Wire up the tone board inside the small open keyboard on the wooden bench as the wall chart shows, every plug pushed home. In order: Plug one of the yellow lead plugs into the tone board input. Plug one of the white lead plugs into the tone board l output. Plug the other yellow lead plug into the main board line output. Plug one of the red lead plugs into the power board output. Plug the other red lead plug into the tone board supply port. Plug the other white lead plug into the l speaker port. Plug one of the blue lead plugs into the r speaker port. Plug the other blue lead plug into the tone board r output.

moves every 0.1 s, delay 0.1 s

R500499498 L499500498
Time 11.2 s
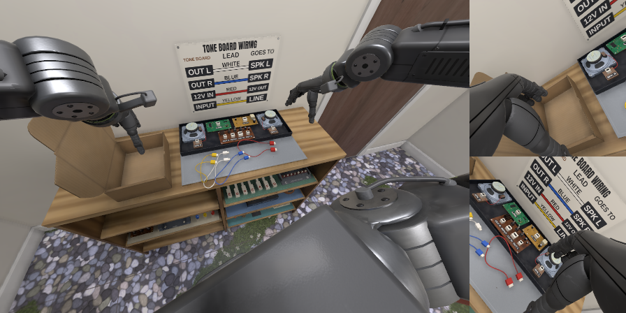C551 R547570356500600500452500588081t513490603i518589604m503590605r489590602l476588586e609513281 L440565323500600500548500412081t513510603i518411604m503410605r489410602l476412586e400502248 E472551

Lm500501500
Li498500500m500516499r500509501l500502501
L500499499i497500500m500537488r500536496l502520506
R499499499 L500499499i496500500m501548468r502554473l505545497
Li497500500m502537463r502546457l506552474
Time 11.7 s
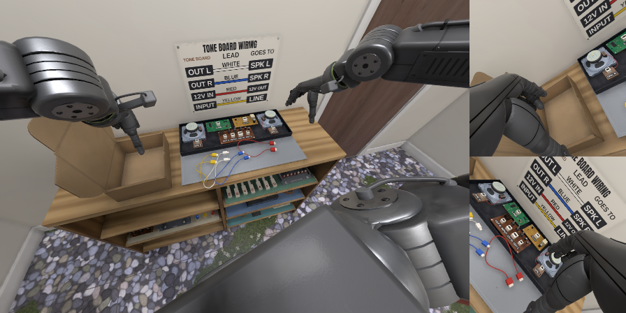C551 R547570356500600500452500588081t513490603i518589604m503590605r489590602l476588586e609513281 L440565323500600500548500412069t513510603i515411604m504446594r489445598l478433591e400502248 E472551

Li498500500m502517472r502522461l504535460
Lr501504479
Lm500502494l500501486
Lm500500496r500500498l501500498
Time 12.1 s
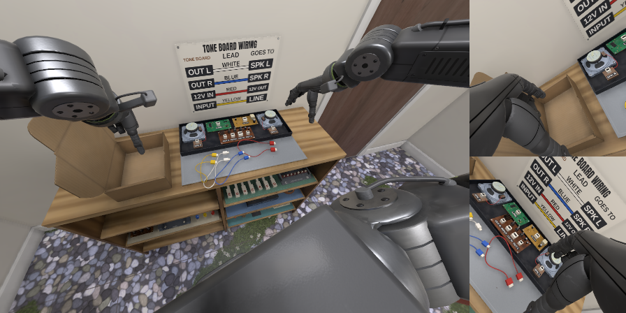C551 R547570356500600500452500588081t513490603i518589604m503590605r489590602l476588586e609513281 L440565323500600500548500412061t513511603i513411604m505463566r492467559l482468552e400502248 E472551

Rm500499500 Lr500499497l500499498
Ri498500500m500484499r500491501l500498501 Lr500500498l501500499
Ri496500500m500463488r500464495l502480506 Lr500500498l500500499
Ri496500500m501452468r502446473l505455497 Ll500500499
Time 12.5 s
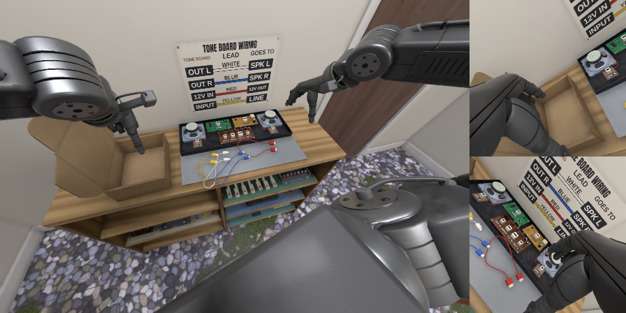C551 R547570356500600500452500588079t513490603i516589604m503573604r489578603l477583588e609513281 L440565323500600500548500412061t513511603i513411604m505463563r492467557l482468551e400502248 E472551

Ri497500500m502463463r502455456l506448474 Lr500500499
Rm502483472l504465460
Rr501496480
Rm500498494l500499486
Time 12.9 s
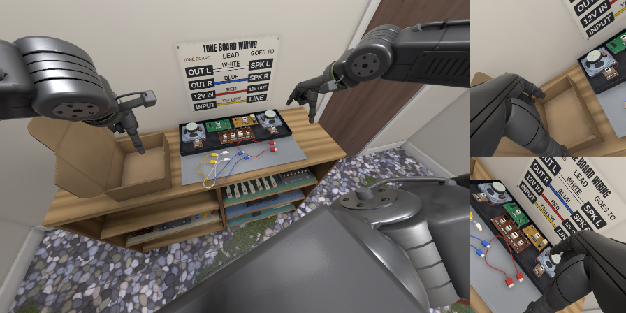C551 R547570356500600500452500588061t513489603i513589604m505537566r492533560l482532553e609513281 L440565323500600500548500412061t513511603i513411604m505463563r492467556l482467550e400502248 E472551

Rm500500496r500501495l500501495 Li500501500
R497500498500498500500t500506501i500495501 L496499495500502500500t500494501i500506501
R491501498500495500500t500509500i499490498 L492499489500505500500t500491500i500510498
R482503497500489500500t500511495i500488494m500500499r500500499 L482499479500511500500t500489495i500514490
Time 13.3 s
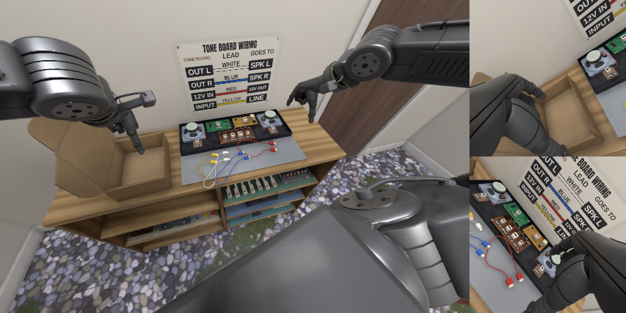C551 R546570355500600500449500586050t513496604i513581604m505537563r492534555l482533550e609514282 L438565321500600500546500411050t513504604i513420604m505463563r492467556l482467550e399503246 E472551

R471505496500482500500t500513489i500487488 L473498468500518500500t500487489i500513487
R461508495501476500500t500512487i500489488 L463498457500524500500t500488487i500510489e456525436
R453509495501471500500t500511491i500490493 L456497449500529500500t500489491i500510495e455535422
R451510495500470500500t501511495i501490497 L454497446500531500500t501489495i501510499e460544417
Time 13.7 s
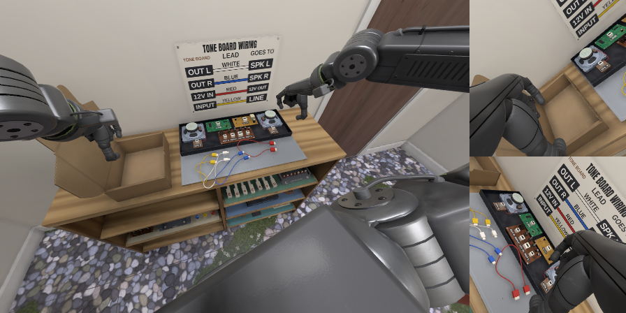C551 R535572355500600500432500573030t513510592i513567592m505537562r492534555l482533550e609521291 L429565310500600500525500403030t513490592i513433592m505463563r492467556l482467550e387509229 E472551

R452510495500470500500t501510498i501495499e492547551 L456498447500530500500t501490498i501505500e468550420
R456509495500472500500t501505499i501495500e487531544 L458498450500529500500t501495499i501505500e478552427
R459509496500473501500i500497500e480503535 L460498452500528500500i500502500
R462508496500475501500 L462497455500526500500
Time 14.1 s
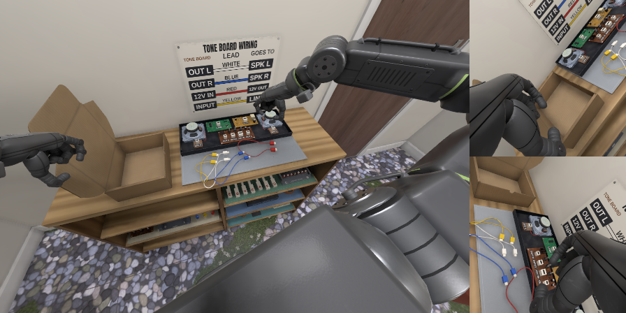C551 R521575353501600500412501547018t514518590i514560591m505537562r492534555l482533550e606531306 L415564294500600500493500400018t514482590i514440592m505463563r492467556l482467550e379526204 E472551

R467506496500479501500 L469497462500521500500t500499500
R474504496500485501500 L477498473499516500500t499501500i500502499
R485502498500491501500t500506499i501493498m500500499r500500499l501500499 L488499485t500495499i501507498m500500498r500500498l500500499
Rt500502500i500499500m500499500r500499500l501500500 Lt500499500i500501500m500500499r500499500l501500500
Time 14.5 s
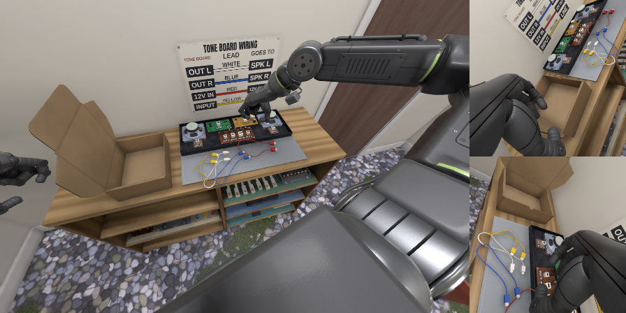C551 R512577353501600500404501529016t514518590i514558591m505537562r492534555l482533550e599524312 L407564285500600501473501404016t514482590i514443591m505463562r492467555l482467550e379536193 E472551

Rt500506499i501494498m500500499r500500499l500500499 L500499497i499498500
Rt500499501i500503501m500500501r500500501l500500501 Li499496501m500500501r500500501
hold
hold
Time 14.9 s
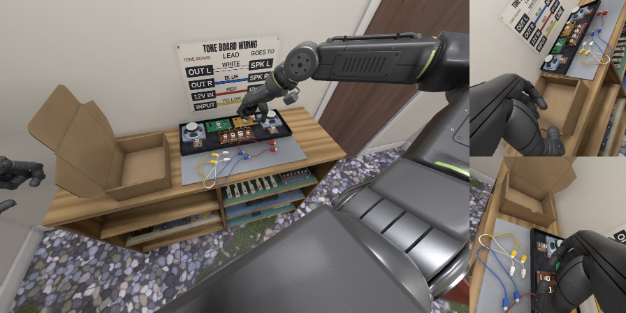C551 R511577353500600500404500528013t514521590i515557591m505536562r492534556l482533550e598524312 L407564284500600500472500404016t514481590i514441591m505463562r492466556l483467550e378537192 E472551

hold
hold
R501499498 L500499499
hold
hold
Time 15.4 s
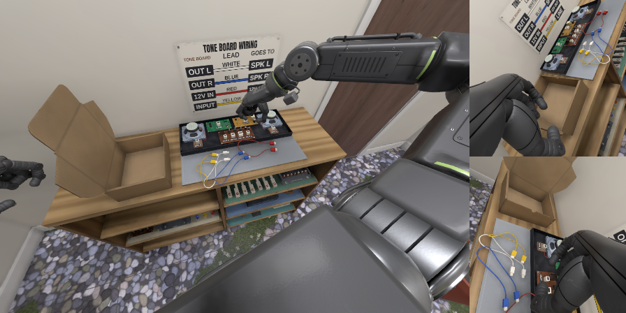C551 R512577352500600500404500528015t514520591i515558591m505537563r492534556l482533550e599524312 L407564284500600500472500404016t514481590i514441591m505463562r492466556l483467550e379537192 E472551

hold
hold
B501499499
B506492493
B514481484
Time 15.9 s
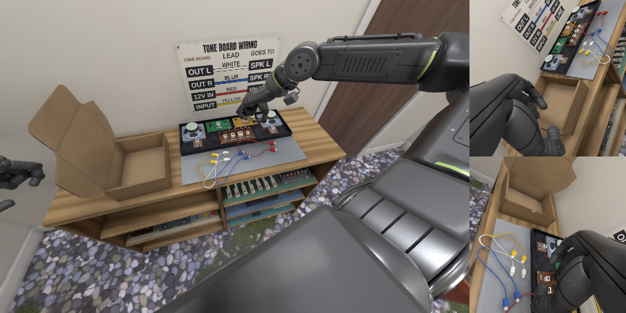C551 R512577353501600500404501528015t514520591i515558591m505537563r492534556l482533550e599524313 L407564284500600500472500404016t514481590i514441591m505463562r492466556l483467550e379537193 E472551

B523469473
B530459464
B535452458
B537449456
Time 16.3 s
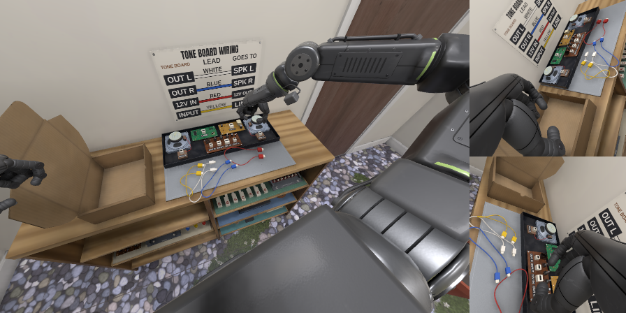C551 R512577353500600500404501528015t514520591i515558591m505537563r492534556l482533550e599525312 L407564284500600500472500404016t514481590i514441591m505463562r492466556l483467550e379536193 E472551

B536449456
B534452458
B529459464
B523468472
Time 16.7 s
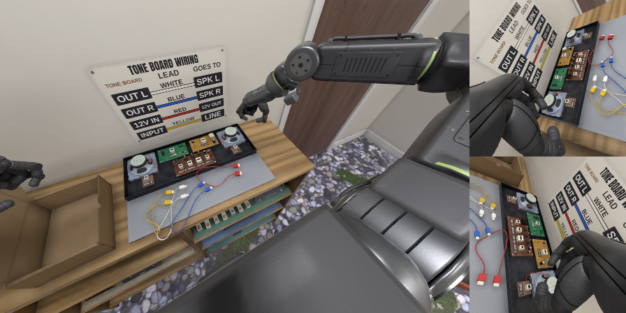C551 R512577352500600500404500528015t514520591i515558591m505537563r492534556l482533550e599524311 L407563283500600500472500404016t514481590i514441591m505463562r492466556l483467550e378537191 E472551

B515480482
R498498495501500500500 B507491492
hold
hold
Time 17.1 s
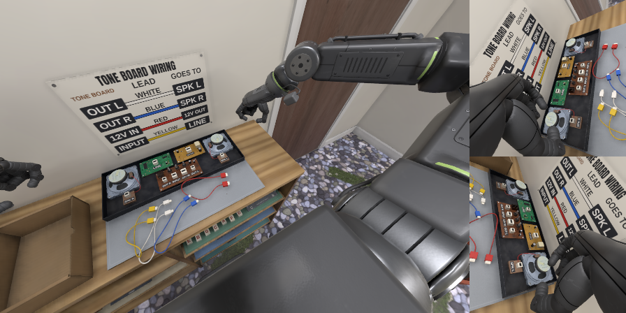C551 R511577352500600500404500528015t514520591i515558591m505537563r492534556l482533550e599524311 L406563283500600500472500404016t514481590i514441591m505463562r492466556l483467550e378537191 E472551

hold
L502500502
hold
hold
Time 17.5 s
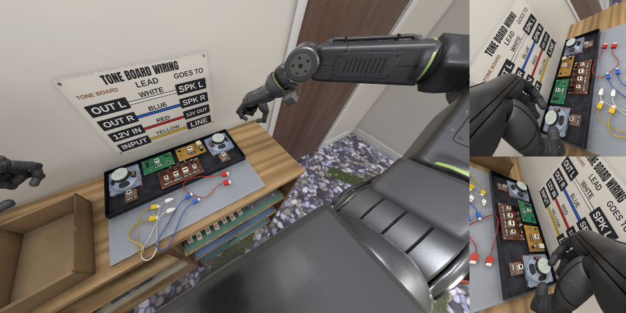C551 R512577352500600500404500528015t514520591i515558591m505537563r492534556l482533550e599524312 L407564284500600500472500404016t514481590i514441591m505463562r492466556l483467550e378537192 E472551

hold
hold
hold
hold
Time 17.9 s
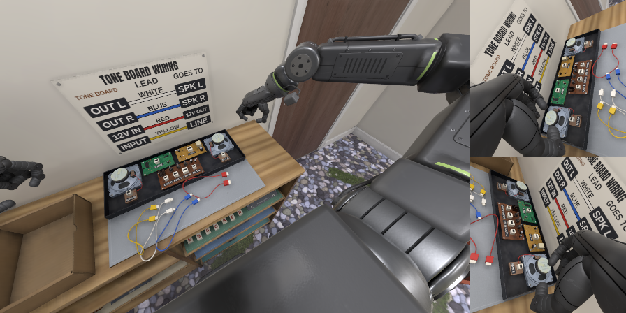C551 R512577352500600500404500528015t514520591i515558591m505537563r492534556l482533550e599525312 L407564284500600500472500404016t514481590i514441592m505463562r492466556l483467550e379537192 E472551

hold
hold
R503499499500501500500
R506498501500502500500
R510498503501503500500e506502494
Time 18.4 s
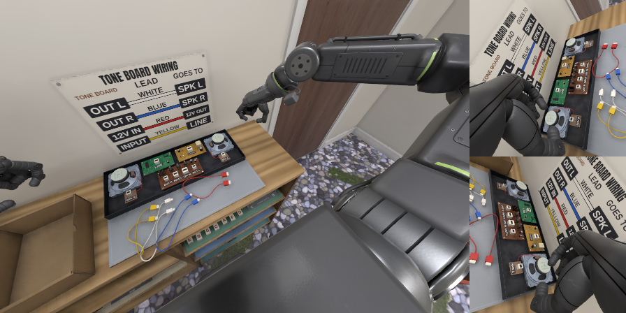C551 R512577352500600500404500528015t514520591i515558591m505537563r492534556l482533550e599525312 L407564284500600500472500404016t514481590i514441591m505463562r492466556l483467550e379537192 E472551

R514497504501504501500e508503491
R518497505501506501500e510504489
R521497505500507502500e513506486
R523498505500507502500e514511486
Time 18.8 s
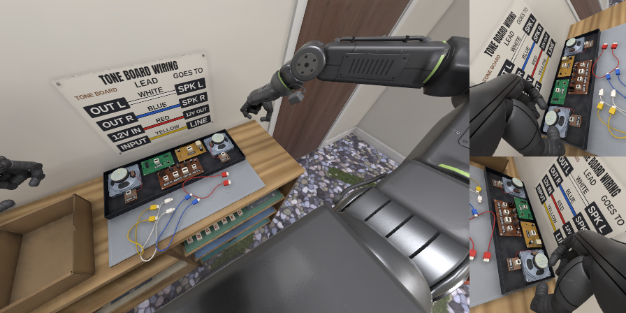C551 R516576354499600501406499533015t514520591i515558591m505537563r492534556l482533550e603527308 L407563284500600500472500404016t514481590i514441591m505463562r492466556l483467550e379537192 E472551

R523499504499507502500e515515486
R522500503499507503500e514518487
R519502502498507504500e512520489
R515504501498506504500e511523491
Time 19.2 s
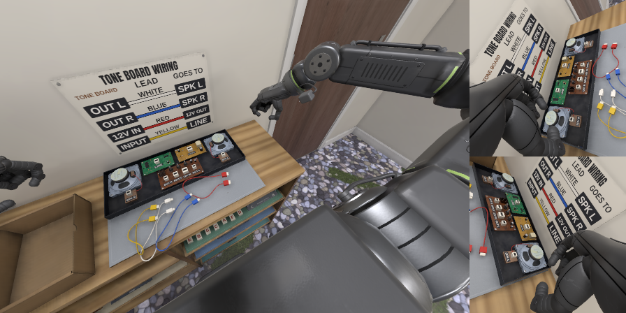C551 R523576356496600500409496541015t514520591i515558591m505537563r492534556l482533550e607532304 L407564284500600500472500404016t514481590i514441592m505463562r492466556l483467550e378537192 E472551

R509505499497504505500e509528495
R503505498497502505500e506528499
R498506497497500504500e503529504
R492506496498498503500e500527508
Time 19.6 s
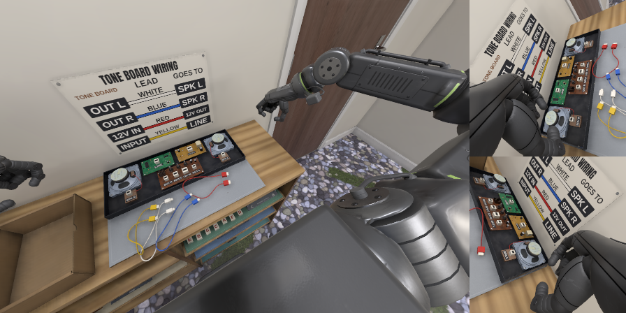C551 R526578356490599497411492545015t514520591i515558591m505537563r492534556l482533550e610540303 L407564284500600500472500404016t514481590i514441591m505463562r492466556l483467550e378537192 E472551

R487505495498497502500e497524512
R483503495499495502500e493520515
R480501495499494500500e490517517
R479499495500493499500e489513518
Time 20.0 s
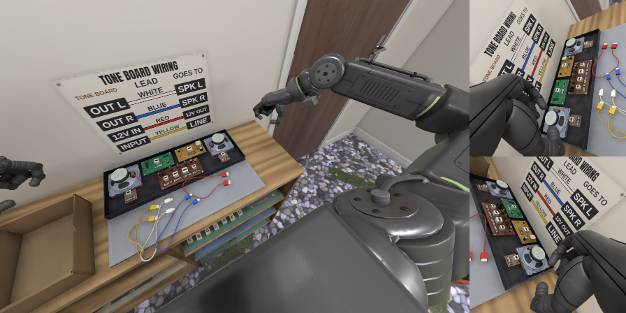C551 R522580355487599495410491542015t514520591i515558591m505537563r492534556l482533550e608547306 L407564284500600500472500404016t514481590i514441591m505463562r492466556l483467550e378537192 E472551

R480498495501493498500e488512520
R482497495502494497500
R484497495502494496500
R486496496503495495500e489491514 Le500500499
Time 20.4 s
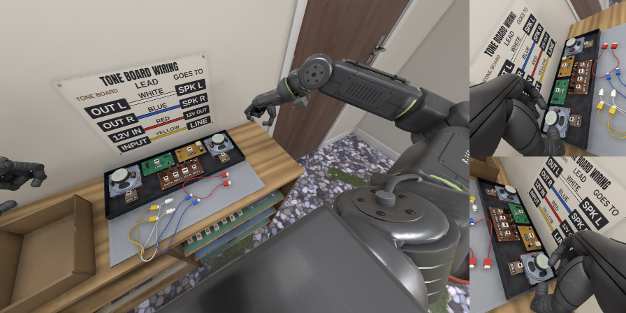C551 R515580353490599495407493535015t514520591i515558591m505537563r492534556l482533550e604552312 L407564284500600500472500404016t514481590i514441591m505463562r492466556l483467550e378537192 E472551

R488496497503495495500e490484512 Le500501500
R491495498504496495500e491479508
R494494499504497495500e493482507
R497494499503498495500e494487506
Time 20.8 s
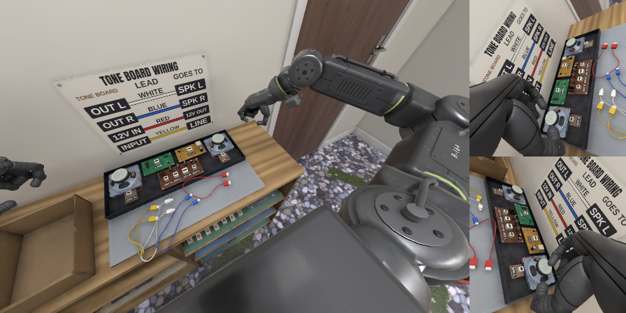C551 R512579353496600497405497530015t514520591i515558591m505537563r492534556l482533550e601547316 L407564284500600500472500404016t514481590i514441591m505463562r492466556l483467550e379537192 E472551

R498496500502498496500e495491505
hold
hold
hold
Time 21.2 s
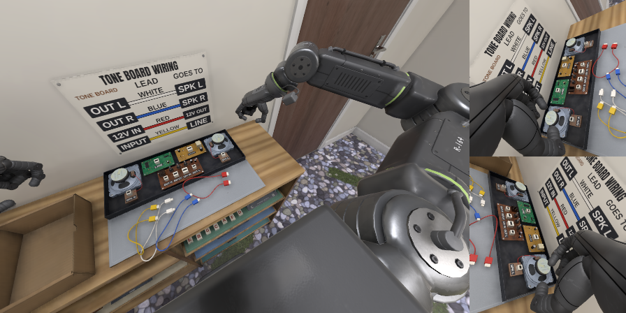C551 R511578353500600499404500528015t514520591i515558591m505537563r492534556l482533550e600545317 L407564284500600500472500404016t514481590i514441591m505463562r492466556l483467550e379537192 E472551

hold
E502500
E519498
E548495
E579492
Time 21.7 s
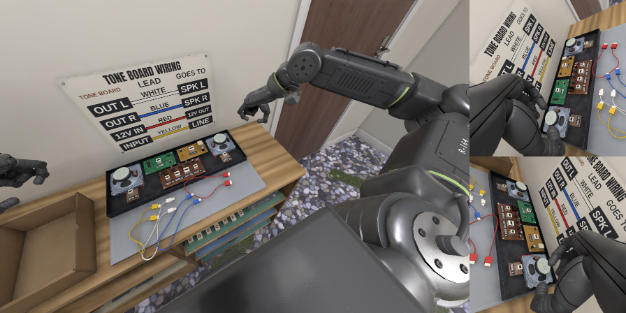C551 R518578352500600500406500533015t514520591i515558591m505537563r492534556l482533550e605545310 L410564289500600500466500406016t514481590i514441592m505463562r492466556l483467550e376537199 E475551

E597491
E594491
E569494
hold
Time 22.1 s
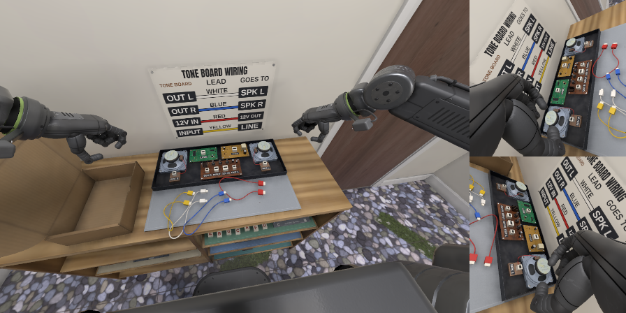C549 R561578335500600500426500567015t514520591i515558591m505537563r492534556l482533550e626546263 L437564319500600500433500426016t514481590i514441591m505463562r492466556l483467550e372538249 E498549

hold
hold
hold
hold
hold
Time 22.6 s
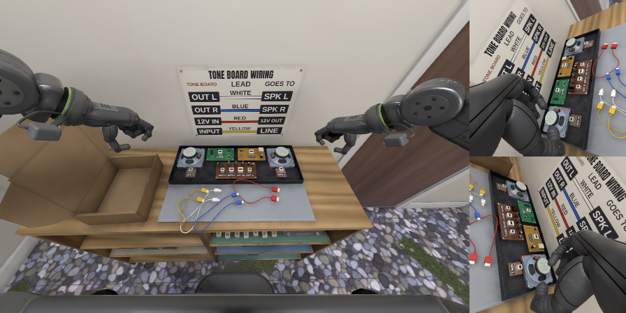C549 R565578333500600500428500570015t514520591i515558591m505537563r492534556l482533550e626546259 L440564321500600500430500429016t514481590i514441591m505463562r492466556l483467550e372538254 E500549

hold
B496495500
B486486500
B474474501
R505498494 B467467501
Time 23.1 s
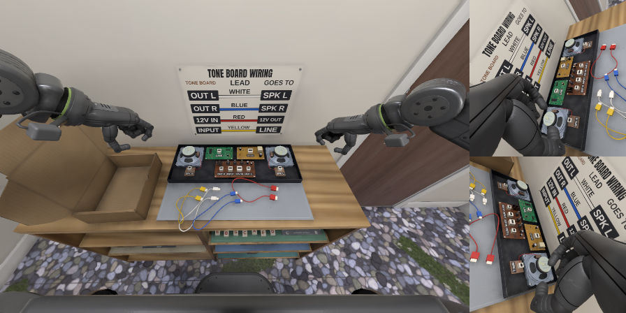C549 R566578332500600499428501570015t514520591i515558591m505537563r492534556l482533550e626546258 L441565320500600500430500429016t514481590i514441591m505463562r492466556l483467550e372538254 E500549

B468467501
B476475500
B488488500
hold
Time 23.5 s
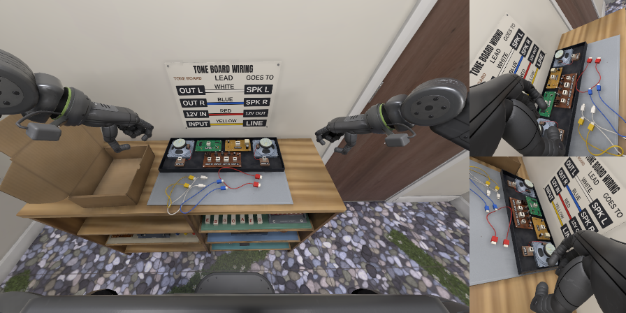C548 R564578334499600500428499570015t514520591i515558591m505537563r492534556l482533550e624546261 L440564322499600501430500429016t514481590i514441591m505463562r492466556l483467550e370538256 E500549

hold
R496500502500500499500
hold
R504499495
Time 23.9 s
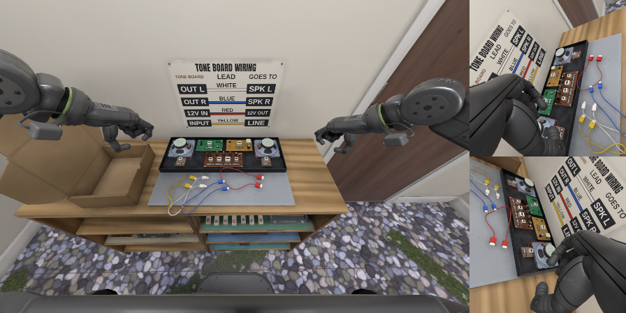C549 R565578333500600500428500570015t514520591i515558591m505537563r492534556l482533550e627546258 L440565321500600500430500429016t514481590i514441591m505463562r492466556l483467550e373538253 E500549

hold
hold
hold
hold
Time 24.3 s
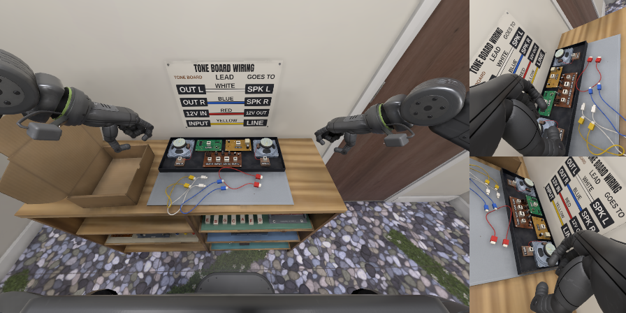C549 R565578333500600500428500570015t514520591i515558591m505537563r492534556l482533550e626546259 L440565321500600500430500429016t514481590i514441591m505463562r492466556l483467550e372538254 E500549

hold
hold
L501506500500499499500t500499500i500501500
L502515503499497497500t500493499i501506498m500500498r500500498l500500499
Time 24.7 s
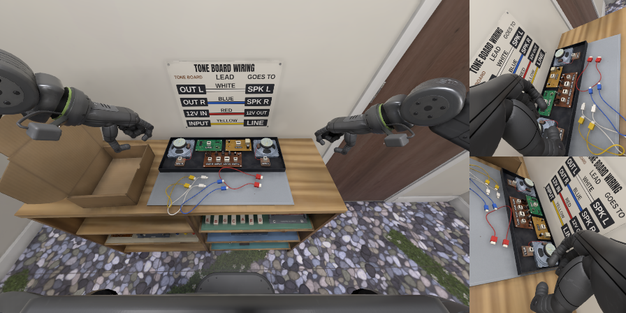C549 R565578333500600500428500570015t514520591i515558591m505537563r492534556l482533550e626546259 L440565321500600500430500428016t514481590i514441592m505463562r492466556l483467550e372538254 E500549

L504530506499494494500t500498499i500502499m500501500r500500499
L506543509498492491500t501492498i501507497m500500498r500500498l500500498
L507555512499490488500t500502501i499498501m500500501r500500501l500500501
L508563514499488487500l500500501
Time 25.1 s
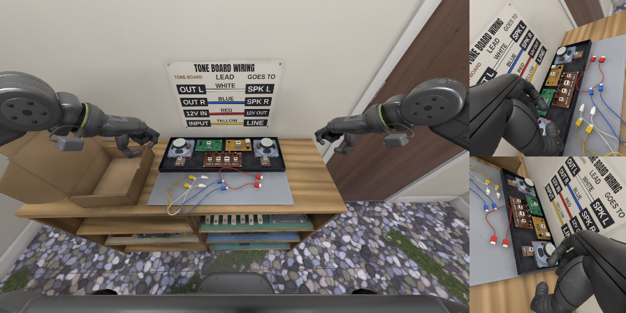C549 R565578333500600500428500570015t514520591i515558591m505537563r492534556l482533550e626546259 L442576324508600498436504423007t514475589i515446590m505463561r492466554l482467549e372541254 E500549

L509568515500487486500i499496502
L509570514500486486500
L509570514501485485500
L509570514502485485500
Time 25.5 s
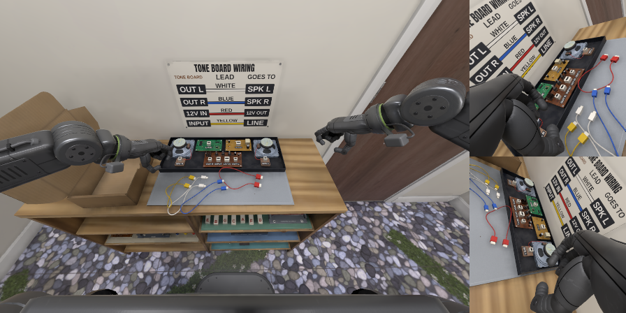C549 R565578333500600500428500570015t514520591i515558591m505537563r492534556l482533550e626546259 L446601330525597501452514413013t514479591i514442592m505463562r492466556l482467550e372546257 E500549

L509569513502485485500
L510568512502487486500
L509561509502489488500
L508553506502491490500
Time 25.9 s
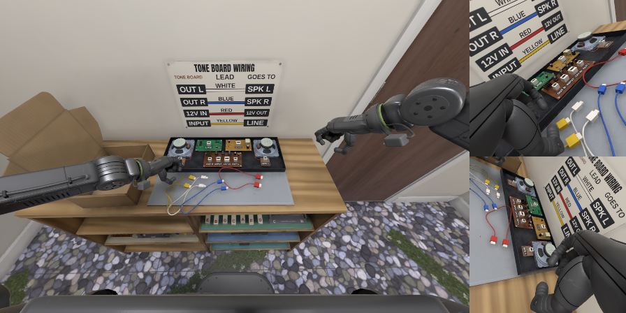C549 R565578333500600500428500570015t514520591i515558591m505537563r492534556l482533550e626546259 L449620335537593507466521408013t514479591i514442592m505463562r492466556l482467550e374554264 E500549

L505539503
L503526502502496496500
L501513501
L500506500
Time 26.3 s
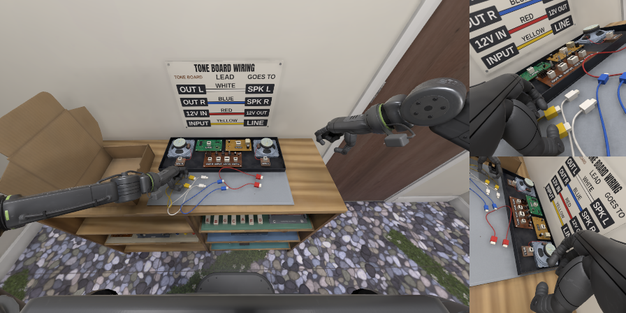C549 R565578333500600500428500570015t514520591i515558591m505537563r492534556l482533550e626546259 L450631336542590511472524407013t514479591i514442592m505463562r492466556l482467550e375563265 E500549

hold
hold
hold
L499504500
L499508500
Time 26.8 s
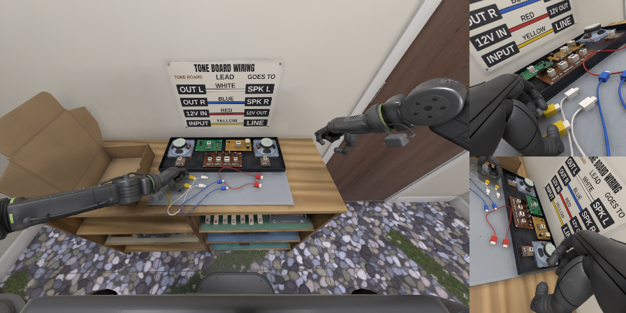C549 R565578333500600500428500570015t514520591i515558591m505537563r492534556l482533550e626546259 L450631336542590511472524407013t514479591i514442592m505463562r492466556l482467550e375564265 E500549

L499512500500499500500
L499512499
L499511499
L499508499t500497500i500503500
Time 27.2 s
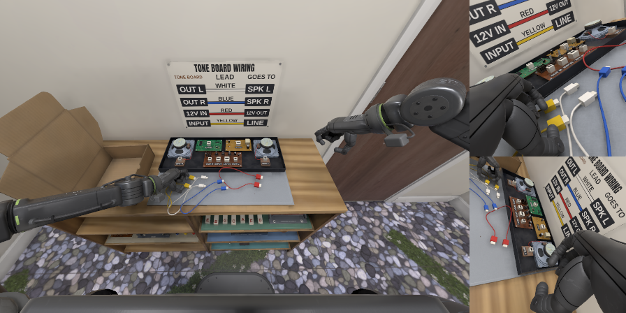C549 R565578333500600500428500570015t514520591i515558591m505537563r492534556l482533550e626546259 L450635336542590511473524407013t514479591i514442592m505463562r492466556l482467550e376566265 E500549

L499505498t500498499i500502499
L499503495499500500500t501495498i501504498m500500498r500500498l500500499
L498501492496500501500t500499500i500501500m499500500r499500500l500499500
L498501491491500503500t500499500i500502500m500500499r500500499l500500499
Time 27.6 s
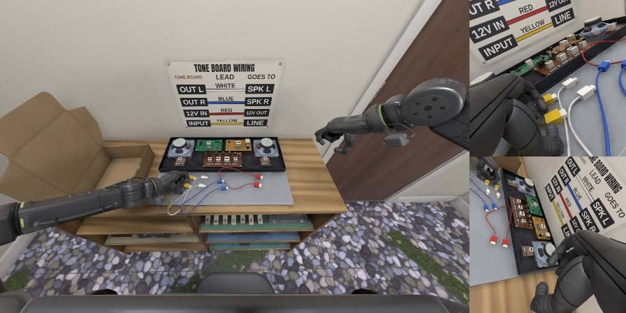C549 R565578333500600500428500570015t514520591i515558591m505537563r492534556l482533550e626546259 L450636335542590511473524407009t514475590i515445590m505463561r492466555l482467550e376567265 E500549

L499502493484500505500t500499500i500503500m500500499r500499498l500500498
L500504496479500506500m500500497r500500497l500500498
L499504498482500506500i501505499l500500498
L498503499t501499499i501505499m500500497r500500498l500499498
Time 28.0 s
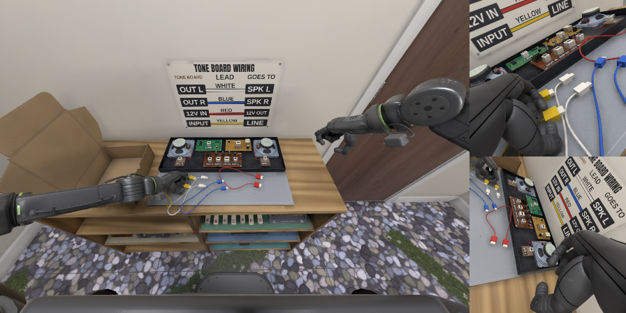C549 R565578333500600500428500570015t514520591i515558591m505537563r492534556l482533550e626546259 L449637333538592496473507404007t514474590i515446591m505463559r492466553l482467548e378559272 E500549

Lt501497499i501504499
Lt500496499m500500498r500499498l501499498
Lt500495499i500504499m500500498
Lt500494498i500505498m500500498r500500498l500499498
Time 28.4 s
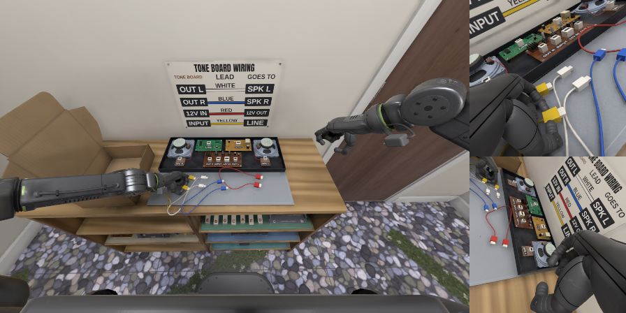C549 R565578333500600500428500570015t514520591i515558591m505537563r492534556l482533550e626546259 L449638333536593490472500404005t515474589i515448590m505463557r492466551l482466546e379557274 E500549

Lt501494498i501506498m500500498r500500498
Lt501493498i501507498m500500498l500500498
Lr500499498l500500498
Lt501493497m500499498
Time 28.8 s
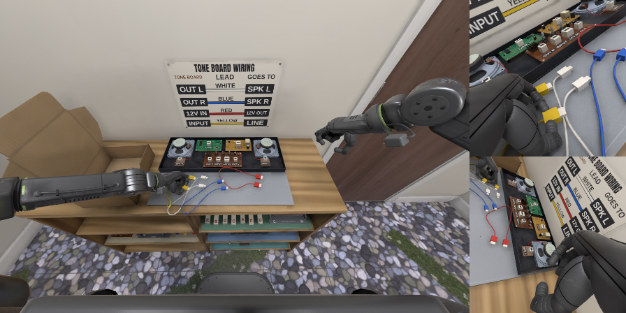C549 R565578333500600500428500570015t514520591i515558591m505537563r492534556l482533550e626546259 L449637333536593490472500404005t515473590i515449591m505463554r492465548l482465543e379556274 E500549

L500498499500501500500t501491496i502508496
L500495500500502500500i502509495r500499499
L501490503501505502500t501490495i502510495
L503485507502510504500e506484512
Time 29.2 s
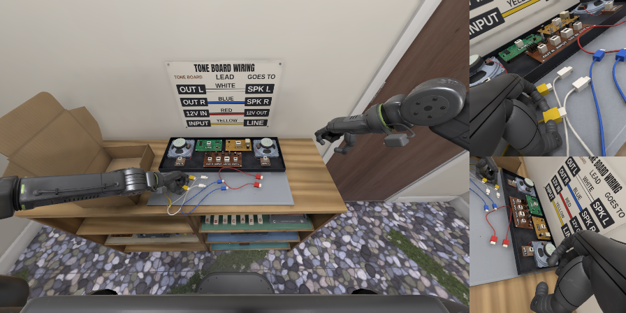C549 R565578333500600500428500570015t514520591i515558591m505537563r492534556l482533550e626546259 L449636333535593489470500404005t515473590i516449591m505462553r492464547l482465543e379555275 E500549

Re499499501 L505484512503517507500e512476521
L506485517504524509500e520469530
L506487522506529511500e521477530
L506488525508532512500e518493525
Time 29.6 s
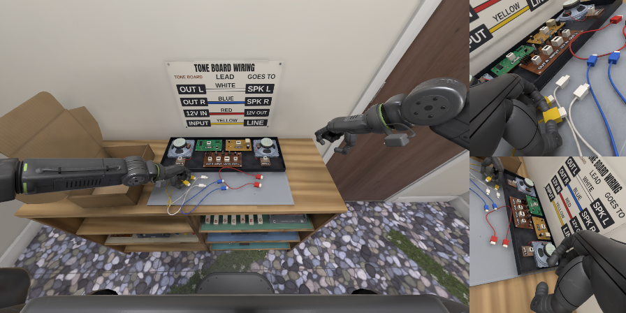C549 R565578333500600500428500570015t514520591i515558591m505537563r492534556l482533550e626545259 L450632338524596486450500413005t515473590i516449591m505462553r492464547l482465543e383547282 E500549

L508489525510533511500e511512516
L508491523511534510500
L508493522512535509500
L507493522512535508500
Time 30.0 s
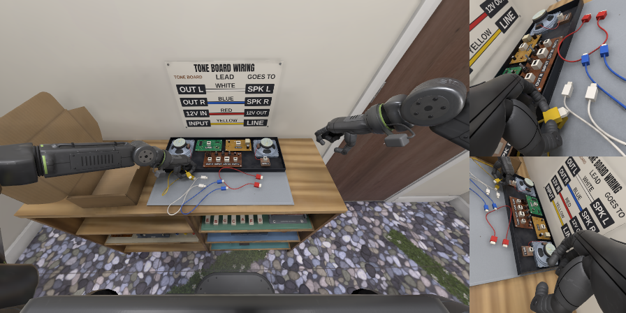C549 R565578333500600500428500570015t514520591i515558591m505537563r492534556l482533550e626545259 L452629347506600492419500441005t515473590i516449591m505462553r492464547l482465543e387551287 E500549

L507494522513534507500
L507494522514534506500
L506496521514533504500
L505499520514531503500
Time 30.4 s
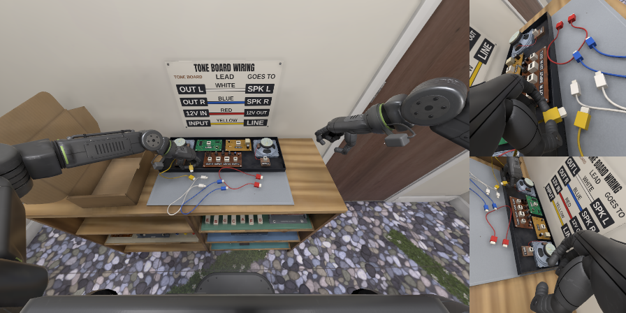C549 R565578333500600500428500570015t514520591i515558591m505537563r492534556l482533550e626545259 L454628354499600504404500471005t515473590i516449591m505462553r492464547l482465543e391556292 E500549

L504503517512526502500
L503506513509520501500e513511510
L502508508506513501500e511508509
L500509504
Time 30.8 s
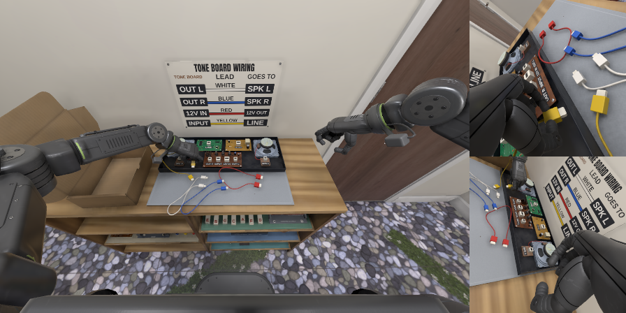C549 R565578333500600500428500570015t514520591i515558591m505537563r492534556l482533550e626545258 L455629360500599515400500496005t515473590i516449591m505462553r492464547l482465543e395560295 E500549

L500507501502503501500
hold
hold
hold
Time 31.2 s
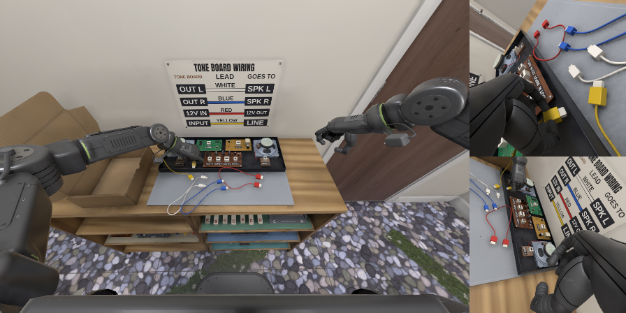C549 R565578333500600500428500570015t514520591i515558591m505537563r492534556l482533550e626545258 L455631360499599517400500498005t515473590i516449591m505462553r492464547l482465543e396561296 E500549

hold
L499500496499500500500
L498499494
L498498492
L499495491502500499500
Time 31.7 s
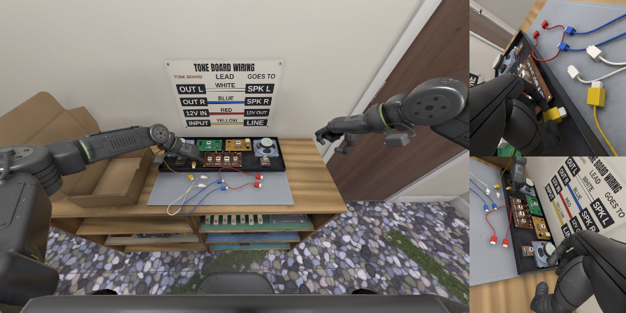C549 R565578333500600500428500570015t514520591i515558591m505537563r492534556l482533550e626545258 L455631359499599516400500498005t515473590i516449591m505462553r492464547l482465543e396560295 E500549

L500495491503500499500
L500495490504500499500
L500496490504500500500
L499497490505500500500
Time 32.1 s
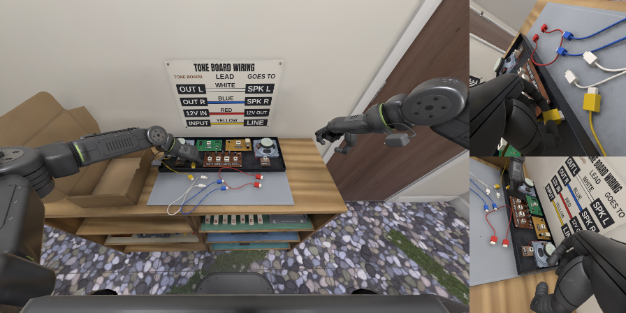C549 R565578333500600500428500570015t514520591i515558591m505537563r492534556l482533550e626545258 L455630357500598519400500498005t515473590i516449591m505462553r492464547l482465543e393559293 E500549

L500498490505500500500
L500499490504500500500
L500500492
hold
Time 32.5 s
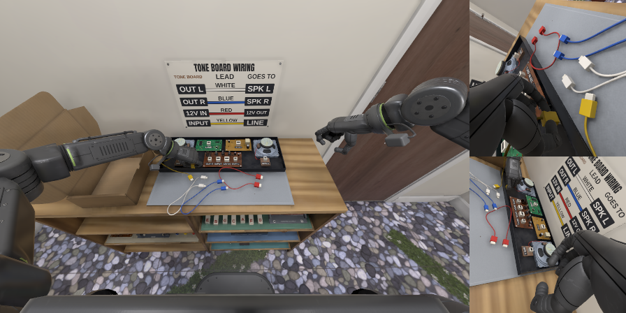C549 R565578333500600500428500570015t514520591i515558591m505537563r492534556l482533550e626545259 L455629354500597524400500498005t514473590i516449591m505462553r492464547l482465543e390559290 E500549

L499499498
L499498501
L499494501
L500491501
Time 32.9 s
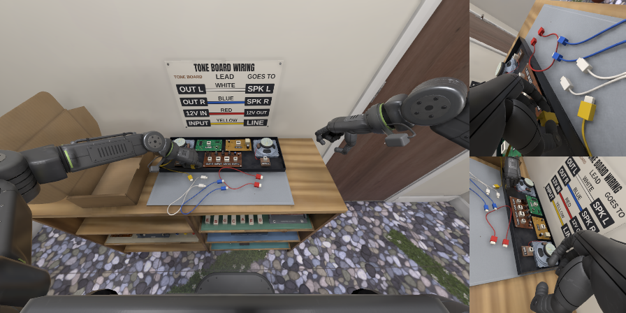C549 R565578333500600500428500570015t514520591i515558591m505537563r492534556l482533550e626545258 L455629354500597524400500498005t514473590i516449591m505462553r492464547l482465543e390559290 E500549

L500491501501500500500
hold
hold
hold
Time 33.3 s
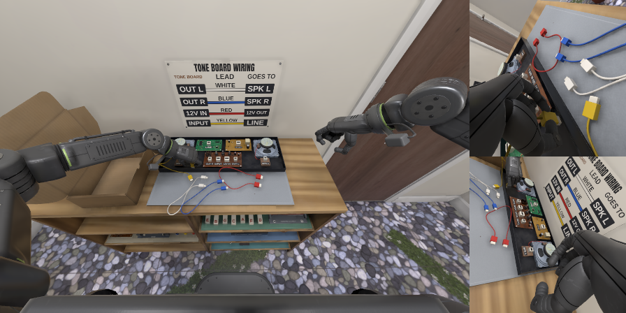C549 R565578333500600500428500570015t514520591i515558591m505537563r492534556l482533550e626545259 L455627355500597525400500498005t514473590i516449591m505462553r492464547l482465543e390558290 E500549

hold
L503497500t502483491i502516490m500500501r500500501l500500501
L507496502t504475484i505523483
L517494507501500499500t504474482i505524481e510496510
L526493512502500498500r500500499e517497517
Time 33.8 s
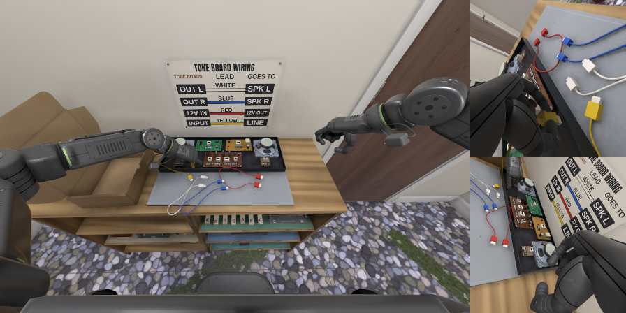C549 R565578333500600500428500570015t514520591i515558591m505537563r492534556l482533550e626545259 L457626355500597525400500499005t514473590i516449592m505462553r492464548l481465543e391557292 E500549

L537494517503500497500t504473481m500500499e524499522
L545495520503500497500i506525480l501500499e531501527
L547497521504499497500e533502526
L545498519504499497500e533506524
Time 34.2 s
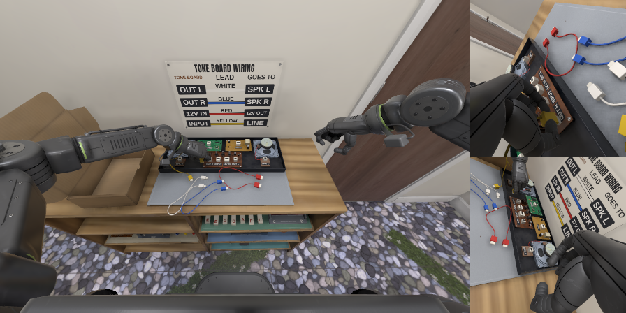C549 R565578333500600500428500570015t514520591i515558591m505537563r492534556l482533550e626546259 L468625361502596527400503499004t514472591i515448592m505462553r492464547l482465543e400557299 E500549

L537500515e527507517
L527502511e522507513
L515504506502500499500e514505508
L507503503
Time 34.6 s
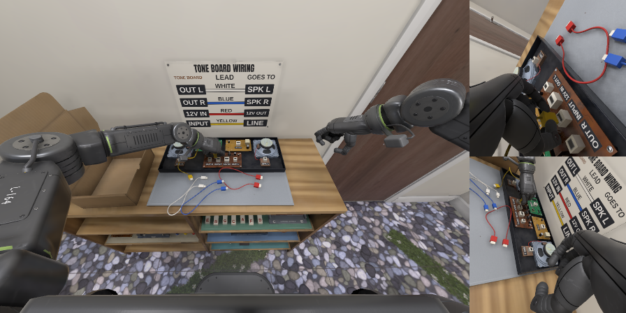C549 R565579333500600500428500570015t514520591i515558591m505537563r492534556l482533550e626545258 L479625366504595530400505498004t514472591i515448592m505462553r492464547l482465542e407559304 E500549

L502502500
hold
hold
hold
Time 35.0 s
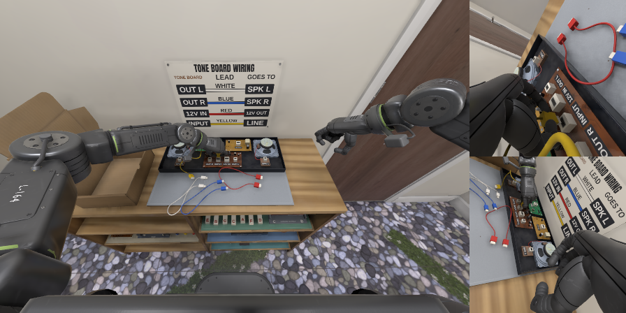C549 R565578333500600500428500570015t514520591i515558591m505537563r492534556l482533550e626545258 L480626367504595531400505498004t514472591i515448592m505462553r492464547l482465542e408559304 E500549

hold
hold
hold
L498499499
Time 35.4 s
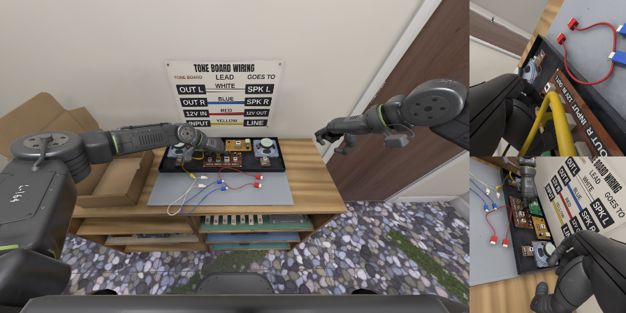C549 R565578333500600500428500570015t514520591i515558591m505537563r492534556l482533550e626545258 L480626367505595531400505498004t514472591i515448592m505462552r492464547l482465542e408559304 E500549

L497500498
L497500498
hold
hold
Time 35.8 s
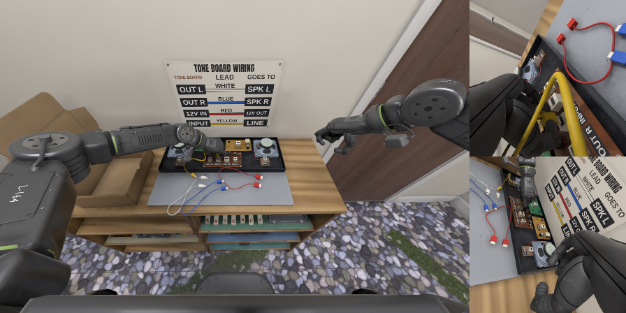C549 R565578333500600500428500570015t514520591i515558591m505537563r492534556l482533550e626545258 L480626367505595531400505498004t514472591i515448592m505462553r492464547l482465542e407560304 E500549

hold
L499500499
L499501499
L499502499500498500500
L499502498
L499503498
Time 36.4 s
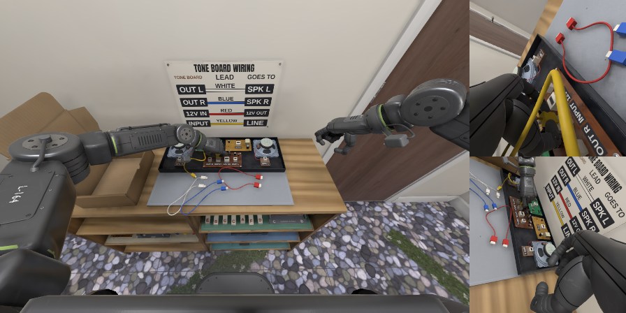C549 R565578333500600500428500570015t514520591i515558591m505537563r492534556l482533550e626545258 L480627367504595531400505497004t514472591i515448592m505462552r492464547l482465542e407560304 E500549

L499503499500501500500
hold
hold
hold
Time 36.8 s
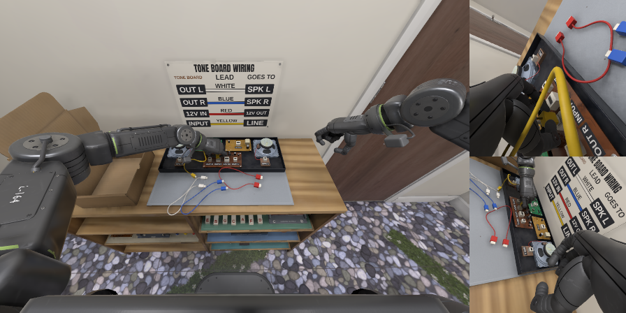C549 R565578333500600500428500570015t514520591i515558591m505537563r492534556l482533550e626545259 L479627367504595531400505497004t514472591i515448592m505462552r492464547l482465542e407560304 E500549

hold
hold
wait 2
L500502499500497501500
L500503499500496502500
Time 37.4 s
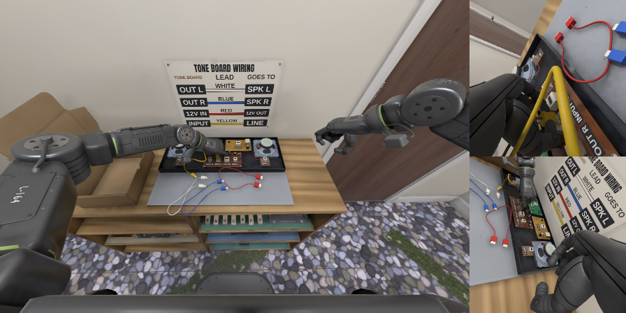C549 R565578333500600500428500570015t514520591i515558591m505537563r492534556l482533550e626545259 L480627367504595531400505498004t514472591i515448592m505462552r492464547l482465542e407560304 E500549

L500503499500499502500
L499503499500504501500
L499503499500504500500
L499504499500501500500
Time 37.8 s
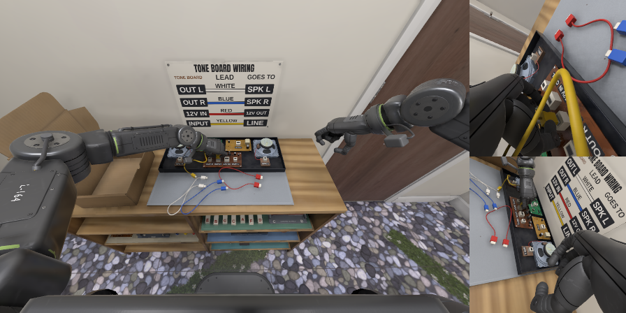C549 R565578333500600500428500570015t514520591i515558591m505537563r492534556l482533550e626545259 L480628367503595531400504497004t513472591i515448592m505462552r492464547l482465542e408560305 E500549

L498509499
L498513499
L498511499
L499506500
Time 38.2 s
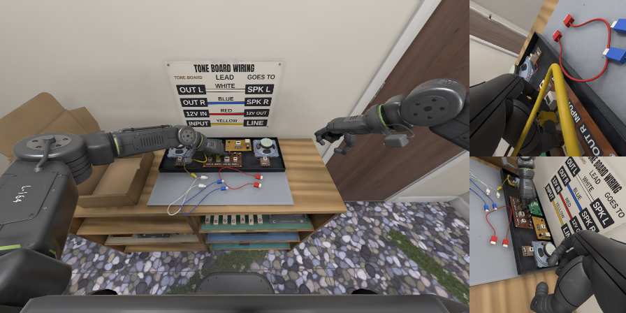C549 R565578333500600500428500570015t514520591i515558591m505537563r492534556l482533550e626545259 L479629367503595531400504497004t513472590i515448592m505462552r492464547l482465542e408561305 E500549

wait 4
L499503499
L499502499
L499501499
L499500499
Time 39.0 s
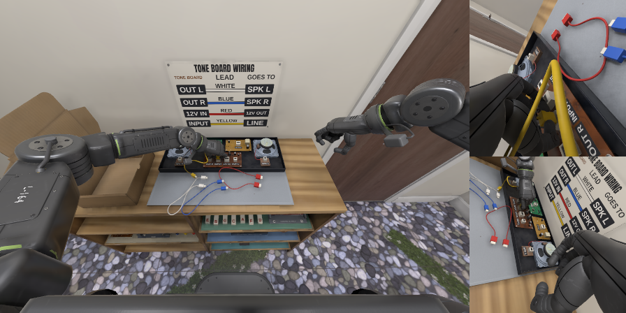C549 R565578333500600500428500570015t514520591i515558591m505537563r492534556l482533550e626545259 L480629367503595531400504497004t513472590i515448592m505462552r492464547l482465542e408561305 E500549

L499499499
Lt505480487i505521486m500500502r500501501l500500501
Lt502494497i501508495m500502506r500501503l501501504
Lt502505501i500497499m500500507r500502507l501502505
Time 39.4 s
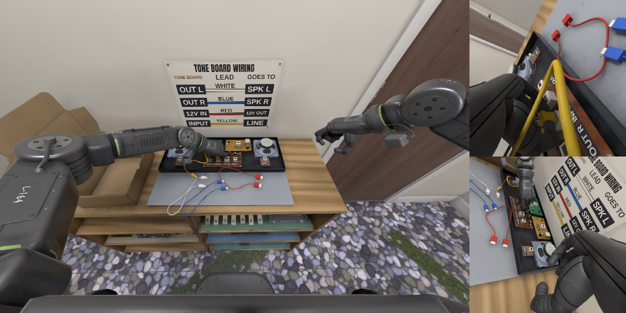C549 R565578333500600500428500570015t514520591i515558591m505537563r492534556l482533550e626545258 L480629367503595531400504497004t513472591i515448592m505462553r492465547l482465543e408561304 E500549

Lt502507501i500495499m500499507r500501505l500501506
Lt501507501m500499507
Lt500504500i499497500m500500507r500500502
Lt500500499i500499500m500500506l500500501
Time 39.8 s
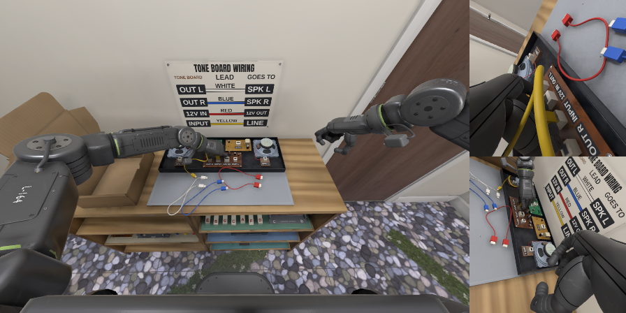C549 R565578333500600500428500570015t514520591i515558591m505537563r492534556l482533550e626545259 L479629367503595531400504497012t515478591i515444591m505463561r492466553l482467549e408561304 E500549

L500499499m500500505
L501495499i500501500r500500502
L501490499t499502500i499498500
L501481500m500498502
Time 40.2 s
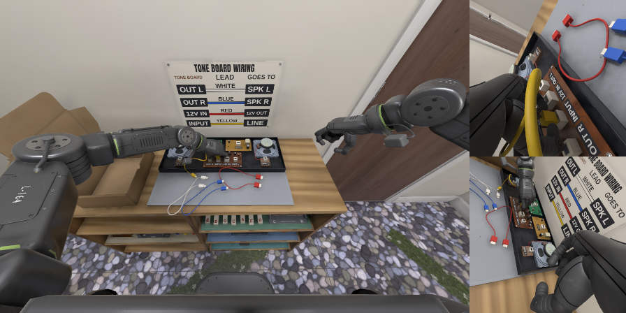C549 R565578333500600500428500570015t514520591i515558591m505537563r492534556l482533550e626545259 L480628367503595531400504497012t514478590i514443592m505464565r492466555l482467550e408560304 E500549

L501473500i500498500m500498500e498484501
L500469499t500501500m500499498e497481500
L499471498m500500497e496482499
L499479498
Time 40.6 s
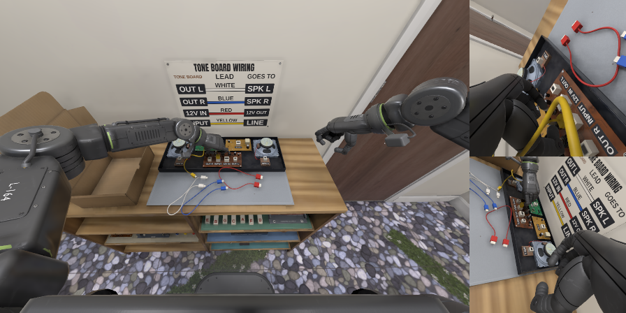C549 R565578333500600500428500570015t514520591i515558591m505537563r492534556l482533550e626545258 L480619367502595531400504497015t514480591i514441592m505463564r492466556l482467550e406554304 E500549

L499488499m500501498
hold
hold
hold
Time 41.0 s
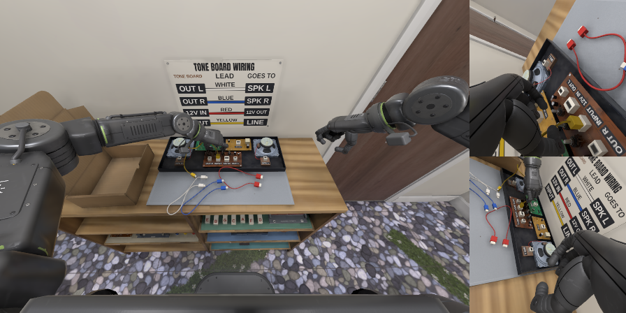C549 R565577333500600500428500570015t514520591i515558591m505537563r492534556l482533550e626545259 L480616367503595531400504497015t514480590i514441592m505464562r492466556l482467550e406552304 E500549

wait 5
L498500496500503500500t500498499i500502499
L497500493499508501500t501490497i501510496m500500498r500500498l500500499
L494500489499515502500t500497499i500503499m499500500r499500500l500501500
L492500485498521502500t501490497i502509497m500500499r500500498l500500499
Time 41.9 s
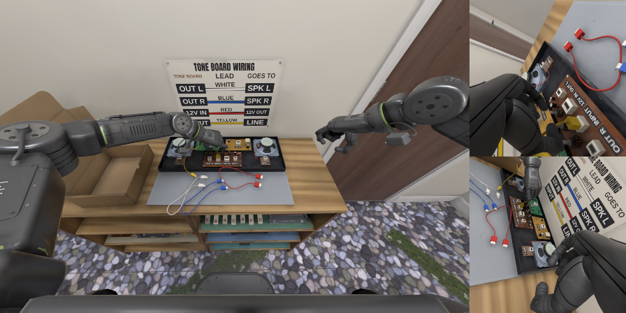C549 R565577333500600500428500570015t514520591i515558591m505537563r492534556l482533550e626545259 L479616365504595530400503504006t514474589i515447589m505464561r492466555l482467549e405553303 E500549

L490501482498527503500t500504502i499496503m500500501r500500501l500500501
L488502479498531504500i499497502e502510500
L488503477499534504500m500500501e505505503
L488504477499535504500
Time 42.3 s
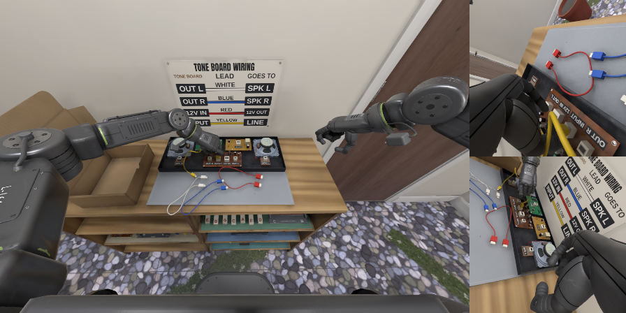C549 R565578333500600500428500570015t514520591i515558591m505537563r492534556l482533550e626545258 L476617358510596526408499540011t514477591i514444592m505464562r492466555l482467550e405557303 E500549

L488506476499535504500
L488507477499535505500
L488507477500535505500
L489507477500535505500e511496507
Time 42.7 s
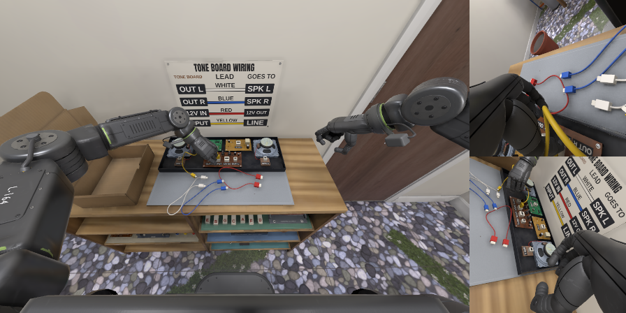C549 R565578333500600500428500570015t514520591i515558591m505537563r492534556l482533550e626545258 L472619351514597521430495572011t514478591i514444592m505464562r492466555l482467550e407559304 E500549

L489508477501535505500e511489507
L489509477501535505500e512483508
L488510477502535505500e513480508
Re500501502 L488511477502534505500e513479508
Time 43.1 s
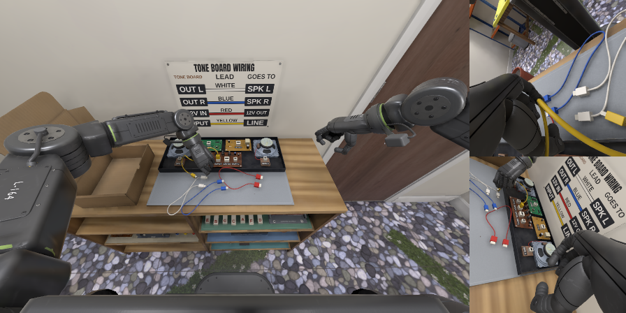C549 R565578333500600500428500570015t514520591i515558591m505537563r492534556l482533550e626546258 L469623343517597517463490593011t514478591i514444592m505464562r492466556l482467550e410555306 E500549

Re500500501 L488511478503533504500e513477507
L489514478503532504500e513480506
L490515481502528503500e513487506
L492516485501522502500
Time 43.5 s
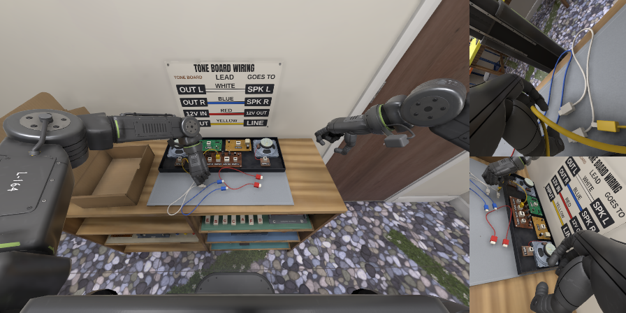C549 R565578333500600500428500570015t514520591i515558591m505537563r492534556l482533550e626546259 L466627337518597514494487599011t514478591i514444592m505464562r492466556l482467550e413548308 E500549

L494515490501514501500
L497512494501508501500
L498508496
hold
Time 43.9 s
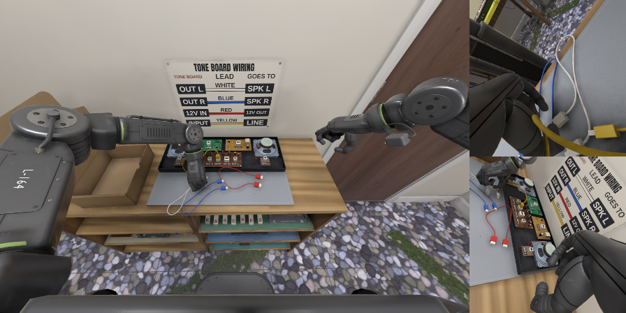C549 R565578333500600500428500570015t514520591i515558591m505537563r492534556l482533550e626546259 L465631335518598513507486599011t514478591i514444592m505464562r492466556l482467550e415548309 E500549

hold
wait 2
L499504500
L498508501
L498511500
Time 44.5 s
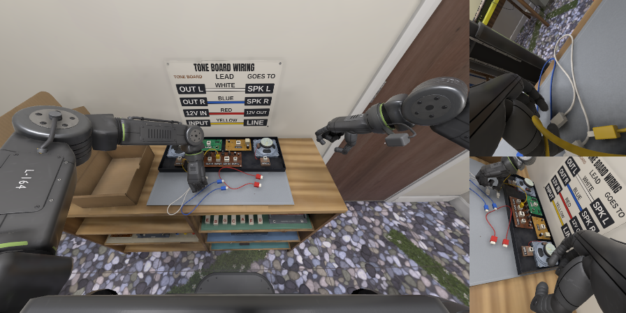C549 R565578333500600500428500570015t514520591i515558591m505537563r492534556l482533550e626546259 L465632335518598513507486599011t514478591i514444592m505464562r492466556l482467550e415549309 E500549

L498512500
L499510499
L499508499t500497500i500503500
L500505497t500498499i500502499
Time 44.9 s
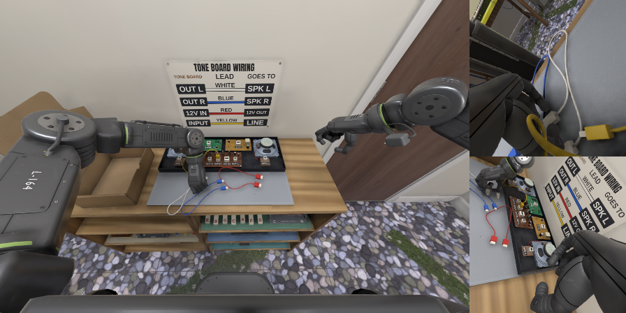C549 R565578333500600500428500570015t514520591i515558591m505537563r492534556l482533550e626546259 L464635335518598513507486599011t514478591i514444592m505464562r492466556l482467550e415552309 E500549

L499503496t500495498i500504498m500500499r500500499l501500499
L499501494497499500500t500497500i500502500m500500501r499500500l501500500
L499501492495499500500t500499500i500502500m500499500
L499501494490500501500t500498499i500504499m500500498r500500498l500500498e511505504
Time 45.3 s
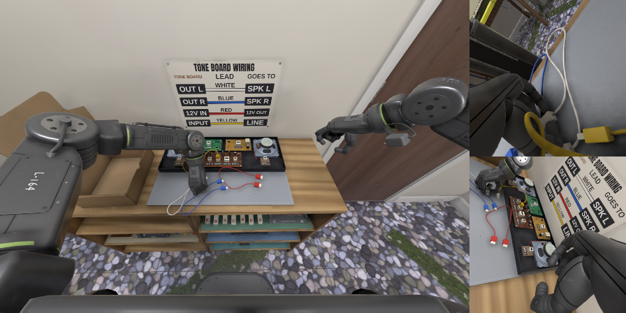C549 R565578333500600500428500570015t514520591i515558591m505537563r492534556l482533550e626546259 L464637334518598511506487599006t514474590i515447591m505464562r492466555l482467550e415553309 E500549

L499501497488500501500t501495498i501506498e518505507
L499501499490500501500i501506498m500500497
L500500500494500500500t501495498m500500497r500500498l501500498
Li501505498r500500498
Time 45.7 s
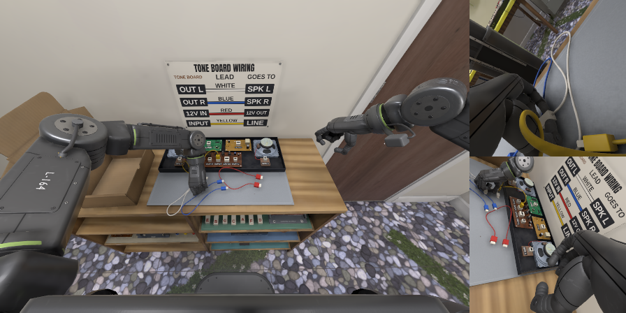C549 R565578333500600500428500570015t514520591i515558591m505537563r492534556l482533550e626546259 L464638333517599500506499600003t515472589i515450591m505463559r492466553l482467548e419554311 E500549

Lm500500497r500500498l501500498
Lt500495499i501506498r500500498l500500498
Lm500500497r500500498
Lr500500498l500500498
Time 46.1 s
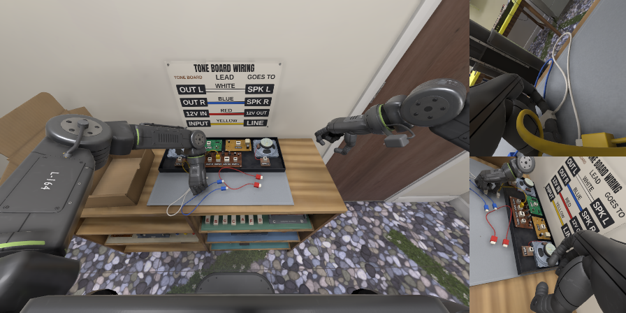C549 R565578333500600500428500570015t514520591i515558591m505537563r492534556l482533550e626546259 L464638333517598499507500600003t515472589i515450591m505463556r492467551l483467546e420554311 E500549

hold
Lt500494498i501506497m500499498r500499498l500499498
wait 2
L500497499500499500500t500493497i501508497r499499499l500499499
L501494499500497501500t501492497
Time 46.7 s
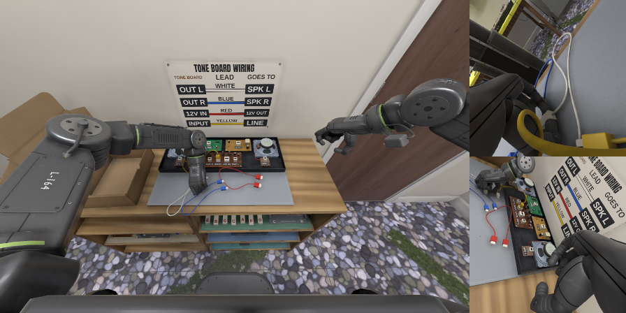C549 R565578333500600500428500570015t514520591i515558591m505537563r492534556l482533550e626546259 L464637333517598499507500600003t515472590i515450591m505462553r492466548l482466543e420554311 E500549

L504490500500493503500
L507488501500488505500i502509496r500499499e504491502
L512489503499481507500t501491496i502509495e508491503
L515491504499475509500
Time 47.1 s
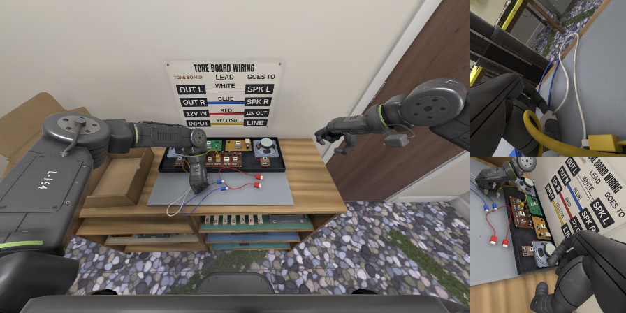C549 R565578333500600500428500570015t514520591i515558591m505537563r492534556l482533550e626546258 L466635333514599500498500600003t515472590i515450592m505462553r491465547l482465542e420552311 E500549

L518494505498470510500
L519495506497468511500
L520496506496467511500
L520497506495468510500
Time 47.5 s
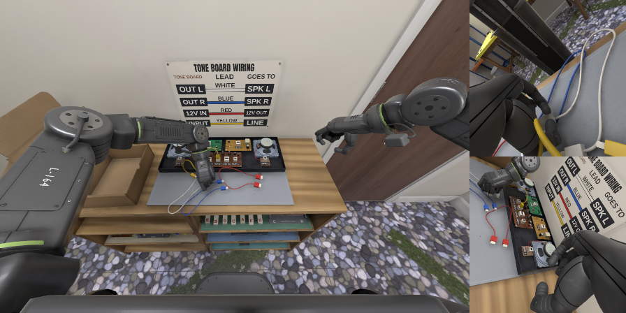C549 R565578333500600500428500570015t514520591i515558591m505537563r492534556l482533550e626546259 L472632336501600500462501593003t515472590i516451592m505462553r492464547l482465542e423551312 E500549

L521497507495468510500
L520497507494468509500
L520497507493467509500e505513501
L519497507492467508500
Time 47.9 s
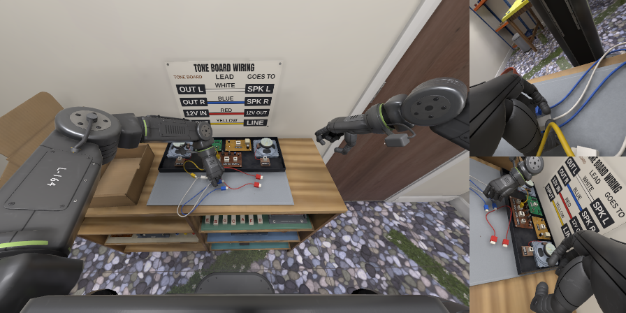C549 R565578333500600500428500570015t514520591i515558591m505537563r492534556l482533550e626546259 L478632338492599493435500576003t515472590i516451592m505462553r492464547l482465542e426552313 E500549

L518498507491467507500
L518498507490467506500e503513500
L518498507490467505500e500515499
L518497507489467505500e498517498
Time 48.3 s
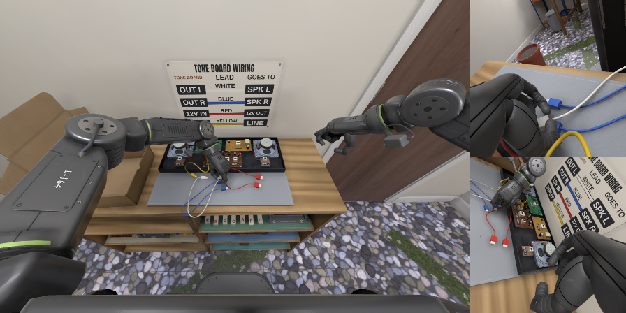C549 R565578333500600500428500570015t514520591i515558591m505537563r492534556l482533550e626546258 L484631340489597479412501548000t515467588i517456589m505462553r492464547l482465542e427557313 E500549

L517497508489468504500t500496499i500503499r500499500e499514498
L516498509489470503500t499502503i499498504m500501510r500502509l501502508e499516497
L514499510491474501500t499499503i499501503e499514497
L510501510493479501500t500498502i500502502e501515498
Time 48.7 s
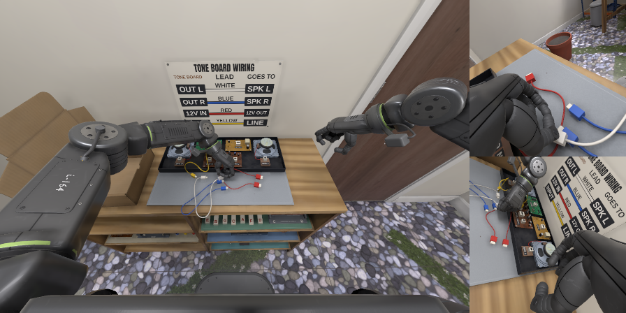C549 R565578333500600500428500570015t514520591i515558591m505537563r492534556l482533550e626546258 L490630342495593464401500515000t515466589i516456591m505464557r492466551l482467546e426562312 E500549

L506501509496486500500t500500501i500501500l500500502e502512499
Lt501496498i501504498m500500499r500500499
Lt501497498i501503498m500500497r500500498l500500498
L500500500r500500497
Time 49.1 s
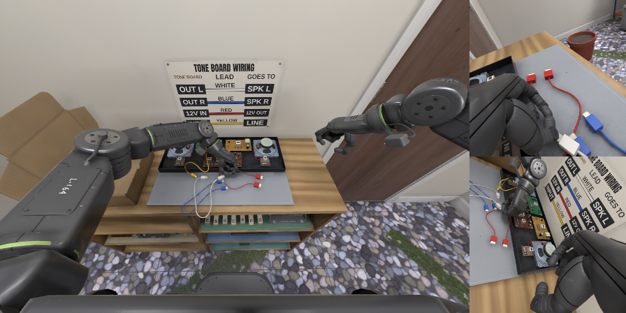C549 R565578333500600500428500570015t514520591i515558591m505537563r492534556l482533550e626546258 L492631345500591459400500499000t514466591i516457592m505464562r492466555l482467550e426564312 E500549

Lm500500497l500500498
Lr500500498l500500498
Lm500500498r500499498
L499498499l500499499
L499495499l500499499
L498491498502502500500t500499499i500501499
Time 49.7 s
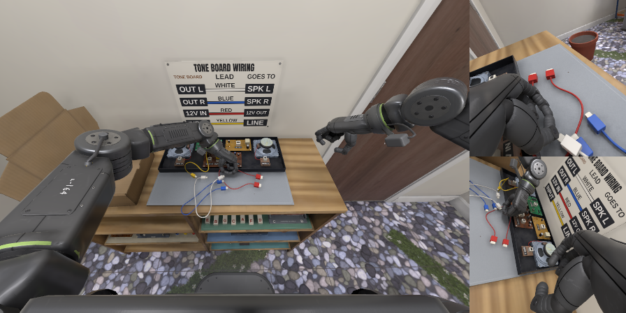C549 R565578333500600500428500570015t514520591i515558591m505537563r492534556l482533550e626546258 L492630345500591459400500499000t515466590i516457592m505464558r492466551l482467547e426564312 E500549

L498487498504505500500t500504500i500495500m500500502r500500502l500500501
L497486497509509499500t500510501i499489500m500500504r500500503
L496488497514514498500t500512500i499487500m500500505l500500502
L494492495518519497500t500509500i498491500
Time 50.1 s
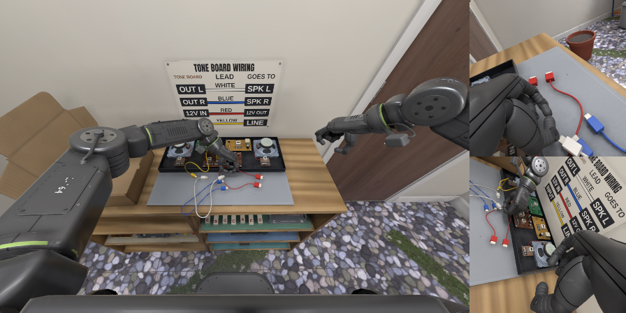C549 R565578333500600500428500570015t514520591i515558591m505537563r492534556l482533550e626546258 L492627345498594466400500507005t515473591i516448592m505464561r492466554l482466548e424561311 E500549

L493496494521523496500r500500502l500500501
L492498494523525494500l500500501e487493497
L491500494524526492500
L491501495523526490500
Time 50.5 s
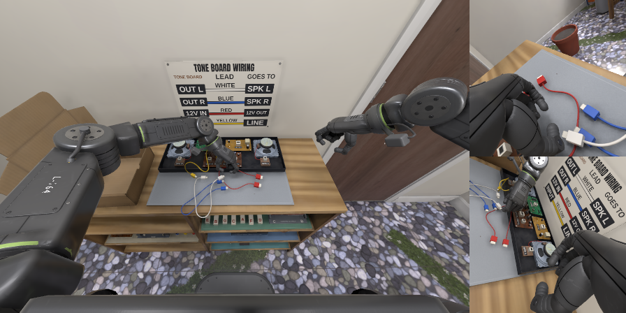C549 R565578333500600500428500570015t514520591i515558591m505537563r492534556l482533550e626546258 L490626345497599488404501530012t515478590i514444591m505464563r492466555l482466549e419559310 E500549

L491501494522526489500l501501501
L490501495521526488500
L490501495521526486500
L489502496520526484500e480513488
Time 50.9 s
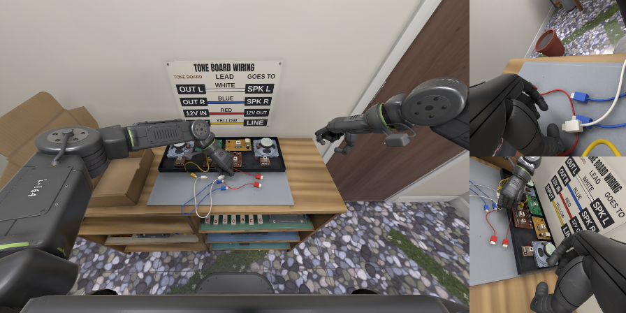C549 R565578333500600500428500570015t514520591i515558591m505537563r492534556l482533550e626546259 L488626344509599512417501556012t515478590i514444591m505464563r492466555l482467550e413561307 E500549

L489503496518526483500e482514488
L490503497516525483500
L491505497514522484500
L493506498511518487500
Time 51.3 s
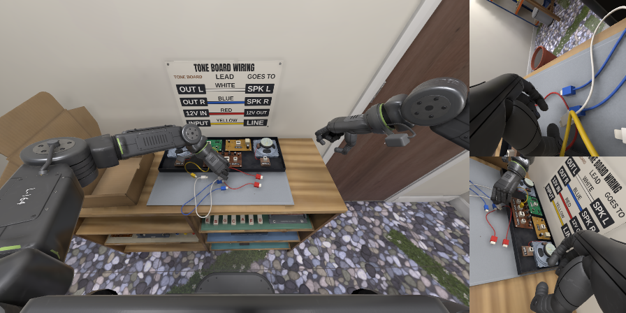C549 R565578333500600500428500570015t514520591i515558591m505537563r492534556l482533550e626546259 L485627344532591526437500577012t515478590i514444591m505464563r492466556l482467550e407565303 E500549

L494506498507512491500
L497505498504507494500
L498503498
hold
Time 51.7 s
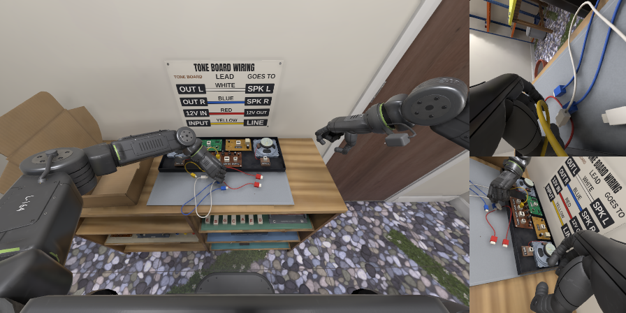C549 R565578333500600500428500570015t514520591i515558591m505537563r492534556l482533550e626546259 L484629343545585528448500585012t515478590i514444591m505464563r492466556l482467550e406569301 E500549

hold
hold
L500504500
L500508500
L500512500500499500500
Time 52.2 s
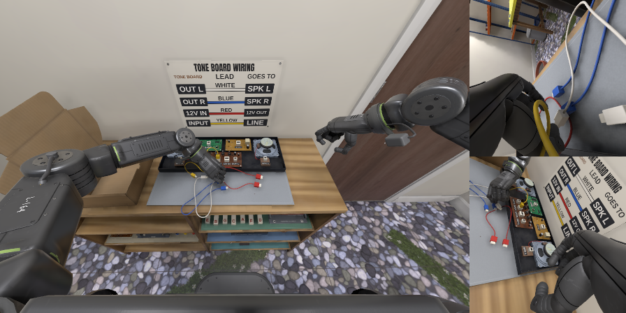C549 R565578333500600500428500570015t514520591i515558591m505537563r492534556l482533550e626546259 L484630343545585528448500585012t515478590i514444591m505464563r492466556l482467550e406570301 E500549

L500512499
L499511499
L499509499
L499506499
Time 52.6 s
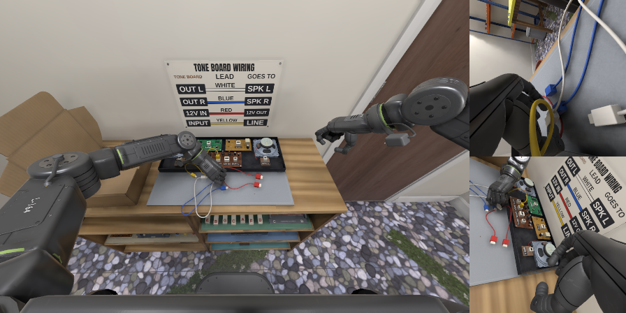C549 R565578333500600500428500570015t514520591i515558591m505537563r492534556l482533550e626546259 L484634343545585528447500585012t515478590i514444591m505464563r492466556l482467550e407572301 E500549

hold
hold
L499501499t500497500i500502501
Lt500495500i500504501
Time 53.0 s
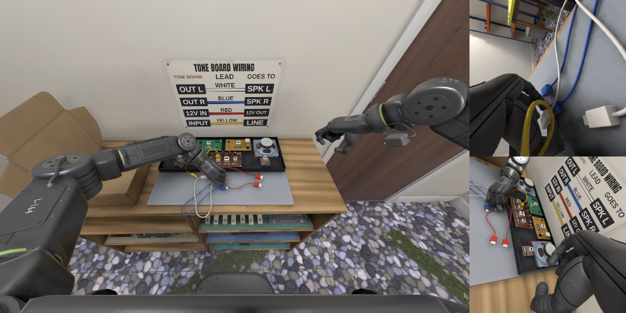C549 R565578333500600500428500570015t514520591i515558591m505537563r492534556l482533550e626546259 L484634344545585528447500585011t515478590i514444591m505464563r492466556l482467550e407572301 E500549

hold
Li501504501
Lt500498500i501504501
Li501504501
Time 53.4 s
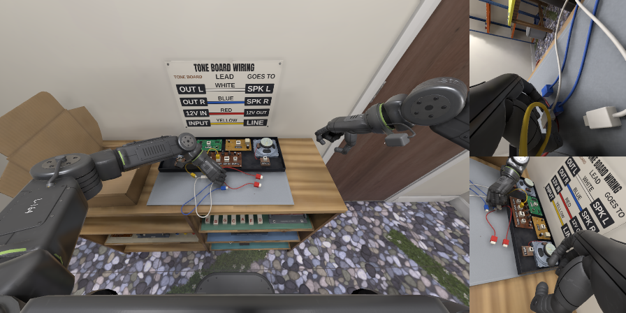C549 R565578333500600500428500570015t514520591i515558591m505537563r492534556l482533550e626546259 L484634344545585528447500585004t515473591i515448591m505464563r492466556l482467550e407572301 E500549

Lt500498500i500504501
Lt500500499i500502500m500500499
Lt500496497i500504498m500500498r500500498l500500499
Lt501493496i501507497m500500497l500500498
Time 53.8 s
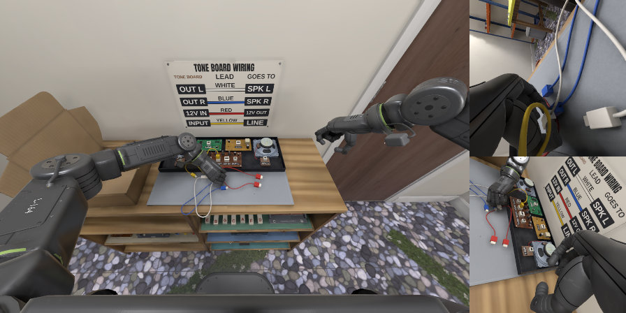C549 R565578333500600500428500570015t514520591i515558591m505537563r492534556l482533550e626546259 L484634344545585528447500585004t515473590i515450591m506464562r492466555l482467550e407572301 E500549

Lm500500497r500500497l501500498
Li501506498m500500497l501500498
Lm500500497r500500498l501500498
Lr500500498l500500498
Lm500500497r500500498l500500498
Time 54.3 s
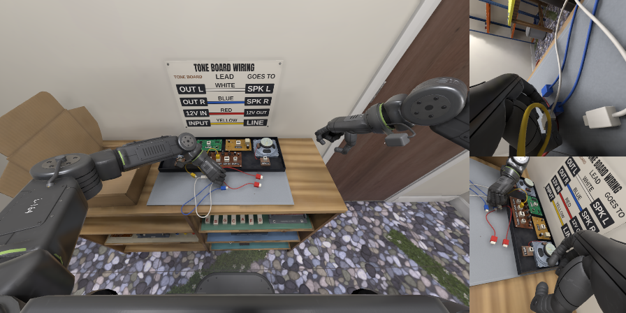C549 R565578333500600500428500570015t514520591i515558591m505537563r492534556l482533550e626546259 L484634344545585528447500585003t515473590i515451591m506464557r492466552l483467546e407572301 E500549

hold
Lm500500497r500500498l500500498
L499499499t500492497i501507497r500500498
L499496499500499501500i501508497m500499498l500499498
L501492499499496502500r500499498
L503488499497491504500t501493497i502507497m500499499
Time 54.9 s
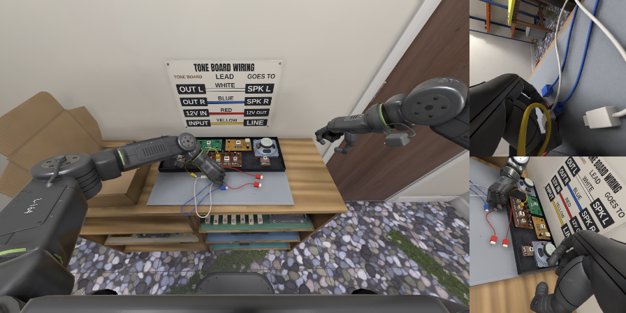C549 R565578333500600500428500570015t514520591i515558591m505537563r492534556l482533550e626546259 L484634343544585528446500584003t514472590i515451591m506463553r492466549l482466543e407572301 E500549

L505486499495485507500t501495498i501505498l500499499e499484504
L507488499492479510500t501496498i501504498r499499499l500499500e501480506
L508491500489474511500m500500501r499499500e504478508
L509494500487471511500l500500501
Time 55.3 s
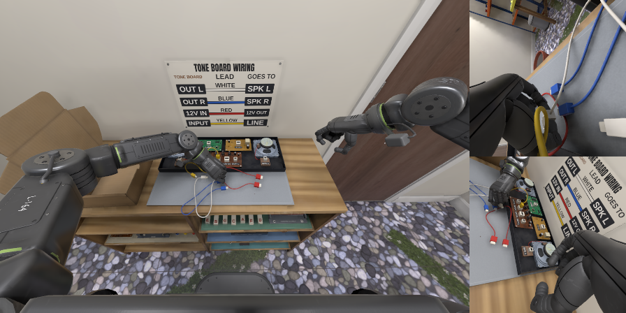C549 R565578333500600500428500570015t514520591i515558591m505537563r492534556l482533550e626546259 L485630344533590529433500574003t515473590i516451592m506462553r492465547l482465543e407566303 E500549

L510496500486470511500i500505498r500500501
L510497500485470510500i500504498
L510498501484470509500
L509499501483470508500
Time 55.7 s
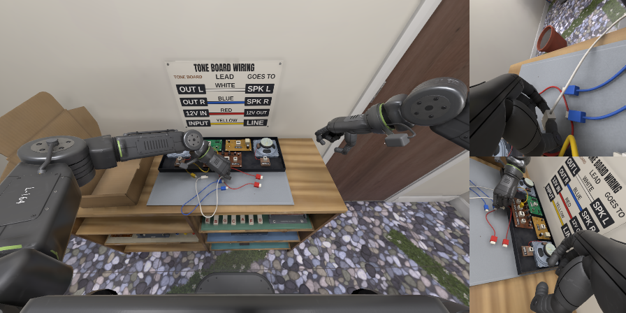C549 R565578333500600500428500570015t514520591i515558591m505537563r492534556l482533550e626546259 L488630344513597521413501549004t515473590i515451592m506462554r491465548l482466544e410561305 E500549

L508500502483470506500t500496499m500500501e513488508
L508501502483470505500
L507502504485473503500
L506503506487478502500
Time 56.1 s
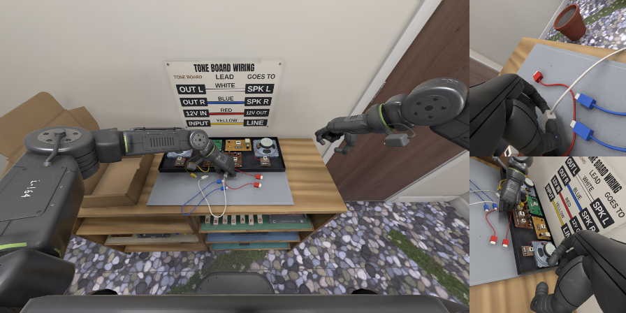C549 R565578333500600500428500570015t514520591i515558591m505537563r492534556l482533550e626546259 L491630344501600505402501517004t515473590i515451592m506462555r491465548l482466544e413557308 E500549

L503503508491484501500
L501503508494490501500
L500502506
L500501503
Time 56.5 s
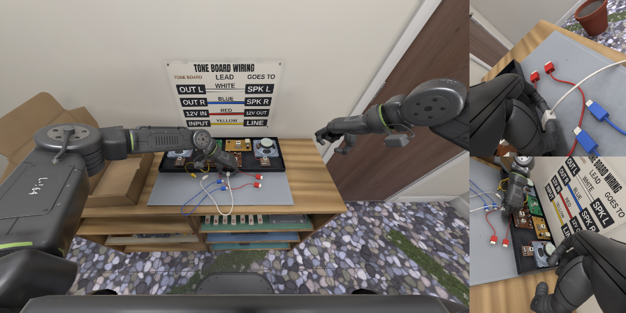C549 R565578333500600500428500570015t514520591i515558591m505537563r492534556l482533550e626546258 L492631346500600494400500500004t515473590i515451592m506462555r491465548l482466544e416558309 E500549

hold
hold
hold
L499500501504500500500
L499500503507500500500
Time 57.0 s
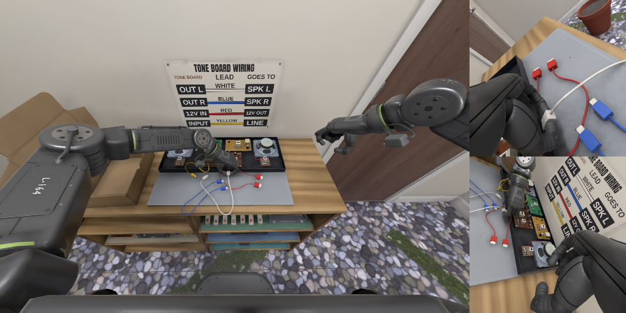C549 R565578333500600500428500570015t514520591i515558591m505537563r492534556l482533550e626546258 L492632347500600494400500499004t515473590i515451592m506462555r491465548l482466544e416558309 E500549

L499498504509500500500
L499496504508500500500
L500495504507500499500
L499496504507500499500e500492501
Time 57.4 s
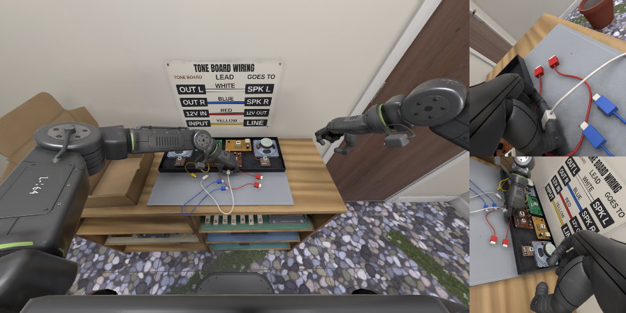C549 R565578333500600500428500570015t514520591i515558591m505537563r492534556l482533550e626546259 L492631349500600502400500499004t515473590i515451592m506462555r491465548l482466544e415557309 E500549

L499496504507500500500e499492500
L499496504507500500500e499492500
L499497504507500500500
L499497504507500500500
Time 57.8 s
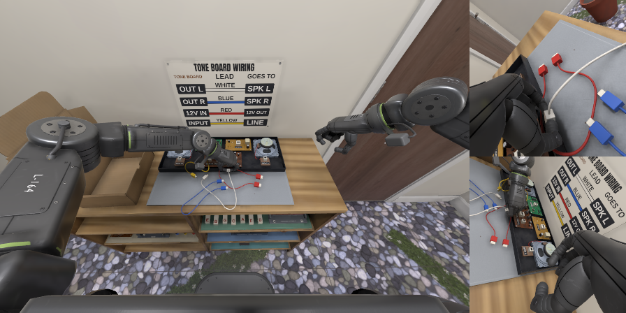C549 R565578333500600500428500570015t514520591i515558591m505537563r492534556l482533550e626546259 L492630351500600510400500499004t515473591i515451592m506462555r491465548l482466544e415553309 E500549

L499498504507500500500
L500498504507500500500
L500499505507500500500
L500499504506500500500
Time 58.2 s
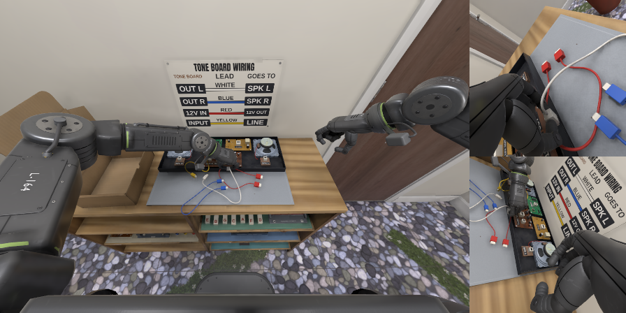C549 R565578333500600500428500570015t514520591i515558591m505537563r492534556l482533550e626546259 L492629353500598517400500499004t515473591i515451592m506462555r491465548l482466544e415552309 E500549

L499499503505500500500
hold
L499499498
L499497497
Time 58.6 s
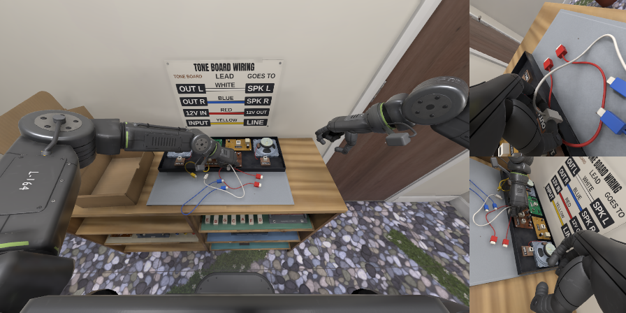C549 R565578333500600500428500570015t514520591i515558591m505537563r492534556l482533550e626546259 L492629354500597522400500499003t515473591i515451591m506462555r491465548l482466544e415551309 E500549

L499494496
L499490497
L499491497
hold
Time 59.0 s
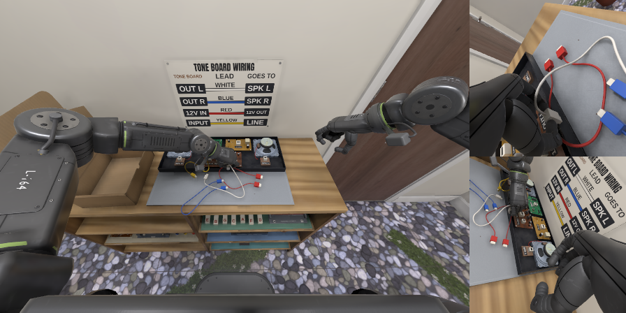C549 R565578333500600500428500570015t514520591i515558591m505537563r492534556l482533550e626546259 L492627353500597523400500499004t515473591i515451591m506462555r491465548l482466544e414549308 E500549

hold
hold
hold
L501498502498500500500t500492496i501507497l500500501
L503496506497500499500t501488494i502511495
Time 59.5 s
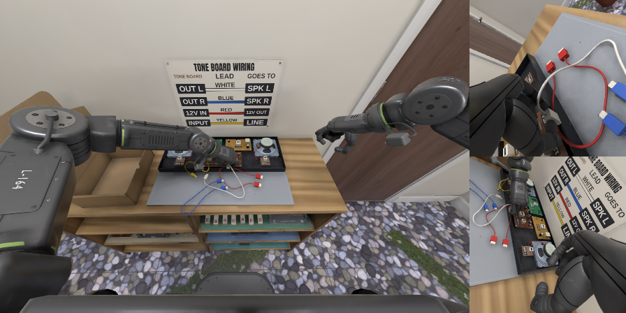C549 R565578333500600500428500570015t514520591i515558591m505537563r492534556l482533550e626546259 L492626353500597523400500499004t515473591i515451591m506462555r491465548l482466544e414549308 E500549

L507494515493499499500t501486492i502512493m500500499r500500499l501500500
L510493524489499498500i503513493r500499499
L513494532486498497500m500500498l500499499
L515496535485498497500t502484491i500515490r500499499e542524512
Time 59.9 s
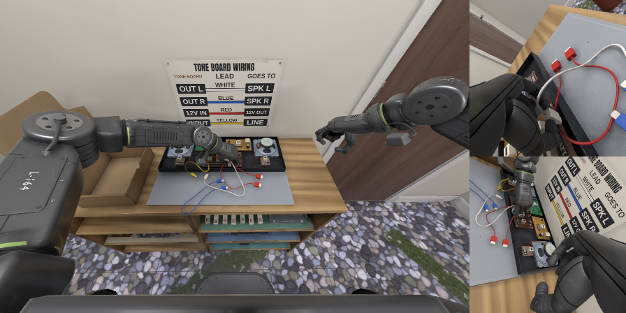C549 R565578333500600500428500570015t514520591i515558591m505537563r492534556l482533550e626546259 L495624360501599512400501498003t514472590i515451592m506462554r492464548l482465544e419555310 E500549

L513499530487498497500t503481489i504518487
L510501521490499497500t504479487i505520485l500500499
L506503511t505477484i505522482
L502503504t505475482i506524480
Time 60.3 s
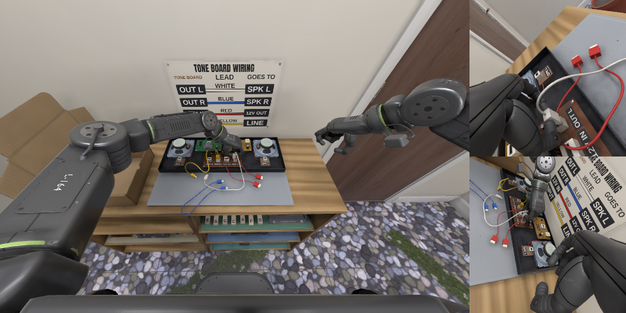C549 R565579332500600500428500570015t514520591i515558591m505537563r492534556l482533550e626546258 L498626367504600500400504496003t514472590i515451592m506462553r492464547l481465543e430561313 E500549

Lt505474481i506524479
Lt503477484i505521483r500500499
Lt503481488i504518487m500499498r500499498l500499499
Lt502486492i503514491
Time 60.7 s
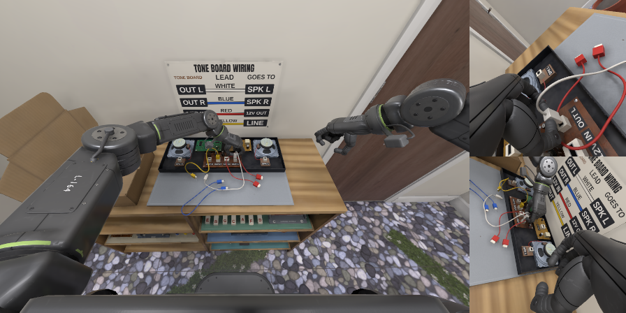C549 R565579333500600500428500570015t514520591i515558591m505537563r492534556l482533550e626546258 L499626368504600499400504496002t514472591i515451592m506462553r492464547l481465542e431562313 E500549

Li503513492m500500499
Lt502487492m500500501r500500501l501501501
hold
hold
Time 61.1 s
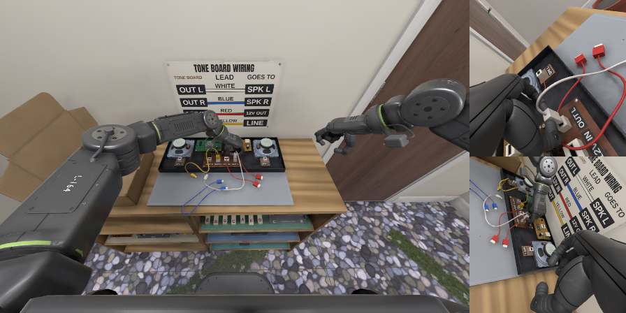C549 R565579333500600500428500570015t514520591i515558591m505537563r492534556l482533550e626546258 L499626368504600499400504496003t514472590i515451592m506462552r492463547l482465542e431562313 E500549

hold
L499500500505496499500
L499500500510493499500
L499500500510493498500
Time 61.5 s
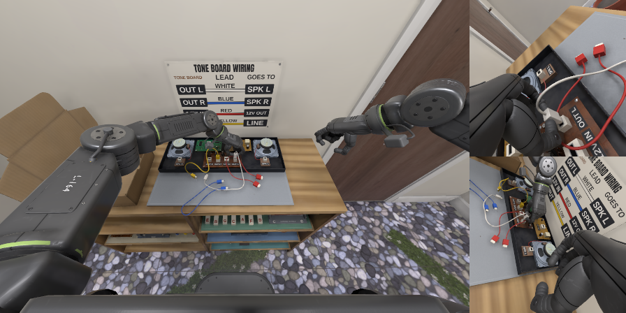C549 R565579333500600500428500570015t514520591i515558591m505537563r492534556l482533550e626546258 L499627368505600503400505493003t514472590i515451592m506462552r492463547l482465543e429561313 E500549

hold
hold
hold
hold
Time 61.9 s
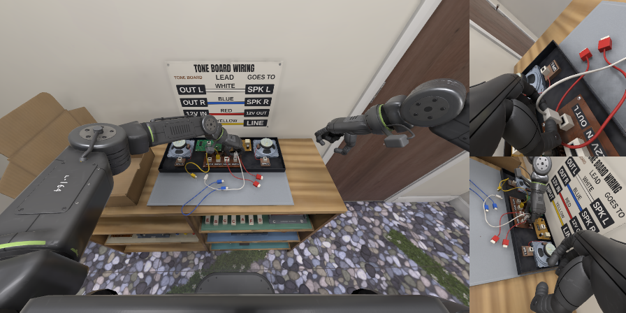C549 R565579333500600500428500570015t514520591i515558591m505537563r492534556l482533550e626546258 L499627369506599509401506490003t514472590i515451592m506462552r492463547l482465543e426560312 E500549

hold
hold
hold
L499499498
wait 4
L499501498
L499502498
L498503498500499500500
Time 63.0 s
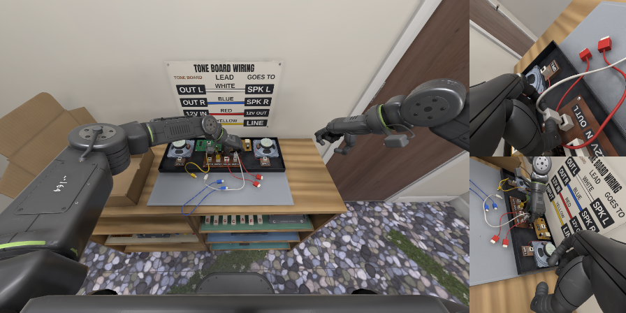C549 R565579333500600500428500570015t514520591i515558591m505537563r492534556l482533550e626546258 L499627368506599509401507490003t514472590i515451592m506462552r492463547l482465543e426561312 E500549

L498503498500498500500
L499503498500499500500t502485493i503515490r500501500
L499503498500501500500t502487494i503514491
Lt502485493i503515490
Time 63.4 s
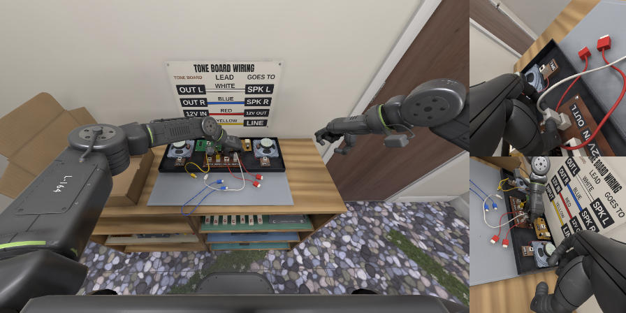C549 R565579333500600500428500570015t514520591i515558591m505537563r492534556l482533550e626546258 L499628368506599509401507488003t514472590i515451592m506462552r492464547l482465543e426561312 E500549

L499502499t502483490i503517488
Lt503480488i504519486
Lt504478486i505521483
Lt504476484i505523481
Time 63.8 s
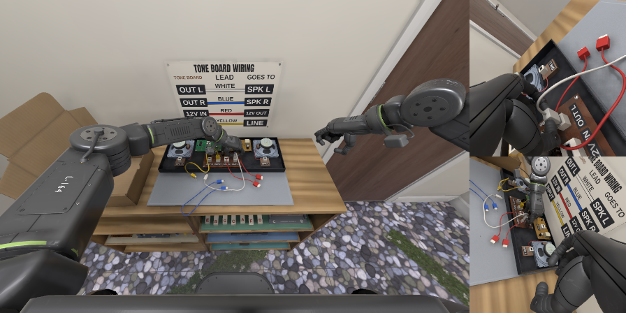C549 R565579333500600500428500570015t514520591i515558591m505537563r492534556l482533550e626546259 L499628368506599509401506490003t514472590i515451592m506462552r492464547l482465543e426561312 E500549

Lt505474481i506524478
hold
hold
hold
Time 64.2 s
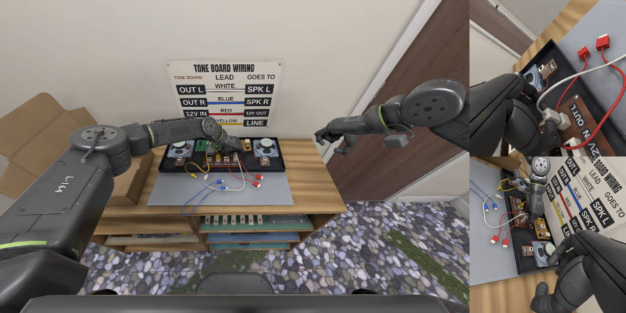C549 R565579333500600500428500570015t514520591i515558591m505537563r492534556l482533550e626546258 L499628368506599509401506490003t514471591i515451592m506462552r492464547l482465543e426561312 E500549

L499501498498497500500
L499502498497495500500
L499503498497498500500
L499503498498503500500
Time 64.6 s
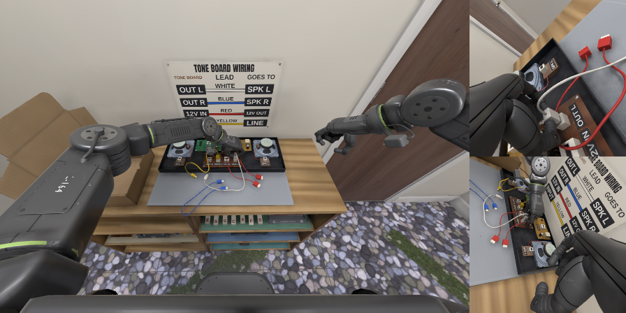C549 R565579333500600500428500570015t514520591i515558591m505537563r492534556l482533550e626546258 L499628368505600507401506486003t514471591i515451592m506462552r492464547l482465543e427561312 E500549

L499504498
L499505498500501500500
L498509497
L498513496
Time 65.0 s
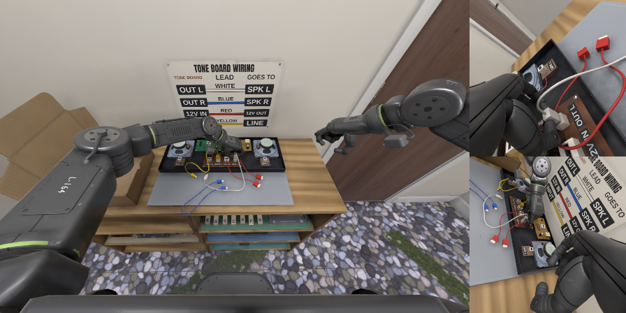C549 R565579333500600500428500570015t514520591i515558591m505537563r492534556l482533550e626546259 L499629368506600506401506488003t514471590i515450592m506462552r492464547l482465543e427563312 E500549

L498510497
L499506497
L499504498t505475483
hold
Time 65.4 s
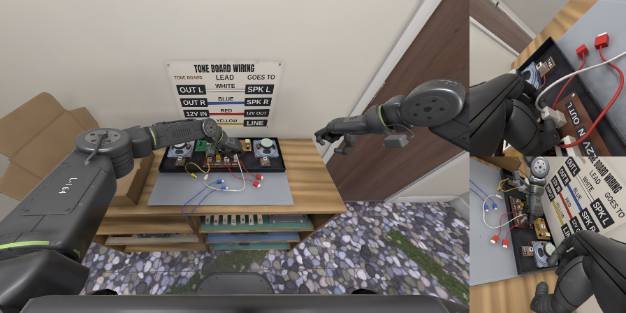C549 R565579333500600500428500570015t514520591i515558591m505537563r492534556l482533550e626546259 L499630368506600506401506488002t514470590i515450592m506462552r492464547l482465543e427563312 E500549

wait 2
L499502498
L499501498
L499500498
L499499498t504481489i505521485
Lt501493497i501508496
Lt500501500i500499500
Lt500501500
Lt500502500i500497500
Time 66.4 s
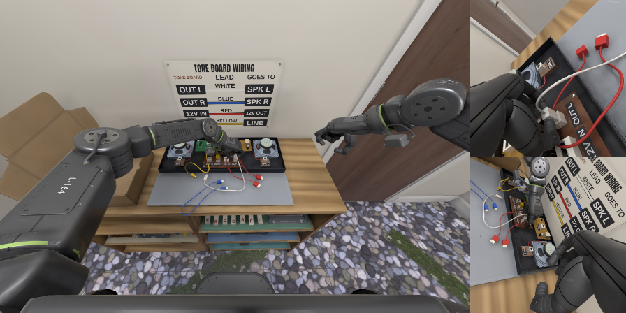C549 R565578333500600500428500570015t514520591i515558591m505537563r492534556l482533550e626546258 L498630368505600506401506488005t513472590i515448592m506462552r492464547l482465543e427563312 E500549

Lt500503500i500497500
Lt500504500i499496500
Lm500501502r500501501l500501501
L499499499t501502500i500499499m500501505r500501504
Lm500502506r500501503l500502504
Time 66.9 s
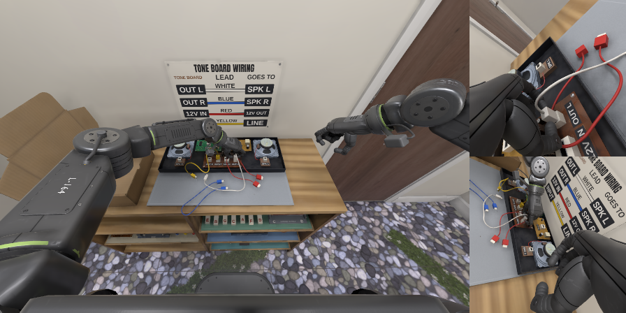C549 R565579333500600500428500570015t514520591i515558591m505537563r492534556l482533550e626546258 L498630368505600506401506488010t513475590i514444592m506462553r492465548l482466543e427563312 E500549

L499498499t501500501m500501506r500501506
L499495499m500500505e501495501
L499489499t500504500i500497500m500500504r500501504e499491501
L499480499i499496500l501500501e497486501
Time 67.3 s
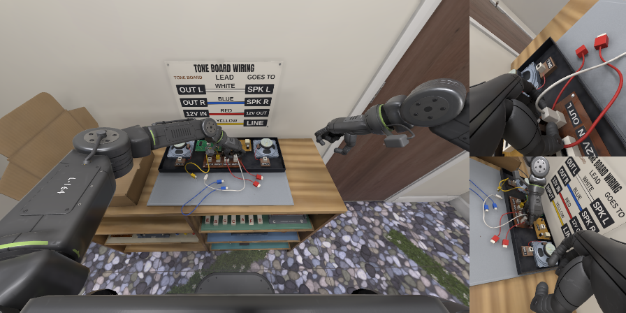C549 R565578333500600500428500570015t514520591i515558591m505537563r492534556l482533550e626546258 L498629368505600506401506488009t514476591i515445591m506463560r492466554l482467547e427562312 E500549

L499473499l501500501e496484501
L499469499r500500501l500500501e495482500
L499471499l500500501e498482501
L499479499t500501501l500500502e498489500
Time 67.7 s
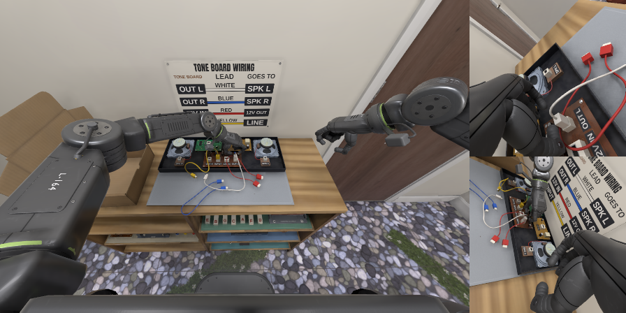C549 R565578333500600500428500570015t514520591i515558591m505537563r492534556l482533550e626546258 L498621368505600506401506488015t514480590i514441591m506464562r492466555l482467548e425555312 E500549

L499488499
hold
Ll500500501
hold
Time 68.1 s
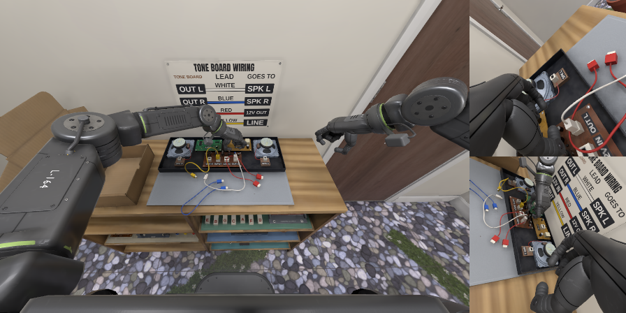C549 R565578333500600500428500570015t514520591i515558591m505537563r492534556l482533550e626546259 L498617368505600506401506488016t514480591i514441591m506464562r492466555l482467550e425554312 E500549

hold
Lt500500501i500499502
Lt500505506i499493508
Lt500515513i498482513
Lt499525512i499476511
Lt499525506i500480504
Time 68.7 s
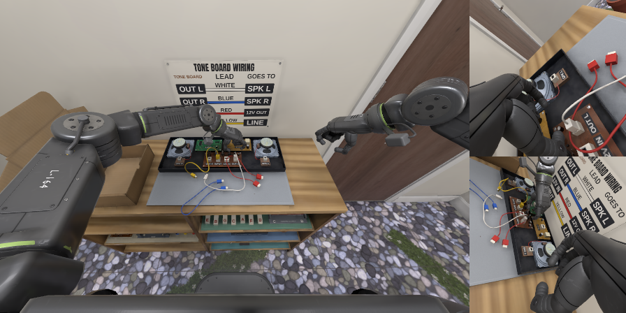C549 R565578333500600500428500570015t514520591i515558591m505537563r492534556l482533550e626546258 L498617368505600506401506488038t514494603i512423605m506464562r492466555l482467550e425554312 E500549

Li501488499
Lt499508499
hold
hold
L495494497500498499500t500490501i500505500
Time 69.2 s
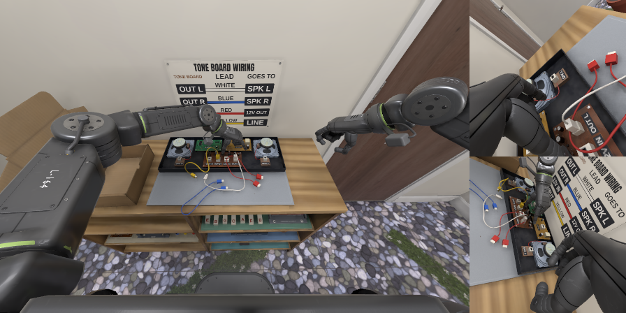C549 R565578333500600500428500570015t514520591i515558591m505537563r492534556l482533550e626546258 L498617368505600506401506488059t513511603i513415605m506464562r492466555l482467550e425554312 E500549

L490488495500494499500t500487501i500510500
L479479490500489498500t500485501i500510500
L469474485500483497500t500488500
L458473480500477495500t500487500i500507499e452460476
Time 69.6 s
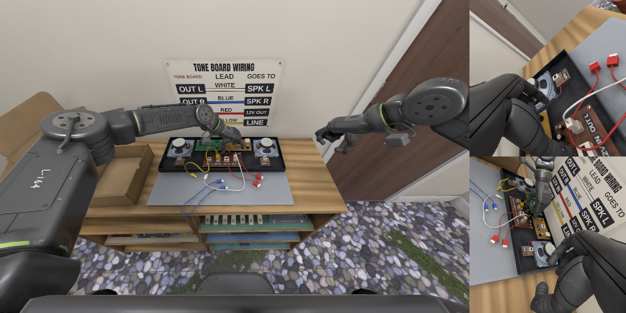C549 R565578332500600500428500570015t514520591i515558591m505537563r492534556l482533550e626546258 L495613366506600506402507481040t513497605i513426606m506464562r492466555l482467550e417548310 E500549

L451477477500473494500t500487500i500511500
L450486476501472494500t500489500i500511500
L452496476501473494500t500491500i500512500e470457471
L456503477501476494500t500492500i500511500e479464475
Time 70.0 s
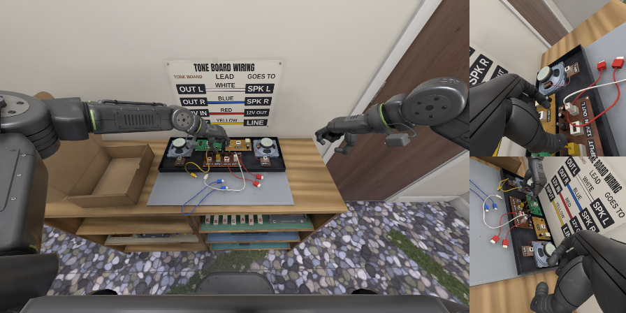C549 R565578333500600500428500570015t514520591i515558591m505537563r492534556l482533550e626546259 L479607359510599511414514451019t513482605i513438606m506464562r492466555l482467550e404533300 E500549

L464508479500480495500t500498500i500506500e474490477
L470511481500483495500t500497500i500504500e466520477
L473514484500484496500t500493498i501509498
L472517486501483497500t500497500i500502500
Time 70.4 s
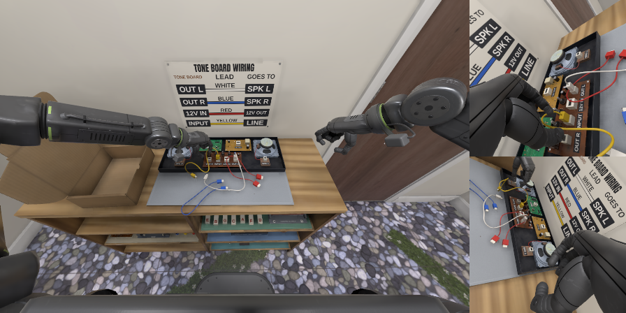C549 R565578333500600500428500570015t514520591i515558591m505537563r492534556l482533550e626546259 L469609354513598513426518435012t513478605i513445606m506464562r492466555l482467550e393535292 E500549

L468526485502481497500t500490498i501510497m500500499r500500499l500500499
L466534484503480497500t500501501i499496501m499500500r499500500l501500500
L468539486503482497500
L475536489503487498500i499494501m500500501l500500501
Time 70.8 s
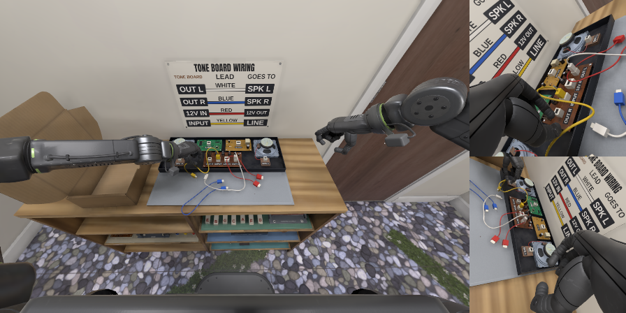C549 R565578333500600500428500570015t514520591i515558591m505537563r492534556l482533550e626546259 L459618349513598518441522422003t513472604i513450605m505464562r492466555l482467550e383552282 E500549

L484529493502492499500
L492520496r501500500
hold
hold
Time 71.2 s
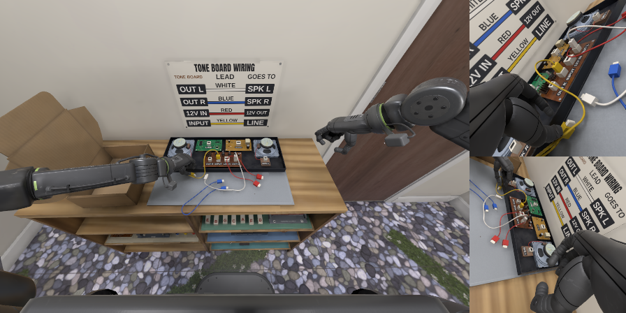C549 R565578333500600500428500570015t514520591i515558591m505537563r492534556l482533550e626546259 L454627347513597521449524417008t513475605i513446605m505464563r492466556l482467550e381559279 E500549

hold
hold
hold
L499501499497501496500
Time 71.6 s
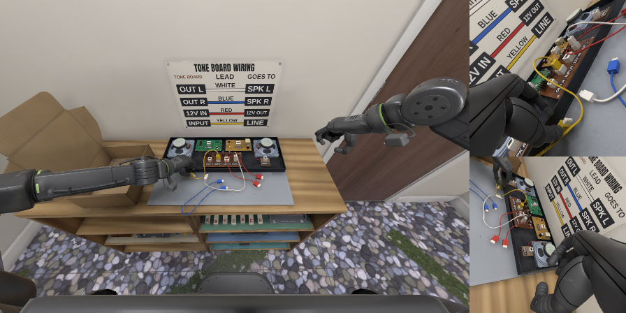C549 R565578333500600500428500570015t514520591i515558591m505537563r492534556l482533550e626546259 L454628347512597521449524417008t513475605i513446605m505464563r492466555l482467550e381559279 E500549

L498502500495502492500
L497504501492504487500
L497504501490505484500
L496504502489506482500
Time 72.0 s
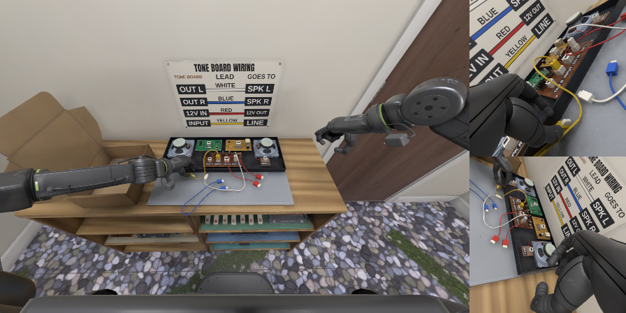C549 R565578333500600500428500570015t514520591i515558591m505537563r492534556l482533550e626546259 L454629347522597515449524417008t513475605i513446605m505464563r492466555l482467550e381557279 E500549

L495504503489506482500
L495505503491505485500
L495507503493503489500
L497509501
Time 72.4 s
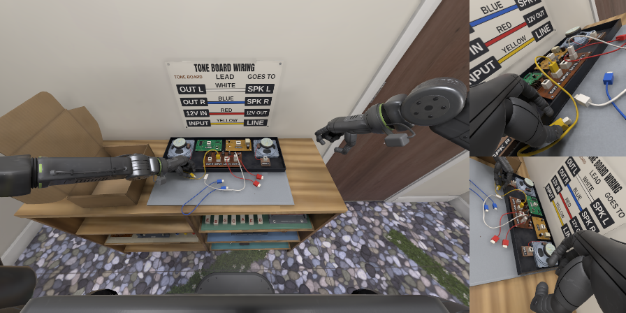C549 R565578333500600500428500570015t514520591i515558591m505537563r492534556l482533550e626546259 L453630348540592502448524418008t513475605i513446605m505464563r492466555l482467550e386549286 E500549

L499509499t500497500i500502501
L499508498t500496499i500501500
L498504497t500491498i500505499m500500498r500500498l500500498
L497502496497500502500t500499500i500501500m499500500r499500500l501500500
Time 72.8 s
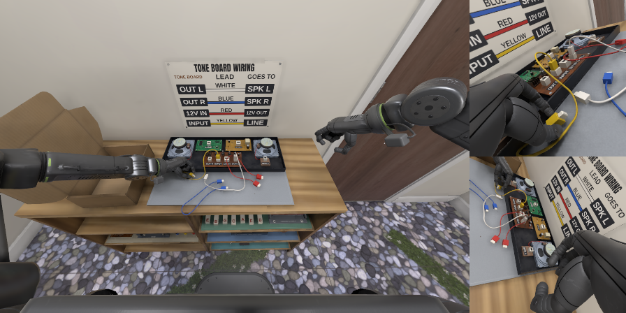C549 R565578333500600500428500570015t514520591i515558591m505537563r492534556l482533550e626546259 L453633348544590499449524418004t513472604i513449605m505464563r492466555l482467550e387550288 E500549

L497500494493500504500e508483508
L498500494489501507500t500497499i501505499m500500499r499500500l501500500e513479513
L499500496486500509500t500494498i501508498m500500497r500500497l500500498e515483515
L500500499485500510500i501507498e515485514
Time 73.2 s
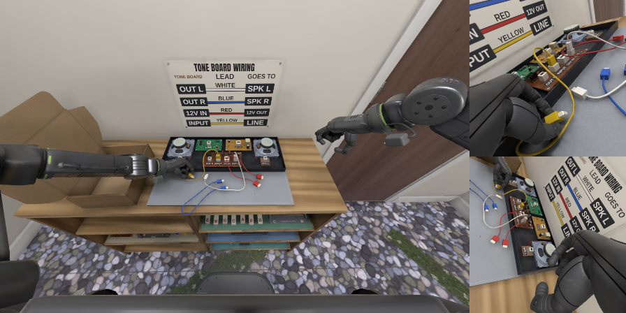C549 R565578333500600500428500570015t514520591i515558591m505537563r492534556l482533550e626546259 L452633346540591492447515416002t513471604i513449605m505463562r491466555l482467550e390544290 E500549

L500500501488499508500t500494499i501507498m500500497l500500498e512490511
Lm500500497r500500498l501500498
L499500500t500494498r500500498
L499500500499500501500t500493498i501508498m500500497r500500498l501499498
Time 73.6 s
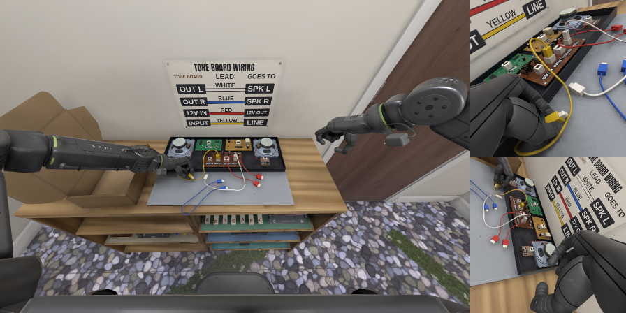C549 R565578333500600500428500570015t514520591i515558591m505537563r492534556l482533550e626546259 L452633346532593481447501415001t513470604i513450605m505463558r491466552l482467547e392542293 E500549

L499500499r500500498
hold
Lm500499498r500499498l500500498
hold
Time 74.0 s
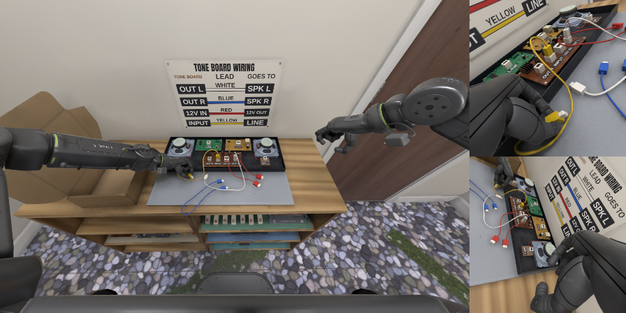C549 R565578333500600500428500570015t514520591i515558591m505537563r492534556l482533550e626546259 L452633346532593480447500415001t513470604i513450606m505463556r492466550l483466545e393541293 E500549

L500499499t501491498i502510497l500499499
L500495499500501501500t501491497r500499499l500499499
L499491500501503502500m500500499r500499499
L499486502504507505500l500499499
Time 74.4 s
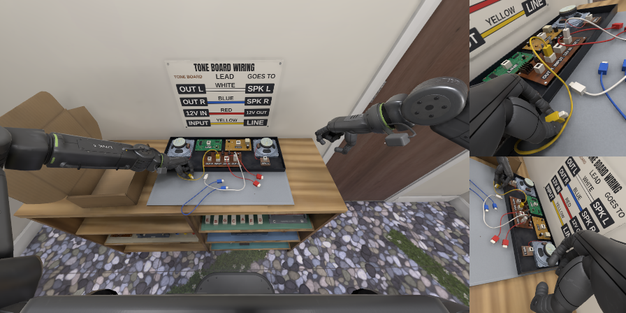C549 R565578333500600500428500570015t514520591i515558591m505537563r492534556l482533550e626546259 L452633346531593480446500416001t513470604i514450606m505462554r492465549l482466544e393540293 E500549

L499483504507511509500t500493498i500508497r500499499
L499483506511517513500t500496499i500506498m500500501l500500501
L499485508515521516500m500501502r500500501
L499488509518524517500t500495499m500501503r500501502l501501502
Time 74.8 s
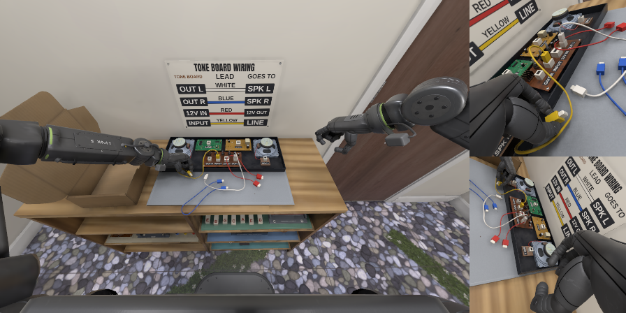C549 R565578333500600500428500570015t514520591i515558591m505537563r492534556l482533550e626546259 L451628348519597485436501423002t513470604i513450606m505462554r492464548l482465544e394536293 E500549

L498490509520526517500
L498492509521526516500
L497494509522526514500
L497495508523526513500e493507496
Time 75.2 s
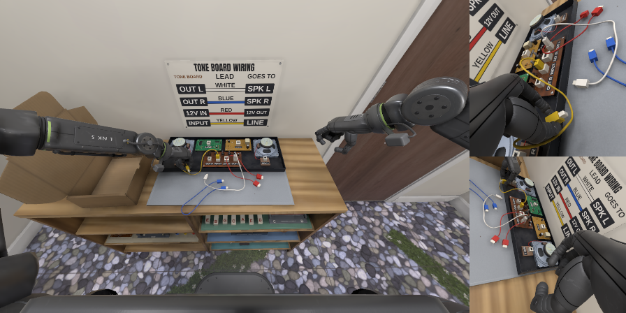C549 R565578333500600500428500570015t514520591i515558591m505537563r492534556l482533550e626546259 L450625352497600507415501448001t513470605i513450606m505463556r492465550l482466545e396533294 E500549

L496497508524527511500e486518492
L495499508525526509500e479527486
L495501508525526507500t500493498i501507498r500500501e476537483
L495503507524524505500t500492498i501508498e477543482
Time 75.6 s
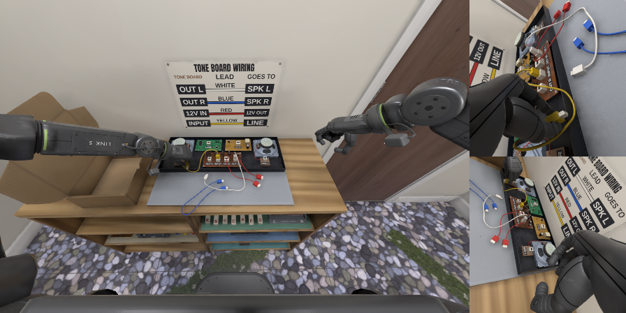C549 R565578333500600500428500570015t514520591i515558591m505537563r492534556l482533550e626546259 L449624355492595531404501472001t513470605i513450606m505463556r492465550l482466545e391539290 E500549

L494506506522522504500t500491497i501509497m500500499r500500499
L494510505517517503500t501491497i502510497r500499498l500500499
L496511503513512501500t501490497i502511496m500500498
L498511501r500499498l500500498
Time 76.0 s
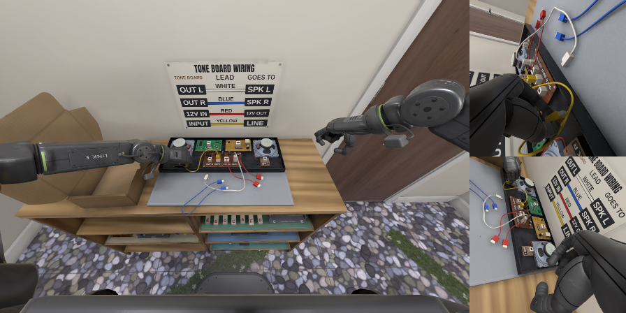C549 R565579333500600500428500570015t514520591i515558591m505537563r492534556l482533550e627546259 L447627359498584554400500496000t513469604i514450606m505463555r492465549l482466545e385552285 E500549

L499508500t500491498i501510497m500499498l500499499
L500505499t500494498i501507498
Lt500495498i501506498m500500501r500500501l500500501
Lt500494498m500501502r500501502
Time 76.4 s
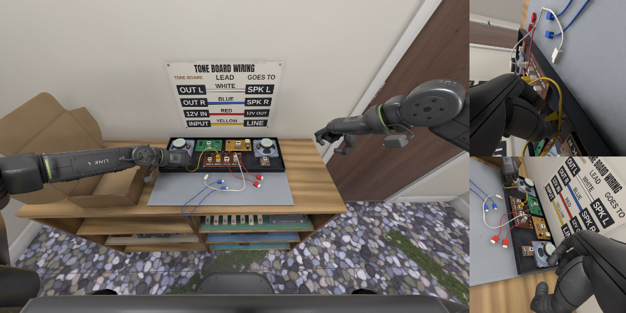C549 R565579333500600500428500570015t514520591i515558591m505537563r492534556l482533550e626546259 L447630359499582557400500499001t513470605i513450606m505462554r492464548l482465544e385556284 E500549

Lm500501503l500501502
Lr500501502
hold
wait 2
L501499500
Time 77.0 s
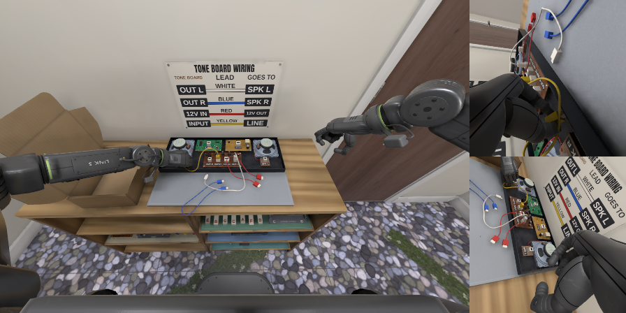C549 R565579333500600500428500570015t514520591i515558591m505537563r492534556l482533550e626546259 L447630359500582557400500499001t513470605i513450606m505463557r492465550l482466546e385556284 E500549

hold
hold
L500499499
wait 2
L499499497493500500500
L500499496487500500500
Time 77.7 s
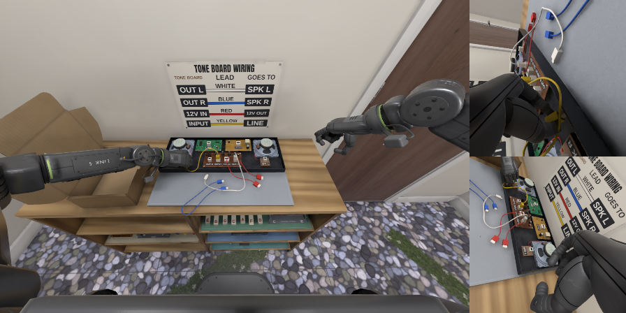C549 R565579333500600500428500570015t514520591i515558591m505537563r492534556l482533550e626546259 L447630359499583556400500499001t513470605i513450606m505463557r492465550l482466546e385556285 E500549

L500497496482500500500
L500496498481500500500
L500495499482500500500
L500495499482500500500
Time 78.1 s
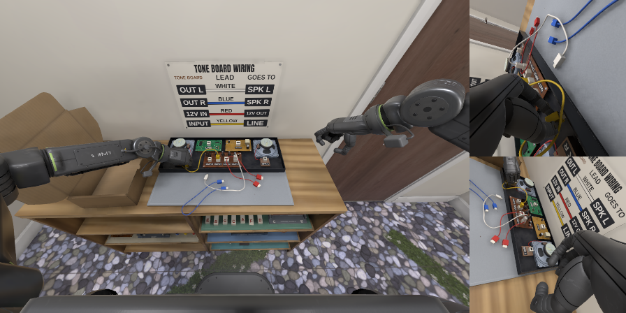C549 R565579333500600500428500570015t514520591i515558591m505537563r492534556l482533550e626546259 L447629358500592538400500499001t512470605i513450606m505463557r492465550l482466546e387555287 E500549

L500495498482500500500
L500495498482500500500
L500496498482500500500
L500497498483500500500
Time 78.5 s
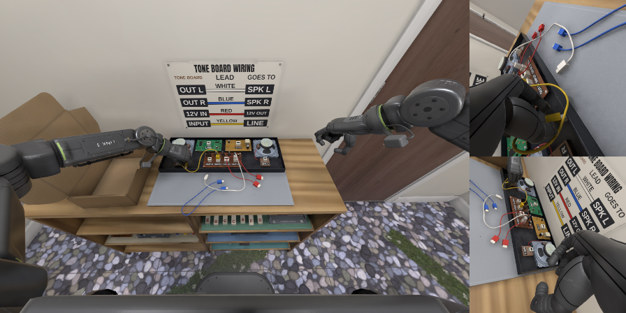C549 R565579333500600500428500570015t514520591i515558591m505537563r492534556l482533550e626546258 L447628357500598519400500499000t511470604i513450606m505463557r492465550l482466546e391555292 E500549

L500497498483500500500
L500497498483500500500
L500498498482500500500
L500499498482500500500
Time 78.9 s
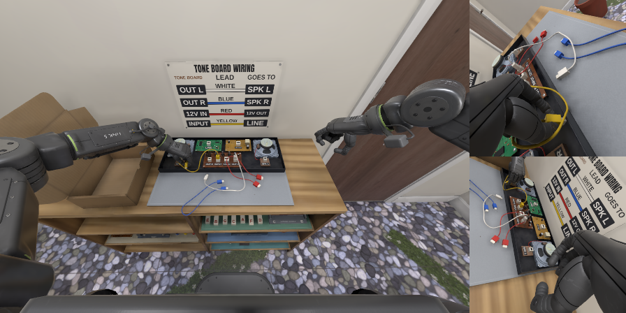C549 R565579333500600500428500570015t514520591i515558591m505537563r492534556l482533550e626546258 L447628356500600497400500499000t510470604i513450606m505463557r492465550l482466546e396555296 E500549

L500499498483500500500
L500499498483500500500
L500500497483500500500
L500500497483500500500t503493498i501508498
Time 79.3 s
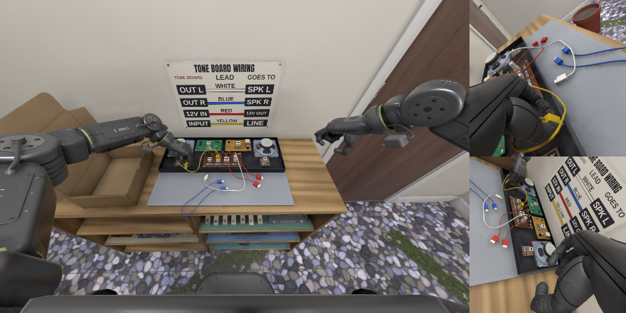C549 R565579333500600500428500570015t514520591i515558591m505537563r492534556l482533550e626546258 L447627355501598481400500499000t510470604i513450606m505463557r492465550l482466546e402557301 E500549

L500500498488500500500t503494498i501507498
Lt503493498i501508498
L500499499t503492498i501509497m500500499r499499499
L500497501t503491498l500499499
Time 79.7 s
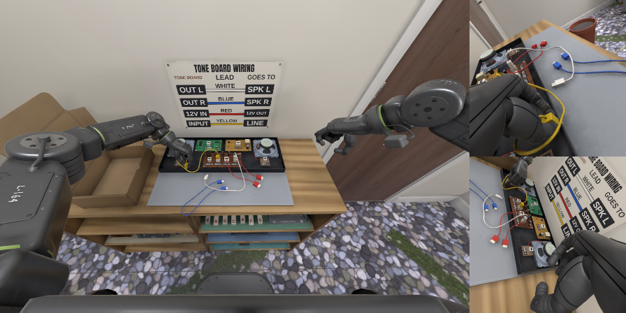C549 R565579332500600500428500570015t514520591i515558591m505537563r492534556l482533550e626546258 L447627355501596470400500499000t510470604i513451606m505463556r492465550l482466546e406559303 E500549

L499494501t503490497i501510496m500499498r500499498
L499490501t503491497i501509497l500499498
L499491500t503494498i501506498r500500499l501500499
Lm500500501r500501501l501501500
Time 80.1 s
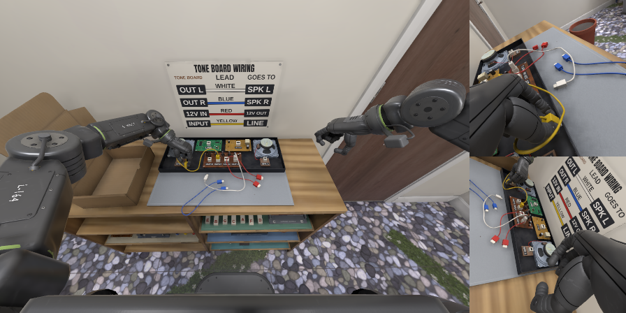C549 R565579333500600500428500570015t514520591i515558591m505537563r492534556l482533550e626546258 L447625355501595470400500499001t511470604i513451605m505462555r492464549l482465544e406558304 E500549

Lt502494499l501501501
Lm500501502l500501502
hold
hold
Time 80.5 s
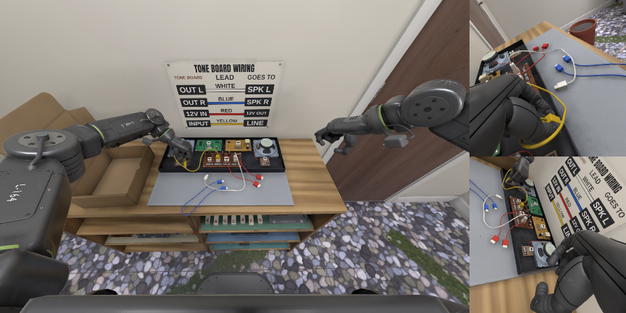C549 R565579333500600500428500570015t514520591i515558591m505537563r492534556l482533550e626546258 L447625355501595470400500499001t512471605i513451605m505463556r492465550l482466546e406558304 E500549

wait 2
L500496499
L500493500501499499500
L501489502503496496500
L502486504506493493500
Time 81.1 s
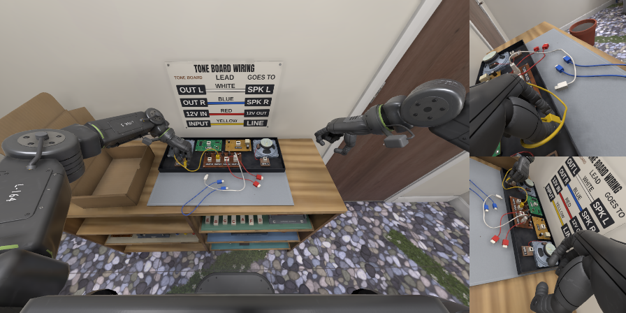C549 R565579333500600500428500570015t514520591i515558591m505537563r492534556l482533550e626546258 L447624356501596471400501498001t512471605i513451605m505463557r492465550l482467546e406557303 E500549

L503486506508489489500
L503488508510486487500
L504490510510483486500
L504491511510481486500
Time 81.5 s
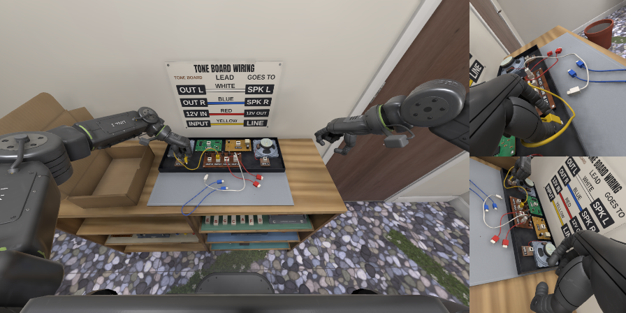C549 R565579333500600500428500570015t514520591i515558591m505537563r492534556l482533550e626546258 L449619359517597482402515485001t512471605i513451605m505463557r492465550l482467546e399557299 E500549

L505490511509480486500
L505491511508479486500
L506491512507478487500
L506492512505477488500t501492498i501507498
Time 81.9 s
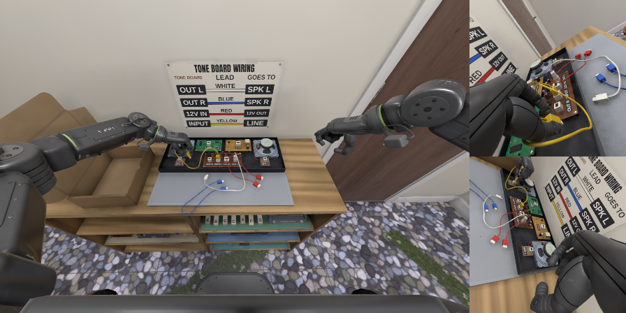C549 R565579333500600500428500570015t514520591i515558591m505537563r492534556l482533550e626546258 L451617363532595495410529468001t512471605i513451605m505463557r492465550l482467546e393559293 E500549

L507492513504477490500t501491497i501508498l500499499
L508493513503476491500m500499499
L508494514502476492500t502490497i502509497m500499498r500499499
L509494514501475493500l501500499
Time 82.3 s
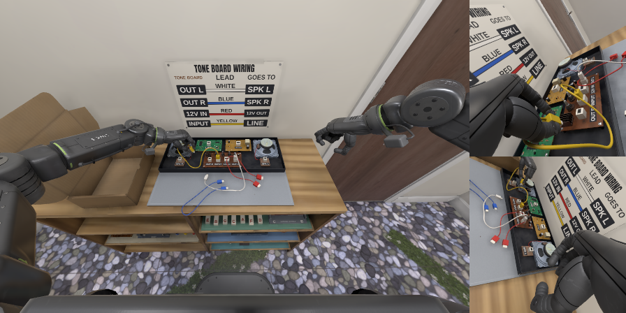C549 R565579333500600500428500570015t514520591i515558591m505537563r492534556l482533550e626546259 L454615368542590509425540448001t512470605i513451606m505463556r492465550l482466545e389561289 E500549

L509495515499475495500r500499499
L510496516498475497500
L512498517496475500500t501492498i500508498
L513499517495475502500t501491497i500509497
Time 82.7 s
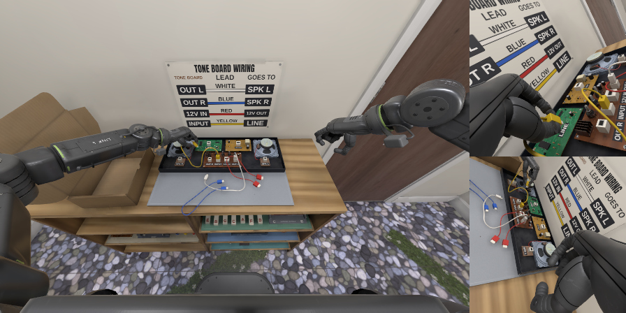C549 R565579333500600500428500570015t514520591i515558591m505537563r492534556l482533550e627546259 L457613374543588519444543429001t512470605i514451606m505462555r492464549l482466544e390557291 E500549

L513500517494476505500i501509497
L511501517493477508500t502490497
L509502518493477510500r500500499e557442533
L508502519492478512500e560452529
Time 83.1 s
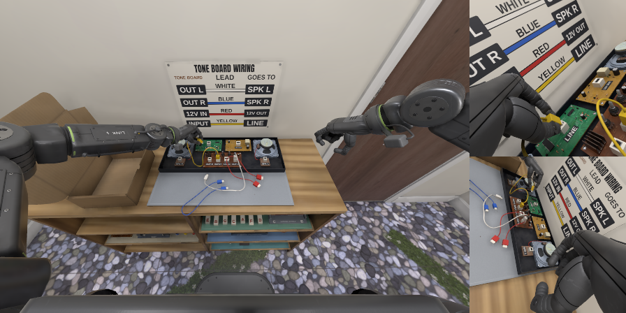C549 R565579333500600500428500570015t514520591i515558591m505537563r492534556l482533550e626546259 L461614379533592522463535414001t512470605i514452606m505462555r492464549l482466544e402540301 E500549

L508503519492478513500e558468525
L509504518491479514500e555479521
L510506516490479514500e552490519
L511507515489480514500e551497517
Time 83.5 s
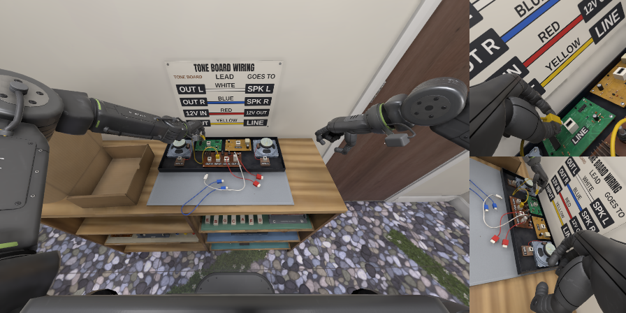C549 R565578333500600500428500570015t514520591i515558591m505537563r492534556l482533550e626546259 L463615386516597520481523404001t512470605i514452606m505462555r492464548l482466544e419531308 E500549

L511507514489480513500e550504516
L512508513489481512500e545512514
L511509510490483509500e535518511
L509510507492487507500e524523509
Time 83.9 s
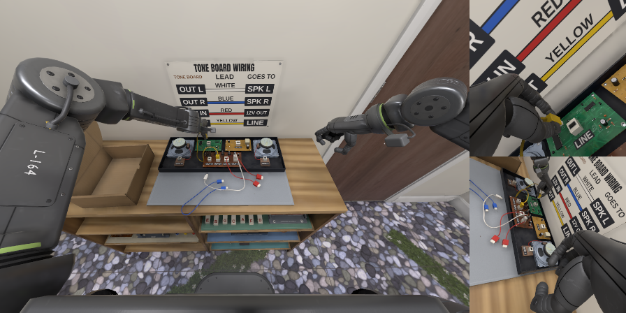C549 R565578333500600500428500570015t514520591i515558591m505537563r492534556l482533550e626546258 L465617391498600510501510400001t512470605i514451606m505462555r492464548l482466544e433533312 E500549

L505513504495491504500t501491498i501508498e514523506
L501514502t501493498i500506498r500500501e506521504
L500512500m500501501l500500501e501519504
L500509499m500501502r500501502e498515502
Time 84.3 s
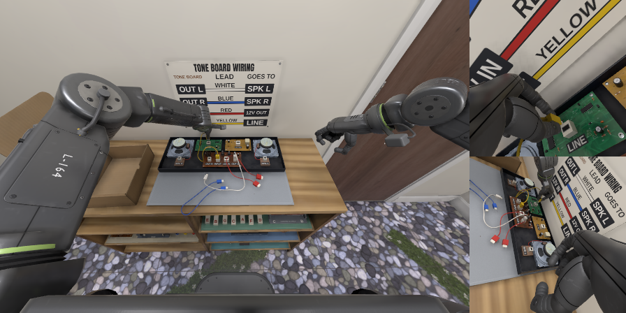C549 R565578332500600500428500570015t514520591i515558591m505537563r492534556l482533550e626546258 L467621392493600503511504401001t512470605i513451606m505462555r492464549l482466544e436539314 E500549

hold
L499502499
hold
L499500499500500500500
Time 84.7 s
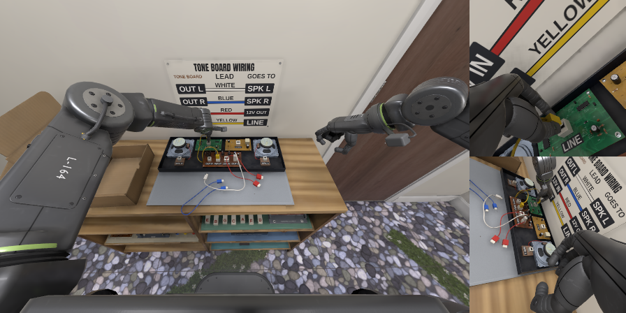C549 R565578333500600500428500570015t514520591i515558591m505537563r492534556l482533550e626546258 L467623392493600503511504401001t512470605i513451606m505463556r492465550l482466545e435541314 E500549

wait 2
L498500498
L497500498e497505501
Le497505501
hold
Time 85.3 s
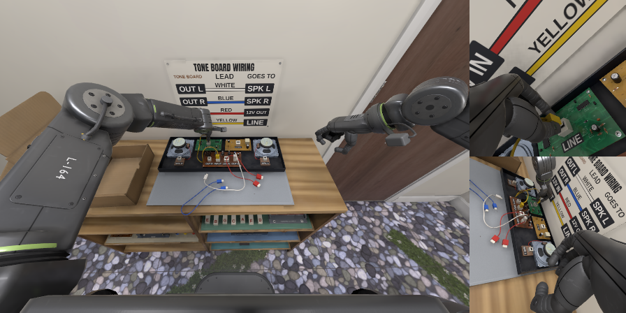C549 R565578333500600500428500570015t514520591i515558591m505537563r492534556l482533550e626546258 L467624392493600503511504401001t512470605i513451606m505463556r492465550l482466545e434542314 E500549

hold
hold
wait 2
L498499498
hold
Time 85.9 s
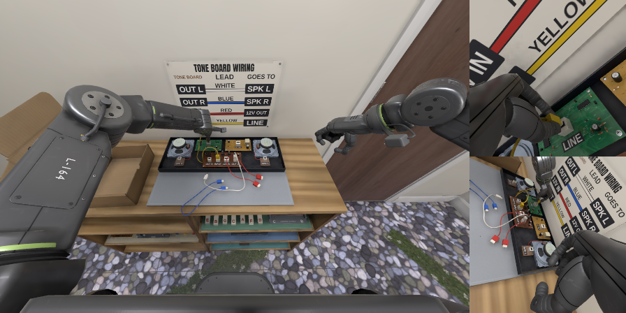C549 R565578333500600500428500570015t514520591i515558591m505537563r492534556l482533550e626546258 L467624392493600503511504401001t512470605i513451606m505463556r492465550l482466545e434542314 E500549

hold
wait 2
L500500499
L500501499e498507500
L500502499e497511501
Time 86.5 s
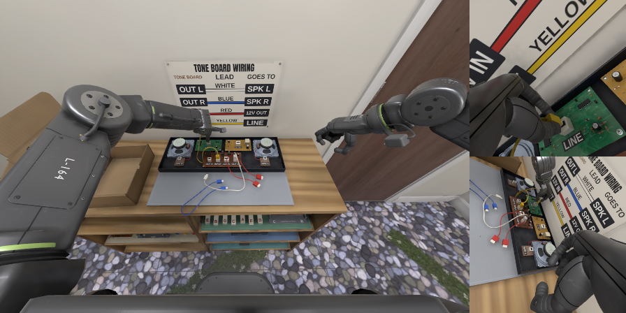C549 R565578333500600500428500570015t514520591i515558591m505537563r492534556l482533550e626546258 L466624392493600503511504401001t512470605i513451606m505463556r492465550l482466545e434542314 E500549

L499503499500499500500e497512501
L499503499500497500500e498511500
L499502499500495500500e499511500
L499502498500500500500e495511500
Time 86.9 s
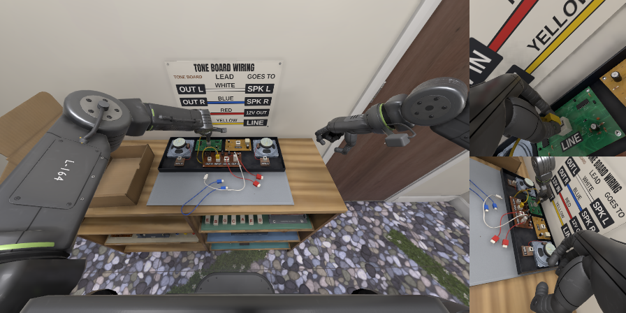C549 R565578333500600500428500570015t514520591i515558591m505537563r492534556l482533550e626546259 L467624392492600503513504401000t512470605i513451606m505463556r492465550l482466545e433545314 E500549

L498503498500505500500e490512499
L498502498500507500500t501492498i501508498l500500501e490510499
L498502499t501491498i501509498
Li501510497m500499499r500499499l500500499
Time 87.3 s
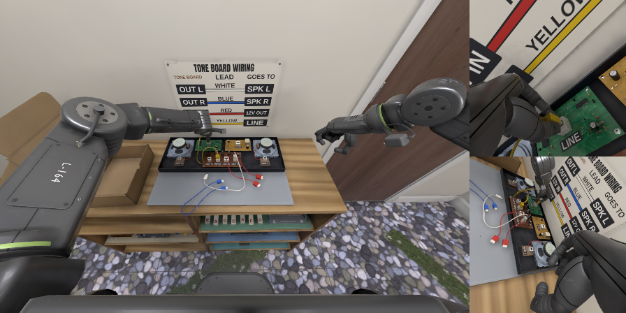C549 R565578333500600500428500570015t514520591i515558591m505537563r492534556l482533550e626546259 L466625392492600503509504400000t512470605i513451606m505463556r492465550l482466546e430548314 E500549

Lt502490497i502510497
Li502511497m500499498
Lr500500499
L499502498500499500500t502485495i502515494
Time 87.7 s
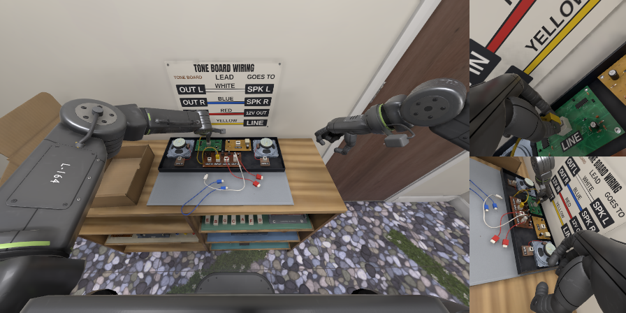C549 R565578333500600500428500570015t514520591i515558591m505537563r492534556l482533550e626546259 L466625392493600504508504400000t512470605i514451607m505462555r492465549l482466544e429548314 E500549

L499503498500497500500t503478491i504522490
L499504497500499500500i504522490m500500499r499499499l500499499e499507500
L499505497500503500500e494510499
L498506497r500499498e494510499
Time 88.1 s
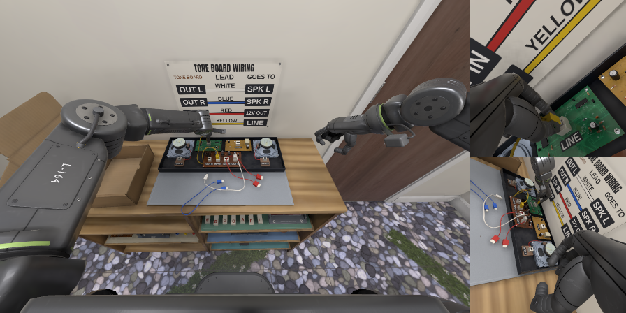C549 R565578333500600500428500570015t514520591i515558591m505537563r492534556l482533550e626546259 L467625392492600504509504400000t512469605i513452606m505462554r491464548l482465544e429549314 E500549

L497507497500500500500e498509499
L496507498500497500500
L497507498499498500500
L497507498499501500500
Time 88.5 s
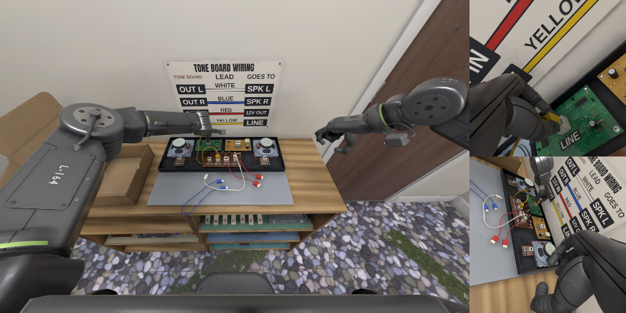C549 R565578333500600500428500570015t514520591i515558591m505537563r492534556l482533550e626546259 L466625392492600504509505401000t512469605i514451606m505462554r492464547l482465543e428550314 E500549

hold
hold
hold
L498507498499495500500t504475489i505526488m500500499
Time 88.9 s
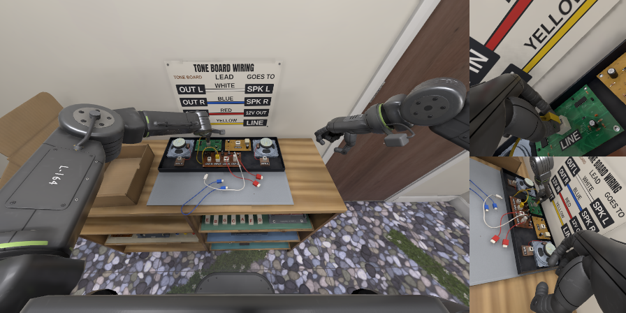C549 R565578333500600500428500570015t514520591i515558591m505537563r492534556l482533550e626546259 L466625392493600504507505400000t512469605i514451606m505462554r492464547l482465543e427551314 E500549

L497508497499491500500t506465480i508535478
L497509497499494500500t506463478i508537476
L497510497500500500500
L496511497500500500500
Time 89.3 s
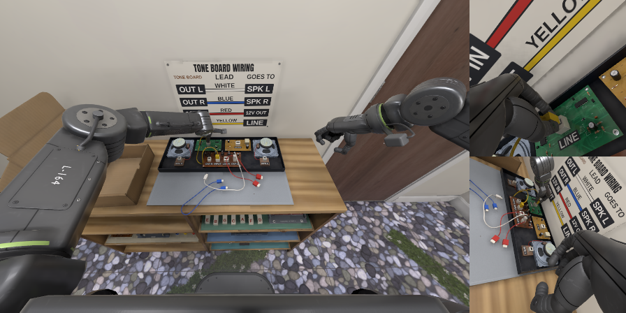C549 R565578333500600500428500570015t514520591i515558591m505537563r492534556l482533550e626546259 L466626392493600504513505401000t511467604i513451606m506462553r492464547l482465543e428551314 E500549

L495511497499496500500
L495512497499496500500
L495512497499499500500
hold
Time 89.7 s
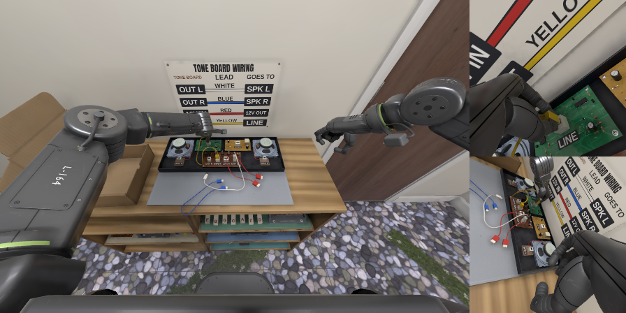C548 R564578333500600500428500570015t514520591i515558591m505537563r492534556l482533550e625546260 L466626392493600504515505401000t510466604i514450606m506462553r492464547l482465543e428552314 E500549

hold
hold
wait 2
L496511497
L496512496
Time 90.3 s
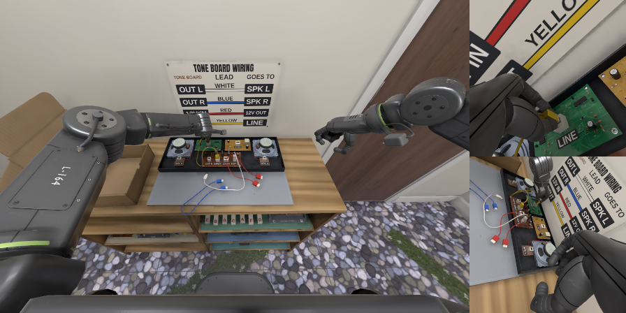C548 R564578333500600500428500570015t514520591i515558591m505537563r492534556l482533550e625546260 L466626392493600504514505401000t511465603i513449607m506462553r492464547l482465543e428552314 E500549

L496514495
L496515494
L495515494
L495515494
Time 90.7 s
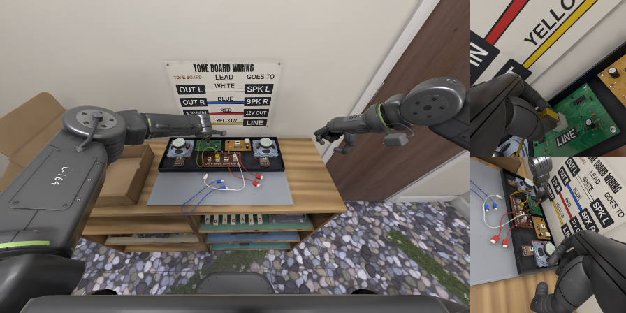C548 R564578333500600500428500570015t514520591i515558591m505537563r492534556l482533550e625546260 L466627392493600505514506401000t511462602i513446607m506462553r492464547l482465543e427552314 E500549

L495515495498498500500t507471482i509543474
L496514496498496500500
L496514497498499501500
L495513497498502501500
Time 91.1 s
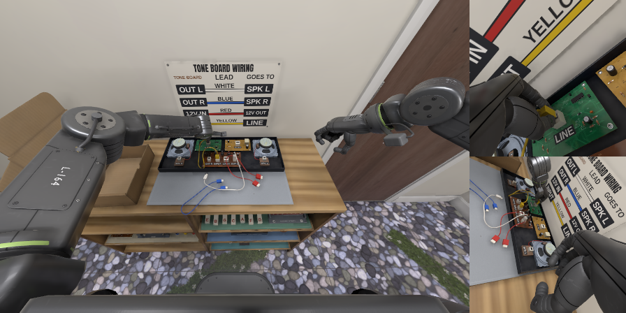C548 R564578333500600500428500570015t514520591i515558591m505537563r492534556l482533550e625546260 L466627391493600505516506401000t511459601i513443607m506462553r492464547l482465543e427552314 E500549

L495513497498504501500
hold
L495513497498501500500
hold
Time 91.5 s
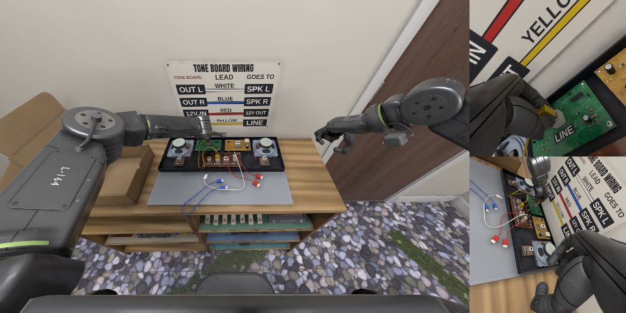C548 R564578333500600500428500570015t514520591i515558591m505537563r492534556l482533550e625546260 L466627391493600505512506401000t511458601i513443607m506462553r492464547l482465543e427552314 E500549

hold
L496510499498498500500
L497507500
L498504501
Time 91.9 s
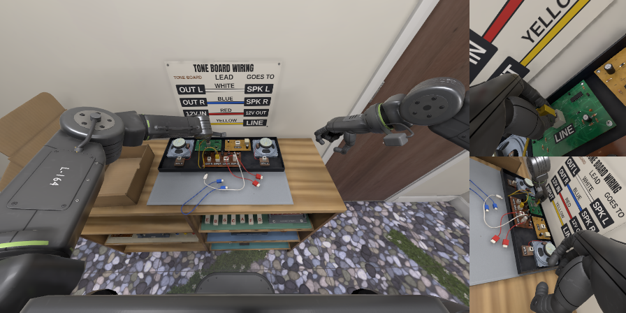C548 R564578333500600500428500570015t514520591i515558591m505537563r492534556l482533550e625546260 L466627391493600505513506401000t511458601i513443607m506462553r492464547l482465543e427552314 E500549

L498502501
L499499502
L499497502499499500500
hold
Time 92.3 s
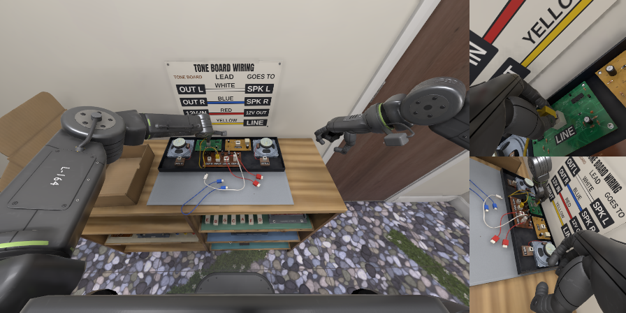C549 R565578333500600500428500570015t514520591i515558591m505537563r492534556l482533550e626546259 L467626391493600503514504401000t511460602i513444607m506462553r492464547l482465543e428552314 E500549

hold
hold
L499498499e504496502
Le504496501
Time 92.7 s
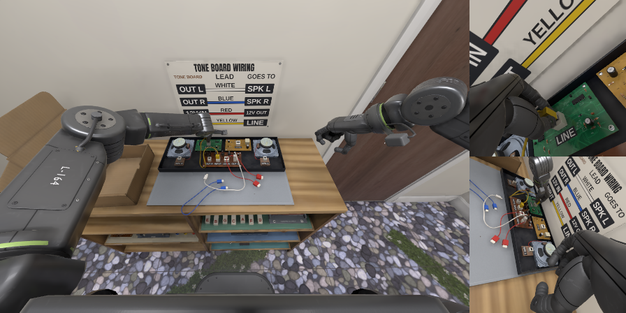C549 R565578333500600500428500570015t514520591i515558591m505537563r492534556l482533550e626546259 L467626391493600503514504401000t511461602i513445607m506462553r492464547l482465543e428551313 E500549

Lt505481489i506535483m500500502r500501501l500501501
Lt502501499i502516495m500501503r500501503l501502504
Lt502516502i500500498m500501508r500503506l501502506
Lt502516502i500497499m500501505r500502507
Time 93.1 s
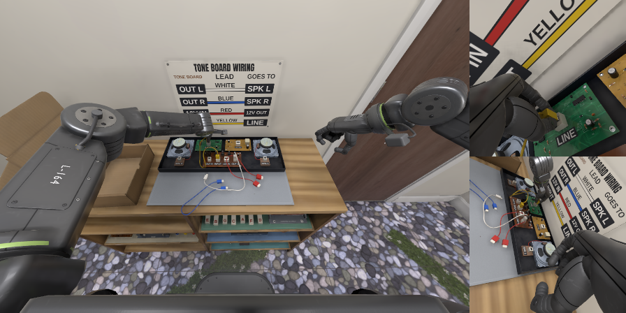C549 R565578333500600500428500570015t514520591i515558591m505537563r492534556l482533550e626546258 L467626391493600503514504401000t511468603i513448606m506463556r492465550l482467546e429550313 E500549

L499500498t502514501i499494499
Lt500508501m500500502
Lt500502500i500499500l500500501
L499499499500501500500t500499500r500500501
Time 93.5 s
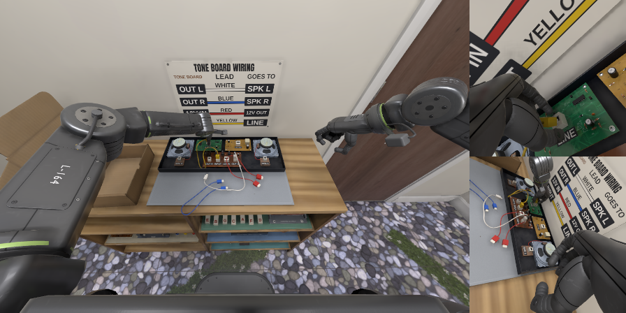C549 R565578333500600500428500570015t514520591i515558591m505537563r492534556l482533550e626546258 L467626391493600503514504401015t513481605i513442605m506464560r492466555l482467549e429550313 E500549

L499497500499504500500t500498500m500500502
L499494502498507501500
L496492503497510501500
L494491503497511501500
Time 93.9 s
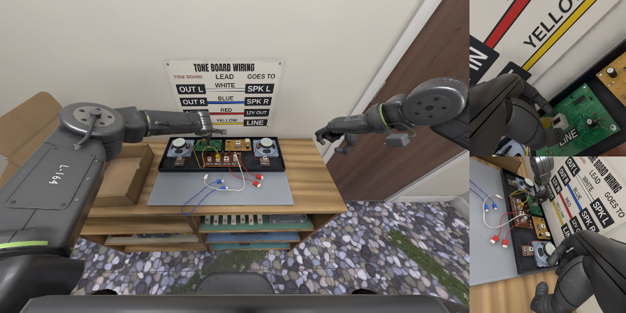C549 R565578333500600500428500570015t514520591i515558591m505537563r492534556l482533550e626546258 L467625391492600502508502400013t513479605i513443605m506464562r492467555l482467550e428550313 E500549

L494493501
hold
L498498499499502500500
hold
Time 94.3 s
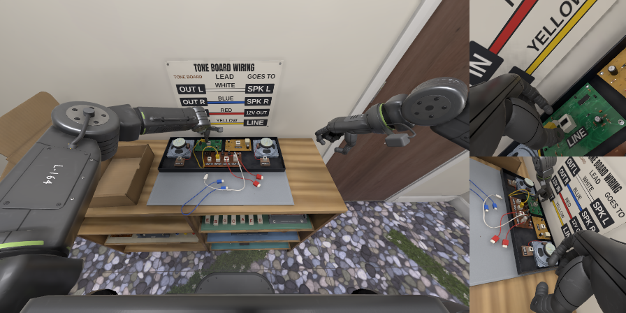C549 R565578333500600500428500570015t514520591i515558591m505537563r492534556l482533550e626546258 L465623392492600500501500400013t513479605i513443605m506464562r492467556l482467550e427549313 E500549

L500499499
hold
hold
Lt500501500i500498500
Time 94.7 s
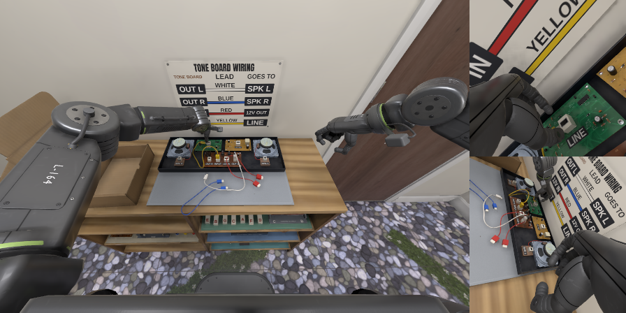C549 R565578333500600500428500570015t514520591i515558591m505537563r492534556l482533550e626546258 L465623392491600500501500400013t513479605i513443605m506464562r492467556l482467550e427549313 E500549

Lt500507501i499491501
Lt499519501i499479501
Lt500527499i500473499
Lt500525497i500477497
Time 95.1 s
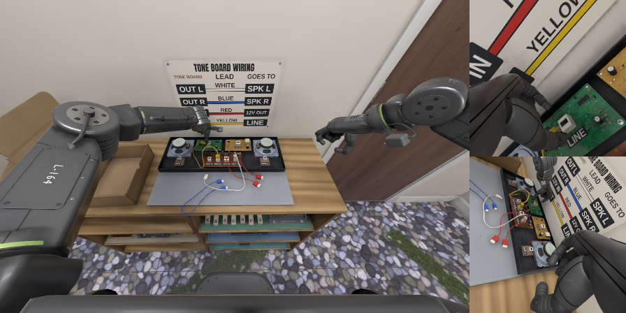C549 R565578333500600500428500570015t514520591i515558591m505537563r492534556l482533550e626546258 L465623392491600500501500400038t512494606i512424607m506464562r492467556l482467550e427549313 E500549

Li501487497
hold
Lt500503500
hold
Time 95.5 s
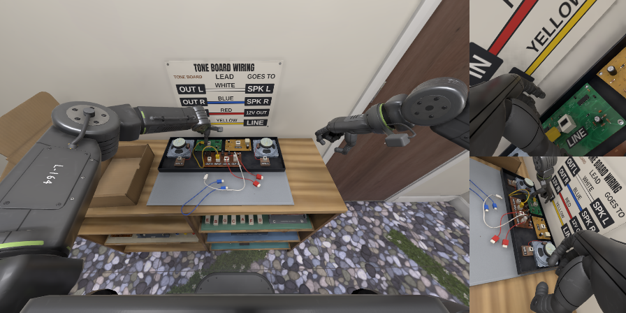C549 R565578333500600500428500570015t514520591i515558591m505537563r492534556l482533550e626546258 L465623392491600500501500400060t513510603i513411604m506464562r492467556l482467550e427549313 E500549

hold
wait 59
Li500502501
L498499499500498499500t500494501i500510498
L498500499499496498500t500491499i499517490
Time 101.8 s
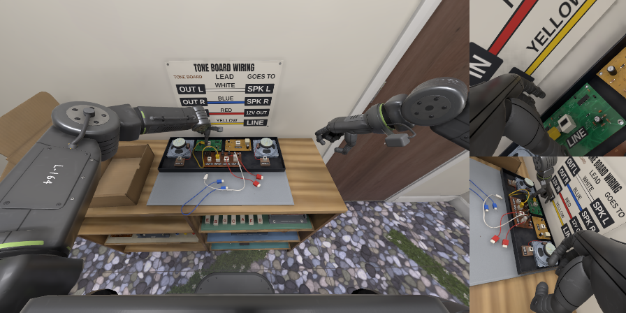C549 R565578333500600500428500570015t514520591i515558591m505537563r492534556l482533550e626546258 L465623392492600500501500400060t513510603i513412604m506464562r492467555l482467550e427549313 E500549

L496500499498493495500t500488495i500515489
L496501499497490492500t500487488i500511489
L494501499497488490500t500488488i501510495
L494501498496486489500t500489491i501510498
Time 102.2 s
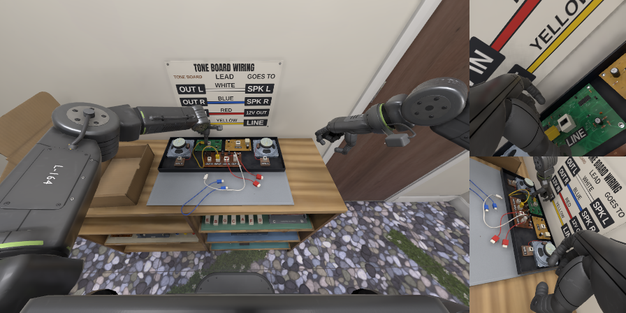C549 R565578333500600500428500570015t514520591i515558591m505537563r492534556l482533550e626546258 L465623392497600497509497400035t513495597i513431593m506464562r492467556l482467550e426550313 E500549

L494501498496486488500t501489496i501506499
L494501498496485487500t501491499i501505500
L493501499496485487500t501496500i501504500
L493501499497485486500t500499500i500503500
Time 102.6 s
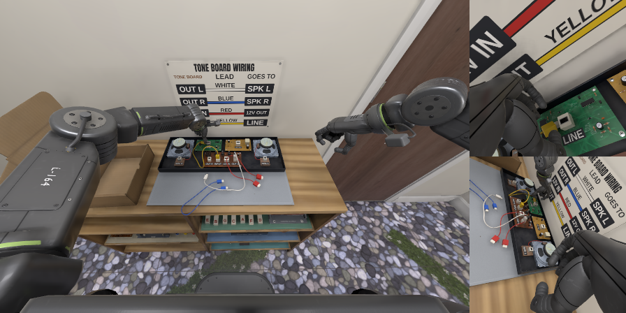C549 R565578333500600500428500570015t514520591i515558591m505537563r492534556l482533550e626546258 L464624391512599493524491403018t514483591i514440592m506464562r492467556l482467550e424552312 E500549

L493501499497485486500
L493502498497486486500t500498500
L493502498497486486500t500499499i500503499e492505497
L493502498498486486500t501492497i502509496m500500498r500499498l500500498e492503497
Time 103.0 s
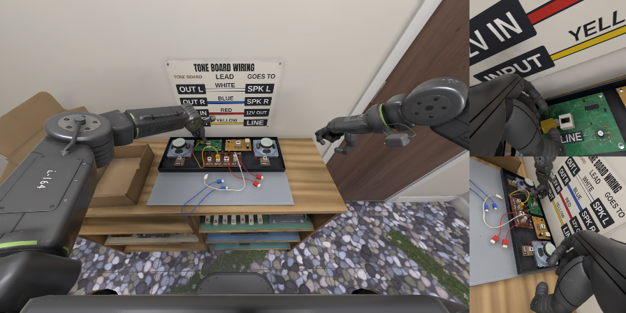C549 R565578333500600500428500570015t514520591i515558591m505537563r492534556l482533550e626546258 L462625391528596493537483409016t514482591i514442592m506464562r492467556l482467550e421554311 E500549

L493501498499486486500t500499499i500501499m499500500r499500500l501500500
L493501498499486486500t500499500i499497501l500500501
L494502497499486485500m500500501r500500501l500500501
L494503497500486485500
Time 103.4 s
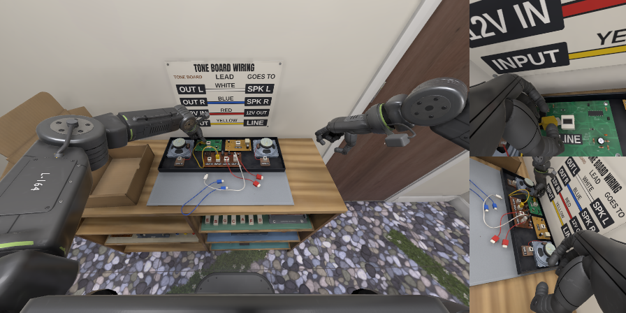C549 R565578333500600500428500570015t514520591i515558591m505537563r492534556l482533550e626546258 L461625391543590497547475416013t514479590i514444591m505464562r491466555l482467550e417555309 E500549

L494503497500487485500
L494502498501489487500
L495501498501491489500
L496501498501494492500
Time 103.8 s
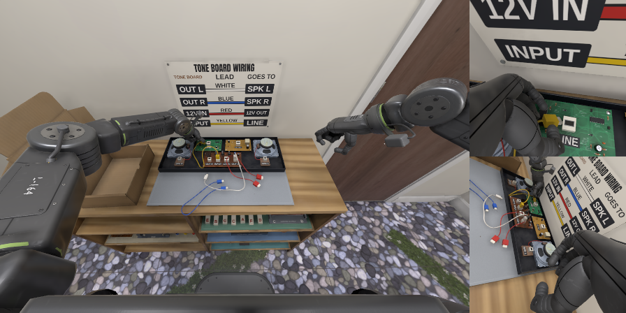C549 R565578333500600500428500570015t514520591i515558591m505537563r492534556l482533550e626546258 L460626391557582504554467423014t514479590i514442591m505464562r492466555l482467550e413557307 E500549

L498500498500496495500
hold
hold
hold
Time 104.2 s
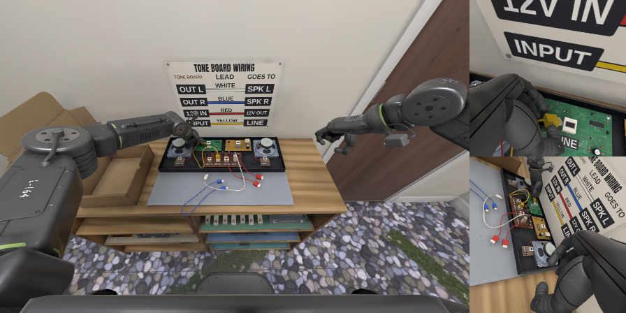C549 R565578333500600500428500570015t514520591i515558591m505537563r492534556l482533550e626546258 L459626391561579507556464425014t514479590i514442591m505464562r492466555l482467550e412558307 E500549

L499504499501501501500
L499508499
L499512499
L499513499501501501500
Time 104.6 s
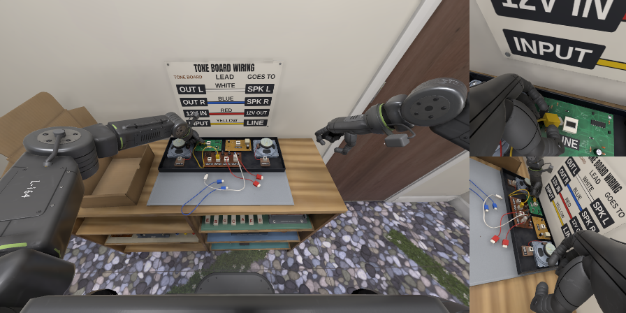C549 R565578333500600500428500570015t514520591i515558591m505537563r492534556l482533550e626546258 L459628391560579507556465425014t514479590i514442591m505464562r492466555l482467550e412559307 E500549

L500511499
L499509499
L499508498
hold
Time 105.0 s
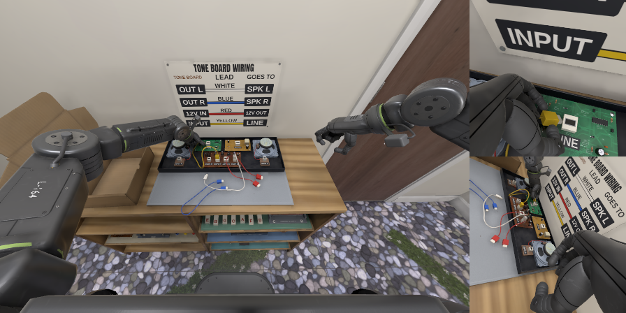C549 R565578333500600500428500570015t514520591i515558591m505537563r492534556l482533550e626546259 L459631391559580507555466424014t514479590i514442591m505464562r492466555l482467550e413561307 E500549

hold
Lt500498500i500503500
Lt501496500i501505500
Lt501496500
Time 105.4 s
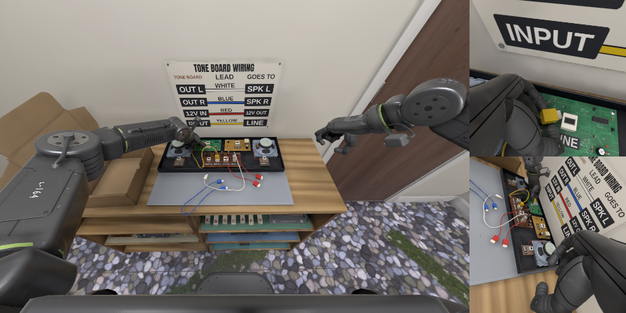C549 R565578333500600500428500570015t514520591i515558591m505537563r492534556l482533550e626546259 L459632391559580507556466424011t514478590i514444592m505464562r492466555l482467550e413561307 E500549

Lt501496500i501505500
Li500505500
Lt500501500i500501500
Lt499500499i500503498
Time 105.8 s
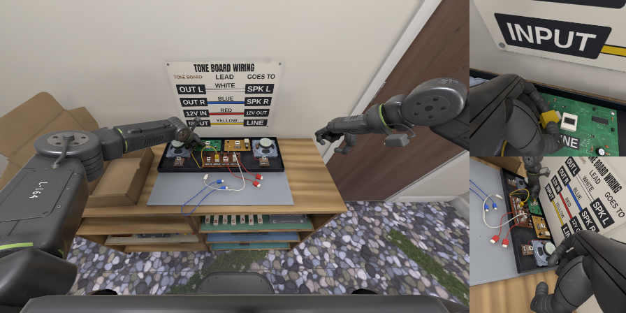C549 R565578333500600500428500570015t514520591i515558591m505537563r492534556l482533550e626546259 L459632391559580507556466424007t515475591i515448592m505464562r492466555l482467550e413561307 E500549

Lt500497498i501505497m500500498r500500498l500500498
Lt500494497i501507496m500500497
L499499499i501506497r500500497l501500498
Lt501493498i502508497m500500497l501500498
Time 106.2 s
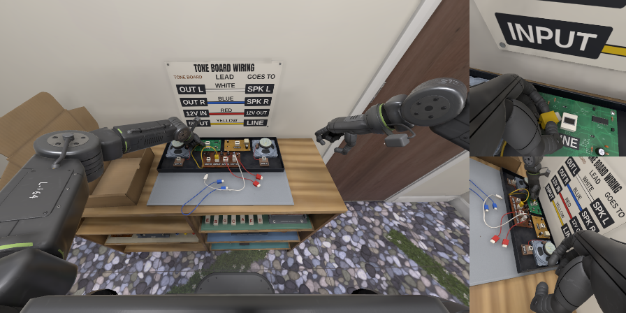C549 R565578333500600500428500570015t514520591i515558591m505537563r492534556l482533550e626546259 L459632391559580507556466424006t515474589i515448591m506464559r492466553l482467548e413561307 E500549

Lt501494499m500500497r500500498
Li501508497r500500498l500500498
Lm500500497r500500498l500500498
Lr500500498
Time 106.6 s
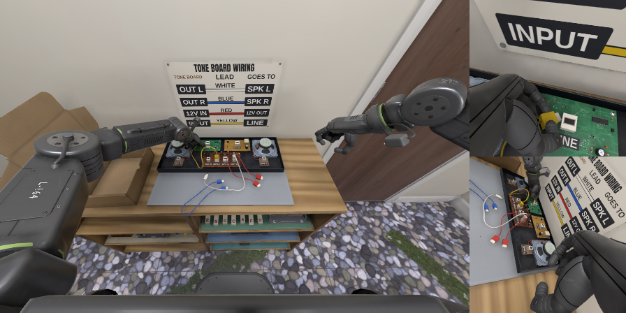C549 R565578333500600500428500570015t514520591i515558591m505537563r492534556l482533550e626546259 L459632391560580508556466424005t515474590i515449591m506464556r492466551l483467546e413561307 E500549

L499498499t501492496i502509495m500500497r500500498l500500498
L499495499t501491496r500500498
L499491499t501490496i502511495m500499498l500499498
L498485498r499499498
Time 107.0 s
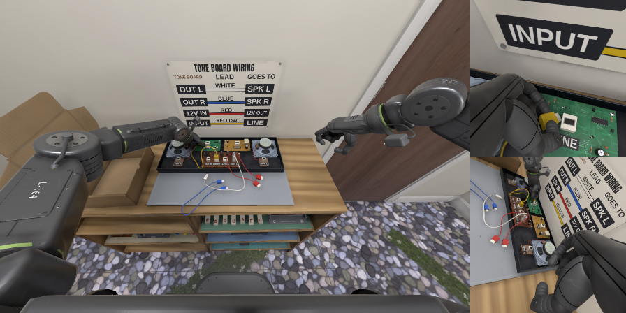C549 R565578333500600500428500570015t514520591i515558591m505537563r492534556l482533550e626546258 L459631391560580508556466424005t515474590i515449592m506463553r492466549l482467544e413561307 E500549

L499484498
L499484499
L499489499t500491496i502508495r500499499l500499499
L499493499t500494497i501506497
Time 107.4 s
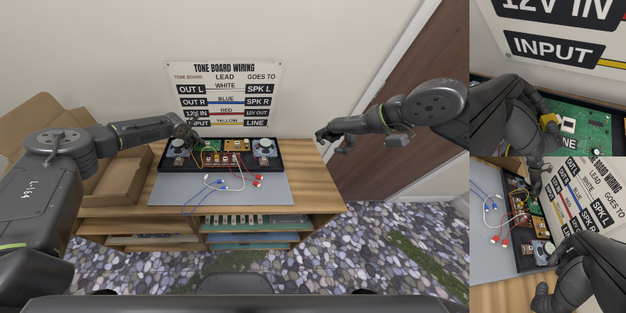C549 R565578333500600500428500570015t514520591i515558591m505537563r492534556l482533550e626546259 L459626391560580508555466424006t515474591i515450592m506463553r491465547l482466543e411558307 E500549

Lt500495498i501505498r500499500l500499500
Lr500499500
hold
hold
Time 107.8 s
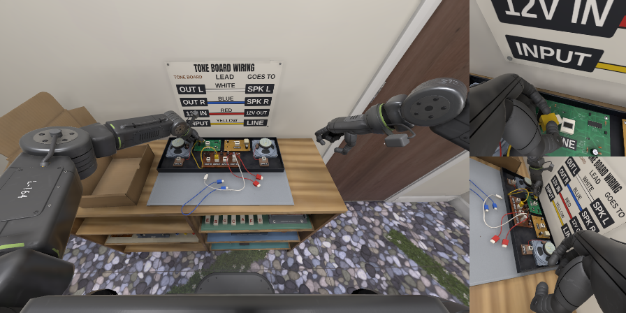C549 R565578333500600500428500570015t514520591i515558591m505537563r492534556l482533550e626546258 L459626391560580507555466424006t515474591i515450592m506463553r492464547l482465543e411558306 E500549

L500498499500502501500t501492496i502508495m500500501r500500501l500501501e504497503
L500496499500505502500t501487493i502512492
L501494500499510505500t502485492i503514491
L502494500498516509500t502484492i501515491r500499499l500499499
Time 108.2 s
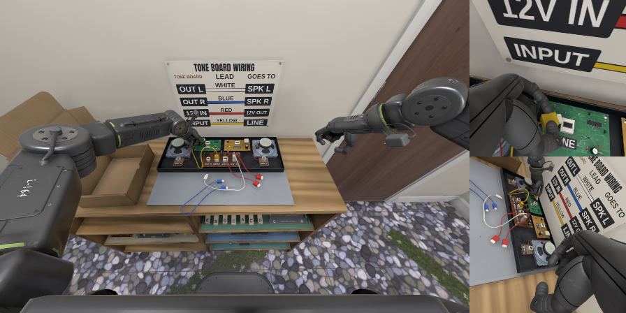C549 R565578333500600500428500570015t514520591i515558591m505537563r492534556l482533550e626546258 L459625391558581505553466422005t514474590i519451592m506463554r492464548l482466544e412557307 E500549

L503495501498522513500t502486493i499513492m500500499
L504496501498527515500t502486493
L504497501499529516500
L505498501499531517500
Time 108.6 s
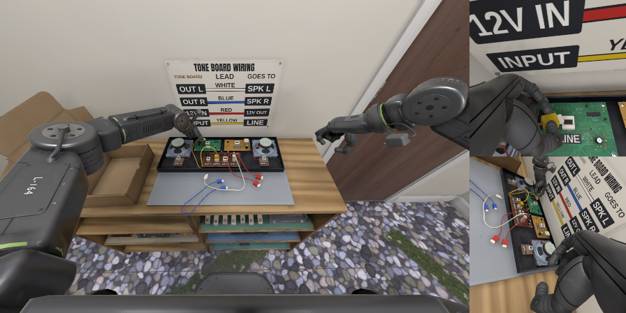C549 R565578333500600500428500570015t514520591i515558591m505537563r492534556l482533550e626546258 L459624391545589489535471411005t515474591i518450592m506463553r492464547l481465543e416557309 E500549

L505498500501531517500
L506498500502531517500t503483491i501516489
L505498500504531517500t503481489i501518487
L505498499505531516500t503485492i501514490m500499499e515496505
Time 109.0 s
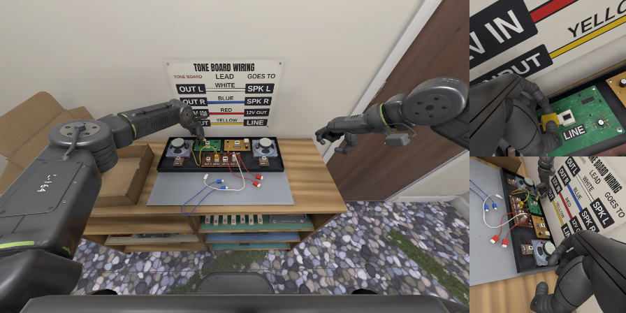C549 R565578333500600500428500570015t514520591i515558591m505537563r492534556l482533550e626546258 L461624392518596478504477403005t515474591i516450592m506463553r492464547l481465543e422557311 E500549

L505498499506532516500t503483491i503516490m500499500
L505498498507532515500i502515490
L505499498508532515500t502485492i503513492
L504499498509531514500t501485492
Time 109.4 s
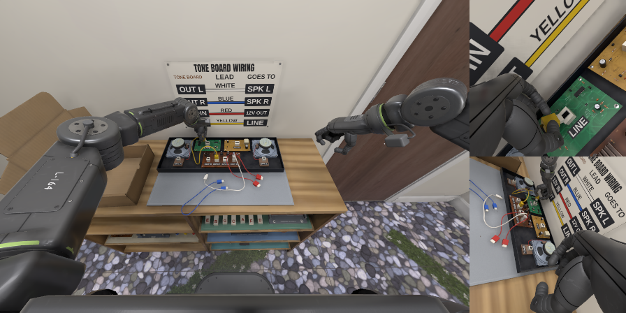C549 R565578332500600500428500570015t514520591i515558591m505537563r492534556l482533550e626546258 L461624392497598482477482404006t516474591i516450592m506462553r492464547l481465543e425556312 E500549

L504499497510531513500
L503499497511531512500
L503499496511531511500
L503499496512532511500
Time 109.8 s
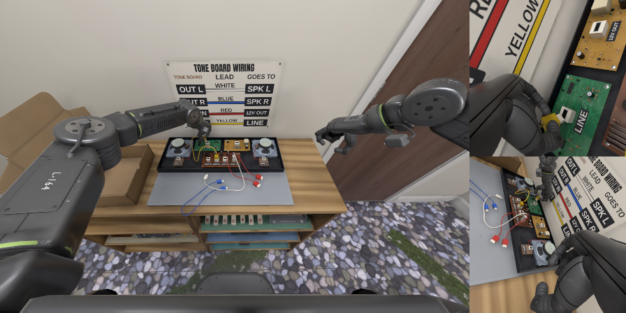C549 R565578332500600500428500570015t514520591i515558591m505537563r492534556l482533550e626546258 L462624392477597500444487418006t516474591i515450592m506462553r492464547l481465543e423556312 E500549

L503499496513532510500e489500497
L503499496513532509500e488500496
L502500496514531507500e487501496
L501500496514531506500t501484491i503514491
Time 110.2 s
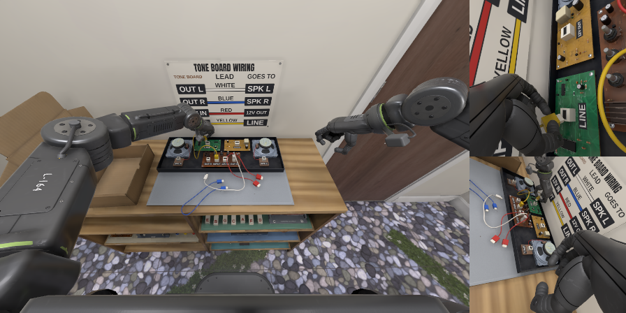C549 R565578333500600500428500570015t514520591i515558591m505537563r492534556l482533550e626546258 L463623392471594521422490438006t516474591i515450592m506462553r492464547l481465543e418555310 E500549

L501500496515531506500
L501500496515531505500t501481489i504516489
L501500496515531504500t501479487i504519487
L500502496514529503500t502477485i505521485
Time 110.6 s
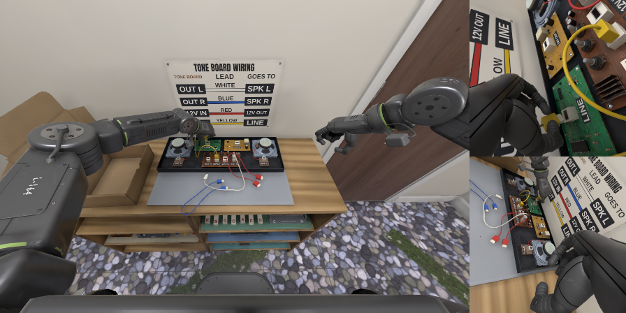C549 R565578333500600500428500570015t514520591i515558591m505537563r492534556l482533550e626546258 L464623392477587544406492466006t516474591i515450592m506462553r492464547l481465543e413558308 E500549

L499503498512524502500t503475482i506522482
L499505498510519501500t503473480i506524479
L499505498506512501500
L500505498t503474481i506523481
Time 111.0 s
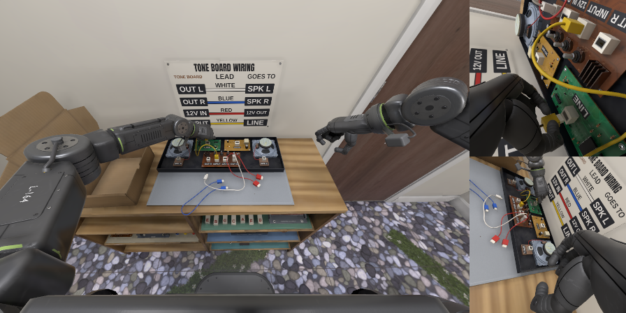C549 R565578333500600500428500570015t514520591i515558591m505537563r492534556l482533550e626546258 L465624392488580558401493489005t516474591i515450593m506462553r492464547l481465543e410564305 E500549

Lt502476483i505521483
Lt501481487i504518487m500500499r500500499l500500499
Lt500485490i503514491
Lt500486491i502513492
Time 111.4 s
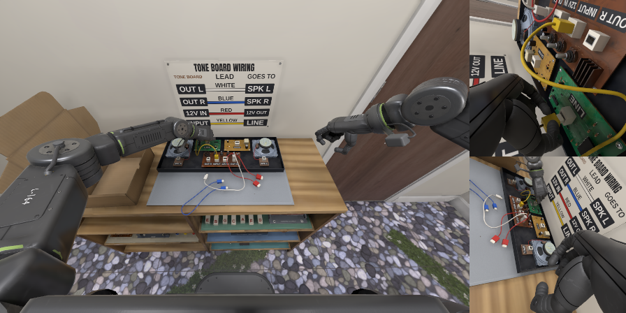C549 R565578333500600500428500570015t514520591i515558591m505537563r492534556l482533550e626546259 L465625392488580559401493490005t516474592i515450593m506462552r492464546l481464542e410565305 E500549

L499499499i503513492l501500500
hold
hold
hold
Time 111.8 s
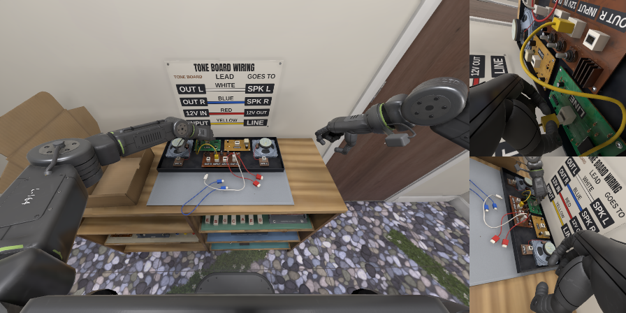C549 R565578333500600500428500570015t514520591i515558591m505537563r492534556l482533550e626546259 L465625392488580559401493490006t515474591i515450593m506462552r492464546l482464542e410565305 E500549

L500499499506499496500
L500499498511497492500
L500500498515496489500
L500499497516496488500
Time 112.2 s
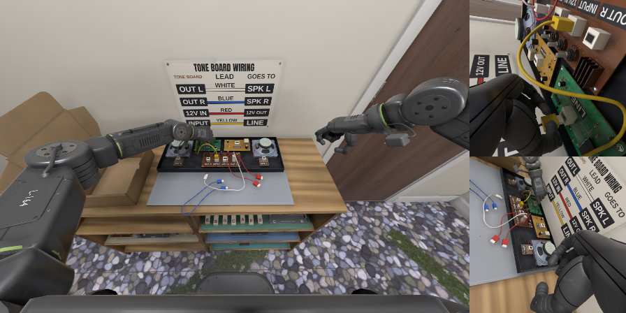C549 R565578333500600500428500570015t514520591i515558591m505537563r492534556l482533550e626546258 L465625392492573567401501487006t515474590i515450593m506462552r492464546l482464542e407566303 E500549

L500500497512497491500
L501499497
hold
hold
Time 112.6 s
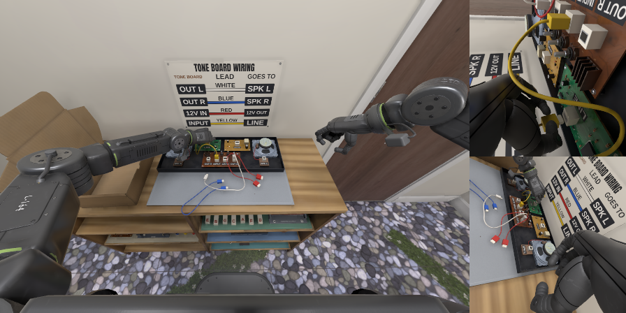C549 R565578333500600500428500570015t514520591i515558591m505537563r492534556l482533550e626546259 L465625392495568573401509485006t515474590i515450593m506462552r492464546l482464542e405568301 E500549

hold
hold
L500499498500504502500
L500499497500508504500
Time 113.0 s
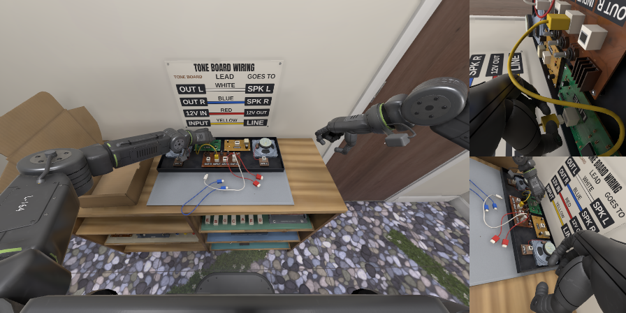C549 R565578333500600500428500570015t514520591i515558591m505537563r492534556l482533550e626546259 L465625392495568573401508486006t515474590i515450593m506462552r492464546l482464542e405568301 E500549

L500500497501511506500
L500500496501512506500
hold
Lt502486493i503514491m500500501r500500501l500500501
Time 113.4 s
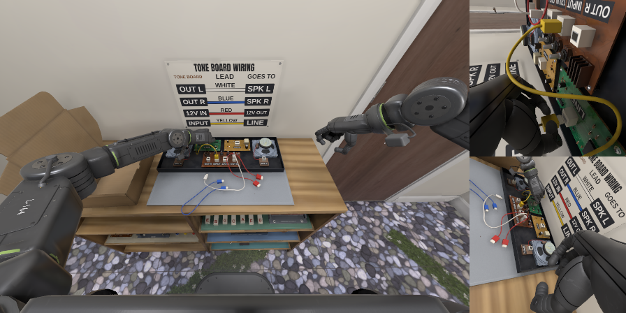C549 R565578333500600500428500570015t514520591i515558591m505537563r492534556l482533550e626546259 L465625391500567574400502498006t515474590i515450593m506462552r492464546l482464542e405572300 E500549

hold
hold
hold
L500500499501503501500
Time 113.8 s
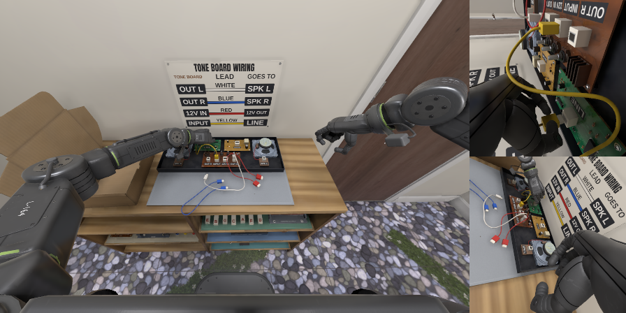C549 R565578333500600500428500570015t514520591i515558591m505537563r492534556l482533550e626546259 L465625391500567574400502499006t515474591i515450593m506462553r492464547l482464543e405572300 E500549

L500500500502506502500
L500500500502506502500
hold
hold
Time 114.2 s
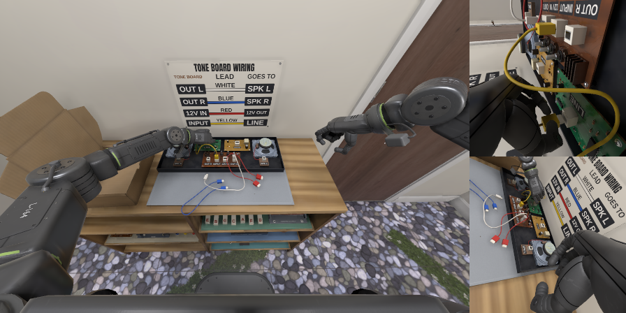C549 R565578333500600500428500570015t514520591i515558591m505537563r492534556l482533550e626546259 L465625392503566575400500504006t515474591i515450593m506462553r492464547l482464543e406574299 E500549

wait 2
L500500498
L500501498
L500502499501499500500
L500502499501498500500
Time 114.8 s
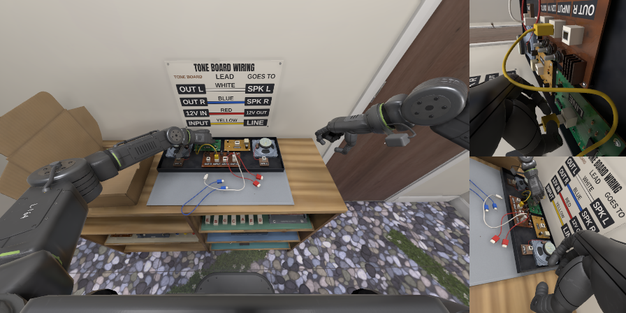C549 R565578333500600500428500570015t514520591i515558591m505537563r492534556l482533550e626546259 L466626391503566575400500505006t515474591i515450593m506462553r492464547l482464543e406575299 E500549

L500502499500499500500
L500503499500501500500t502485493i503515490
Lt502482490i503517487
Lt503480488i505519485
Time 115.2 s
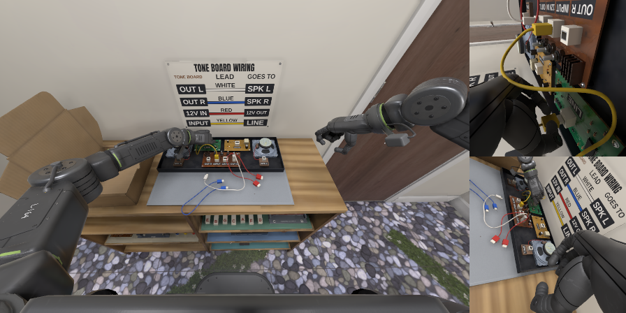C549 R565578333500600500428500570015t514520591i515558591m505537563r492534556l482533550e626546259 L466626392503565576400500504006t515474591i515450593m506462553r492464547l482464543e406575300 E500549

Lt503477486i505521483
Lt504475484i505523480
Lt505473482i507525478
hold
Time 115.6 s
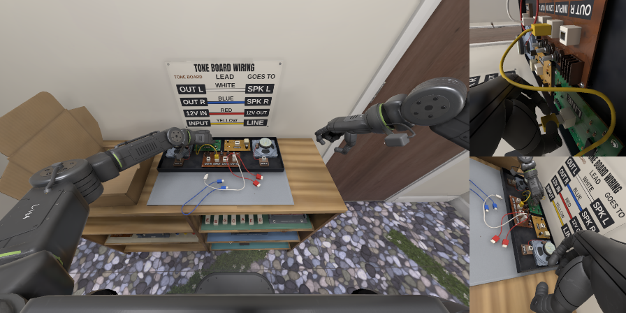C549 R565578333500600500428500570015t514520591i515558591m505537563r492534556l482533550e626546259 L466626392503565576400500505006t515474591i515450592m506462553r492464547l482464543e406575300 E500549

Lt504473481
Lt504473480i506524479
hold
L500502499500499499500
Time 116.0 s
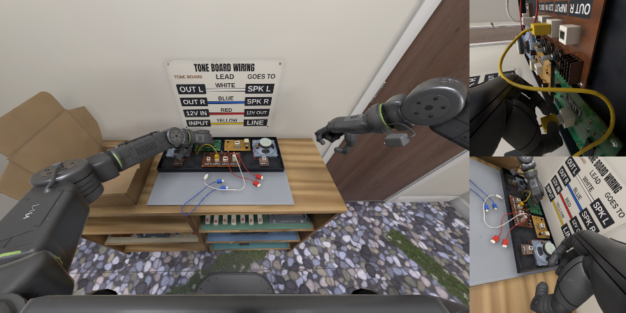C549 R565578333500600500428500570015t514520591i515558591m505537563r492534556l482533550e626546259 L466626392503565576400500505006t515475592i515451591m506462553r492464547l482464543e406575299 E500549

L500503498500497498500t504472478i506523481
L500504498i505522483
L500505498499501498500t504471476i505521485
L500503499500503499500t503471477i502513499
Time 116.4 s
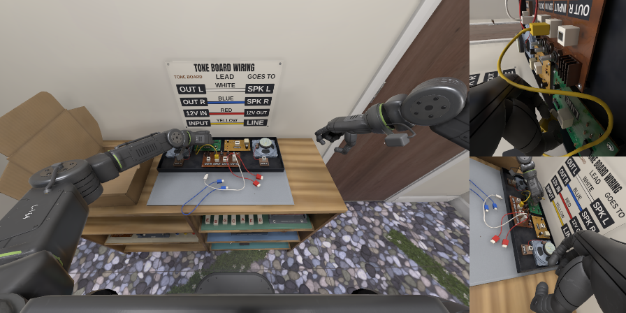C549 R565578333500600500428500570015t514520591i515558591m505537563r492534556l482533550e626546259 L466627392503565576400501502000t516471593i519467577m506462553r492464547l482464543e406576299 E500549

L499503499500502499500t503474481i500505507r499500499
L499504499500500500500t503473480i500505506
L499506501t504472478i501505501r499500500
Lt506471476i501505499m500501501r500500501l500501501
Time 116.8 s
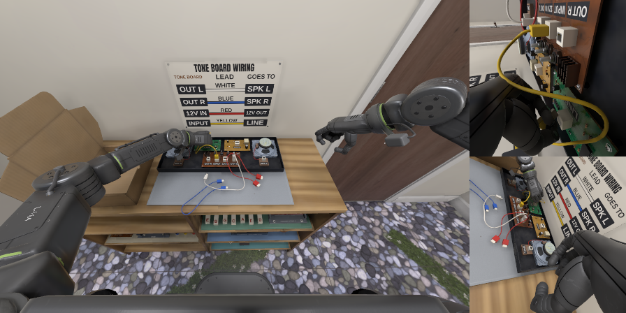C549 R565578333500600500428500570015t514520591i515558591m505537563r492534556l482533550e626546259 L465628392504566575400502504000t512462591i519472581m506462553r491464547l482464543e407578299 E500549

L500503501500499500500t502501499i497486510m500501503r500501503l501501502
Lt507480482i501505497
Lt508479481m500500501r500501501
Lt508479481i502507495r500500499l500500499
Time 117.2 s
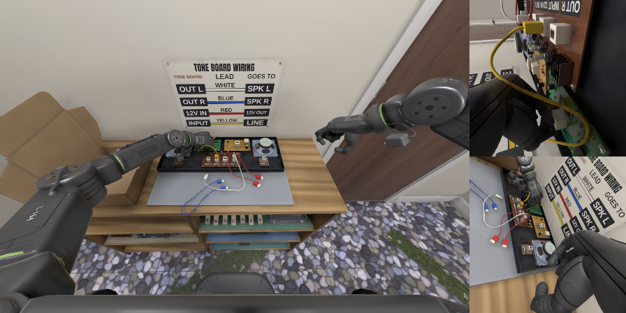C549 R565578333500600500428500570015t514520591i515558591m505537563r492534556l482533550e626546259 L465629392503566575400502503000t511459591i519472582m506463555r491465549l482466545e407578299 E500549

Li501506496m500500499l500500499
Lt509480481m500500499
L500497499t509484484
L500494498499500500500t508489489i500501501m500500499
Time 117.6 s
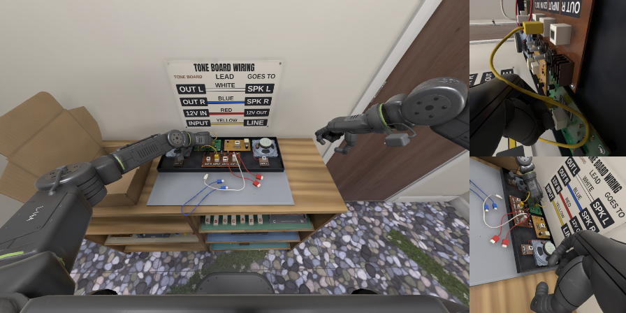C549 R565578333500600500428500570015t514520591i515558591m505537563r492534556l482533550e626546258 L465629392503566575400502503000t511451585i520476578m506462554r491465548l482466544e407578299 E500549

L500488498495500500500t507494493i500496504m500500501
L499482498490499500500t503508502i497483511m500500502r500500503l501501502
L499475498483499501500t501522505i495472513m500501504r500501503l501501505
L499472498476498501500t503527507i494469513m500501507r500501506l500501504
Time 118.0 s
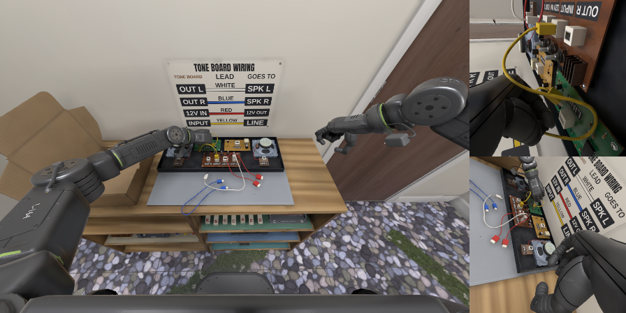C549 R565578333500600500428500570015t514520591i515558591m505537563r492534556l482533550e626546259 L465625391503572569400502502000t509455586i519472580m506463556r491465550l482466546e407573300 E500549

L500470497472498502500
L500471497471498502500t504513502i497483505r500501504l500501502
L500476497475498502500t502505499r500500502l500500501
L500481498480498501500r500500501l501500501
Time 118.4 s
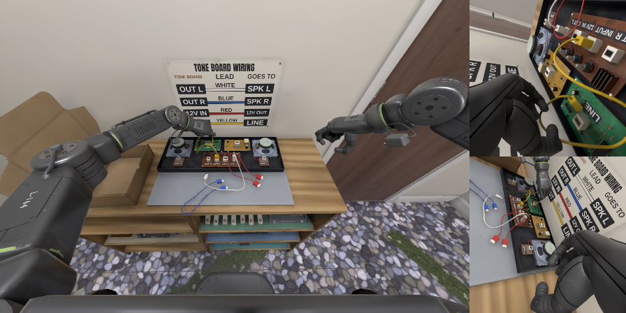C549 R565578333500600500428500570015t514520591i515558591m505537563r492534556l482533550e626546259 L465616390500591542400500500013t513478591i514443592m506463562r491466555l482467549e412565306 E500549

L500488498m500500501l501500501
L500493498494499500500
L500497498498500500500l500500501
hold
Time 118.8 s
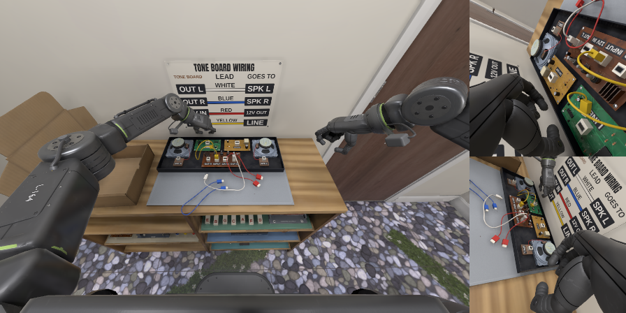C549 R565578333500600500428500570015t514520591i515558591m505537563r492534556l482533550e626546258 L466614389500594535400500499013t514479591i514443592m506463563r491466556l482467550e416563308 E500549

hold
hold
hold
hold
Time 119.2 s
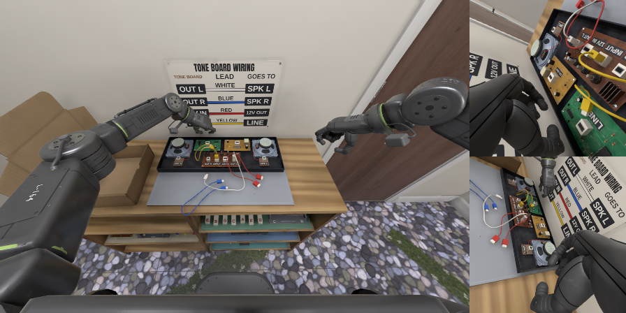C549 R565578333500600500428500570015t514520591i515558591m505537563r492534556l482533550e626546258 L466614390500594535400500499013t514479591i514443592m506463563r491466556l482467550e416563308 E500549

L501502497497500500500t500502500i500498500
L504504496495500500500
L508509494491499500500
L512514493489499500500
L512519492488499500500
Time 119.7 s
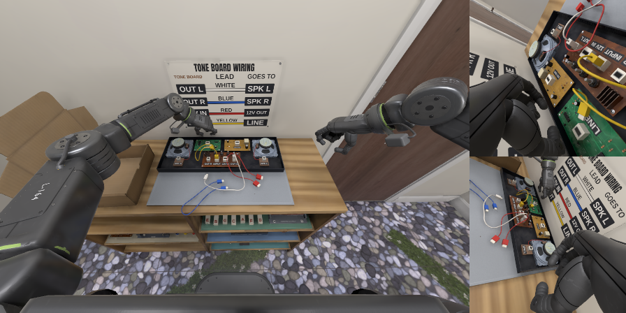C549 R565578333500600500428500570015t514520591i515558591m505537563r492534556l482533550e626546258 L468616388500596527400500498016t514481591i514441592m506463563r491466556l482467550e420563310 E500549

L511522492490499500500e525508507
L506523494493499500500e520508504
L502522495
L500518497
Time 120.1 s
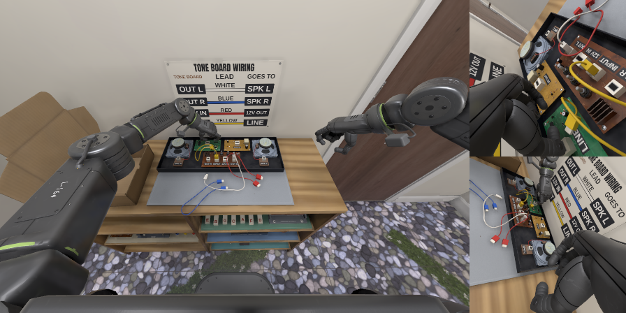C549 R565578332500600500428500570015t514520591i515558591m505537563r492534556l482533550e626546258 L470624386499598518400500497016t514481591i514441592m506463563r491466556l482467550e426566311 E500549

L499513497
L500508498
hold
hold
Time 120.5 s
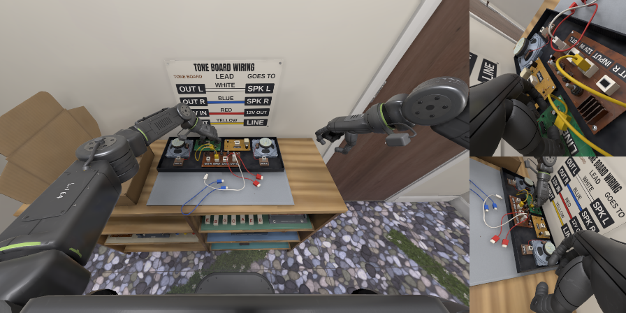C549 R565578333500600500428500570015t514520591i515558591m505537563r492534556l482533550e626546258 L471627386500598517400500497016t514481591i514441592m506463563r491466556l482467550e427568311 E500549

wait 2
L499504497
L499508496
L499513495
L499514496
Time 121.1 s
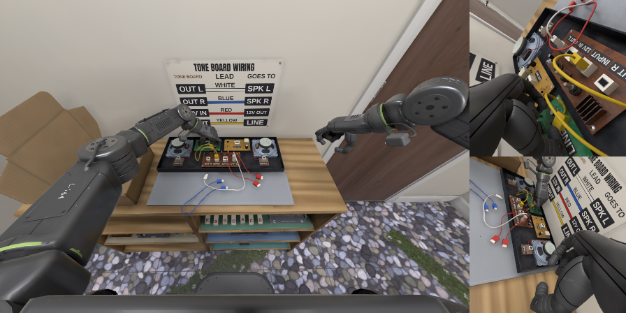C549 R565578333500600500428500570015t514520591i515558591m505537563r492534556l482533550e626546258 L471629386499598517400500497016t514481591i514441592m506463563r491466556l482467550e427569311 E500549

L499512497
L499509498
L499506498i500499500
hold
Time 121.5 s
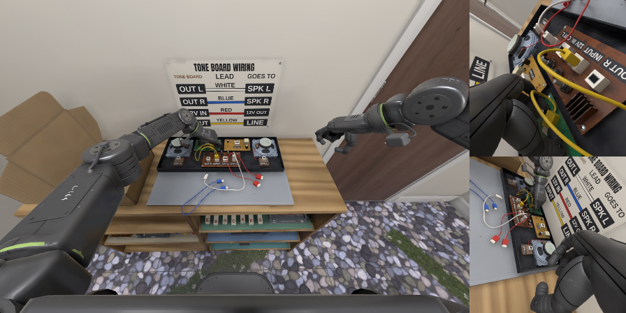C549 R565578333500600500428500570015t514520591i515558591m505537563r492534556l482533550e626546259 L470633385499598517400500497016t514481591i514441591m506463563r491466556l482467550e428571311 E500549

hold
Lt500497500i500503500
Lt500495500i500505500
hold
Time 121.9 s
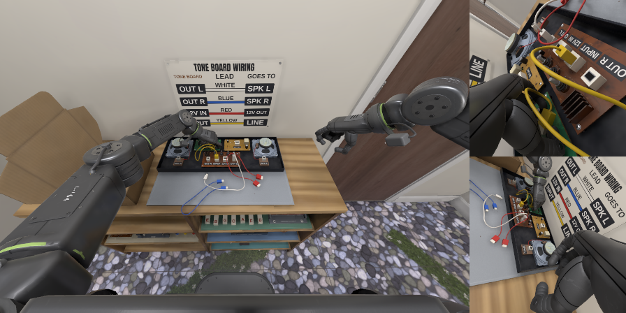C549 R565578333500600500428500570015t514520591i515558591m505537563r492534556l482533550e626546259 L470634385499598517400500497015t514480591i514442591m506463563r491466556l482467550e428571310 E500549

Lt501497500i501505500
Li501505501
Lt500499500
Lt500502500i500501500
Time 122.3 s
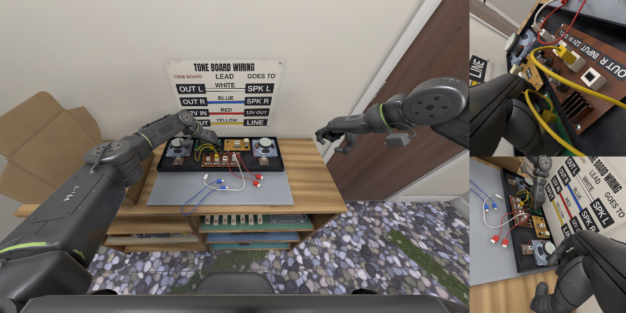C549 R565578333500600500428500570015t514520591i515558591m505537563r492534556l482533550e626546258 L470634385499598517400500497008t515476591i515447592m506463563r491466556l482467550e428571310 E500549

Lt500497498i500504498m500500499r500500499l500500499
Lt501493497i501507497m500500497r500500497l501500498
Lt501491496i501508496
Lt501493498i501506498m500500497l501500498
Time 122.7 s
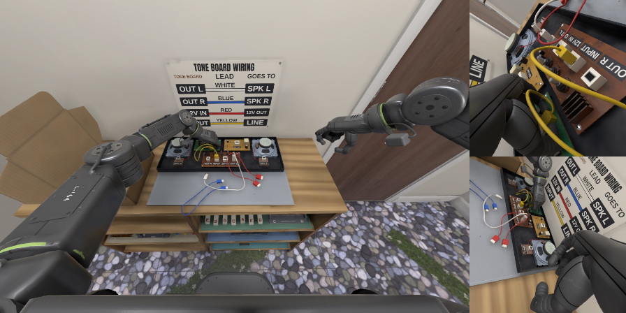C549 R565578333500600500428500570015t514520591i515558591m505537563r492534556l482533550e626546258 L470634385499598517400500497006t514475590i515450591m506463561r491466554l482467549e428571310 E500549

Lt501496499i501503499m500500497r500500498l501500498
Lr500500498
Lm500500497r500500498l500500498
Lr500500498
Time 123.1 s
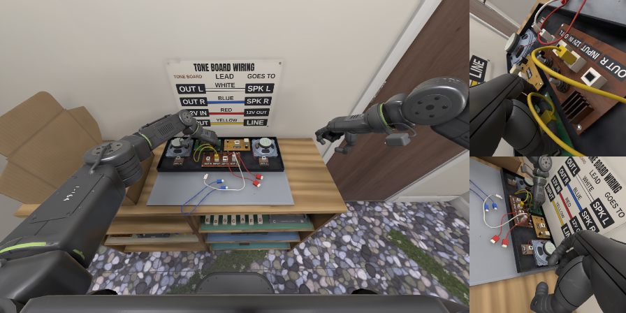C549 R565578333500600500428500570015t514520591i515558591m505537563r492534556l482533550e626546258 L470634385499598517400500497006t515475591i516450591m506463557r492466551l482467546e428571310 E500549

Lr500499498l500499499
hold
L499497498t500495498i500504498m500499499l500499499
L499492497i500505498r500499499
L497484493498500500500m500499498r500499498l500499499
L494474487495500500500l500499499
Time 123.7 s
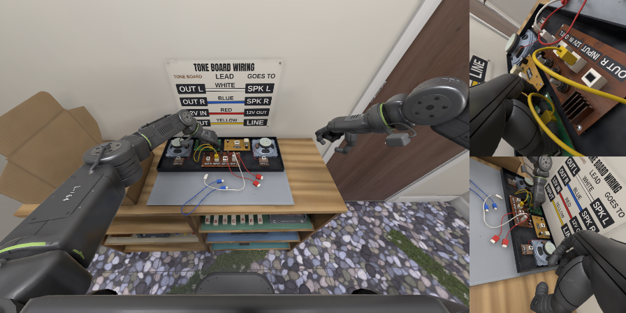C549 R565578333500600500428500570015t514520591i515558591m505537563r492534556l482533550e626546258 L470633385499598517400500497006t514475590i515450591m506462555r492465549l482466545e427570310 E500549

L490466478490500500500
L486462467485501499500t501494498l500500499e470478494
L482465457480501499500t501493497i501506497m500500499e469479493
L478473449476501499500t501492497i501507497r500499499e468484489
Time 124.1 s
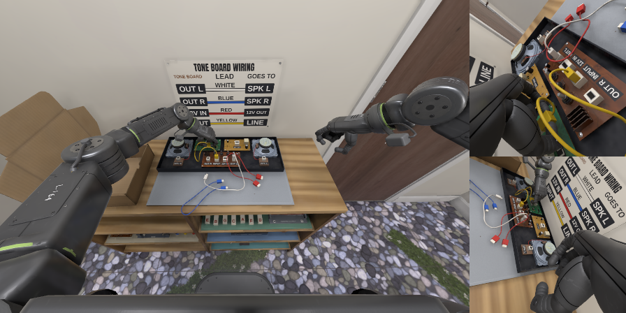C549 R565578332500600500428500570015t514520591i515558591m505537563r492534556l482533550e626546258 L468623378500600507400500497006t514475591i515450591m506462554r492464548l482465544e417564308 E500549

L476486444474501500500t501491496i501508496e470492487
L476500442473501500500t502490496i502509496e473502485
L477513445474501500500t502489495i502510495e480506488
L480525451476501500500e487508490
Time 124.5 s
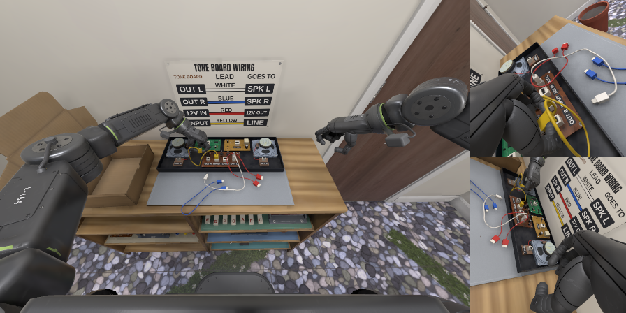C549 R565578333500600500428500570015t514520591i515558591m505537563r492534556l482533550e626546259 L461619360500598480400500498006t514475591i515450591m506462553r492464547l482465543e407563304 E500549

L484531461481501500500e495511495
L489532472486501500500t502488495e500513496
L493526483492500500500
L496519491
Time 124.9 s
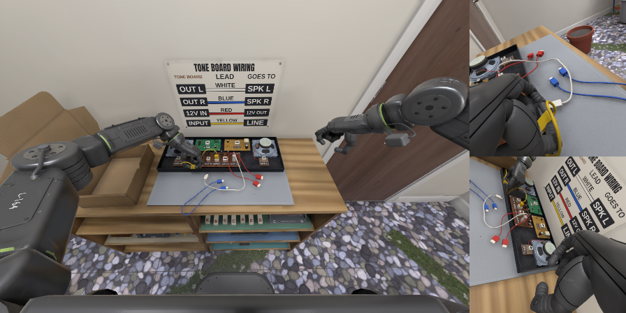C549 R565578333500600500428500570015t514520591i515558591m505537563r492534556l482533550e626546259 L456628347500592461400500499006t514475591i515450591m506462553r492464547l482465543e406566302 E500549

L498511496
hold
hold
hold
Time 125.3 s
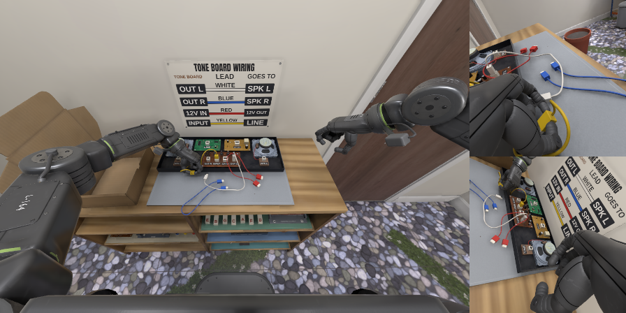C549 R565578333500600500428500570015t514520591i515558591m505537563r492534556l482533550e626546259 L456632346500591459400500499006t514475591i515450592m506462553r492464547l482465543e406568302 E500549

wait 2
L500498500
L500498502
L500496503505500499500
L500496503510500499500
L500495503514500500500
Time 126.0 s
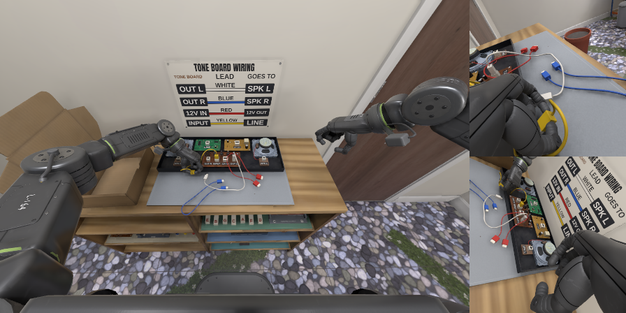C549 R565578333500600500428500570015t514520591i515558591m505537563r492534556l482533550e626546258 L456631347500592461400500499006t514475591i515450592m506462553r492464547l482465543e405567301 E500549

L499496502516500500500
L500496502516500500500
L500496503517500500500
L499496504517500500500
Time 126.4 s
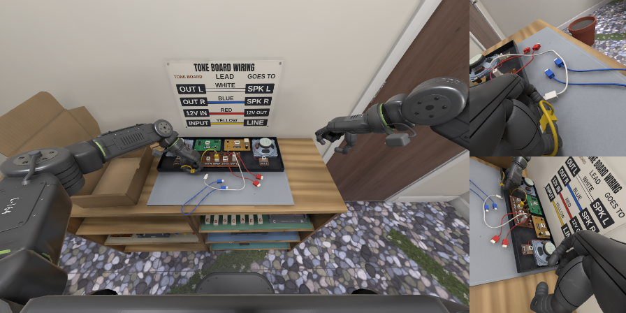C549 R565578333500600500428500570015t514520591i515558591m505537563r492534556l482533550e626546259 L456630348500597477400500499006t515475591i515450592m506462553r492464547l482465543e400565298 E500549

L499496503517500500500e485493489
L499497503516500499500e487495490
L499498503516500499500
L500498503516500500500
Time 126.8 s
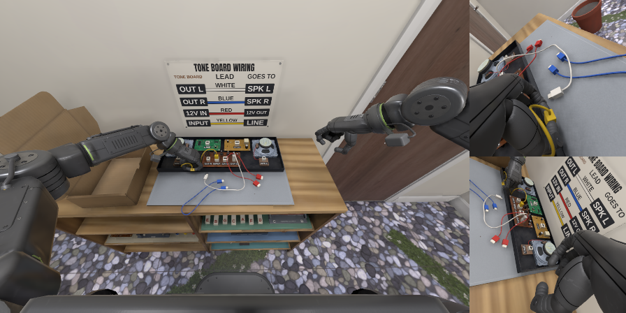C549 R565578333500600500428500570015t514520591i515558591m505537563r492534556l482533550e626546259 L456629350500600495400500499006t515474591i515450592m506462553r492464547l482465543e395564294 E500549

L500499503517500500500
L500499503517500500500
L500499503517500500500
L499499503517500500500
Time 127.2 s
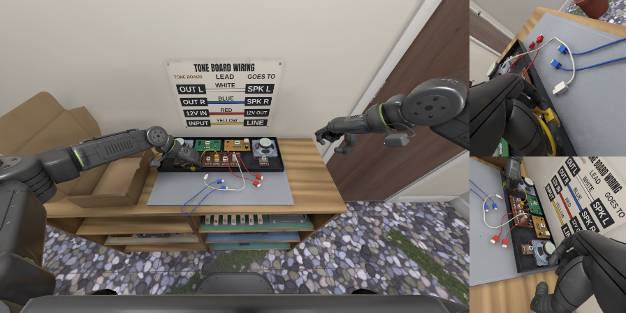C549 R565578333500600500428500570015t514520591i515558591m505537563r492534556l482533550e626546259 L456629352500599514400500499006t515474591i515450592m506462553r492464547l482465543e391563291 E500549

L500500503516500500500
hold
L500500501506500499500
L500499499
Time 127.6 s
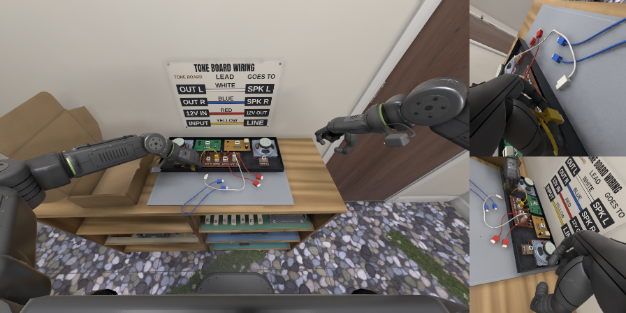C549 R565578333500600500428500570015t514520591i515558591m505537563r492534556l482533550e626546259 L456629354500596529400500499006t515474591i515450592m506462553r492464547l482465543e389563288 E500549

L500498498501500500500
L500494497e498495499
L499491497e499492501
L499491497
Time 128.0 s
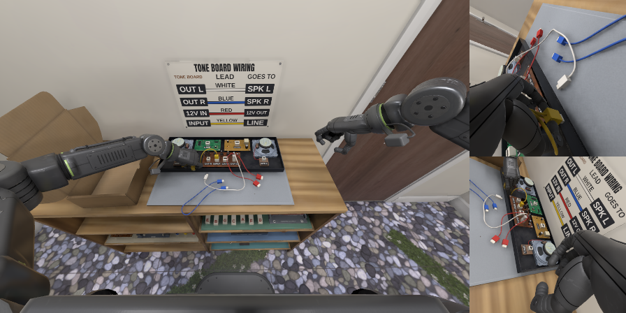C549 R565578333500600500428500570015t514520591i515558591m505537563r492534556l482533550e626546259 L456628353500595530400500499006t515474591i515450592m506462553r492464547l482465543e388562288 E500549

hold
hold
hold
hold
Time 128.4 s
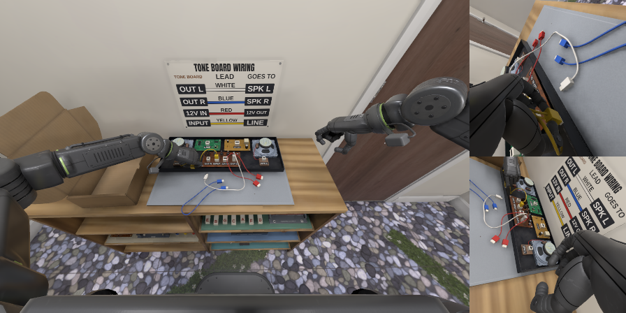C549 R565578333500600500428500570015t514520591i515558591m505537563r492534556l482533550e626546259 L456626353500595530400500499006t515474591i515450592m506462553r492464547l482465543e388561287 E500549

L500499499
hold
L501499499
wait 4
L500499498 B501500500
L501499496 B503501500
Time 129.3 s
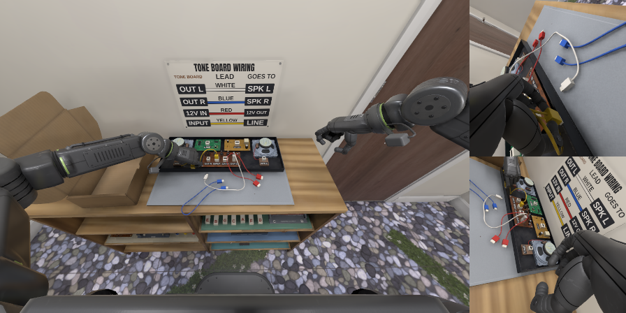C549 R565578333500600500428500570015t514520591i515558591m505537563r492534556l482533550e626546259 L456626353500595530400500499006t515474591i515450592m506462553r492464547l482465543e388561288 E500549

L501500493 B506501500
L502500490 B509501501
L502500487 B511502501
L503499484 B513503501
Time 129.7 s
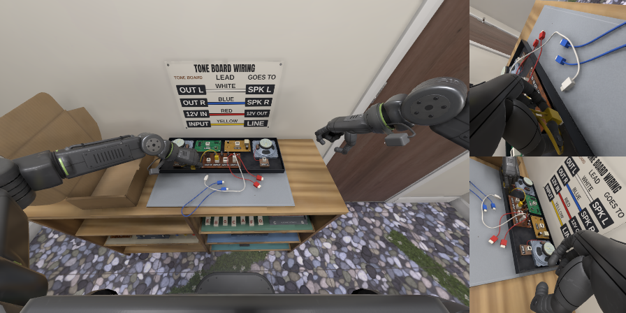C549 R565578333500600500428500570015t514520591i515558591m505537563r492534556l482533550e626546260 L457626351500595530400500499006t515474591i515450592m506462553r492464547l482465543e387561287 E500549

L503499482 B515503500
L503499480 B516502501
L504500480 B515502501
L504500480 B514502501
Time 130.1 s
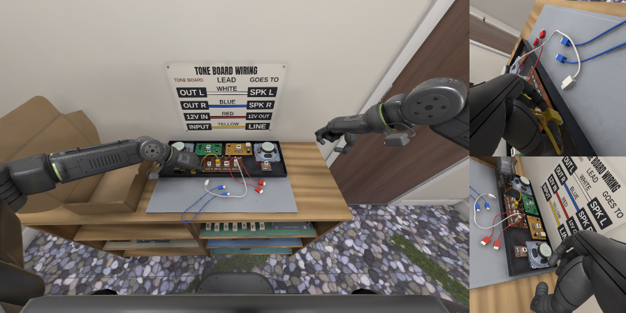C549 R565578333500600500428500570015t514520591i515558591m505537563r492534556l482533550e626546260 L458626346500595530400500499006t515474591i515450592m506462553r492464547l482465543e385560285 E500549

L504499481 B514503500
L503499483 B513502500
L502499486 B510502501
L502500489 B507501501
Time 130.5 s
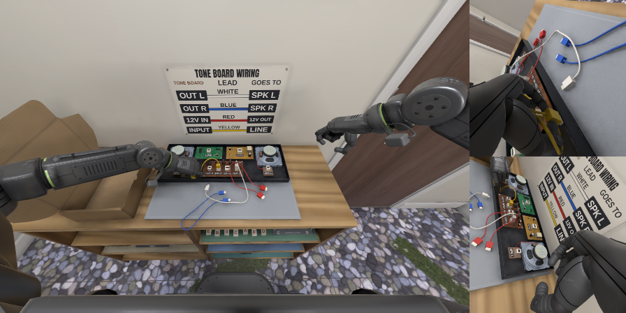C549 R565578333500600500428500570015t514520591i515558591m505537563r492534556l482533550e626546259 L459626340500595530400500499006t515474591i515450592m506462553r492464547l482465543e384560282 E500549

L502499491 B505501500
hold
hold
hold
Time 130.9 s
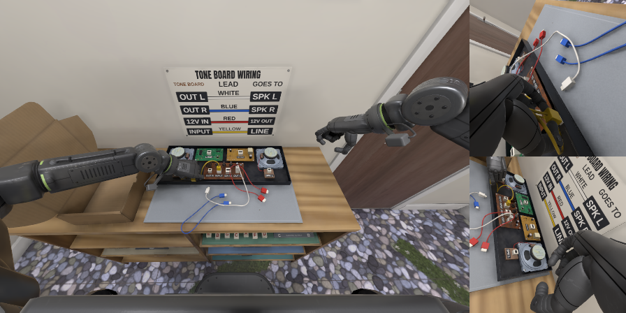C549 R565578333500600500428500570015t514520591i515558591m505537563r492534556l482533550e626546259 L460626338500595530400500499006t515474591i515450592m506462553r492464547l482465543e383560281 E500549

hold
hold
hold
hold
hold
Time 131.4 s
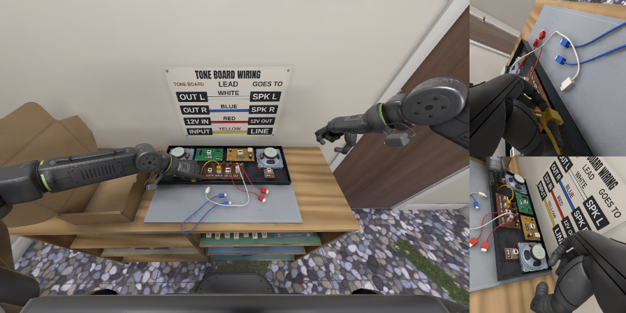C549 R565578333500600500428500570015t514520591i515558591m505537563r492534556l482533550e626546259 L460626338500595530400500499006t515474591i515450592m506462553r492464547l482465543e383560281 E500549

hold
L501494502
L502489507499500500500t502482490i504517490m500500501
L504480517497500500500t503474483i505523482
L506474528495501499500t503473481i506524480
L510472542492501499500
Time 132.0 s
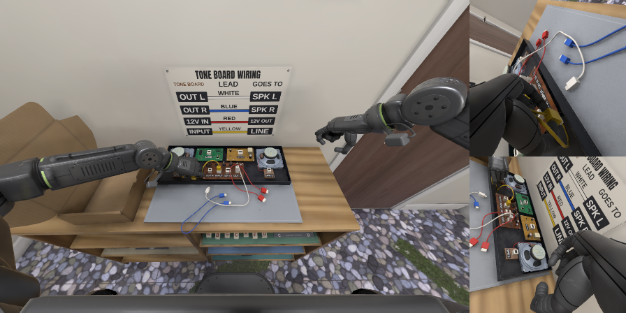C549 R565578333500600500428500570015t514520591i515558591m505537563r492534556l482533550e626546259 L460623341500596528400500499005t515474591i515450592m506462554r492464547l482465543e385558284 E500549

L513475552490501499500t504472480i506525479m500500499
L515483560489501499500
L516493563489502499500e555507546
L515506561490502498500e562512544
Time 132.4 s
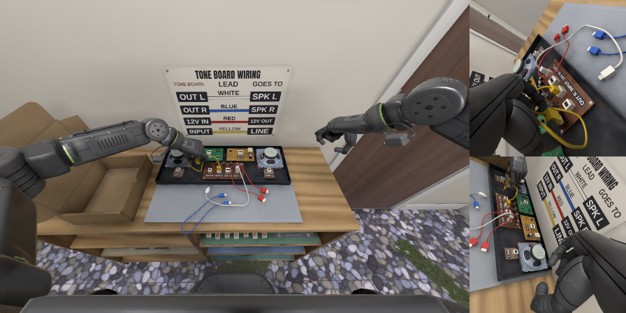C549 R565578333500600500428500570015t514520591i515558591m505537563r492534556l482533550e626546259 L464616357501598517400501500005t515473591i515450592m506462553r492464547l482465543e397559297 E500549

L514517556491501499500e569516541
L511523544493501499500e566517533
L508525532495500500500e558518523
L505520518
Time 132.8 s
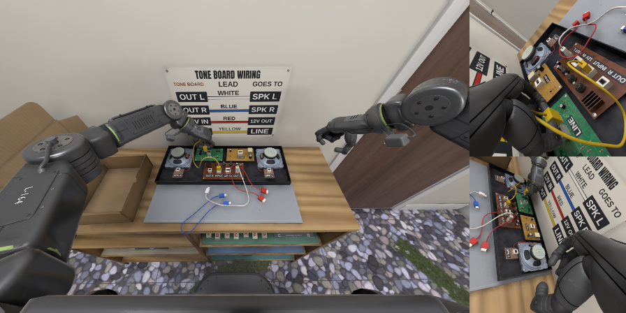C549 R565578333500600500428500570015t514520591i515558591m505537563r492534556l482533550e626546258 L468620374503600506400503502005t515473591i515450592m506462553r492464547l482465543e418564308 E500549

L502514508
L500507502
L499503500500500500500
hold
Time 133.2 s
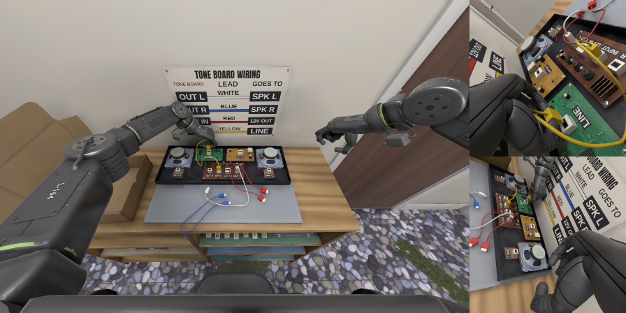C549 R565578332500600500428500570015t514520591i515558591m505537563r492534556l482533550e626546258 L469625378503600505400503502005t515473591i515450592m506462553r492464547l482465543e423566310 E500549

L499501499500500500500
hold
L499500498
hold
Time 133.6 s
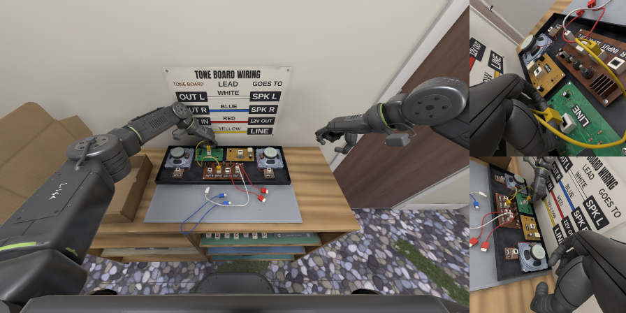C549 R565578333500600500428500570015t514520591i515558591m505537563r492534556l482533550e626546258 L469625378503600505400503502005t515473591i515450592m506462553r492464547l482465543e423566310 E500549

hold
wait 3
L498500499
hold
L498500498
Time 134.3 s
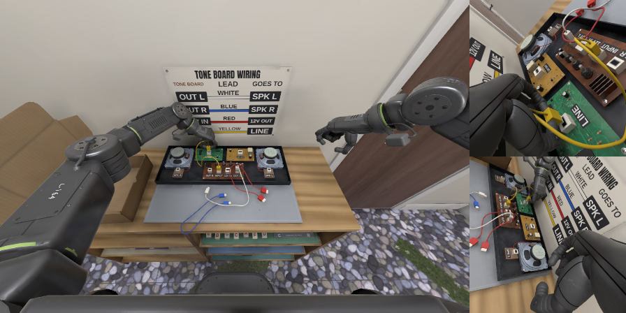C549 R565578333500600500428500570015t514520591i515558591m505537563r492534556l482533550e626546258 L469625378503600505400503502005t515473591i515450592m506462553r492464547l482465543e423567310 E500549

hold
hold
hold
hold
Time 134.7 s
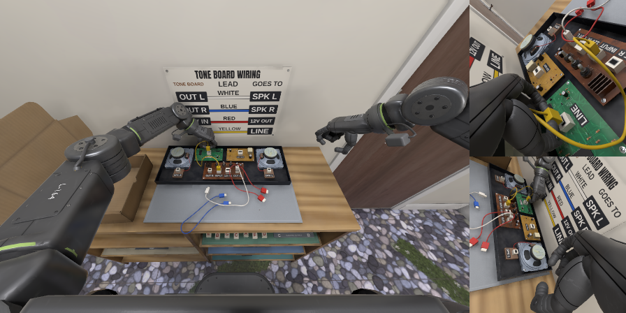C549 R565578333500600500428500570015t514520591i515558591m505537563r492534556l482533550e626546258 L469626378503600505400503502005t515473591i515450592m506462553r492464547l482465543e423567310 E500549

hold
L499500499
hold
hold
L499499498
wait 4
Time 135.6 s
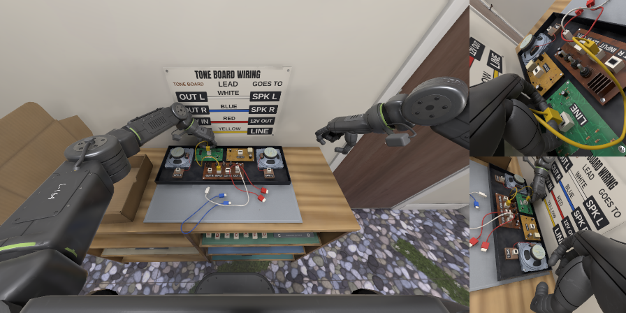C549 R565578333500600500428500570015t514520591i515558591m505537563r492534556l482533550e626546258 L468626378503600505400503502005t515473591i515450592m506462553r492464547l482465543e423567310 E500549

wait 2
L499501499
L499502499
L500503499500499500500
L500503499500498500500
L500503498500499500500
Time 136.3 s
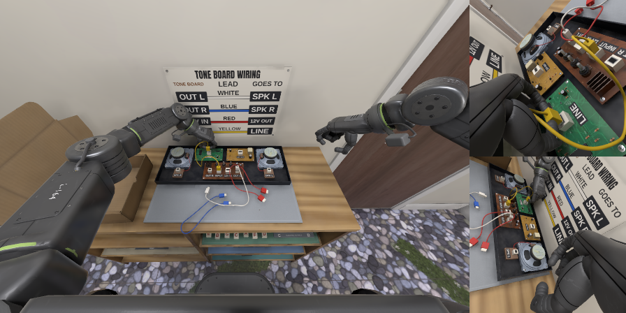C549 R565578333500600500428500570015t514520591i515558591m505537563r492534556l482533550e626546258 L469626378503600505400503501005t515473591i515450592m506462553r492464547l482465543e423567310 E500549

L499503498500501500500
hold
hold
hold
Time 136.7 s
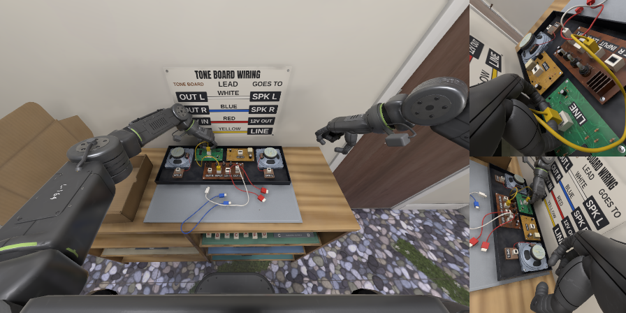C549 R565578333500600500428500570015t514520591i515558591m505537563r492534556l482533550e626546259 L468627378503600505400503502005t515473591i515450592m506462553r492464547l482465543e424567310 E500549

hold
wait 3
L499503498500504500500
L499503497500507500500
L499504497500504500500
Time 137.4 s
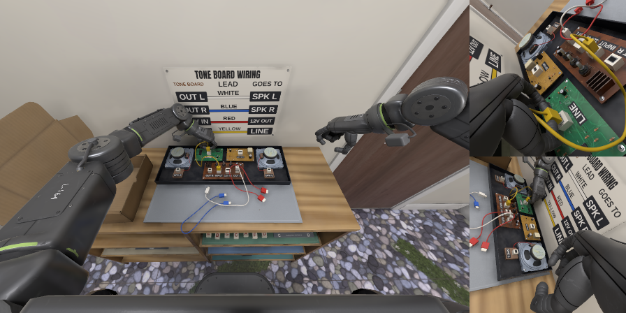C549 R565578333500600500428500570015t514520591i515558591m505537563r492534556l482533550e626546259 L468627378503600505400503504005t515473591i515450592m506462553r492464547l482465543e425568311 E500549

L499504497500498501500
L499505498
L499506497500499500500
L499510497
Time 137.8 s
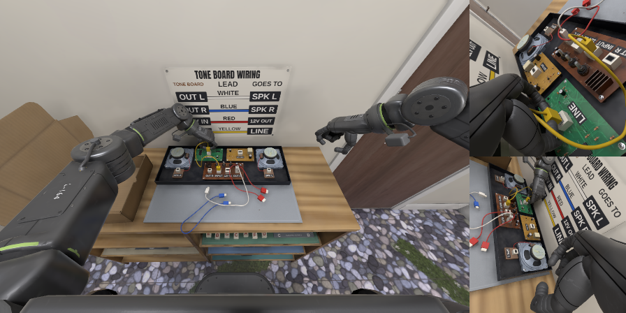C549 R565578333500600500428500570015t514520591i515558591m505537563r492534556l482533550e626546259 L468627378502600505400502504005t515473591i515450592m506462553r492464547l482465543e424568311 E500549

L498514496
L498513496500501500500
L499508497
L499504497
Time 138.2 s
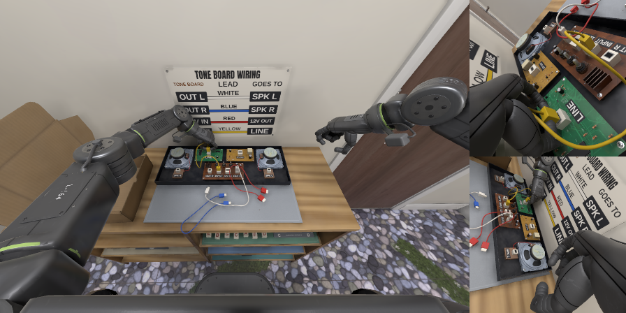C549 R565578333500600500428500570015t514520591i515558591m505537563r492534556l482533550e626546259 L468629378503600505400503505005t513472590i515449592m506462552r492464547l482465543e425569311 E500549

hold
hold
hold
L499502497500499500500
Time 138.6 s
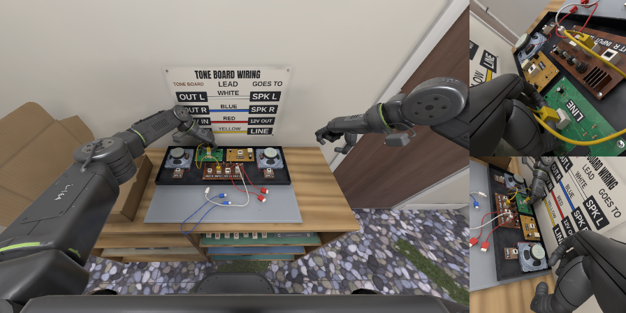C549 R565578333500600500428500570015t514520591i515558591m505537563r492534556l482533550e626546259 L468629378503600505400503505005t513472590i515449592m506462553r492464547l482465543e425569310 E500549

L499500497500499499500
hold
L499500497
hold
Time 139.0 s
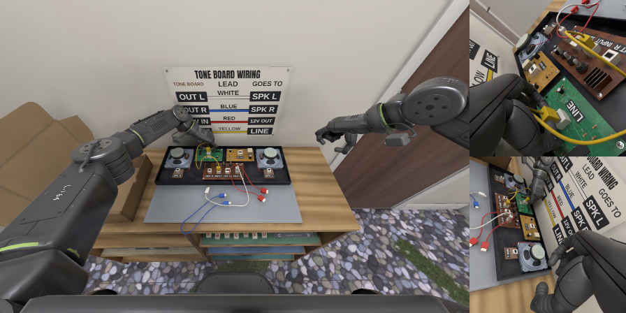C549 R565578333500600500428500570015t514520591i515558591m505537563r492534556l482533550e626546258 L468628377504600505400503504004t513472591i515449592m506462553r492464547l482465543e424569310 E500549

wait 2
L499502497
L499503497
hold
L499504497
L498510495
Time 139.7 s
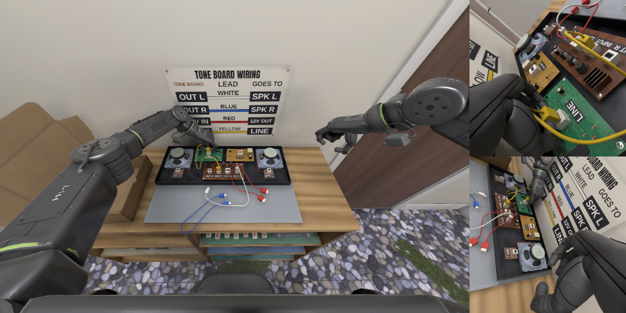C549 R565578333500600500428500570015t514520591i515558591m505537563r492534556l482533550e626546259 L468628378504600505400504504004t513472591i515449592m506462553r492464547l482465543e424569310 E500549

L498516494
L498514495
L499509496
L499504497
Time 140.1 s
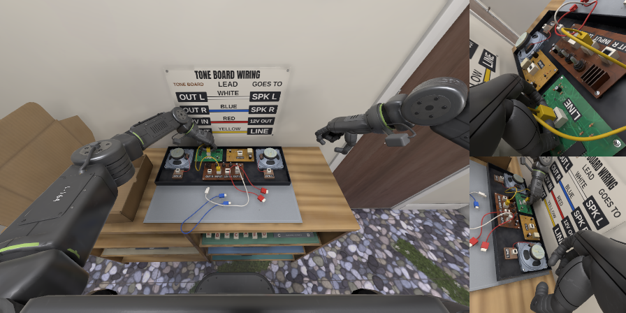C549 R565578333500600500428500570015t514520591i515558591m505537563r492534556l482533550e626546259 L468630377504600505400504504003t513471589i515449591m506462552r492464547l482465543e424570310 E500549

L500503497
hold
hold
L500503497500499503500
L499503497500498506500e500494501
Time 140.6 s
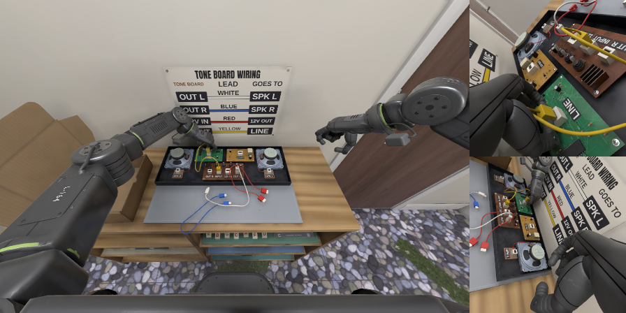C549 R565578333500600500428500570015t514520591i515558591m505537563r492534556l482533550e626546259 L468630377504600505400503504003t513471589i515449591m506462552r492464547l482465543e424570310 E500549

hold
L499505496
L498512494
L498518492
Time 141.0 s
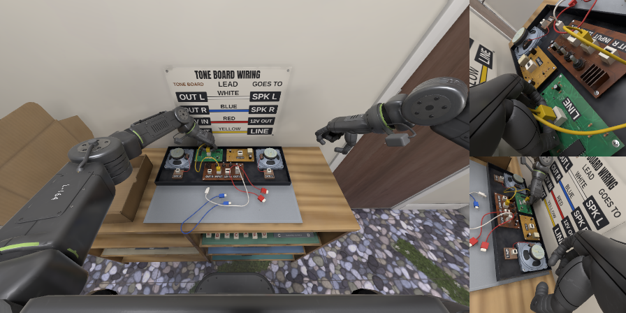C549 R565578333500600500428500570015t514520591i515558591m505537563r492534556l482533550e626546259 L468630377499600505400498502003t513471589i515449591m506462552r492464547l482465543e423568310 E500549

L498514494
L498508496t506476486i506526484
L498505497
hold
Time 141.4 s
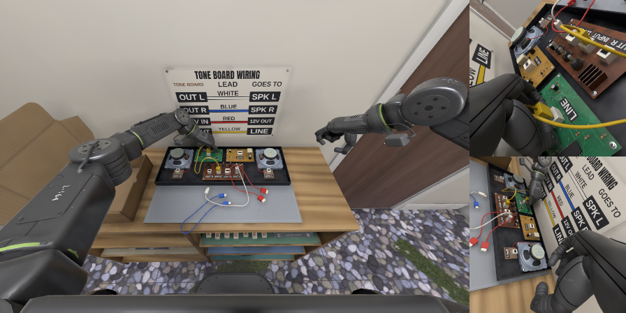C549 R565578333500600500428500570015t514520591i515558591m505537563r492534556l482533550e626546259 L468631377499600505400499502002t512469586i515448590m506462553r492464547l482465543e423569310 E500549

L498506497
Li506527482
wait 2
L498504498
L498502498
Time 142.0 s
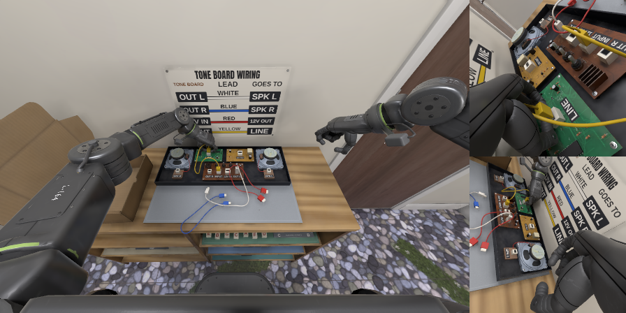C549 R565578333500600500428500570015t514520591i515558591m505537563r492534556l482533550e626546259 L468631377499600505400499502001t512469587i515448591m506462553r492464547l482465543e423569310 E500549

L499499499
L499497499
hold
Li507528479
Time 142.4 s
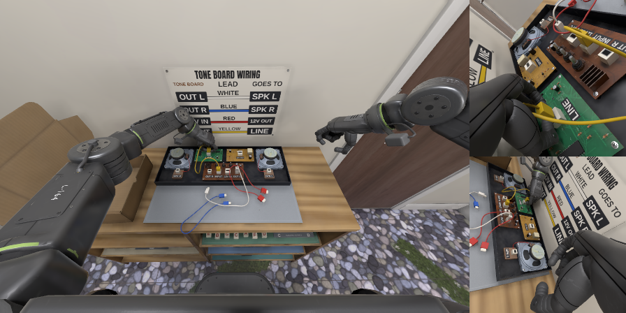C549 R565578333500600500428500570015t514520591i515558591m505537563r492534556l482533550e626546259 L468630377498600505400498502001t513468588i515447592m506462553r492464547l482465543e423568310 E500549

hold
hold
Lt505480487i506526481m500500501
Lt503490495i503516491m500501504r500501501l501501502
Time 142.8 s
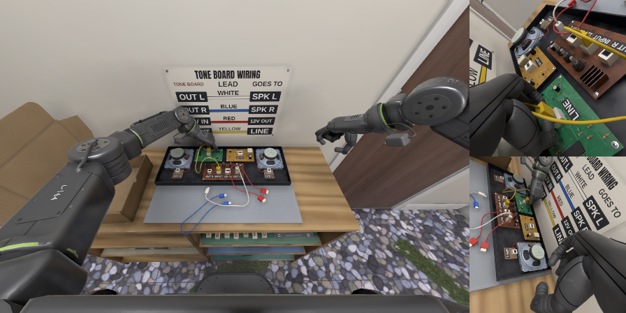C549 R565578333500600500428500570015t514520591i515558591m505537563r492534556l482533550e626546258 L468630377498600505400498502001t513468588i515447592m506462553r492464547l482465543e423568310 E500549

Lt502504502i501502498m500500506r500501504l501502505
L498500499t501509503i499496499m500501508r500502505l500501504
Lt501509503
Lt500508502i498496500m500501504l500500501
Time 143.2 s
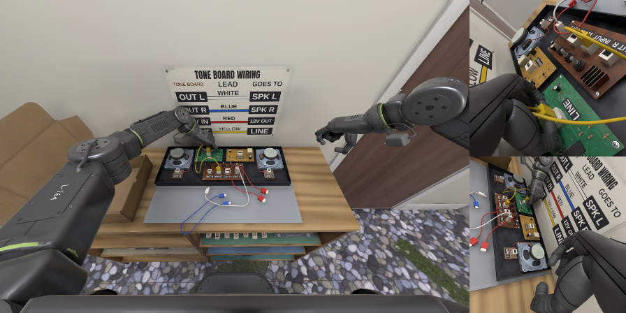C549 R565578333500600500428500570015t514520591i515558591m505537563r492534556l482533550e626546258 L468630377498600505400498502009t514476591i515445591m506463561r492466552l482467547e423568310 E500549

Lt500503500i499497500r500500502l500500501
Lt500500499i500499500
L500497498t500498499i500501500l500500501
L501492497r500500502l500500501
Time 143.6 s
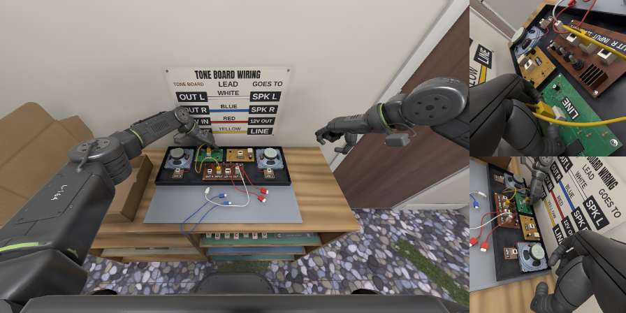C549 R565578333500600500428500570015t514520591i515558591m505537563r492534556l482533550e626546258 L468630377498600505400498502012t514478591i514443591m506464562r492466554l482467549e423568310 E500549

L501488497
L501487497l501500501
L501489497
L500493498
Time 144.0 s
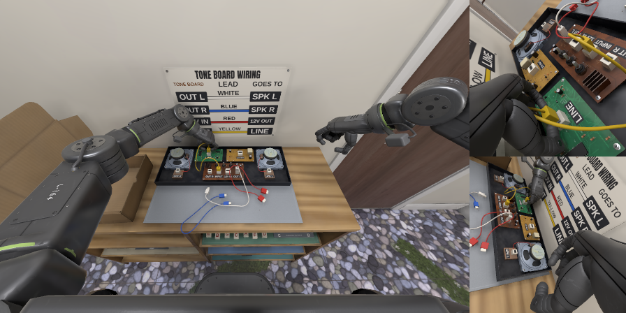C549 R565578333500600500428500570015t514520591i515558591m505537563r492534556l482533550e626546258 L468627376498600505400498502011t514477591i514444591m506464562r492466555l482467550e421566310 E500549

hold
hold
Lt500498500i500503500
Lt500496500i500505500
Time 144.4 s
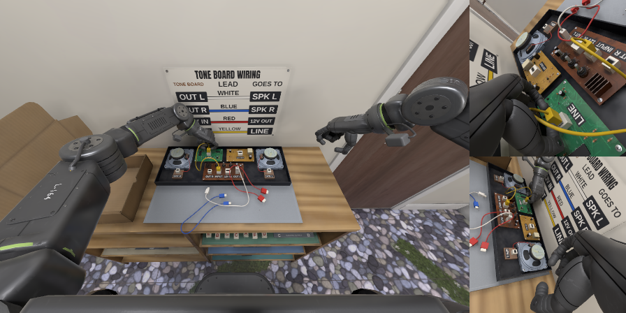C549 R565578333500600500428500570015t514520591i515558591m505537563r492534556l482533550e626546258 L468626376498600505400498502011t514477591i514444591m506464562r492466555l482467550e421566309 E500549

hold
Lt500497500i500505500
Lt500498500i500499500
Lt500500499i500502499
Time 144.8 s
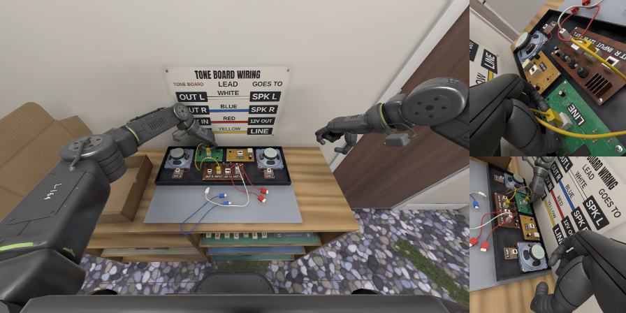C549 R565578333500600500428500570015t514520591i515558591m505537563r492534556l482533550e626546258 L468626376498600505400498502006t514474591i515448592m506464562r492466555l482467550e421566310 E500549

Lt501496497i501506497m500500498r500500498l500500499
Lt501492496i502511495m500500497l500500498
Lt501491496i502511495r500500497
Lm500500497l500500498
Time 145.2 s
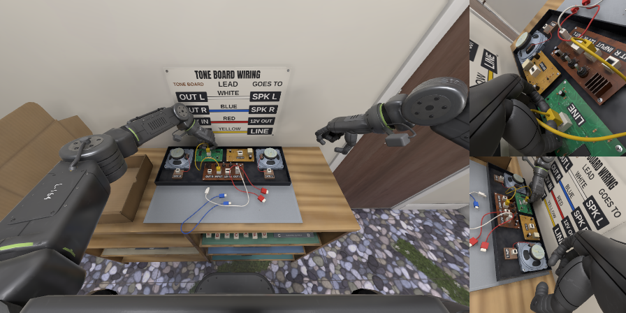C549 R565578333500600500428500570015t514520591i515558591m505537563r492534556l482533550e626546258 L468626376498600505400498502005t515473590i515449591m506464560r492466553l482467548e421566309 E500549

L499499498t501491496m500500497r500500498l501500498
Lr500500498
Lt501490496m500500497r500500498l500500498
hold
Li502511495m500500497r500500498l500500498
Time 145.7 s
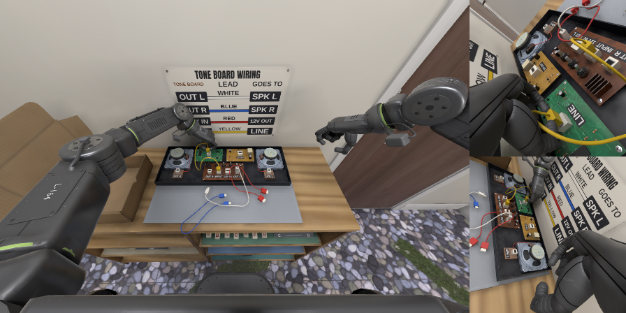C549 R565578333500600500428500570015t514520591i515558591m505537563r492534556l482533550e626546258 L468626376498600505400498502005t515473590i515449591m506464556r492466550l482467545e421566309 E500549

L499500499t502484491i504517490m500499498l500499499
L499501499t504476484i506523483r499499498l500499499
L499502499t504474482i506524481l500499499
L499504499i506525480m500499499
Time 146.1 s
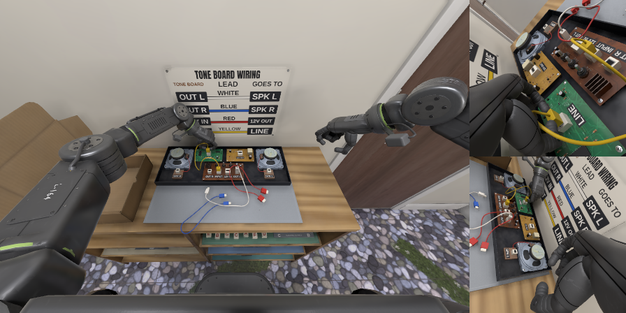C549 R565578333500600500428500570015t514520591i515558591m505537563r492534556l482533550e626546259 L468626376498600505400498502005t515473590i515449592m506463554r491465549l482466544e421566310 E500549

L499505499r500499499l500499499
L499507498
L499509498r500499499
L498512497
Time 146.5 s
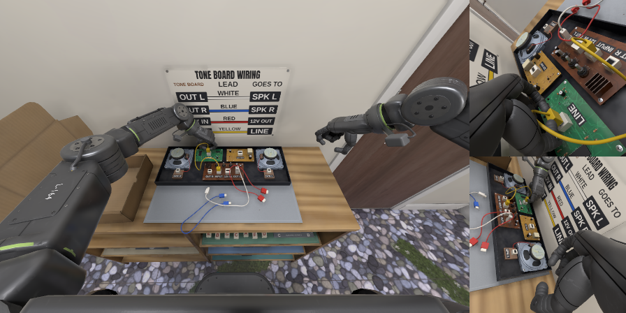C549 R565578333500600500428500570015t514520591i515558591m505537563r492534556l482533550e626546259 L468626377499600505400498502005t515473590i515449592m506462553r491464548l482465543e421566310 E500549

L498513497
L498514497
L498514497
hold
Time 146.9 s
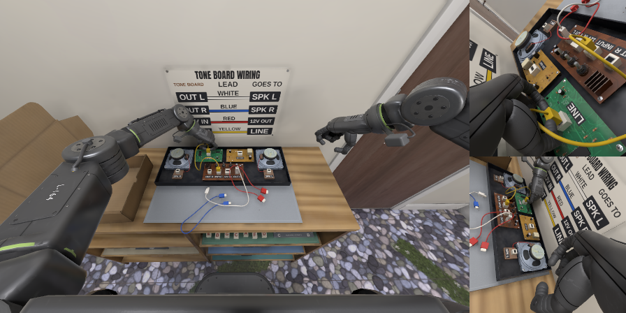C548 R565578333500600500428500570015t514520591i515558591m505537563r492534556l482533550e626546259 L468628377499600505400498502005t514472590i515448592m506462553r491464547l482465543e422568310 E500549

L499507498
L499502497500500501500
L499500497
L499500498
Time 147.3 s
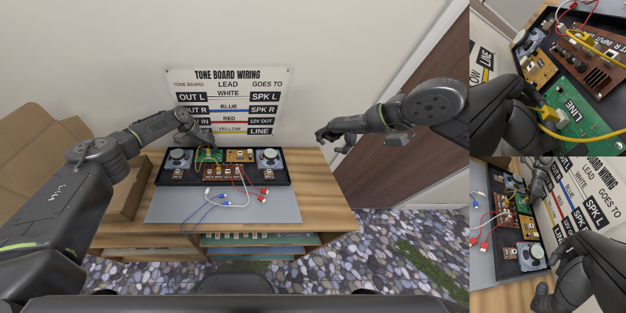C549 R565578333500600500428500570015t514520591i515558591m505537563r492534556l482533550e626546259 L468629376498600505400498502004t514472590i515448592m506462553r491464547l482465543e422568310 E500549

hold
hold
L499500498t505476484i506525482
L499499499t504478486i505523484
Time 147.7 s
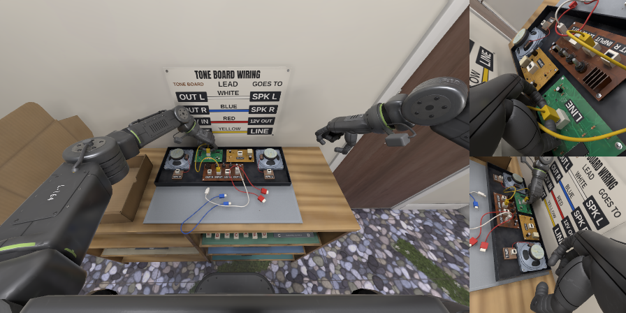C549 R565578333500600500428500570015t514520591i515558591m505537563r492534556l482533550e626546259 L468629376498600505400498502004t514472590i515448592m506462553r491464547l482465543e421567309 E500549

Lt503484491i504518489m500501502r500501501l500500501
Lt501496497i501506496m500502506r500501504l501502503
Lt501504500i500496499m500500507r500502507l501502506
Lt500506501i499495500m499499506
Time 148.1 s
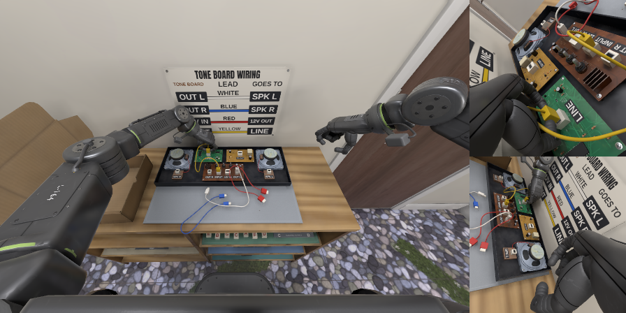C549 R565578333500600500428500570015t514520591i515558591m505537563r492534556l482533550e626546259 L468628376498600505400498502004t514473590i515449592m506464556r492465550l482466545e422567309 E500549

Lt500506501i499494500m499500505r500500503
Lr500500502
Lt500501500i500499500m500500501l500500501
Lt500499500m500500501
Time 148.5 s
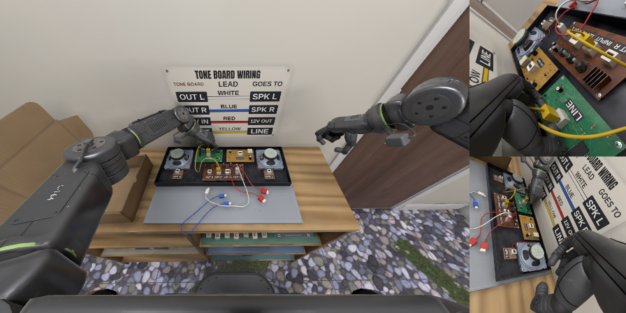C549 R565578333500600500428500570015t514520591i515558591m505537563r492534556l482533550e626546258 L468629376498600505400498502013t514479591i514443591m505463562r492466555l482467549e422567309 E500549

L499495498i500501500e500495501
L499491497
L499488496
L500487496
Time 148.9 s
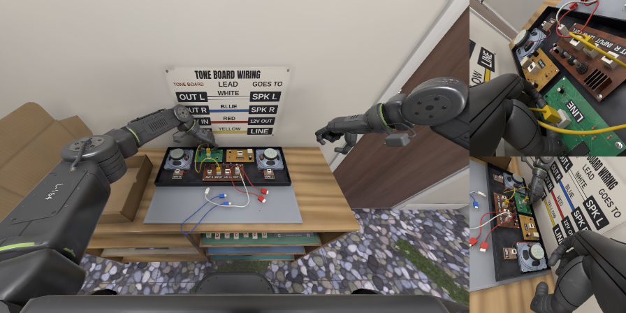C549 R565578333500600500428500570015t514520591i515558591m505537563r492534556l482533550e626546258 L468627376498600505400498502012t514477591i514443591m505464563r492466555l482467550e420566309 E500549

hold
L500494498
hold
hold
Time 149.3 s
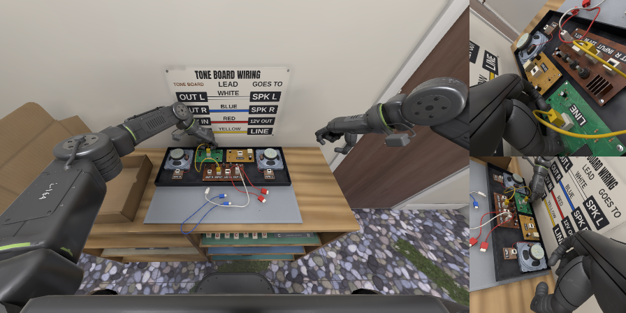C549 R565578333500600500428500570015t514520591i515558591m505537563r492534556l482533550e626546258 L468624375498600505400498502012t514477591i514443591m505464563r492466555l482467550e419564309 E500549

Lt500498500i500503500
Lt500496500i500505500
hold
Lt500497500i500505500
Lt500498500i500505500
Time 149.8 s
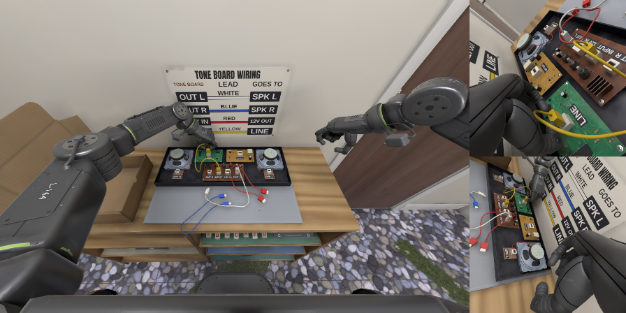C549 R565578333500600500428500570015t514520591i515558591m505537563r492534556l482533550e626546258 L468624375498600505400498502006t514474591i515447592m505464563r492466555l482467550e419564309 E500549

Li501505500
Li500501500
Lt501498498i501504498m500500499
Lt501495497i501507496m500500497r500500498l500500498
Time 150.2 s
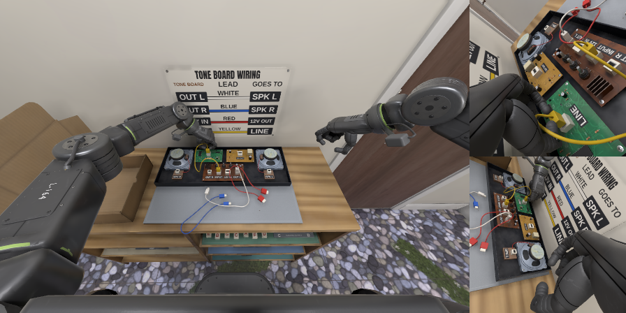C549 R565578333500600500428500570015t514520591i515558591m505537563r492534556l482533550e626546259 L468624375498600505400498502005t514474591i515450592m505464563r492466555l482467550e419564309 E500549

Lt501491496i502510495
Lt501491496m500500497r500500497l501500498
Lm500500497l501499498
Lr500500498
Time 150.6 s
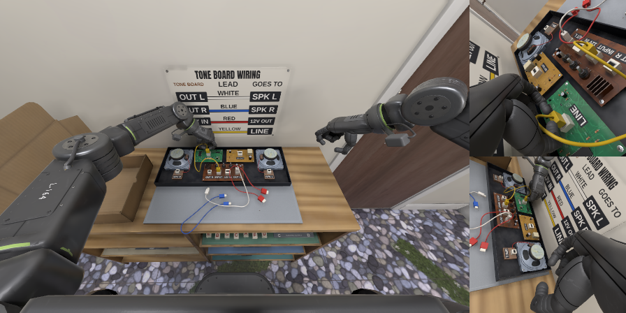C549 R565578333500600500428500570015t514520591i515558591m505537563r492534556l482533550e626546259 L468624375498600505400498502005t515474591i516451592m505463559r492466553l482467547e419564309 E500549

Lm500500497r500500498l500500498
Lr500500498l500500498
hold
Lm500500498r500500498l500500498
Lt500495498i500505498m500500499r500500499l500500499
Lt500500499i500501500m500500501r500500501l500500501
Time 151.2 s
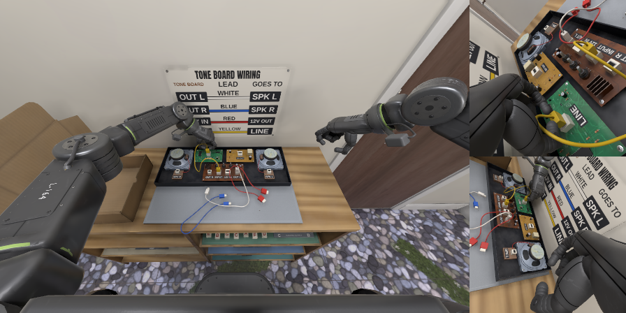C549 R565578333500600500428500570015t514520591i515558591m505537563r492534556l482533550e626546258 L468624375498600505400498502005t515474591i516451592m505463555r492466549l482466544e419564309 E500549

Lt500501500i500499500
Lt500502500i500498500m500500501
Lt500503500i500497500
Lt500504500i500494500m500500501r500500501l500500501
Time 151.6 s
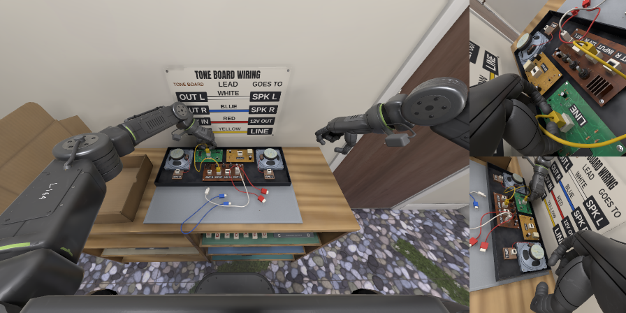C549 R565578333500600500428500570015t514520591i515558591m505537563r492534556l482533550e626546258 L468624375498600505400498502008t515476591i516449592m505463556r492466551l482466546e419564309 E500549

Lt500501500i499495500m500500503r500500502l500501502
Lm500500504r500500503
L499498498m500500504l501501502
L499496498m500500503
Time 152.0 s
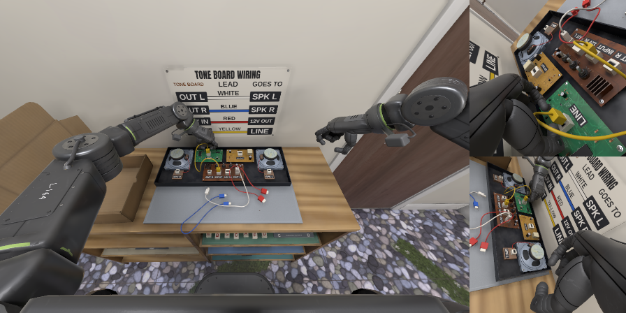C549 R565578333500600500428500570015t514520591i515558591m505537563r492534556l482533550e626546258 L468624375498600505400498502011t515477591i515444592m505464560r492466554l482467548e419564309 E500549

Lr500500502l500500501
Ll500500501
Lm500500501l500500501
Lt500497500i500503500l500500501
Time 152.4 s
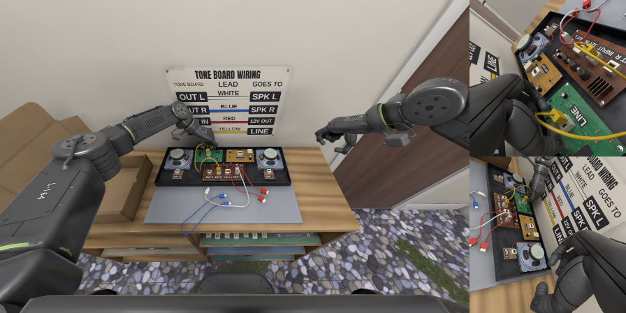C549 R565578333500600500428500570015t514520591i515558591m505537563r492534556l482533550e626546258 L468624375498600505400498502011t515477591i515444592m505464562r492466555l482468549e419564309 E500549

L500499499t500495500i500505500
Li500505500
Li501506500
Li501506500
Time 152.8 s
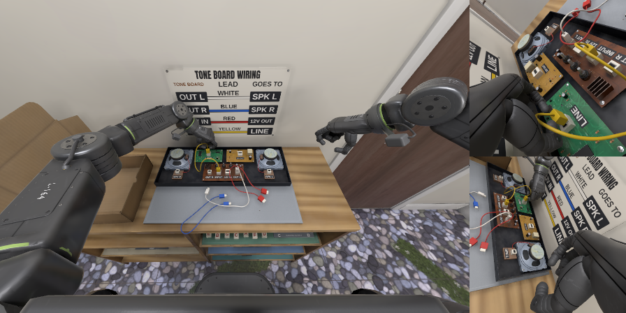C549 R565578333500600500428500570015t514520591i515558591m505537563r492534556l482533550e626546258 L468624375498600505400498502004t515473591i515449592m505464562r492466555l482468550e419564309 E500549

Lt500499500i501506500
Lt500498499i501506499
Lt500497499i501506499
Lt500496499i500500499
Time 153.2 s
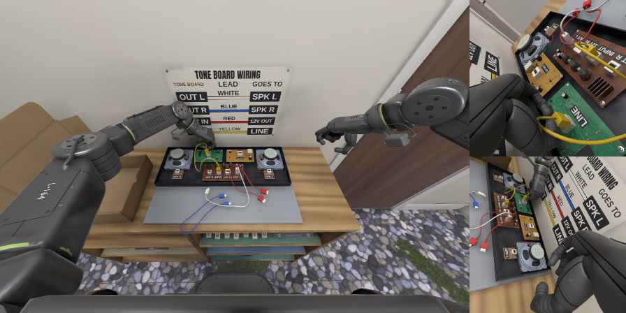C549 R565578333500600500428500570015t514520591i515558591m505537563r492534556l482533550e626546258 L468624375498600505400498502000t515471590i516456592m505464562r492466555l482468550e419564309 E500549

Lt500496500
Lt500496500i499497500
Lt500496500
Lt500496500
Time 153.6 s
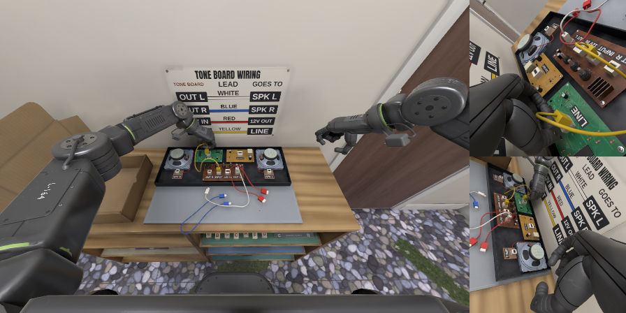C549 R565578333500600500428500570015t514520591i515558591m505537563r492534556l482533550e626546258 L468624375498600505400498502000t515466590i516454591m505464562r492466555l482468550e419564309 E500549

Lt500496500
Lt500496500
Lt500496500
Lt500495500
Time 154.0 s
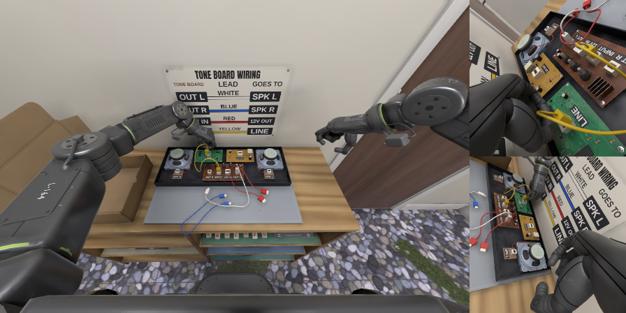C549 R565578333500600500428500570015t514520591i515558591m505537563r492534556l482533550e626546258 L468624375498600505400498502000t514463591i515453592m505464562r492466555l482468550e419564309 E500549

Lt501498498i501503499
Lt501495496i501507497m500500498r500500498l500499499
Lt502492494i502511495m500500497l501500498
Li502510495r500500497l501499498
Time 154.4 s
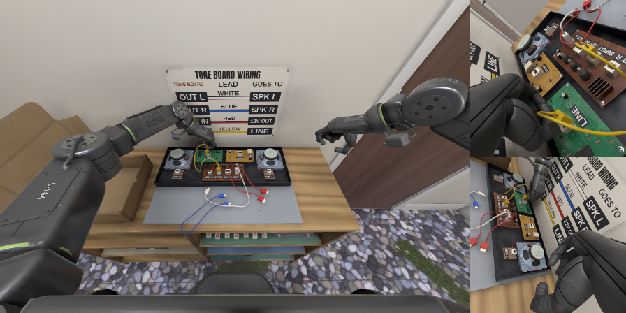C549 R565578333500600500428500570015t514520591i515558591m505537563r492534556l482533550e626546258 L468624375498600505400498502000t515463591i516454592m505464561r492466554l482467549e419564309 E500549

Lm500500498
L497499498t501495496i501506496
L495499498t500505500i500497498m500500501r500500501l500500501
L494499499t500515500i499488499m500500502r500500502
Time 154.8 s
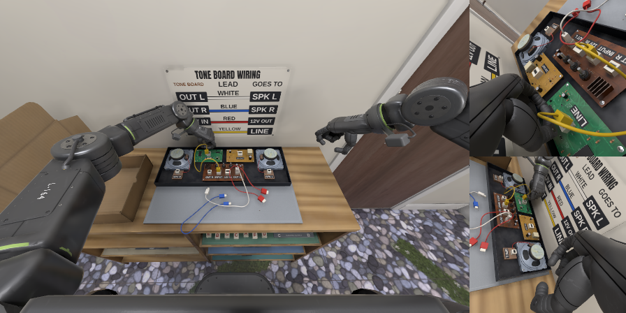C549 R565578333500600500428500570015t514520591i515558591m505537563r492534556l482533550e626546258 L468623375498600505400498502000t515464590i516455591m505464559r492466553l483466548e419564309 E500549

Lt499517501i498486500
Lm500500502r500500502l500500501
Lt499507499l500500501
Lt500502499
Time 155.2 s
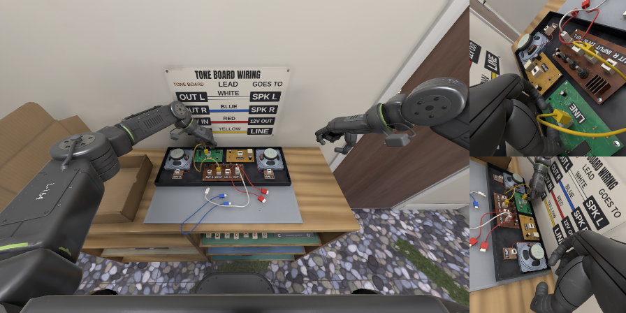C549 R565578333500600500428500570015t514520591i515558591m505537563r492534556l482533550e626546258 L467623375498600505400498502015t514480591i514441592m505464562r492466555l482467549e418564309 E500549

hold
L499503497
L499507495
L499508495
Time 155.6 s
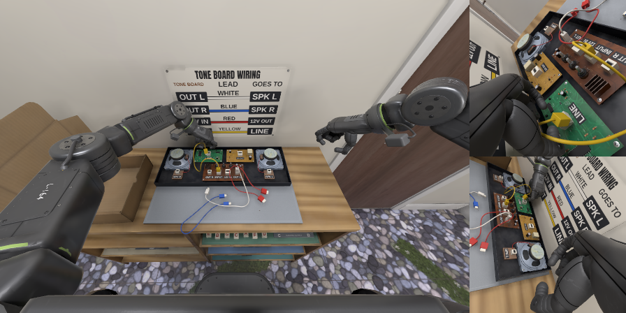C549 R565578333500600500428500570015t514520591i515558591m505537563r492534556l482533550e626546258 L467625375498600505400498502016t514480590i514441592m505464562r492466555l482467549e418565309 E500549

hold
hold
L500500498
hold
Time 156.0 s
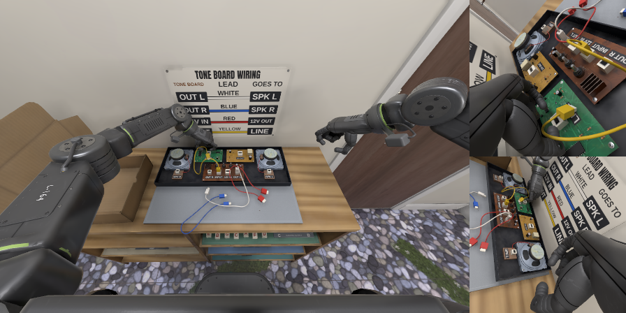C549 R565578333500600500428500570015t514520591i515558591m505537563r492534556l482533550e626546258 L467626374498600505400498502016t514480590i514441592m505464562r492466555l482467549e418565308 E500549

hold
hold
L499500498498498499500t500498500i500502500
L500500498495496499500t501495499i501505498m500500499r500500499l500500499
L500500497491492498500t500498500i500502500m500499500r499500500l500501500
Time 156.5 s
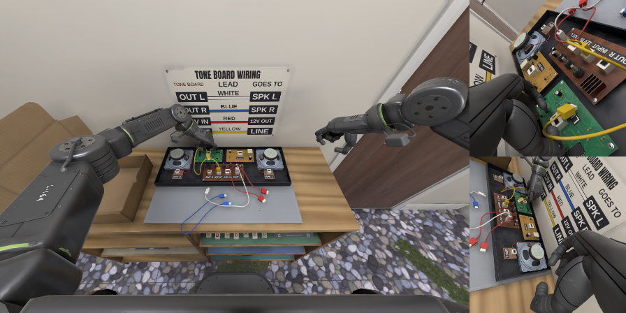C549 R565578333500600500428500570015t514520591i515558591m505537563r492534556l482533550e626546258 L467626374498600504400498501015t514479590i514441592m505464562r492466555l482467549e418565308 E500549

L500501496487488497500t500501500i500499500m500500501l500501501
L500502495483484496500m500500501r500500501
L500502494481482496500
L501502494480482496500
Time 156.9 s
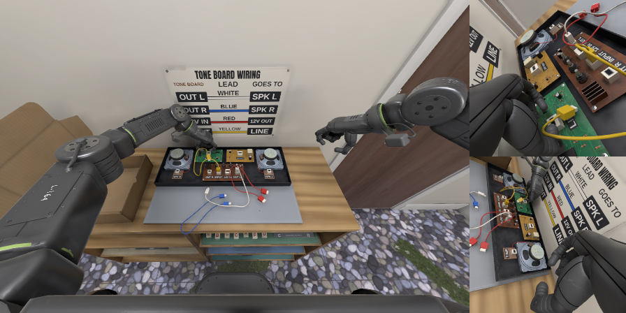C549 R565578333500600500428500570015t514520591i515558591m505537563r492534556l482533550e626546258 L467627372503599486401501485014t514479590i514442591m505463563r492466556l482468550e420567309 E500549

L500501494482483496500
L500501495485486497500
L500501496489490498500
hold
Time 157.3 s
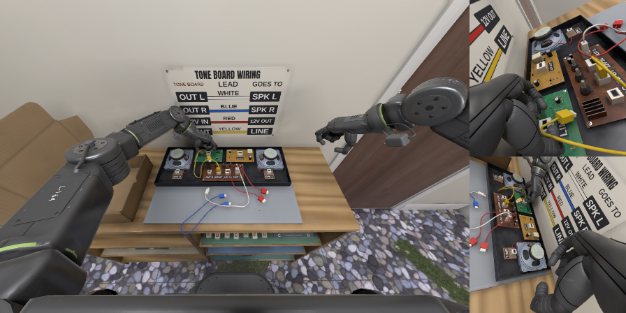C549 R565578333500600500428500570015t514520591i515558591m505537563r492534556l482533550e626546258 L468627371510595471405500470015t514479590i514441591m505463563r492466556l482468550e422569309 E500549

L499500498
hold
L499499498
hold
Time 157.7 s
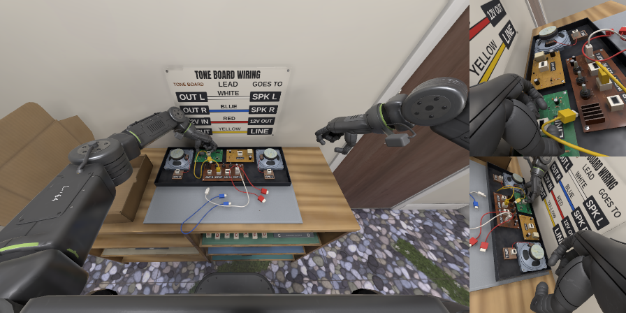C549 R565578333500600500428500570015t514520591i515558591m505537563r492534556l482533550e626546258 L468627370511594468406500467015t514479590i514441591m505463563r492466556l482468550e423569309 E500549

hold
L499499500503501500500
L499498502507503501500e498495502
L498497504513507503500
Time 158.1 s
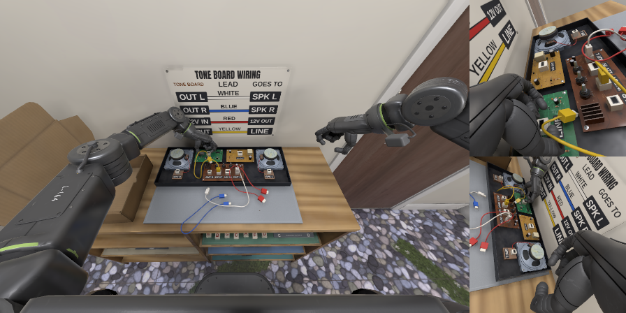C549 R565578333500600500428500570015t514520591i515558591m505537563r492534556l482533550e626546258 L468627371511594469405500467015t514479590i514441591m505463563r492466556l482468550e422569309 E500549

L498496506519511505500
L498493507522512505500
L498489507521512505500
L500484502517509503500
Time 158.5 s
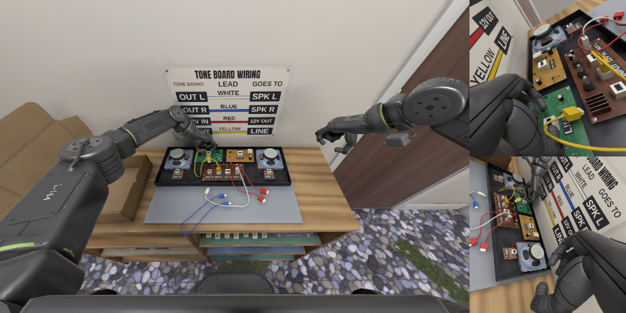C549 R565578333500600500428500570015t514520591i515558591m505537563r492534556l482533550e626546258 L467626373503599487402501478015t514480590i514441591m505463563r492466556l482468550e418565308 E500549

L501481497511507502500
L503482490506503501500
L504485484
L504490483
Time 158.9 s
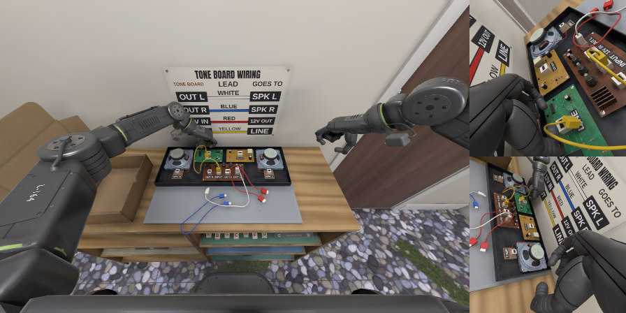C549 R565578333500600500428500570015t514520591i515558591m505537563r492534556l482533550e626546258 L468621373500600500401500485015t514480590i514441591m505463563r492466556l482468550e412562306 E500549

L504493485
L502497490e495495498
hold
hold
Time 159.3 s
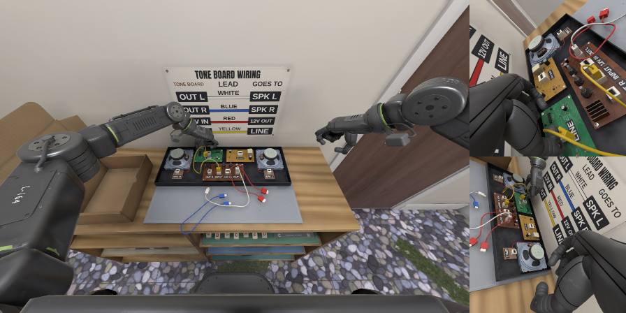C549 R565578333500600500428500570015t514520591i515558591m505537563r492534556l482533550e626546259 L469619369500600500401500485015t514480590i514441591m505463563r492466556l482468550e409560305 E500549

hold
hold
hold
hold
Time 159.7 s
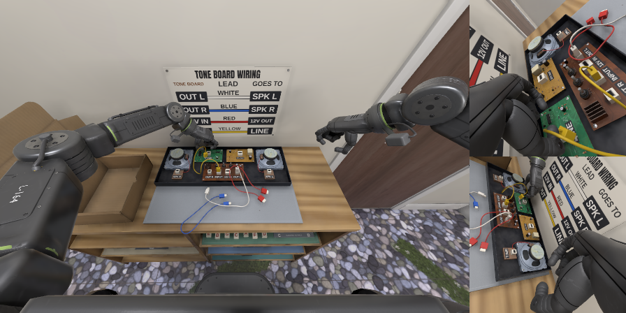C549 R565578333500600500428500570015t514520591i515558591m505537563r492534556l482533550e626546259 L469619369500600500401500485015t514480590i514441591m505463563r492466556l482468550e409560305 E500549

hold
L499501499500497500500
L499502500500493500500
L499504501500488500500
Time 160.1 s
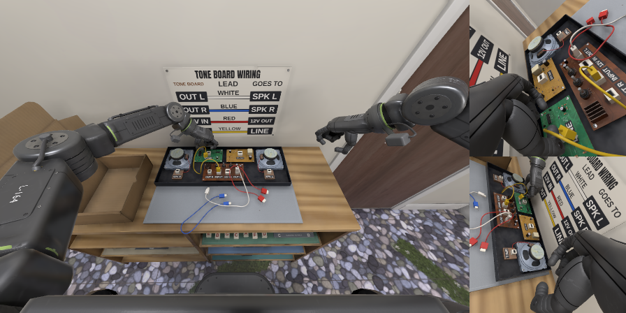C549 R565578333500600500428500570015t514520591i515558591m505537563r492534556l482533550e626546259 L469619369500600500402500482015t514480590i514441591m505463563r492466556l482468550e409560305 E500549

L499505502500484500500
L498506501501482500500
L498506501501481500500
L497507501501481500500
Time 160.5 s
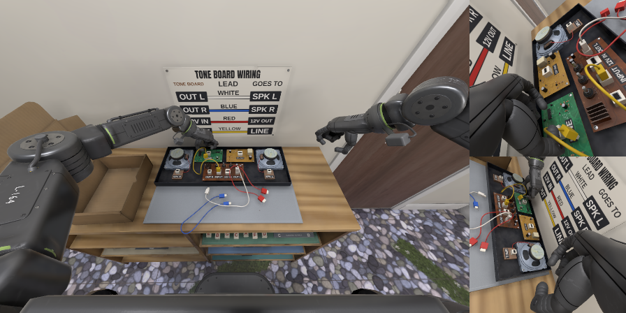C549 R565578333500600500428500570015t514520591i515558591m505537563r492534556l482533550e626546259 L469621370500600500406500467015t514480590i514441591m505463563r492466556l482468550e406559304 E500549

L497507500500481500500
L497507500500483500500e498492500
L497506500500486500500
L498504499500491500500
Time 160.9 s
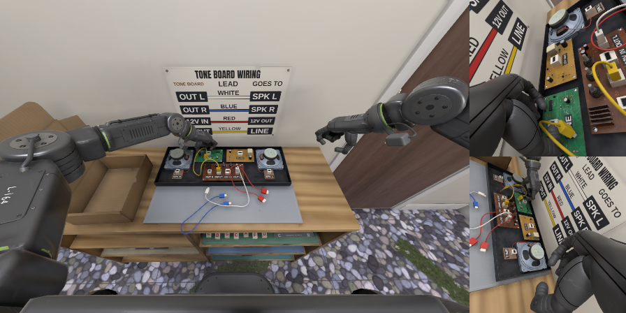C549 R565578333500600500428500570015t514520591i515558591m505537563r492534556l482533550e626546259 L468623370500600500414500449015t514480590i514441591m505463563r492466556l482468550e405557303 E500549

hold
hold
hold
hold
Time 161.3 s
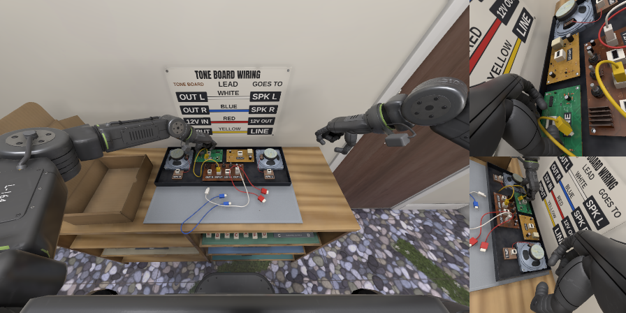C549 R565578333500600500428500570015t514520591i515558591m505537563r492534556l482533550e626546259 L468624370500600500417500444015t514480590i514441591m505464563r492466556l482468550e405556303 E500549

L499501498500496500500t500502500i500498500
L499502497500492500500
L498503496500489500500
L498504496501487499500
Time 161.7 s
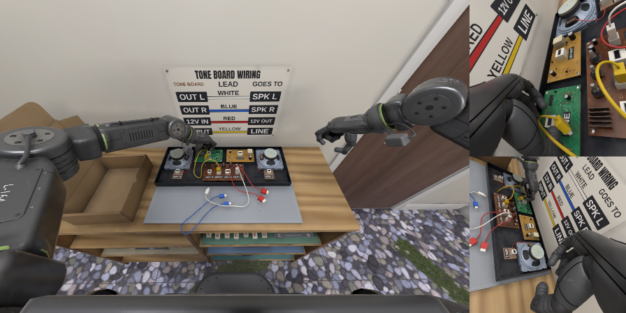C549 R565578333500600500428500570015t514520591i515558591m505537563r492534556l482533550e626546259 L467625370500600500421499438017t514481590i514440591m505463562r492466556l482468550e404555303 E500549

L498507497501490499500
L499510497
L499510498500497500500
L500509498
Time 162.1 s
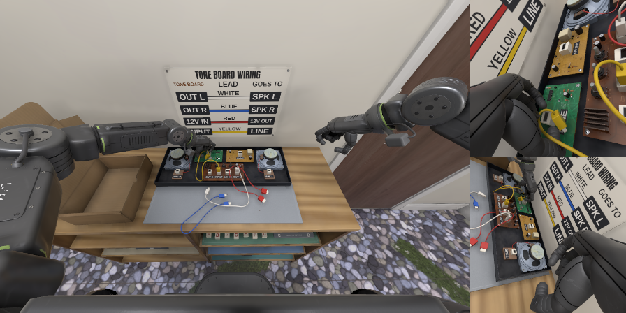C549 R565578333500600500428500570015t514520591i515558591m505537563r492534556l482533550e626546259 L467628369500600500427500432017t514481590i514439591m505463562r492466556l482468550e404554303 E500549

L500506499
hold
hold
hold
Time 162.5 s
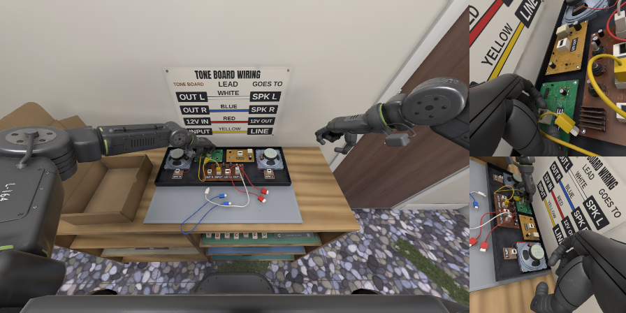C549 R565578333500600500428500570015t514520591i515558591m505537563r492534556l482533550e626546259 L467629369500600500428500431017t514481590i514439591m505463563r492466556l482468550e405555303 E500549

hold
L499497499498501498500t500499500i500501500
L499494499495501496500t500496499i500504499m500500499r500500499l500499499
L500490500492502493500t500499500i500501500m500500499l500499500
L500487500489503491500t500496499i500504499l500500499
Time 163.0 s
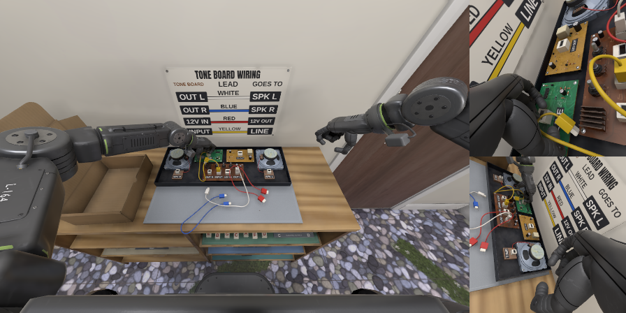C549 R565578333500600500428500570015t514520591i515558591m505537563r492534556l482533550e626546259 L467628369503600496427500432014t514479590i514442591m505463562r492466555l482467550e404556303 E500549

L501485501488503489500t500501501i500499501m500500501l500500501
L500485501488504489500m500500501
L501485501488504489500r500500501
L501485501488504489500
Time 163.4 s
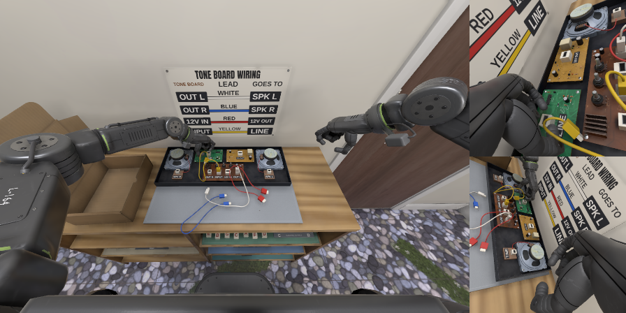C549 R565578333500600500428500570015t514520591i515558591m505537563r492534556l482533550e626546259 L468624369513598484425499434015t514479590i514441592m505464562r492466555l482467550e405560303 E500549

L501486501489503491500
L500489501491503492500
hold
L500496500
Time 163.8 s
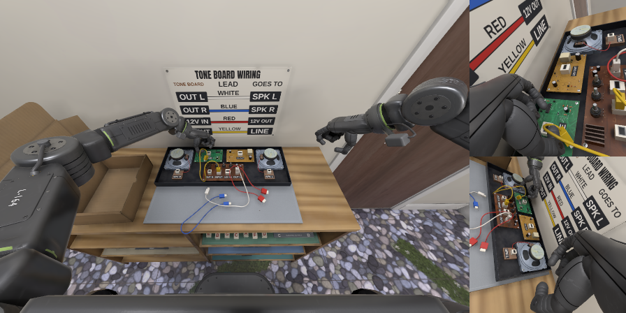C549 R565578333500600500428500570015t514520591i515558591m505537563r492534556l482533550e626546259 L468620370522593472422500437015t514480591i514441592m505463563r492466556l482467551e408563304 E500549

hold
hold
hold
hold
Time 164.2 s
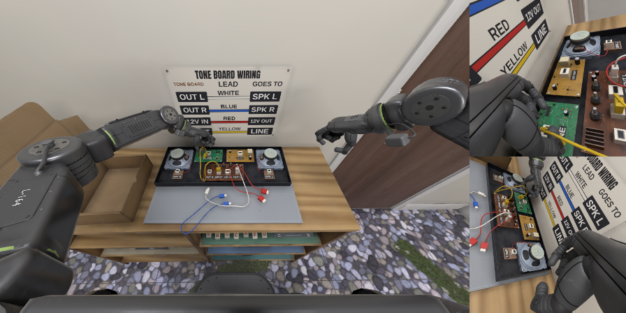C549 R565578333500600500428500570015t514520591i515558591m505537563r492534556l482533550e626546259 L469619370523593471422500438015t514480591i514441592m505463563r492466556l482467551e408563304 E500549

L499500499499497499500
L498501500498493498500e497498498
L497502500496489496500
L497502501496486495500
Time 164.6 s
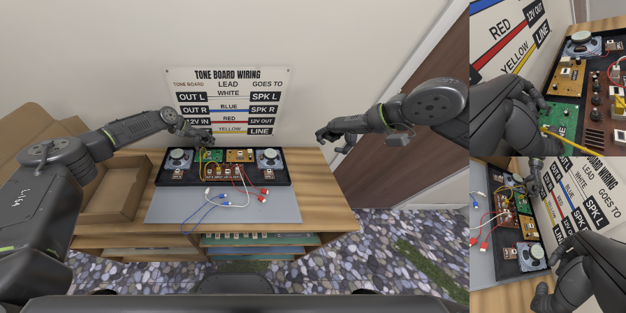C549 R565578333500600500428500570015t514520591i515558591m505537563r492534556l482533550e626546259 L468620370525592471424500435015t514480591i514441592m505463563r492466556l482467551e407563304 E500549

L497503501495485495500
L497504501495484495500
L497507499495485495500
L497510499496485494500
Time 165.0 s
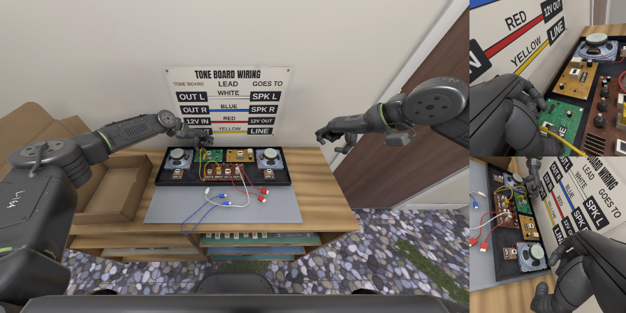C549 R565578333500600500428500570015t514520591i515558591m505537563r492534556l482533550e626546259 L468621371535589471436500423015t514480591i514441592m505463563r492466556l482467551e405563302 E500549

L497510498496487495500
L498509498497489495500
L498506498
hold
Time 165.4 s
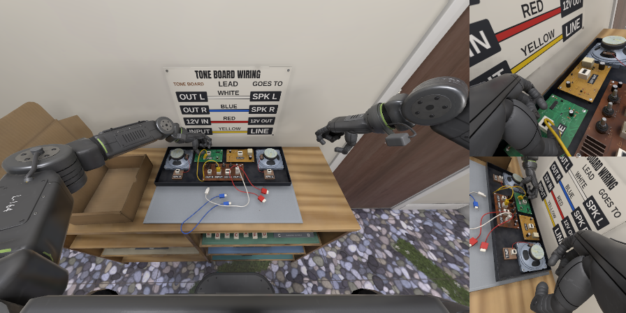C549 R565578333500600500428500570015t514520591i515558591m505537563r492534556l482533550e626546259 L468624371544585473448500415015t514480591i514441592m505463563r492466556l482467551e402565300 E500549

hold
hold
hold
L499501498500501501500i500501500
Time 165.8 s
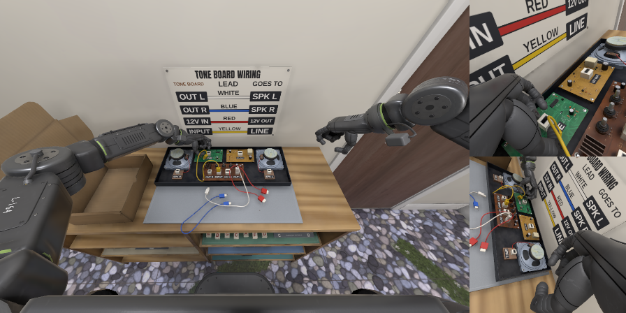C549 R565578333500600500428500570015t514520591i515558591m505537563r492534556l482533550e626546259 L468624370546585473449500414015t514480591i514441592m505463563r492466556l482467551e402566300 E500549

L499502496499503502500
L499505494499505502500
L499506493498506503500t500499500
L499508493498504504500
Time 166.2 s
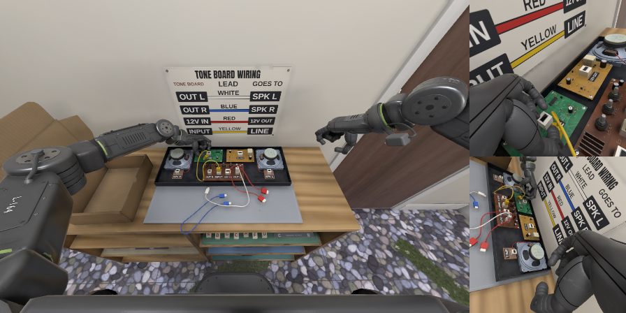C549 R565578333500600500428500570015t514520591i515558591m505537563r492534556l482533550e626546259 L467626369543585471446498416015t514480591i514442592m505463563r492466556l482467551e403566300 E500549

L498509495498502506500
L498509496499500507500
L499507497499499506500
L499505498
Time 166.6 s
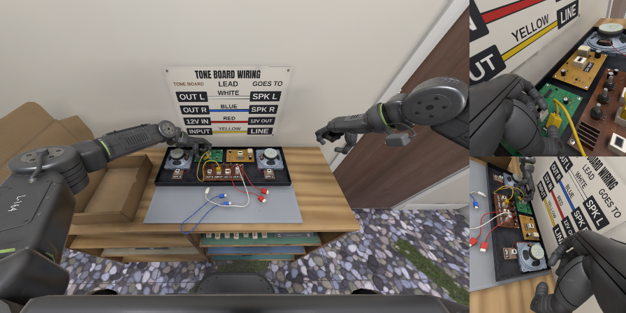C549 R565578333500600500428500570015t514520591i515558591m505537563r492534556l482533550e626546259 L467629368537587468444493417014t514479591i514442592m505463563r492466556l482467551e404565301 E500549

Le504496504
L500500499500500501500
L500499499
hold
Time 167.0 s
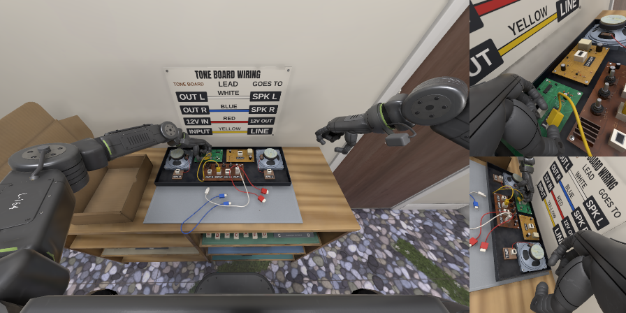C549 R565578333500600500428500570015t514520591i515558591m505537563r492534556l482533550e626546259 L467630368535588468445491417014t514479591i514442592m505463563r492466556l482467551e405564302 E500549

hold
hold
L501499498502501504500t500499499i500502499l501500499
L503498498504502508500t501496498i501505498m500500498r500500498l501500498
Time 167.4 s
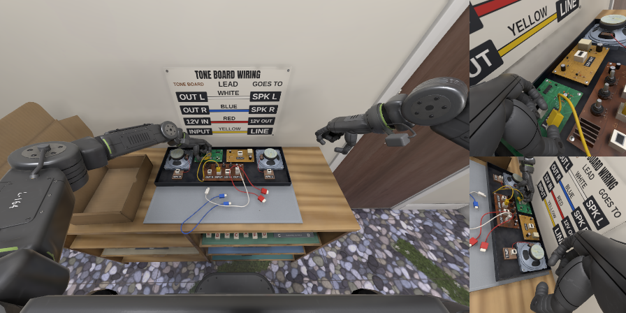C549 R565578333500600500428500570015t514520591i515558591m505537563r492534556l482533550e626546259 L467630368535588468445491417014t514479591i514442592m505463563r492466556l482467551e405564302 E500549

L505498498505504513500t500499499i500502499m500500499r500500499l500500499
L505498498505505515500t500500501i500499501m500500501
L504499498504506517500m500500501r500500501l500500501
L503500497503506517500t500501501
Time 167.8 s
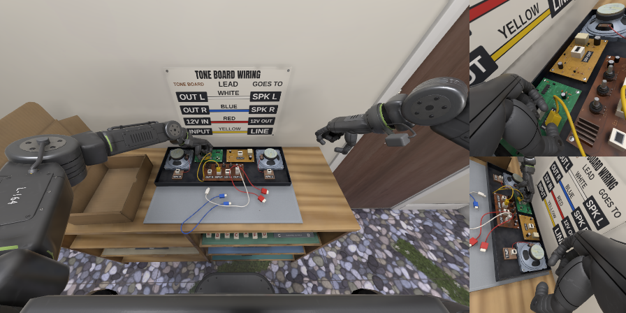C549 R565578333500600500428500570015t514520591i515558591m505537563r492534556l482533550e626546259 L468630368521593471443488419012t514478590i514444591m505464562r492466555l482467549e407558304 E500549

L503501497502506517500
L503502497502505517500
L501503498501504516500
L501504498501502515500
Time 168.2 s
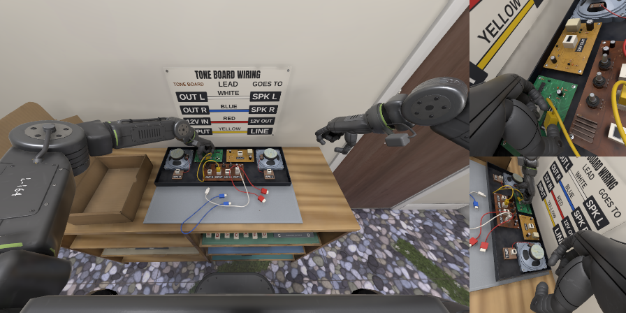C549 R565578333500600500428500570015t514520591i515558591m505537563r492534556l482533550e626546259 L468630367502596472441479422013t514478591i514443592m505463562r492466556l482467550e412553307 E500549

hold
hold
L499500499500500502500
hold
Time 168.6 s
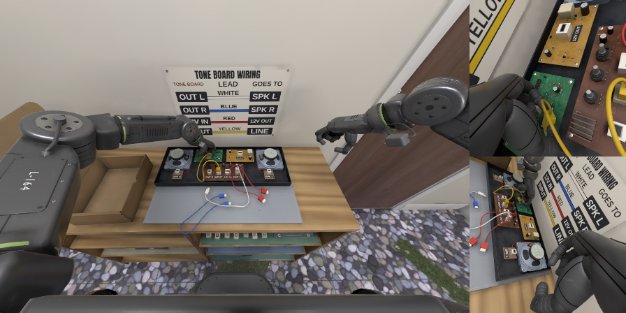C549 R565578333500600500428500570015t514520591i515558591m505537563r492534556l482533550e626546258 L468632367491596473443473422013t514478591i514443592m505463562r492466556l482467550e415551309 E500549

hold
hold
L499500499498496502500t500499500i500502500
L499501499496492503500t500498499i500503499
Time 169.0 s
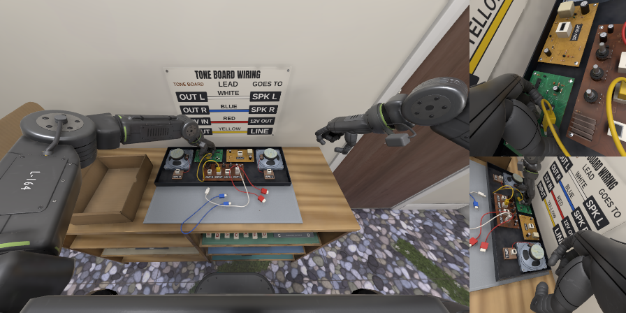C549 R565578333500600500428500570015t514520591i515558591m505537563r492534556l482533550e626546259 L468632367491596473443472422013t514478591i514443592m505463562r492466556l482467550e416551309 E500549

L499501499496491503500t501495498i501505498m500500498r500500498l500500498
Lt501492497i501507497m500500497
Li501507497r500500497l501500498
Lt499502500i499498501m500500502r500500501l500500501
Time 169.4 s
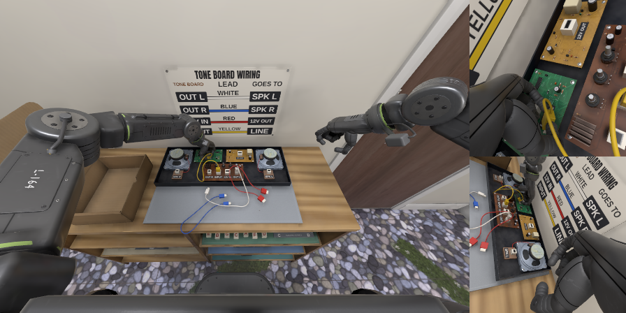C549 R565578333500600500428500570015t514520591i515558591m505537563r492534556l482533550e626546259 L468632367490594468450468419006t515474589i515447590m505464560r492466554l482467549e417550310 E500549

L498500498t499503501
Li500499501
Lt500498500i500503499m500499500
Lt501494498i501507498m500500497r500500498l500500498
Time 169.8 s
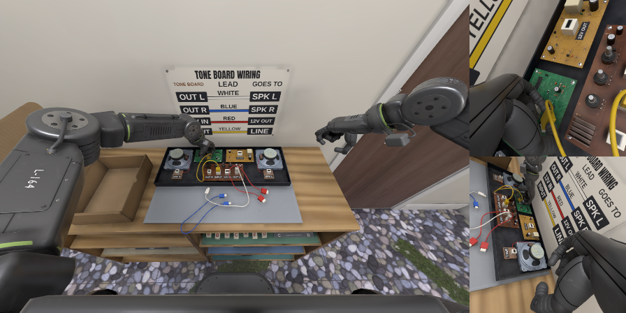C549 R565578333500600500428500570015t514520591i515558591m505537563r492534556l482533550e626546259 L468632367490594468451468419009t514476590i515446591m505464562r492467555l482467550e417550310 E500549

Lt501493498l501500498
Lt501494498i501506498m500500497r500500497
Lt501493498i501506498m500500497l501500498
Lr500500498
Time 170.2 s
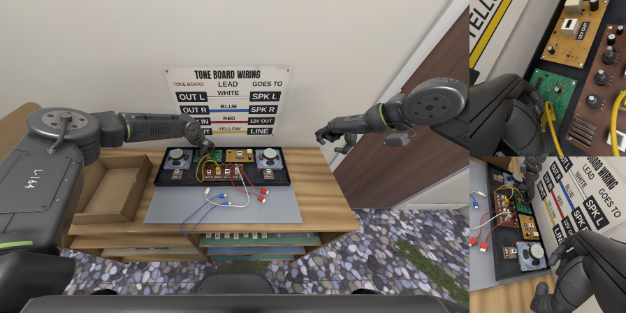C549 R565578333500600500428500570015t514520591i515558591m505537563r492534556l482533550e626546259 L468632367490594468451468419005t515474590i515449590m505464559r492467553l483467548e417550310 E500549

Lm500500497r500500498l500500498
Li501507498r500500498l500500498
hold
Lt500493496m500500498r500500498l500500498
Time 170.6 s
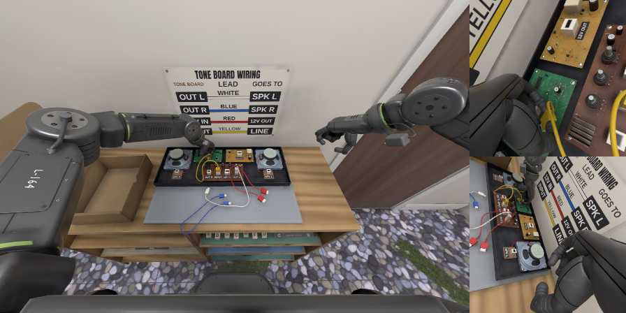C549 R565578333500600500428500570015t514520591i515558591m505537563r492534556l482533550e626546259 L468632367490594468451468419005t515474590i515449591m505464555r492467550l482467545e417550310 E500549

L499497498t501490495i502508496m500499498
L498493497500501500500r500499498l500499499e499494499
L497483494501504499500t501490496m500499499l500499499e493489497
L494471489502508498500t500494498i500505498m500499499e484481492
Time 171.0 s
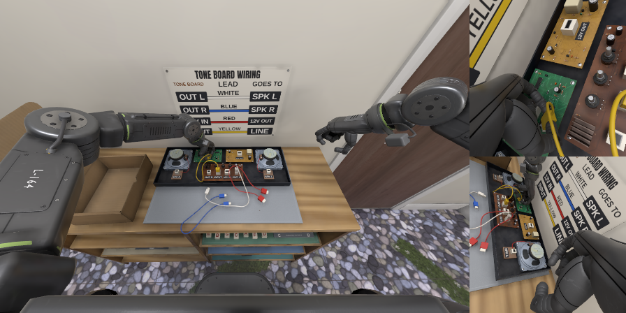C549 R565578333500600500428500570015t514520591i515558591m505537563r492534556l482533550e626546258 L468631366490594468450468419005t515474590i516449591m505463553r492466548l482466544e417549309 E500549

L491461481503514496500t500495498r499499499l500499499
L486455472504520495500
L482457464505526493500t501493497i501506497
L478464458506531492500t501492497i501507497r500499500
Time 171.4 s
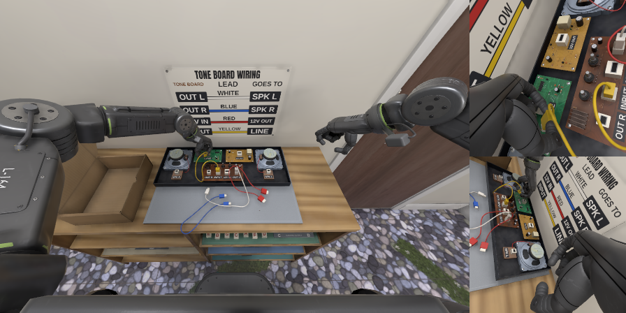C549 R565578333500600500428500570015t514520591i515558591m505537563r492534556l482533550e626546258 L465619361489596473437473427006t514474590i515449591m505462553r491465547l482465543e406542303 E500549

L477475455506534491500t501491496i501508496
L476488453505535490500t501490496i501509496
L475503453504535489500t502489495i502510495r500499499e462518465
L476516454503535489500
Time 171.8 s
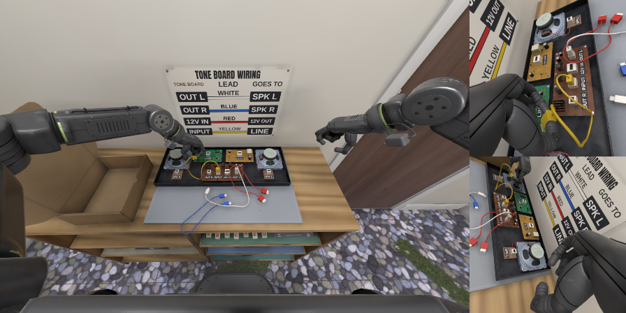C549 R565578333500600500428500570015t514520591i515558591m505537563r492534556l482533550e626546259 L458612347490598484413484453006t514474591i515449592m505462553r492465547l482465543e391545292 E500549

L477529457502533489500
L480538462501530490500
L483541469501524492500
L488539477500517494500t500490496i501508496
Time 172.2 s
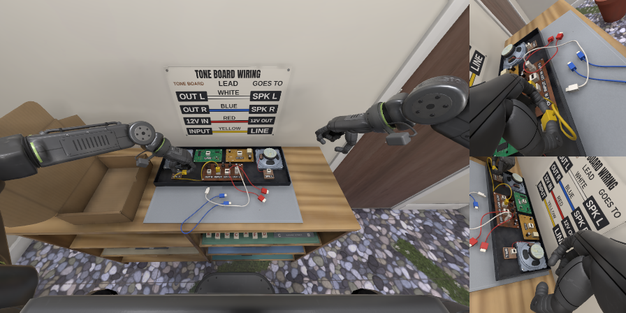C549 R565577333500600500428500570015t514520591i515558591m505537563r492534556l482533550e626546259 L451622333498599490401497490006t515474591i515449592m505462553r492464547l482465543e384553284 E500549

L492531485500510496500t500494497i501505497
L496522492500505498500t500495497i501504498
L498513496
L500506498t501495498i501505498m500500501r500500501
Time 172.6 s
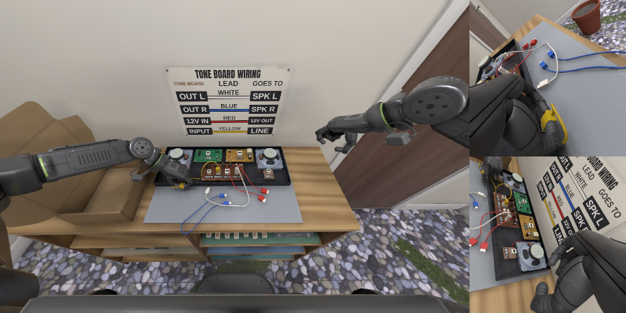C549 R565577333500600500428500570015t514520591i515558591m505537563r492534556l482533550e626546259 L449630330500599490400500499006t514474590i515449591m505462553r492464547l482465543e384558283 E500549

hold
hold
hold
L500499501498500500500
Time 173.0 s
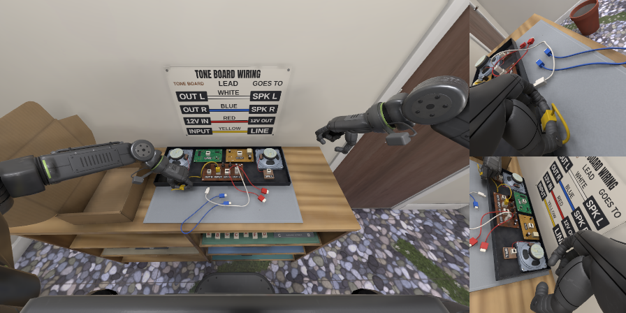C549 R565577333500600500428500570015t514520591i515558591m505537563r492534556l482533550e626546259 L449631330500599490400500499006t515474590i515449591m505462553r492464548l482465543e384558283 E500549

L500498503e505497507
L500497504501500500500
L500496504505500500500
L500496503509500500500
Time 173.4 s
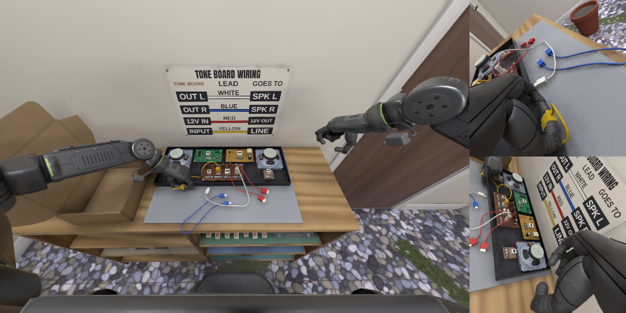C549 R565578333500600500428500570015t514520591i515558591m505537563r492534556l482533550e626546259 L449631331500599489400500499006t515474590i515449591m505462553r492464548l482465543e385557284 E500549

L500496503510500500500
L500496503511500500500
L500496504511500500500
L500497504511500500500
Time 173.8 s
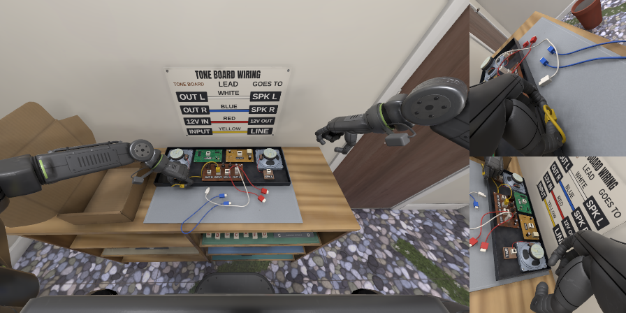C549 R565578333500600500428500570015t514520591i515558591m505537563r492534556l482533550e626546259 L449630332500600501400500499006t515474590i515449591m505462553r492464548l482465543e383557282 E500549

L500497504512500500500
L500498503512500500500
L500498503512500500500
L500498504511500500500
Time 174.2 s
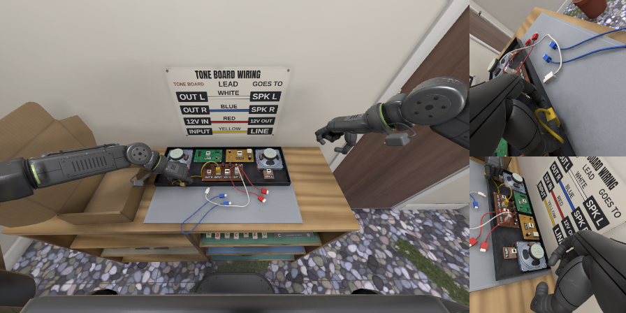C549 R565578333500600500428500570015t514520591i515558591m505537563r492534556l482533550e626546259 L449629334500599513400500499006t515474590i515449591m505462553r492464548l482465543e381556279 E500549

L499499504511500500500
L500499504511500500500
L500500503511500500500
hold
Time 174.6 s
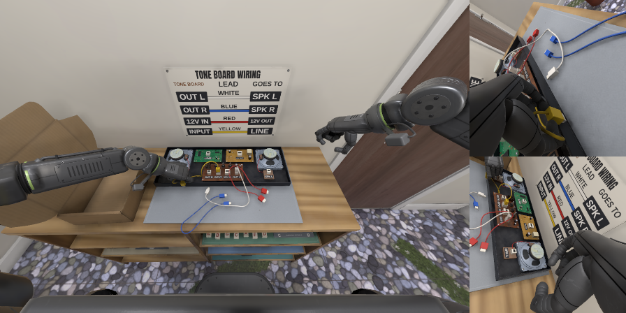C549 R565578333500600500428500570015t514520591i515558591m505537563r492534556l482533550e626546259 L449629336500597525400500499006t515474590i515449591m505462553r492464548l482465543e380556277 E500549

hold
L500498499
L500497498t500494498i501506498
L500493497t500492497i501507497
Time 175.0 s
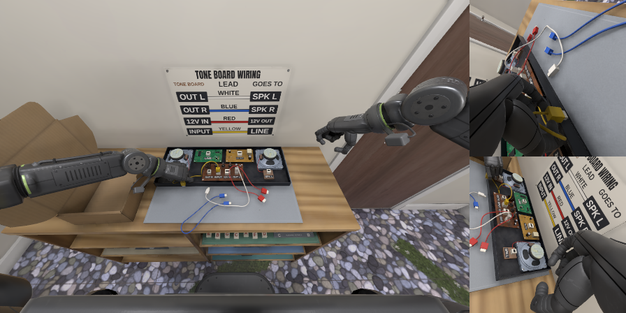C549 R565578333500600500428500570015t514520591i515558591m505537563r492534556l482533550e626546259 L449629337499596530400500499006t515474590i516449591m505462553r492464548l482465543e380556276 E500549

L500491497i501508496m500500499r500500499
L500491497t500495498i500505498
hold
hold
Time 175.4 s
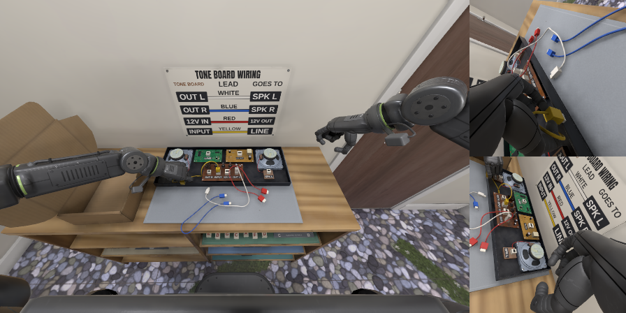C549 R565578333500600500428500570015t514520591i515558591m505537563r492534556l482533550e626546259 L449626336500596530400500499005t515474590i515450592m505462553r492464547l482465543e379555275 E500549

Lm500500501
hold
hold
hold
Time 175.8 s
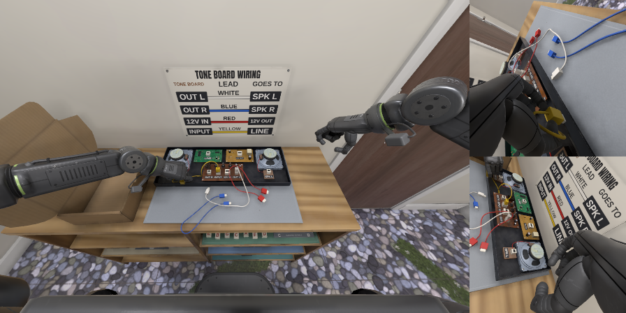C549 R565578333500600500428500570015t514520591i515558591m505537563r492534556l482533550e626546259 L449626336500596530400500499005t515474590i515449592m505462553r492464547l482465543e379555275 E500549

L501494502t500493497i501506497r500500501l500500501
L502486505t501489495i502510495m500501501e501493503
L506474512499500499500t501486494i502512493m500501500e503489507
L509464519498500499500t502486493i503513493e508486515
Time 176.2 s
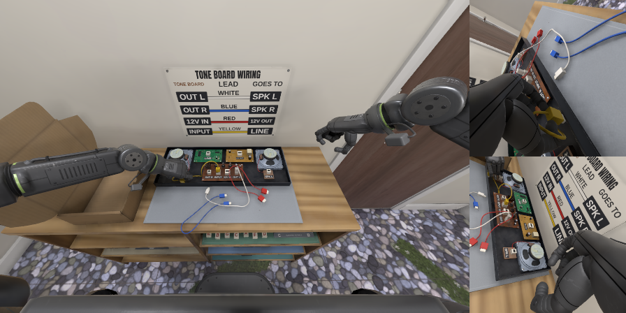C549 R565578333500600500428500570015t514520591i515558591m505537563r492534556l482533550e626546259 L450622338500596529400500499004t514473591i515450592m505463554r492464548l482465543e379554276 E500549

L515457530497501499500m500500499r500500499
L519456539496501498500l500500499
L524463549495501498500m500499499
L527475555494501497500t502485492i503514492
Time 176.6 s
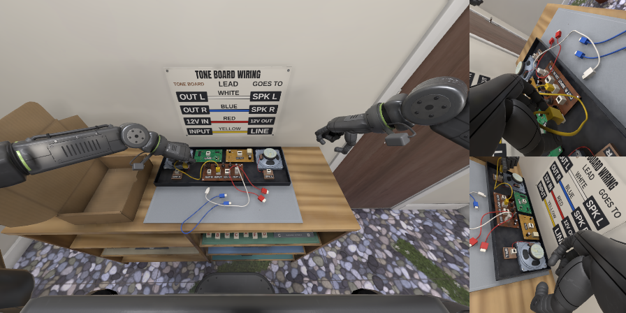C549 R565578333500600500428500570015t514520591i515558591m505537563r492534556l482533550e626546259 L455610349502597525400502500005t515473591i515450592m505463553r492464547l481465543e385550285 E500549

L528493558494500497500t502482490i504516489
L528510557494500497500t502480488i504519487e552514547
L525527551495500498500t503477486i505521485e554522542
L522538544496500498500t504475483i506522483e554527535
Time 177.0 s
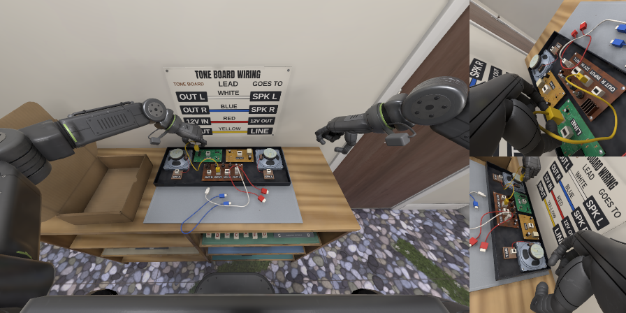C549 R565578333500600500428500570015t514520591i515558591m505537563r492534556l482533550e626546259 L463610367505598517400505500005t514473591i515450592m505462553r492464547l481465543e400553300 E500549

L516541533498500499500t504473481i506524480
L511539523499500499500
L506529512
L502519506t505473480i506525480
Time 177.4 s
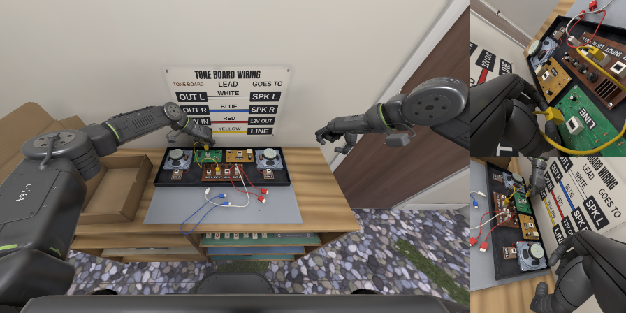C549 R565578332500600500428500570015t514520591i515558591m505537563r492534556l482533550e626546258 L468623376506599514400506500004t513472591i515449592m505462553r492464547l481465543e413562307 E500549

L500510501t505474482i506524482
L499504500t504478486i505521486m500500499r499499499
Lt504482489i504517489m500500498l500499499
Lt503485492i503515492m500500499
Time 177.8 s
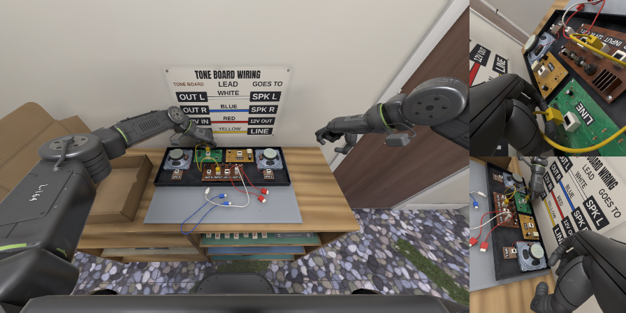C549 R565578333500600500428500570015t514520591i515558591m505537563r492534556l482533550e626546258 L468625377506599515400506500004t514472591i515449592m505462552r491463546l481465542e415564307 E500549

hold
Lm500500501l501500501
L499500498499498501500
L497501497498495501500
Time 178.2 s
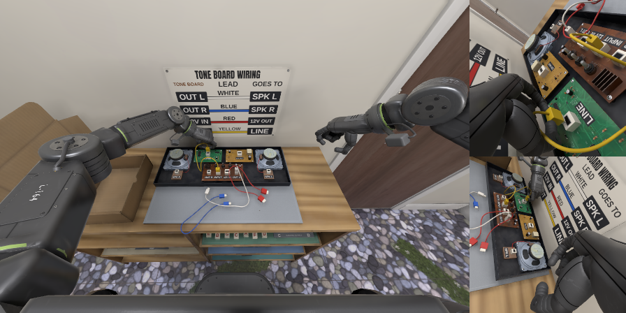C549 R565578333500600500428500570015t514520591i515558591m505537563r492534556l482533550e626546258 L468625377506599515400506499005t514473591i515450593m505462552r491463546l482464542e414564307 E500549

L497501496498494501500
L497500497498495501500
hold
hold
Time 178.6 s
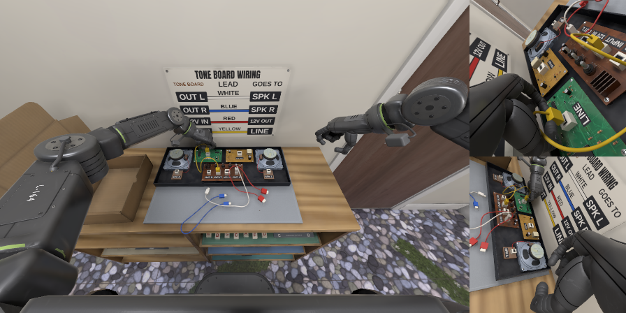C549 R565578333500600500428500570015t514520591i515558591m505537563r492534556l482533550e626546259 L468625376504599513400505494005t514473591i515450593m505462552r491463546l482464543e413563307 E500549

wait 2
L500500499
L500501499
L500502499500499500500
L500502499500497500500
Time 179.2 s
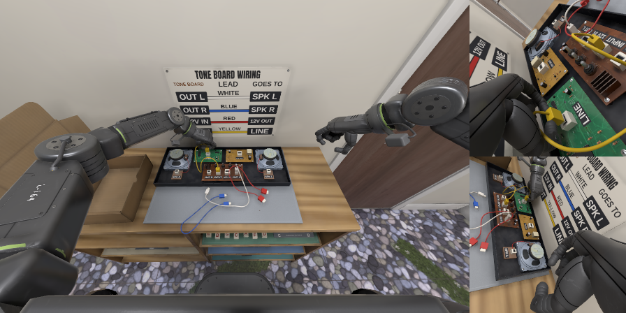C549 R565578333500600500428500570015t514520591i515558591m505537563r492534556l482533550e626546259 L468626376504599513400504493005t514473591i515450593m505462552r491463546l482464543e414563307 E500549

L500503498500499500500
L499503498500501500500
Lt503482490i503517489
Lt503480488i504519487
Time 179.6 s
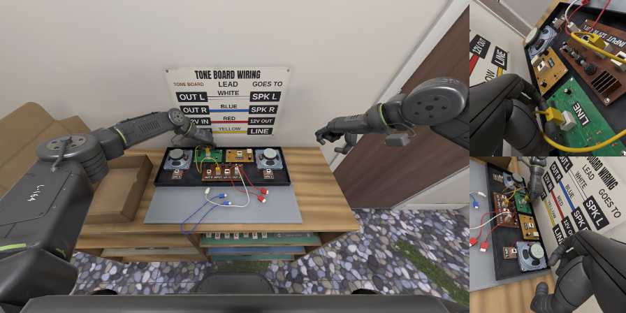C549 R565578333500600500428500570015t514520591i515558591m505537563r492534556l482533550e626546259 L468626377504599513400505493005t514473591i515450593m505462552r491463546l482464543e414563307 E500549

Lt504477486i504521485
L499502498t505475483i505523482
Lt506473481i506525480
Lt506472480i506526479
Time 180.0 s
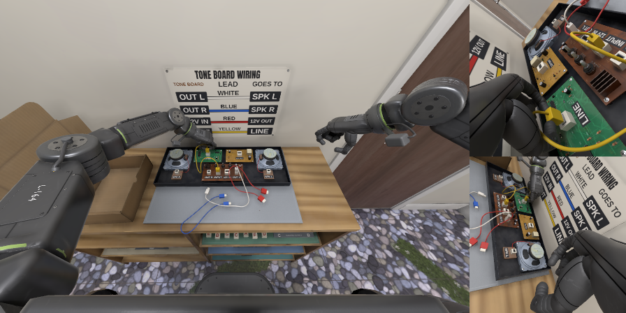C549 R565578333500600500428500570015t514520591i515558591m505537563r492534556l482533550e626546259 L468626376504599513400504494004t513473591i515450592m505462552r491463546l482464543e414563307 E500549

hold
hold
hold
L499503498500495499500
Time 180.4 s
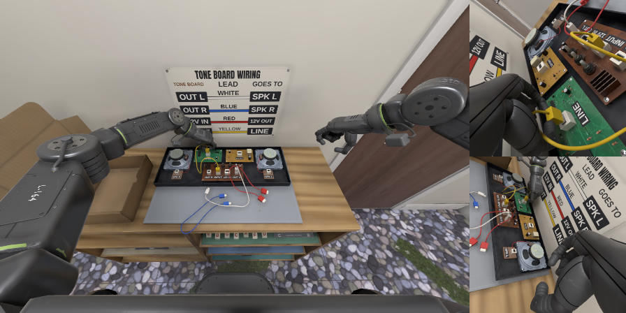C549 R565578333500600500428500570015t514520591i515558591m505537563r492534556l482533550e626546259 L468626376504599513400504494004t512472591i515449593m505462552r491463546l482464543e414563307 E500549

L499503498500491498500
L499504498500494498500
L499505498500500499500
hold
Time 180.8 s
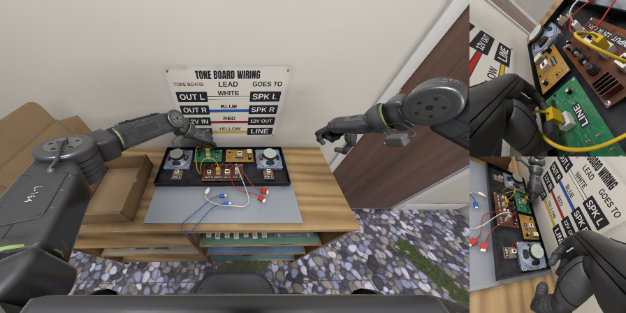C549 R565578333500600500428500570015t514520591i515558591m505537563r492534556l482533550e626546259 L468626377505599513401506488004t512472591i515449593m505462552r491463546l482464543e412564306 E500549

L500506498500501500500
L500507498
L499508497
hold
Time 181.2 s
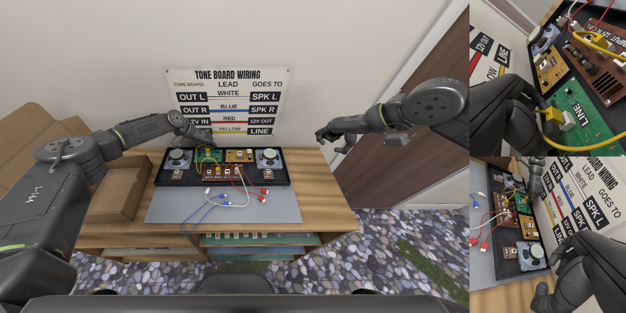C549 R565578333500600500428500570015t514520591i515558591m505537563r492534556l482533550e626546259 L468627377505599513401506489004t512471591i515449593m505462552r491463546l482464543e412564307 E500549

hold
L500507498497497500500t506475482i506525480
L500506499495495500500t506478486i506523484e505498502
L499504499495493500500t506480488i505521486
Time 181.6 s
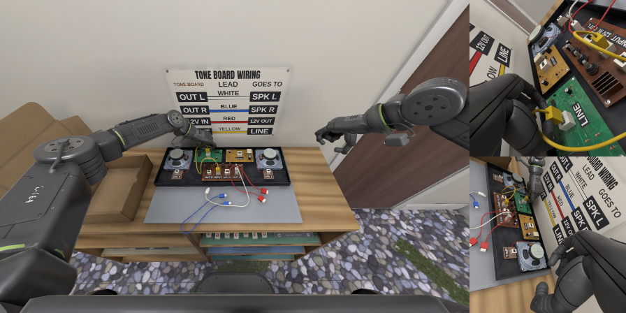C549 R565578333500600500428500570015t514520591i515558591m505537563r492534556l482533550e626546259 L468627377505599511401506486000t513466588i516455590m505462552r491463546l482464543e413564307 E500549

L499503499497492500500t504486492i503514491
L499497499500492500500t504488494i503511493
L499497498500493500500t502503503i500499503m500502510r501503509l501503508
Lt502499503i500501502
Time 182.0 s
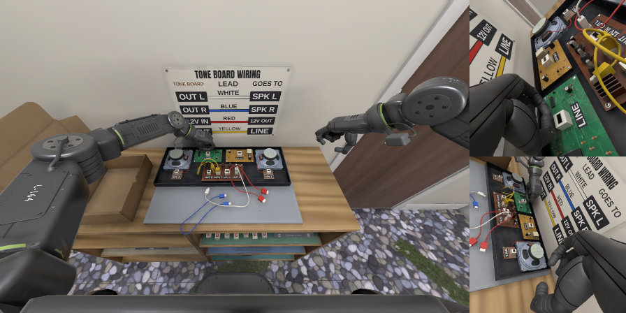C549 R565578333500600500428500570015t514520591i515558591m505537563r492534556l482533550e626546258 L468628376504599509403506478000t513465588i516457590m505463554r491464548l482465544e411562306 E500549

L499499499500498500500t502500501i500501500l500502506
Lt502492496i501507495m500499501r500500501l500499500
Lt503487492i503512492m500500497r500500497l500500498
Lt502493496i501507496m500500497r500500497l501500498
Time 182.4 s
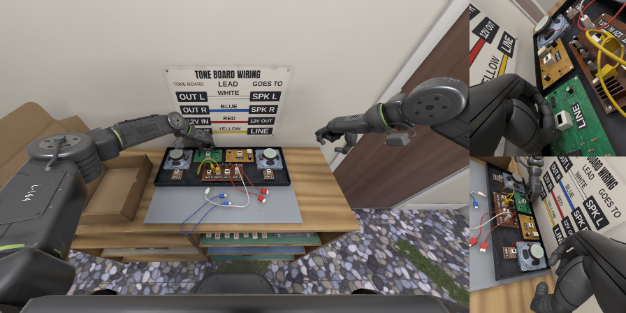C549 R565578333500600500428500570015t514520591i515558591m505537563r492534556l482533550e626546258 L467628376503600509403506476000t514464590i517457591m505464560r492466553l482467548e411562306 E500549

Lt501498499i499502499m500500497l501500498
Lt501499499m500500497r500500498l501500498
Li500501499r500500498l500500498
Lt501499499i500501499m500499498r500499498l500499499
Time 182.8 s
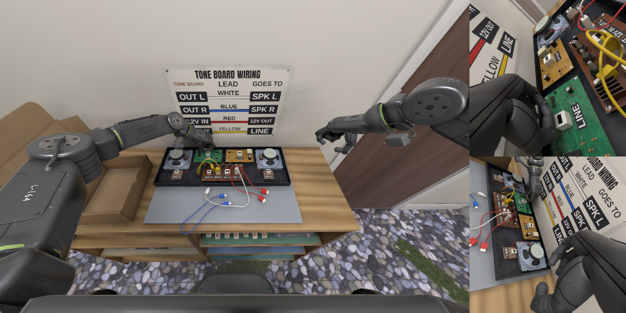C549 R565578333500600500428500570015t514520591i515558591m505537563r492534556l482533550e626546259 L467627376503600509403506476000t514465590i516457591m505464557r492466551l483467546e411562306 E500549

Lm500499500r499499499
hold
L500497499t501501500i500500499m500500501r500500501
L500493499t500505500i499495500m500500502r500500502l500501502
L499488497499499501500t500509501i499490501r500500503l500501503
L498483494497498502500t500509501i499490501m500502504r500500503
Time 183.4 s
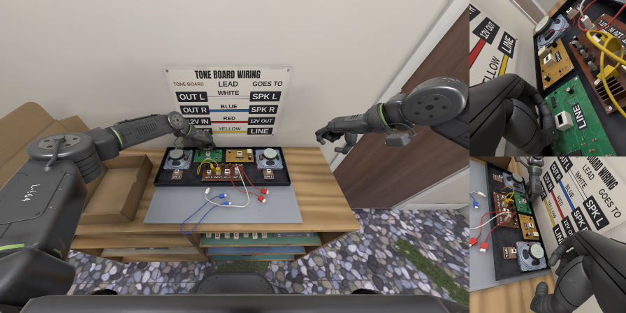C549 R565578333500600500428500570015t514520591i515558591m505537563r492534556l482533550e626546258 L468626376503600509403505476000t514469589i515452591m505463558r492466552l482467547e411561306 E500549

L496481488493495504500t500506501m500501504r500500503l500501502
L495482481488492507500m500500504l500500501
L494486477485488508500l500500501
L494490476484484508500r500500501
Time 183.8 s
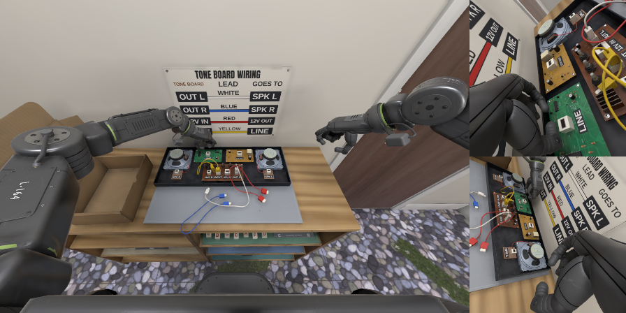C549 R565578333500600500428500570015t514520591i515558591m505537563r492534556l482533550e626546259 L466621372498600501405499470008t514475590i515446592m505464562r492466555l482467549e409554306 E500549

Re500500501 L495496477485481506500i500501500e496478498
L497499479487478503500t501499500
L498502480488477501500
L498503480488477501500
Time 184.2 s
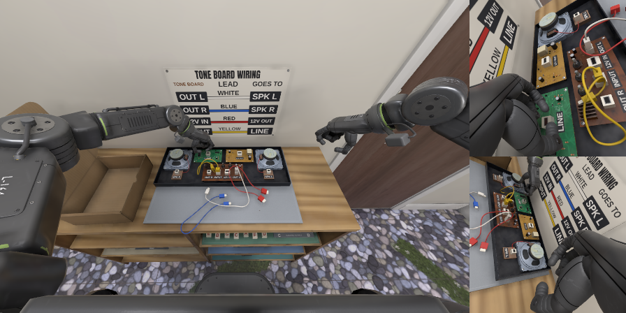C549 R565578333500600500428500570015t514520591i515558591m505537563r492534556l482533550e626546259 L465620364495598482415486449008t515475590i515446592m505463563r492466555l482467550e407548304 E500549

L497503483490480501500
L498502486492483500500
L499501491495489500500
hold
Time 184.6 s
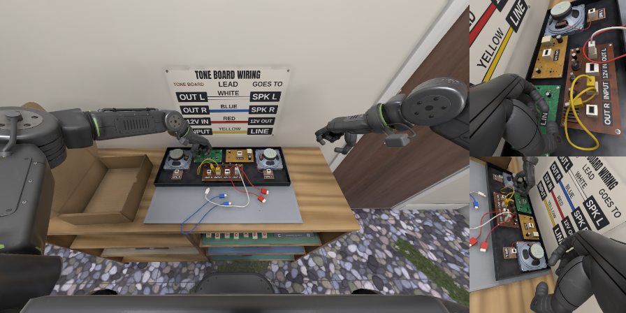C549 R565578333500600500428500570015t514520591i515558591m505537563r492534556l482533550e626546259 L465621359498596473426480436007t515474590i515446592m505463563r492466555l482467550e405545303 E500549

hold
hold
hold
L501503498
L502507496
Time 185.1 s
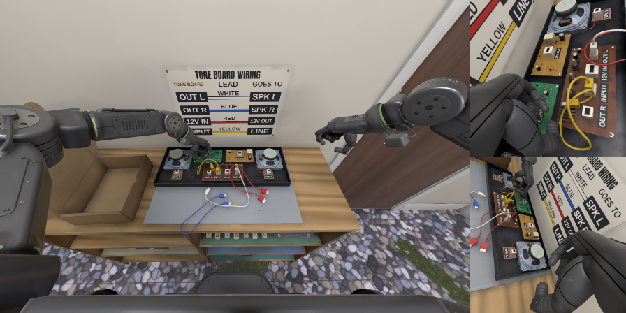C549 R565578333500600500428500570015t514520591i515558591m505537563r492534556l482533550e626546259 L465621359499596471428479434007t515474590i515446592m505463563r492466555l482467550e405545303 E500549

L504511494
L505514493e505503503
L505514493
L504512494
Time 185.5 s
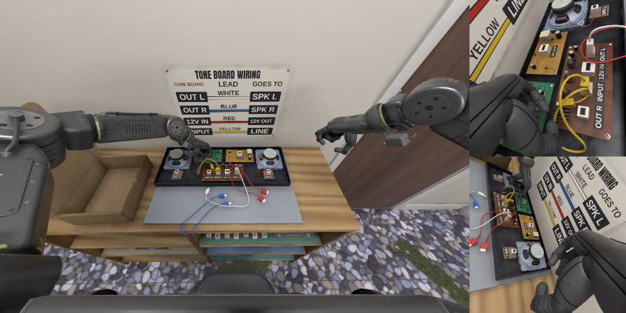C549 R565578333500600500428500570015t514520591i515558591m505537563r492534556l482533550e626546259 L466625357499596471428479434007t515474590i515446592m505463563r492466555l482467550e406546304 E500549

L502508496
L501504497
hold
Lt500499500i500503500
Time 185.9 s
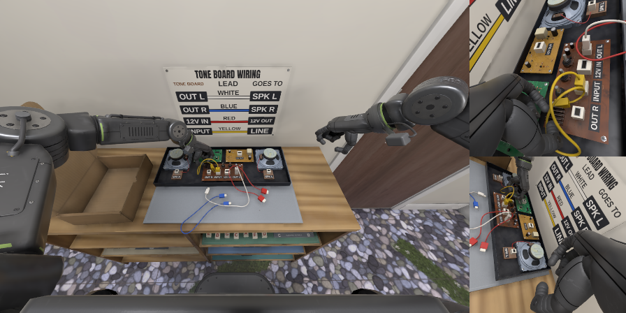C549 R565578333500600500428500570015t514520591i515558591m505537563r492534556l482533550e626546259 L467627356499596471428479434007t515474590i515446592m505463563r492466555l482467550e407546304 E500549

Lt499496500i500505500
Li500505500
Lt500497500i501505500
Lt501498500i501505500
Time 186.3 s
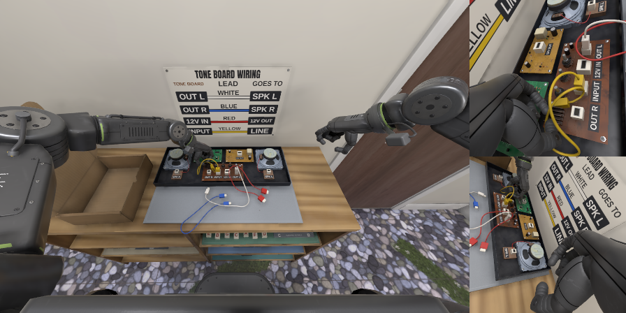C549 R565578333500600500428500570015t514520591i515558591m505537563r492534556l482533550e626546259 L467627356499596471428479434000t514471591i515452592m505463563r492466555l482467550e407546304 E500549

Lt501498500i501505500
Lt500497500i500505499
Lt500496500i501505499
Lt500496500i501505499
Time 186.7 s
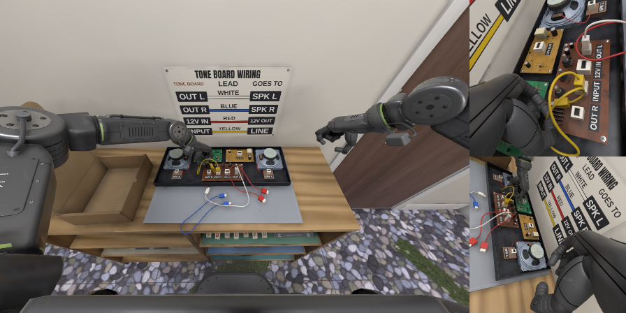C549 R565578333500600500428500570015t514520591i515558591m505537563r492534556l482533550e626546259 L467627356499596471428479434000t515469591i516456592m505463563r492466555l482467550e407546304 E500549

Lt500496500
Lt500499499i500502499
Lt500496497i500505496m500500499r500500499
Lt501493496i501507495m500500497r500500497l501500498
Lt501491495i502508494
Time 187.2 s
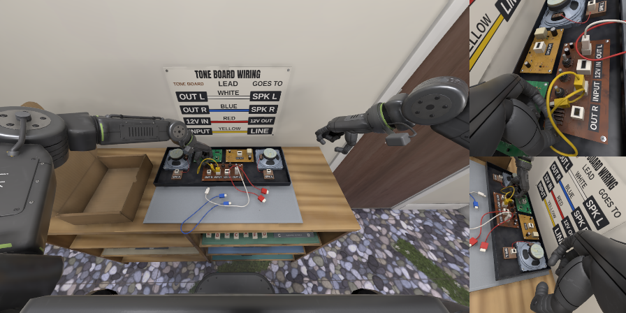C549 R565578333500600500428500570015t514520591i515558591m505537563r492534556l482533550e626546259 L467627356499596471428479434000t515468591i516457592m506463562r492466554l482467549e407546304 E500549

L499499499m500500497
L498496501501500500500m500500497r500500498l501500498
L497492502502501499500r500500498
L496486505503502498500m500500497r500500498l500500498
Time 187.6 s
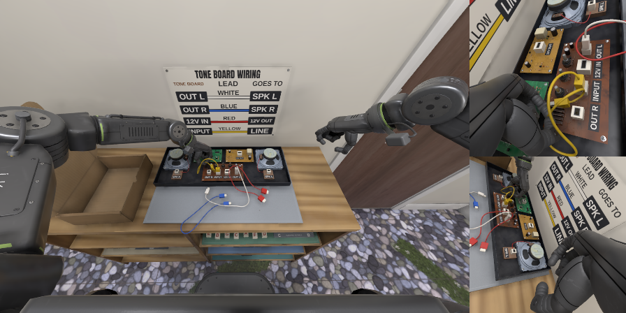C549 R565578333500600500428500570015t514520591i515558591m505537563r492534556l482533550e626546259 L467627356499596471428479434000t515468590i516458591m506463558r492466552l483467547e406546304 E500549

L495482506504503498500r500500498l500500498
L494479507505503498500m500500497r500500498
L494478506506503498500r500500498l500500498
L495477504507504497500m500500498r500499498
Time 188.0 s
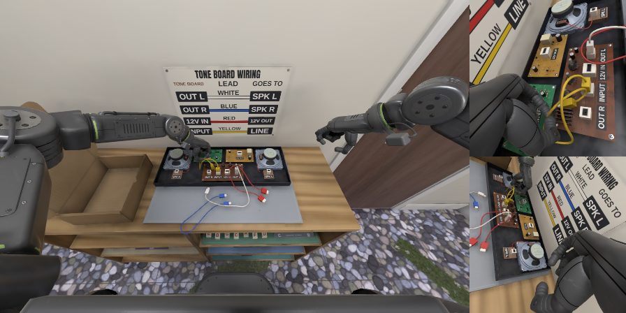C549 R565578333500600500428500570015t514520591i515558591m505537563r492534556l482533550e626546259 L466621359500597476426484435000t515468590i516458591m506463555r492466550l482467545e404545302 E500549

L496476502508505497500m500499498l500499499
L497475500509505496500l500499499e488490490
L497475498510505496500r499499499e488490490
L497475497509506497500l500499499e487493489
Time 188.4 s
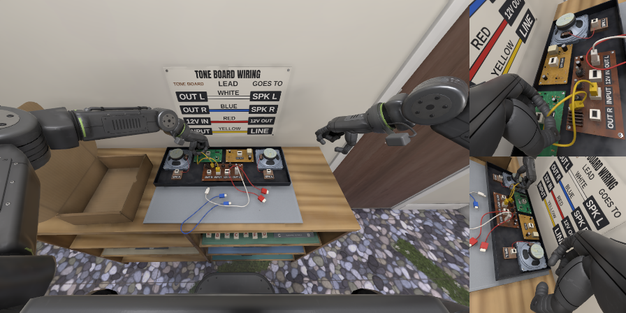C549 R565578333500600500428500570015t514520591i515558591m505537563r492534556l482533550e626546259 L464614360503599484422492438000t515468590i516458591m506462553r492465548l482466543e400542299 E500549

L496475496509506498500e488494490
L496475496507506499500r500499499e490494491
L495476494506506501500e491492491
L495477494505506502500e493491492
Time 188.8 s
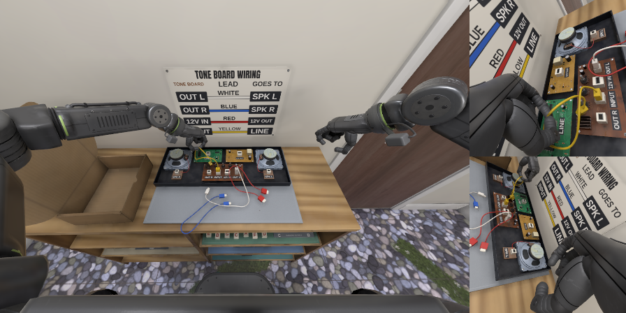C549 R565578333500600500428500570015t514520591i515558591m505537563r492534556l482533550e626546259 L463606359504600494418500443000t515468590i516458591m506462553r491464547l482465543e396540296 E500549

L495477493505506503500e494489492
L495480494504505502500
L496484495503504502500
L497490497
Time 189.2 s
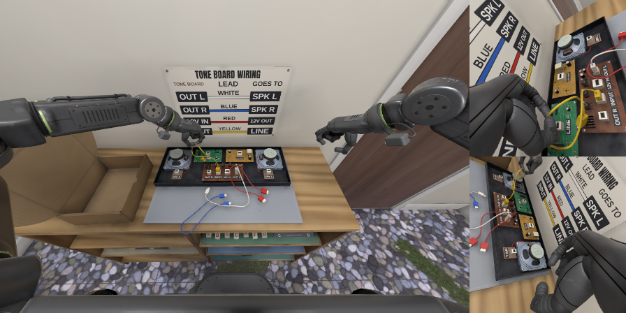C549 R565578333500600500428500570015t514520591i515558591m505537563r492534556l482533550e626546259 L462599358501600499415500448000t515468590i516458591m506462553r492464547l482465543e394536293 E500549

hold
hold
hold
hold
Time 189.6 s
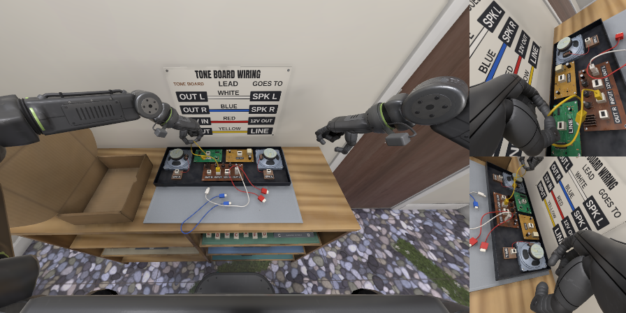C549 R565578333500600500428500570015t514520591i515558591m505537563r492534556l482533550e626546259 L461598358500600500414500449000t515468590i516458591m506462553r492464547l482465543e394536293 E500549

R495500501499502502500t500501500i500499500 L502497499500499500500
R490502503498505506500t500505499i500496499m500500499r500500499l500500499 L505495500500498500500
R481505508497509511500t500501500i499500500m500500499 L511490502500496500500
R473508512495513516500i499500500m500500499 L516487504501494500500
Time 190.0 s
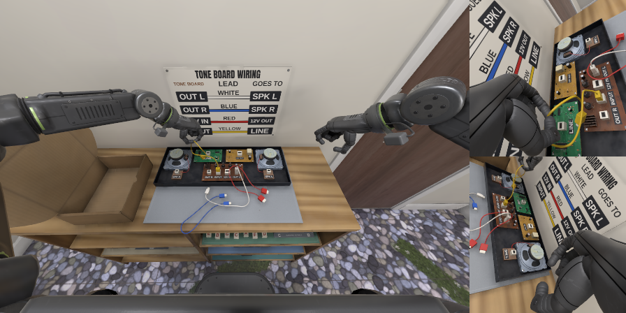C549 R563578333497600499430499572012t514522590i515556591m505537562r492534556l482533550e626546260 L462597358500600500415500448000t515468590i516458591m506462553r492464547l482465543e395535293 E500549

R465511516494517520500i500501501m500500501 L521483506501492500500
R460512518493520523500m500500501 L524482506501491500500
R457514518493521525500l500500501 L525482504500491500500
R456514518493522526500e492502523 L526484502500491499500e521479509
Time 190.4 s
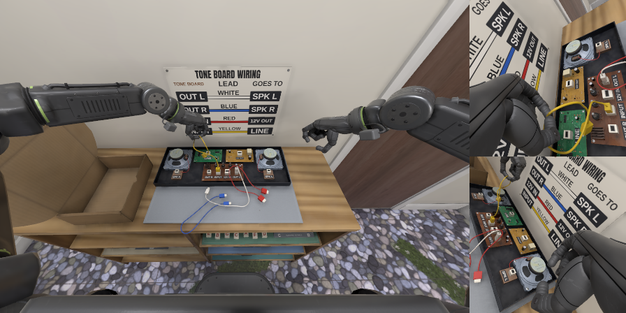C549 R552581338475597494446491584013t514521591i514557592m505536563r492534555l482533550e624547266 L469592360500600500419500441000t515468590i516458591m506462553r492464547l482465543e400530296 E500549

R456514518493522526500 L525486500500491499500e521479508
R456514518492522526500 L526487497500491499500
R455514518492522526500 L525489496500491500500
R454515518492522527500 L526489495500492500500
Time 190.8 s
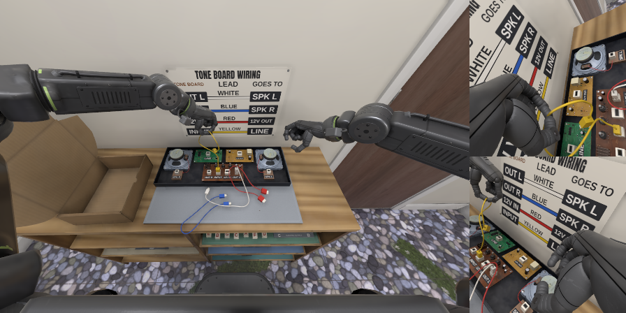C549 R537586345448585495471488595013t514521591i514557592m505537563r492534555l482533550e621548274 L477588360501600500426500433000t515468590i516458591m506462553r492464547l482465543e406523298 E500549

R454515518493522527500 L524491495500492500500
R454515517493521526500 L522491495501493500500
R457513516494520525500 L517493496501494500500
R460512514494519523500 L513495496
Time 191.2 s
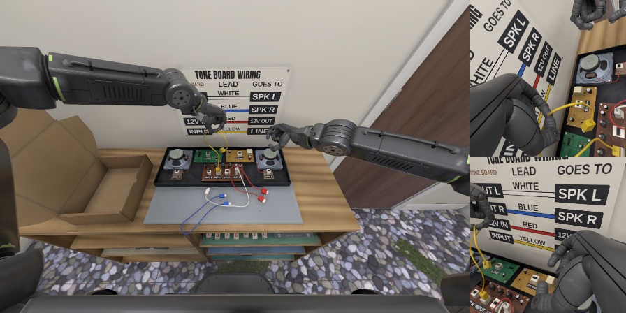C549 R522591351426567503497492600013t514521591i514557592m505537563r492534555l482533550e615557283 L485585359500600500432500427000t515468590i516458591m506462553r492464547l482465543e412518299 E500549

R468509511495516519500 L508497497500498500500
R476507508497512514500
R486504505
R493501502500504504500
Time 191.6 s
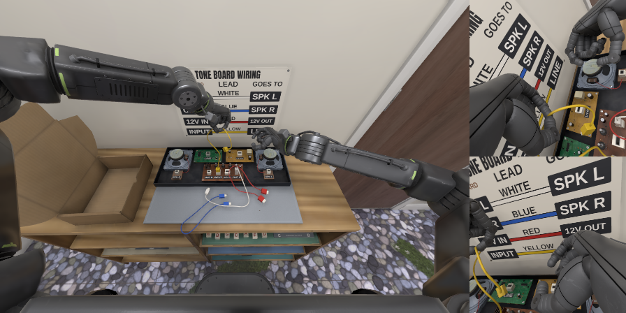C549 R511593355415552512514499599013t514521591i514557592m505537563r492534555l482533550e609569287 L488584359500600500434500425000t515468590i516458591m506462553r492464547l482465543e414517300 E500549

hold
hold
hold
R500500499500500500500
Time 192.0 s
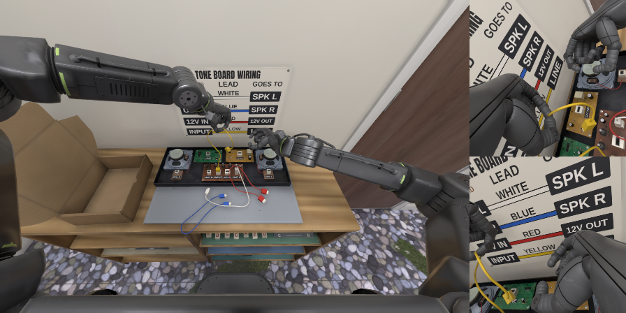C549 R510593355415550514516500599013t514521591i514557592m505537563r492534555l482533550e609570288 L488584359500600500434500425000t515468590i516458591m506462553r492464547l482465543e414517300 E500549

Rt500501500i500499500
R499501498500501499500 L499499499500498499500
R497501498500502497500 L499499499500496499500
R493503497500503493500 L499499498499492498500e499503501
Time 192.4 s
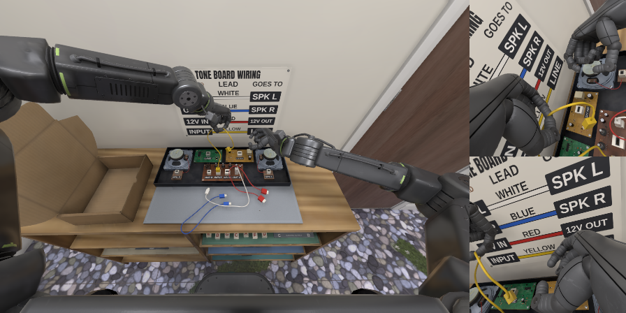C549 R510594355415550515517500599012t514522591i514557592m505537563r492534555l482533550e608571288 L488584359500600500434500425000t515468590i516458591m506462553r492464547l482465543e414517299 E500549

R490505496499505489500 L499500498499489498500
R487507495499506486500 L499500499498486497500
R485508495499507485500e480499521 L499499499498484496500
R485508494500508484500e477498523 L499499499498482496500e503498500
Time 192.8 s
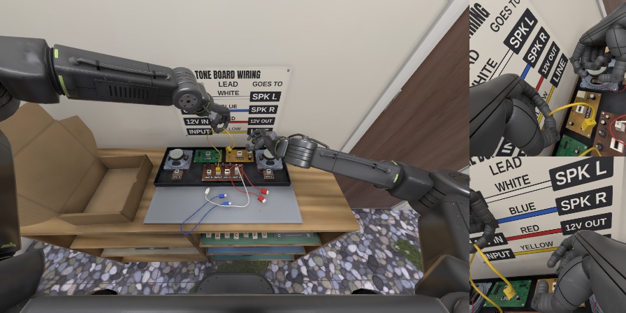C549 R508596355422560519522498598012t514522591i514556592m505537563r492534555l482533550e604571292 L488584359503600499444501417000t515468590i516458591m506462553r492464547l482465543e414516299 E500549

R486508495500508484500 L500499498498482496500e500504502
R488506495500507486500 L499500498499482496500
R490505496499505490500 L499500499498482496500
R493503497499503493500 L499500499498482496500
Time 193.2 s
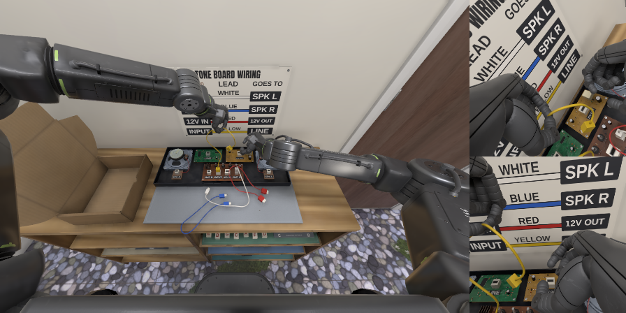C549 R504599354435572525529494595012t514522591i514556592m505537563r492534555l482533550e597570299 L488584359508600498462501408000t515468590i516458591m506462553r492464547l482465543e414516299 E500549

L500499498498483496500
L500499498499485497500
L500499498499489498500
L500499499500493499500
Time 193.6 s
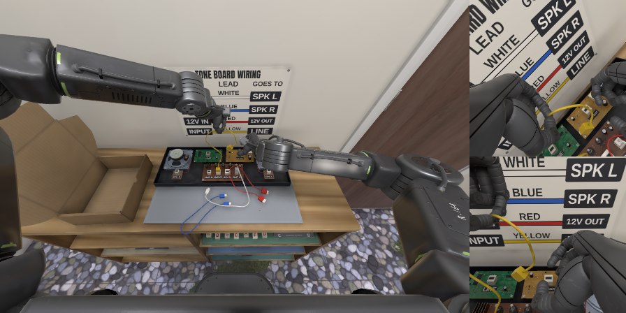C549 R503600353438575525531494595012t514522591i514556592m505537563r492534555l482533550e595570300 L488584358513599498479500402000t515468590i516458591m506462553r492464547l482465543e416516300 E500549

hold
hold
hold
hold
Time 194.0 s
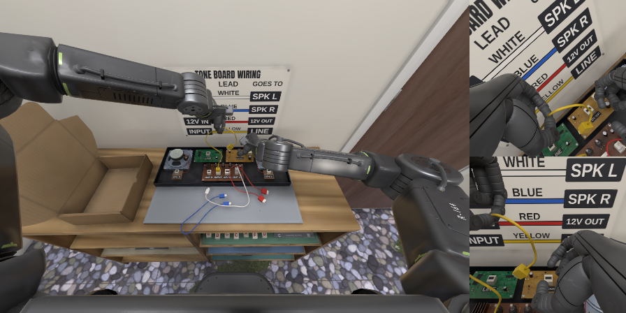C549 R503600353439575525531494595012t514522591i514556592m505537563r492534555l482533550e595570300 L488584359513599498484500401000t515468590i516458591m506462553r492464547l482465543e416515300 E500549

hold
R497499501501499500500
R493499503501498500500
R489499505501497499500
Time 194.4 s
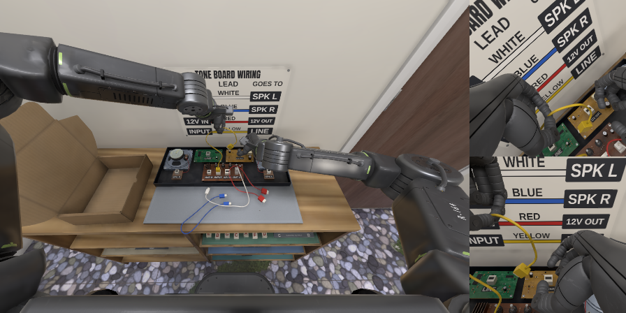C549 R502600353438575525530493595012t514522591i514556592m505537563r492534555l482533550e595570300 L488584359513599498484500401000t515468590i516458591m506462553r492464547l482465543e416515300 E500549

R487500507500497499500
R487502506
R488505505
R488507503
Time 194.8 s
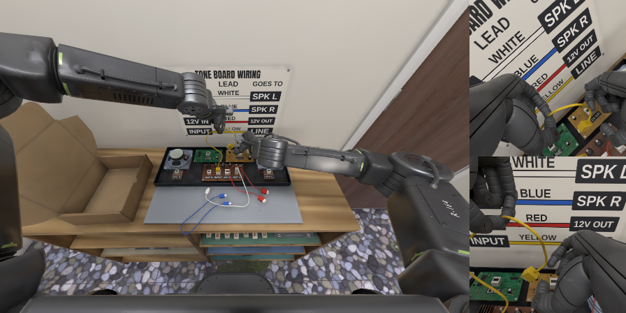C549 R499600356438575523528493596012t514522591i514556592m505537563r492534555l482533550e592571302 L488584359513599498484500401000t515468590i516458591m506462553r492464547l482465543e416515300 E500549

R489507503 L500500498500500499500
R490506502
R492505502
L500499499
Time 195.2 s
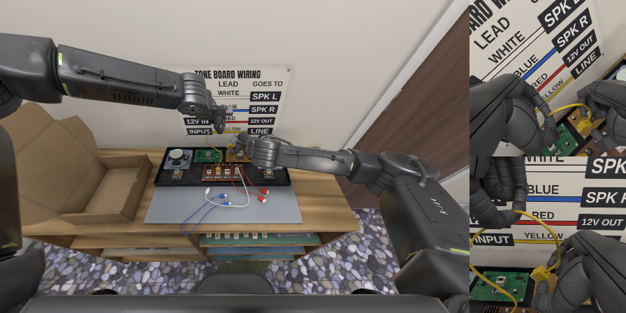C549 R495602357438575523527493596012t514522591i514556592m505537563r492534555l482533550e588572304 L488584358514599498484500401000t515468590i516458591m506462553r492464547l482465543e416516300 E500549

hold
hold
hold
R500499500t500502500i500499500
Rt500503499i500496499m500500499l501500499
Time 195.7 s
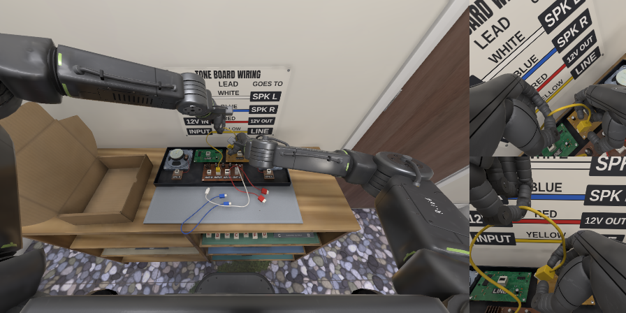C549 R494603357438575523527493596012t514522591i514556592m505537563r492534555l482533550e588573304 L488584358514599498484500401000t515468590i516458591m506462553r492464547l482465543e416516300 E500549

Rt500501500i500497500m500500499l501500500
Rt501504500i501495500m499500500
Rt500503500i500495500m500500501
Ri500495500
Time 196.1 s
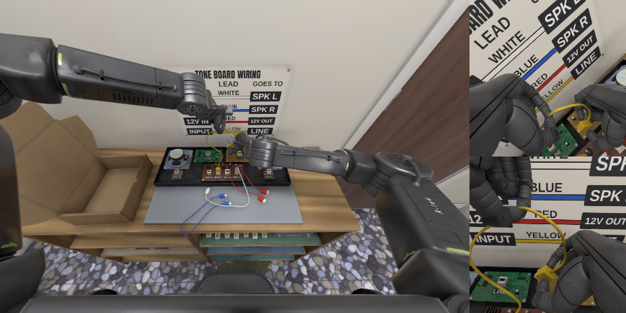C549 R494603357438575523527493596007t514525591i515552592m505536562r492534555l482533550e588573304 L488584358514599498484500401000t515468590i516458591m506462553r492464547l482465543e416516300 E500549

Rt500502500i501495500
Rt500502500i501495500
Rt500498500i500499500
Rt500501498i500497497m500500499l500500499
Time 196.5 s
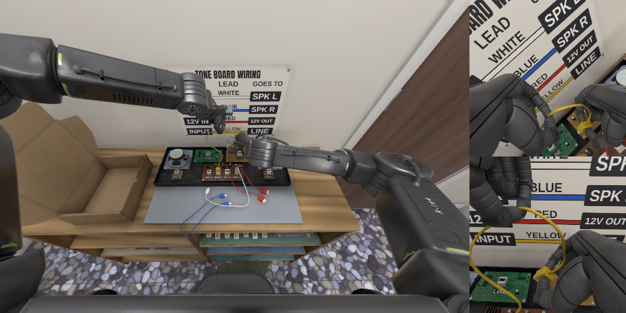C549 R494603357438575523527493596003t514527591i516548593m505536563r492534555l482533550e588573304 L488584358514599498484500401000t515468590i516458591m506462553r492464547l482465543e416516300 E500549

Rt501505497i501495496m500500497r500500498l500500498
Rt501508496i501494496
Rt501506497m500500497r500500497l501500498
Rt501507497i501493497m500500497l501500498
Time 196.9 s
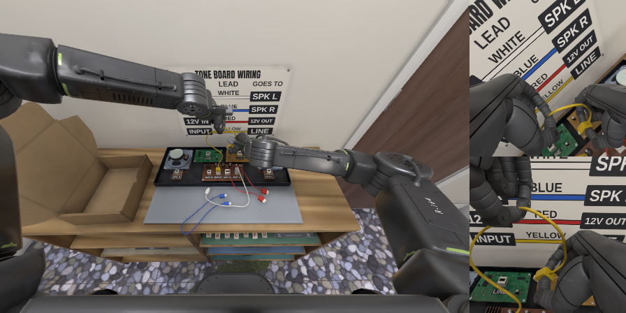C549 R494603357438575523527493596002t515527590i516547591m505537560r492534553l482533549e588573304 L488584358514599498484500401000t515468590i516458591m506462553r492464547l482465543e416516300 E500549

Rr500500498
Rm500500497r500500498l500500498
Rr500500498l500500498
hold
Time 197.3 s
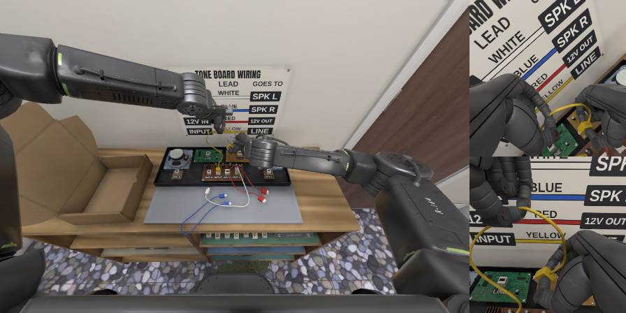C549 R494603357438575523527493596002t515527590i515547592m505537556r492533550l482533545e588573304 L488584358514599498484500401000t515468590i516458591m506462553r492464547l482465543e416516300 E500549

Rm500500498r500500498l500500498 Lt500494498i501505497r500500501l500500501
Lt499503500i499495499m500500503r500500503l500500502
Lt499512500i498484500m500503506r500502506l501502506
Rm500501498r500501499l500501499 Lt499516500i498481500m500503507r500502507l500501504
Rt501508497i502492496 Lt499514500i498484500m499501506
Li499492500m499499504r500501503l500500501
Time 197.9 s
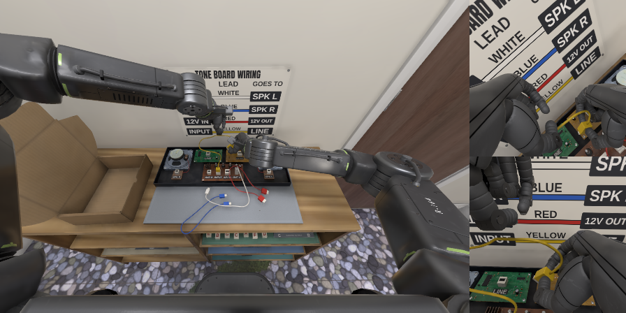C549 R494603357438575523527493596002t515527590i515547592m506537554r492534548l482533544e588573304 L488584358514599498484500401014t514479590i514442591m506465559r492466553l482467547e416516300 E500549

Ll500500501
Rr499501499l500501499 Lr500500501
L499498499l500500501
L499494499
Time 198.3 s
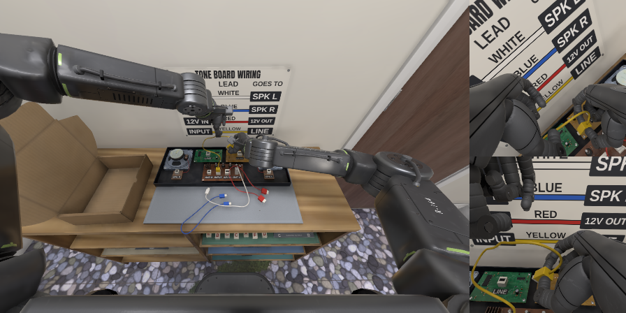C549 R494603357438575523527493596002t515528590i518546592m506538553r491535547l482535543e588573304 L488584358514599498484500401021t513484590i514437591m505464562r492466555l482467548e416516300 E500549

L498489499
L497484498l501500501
L496483498
L496484498
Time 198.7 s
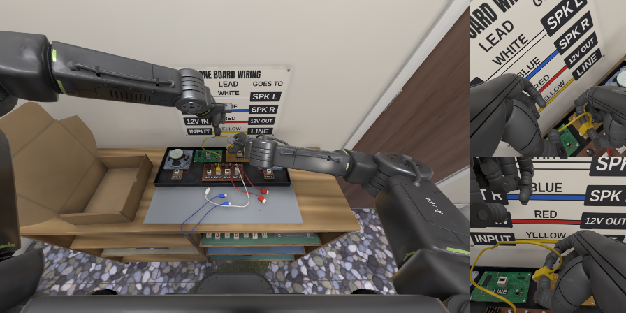C549 R494603357438575523527493596002t515528590i518546592m506538553r491535547l482535543e588573304 L487581358514599498484500401022t513484590i514437591m505464562r492466556l482467549e414514298 E500549

L497488499
R501500500
hold
L500498499
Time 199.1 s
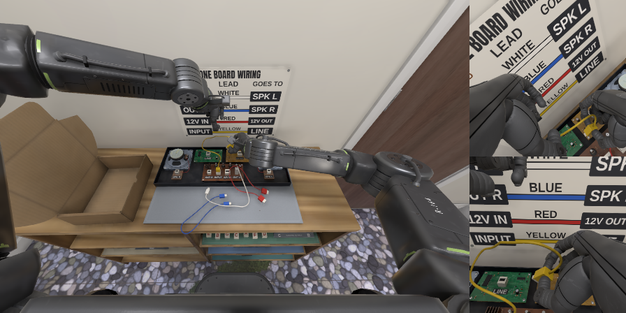C549 R494603358438575523527493596002t515528590i518546592m506538553r491535547l482535543e588573304 L486577358514599498484500401022t513484590i514437591m505464562r492466556l482467550e414513297 E500549

R500499499 Ll500501500
hold
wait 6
Rt502510496i500490494r500501500 L495500494500502501500t500498500i500503500
Rt502516492i501485490m500500501l500500501 L488500489500504501500
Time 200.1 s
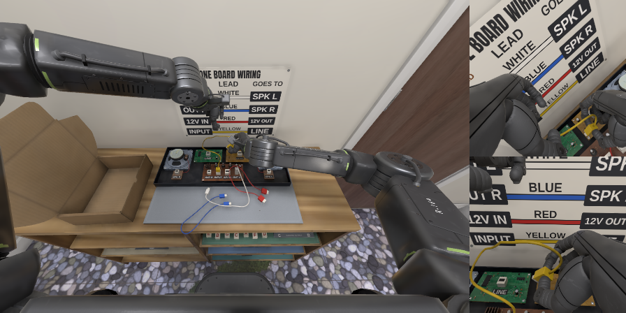C549 R494603358438575523527493596002t515528590i518546592m506538553r491535547l482535543e588573304 L486577358514599498484500401022t513484590i514437591m505464562r492466556l482468550e413513297 E500549

Rt503520488i503481486 L477500480501509502500t501491498i502509497m500500498r500500498l500499499e475500484
R499500499m500501500 L466499471502513503500t500497500i500502500m501500500r500500499l500500501
R495502501499499497500t503522487i505480485m500500499 L456500463502517504500t501494499i501507498m500500499l500500499
R490505505498499493500l501500499e485493510 L451500458502519504500t500503501i499498501m500500501r500500501l500500501
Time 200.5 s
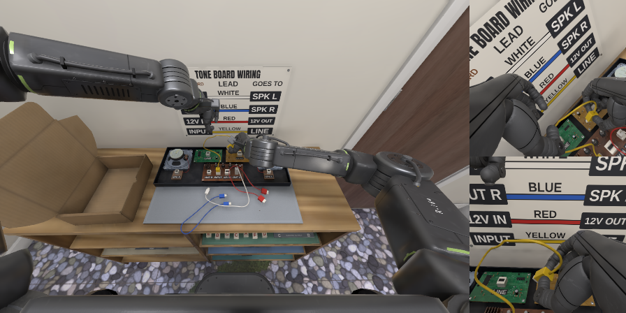C549 R494603358438575523527493596002t515527591i515547592m506538553r491536547l481535544e587573304 L479577352512599498474501403013t514479589i515443590m505464561r492466555l482467550e403514290 E500549

R482510511496498486500i505480484e470488518 L448501456501520504500t500502501i500498501m500500501e440530456
R474515517495498480500e454485524 L447500455501521504500
R467520521494497474500 L446500455501521505500
R462522524493497470500 L446500455502521505500e452546443
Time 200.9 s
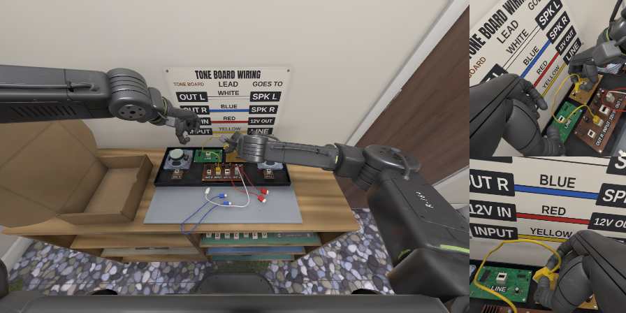C549 R487608362453587518524493597002t515528591i515547593m506538553r491536547l482535543e576569311 L460577337506600499451502413015t514480591i514441591m505464562r492466555l482467550e384523274 E500549

R460524525493496468500 L449501456502520505500e461547444
R460525526493496467500 L454501460501519504500e469545447
R462525524494497469500 L464501468501515503500
R467523521496497473500 L474500476500511503500
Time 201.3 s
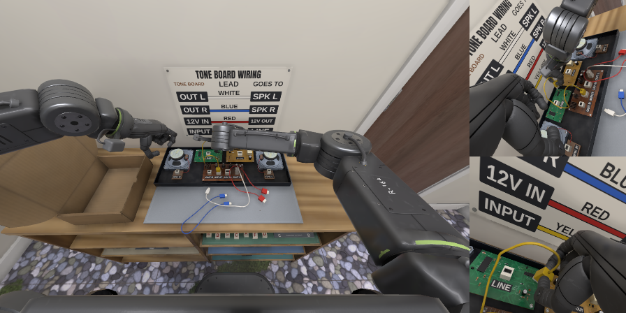C549 R477616370482598510518494598002t515528591i515547593m506538553r491536547l482535543e549565315 L446578325502600500436502423015t514480591i514441591m505464562r492466555l482467550e374538257 E500549

R475520515498498479500
R484517510499498486500 L494499493
R491512505500499492500
R497509502 L501499498500501500500
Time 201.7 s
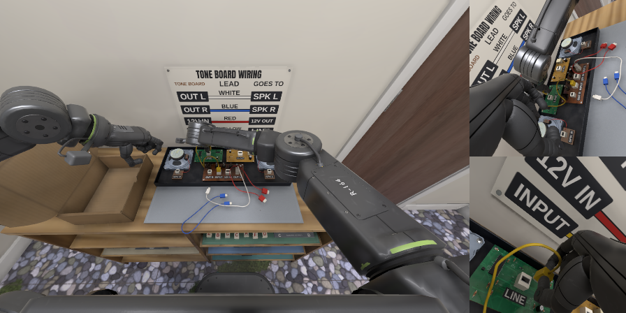C549 R470623375504600506514494599002t515528591i515547593m506538553r491536547l482535543e530566312 L442578321500600500430500428015t514480591i514441591m505464562r492466555l482467550e373541253 E500549

hold
hold
hold
hold
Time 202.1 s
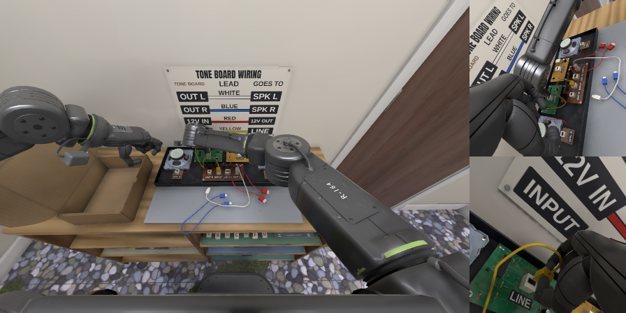C549 R469625375507600506513493599002t515528591i515547593m506538553r491536547l482535543e528567311 L441578321500600500430501429015t514480591i514441591m505464562r492466555l482467550e372542252 E500549

hold
hold
R502499499t502521486 L502499499
hold
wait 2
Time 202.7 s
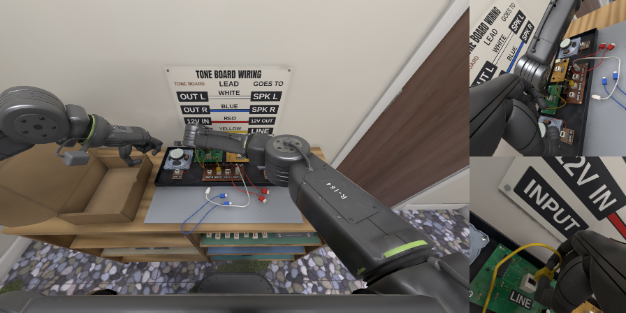C549 R469625375506600506513493599002t514528591i515547593m506538553r491536547l482535543e528567311 L441578321500600500430500429015t514480591i514441591m505464562r492466555l482467550e372541253 E500549

hold
R500500497499494500500
R500501496499489500500
R500501497499489500500
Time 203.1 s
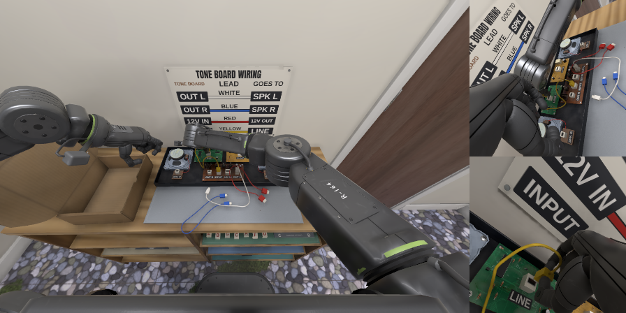C549 R469625375506600506509493599002t514528591i515547593m506538553r491536547l482535543e530567312 L442578321500600500430501429015t514480591i514441591m505464562r492466555l482467550e372541253 E500549

R501500498
hold
L501500499
hold
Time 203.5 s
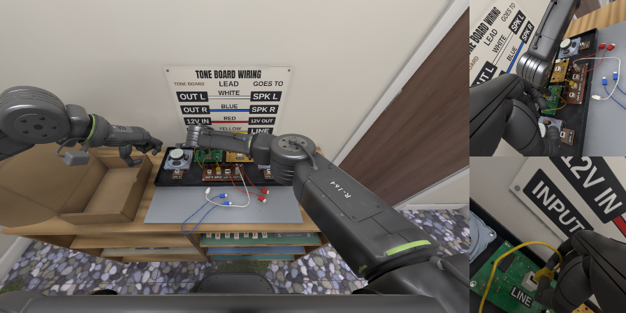C549 R469625375506600506503494600002t514528591i515547593m506538553r491536547l482535543e532567312 L441578321500600500430501429015t514480591i514441591m505464562r492466555l482467550e372542253 E500549

hold
R501501499t503525482i506476478
R501502500t503526480i506475476
R500503499500498500500t504527480i506474476
R500503499i506474475 L501499499
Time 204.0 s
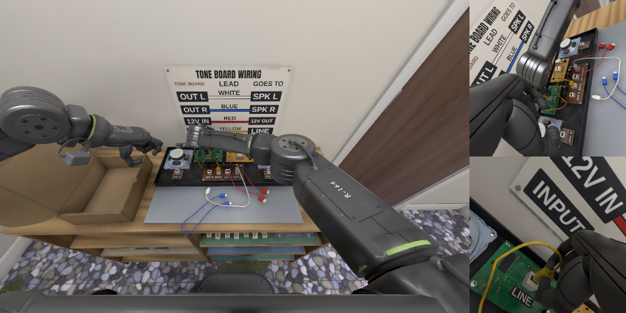C549 R469626375506600506503494600001t514528591i516547593m506538553r491536547l482535543e531567312 L442578321500600500430500429015t514480591i514441591m505464562r492466555l482467550e372541253 E500549

R501503499
R501503499500501501500
hold
hold
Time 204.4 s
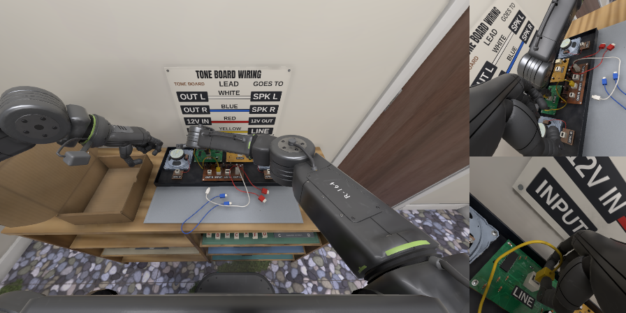C549 R469626375506600506502494600001t512529591i516547593m506538553r491536547l482535543e531568312 L442578321500600500430501429015t514480591i514441591m505464562r492466555l482467550e372541253 E500549

hold
hold
hold
hold
hold
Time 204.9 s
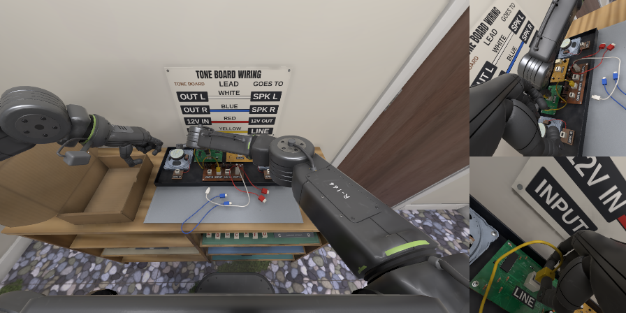C549 R469626375505600506502494600001t512529590i516547593m506538553r491536547l482535543e531568312 L442578321500600500430500429015t514480591i514441591m505464562r492466555l482467550e372541253 E500549

R502500499502506503500
R502499499503510505500
R502499499503510505500
hold
R501501499501502501500
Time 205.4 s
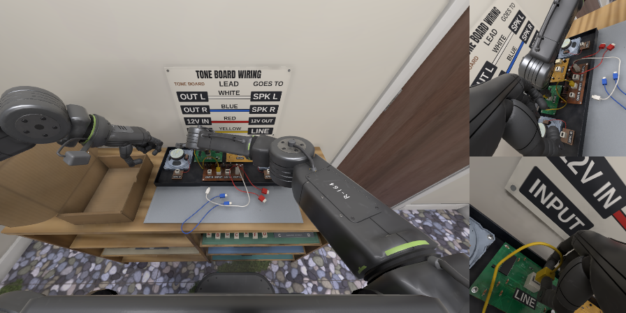C549 R469626375502600508511492599001t512529590i516547593m506538553r491536547l482535543e531568312 L442578321500600500430501429015t514480591i514441591m505464562r492466555l482467550e372541253 E500549

R501501499500499500500
R501502499500501500500
R501502499500503500500
R501503499
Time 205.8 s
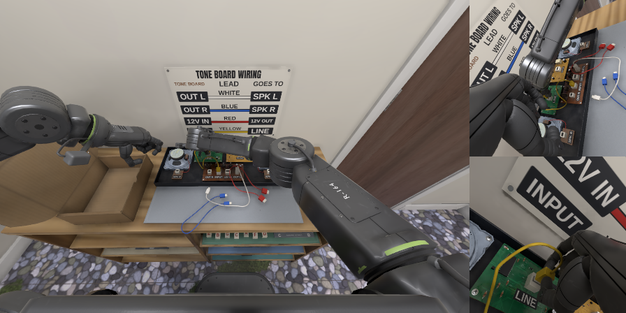C549 R469626375501600508512492599001t512529590i516547593m506538553r491536547l482535543e531569312 L442578321500600500430501429015t514480591i514441591m505464562r492466555l482467550e372541253 E500549

R501504499500501500500
R501503499500499500500
hold
hold
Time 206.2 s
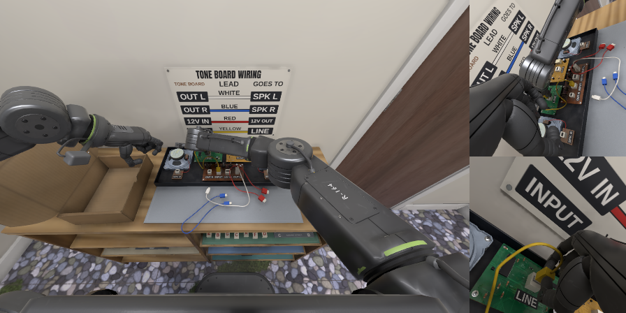C549 R469627375502600508513492599001t512529590i516548593m506538553r491536547l482535543e530569312 L442578321500600500430501429015t514480591i514441591m505464562r492466555l482467550e372541253 E500549

R501503499
hold
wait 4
R501504499500501500500
R502504499500502500500t507526481i506473474
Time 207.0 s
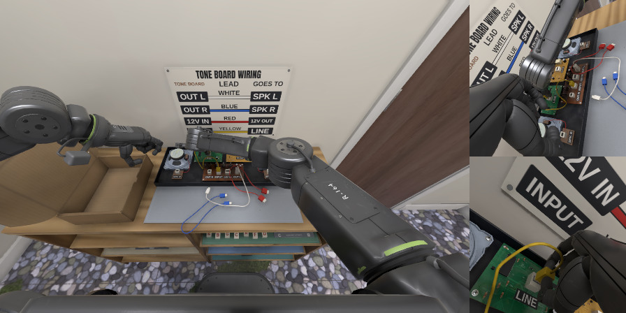C549 R469627375501600508513491599001t512529590i516548593m506538553r491536547l482535543e530569312 L442578321500600500430501429015t514480591i514441591m505464562r492466555l482467550e372541253 E500549

R502505499500500500500
R502506499500497500500
R501506499500497500500
R501507499500499500500
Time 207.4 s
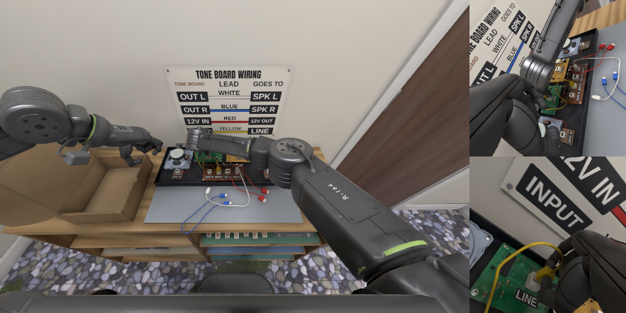C549 R469627375501600509512491599001t512529590i516548593m506538553r491536547l482535543e531569312 L442578321500600500430501429015t514480591i514441591m505464562r492466555l482467550e372541253 E500549

R501507499500501500500
R501508499i506473476
hold
hold
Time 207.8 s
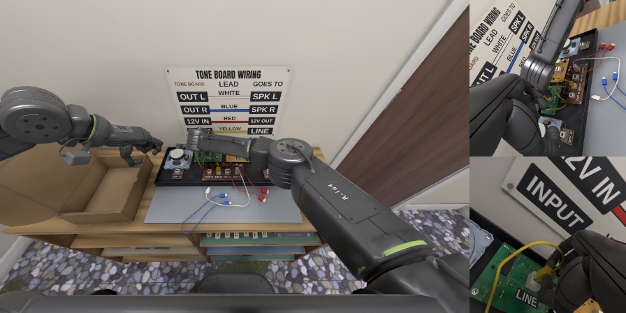C548 R469627376501600509512491599001t512529589i516548593m506538553r491536547l482535543e530570312 L441578321500600500430501429015t514480591i514441591m505464562r492466555l482467550e372541254 E500549

R501507498501500498500
R501508497503500497500
R501514497e495515495
R501519496502500498500
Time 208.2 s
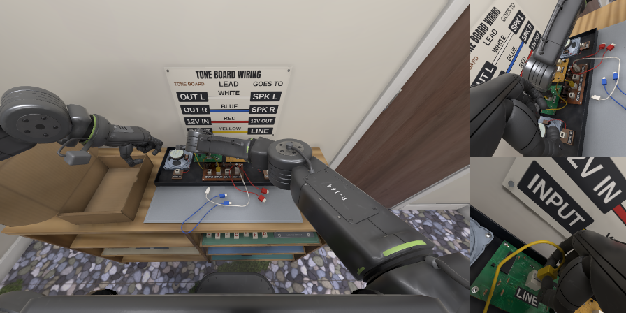C549 R469628375503599511512488599001t512530589i516548593m506538553r491536547l482535543e530570311 L441578321500600500430500429015t514480591i514441591m505464562r492466555l482467550e372541253 E500549

R501515497
R500505498
R499501499
hold
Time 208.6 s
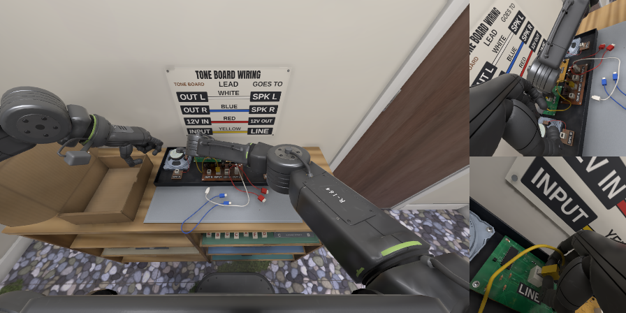C549 R469630375504599512512488598000t511530589i516549593m505538552r491536547l482535543e530573311 L441578321500600500430500429015t514480591i514441591m505464562r492466555l482467550e372541253 E500549

hold
L501499499
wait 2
R499503499t507524483i506473476
R498505499t507523484i506473478
R497507499
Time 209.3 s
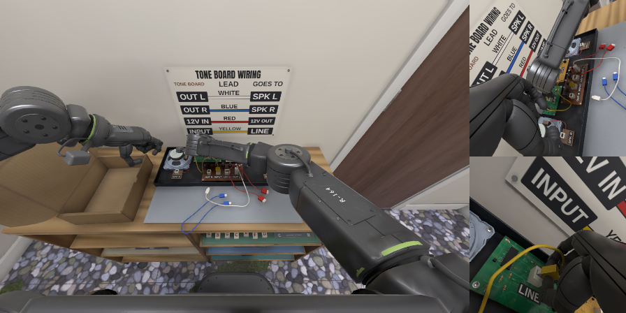C549 R469630375504599512512488598000t511530589i516549593m505538552r491536547l482535543e530573310 L441578321500600500430501429015t514480591i514441591m505464562r492466555l482467550e372541253 E500549

R496508498t507522485i506474479
R496510498500500500500
hold
R497511498t507521487i506475480
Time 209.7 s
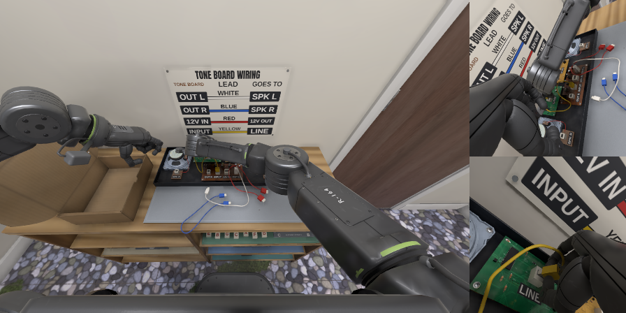C548 R468630375504599513513487598000t510531589i515549593m505538552r491536547l482535543e528573310 L441578322500600500430500429015t514480591i514441591m505464562r492466555l482467550e371542254 E500549

hold
hold
R499506499t507519489i505476482r500500499
R500503499t507517492i505478485
R501500499t506515493i504480487
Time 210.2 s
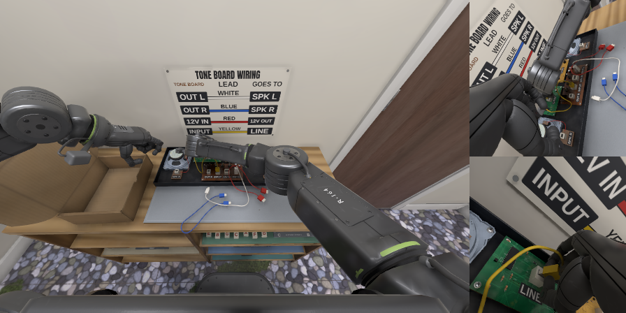C548 R468630375504599512513487598000t510530588i515549593m505538552r491536547l482535543e529573310 L441578322500600500430500429015t514480591i514441591m505464562r492466555l482467550e372541254 E500549

R501498499t506513494i504481488
R500498499t506513495i504483489
R498498499t505512495i503484490
R497498498
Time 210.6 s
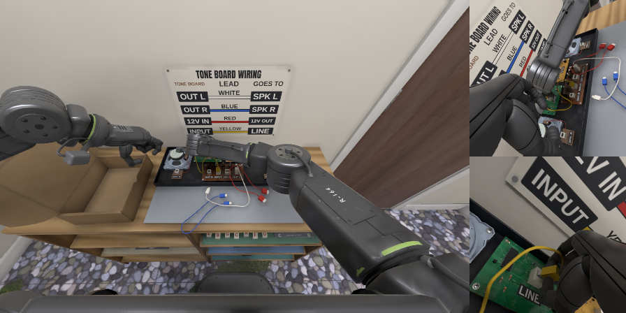C549 R469629375504599512512488598001t511529590i515548594m506538552r491536547l482535542e530573310 L441578321500600500430500429015t514480591i514441591m505464562r492466555l482467550e372541253 E500549

R496499498t505512495
Ri503486491
R496499498
Rt505511495
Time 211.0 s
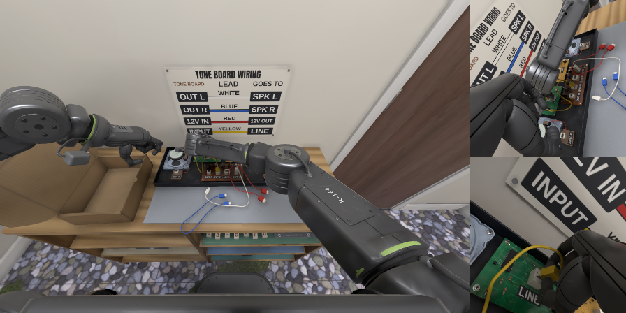C549 R468629375505599512513487598001t511529590i515548594m506538552r491536547l482535542e529573310 L441578321500600500430500429015t514480591i514441591m505464562r492466555l482467550e372541253 E500549

hold
hold
hold
R500501499
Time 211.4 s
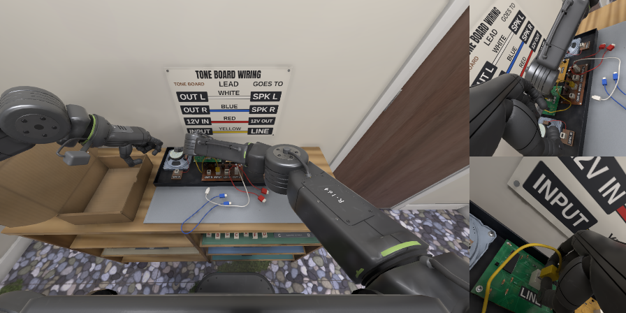C549 R468629375505599512512487598001t512529590i515546593m506538552r491536547l482535542e529573310 L441578321500600500430501429015t514480591i514441591m505464562r492466555l482467550e372541253 E500549

hold
hold
R500500499498500499500t504514493i503485490
R501498500496500497500t505522487i505479483m500500501r500500501l500500501
R501498500495500496500t507526481i507475477
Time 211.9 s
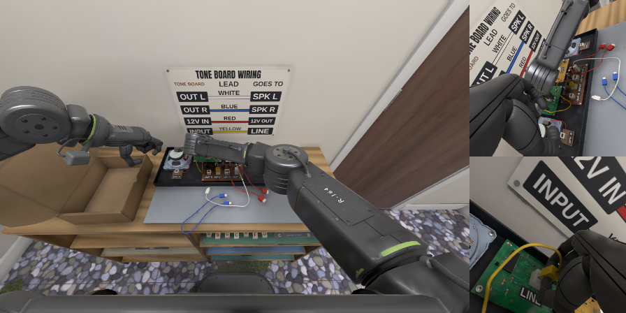C549 R468629375506599510512489599000t512529590i516546592m506538553r491536547l482535543e528572310 L441578321500600500430500429015t514480591i514441591m505464562r492466555l482467550e372541253 E500549

R501497500495500496500
hold
Rr500500499
hold
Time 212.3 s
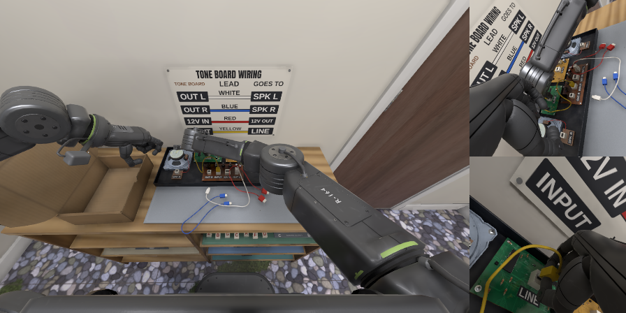C549 R468628375509599506512493599000t512529590i516546592m506538553r491536547l482535543e526571309 L442578321500600500430500429015t514480591i514441591m505464562r492466555l482467550e372541253 E500549

hold
Rt507527480l500500499
hold
hold
R501499499496503499500
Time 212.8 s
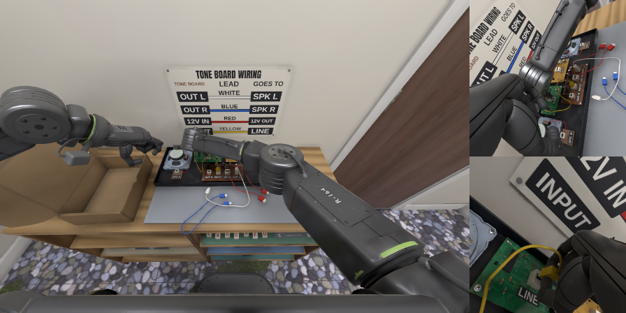C549 R468628375509599506512493599000t512529591i516546592m505538553r492536547l481535543e525571309 L442578321500600500430500429015t514480591i514441591m505464562r492466555l482467550e372541253 E500549

R502499499493505498500
R502500499493504498500
R501500498
hold
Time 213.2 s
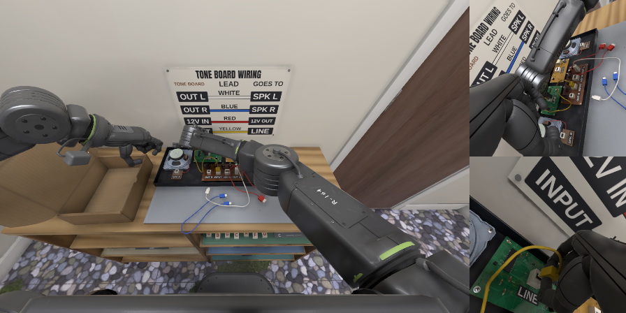C549 R468629375511599499516499599000t512529591i516546592m505538553r492536547l481535542e521570307 L442578321500600500430500429015t514480591i514441591m505464562r492466555l482467550e372541253 E500549

hold
hold
hold
R502499499
R502500499
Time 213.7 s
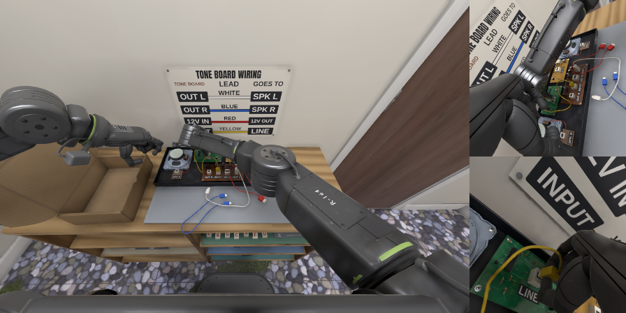C549 R468629375511599499516499599000t512529591i516546592m505538553r492536547l481535542e520570307 L442578321500600500430501429015t514480591i514441591m505464562r492466555l482467550e372541253 E500549

hold
R502501499
R503502499500499500500
hold
R502502499500501500500
R501502499500503500500
hold
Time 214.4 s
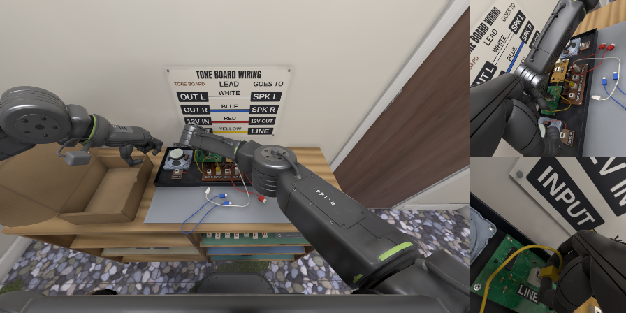C549 R469629375511599499516499599000t512529590i516546592m505538553r492536547l481535542e520571307 L442578321500600500430501429015t514480591i514441591m505464562r492466555l482467550e372541253 E500549

R502503499500500500500
hold
R502503499
hold
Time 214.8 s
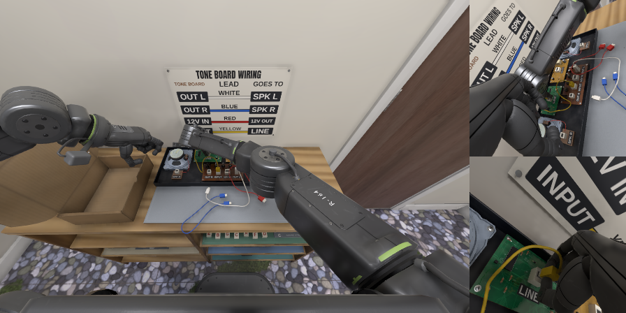C549 R468629375511599499516499599000t512529590i516546592m505538553r492536547l481535542e520571307 L442578321500600500430501429015t514480591i514441591m505464562r492466555l482467550e372541253 E500549

hold
R502504498500498500500
R502505498500497500500
R502505498500500500500
R501506498499505500500
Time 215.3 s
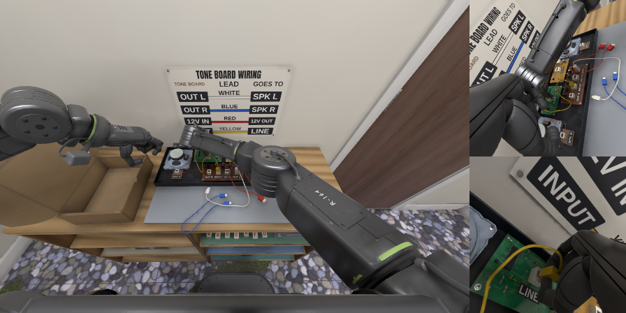C549 R468629375511599499514499599000t512529590i516546592m505538553r492536547l481535542e521571307 L442578321500600500430501429015t514480591i514441591m505464562r492466555l482467550e372541253 E500549

R501506499499503500500
R501507499499499500500
R502508498500497500500
R502508498500499500500
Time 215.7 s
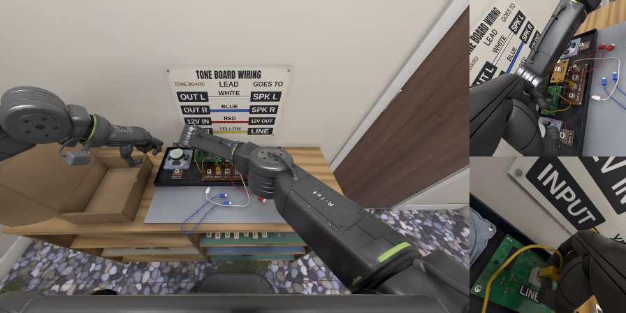C548 R468630375511599499516500599000t512529590i516546592m505538552r492536547l481535542e520571307 L442578321500600500430501429015t514480591i514441591m505464562r492466555l482467550e372541254 E500549

hold
hold
hold
hold
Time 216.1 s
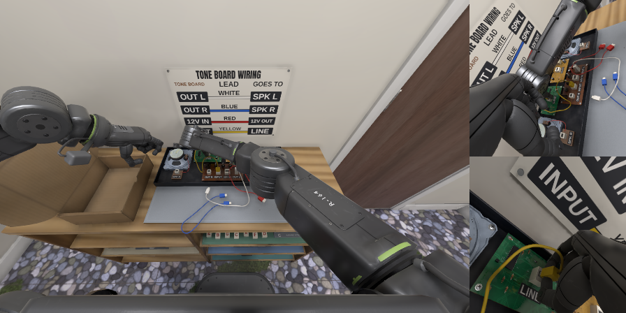C548 R468630375511599499516499599000t512529590i516546591m505538552r492536547l481535542e520571307 L442578321500600500430501429015t514480591i514441591m505464562r492466555l482467550e372541254 E500549

R501508498499501500500
R501509498499502500500
R500511498500503500500
R500512498
R500513498
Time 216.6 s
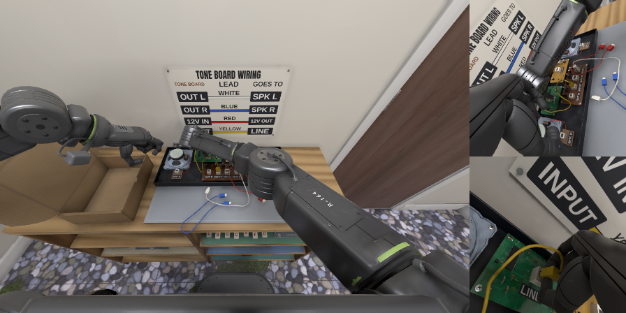C548 R468630375511599499518499598000t512529590i516546591m505538552r492536547l481535542e517571306 L441578322500600500430501429015t514480591i514441591m505464562r492466555l482467550e372541254 E500549

R500514498499500500500
hold
hold
hold
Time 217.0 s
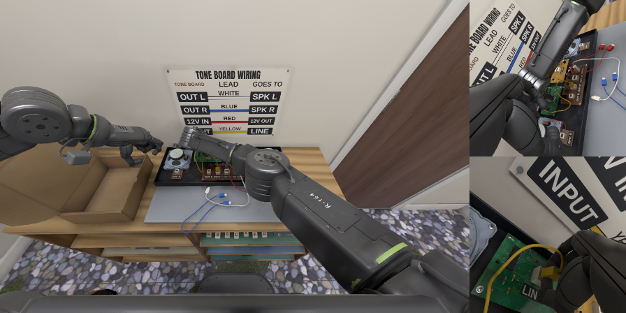C548 R468631376511599500518498598000t512529590i516546591m505538552r492536547l481535542e516572306 L441578322500600501430501429015t514480591i514441591m505464562r492466555l482467550e372541254 E500549

R501509498
R501505498
R501502499
R502499499t507526481i506476480m500500501
Rt505520487i504482487m500499503r500500501l500500501
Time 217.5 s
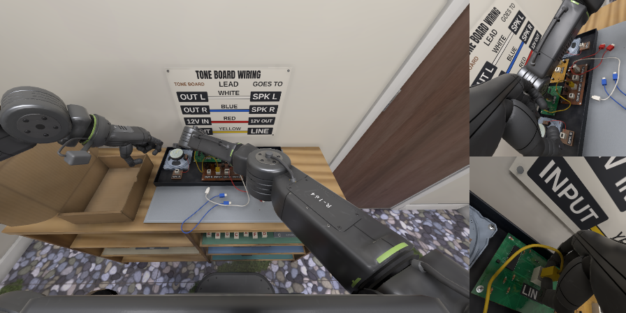C548 R468631375511599499518499598000t512529590i516546591m505538552r492536547l481535542e518572306 L441578322500600500430501429015t514480591i514441591m505464562r492466555l482467550e372541254 E500549

Rt504507496i501496496m500500504r500499505l501499503
R501499498t503497500i499507500m500499508r500497506l501498506
Rt503495501i499509500m500499506r500499507l501499504
Rt503495500i499509499m500499507
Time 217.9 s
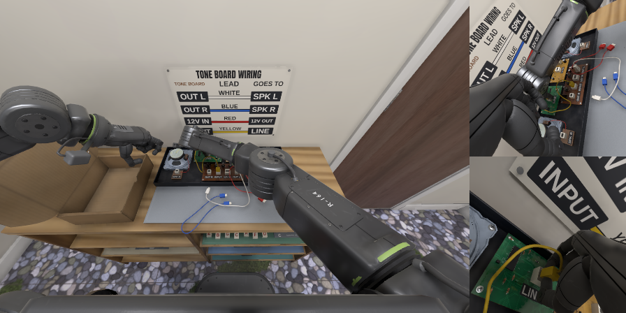C549 R468630375511599499518499598003t513528590i515549592m506537555r492534552l482533547e519571306 L442578321500600500430501429015t514480591i514441591m505464562r492466555l482467550e372541253 E500549

Ri499505500l500500501
Rt500499500i500501500m500500505r500500501l500500501
R501500499m499500506
R502497499m499501507l500500501
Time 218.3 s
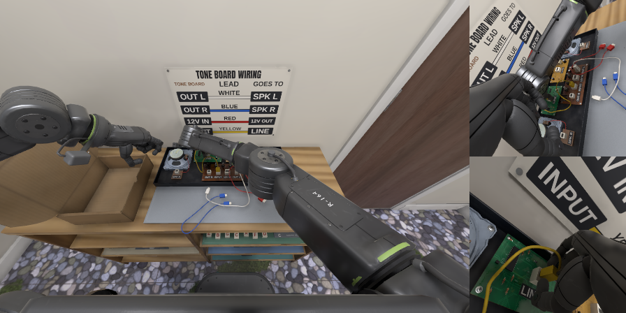C549 R468630375511599498518499598009t515524590i515555591m506536559r492534555l482533548e519571306 L442578321500600500430501429015t514480591i514441591m505464562r492466555l482467550e372541253 E500549

R502493499t500501500i500499500m499501507l500500501
R502490499502500503500m500502507
R501487499505500506500e521495511
R502486498507500508500m500501503
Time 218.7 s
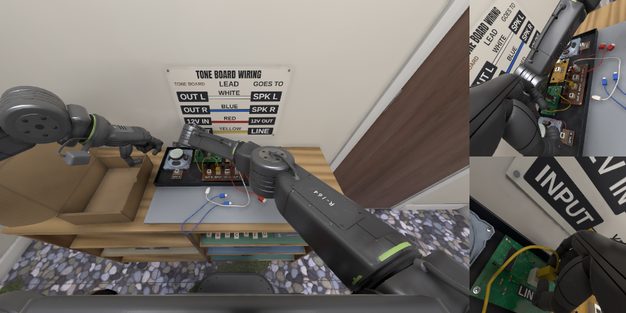C549 R468628375510600499518499598009t515525591i515555592m505537567r492534555l482533549e522570308 L442578321500600500430500429015t514480591i514441591m505464562r492466555l482467550e372541253 E500549

R503487496507500508500m500500499
R503491496505500506500
R503495497503500504500m500499497
hold
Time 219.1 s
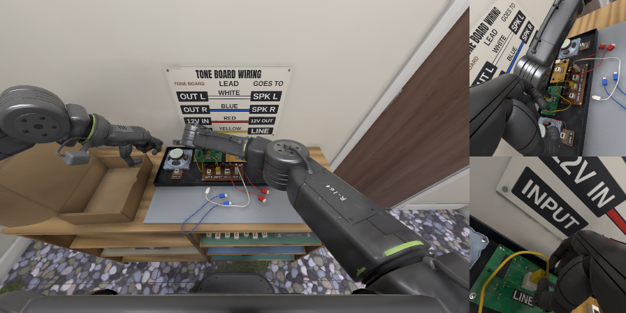C549 R468624374502600506519493598008t515525591i515554592m505537567r492534555l482533549e530569311 L442577321500600500430501429015t514480591i514441591m505464562r492466555l482467550e372541253 E500549

R501499499m500500498
Rm500500498
hold
R501499500m500500498
R502500501
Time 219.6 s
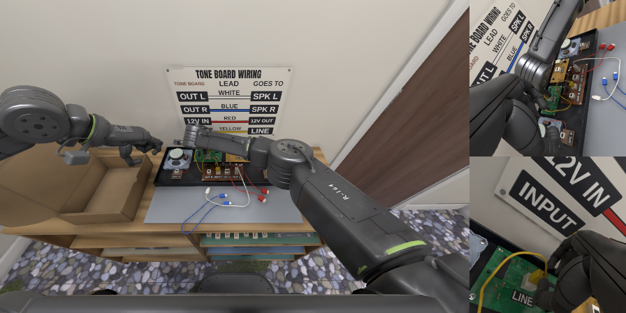C549 R469624374501600507519493598008t515525591i515554591m505537564r492534555l482533549e530570311 L442577321500600500430500429015t514480591i514441591m505464562r492466555l482467550e372541253 E500549

R502501502t500504500i501495500l501499501
hold
hold
Rt500502500i500495500
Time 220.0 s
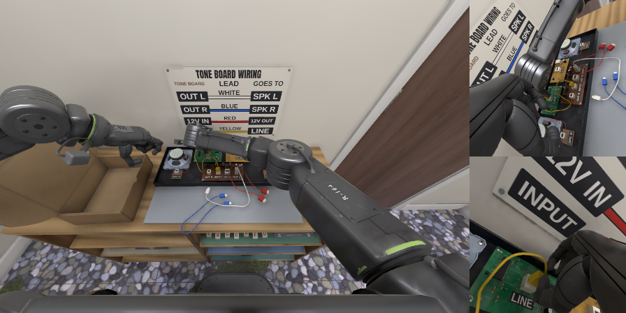C549 R469624375501600507519493598002t515529591i516549592m505537562r492534555l482532550e530570311 L442577321500600500430500429015t514480591i514441591m505464562r492466555l482467550e372541253 E500549

Ri500495500
Rt500502500i500495500
Rt500503500i501495500
Rt500504500i501495499
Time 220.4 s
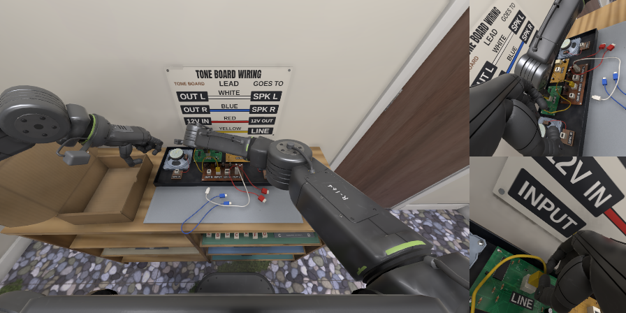C549 R469624375501600507519493598000t515530591i516545592m505537562r492534555l482532550e530570311 L442577321500600500430500429015t514480591i514441591m505464562r492466555l482467550e372541253 E500549

Rt500504500i501495499
Rt500505499i501495498
Rt500505499
Rt500503498i500497498
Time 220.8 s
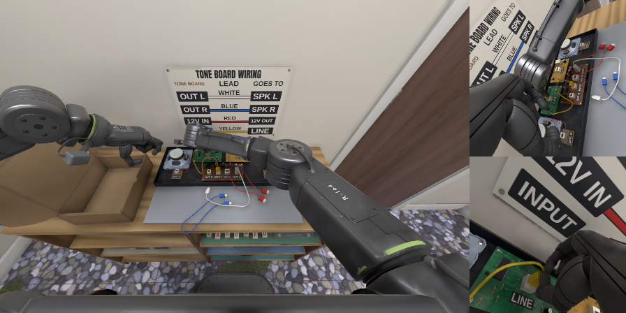C549 R469624375501600507519493598000t515532592i517543592m505537562r492534555l482532550e530570311 L442577321500600500430501429015t514480591i514441591m505464562r492466555l482467550e372541253 E500549

Rt500506496i500494496m500500498r500500498l500501499
Rt501509494i501491493m500500497l500500498
Ri502491494r500500497
Rt501510495m500500497l501500498
Rr500500498l501500498
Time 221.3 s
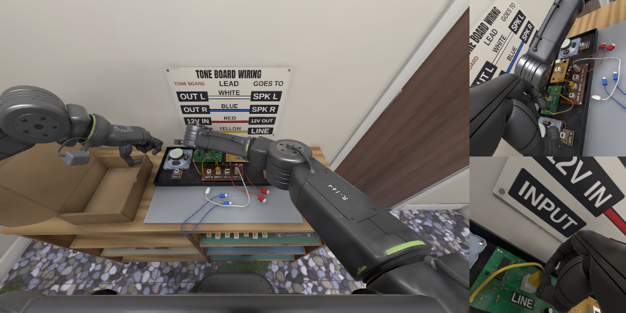C549 R469624375501600507519493598000t515532591i516543592m505537559r492534552l483533548e530570311 L442577321500600500430500429015t514480591i514441591m505464562r492466555l482467550e372541253 E500549

Rm500500497r500500498
Rr500500498l500500498
Rm500500497r500500498l500500498
Rt502512493i503489492r500500498
R501501498t503520486i504482485m500500498r500501498l500501499
R501504498t505526479i506477478m500501498l500501499
R501506498l500501499
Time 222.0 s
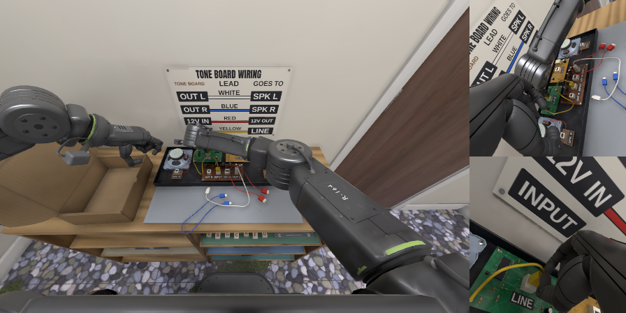C549 R469625375501600507519493598000t515533591i516543592m505537555r492534549l482533545e530570311 L442577321500600500430500429015t514480591i514441591m505464562r492466555l482467550e372541253 E500549

R501508498i506477477r500501499l500501499
R500510498m500500499l500501499
R500511498r500501499
R501511499i506477478l500501499
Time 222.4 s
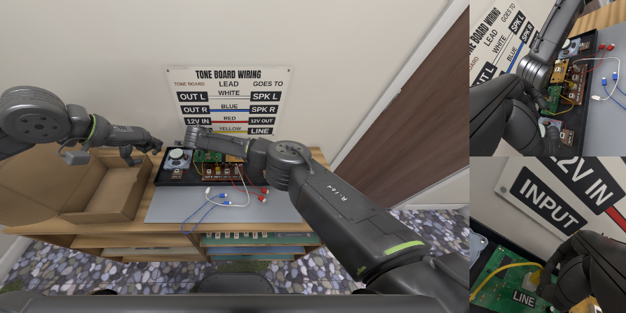C548 R468626375501600508518493598000t515534590i516543591m505538553r492535548l482535544e529571311 L442577321500600500430501429015t514480591i514441591m505464562r492466555l482467550e372541254 E500549

Rr499501499
Ri505478481
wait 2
R502506500
R502504499t504523481
R501501499t503518488i504484488m500500502r500500501l500500501
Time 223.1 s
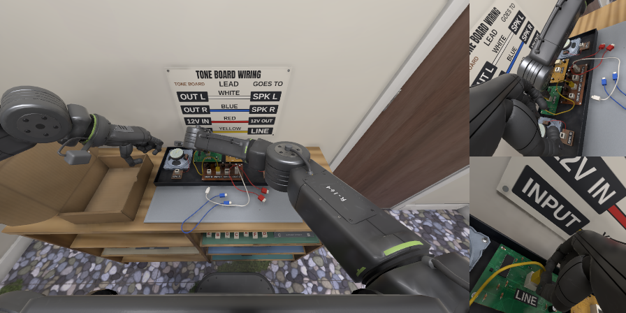C548 R468626375501600507518493598000t516535589i517542590m505538553r491536547l482535543e529571311 L442577322500600500430501429015t514480591i514441591m505464562r492466555l482467550e372541254 E500549

R501498499t500507496i501495497m500500504r500498505l501498503
R501496499t499493501i498509501m500498507l501498504
R502495498t499491501i498512501m500499507r500498506l501498506
R502492498t498490501i498512501
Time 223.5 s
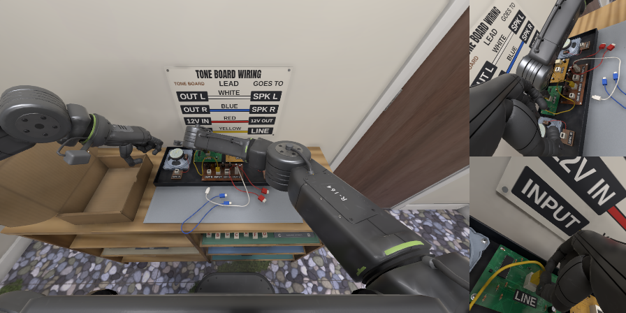C549 R468625375501600507519493598000t515532590i516546591m505536558r491534551l482534546e530570311 L442577321500600500430500429015t514480591i514441591m505464562r492466555l482467550e372541253 E500549

R502488498t499496501i499504501m500501503r500500503
R501481499t500495500i500504500
R501474499t500494500i500505500m500500501
R500471499i499505500e502483504
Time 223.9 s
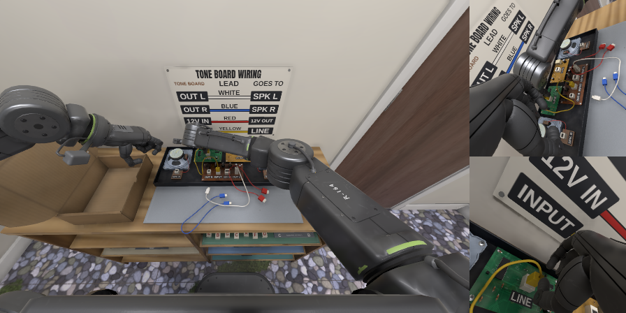C549 R468621375501600507519493598009t514524591i515555592m505537562r491534555l482533550e531568311 L442577321500600500430501429015t514480591i514441591m505464562r492466555l482467550e372541253 E500549

R501473499e502481504
R501481499t500499500e500484503
hold
hold
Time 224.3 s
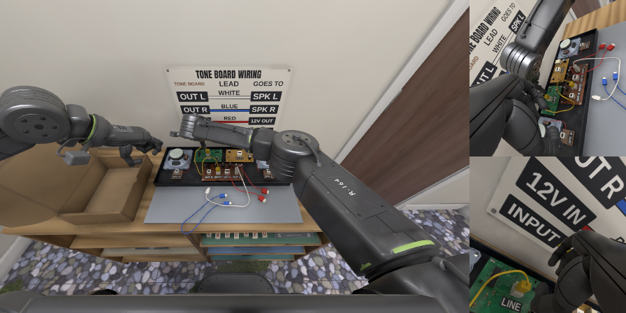C549 R468614375501600507519493598015t514520591i514559592m505537562r491534555l482533550e532563313 L442578321500600500430500429015t514480591i514441591m505464562r492466555l482467550e372541253 E500549

R501498499
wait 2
Rt500500501i500501502
Rt501495507i499507508
Rt500484513i498518513
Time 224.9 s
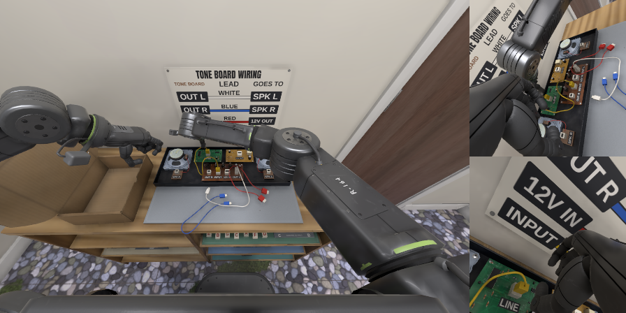C549 R468613375501600507519493598016t514520591i514560593m505537562r491534555l482533550e531563313 L442578321500600500430500429015t514480591i514441591m505464562r492466555l482467550e372541253 E500549

Rt501476512i499524510
Rt498475506i500520504
Ri501513499
hold
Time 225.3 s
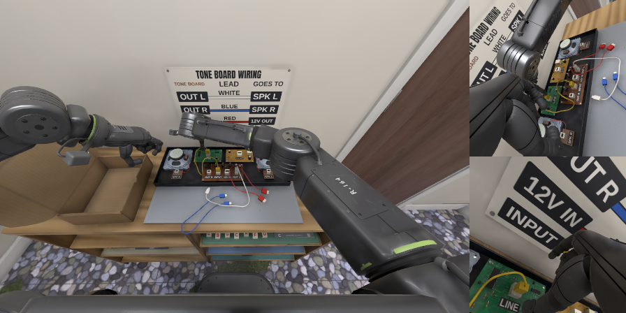C549 R468613375501600507519493598054t514494604i512585605m505537562r491534555l482533550e531563313 L442578321500600500430500429015t514480591i514441591m505464562r492466555l482467550e372541253 E500549

hold
hold
R504497497500496500500t500507501i500490502
R507495495499492501500t500513501i500485502
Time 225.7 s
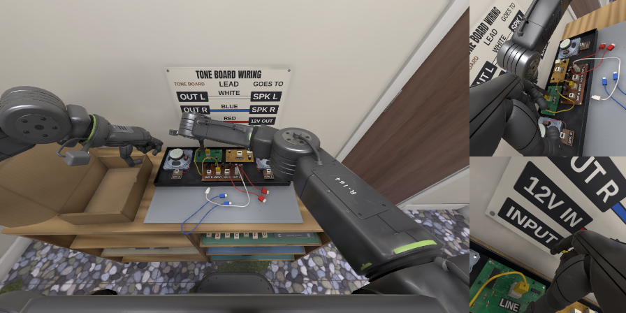C549 R469613374501600507517493598054t513493604i513584605m505537562r491534555l482533550e532563313 L442578321500600500430501429015t514480591i514441591m505464562r492466555l482467550e372541253 E500549

R513492491498484501500t500515501i500483502
R517489487497478502500t500512500i500488500e544492509
R522487483497471502500t500511500i500489500e554484509
R525486481496467502500t500512500i500490500
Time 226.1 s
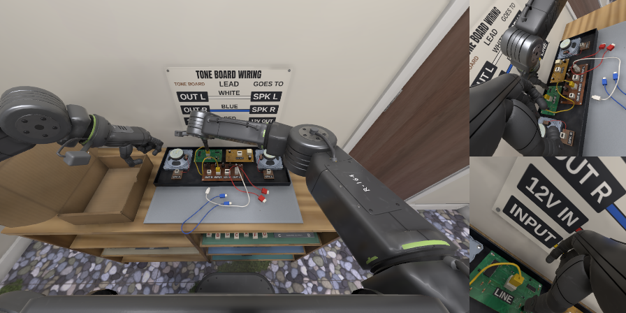C549 R473610371498600505497495600033t513507605i513569606m505537562r491534555l482533550e545561316 L442578321500600500430501429015t514480591i514441591m505464562r492466555l482467550e372541253 E500549

R526488480496465501500t500512500i500489500
R526490480495464501500t500510500i500494500
R526493480495464501500t500502499i500494499
R526495480495463501500t501517495i502479494m500500498r500500499l500500499
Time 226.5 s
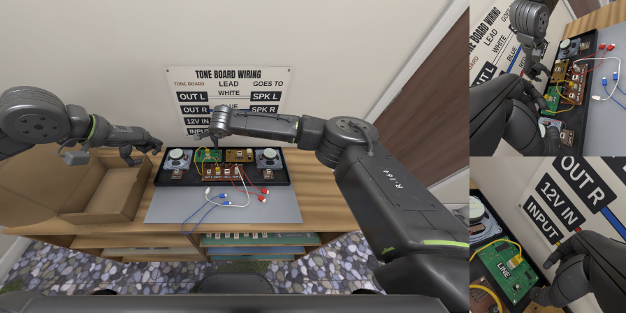C549 R480607365497600499460499591016t513519605i513559606m505536562r491534555l482533550e562558316 L441578321500600500430501429015t514480591i514441591m505464562r492466555l482467550e372541253 E500549

R526497480495463500500t500500499i500498500m500500501r500500501l500499500e537497493
R526497480495463500500t501515496i502487496m500500499r500500499l500500499
R525498481495463499500t499494502i499511502m500500501r500500501l500500501
R525499480495463499500
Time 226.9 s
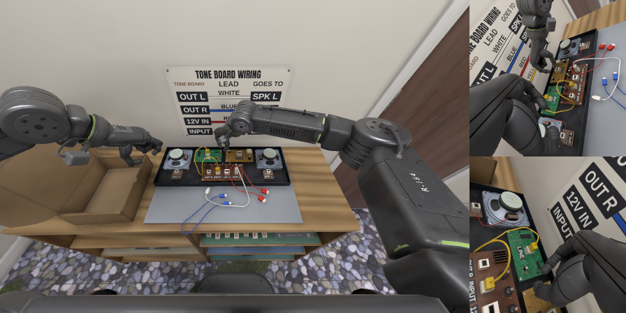C549 R489607359499600493427504568001t513529602i514548603m505536562r491534555l482533549e574557313 L441578321500600500430501429015t514480591i514441591m505464562r492466555l482467550e372542253 E500549

R525500480496463498500
R525502480496464498500i499504501
R525502480496464498500
R525504480496463497500
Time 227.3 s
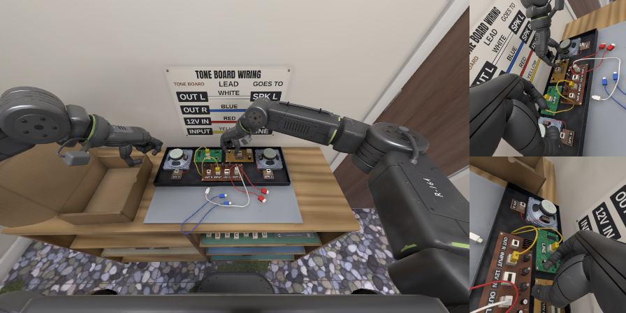C549 R496607353505599490406508534014t512521604i513558605m505536562r491534556l482533550e579560311 L441578321500600500430501429015t514480591i514441591m505464562r492466555l482467550e372542253 E500549

R524505480496463497500
R524506480497463497500e500503500
R524507480497463496500e499496501
R525508479498463496500e501487501
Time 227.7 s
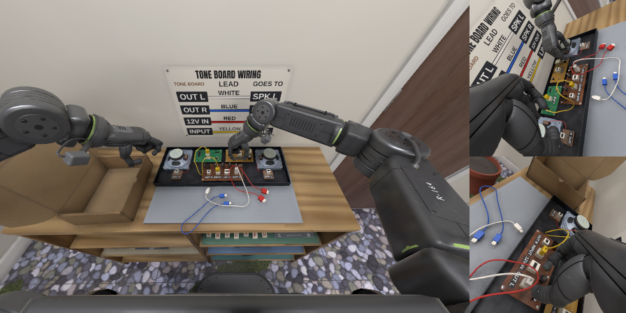C549 R504609347513599491401512494014t512521604i513558605m505536562r491534556l482533550e581561310 L441578321500600500430500429015t514480591i514441591m505464562r492466555l482467550e372542252 E500549

R525509479498463495500e499483502
R525510479499464495500e499480502
R525511479499464495500e495480504
R525512479499464495500e496479503
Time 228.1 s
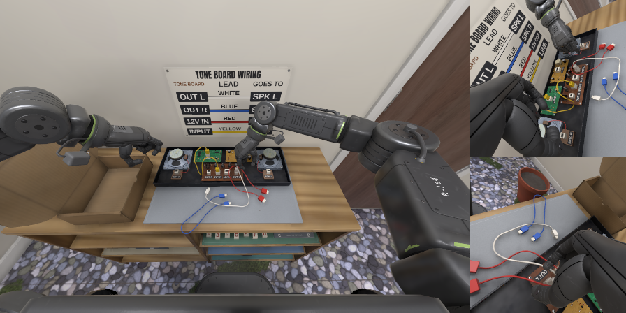C549 R513613340522598498414518451014t512521604i513558605m505536562r491534556l482533550e581555311 L441578321500600500430500429015t514480591i514441591m505464562r492466555l482467550e372542253 E500549

R525514479500464496500e496481503
R525516479500464496500e495480502 Le500500501
R524519479501464496500e494481502
R524522480501466496500e491481503
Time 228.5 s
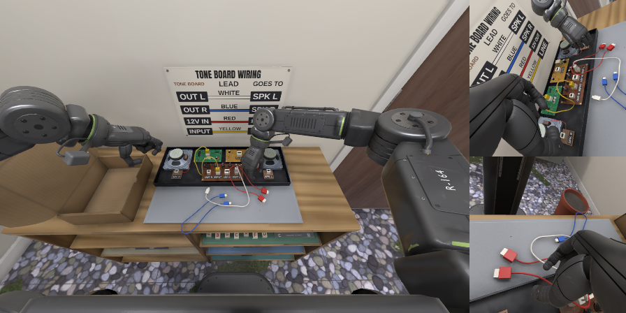C549 R520618335525597506437521425014t512521604i513558605m505536562r491534556l482533550e580549312 L441578321500600500430500429015t514480591i514441591m505464562r492466555l482467550e372542253 E500549

R520523483501471496500e490485503
R517523486501477497500e493492502
R512519490501485498500
R507515494501491499500
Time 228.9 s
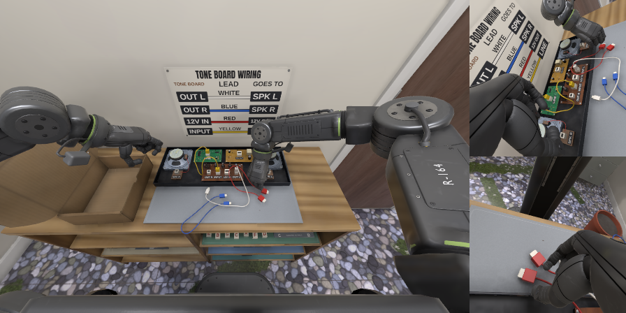C549 R526625330525596515462524411014t512521604i513558605m505536562r491534556l482533550e578545312 L441578321500600500430500429015t514480591i514441591m505464562r492466555l482467550e372542253 E500549

R503509497
hold
R501501499
hold
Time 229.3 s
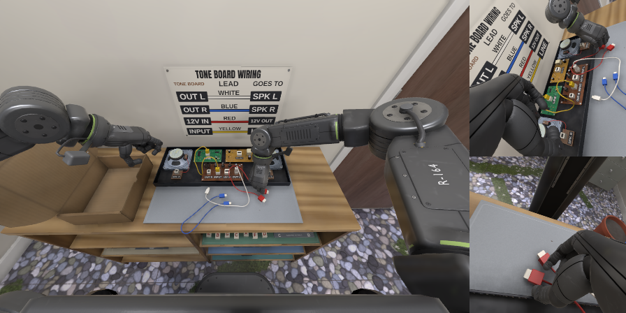C549 R527627330525596516465524409014t512521604i513558605m505536562r491534556l482533550e578546312 L441578321500600500430500429015t514480591i514441591m505464562r492466555l482467550e372542253 E500549

hold
R505502497500496500500
R508505495500492500500
R510509493500490500500
R509511494500491500500
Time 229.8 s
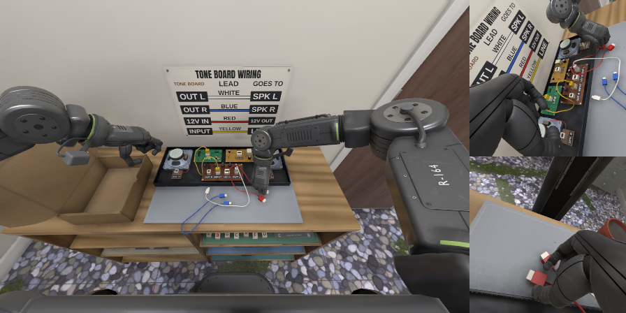C549 R528628329524596518471524407014t512521604i513558605m505536562r491534556l482533550e578547312 L441578321500600500430500429015t514480591i514441591m505464562r492466555l482467550e372542253 E500549

R505512495500494500500
R501511498
R495508500
R491504502500499500500
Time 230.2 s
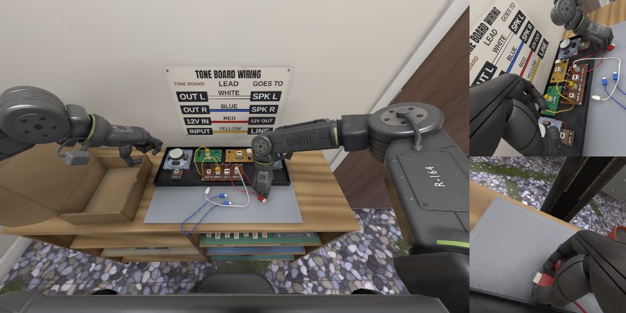C549 R528632328523596519476524406014t512521604i513558605m505536562r491534556l482533550e578549312 L441578321500600500430500429015t514480591i514441591m505464562r492466555l482467550e372542253 E500549

R489501502
R490500502t500503500i500498500
R493499500t500504499i500497499l500500499
R497499498t501509498i501491498m500500498r500500498l500500498e494498502
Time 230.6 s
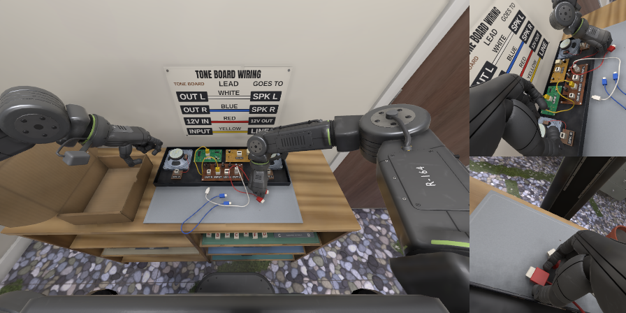C549 R525633329523596519477524406010t512523604i513556605m505536562r491534556l482533550e575550313 L441578321500600500430500429015t514480591i514441591m505464562r492466555l482467550e372542253 E500549

R499499497496500501500t501515496i502486496m500500497l501500498e495496501
R500500496492500503500t502516495i503485495r500500497l501500498e493497502
R501501498484500505500i502486495m500500497l501501498e489506504
R501501500479500506500i502486495m500500497r500500498e485510504
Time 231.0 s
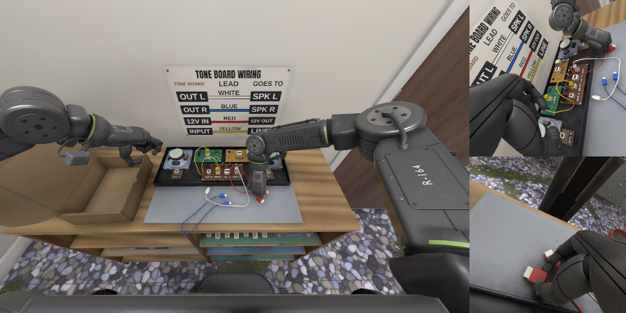C549 R525633328521597512476517404002t513529603i514549603m505536559r491534553l482533548e573549314 L441578321500600500430501429015t514480591i514441591m505464562r492466555l482467550e372542253 E500549

R502501501482500505500t501513496r500500498l500500498
Rm500500497r500500498l500500498
R501502499i501490497r500500498
Rt501514495m500500498r500500498l500500498
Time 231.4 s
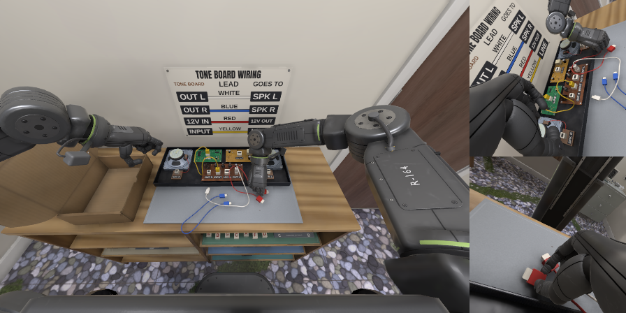C549 R525632328517599497476501403002t513528603i514548603m505537555r492534551l482534545e570551315 L441578321500600500430500429015t514480591i514441591m505464562r492466555l482467550e372542253 E500549

hold
Rt501515495i502488496m500501498r500501498l500501498
hold
hold
R502502497t501516495i502487495r500501499l500501499
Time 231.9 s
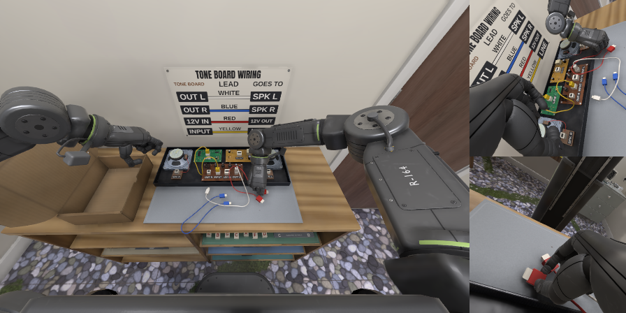C549 R525632328517599496476501403002t513528603i513548604m506537553r492534548l482534543e570551315 L441578321500600500430501429015t514480591i514441591m505464562r492466555l482467550e372542253 E500549

R503502497
R504502496
R505502495
R505502494
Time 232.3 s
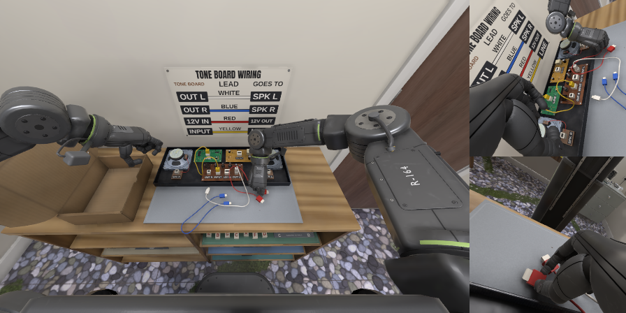C549 R525632328517599497476501403002t512528604i514548604m506537553r492535548l482535543e571551315 L441578321500600500430500429015t514480591i514441591m505464562r492466555l482467550e372542253 E500549

R505502494
R504501495t504517494i503486494r500501499
Ri502487495
R503500498t504511497i501492497m500500502r500500501l500500501
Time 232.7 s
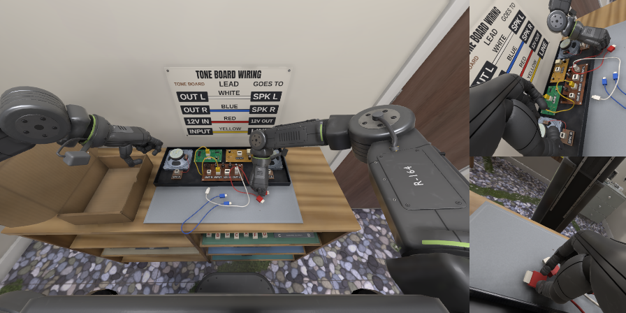C549 R526632327517599497476501403002t510528604i515547604m506537553r492536547l482535543e572551314 L441578321500600500430501429015t514480591i514441591m505464562r492466555l482467550e372542253 E500549

R503499500t503500500i499503500m500498504r500499503l501499504
R502499501t502493501i499510501m500499506r500498507l501497505
Rt502491501i499511501l501498506
Rt502490501i499509501m500500503
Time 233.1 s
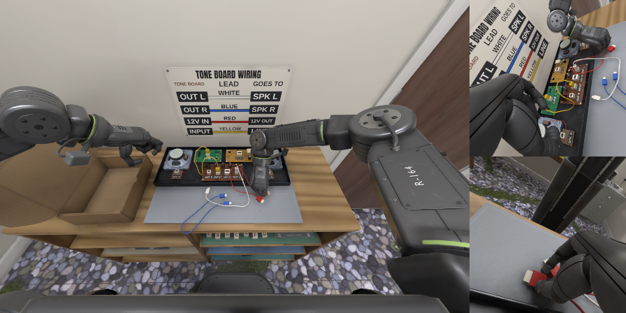C549 R526632327517599496476500403009t512524604i513555605m506536558r492534553l482533547e572551314 L441578321500600500430500429015t514480591i514441591m505464562r492466555l482467550e372542253 E500549

Rt502493500i500504500m500500502
Rt501498500m500500502r500500502l500500501
Rt500501500i500499500
Ri500499500m500501502
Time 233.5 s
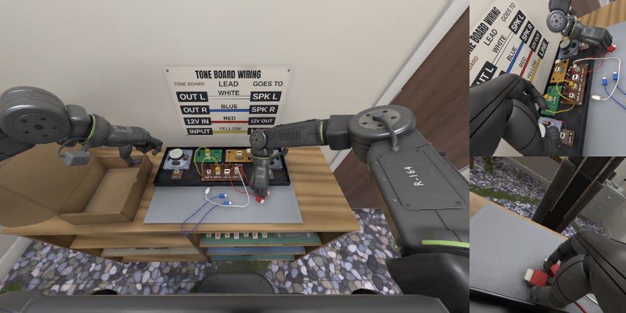C549 R526632327517599496476500403017t513518604i513559605m506536561r492534555l482533550e572551314 L441578321500600500430500429015t514480591i514441591m505464562r492466555l482467550e372542253 E500549

R501500499500498500500e495498502
R499500499500492500500t500506499i501495499r500500499e486492503
R498500499500487500500t500501500i500499500r499500500e481489504
R498500499500486500500t500504499i500496499r500500499
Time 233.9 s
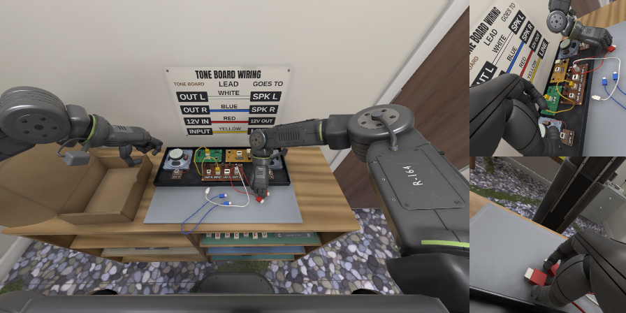C549 R526632327517599497480500402012t513522604i513556605m506537562r492534555l482533550e569549315 L441578321500600500430500429015t514480591i514441591m505464562r492466555l482467550e372542253 E500549

R499502499500489500500t499499500i499501500r500500501e484494503
R500504499t500504499i500496499r501500500
R501505499t500510498i501491498m500500498r500500498l500500498
R501504499t501517495i502485495m500500497l501500498
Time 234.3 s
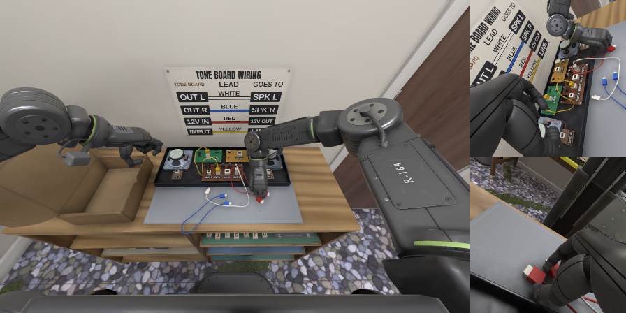C549 R526633327517599499491500400008t513525604i513554604m506537562r492534555l482533550e565548316 L441578321500600500430500429015t514480591i514441591m505464562r492466555l482467550e372542253 E500549

Rt500496501i500504501m500500501r500500501l500500501
Rm499500501r500500502
Rt500497501m499500502
Rt500507499i500494499r500500499l500500499
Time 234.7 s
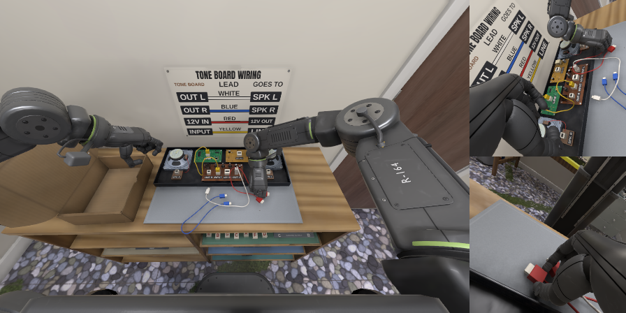C549 R526634327517598499492500400011t513523604i513556605m505537562r492534555l482533550e565548316 L441578321500600500430500429015t514480591i514441591m505464562r492466555l482467550e372542253 E500549

Rt501515496i501487496m500500497r500500497l501500498
Rt501518494i502483494
Rl501500498
Rt502516495m500500497r500500498l501500498
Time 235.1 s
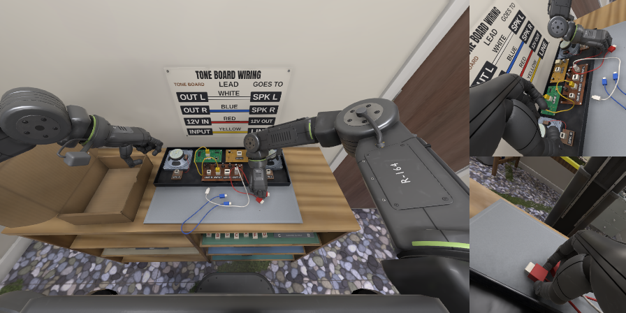C549 R526634327517598499492500400006t513527604i513553604m505537559r492534553l483533548e565548316 L441578321500600500430500429015t514480591i514441591m505464562r492466555l482467550e372542253 E500549

Ri503485495r500500498
Rm500500497r500500498l500500498
Rr500500498l500500498
Rm500500498r500500498
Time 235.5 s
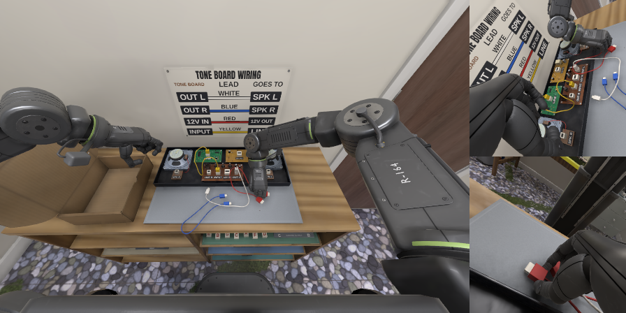C549 R526634327517598499491500400006t513527604i514553605m505537556r492534551l483533546e565548316 L441578321500600500430500429015t514480591i514441591m505464562r492466555l482467550e372542253 E500549

hold
R501499499t502516494i502483494m500500498r500501498l500501498
R501495499500501500500
R500492498500504501500
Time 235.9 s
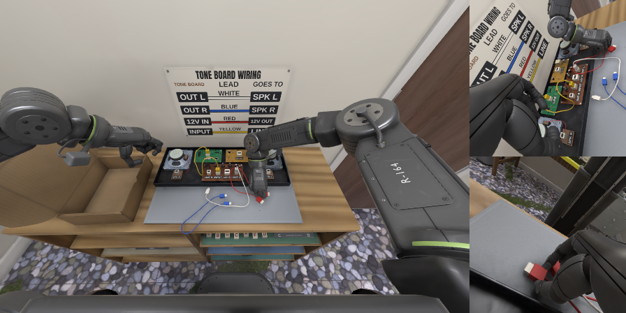C549 R526634327517598499491500400006t513527604i515553605m505537554r492534549l482533544e565548316 L441578321500600500430500429015t514480591i514441591m505464562r492466555l482467550e372542253 E500549

R500488496501509503500
R499487494501515505500m500501499r499501499l500501499
R499488492502522508500e530492492
R499490491503528509500e539495488
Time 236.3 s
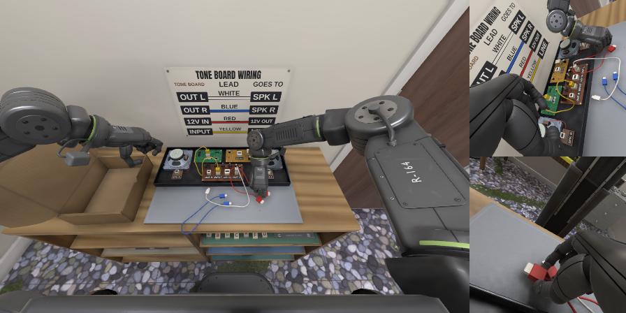C549 R525630326513599498478500402006t513527604i515553605m505538553r492535548l482534543e571546314 L441578321500600500430501429015t514480591i514441591m505464562r492466555l482467550e372542253 E500549

R499492492504532510500e546501484
R498493494505534511500e551510480
R498494498506535511500t504516494r500501499e549512478
R497495502507535510500
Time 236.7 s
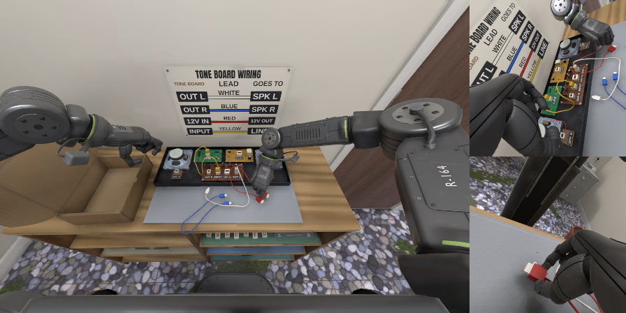C549 R524627324501600500445501417006t513527604i515553605m505538553r491535547l482535543e586546309 L441577321500600500430501429015t514480591i514441591m505464562r492466555l482467550e372542253 E500549

R497495506508535509500
R497495511508534508500
R497494515509534508500
R497494519510534507500
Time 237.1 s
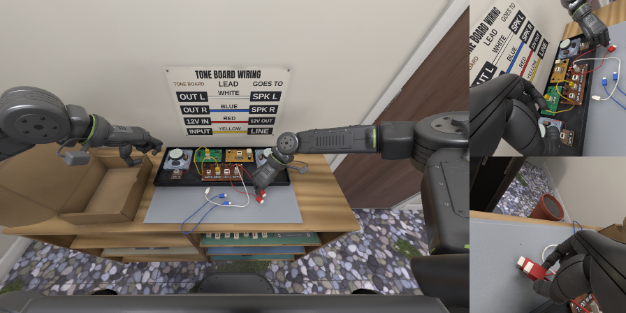C549 R522626328494599510417501444006t514527604i515553605m505538553r492536547l482535543e596547303 L441578321500600500430500429015t514480591i514441591m505464562r492466555l482467550e372542253 E500549

R496495523511534505500e511492491
R496496526511533504500e504490496
R495497527511532503500e497488501
R496500525510528503500e491486505
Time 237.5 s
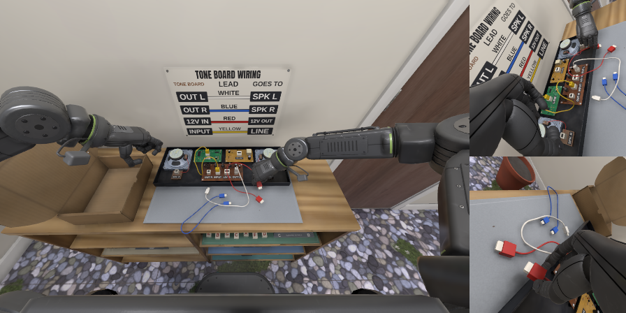C549 R521625337496597524402501478006t514527604i515553605m505538553r492536547l482535543e599544301 L441578321500600500430500429015t514480591i514441591m505464562r492466555l482467550e372542253 E500549

R496503519508521502500e488486507
R497506513505514502500
R498507506503507501500
R500506502e497503503
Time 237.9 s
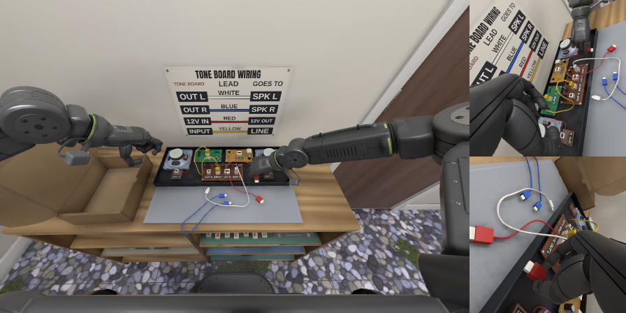C549 R520627342499595531400500498006t514527604i515553605m505538553r492536547l482535543e596540302 L441577321500600500430500429015t514480591i514441591m505464562r492466555l482467550e372542253 E500549

hold
R501502499
hold
hold
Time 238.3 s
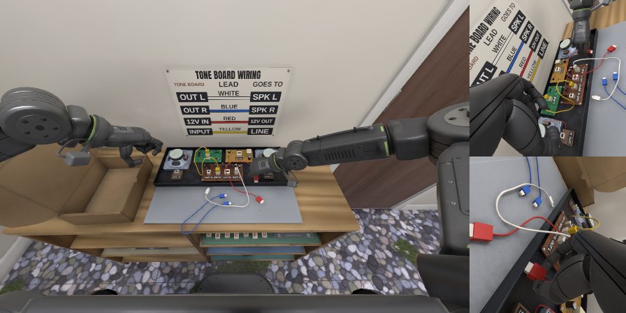C549 R520628342499595531400500499006t514527604i515553605m505538553r492536547l482535543e596541303 L441578321500600500430500429015t514480591i514441591m505464562r492466555l482467550e372542253 E500549

R500500499
hold
R500501497502500500500e500502500
R500502496503500500500t504516494
R500501495501500500500
R500499496496500500500e498499501
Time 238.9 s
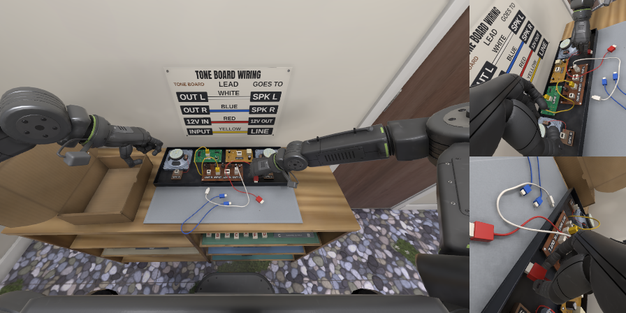C549 R520628342499594533400500499006t515527604i515553605m505538553r492536547l482535543e596542302 L441578321500600500430500429015t514480591i514441591m505464562r492466555l482467550e372542253 E500549

R500497497491500500500e501505500
R500496496488500500500
R500495496486500500500
R500495495486500500500
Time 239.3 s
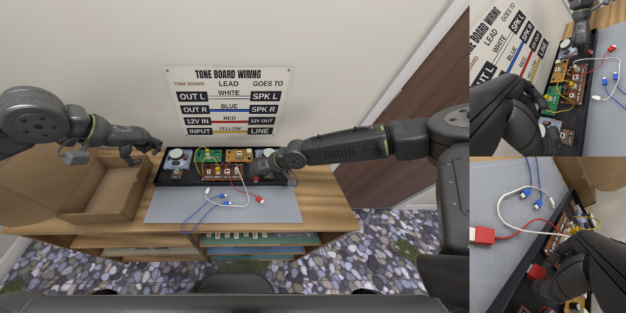C549 R520628341500597525400500499006t515527604i515553605m505538553r492536547l482535543e597544302 L441578321500600500430500429015t514480591i514441591m505464562r492466555l482467550e372542253 E500549

R500495495486500500500
R500496495487500501500
R500497496487500501500t499517494
R500498496487500500500
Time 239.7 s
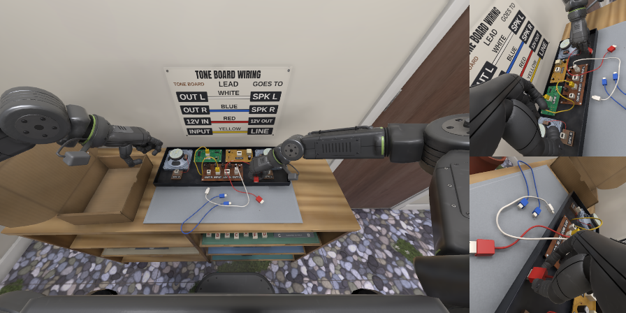C549 R520626340500600509400500499006t516527604i515553605m505538553r492536547l482535543e598548302 L441578321500600500430500429015t514480591i514441591m505464562r492466555l482467550e372542253 E500549

R500498496487500500500
R500498496487500500500
R500499495487500500500
R501499495487500500500
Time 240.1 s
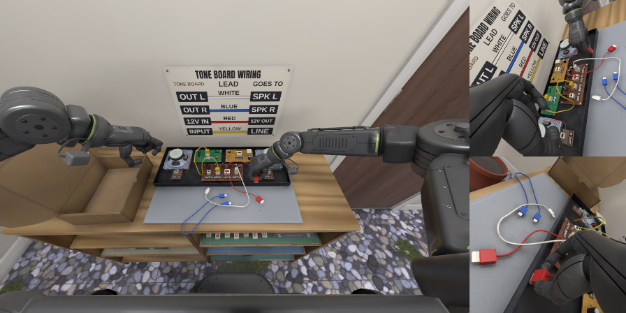C549 R520626338500600495400500499006t512528604i515554605m505538553r492536547l482535543e596551303 L441578321500600500430500429015t514480591i514441591m505464562r492466555l482467550e372542252 E500549

R501500495490500500500
hold
R500499498
R500498501
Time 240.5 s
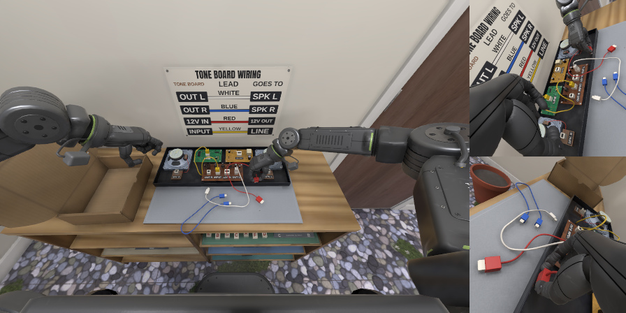C549 R520626337500599485400500499006t511528604i515553605m505538553r492536547l482535543e595553304 L441578321500600500430500429015t514480591i514441591m505464562r492466555l482467550e372542252 E500549

R501494502
R501491502
R501491501e498493502
Re498493502
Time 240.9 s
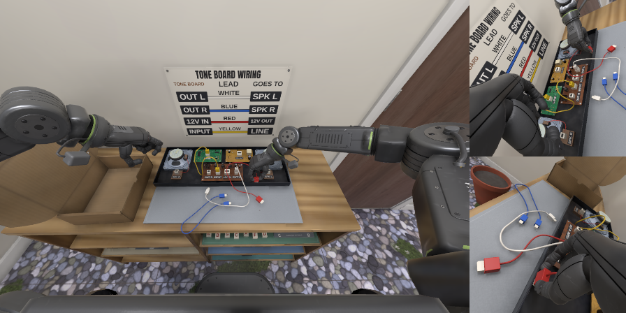C549 R520624338500599484400500499006t511528604i515553605m505538553r492536547l482535543e595552304 L441578321500600500430500429015t514480591i514441591m505464562r492466555l482467550e372542253 E500549

R500497499
hold
hold
hold
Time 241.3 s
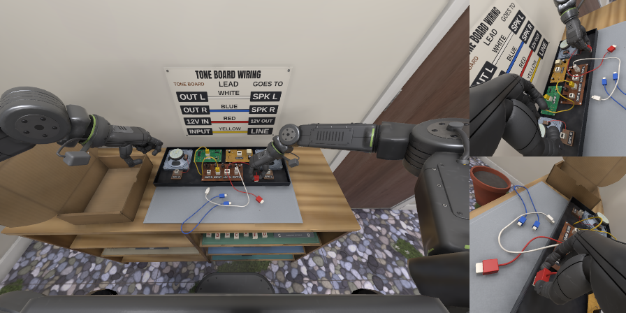C549 R520623338500599484400500499006t511528604i515553605m505538553r492536547l482535543e595550304 L441578321500600500430500429015t514480591i514441591m505464562r492466555l482467550e372542253 E500549

R502500495504502500500
R503500490509505499500t502515495i500485495
R505502485513508499500t503514496
R505503482515509499500t502513496i500486495e516485487
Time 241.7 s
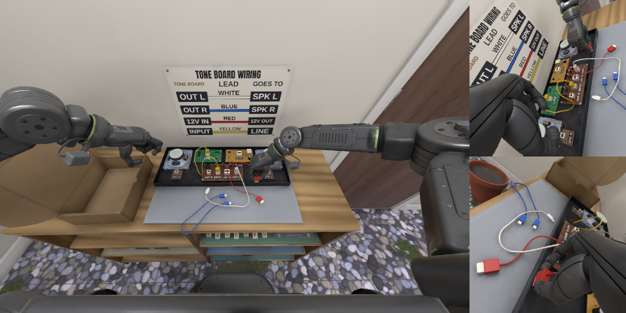C549 R520624336501600492400501503006t511527604i513554605m505538553r492536547l482535543e597548302 L441578321500600500430500429015t514480591i514441591m505464562r492466555l482467550e372542252 E500549

R504508485511507500500e511497491
R502513491i502486496
R501517496i502487496
R502517500501500500500
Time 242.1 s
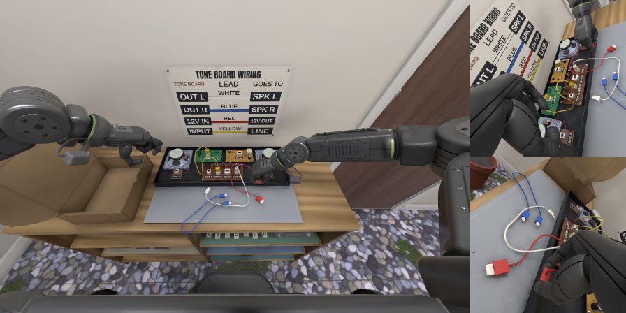C548 R521626333500600501400500509006t512527604i513554605m505538553r492536547l482535543e600547300 L441578321500600500430501429015t514480591i514441591m505464562r492466555l482467550e372542253 E500549

R501513500t502513496
hold
hold
hold
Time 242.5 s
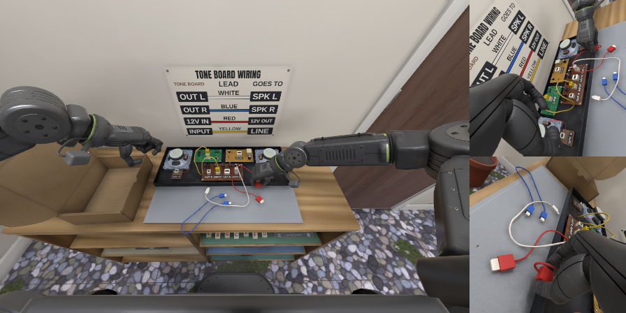C549 R521629333500600502400500509006t512527604i513554605m505538553r492536547l482535543e600549301 L441578321500600500430500429015t514480591i514441591m505464562r492466555l482467550e372542253 E500549

hold
hold
R501499497t502515495i502485495
R501497495499500500500
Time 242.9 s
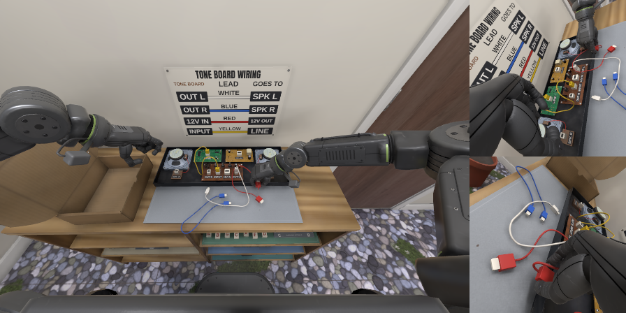C549 R521629333500600502400500509006t512527604i513554605m505538553r492536547l482535543e600549300 L441578321500600500430500429015t514480591i514441591m505464562r492466555l482467550e372542253 E500549

R501496492495499500500
R501497490490498500500
R500499493484497501500
R499501496480497501500
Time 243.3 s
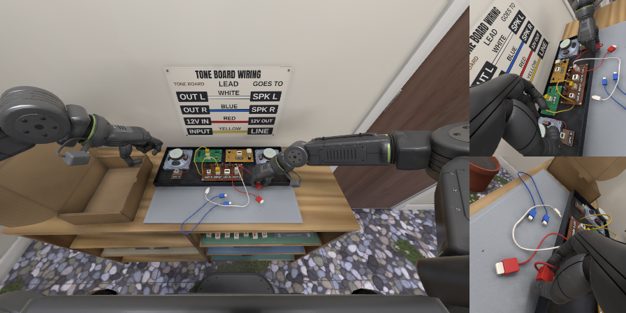C549 R521629330500600494400501507006t512527604i513554605m505538553r492536547l482535543e600550300 L441578321500600500430500429015t514480591i514441591m505464562r492466555l482467550e372542253 E500549

R498502501478496501500
R498502502478496501500
R499502502478496502500
R499501502479496502500e481515511
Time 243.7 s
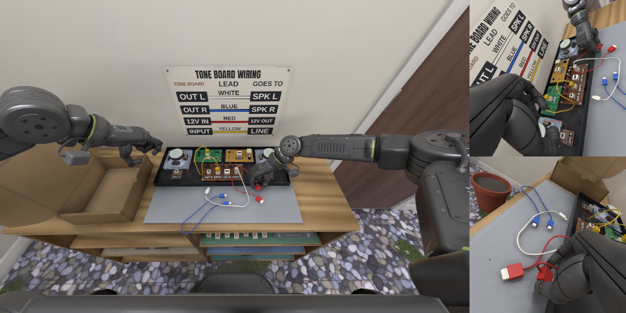C549 R521629330500595470400501503006t512527604i513553605m505538553r492536547l482535543e596557303 L441578321500600500430500429015t514480591i514441591m505464562r492466555l482467550e372542253 E500549

R500500501481496502500
R499500501484497501500
R500500500489498501500
R500500500494499500500
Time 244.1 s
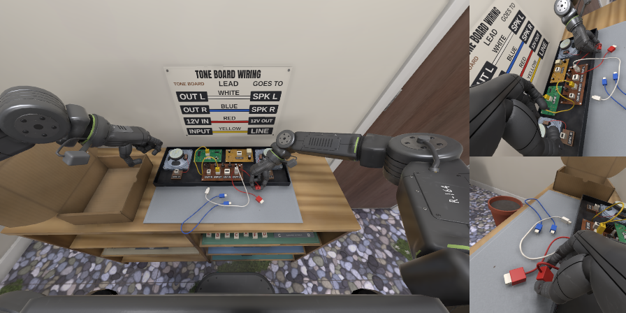C549 R521629330500588452400500499006t512527604i513553605m505538553r492536547l482535543e590561306 L441577321500600500430500429015t514480591i514441591m505464562r492466555l482467550e372542253 E500549

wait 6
R501500499
hold
hold
R501499499506500500500
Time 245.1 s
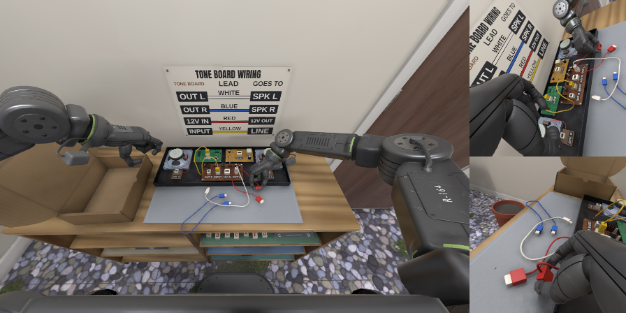C549 R521629330501587450400500499006t512527604i513553605m505538553r492536547l482535543e590561306 L441577321500600500430500429015t514480591i514441591m505464562r492466555l482467550e372542253 E500549

R500499499512500500500
R500498499517500500500
R500498498519500500500
R501499498520500500500e513486493
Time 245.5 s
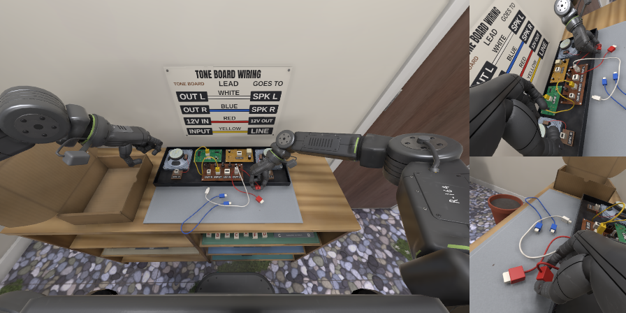C549 R520629331501593464400500499006t512527604i513553605m505538553r492536547l482535543e593559304 L441577321500600500430500429015t514480591i514441591m505464562r492466555l482467550e372542253 E500549

R501499498519500500500
R501497499518500501500
R501496499516500501500
R500495500515500501500
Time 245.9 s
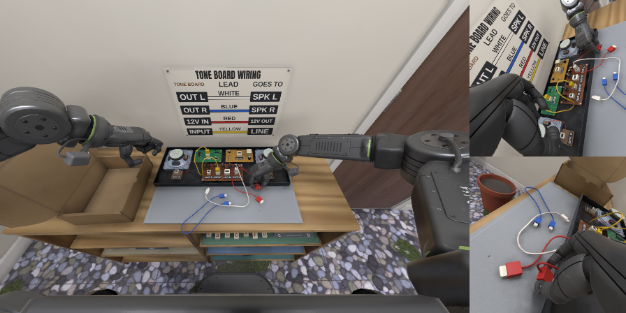C549 R521630331500598481400500499006t512527604i513553605m505538553r492536547l482535543e598555302 L441578321500600500430500429015t514480591i514441591m505464562r492466555l482467550e372542253 E500549

R500495499515500500500
R500495500515500500500
R500496500515500500500
R501497501514500500500
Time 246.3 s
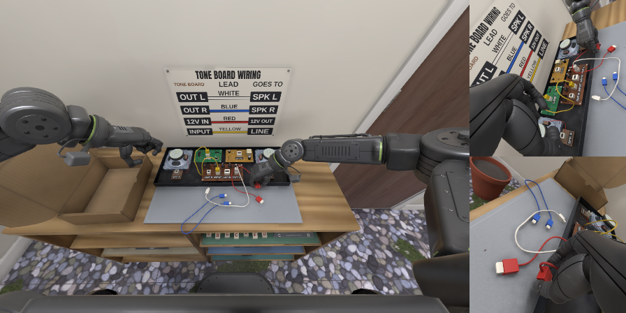C549 R520629332500600500400500499006t513527604i513553605m505538553r492536547l482535543e600551300 L441578321500600500430500429015t514480591i514441591m505464562r492466555l482467550e372542253 E500549

R501497501514500500500
R501497502514500500500
R501498502515500500500e503494497
R501498502515500500500e507501494
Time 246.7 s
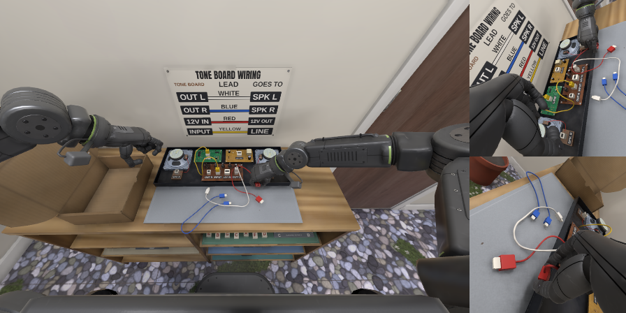C549 R521628333500599513400500499006t514527604i513553605m505538553r492536547l482535543e601548299 L441578321500600500430500429015t514480591i514441591m505464562r492466555l482467550e372542253 E500549

R500499502515500500500e509508493
R500499502514500500500
R500499502514500500500
R501500501510500500500
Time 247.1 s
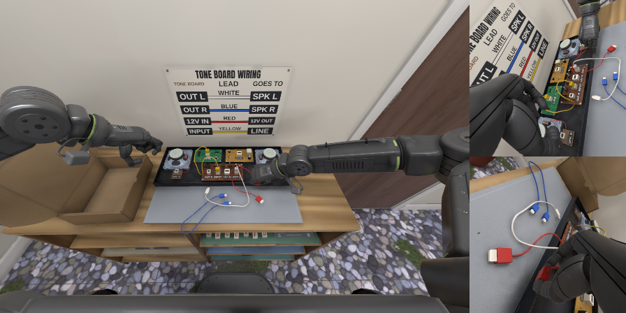C549 R520627334500596529400500499006t514527604i513553605m505538553r492536547l482535543e604550297 L441578321500600500430500429015t514480591i514441591m505464562r492466555l482467550e372542253 E500549

hold
R501498499
R500497498
R500493497
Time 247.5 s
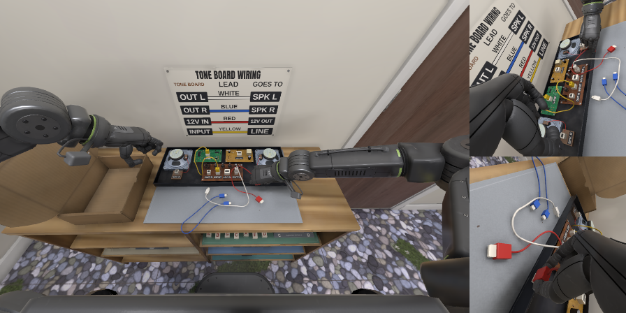C549 R521627334500594535400500499006t514527604i513553605m505538553r492536547l482535543e605552296 L441578321500600500430500429015t514480591i514441591m505464562r492466555l482467550e372542253 E500549

R500491497
R500491497
hold
hold
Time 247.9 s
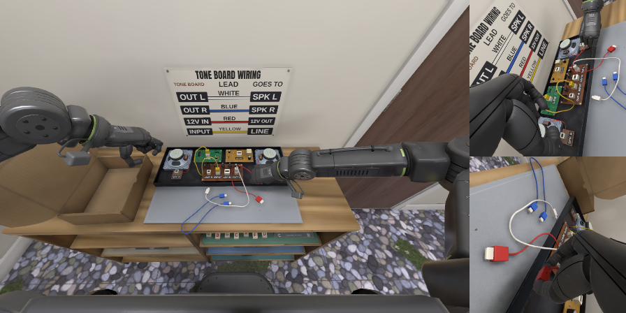C549 R520625333500594535400500499006t513527604i513553605m505538553r492536547l482535543e606551295 L441578321500600500430500429015t514480591i514441591m505464562r492466555l482467550e372542253 E500549

hold
hold
R501500495t501518494i503482494
R501500492
R500503492i503482493
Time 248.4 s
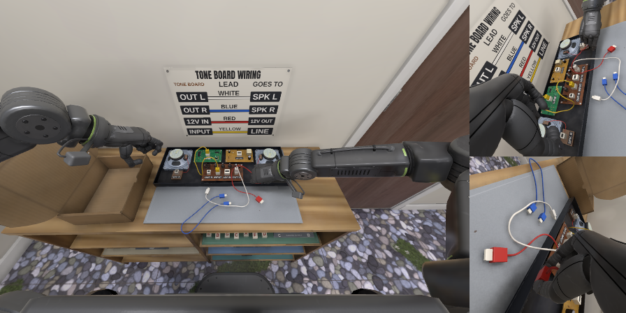C549 R521625332500594535400500499006t513527604i513553605m505538553r492536547l482535543e606551295 L441578321500600500430500429015t514480591i514441591m505464562r492466555l482467550e372542253 E500549

R500506494t501519493i503481493
R500509498
R500509501
R500506503501500500500
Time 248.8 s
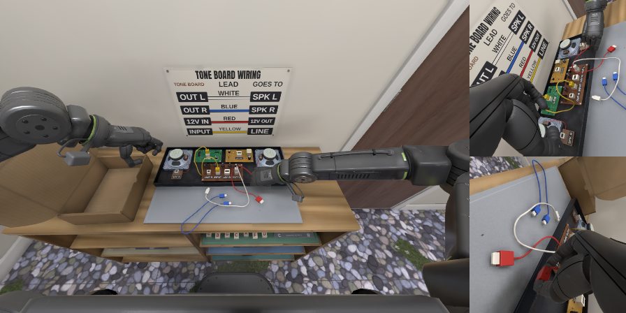C549 R521627332500594535400500499006t513527604i513553605m505538553r492536547l482535543e606553295 L441578321500600500430500429015t514480591i514441591m505464562r492466555l482467550e372542253 E500549

R500502504502500500500
R501500504504500500500
R501498504506500500500
R501498503506500500500
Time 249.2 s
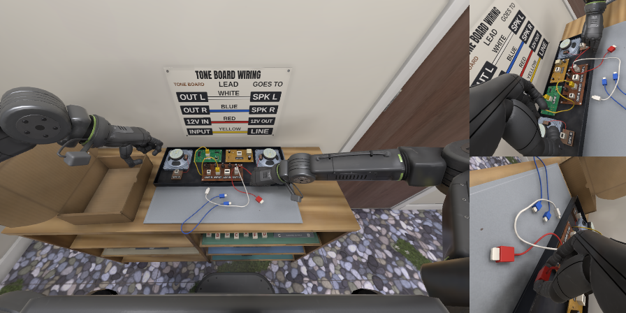C549 R521628333500592538400500499006t513527604i513553605m505538553r492536547l482535543e606554294 L441578321500600500430500429015t514480591i514441591m505464562r492466555l482467550e372542253 E500549

R500498504506500500500
R500499504505500500500
R500500504
hold
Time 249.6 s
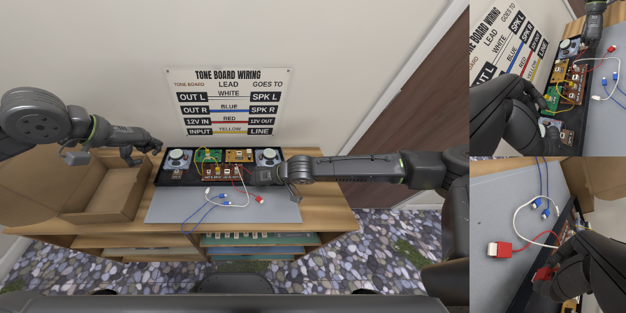C549 R520627335500590543400500499006t514527604i513553605m505538553r492536547l482535543e607556294 L441578321500600500430500429015t514480591i514441591m505464562r492466555l482467550e372542253 E500549

hold
R501500499500500500500
R501498496497500500500
R501493494492500500500
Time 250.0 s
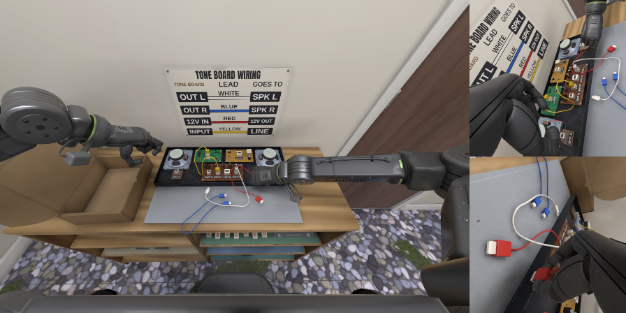C549 R520627334500590543400500499006t514527604i513553605m505538553r492536547l482535543e607556294 L441578321500600500430500429015t514480591i514441591m505464562r492466555l482467550e372542253 E500549

R500488495488500500500
R500489497490500500500
hold
hold
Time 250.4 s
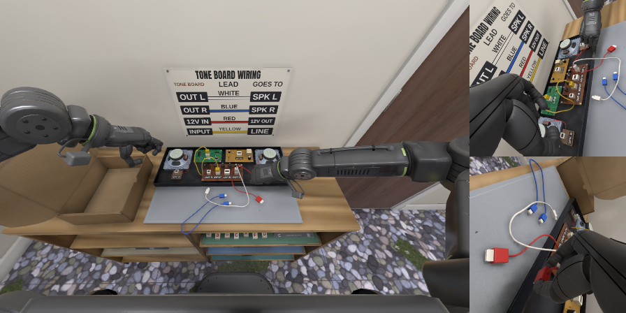C549 R521624333500594533400500498006t513527604i513553605m505538553r492536547l482535543e606550295 L441578321500600500430500429015t514480591i514441591m505464562r492466555l482467550e372542253 E500549

hold
hold
hold
R499497503498500500500t502518494i503482494
R497494509497500500500t502516494i503484494e491489508
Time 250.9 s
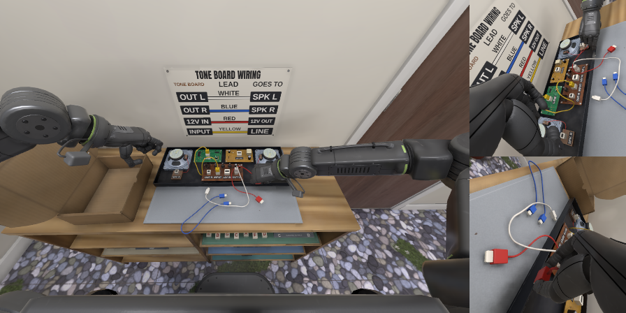C549 R520624333500595532400500499006t513527604i513553605m505538553r492536547l482535543e605549296 L441578321500600500430500429015t514480591i514441591m505464562r492466555l482467550e372542253 E500549

R493490521494501500500i503484495e484485514
R488489532492501500500t501515495i503484495e476489520
R483488546489502500500i502485495
R480489556487502499500
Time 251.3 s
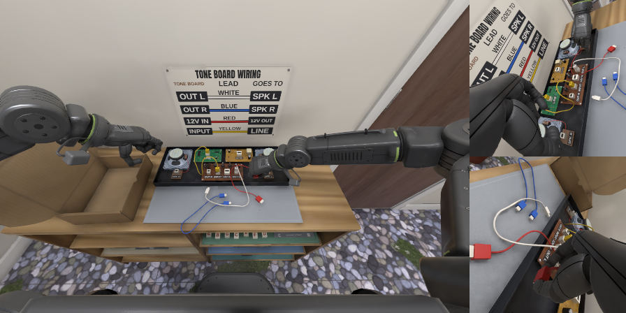C549 R517621342501597524400501500006t513527604i513554606m505538553r492536547l482535543e599546301 L441577321500600500430500429015t514480591i514441591m505464562r492466555l482467550e372542253 E500549

R477493561485502500500t501514496
R476495562485501500500
R476499560485501501500
R478503556486501501500
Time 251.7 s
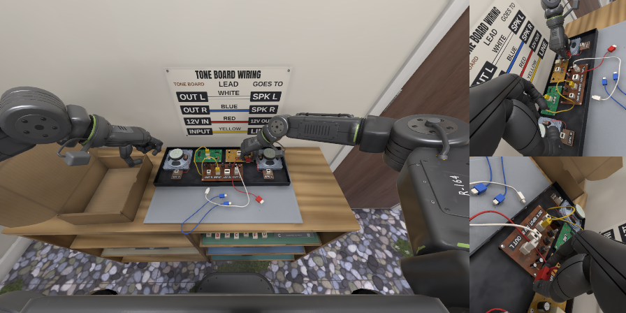C549 R510620361502600508400502501006t513527605i513553605m505538553r492536547l482535543e583554310 L441578321500600500430500429015t514480591i514441591m505464562r492466555l482467550e372542253 E500549

R482507545488502501500
R487509533491502500500
R493509519
R497507509
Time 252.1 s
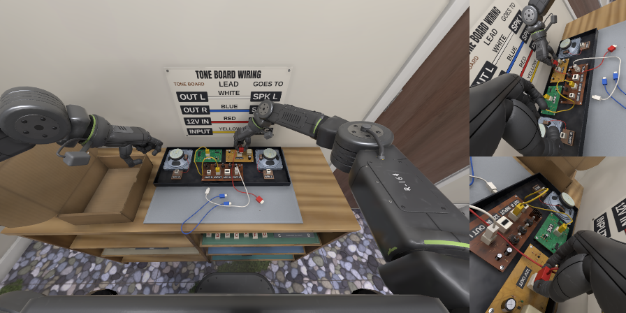C549 R505622374501600495400501502006t513527605i513553605m505538553r492536547l482535543e563561315 L441578321500600500430500429015t514480591i514441591m505464562r492466555l482467550e372542252 E500549

R500505503
hold
hold
hold
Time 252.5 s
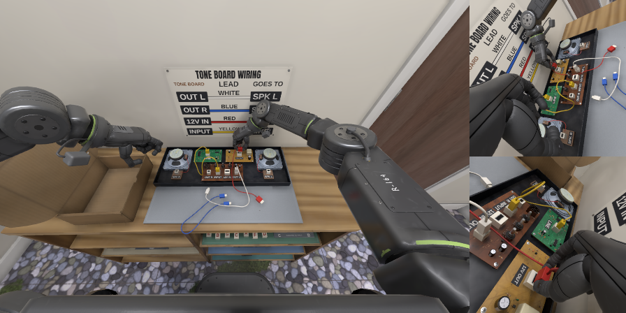C549 R504623375502600495400502502006t513527605i513553605m505538553r492536547l482535543e561562315 L441578321500600500430500429015t514480591i514441591m505464562r492466555l482467550e372542252 E500549

hold
R499500499
R498501499
hold
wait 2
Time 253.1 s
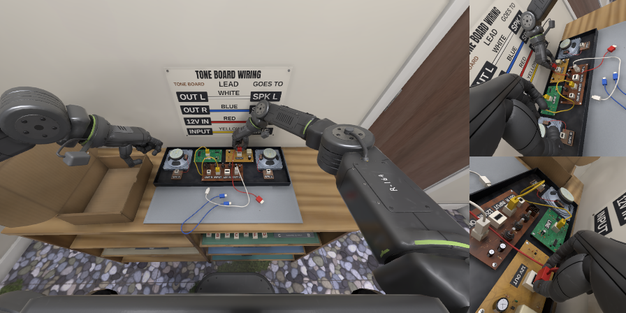C549 R504624375502600495400502502006t513527605i513553605m505538553r492536547l482535543e560563315 L441578321500600500430500429015t514480591i514441591m505464562r492466555l482467550e372542252 E500549

hold
hold
hold
R501499498
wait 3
R501500498
hold
R501502498
R501502498500499500500
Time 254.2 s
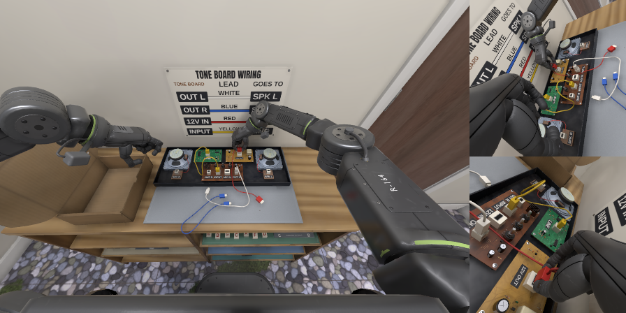C549 R504624375502600495400502502006t513527605i513553605m505538553r492536547l482535543e560563315 L441578321500600500430500429015t514480591i514441591m505464562r492466555l482467550e372542252 E500549

R501503499500497500500
R501502498500495500500
R501502498500500501500e496500502
R501502498500505501500
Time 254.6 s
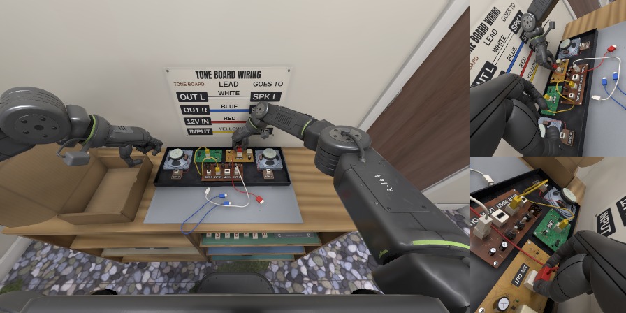C549 R504625375502600495400502499006t513527605i513553605m505538553r492536547l482535543e558563316 L441578321500600500430501429015t514480591i514441591m505464562r492466555l482467550e372542253 E500549

R501501499500507501500
R501501498500505500500
hold
hold
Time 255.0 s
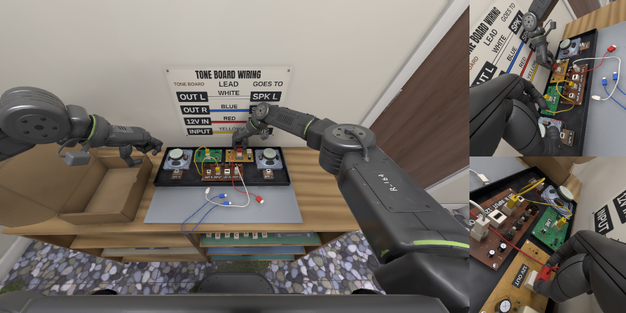C549 R504625375501600495400502505006t513527605i513553605m505538553r492536547l482535543e561562316 L441578321500600500430500429015t514480591i514441591m505464562r492466555l482467550e372542253 E500549

hold
hold
R501502499500495500500t502522491i504478491r500500501l500500501
R502503499500491500500t504531485i506470485
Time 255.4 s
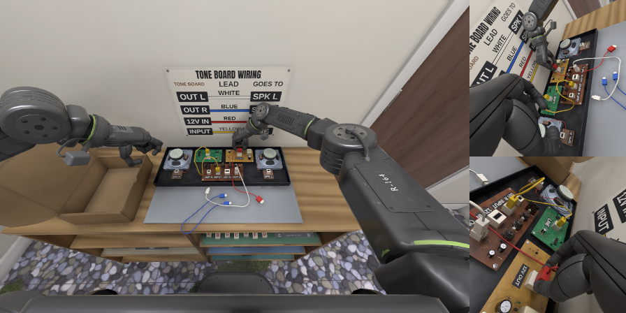C549 R504625375502600495400502505006t513527605i513553605m505538553r492536547l482535543e561562316 L441578321500600500430501429015t514480591i514441591m505464562r492466555l482467550e372542253 E500549

R502504498500495500500t504531484i506469484
R502505498500501500500
R502506499500501500500r500500499l500500499
R502506499499497500500
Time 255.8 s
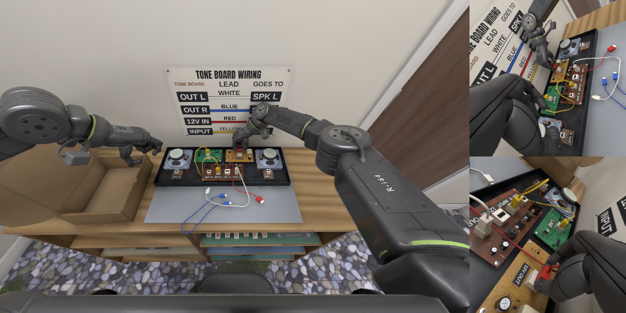C549 R504625375502600496400502501005t513529604i513553605m505538553r492536548l482535543e559563316 L441578321500600500430501429015t514480591i514441591m505464562r492466555l482467550e372542253 E500549

R501506499499496500500
R501506499499499500500
R501506499500502500500
hold
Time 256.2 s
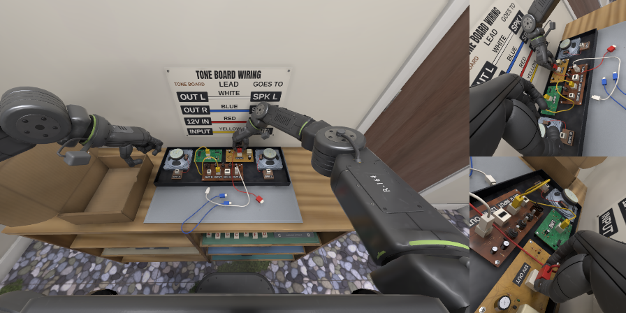C549 R504626375501600495400501499005t513529604i513553605m505538553r492536547l481535542e557564316 L441578321500600500430501429015t514480591i514441591m505464562r492466555l482467550e372542253 E500549

hold
hold
hold
R502507499500498500500t504534482i507466481
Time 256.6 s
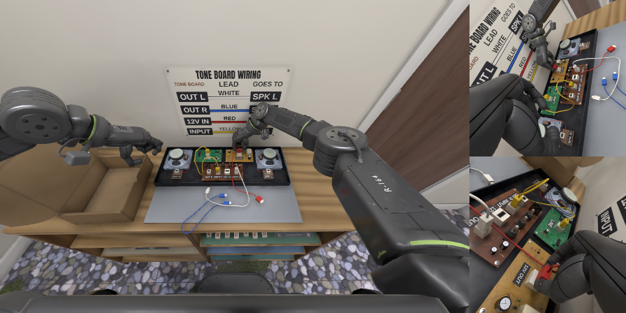C548 R504626376501600495400501500005t513529604i513553605m505538553r492536547l481535542e558564316 L441578321500600500430501429015t514480591i514441591m505464562r492466555l482467550e372542253 E500549

R503508499t504534481i507465480
R503509499500501500500
R502510500500505499500
R502510500500502499500
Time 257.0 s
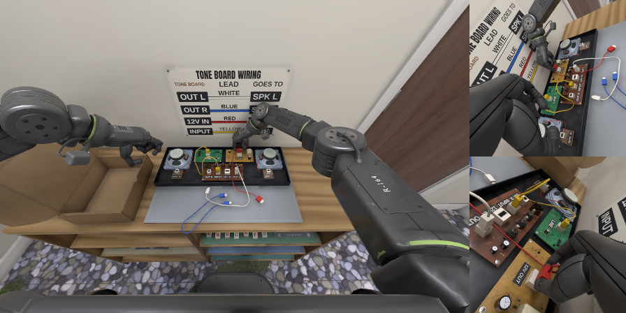C548 R504626376501600496400501501004t513529604i513554605m505538553r492536547l481535542e558564316 L441578321500600500430501429015t514480591i514441591m505464562r492466555l482467550e372542254 E500549

R503510501499497499500
R502510500499497500500
R502510499499500500500
hold
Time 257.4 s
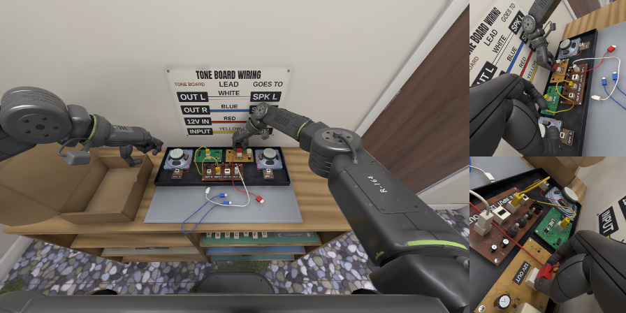C548 R504626376501600495400501500004t513529603i513554605m505538553r492536547l481535542e556565316 L441578322500600500430501429015t514480591i514441591m505464562r492466555l482467550e372542254 E500549

hold
hold
hold
R503510499500497499500
R503511499501496500500
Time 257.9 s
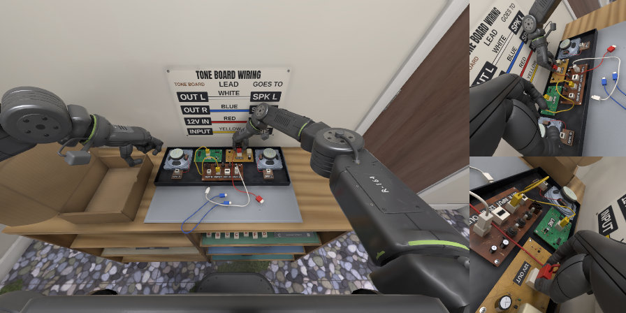C548 R504626376501600495400501501004t513529603i513554605m505538553r492536547l481535542e556565316 L441578322500600500430501429015t514480591i514441591m505464562r492466555l482467550e372542254 E500549

R503513499501498500500
R503513499500501500500
R503513499
R503512499499500499500
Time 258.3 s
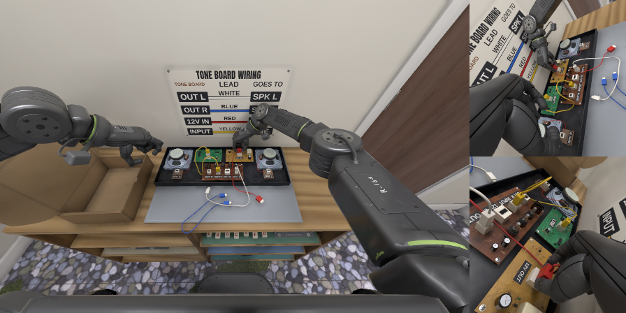C548 R504628376501600496400501499004t514530603i513554605m505538553r492536547l481535542e556566316 L441578322500600500430501429015t514480591i514441591m505464562r492466555l482467550e372542254 E500549

R502508499
R502507499
R502507499500500499500
hold
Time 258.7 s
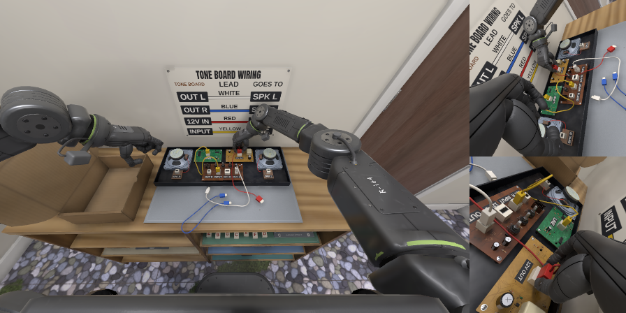C548 R504628376501600495400501499004t514530603i513554605m505538553r492536547l481535542e555566316 L441578322500600500430501429015t514480591i514441591m505464562r492466555l482467550e372542254 E500549

hold
hold
R502505499
R502503498
R501501498
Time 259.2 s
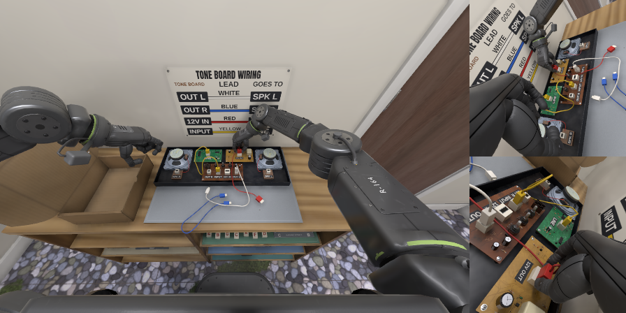C548 R504628376501600496400501499004t514530603i513554605m505538553r492536547l481535542e556566316 L441578321500600500430501429015t514480591i514441591m505464562r492466555l482467550e372542254 E500549

R501499498t504533482
R501499498t502525489i505472487m500500502r500500501l500500501
R501499498t500507497i502489496m500499506r500499505l501499504
Rt499493501i500502500r500497506l501498505
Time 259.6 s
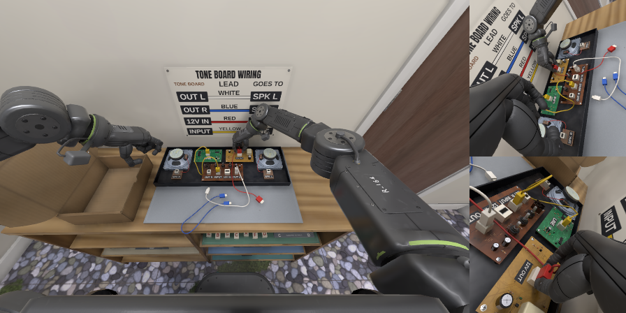C549 R504627375502600495400501499005t513529604i513554605m505538553r492536547l481535543e557565315 L441578321500600500430500429015t514480591i514441591m505464562r492466555l482467550e372542253 E500549

Rt499492501i499504500m500499508r500498507l501498506
Rt499491501m500500506
Rt500495500m500499505l500500502
Rt500499500m500500504l500500501
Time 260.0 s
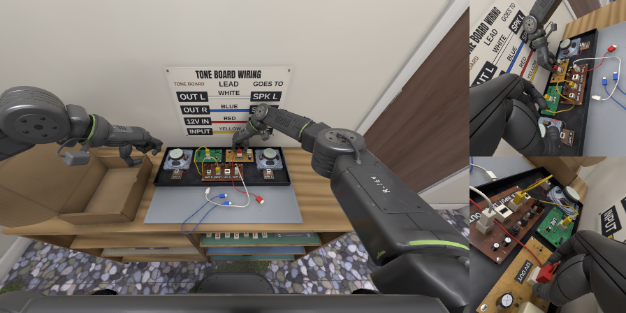C549 R504627375502600495400502499014t512521605i512558605m505536562r492533555l482532549e557565315 L441578321500600500430500429015t514480591i514441591m505464562r492466555l482467550e372542252 E500549

Ri500499500
R500495498m500501502
R499490498t500499500i500501500
R499480499t500499500i500501500
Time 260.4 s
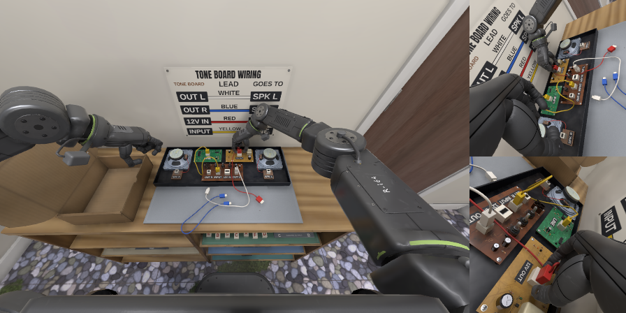C549 R504626375502600495400502499014t513521605i512558606m505536565r492533555l482532550e558564315 L441578321500600500430500429015t514480591i514441591m505464562r492466555l482467550e372542252 E500549

R499473499e504483502
R499469499m500500498e505479501
R500470498
R500479498
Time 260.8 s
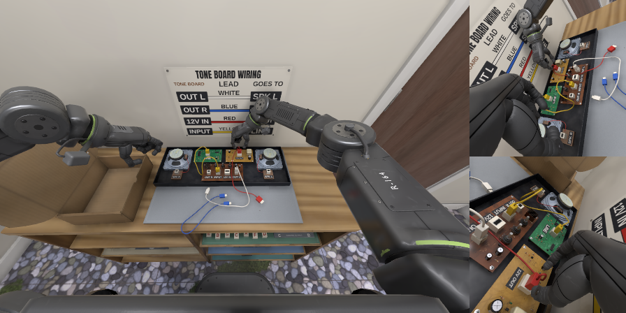C549 R503618375502600496400502499016t512520605i512559606m505537564r492533555l482532550e560559316 L441578321500600500430500429015t514480591i514441591m505464562r492466555l482467550e372542252 E500549

Rm500500499
hold
hold
hold
R503498492499497500500t500499500
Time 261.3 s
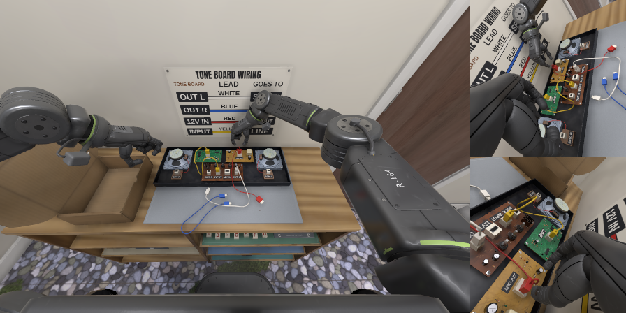C549 R503615375502600495400502499016t512520605i512559606m505537563r492533555l482532550e560557316 L441578321500600500430500429015t514480591i514441591m505464562r492466555l482467550e372542252 E500549

R506497485498494500500
R510495473496489500500
R513496461495484500500
R516498451493480499500
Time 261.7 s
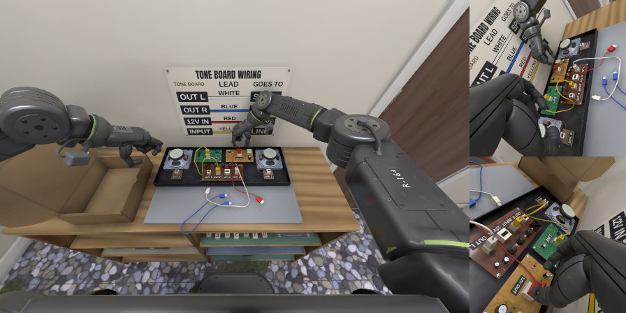C549 R505614368503600493401502489016t512519605i512559606m505537563r492533555l482532550e566556315 L441578321500600500430501429015t514480591i514441591m505464562r492466555l482467550e372542252 E500549

R518500443492476499500e530499493
R518504440491475498500e526500493
R519507438490474498500e523501493
R519511439490474497500e516497495
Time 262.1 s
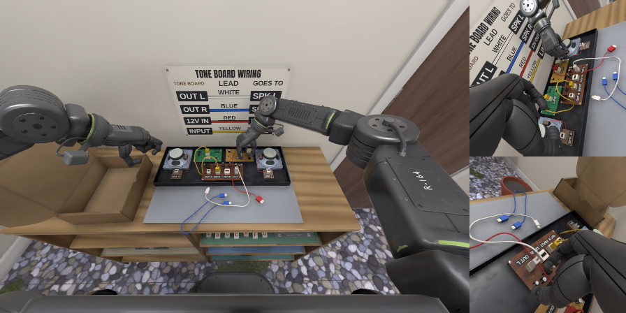C549 R511614350508599486407502463016t512519605i512559606m505537563r492533555l482532550e575555313 L441577321500600500430501429015t514480591i514441591m505464562r492466555l482467550e372541253 E500549

R519514439491474497500e513495496
R517519441492475496500e507493498
R516522445492477496500e503493499
R514524454493481496500
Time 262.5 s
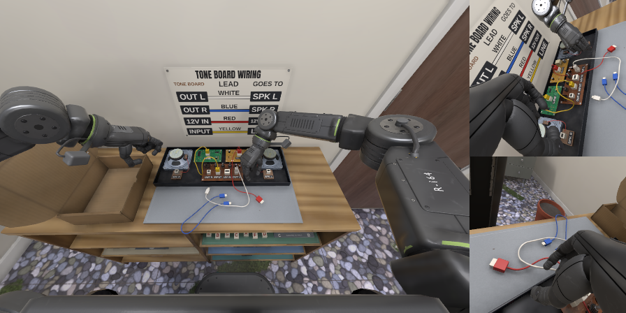C549 R517620332516597481421501439016t512519605i512559606m505537563r492533555l482532550e579554312 L441578321500600500430500429015t514480591i514441591m505464562r492466555l482467550e372542253 E500549

R511524464495485497500
R507521476496491498500
R504515487498495499500
R503509494
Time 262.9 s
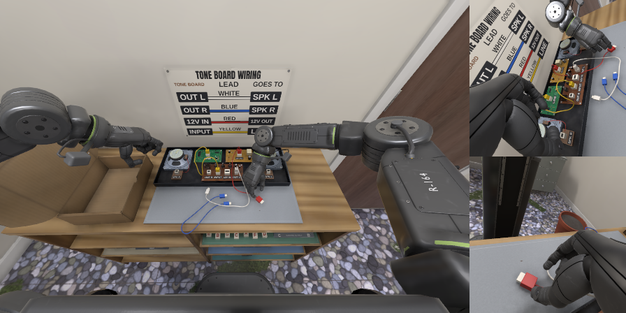C549 R520628323522595478429500429016t512519605i512559606m505537563r492533555l482532550e579556312 L441578321500600500430500429015t514480591i514441591m505464562r492466555l482467550e372542253 E500549

hold
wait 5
R500499500
hold
hold
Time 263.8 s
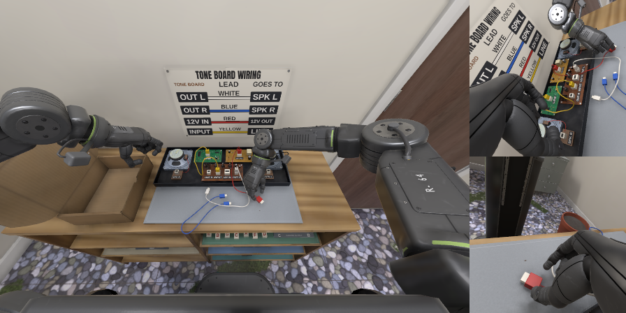C549 R520629322522595478430500429016t512519605i512559606m505537563r492533555l482532550e579556312 L441578321500600500430500429015t514480591i514441591m505464562r492466555l482467550e372542253 E500549

hold
R501504499
R502509499500501500500
R502512499
R501513499
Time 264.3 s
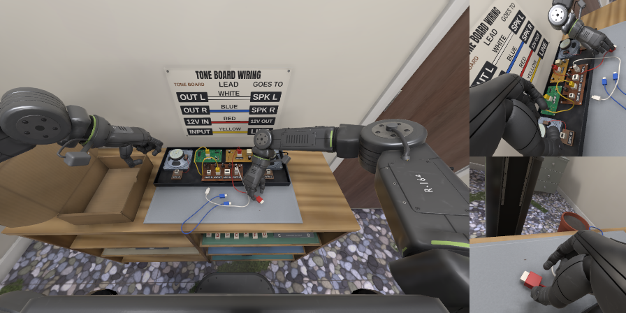C549 R520630323522595478429500429016t512519605i512559606m505537563r492533555l482532550e579558312 L441578321500600500430500429015t514480591i514441591m505464562r492466555l482467550e372542253 E500549

R501511499
R501509499
hold
hold
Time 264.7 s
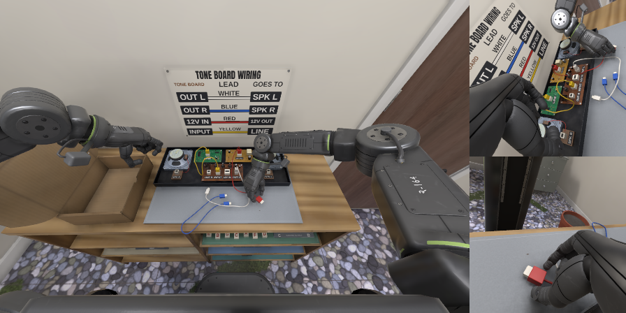C549 R520634323522595478429500430016t512519605i512559606m505537563r492533555l482532550e578560312 L441578321500600500430500429015t514480591i514441591m505464562r492466555l482467550e372542253 E500549

hold
Rt500503500i500496500
Rt500505500i500494500
hold
Rt500506500i501493500
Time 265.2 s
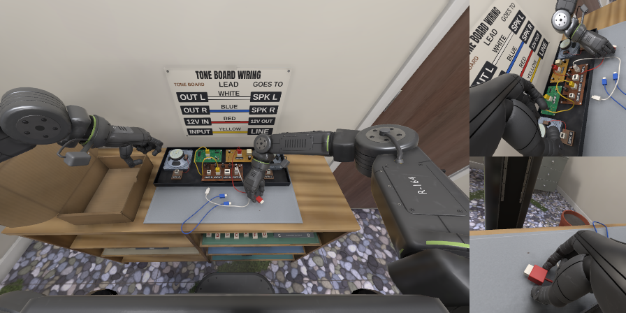C549 R520634323522595478429500430013t513521605i512555606m505537563r492533555l482532550e578560312 L441578321500600500430500429015t514480591i514441591m505464562r492466555l482467550e372542253 E500549

Rt500506500i501494500
Rt500506500i501494500
Rt500504499i500497499
Rt501511497i501492497m500500499
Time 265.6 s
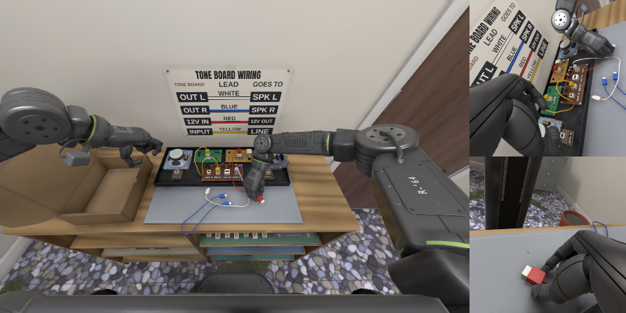C549 R520634323522595478429500430010t513521606i513550606m505537563r492533555l482532550e578560312 L441578321500600500430500429015t514480591i514441591m505464562r492466555l482467550e372542253 E500549

Rt501518494i502486494m500500497r500500498l500501498
Rt502522493i503482493l501500498
Rm500500497r500500497
Rm500500497l501500498
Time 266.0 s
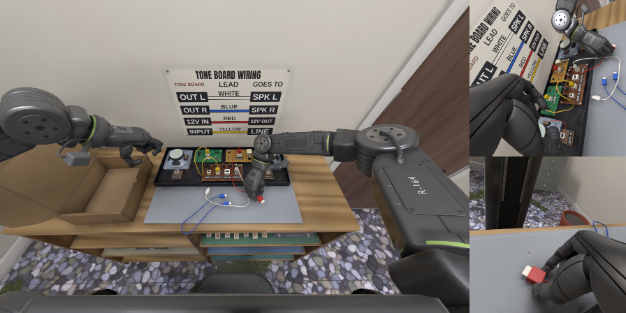C549 R520634323522595478429500430008t513523605i513549606m506537558r492533552l483533547e578560312 L441578321500600500430500429015t514480591i514441591m505464562r492466555l482467550e372542253 E500549

Rr500500498
Rm500500497r500500498l500500498
hold
Rm500500497r500500498l500500498
hold
R500498499t502521493i504481492m500500498r500501498l500501498
R500495500501501501500
R501489503502504502500t501519494i503484493m500501498r500501498e507491498
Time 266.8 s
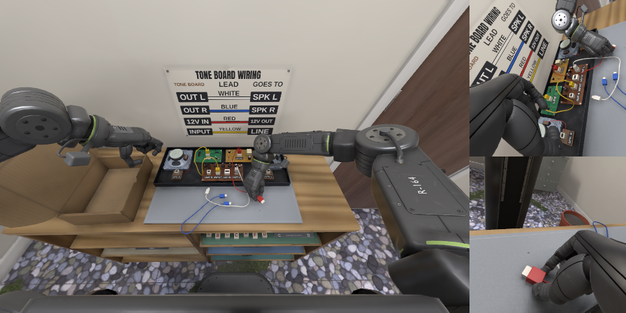C549 R520634323522595478429500430007t513523605i513549605m506537554r492534549l482533544e578560312 L441578321500600500430500429015t514480591i514441591m505464562r492466555l482467550e372542253 E500549

R502483507505509504500t501513496i502489496l500501499
R502480512508515506500t501511497i502491497r500501499
R502480517511520508500
R503482521514525509500l500501500
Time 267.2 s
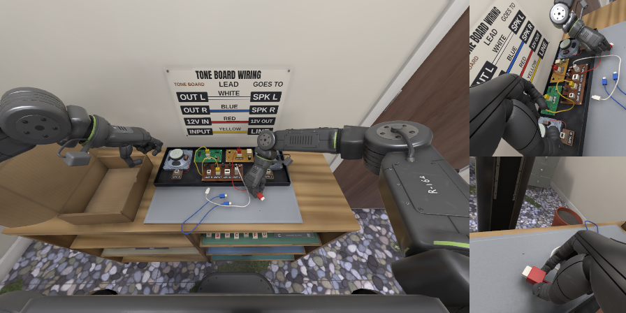C549 R520629325516597482422501437008t512523605i513550606m506538553r492535548l482534543e585556310 L441578321500600500430501429015t514480591i514441591m505464562r492466555l482467550e372542253 E500549

R503485523516528509500r499501499e534487482
R503488524518529509500i501489496
R502491524519529508500
R501495524518528506500r500501500
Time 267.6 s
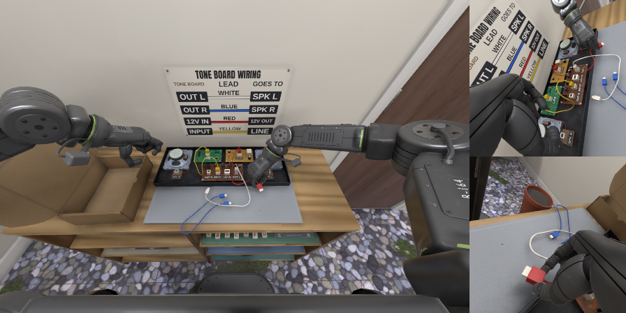C549 R520624333503600496407501464008t512523605i513550606m506538553r491536547l482535543e595551304 L441577321500600500430500429015t514480591i514441591m505464562r492466555l482467550e372542253 E500549

R501499522517527504500
R500503518515523503500t501514496i502487495e505485496
R500507513512517502500t502516496i503486495e499486500
R500509508508510502500t502518495i503484494
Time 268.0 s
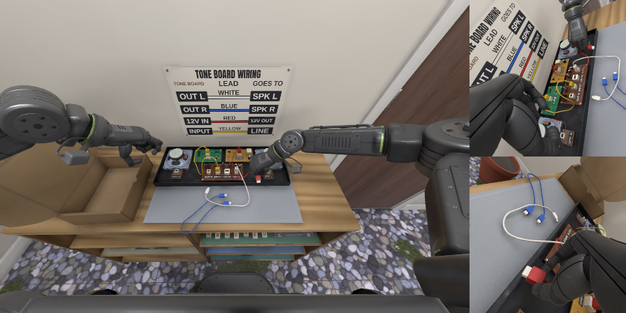C549 R520625342500599516400501494008t512523605i513550605m506538553r491536547l482535543e598547302 L441578321500600500430500429015t514480591i514441591m505464562r492466555l482467550e372542253 E500549

R500509503504505501500t502515496i502486495
R500507500t501510498i500490497
R500504499501501500500
hold
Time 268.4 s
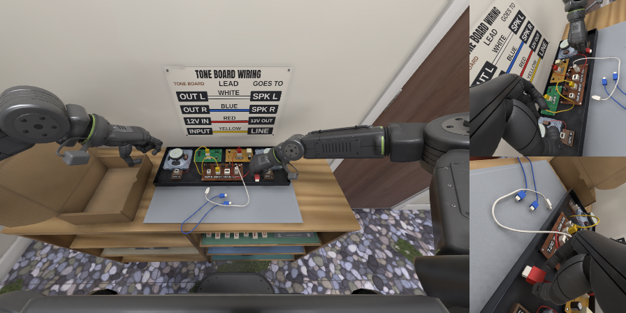C549 R520627343500598519400500499008t512524605i513550606m506538553r491536547l482535543e597546302 L441577321500600500430500429015t514480591i514441591m505464562r492466555l482467550e372542253 E500549

Rt502510497
hold
hold
R501499497499500500500
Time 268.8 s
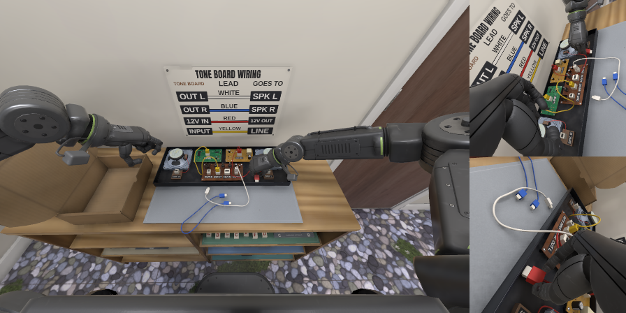C549 R520627343500598520400500499008t513523605i513550606m506538553r491536547l482535543e597546302 L441577321500600500430500429015t514480591i514441591m505464562r492466555l482467550e372542253 E500549

R501499495498500500500
R501497494495500500500
R501496494493500500500
R501495495490500500500
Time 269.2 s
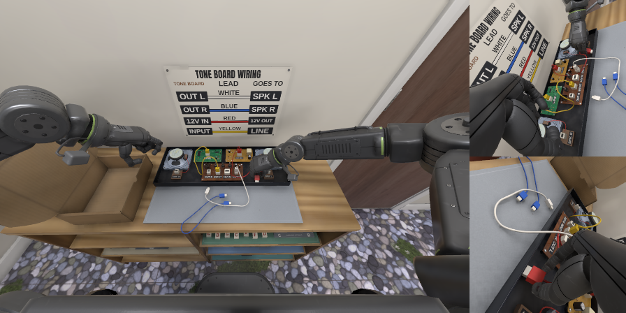C549 R520627342500599517400500499008t513523605i513550606m506538553r491536547l482535543e597547302 L441577321500600500430500429015t514480591i514441591m505464562r492466555l482467550e372542253 E500549

R501495495489500500500
R501496495489500500500
R500496494489500500500
R500497494489500500500
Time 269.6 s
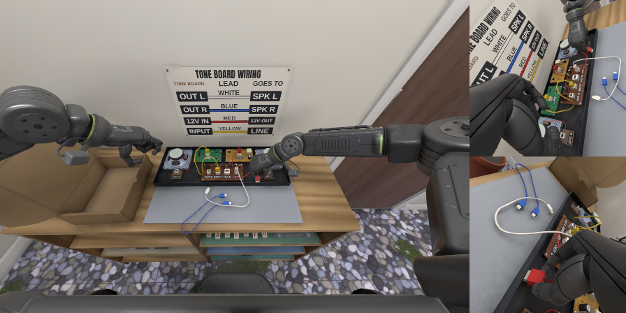C549 R520626340500600505400500499008t513524605i513550606m506538553r491536547l482535543e597549302 L441577321500600500430500429015t514480591i514441591m505464562r492466555l482467550e372542253 E500549

R500497495489500500500t501511497
R500498495489500500500
R500499494489500500500
R501500493489500500500
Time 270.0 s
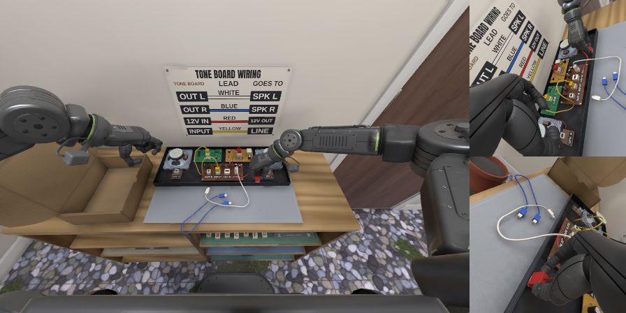C549 R520625338500600491400500499008t512524604i513551606m506538553r491536547l482535543e596551303 L441577321500600500430500429015t514480591i514441591m505464562r492466555l482467550e372542253 E500549

R501499494490500500500e493503505
R501500495493500500500
R500499497
R500499500t501513497i502487496
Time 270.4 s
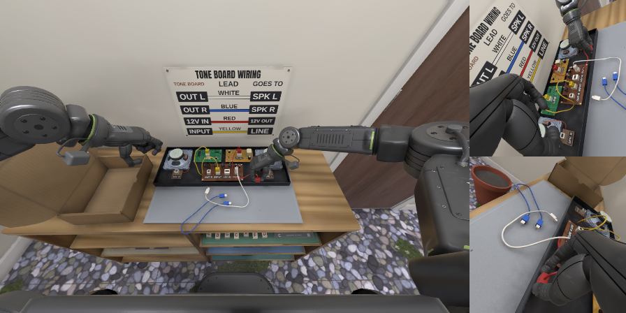C549 R520626337501598483400500499008t513524604i513551606m506538553r491536547l482535543e595552304 L441578321500600500430500429015t514480591i514441591m505464562r492466555l482467550e372542253 E500549

R500497502t501515496i502485494
R501493502t502517495i503483493
R501490501t502519494i504481492
R501491500t502521493i504480492
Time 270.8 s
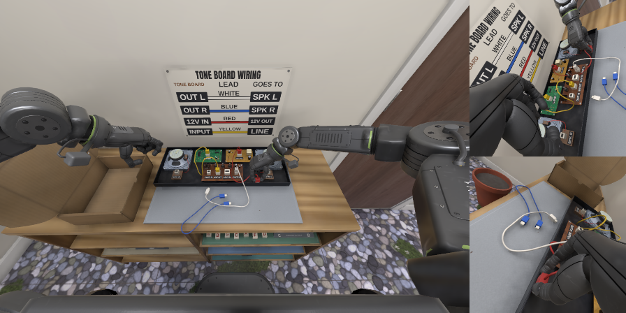C549 R520625337501598482400500499008t512524605i513550606m506538553r491536547l482535543e595551304 L441578321500600500430500429015t514480591i514441591m505464562r492466555l482467550e372542253 E500549

Ri502479491
hold
Rt505521493
hold
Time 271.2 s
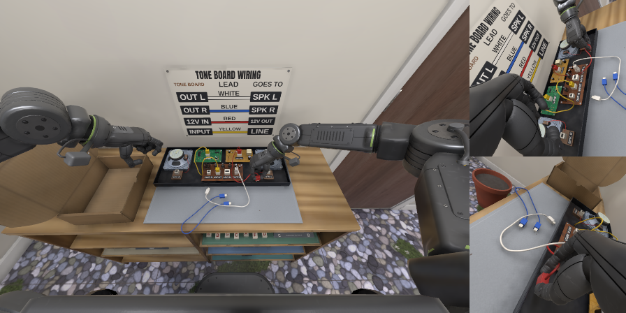C549 R520623337501598482400500499007t510525604i513550606m506538553r491536547l482535543e595551304 L441578321500600500430500429015t514480591i514441591m505464562r492466555l482467550e372542253 E500549

hold
R500497497499501500500t504520494i504480492
R501494495498503500500
R502494491498505501500t504519494i504481493
R502495488498506501500
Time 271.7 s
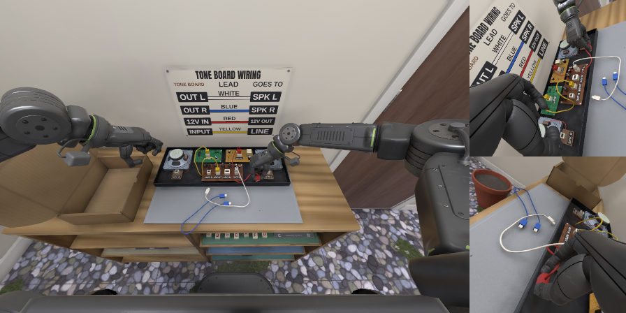C549 R520622337500598481400500501007t510525605i513550606m506538553r491536547l482535543e596550303 L441578321500600500430500429015t514480591i514441591m505464562r492466555l482467550e372542253 E500549

R502497486498505500500t504518494
R502499487498505500500i492485494
R502503491t507512497i490490496
R501506495t507509498i492489496
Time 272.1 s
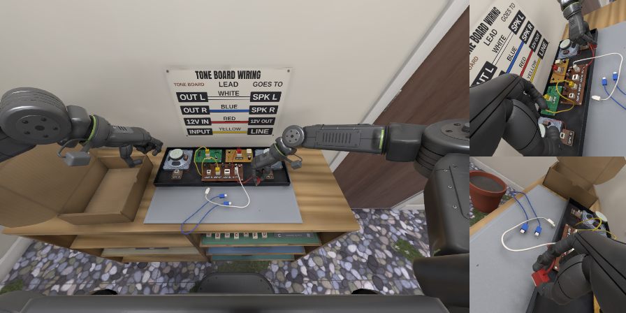C549 R521621333499598479400500507005t506527604i516551607m506538553r491536547l482535543e598549301 L441578321500600500430500429015t514480591i514441591m505464562r492466555l482467550e372542253 E500549

R501510498t507510498i499487495
R501513499t505509498i501488496
R501515500m500499501r500500501e495507504
R500514501m500499502r500499501l500499501
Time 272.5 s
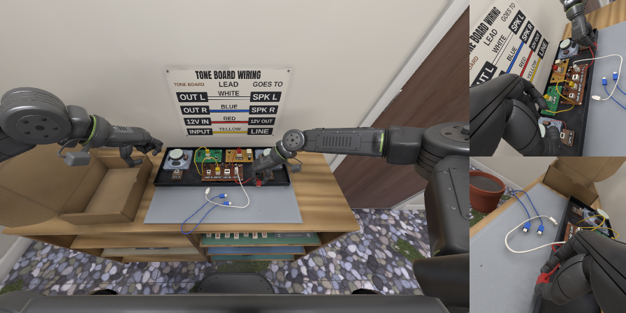C549 R521625332498598478400500507008t511524605i513551606m506538553r491536547l482535543e598551302 L441578321500600500430500429015t514480591i514441591m505464562r492466555l482467550e372542253 E500549

R500511501
R500508501
hold
hold
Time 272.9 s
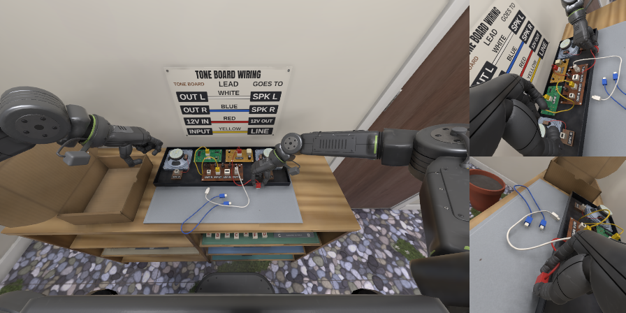C549 R521628333498598478400500507007t512524605i513551606m506537554r492535548l481534544e597552302 L441578321500600500430500429015t514480591i514441591m505464562r492466555l482467550e372542253 E500549

hold
hold
R500501500i501489497r500500501
R500502502501500500500t501509498i501490497m500500502l501500501
R500503502503500500500t501508498
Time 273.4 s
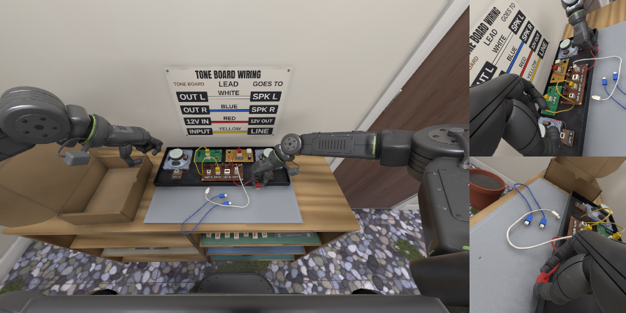C549 R521629333498598479400500507007t512525605i513551607m506537554r492535549l482534544e597553303 L441578321500600500430500429015t514480591i514441591m505464562r492466555l482467550e372542253 E500549

R501503502506500499500r500500501l501500501
R501503501509500499500m499500502l500500501
R501503501511500499500r500500501
hold
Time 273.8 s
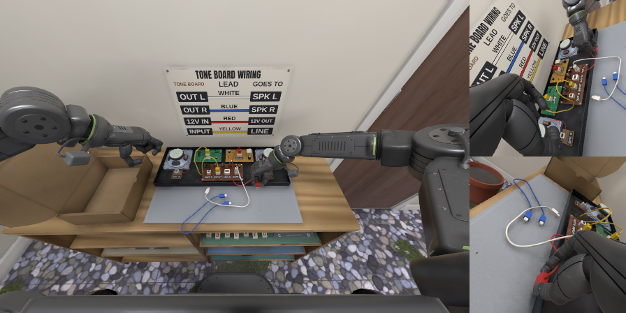C549 R521630334499599486400500507007t512524605i513551606m505536556r492535550l482534545e597552303 L441578321500600500430501429015t514480591i514441591m505464562r492466555l482467550e372542253 E500549

Rt501510498i501490497
R501501500501500500500i502489497m500501500
R501500499499500500500t501511498i502488497m500501499r500500499
Rt501512497i502488496l500500499
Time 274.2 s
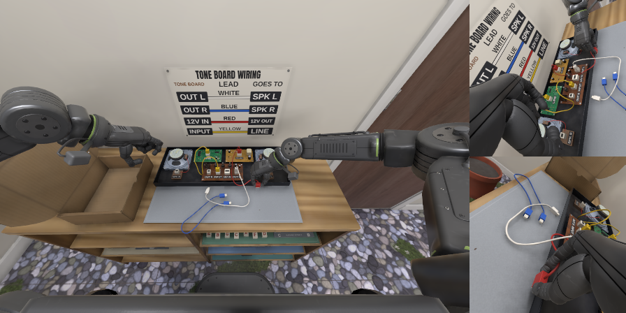C549 R521630335500599490400500507007t513524605i514551607m505537556r492535550l482534545e598551302 L441578321500600500430500429015t514480591i514441591m505464562r492466555l482467550e372542253 E500549

R500500499m500501499r500500498
hold
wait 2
R500502500501500500500
R500503501502500500500
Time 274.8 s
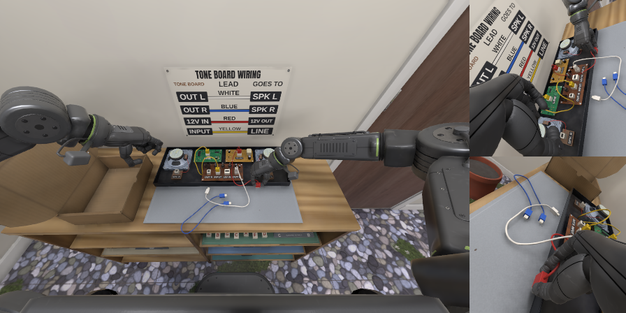C549 R521630334500599489400500507008t513524605i514550606m505538555r492535548l482534544e598551302 L441578321500600500430500429015t514480591i514441591m505464562r492466555l482467550e372542253 E500549

R501504501504500500500t501511498i501489497
R501505502505500500500
R501505502502500500500
R501504502499500500500r500500501
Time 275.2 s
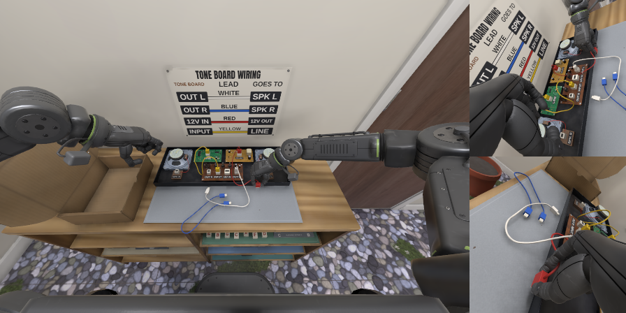C548 R521630335500600493400500507008t514523605i514550607m505538555r492535548l482534544e598551303 L441578321500600500430501429015t514480591i514441591m505464562r492466555l482467550e372542253 E500549

R501502500
R501500498498500500500
hold
R501500498
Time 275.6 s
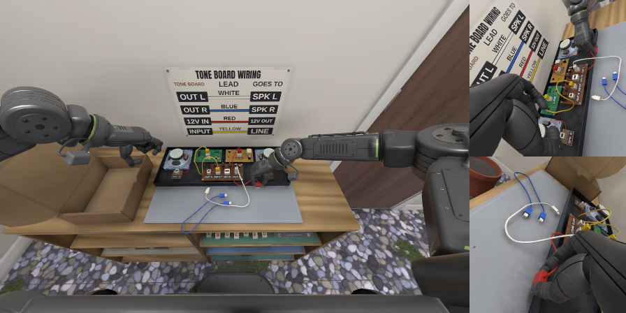C549 R521630335500600491400500507008t513524606i514550607m505537555r492535549l482534544e598551302 L441578321500600500430500429015t514480591i514441591m505464562r492466555l482467550e372542253 E500549

hold
hold
R500498498t501515496i502485495m500500501
R500494498t501520494i502480493m501500500r500500499
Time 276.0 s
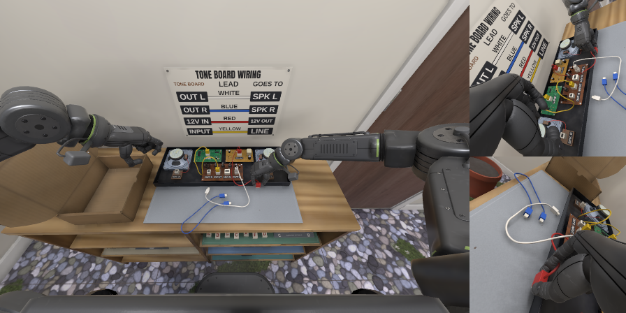C549 R521630334500600491400500507008t513524606i514550607m505537555r492535549l482534544e598551302 L441578321500600500430500429015t514480591i514441591m505464562r492466555l482467550e372542253 E500549

R499485497i502480492m500500499r500501498l501501499e501489499
R497476498t501516495i502484494m500500498e502483498
R492467499t501512497i501488496e497477501
R486463502m500501500e494479503
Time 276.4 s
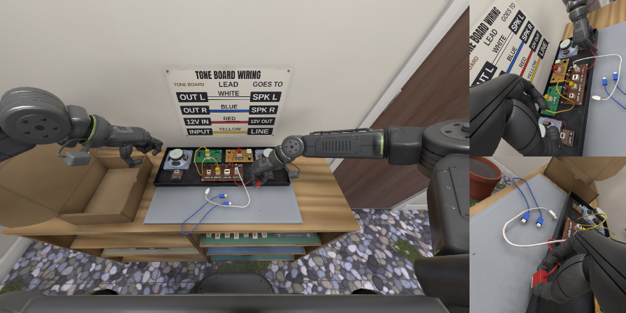C549 R520624334500600491400500507007t510524605i515550607m505537553r492536548l482535543e598547302 L441578321500600500430500429015t514480591i514441591m505464562r492466555l482467550e372542253 E500549

R476464506500501499500m500500501r500500501e486479508
R467469508l500499501e476481514
R459479511501501499500
R454488513
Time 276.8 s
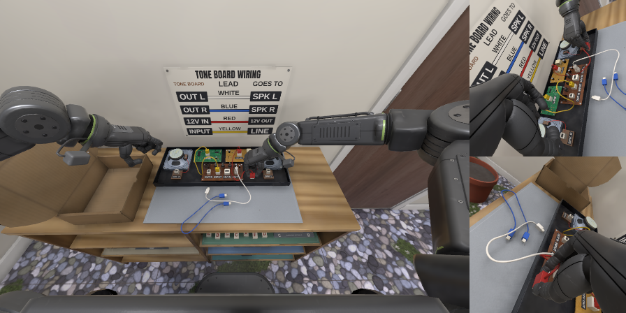C549 R511614336501600491400501508007t511524605i513550607m505537554r492536549l482534544e592540305 L441578321500600500430500429015t514480591i514441591m505464562r492466555l482467550e372542253 E500549

R453497516
R455504519501500500500t502513497i502487496
R462510522t502514496i502485495r500500499l500500499
R469513523501500499500t502516496i503484495l500501499
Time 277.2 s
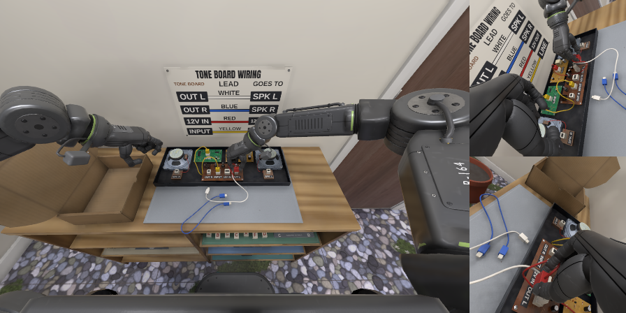C549 R496614342501600491400502508007t511524605i513550607m505537554r492536549l482534544e578542312 L441578321500600500430500429015t514480591i514441591m505464562r492466555l482467550e372542253 E500549

R479516521t502518495i503482494m500501499e469515511
R487517517t502519494i503481493
R494515512t503520494i503479492r499500499
R498511506
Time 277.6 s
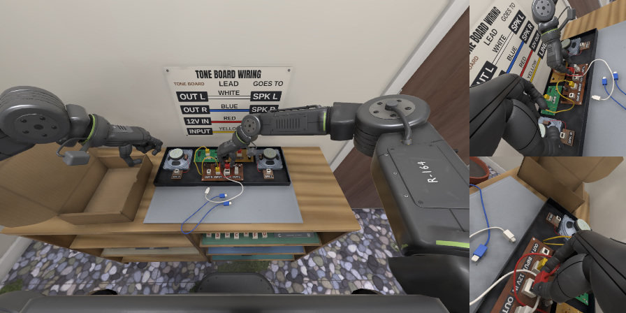C549 R490619348502600491400503508007t511524605i513550607m506538553r492536548l482535543e570547315 L441577321500600500430500429015t514480591i514441591m505464562r492466555l482467550e372542253 E500549

R500507503t502518494i503481493l500500499
Rt502513496i500486495
Rt502512497i500488496l501500500
Rm500499501r500500501
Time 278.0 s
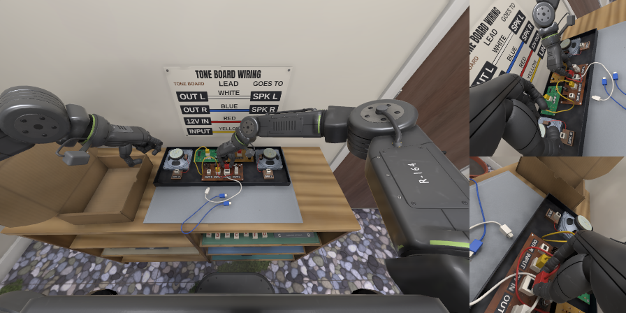C549 R490621350502600492400503508008t511524605i513550607m506538553r491536547l482535543e569548315 L441577321500600500430500429015t514480591i514441591m505464562r492466555l482467550e372542253 E500549

Rm500499502l501499501
hold
R501497499
R501492499
R501487500
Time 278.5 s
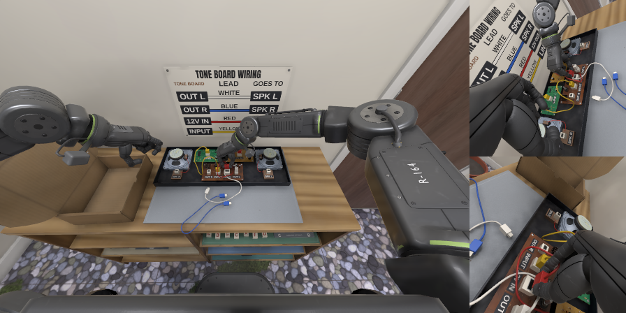C549 R490620350502600492400503508007t511524605i513550607m506537554r491536548l482534544e569548315 L441577321500600500430500429015t514480591i514441591m505464562r492466555l482467550e372542253 E500549

R501485500
R501486500
hold
hold
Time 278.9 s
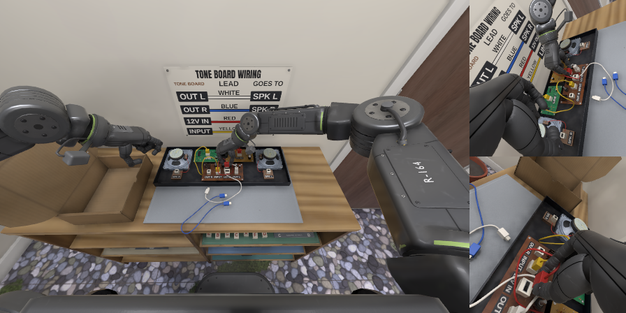C549 R490616350502600492400503508007t511524605i513550607m506537554r491536548l482534544e570546315 L441577321500600500430500429015t514480591i514441591m505464562r492466555l482467550e372542253 E500549

hold
hold
R501495500
R501490501
R501487502
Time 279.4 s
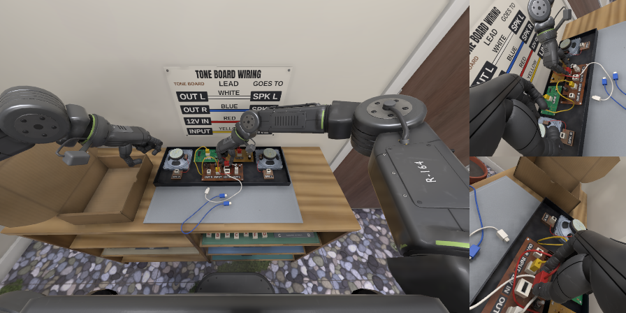C549 R490615350502600492400503508007t511524605i513550607m506537554r491536548l482534544e570545315 L441577321500600500430500429015t514480591i514441591m505464562r492466555l482467550e372542253 E500549

R501486502
R501490501
hold
hold
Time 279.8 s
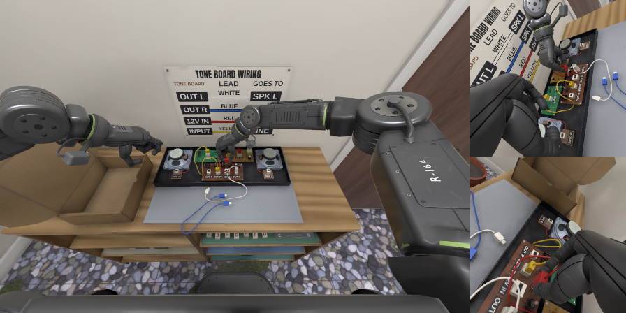C549 R490611351502600492400503508007t511524605i513550607m506537554r491536548l482534544e570544314 L441577321500600500430500429015t514480591i514441591m505464562r492466555l482467550e372542253 E500549

hold
R501499499
hold
R501503500500501502500
R502509501500503504500
R502516502500504505500e503512500
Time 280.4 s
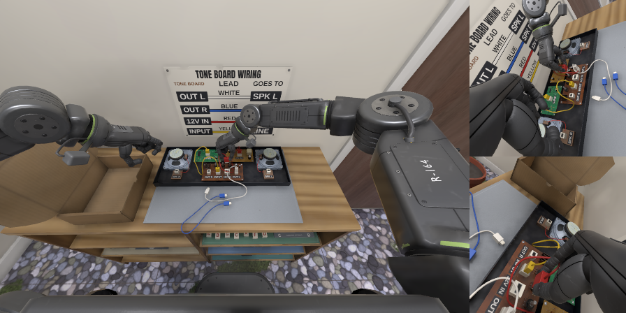C549 R490612351501600492400501509007t511524605i513550607m506537554r491536548l482534544e571545314 L441577321500600500430501429015t514480591i514441591m505464562r492466555l482467550e372542253 E500549

R502521501
R502523499
R501521495
R501515493
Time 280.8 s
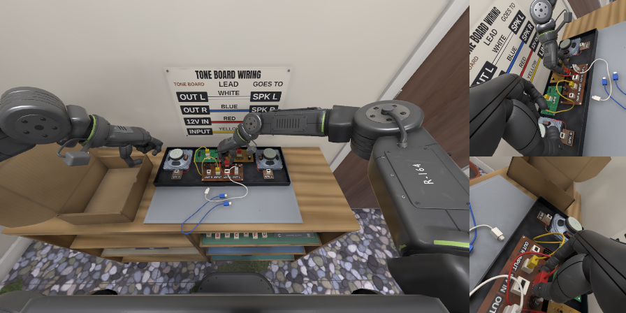C549 R490619351497600492401498512007t511524605i513550607m506537554r491536548l482534544e571549314 L441578321500600500430500429015t514480591i514441591m505464562r492466555l482467550e372542253 E500549

R501509491
R501504492
hold
R501499497
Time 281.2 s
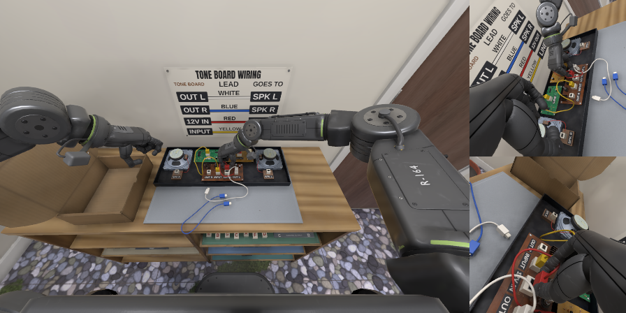C549 R490622349497600492401498512007t511524605i513550607m506537554r491536548l482534544e572550314 L441578321500600500430500429015t514480591i514441591m505464562r492466555l482467550e372542253 E500549

hold
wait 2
R501501498
R500502498
R500503498
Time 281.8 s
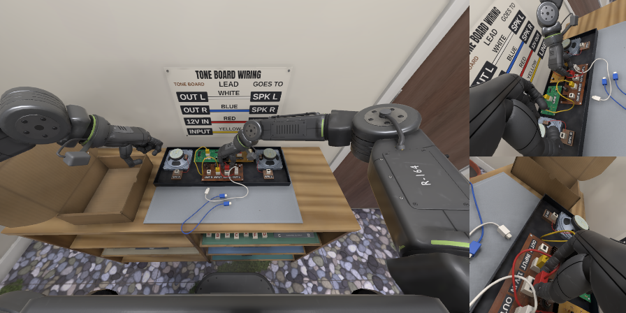C549 R490622349497600492401498512007t511524605i513550607m506537554r491536548l482534544e572550314 L441578321500600500430500429015t514480591i514441591m505464562r492466555l482467550e372542253 E500549

R500503499
R501503499501497500500
R501502499500495500500
R501502499500499500500t502512497m500500501r500500501l500500501
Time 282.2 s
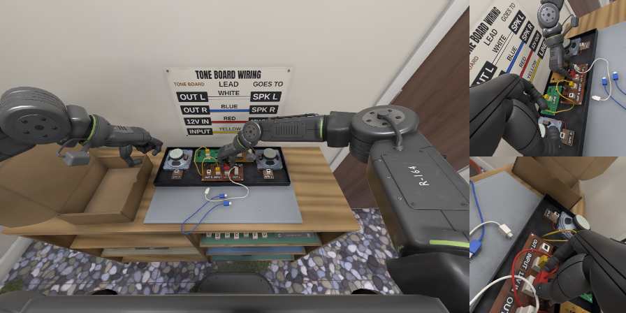C549 R490623349498600492400498510007t511524605i513550607m506537554r491536548l482534544e571551314 L441578321500600500430501429015t514480591i514441591m505464562r492466555l482467550e372542253 E500549

R501502499500505500500t502513497i502487496
R501502499500507500500t502515496i502485495m500501500
Rt502516496i502484495m500501499r500500499l500501499
Rt502517495i502483494
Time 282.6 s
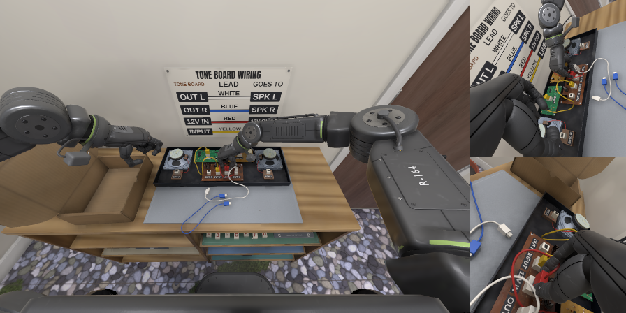C549 R490623349497600492401498514007t512524605i513550607m506537554r491536549l482534544e572550315 L441578321500600500430501429015t514480591i514441591m505464562r492466555l482467550e372542253 E500549

R502501499500501500500t502519494i503481493m500500499r500501498
hold
hold
hold
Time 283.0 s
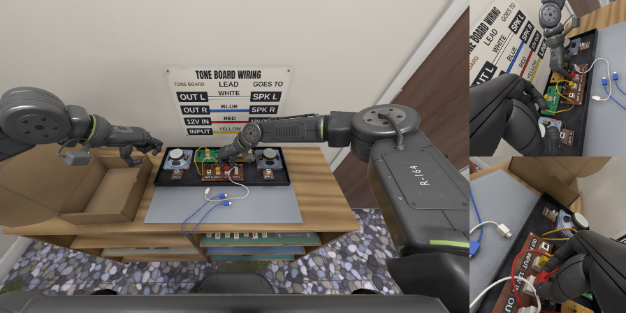C549 R490623349497600492401498515007t512524605i513550607m506538553r491536547l481535543e572550314 L441578321500600500430501429015t514480591i514441591m505464562r492466555l482467550e372542253 E500549

R501502500500496500500t503526490i505474488
R501503500500493500500t505533485i507467482
R501504499500496500500t505534485
R501504499500501500500i507467482
R502505500500501500500
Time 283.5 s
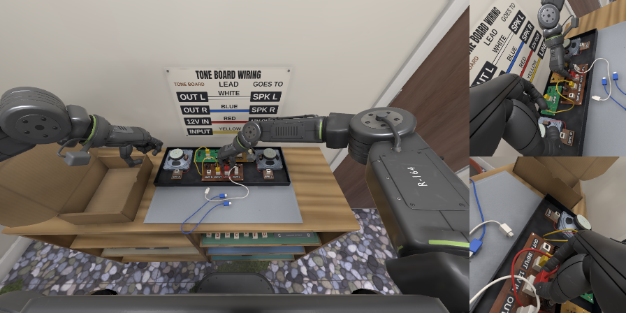C549 R490624349497600492401498510006t512525605i513549607m506538553r491536547l481535543e571552315 L441578321500600500430501429015t514480591i514441591m505464562r492466555l482467550e372542253 E500549

R502506500500497500500
R502506500500497500500
R502506500500500500500
hold
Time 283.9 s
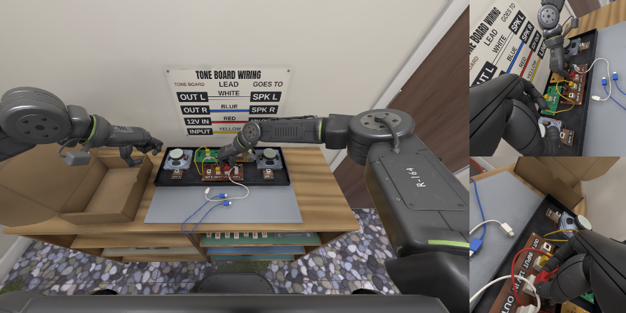C549 R490624350497600492400498509006t512525605i513549607m506538553r491536547l481535543e571553315 L441578321500600500430501429015t514480591i514441591m505464562r492466555l482467550e372542253 E500549

hold
hold
hold
R501503499500501500500e498499501
R500501499e497495501
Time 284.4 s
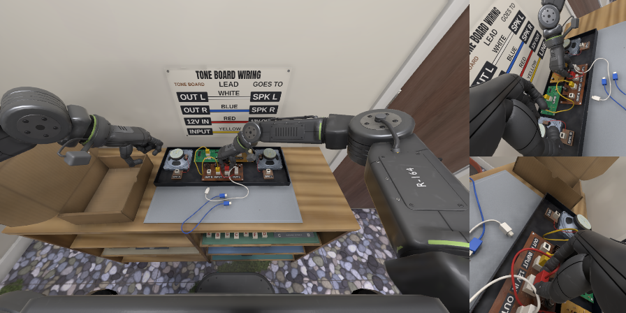C548 R490624350497600492401498511006t512525605i513549607m506538553r491536547l481535543e571553315 L441578321500600500430501429015t514480591i514441591m505464562r492466555l482467550e372542253 E500549

R500499499e497494501
R500497499e499496500
hold
R501498498
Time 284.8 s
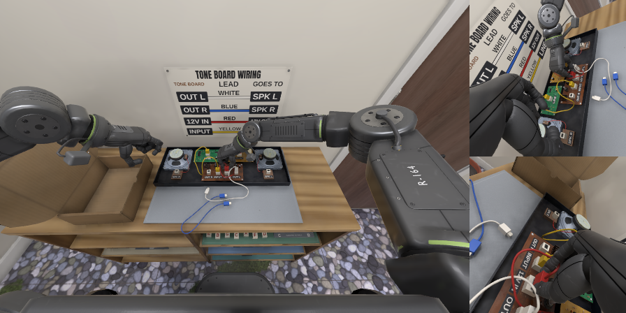C549 R490623349497600492401498511006t511524605i513549607m506538553r491536547l481535543e571551315 L441578321500600500430500429015t514480591i514441591m505464562r492466555l482467550e372542253 E500549

R501500498500498500500
R502502498t504527490i505474488m500500499l500500499
R501503498500501500500t502519494i503481493
R501504499500504500500t503521493i504480492
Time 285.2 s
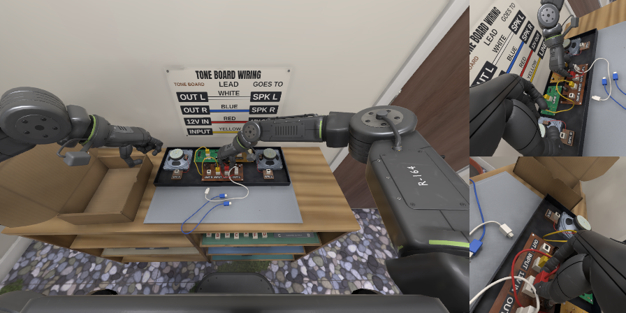C549 R490623349498600492401498510007t511524605i513550607m506538553r491536547l481535543e571551315 L441578321500600500430501429015t514480591i514441591m505464562r492466555l482467550e372542253 E500549

R501504499500502500500t503524492i504477490
R502505500500498500500t503526490i505474488
R502507500500497500500t504529488i506471486
R502508500500499500500t505532487i506469484
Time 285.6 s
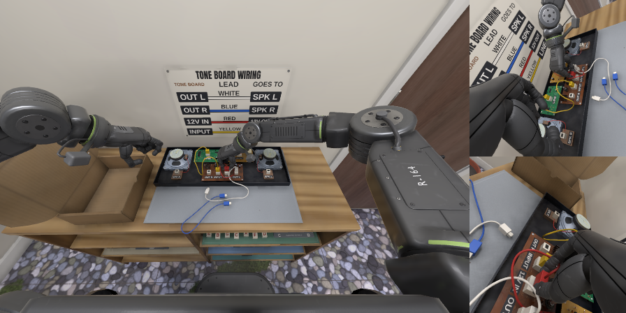C549 R490624349497600492401498511007t512524605i514549607m506538553r491536547l481535542e571552315 L441578321500600500430501429015t514480591i514441591m505464562r492466555l482467550e372542253 E500549

R502507500500501500500t505534485i507467482
Ri507467482
hold
hold
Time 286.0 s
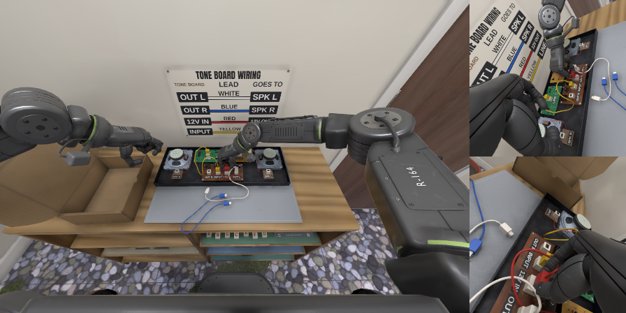C548 R490624350497600492401498512007t512524605i513549607m506538553r491536547l481535542e571552315 L441578321500600500430501429015t514480591i514441591m505464562r492466555l482467550e372542253 E500549

R501508500500498500500t506538481i508464478
R501509500500496500500t506540479i509461475
R501510500500499500500t506541478
R502510499500503500500i509461474
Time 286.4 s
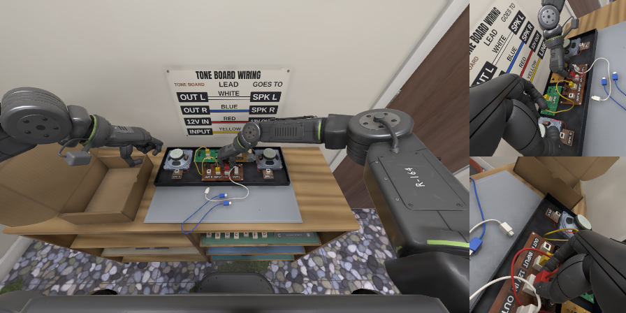C548 R490625350497600492400498510006t512525605i513549607m506538553r491536547l481535542e571553315 L441578321500600500430501429015t514480591i514441591m505464562r492466555l482467550e372542254 E500549

R502511500500501500500
R502510500500497500500
R501510500500497500500
R501510500500500500500
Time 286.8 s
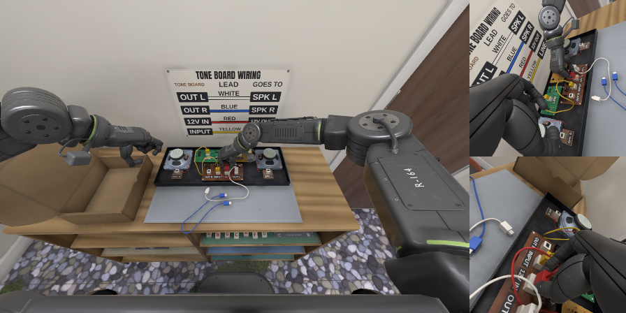C548 R490625350497600492400498509006t511525605i513550607m506538553r491536547l481535542e571554315 L441578322500600500430501429015t514480591i514441591m505464562r492466555l482467550e372542254 E500549

hold
hold
R502509499
hold
R502509499499500499500
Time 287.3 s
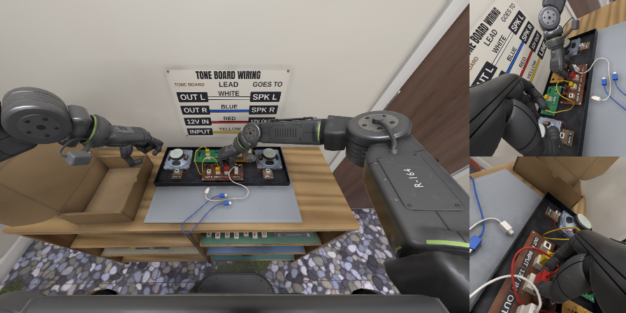C548 R490625350497600493401497510006t511525605i513550606m506538553r491536547l481535542e571554315 L441578322500600500430501429015t514480591i514441591m505464562r492466555l482467550e372542254 E500549

hold
hold
hold
R501507500
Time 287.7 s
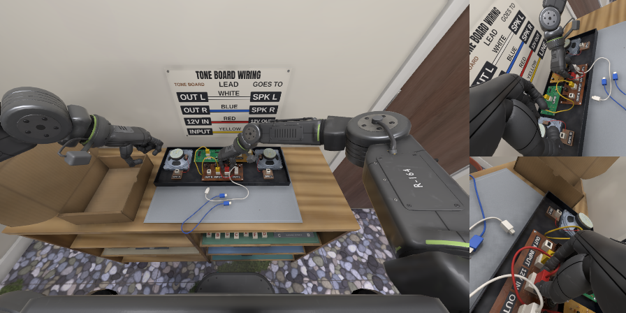C548 R490626350497600492401498510006t511525605i513550606m506538553r491536547l481535542e571554315 L441578321500600500430501429015t514480591i514441591m505464562r492466555l482467550e372542254 E500549

R501508500
R501505500
R501503499
R501500499
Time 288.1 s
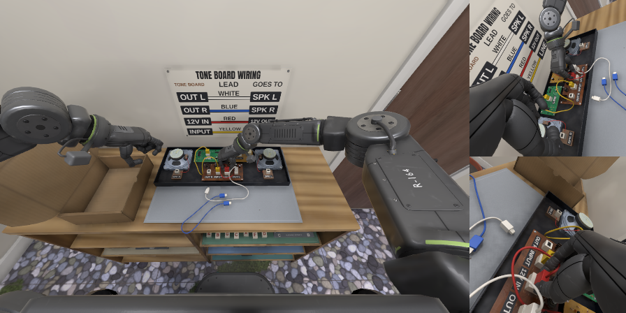C548 R490626350497600492401498510006t511525605i513550606m506538553r491536547l481535542e571554315 L441578322500600500430501429015t514480591i514441591m505464562r492466555l482467550e372542254 E500549

R501499499i509461475
R502499499t505531486i506470484m500500502r500500501l501500501
R502498499t503512496i502490495m500499506r500497503l501499503
R503494499t502498499i500506498m500499505r500499505l501498506
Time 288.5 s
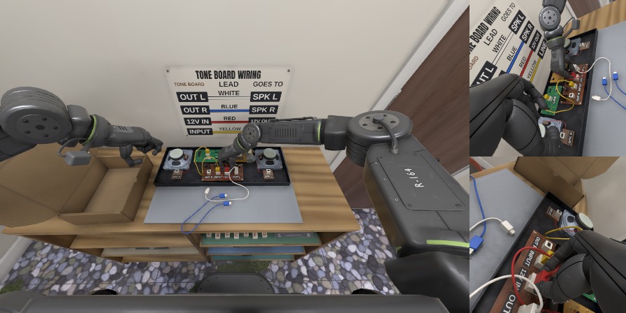C549 R490625349498600492401498510006t511525605i513550607m506538554r491536547l482535543e571553314 L441578321500600500430500429015t514480591i514441591m505464562r492466555l482467550e372542253 E500549

R502488499t502504500i500499499m499499507r500498507l500499504
R502476499t501499500i499504499m499500506l500499502e503483499 Le500499500
R501466499t501497500i499506500m499499504r500499503l500500501e503478499
R501462499t500495499i499507499m500500502r500500502l500500501e504476498
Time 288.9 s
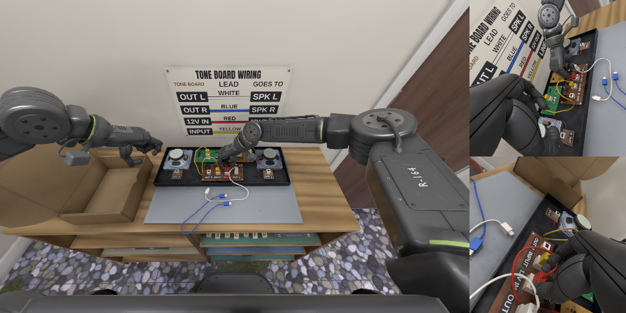C549 R490619349498600492401498510009t513524605i513555605m505536563r491534555l482533547e572549314 L441578321500600500430500429015t514480591i514441591m505464562r492466555l482467550e372541252 E500549

R501465499t500496500i500504500r500500501e505480497
R501476499l500500501e503488498
Ri500499500l501500501e501494499
hold
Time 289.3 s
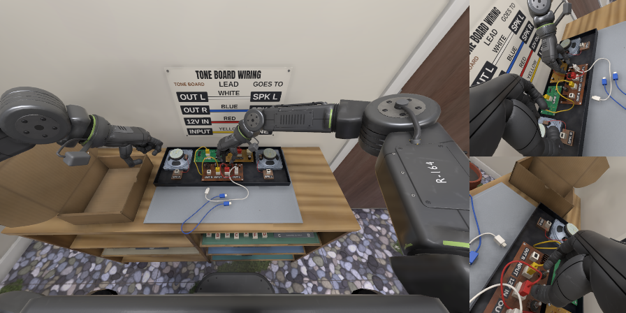C549 R491611349498600492401498510015t513520605i513559605m505536563r491534555l481533549e574544314 L441578321500600500430500429015t514480591i514441591m505464562r492466555l482467550e372541253 E500549

hold
Rl500500501
hold
Ri500501501
Rt500493501i500509502
Rt500482501i500520501
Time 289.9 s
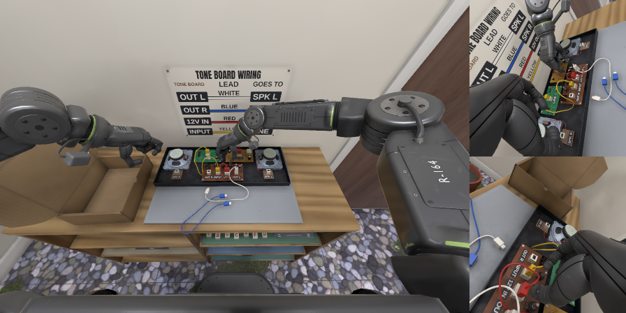C549 R490610349498600492401499510015t513520605i513559606m505536563r491534556l482533550e574544314 L441578321500600500430500429015t514480591i514441591m505464562r492466555l482467550e372541252 E500549

Rt500474499i500526498
Rt500475498i500522497
Rt500484497
hold
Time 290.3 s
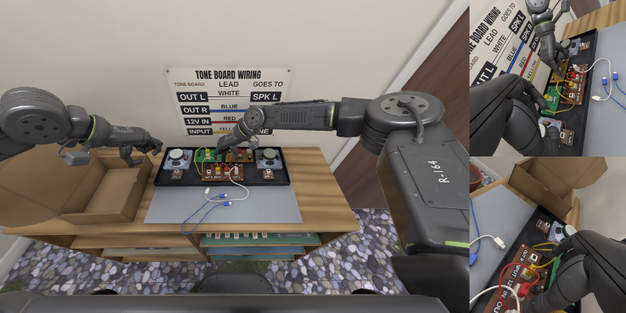C549 R490610349498600492401499510056t513493604i513587604m505536563r491534556l482533550e573544314 L441578321500600500430500429015t514480591i514441591m505464562r492466555l482467550e372541252 E500549

hold
hold
R498502495504501500500t500507501i500495501
R493505490508502499500t500510499i500490499
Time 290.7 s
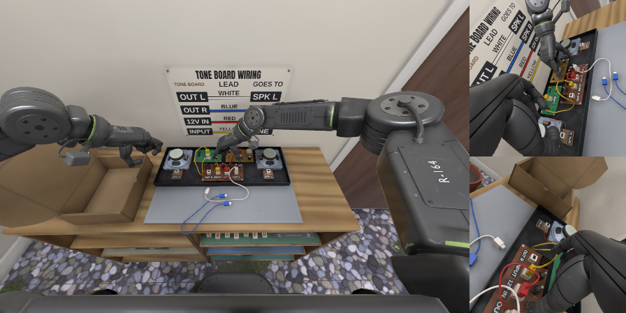C549 R490611349498600492401498511059t513491603i513588604m505536563r491534556l482533550e573543313 L441578321500600500430500429015t514480591i514441591m505464562r492466555l482467550e372541252 E500549

R485510482514504497500t500514494i500489496
R480514477520505496500t500513487i500488488e463451499
R480515476520505496500t500511488i500489488e452446497
R483515474516502497500t501510492i501490491e461463497
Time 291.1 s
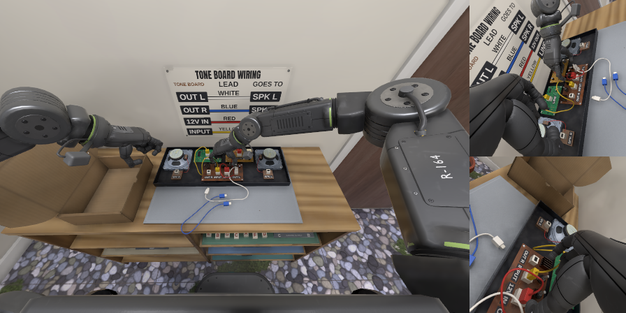C549 R486614345501600508401500515036t513506596i513573597m505536563r491534556l482533550e565531313 L441578321500600500430500429015t514480591i514441591m505464562r492466555l482467550e372541252 E500549

R486513476512501498500t501510497i501490497e485499502
R487513479512502498500t501510499i501490499e503528507
R486514482514504498500t500505499i500498499m500500499
R481519480520505497500t500508497i501492497m500500498r500500498l501500499
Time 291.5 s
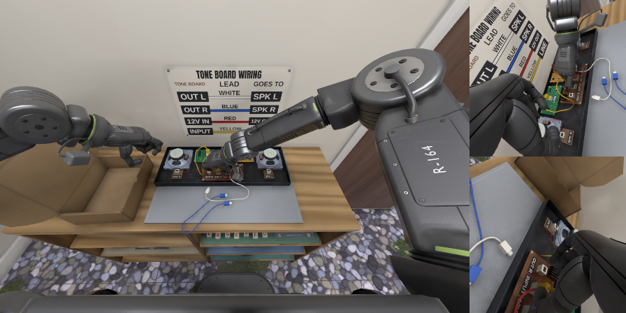C549 R481619338505597523401501517018t514518591i514561592m505536563r491534556l482533550e562534314 L442578321500600500430501429015t514480591i514441591m505464562r492466555l482467550e372541253 E500549

R475525475524506496500t500499500i501496500m500501500r501500500l500499500e487568509 Le500499500
R474528474524506496500t500499500i500496501r500500501e478567506
R478526478520505497500t501500501m500500501r500500501l500500501e479560502
R487521485513503498500e485544499
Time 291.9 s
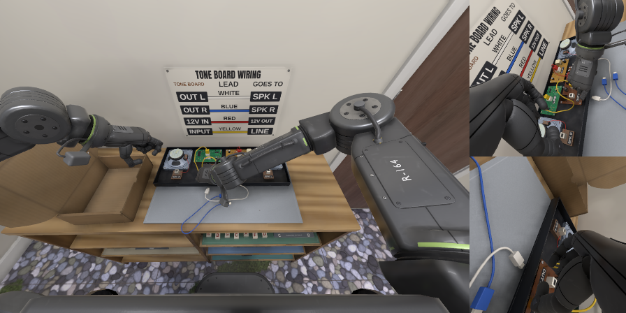C549 R474627332511589544403501523015t514519590i514557591m505537562r492534556l482532550e557554317 L441578321500600500430501429015t514480591i514441591m505464562r492466555l482467550e372541253 E500549

R494515491t501508498i502491497m500500498r500500498l501500499e492533497
R499509496t500502500i500499500m500500499r500500499l501500500 Le500501501
Rm500500501
Rm500500501r500500501l500500501
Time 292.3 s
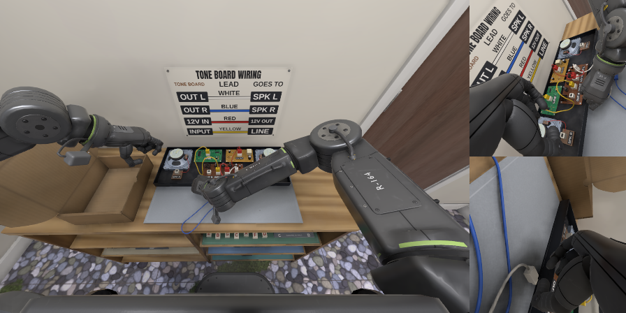C549 R472632329513585551403500525008t515524589i515553591m505537561r492534555l483533550e555562316 L442578321500600500430500429015t514480591i514441591m505464562r492466555l482467550e372541253 E500549

hold
Ri500501500
hold
R501502499
R502506499501501500500
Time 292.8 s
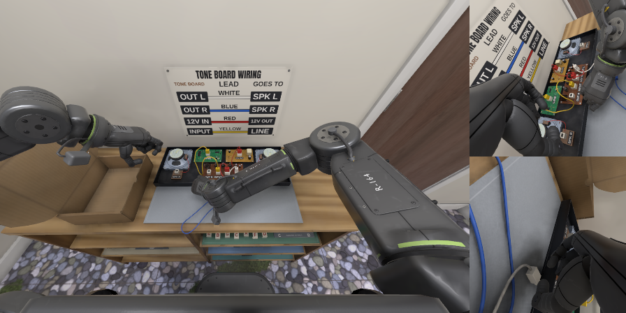C549 R472632329513585551403500525011t514523590i514556591m505537562r492534556l482533550e555562316 L441578321500600500430500429015t514480591i514441591m505464562r492466555l482467550e372541253 E500549

R502510499
R502511500e501515497
R501511500e502516497
R501509500e504518496
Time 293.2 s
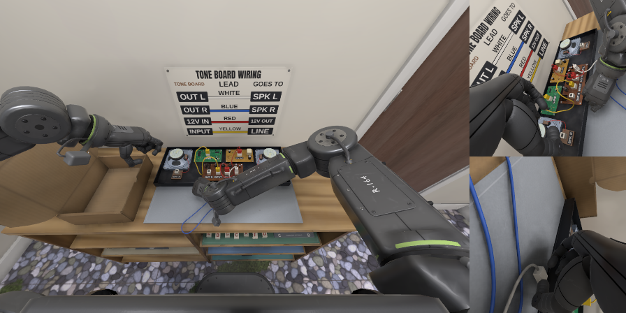C549 R472635329514585552403500526011t514523590i514556591m505537562r492534556l482533550e556566315 L442578321500600500430501429015t514480591i514441591m505464562r492466555l482467550e372541253 E500549

R501507499
hold
hold
hold
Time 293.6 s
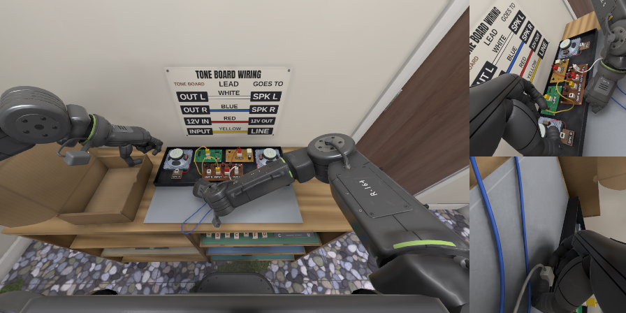C549 R472637329514585552403500526011t514523590i514556591m505537562r492534556l482533550e556569315 L441578321500600500430500429015t514480591i514441591m505464562r492466555l482467550e372541253 E500549

Rt500505500i500495500
hold
hold
Ri500495500
Ri500495500
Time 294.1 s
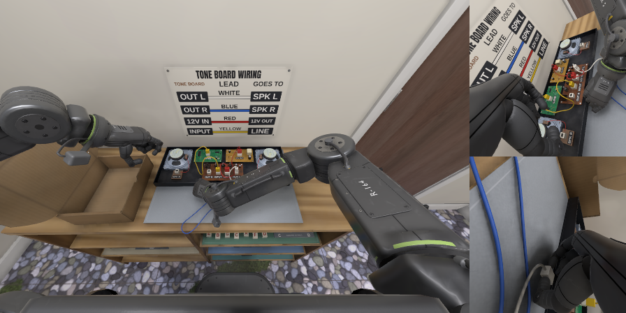C549 R472637329514585552403500526005t514528590i515554592m505537562r492534556l482533550e557569315 L442578321500600500430501429015t514480591i514441591m505464562r492466555l482467550e372541253 E500549

Ri501495500
Rt500501500i501494500
Rt500502500
Rt500499500i500499499
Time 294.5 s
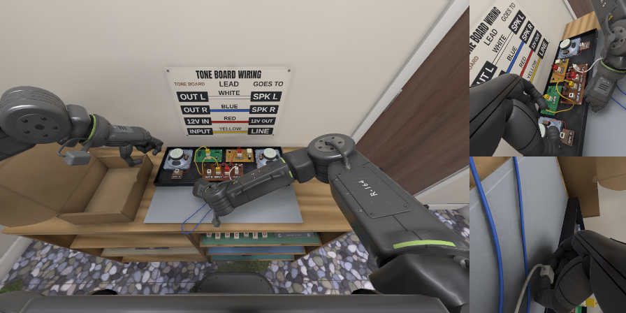C549 R472636329514585552403500526004t514528591i515552593m505537562r492534556l482533550e557569315 L442578321500600500430501429015t514480591i514441591m505464562r492466555l482467550e372541253 E500549

Rt501501499i501497498r500500499l500500499
Rt501504498i501494497m500500498r500500498l500500498
Rt501506497i502492496m500500497r500500497
Ri501493497l501500498
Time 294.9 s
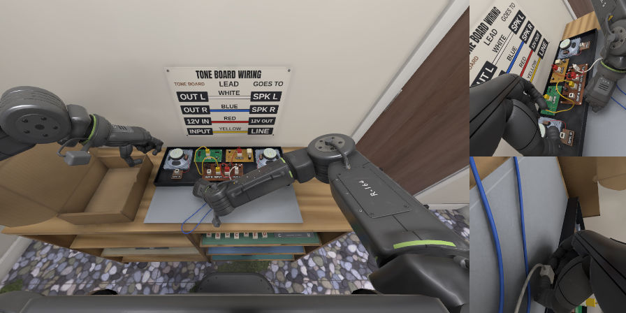C549 R472637329514585552403500526003t515529590i515551591m505537561r492534554l482533549e556569315 L442578321500600500430500429015t514480591i514441591m505464562r492466555l482467550e372541253 E500549

Ri501493497m500500497r500500498l501500498
Rm500500497r500500498
Rr500500498l500500498
Rm500500497r500500498l500500498
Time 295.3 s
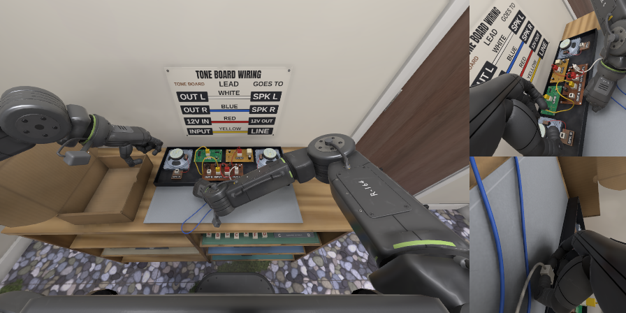C549 R472637329514585552403500526002t515529589i515551591m505537556r492533551l482533546e556569315 L442578321500600500430501429015t514480591i514441591m505464562r492466555l482467550e372541253 E500549

hold
R502500499499500500500t500506498i501492497m500500498r500500498l500501498
R501497499498499500500m500500498r500500498
R501493498495498501500t500506497i501491496l500501498
R501490499489494502500t501507497i502491496m500501498r500501499
R500488500482491503500t500505498i501493497r500501499l500501499
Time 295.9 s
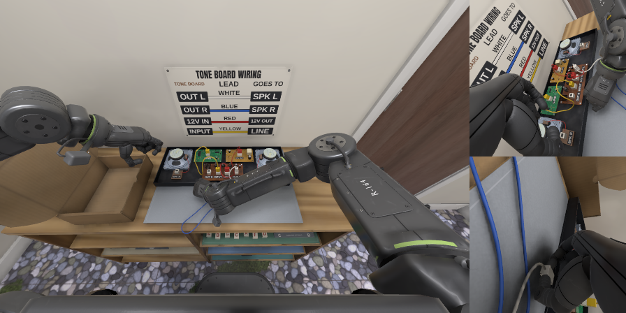C549 R472636329512587548403501524002t515529590i515550592m505537553r492534549l482534544e558567315 L442578321500600500430500429015t514480591i514441591m505464562r492466555l482467550e372541253 E500549

R500488501477488504500t500503499i501496498
R499489502474487505500i501495498r499501499
R499491504472487504500t500505498i501494497e496465504
R498492506473488504500i501493496e496476502
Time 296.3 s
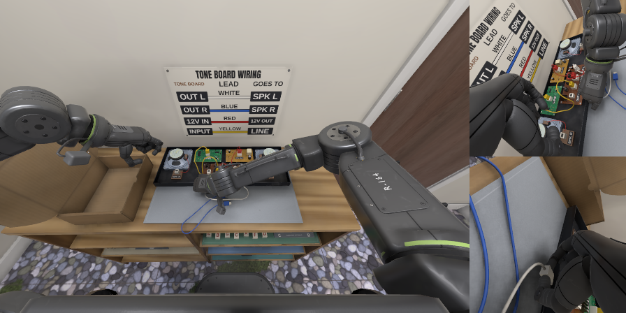C549 R471633329505596528401502512003t515529590i515550592m505538553r492535548l482535543e560557316 L441578321500600500430500429015t514480591i514441591m505464562r492466555l482467550e372541253 E500549

R498493507477490504500t500506497r500501499e497495501 Le500500501
R497494505482492504500t501507497i502492496
Rt501508496i502491495
R500498499494497501500r500501500
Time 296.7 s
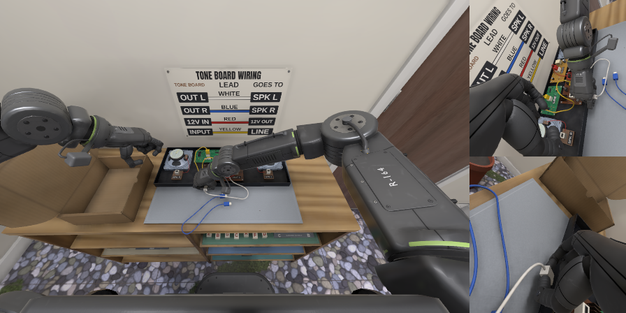C549 R470632330500600502400500500003t515529590i516550592m505538553r492536547l482535543e559557316 L441578321500600500430500429015t514480591i514441591m505464562r492466555l482467550e372541253 E500549

Rt500507497i501492496
Rt500504498i500495497
Rt500503499i500496498m500500501
Rr500500501l500500501
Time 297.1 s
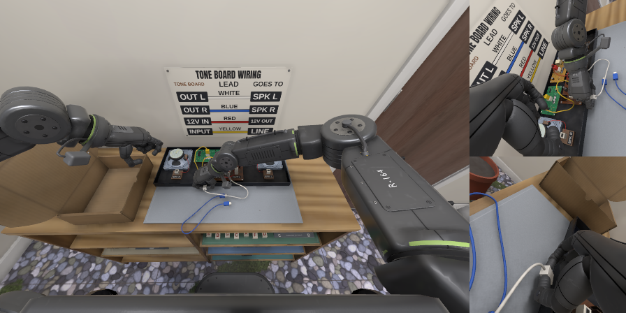C549 R470632330500600500400500498003t515529590i515550592m505538553r492536547l482535543e560557316 L441578321500600500430501429015t514480591i514441591m505464562r492466555l482467550e372541253 E500549

R501499500
R502499502m500500501r500499501
R502499503501500500500
R501498504504500500500
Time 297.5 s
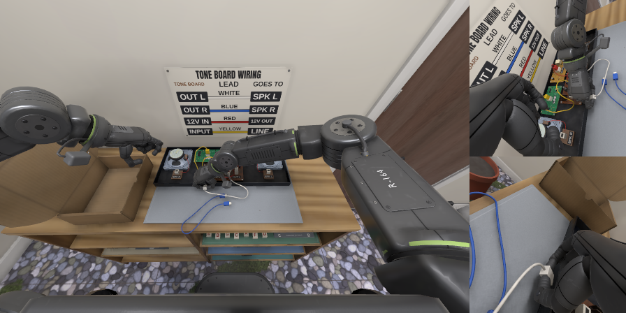C549 R471632331500600500400500499003t515528590i515550592m505538554r492535548l482535544e560558316 L441578321500600500430500429015t514480591i514441591m505464562r492466555l482467550e372541253 E500549

R501496503506500501500
R500495503507500501500
R501496503507500500500
R501496503507500500500
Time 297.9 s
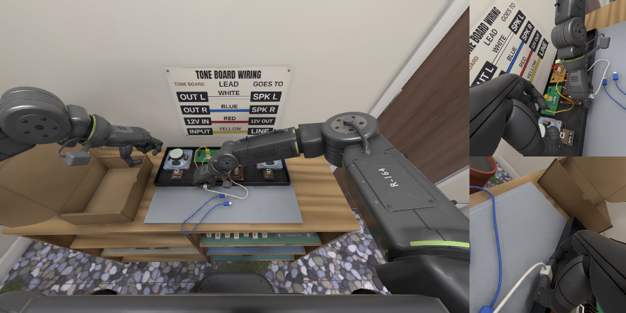C549 R470631332500600507400500499003t515528590i515550592m505538554r492535548l482535544e559555316 L441578321500600500430501429015t514480591i514441591m505464562r492466555l482467550e372541253 E500549

R501497503507500500500e501498500
R501497504508500500500
R501498504508500500500e501504500
R501498504508500500500
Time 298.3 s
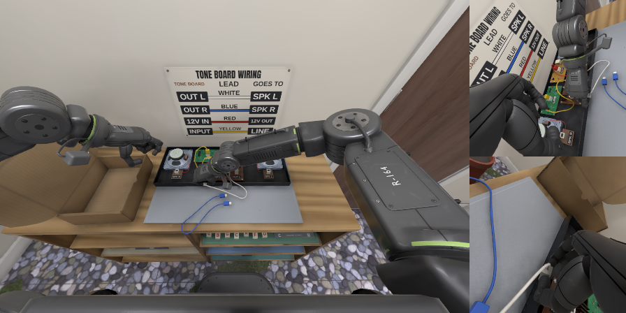C549 R471630334500599515400500499003t515528590i515550592m505538554r492535548l482535544e560554316 L441578321500600500430500429015t514480591i514441591m505464562r492466555l482467550e372541253 E500549

R501499504507500500500
R501499505507500500500
R501499504506500500500
hold
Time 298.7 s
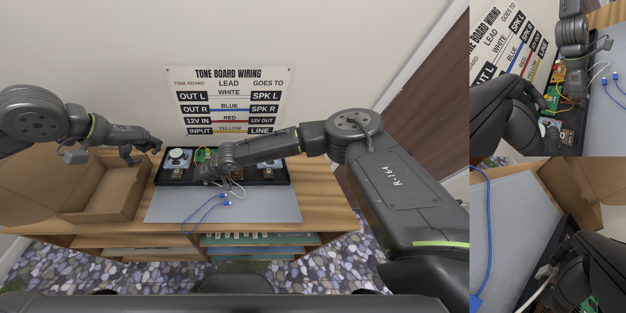C549 R471629336500597523400500499003t515528590i515550592m505538554r492535548l482535544e560554316 L441577321500600500430501429015t514480591i514441591m505464562r492466555l482467550e372541253 E500549

R501499499
R501498497
R501495496
R501491496
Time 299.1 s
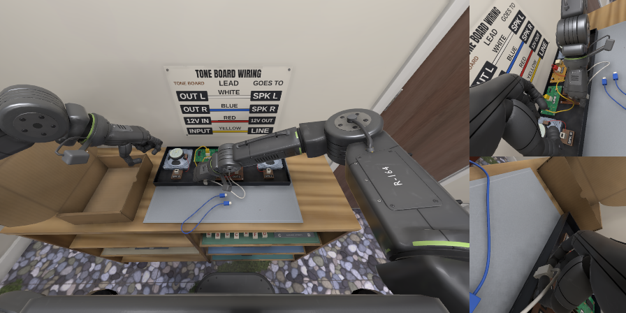C549 R471628336500597524400500499003t515528590i515550592m505538554r492535548l482535544e561554316 L441577321500600500430500429015t514480591i514441591m505464562r492466555l482467550e372541253 E500549

R501491497
R501493498
hold
hold
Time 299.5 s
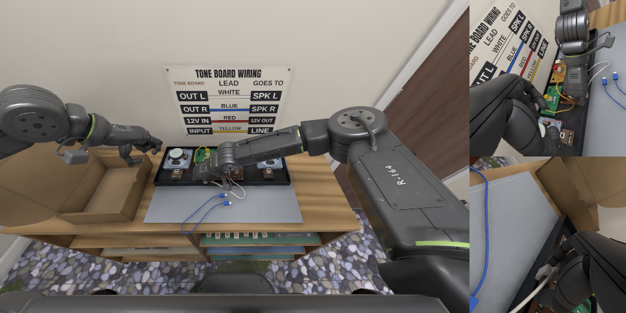C549 R471626335500597524400500499003t515528590i515550592m505538554r492535548l482535544e561553316 L441577321500600500430500429015t514480591i514441591m505464562r492466555l482467550e372541253 E500549

hold
R503494499499500500500t500505498i501495497m500500501r500500501
R507488500497500500500t501509496i502491495
R517478504494500501500t501513494i503488493r500501500
R529471508492501501500m500500499r500501499
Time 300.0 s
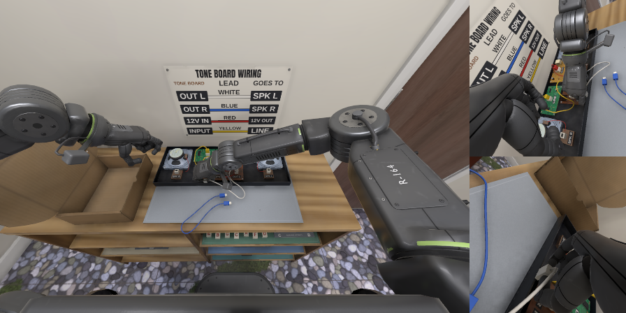C549 R472624335500597522400500499003t515528590i515550592m505538555r492535549l482535544e563550316 L441577321500600500430501429015t514480591i514441591m505464562r492466555l482467550e372541253 E500549

R543471512490501501500m500500498r500501498l500500499
R554474515490501501500t502515492i503485491e546496488
R563483517490500501500t502518489i504483488e550504484
R568490519491500500500t503520487i504480486
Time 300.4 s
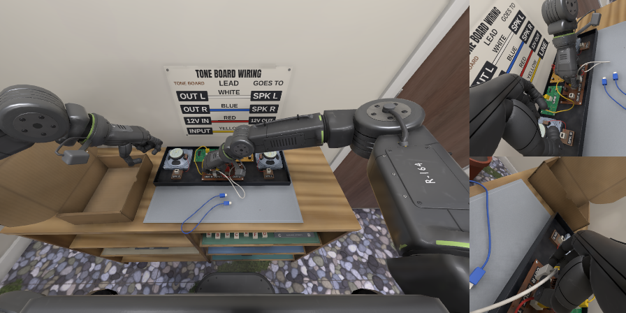C549 R485616339499599513400499500003t515529590i516550592m505538553r492536547l481535543e577548313 L441577321500600500430501429015t514480591i514441591m505464562r492466555l482467550e372541253 E500549

R570498518492500500500t503523485i504479484
R571503518493500500500t504525482i505477481
R571508516495500500500t504526481i505476480e538517478
R570512515496500500500e535514477
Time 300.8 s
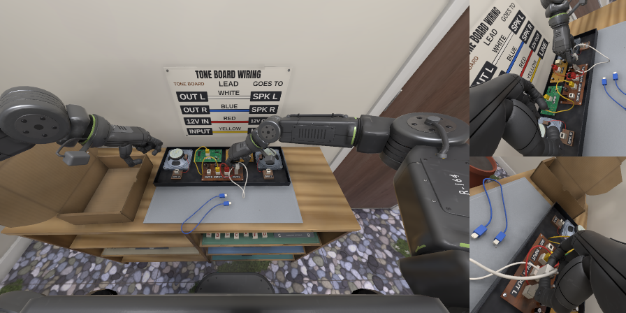C549 R506615345499600504400499500002t514529591i516550592m505538553r492536547l481535543e592553306 L441578321500600500430501429015t514480591i514441591m505464562r492466555l482467550e372541253 E500549

R565515513e527511481
R557517512
R544518509499500500500t504522485i505478483m500500499r500500499l500501499
R532519506t503518489i504481487
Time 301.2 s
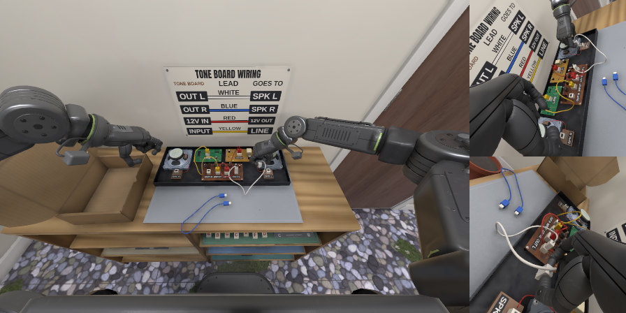C549 R526620350498600501400498500002t514529591i516550592m505538553r492536547l481535543e600557300 L441577321500600500430501429015t514480591i514441591m505464562r492466555l482467550e372541253 E500549

R519516503t502513492i503485491m500501499
R510512501500500499500t502512493i503487492
R503507500
hold
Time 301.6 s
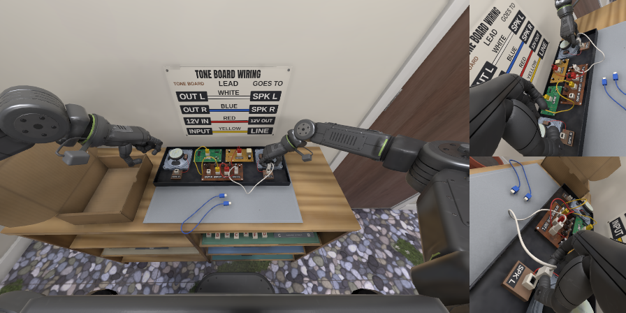C549 R533625352499600501400499500003t515529591i515550592m505538552r492536546l481536542e601559299 L441577321500600500430500429015t514480591i514441591m505464562r492466555l482467550e372541253 E500549

R500501499
hold
hold
R501501499
R501503499
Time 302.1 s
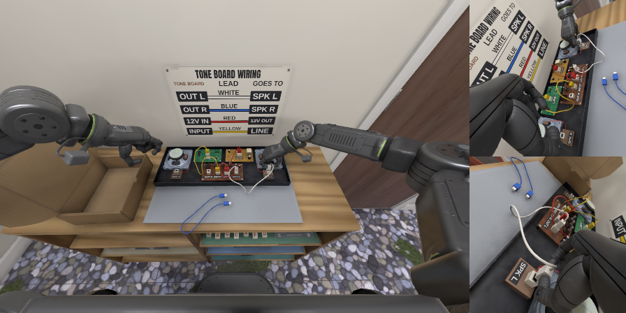C549 R533626352499600501400499500003t515529591i515550592m505539552r492536546l481536542e601560299 L441577321500600500430500429015t514480591i514441591m505464562r492466555l482467550e372541253 E500549

R500504499500499500500
R500503499500498500500
R500503499500499500500
R500503499500501500500
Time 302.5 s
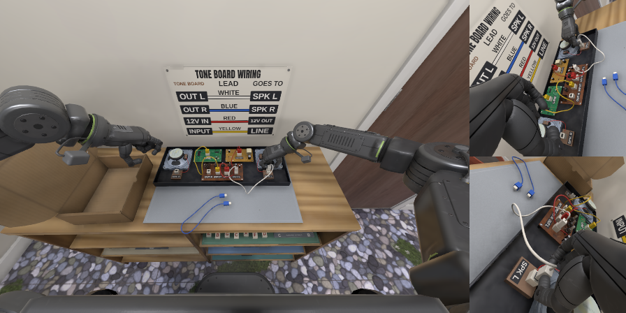C549 R533627352499600501400499499003t515529590i515550592m505539552r492536546l481536542e600560299 L441577321500600500430500429015t514480591i514441591m505464562r492466555l482467550e372541253 E500549

Rt501515491i503485490m500499501l501499501
Rt502518489i504482488
Rt503520487i505480485
Rt504522485i505478483
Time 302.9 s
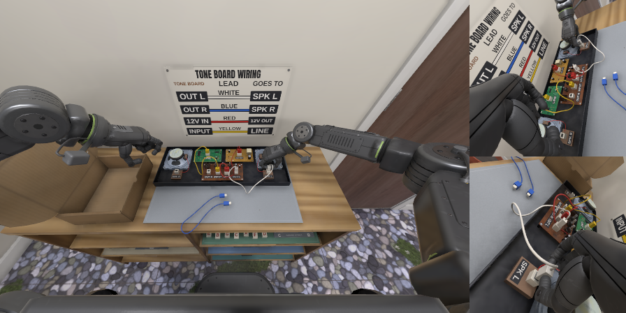C549 R533627352499600501400499500002t514529590i515550592m505538553r492536546l482535543e600560299 L441577321500600500430500429015t514480591i514441591m505464562r492466555l482467550e372541253 E500549

Rt504524483i505477481
Rt504525482i506476480
Rt505525482
hold
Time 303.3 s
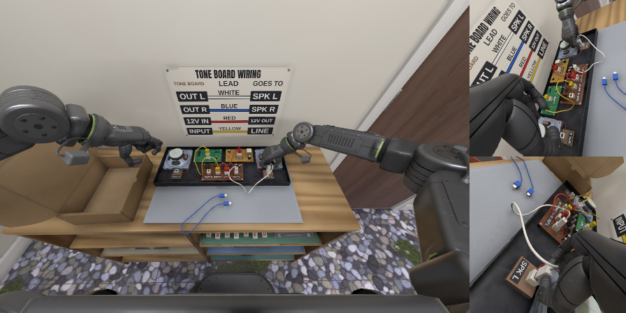C549 R533627352499600501400499500002t514529590i515550592m505538553r492536546l482535543e600560299 L441577321500600500430500429015t514480591i514441591m505464562r492466555l482467550e372541253 E500549

hold
hold
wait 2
R501501498500505503500
R502501499500509505500
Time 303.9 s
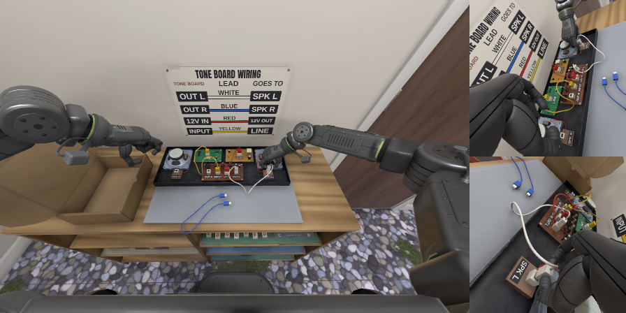C549 R533627352499600501400499500002t514529590i515550592m505538553r492536546l482535543e600561299 L441577321500600500430500429015t514480591i514441591m505464562r492466555l482467550e372541253 E500549

R502502498500511505500
R501503498500508503500
R501505498500503501500
R500506497500498500500
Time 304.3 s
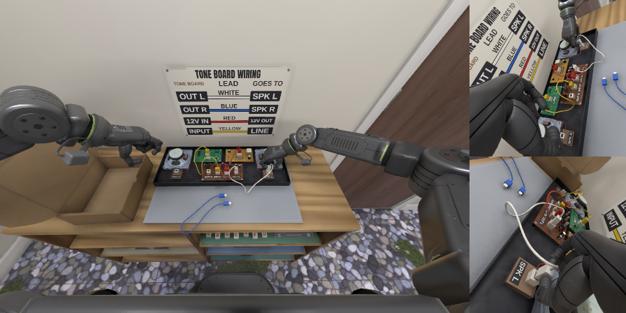C549 R533627352494600501401494510002t514529590i515550592m505538553r492536546l482535543e602561297 L441577321500600500430500429015t514480591i514441591m505464562r492466555l482467550e372541253 E500549

R500507497
R500508497500499500500
R501507497
hold
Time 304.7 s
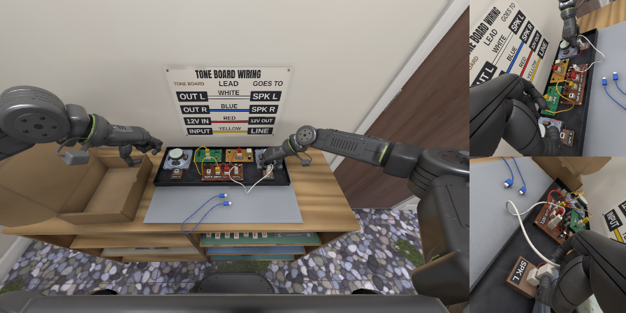C549 R533628352494600501401494508002t514530590i515550592m505538553r492536546l482535543e602562297 L441577321500600500430500429015t514480591i514441591m505464562r492466555l482467550e372541253 E500549

hold
hold
hold
hold
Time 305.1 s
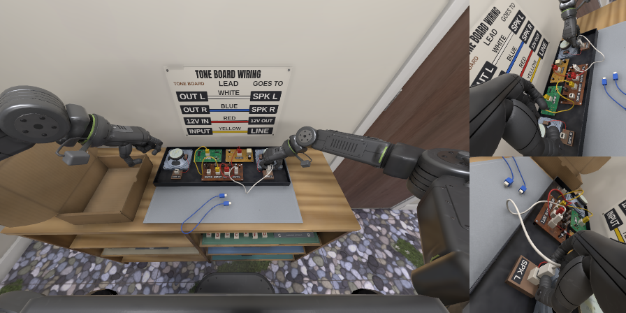C549 R533629352494600501401494509002t514530590i515550592m505538553r492536546l482535543e602562297 L441577321500600500430500429015t514480591i514441591m505464562r492466555l482467550e372541253 E500549

hold
R500502497
R500501498
R500499498
R500498498
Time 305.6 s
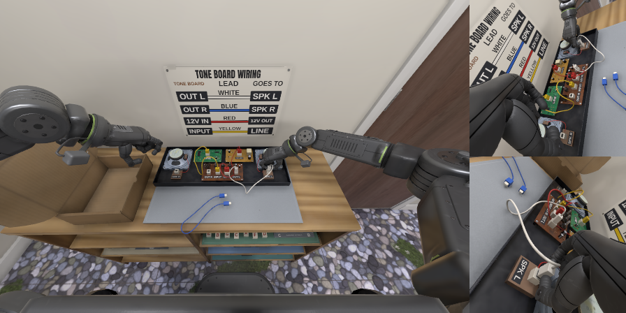C549 R533629352494600501401494509002t514530590i515550592m505538553r492536546l482535543e602562297 L441577321500600500430500429015t514480591i514441591m505464562r492466555l482467550e372541253 E500549

R500498498
hold
hold
hold
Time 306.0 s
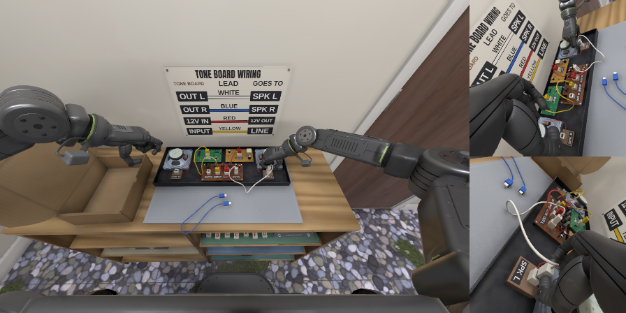C549 R533628352494600501401494509002t514530590i515550592m505538553r492536546l482535543e602562297 L441577321500600500430500429015t514480591i514441591m505464562r492466555l482467550e372541253 E500549

hold
hold
hold
hold
R501502498
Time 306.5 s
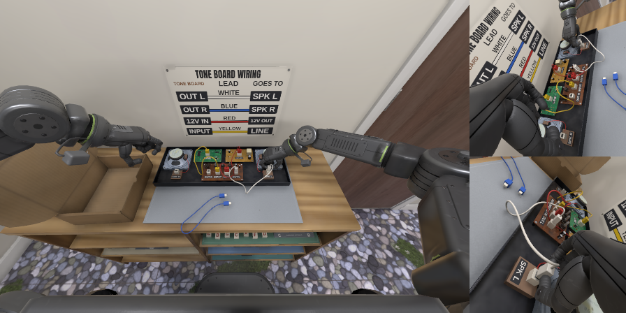C549 R533628352494600501401494509002t514530590i515550592m505538553r492536546l482535543e602562297 L441577321500600500430500429015t514480591i514441591m505464562r492466555l482467550e372541253 E500549

R501503498
R501505497
R501507496
R501512494e499502500
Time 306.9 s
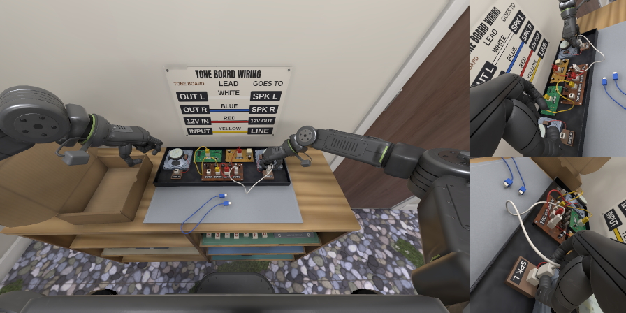C549 R533628352494600501401494509002t514530590i515550592m505538553r492536546l482535543e603562297 L441577321500600500430500429015t514480591i514441591m505464562r492466555l482467550e372541253 E500549

R501516492
R501512493
R500506495
R501502498t506521488i506477483
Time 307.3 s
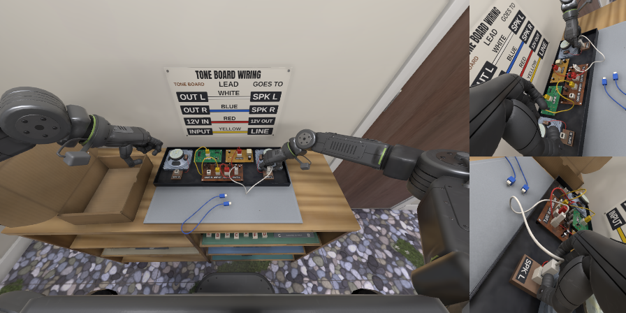C549 R533631351494600501401494509000t513532587i515550590m505538553r492536546l482535543e603563297 L441578321500600500430500429015t514480591i514441591m505464562r492466555l482467550e372542253 E500549

hold
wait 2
R501501498
R501499499
hold
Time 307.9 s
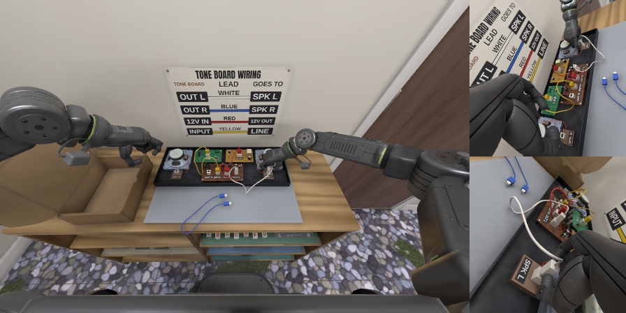C549 R533630351494600501401494509000t514531588i515550590m505538553r492536546l482535543e603562297 L441578321500600500430500429015t514480591i514441591m505464562r492466555l482467550e372541253 E500549

R501499499
hold
hold
R500499499
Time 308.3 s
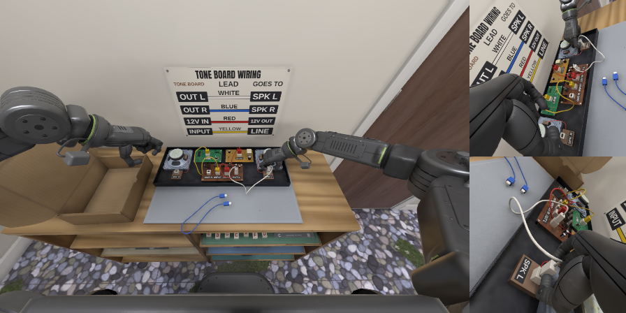C549 R533630351494600501401494509000t514531589i515550591m505538553r492536546l482535543e602562297 L441578321500600500430500429015t514480591i514441591m505464562r492466555l482467550e372541253 E500549

R500498499
hold
Rt505519489i505480485m500500499l500501500
Rt504515493i504483489m500501498r499501499l500501499
Rt504510496i503487493
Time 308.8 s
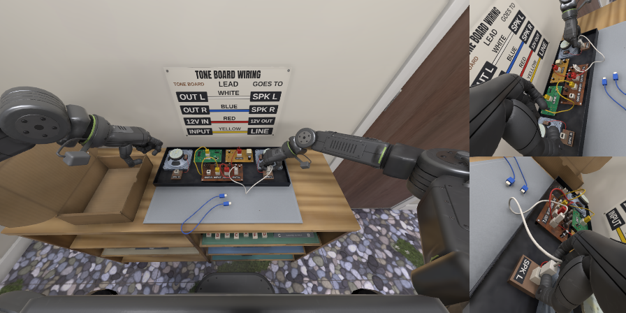C549 R533630351494600501401494509000t514531589i515549591m505538552r492536546l482535543e602562297 L441578321500600500430500429015t514480591i514441591m505464562r492466555l482467550e372541252 E500549

Rt503510496i502488493
Rm500500501
Rt503515492i503484490r500500501
R500499498t503518490i500482487l500499501
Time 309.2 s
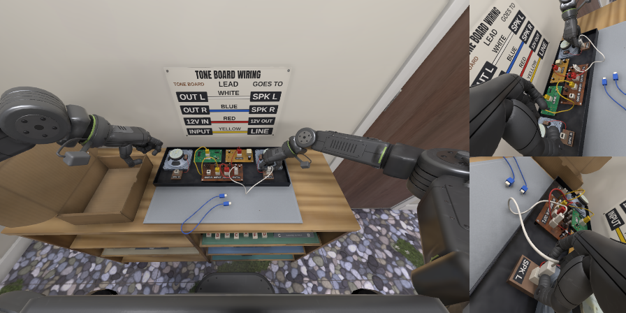C549 R533630352494600501401494509001t516530590i520549591m505538551r491537546l481536542e602562297 L441578321500600500430500429015t514480591i514441591m505464562r492466555l482467550e372542252 E500549

Rt503520488i500480484
Rt505522486i504479483
Rt504518489i503482487
Rt504514493i503486491r500500499l501501499
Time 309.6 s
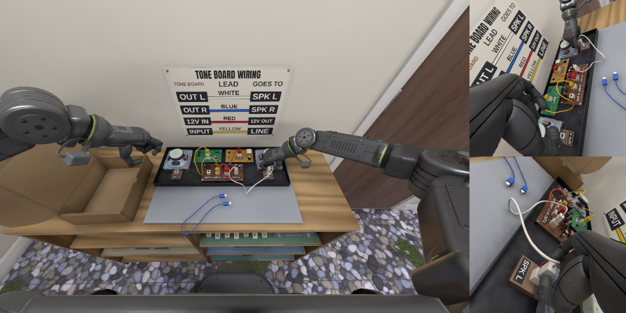C549 R533630351494600501401494509001t515530590i516549591m505538552r491537547l481535543e602562297 L441578321500600500430500429015t514480591i514441591m505464562r492466555l482467550e372541253 E500549

Rt503511495i502489493
hold
Rt503510496i502490494
R501498498i500489493r500500501l500499501
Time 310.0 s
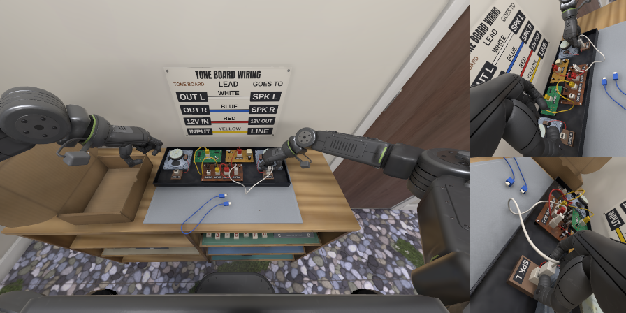C549 R533630351494600501401494509002t516530590i518549591m505538552r491537546l482536542e602562297 L441578321500600500430500429015t514480591i514441591m505464562r492466555l482467550e372542252 E500549

R501496498
R501493497
R500492494502500499500t503511494i498488492
R500491486506499499500
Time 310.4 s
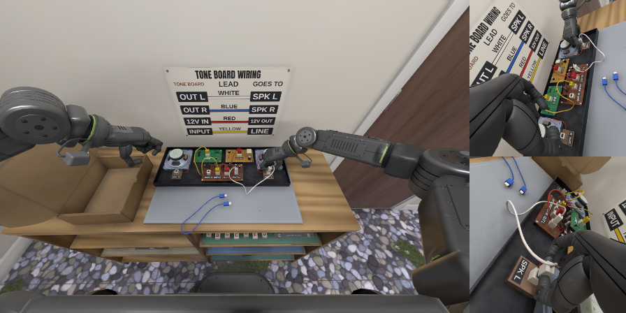C549 R533628351494600501401494509002t516529590i520548591m505538552r491537547l481535543e603561296 L441578321500600500430500429015t514480591i514441591m505464562r492466555l482467550e372542252 E500549

R501492477512498498500t502507497i497492495
R501495465518497497500t500504498i499495498
R501499457524497496500i500496498e527484472
R500504454527496496500t499506498
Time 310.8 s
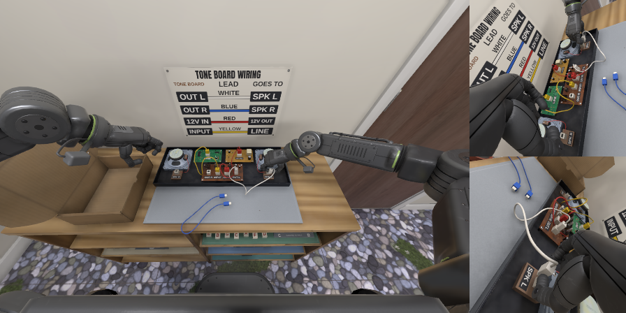C549 R534626344497599515400496506003t517528591i515549591m505538552r491537547l481535543e610558290 L441578321500600500430500429015t514480591i514441591m505464562r492466555l482467550e372542252 E500549

R499508457528495497500t500507497i501495497
R498514466525495498500t500508497i501494497
R499518476521495498500t500509496i501492496
R500518486515497499500t500505498i501495498
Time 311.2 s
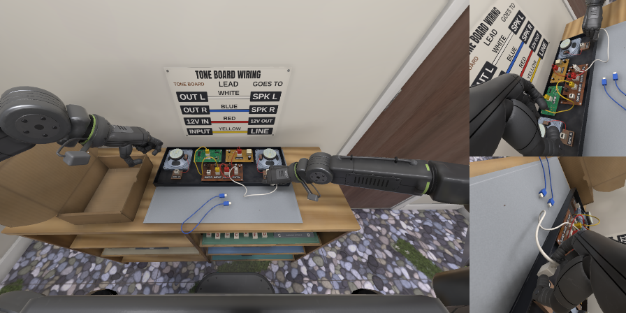C549 R534629333500591543400499501003t516529590i515549591m505538552r491537547l481535543e616560282 L441578321500600500430500429015t514480591i514441591m505464562r492466555l482467550e372541253 E500549

R501515493510498499500t500504498i501496498
R501509497506499499500m500499501
Rr500499500
hold
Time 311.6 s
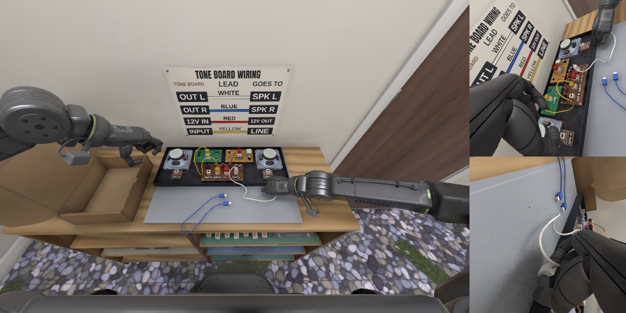C549 R534634331499585553400500499003t516528590i515550591m505538553r491537547l481535543e617564279 L441578321500600500430500429015t514480591i514441591m505464562r492466555l482467550e372541253 E500549

hold
hold
R500501498t500504498
R500503497t500503499i500497499m500500501r500500501l501500501
R500505496m500500502
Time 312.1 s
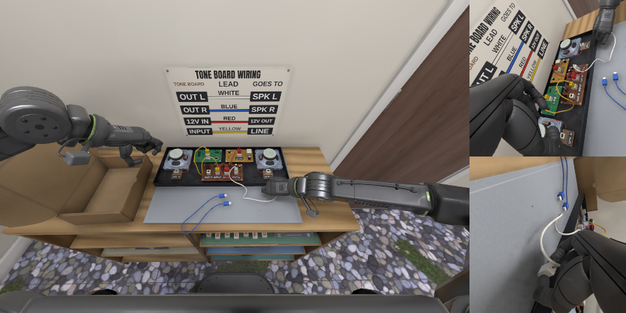C549 R534634331499585553400500499003t516528590i515550591m505537553r491536547l481535543e617565279 L441578321500600500430500429015t514480591i514441591m505464562r492466555l482467550e372541253 E500549

R500505496r500499502l501499502
R500506496i500498499m500500502r500499502
R500506497t500502499
Rt500501500i500499500m500500499r500501499l500501500
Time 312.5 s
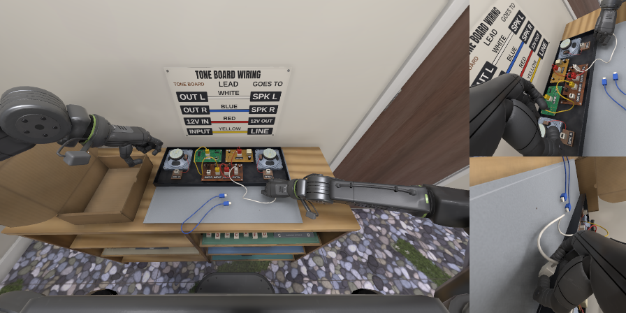C549 R534636330499585553400500498003t516528590i515550591m505537555r492535549l482534545e617566278 L441578321500600500430500429015t514480591i514441591m505464562r492466555l482467550e372541253 E500549

Rt500499500i500500501m500500499r500501499l500501499
Rt500498500i500501500
Ri500502500r500500499
Rt500497500i499503499
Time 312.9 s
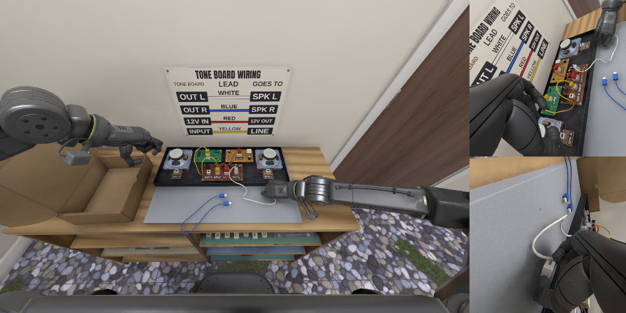C549 R534637329499585553400500499005t516527590i515551592m505537555r492536549l482535544e617566278 L441578321500600500430500429015t514480591i514441591m505464562r492466555l482467550e372541253 E500549

Rt500495501i499506500m500500501r500499501l500500501
Rt499494501m500499504
Rm500499506r500497503l501498503
Rt499496500i500501500m500500505r500499505l501498503
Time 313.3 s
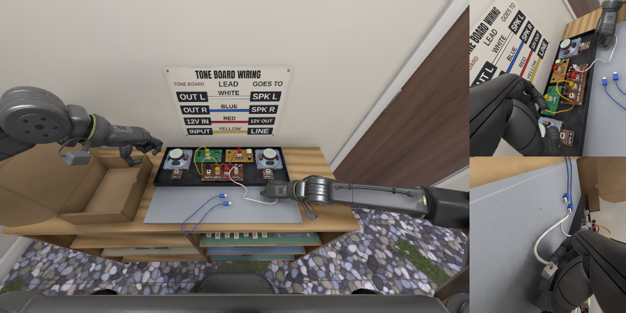C549 R534637329500585553400500499012t515522591i514557592m505536558r492534550l482534545e617566278 L441578321500600500430500429015t514480591i514441591m505464562r492466555l482467550e372541253 E500549

Rm500500504l500499502
R501496499l500500501
R501492499t499501500i500499500r500500502l500500503
R500485498t500505499i501496499m500500499r500500501l501500501
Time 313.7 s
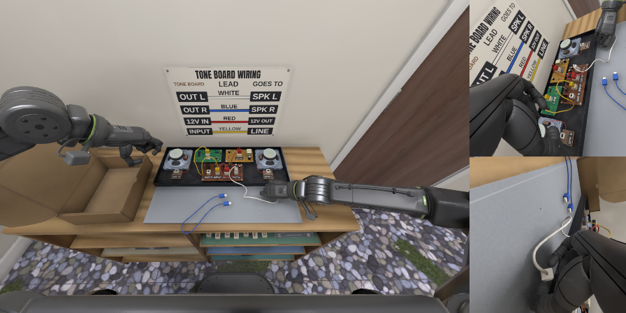C549 R534636329500585553400500499014t514520590i514557592m505536562r492534554l482533548e617566278 L441578321500600500430500429015t514480591i514441591m505464562r492466555l482467550e372541253 E500549

R500480497m500500497r500500498l500501499
R500478497t500501500i500499500m500500501r500500501l500500501
R500481496i499502501
R500487497t500499501r500500502
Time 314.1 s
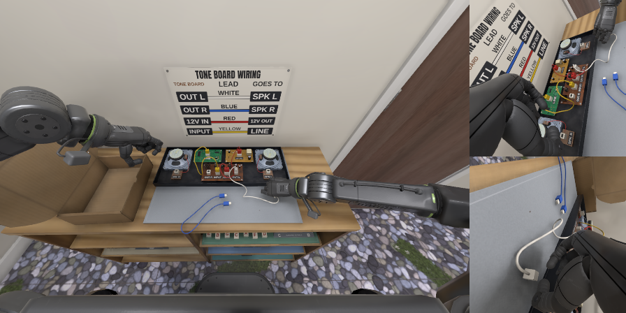C549 R534630329500585553400500499009t514523590i515554591m505536561r492534554l482533549e618563277 L441578321500600500430500429015t514480591i514441591m505464562r492466555l482467550e372541253 E500549

R500493498
Ri500501500
hold
hold
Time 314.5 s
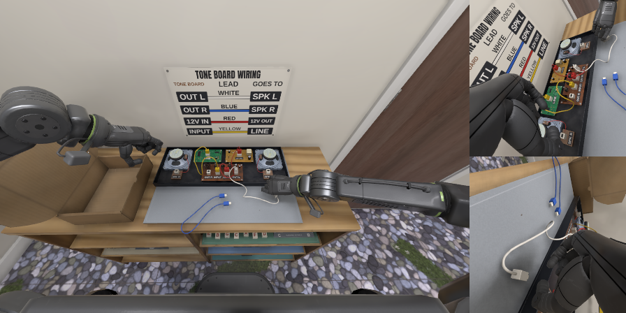C549 R534628328500585553400500499011t514523591i514556592m505536562r492534556l482533550e619562277 L441578321500600500430500429015t514480591i514441591m505464562r492466555l482467550e372541253 E500549

hold
Rt500499501i499501502
Rt500494507i498507508
Rt501484513i498520513
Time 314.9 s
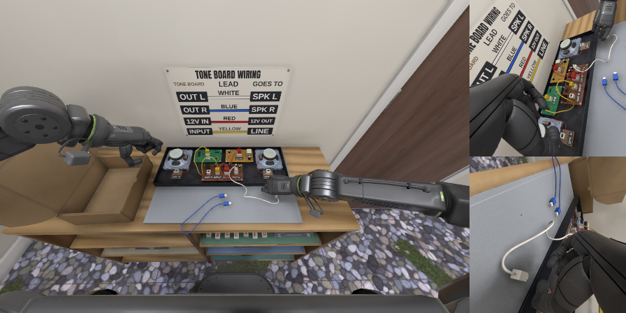C549 R534628328499585553400500499014t514521592i514558595m505536563r492534556l482533550e619562277 L441578321500600500430500429015t514480591i514441591m505464562r492466555l482467550e372541253 E500549

Rt500476512i499526510
Rt499475507i501522504
Rt499482501i501512500
Rt499490499
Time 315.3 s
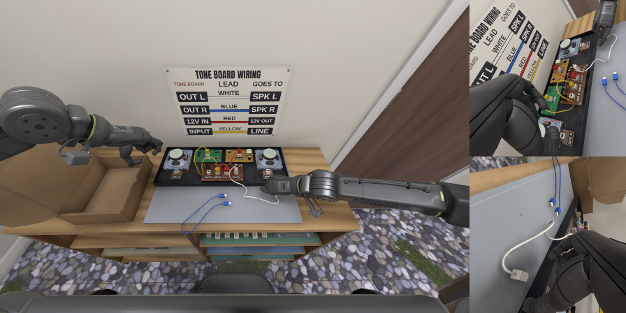C549 R534628328499585553400500499052t514496605i513585605m505536563r492534556l482533550e619562277 L441578321500600500430500429015t514480591i514441591m505464562r492466555l482467550e372541253 E500549

Ri500503499
Rt499498499
R501499498500498500500t499506501i500496501
R502498497500495500500t500512501i500491501
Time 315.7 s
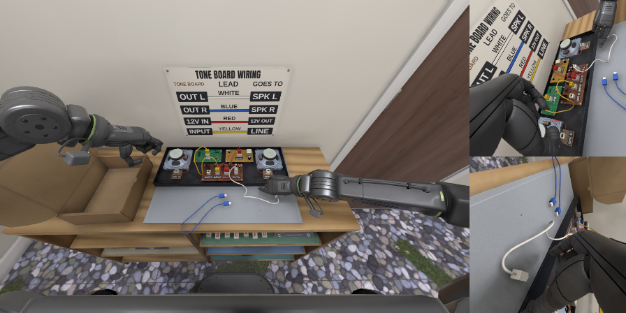C549 R534628328499585553400500498057t513491604i513585605m505536563r492534556l482533550e619562277 L441578321500600500430500429015t514480591i514441591m505464562r492466555l482467550e372541253 E500549

R503497496500489500500t500515501i500488500
R505496494500482500500t500512500
R508494494500477500500t500511500
R510494494500474500500t500512500i500495499
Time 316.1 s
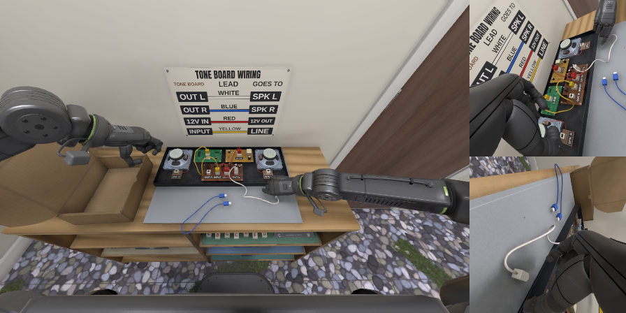C549 R534628327492585552401500485036t513506605i513573606m505536563r492534556l482533550e619555278 L441578321500600500430500429015t514480591i514441591m505464562r492466555l482467550e372541253 E500549

R510494495500474500500t500512500i500490500
R507498494500476501500t500510500i500487500
R505501494500479501500t500508500i500488500
R503504495500486501500t500502499i500497499m500500499
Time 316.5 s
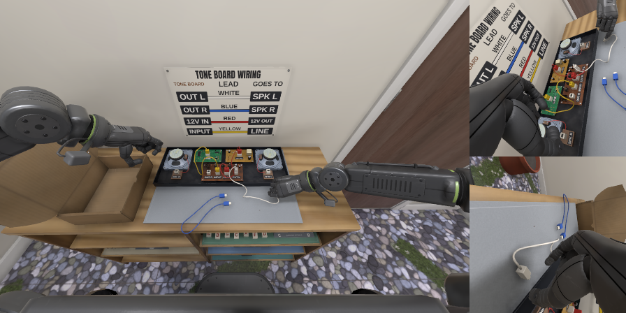C549 R537626325479585548409501459018t513518605i513562605m505536563r492534556l482533550e620554277 L441578321500600500430500429015t514480591i514441591m505464562r492466555l482467550e372541253 E500549

R502506497500492501500t500507499i500493499m500500498r500500498l500500498
Rt500499500i500499500m500501500r499500500l501500500
Rt500504500i500495500m500500499r500500499
Rt500499500i500500501m500500501r500500501l500500501
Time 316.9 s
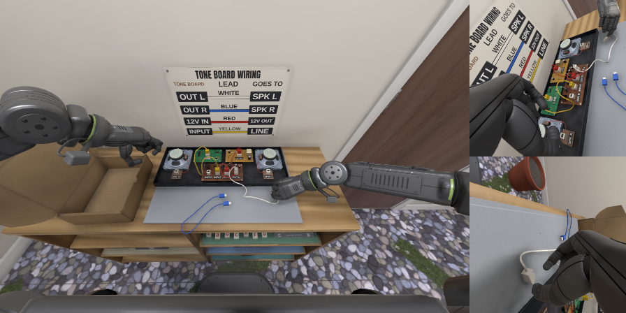C549 R538628325473585546413500450012t513523604i513557605m505537561r491534555l482533549e619556277 L441578321500600500430500429015t514480591i514441591m505464562r492466555l482467550e372541253 E500549

Rt500503500i500498500
R500500499t500499500i500501500
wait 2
R500504499
R500508498500499500500
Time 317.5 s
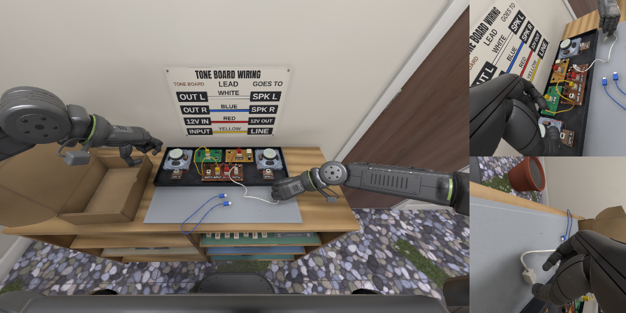C549 R538628325473585546413500450012t513523604i513557605m505536562r492534555l482533550e619556277 L441578321500600500430500429015t514480591i514441591m505464562r492466555l482467550e372541253 E500549

R500511498
R500512498
R500510499
R500508499
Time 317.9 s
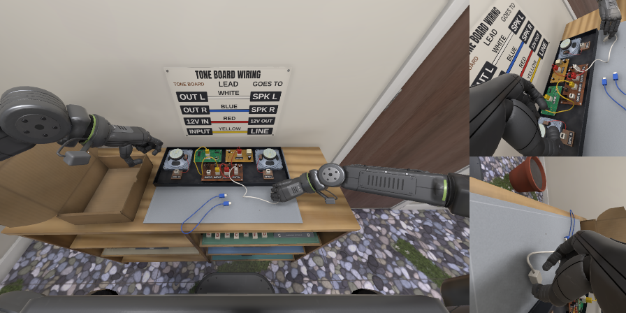C549 R537632324473585545414500450012t513522604i513557605m505536562r492534555l482533550e619558278 L441578321500600500430500429015t514480591i514441591m505464562r492466555l482467550e372541253 E500549

hold
hold
R500501499
Rt500502500i500498500
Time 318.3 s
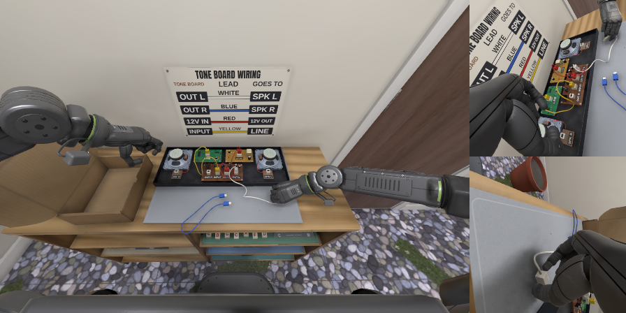C549 R537633324473585545414500450012t513522604i513557605m505536562r492534555l482533550e618559278 L441578321500600500430500429015t514480591i514441591m505464562r492466555l482467550e372541253 E500549

Rt500505500i500496500
hold
Ri500496500
Rt500504500i500496500
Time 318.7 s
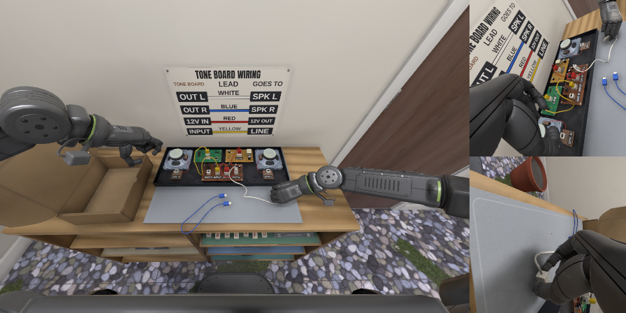C549 R537634324473585546414500450005t513527604i513553605m505536562r492534555l482533550e618559278 L441578321500600500430500429015t514480591i514441591m505464562r492466555l482467550e372541253 E500549

Ri500496500
Rt499504500i500496500
Rt499502500i500498500
Rt500504499i501496499
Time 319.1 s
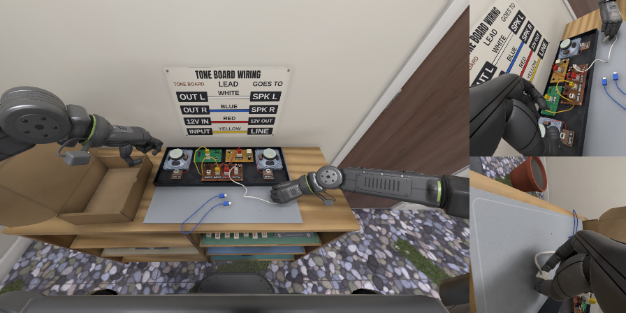C549 R537634324473585545414500450002t513529605i513550606m505536562r492534555l482533550e618559278 L441578321500600500430500429015t514480591i514441591m505464562r492466555l482467550e372541253 E500549

Rt501507497i501493497m500500497r500500497l501500498
hold
Rt501508498i501492498
Rm500500497r500500498l501500498
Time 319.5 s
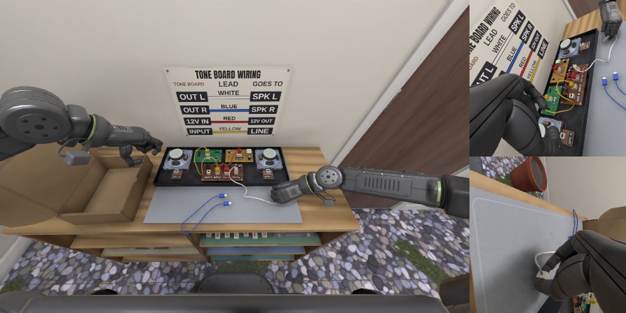C549 R537634324473585546414500450000t513530604i513549605m505537559r492534553l482533548e618559278 L441578321500600500430500429015t514480591i514441591m505464562r492466555l482467550e372541253 E500549

Rr500500498
Rm500500497r500500498l500500498
hold
Rm500500498r500500498l500501498
R500497500499501499500t502509497i502491497m500500498
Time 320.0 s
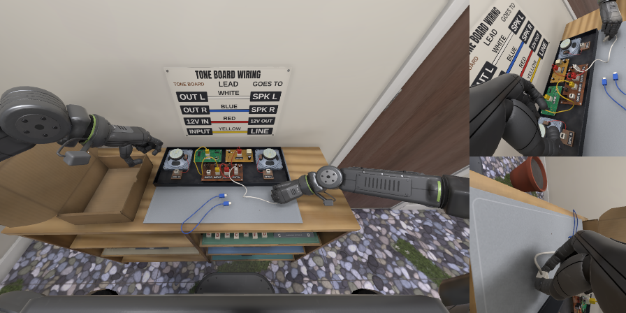C549 R537634324473585546414500450000t513530605i513549606m506537556r492533551l482533546e618559278 L441578321500600500430500429015t514480591i514441591m505464562r492466555l482467550e372541253 E500549

R499494500497503498500m500500498r500501498
R497491501493508497500l500501499
R495489504486514495500t501509497m500501498r500501498l500501499e491482517
R493488507481519493500
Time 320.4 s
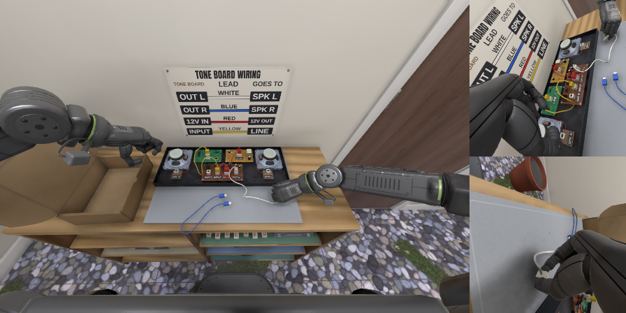C549 R537632324477587543411499454000t513530604i514549606m506537554r492534549l482534544e618556280 L441578321500600500430500429015t514480591i514441591m505464562r492466555l482467550e372541253 E500549

R492488509477522491500e483479527
R492490511475524491500e483485525
R493492512474525493500e483492523
R494494512476523495500r499501499l500501499e484493520
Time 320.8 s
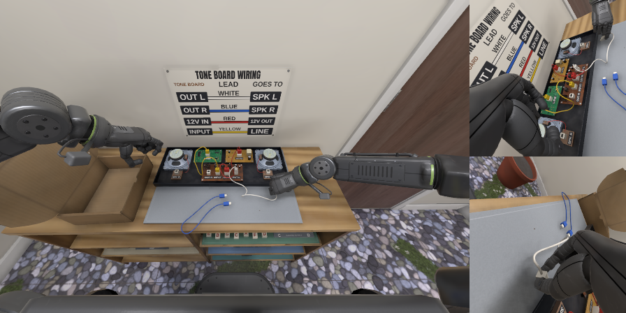C549 R535629327494597523403499476001t513530604i514549606m506538553r492535548l482535544e612550288 L441578321500600500430500429015t514480591i514441591m505464562r492466555l482467550e372541253 E500549

R495496511480519497500e484495518
R497498507486514498500
R498499504492508499500
hold
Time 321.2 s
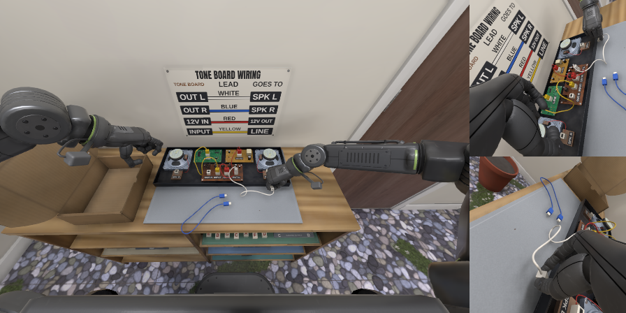C549 R534628330500600502400500497001t513530604i514549606m506538553r491535547l482536543e608549292 L441578321500600500430500429015t514480591i514441591m505464562r492466555l482467550e372541253 E500549

hold
hold
R501498501
R501497502
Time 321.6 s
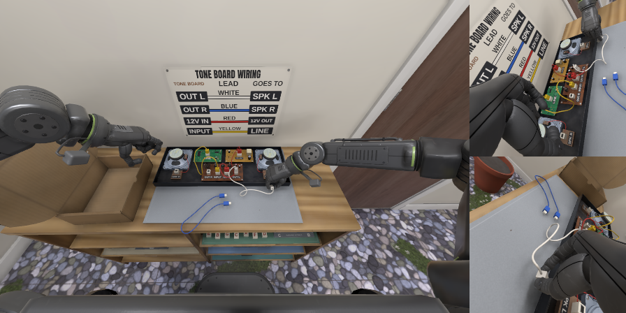C549 R534628330500600500400500499001t513530604i514549606m506538553r491535547l482536543e608549293 L441577321500600500430500429015t514480591i514441591m505464562r492466555l482467550e372541253 E500549

R501496503503500500500
R500496503506500500500
R500497502508500500500
R500497502509500500500
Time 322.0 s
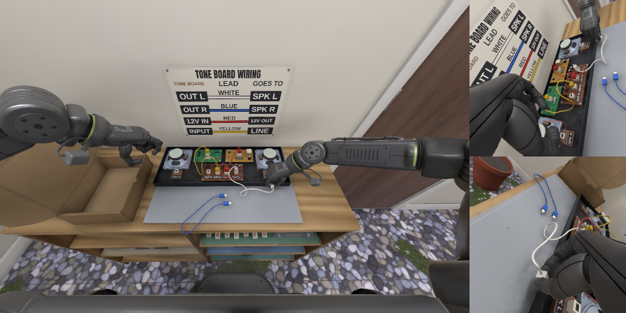C549 R534627331500600505400501499001t513530604i514549606m506538553r491535547l482536543e609548292 L441577321500600500430500429015t514480591i514441591m505464562r492466555l482467550e372541253 E500549

R500497501509500500500t502509497r500501500
R501497502509500500500
R501498503509500501500e506501494
R500498503509500501500
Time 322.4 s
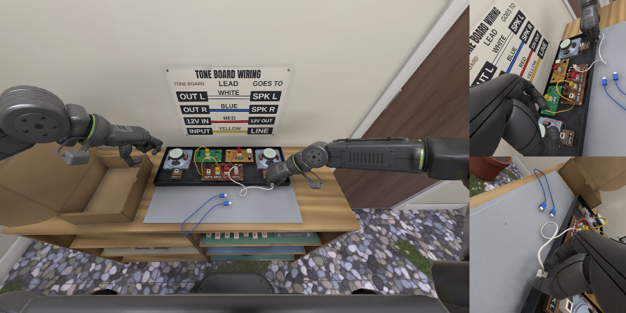C549 R534626333500599515400500499001t514530604i514549606m506538553r491536547l482536543e610547291 L441578321500600500430500429015t514480591i514441591m505464562r492466555l482467550e372541253 E500549

R500499502509500500500e506505494
R500499502510500500500
R500499502510500500500e505507494
R500499503509500500500
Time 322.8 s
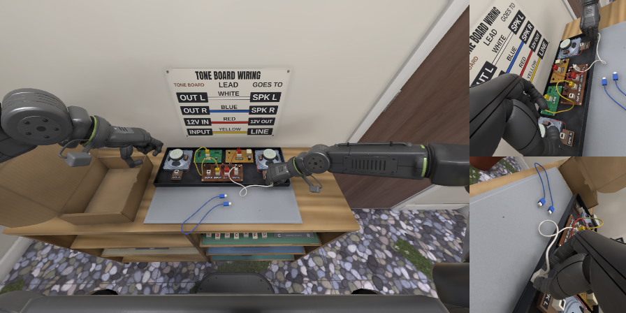C549 R534626334500597525400500499001t515530604i514549606m506538553r491536547l482536543e611549289 L441578321500600500430500429015t514480591i514441591m505464562r492466555l482467550e372542253 E500549

R500499502506500500500
R500499501504500500500
R500499499
R500498497t499509497i501490496
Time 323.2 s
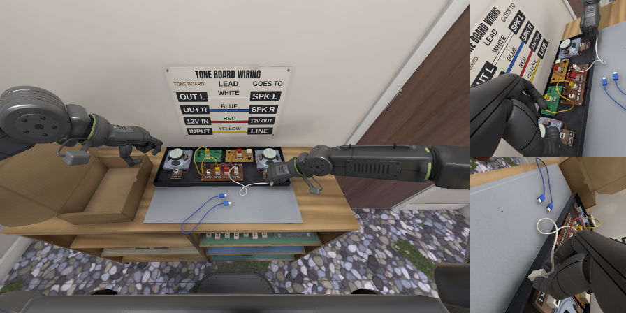C549 R534625335500595530400500499001t515530604i514549606m506538553r491536547l482536543e612549288 L441577321500600500430500429015t514480591i514441591m505464562r492466555l482467550e372541253 E500549

R500494496
R500490496
hold
hold
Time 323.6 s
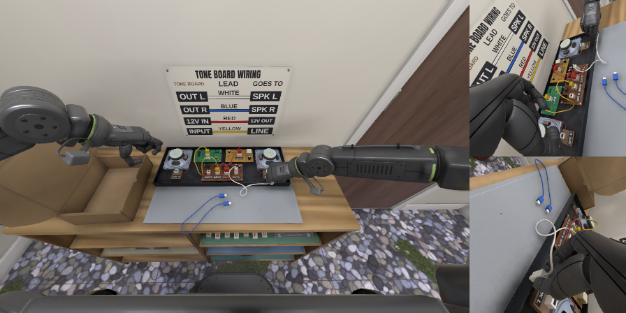C549 R534623334500595531400500499001t514530604i514549605m506538553r491536547l482536543e613548287 L441577321500600500430500429015t514480591i514441591m505464562r492466555l482467550e372541253 E500549

hold
R500499499
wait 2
R500498500499504501500t500511497i501489497
R500496501499508501500i501489496
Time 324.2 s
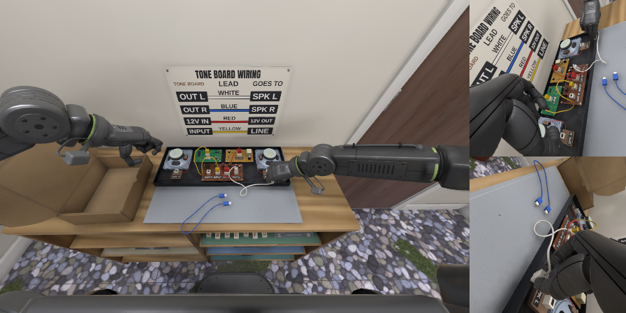C549 R534623334500595530400500500001t514530604i514549605m506538553r491536547l482536543e613548287 L441577321500600500430500429015t514480591i514441591m505464562r492466555l482467550e372541253 E500549

R500495503498516503500
R500495505498523504500
R500495508498529505500
R500496510498533505500
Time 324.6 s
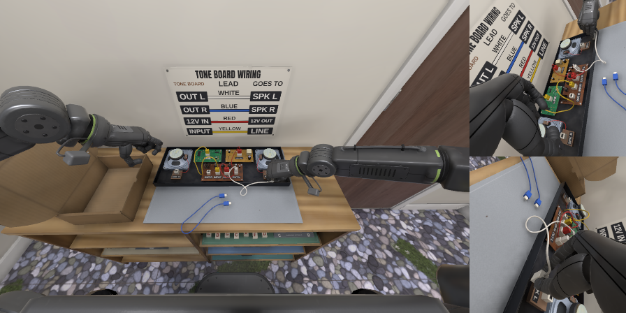C549 R534622335503596528402497521001t513530605i513549605m506538553r491536547l482536543e614549286 L441577321500600500430500429015t514480591i514441591m505464562r492466555l482467550e372541253 E500549

R499496513498535506500
R499497514498535506500
R499497514498535507500
R500497514498535507500
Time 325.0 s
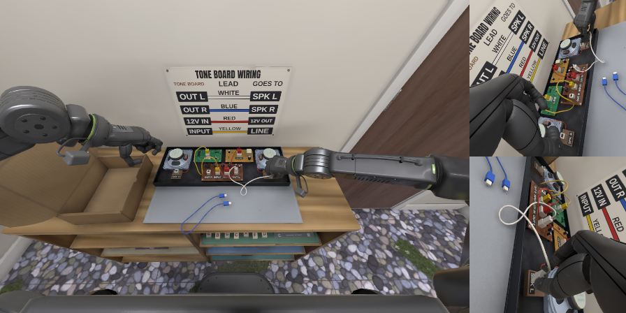C549 R533621340507597523417493556001t513530605i513549605m506538553r491536547l482536543e614556286 L441577321500600500430500429015t514480591i514441591m505464562r492466555l482467550e372541253 E500549

R500498514497535507500
R501499514497535506500
R501500514497535506500e486510515
R501500514497535506500e484511516
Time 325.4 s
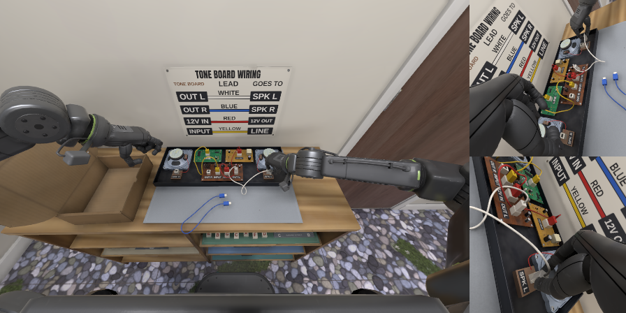C549 R534621344508598516445490583001t513530605i513549605m506538553r491536547l482536543e611561289 L441578321500600500430500429015t514480591i514441591m505464562r492466555l482467550e372541253 E500549

R501500514498535506500e481510518
R501501514498534505500
R501502513498531505500
R501503511498527504500
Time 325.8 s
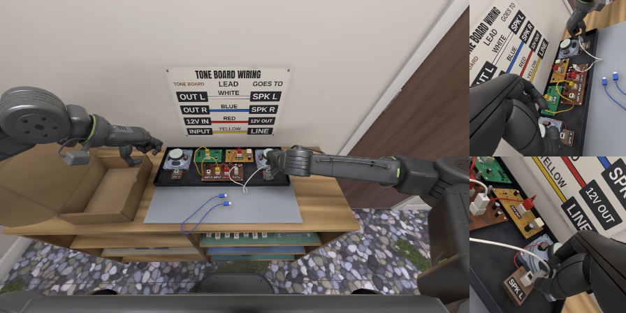C549 R534621349506599511481491598001t513530605i513549605m506538553r491536547l482536543e605564294 L441578321500600500430500429015t514480591i514441591m505464562r492466555l482467550e372541253 E500549

R500503508498520503500
R501504504499513502500
R501502502500507501500
hold
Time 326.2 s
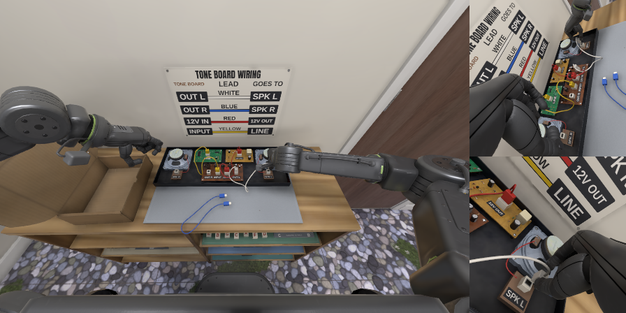C549 R534622351505600508500492600001t513530605i513549605m506538553r491536547l482536543e602567296 L441578321500600500430500429015t514480591i514441591m505464562r492466555l482467550e372541253 E500549

hold
R500500499
hold
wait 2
R501500498494501504500
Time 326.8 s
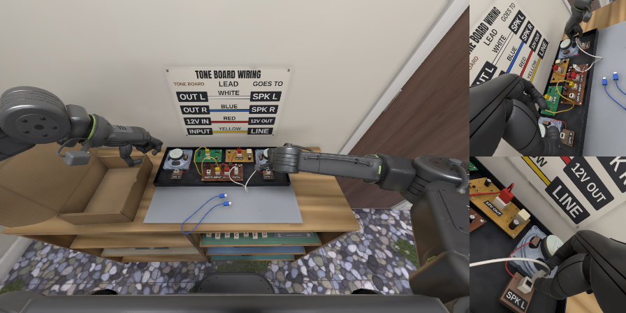C549 R534623351505600508500492600001t513530605i513549605m506538553r491536547l482536543e602567297 L441578321500600500430500429015t514480591i514441591m505464562r492466555l482467550e372541253 E500549

R501501497490502507500
R501500498490502507500
R500500498
hold
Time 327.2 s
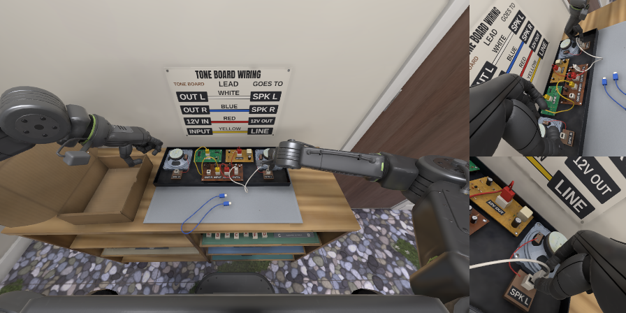C549 R534623350499600498502502600001t513530605i513549605m506538553r491536547l482536543e602566296 L441578321500600500430500429015t514480591i514441591m505464562r492466555l482467550e372541253 E500549

R500499499499500501500
hold
hold
hold
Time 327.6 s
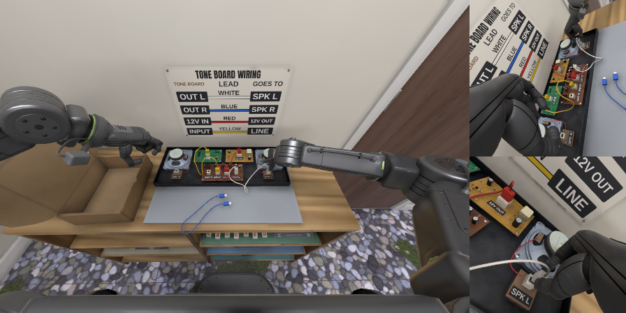C549 R534623350498600497502503600001t513530605i513549605m506538553r491536547l482536543e603566296 L441578321500600500430500429015t514480591i514441591m505464562r492466555l482467550e372541253 E500549

R500500500
hold
hold
hold
R500500499504502497500e496498504
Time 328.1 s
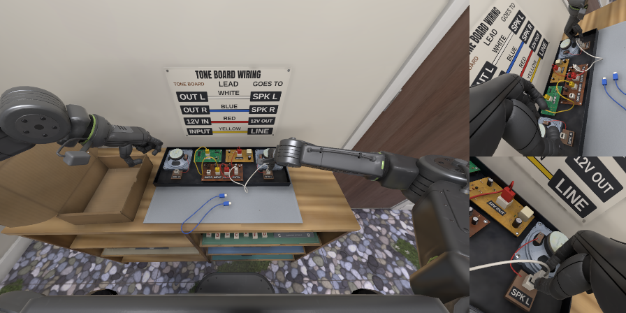C549 R534623351498600497502503600001t513530605i513549605m506538553r491536547l482536543e602566296 L441578321500600500430500429015t514480591i514441591m505464562r492466555l482467550e372541253 E500549

R500500499508504495500t502512496i502490497
R499499498508504495500e493496507
hold
hold
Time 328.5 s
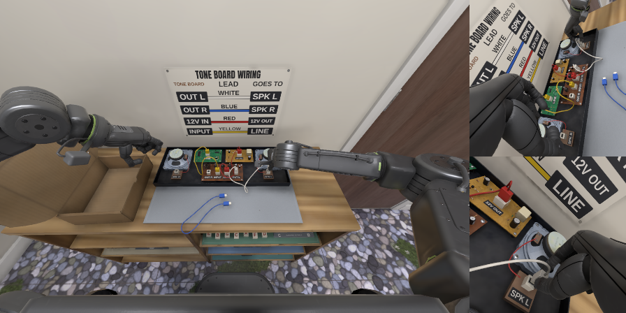C549 R533623351503600504505496600000t513530605i514549606m506538553r491536547l482536543e601565298 L441578321500600500430500429015t514480591i514441591m505464562r492466555l482467550e372541253 E500549

hold
hold
R502500499503499502500
R502501499505498504500t502509497i501490497
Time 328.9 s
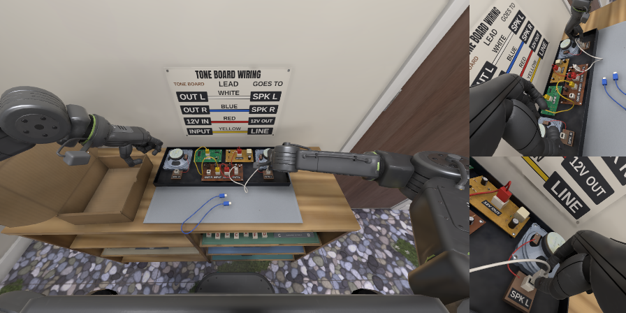C549 R533623351503600505506495600000t513531604i514549606m506538553r491536547l482536543e601565298 L441578321500600500430500429015t514480591i514441591m505464562r492466555l482467550e372541253 E500549

R502502498505498505500
R502503498503498503500i501491497
R501503498501497502500t501508498l500499500
R500503499500495500500
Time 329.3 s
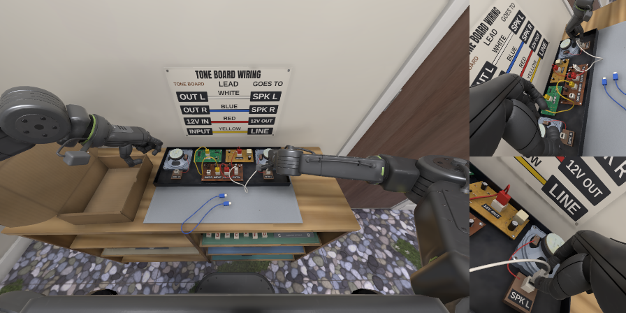C549 R534623351499600510504490599000t514531604i514550606m506538553r491536547l482536543e603566296 L441578321500600500430500429015t514480591i514441591m505464562r492466555l482467550e372541253 E500549

R500503499500500500500
R501504499500505500500t501508497i501492497m500500501l501500501
R501504499500507500500r500500501
hold
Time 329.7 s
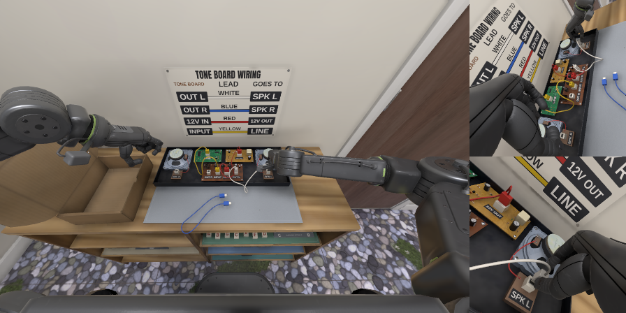C549 R534624351499599510504490599000t513530604i514549606m506538553r491536547l482535543e603567296 L441578321500600500430500429015t514480591i514441591m505464562r492466555l482467550e372541253 E500549

hold
hold
hold
R501500500t502510497i501490497
R501498500i501489496r500500499
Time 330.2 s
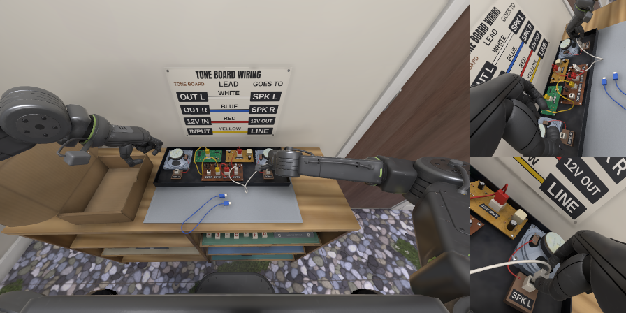C549 R534624351499599510507490599000t513530604i514549605m506538554r491536548l482535544e602567296 L441578321500600500430501429015t514480591i514441591m505464562r492466555l482467550e372541253 E500549

R500498499m500500499l500500499
R500498498
R500499497
hold
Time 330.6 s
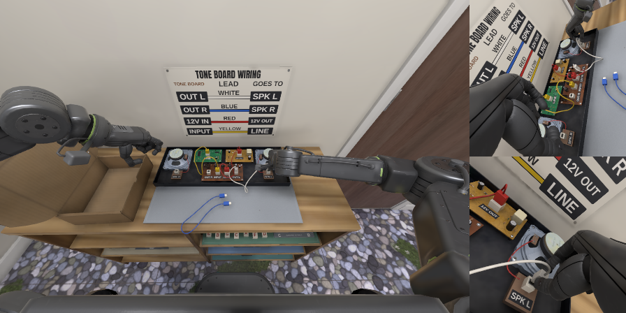C549 R534623350499600510507490599001t514530604i513549605m506538553r491536547l482535543e602567296 L441578321500600500430500429015t514480591i514441591m505464562r492466555l482467550e372541253 E500549

hold
hold
hold
R500500499500498500500
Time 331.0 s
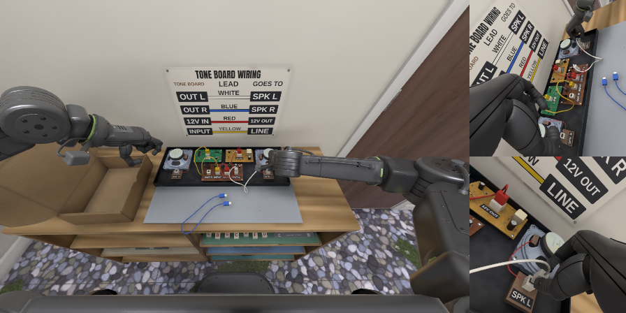C549 R534623350499600510507490599001t514530604i513549605m506538553r491536547l482535543e603567296 L441578321500600500430500429015t514480591i514441591m505464562r492466555l482467550e372541253 E500549

R500500499500495500500
R500501499
R500502499500496500500
R500503500500497500500
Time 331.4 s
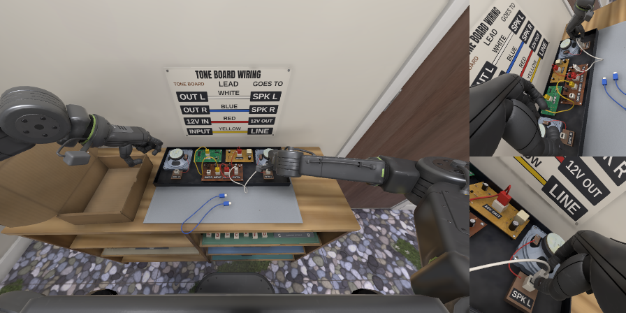C549 R533623350499600510503490599001t514530604i513549605m506538553r491536547l482535543e603567295 L441578321500600500430500429015t514480591i514441591m505464562r492466555l482467550e372541253 E500549

R500503500500496500500
R501503499500499500500
R501502499500503500500
R501502499
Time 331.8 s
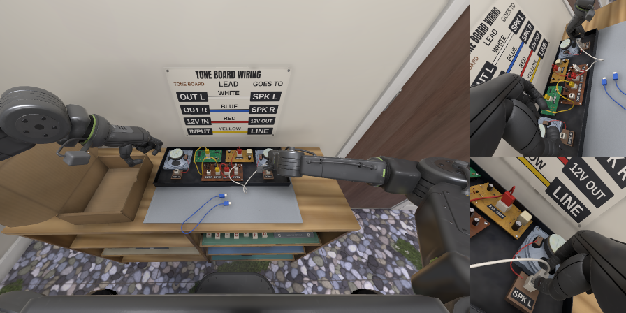C549 R533624350499600510501490600001t514530604i513549605m506538553r491536547l482535543e603567295 L441578321500600500430501429015t514480591i514441591m505464562r492466555l482467550e372541253 E500549

hold
hold
R501502499500501500500
hold
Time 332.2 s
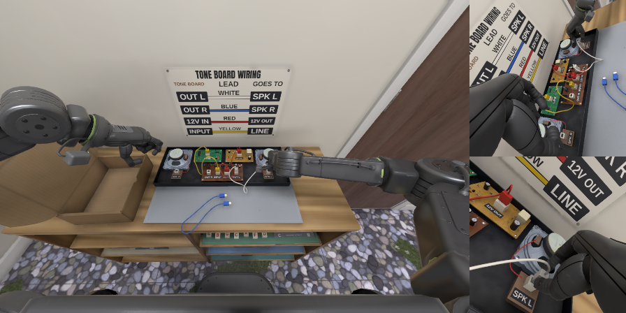C549 R533624350499600510504490599001t514530604i513549605m506538553r491536547l482535543e603567296 L441578321500600500430500429015t514480591i514441591m505464562r492466555l482467550e372541253 E500549

hold
R502502500500496504500t501517494i503484494
R503503500500493507500t502523490i504478490
R503504500500496507500t502523490
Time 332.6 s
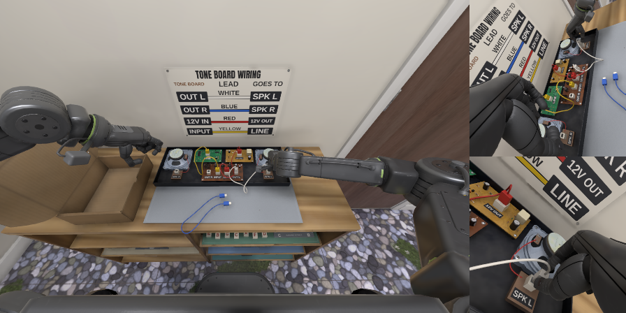C549 R533624350497599510502490600000t514531604i514549605m506538553r491536547l482535543e605567294 L441578321500600500430501429015t514480591i514441591m505464562r492466555l482467550e372541253 E500549

R502505499500501505500i504477489
R502506499500501502500
R502507500500497500500
R502507500500497500500
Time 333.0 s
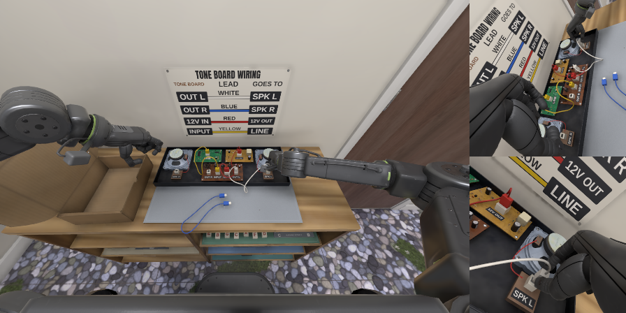C549 R534624351492599510501490600000t513531604i513549605m506538553r491536547l482535543e606567293 L441578321500600500430501429015t514480591i514441591m505464562r492466555l482467550e372541253 E500549

R501507499500500500500
hold
hold
hold
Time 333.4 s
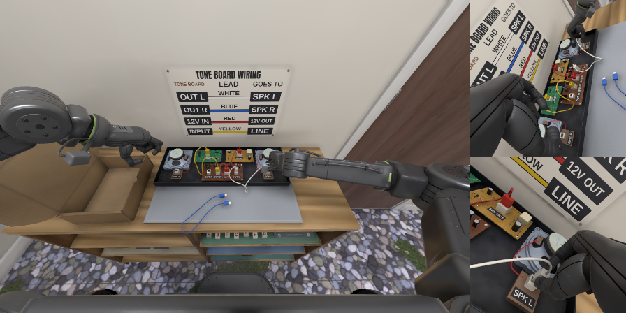C548 R534625351491599510500490599000t513531604i513549605m506538553r491536547l482535543e606568293 L441578322500600500430501429015t514480591i514441591m505464562r492466555l482467550e372541254 E500549

hold
R501506499499499500500t503526488i506473486
R501507499499498500500t504532482i507468480e499499501
R501509499499501500500i507467479e498501502
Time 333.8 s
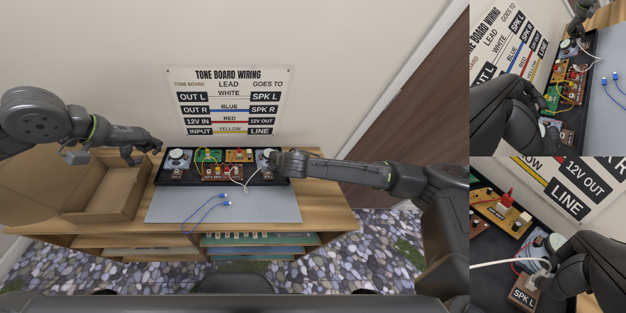C548 R534625351491599510500490600000t513531604i513548605m506538553r491536547l482535543e606568293 L441578322500600500430501429015t514480591i514441591m505464562r492466555l482467550e372541254 E500549

R501510499500505500500t504533481e496503503
R501511499500502499500t504532482
R502511499500498499500
R502511499499497499500
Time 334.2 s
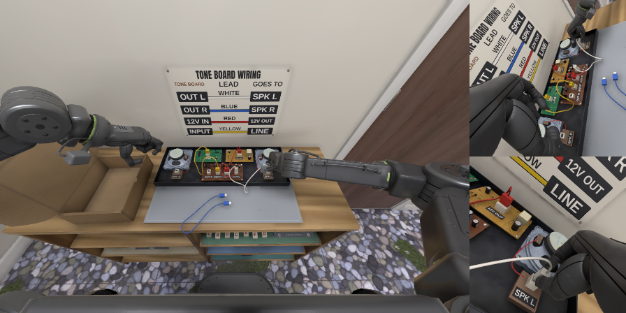C548 R534626351492599510502490599000t513532604i514549605m506538553r491536547l482535543e606568294 L441578322500600500430501429015t514480591i514441591m505464562r492466555l482467550e372541254 E500549

R502508499499500500500
hold
R502508499
hold
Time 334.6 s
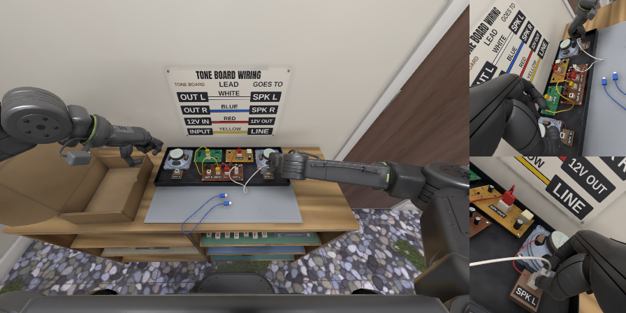C548 R534626351492599510501490599000t514532604i514549605m506538553r491536547l482535543e606568293 L441578322500600500430501429015t514480591i514441591m505464562r492466555l482467550e372541254 E500549

hold
R502509499
hold
R502507499
R501504499
R501501500
R501500500t503525487i505474486
R501500500t501509497i502490497
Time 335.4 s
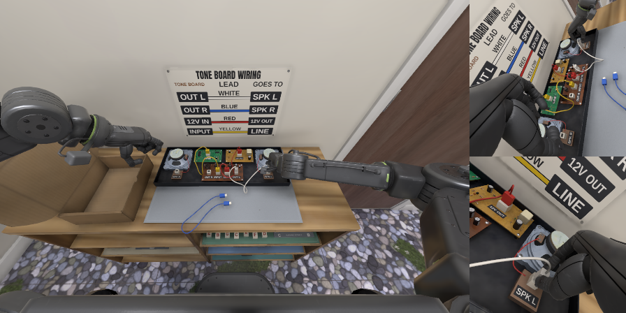C549 R534626350492599510501490600000t514532604i514549605m506538553r491536547l482535543e606568293 L441578322500600500430500429015t514480591i514441591m505464562r492466555l482467550e372541253 E500549

Rt500499500i500501500
Ri500502500
Rt500499500i499502500
Rt500499500i500502500
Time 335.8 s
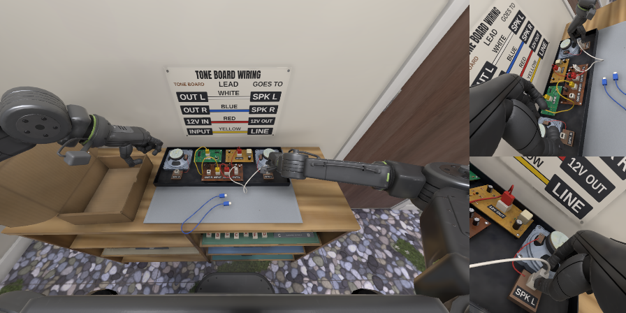C549 R534626350492599509501491600002t514529604i514551606m506538553r491536547l482535543e605568293 L441578321500600500430500429015t514480591i514441591m505464562r492466555l482467550e372541253 E500549

Rt500497500i500503500
Rt500497499
Rt500498499i500501500
Rt500498500m500499503r500499502l500500501
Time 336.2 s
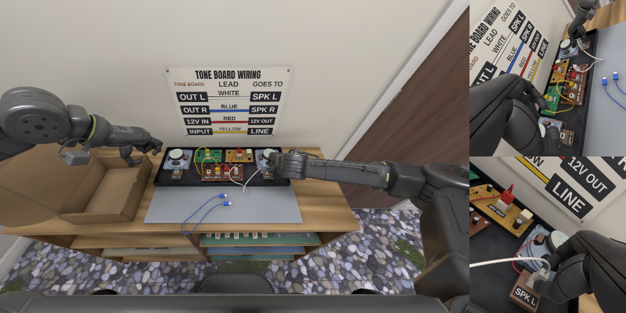C549 R534626350492599509501491600007t514526604i514554606m506538553r491536547l482535543e605568293 L441578321500600500430500429015t514480591i514441591m505464562r492466555l482467550e372541253 E500549

R500498498i499500500m500500505r500499503l500498505
R500494498t499499501m500500506r500497504l500499504
R500488499t499496501i499503500m500498504r500499505l501498503
R501477499i499504500m500499504l501499502
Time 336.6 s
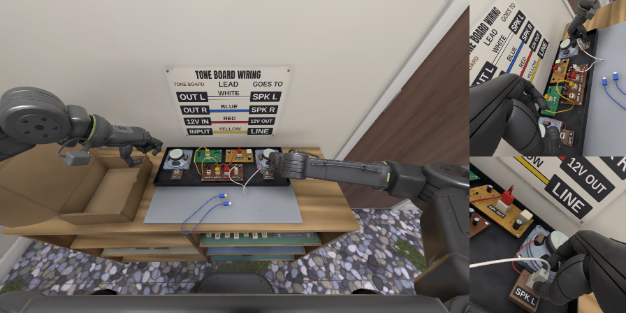C549 R534625350492599509501491600008t513525604i513554606m506537559r492534551l482533547e606567293 L441578321500600500430500429015t514480591i514441591m505464562r492466555l482467550e372541253 E500549

R500467499t500496500i500504500r500500503l501499502
R500463499l500500502
R500465499m499500502r500500502
R501476499m499500502l500500501e502487501
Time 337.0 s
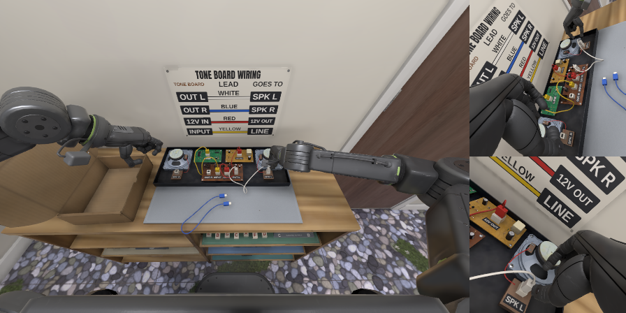C549 R534615350492599509501491600014t513521604i513558606m506536561r492534554l482533549e607563293 L441578321500600500430500429015t514480591i514441591m505464562r492466555l482467550e372542253 E500549

hold
hold
R500498499
hold
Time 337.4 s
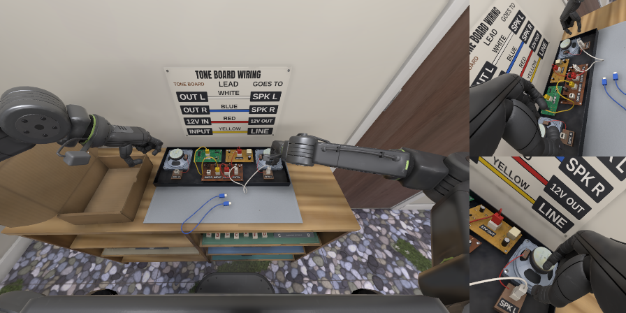C549 R534611350492599509501491600014t513521604i513558606m505536563r492534555l482532550e607561293 L441578321500600500430500429015t514480591i514441591m505464562r492466555l482467550e372541253 E500549

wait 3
Lt501502503i499497505
Lt501509511i498487512
Lt501521514i498477513
Lt501525510i500477508
Lt499521503i501483501
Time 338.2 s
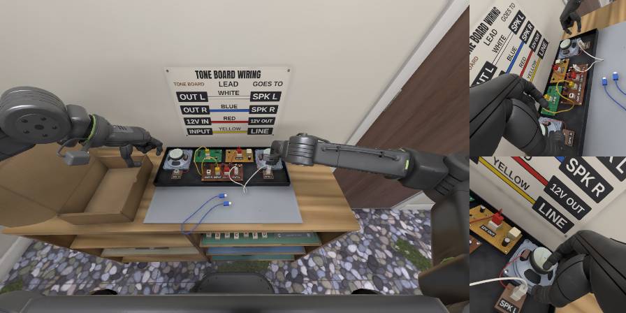C549 R534611350492599509501491600014t513521604i513558606m505536563r492534555l482532550e607561293 L441578321500600500430500429038t515494603i512423605m505464562r492466555l482467550e372541253 E500549

Lt498511499
Lt498505499i500497499
hold
R501499498t500499500i500501500 L501500499t499497501i500503501
R505495496500497500500 L503502499501503501500t499491501i499508501
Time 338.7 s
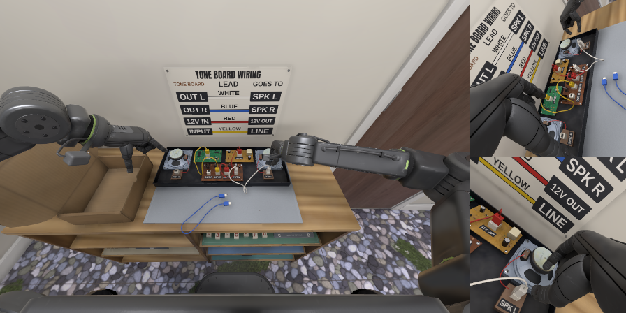C549 R534611350492599509501491600014t513521604i513558606m505536563r492534555l482532550e607561293 L441578321500600500430500429059t513510603i513413604m505464562r492466555l482467550e372541253 E500549

R511489493500493499500 L506505499501508501500t500486501i500512501
R521478489499485498500 L511510499503515502500t500487500i500511500
R530469484498479497500 L515515499504522503500t500490500
R538460479497473497500 L520519499506528504500t500490500i500506499
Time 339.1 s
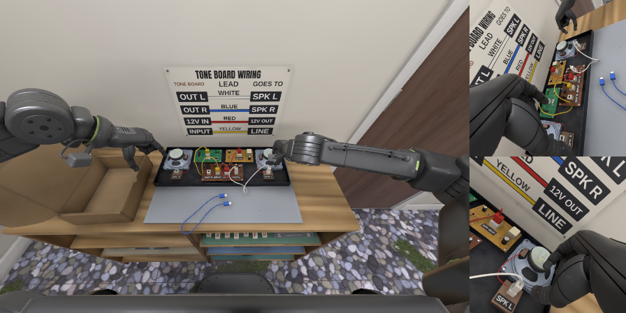C549 R538607348492599508492491599015t513520604i513559606m505536563r492534555l482532550e613557286 L443580321499600502423500436038t513496605i513426606m505464562r492466555l482467550e372540255 E500549

R543455476497469496500 L522522499507532504500t500487500i500510500
R546452474497467496500 L523524499508534503500t500489500i500511500
R546451474498466496500 L523525499509534502500t500491500i500511500
R543452475498468496500 L523525499509535501500t500497499i500505499
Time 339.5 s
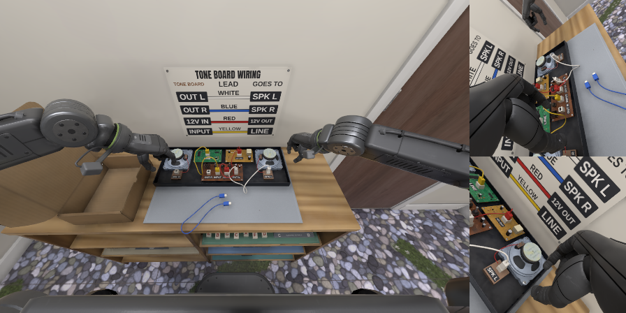C549 R551594341496600503459496591015t513520604i513559606m505536563r492534555l482532550e623550269 L450587322497599510406500466021t513483605i513436606m505464562r492466555l482467550e374539263 E500549

R539456477499470496500 L523525499509535501500t501485496i502517496m500500498r500500498l500500498
R531465481499476497500 L523525500509535500500t500498500i500503500m500500501r500500501l501500500e513499530
R523475486499482498500 L522525500509535500500t500490498i501511498m500500499r500500499l500500499
R514485491 L522524500509535498500t499505502i499494502m500500501r500500501l500500501
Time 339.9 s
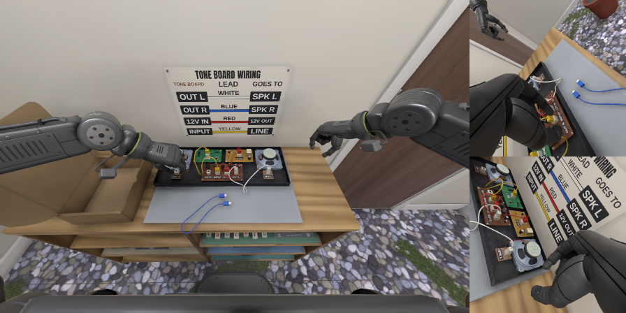C549 R563580334499600501433499575015t513520604i513559606m505536563r492534555l482532550e626548259 L457595322501598520400501505007t513475603i514447604m505464562r492466555l482467549e378539272 E500549

L522525500509535498500
L521525500509535496500
L521525500508535496500t500503500
L521525500508535495500e520516530
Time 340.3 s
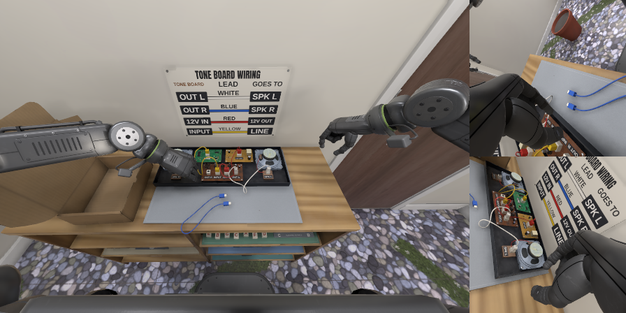C549 R566578333500600500429500570015t513520604i513559606m505536563r492534555l482532550e627548258 L465603323513596527409500542012t512478605i513443606m505464562r492466555l482467550e383543281 E500549

L521525500507536495500e523516531
Re500499502 L522525501507535494500e525518529
L522525501506535493500e526521531
L522524502506535492500
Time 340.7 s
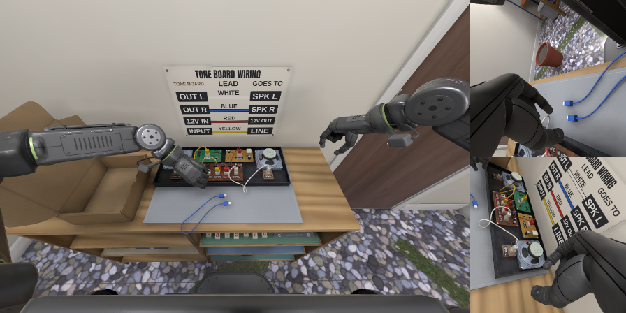C549 R566578332500600500429500570015t513520604i513559606m505536563r492534555l482532550e627547258 L472611323529592526433500574013t513479604i513443606m505464562r492466555l482467550e390548291 E500549

L521525501505535492500
L520525502504535492500
L520526502503533492500
L517525502503528493500e534522522
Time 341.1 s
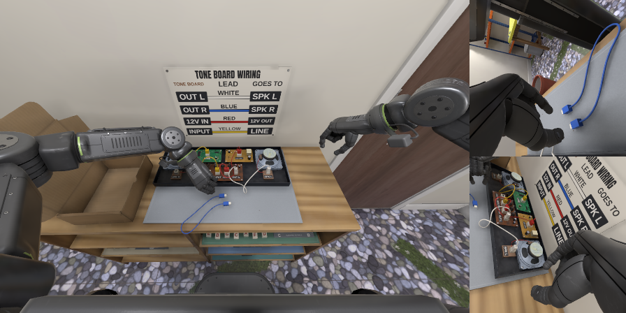C549 R566578332500600500429500570015t513520604i513559606m505536563r492534555l482532550e627548258 L480619324545588515466501594013t513479604i513443606m505464562r492466555l482467550e400557300 E500549

L514524501502522494500e529517517
L509519500502514497500
L504515499501508498500
L501509499
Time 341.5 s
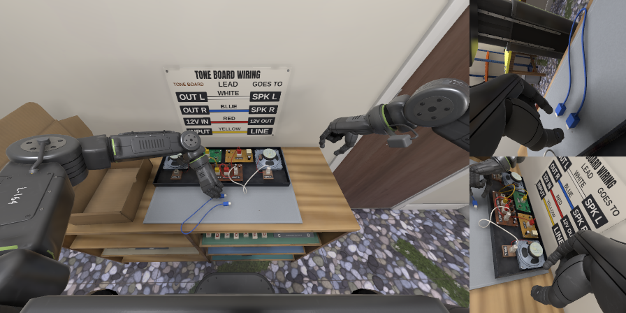C549 R566578332500600500429500570015t513520604i513559606m505536563r492534555l482532550e626548258 L484627324553585505490500600013t513479604i513443606m505464562r492466555l482467550e407561304 E500549

hold
hold
R499499499
hold
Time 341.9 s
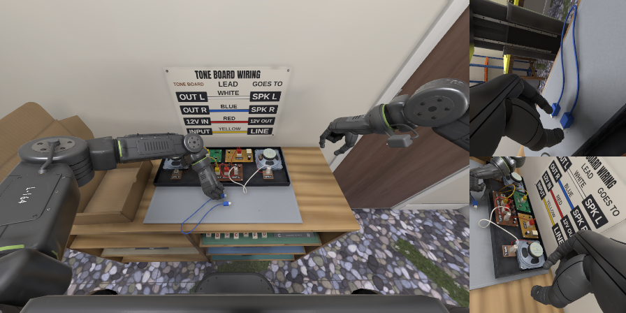C549 R566578332500600500429500570015t513520604i513559606m505536563r492534555l482532550e627548258 L485629324553585505491500600013t513479604i513443606m505464562r492466555l482467550e408562304 E500549

hold
hold
hold
R498499499 L498499499
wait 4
R499499498 L499504499500499500500
L499509500500498500500
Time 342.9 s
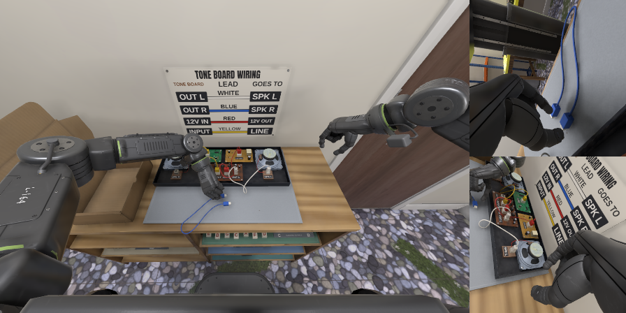C549 R566578332500600500429500570015t513520604i513559606m505536563r492534555l482532550e626548258 L484629324553585505491500600013t513479604i513443606m505464562r492466555l482467550e408562304 E500549

L499512500500497500500
L499513499
L499511499
L499509499
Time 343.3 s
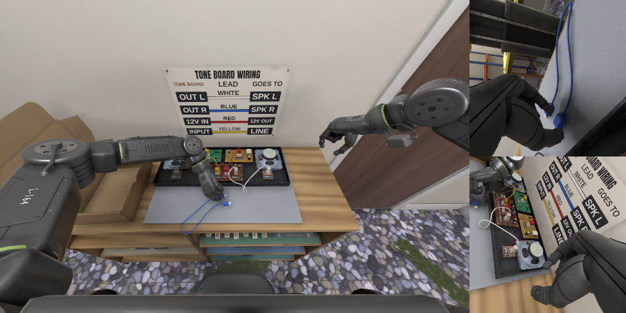C549 R565578332500600500429500570015t513520604i513559606m505536563r492534555l482532550e627548258 L484632324553585506489500599013t513479604i513443606m505464562r492466555l482467550e408565304 E500549

hold
hold
hold
Lt500495500i500506500
hold
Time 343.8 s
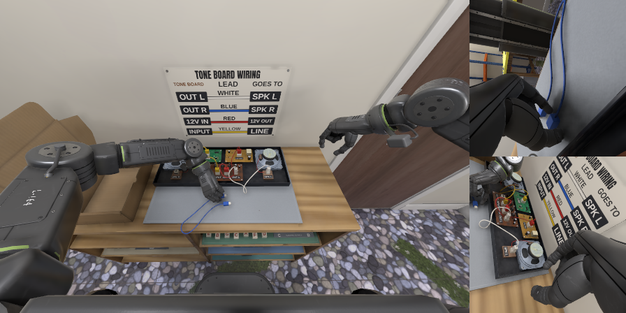C549 R565578332500600500429500570015t513520604i513559606m505536563r492534555l482532550e626548258 L484634325553585506488500599013t513479604i513443606m505464562r492466555l482467550e408566304 E500549

Li500506500
Lt500496500i501508499
Lt500496500i501508499
Li501509499
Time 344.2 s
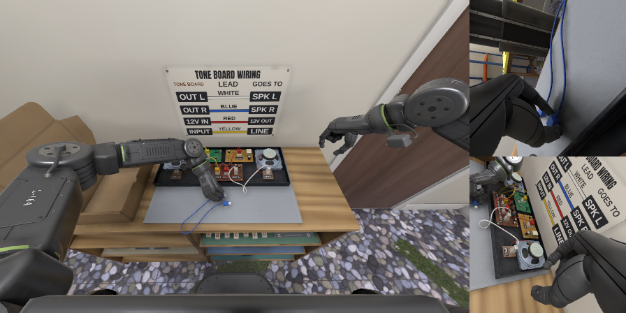C549 R565578332500600500429500570015t513520604i513559606m505536563r492534555l482532550e626548258 L484634325553585506488500599006t513473604i513447606m505464562r492466555l482467550e408566304 E500549

Lt500496500i501508499
Lt500498499i501506498
L500501500t501493498i502510497m500500499r500500499l501500499
Lt501489496i502513495m500500497r500500497l501500498
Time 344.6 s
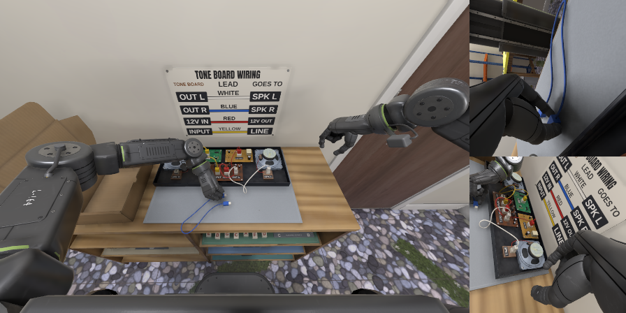C549 R565578332500600500429500570015t513520604i513559606m505536563r492534555l482532550e626548258 L484634325553585506488500599003t513472605i513449606m505464562r492466555l482467550e408566304 E500549

Li502514495
Lt501488496i503515494m500500497l501500498
Li503515495m500500497r500500498l500500498
Lr500500498
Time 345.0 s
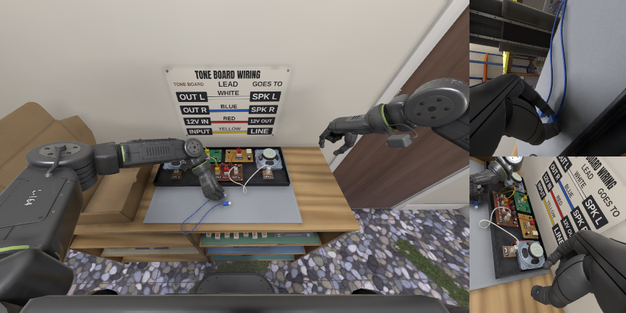C549 R565578332500600500429500570015t513520604i513559606m505536563r492534555l482532550e626548258 L484634325553585506488500599001t513471604i513450606m505463559r492466553l483467548e408566304 E500549

Lt501489497m500500497r500500498l500500498
hold
Lm500500497r500500498l500499498
L498499500
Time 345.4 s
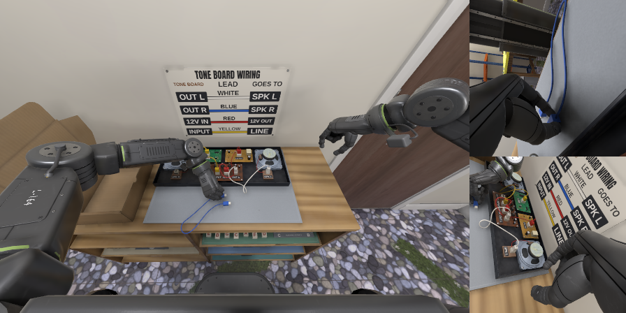C549 R565578332500600500429500570015t513520604i513559606m505536563r492534555l482532550e626548258 L484634325553585506488500599001t513470604i514450606m505463556r492467550l482467545e408566304 E500549

L497495501
L494489503501501500500t501490497i501514495m500499498r500499498l500499498
L490482507500502500500t501491497i500511496
L485480513500503500500t501495498i500507497m500499499e498488501
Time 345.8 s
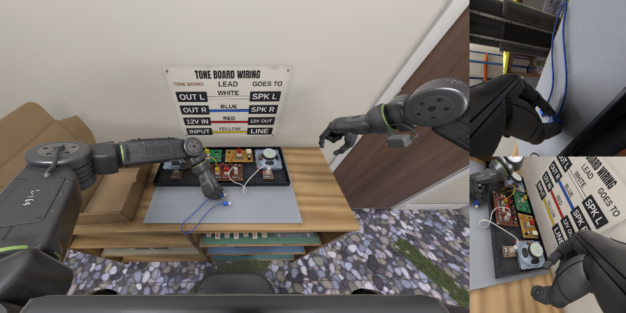C549 R565578332500600500429500570015t513520604i513559606m505536563r492534555l482532550e626547258 L483632325553585506489500599002t513471605i513451606m506463553r492466548l482466544e407564303 E500549

L481482519500503500500t501496499i501506498m500500502r499499500l500500501e501489503
L480488523500503500500t501494498r499499502
L481494523500503500500m500501503l500501502
L485498518r500500502
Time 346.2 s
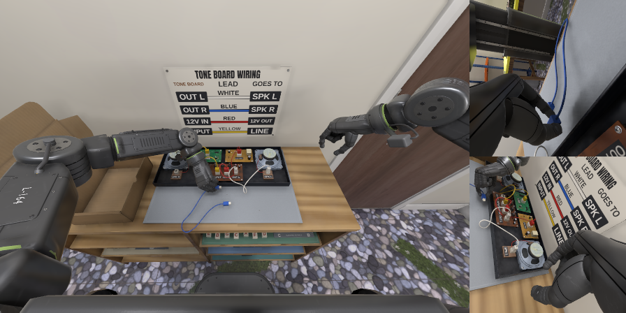C549 R565578332500600500429500570015t513520604i513559606m505536563r492534555l482532550e626547258 L478627331553585504492500600003t513472605i513451606m506463555r491465549l482465544e408561304 E500549

L490501512
hold
hold
hold
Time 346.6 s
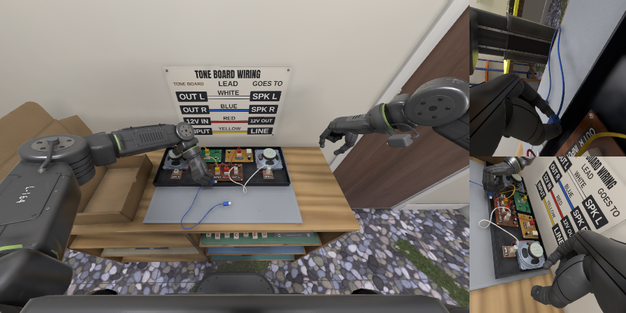C549 R565578332500600500429500570015t513520604i513559606m505536563r492534555l482532550e626547258 L475627335553585503493500600003t513472604i513450606m506463556r491465550l482466545e409562305 E500549

L499500499
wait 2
L499501499
L499503499
L499505499
L500506498
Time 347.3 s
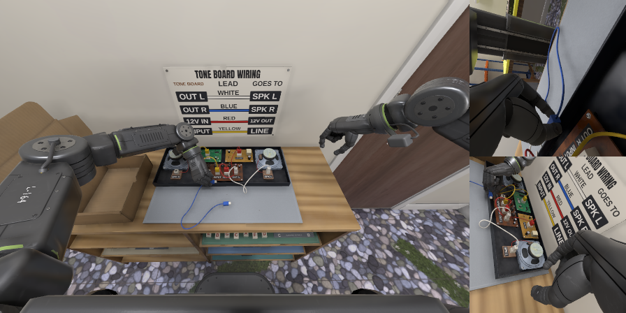C549 R565578332500600500429500570015t513520604i513559606m505536563r492534555l482532550e626547258 L474627335553585503493500600003t513472604i513450606m506463556r491465550l482466545e409562305 E500549

L500507498
L500507499
Li501507498
Lt503492498
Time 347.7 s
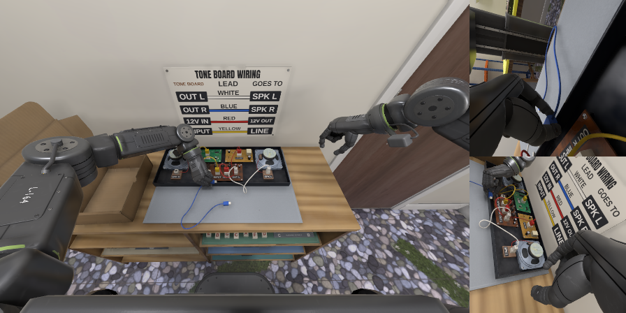C549 R565578332500600500429500570015t513520604i513559606m505536563r492534555l482532550e626547258 L474629335553585503493500600003t512472604i513451606m506463556r491465550l482466545e409563305 E500549

L499498499i501508498m500500499r500500499
L499494499i501506498l501499499
L499491499t499500500l501500500
R499499499 L499490499m500500501
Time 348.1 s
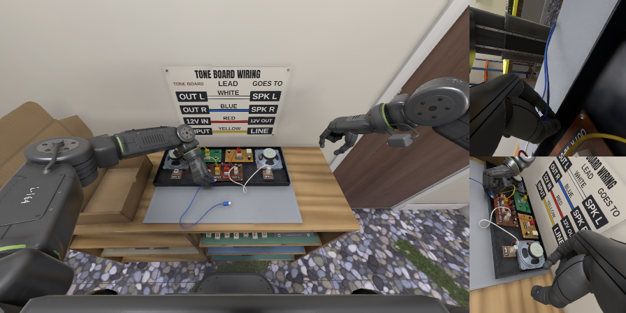C549 R565578332500600500429500570015t513520604i513559606m505536563r492534555l482532550e626547258 L474629335553585503493500600000t514467603i514454605m506463555r491465549l482466545e409563304 E500549

Lr500500501
Li500501500l500500501
Lm500500501
Lt499499501i500500501m500500506r500501505l500501505
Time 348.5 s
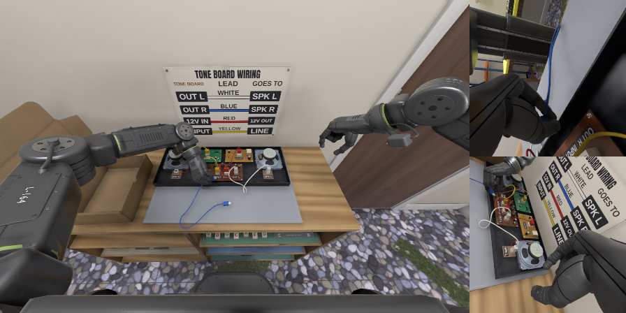C549 R565578332500600500429500570015t513520604i513559606m505536563r492534555l482532550e626547258 L474627335553585504493500600000t513468603i514456604m506463556r492465550l482466545e408562304 E500549

Li500501501r500501505
Lt499498501i500502501
Lt500496500i501504499
Lt500495500i501505498
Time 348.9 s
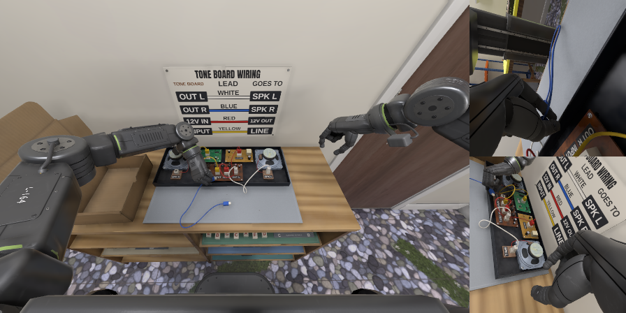C549 R565578332500600500429500570015t513520604i513559606m505536563r492534555l482532550e626547258 L474627335553585503493500600000t512468605i514456606m506463562r492466555l482467550e408562304 E500549

Lt500497499i500503499
Lt501492498i501506498m500500499r500500499l500500499
Lt501491498i501506498m500500497r500500498l501500498
Lt501491498
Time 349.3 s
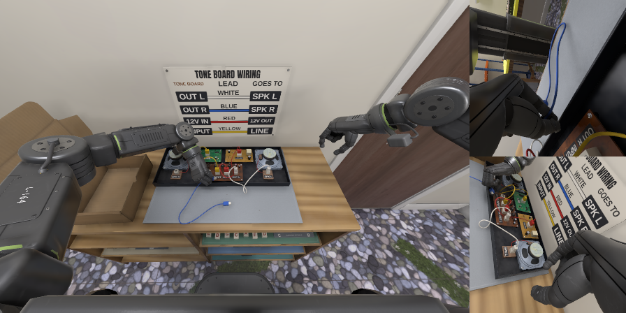C549 R565578332500600500429500570015t513520604i513559606m505536563r492534555l482532550e626547258 L474627335553585503493500600000t512467605i515459605m506463561r492466554l482467549e408562304 E500549

L500499498m500500497r500500498l501500498
L500499496t501491497i501507497m500500498r500500498l500500498
L501500493m500500498
L502500488t501491497i501508497m500500498r500499498e497497499
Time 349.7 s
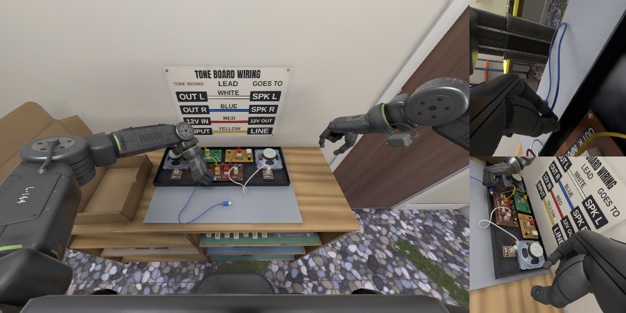C549 R565578332500600500429500570015t513520604i513559606m505536563r492534555l482532550e626547258 L475627335553585503493500600000t512466605i514458605m506463558r492466552l482467547e408562304 E500549

L504501484l500499499
L504503482
L504505482l500499499
L504509484r500500499
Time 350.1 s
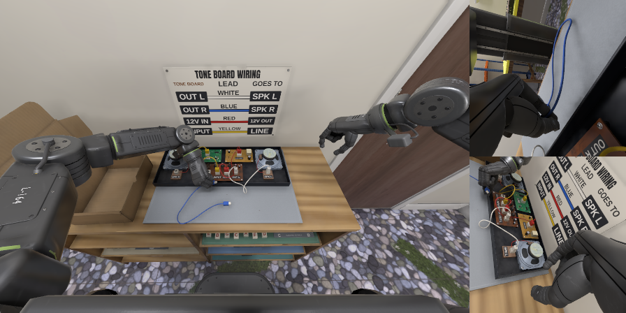C549 R565578332500600500429500570015t513520604i513559606m505536563r492534555l482532550e626547258 L476627330553585504493500600000t512466605i514459605m506463557r492465551l482466546e406562303 E500549

L504511486500501500500
L503513490t501491497
L502513493
L501511496
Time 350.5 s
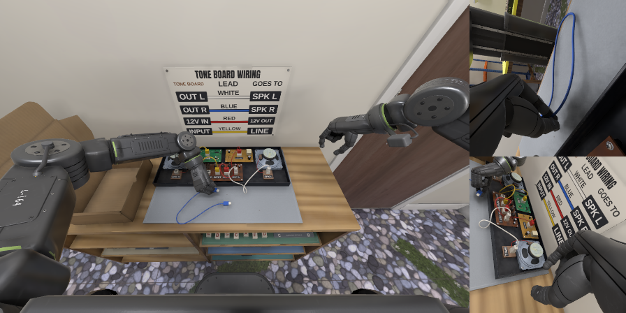C549 R565578332500600500429500570015t513520604i513559606m505536563r492534555l482532550e626547258 L477631326553585503494500600000t512466605i514459605m506463557r492465550l482466545e406564303 E500549

L500508498t501492497
L500504498t501497499i500501499m500500501r500500501l501500501
Lt501506500i499491501m500500504r500501502l500500502
Lt501512500i498484501m500500505r500502503l500501504
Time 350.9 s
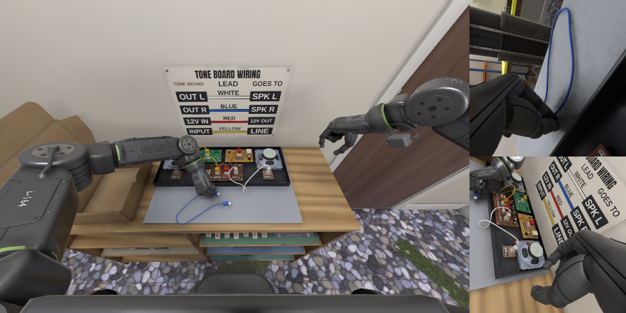C549 R565578332500600500429500570015t513520604i513559606m505536563r492534555l482532550e626547258 L478634326553585503494500600000t512468605i514458605m506463558r492466551l482466546e406565303 E500549

Li498484500m500500505r500502503l500501504
Li499486499r500500502
hold
Li500497500r500499501
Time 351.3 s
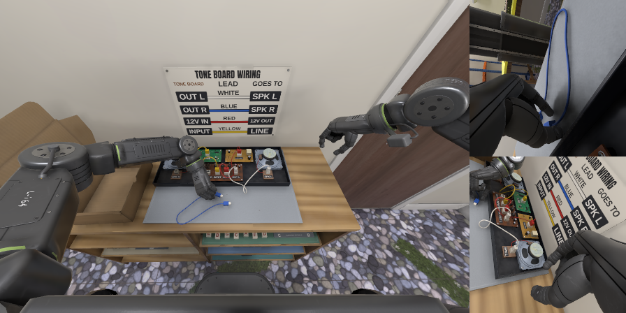C549 R565578332500600500429500570015t513520604i513559606m505536563r492534555l482532550e626547258 L478634326553585503494500600012t512478605i513443605m506463562r492467554l482467550e406565303 E500549

hold
Lt501502499i500501500r500500501
Lr500500501
hold
Lt499500500
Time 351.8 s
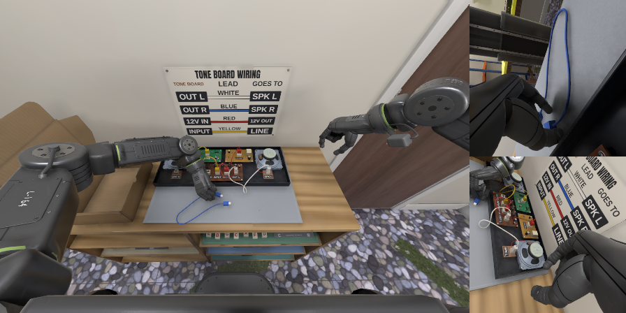C549 R565578332500600500429500570015t513520604i513559606m505536563r492534555l482532550e626547258 L478634326553585503494500600014t513480604i513442605m506463563r492467555l482467550e406565303 E500549

Lt500499500
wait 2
L501499500500503501500
L504499500500508503500
L507498501501513505500e523494514
L509499501501516506500e531490518
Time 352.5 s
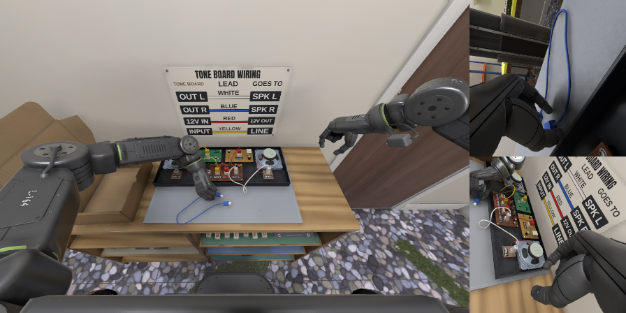C549 R565578332500600500429500570015t513520604i513559606m505536563r492534555l482532550e627547258 L478634326552586501499500600014t513479604i513442605m506463563r492467555l482467550e410565305 E500549

L509499501501514506500e530488517
L507500501500511505500e524490512
L503500500500507503500e516494508
L501500500
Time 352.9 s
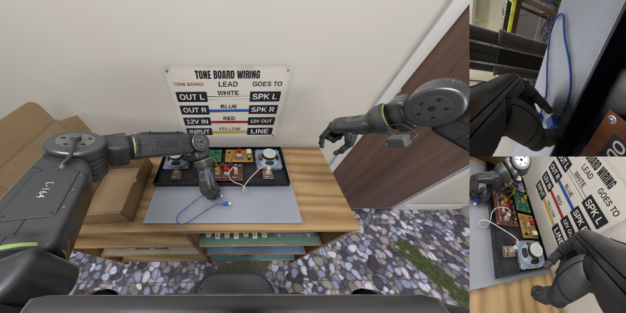C549 R565578332500600500429500570015t513520604i513559606m505536563r492534555l482532550e626548258 L481634326546589494514500599012t513478604i513442605m506463563r492467555l482467550e417561309 E500549

Lt499502501
Lt499500501i500502500
Lt500497500i500504500
Lt500496500
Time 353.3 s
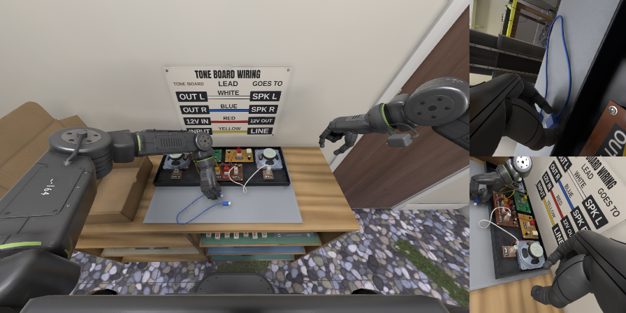C549 R565578332500600500429500570015t513520604i513559606m505536563r492534555l482532550e626547258 L481634326545589493516500599012t512478604i513443605m506463563r492467555l482467550e418561309 E500549

Lt500495500i500504500
L499500499i500504500
Lt500496500i500504500
Lt501495500i501505500
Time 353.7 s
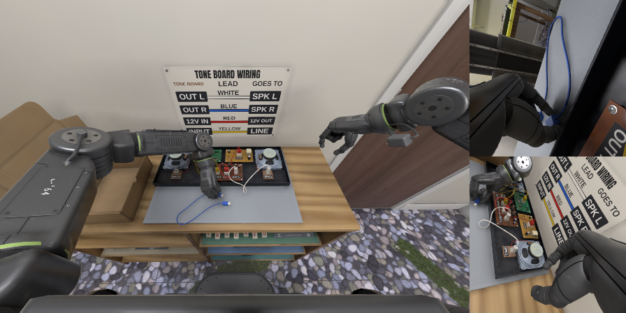C549 R565578332500600500429500570015t513520604i513559606m505536563r492534555l482532550e626547258 L481634326545589493516500599006t512474605i513447605m506463563r492467555l482467550e418561309 E500549

Lt501495500i501506500
Lt500499500i500504500
Lt501495498i501506498m500500499l500500499
Lt501491496i502510496m500500497r500500498l500500498
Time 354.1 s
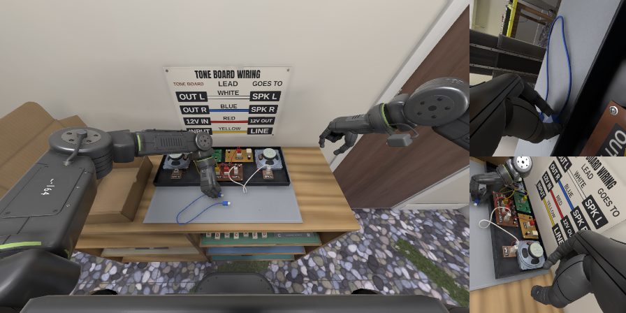C549 R565578332500600500429500570015t513520604i513559606m505536563r492534555l482532550e626547258 L481634326545589493516500599004t512472605i513448606m506463563r492467555l482467550e418561310 E500549

Lt501487496i502513495l501500498
Lt501489496m500500497r500500497l501500498
Lm500500497l501499498
Lr500500498
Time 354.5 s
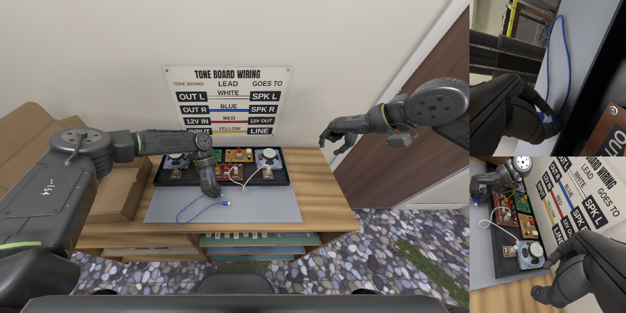C549 R565578332500600500429500570015t513520604i513559606m505536563r492534555l482532550e626547258 L481634326545589493516500599001t513470604i513449606m506463559r492467553l483467548e418561309 E500549

Lm500500497r500500498l500500498
hold
Lm500500497r500500498l500500498
hold
L499499499m500500498r500500498l500500498
L498496499500498500500
L496491500500495500500m500499498r500499498l500499499
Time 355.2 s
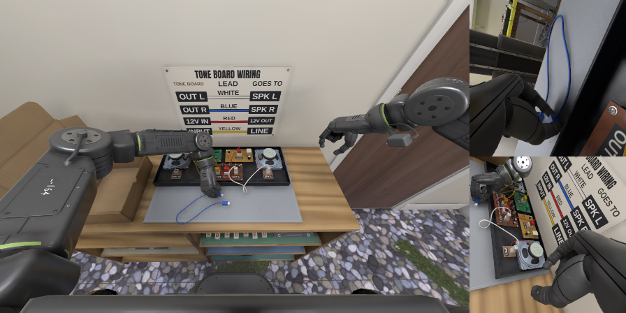C549 R565578332500600500429500570015t513520604i513559606m505536563r492534555l482532550e626547258 L481634326545589493516500599001t513470604i513449606m506463554r492467549l482466544e418561309 E500549

L493484503500491500500t500493498i501509497l500499499
L488481507501487500500t500496499i501506498m499500500r499499500
L483480513500483500500m500501502r499499501l500500501
L480484517500482500500
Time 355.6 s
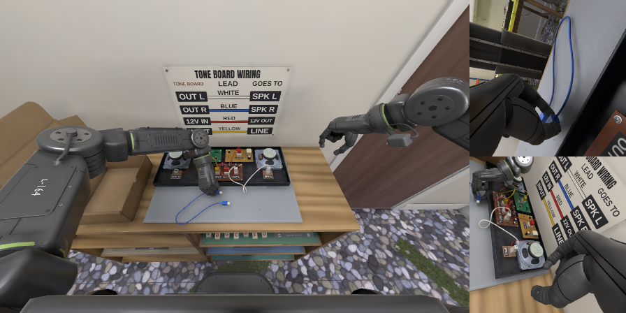C549 R565578332500600500429500570015t513520604i513559606m505536563r492534555l482532550e626547258 L478628329545589499503500600003t513471604i513449605m505463554r491466548l482466543e412558307 E500549

L479491520500483500500m500500502r500499501
L483497518500487500500e491498495
L488502512500492500500e497500498
L493503506500496500500
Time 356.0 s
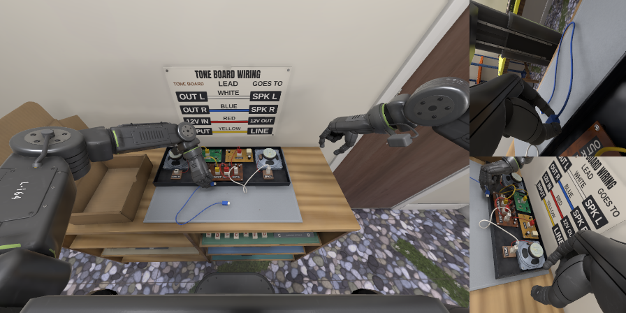C549 R565578332500600500429500570015t513520604i513559606m505536563r492534555l482532550e627547258 L472627335545589506487500599003t513471604i513449605m505463555r492465549l482466544e408557305 E500549

L497502502
hold
hold
hold
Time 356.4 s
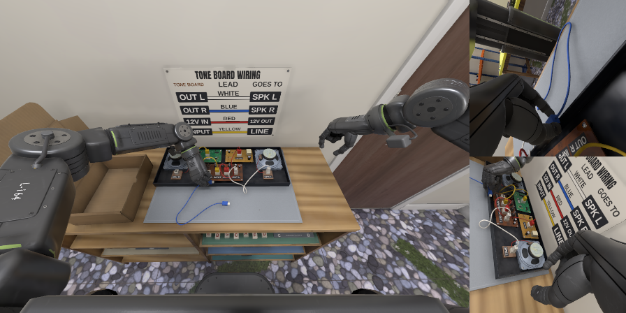C549 R565578332500600500429500570015t513520604i513559606m505536563r492534555l482532550e626548258 L472628336545589506486500599003t513471604i513449605m505463555r492465549l482466544e408558305 E500549

L499501499
L499503499
L500504499
L500504499
L500504499t501493498i501507498
Lt501492498i501508498
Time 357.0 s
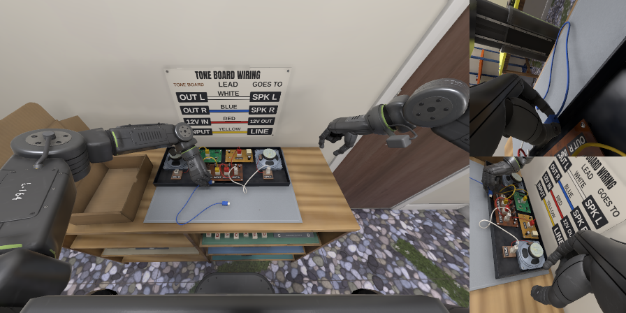C549 R565578332500600500429500570015t513520604i513559606m505536563r492534555l482532550e626548258 L472628336545589506486500599003t512471604i513450605m505463555r492465549l482466544e408558305 E500549

Lt502491497i502509497m500500499r500499499
Lt502490497i502510497m500500498r500499498l500499499
Lt502489497i502512496
hold
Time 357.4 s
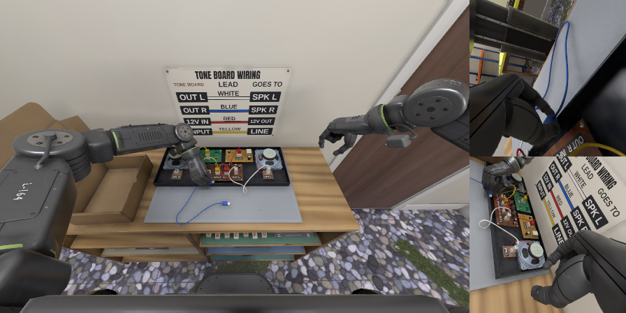C549 R565578332500600500429500570015t513520604i513559606m505536563r492534555l482532550e626548258 L472629336545589506486500599002t512470604i514450605m505463554r492464548l482465544e408559305 E500549

Lm500499499l500500499
L501502499t503488496
L502502499
L503503499
L503502498
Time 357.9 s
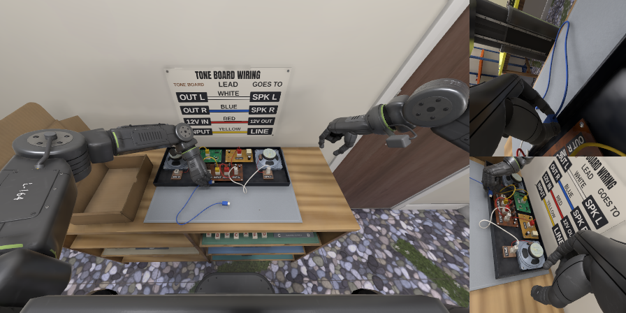C549 R565578332500600500429500570015t513520604i513559606m505536563r492534555l482532550e627548258 L472629336545589506486500599002t512470604i513450605m506462553r492464547l481465543e409559305 E500549

L502499498
L501496498
L499493497
L498492497t502490497i502510497
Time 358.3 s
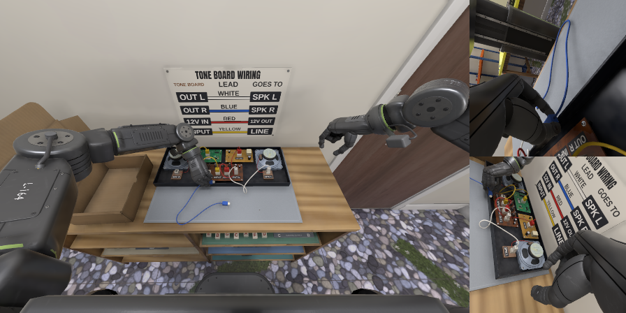C549 R565578332500600500429500570015t513520604i513559606m505536563r492534555l482532550e626548258 L473628335545589506486500599002t513470604i513450605m506462553r492464547l481465543e408558305 E500549

Lt501494498i501506498
Lt501495499m500501501r500500501l501500501
Lt500495499i500506498m500501502l501501502
Lr500501502
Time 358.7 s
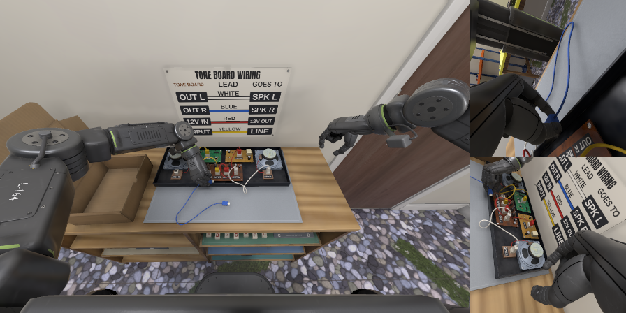C549 R565578332500600500429500570015t513520604i513559606m505536563r492534555l482532550e627548258 L472626335545589506486500599003t513471604i513450605m506462553r492464548l482465543e408558305 E500549

Lm500500502
L499499498500499500500
R496500498 L497498495500495502500
R491501498 L494497492499490504500
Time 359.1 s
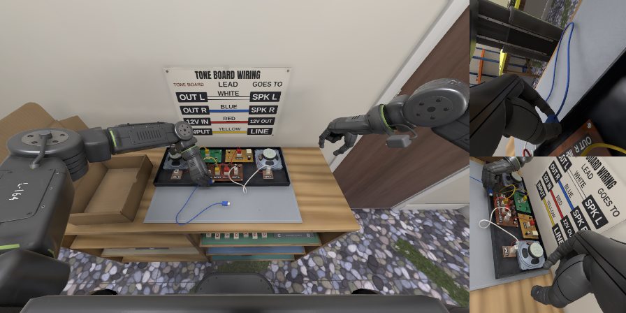C549 R565578332500600500429500570015t513520604i513559606m505536563r492534555l482532550e626548258 L472626335545589507485500599003t513471605i513450605m506463556r492465549l482466545e407557304 E500549

R483502497 L489496488498482507500e481489489
R476503497 L485496485496475509500e475486484
R470504496 L483497485494470511500e475485483
R466504496 L483498486493467511500t501493498e477485484
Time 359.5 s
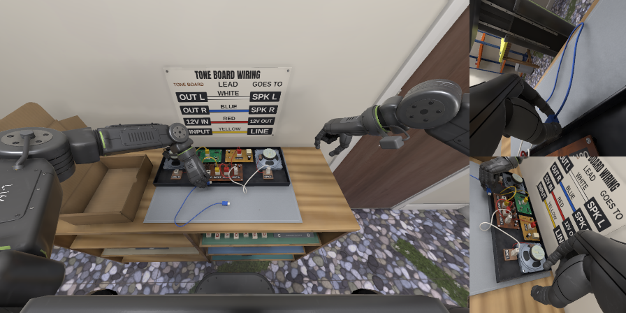C549 R559579332500600500429500570015t513520604i513559606m505536563r492534555l482532550e626547261 L468625331534593513462501592003t513471605i513450605m506463556r492465549l482466545e400553300 E500549

R464505495 L483499489492466512500t501492497i501507498e480486484
R464505496 L484499491491466511500t501491497i501508498m500500499r500500499
R463505496 L484500493490466511500t501490497i502510497m500500498r500499498l500499499
R463505496 L484501494490466510500t501490497i502511496
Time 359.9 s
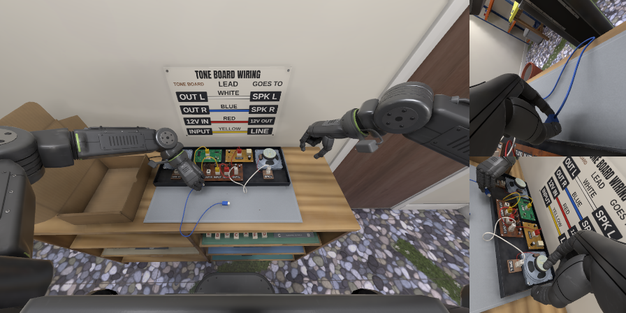C549 R548581331500600500429500570015t513520604i513559606m505536563r492534555l482532550e623547269 L462625328516598513430502571002t513470604i513449606m506463555r492465549l482466545e394549295 E500549

R463505496 L483501496489467509500t501489496i502513495m500500498
R464505495e486496528 L482502498488466507500l500500499e487502485
R464505495e484495528 L481503500487466506500t501488496i502512496e486502487
R464505495e483496529 L481504501487466505500t501490497i502509497r500500499e488506485
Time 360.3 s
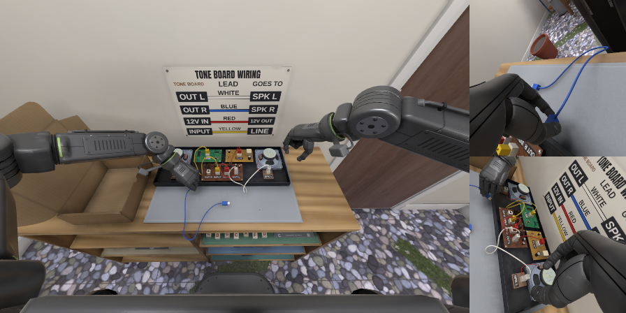C549 R538582330500600500429500570015t513520604i513559606m505536563r492534555l482532550e619546278 L457626327505600506411502545002t513471604i513450605m506463553r492464548l482465543e389548290 E500549

R464506496e480497530 L482504502487468505500t500494498i501506498e488506488
R463506496e480498530 L484504503488470504500t500495499i500505499m500500501r500500501l500500501
R464506496e477498530 L487503504490476503500m500500502
R464505495 L491502504493483501500r500501502l501501502
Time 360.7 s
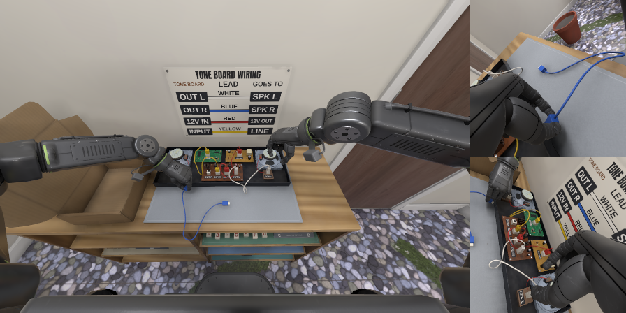C549 R525584328500600500429500570015t513520604i513559606m505536563r492534555l482532550e612544287 L451627328500600491400501507003t513471604i513449606m506463554r492464548l481465544e386550286 E500549

R466505495 L495501503i501506498m500500502
R469504496 L498501501499496500500
R476504497 L499500500
R483502497
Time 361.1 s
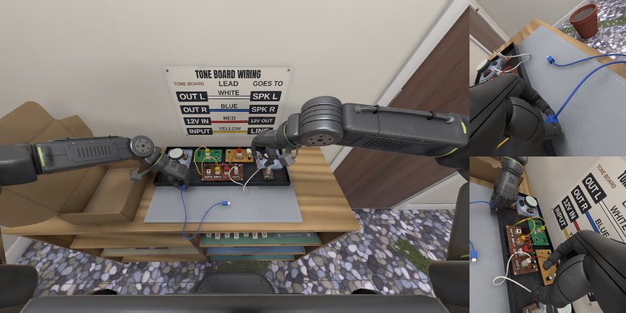C549 R515586327500600500429500570015t513520604i513559606m505536563r492534555l482532550e605544295 L450628329501599487400501499003t513471605i513449605m506463555r492465549l482466545e386550285 E500549

R490501498
hold
hold
hold
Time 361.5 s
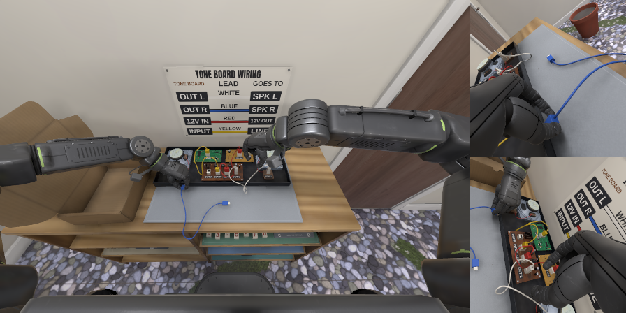C549 R512586327500600500429500570015t513520604i513559606m505536563r492534555l482532550e603544297 L450628329501599488400501499003t513471605i513449605m506463556r492465549l482466545e386550285 E500549

hold
hold
hold
R502500499 L502499499
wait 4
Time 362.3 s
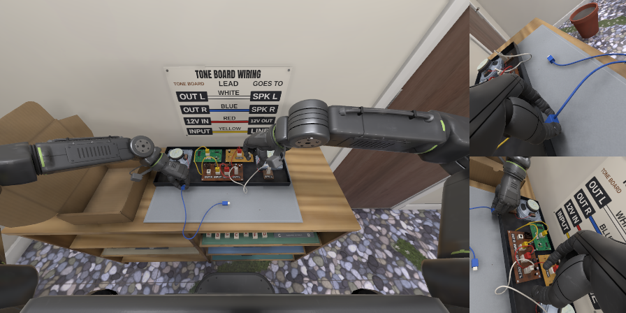C549 R512586327500600500429500570015t513520604i513559606m505536563r492534555l482532550e603544297 L450628329501599488400501499003t513471605i513449605m506463556r492465549l482466545e386550285 E500549

L500500500498500500500
L500500502496500500500
L500499503499500500500
L500497503503500500500
L500496502508500500500
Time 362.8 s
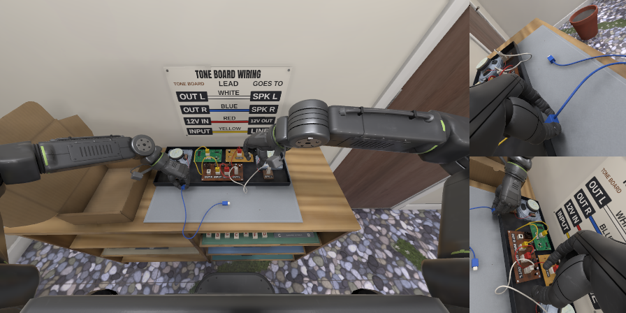C549 R512586327500600500429500570015t513520604i513559606m505536563r492534555l482532550e603544297 L450628329501599485400501499003t513471605i513449605m506463556r492465549l482466545e386550286 E500549

L500495501510500500500
L501495501510500500500
L500496502510500500500
L501496502510500500500
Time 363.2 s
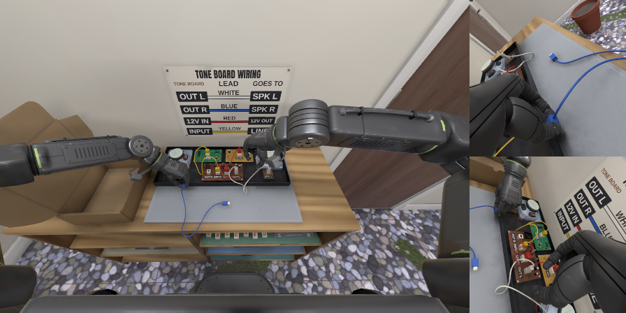C549 R512586327500600500429500570015t513520604i513559606m505536563r492534555l482532550e604544297 L450626331501600496400501499003t513471605i513449605m506463556r492465549l482466545e385549284 E500549

L500497503510499500500
L500497503510500500500
L500498503510500500500
L500498503510500500500e497496495
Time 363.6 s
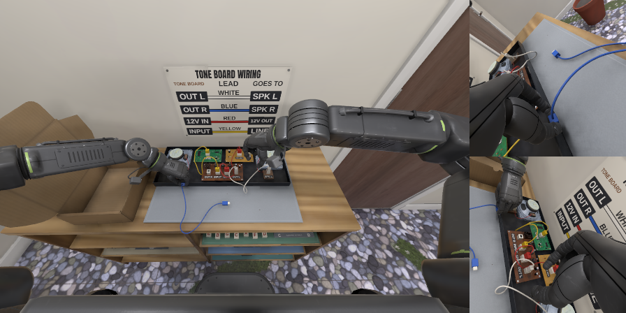C549 R512586327500600500429500570015t513520604i513559606m505536563r492534555l482532550e603544297 L450626332500600506400501499003t513471605i513450605m506463556r492465549l482466545e383549281 E500549

L500499503510500500500
L501499503510500500500
L501500503510500500500
hold
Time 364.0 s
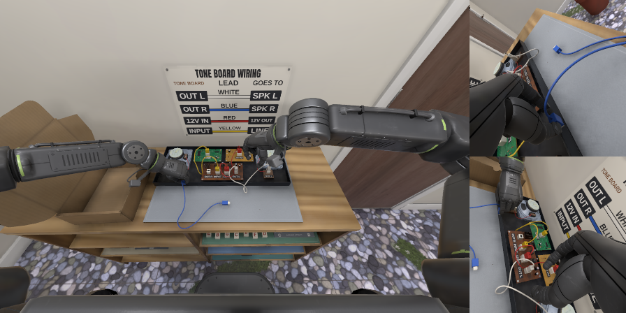C549 R512586327500600500429500570015t513520604i513559606m505536563r492534555l482532550e603544297 L450625334500598517400501499003t513471605i513450605m506463556r492465549l482466545e382547280 E500549

L500500500504500500500
L500499498t501493498e498505498
L500497497t500492497i501507498e497506496
L500494496t500493498i501505499
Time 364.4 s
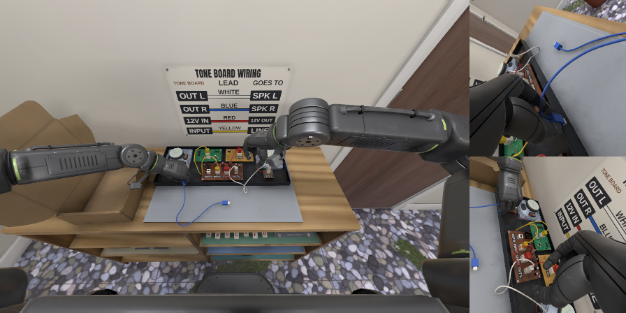C549 R512586327500600500429500570015t513520604i513559606m505536563r492534555l482532550e603544297 L450625334500598522400501499003t513471605i513450605m506463556r492465549l482466545e381549279 E500549

L500491496t500494498
L501491497
Lt500495499
hold
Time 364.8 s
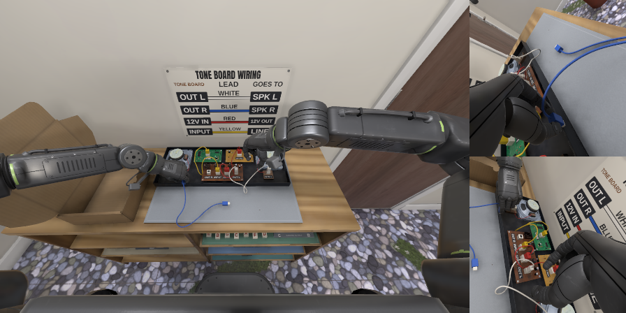C549 R512587327500600500429500570015t513520604i513559606m505536563r492534555l482532550e604545297 L450624333500598522400501499002t513471604i513449606m506463556r492465549l482466545e380549277 E500549

hold
hold
L499498501499500500500
L498496503497500500500
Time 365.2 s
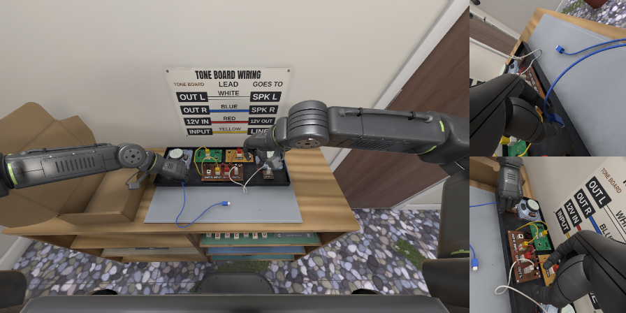C549 R512587327500600500429500570015t513520604i513559606m505536563r492534555l482532550e604545297 L450623333500598522400501499003t512471605i513449606m506463556r492465549l482466545e380549277 E500549

L494494509494499500500
L491493515491499499500
L487494522489498499500
L484495527487498499500
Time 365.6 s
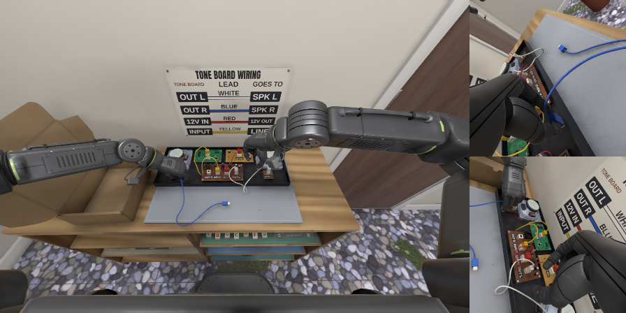C549 R512587327500600500429500570015t513520604i513559606m505536563r492534555l482532550e603545297 L448622337501599515400501498003t512471605i513449606m506463556r492465549l482466545e382549280 E500549

L482497530487498499500t501494498i500507498
L482499529488499498500t502493498
L484501525490499498500t502491497i501509497m500500499l500499499
L487502520493499499500t502490497i502510497m500500498r500499499e514505517
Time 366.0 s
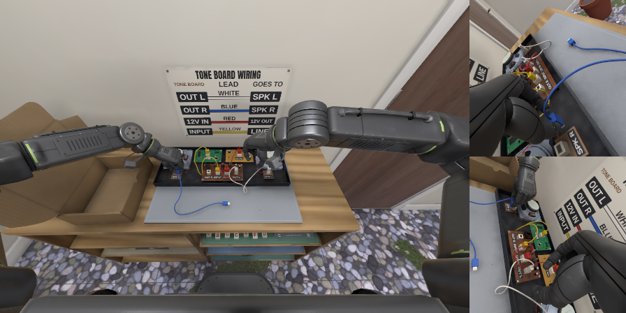C549 R512587327500600500429500570015t513520604i513559606m505536563r492534555l482532550e603545297 L442621345502600501400503496002t513471604i513449606m506463556r492465549l482466545e386552286 E500549

L491503513t501489496i502511496r500499498e511502513
L495503507t501491497i502510497l500499499
Lt500495498i500506498l500500499
Li500505498m500500501r500500501l500501500
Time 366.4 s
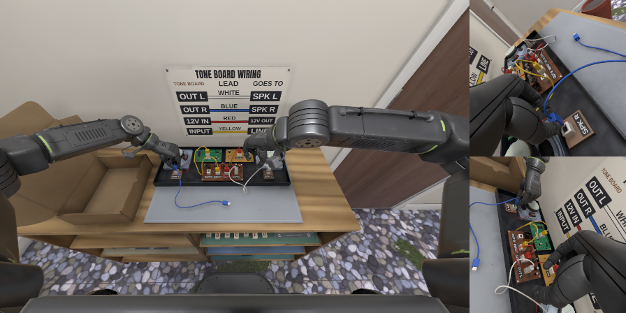C549 R512587327500600500429500570015t513520604i513559606m505536563r492534555l482532550e603544297 L439622350503600496400503495002t513471604i514450606m506463554r492464548l482465544e389552289 E500549

L500500499500500500500l500501501
Lm500500502
Lr500501501l500500501
hold
L500500498
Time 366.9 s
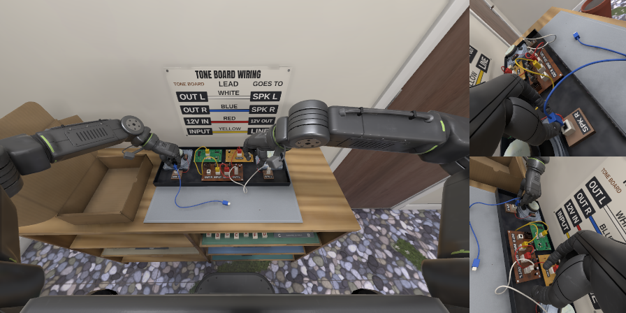C549 R512587327500600500429500570015t513520604i513559606m505536563r492534555l482532550e603544297 L439622350503600496400503495002t513471604i513449605m506463556r492465549l482466545e389552289 E500549

L499500497
L499501497
hold
hold
L500499499
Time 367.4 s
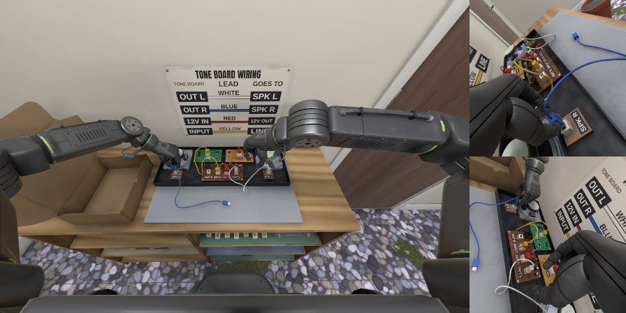C549 R512587327500600500429500570015t513520604i513559606m505536563r492534555l482532550e603544297 L438623349503600496400503495002t513471604i513449605m506463556r492465549l482466545e389552289 E500549

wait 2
L500499499
L499500499
L499501499
L500502499
L500502499500502500500
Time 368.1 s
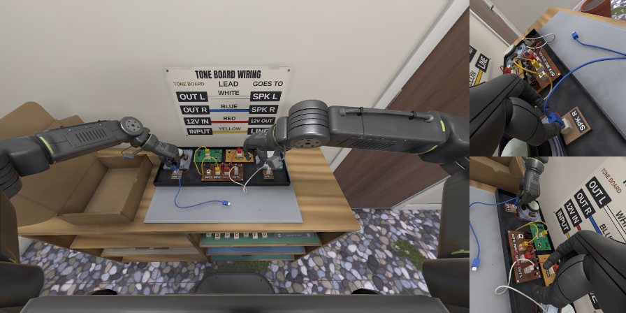C549 R512587327500600500429500570015t513520604i513559606m505536563r492534555l482532550e603544297 L438623349503600496400503495002t513471604i513449605m506463556r492465549l482466545e389553289 E500549

L501502499500503500500
L500502498500502500500
L500502498500499500500t501494499i501507498
Lt501493499i501509498
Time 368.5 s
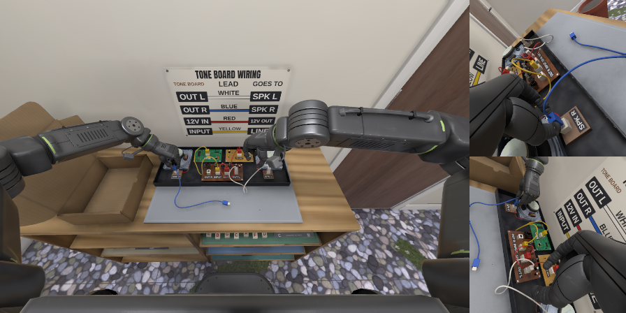C549 R512587327500600500429500570015t513520604i513559606m505536563r492534555l482532550e603545297 L438624349503600496400503497002t513471604i513449605m506463556r492465549l482466545e389553289 E500549

L500501499500498500500t501492498i501510497m500500499r499499499l501500499
Lt501490497i502511497m500500498l500499499
Lt501489496i502511496r500499498
Lt501488496i502512496m500500498l500499499
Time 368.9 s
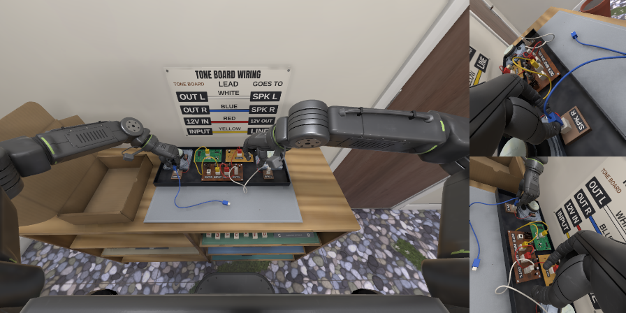C549 R512587327500600500429500570015t513520604i513559606m505536563r492534555l482532550e603545297 L438624350503600496400503496002t513470604i513450605m506463554r491464548l482465544e389553289 E500549

hold
L500501499499498500500t502482493i503518492
L500502499499496500500t504476489i505525488
L500503499498497500500t504475489
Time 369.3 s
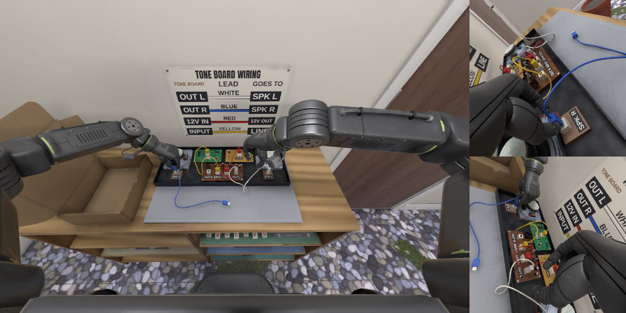C549 R512587327500600500429500570015t513520604i513559606m505536563r492534555l482532550e603545297 L438624350504600495400503494001t512470604i513450605m506463553r492464547l482465543e389553289 E500549

L500504498499502500500t504475488
L500505498
L500506499500499500500
L500506499
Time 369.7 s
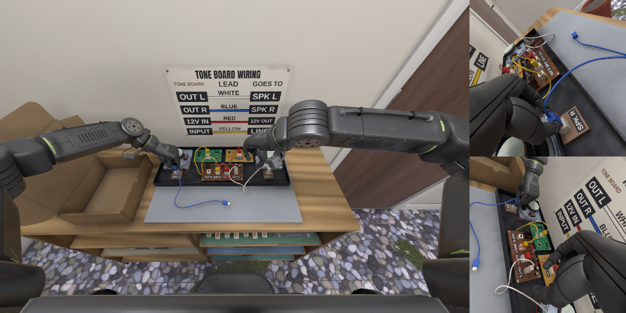C549 R512587327500600500429500570015t513520604i513559606m505536563r492534555l482532550e603545297 L438624350504600495400503495000t513469604i513450605m506463553r492464547l482465543e389554290 E500549

L500506499500498500500
L500506498500501500500
Lt503477489i505526487
hold
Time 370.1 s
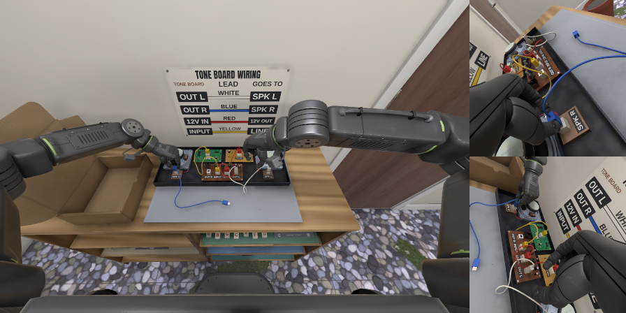C549 R512587327500600500429500570015t513520604i513559606m505536563r492534555l482532550e603545297 L438625350504600495400504494000t513469603i513450605m506463553r492464547l482465543e389554289 E500549

hold
L499505499498500501500t504473487i506529484
L498506499496500500500t505470484i507533481
L498508498496504500500t505469483i507533480
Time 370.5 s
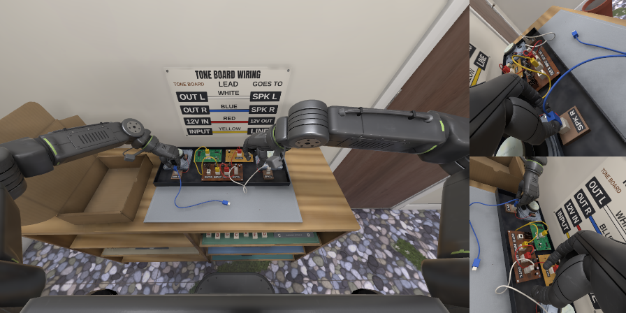C549 R512587327500600500429500570015t513520604i513559606m505536563r492534555l482532550e603545297 L438625350504600494400503494000t513469603i513450605m506463553r492464547l482465543e389554290 E500549

L499509498497506500500
L499510498498503500500
L499510498499498501500
L499508498
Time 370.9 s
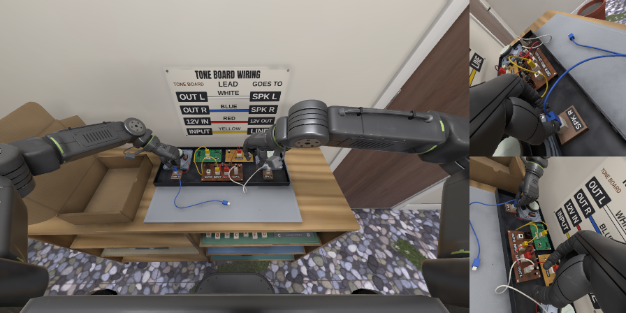C549 R512587327500600500429500570015t513520604i513559606m505536563r492534555l482532550e603545297 L438626350504600491400504497000t512469603i513450605m506463553r492464547l482465543e391555291 E500549

L499508497500500501500
hold
hold
Lt505468482
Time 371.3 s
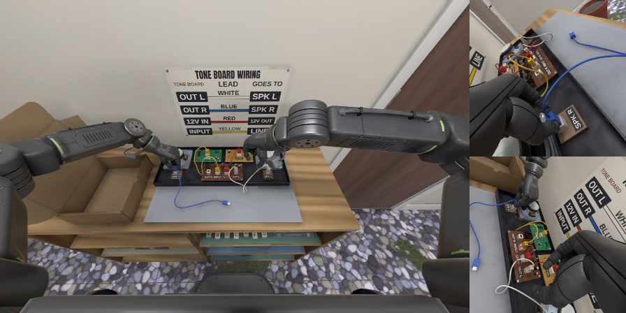C549 R512587327500600500429500570015t513520604i513559606m505536563r492534555l482532550e603545297 L438626350503600491400503497000t512469603i513450605m506463553r492464547l482465543e390555291 E500549

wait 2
L499505498
L499503498
L500501499e502497502
L500499499t504475488i505526487
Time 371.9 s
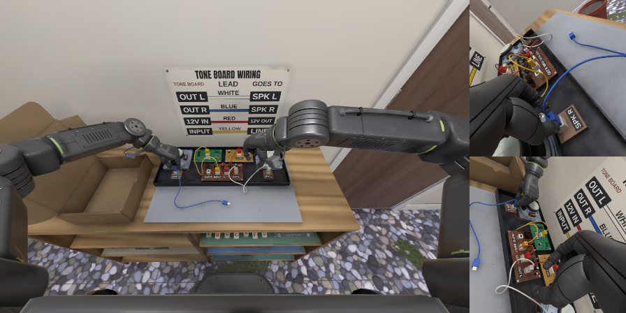C549 R512587327500600500429500570015t513520604i513559606m505536563r492534555l482532550e603545297 L438626350503600491400503497000t512469603i513450605m506463553r492464547l482465543e390555291 E500549

Lt501491497i502510497
Lt500501500i500499500
hold
Lt500502500i500499500
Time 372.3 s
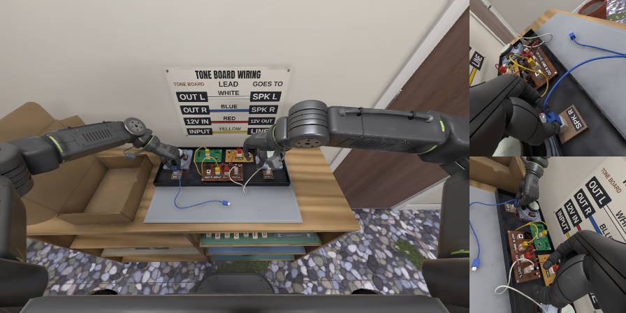C549 R512587327500600500429500570015t513520604i513559606m505536563r492534555l482532550e603545297 L438626349503600491400503497003t512471604i513448606m506463553r492464547l482465543e391554291 E500549

Lt500502500i500498500
Lt500503500i500498500
Li499498499
Lt500502500m500500501r500501501l500501501
Lt501502500i499500500m500501505r500501504l500500502
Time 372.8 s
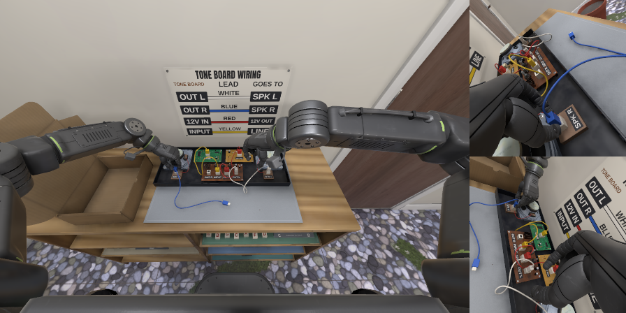C549 R512587327500600500429500570015t513520604i513559606m505536563r492534555l482532550e604545297 L438626349503600491400503497007t512474604i513445605m506463553r492465548l482465543e391554291 E500549

L500498499m500502506r500501503l500501503
L500494499m500500503l501502503
L500488499t500504501i500497500m499500502r500502503l501502504
L500478499t500504501m499500502r500502503
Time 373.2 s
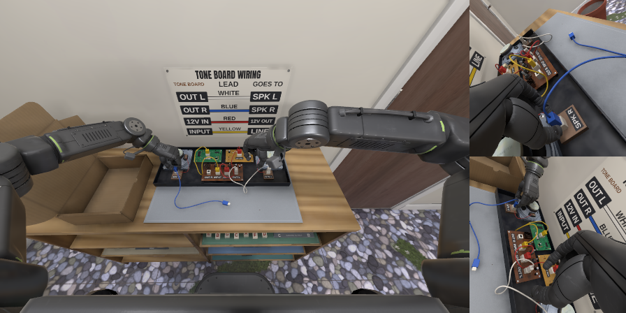C549 R512587327500600500429500570015t513520604i513559606m505536563r492534555l482532550e604545297 L438625349503600491400503497009t513476604i512445606m506464558r492466551l482467547e390554291 E500549

L501470499l500500503
L501466499m500500502r500500502
L501468499m500500502
L500477498
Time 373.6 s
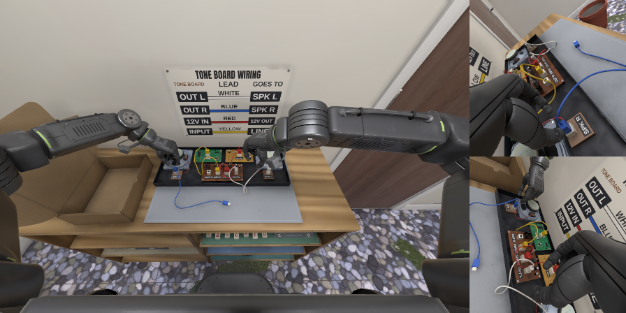C549 R512587327500600500429500570015t513520604i513559606m505536563r492534555l482532550e604545297 L438614349503600491400503497013t512479605i513442605m505464561r492467554l482467550e389550289 E500549

Lm500500502r500499501e501492501
Lm500499501
Lm500499501
hold
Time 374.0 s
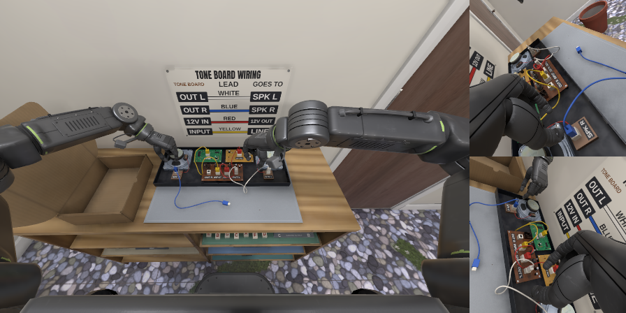C549 R512587327500600500429500570015t513520604i513559606m505536563r492534555l482532550e604545297 L438612349503600491400503497014t512479605i513442605m505464562r492466555l482467550e389548289 E500549

hold
L504499496501503500500i500501500
L508498491502508499500
L515496484504514499500
L521495478506520499500
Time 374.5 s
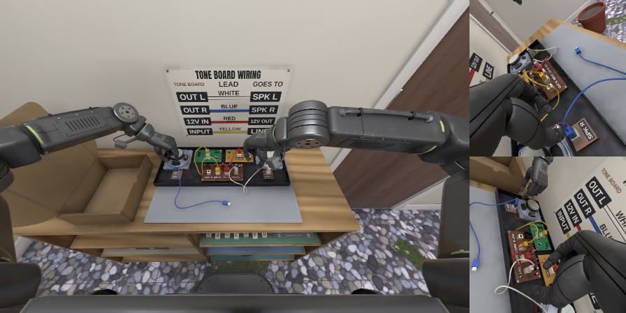C549 R512587327500600500429500570015t513520604i513559606m505536563r492534555l482532550e604545297 L440612347503600492400503504014t512479605i513442605m505464562r492466555l482467550e389548289 E500549

L527495472508526499500
L531496470509530498500
L533499469510532496500e504500504
L533501470509532495500e507502508
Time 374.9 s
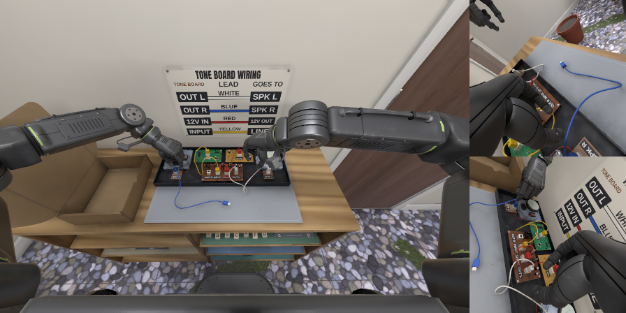C549 R512587327500600500429500570015t513520604i513559606m505536563r492534555l482532550e603545297 L447611340503600500405503530014t512479605i513442605m505464562r492466555l482467550e389548289 E500549

L533504471509532495500e509503510
L533504473508532494500e511505512
L533507474508533494500e513506514
L532507475508533493500e515507515
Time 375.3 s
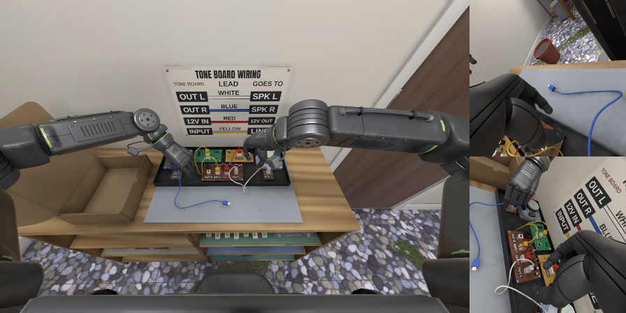C549 R512587327500600500429500570015t513520604i513559606m505536563r492534555l482532550e603544297 L458612332510599508421503562014t512479605i513442605m505464562r492466555l482467550e391549292 E500549

L532509477507533493500e518508517
L531511479506532492500e520509518
L531513483505532491500
L531514485504532490500
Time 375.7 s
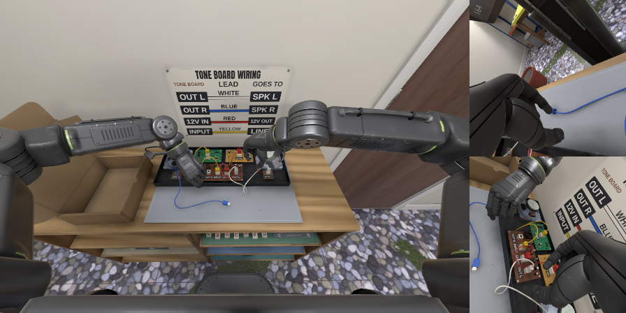C549 R512586327500600500429500570015t513520604i513559606m505536563r492534555l482532550e603544297 L470615324523597510453502588014t512479605i513442605m505464562r492466555l482467550e397551297 E500549

L530516487504533490500e531514522
L530516488503533490500e535508523
L529517489503532490500e535508521
L528518490502530490500e537507520
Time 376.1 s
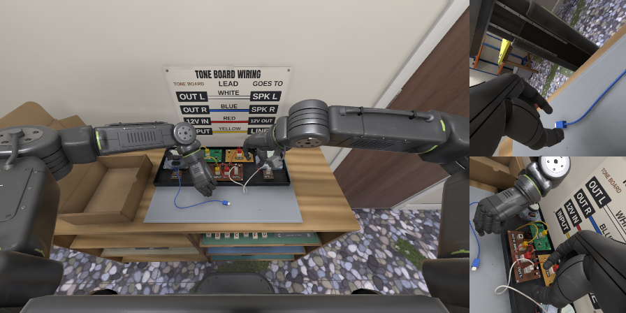C549 R512587327500600500429500570015t513520604i513559606m505536563r492534555l482532550e603545297 L479620321534594504484502599014t512479605i513442605m505464562r492466555l482467550e407555304 E500549

L524519491502527491500e536506518
L519519493502523493500e531506514
L513517495501517495500e523508509
L509513497501512496500e517509506
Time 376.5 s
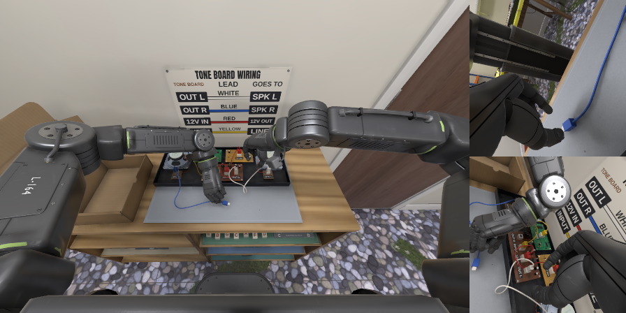C549 R512587327500600500429500570015t513520604i513559606m505536563r492534555l482532550e603544297 L487626318543590493516500599014t512479605i513442605m505464562r492466555l482467550e417557309 E500549

hold
hold
hold
hold
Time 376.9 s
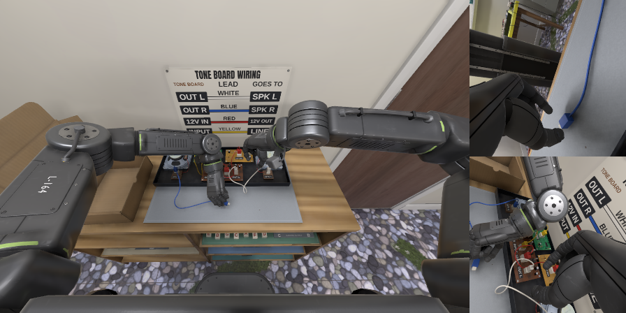C549 R512587327500600500429500570015t513520604i513559606m505536563r492534555l482532550e603545297 L489629318545589491521500598014t512479605i513442605m505464562r492466555l482467550e419558310 E500549

L500504499500501500500
L500509499
L500512499
L500513499500501500500
L500511499
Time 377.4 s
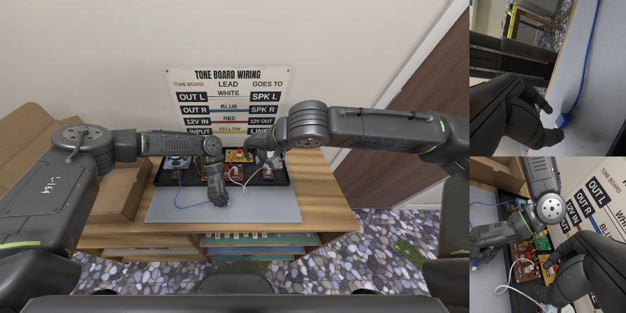C549 R512587327500600500429500570015t513520604i513559606m505536563r492534555l482532550e603545297 L489631318545589490522500597014t512479605i513442605m505464562r492466555l482467550e420560310 E500549

L500509499
hold
hold
hold
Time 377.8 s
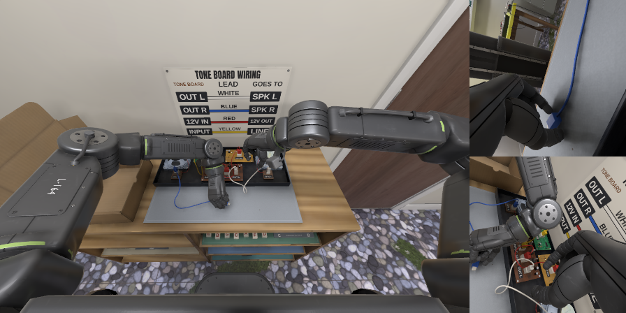C549 R512587327500600500429500570015t513520604i513559606m505536563r492534555l482532550e603545297 L489634318545589490523500597014t512479605i513442605m505464562r492466555l482467550e421562310 E500549

Lt500494500i500506500
hold
hold
Lt501494499i501508499
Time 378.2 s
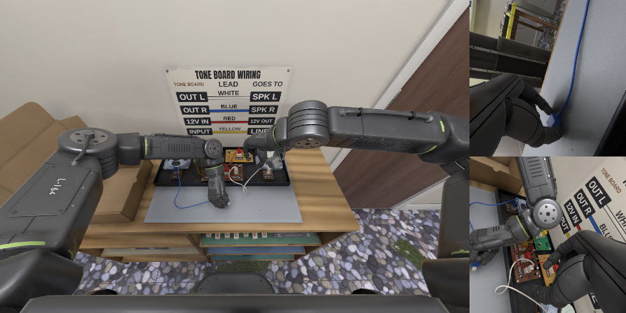C549 R512587327500600500429500570015t513520604i513559606m505536563r492534555l482532550e603545297 L489634318544589489523500597008t512474605i512444606m505463562r492466555l482467550e421562310 E500549

L500501500t500495499i501509499
Lt500495500
Li501510499
Lt500497500i501511499
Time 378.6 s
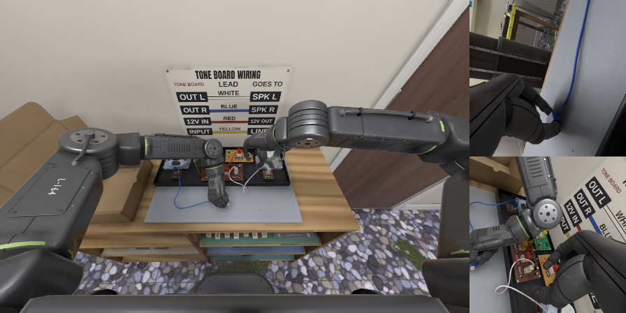C549 R512587327500600500429500570015t513520604i513559606m505536563r492534555l482532550e603545297 L489634318544589489523500597003t512470605i512446607m505463562r492466555l482467550e421562310 E500549

Lt500501500
Lt501495498i502511496
Lt501490497i502515495m500500498r500500498l500500498
Lt502486495i503518493m500500497
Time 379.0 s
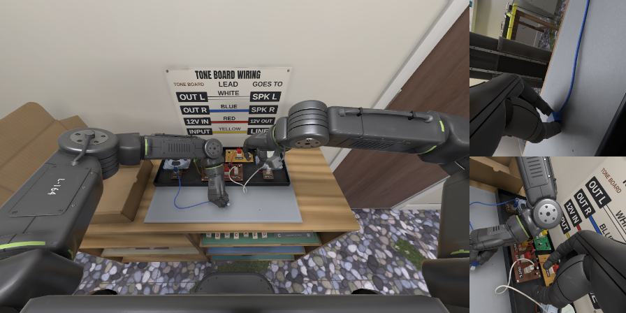C549 R512587327500600500429500570015t513520604i513559606m505536563r492534555l482532550e603545297 L489634318544589489523500597001t513469604i513448607m505463562r492466555l482467549e421562311 E500549

Li503517494r500500497l501500498
Lt501488496i503518494m500500497l501499498
Lm500500497r500500498
Lr500500498l500500498
hold
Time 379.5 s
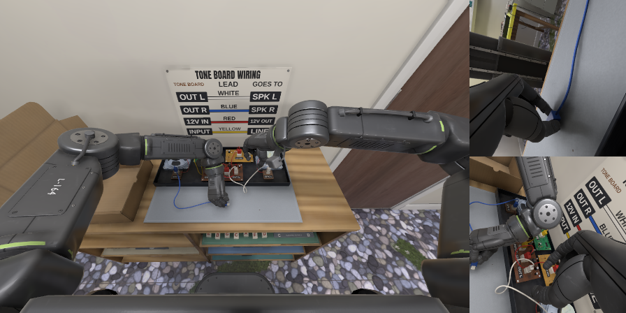C549 R512587327500600500429500570015t513520604i513559606m505536563r492534555l482532550e603545297 L489634318544589489523500597000t513468604i513447607m505463557r492466551l482466546e421562310 E500549

Lm500500497r500500498l500500498
hold
L499499500501499500500r499500498l500499498
L498495502501498500500m500500498r499499498
L493490507501495500500
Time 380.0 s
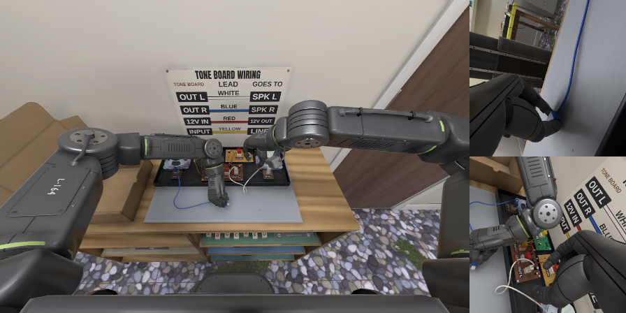C549 R512587327500600500429500570015t513520604i513559606m505536563r492534555l482532550e603545297 L488634318544589490522500597000t513469604i513448607m505463554r492466549l482466544e420562310 E500549

L486485512500491500500t501490497i503515495m500499498l500499499
L478482519500488500500t500493498i502511497m500499499r500499499e481488494
L473482525500485500500t500494498i501510497m500500501r500499500l500500501e481488494
L471485530500485500500i501509497m500501502r500499501
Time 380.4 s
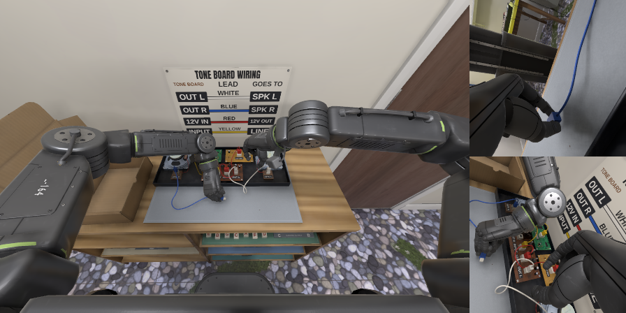C549 R512587327500600500429500570015t513520604i513559606m505536563r492534555l482532550e603544297 L482628325545589496509500600002t512470605i513449607m505462553r491465548l482465544e415558308 E500549

L471490531500485500500r500500502
L475495529500488500500t501492498m500500502
L479500525500490500500
L486502517
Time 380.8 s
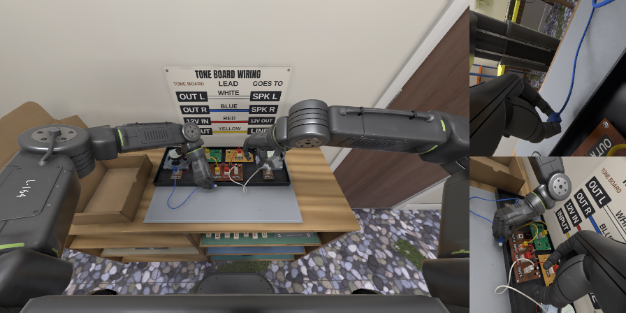C549 R512586327500600500429500570015t513520604i513559606m505536563r492534555l482532550e603544297 L474626333546589501496500600002t512471605i513449606m505463555r491465549l482465544e411557306 E500549

L491504510
hold
hold
hold
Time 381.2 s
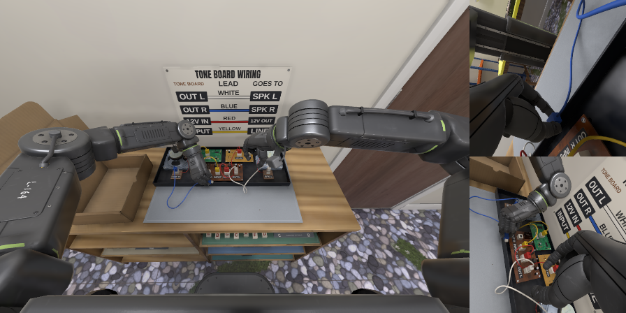C549 R512586327500600500429500570015t513520604i513559606m505536563r492534555l482532550e603544297 L472627336546589503494500600002t512470605i513449606m505463556r491465549l482465544e411558306 E500549

hold
L500501499
L500502498
L499503498
L499504498t502491497l501501501
Lt502489496i501509497
L498503498t503488496i501510497m500500499r500500499l500500499
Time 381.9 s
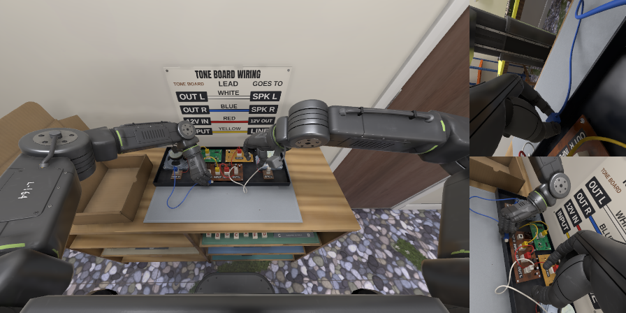C549 R512586327500600500429500570015t513520604i513559606m505536563r492534555l482532550e603544297 L472628336546589503494500600002t512470605i513449606m505463556r491465550l482466545e410559306 E500549

L499500498t504487496i502512497m500500498r500499498
L499497498500499501500i502513496
L499495497500496502500t504486495i502514495m500500498l500499499
L499494495500492503500i502514495e493493497
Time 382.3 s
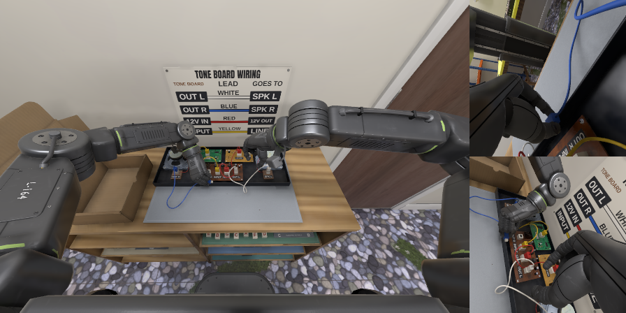C549 R512587327500600500429500570015t513520604i513559606m505536563r492534555l482532550e603544297 L472627336545589503493500600002t513470605i513450606m506463554r492464548l482465544e410558306 E500549

L500493491499485505500t502487496i502512496r500500499e488488494
L501493488498478508500t500491498i501508498
L501494485497473510500t500493498m500500501r500500501l501501501
L501496485496470511500t500492497i501508498m500500502
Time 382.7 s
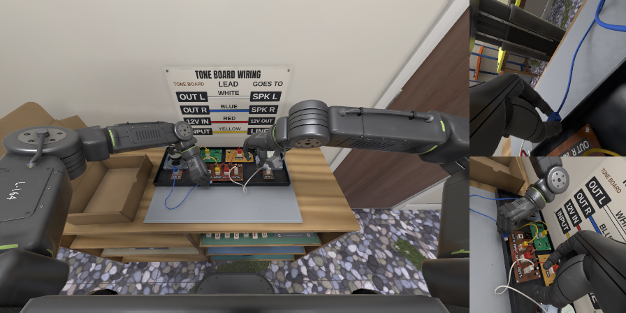C549 R512587327500600500429500570015t513520604i513559606m505536563r492534555l482532550e603545297 L472626334538592509476500597002t514470605i513449606m506463553r492464547l481465543e405555303 E500549

L501497487495469510500r500501502
L501499490493469510500m500500502l500500501e489489493
L501500492492469509500e491489495
L501500493492469509500t500491498e495488496
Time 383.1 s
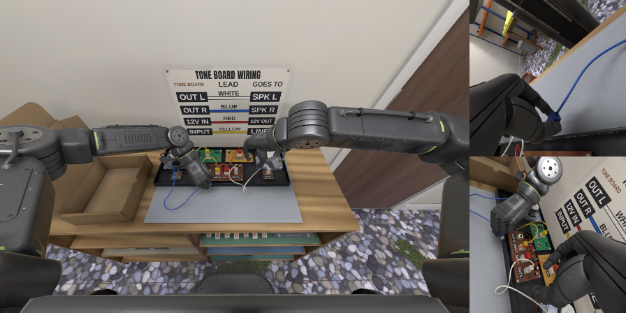C549 R512587327500600500429500570015t513520604i513559606m505536563r492534555l482532550e603545297 L472626330523596514445501584002t513470604i513449607m506463555r492465549l482466544e401551300 E500549

L501500494492468509500i502511497e495488496
L501500495491469509500i501509498
L501501497490469507500t501490497i502511497m500500499e496497497
L501502499489469506500t501489496i502512496r500499499l500500499
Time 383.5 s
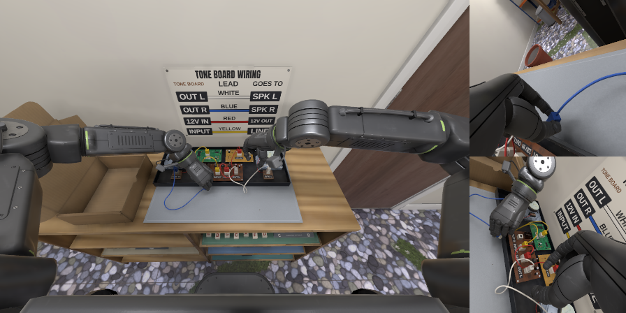C549 R512587327500600500429500570015t513520604i513559606m505536563r492534555l482532550e603544297 L471626328509599510420501559001t513469605i513448607m506463556r492465549l482466545e399548299 E500549

L500503500489469505500t501492497i502509497
L500503501489469504500i501509497l501500500
L500503502489469504500m500500501r500501501e496503497
L500504503489470503500
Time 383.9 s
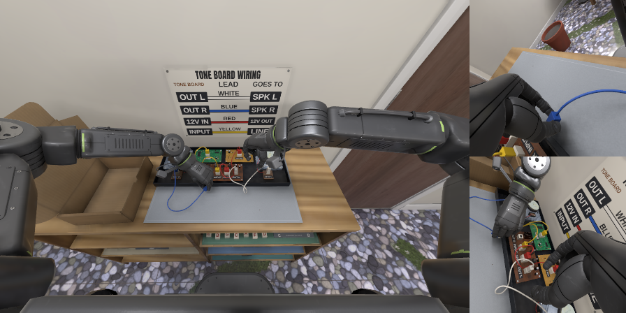C549 R512587327500600500429500570015t513520604i513559606m505536563r492534555l482532550e603545297 L471627328501600498403501524002t513470604i513449606m506463555r492464549l482466544e398548298 E500549

L500504503491475502500
L500504502493481501500
L500502501496489501500
hold
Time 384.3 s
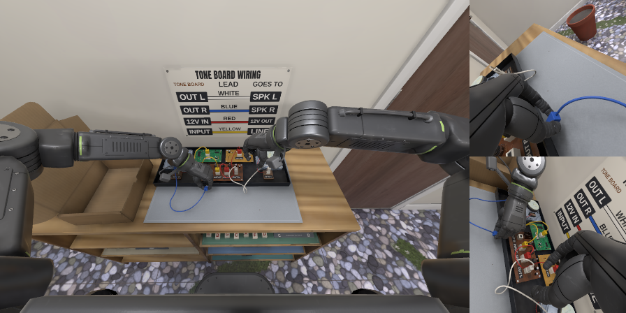C549 R512587327500600500429500570015t513520604i513559606m505536563r492534555l482532550e603545297 L471629329501599489400501502002t513470604i513449606m506463556r492465550l482466545e397548297 E500549

hold
hold
hold
L500499502499500500500
L499498504
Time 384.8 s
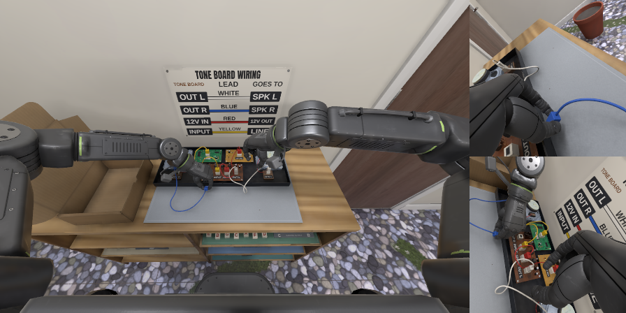C549 R512587327500600500429500570015t513520604i513559606m505536563r492534555l482532550e603545297 L471629329500599488400500499002t513470604i513449606m506463556r492465550l482466545e397548298 E500549

L499497505501500500500
L500496504504500500500
L500496503507500500500
L500496502508500500500
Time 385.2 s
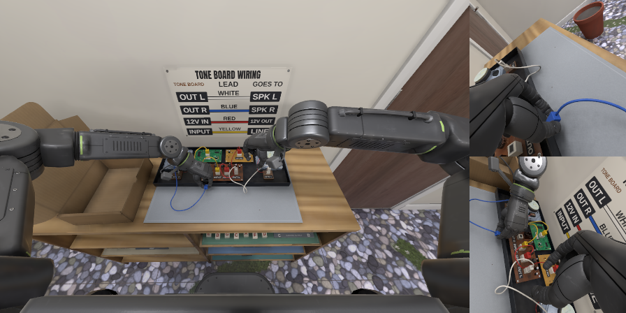C549 R512587327500600500429500570015t513520604i513559606m505536563r492534555l482532550e603545297 L471628331500599490400500499002t513470604i513449606m506463556r492465550l482466545e397548297 E500549

L500496502508500500500
L500496503508500500500
L500497504508500500500t499492498l500500501
L500498504509500500500
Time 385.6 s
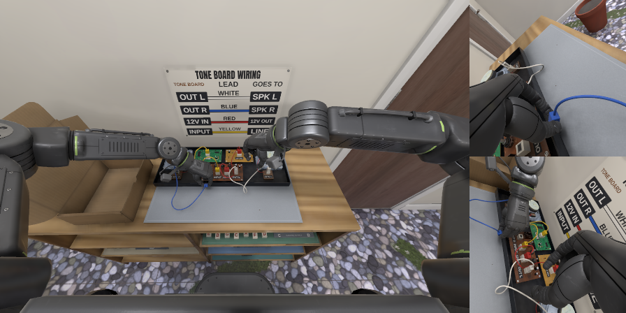C549 R512587327500600500429500570015t513520604i513559606m505536563r492534555l482532550e603545297 L471627332500600498400500499002t514470604i513449606m506463556r492465550l482466545e396546297 E500549

L500498504509500500500e495501496
L500499503509500500500i501508498e495504496
L500499503508500500500
L500500503508500500500
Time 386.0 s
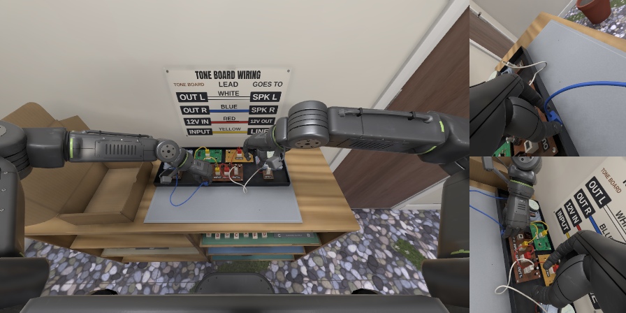C549 R512587327500600500429500570015t513520604i513559606m505536563r492534555l482532550e603545297 L471627334500600508400500499002t513470605i513449606m506463556r492465550l482466545e395546295 E500549

L500500503506500500500
L501500501
L500499499t500491497i502509498e499504499
L500498497i502512496l500500499e498505498
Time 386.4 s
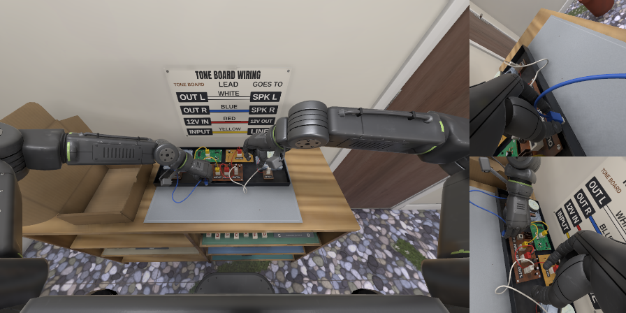C549 R512587327500600500429500570015t513520604i513559606m505536563r492534555l482532550e603545297 L471627335500599514400500499002t513470605i513449606m506463556r492465550l482466545e395546295 E500549

L500494496t500490497i502513496m500500499r500499499e497503497
L500490496t501489496i502515495m500500498r500499498l500499498
Lt500492498i501510497
L500494498t500493498m499500500r499500500l501500500
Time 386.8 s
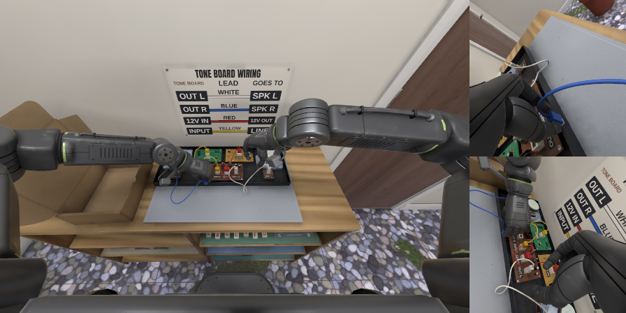C549 R512586327500600500429500570015t513520604i513559606m505536563r492534555l482532550e603544297 L471624334500599514400500499002t513470605i513450606m506463555r492464549l482465544e393545294 E500549

Lm500500501r500500501
Ll500501501
hold
hold
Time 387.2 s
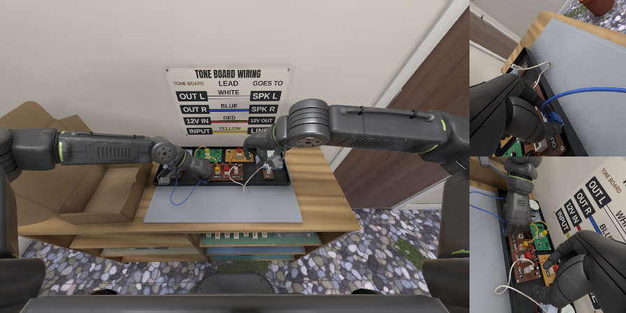C549 R512586327500600500429500570015t513520604i513559606m505536563r492534555l482532550e603544297 L471623334500599514400500499002t513471605i513450606m506463555r492465549l482466545e393545293 E500549

L501498500499500500500
L501496503
L501493508497500500500
L501492515495499500500
L501492522494499501500
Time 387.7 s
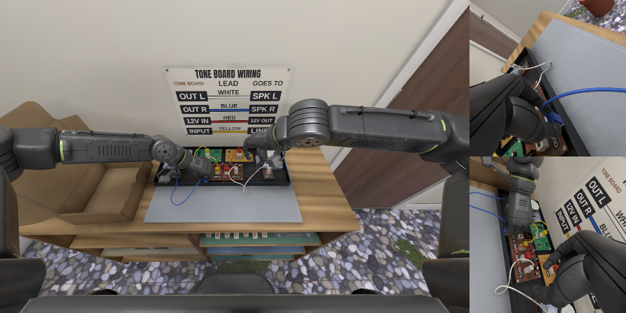C549 R512586327500600500429500570015t513520604i513559606m505536563r492534555l482532550e603544297 L471622336500599512400500499002t513471605i513450606m506463555r492464549l482466545e394545294 E500549

L501494526493498501500
L502497527493499501500
L502500525492498500500t501490497
L503502521494499500500t501489497i502511497
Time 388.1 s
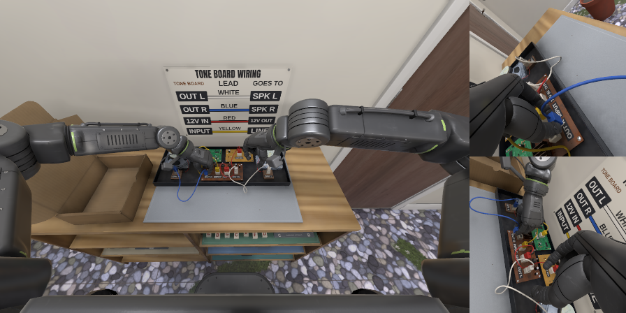C549 R512586327500600500429500570015t513520604i513559606m505536563r492534555l482532550e603544297 L471620344499600504400499497002t513471605i513450606m506463555r492464549l482466545e398548298 E500549

L503503516495499500500t501488496i502513496m500500499r500500499l500499499
L502504510t501487496i502514495m500500498
L501504506t501488496r500499498
Lt501492498i502509497r500500499
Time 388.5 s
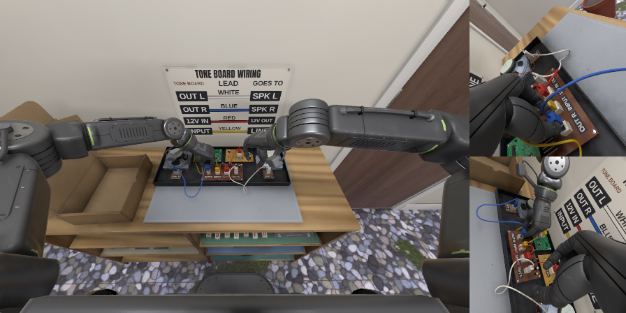C549 R512586327500600500429500570015t513520604i513559606m505536563r492534555l482532550e603544297 L472622349499600498400499496002t513471605i513450606m506463554r492464548l481465544e402551301 E500549

Lm500500501r500500501
Ll501501501
Lm500500502
hold
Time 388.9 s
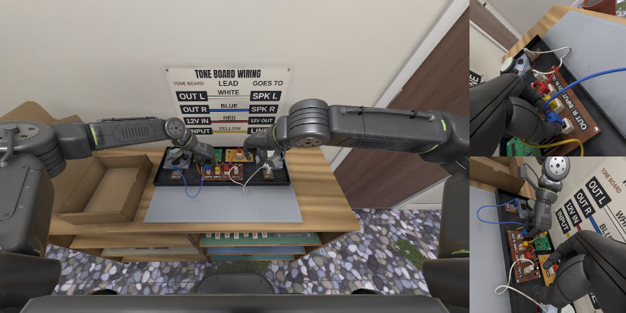C549 R512586327500600500429500570015t513520604i513559606m505536563r492534555l482532550e603544297 L472622350499600498400499496002t513471605i514450606m506463555r492464549l482466544e402551301 E500549

hold
L499500499500497500500e500497500
L498501499500494500500e499495500
hold
L499501499500496500500
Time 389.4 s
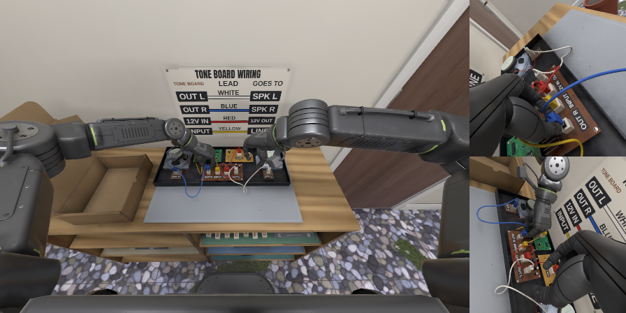C549 R512587327500600500429500570015t513520604i513559606m505536563r492534555l482532550e603544297 L471623350499600498400499492002t513471605i514450606m506463556r492464549l482466545e402550301 E500549

hold
hold
hold
hold
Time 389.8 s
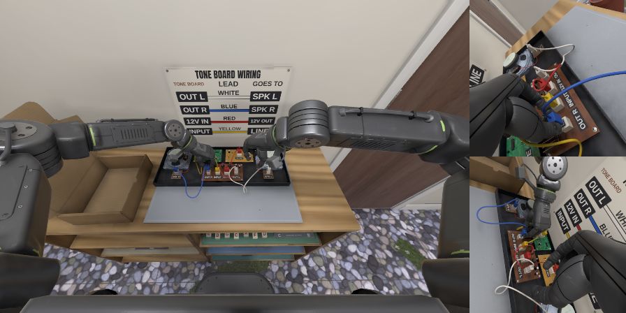C549 R512587327500600500429500570015t513520604i513559606m505536563r492534555l482532550e603544297 L471623350499600498400499491002t513471605i514450606m506463556r492464549l482466545e402550301 E500549

L499500498
L499501498
L499502498
L500502499500502500500
L500502499500503500500r500501501l500500501
L500502499500502500500
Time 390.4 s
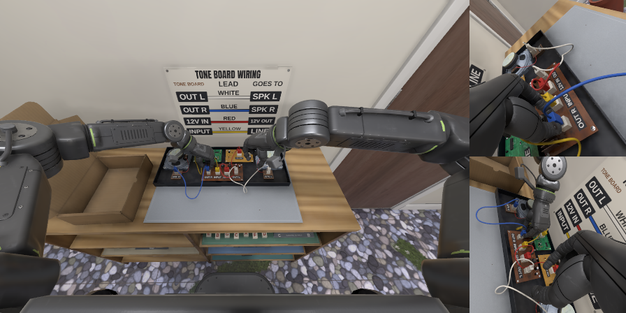C549 R512587327500600500429500570015t513520604i513559606m505536563r492534555l482532550e603544297 L471624350499600498400499492002t513471605i514450606m506463556r492465549l482466545e402551301 E500549

L500502499500499500500
Lt501490497i501510497
L500501498500498500500t501489496i501512496r500499499l500500499
Lt501488496i501513496m500500499r500499498
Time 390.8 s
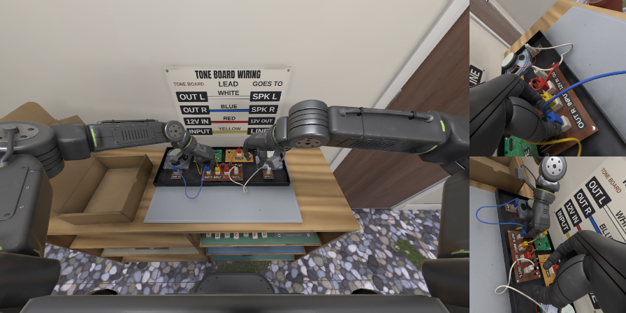C549 R512587327500600500429500570015t513520604i513559606m505536563r492534555l482532550e603544297 L471624350499600498400499491002t512471605i513450606m506463556r492465550l482466545e402551301 E500549

Lt501487496i502514495m500500498l500499498
Lt502486496i503515495r499499498
Lt502485495i503516494m500500498
L500501499499499500500t503478492i504522491m500500499
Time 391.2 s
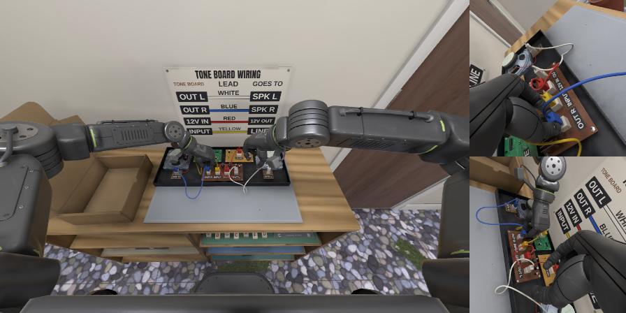C549 R512587327500600500429500570015t513520604i513559606m505536563r492534555l482532550e603544297 L471624350499600498400499491002t512471605i514450606m506463554r491464548l482465543e402551301 E500549

L500502499498496500500t504472487i505529485
L500503499498497500500
L499504498499502500500
L499505497t504472487
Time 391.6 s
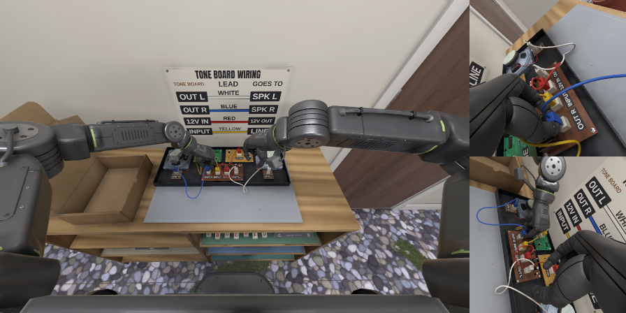C549 R512587327500600500429500570015t513520604i513559606m505536563r492534555l482532550e603544297 L471625350500600497401499489001t511470605i513451606m506463553r491464548l482465543e402551301 E500549

L499506498499500500500
L499506498499497500500
L499506498500498500500
L499505498500500500500
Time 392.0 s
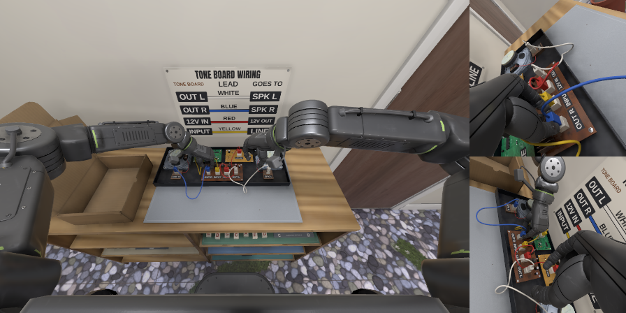C549 R512587327500600500429500570015t513520604i513559606m505536563r492534555l482532550e603545297 L471626349500600496401499488000t510469605i513451606m506463553r491464548l482465543e402552301 E500549

hold
hold
hold
L499504498499496501500t506469484i507532482
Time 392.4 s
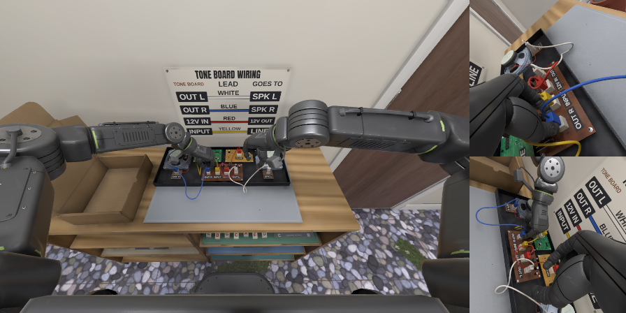C549 R512587327500600500429500570015t513520604i513559606m505536563r492534555l482532550e603545297 L471626349500600496401500489000t510469605i513451606m506463553r491464548l482465543e402552301 E500549

L499505497498493500500t507465480i508536478l500500499
L499506497498496500500i508536477r500500499
L499507497499501500500
L499507497499501500500t508465480i508537477
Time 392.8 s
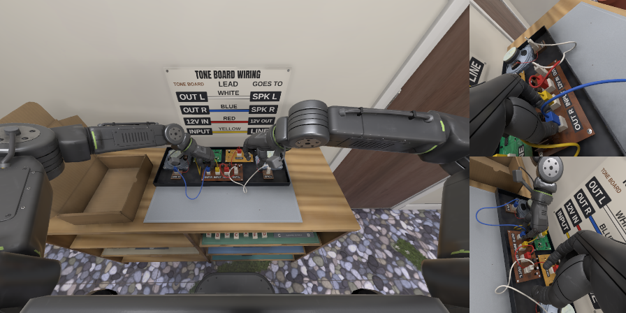C549 R512587327500600500429500570015t513520604i513559606m505536563r492534555l482532550e603545297 L471626349500600495401500485000t509469604i513450606m506463553r491464547l481465543e401552301 E500549

L499508497500497500500
L499508497500497500500
L499508497500500501500
hold
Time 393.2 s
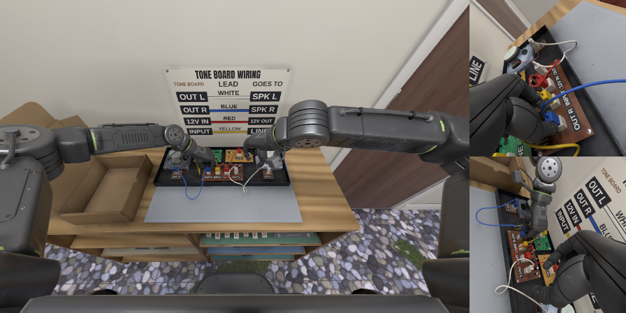C549 R512587327500600500429500570015t513520604i513559606m505536563r492534555l482532550e603545297 L471627349501600496401500483000t509469604i513450606m506463553r491464547l481465542e401553301 E500549

L499507497499502501500
hold
hold
hold
L499505497
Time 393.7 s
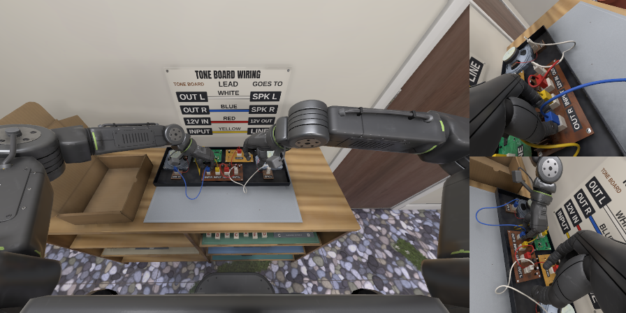C549 R512587327500600500429500570015t513520604i513559606m505536563r492534555l482532550e603545297 L471626349500600495401499485000t509469604i513450606m506463553r491464547l481465542e401553301 E500549

L499503498
L500501498
L500499498e503496503
Lt507474487i506529485m500500502r500500501l500500501e503496502
Lt504492496i502511495m500502504r500502505l501501503
L500500498t503505500i500497499m499501505r500501505l501502506
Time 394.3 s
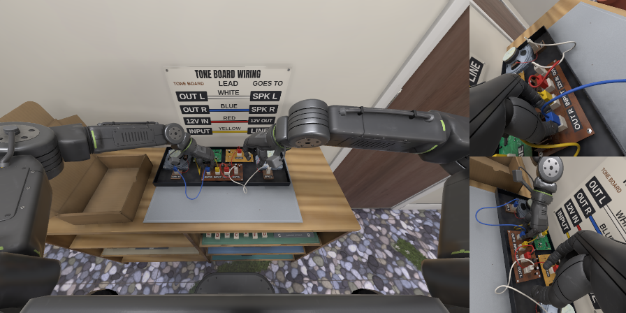C549 R512586327500600500429500570015t513520604i513559606m505536563r492534555l482532550e603544297 L471625349500600495401499485000t510469604i513450606m506463554r491464547l481465543e402551301 E500549

R500499498 Lt503507500i499495499r500502507l501501504
Lt503507500i499495499m500500503
Li499496500m500500502l500500501
Lt500501500i500498500m500500502l500500501
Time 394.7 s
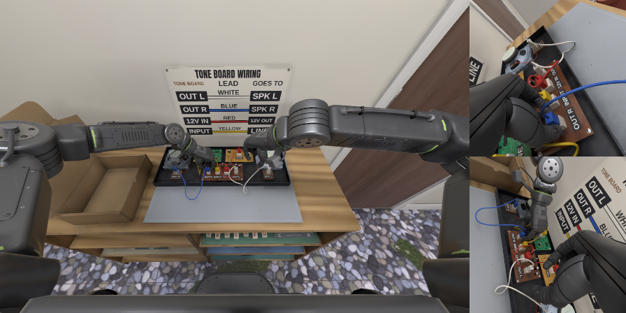C549 R512586327500600500429500570015t513520604i513559606m505536563r492534555l482532550e603544297 L471626349500600495401499485009t513476604i513446605m505464559r491466554l482466547e402551301 E500549

L500499499i500500501m500500502r500500501
L500495499i500501500m500500502l500500501
L500489499t500503500i500498500m500500502l500500501
L500478499
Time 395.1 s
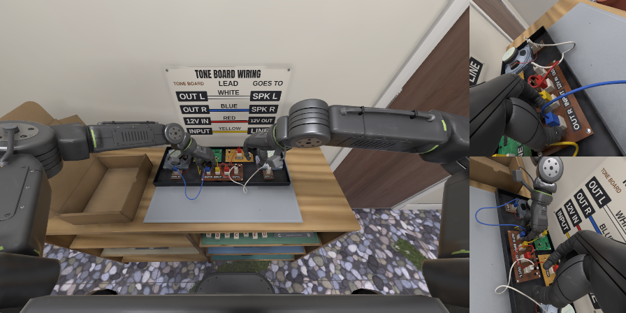C549 R512586327500600500429500570015t513520604i513559606m505536563r492534555l482532550e603544297 L471624349500600495401499485011t513478604i513444605m505464562r491466556l482467549e402550301 E500549

L500470499
L500466499l501500501
L500468499
L500477499
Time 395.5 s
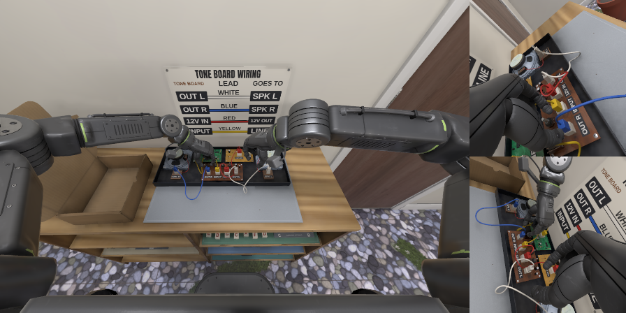C549 R512586327500600500429500570015t513520604i513559606m505536563r492534555l482532550e603544297 L471615349500600495401499485014t513479604i513443605m505464562r491466556l482467550e400546299 E500549

hold
hold
hold
hold
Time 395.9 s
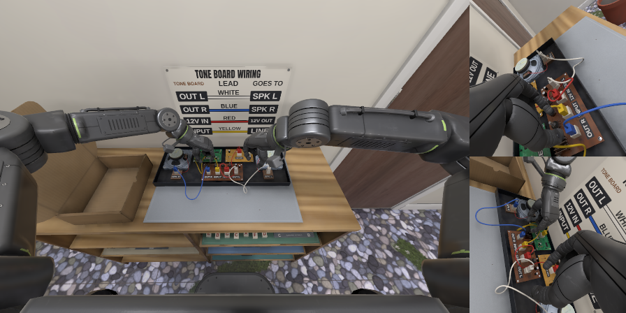C549 R512586327500600500429500570015t513520604i513559606m505536563r492534555l482532550e603544297 L471612349500600495401499485014t513479604i513443605m505464562r491466556l482467550e400545299 E500549

L500495498
L500489497e500491499
L499479494500499500500
L496471491500498500500t500503500i500496500
L490467485500494500500t500509500i500491500
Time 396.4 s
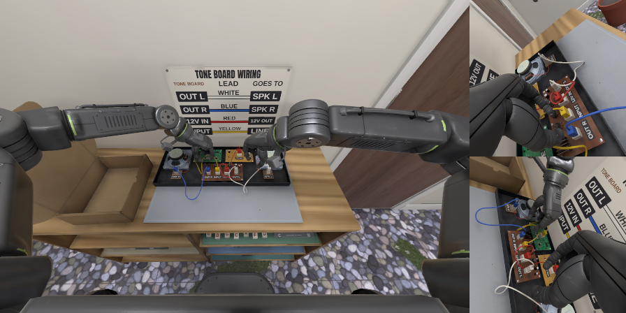C549 R512586327500600500429500570015t513520604i513559606m505536563r492534555l482532550e603544297 L471607348500600495401499484015t513480604i513442605m505464562r491466556l482467550e398541298 E500549

L483465480501490500500i500490500
L474466474501484500500t500507500
L468467470502480501500i500497500
L464469468501478501500
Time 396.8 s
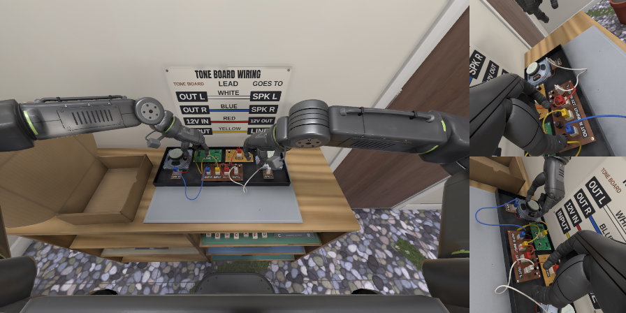C549 R512586327500600500429500570015t513520604i513559606m505536563r492534555l482532550e604544297 L462595339500600497406499467028t512489604i513432605m505464562r491466556l482467550e389535287 E500549

L463469467501478500500
L463469467501477500500
L464470467501477500500
L465471468502478501500
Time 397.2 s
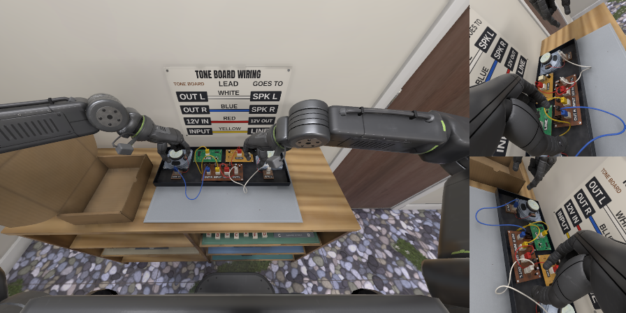C549 R512586327500600500429500570015t513520604i513559606m505536563r492534555l482532550e604544297 L452587331501600498415500447028t512489604i513432605m505464562r491466556l482467550e378534269 E500549

L467472470501479501500
L472477475501483501500
L480483481500487501500
L488490489
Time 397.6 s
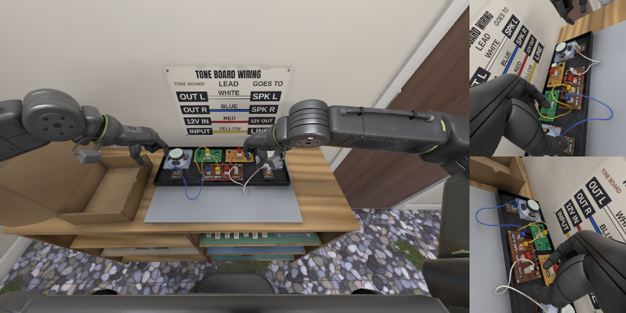C549 R512586327500600500429500570015t513520604i513559606m505536563r492534555l482532550e604544297 L442579322501600500429501430028t512489604i513432605m505464562r491466556l482467550e372540255 E500549

hold
hold
L500499499500499500500
hold
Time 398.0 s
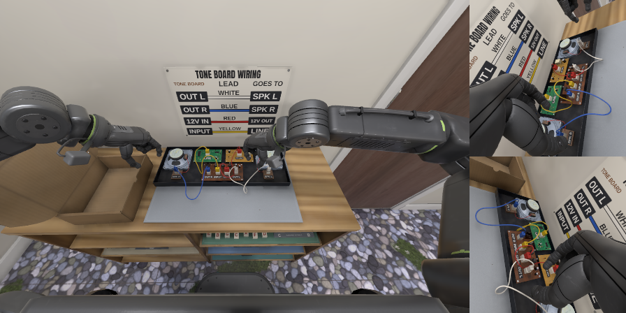C549 R512586327500600500429500570015t513520604i513559606m505536563r492534555l482532550e604544297 L441578321500600500430500429028t512489604i513432605m505464562r491466556l482467550e372541253 E500549

hold
hold
hold
hold
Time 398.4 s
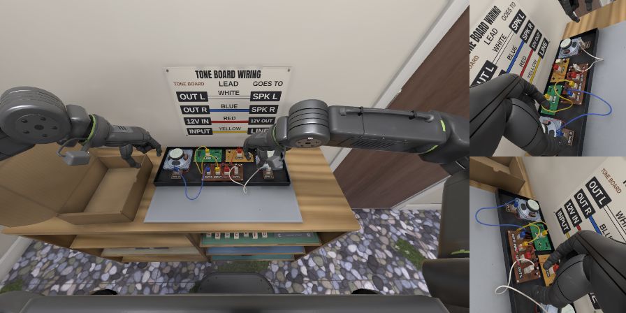C549 R512586327500600500429500570015t513520604i513559606m505536563r492534555l482532550e604544297 L441578321500600500430500428028t512489604i513432605m505464562r491466556l482467550e372541253 E500549

hold
hold
hold
hold
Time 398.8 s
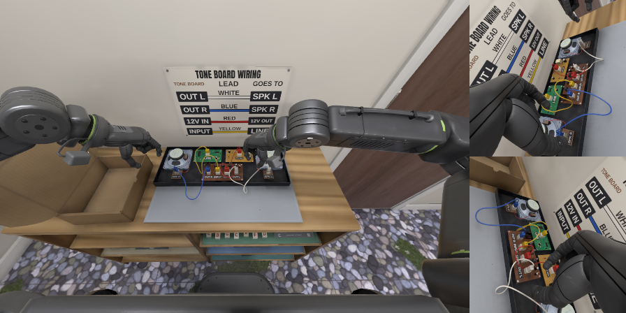C549 R512586327500600500429500570015t513520604i513559606m505536563r492534555l482532550e604544297 L441578321500600500430500428028t512489604i513432605m505464562r491466556l482467550e372541253 E500549

hold
hold
hold
hold
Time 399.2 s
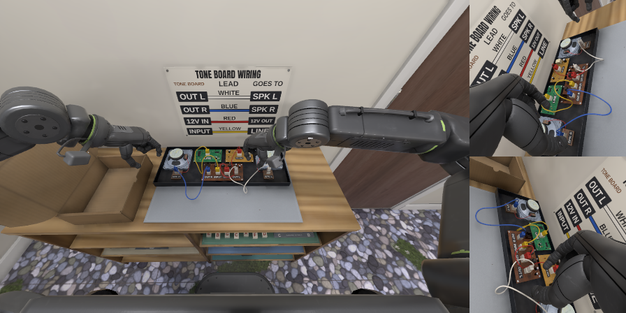C549 R512586327500600500429500570015t513520604i513559606m505536563r492534555l482532550e604544297 L441578321500600500430500428028t512489604i513432605m505464562r491466556l482467550e372541253 E500549

done
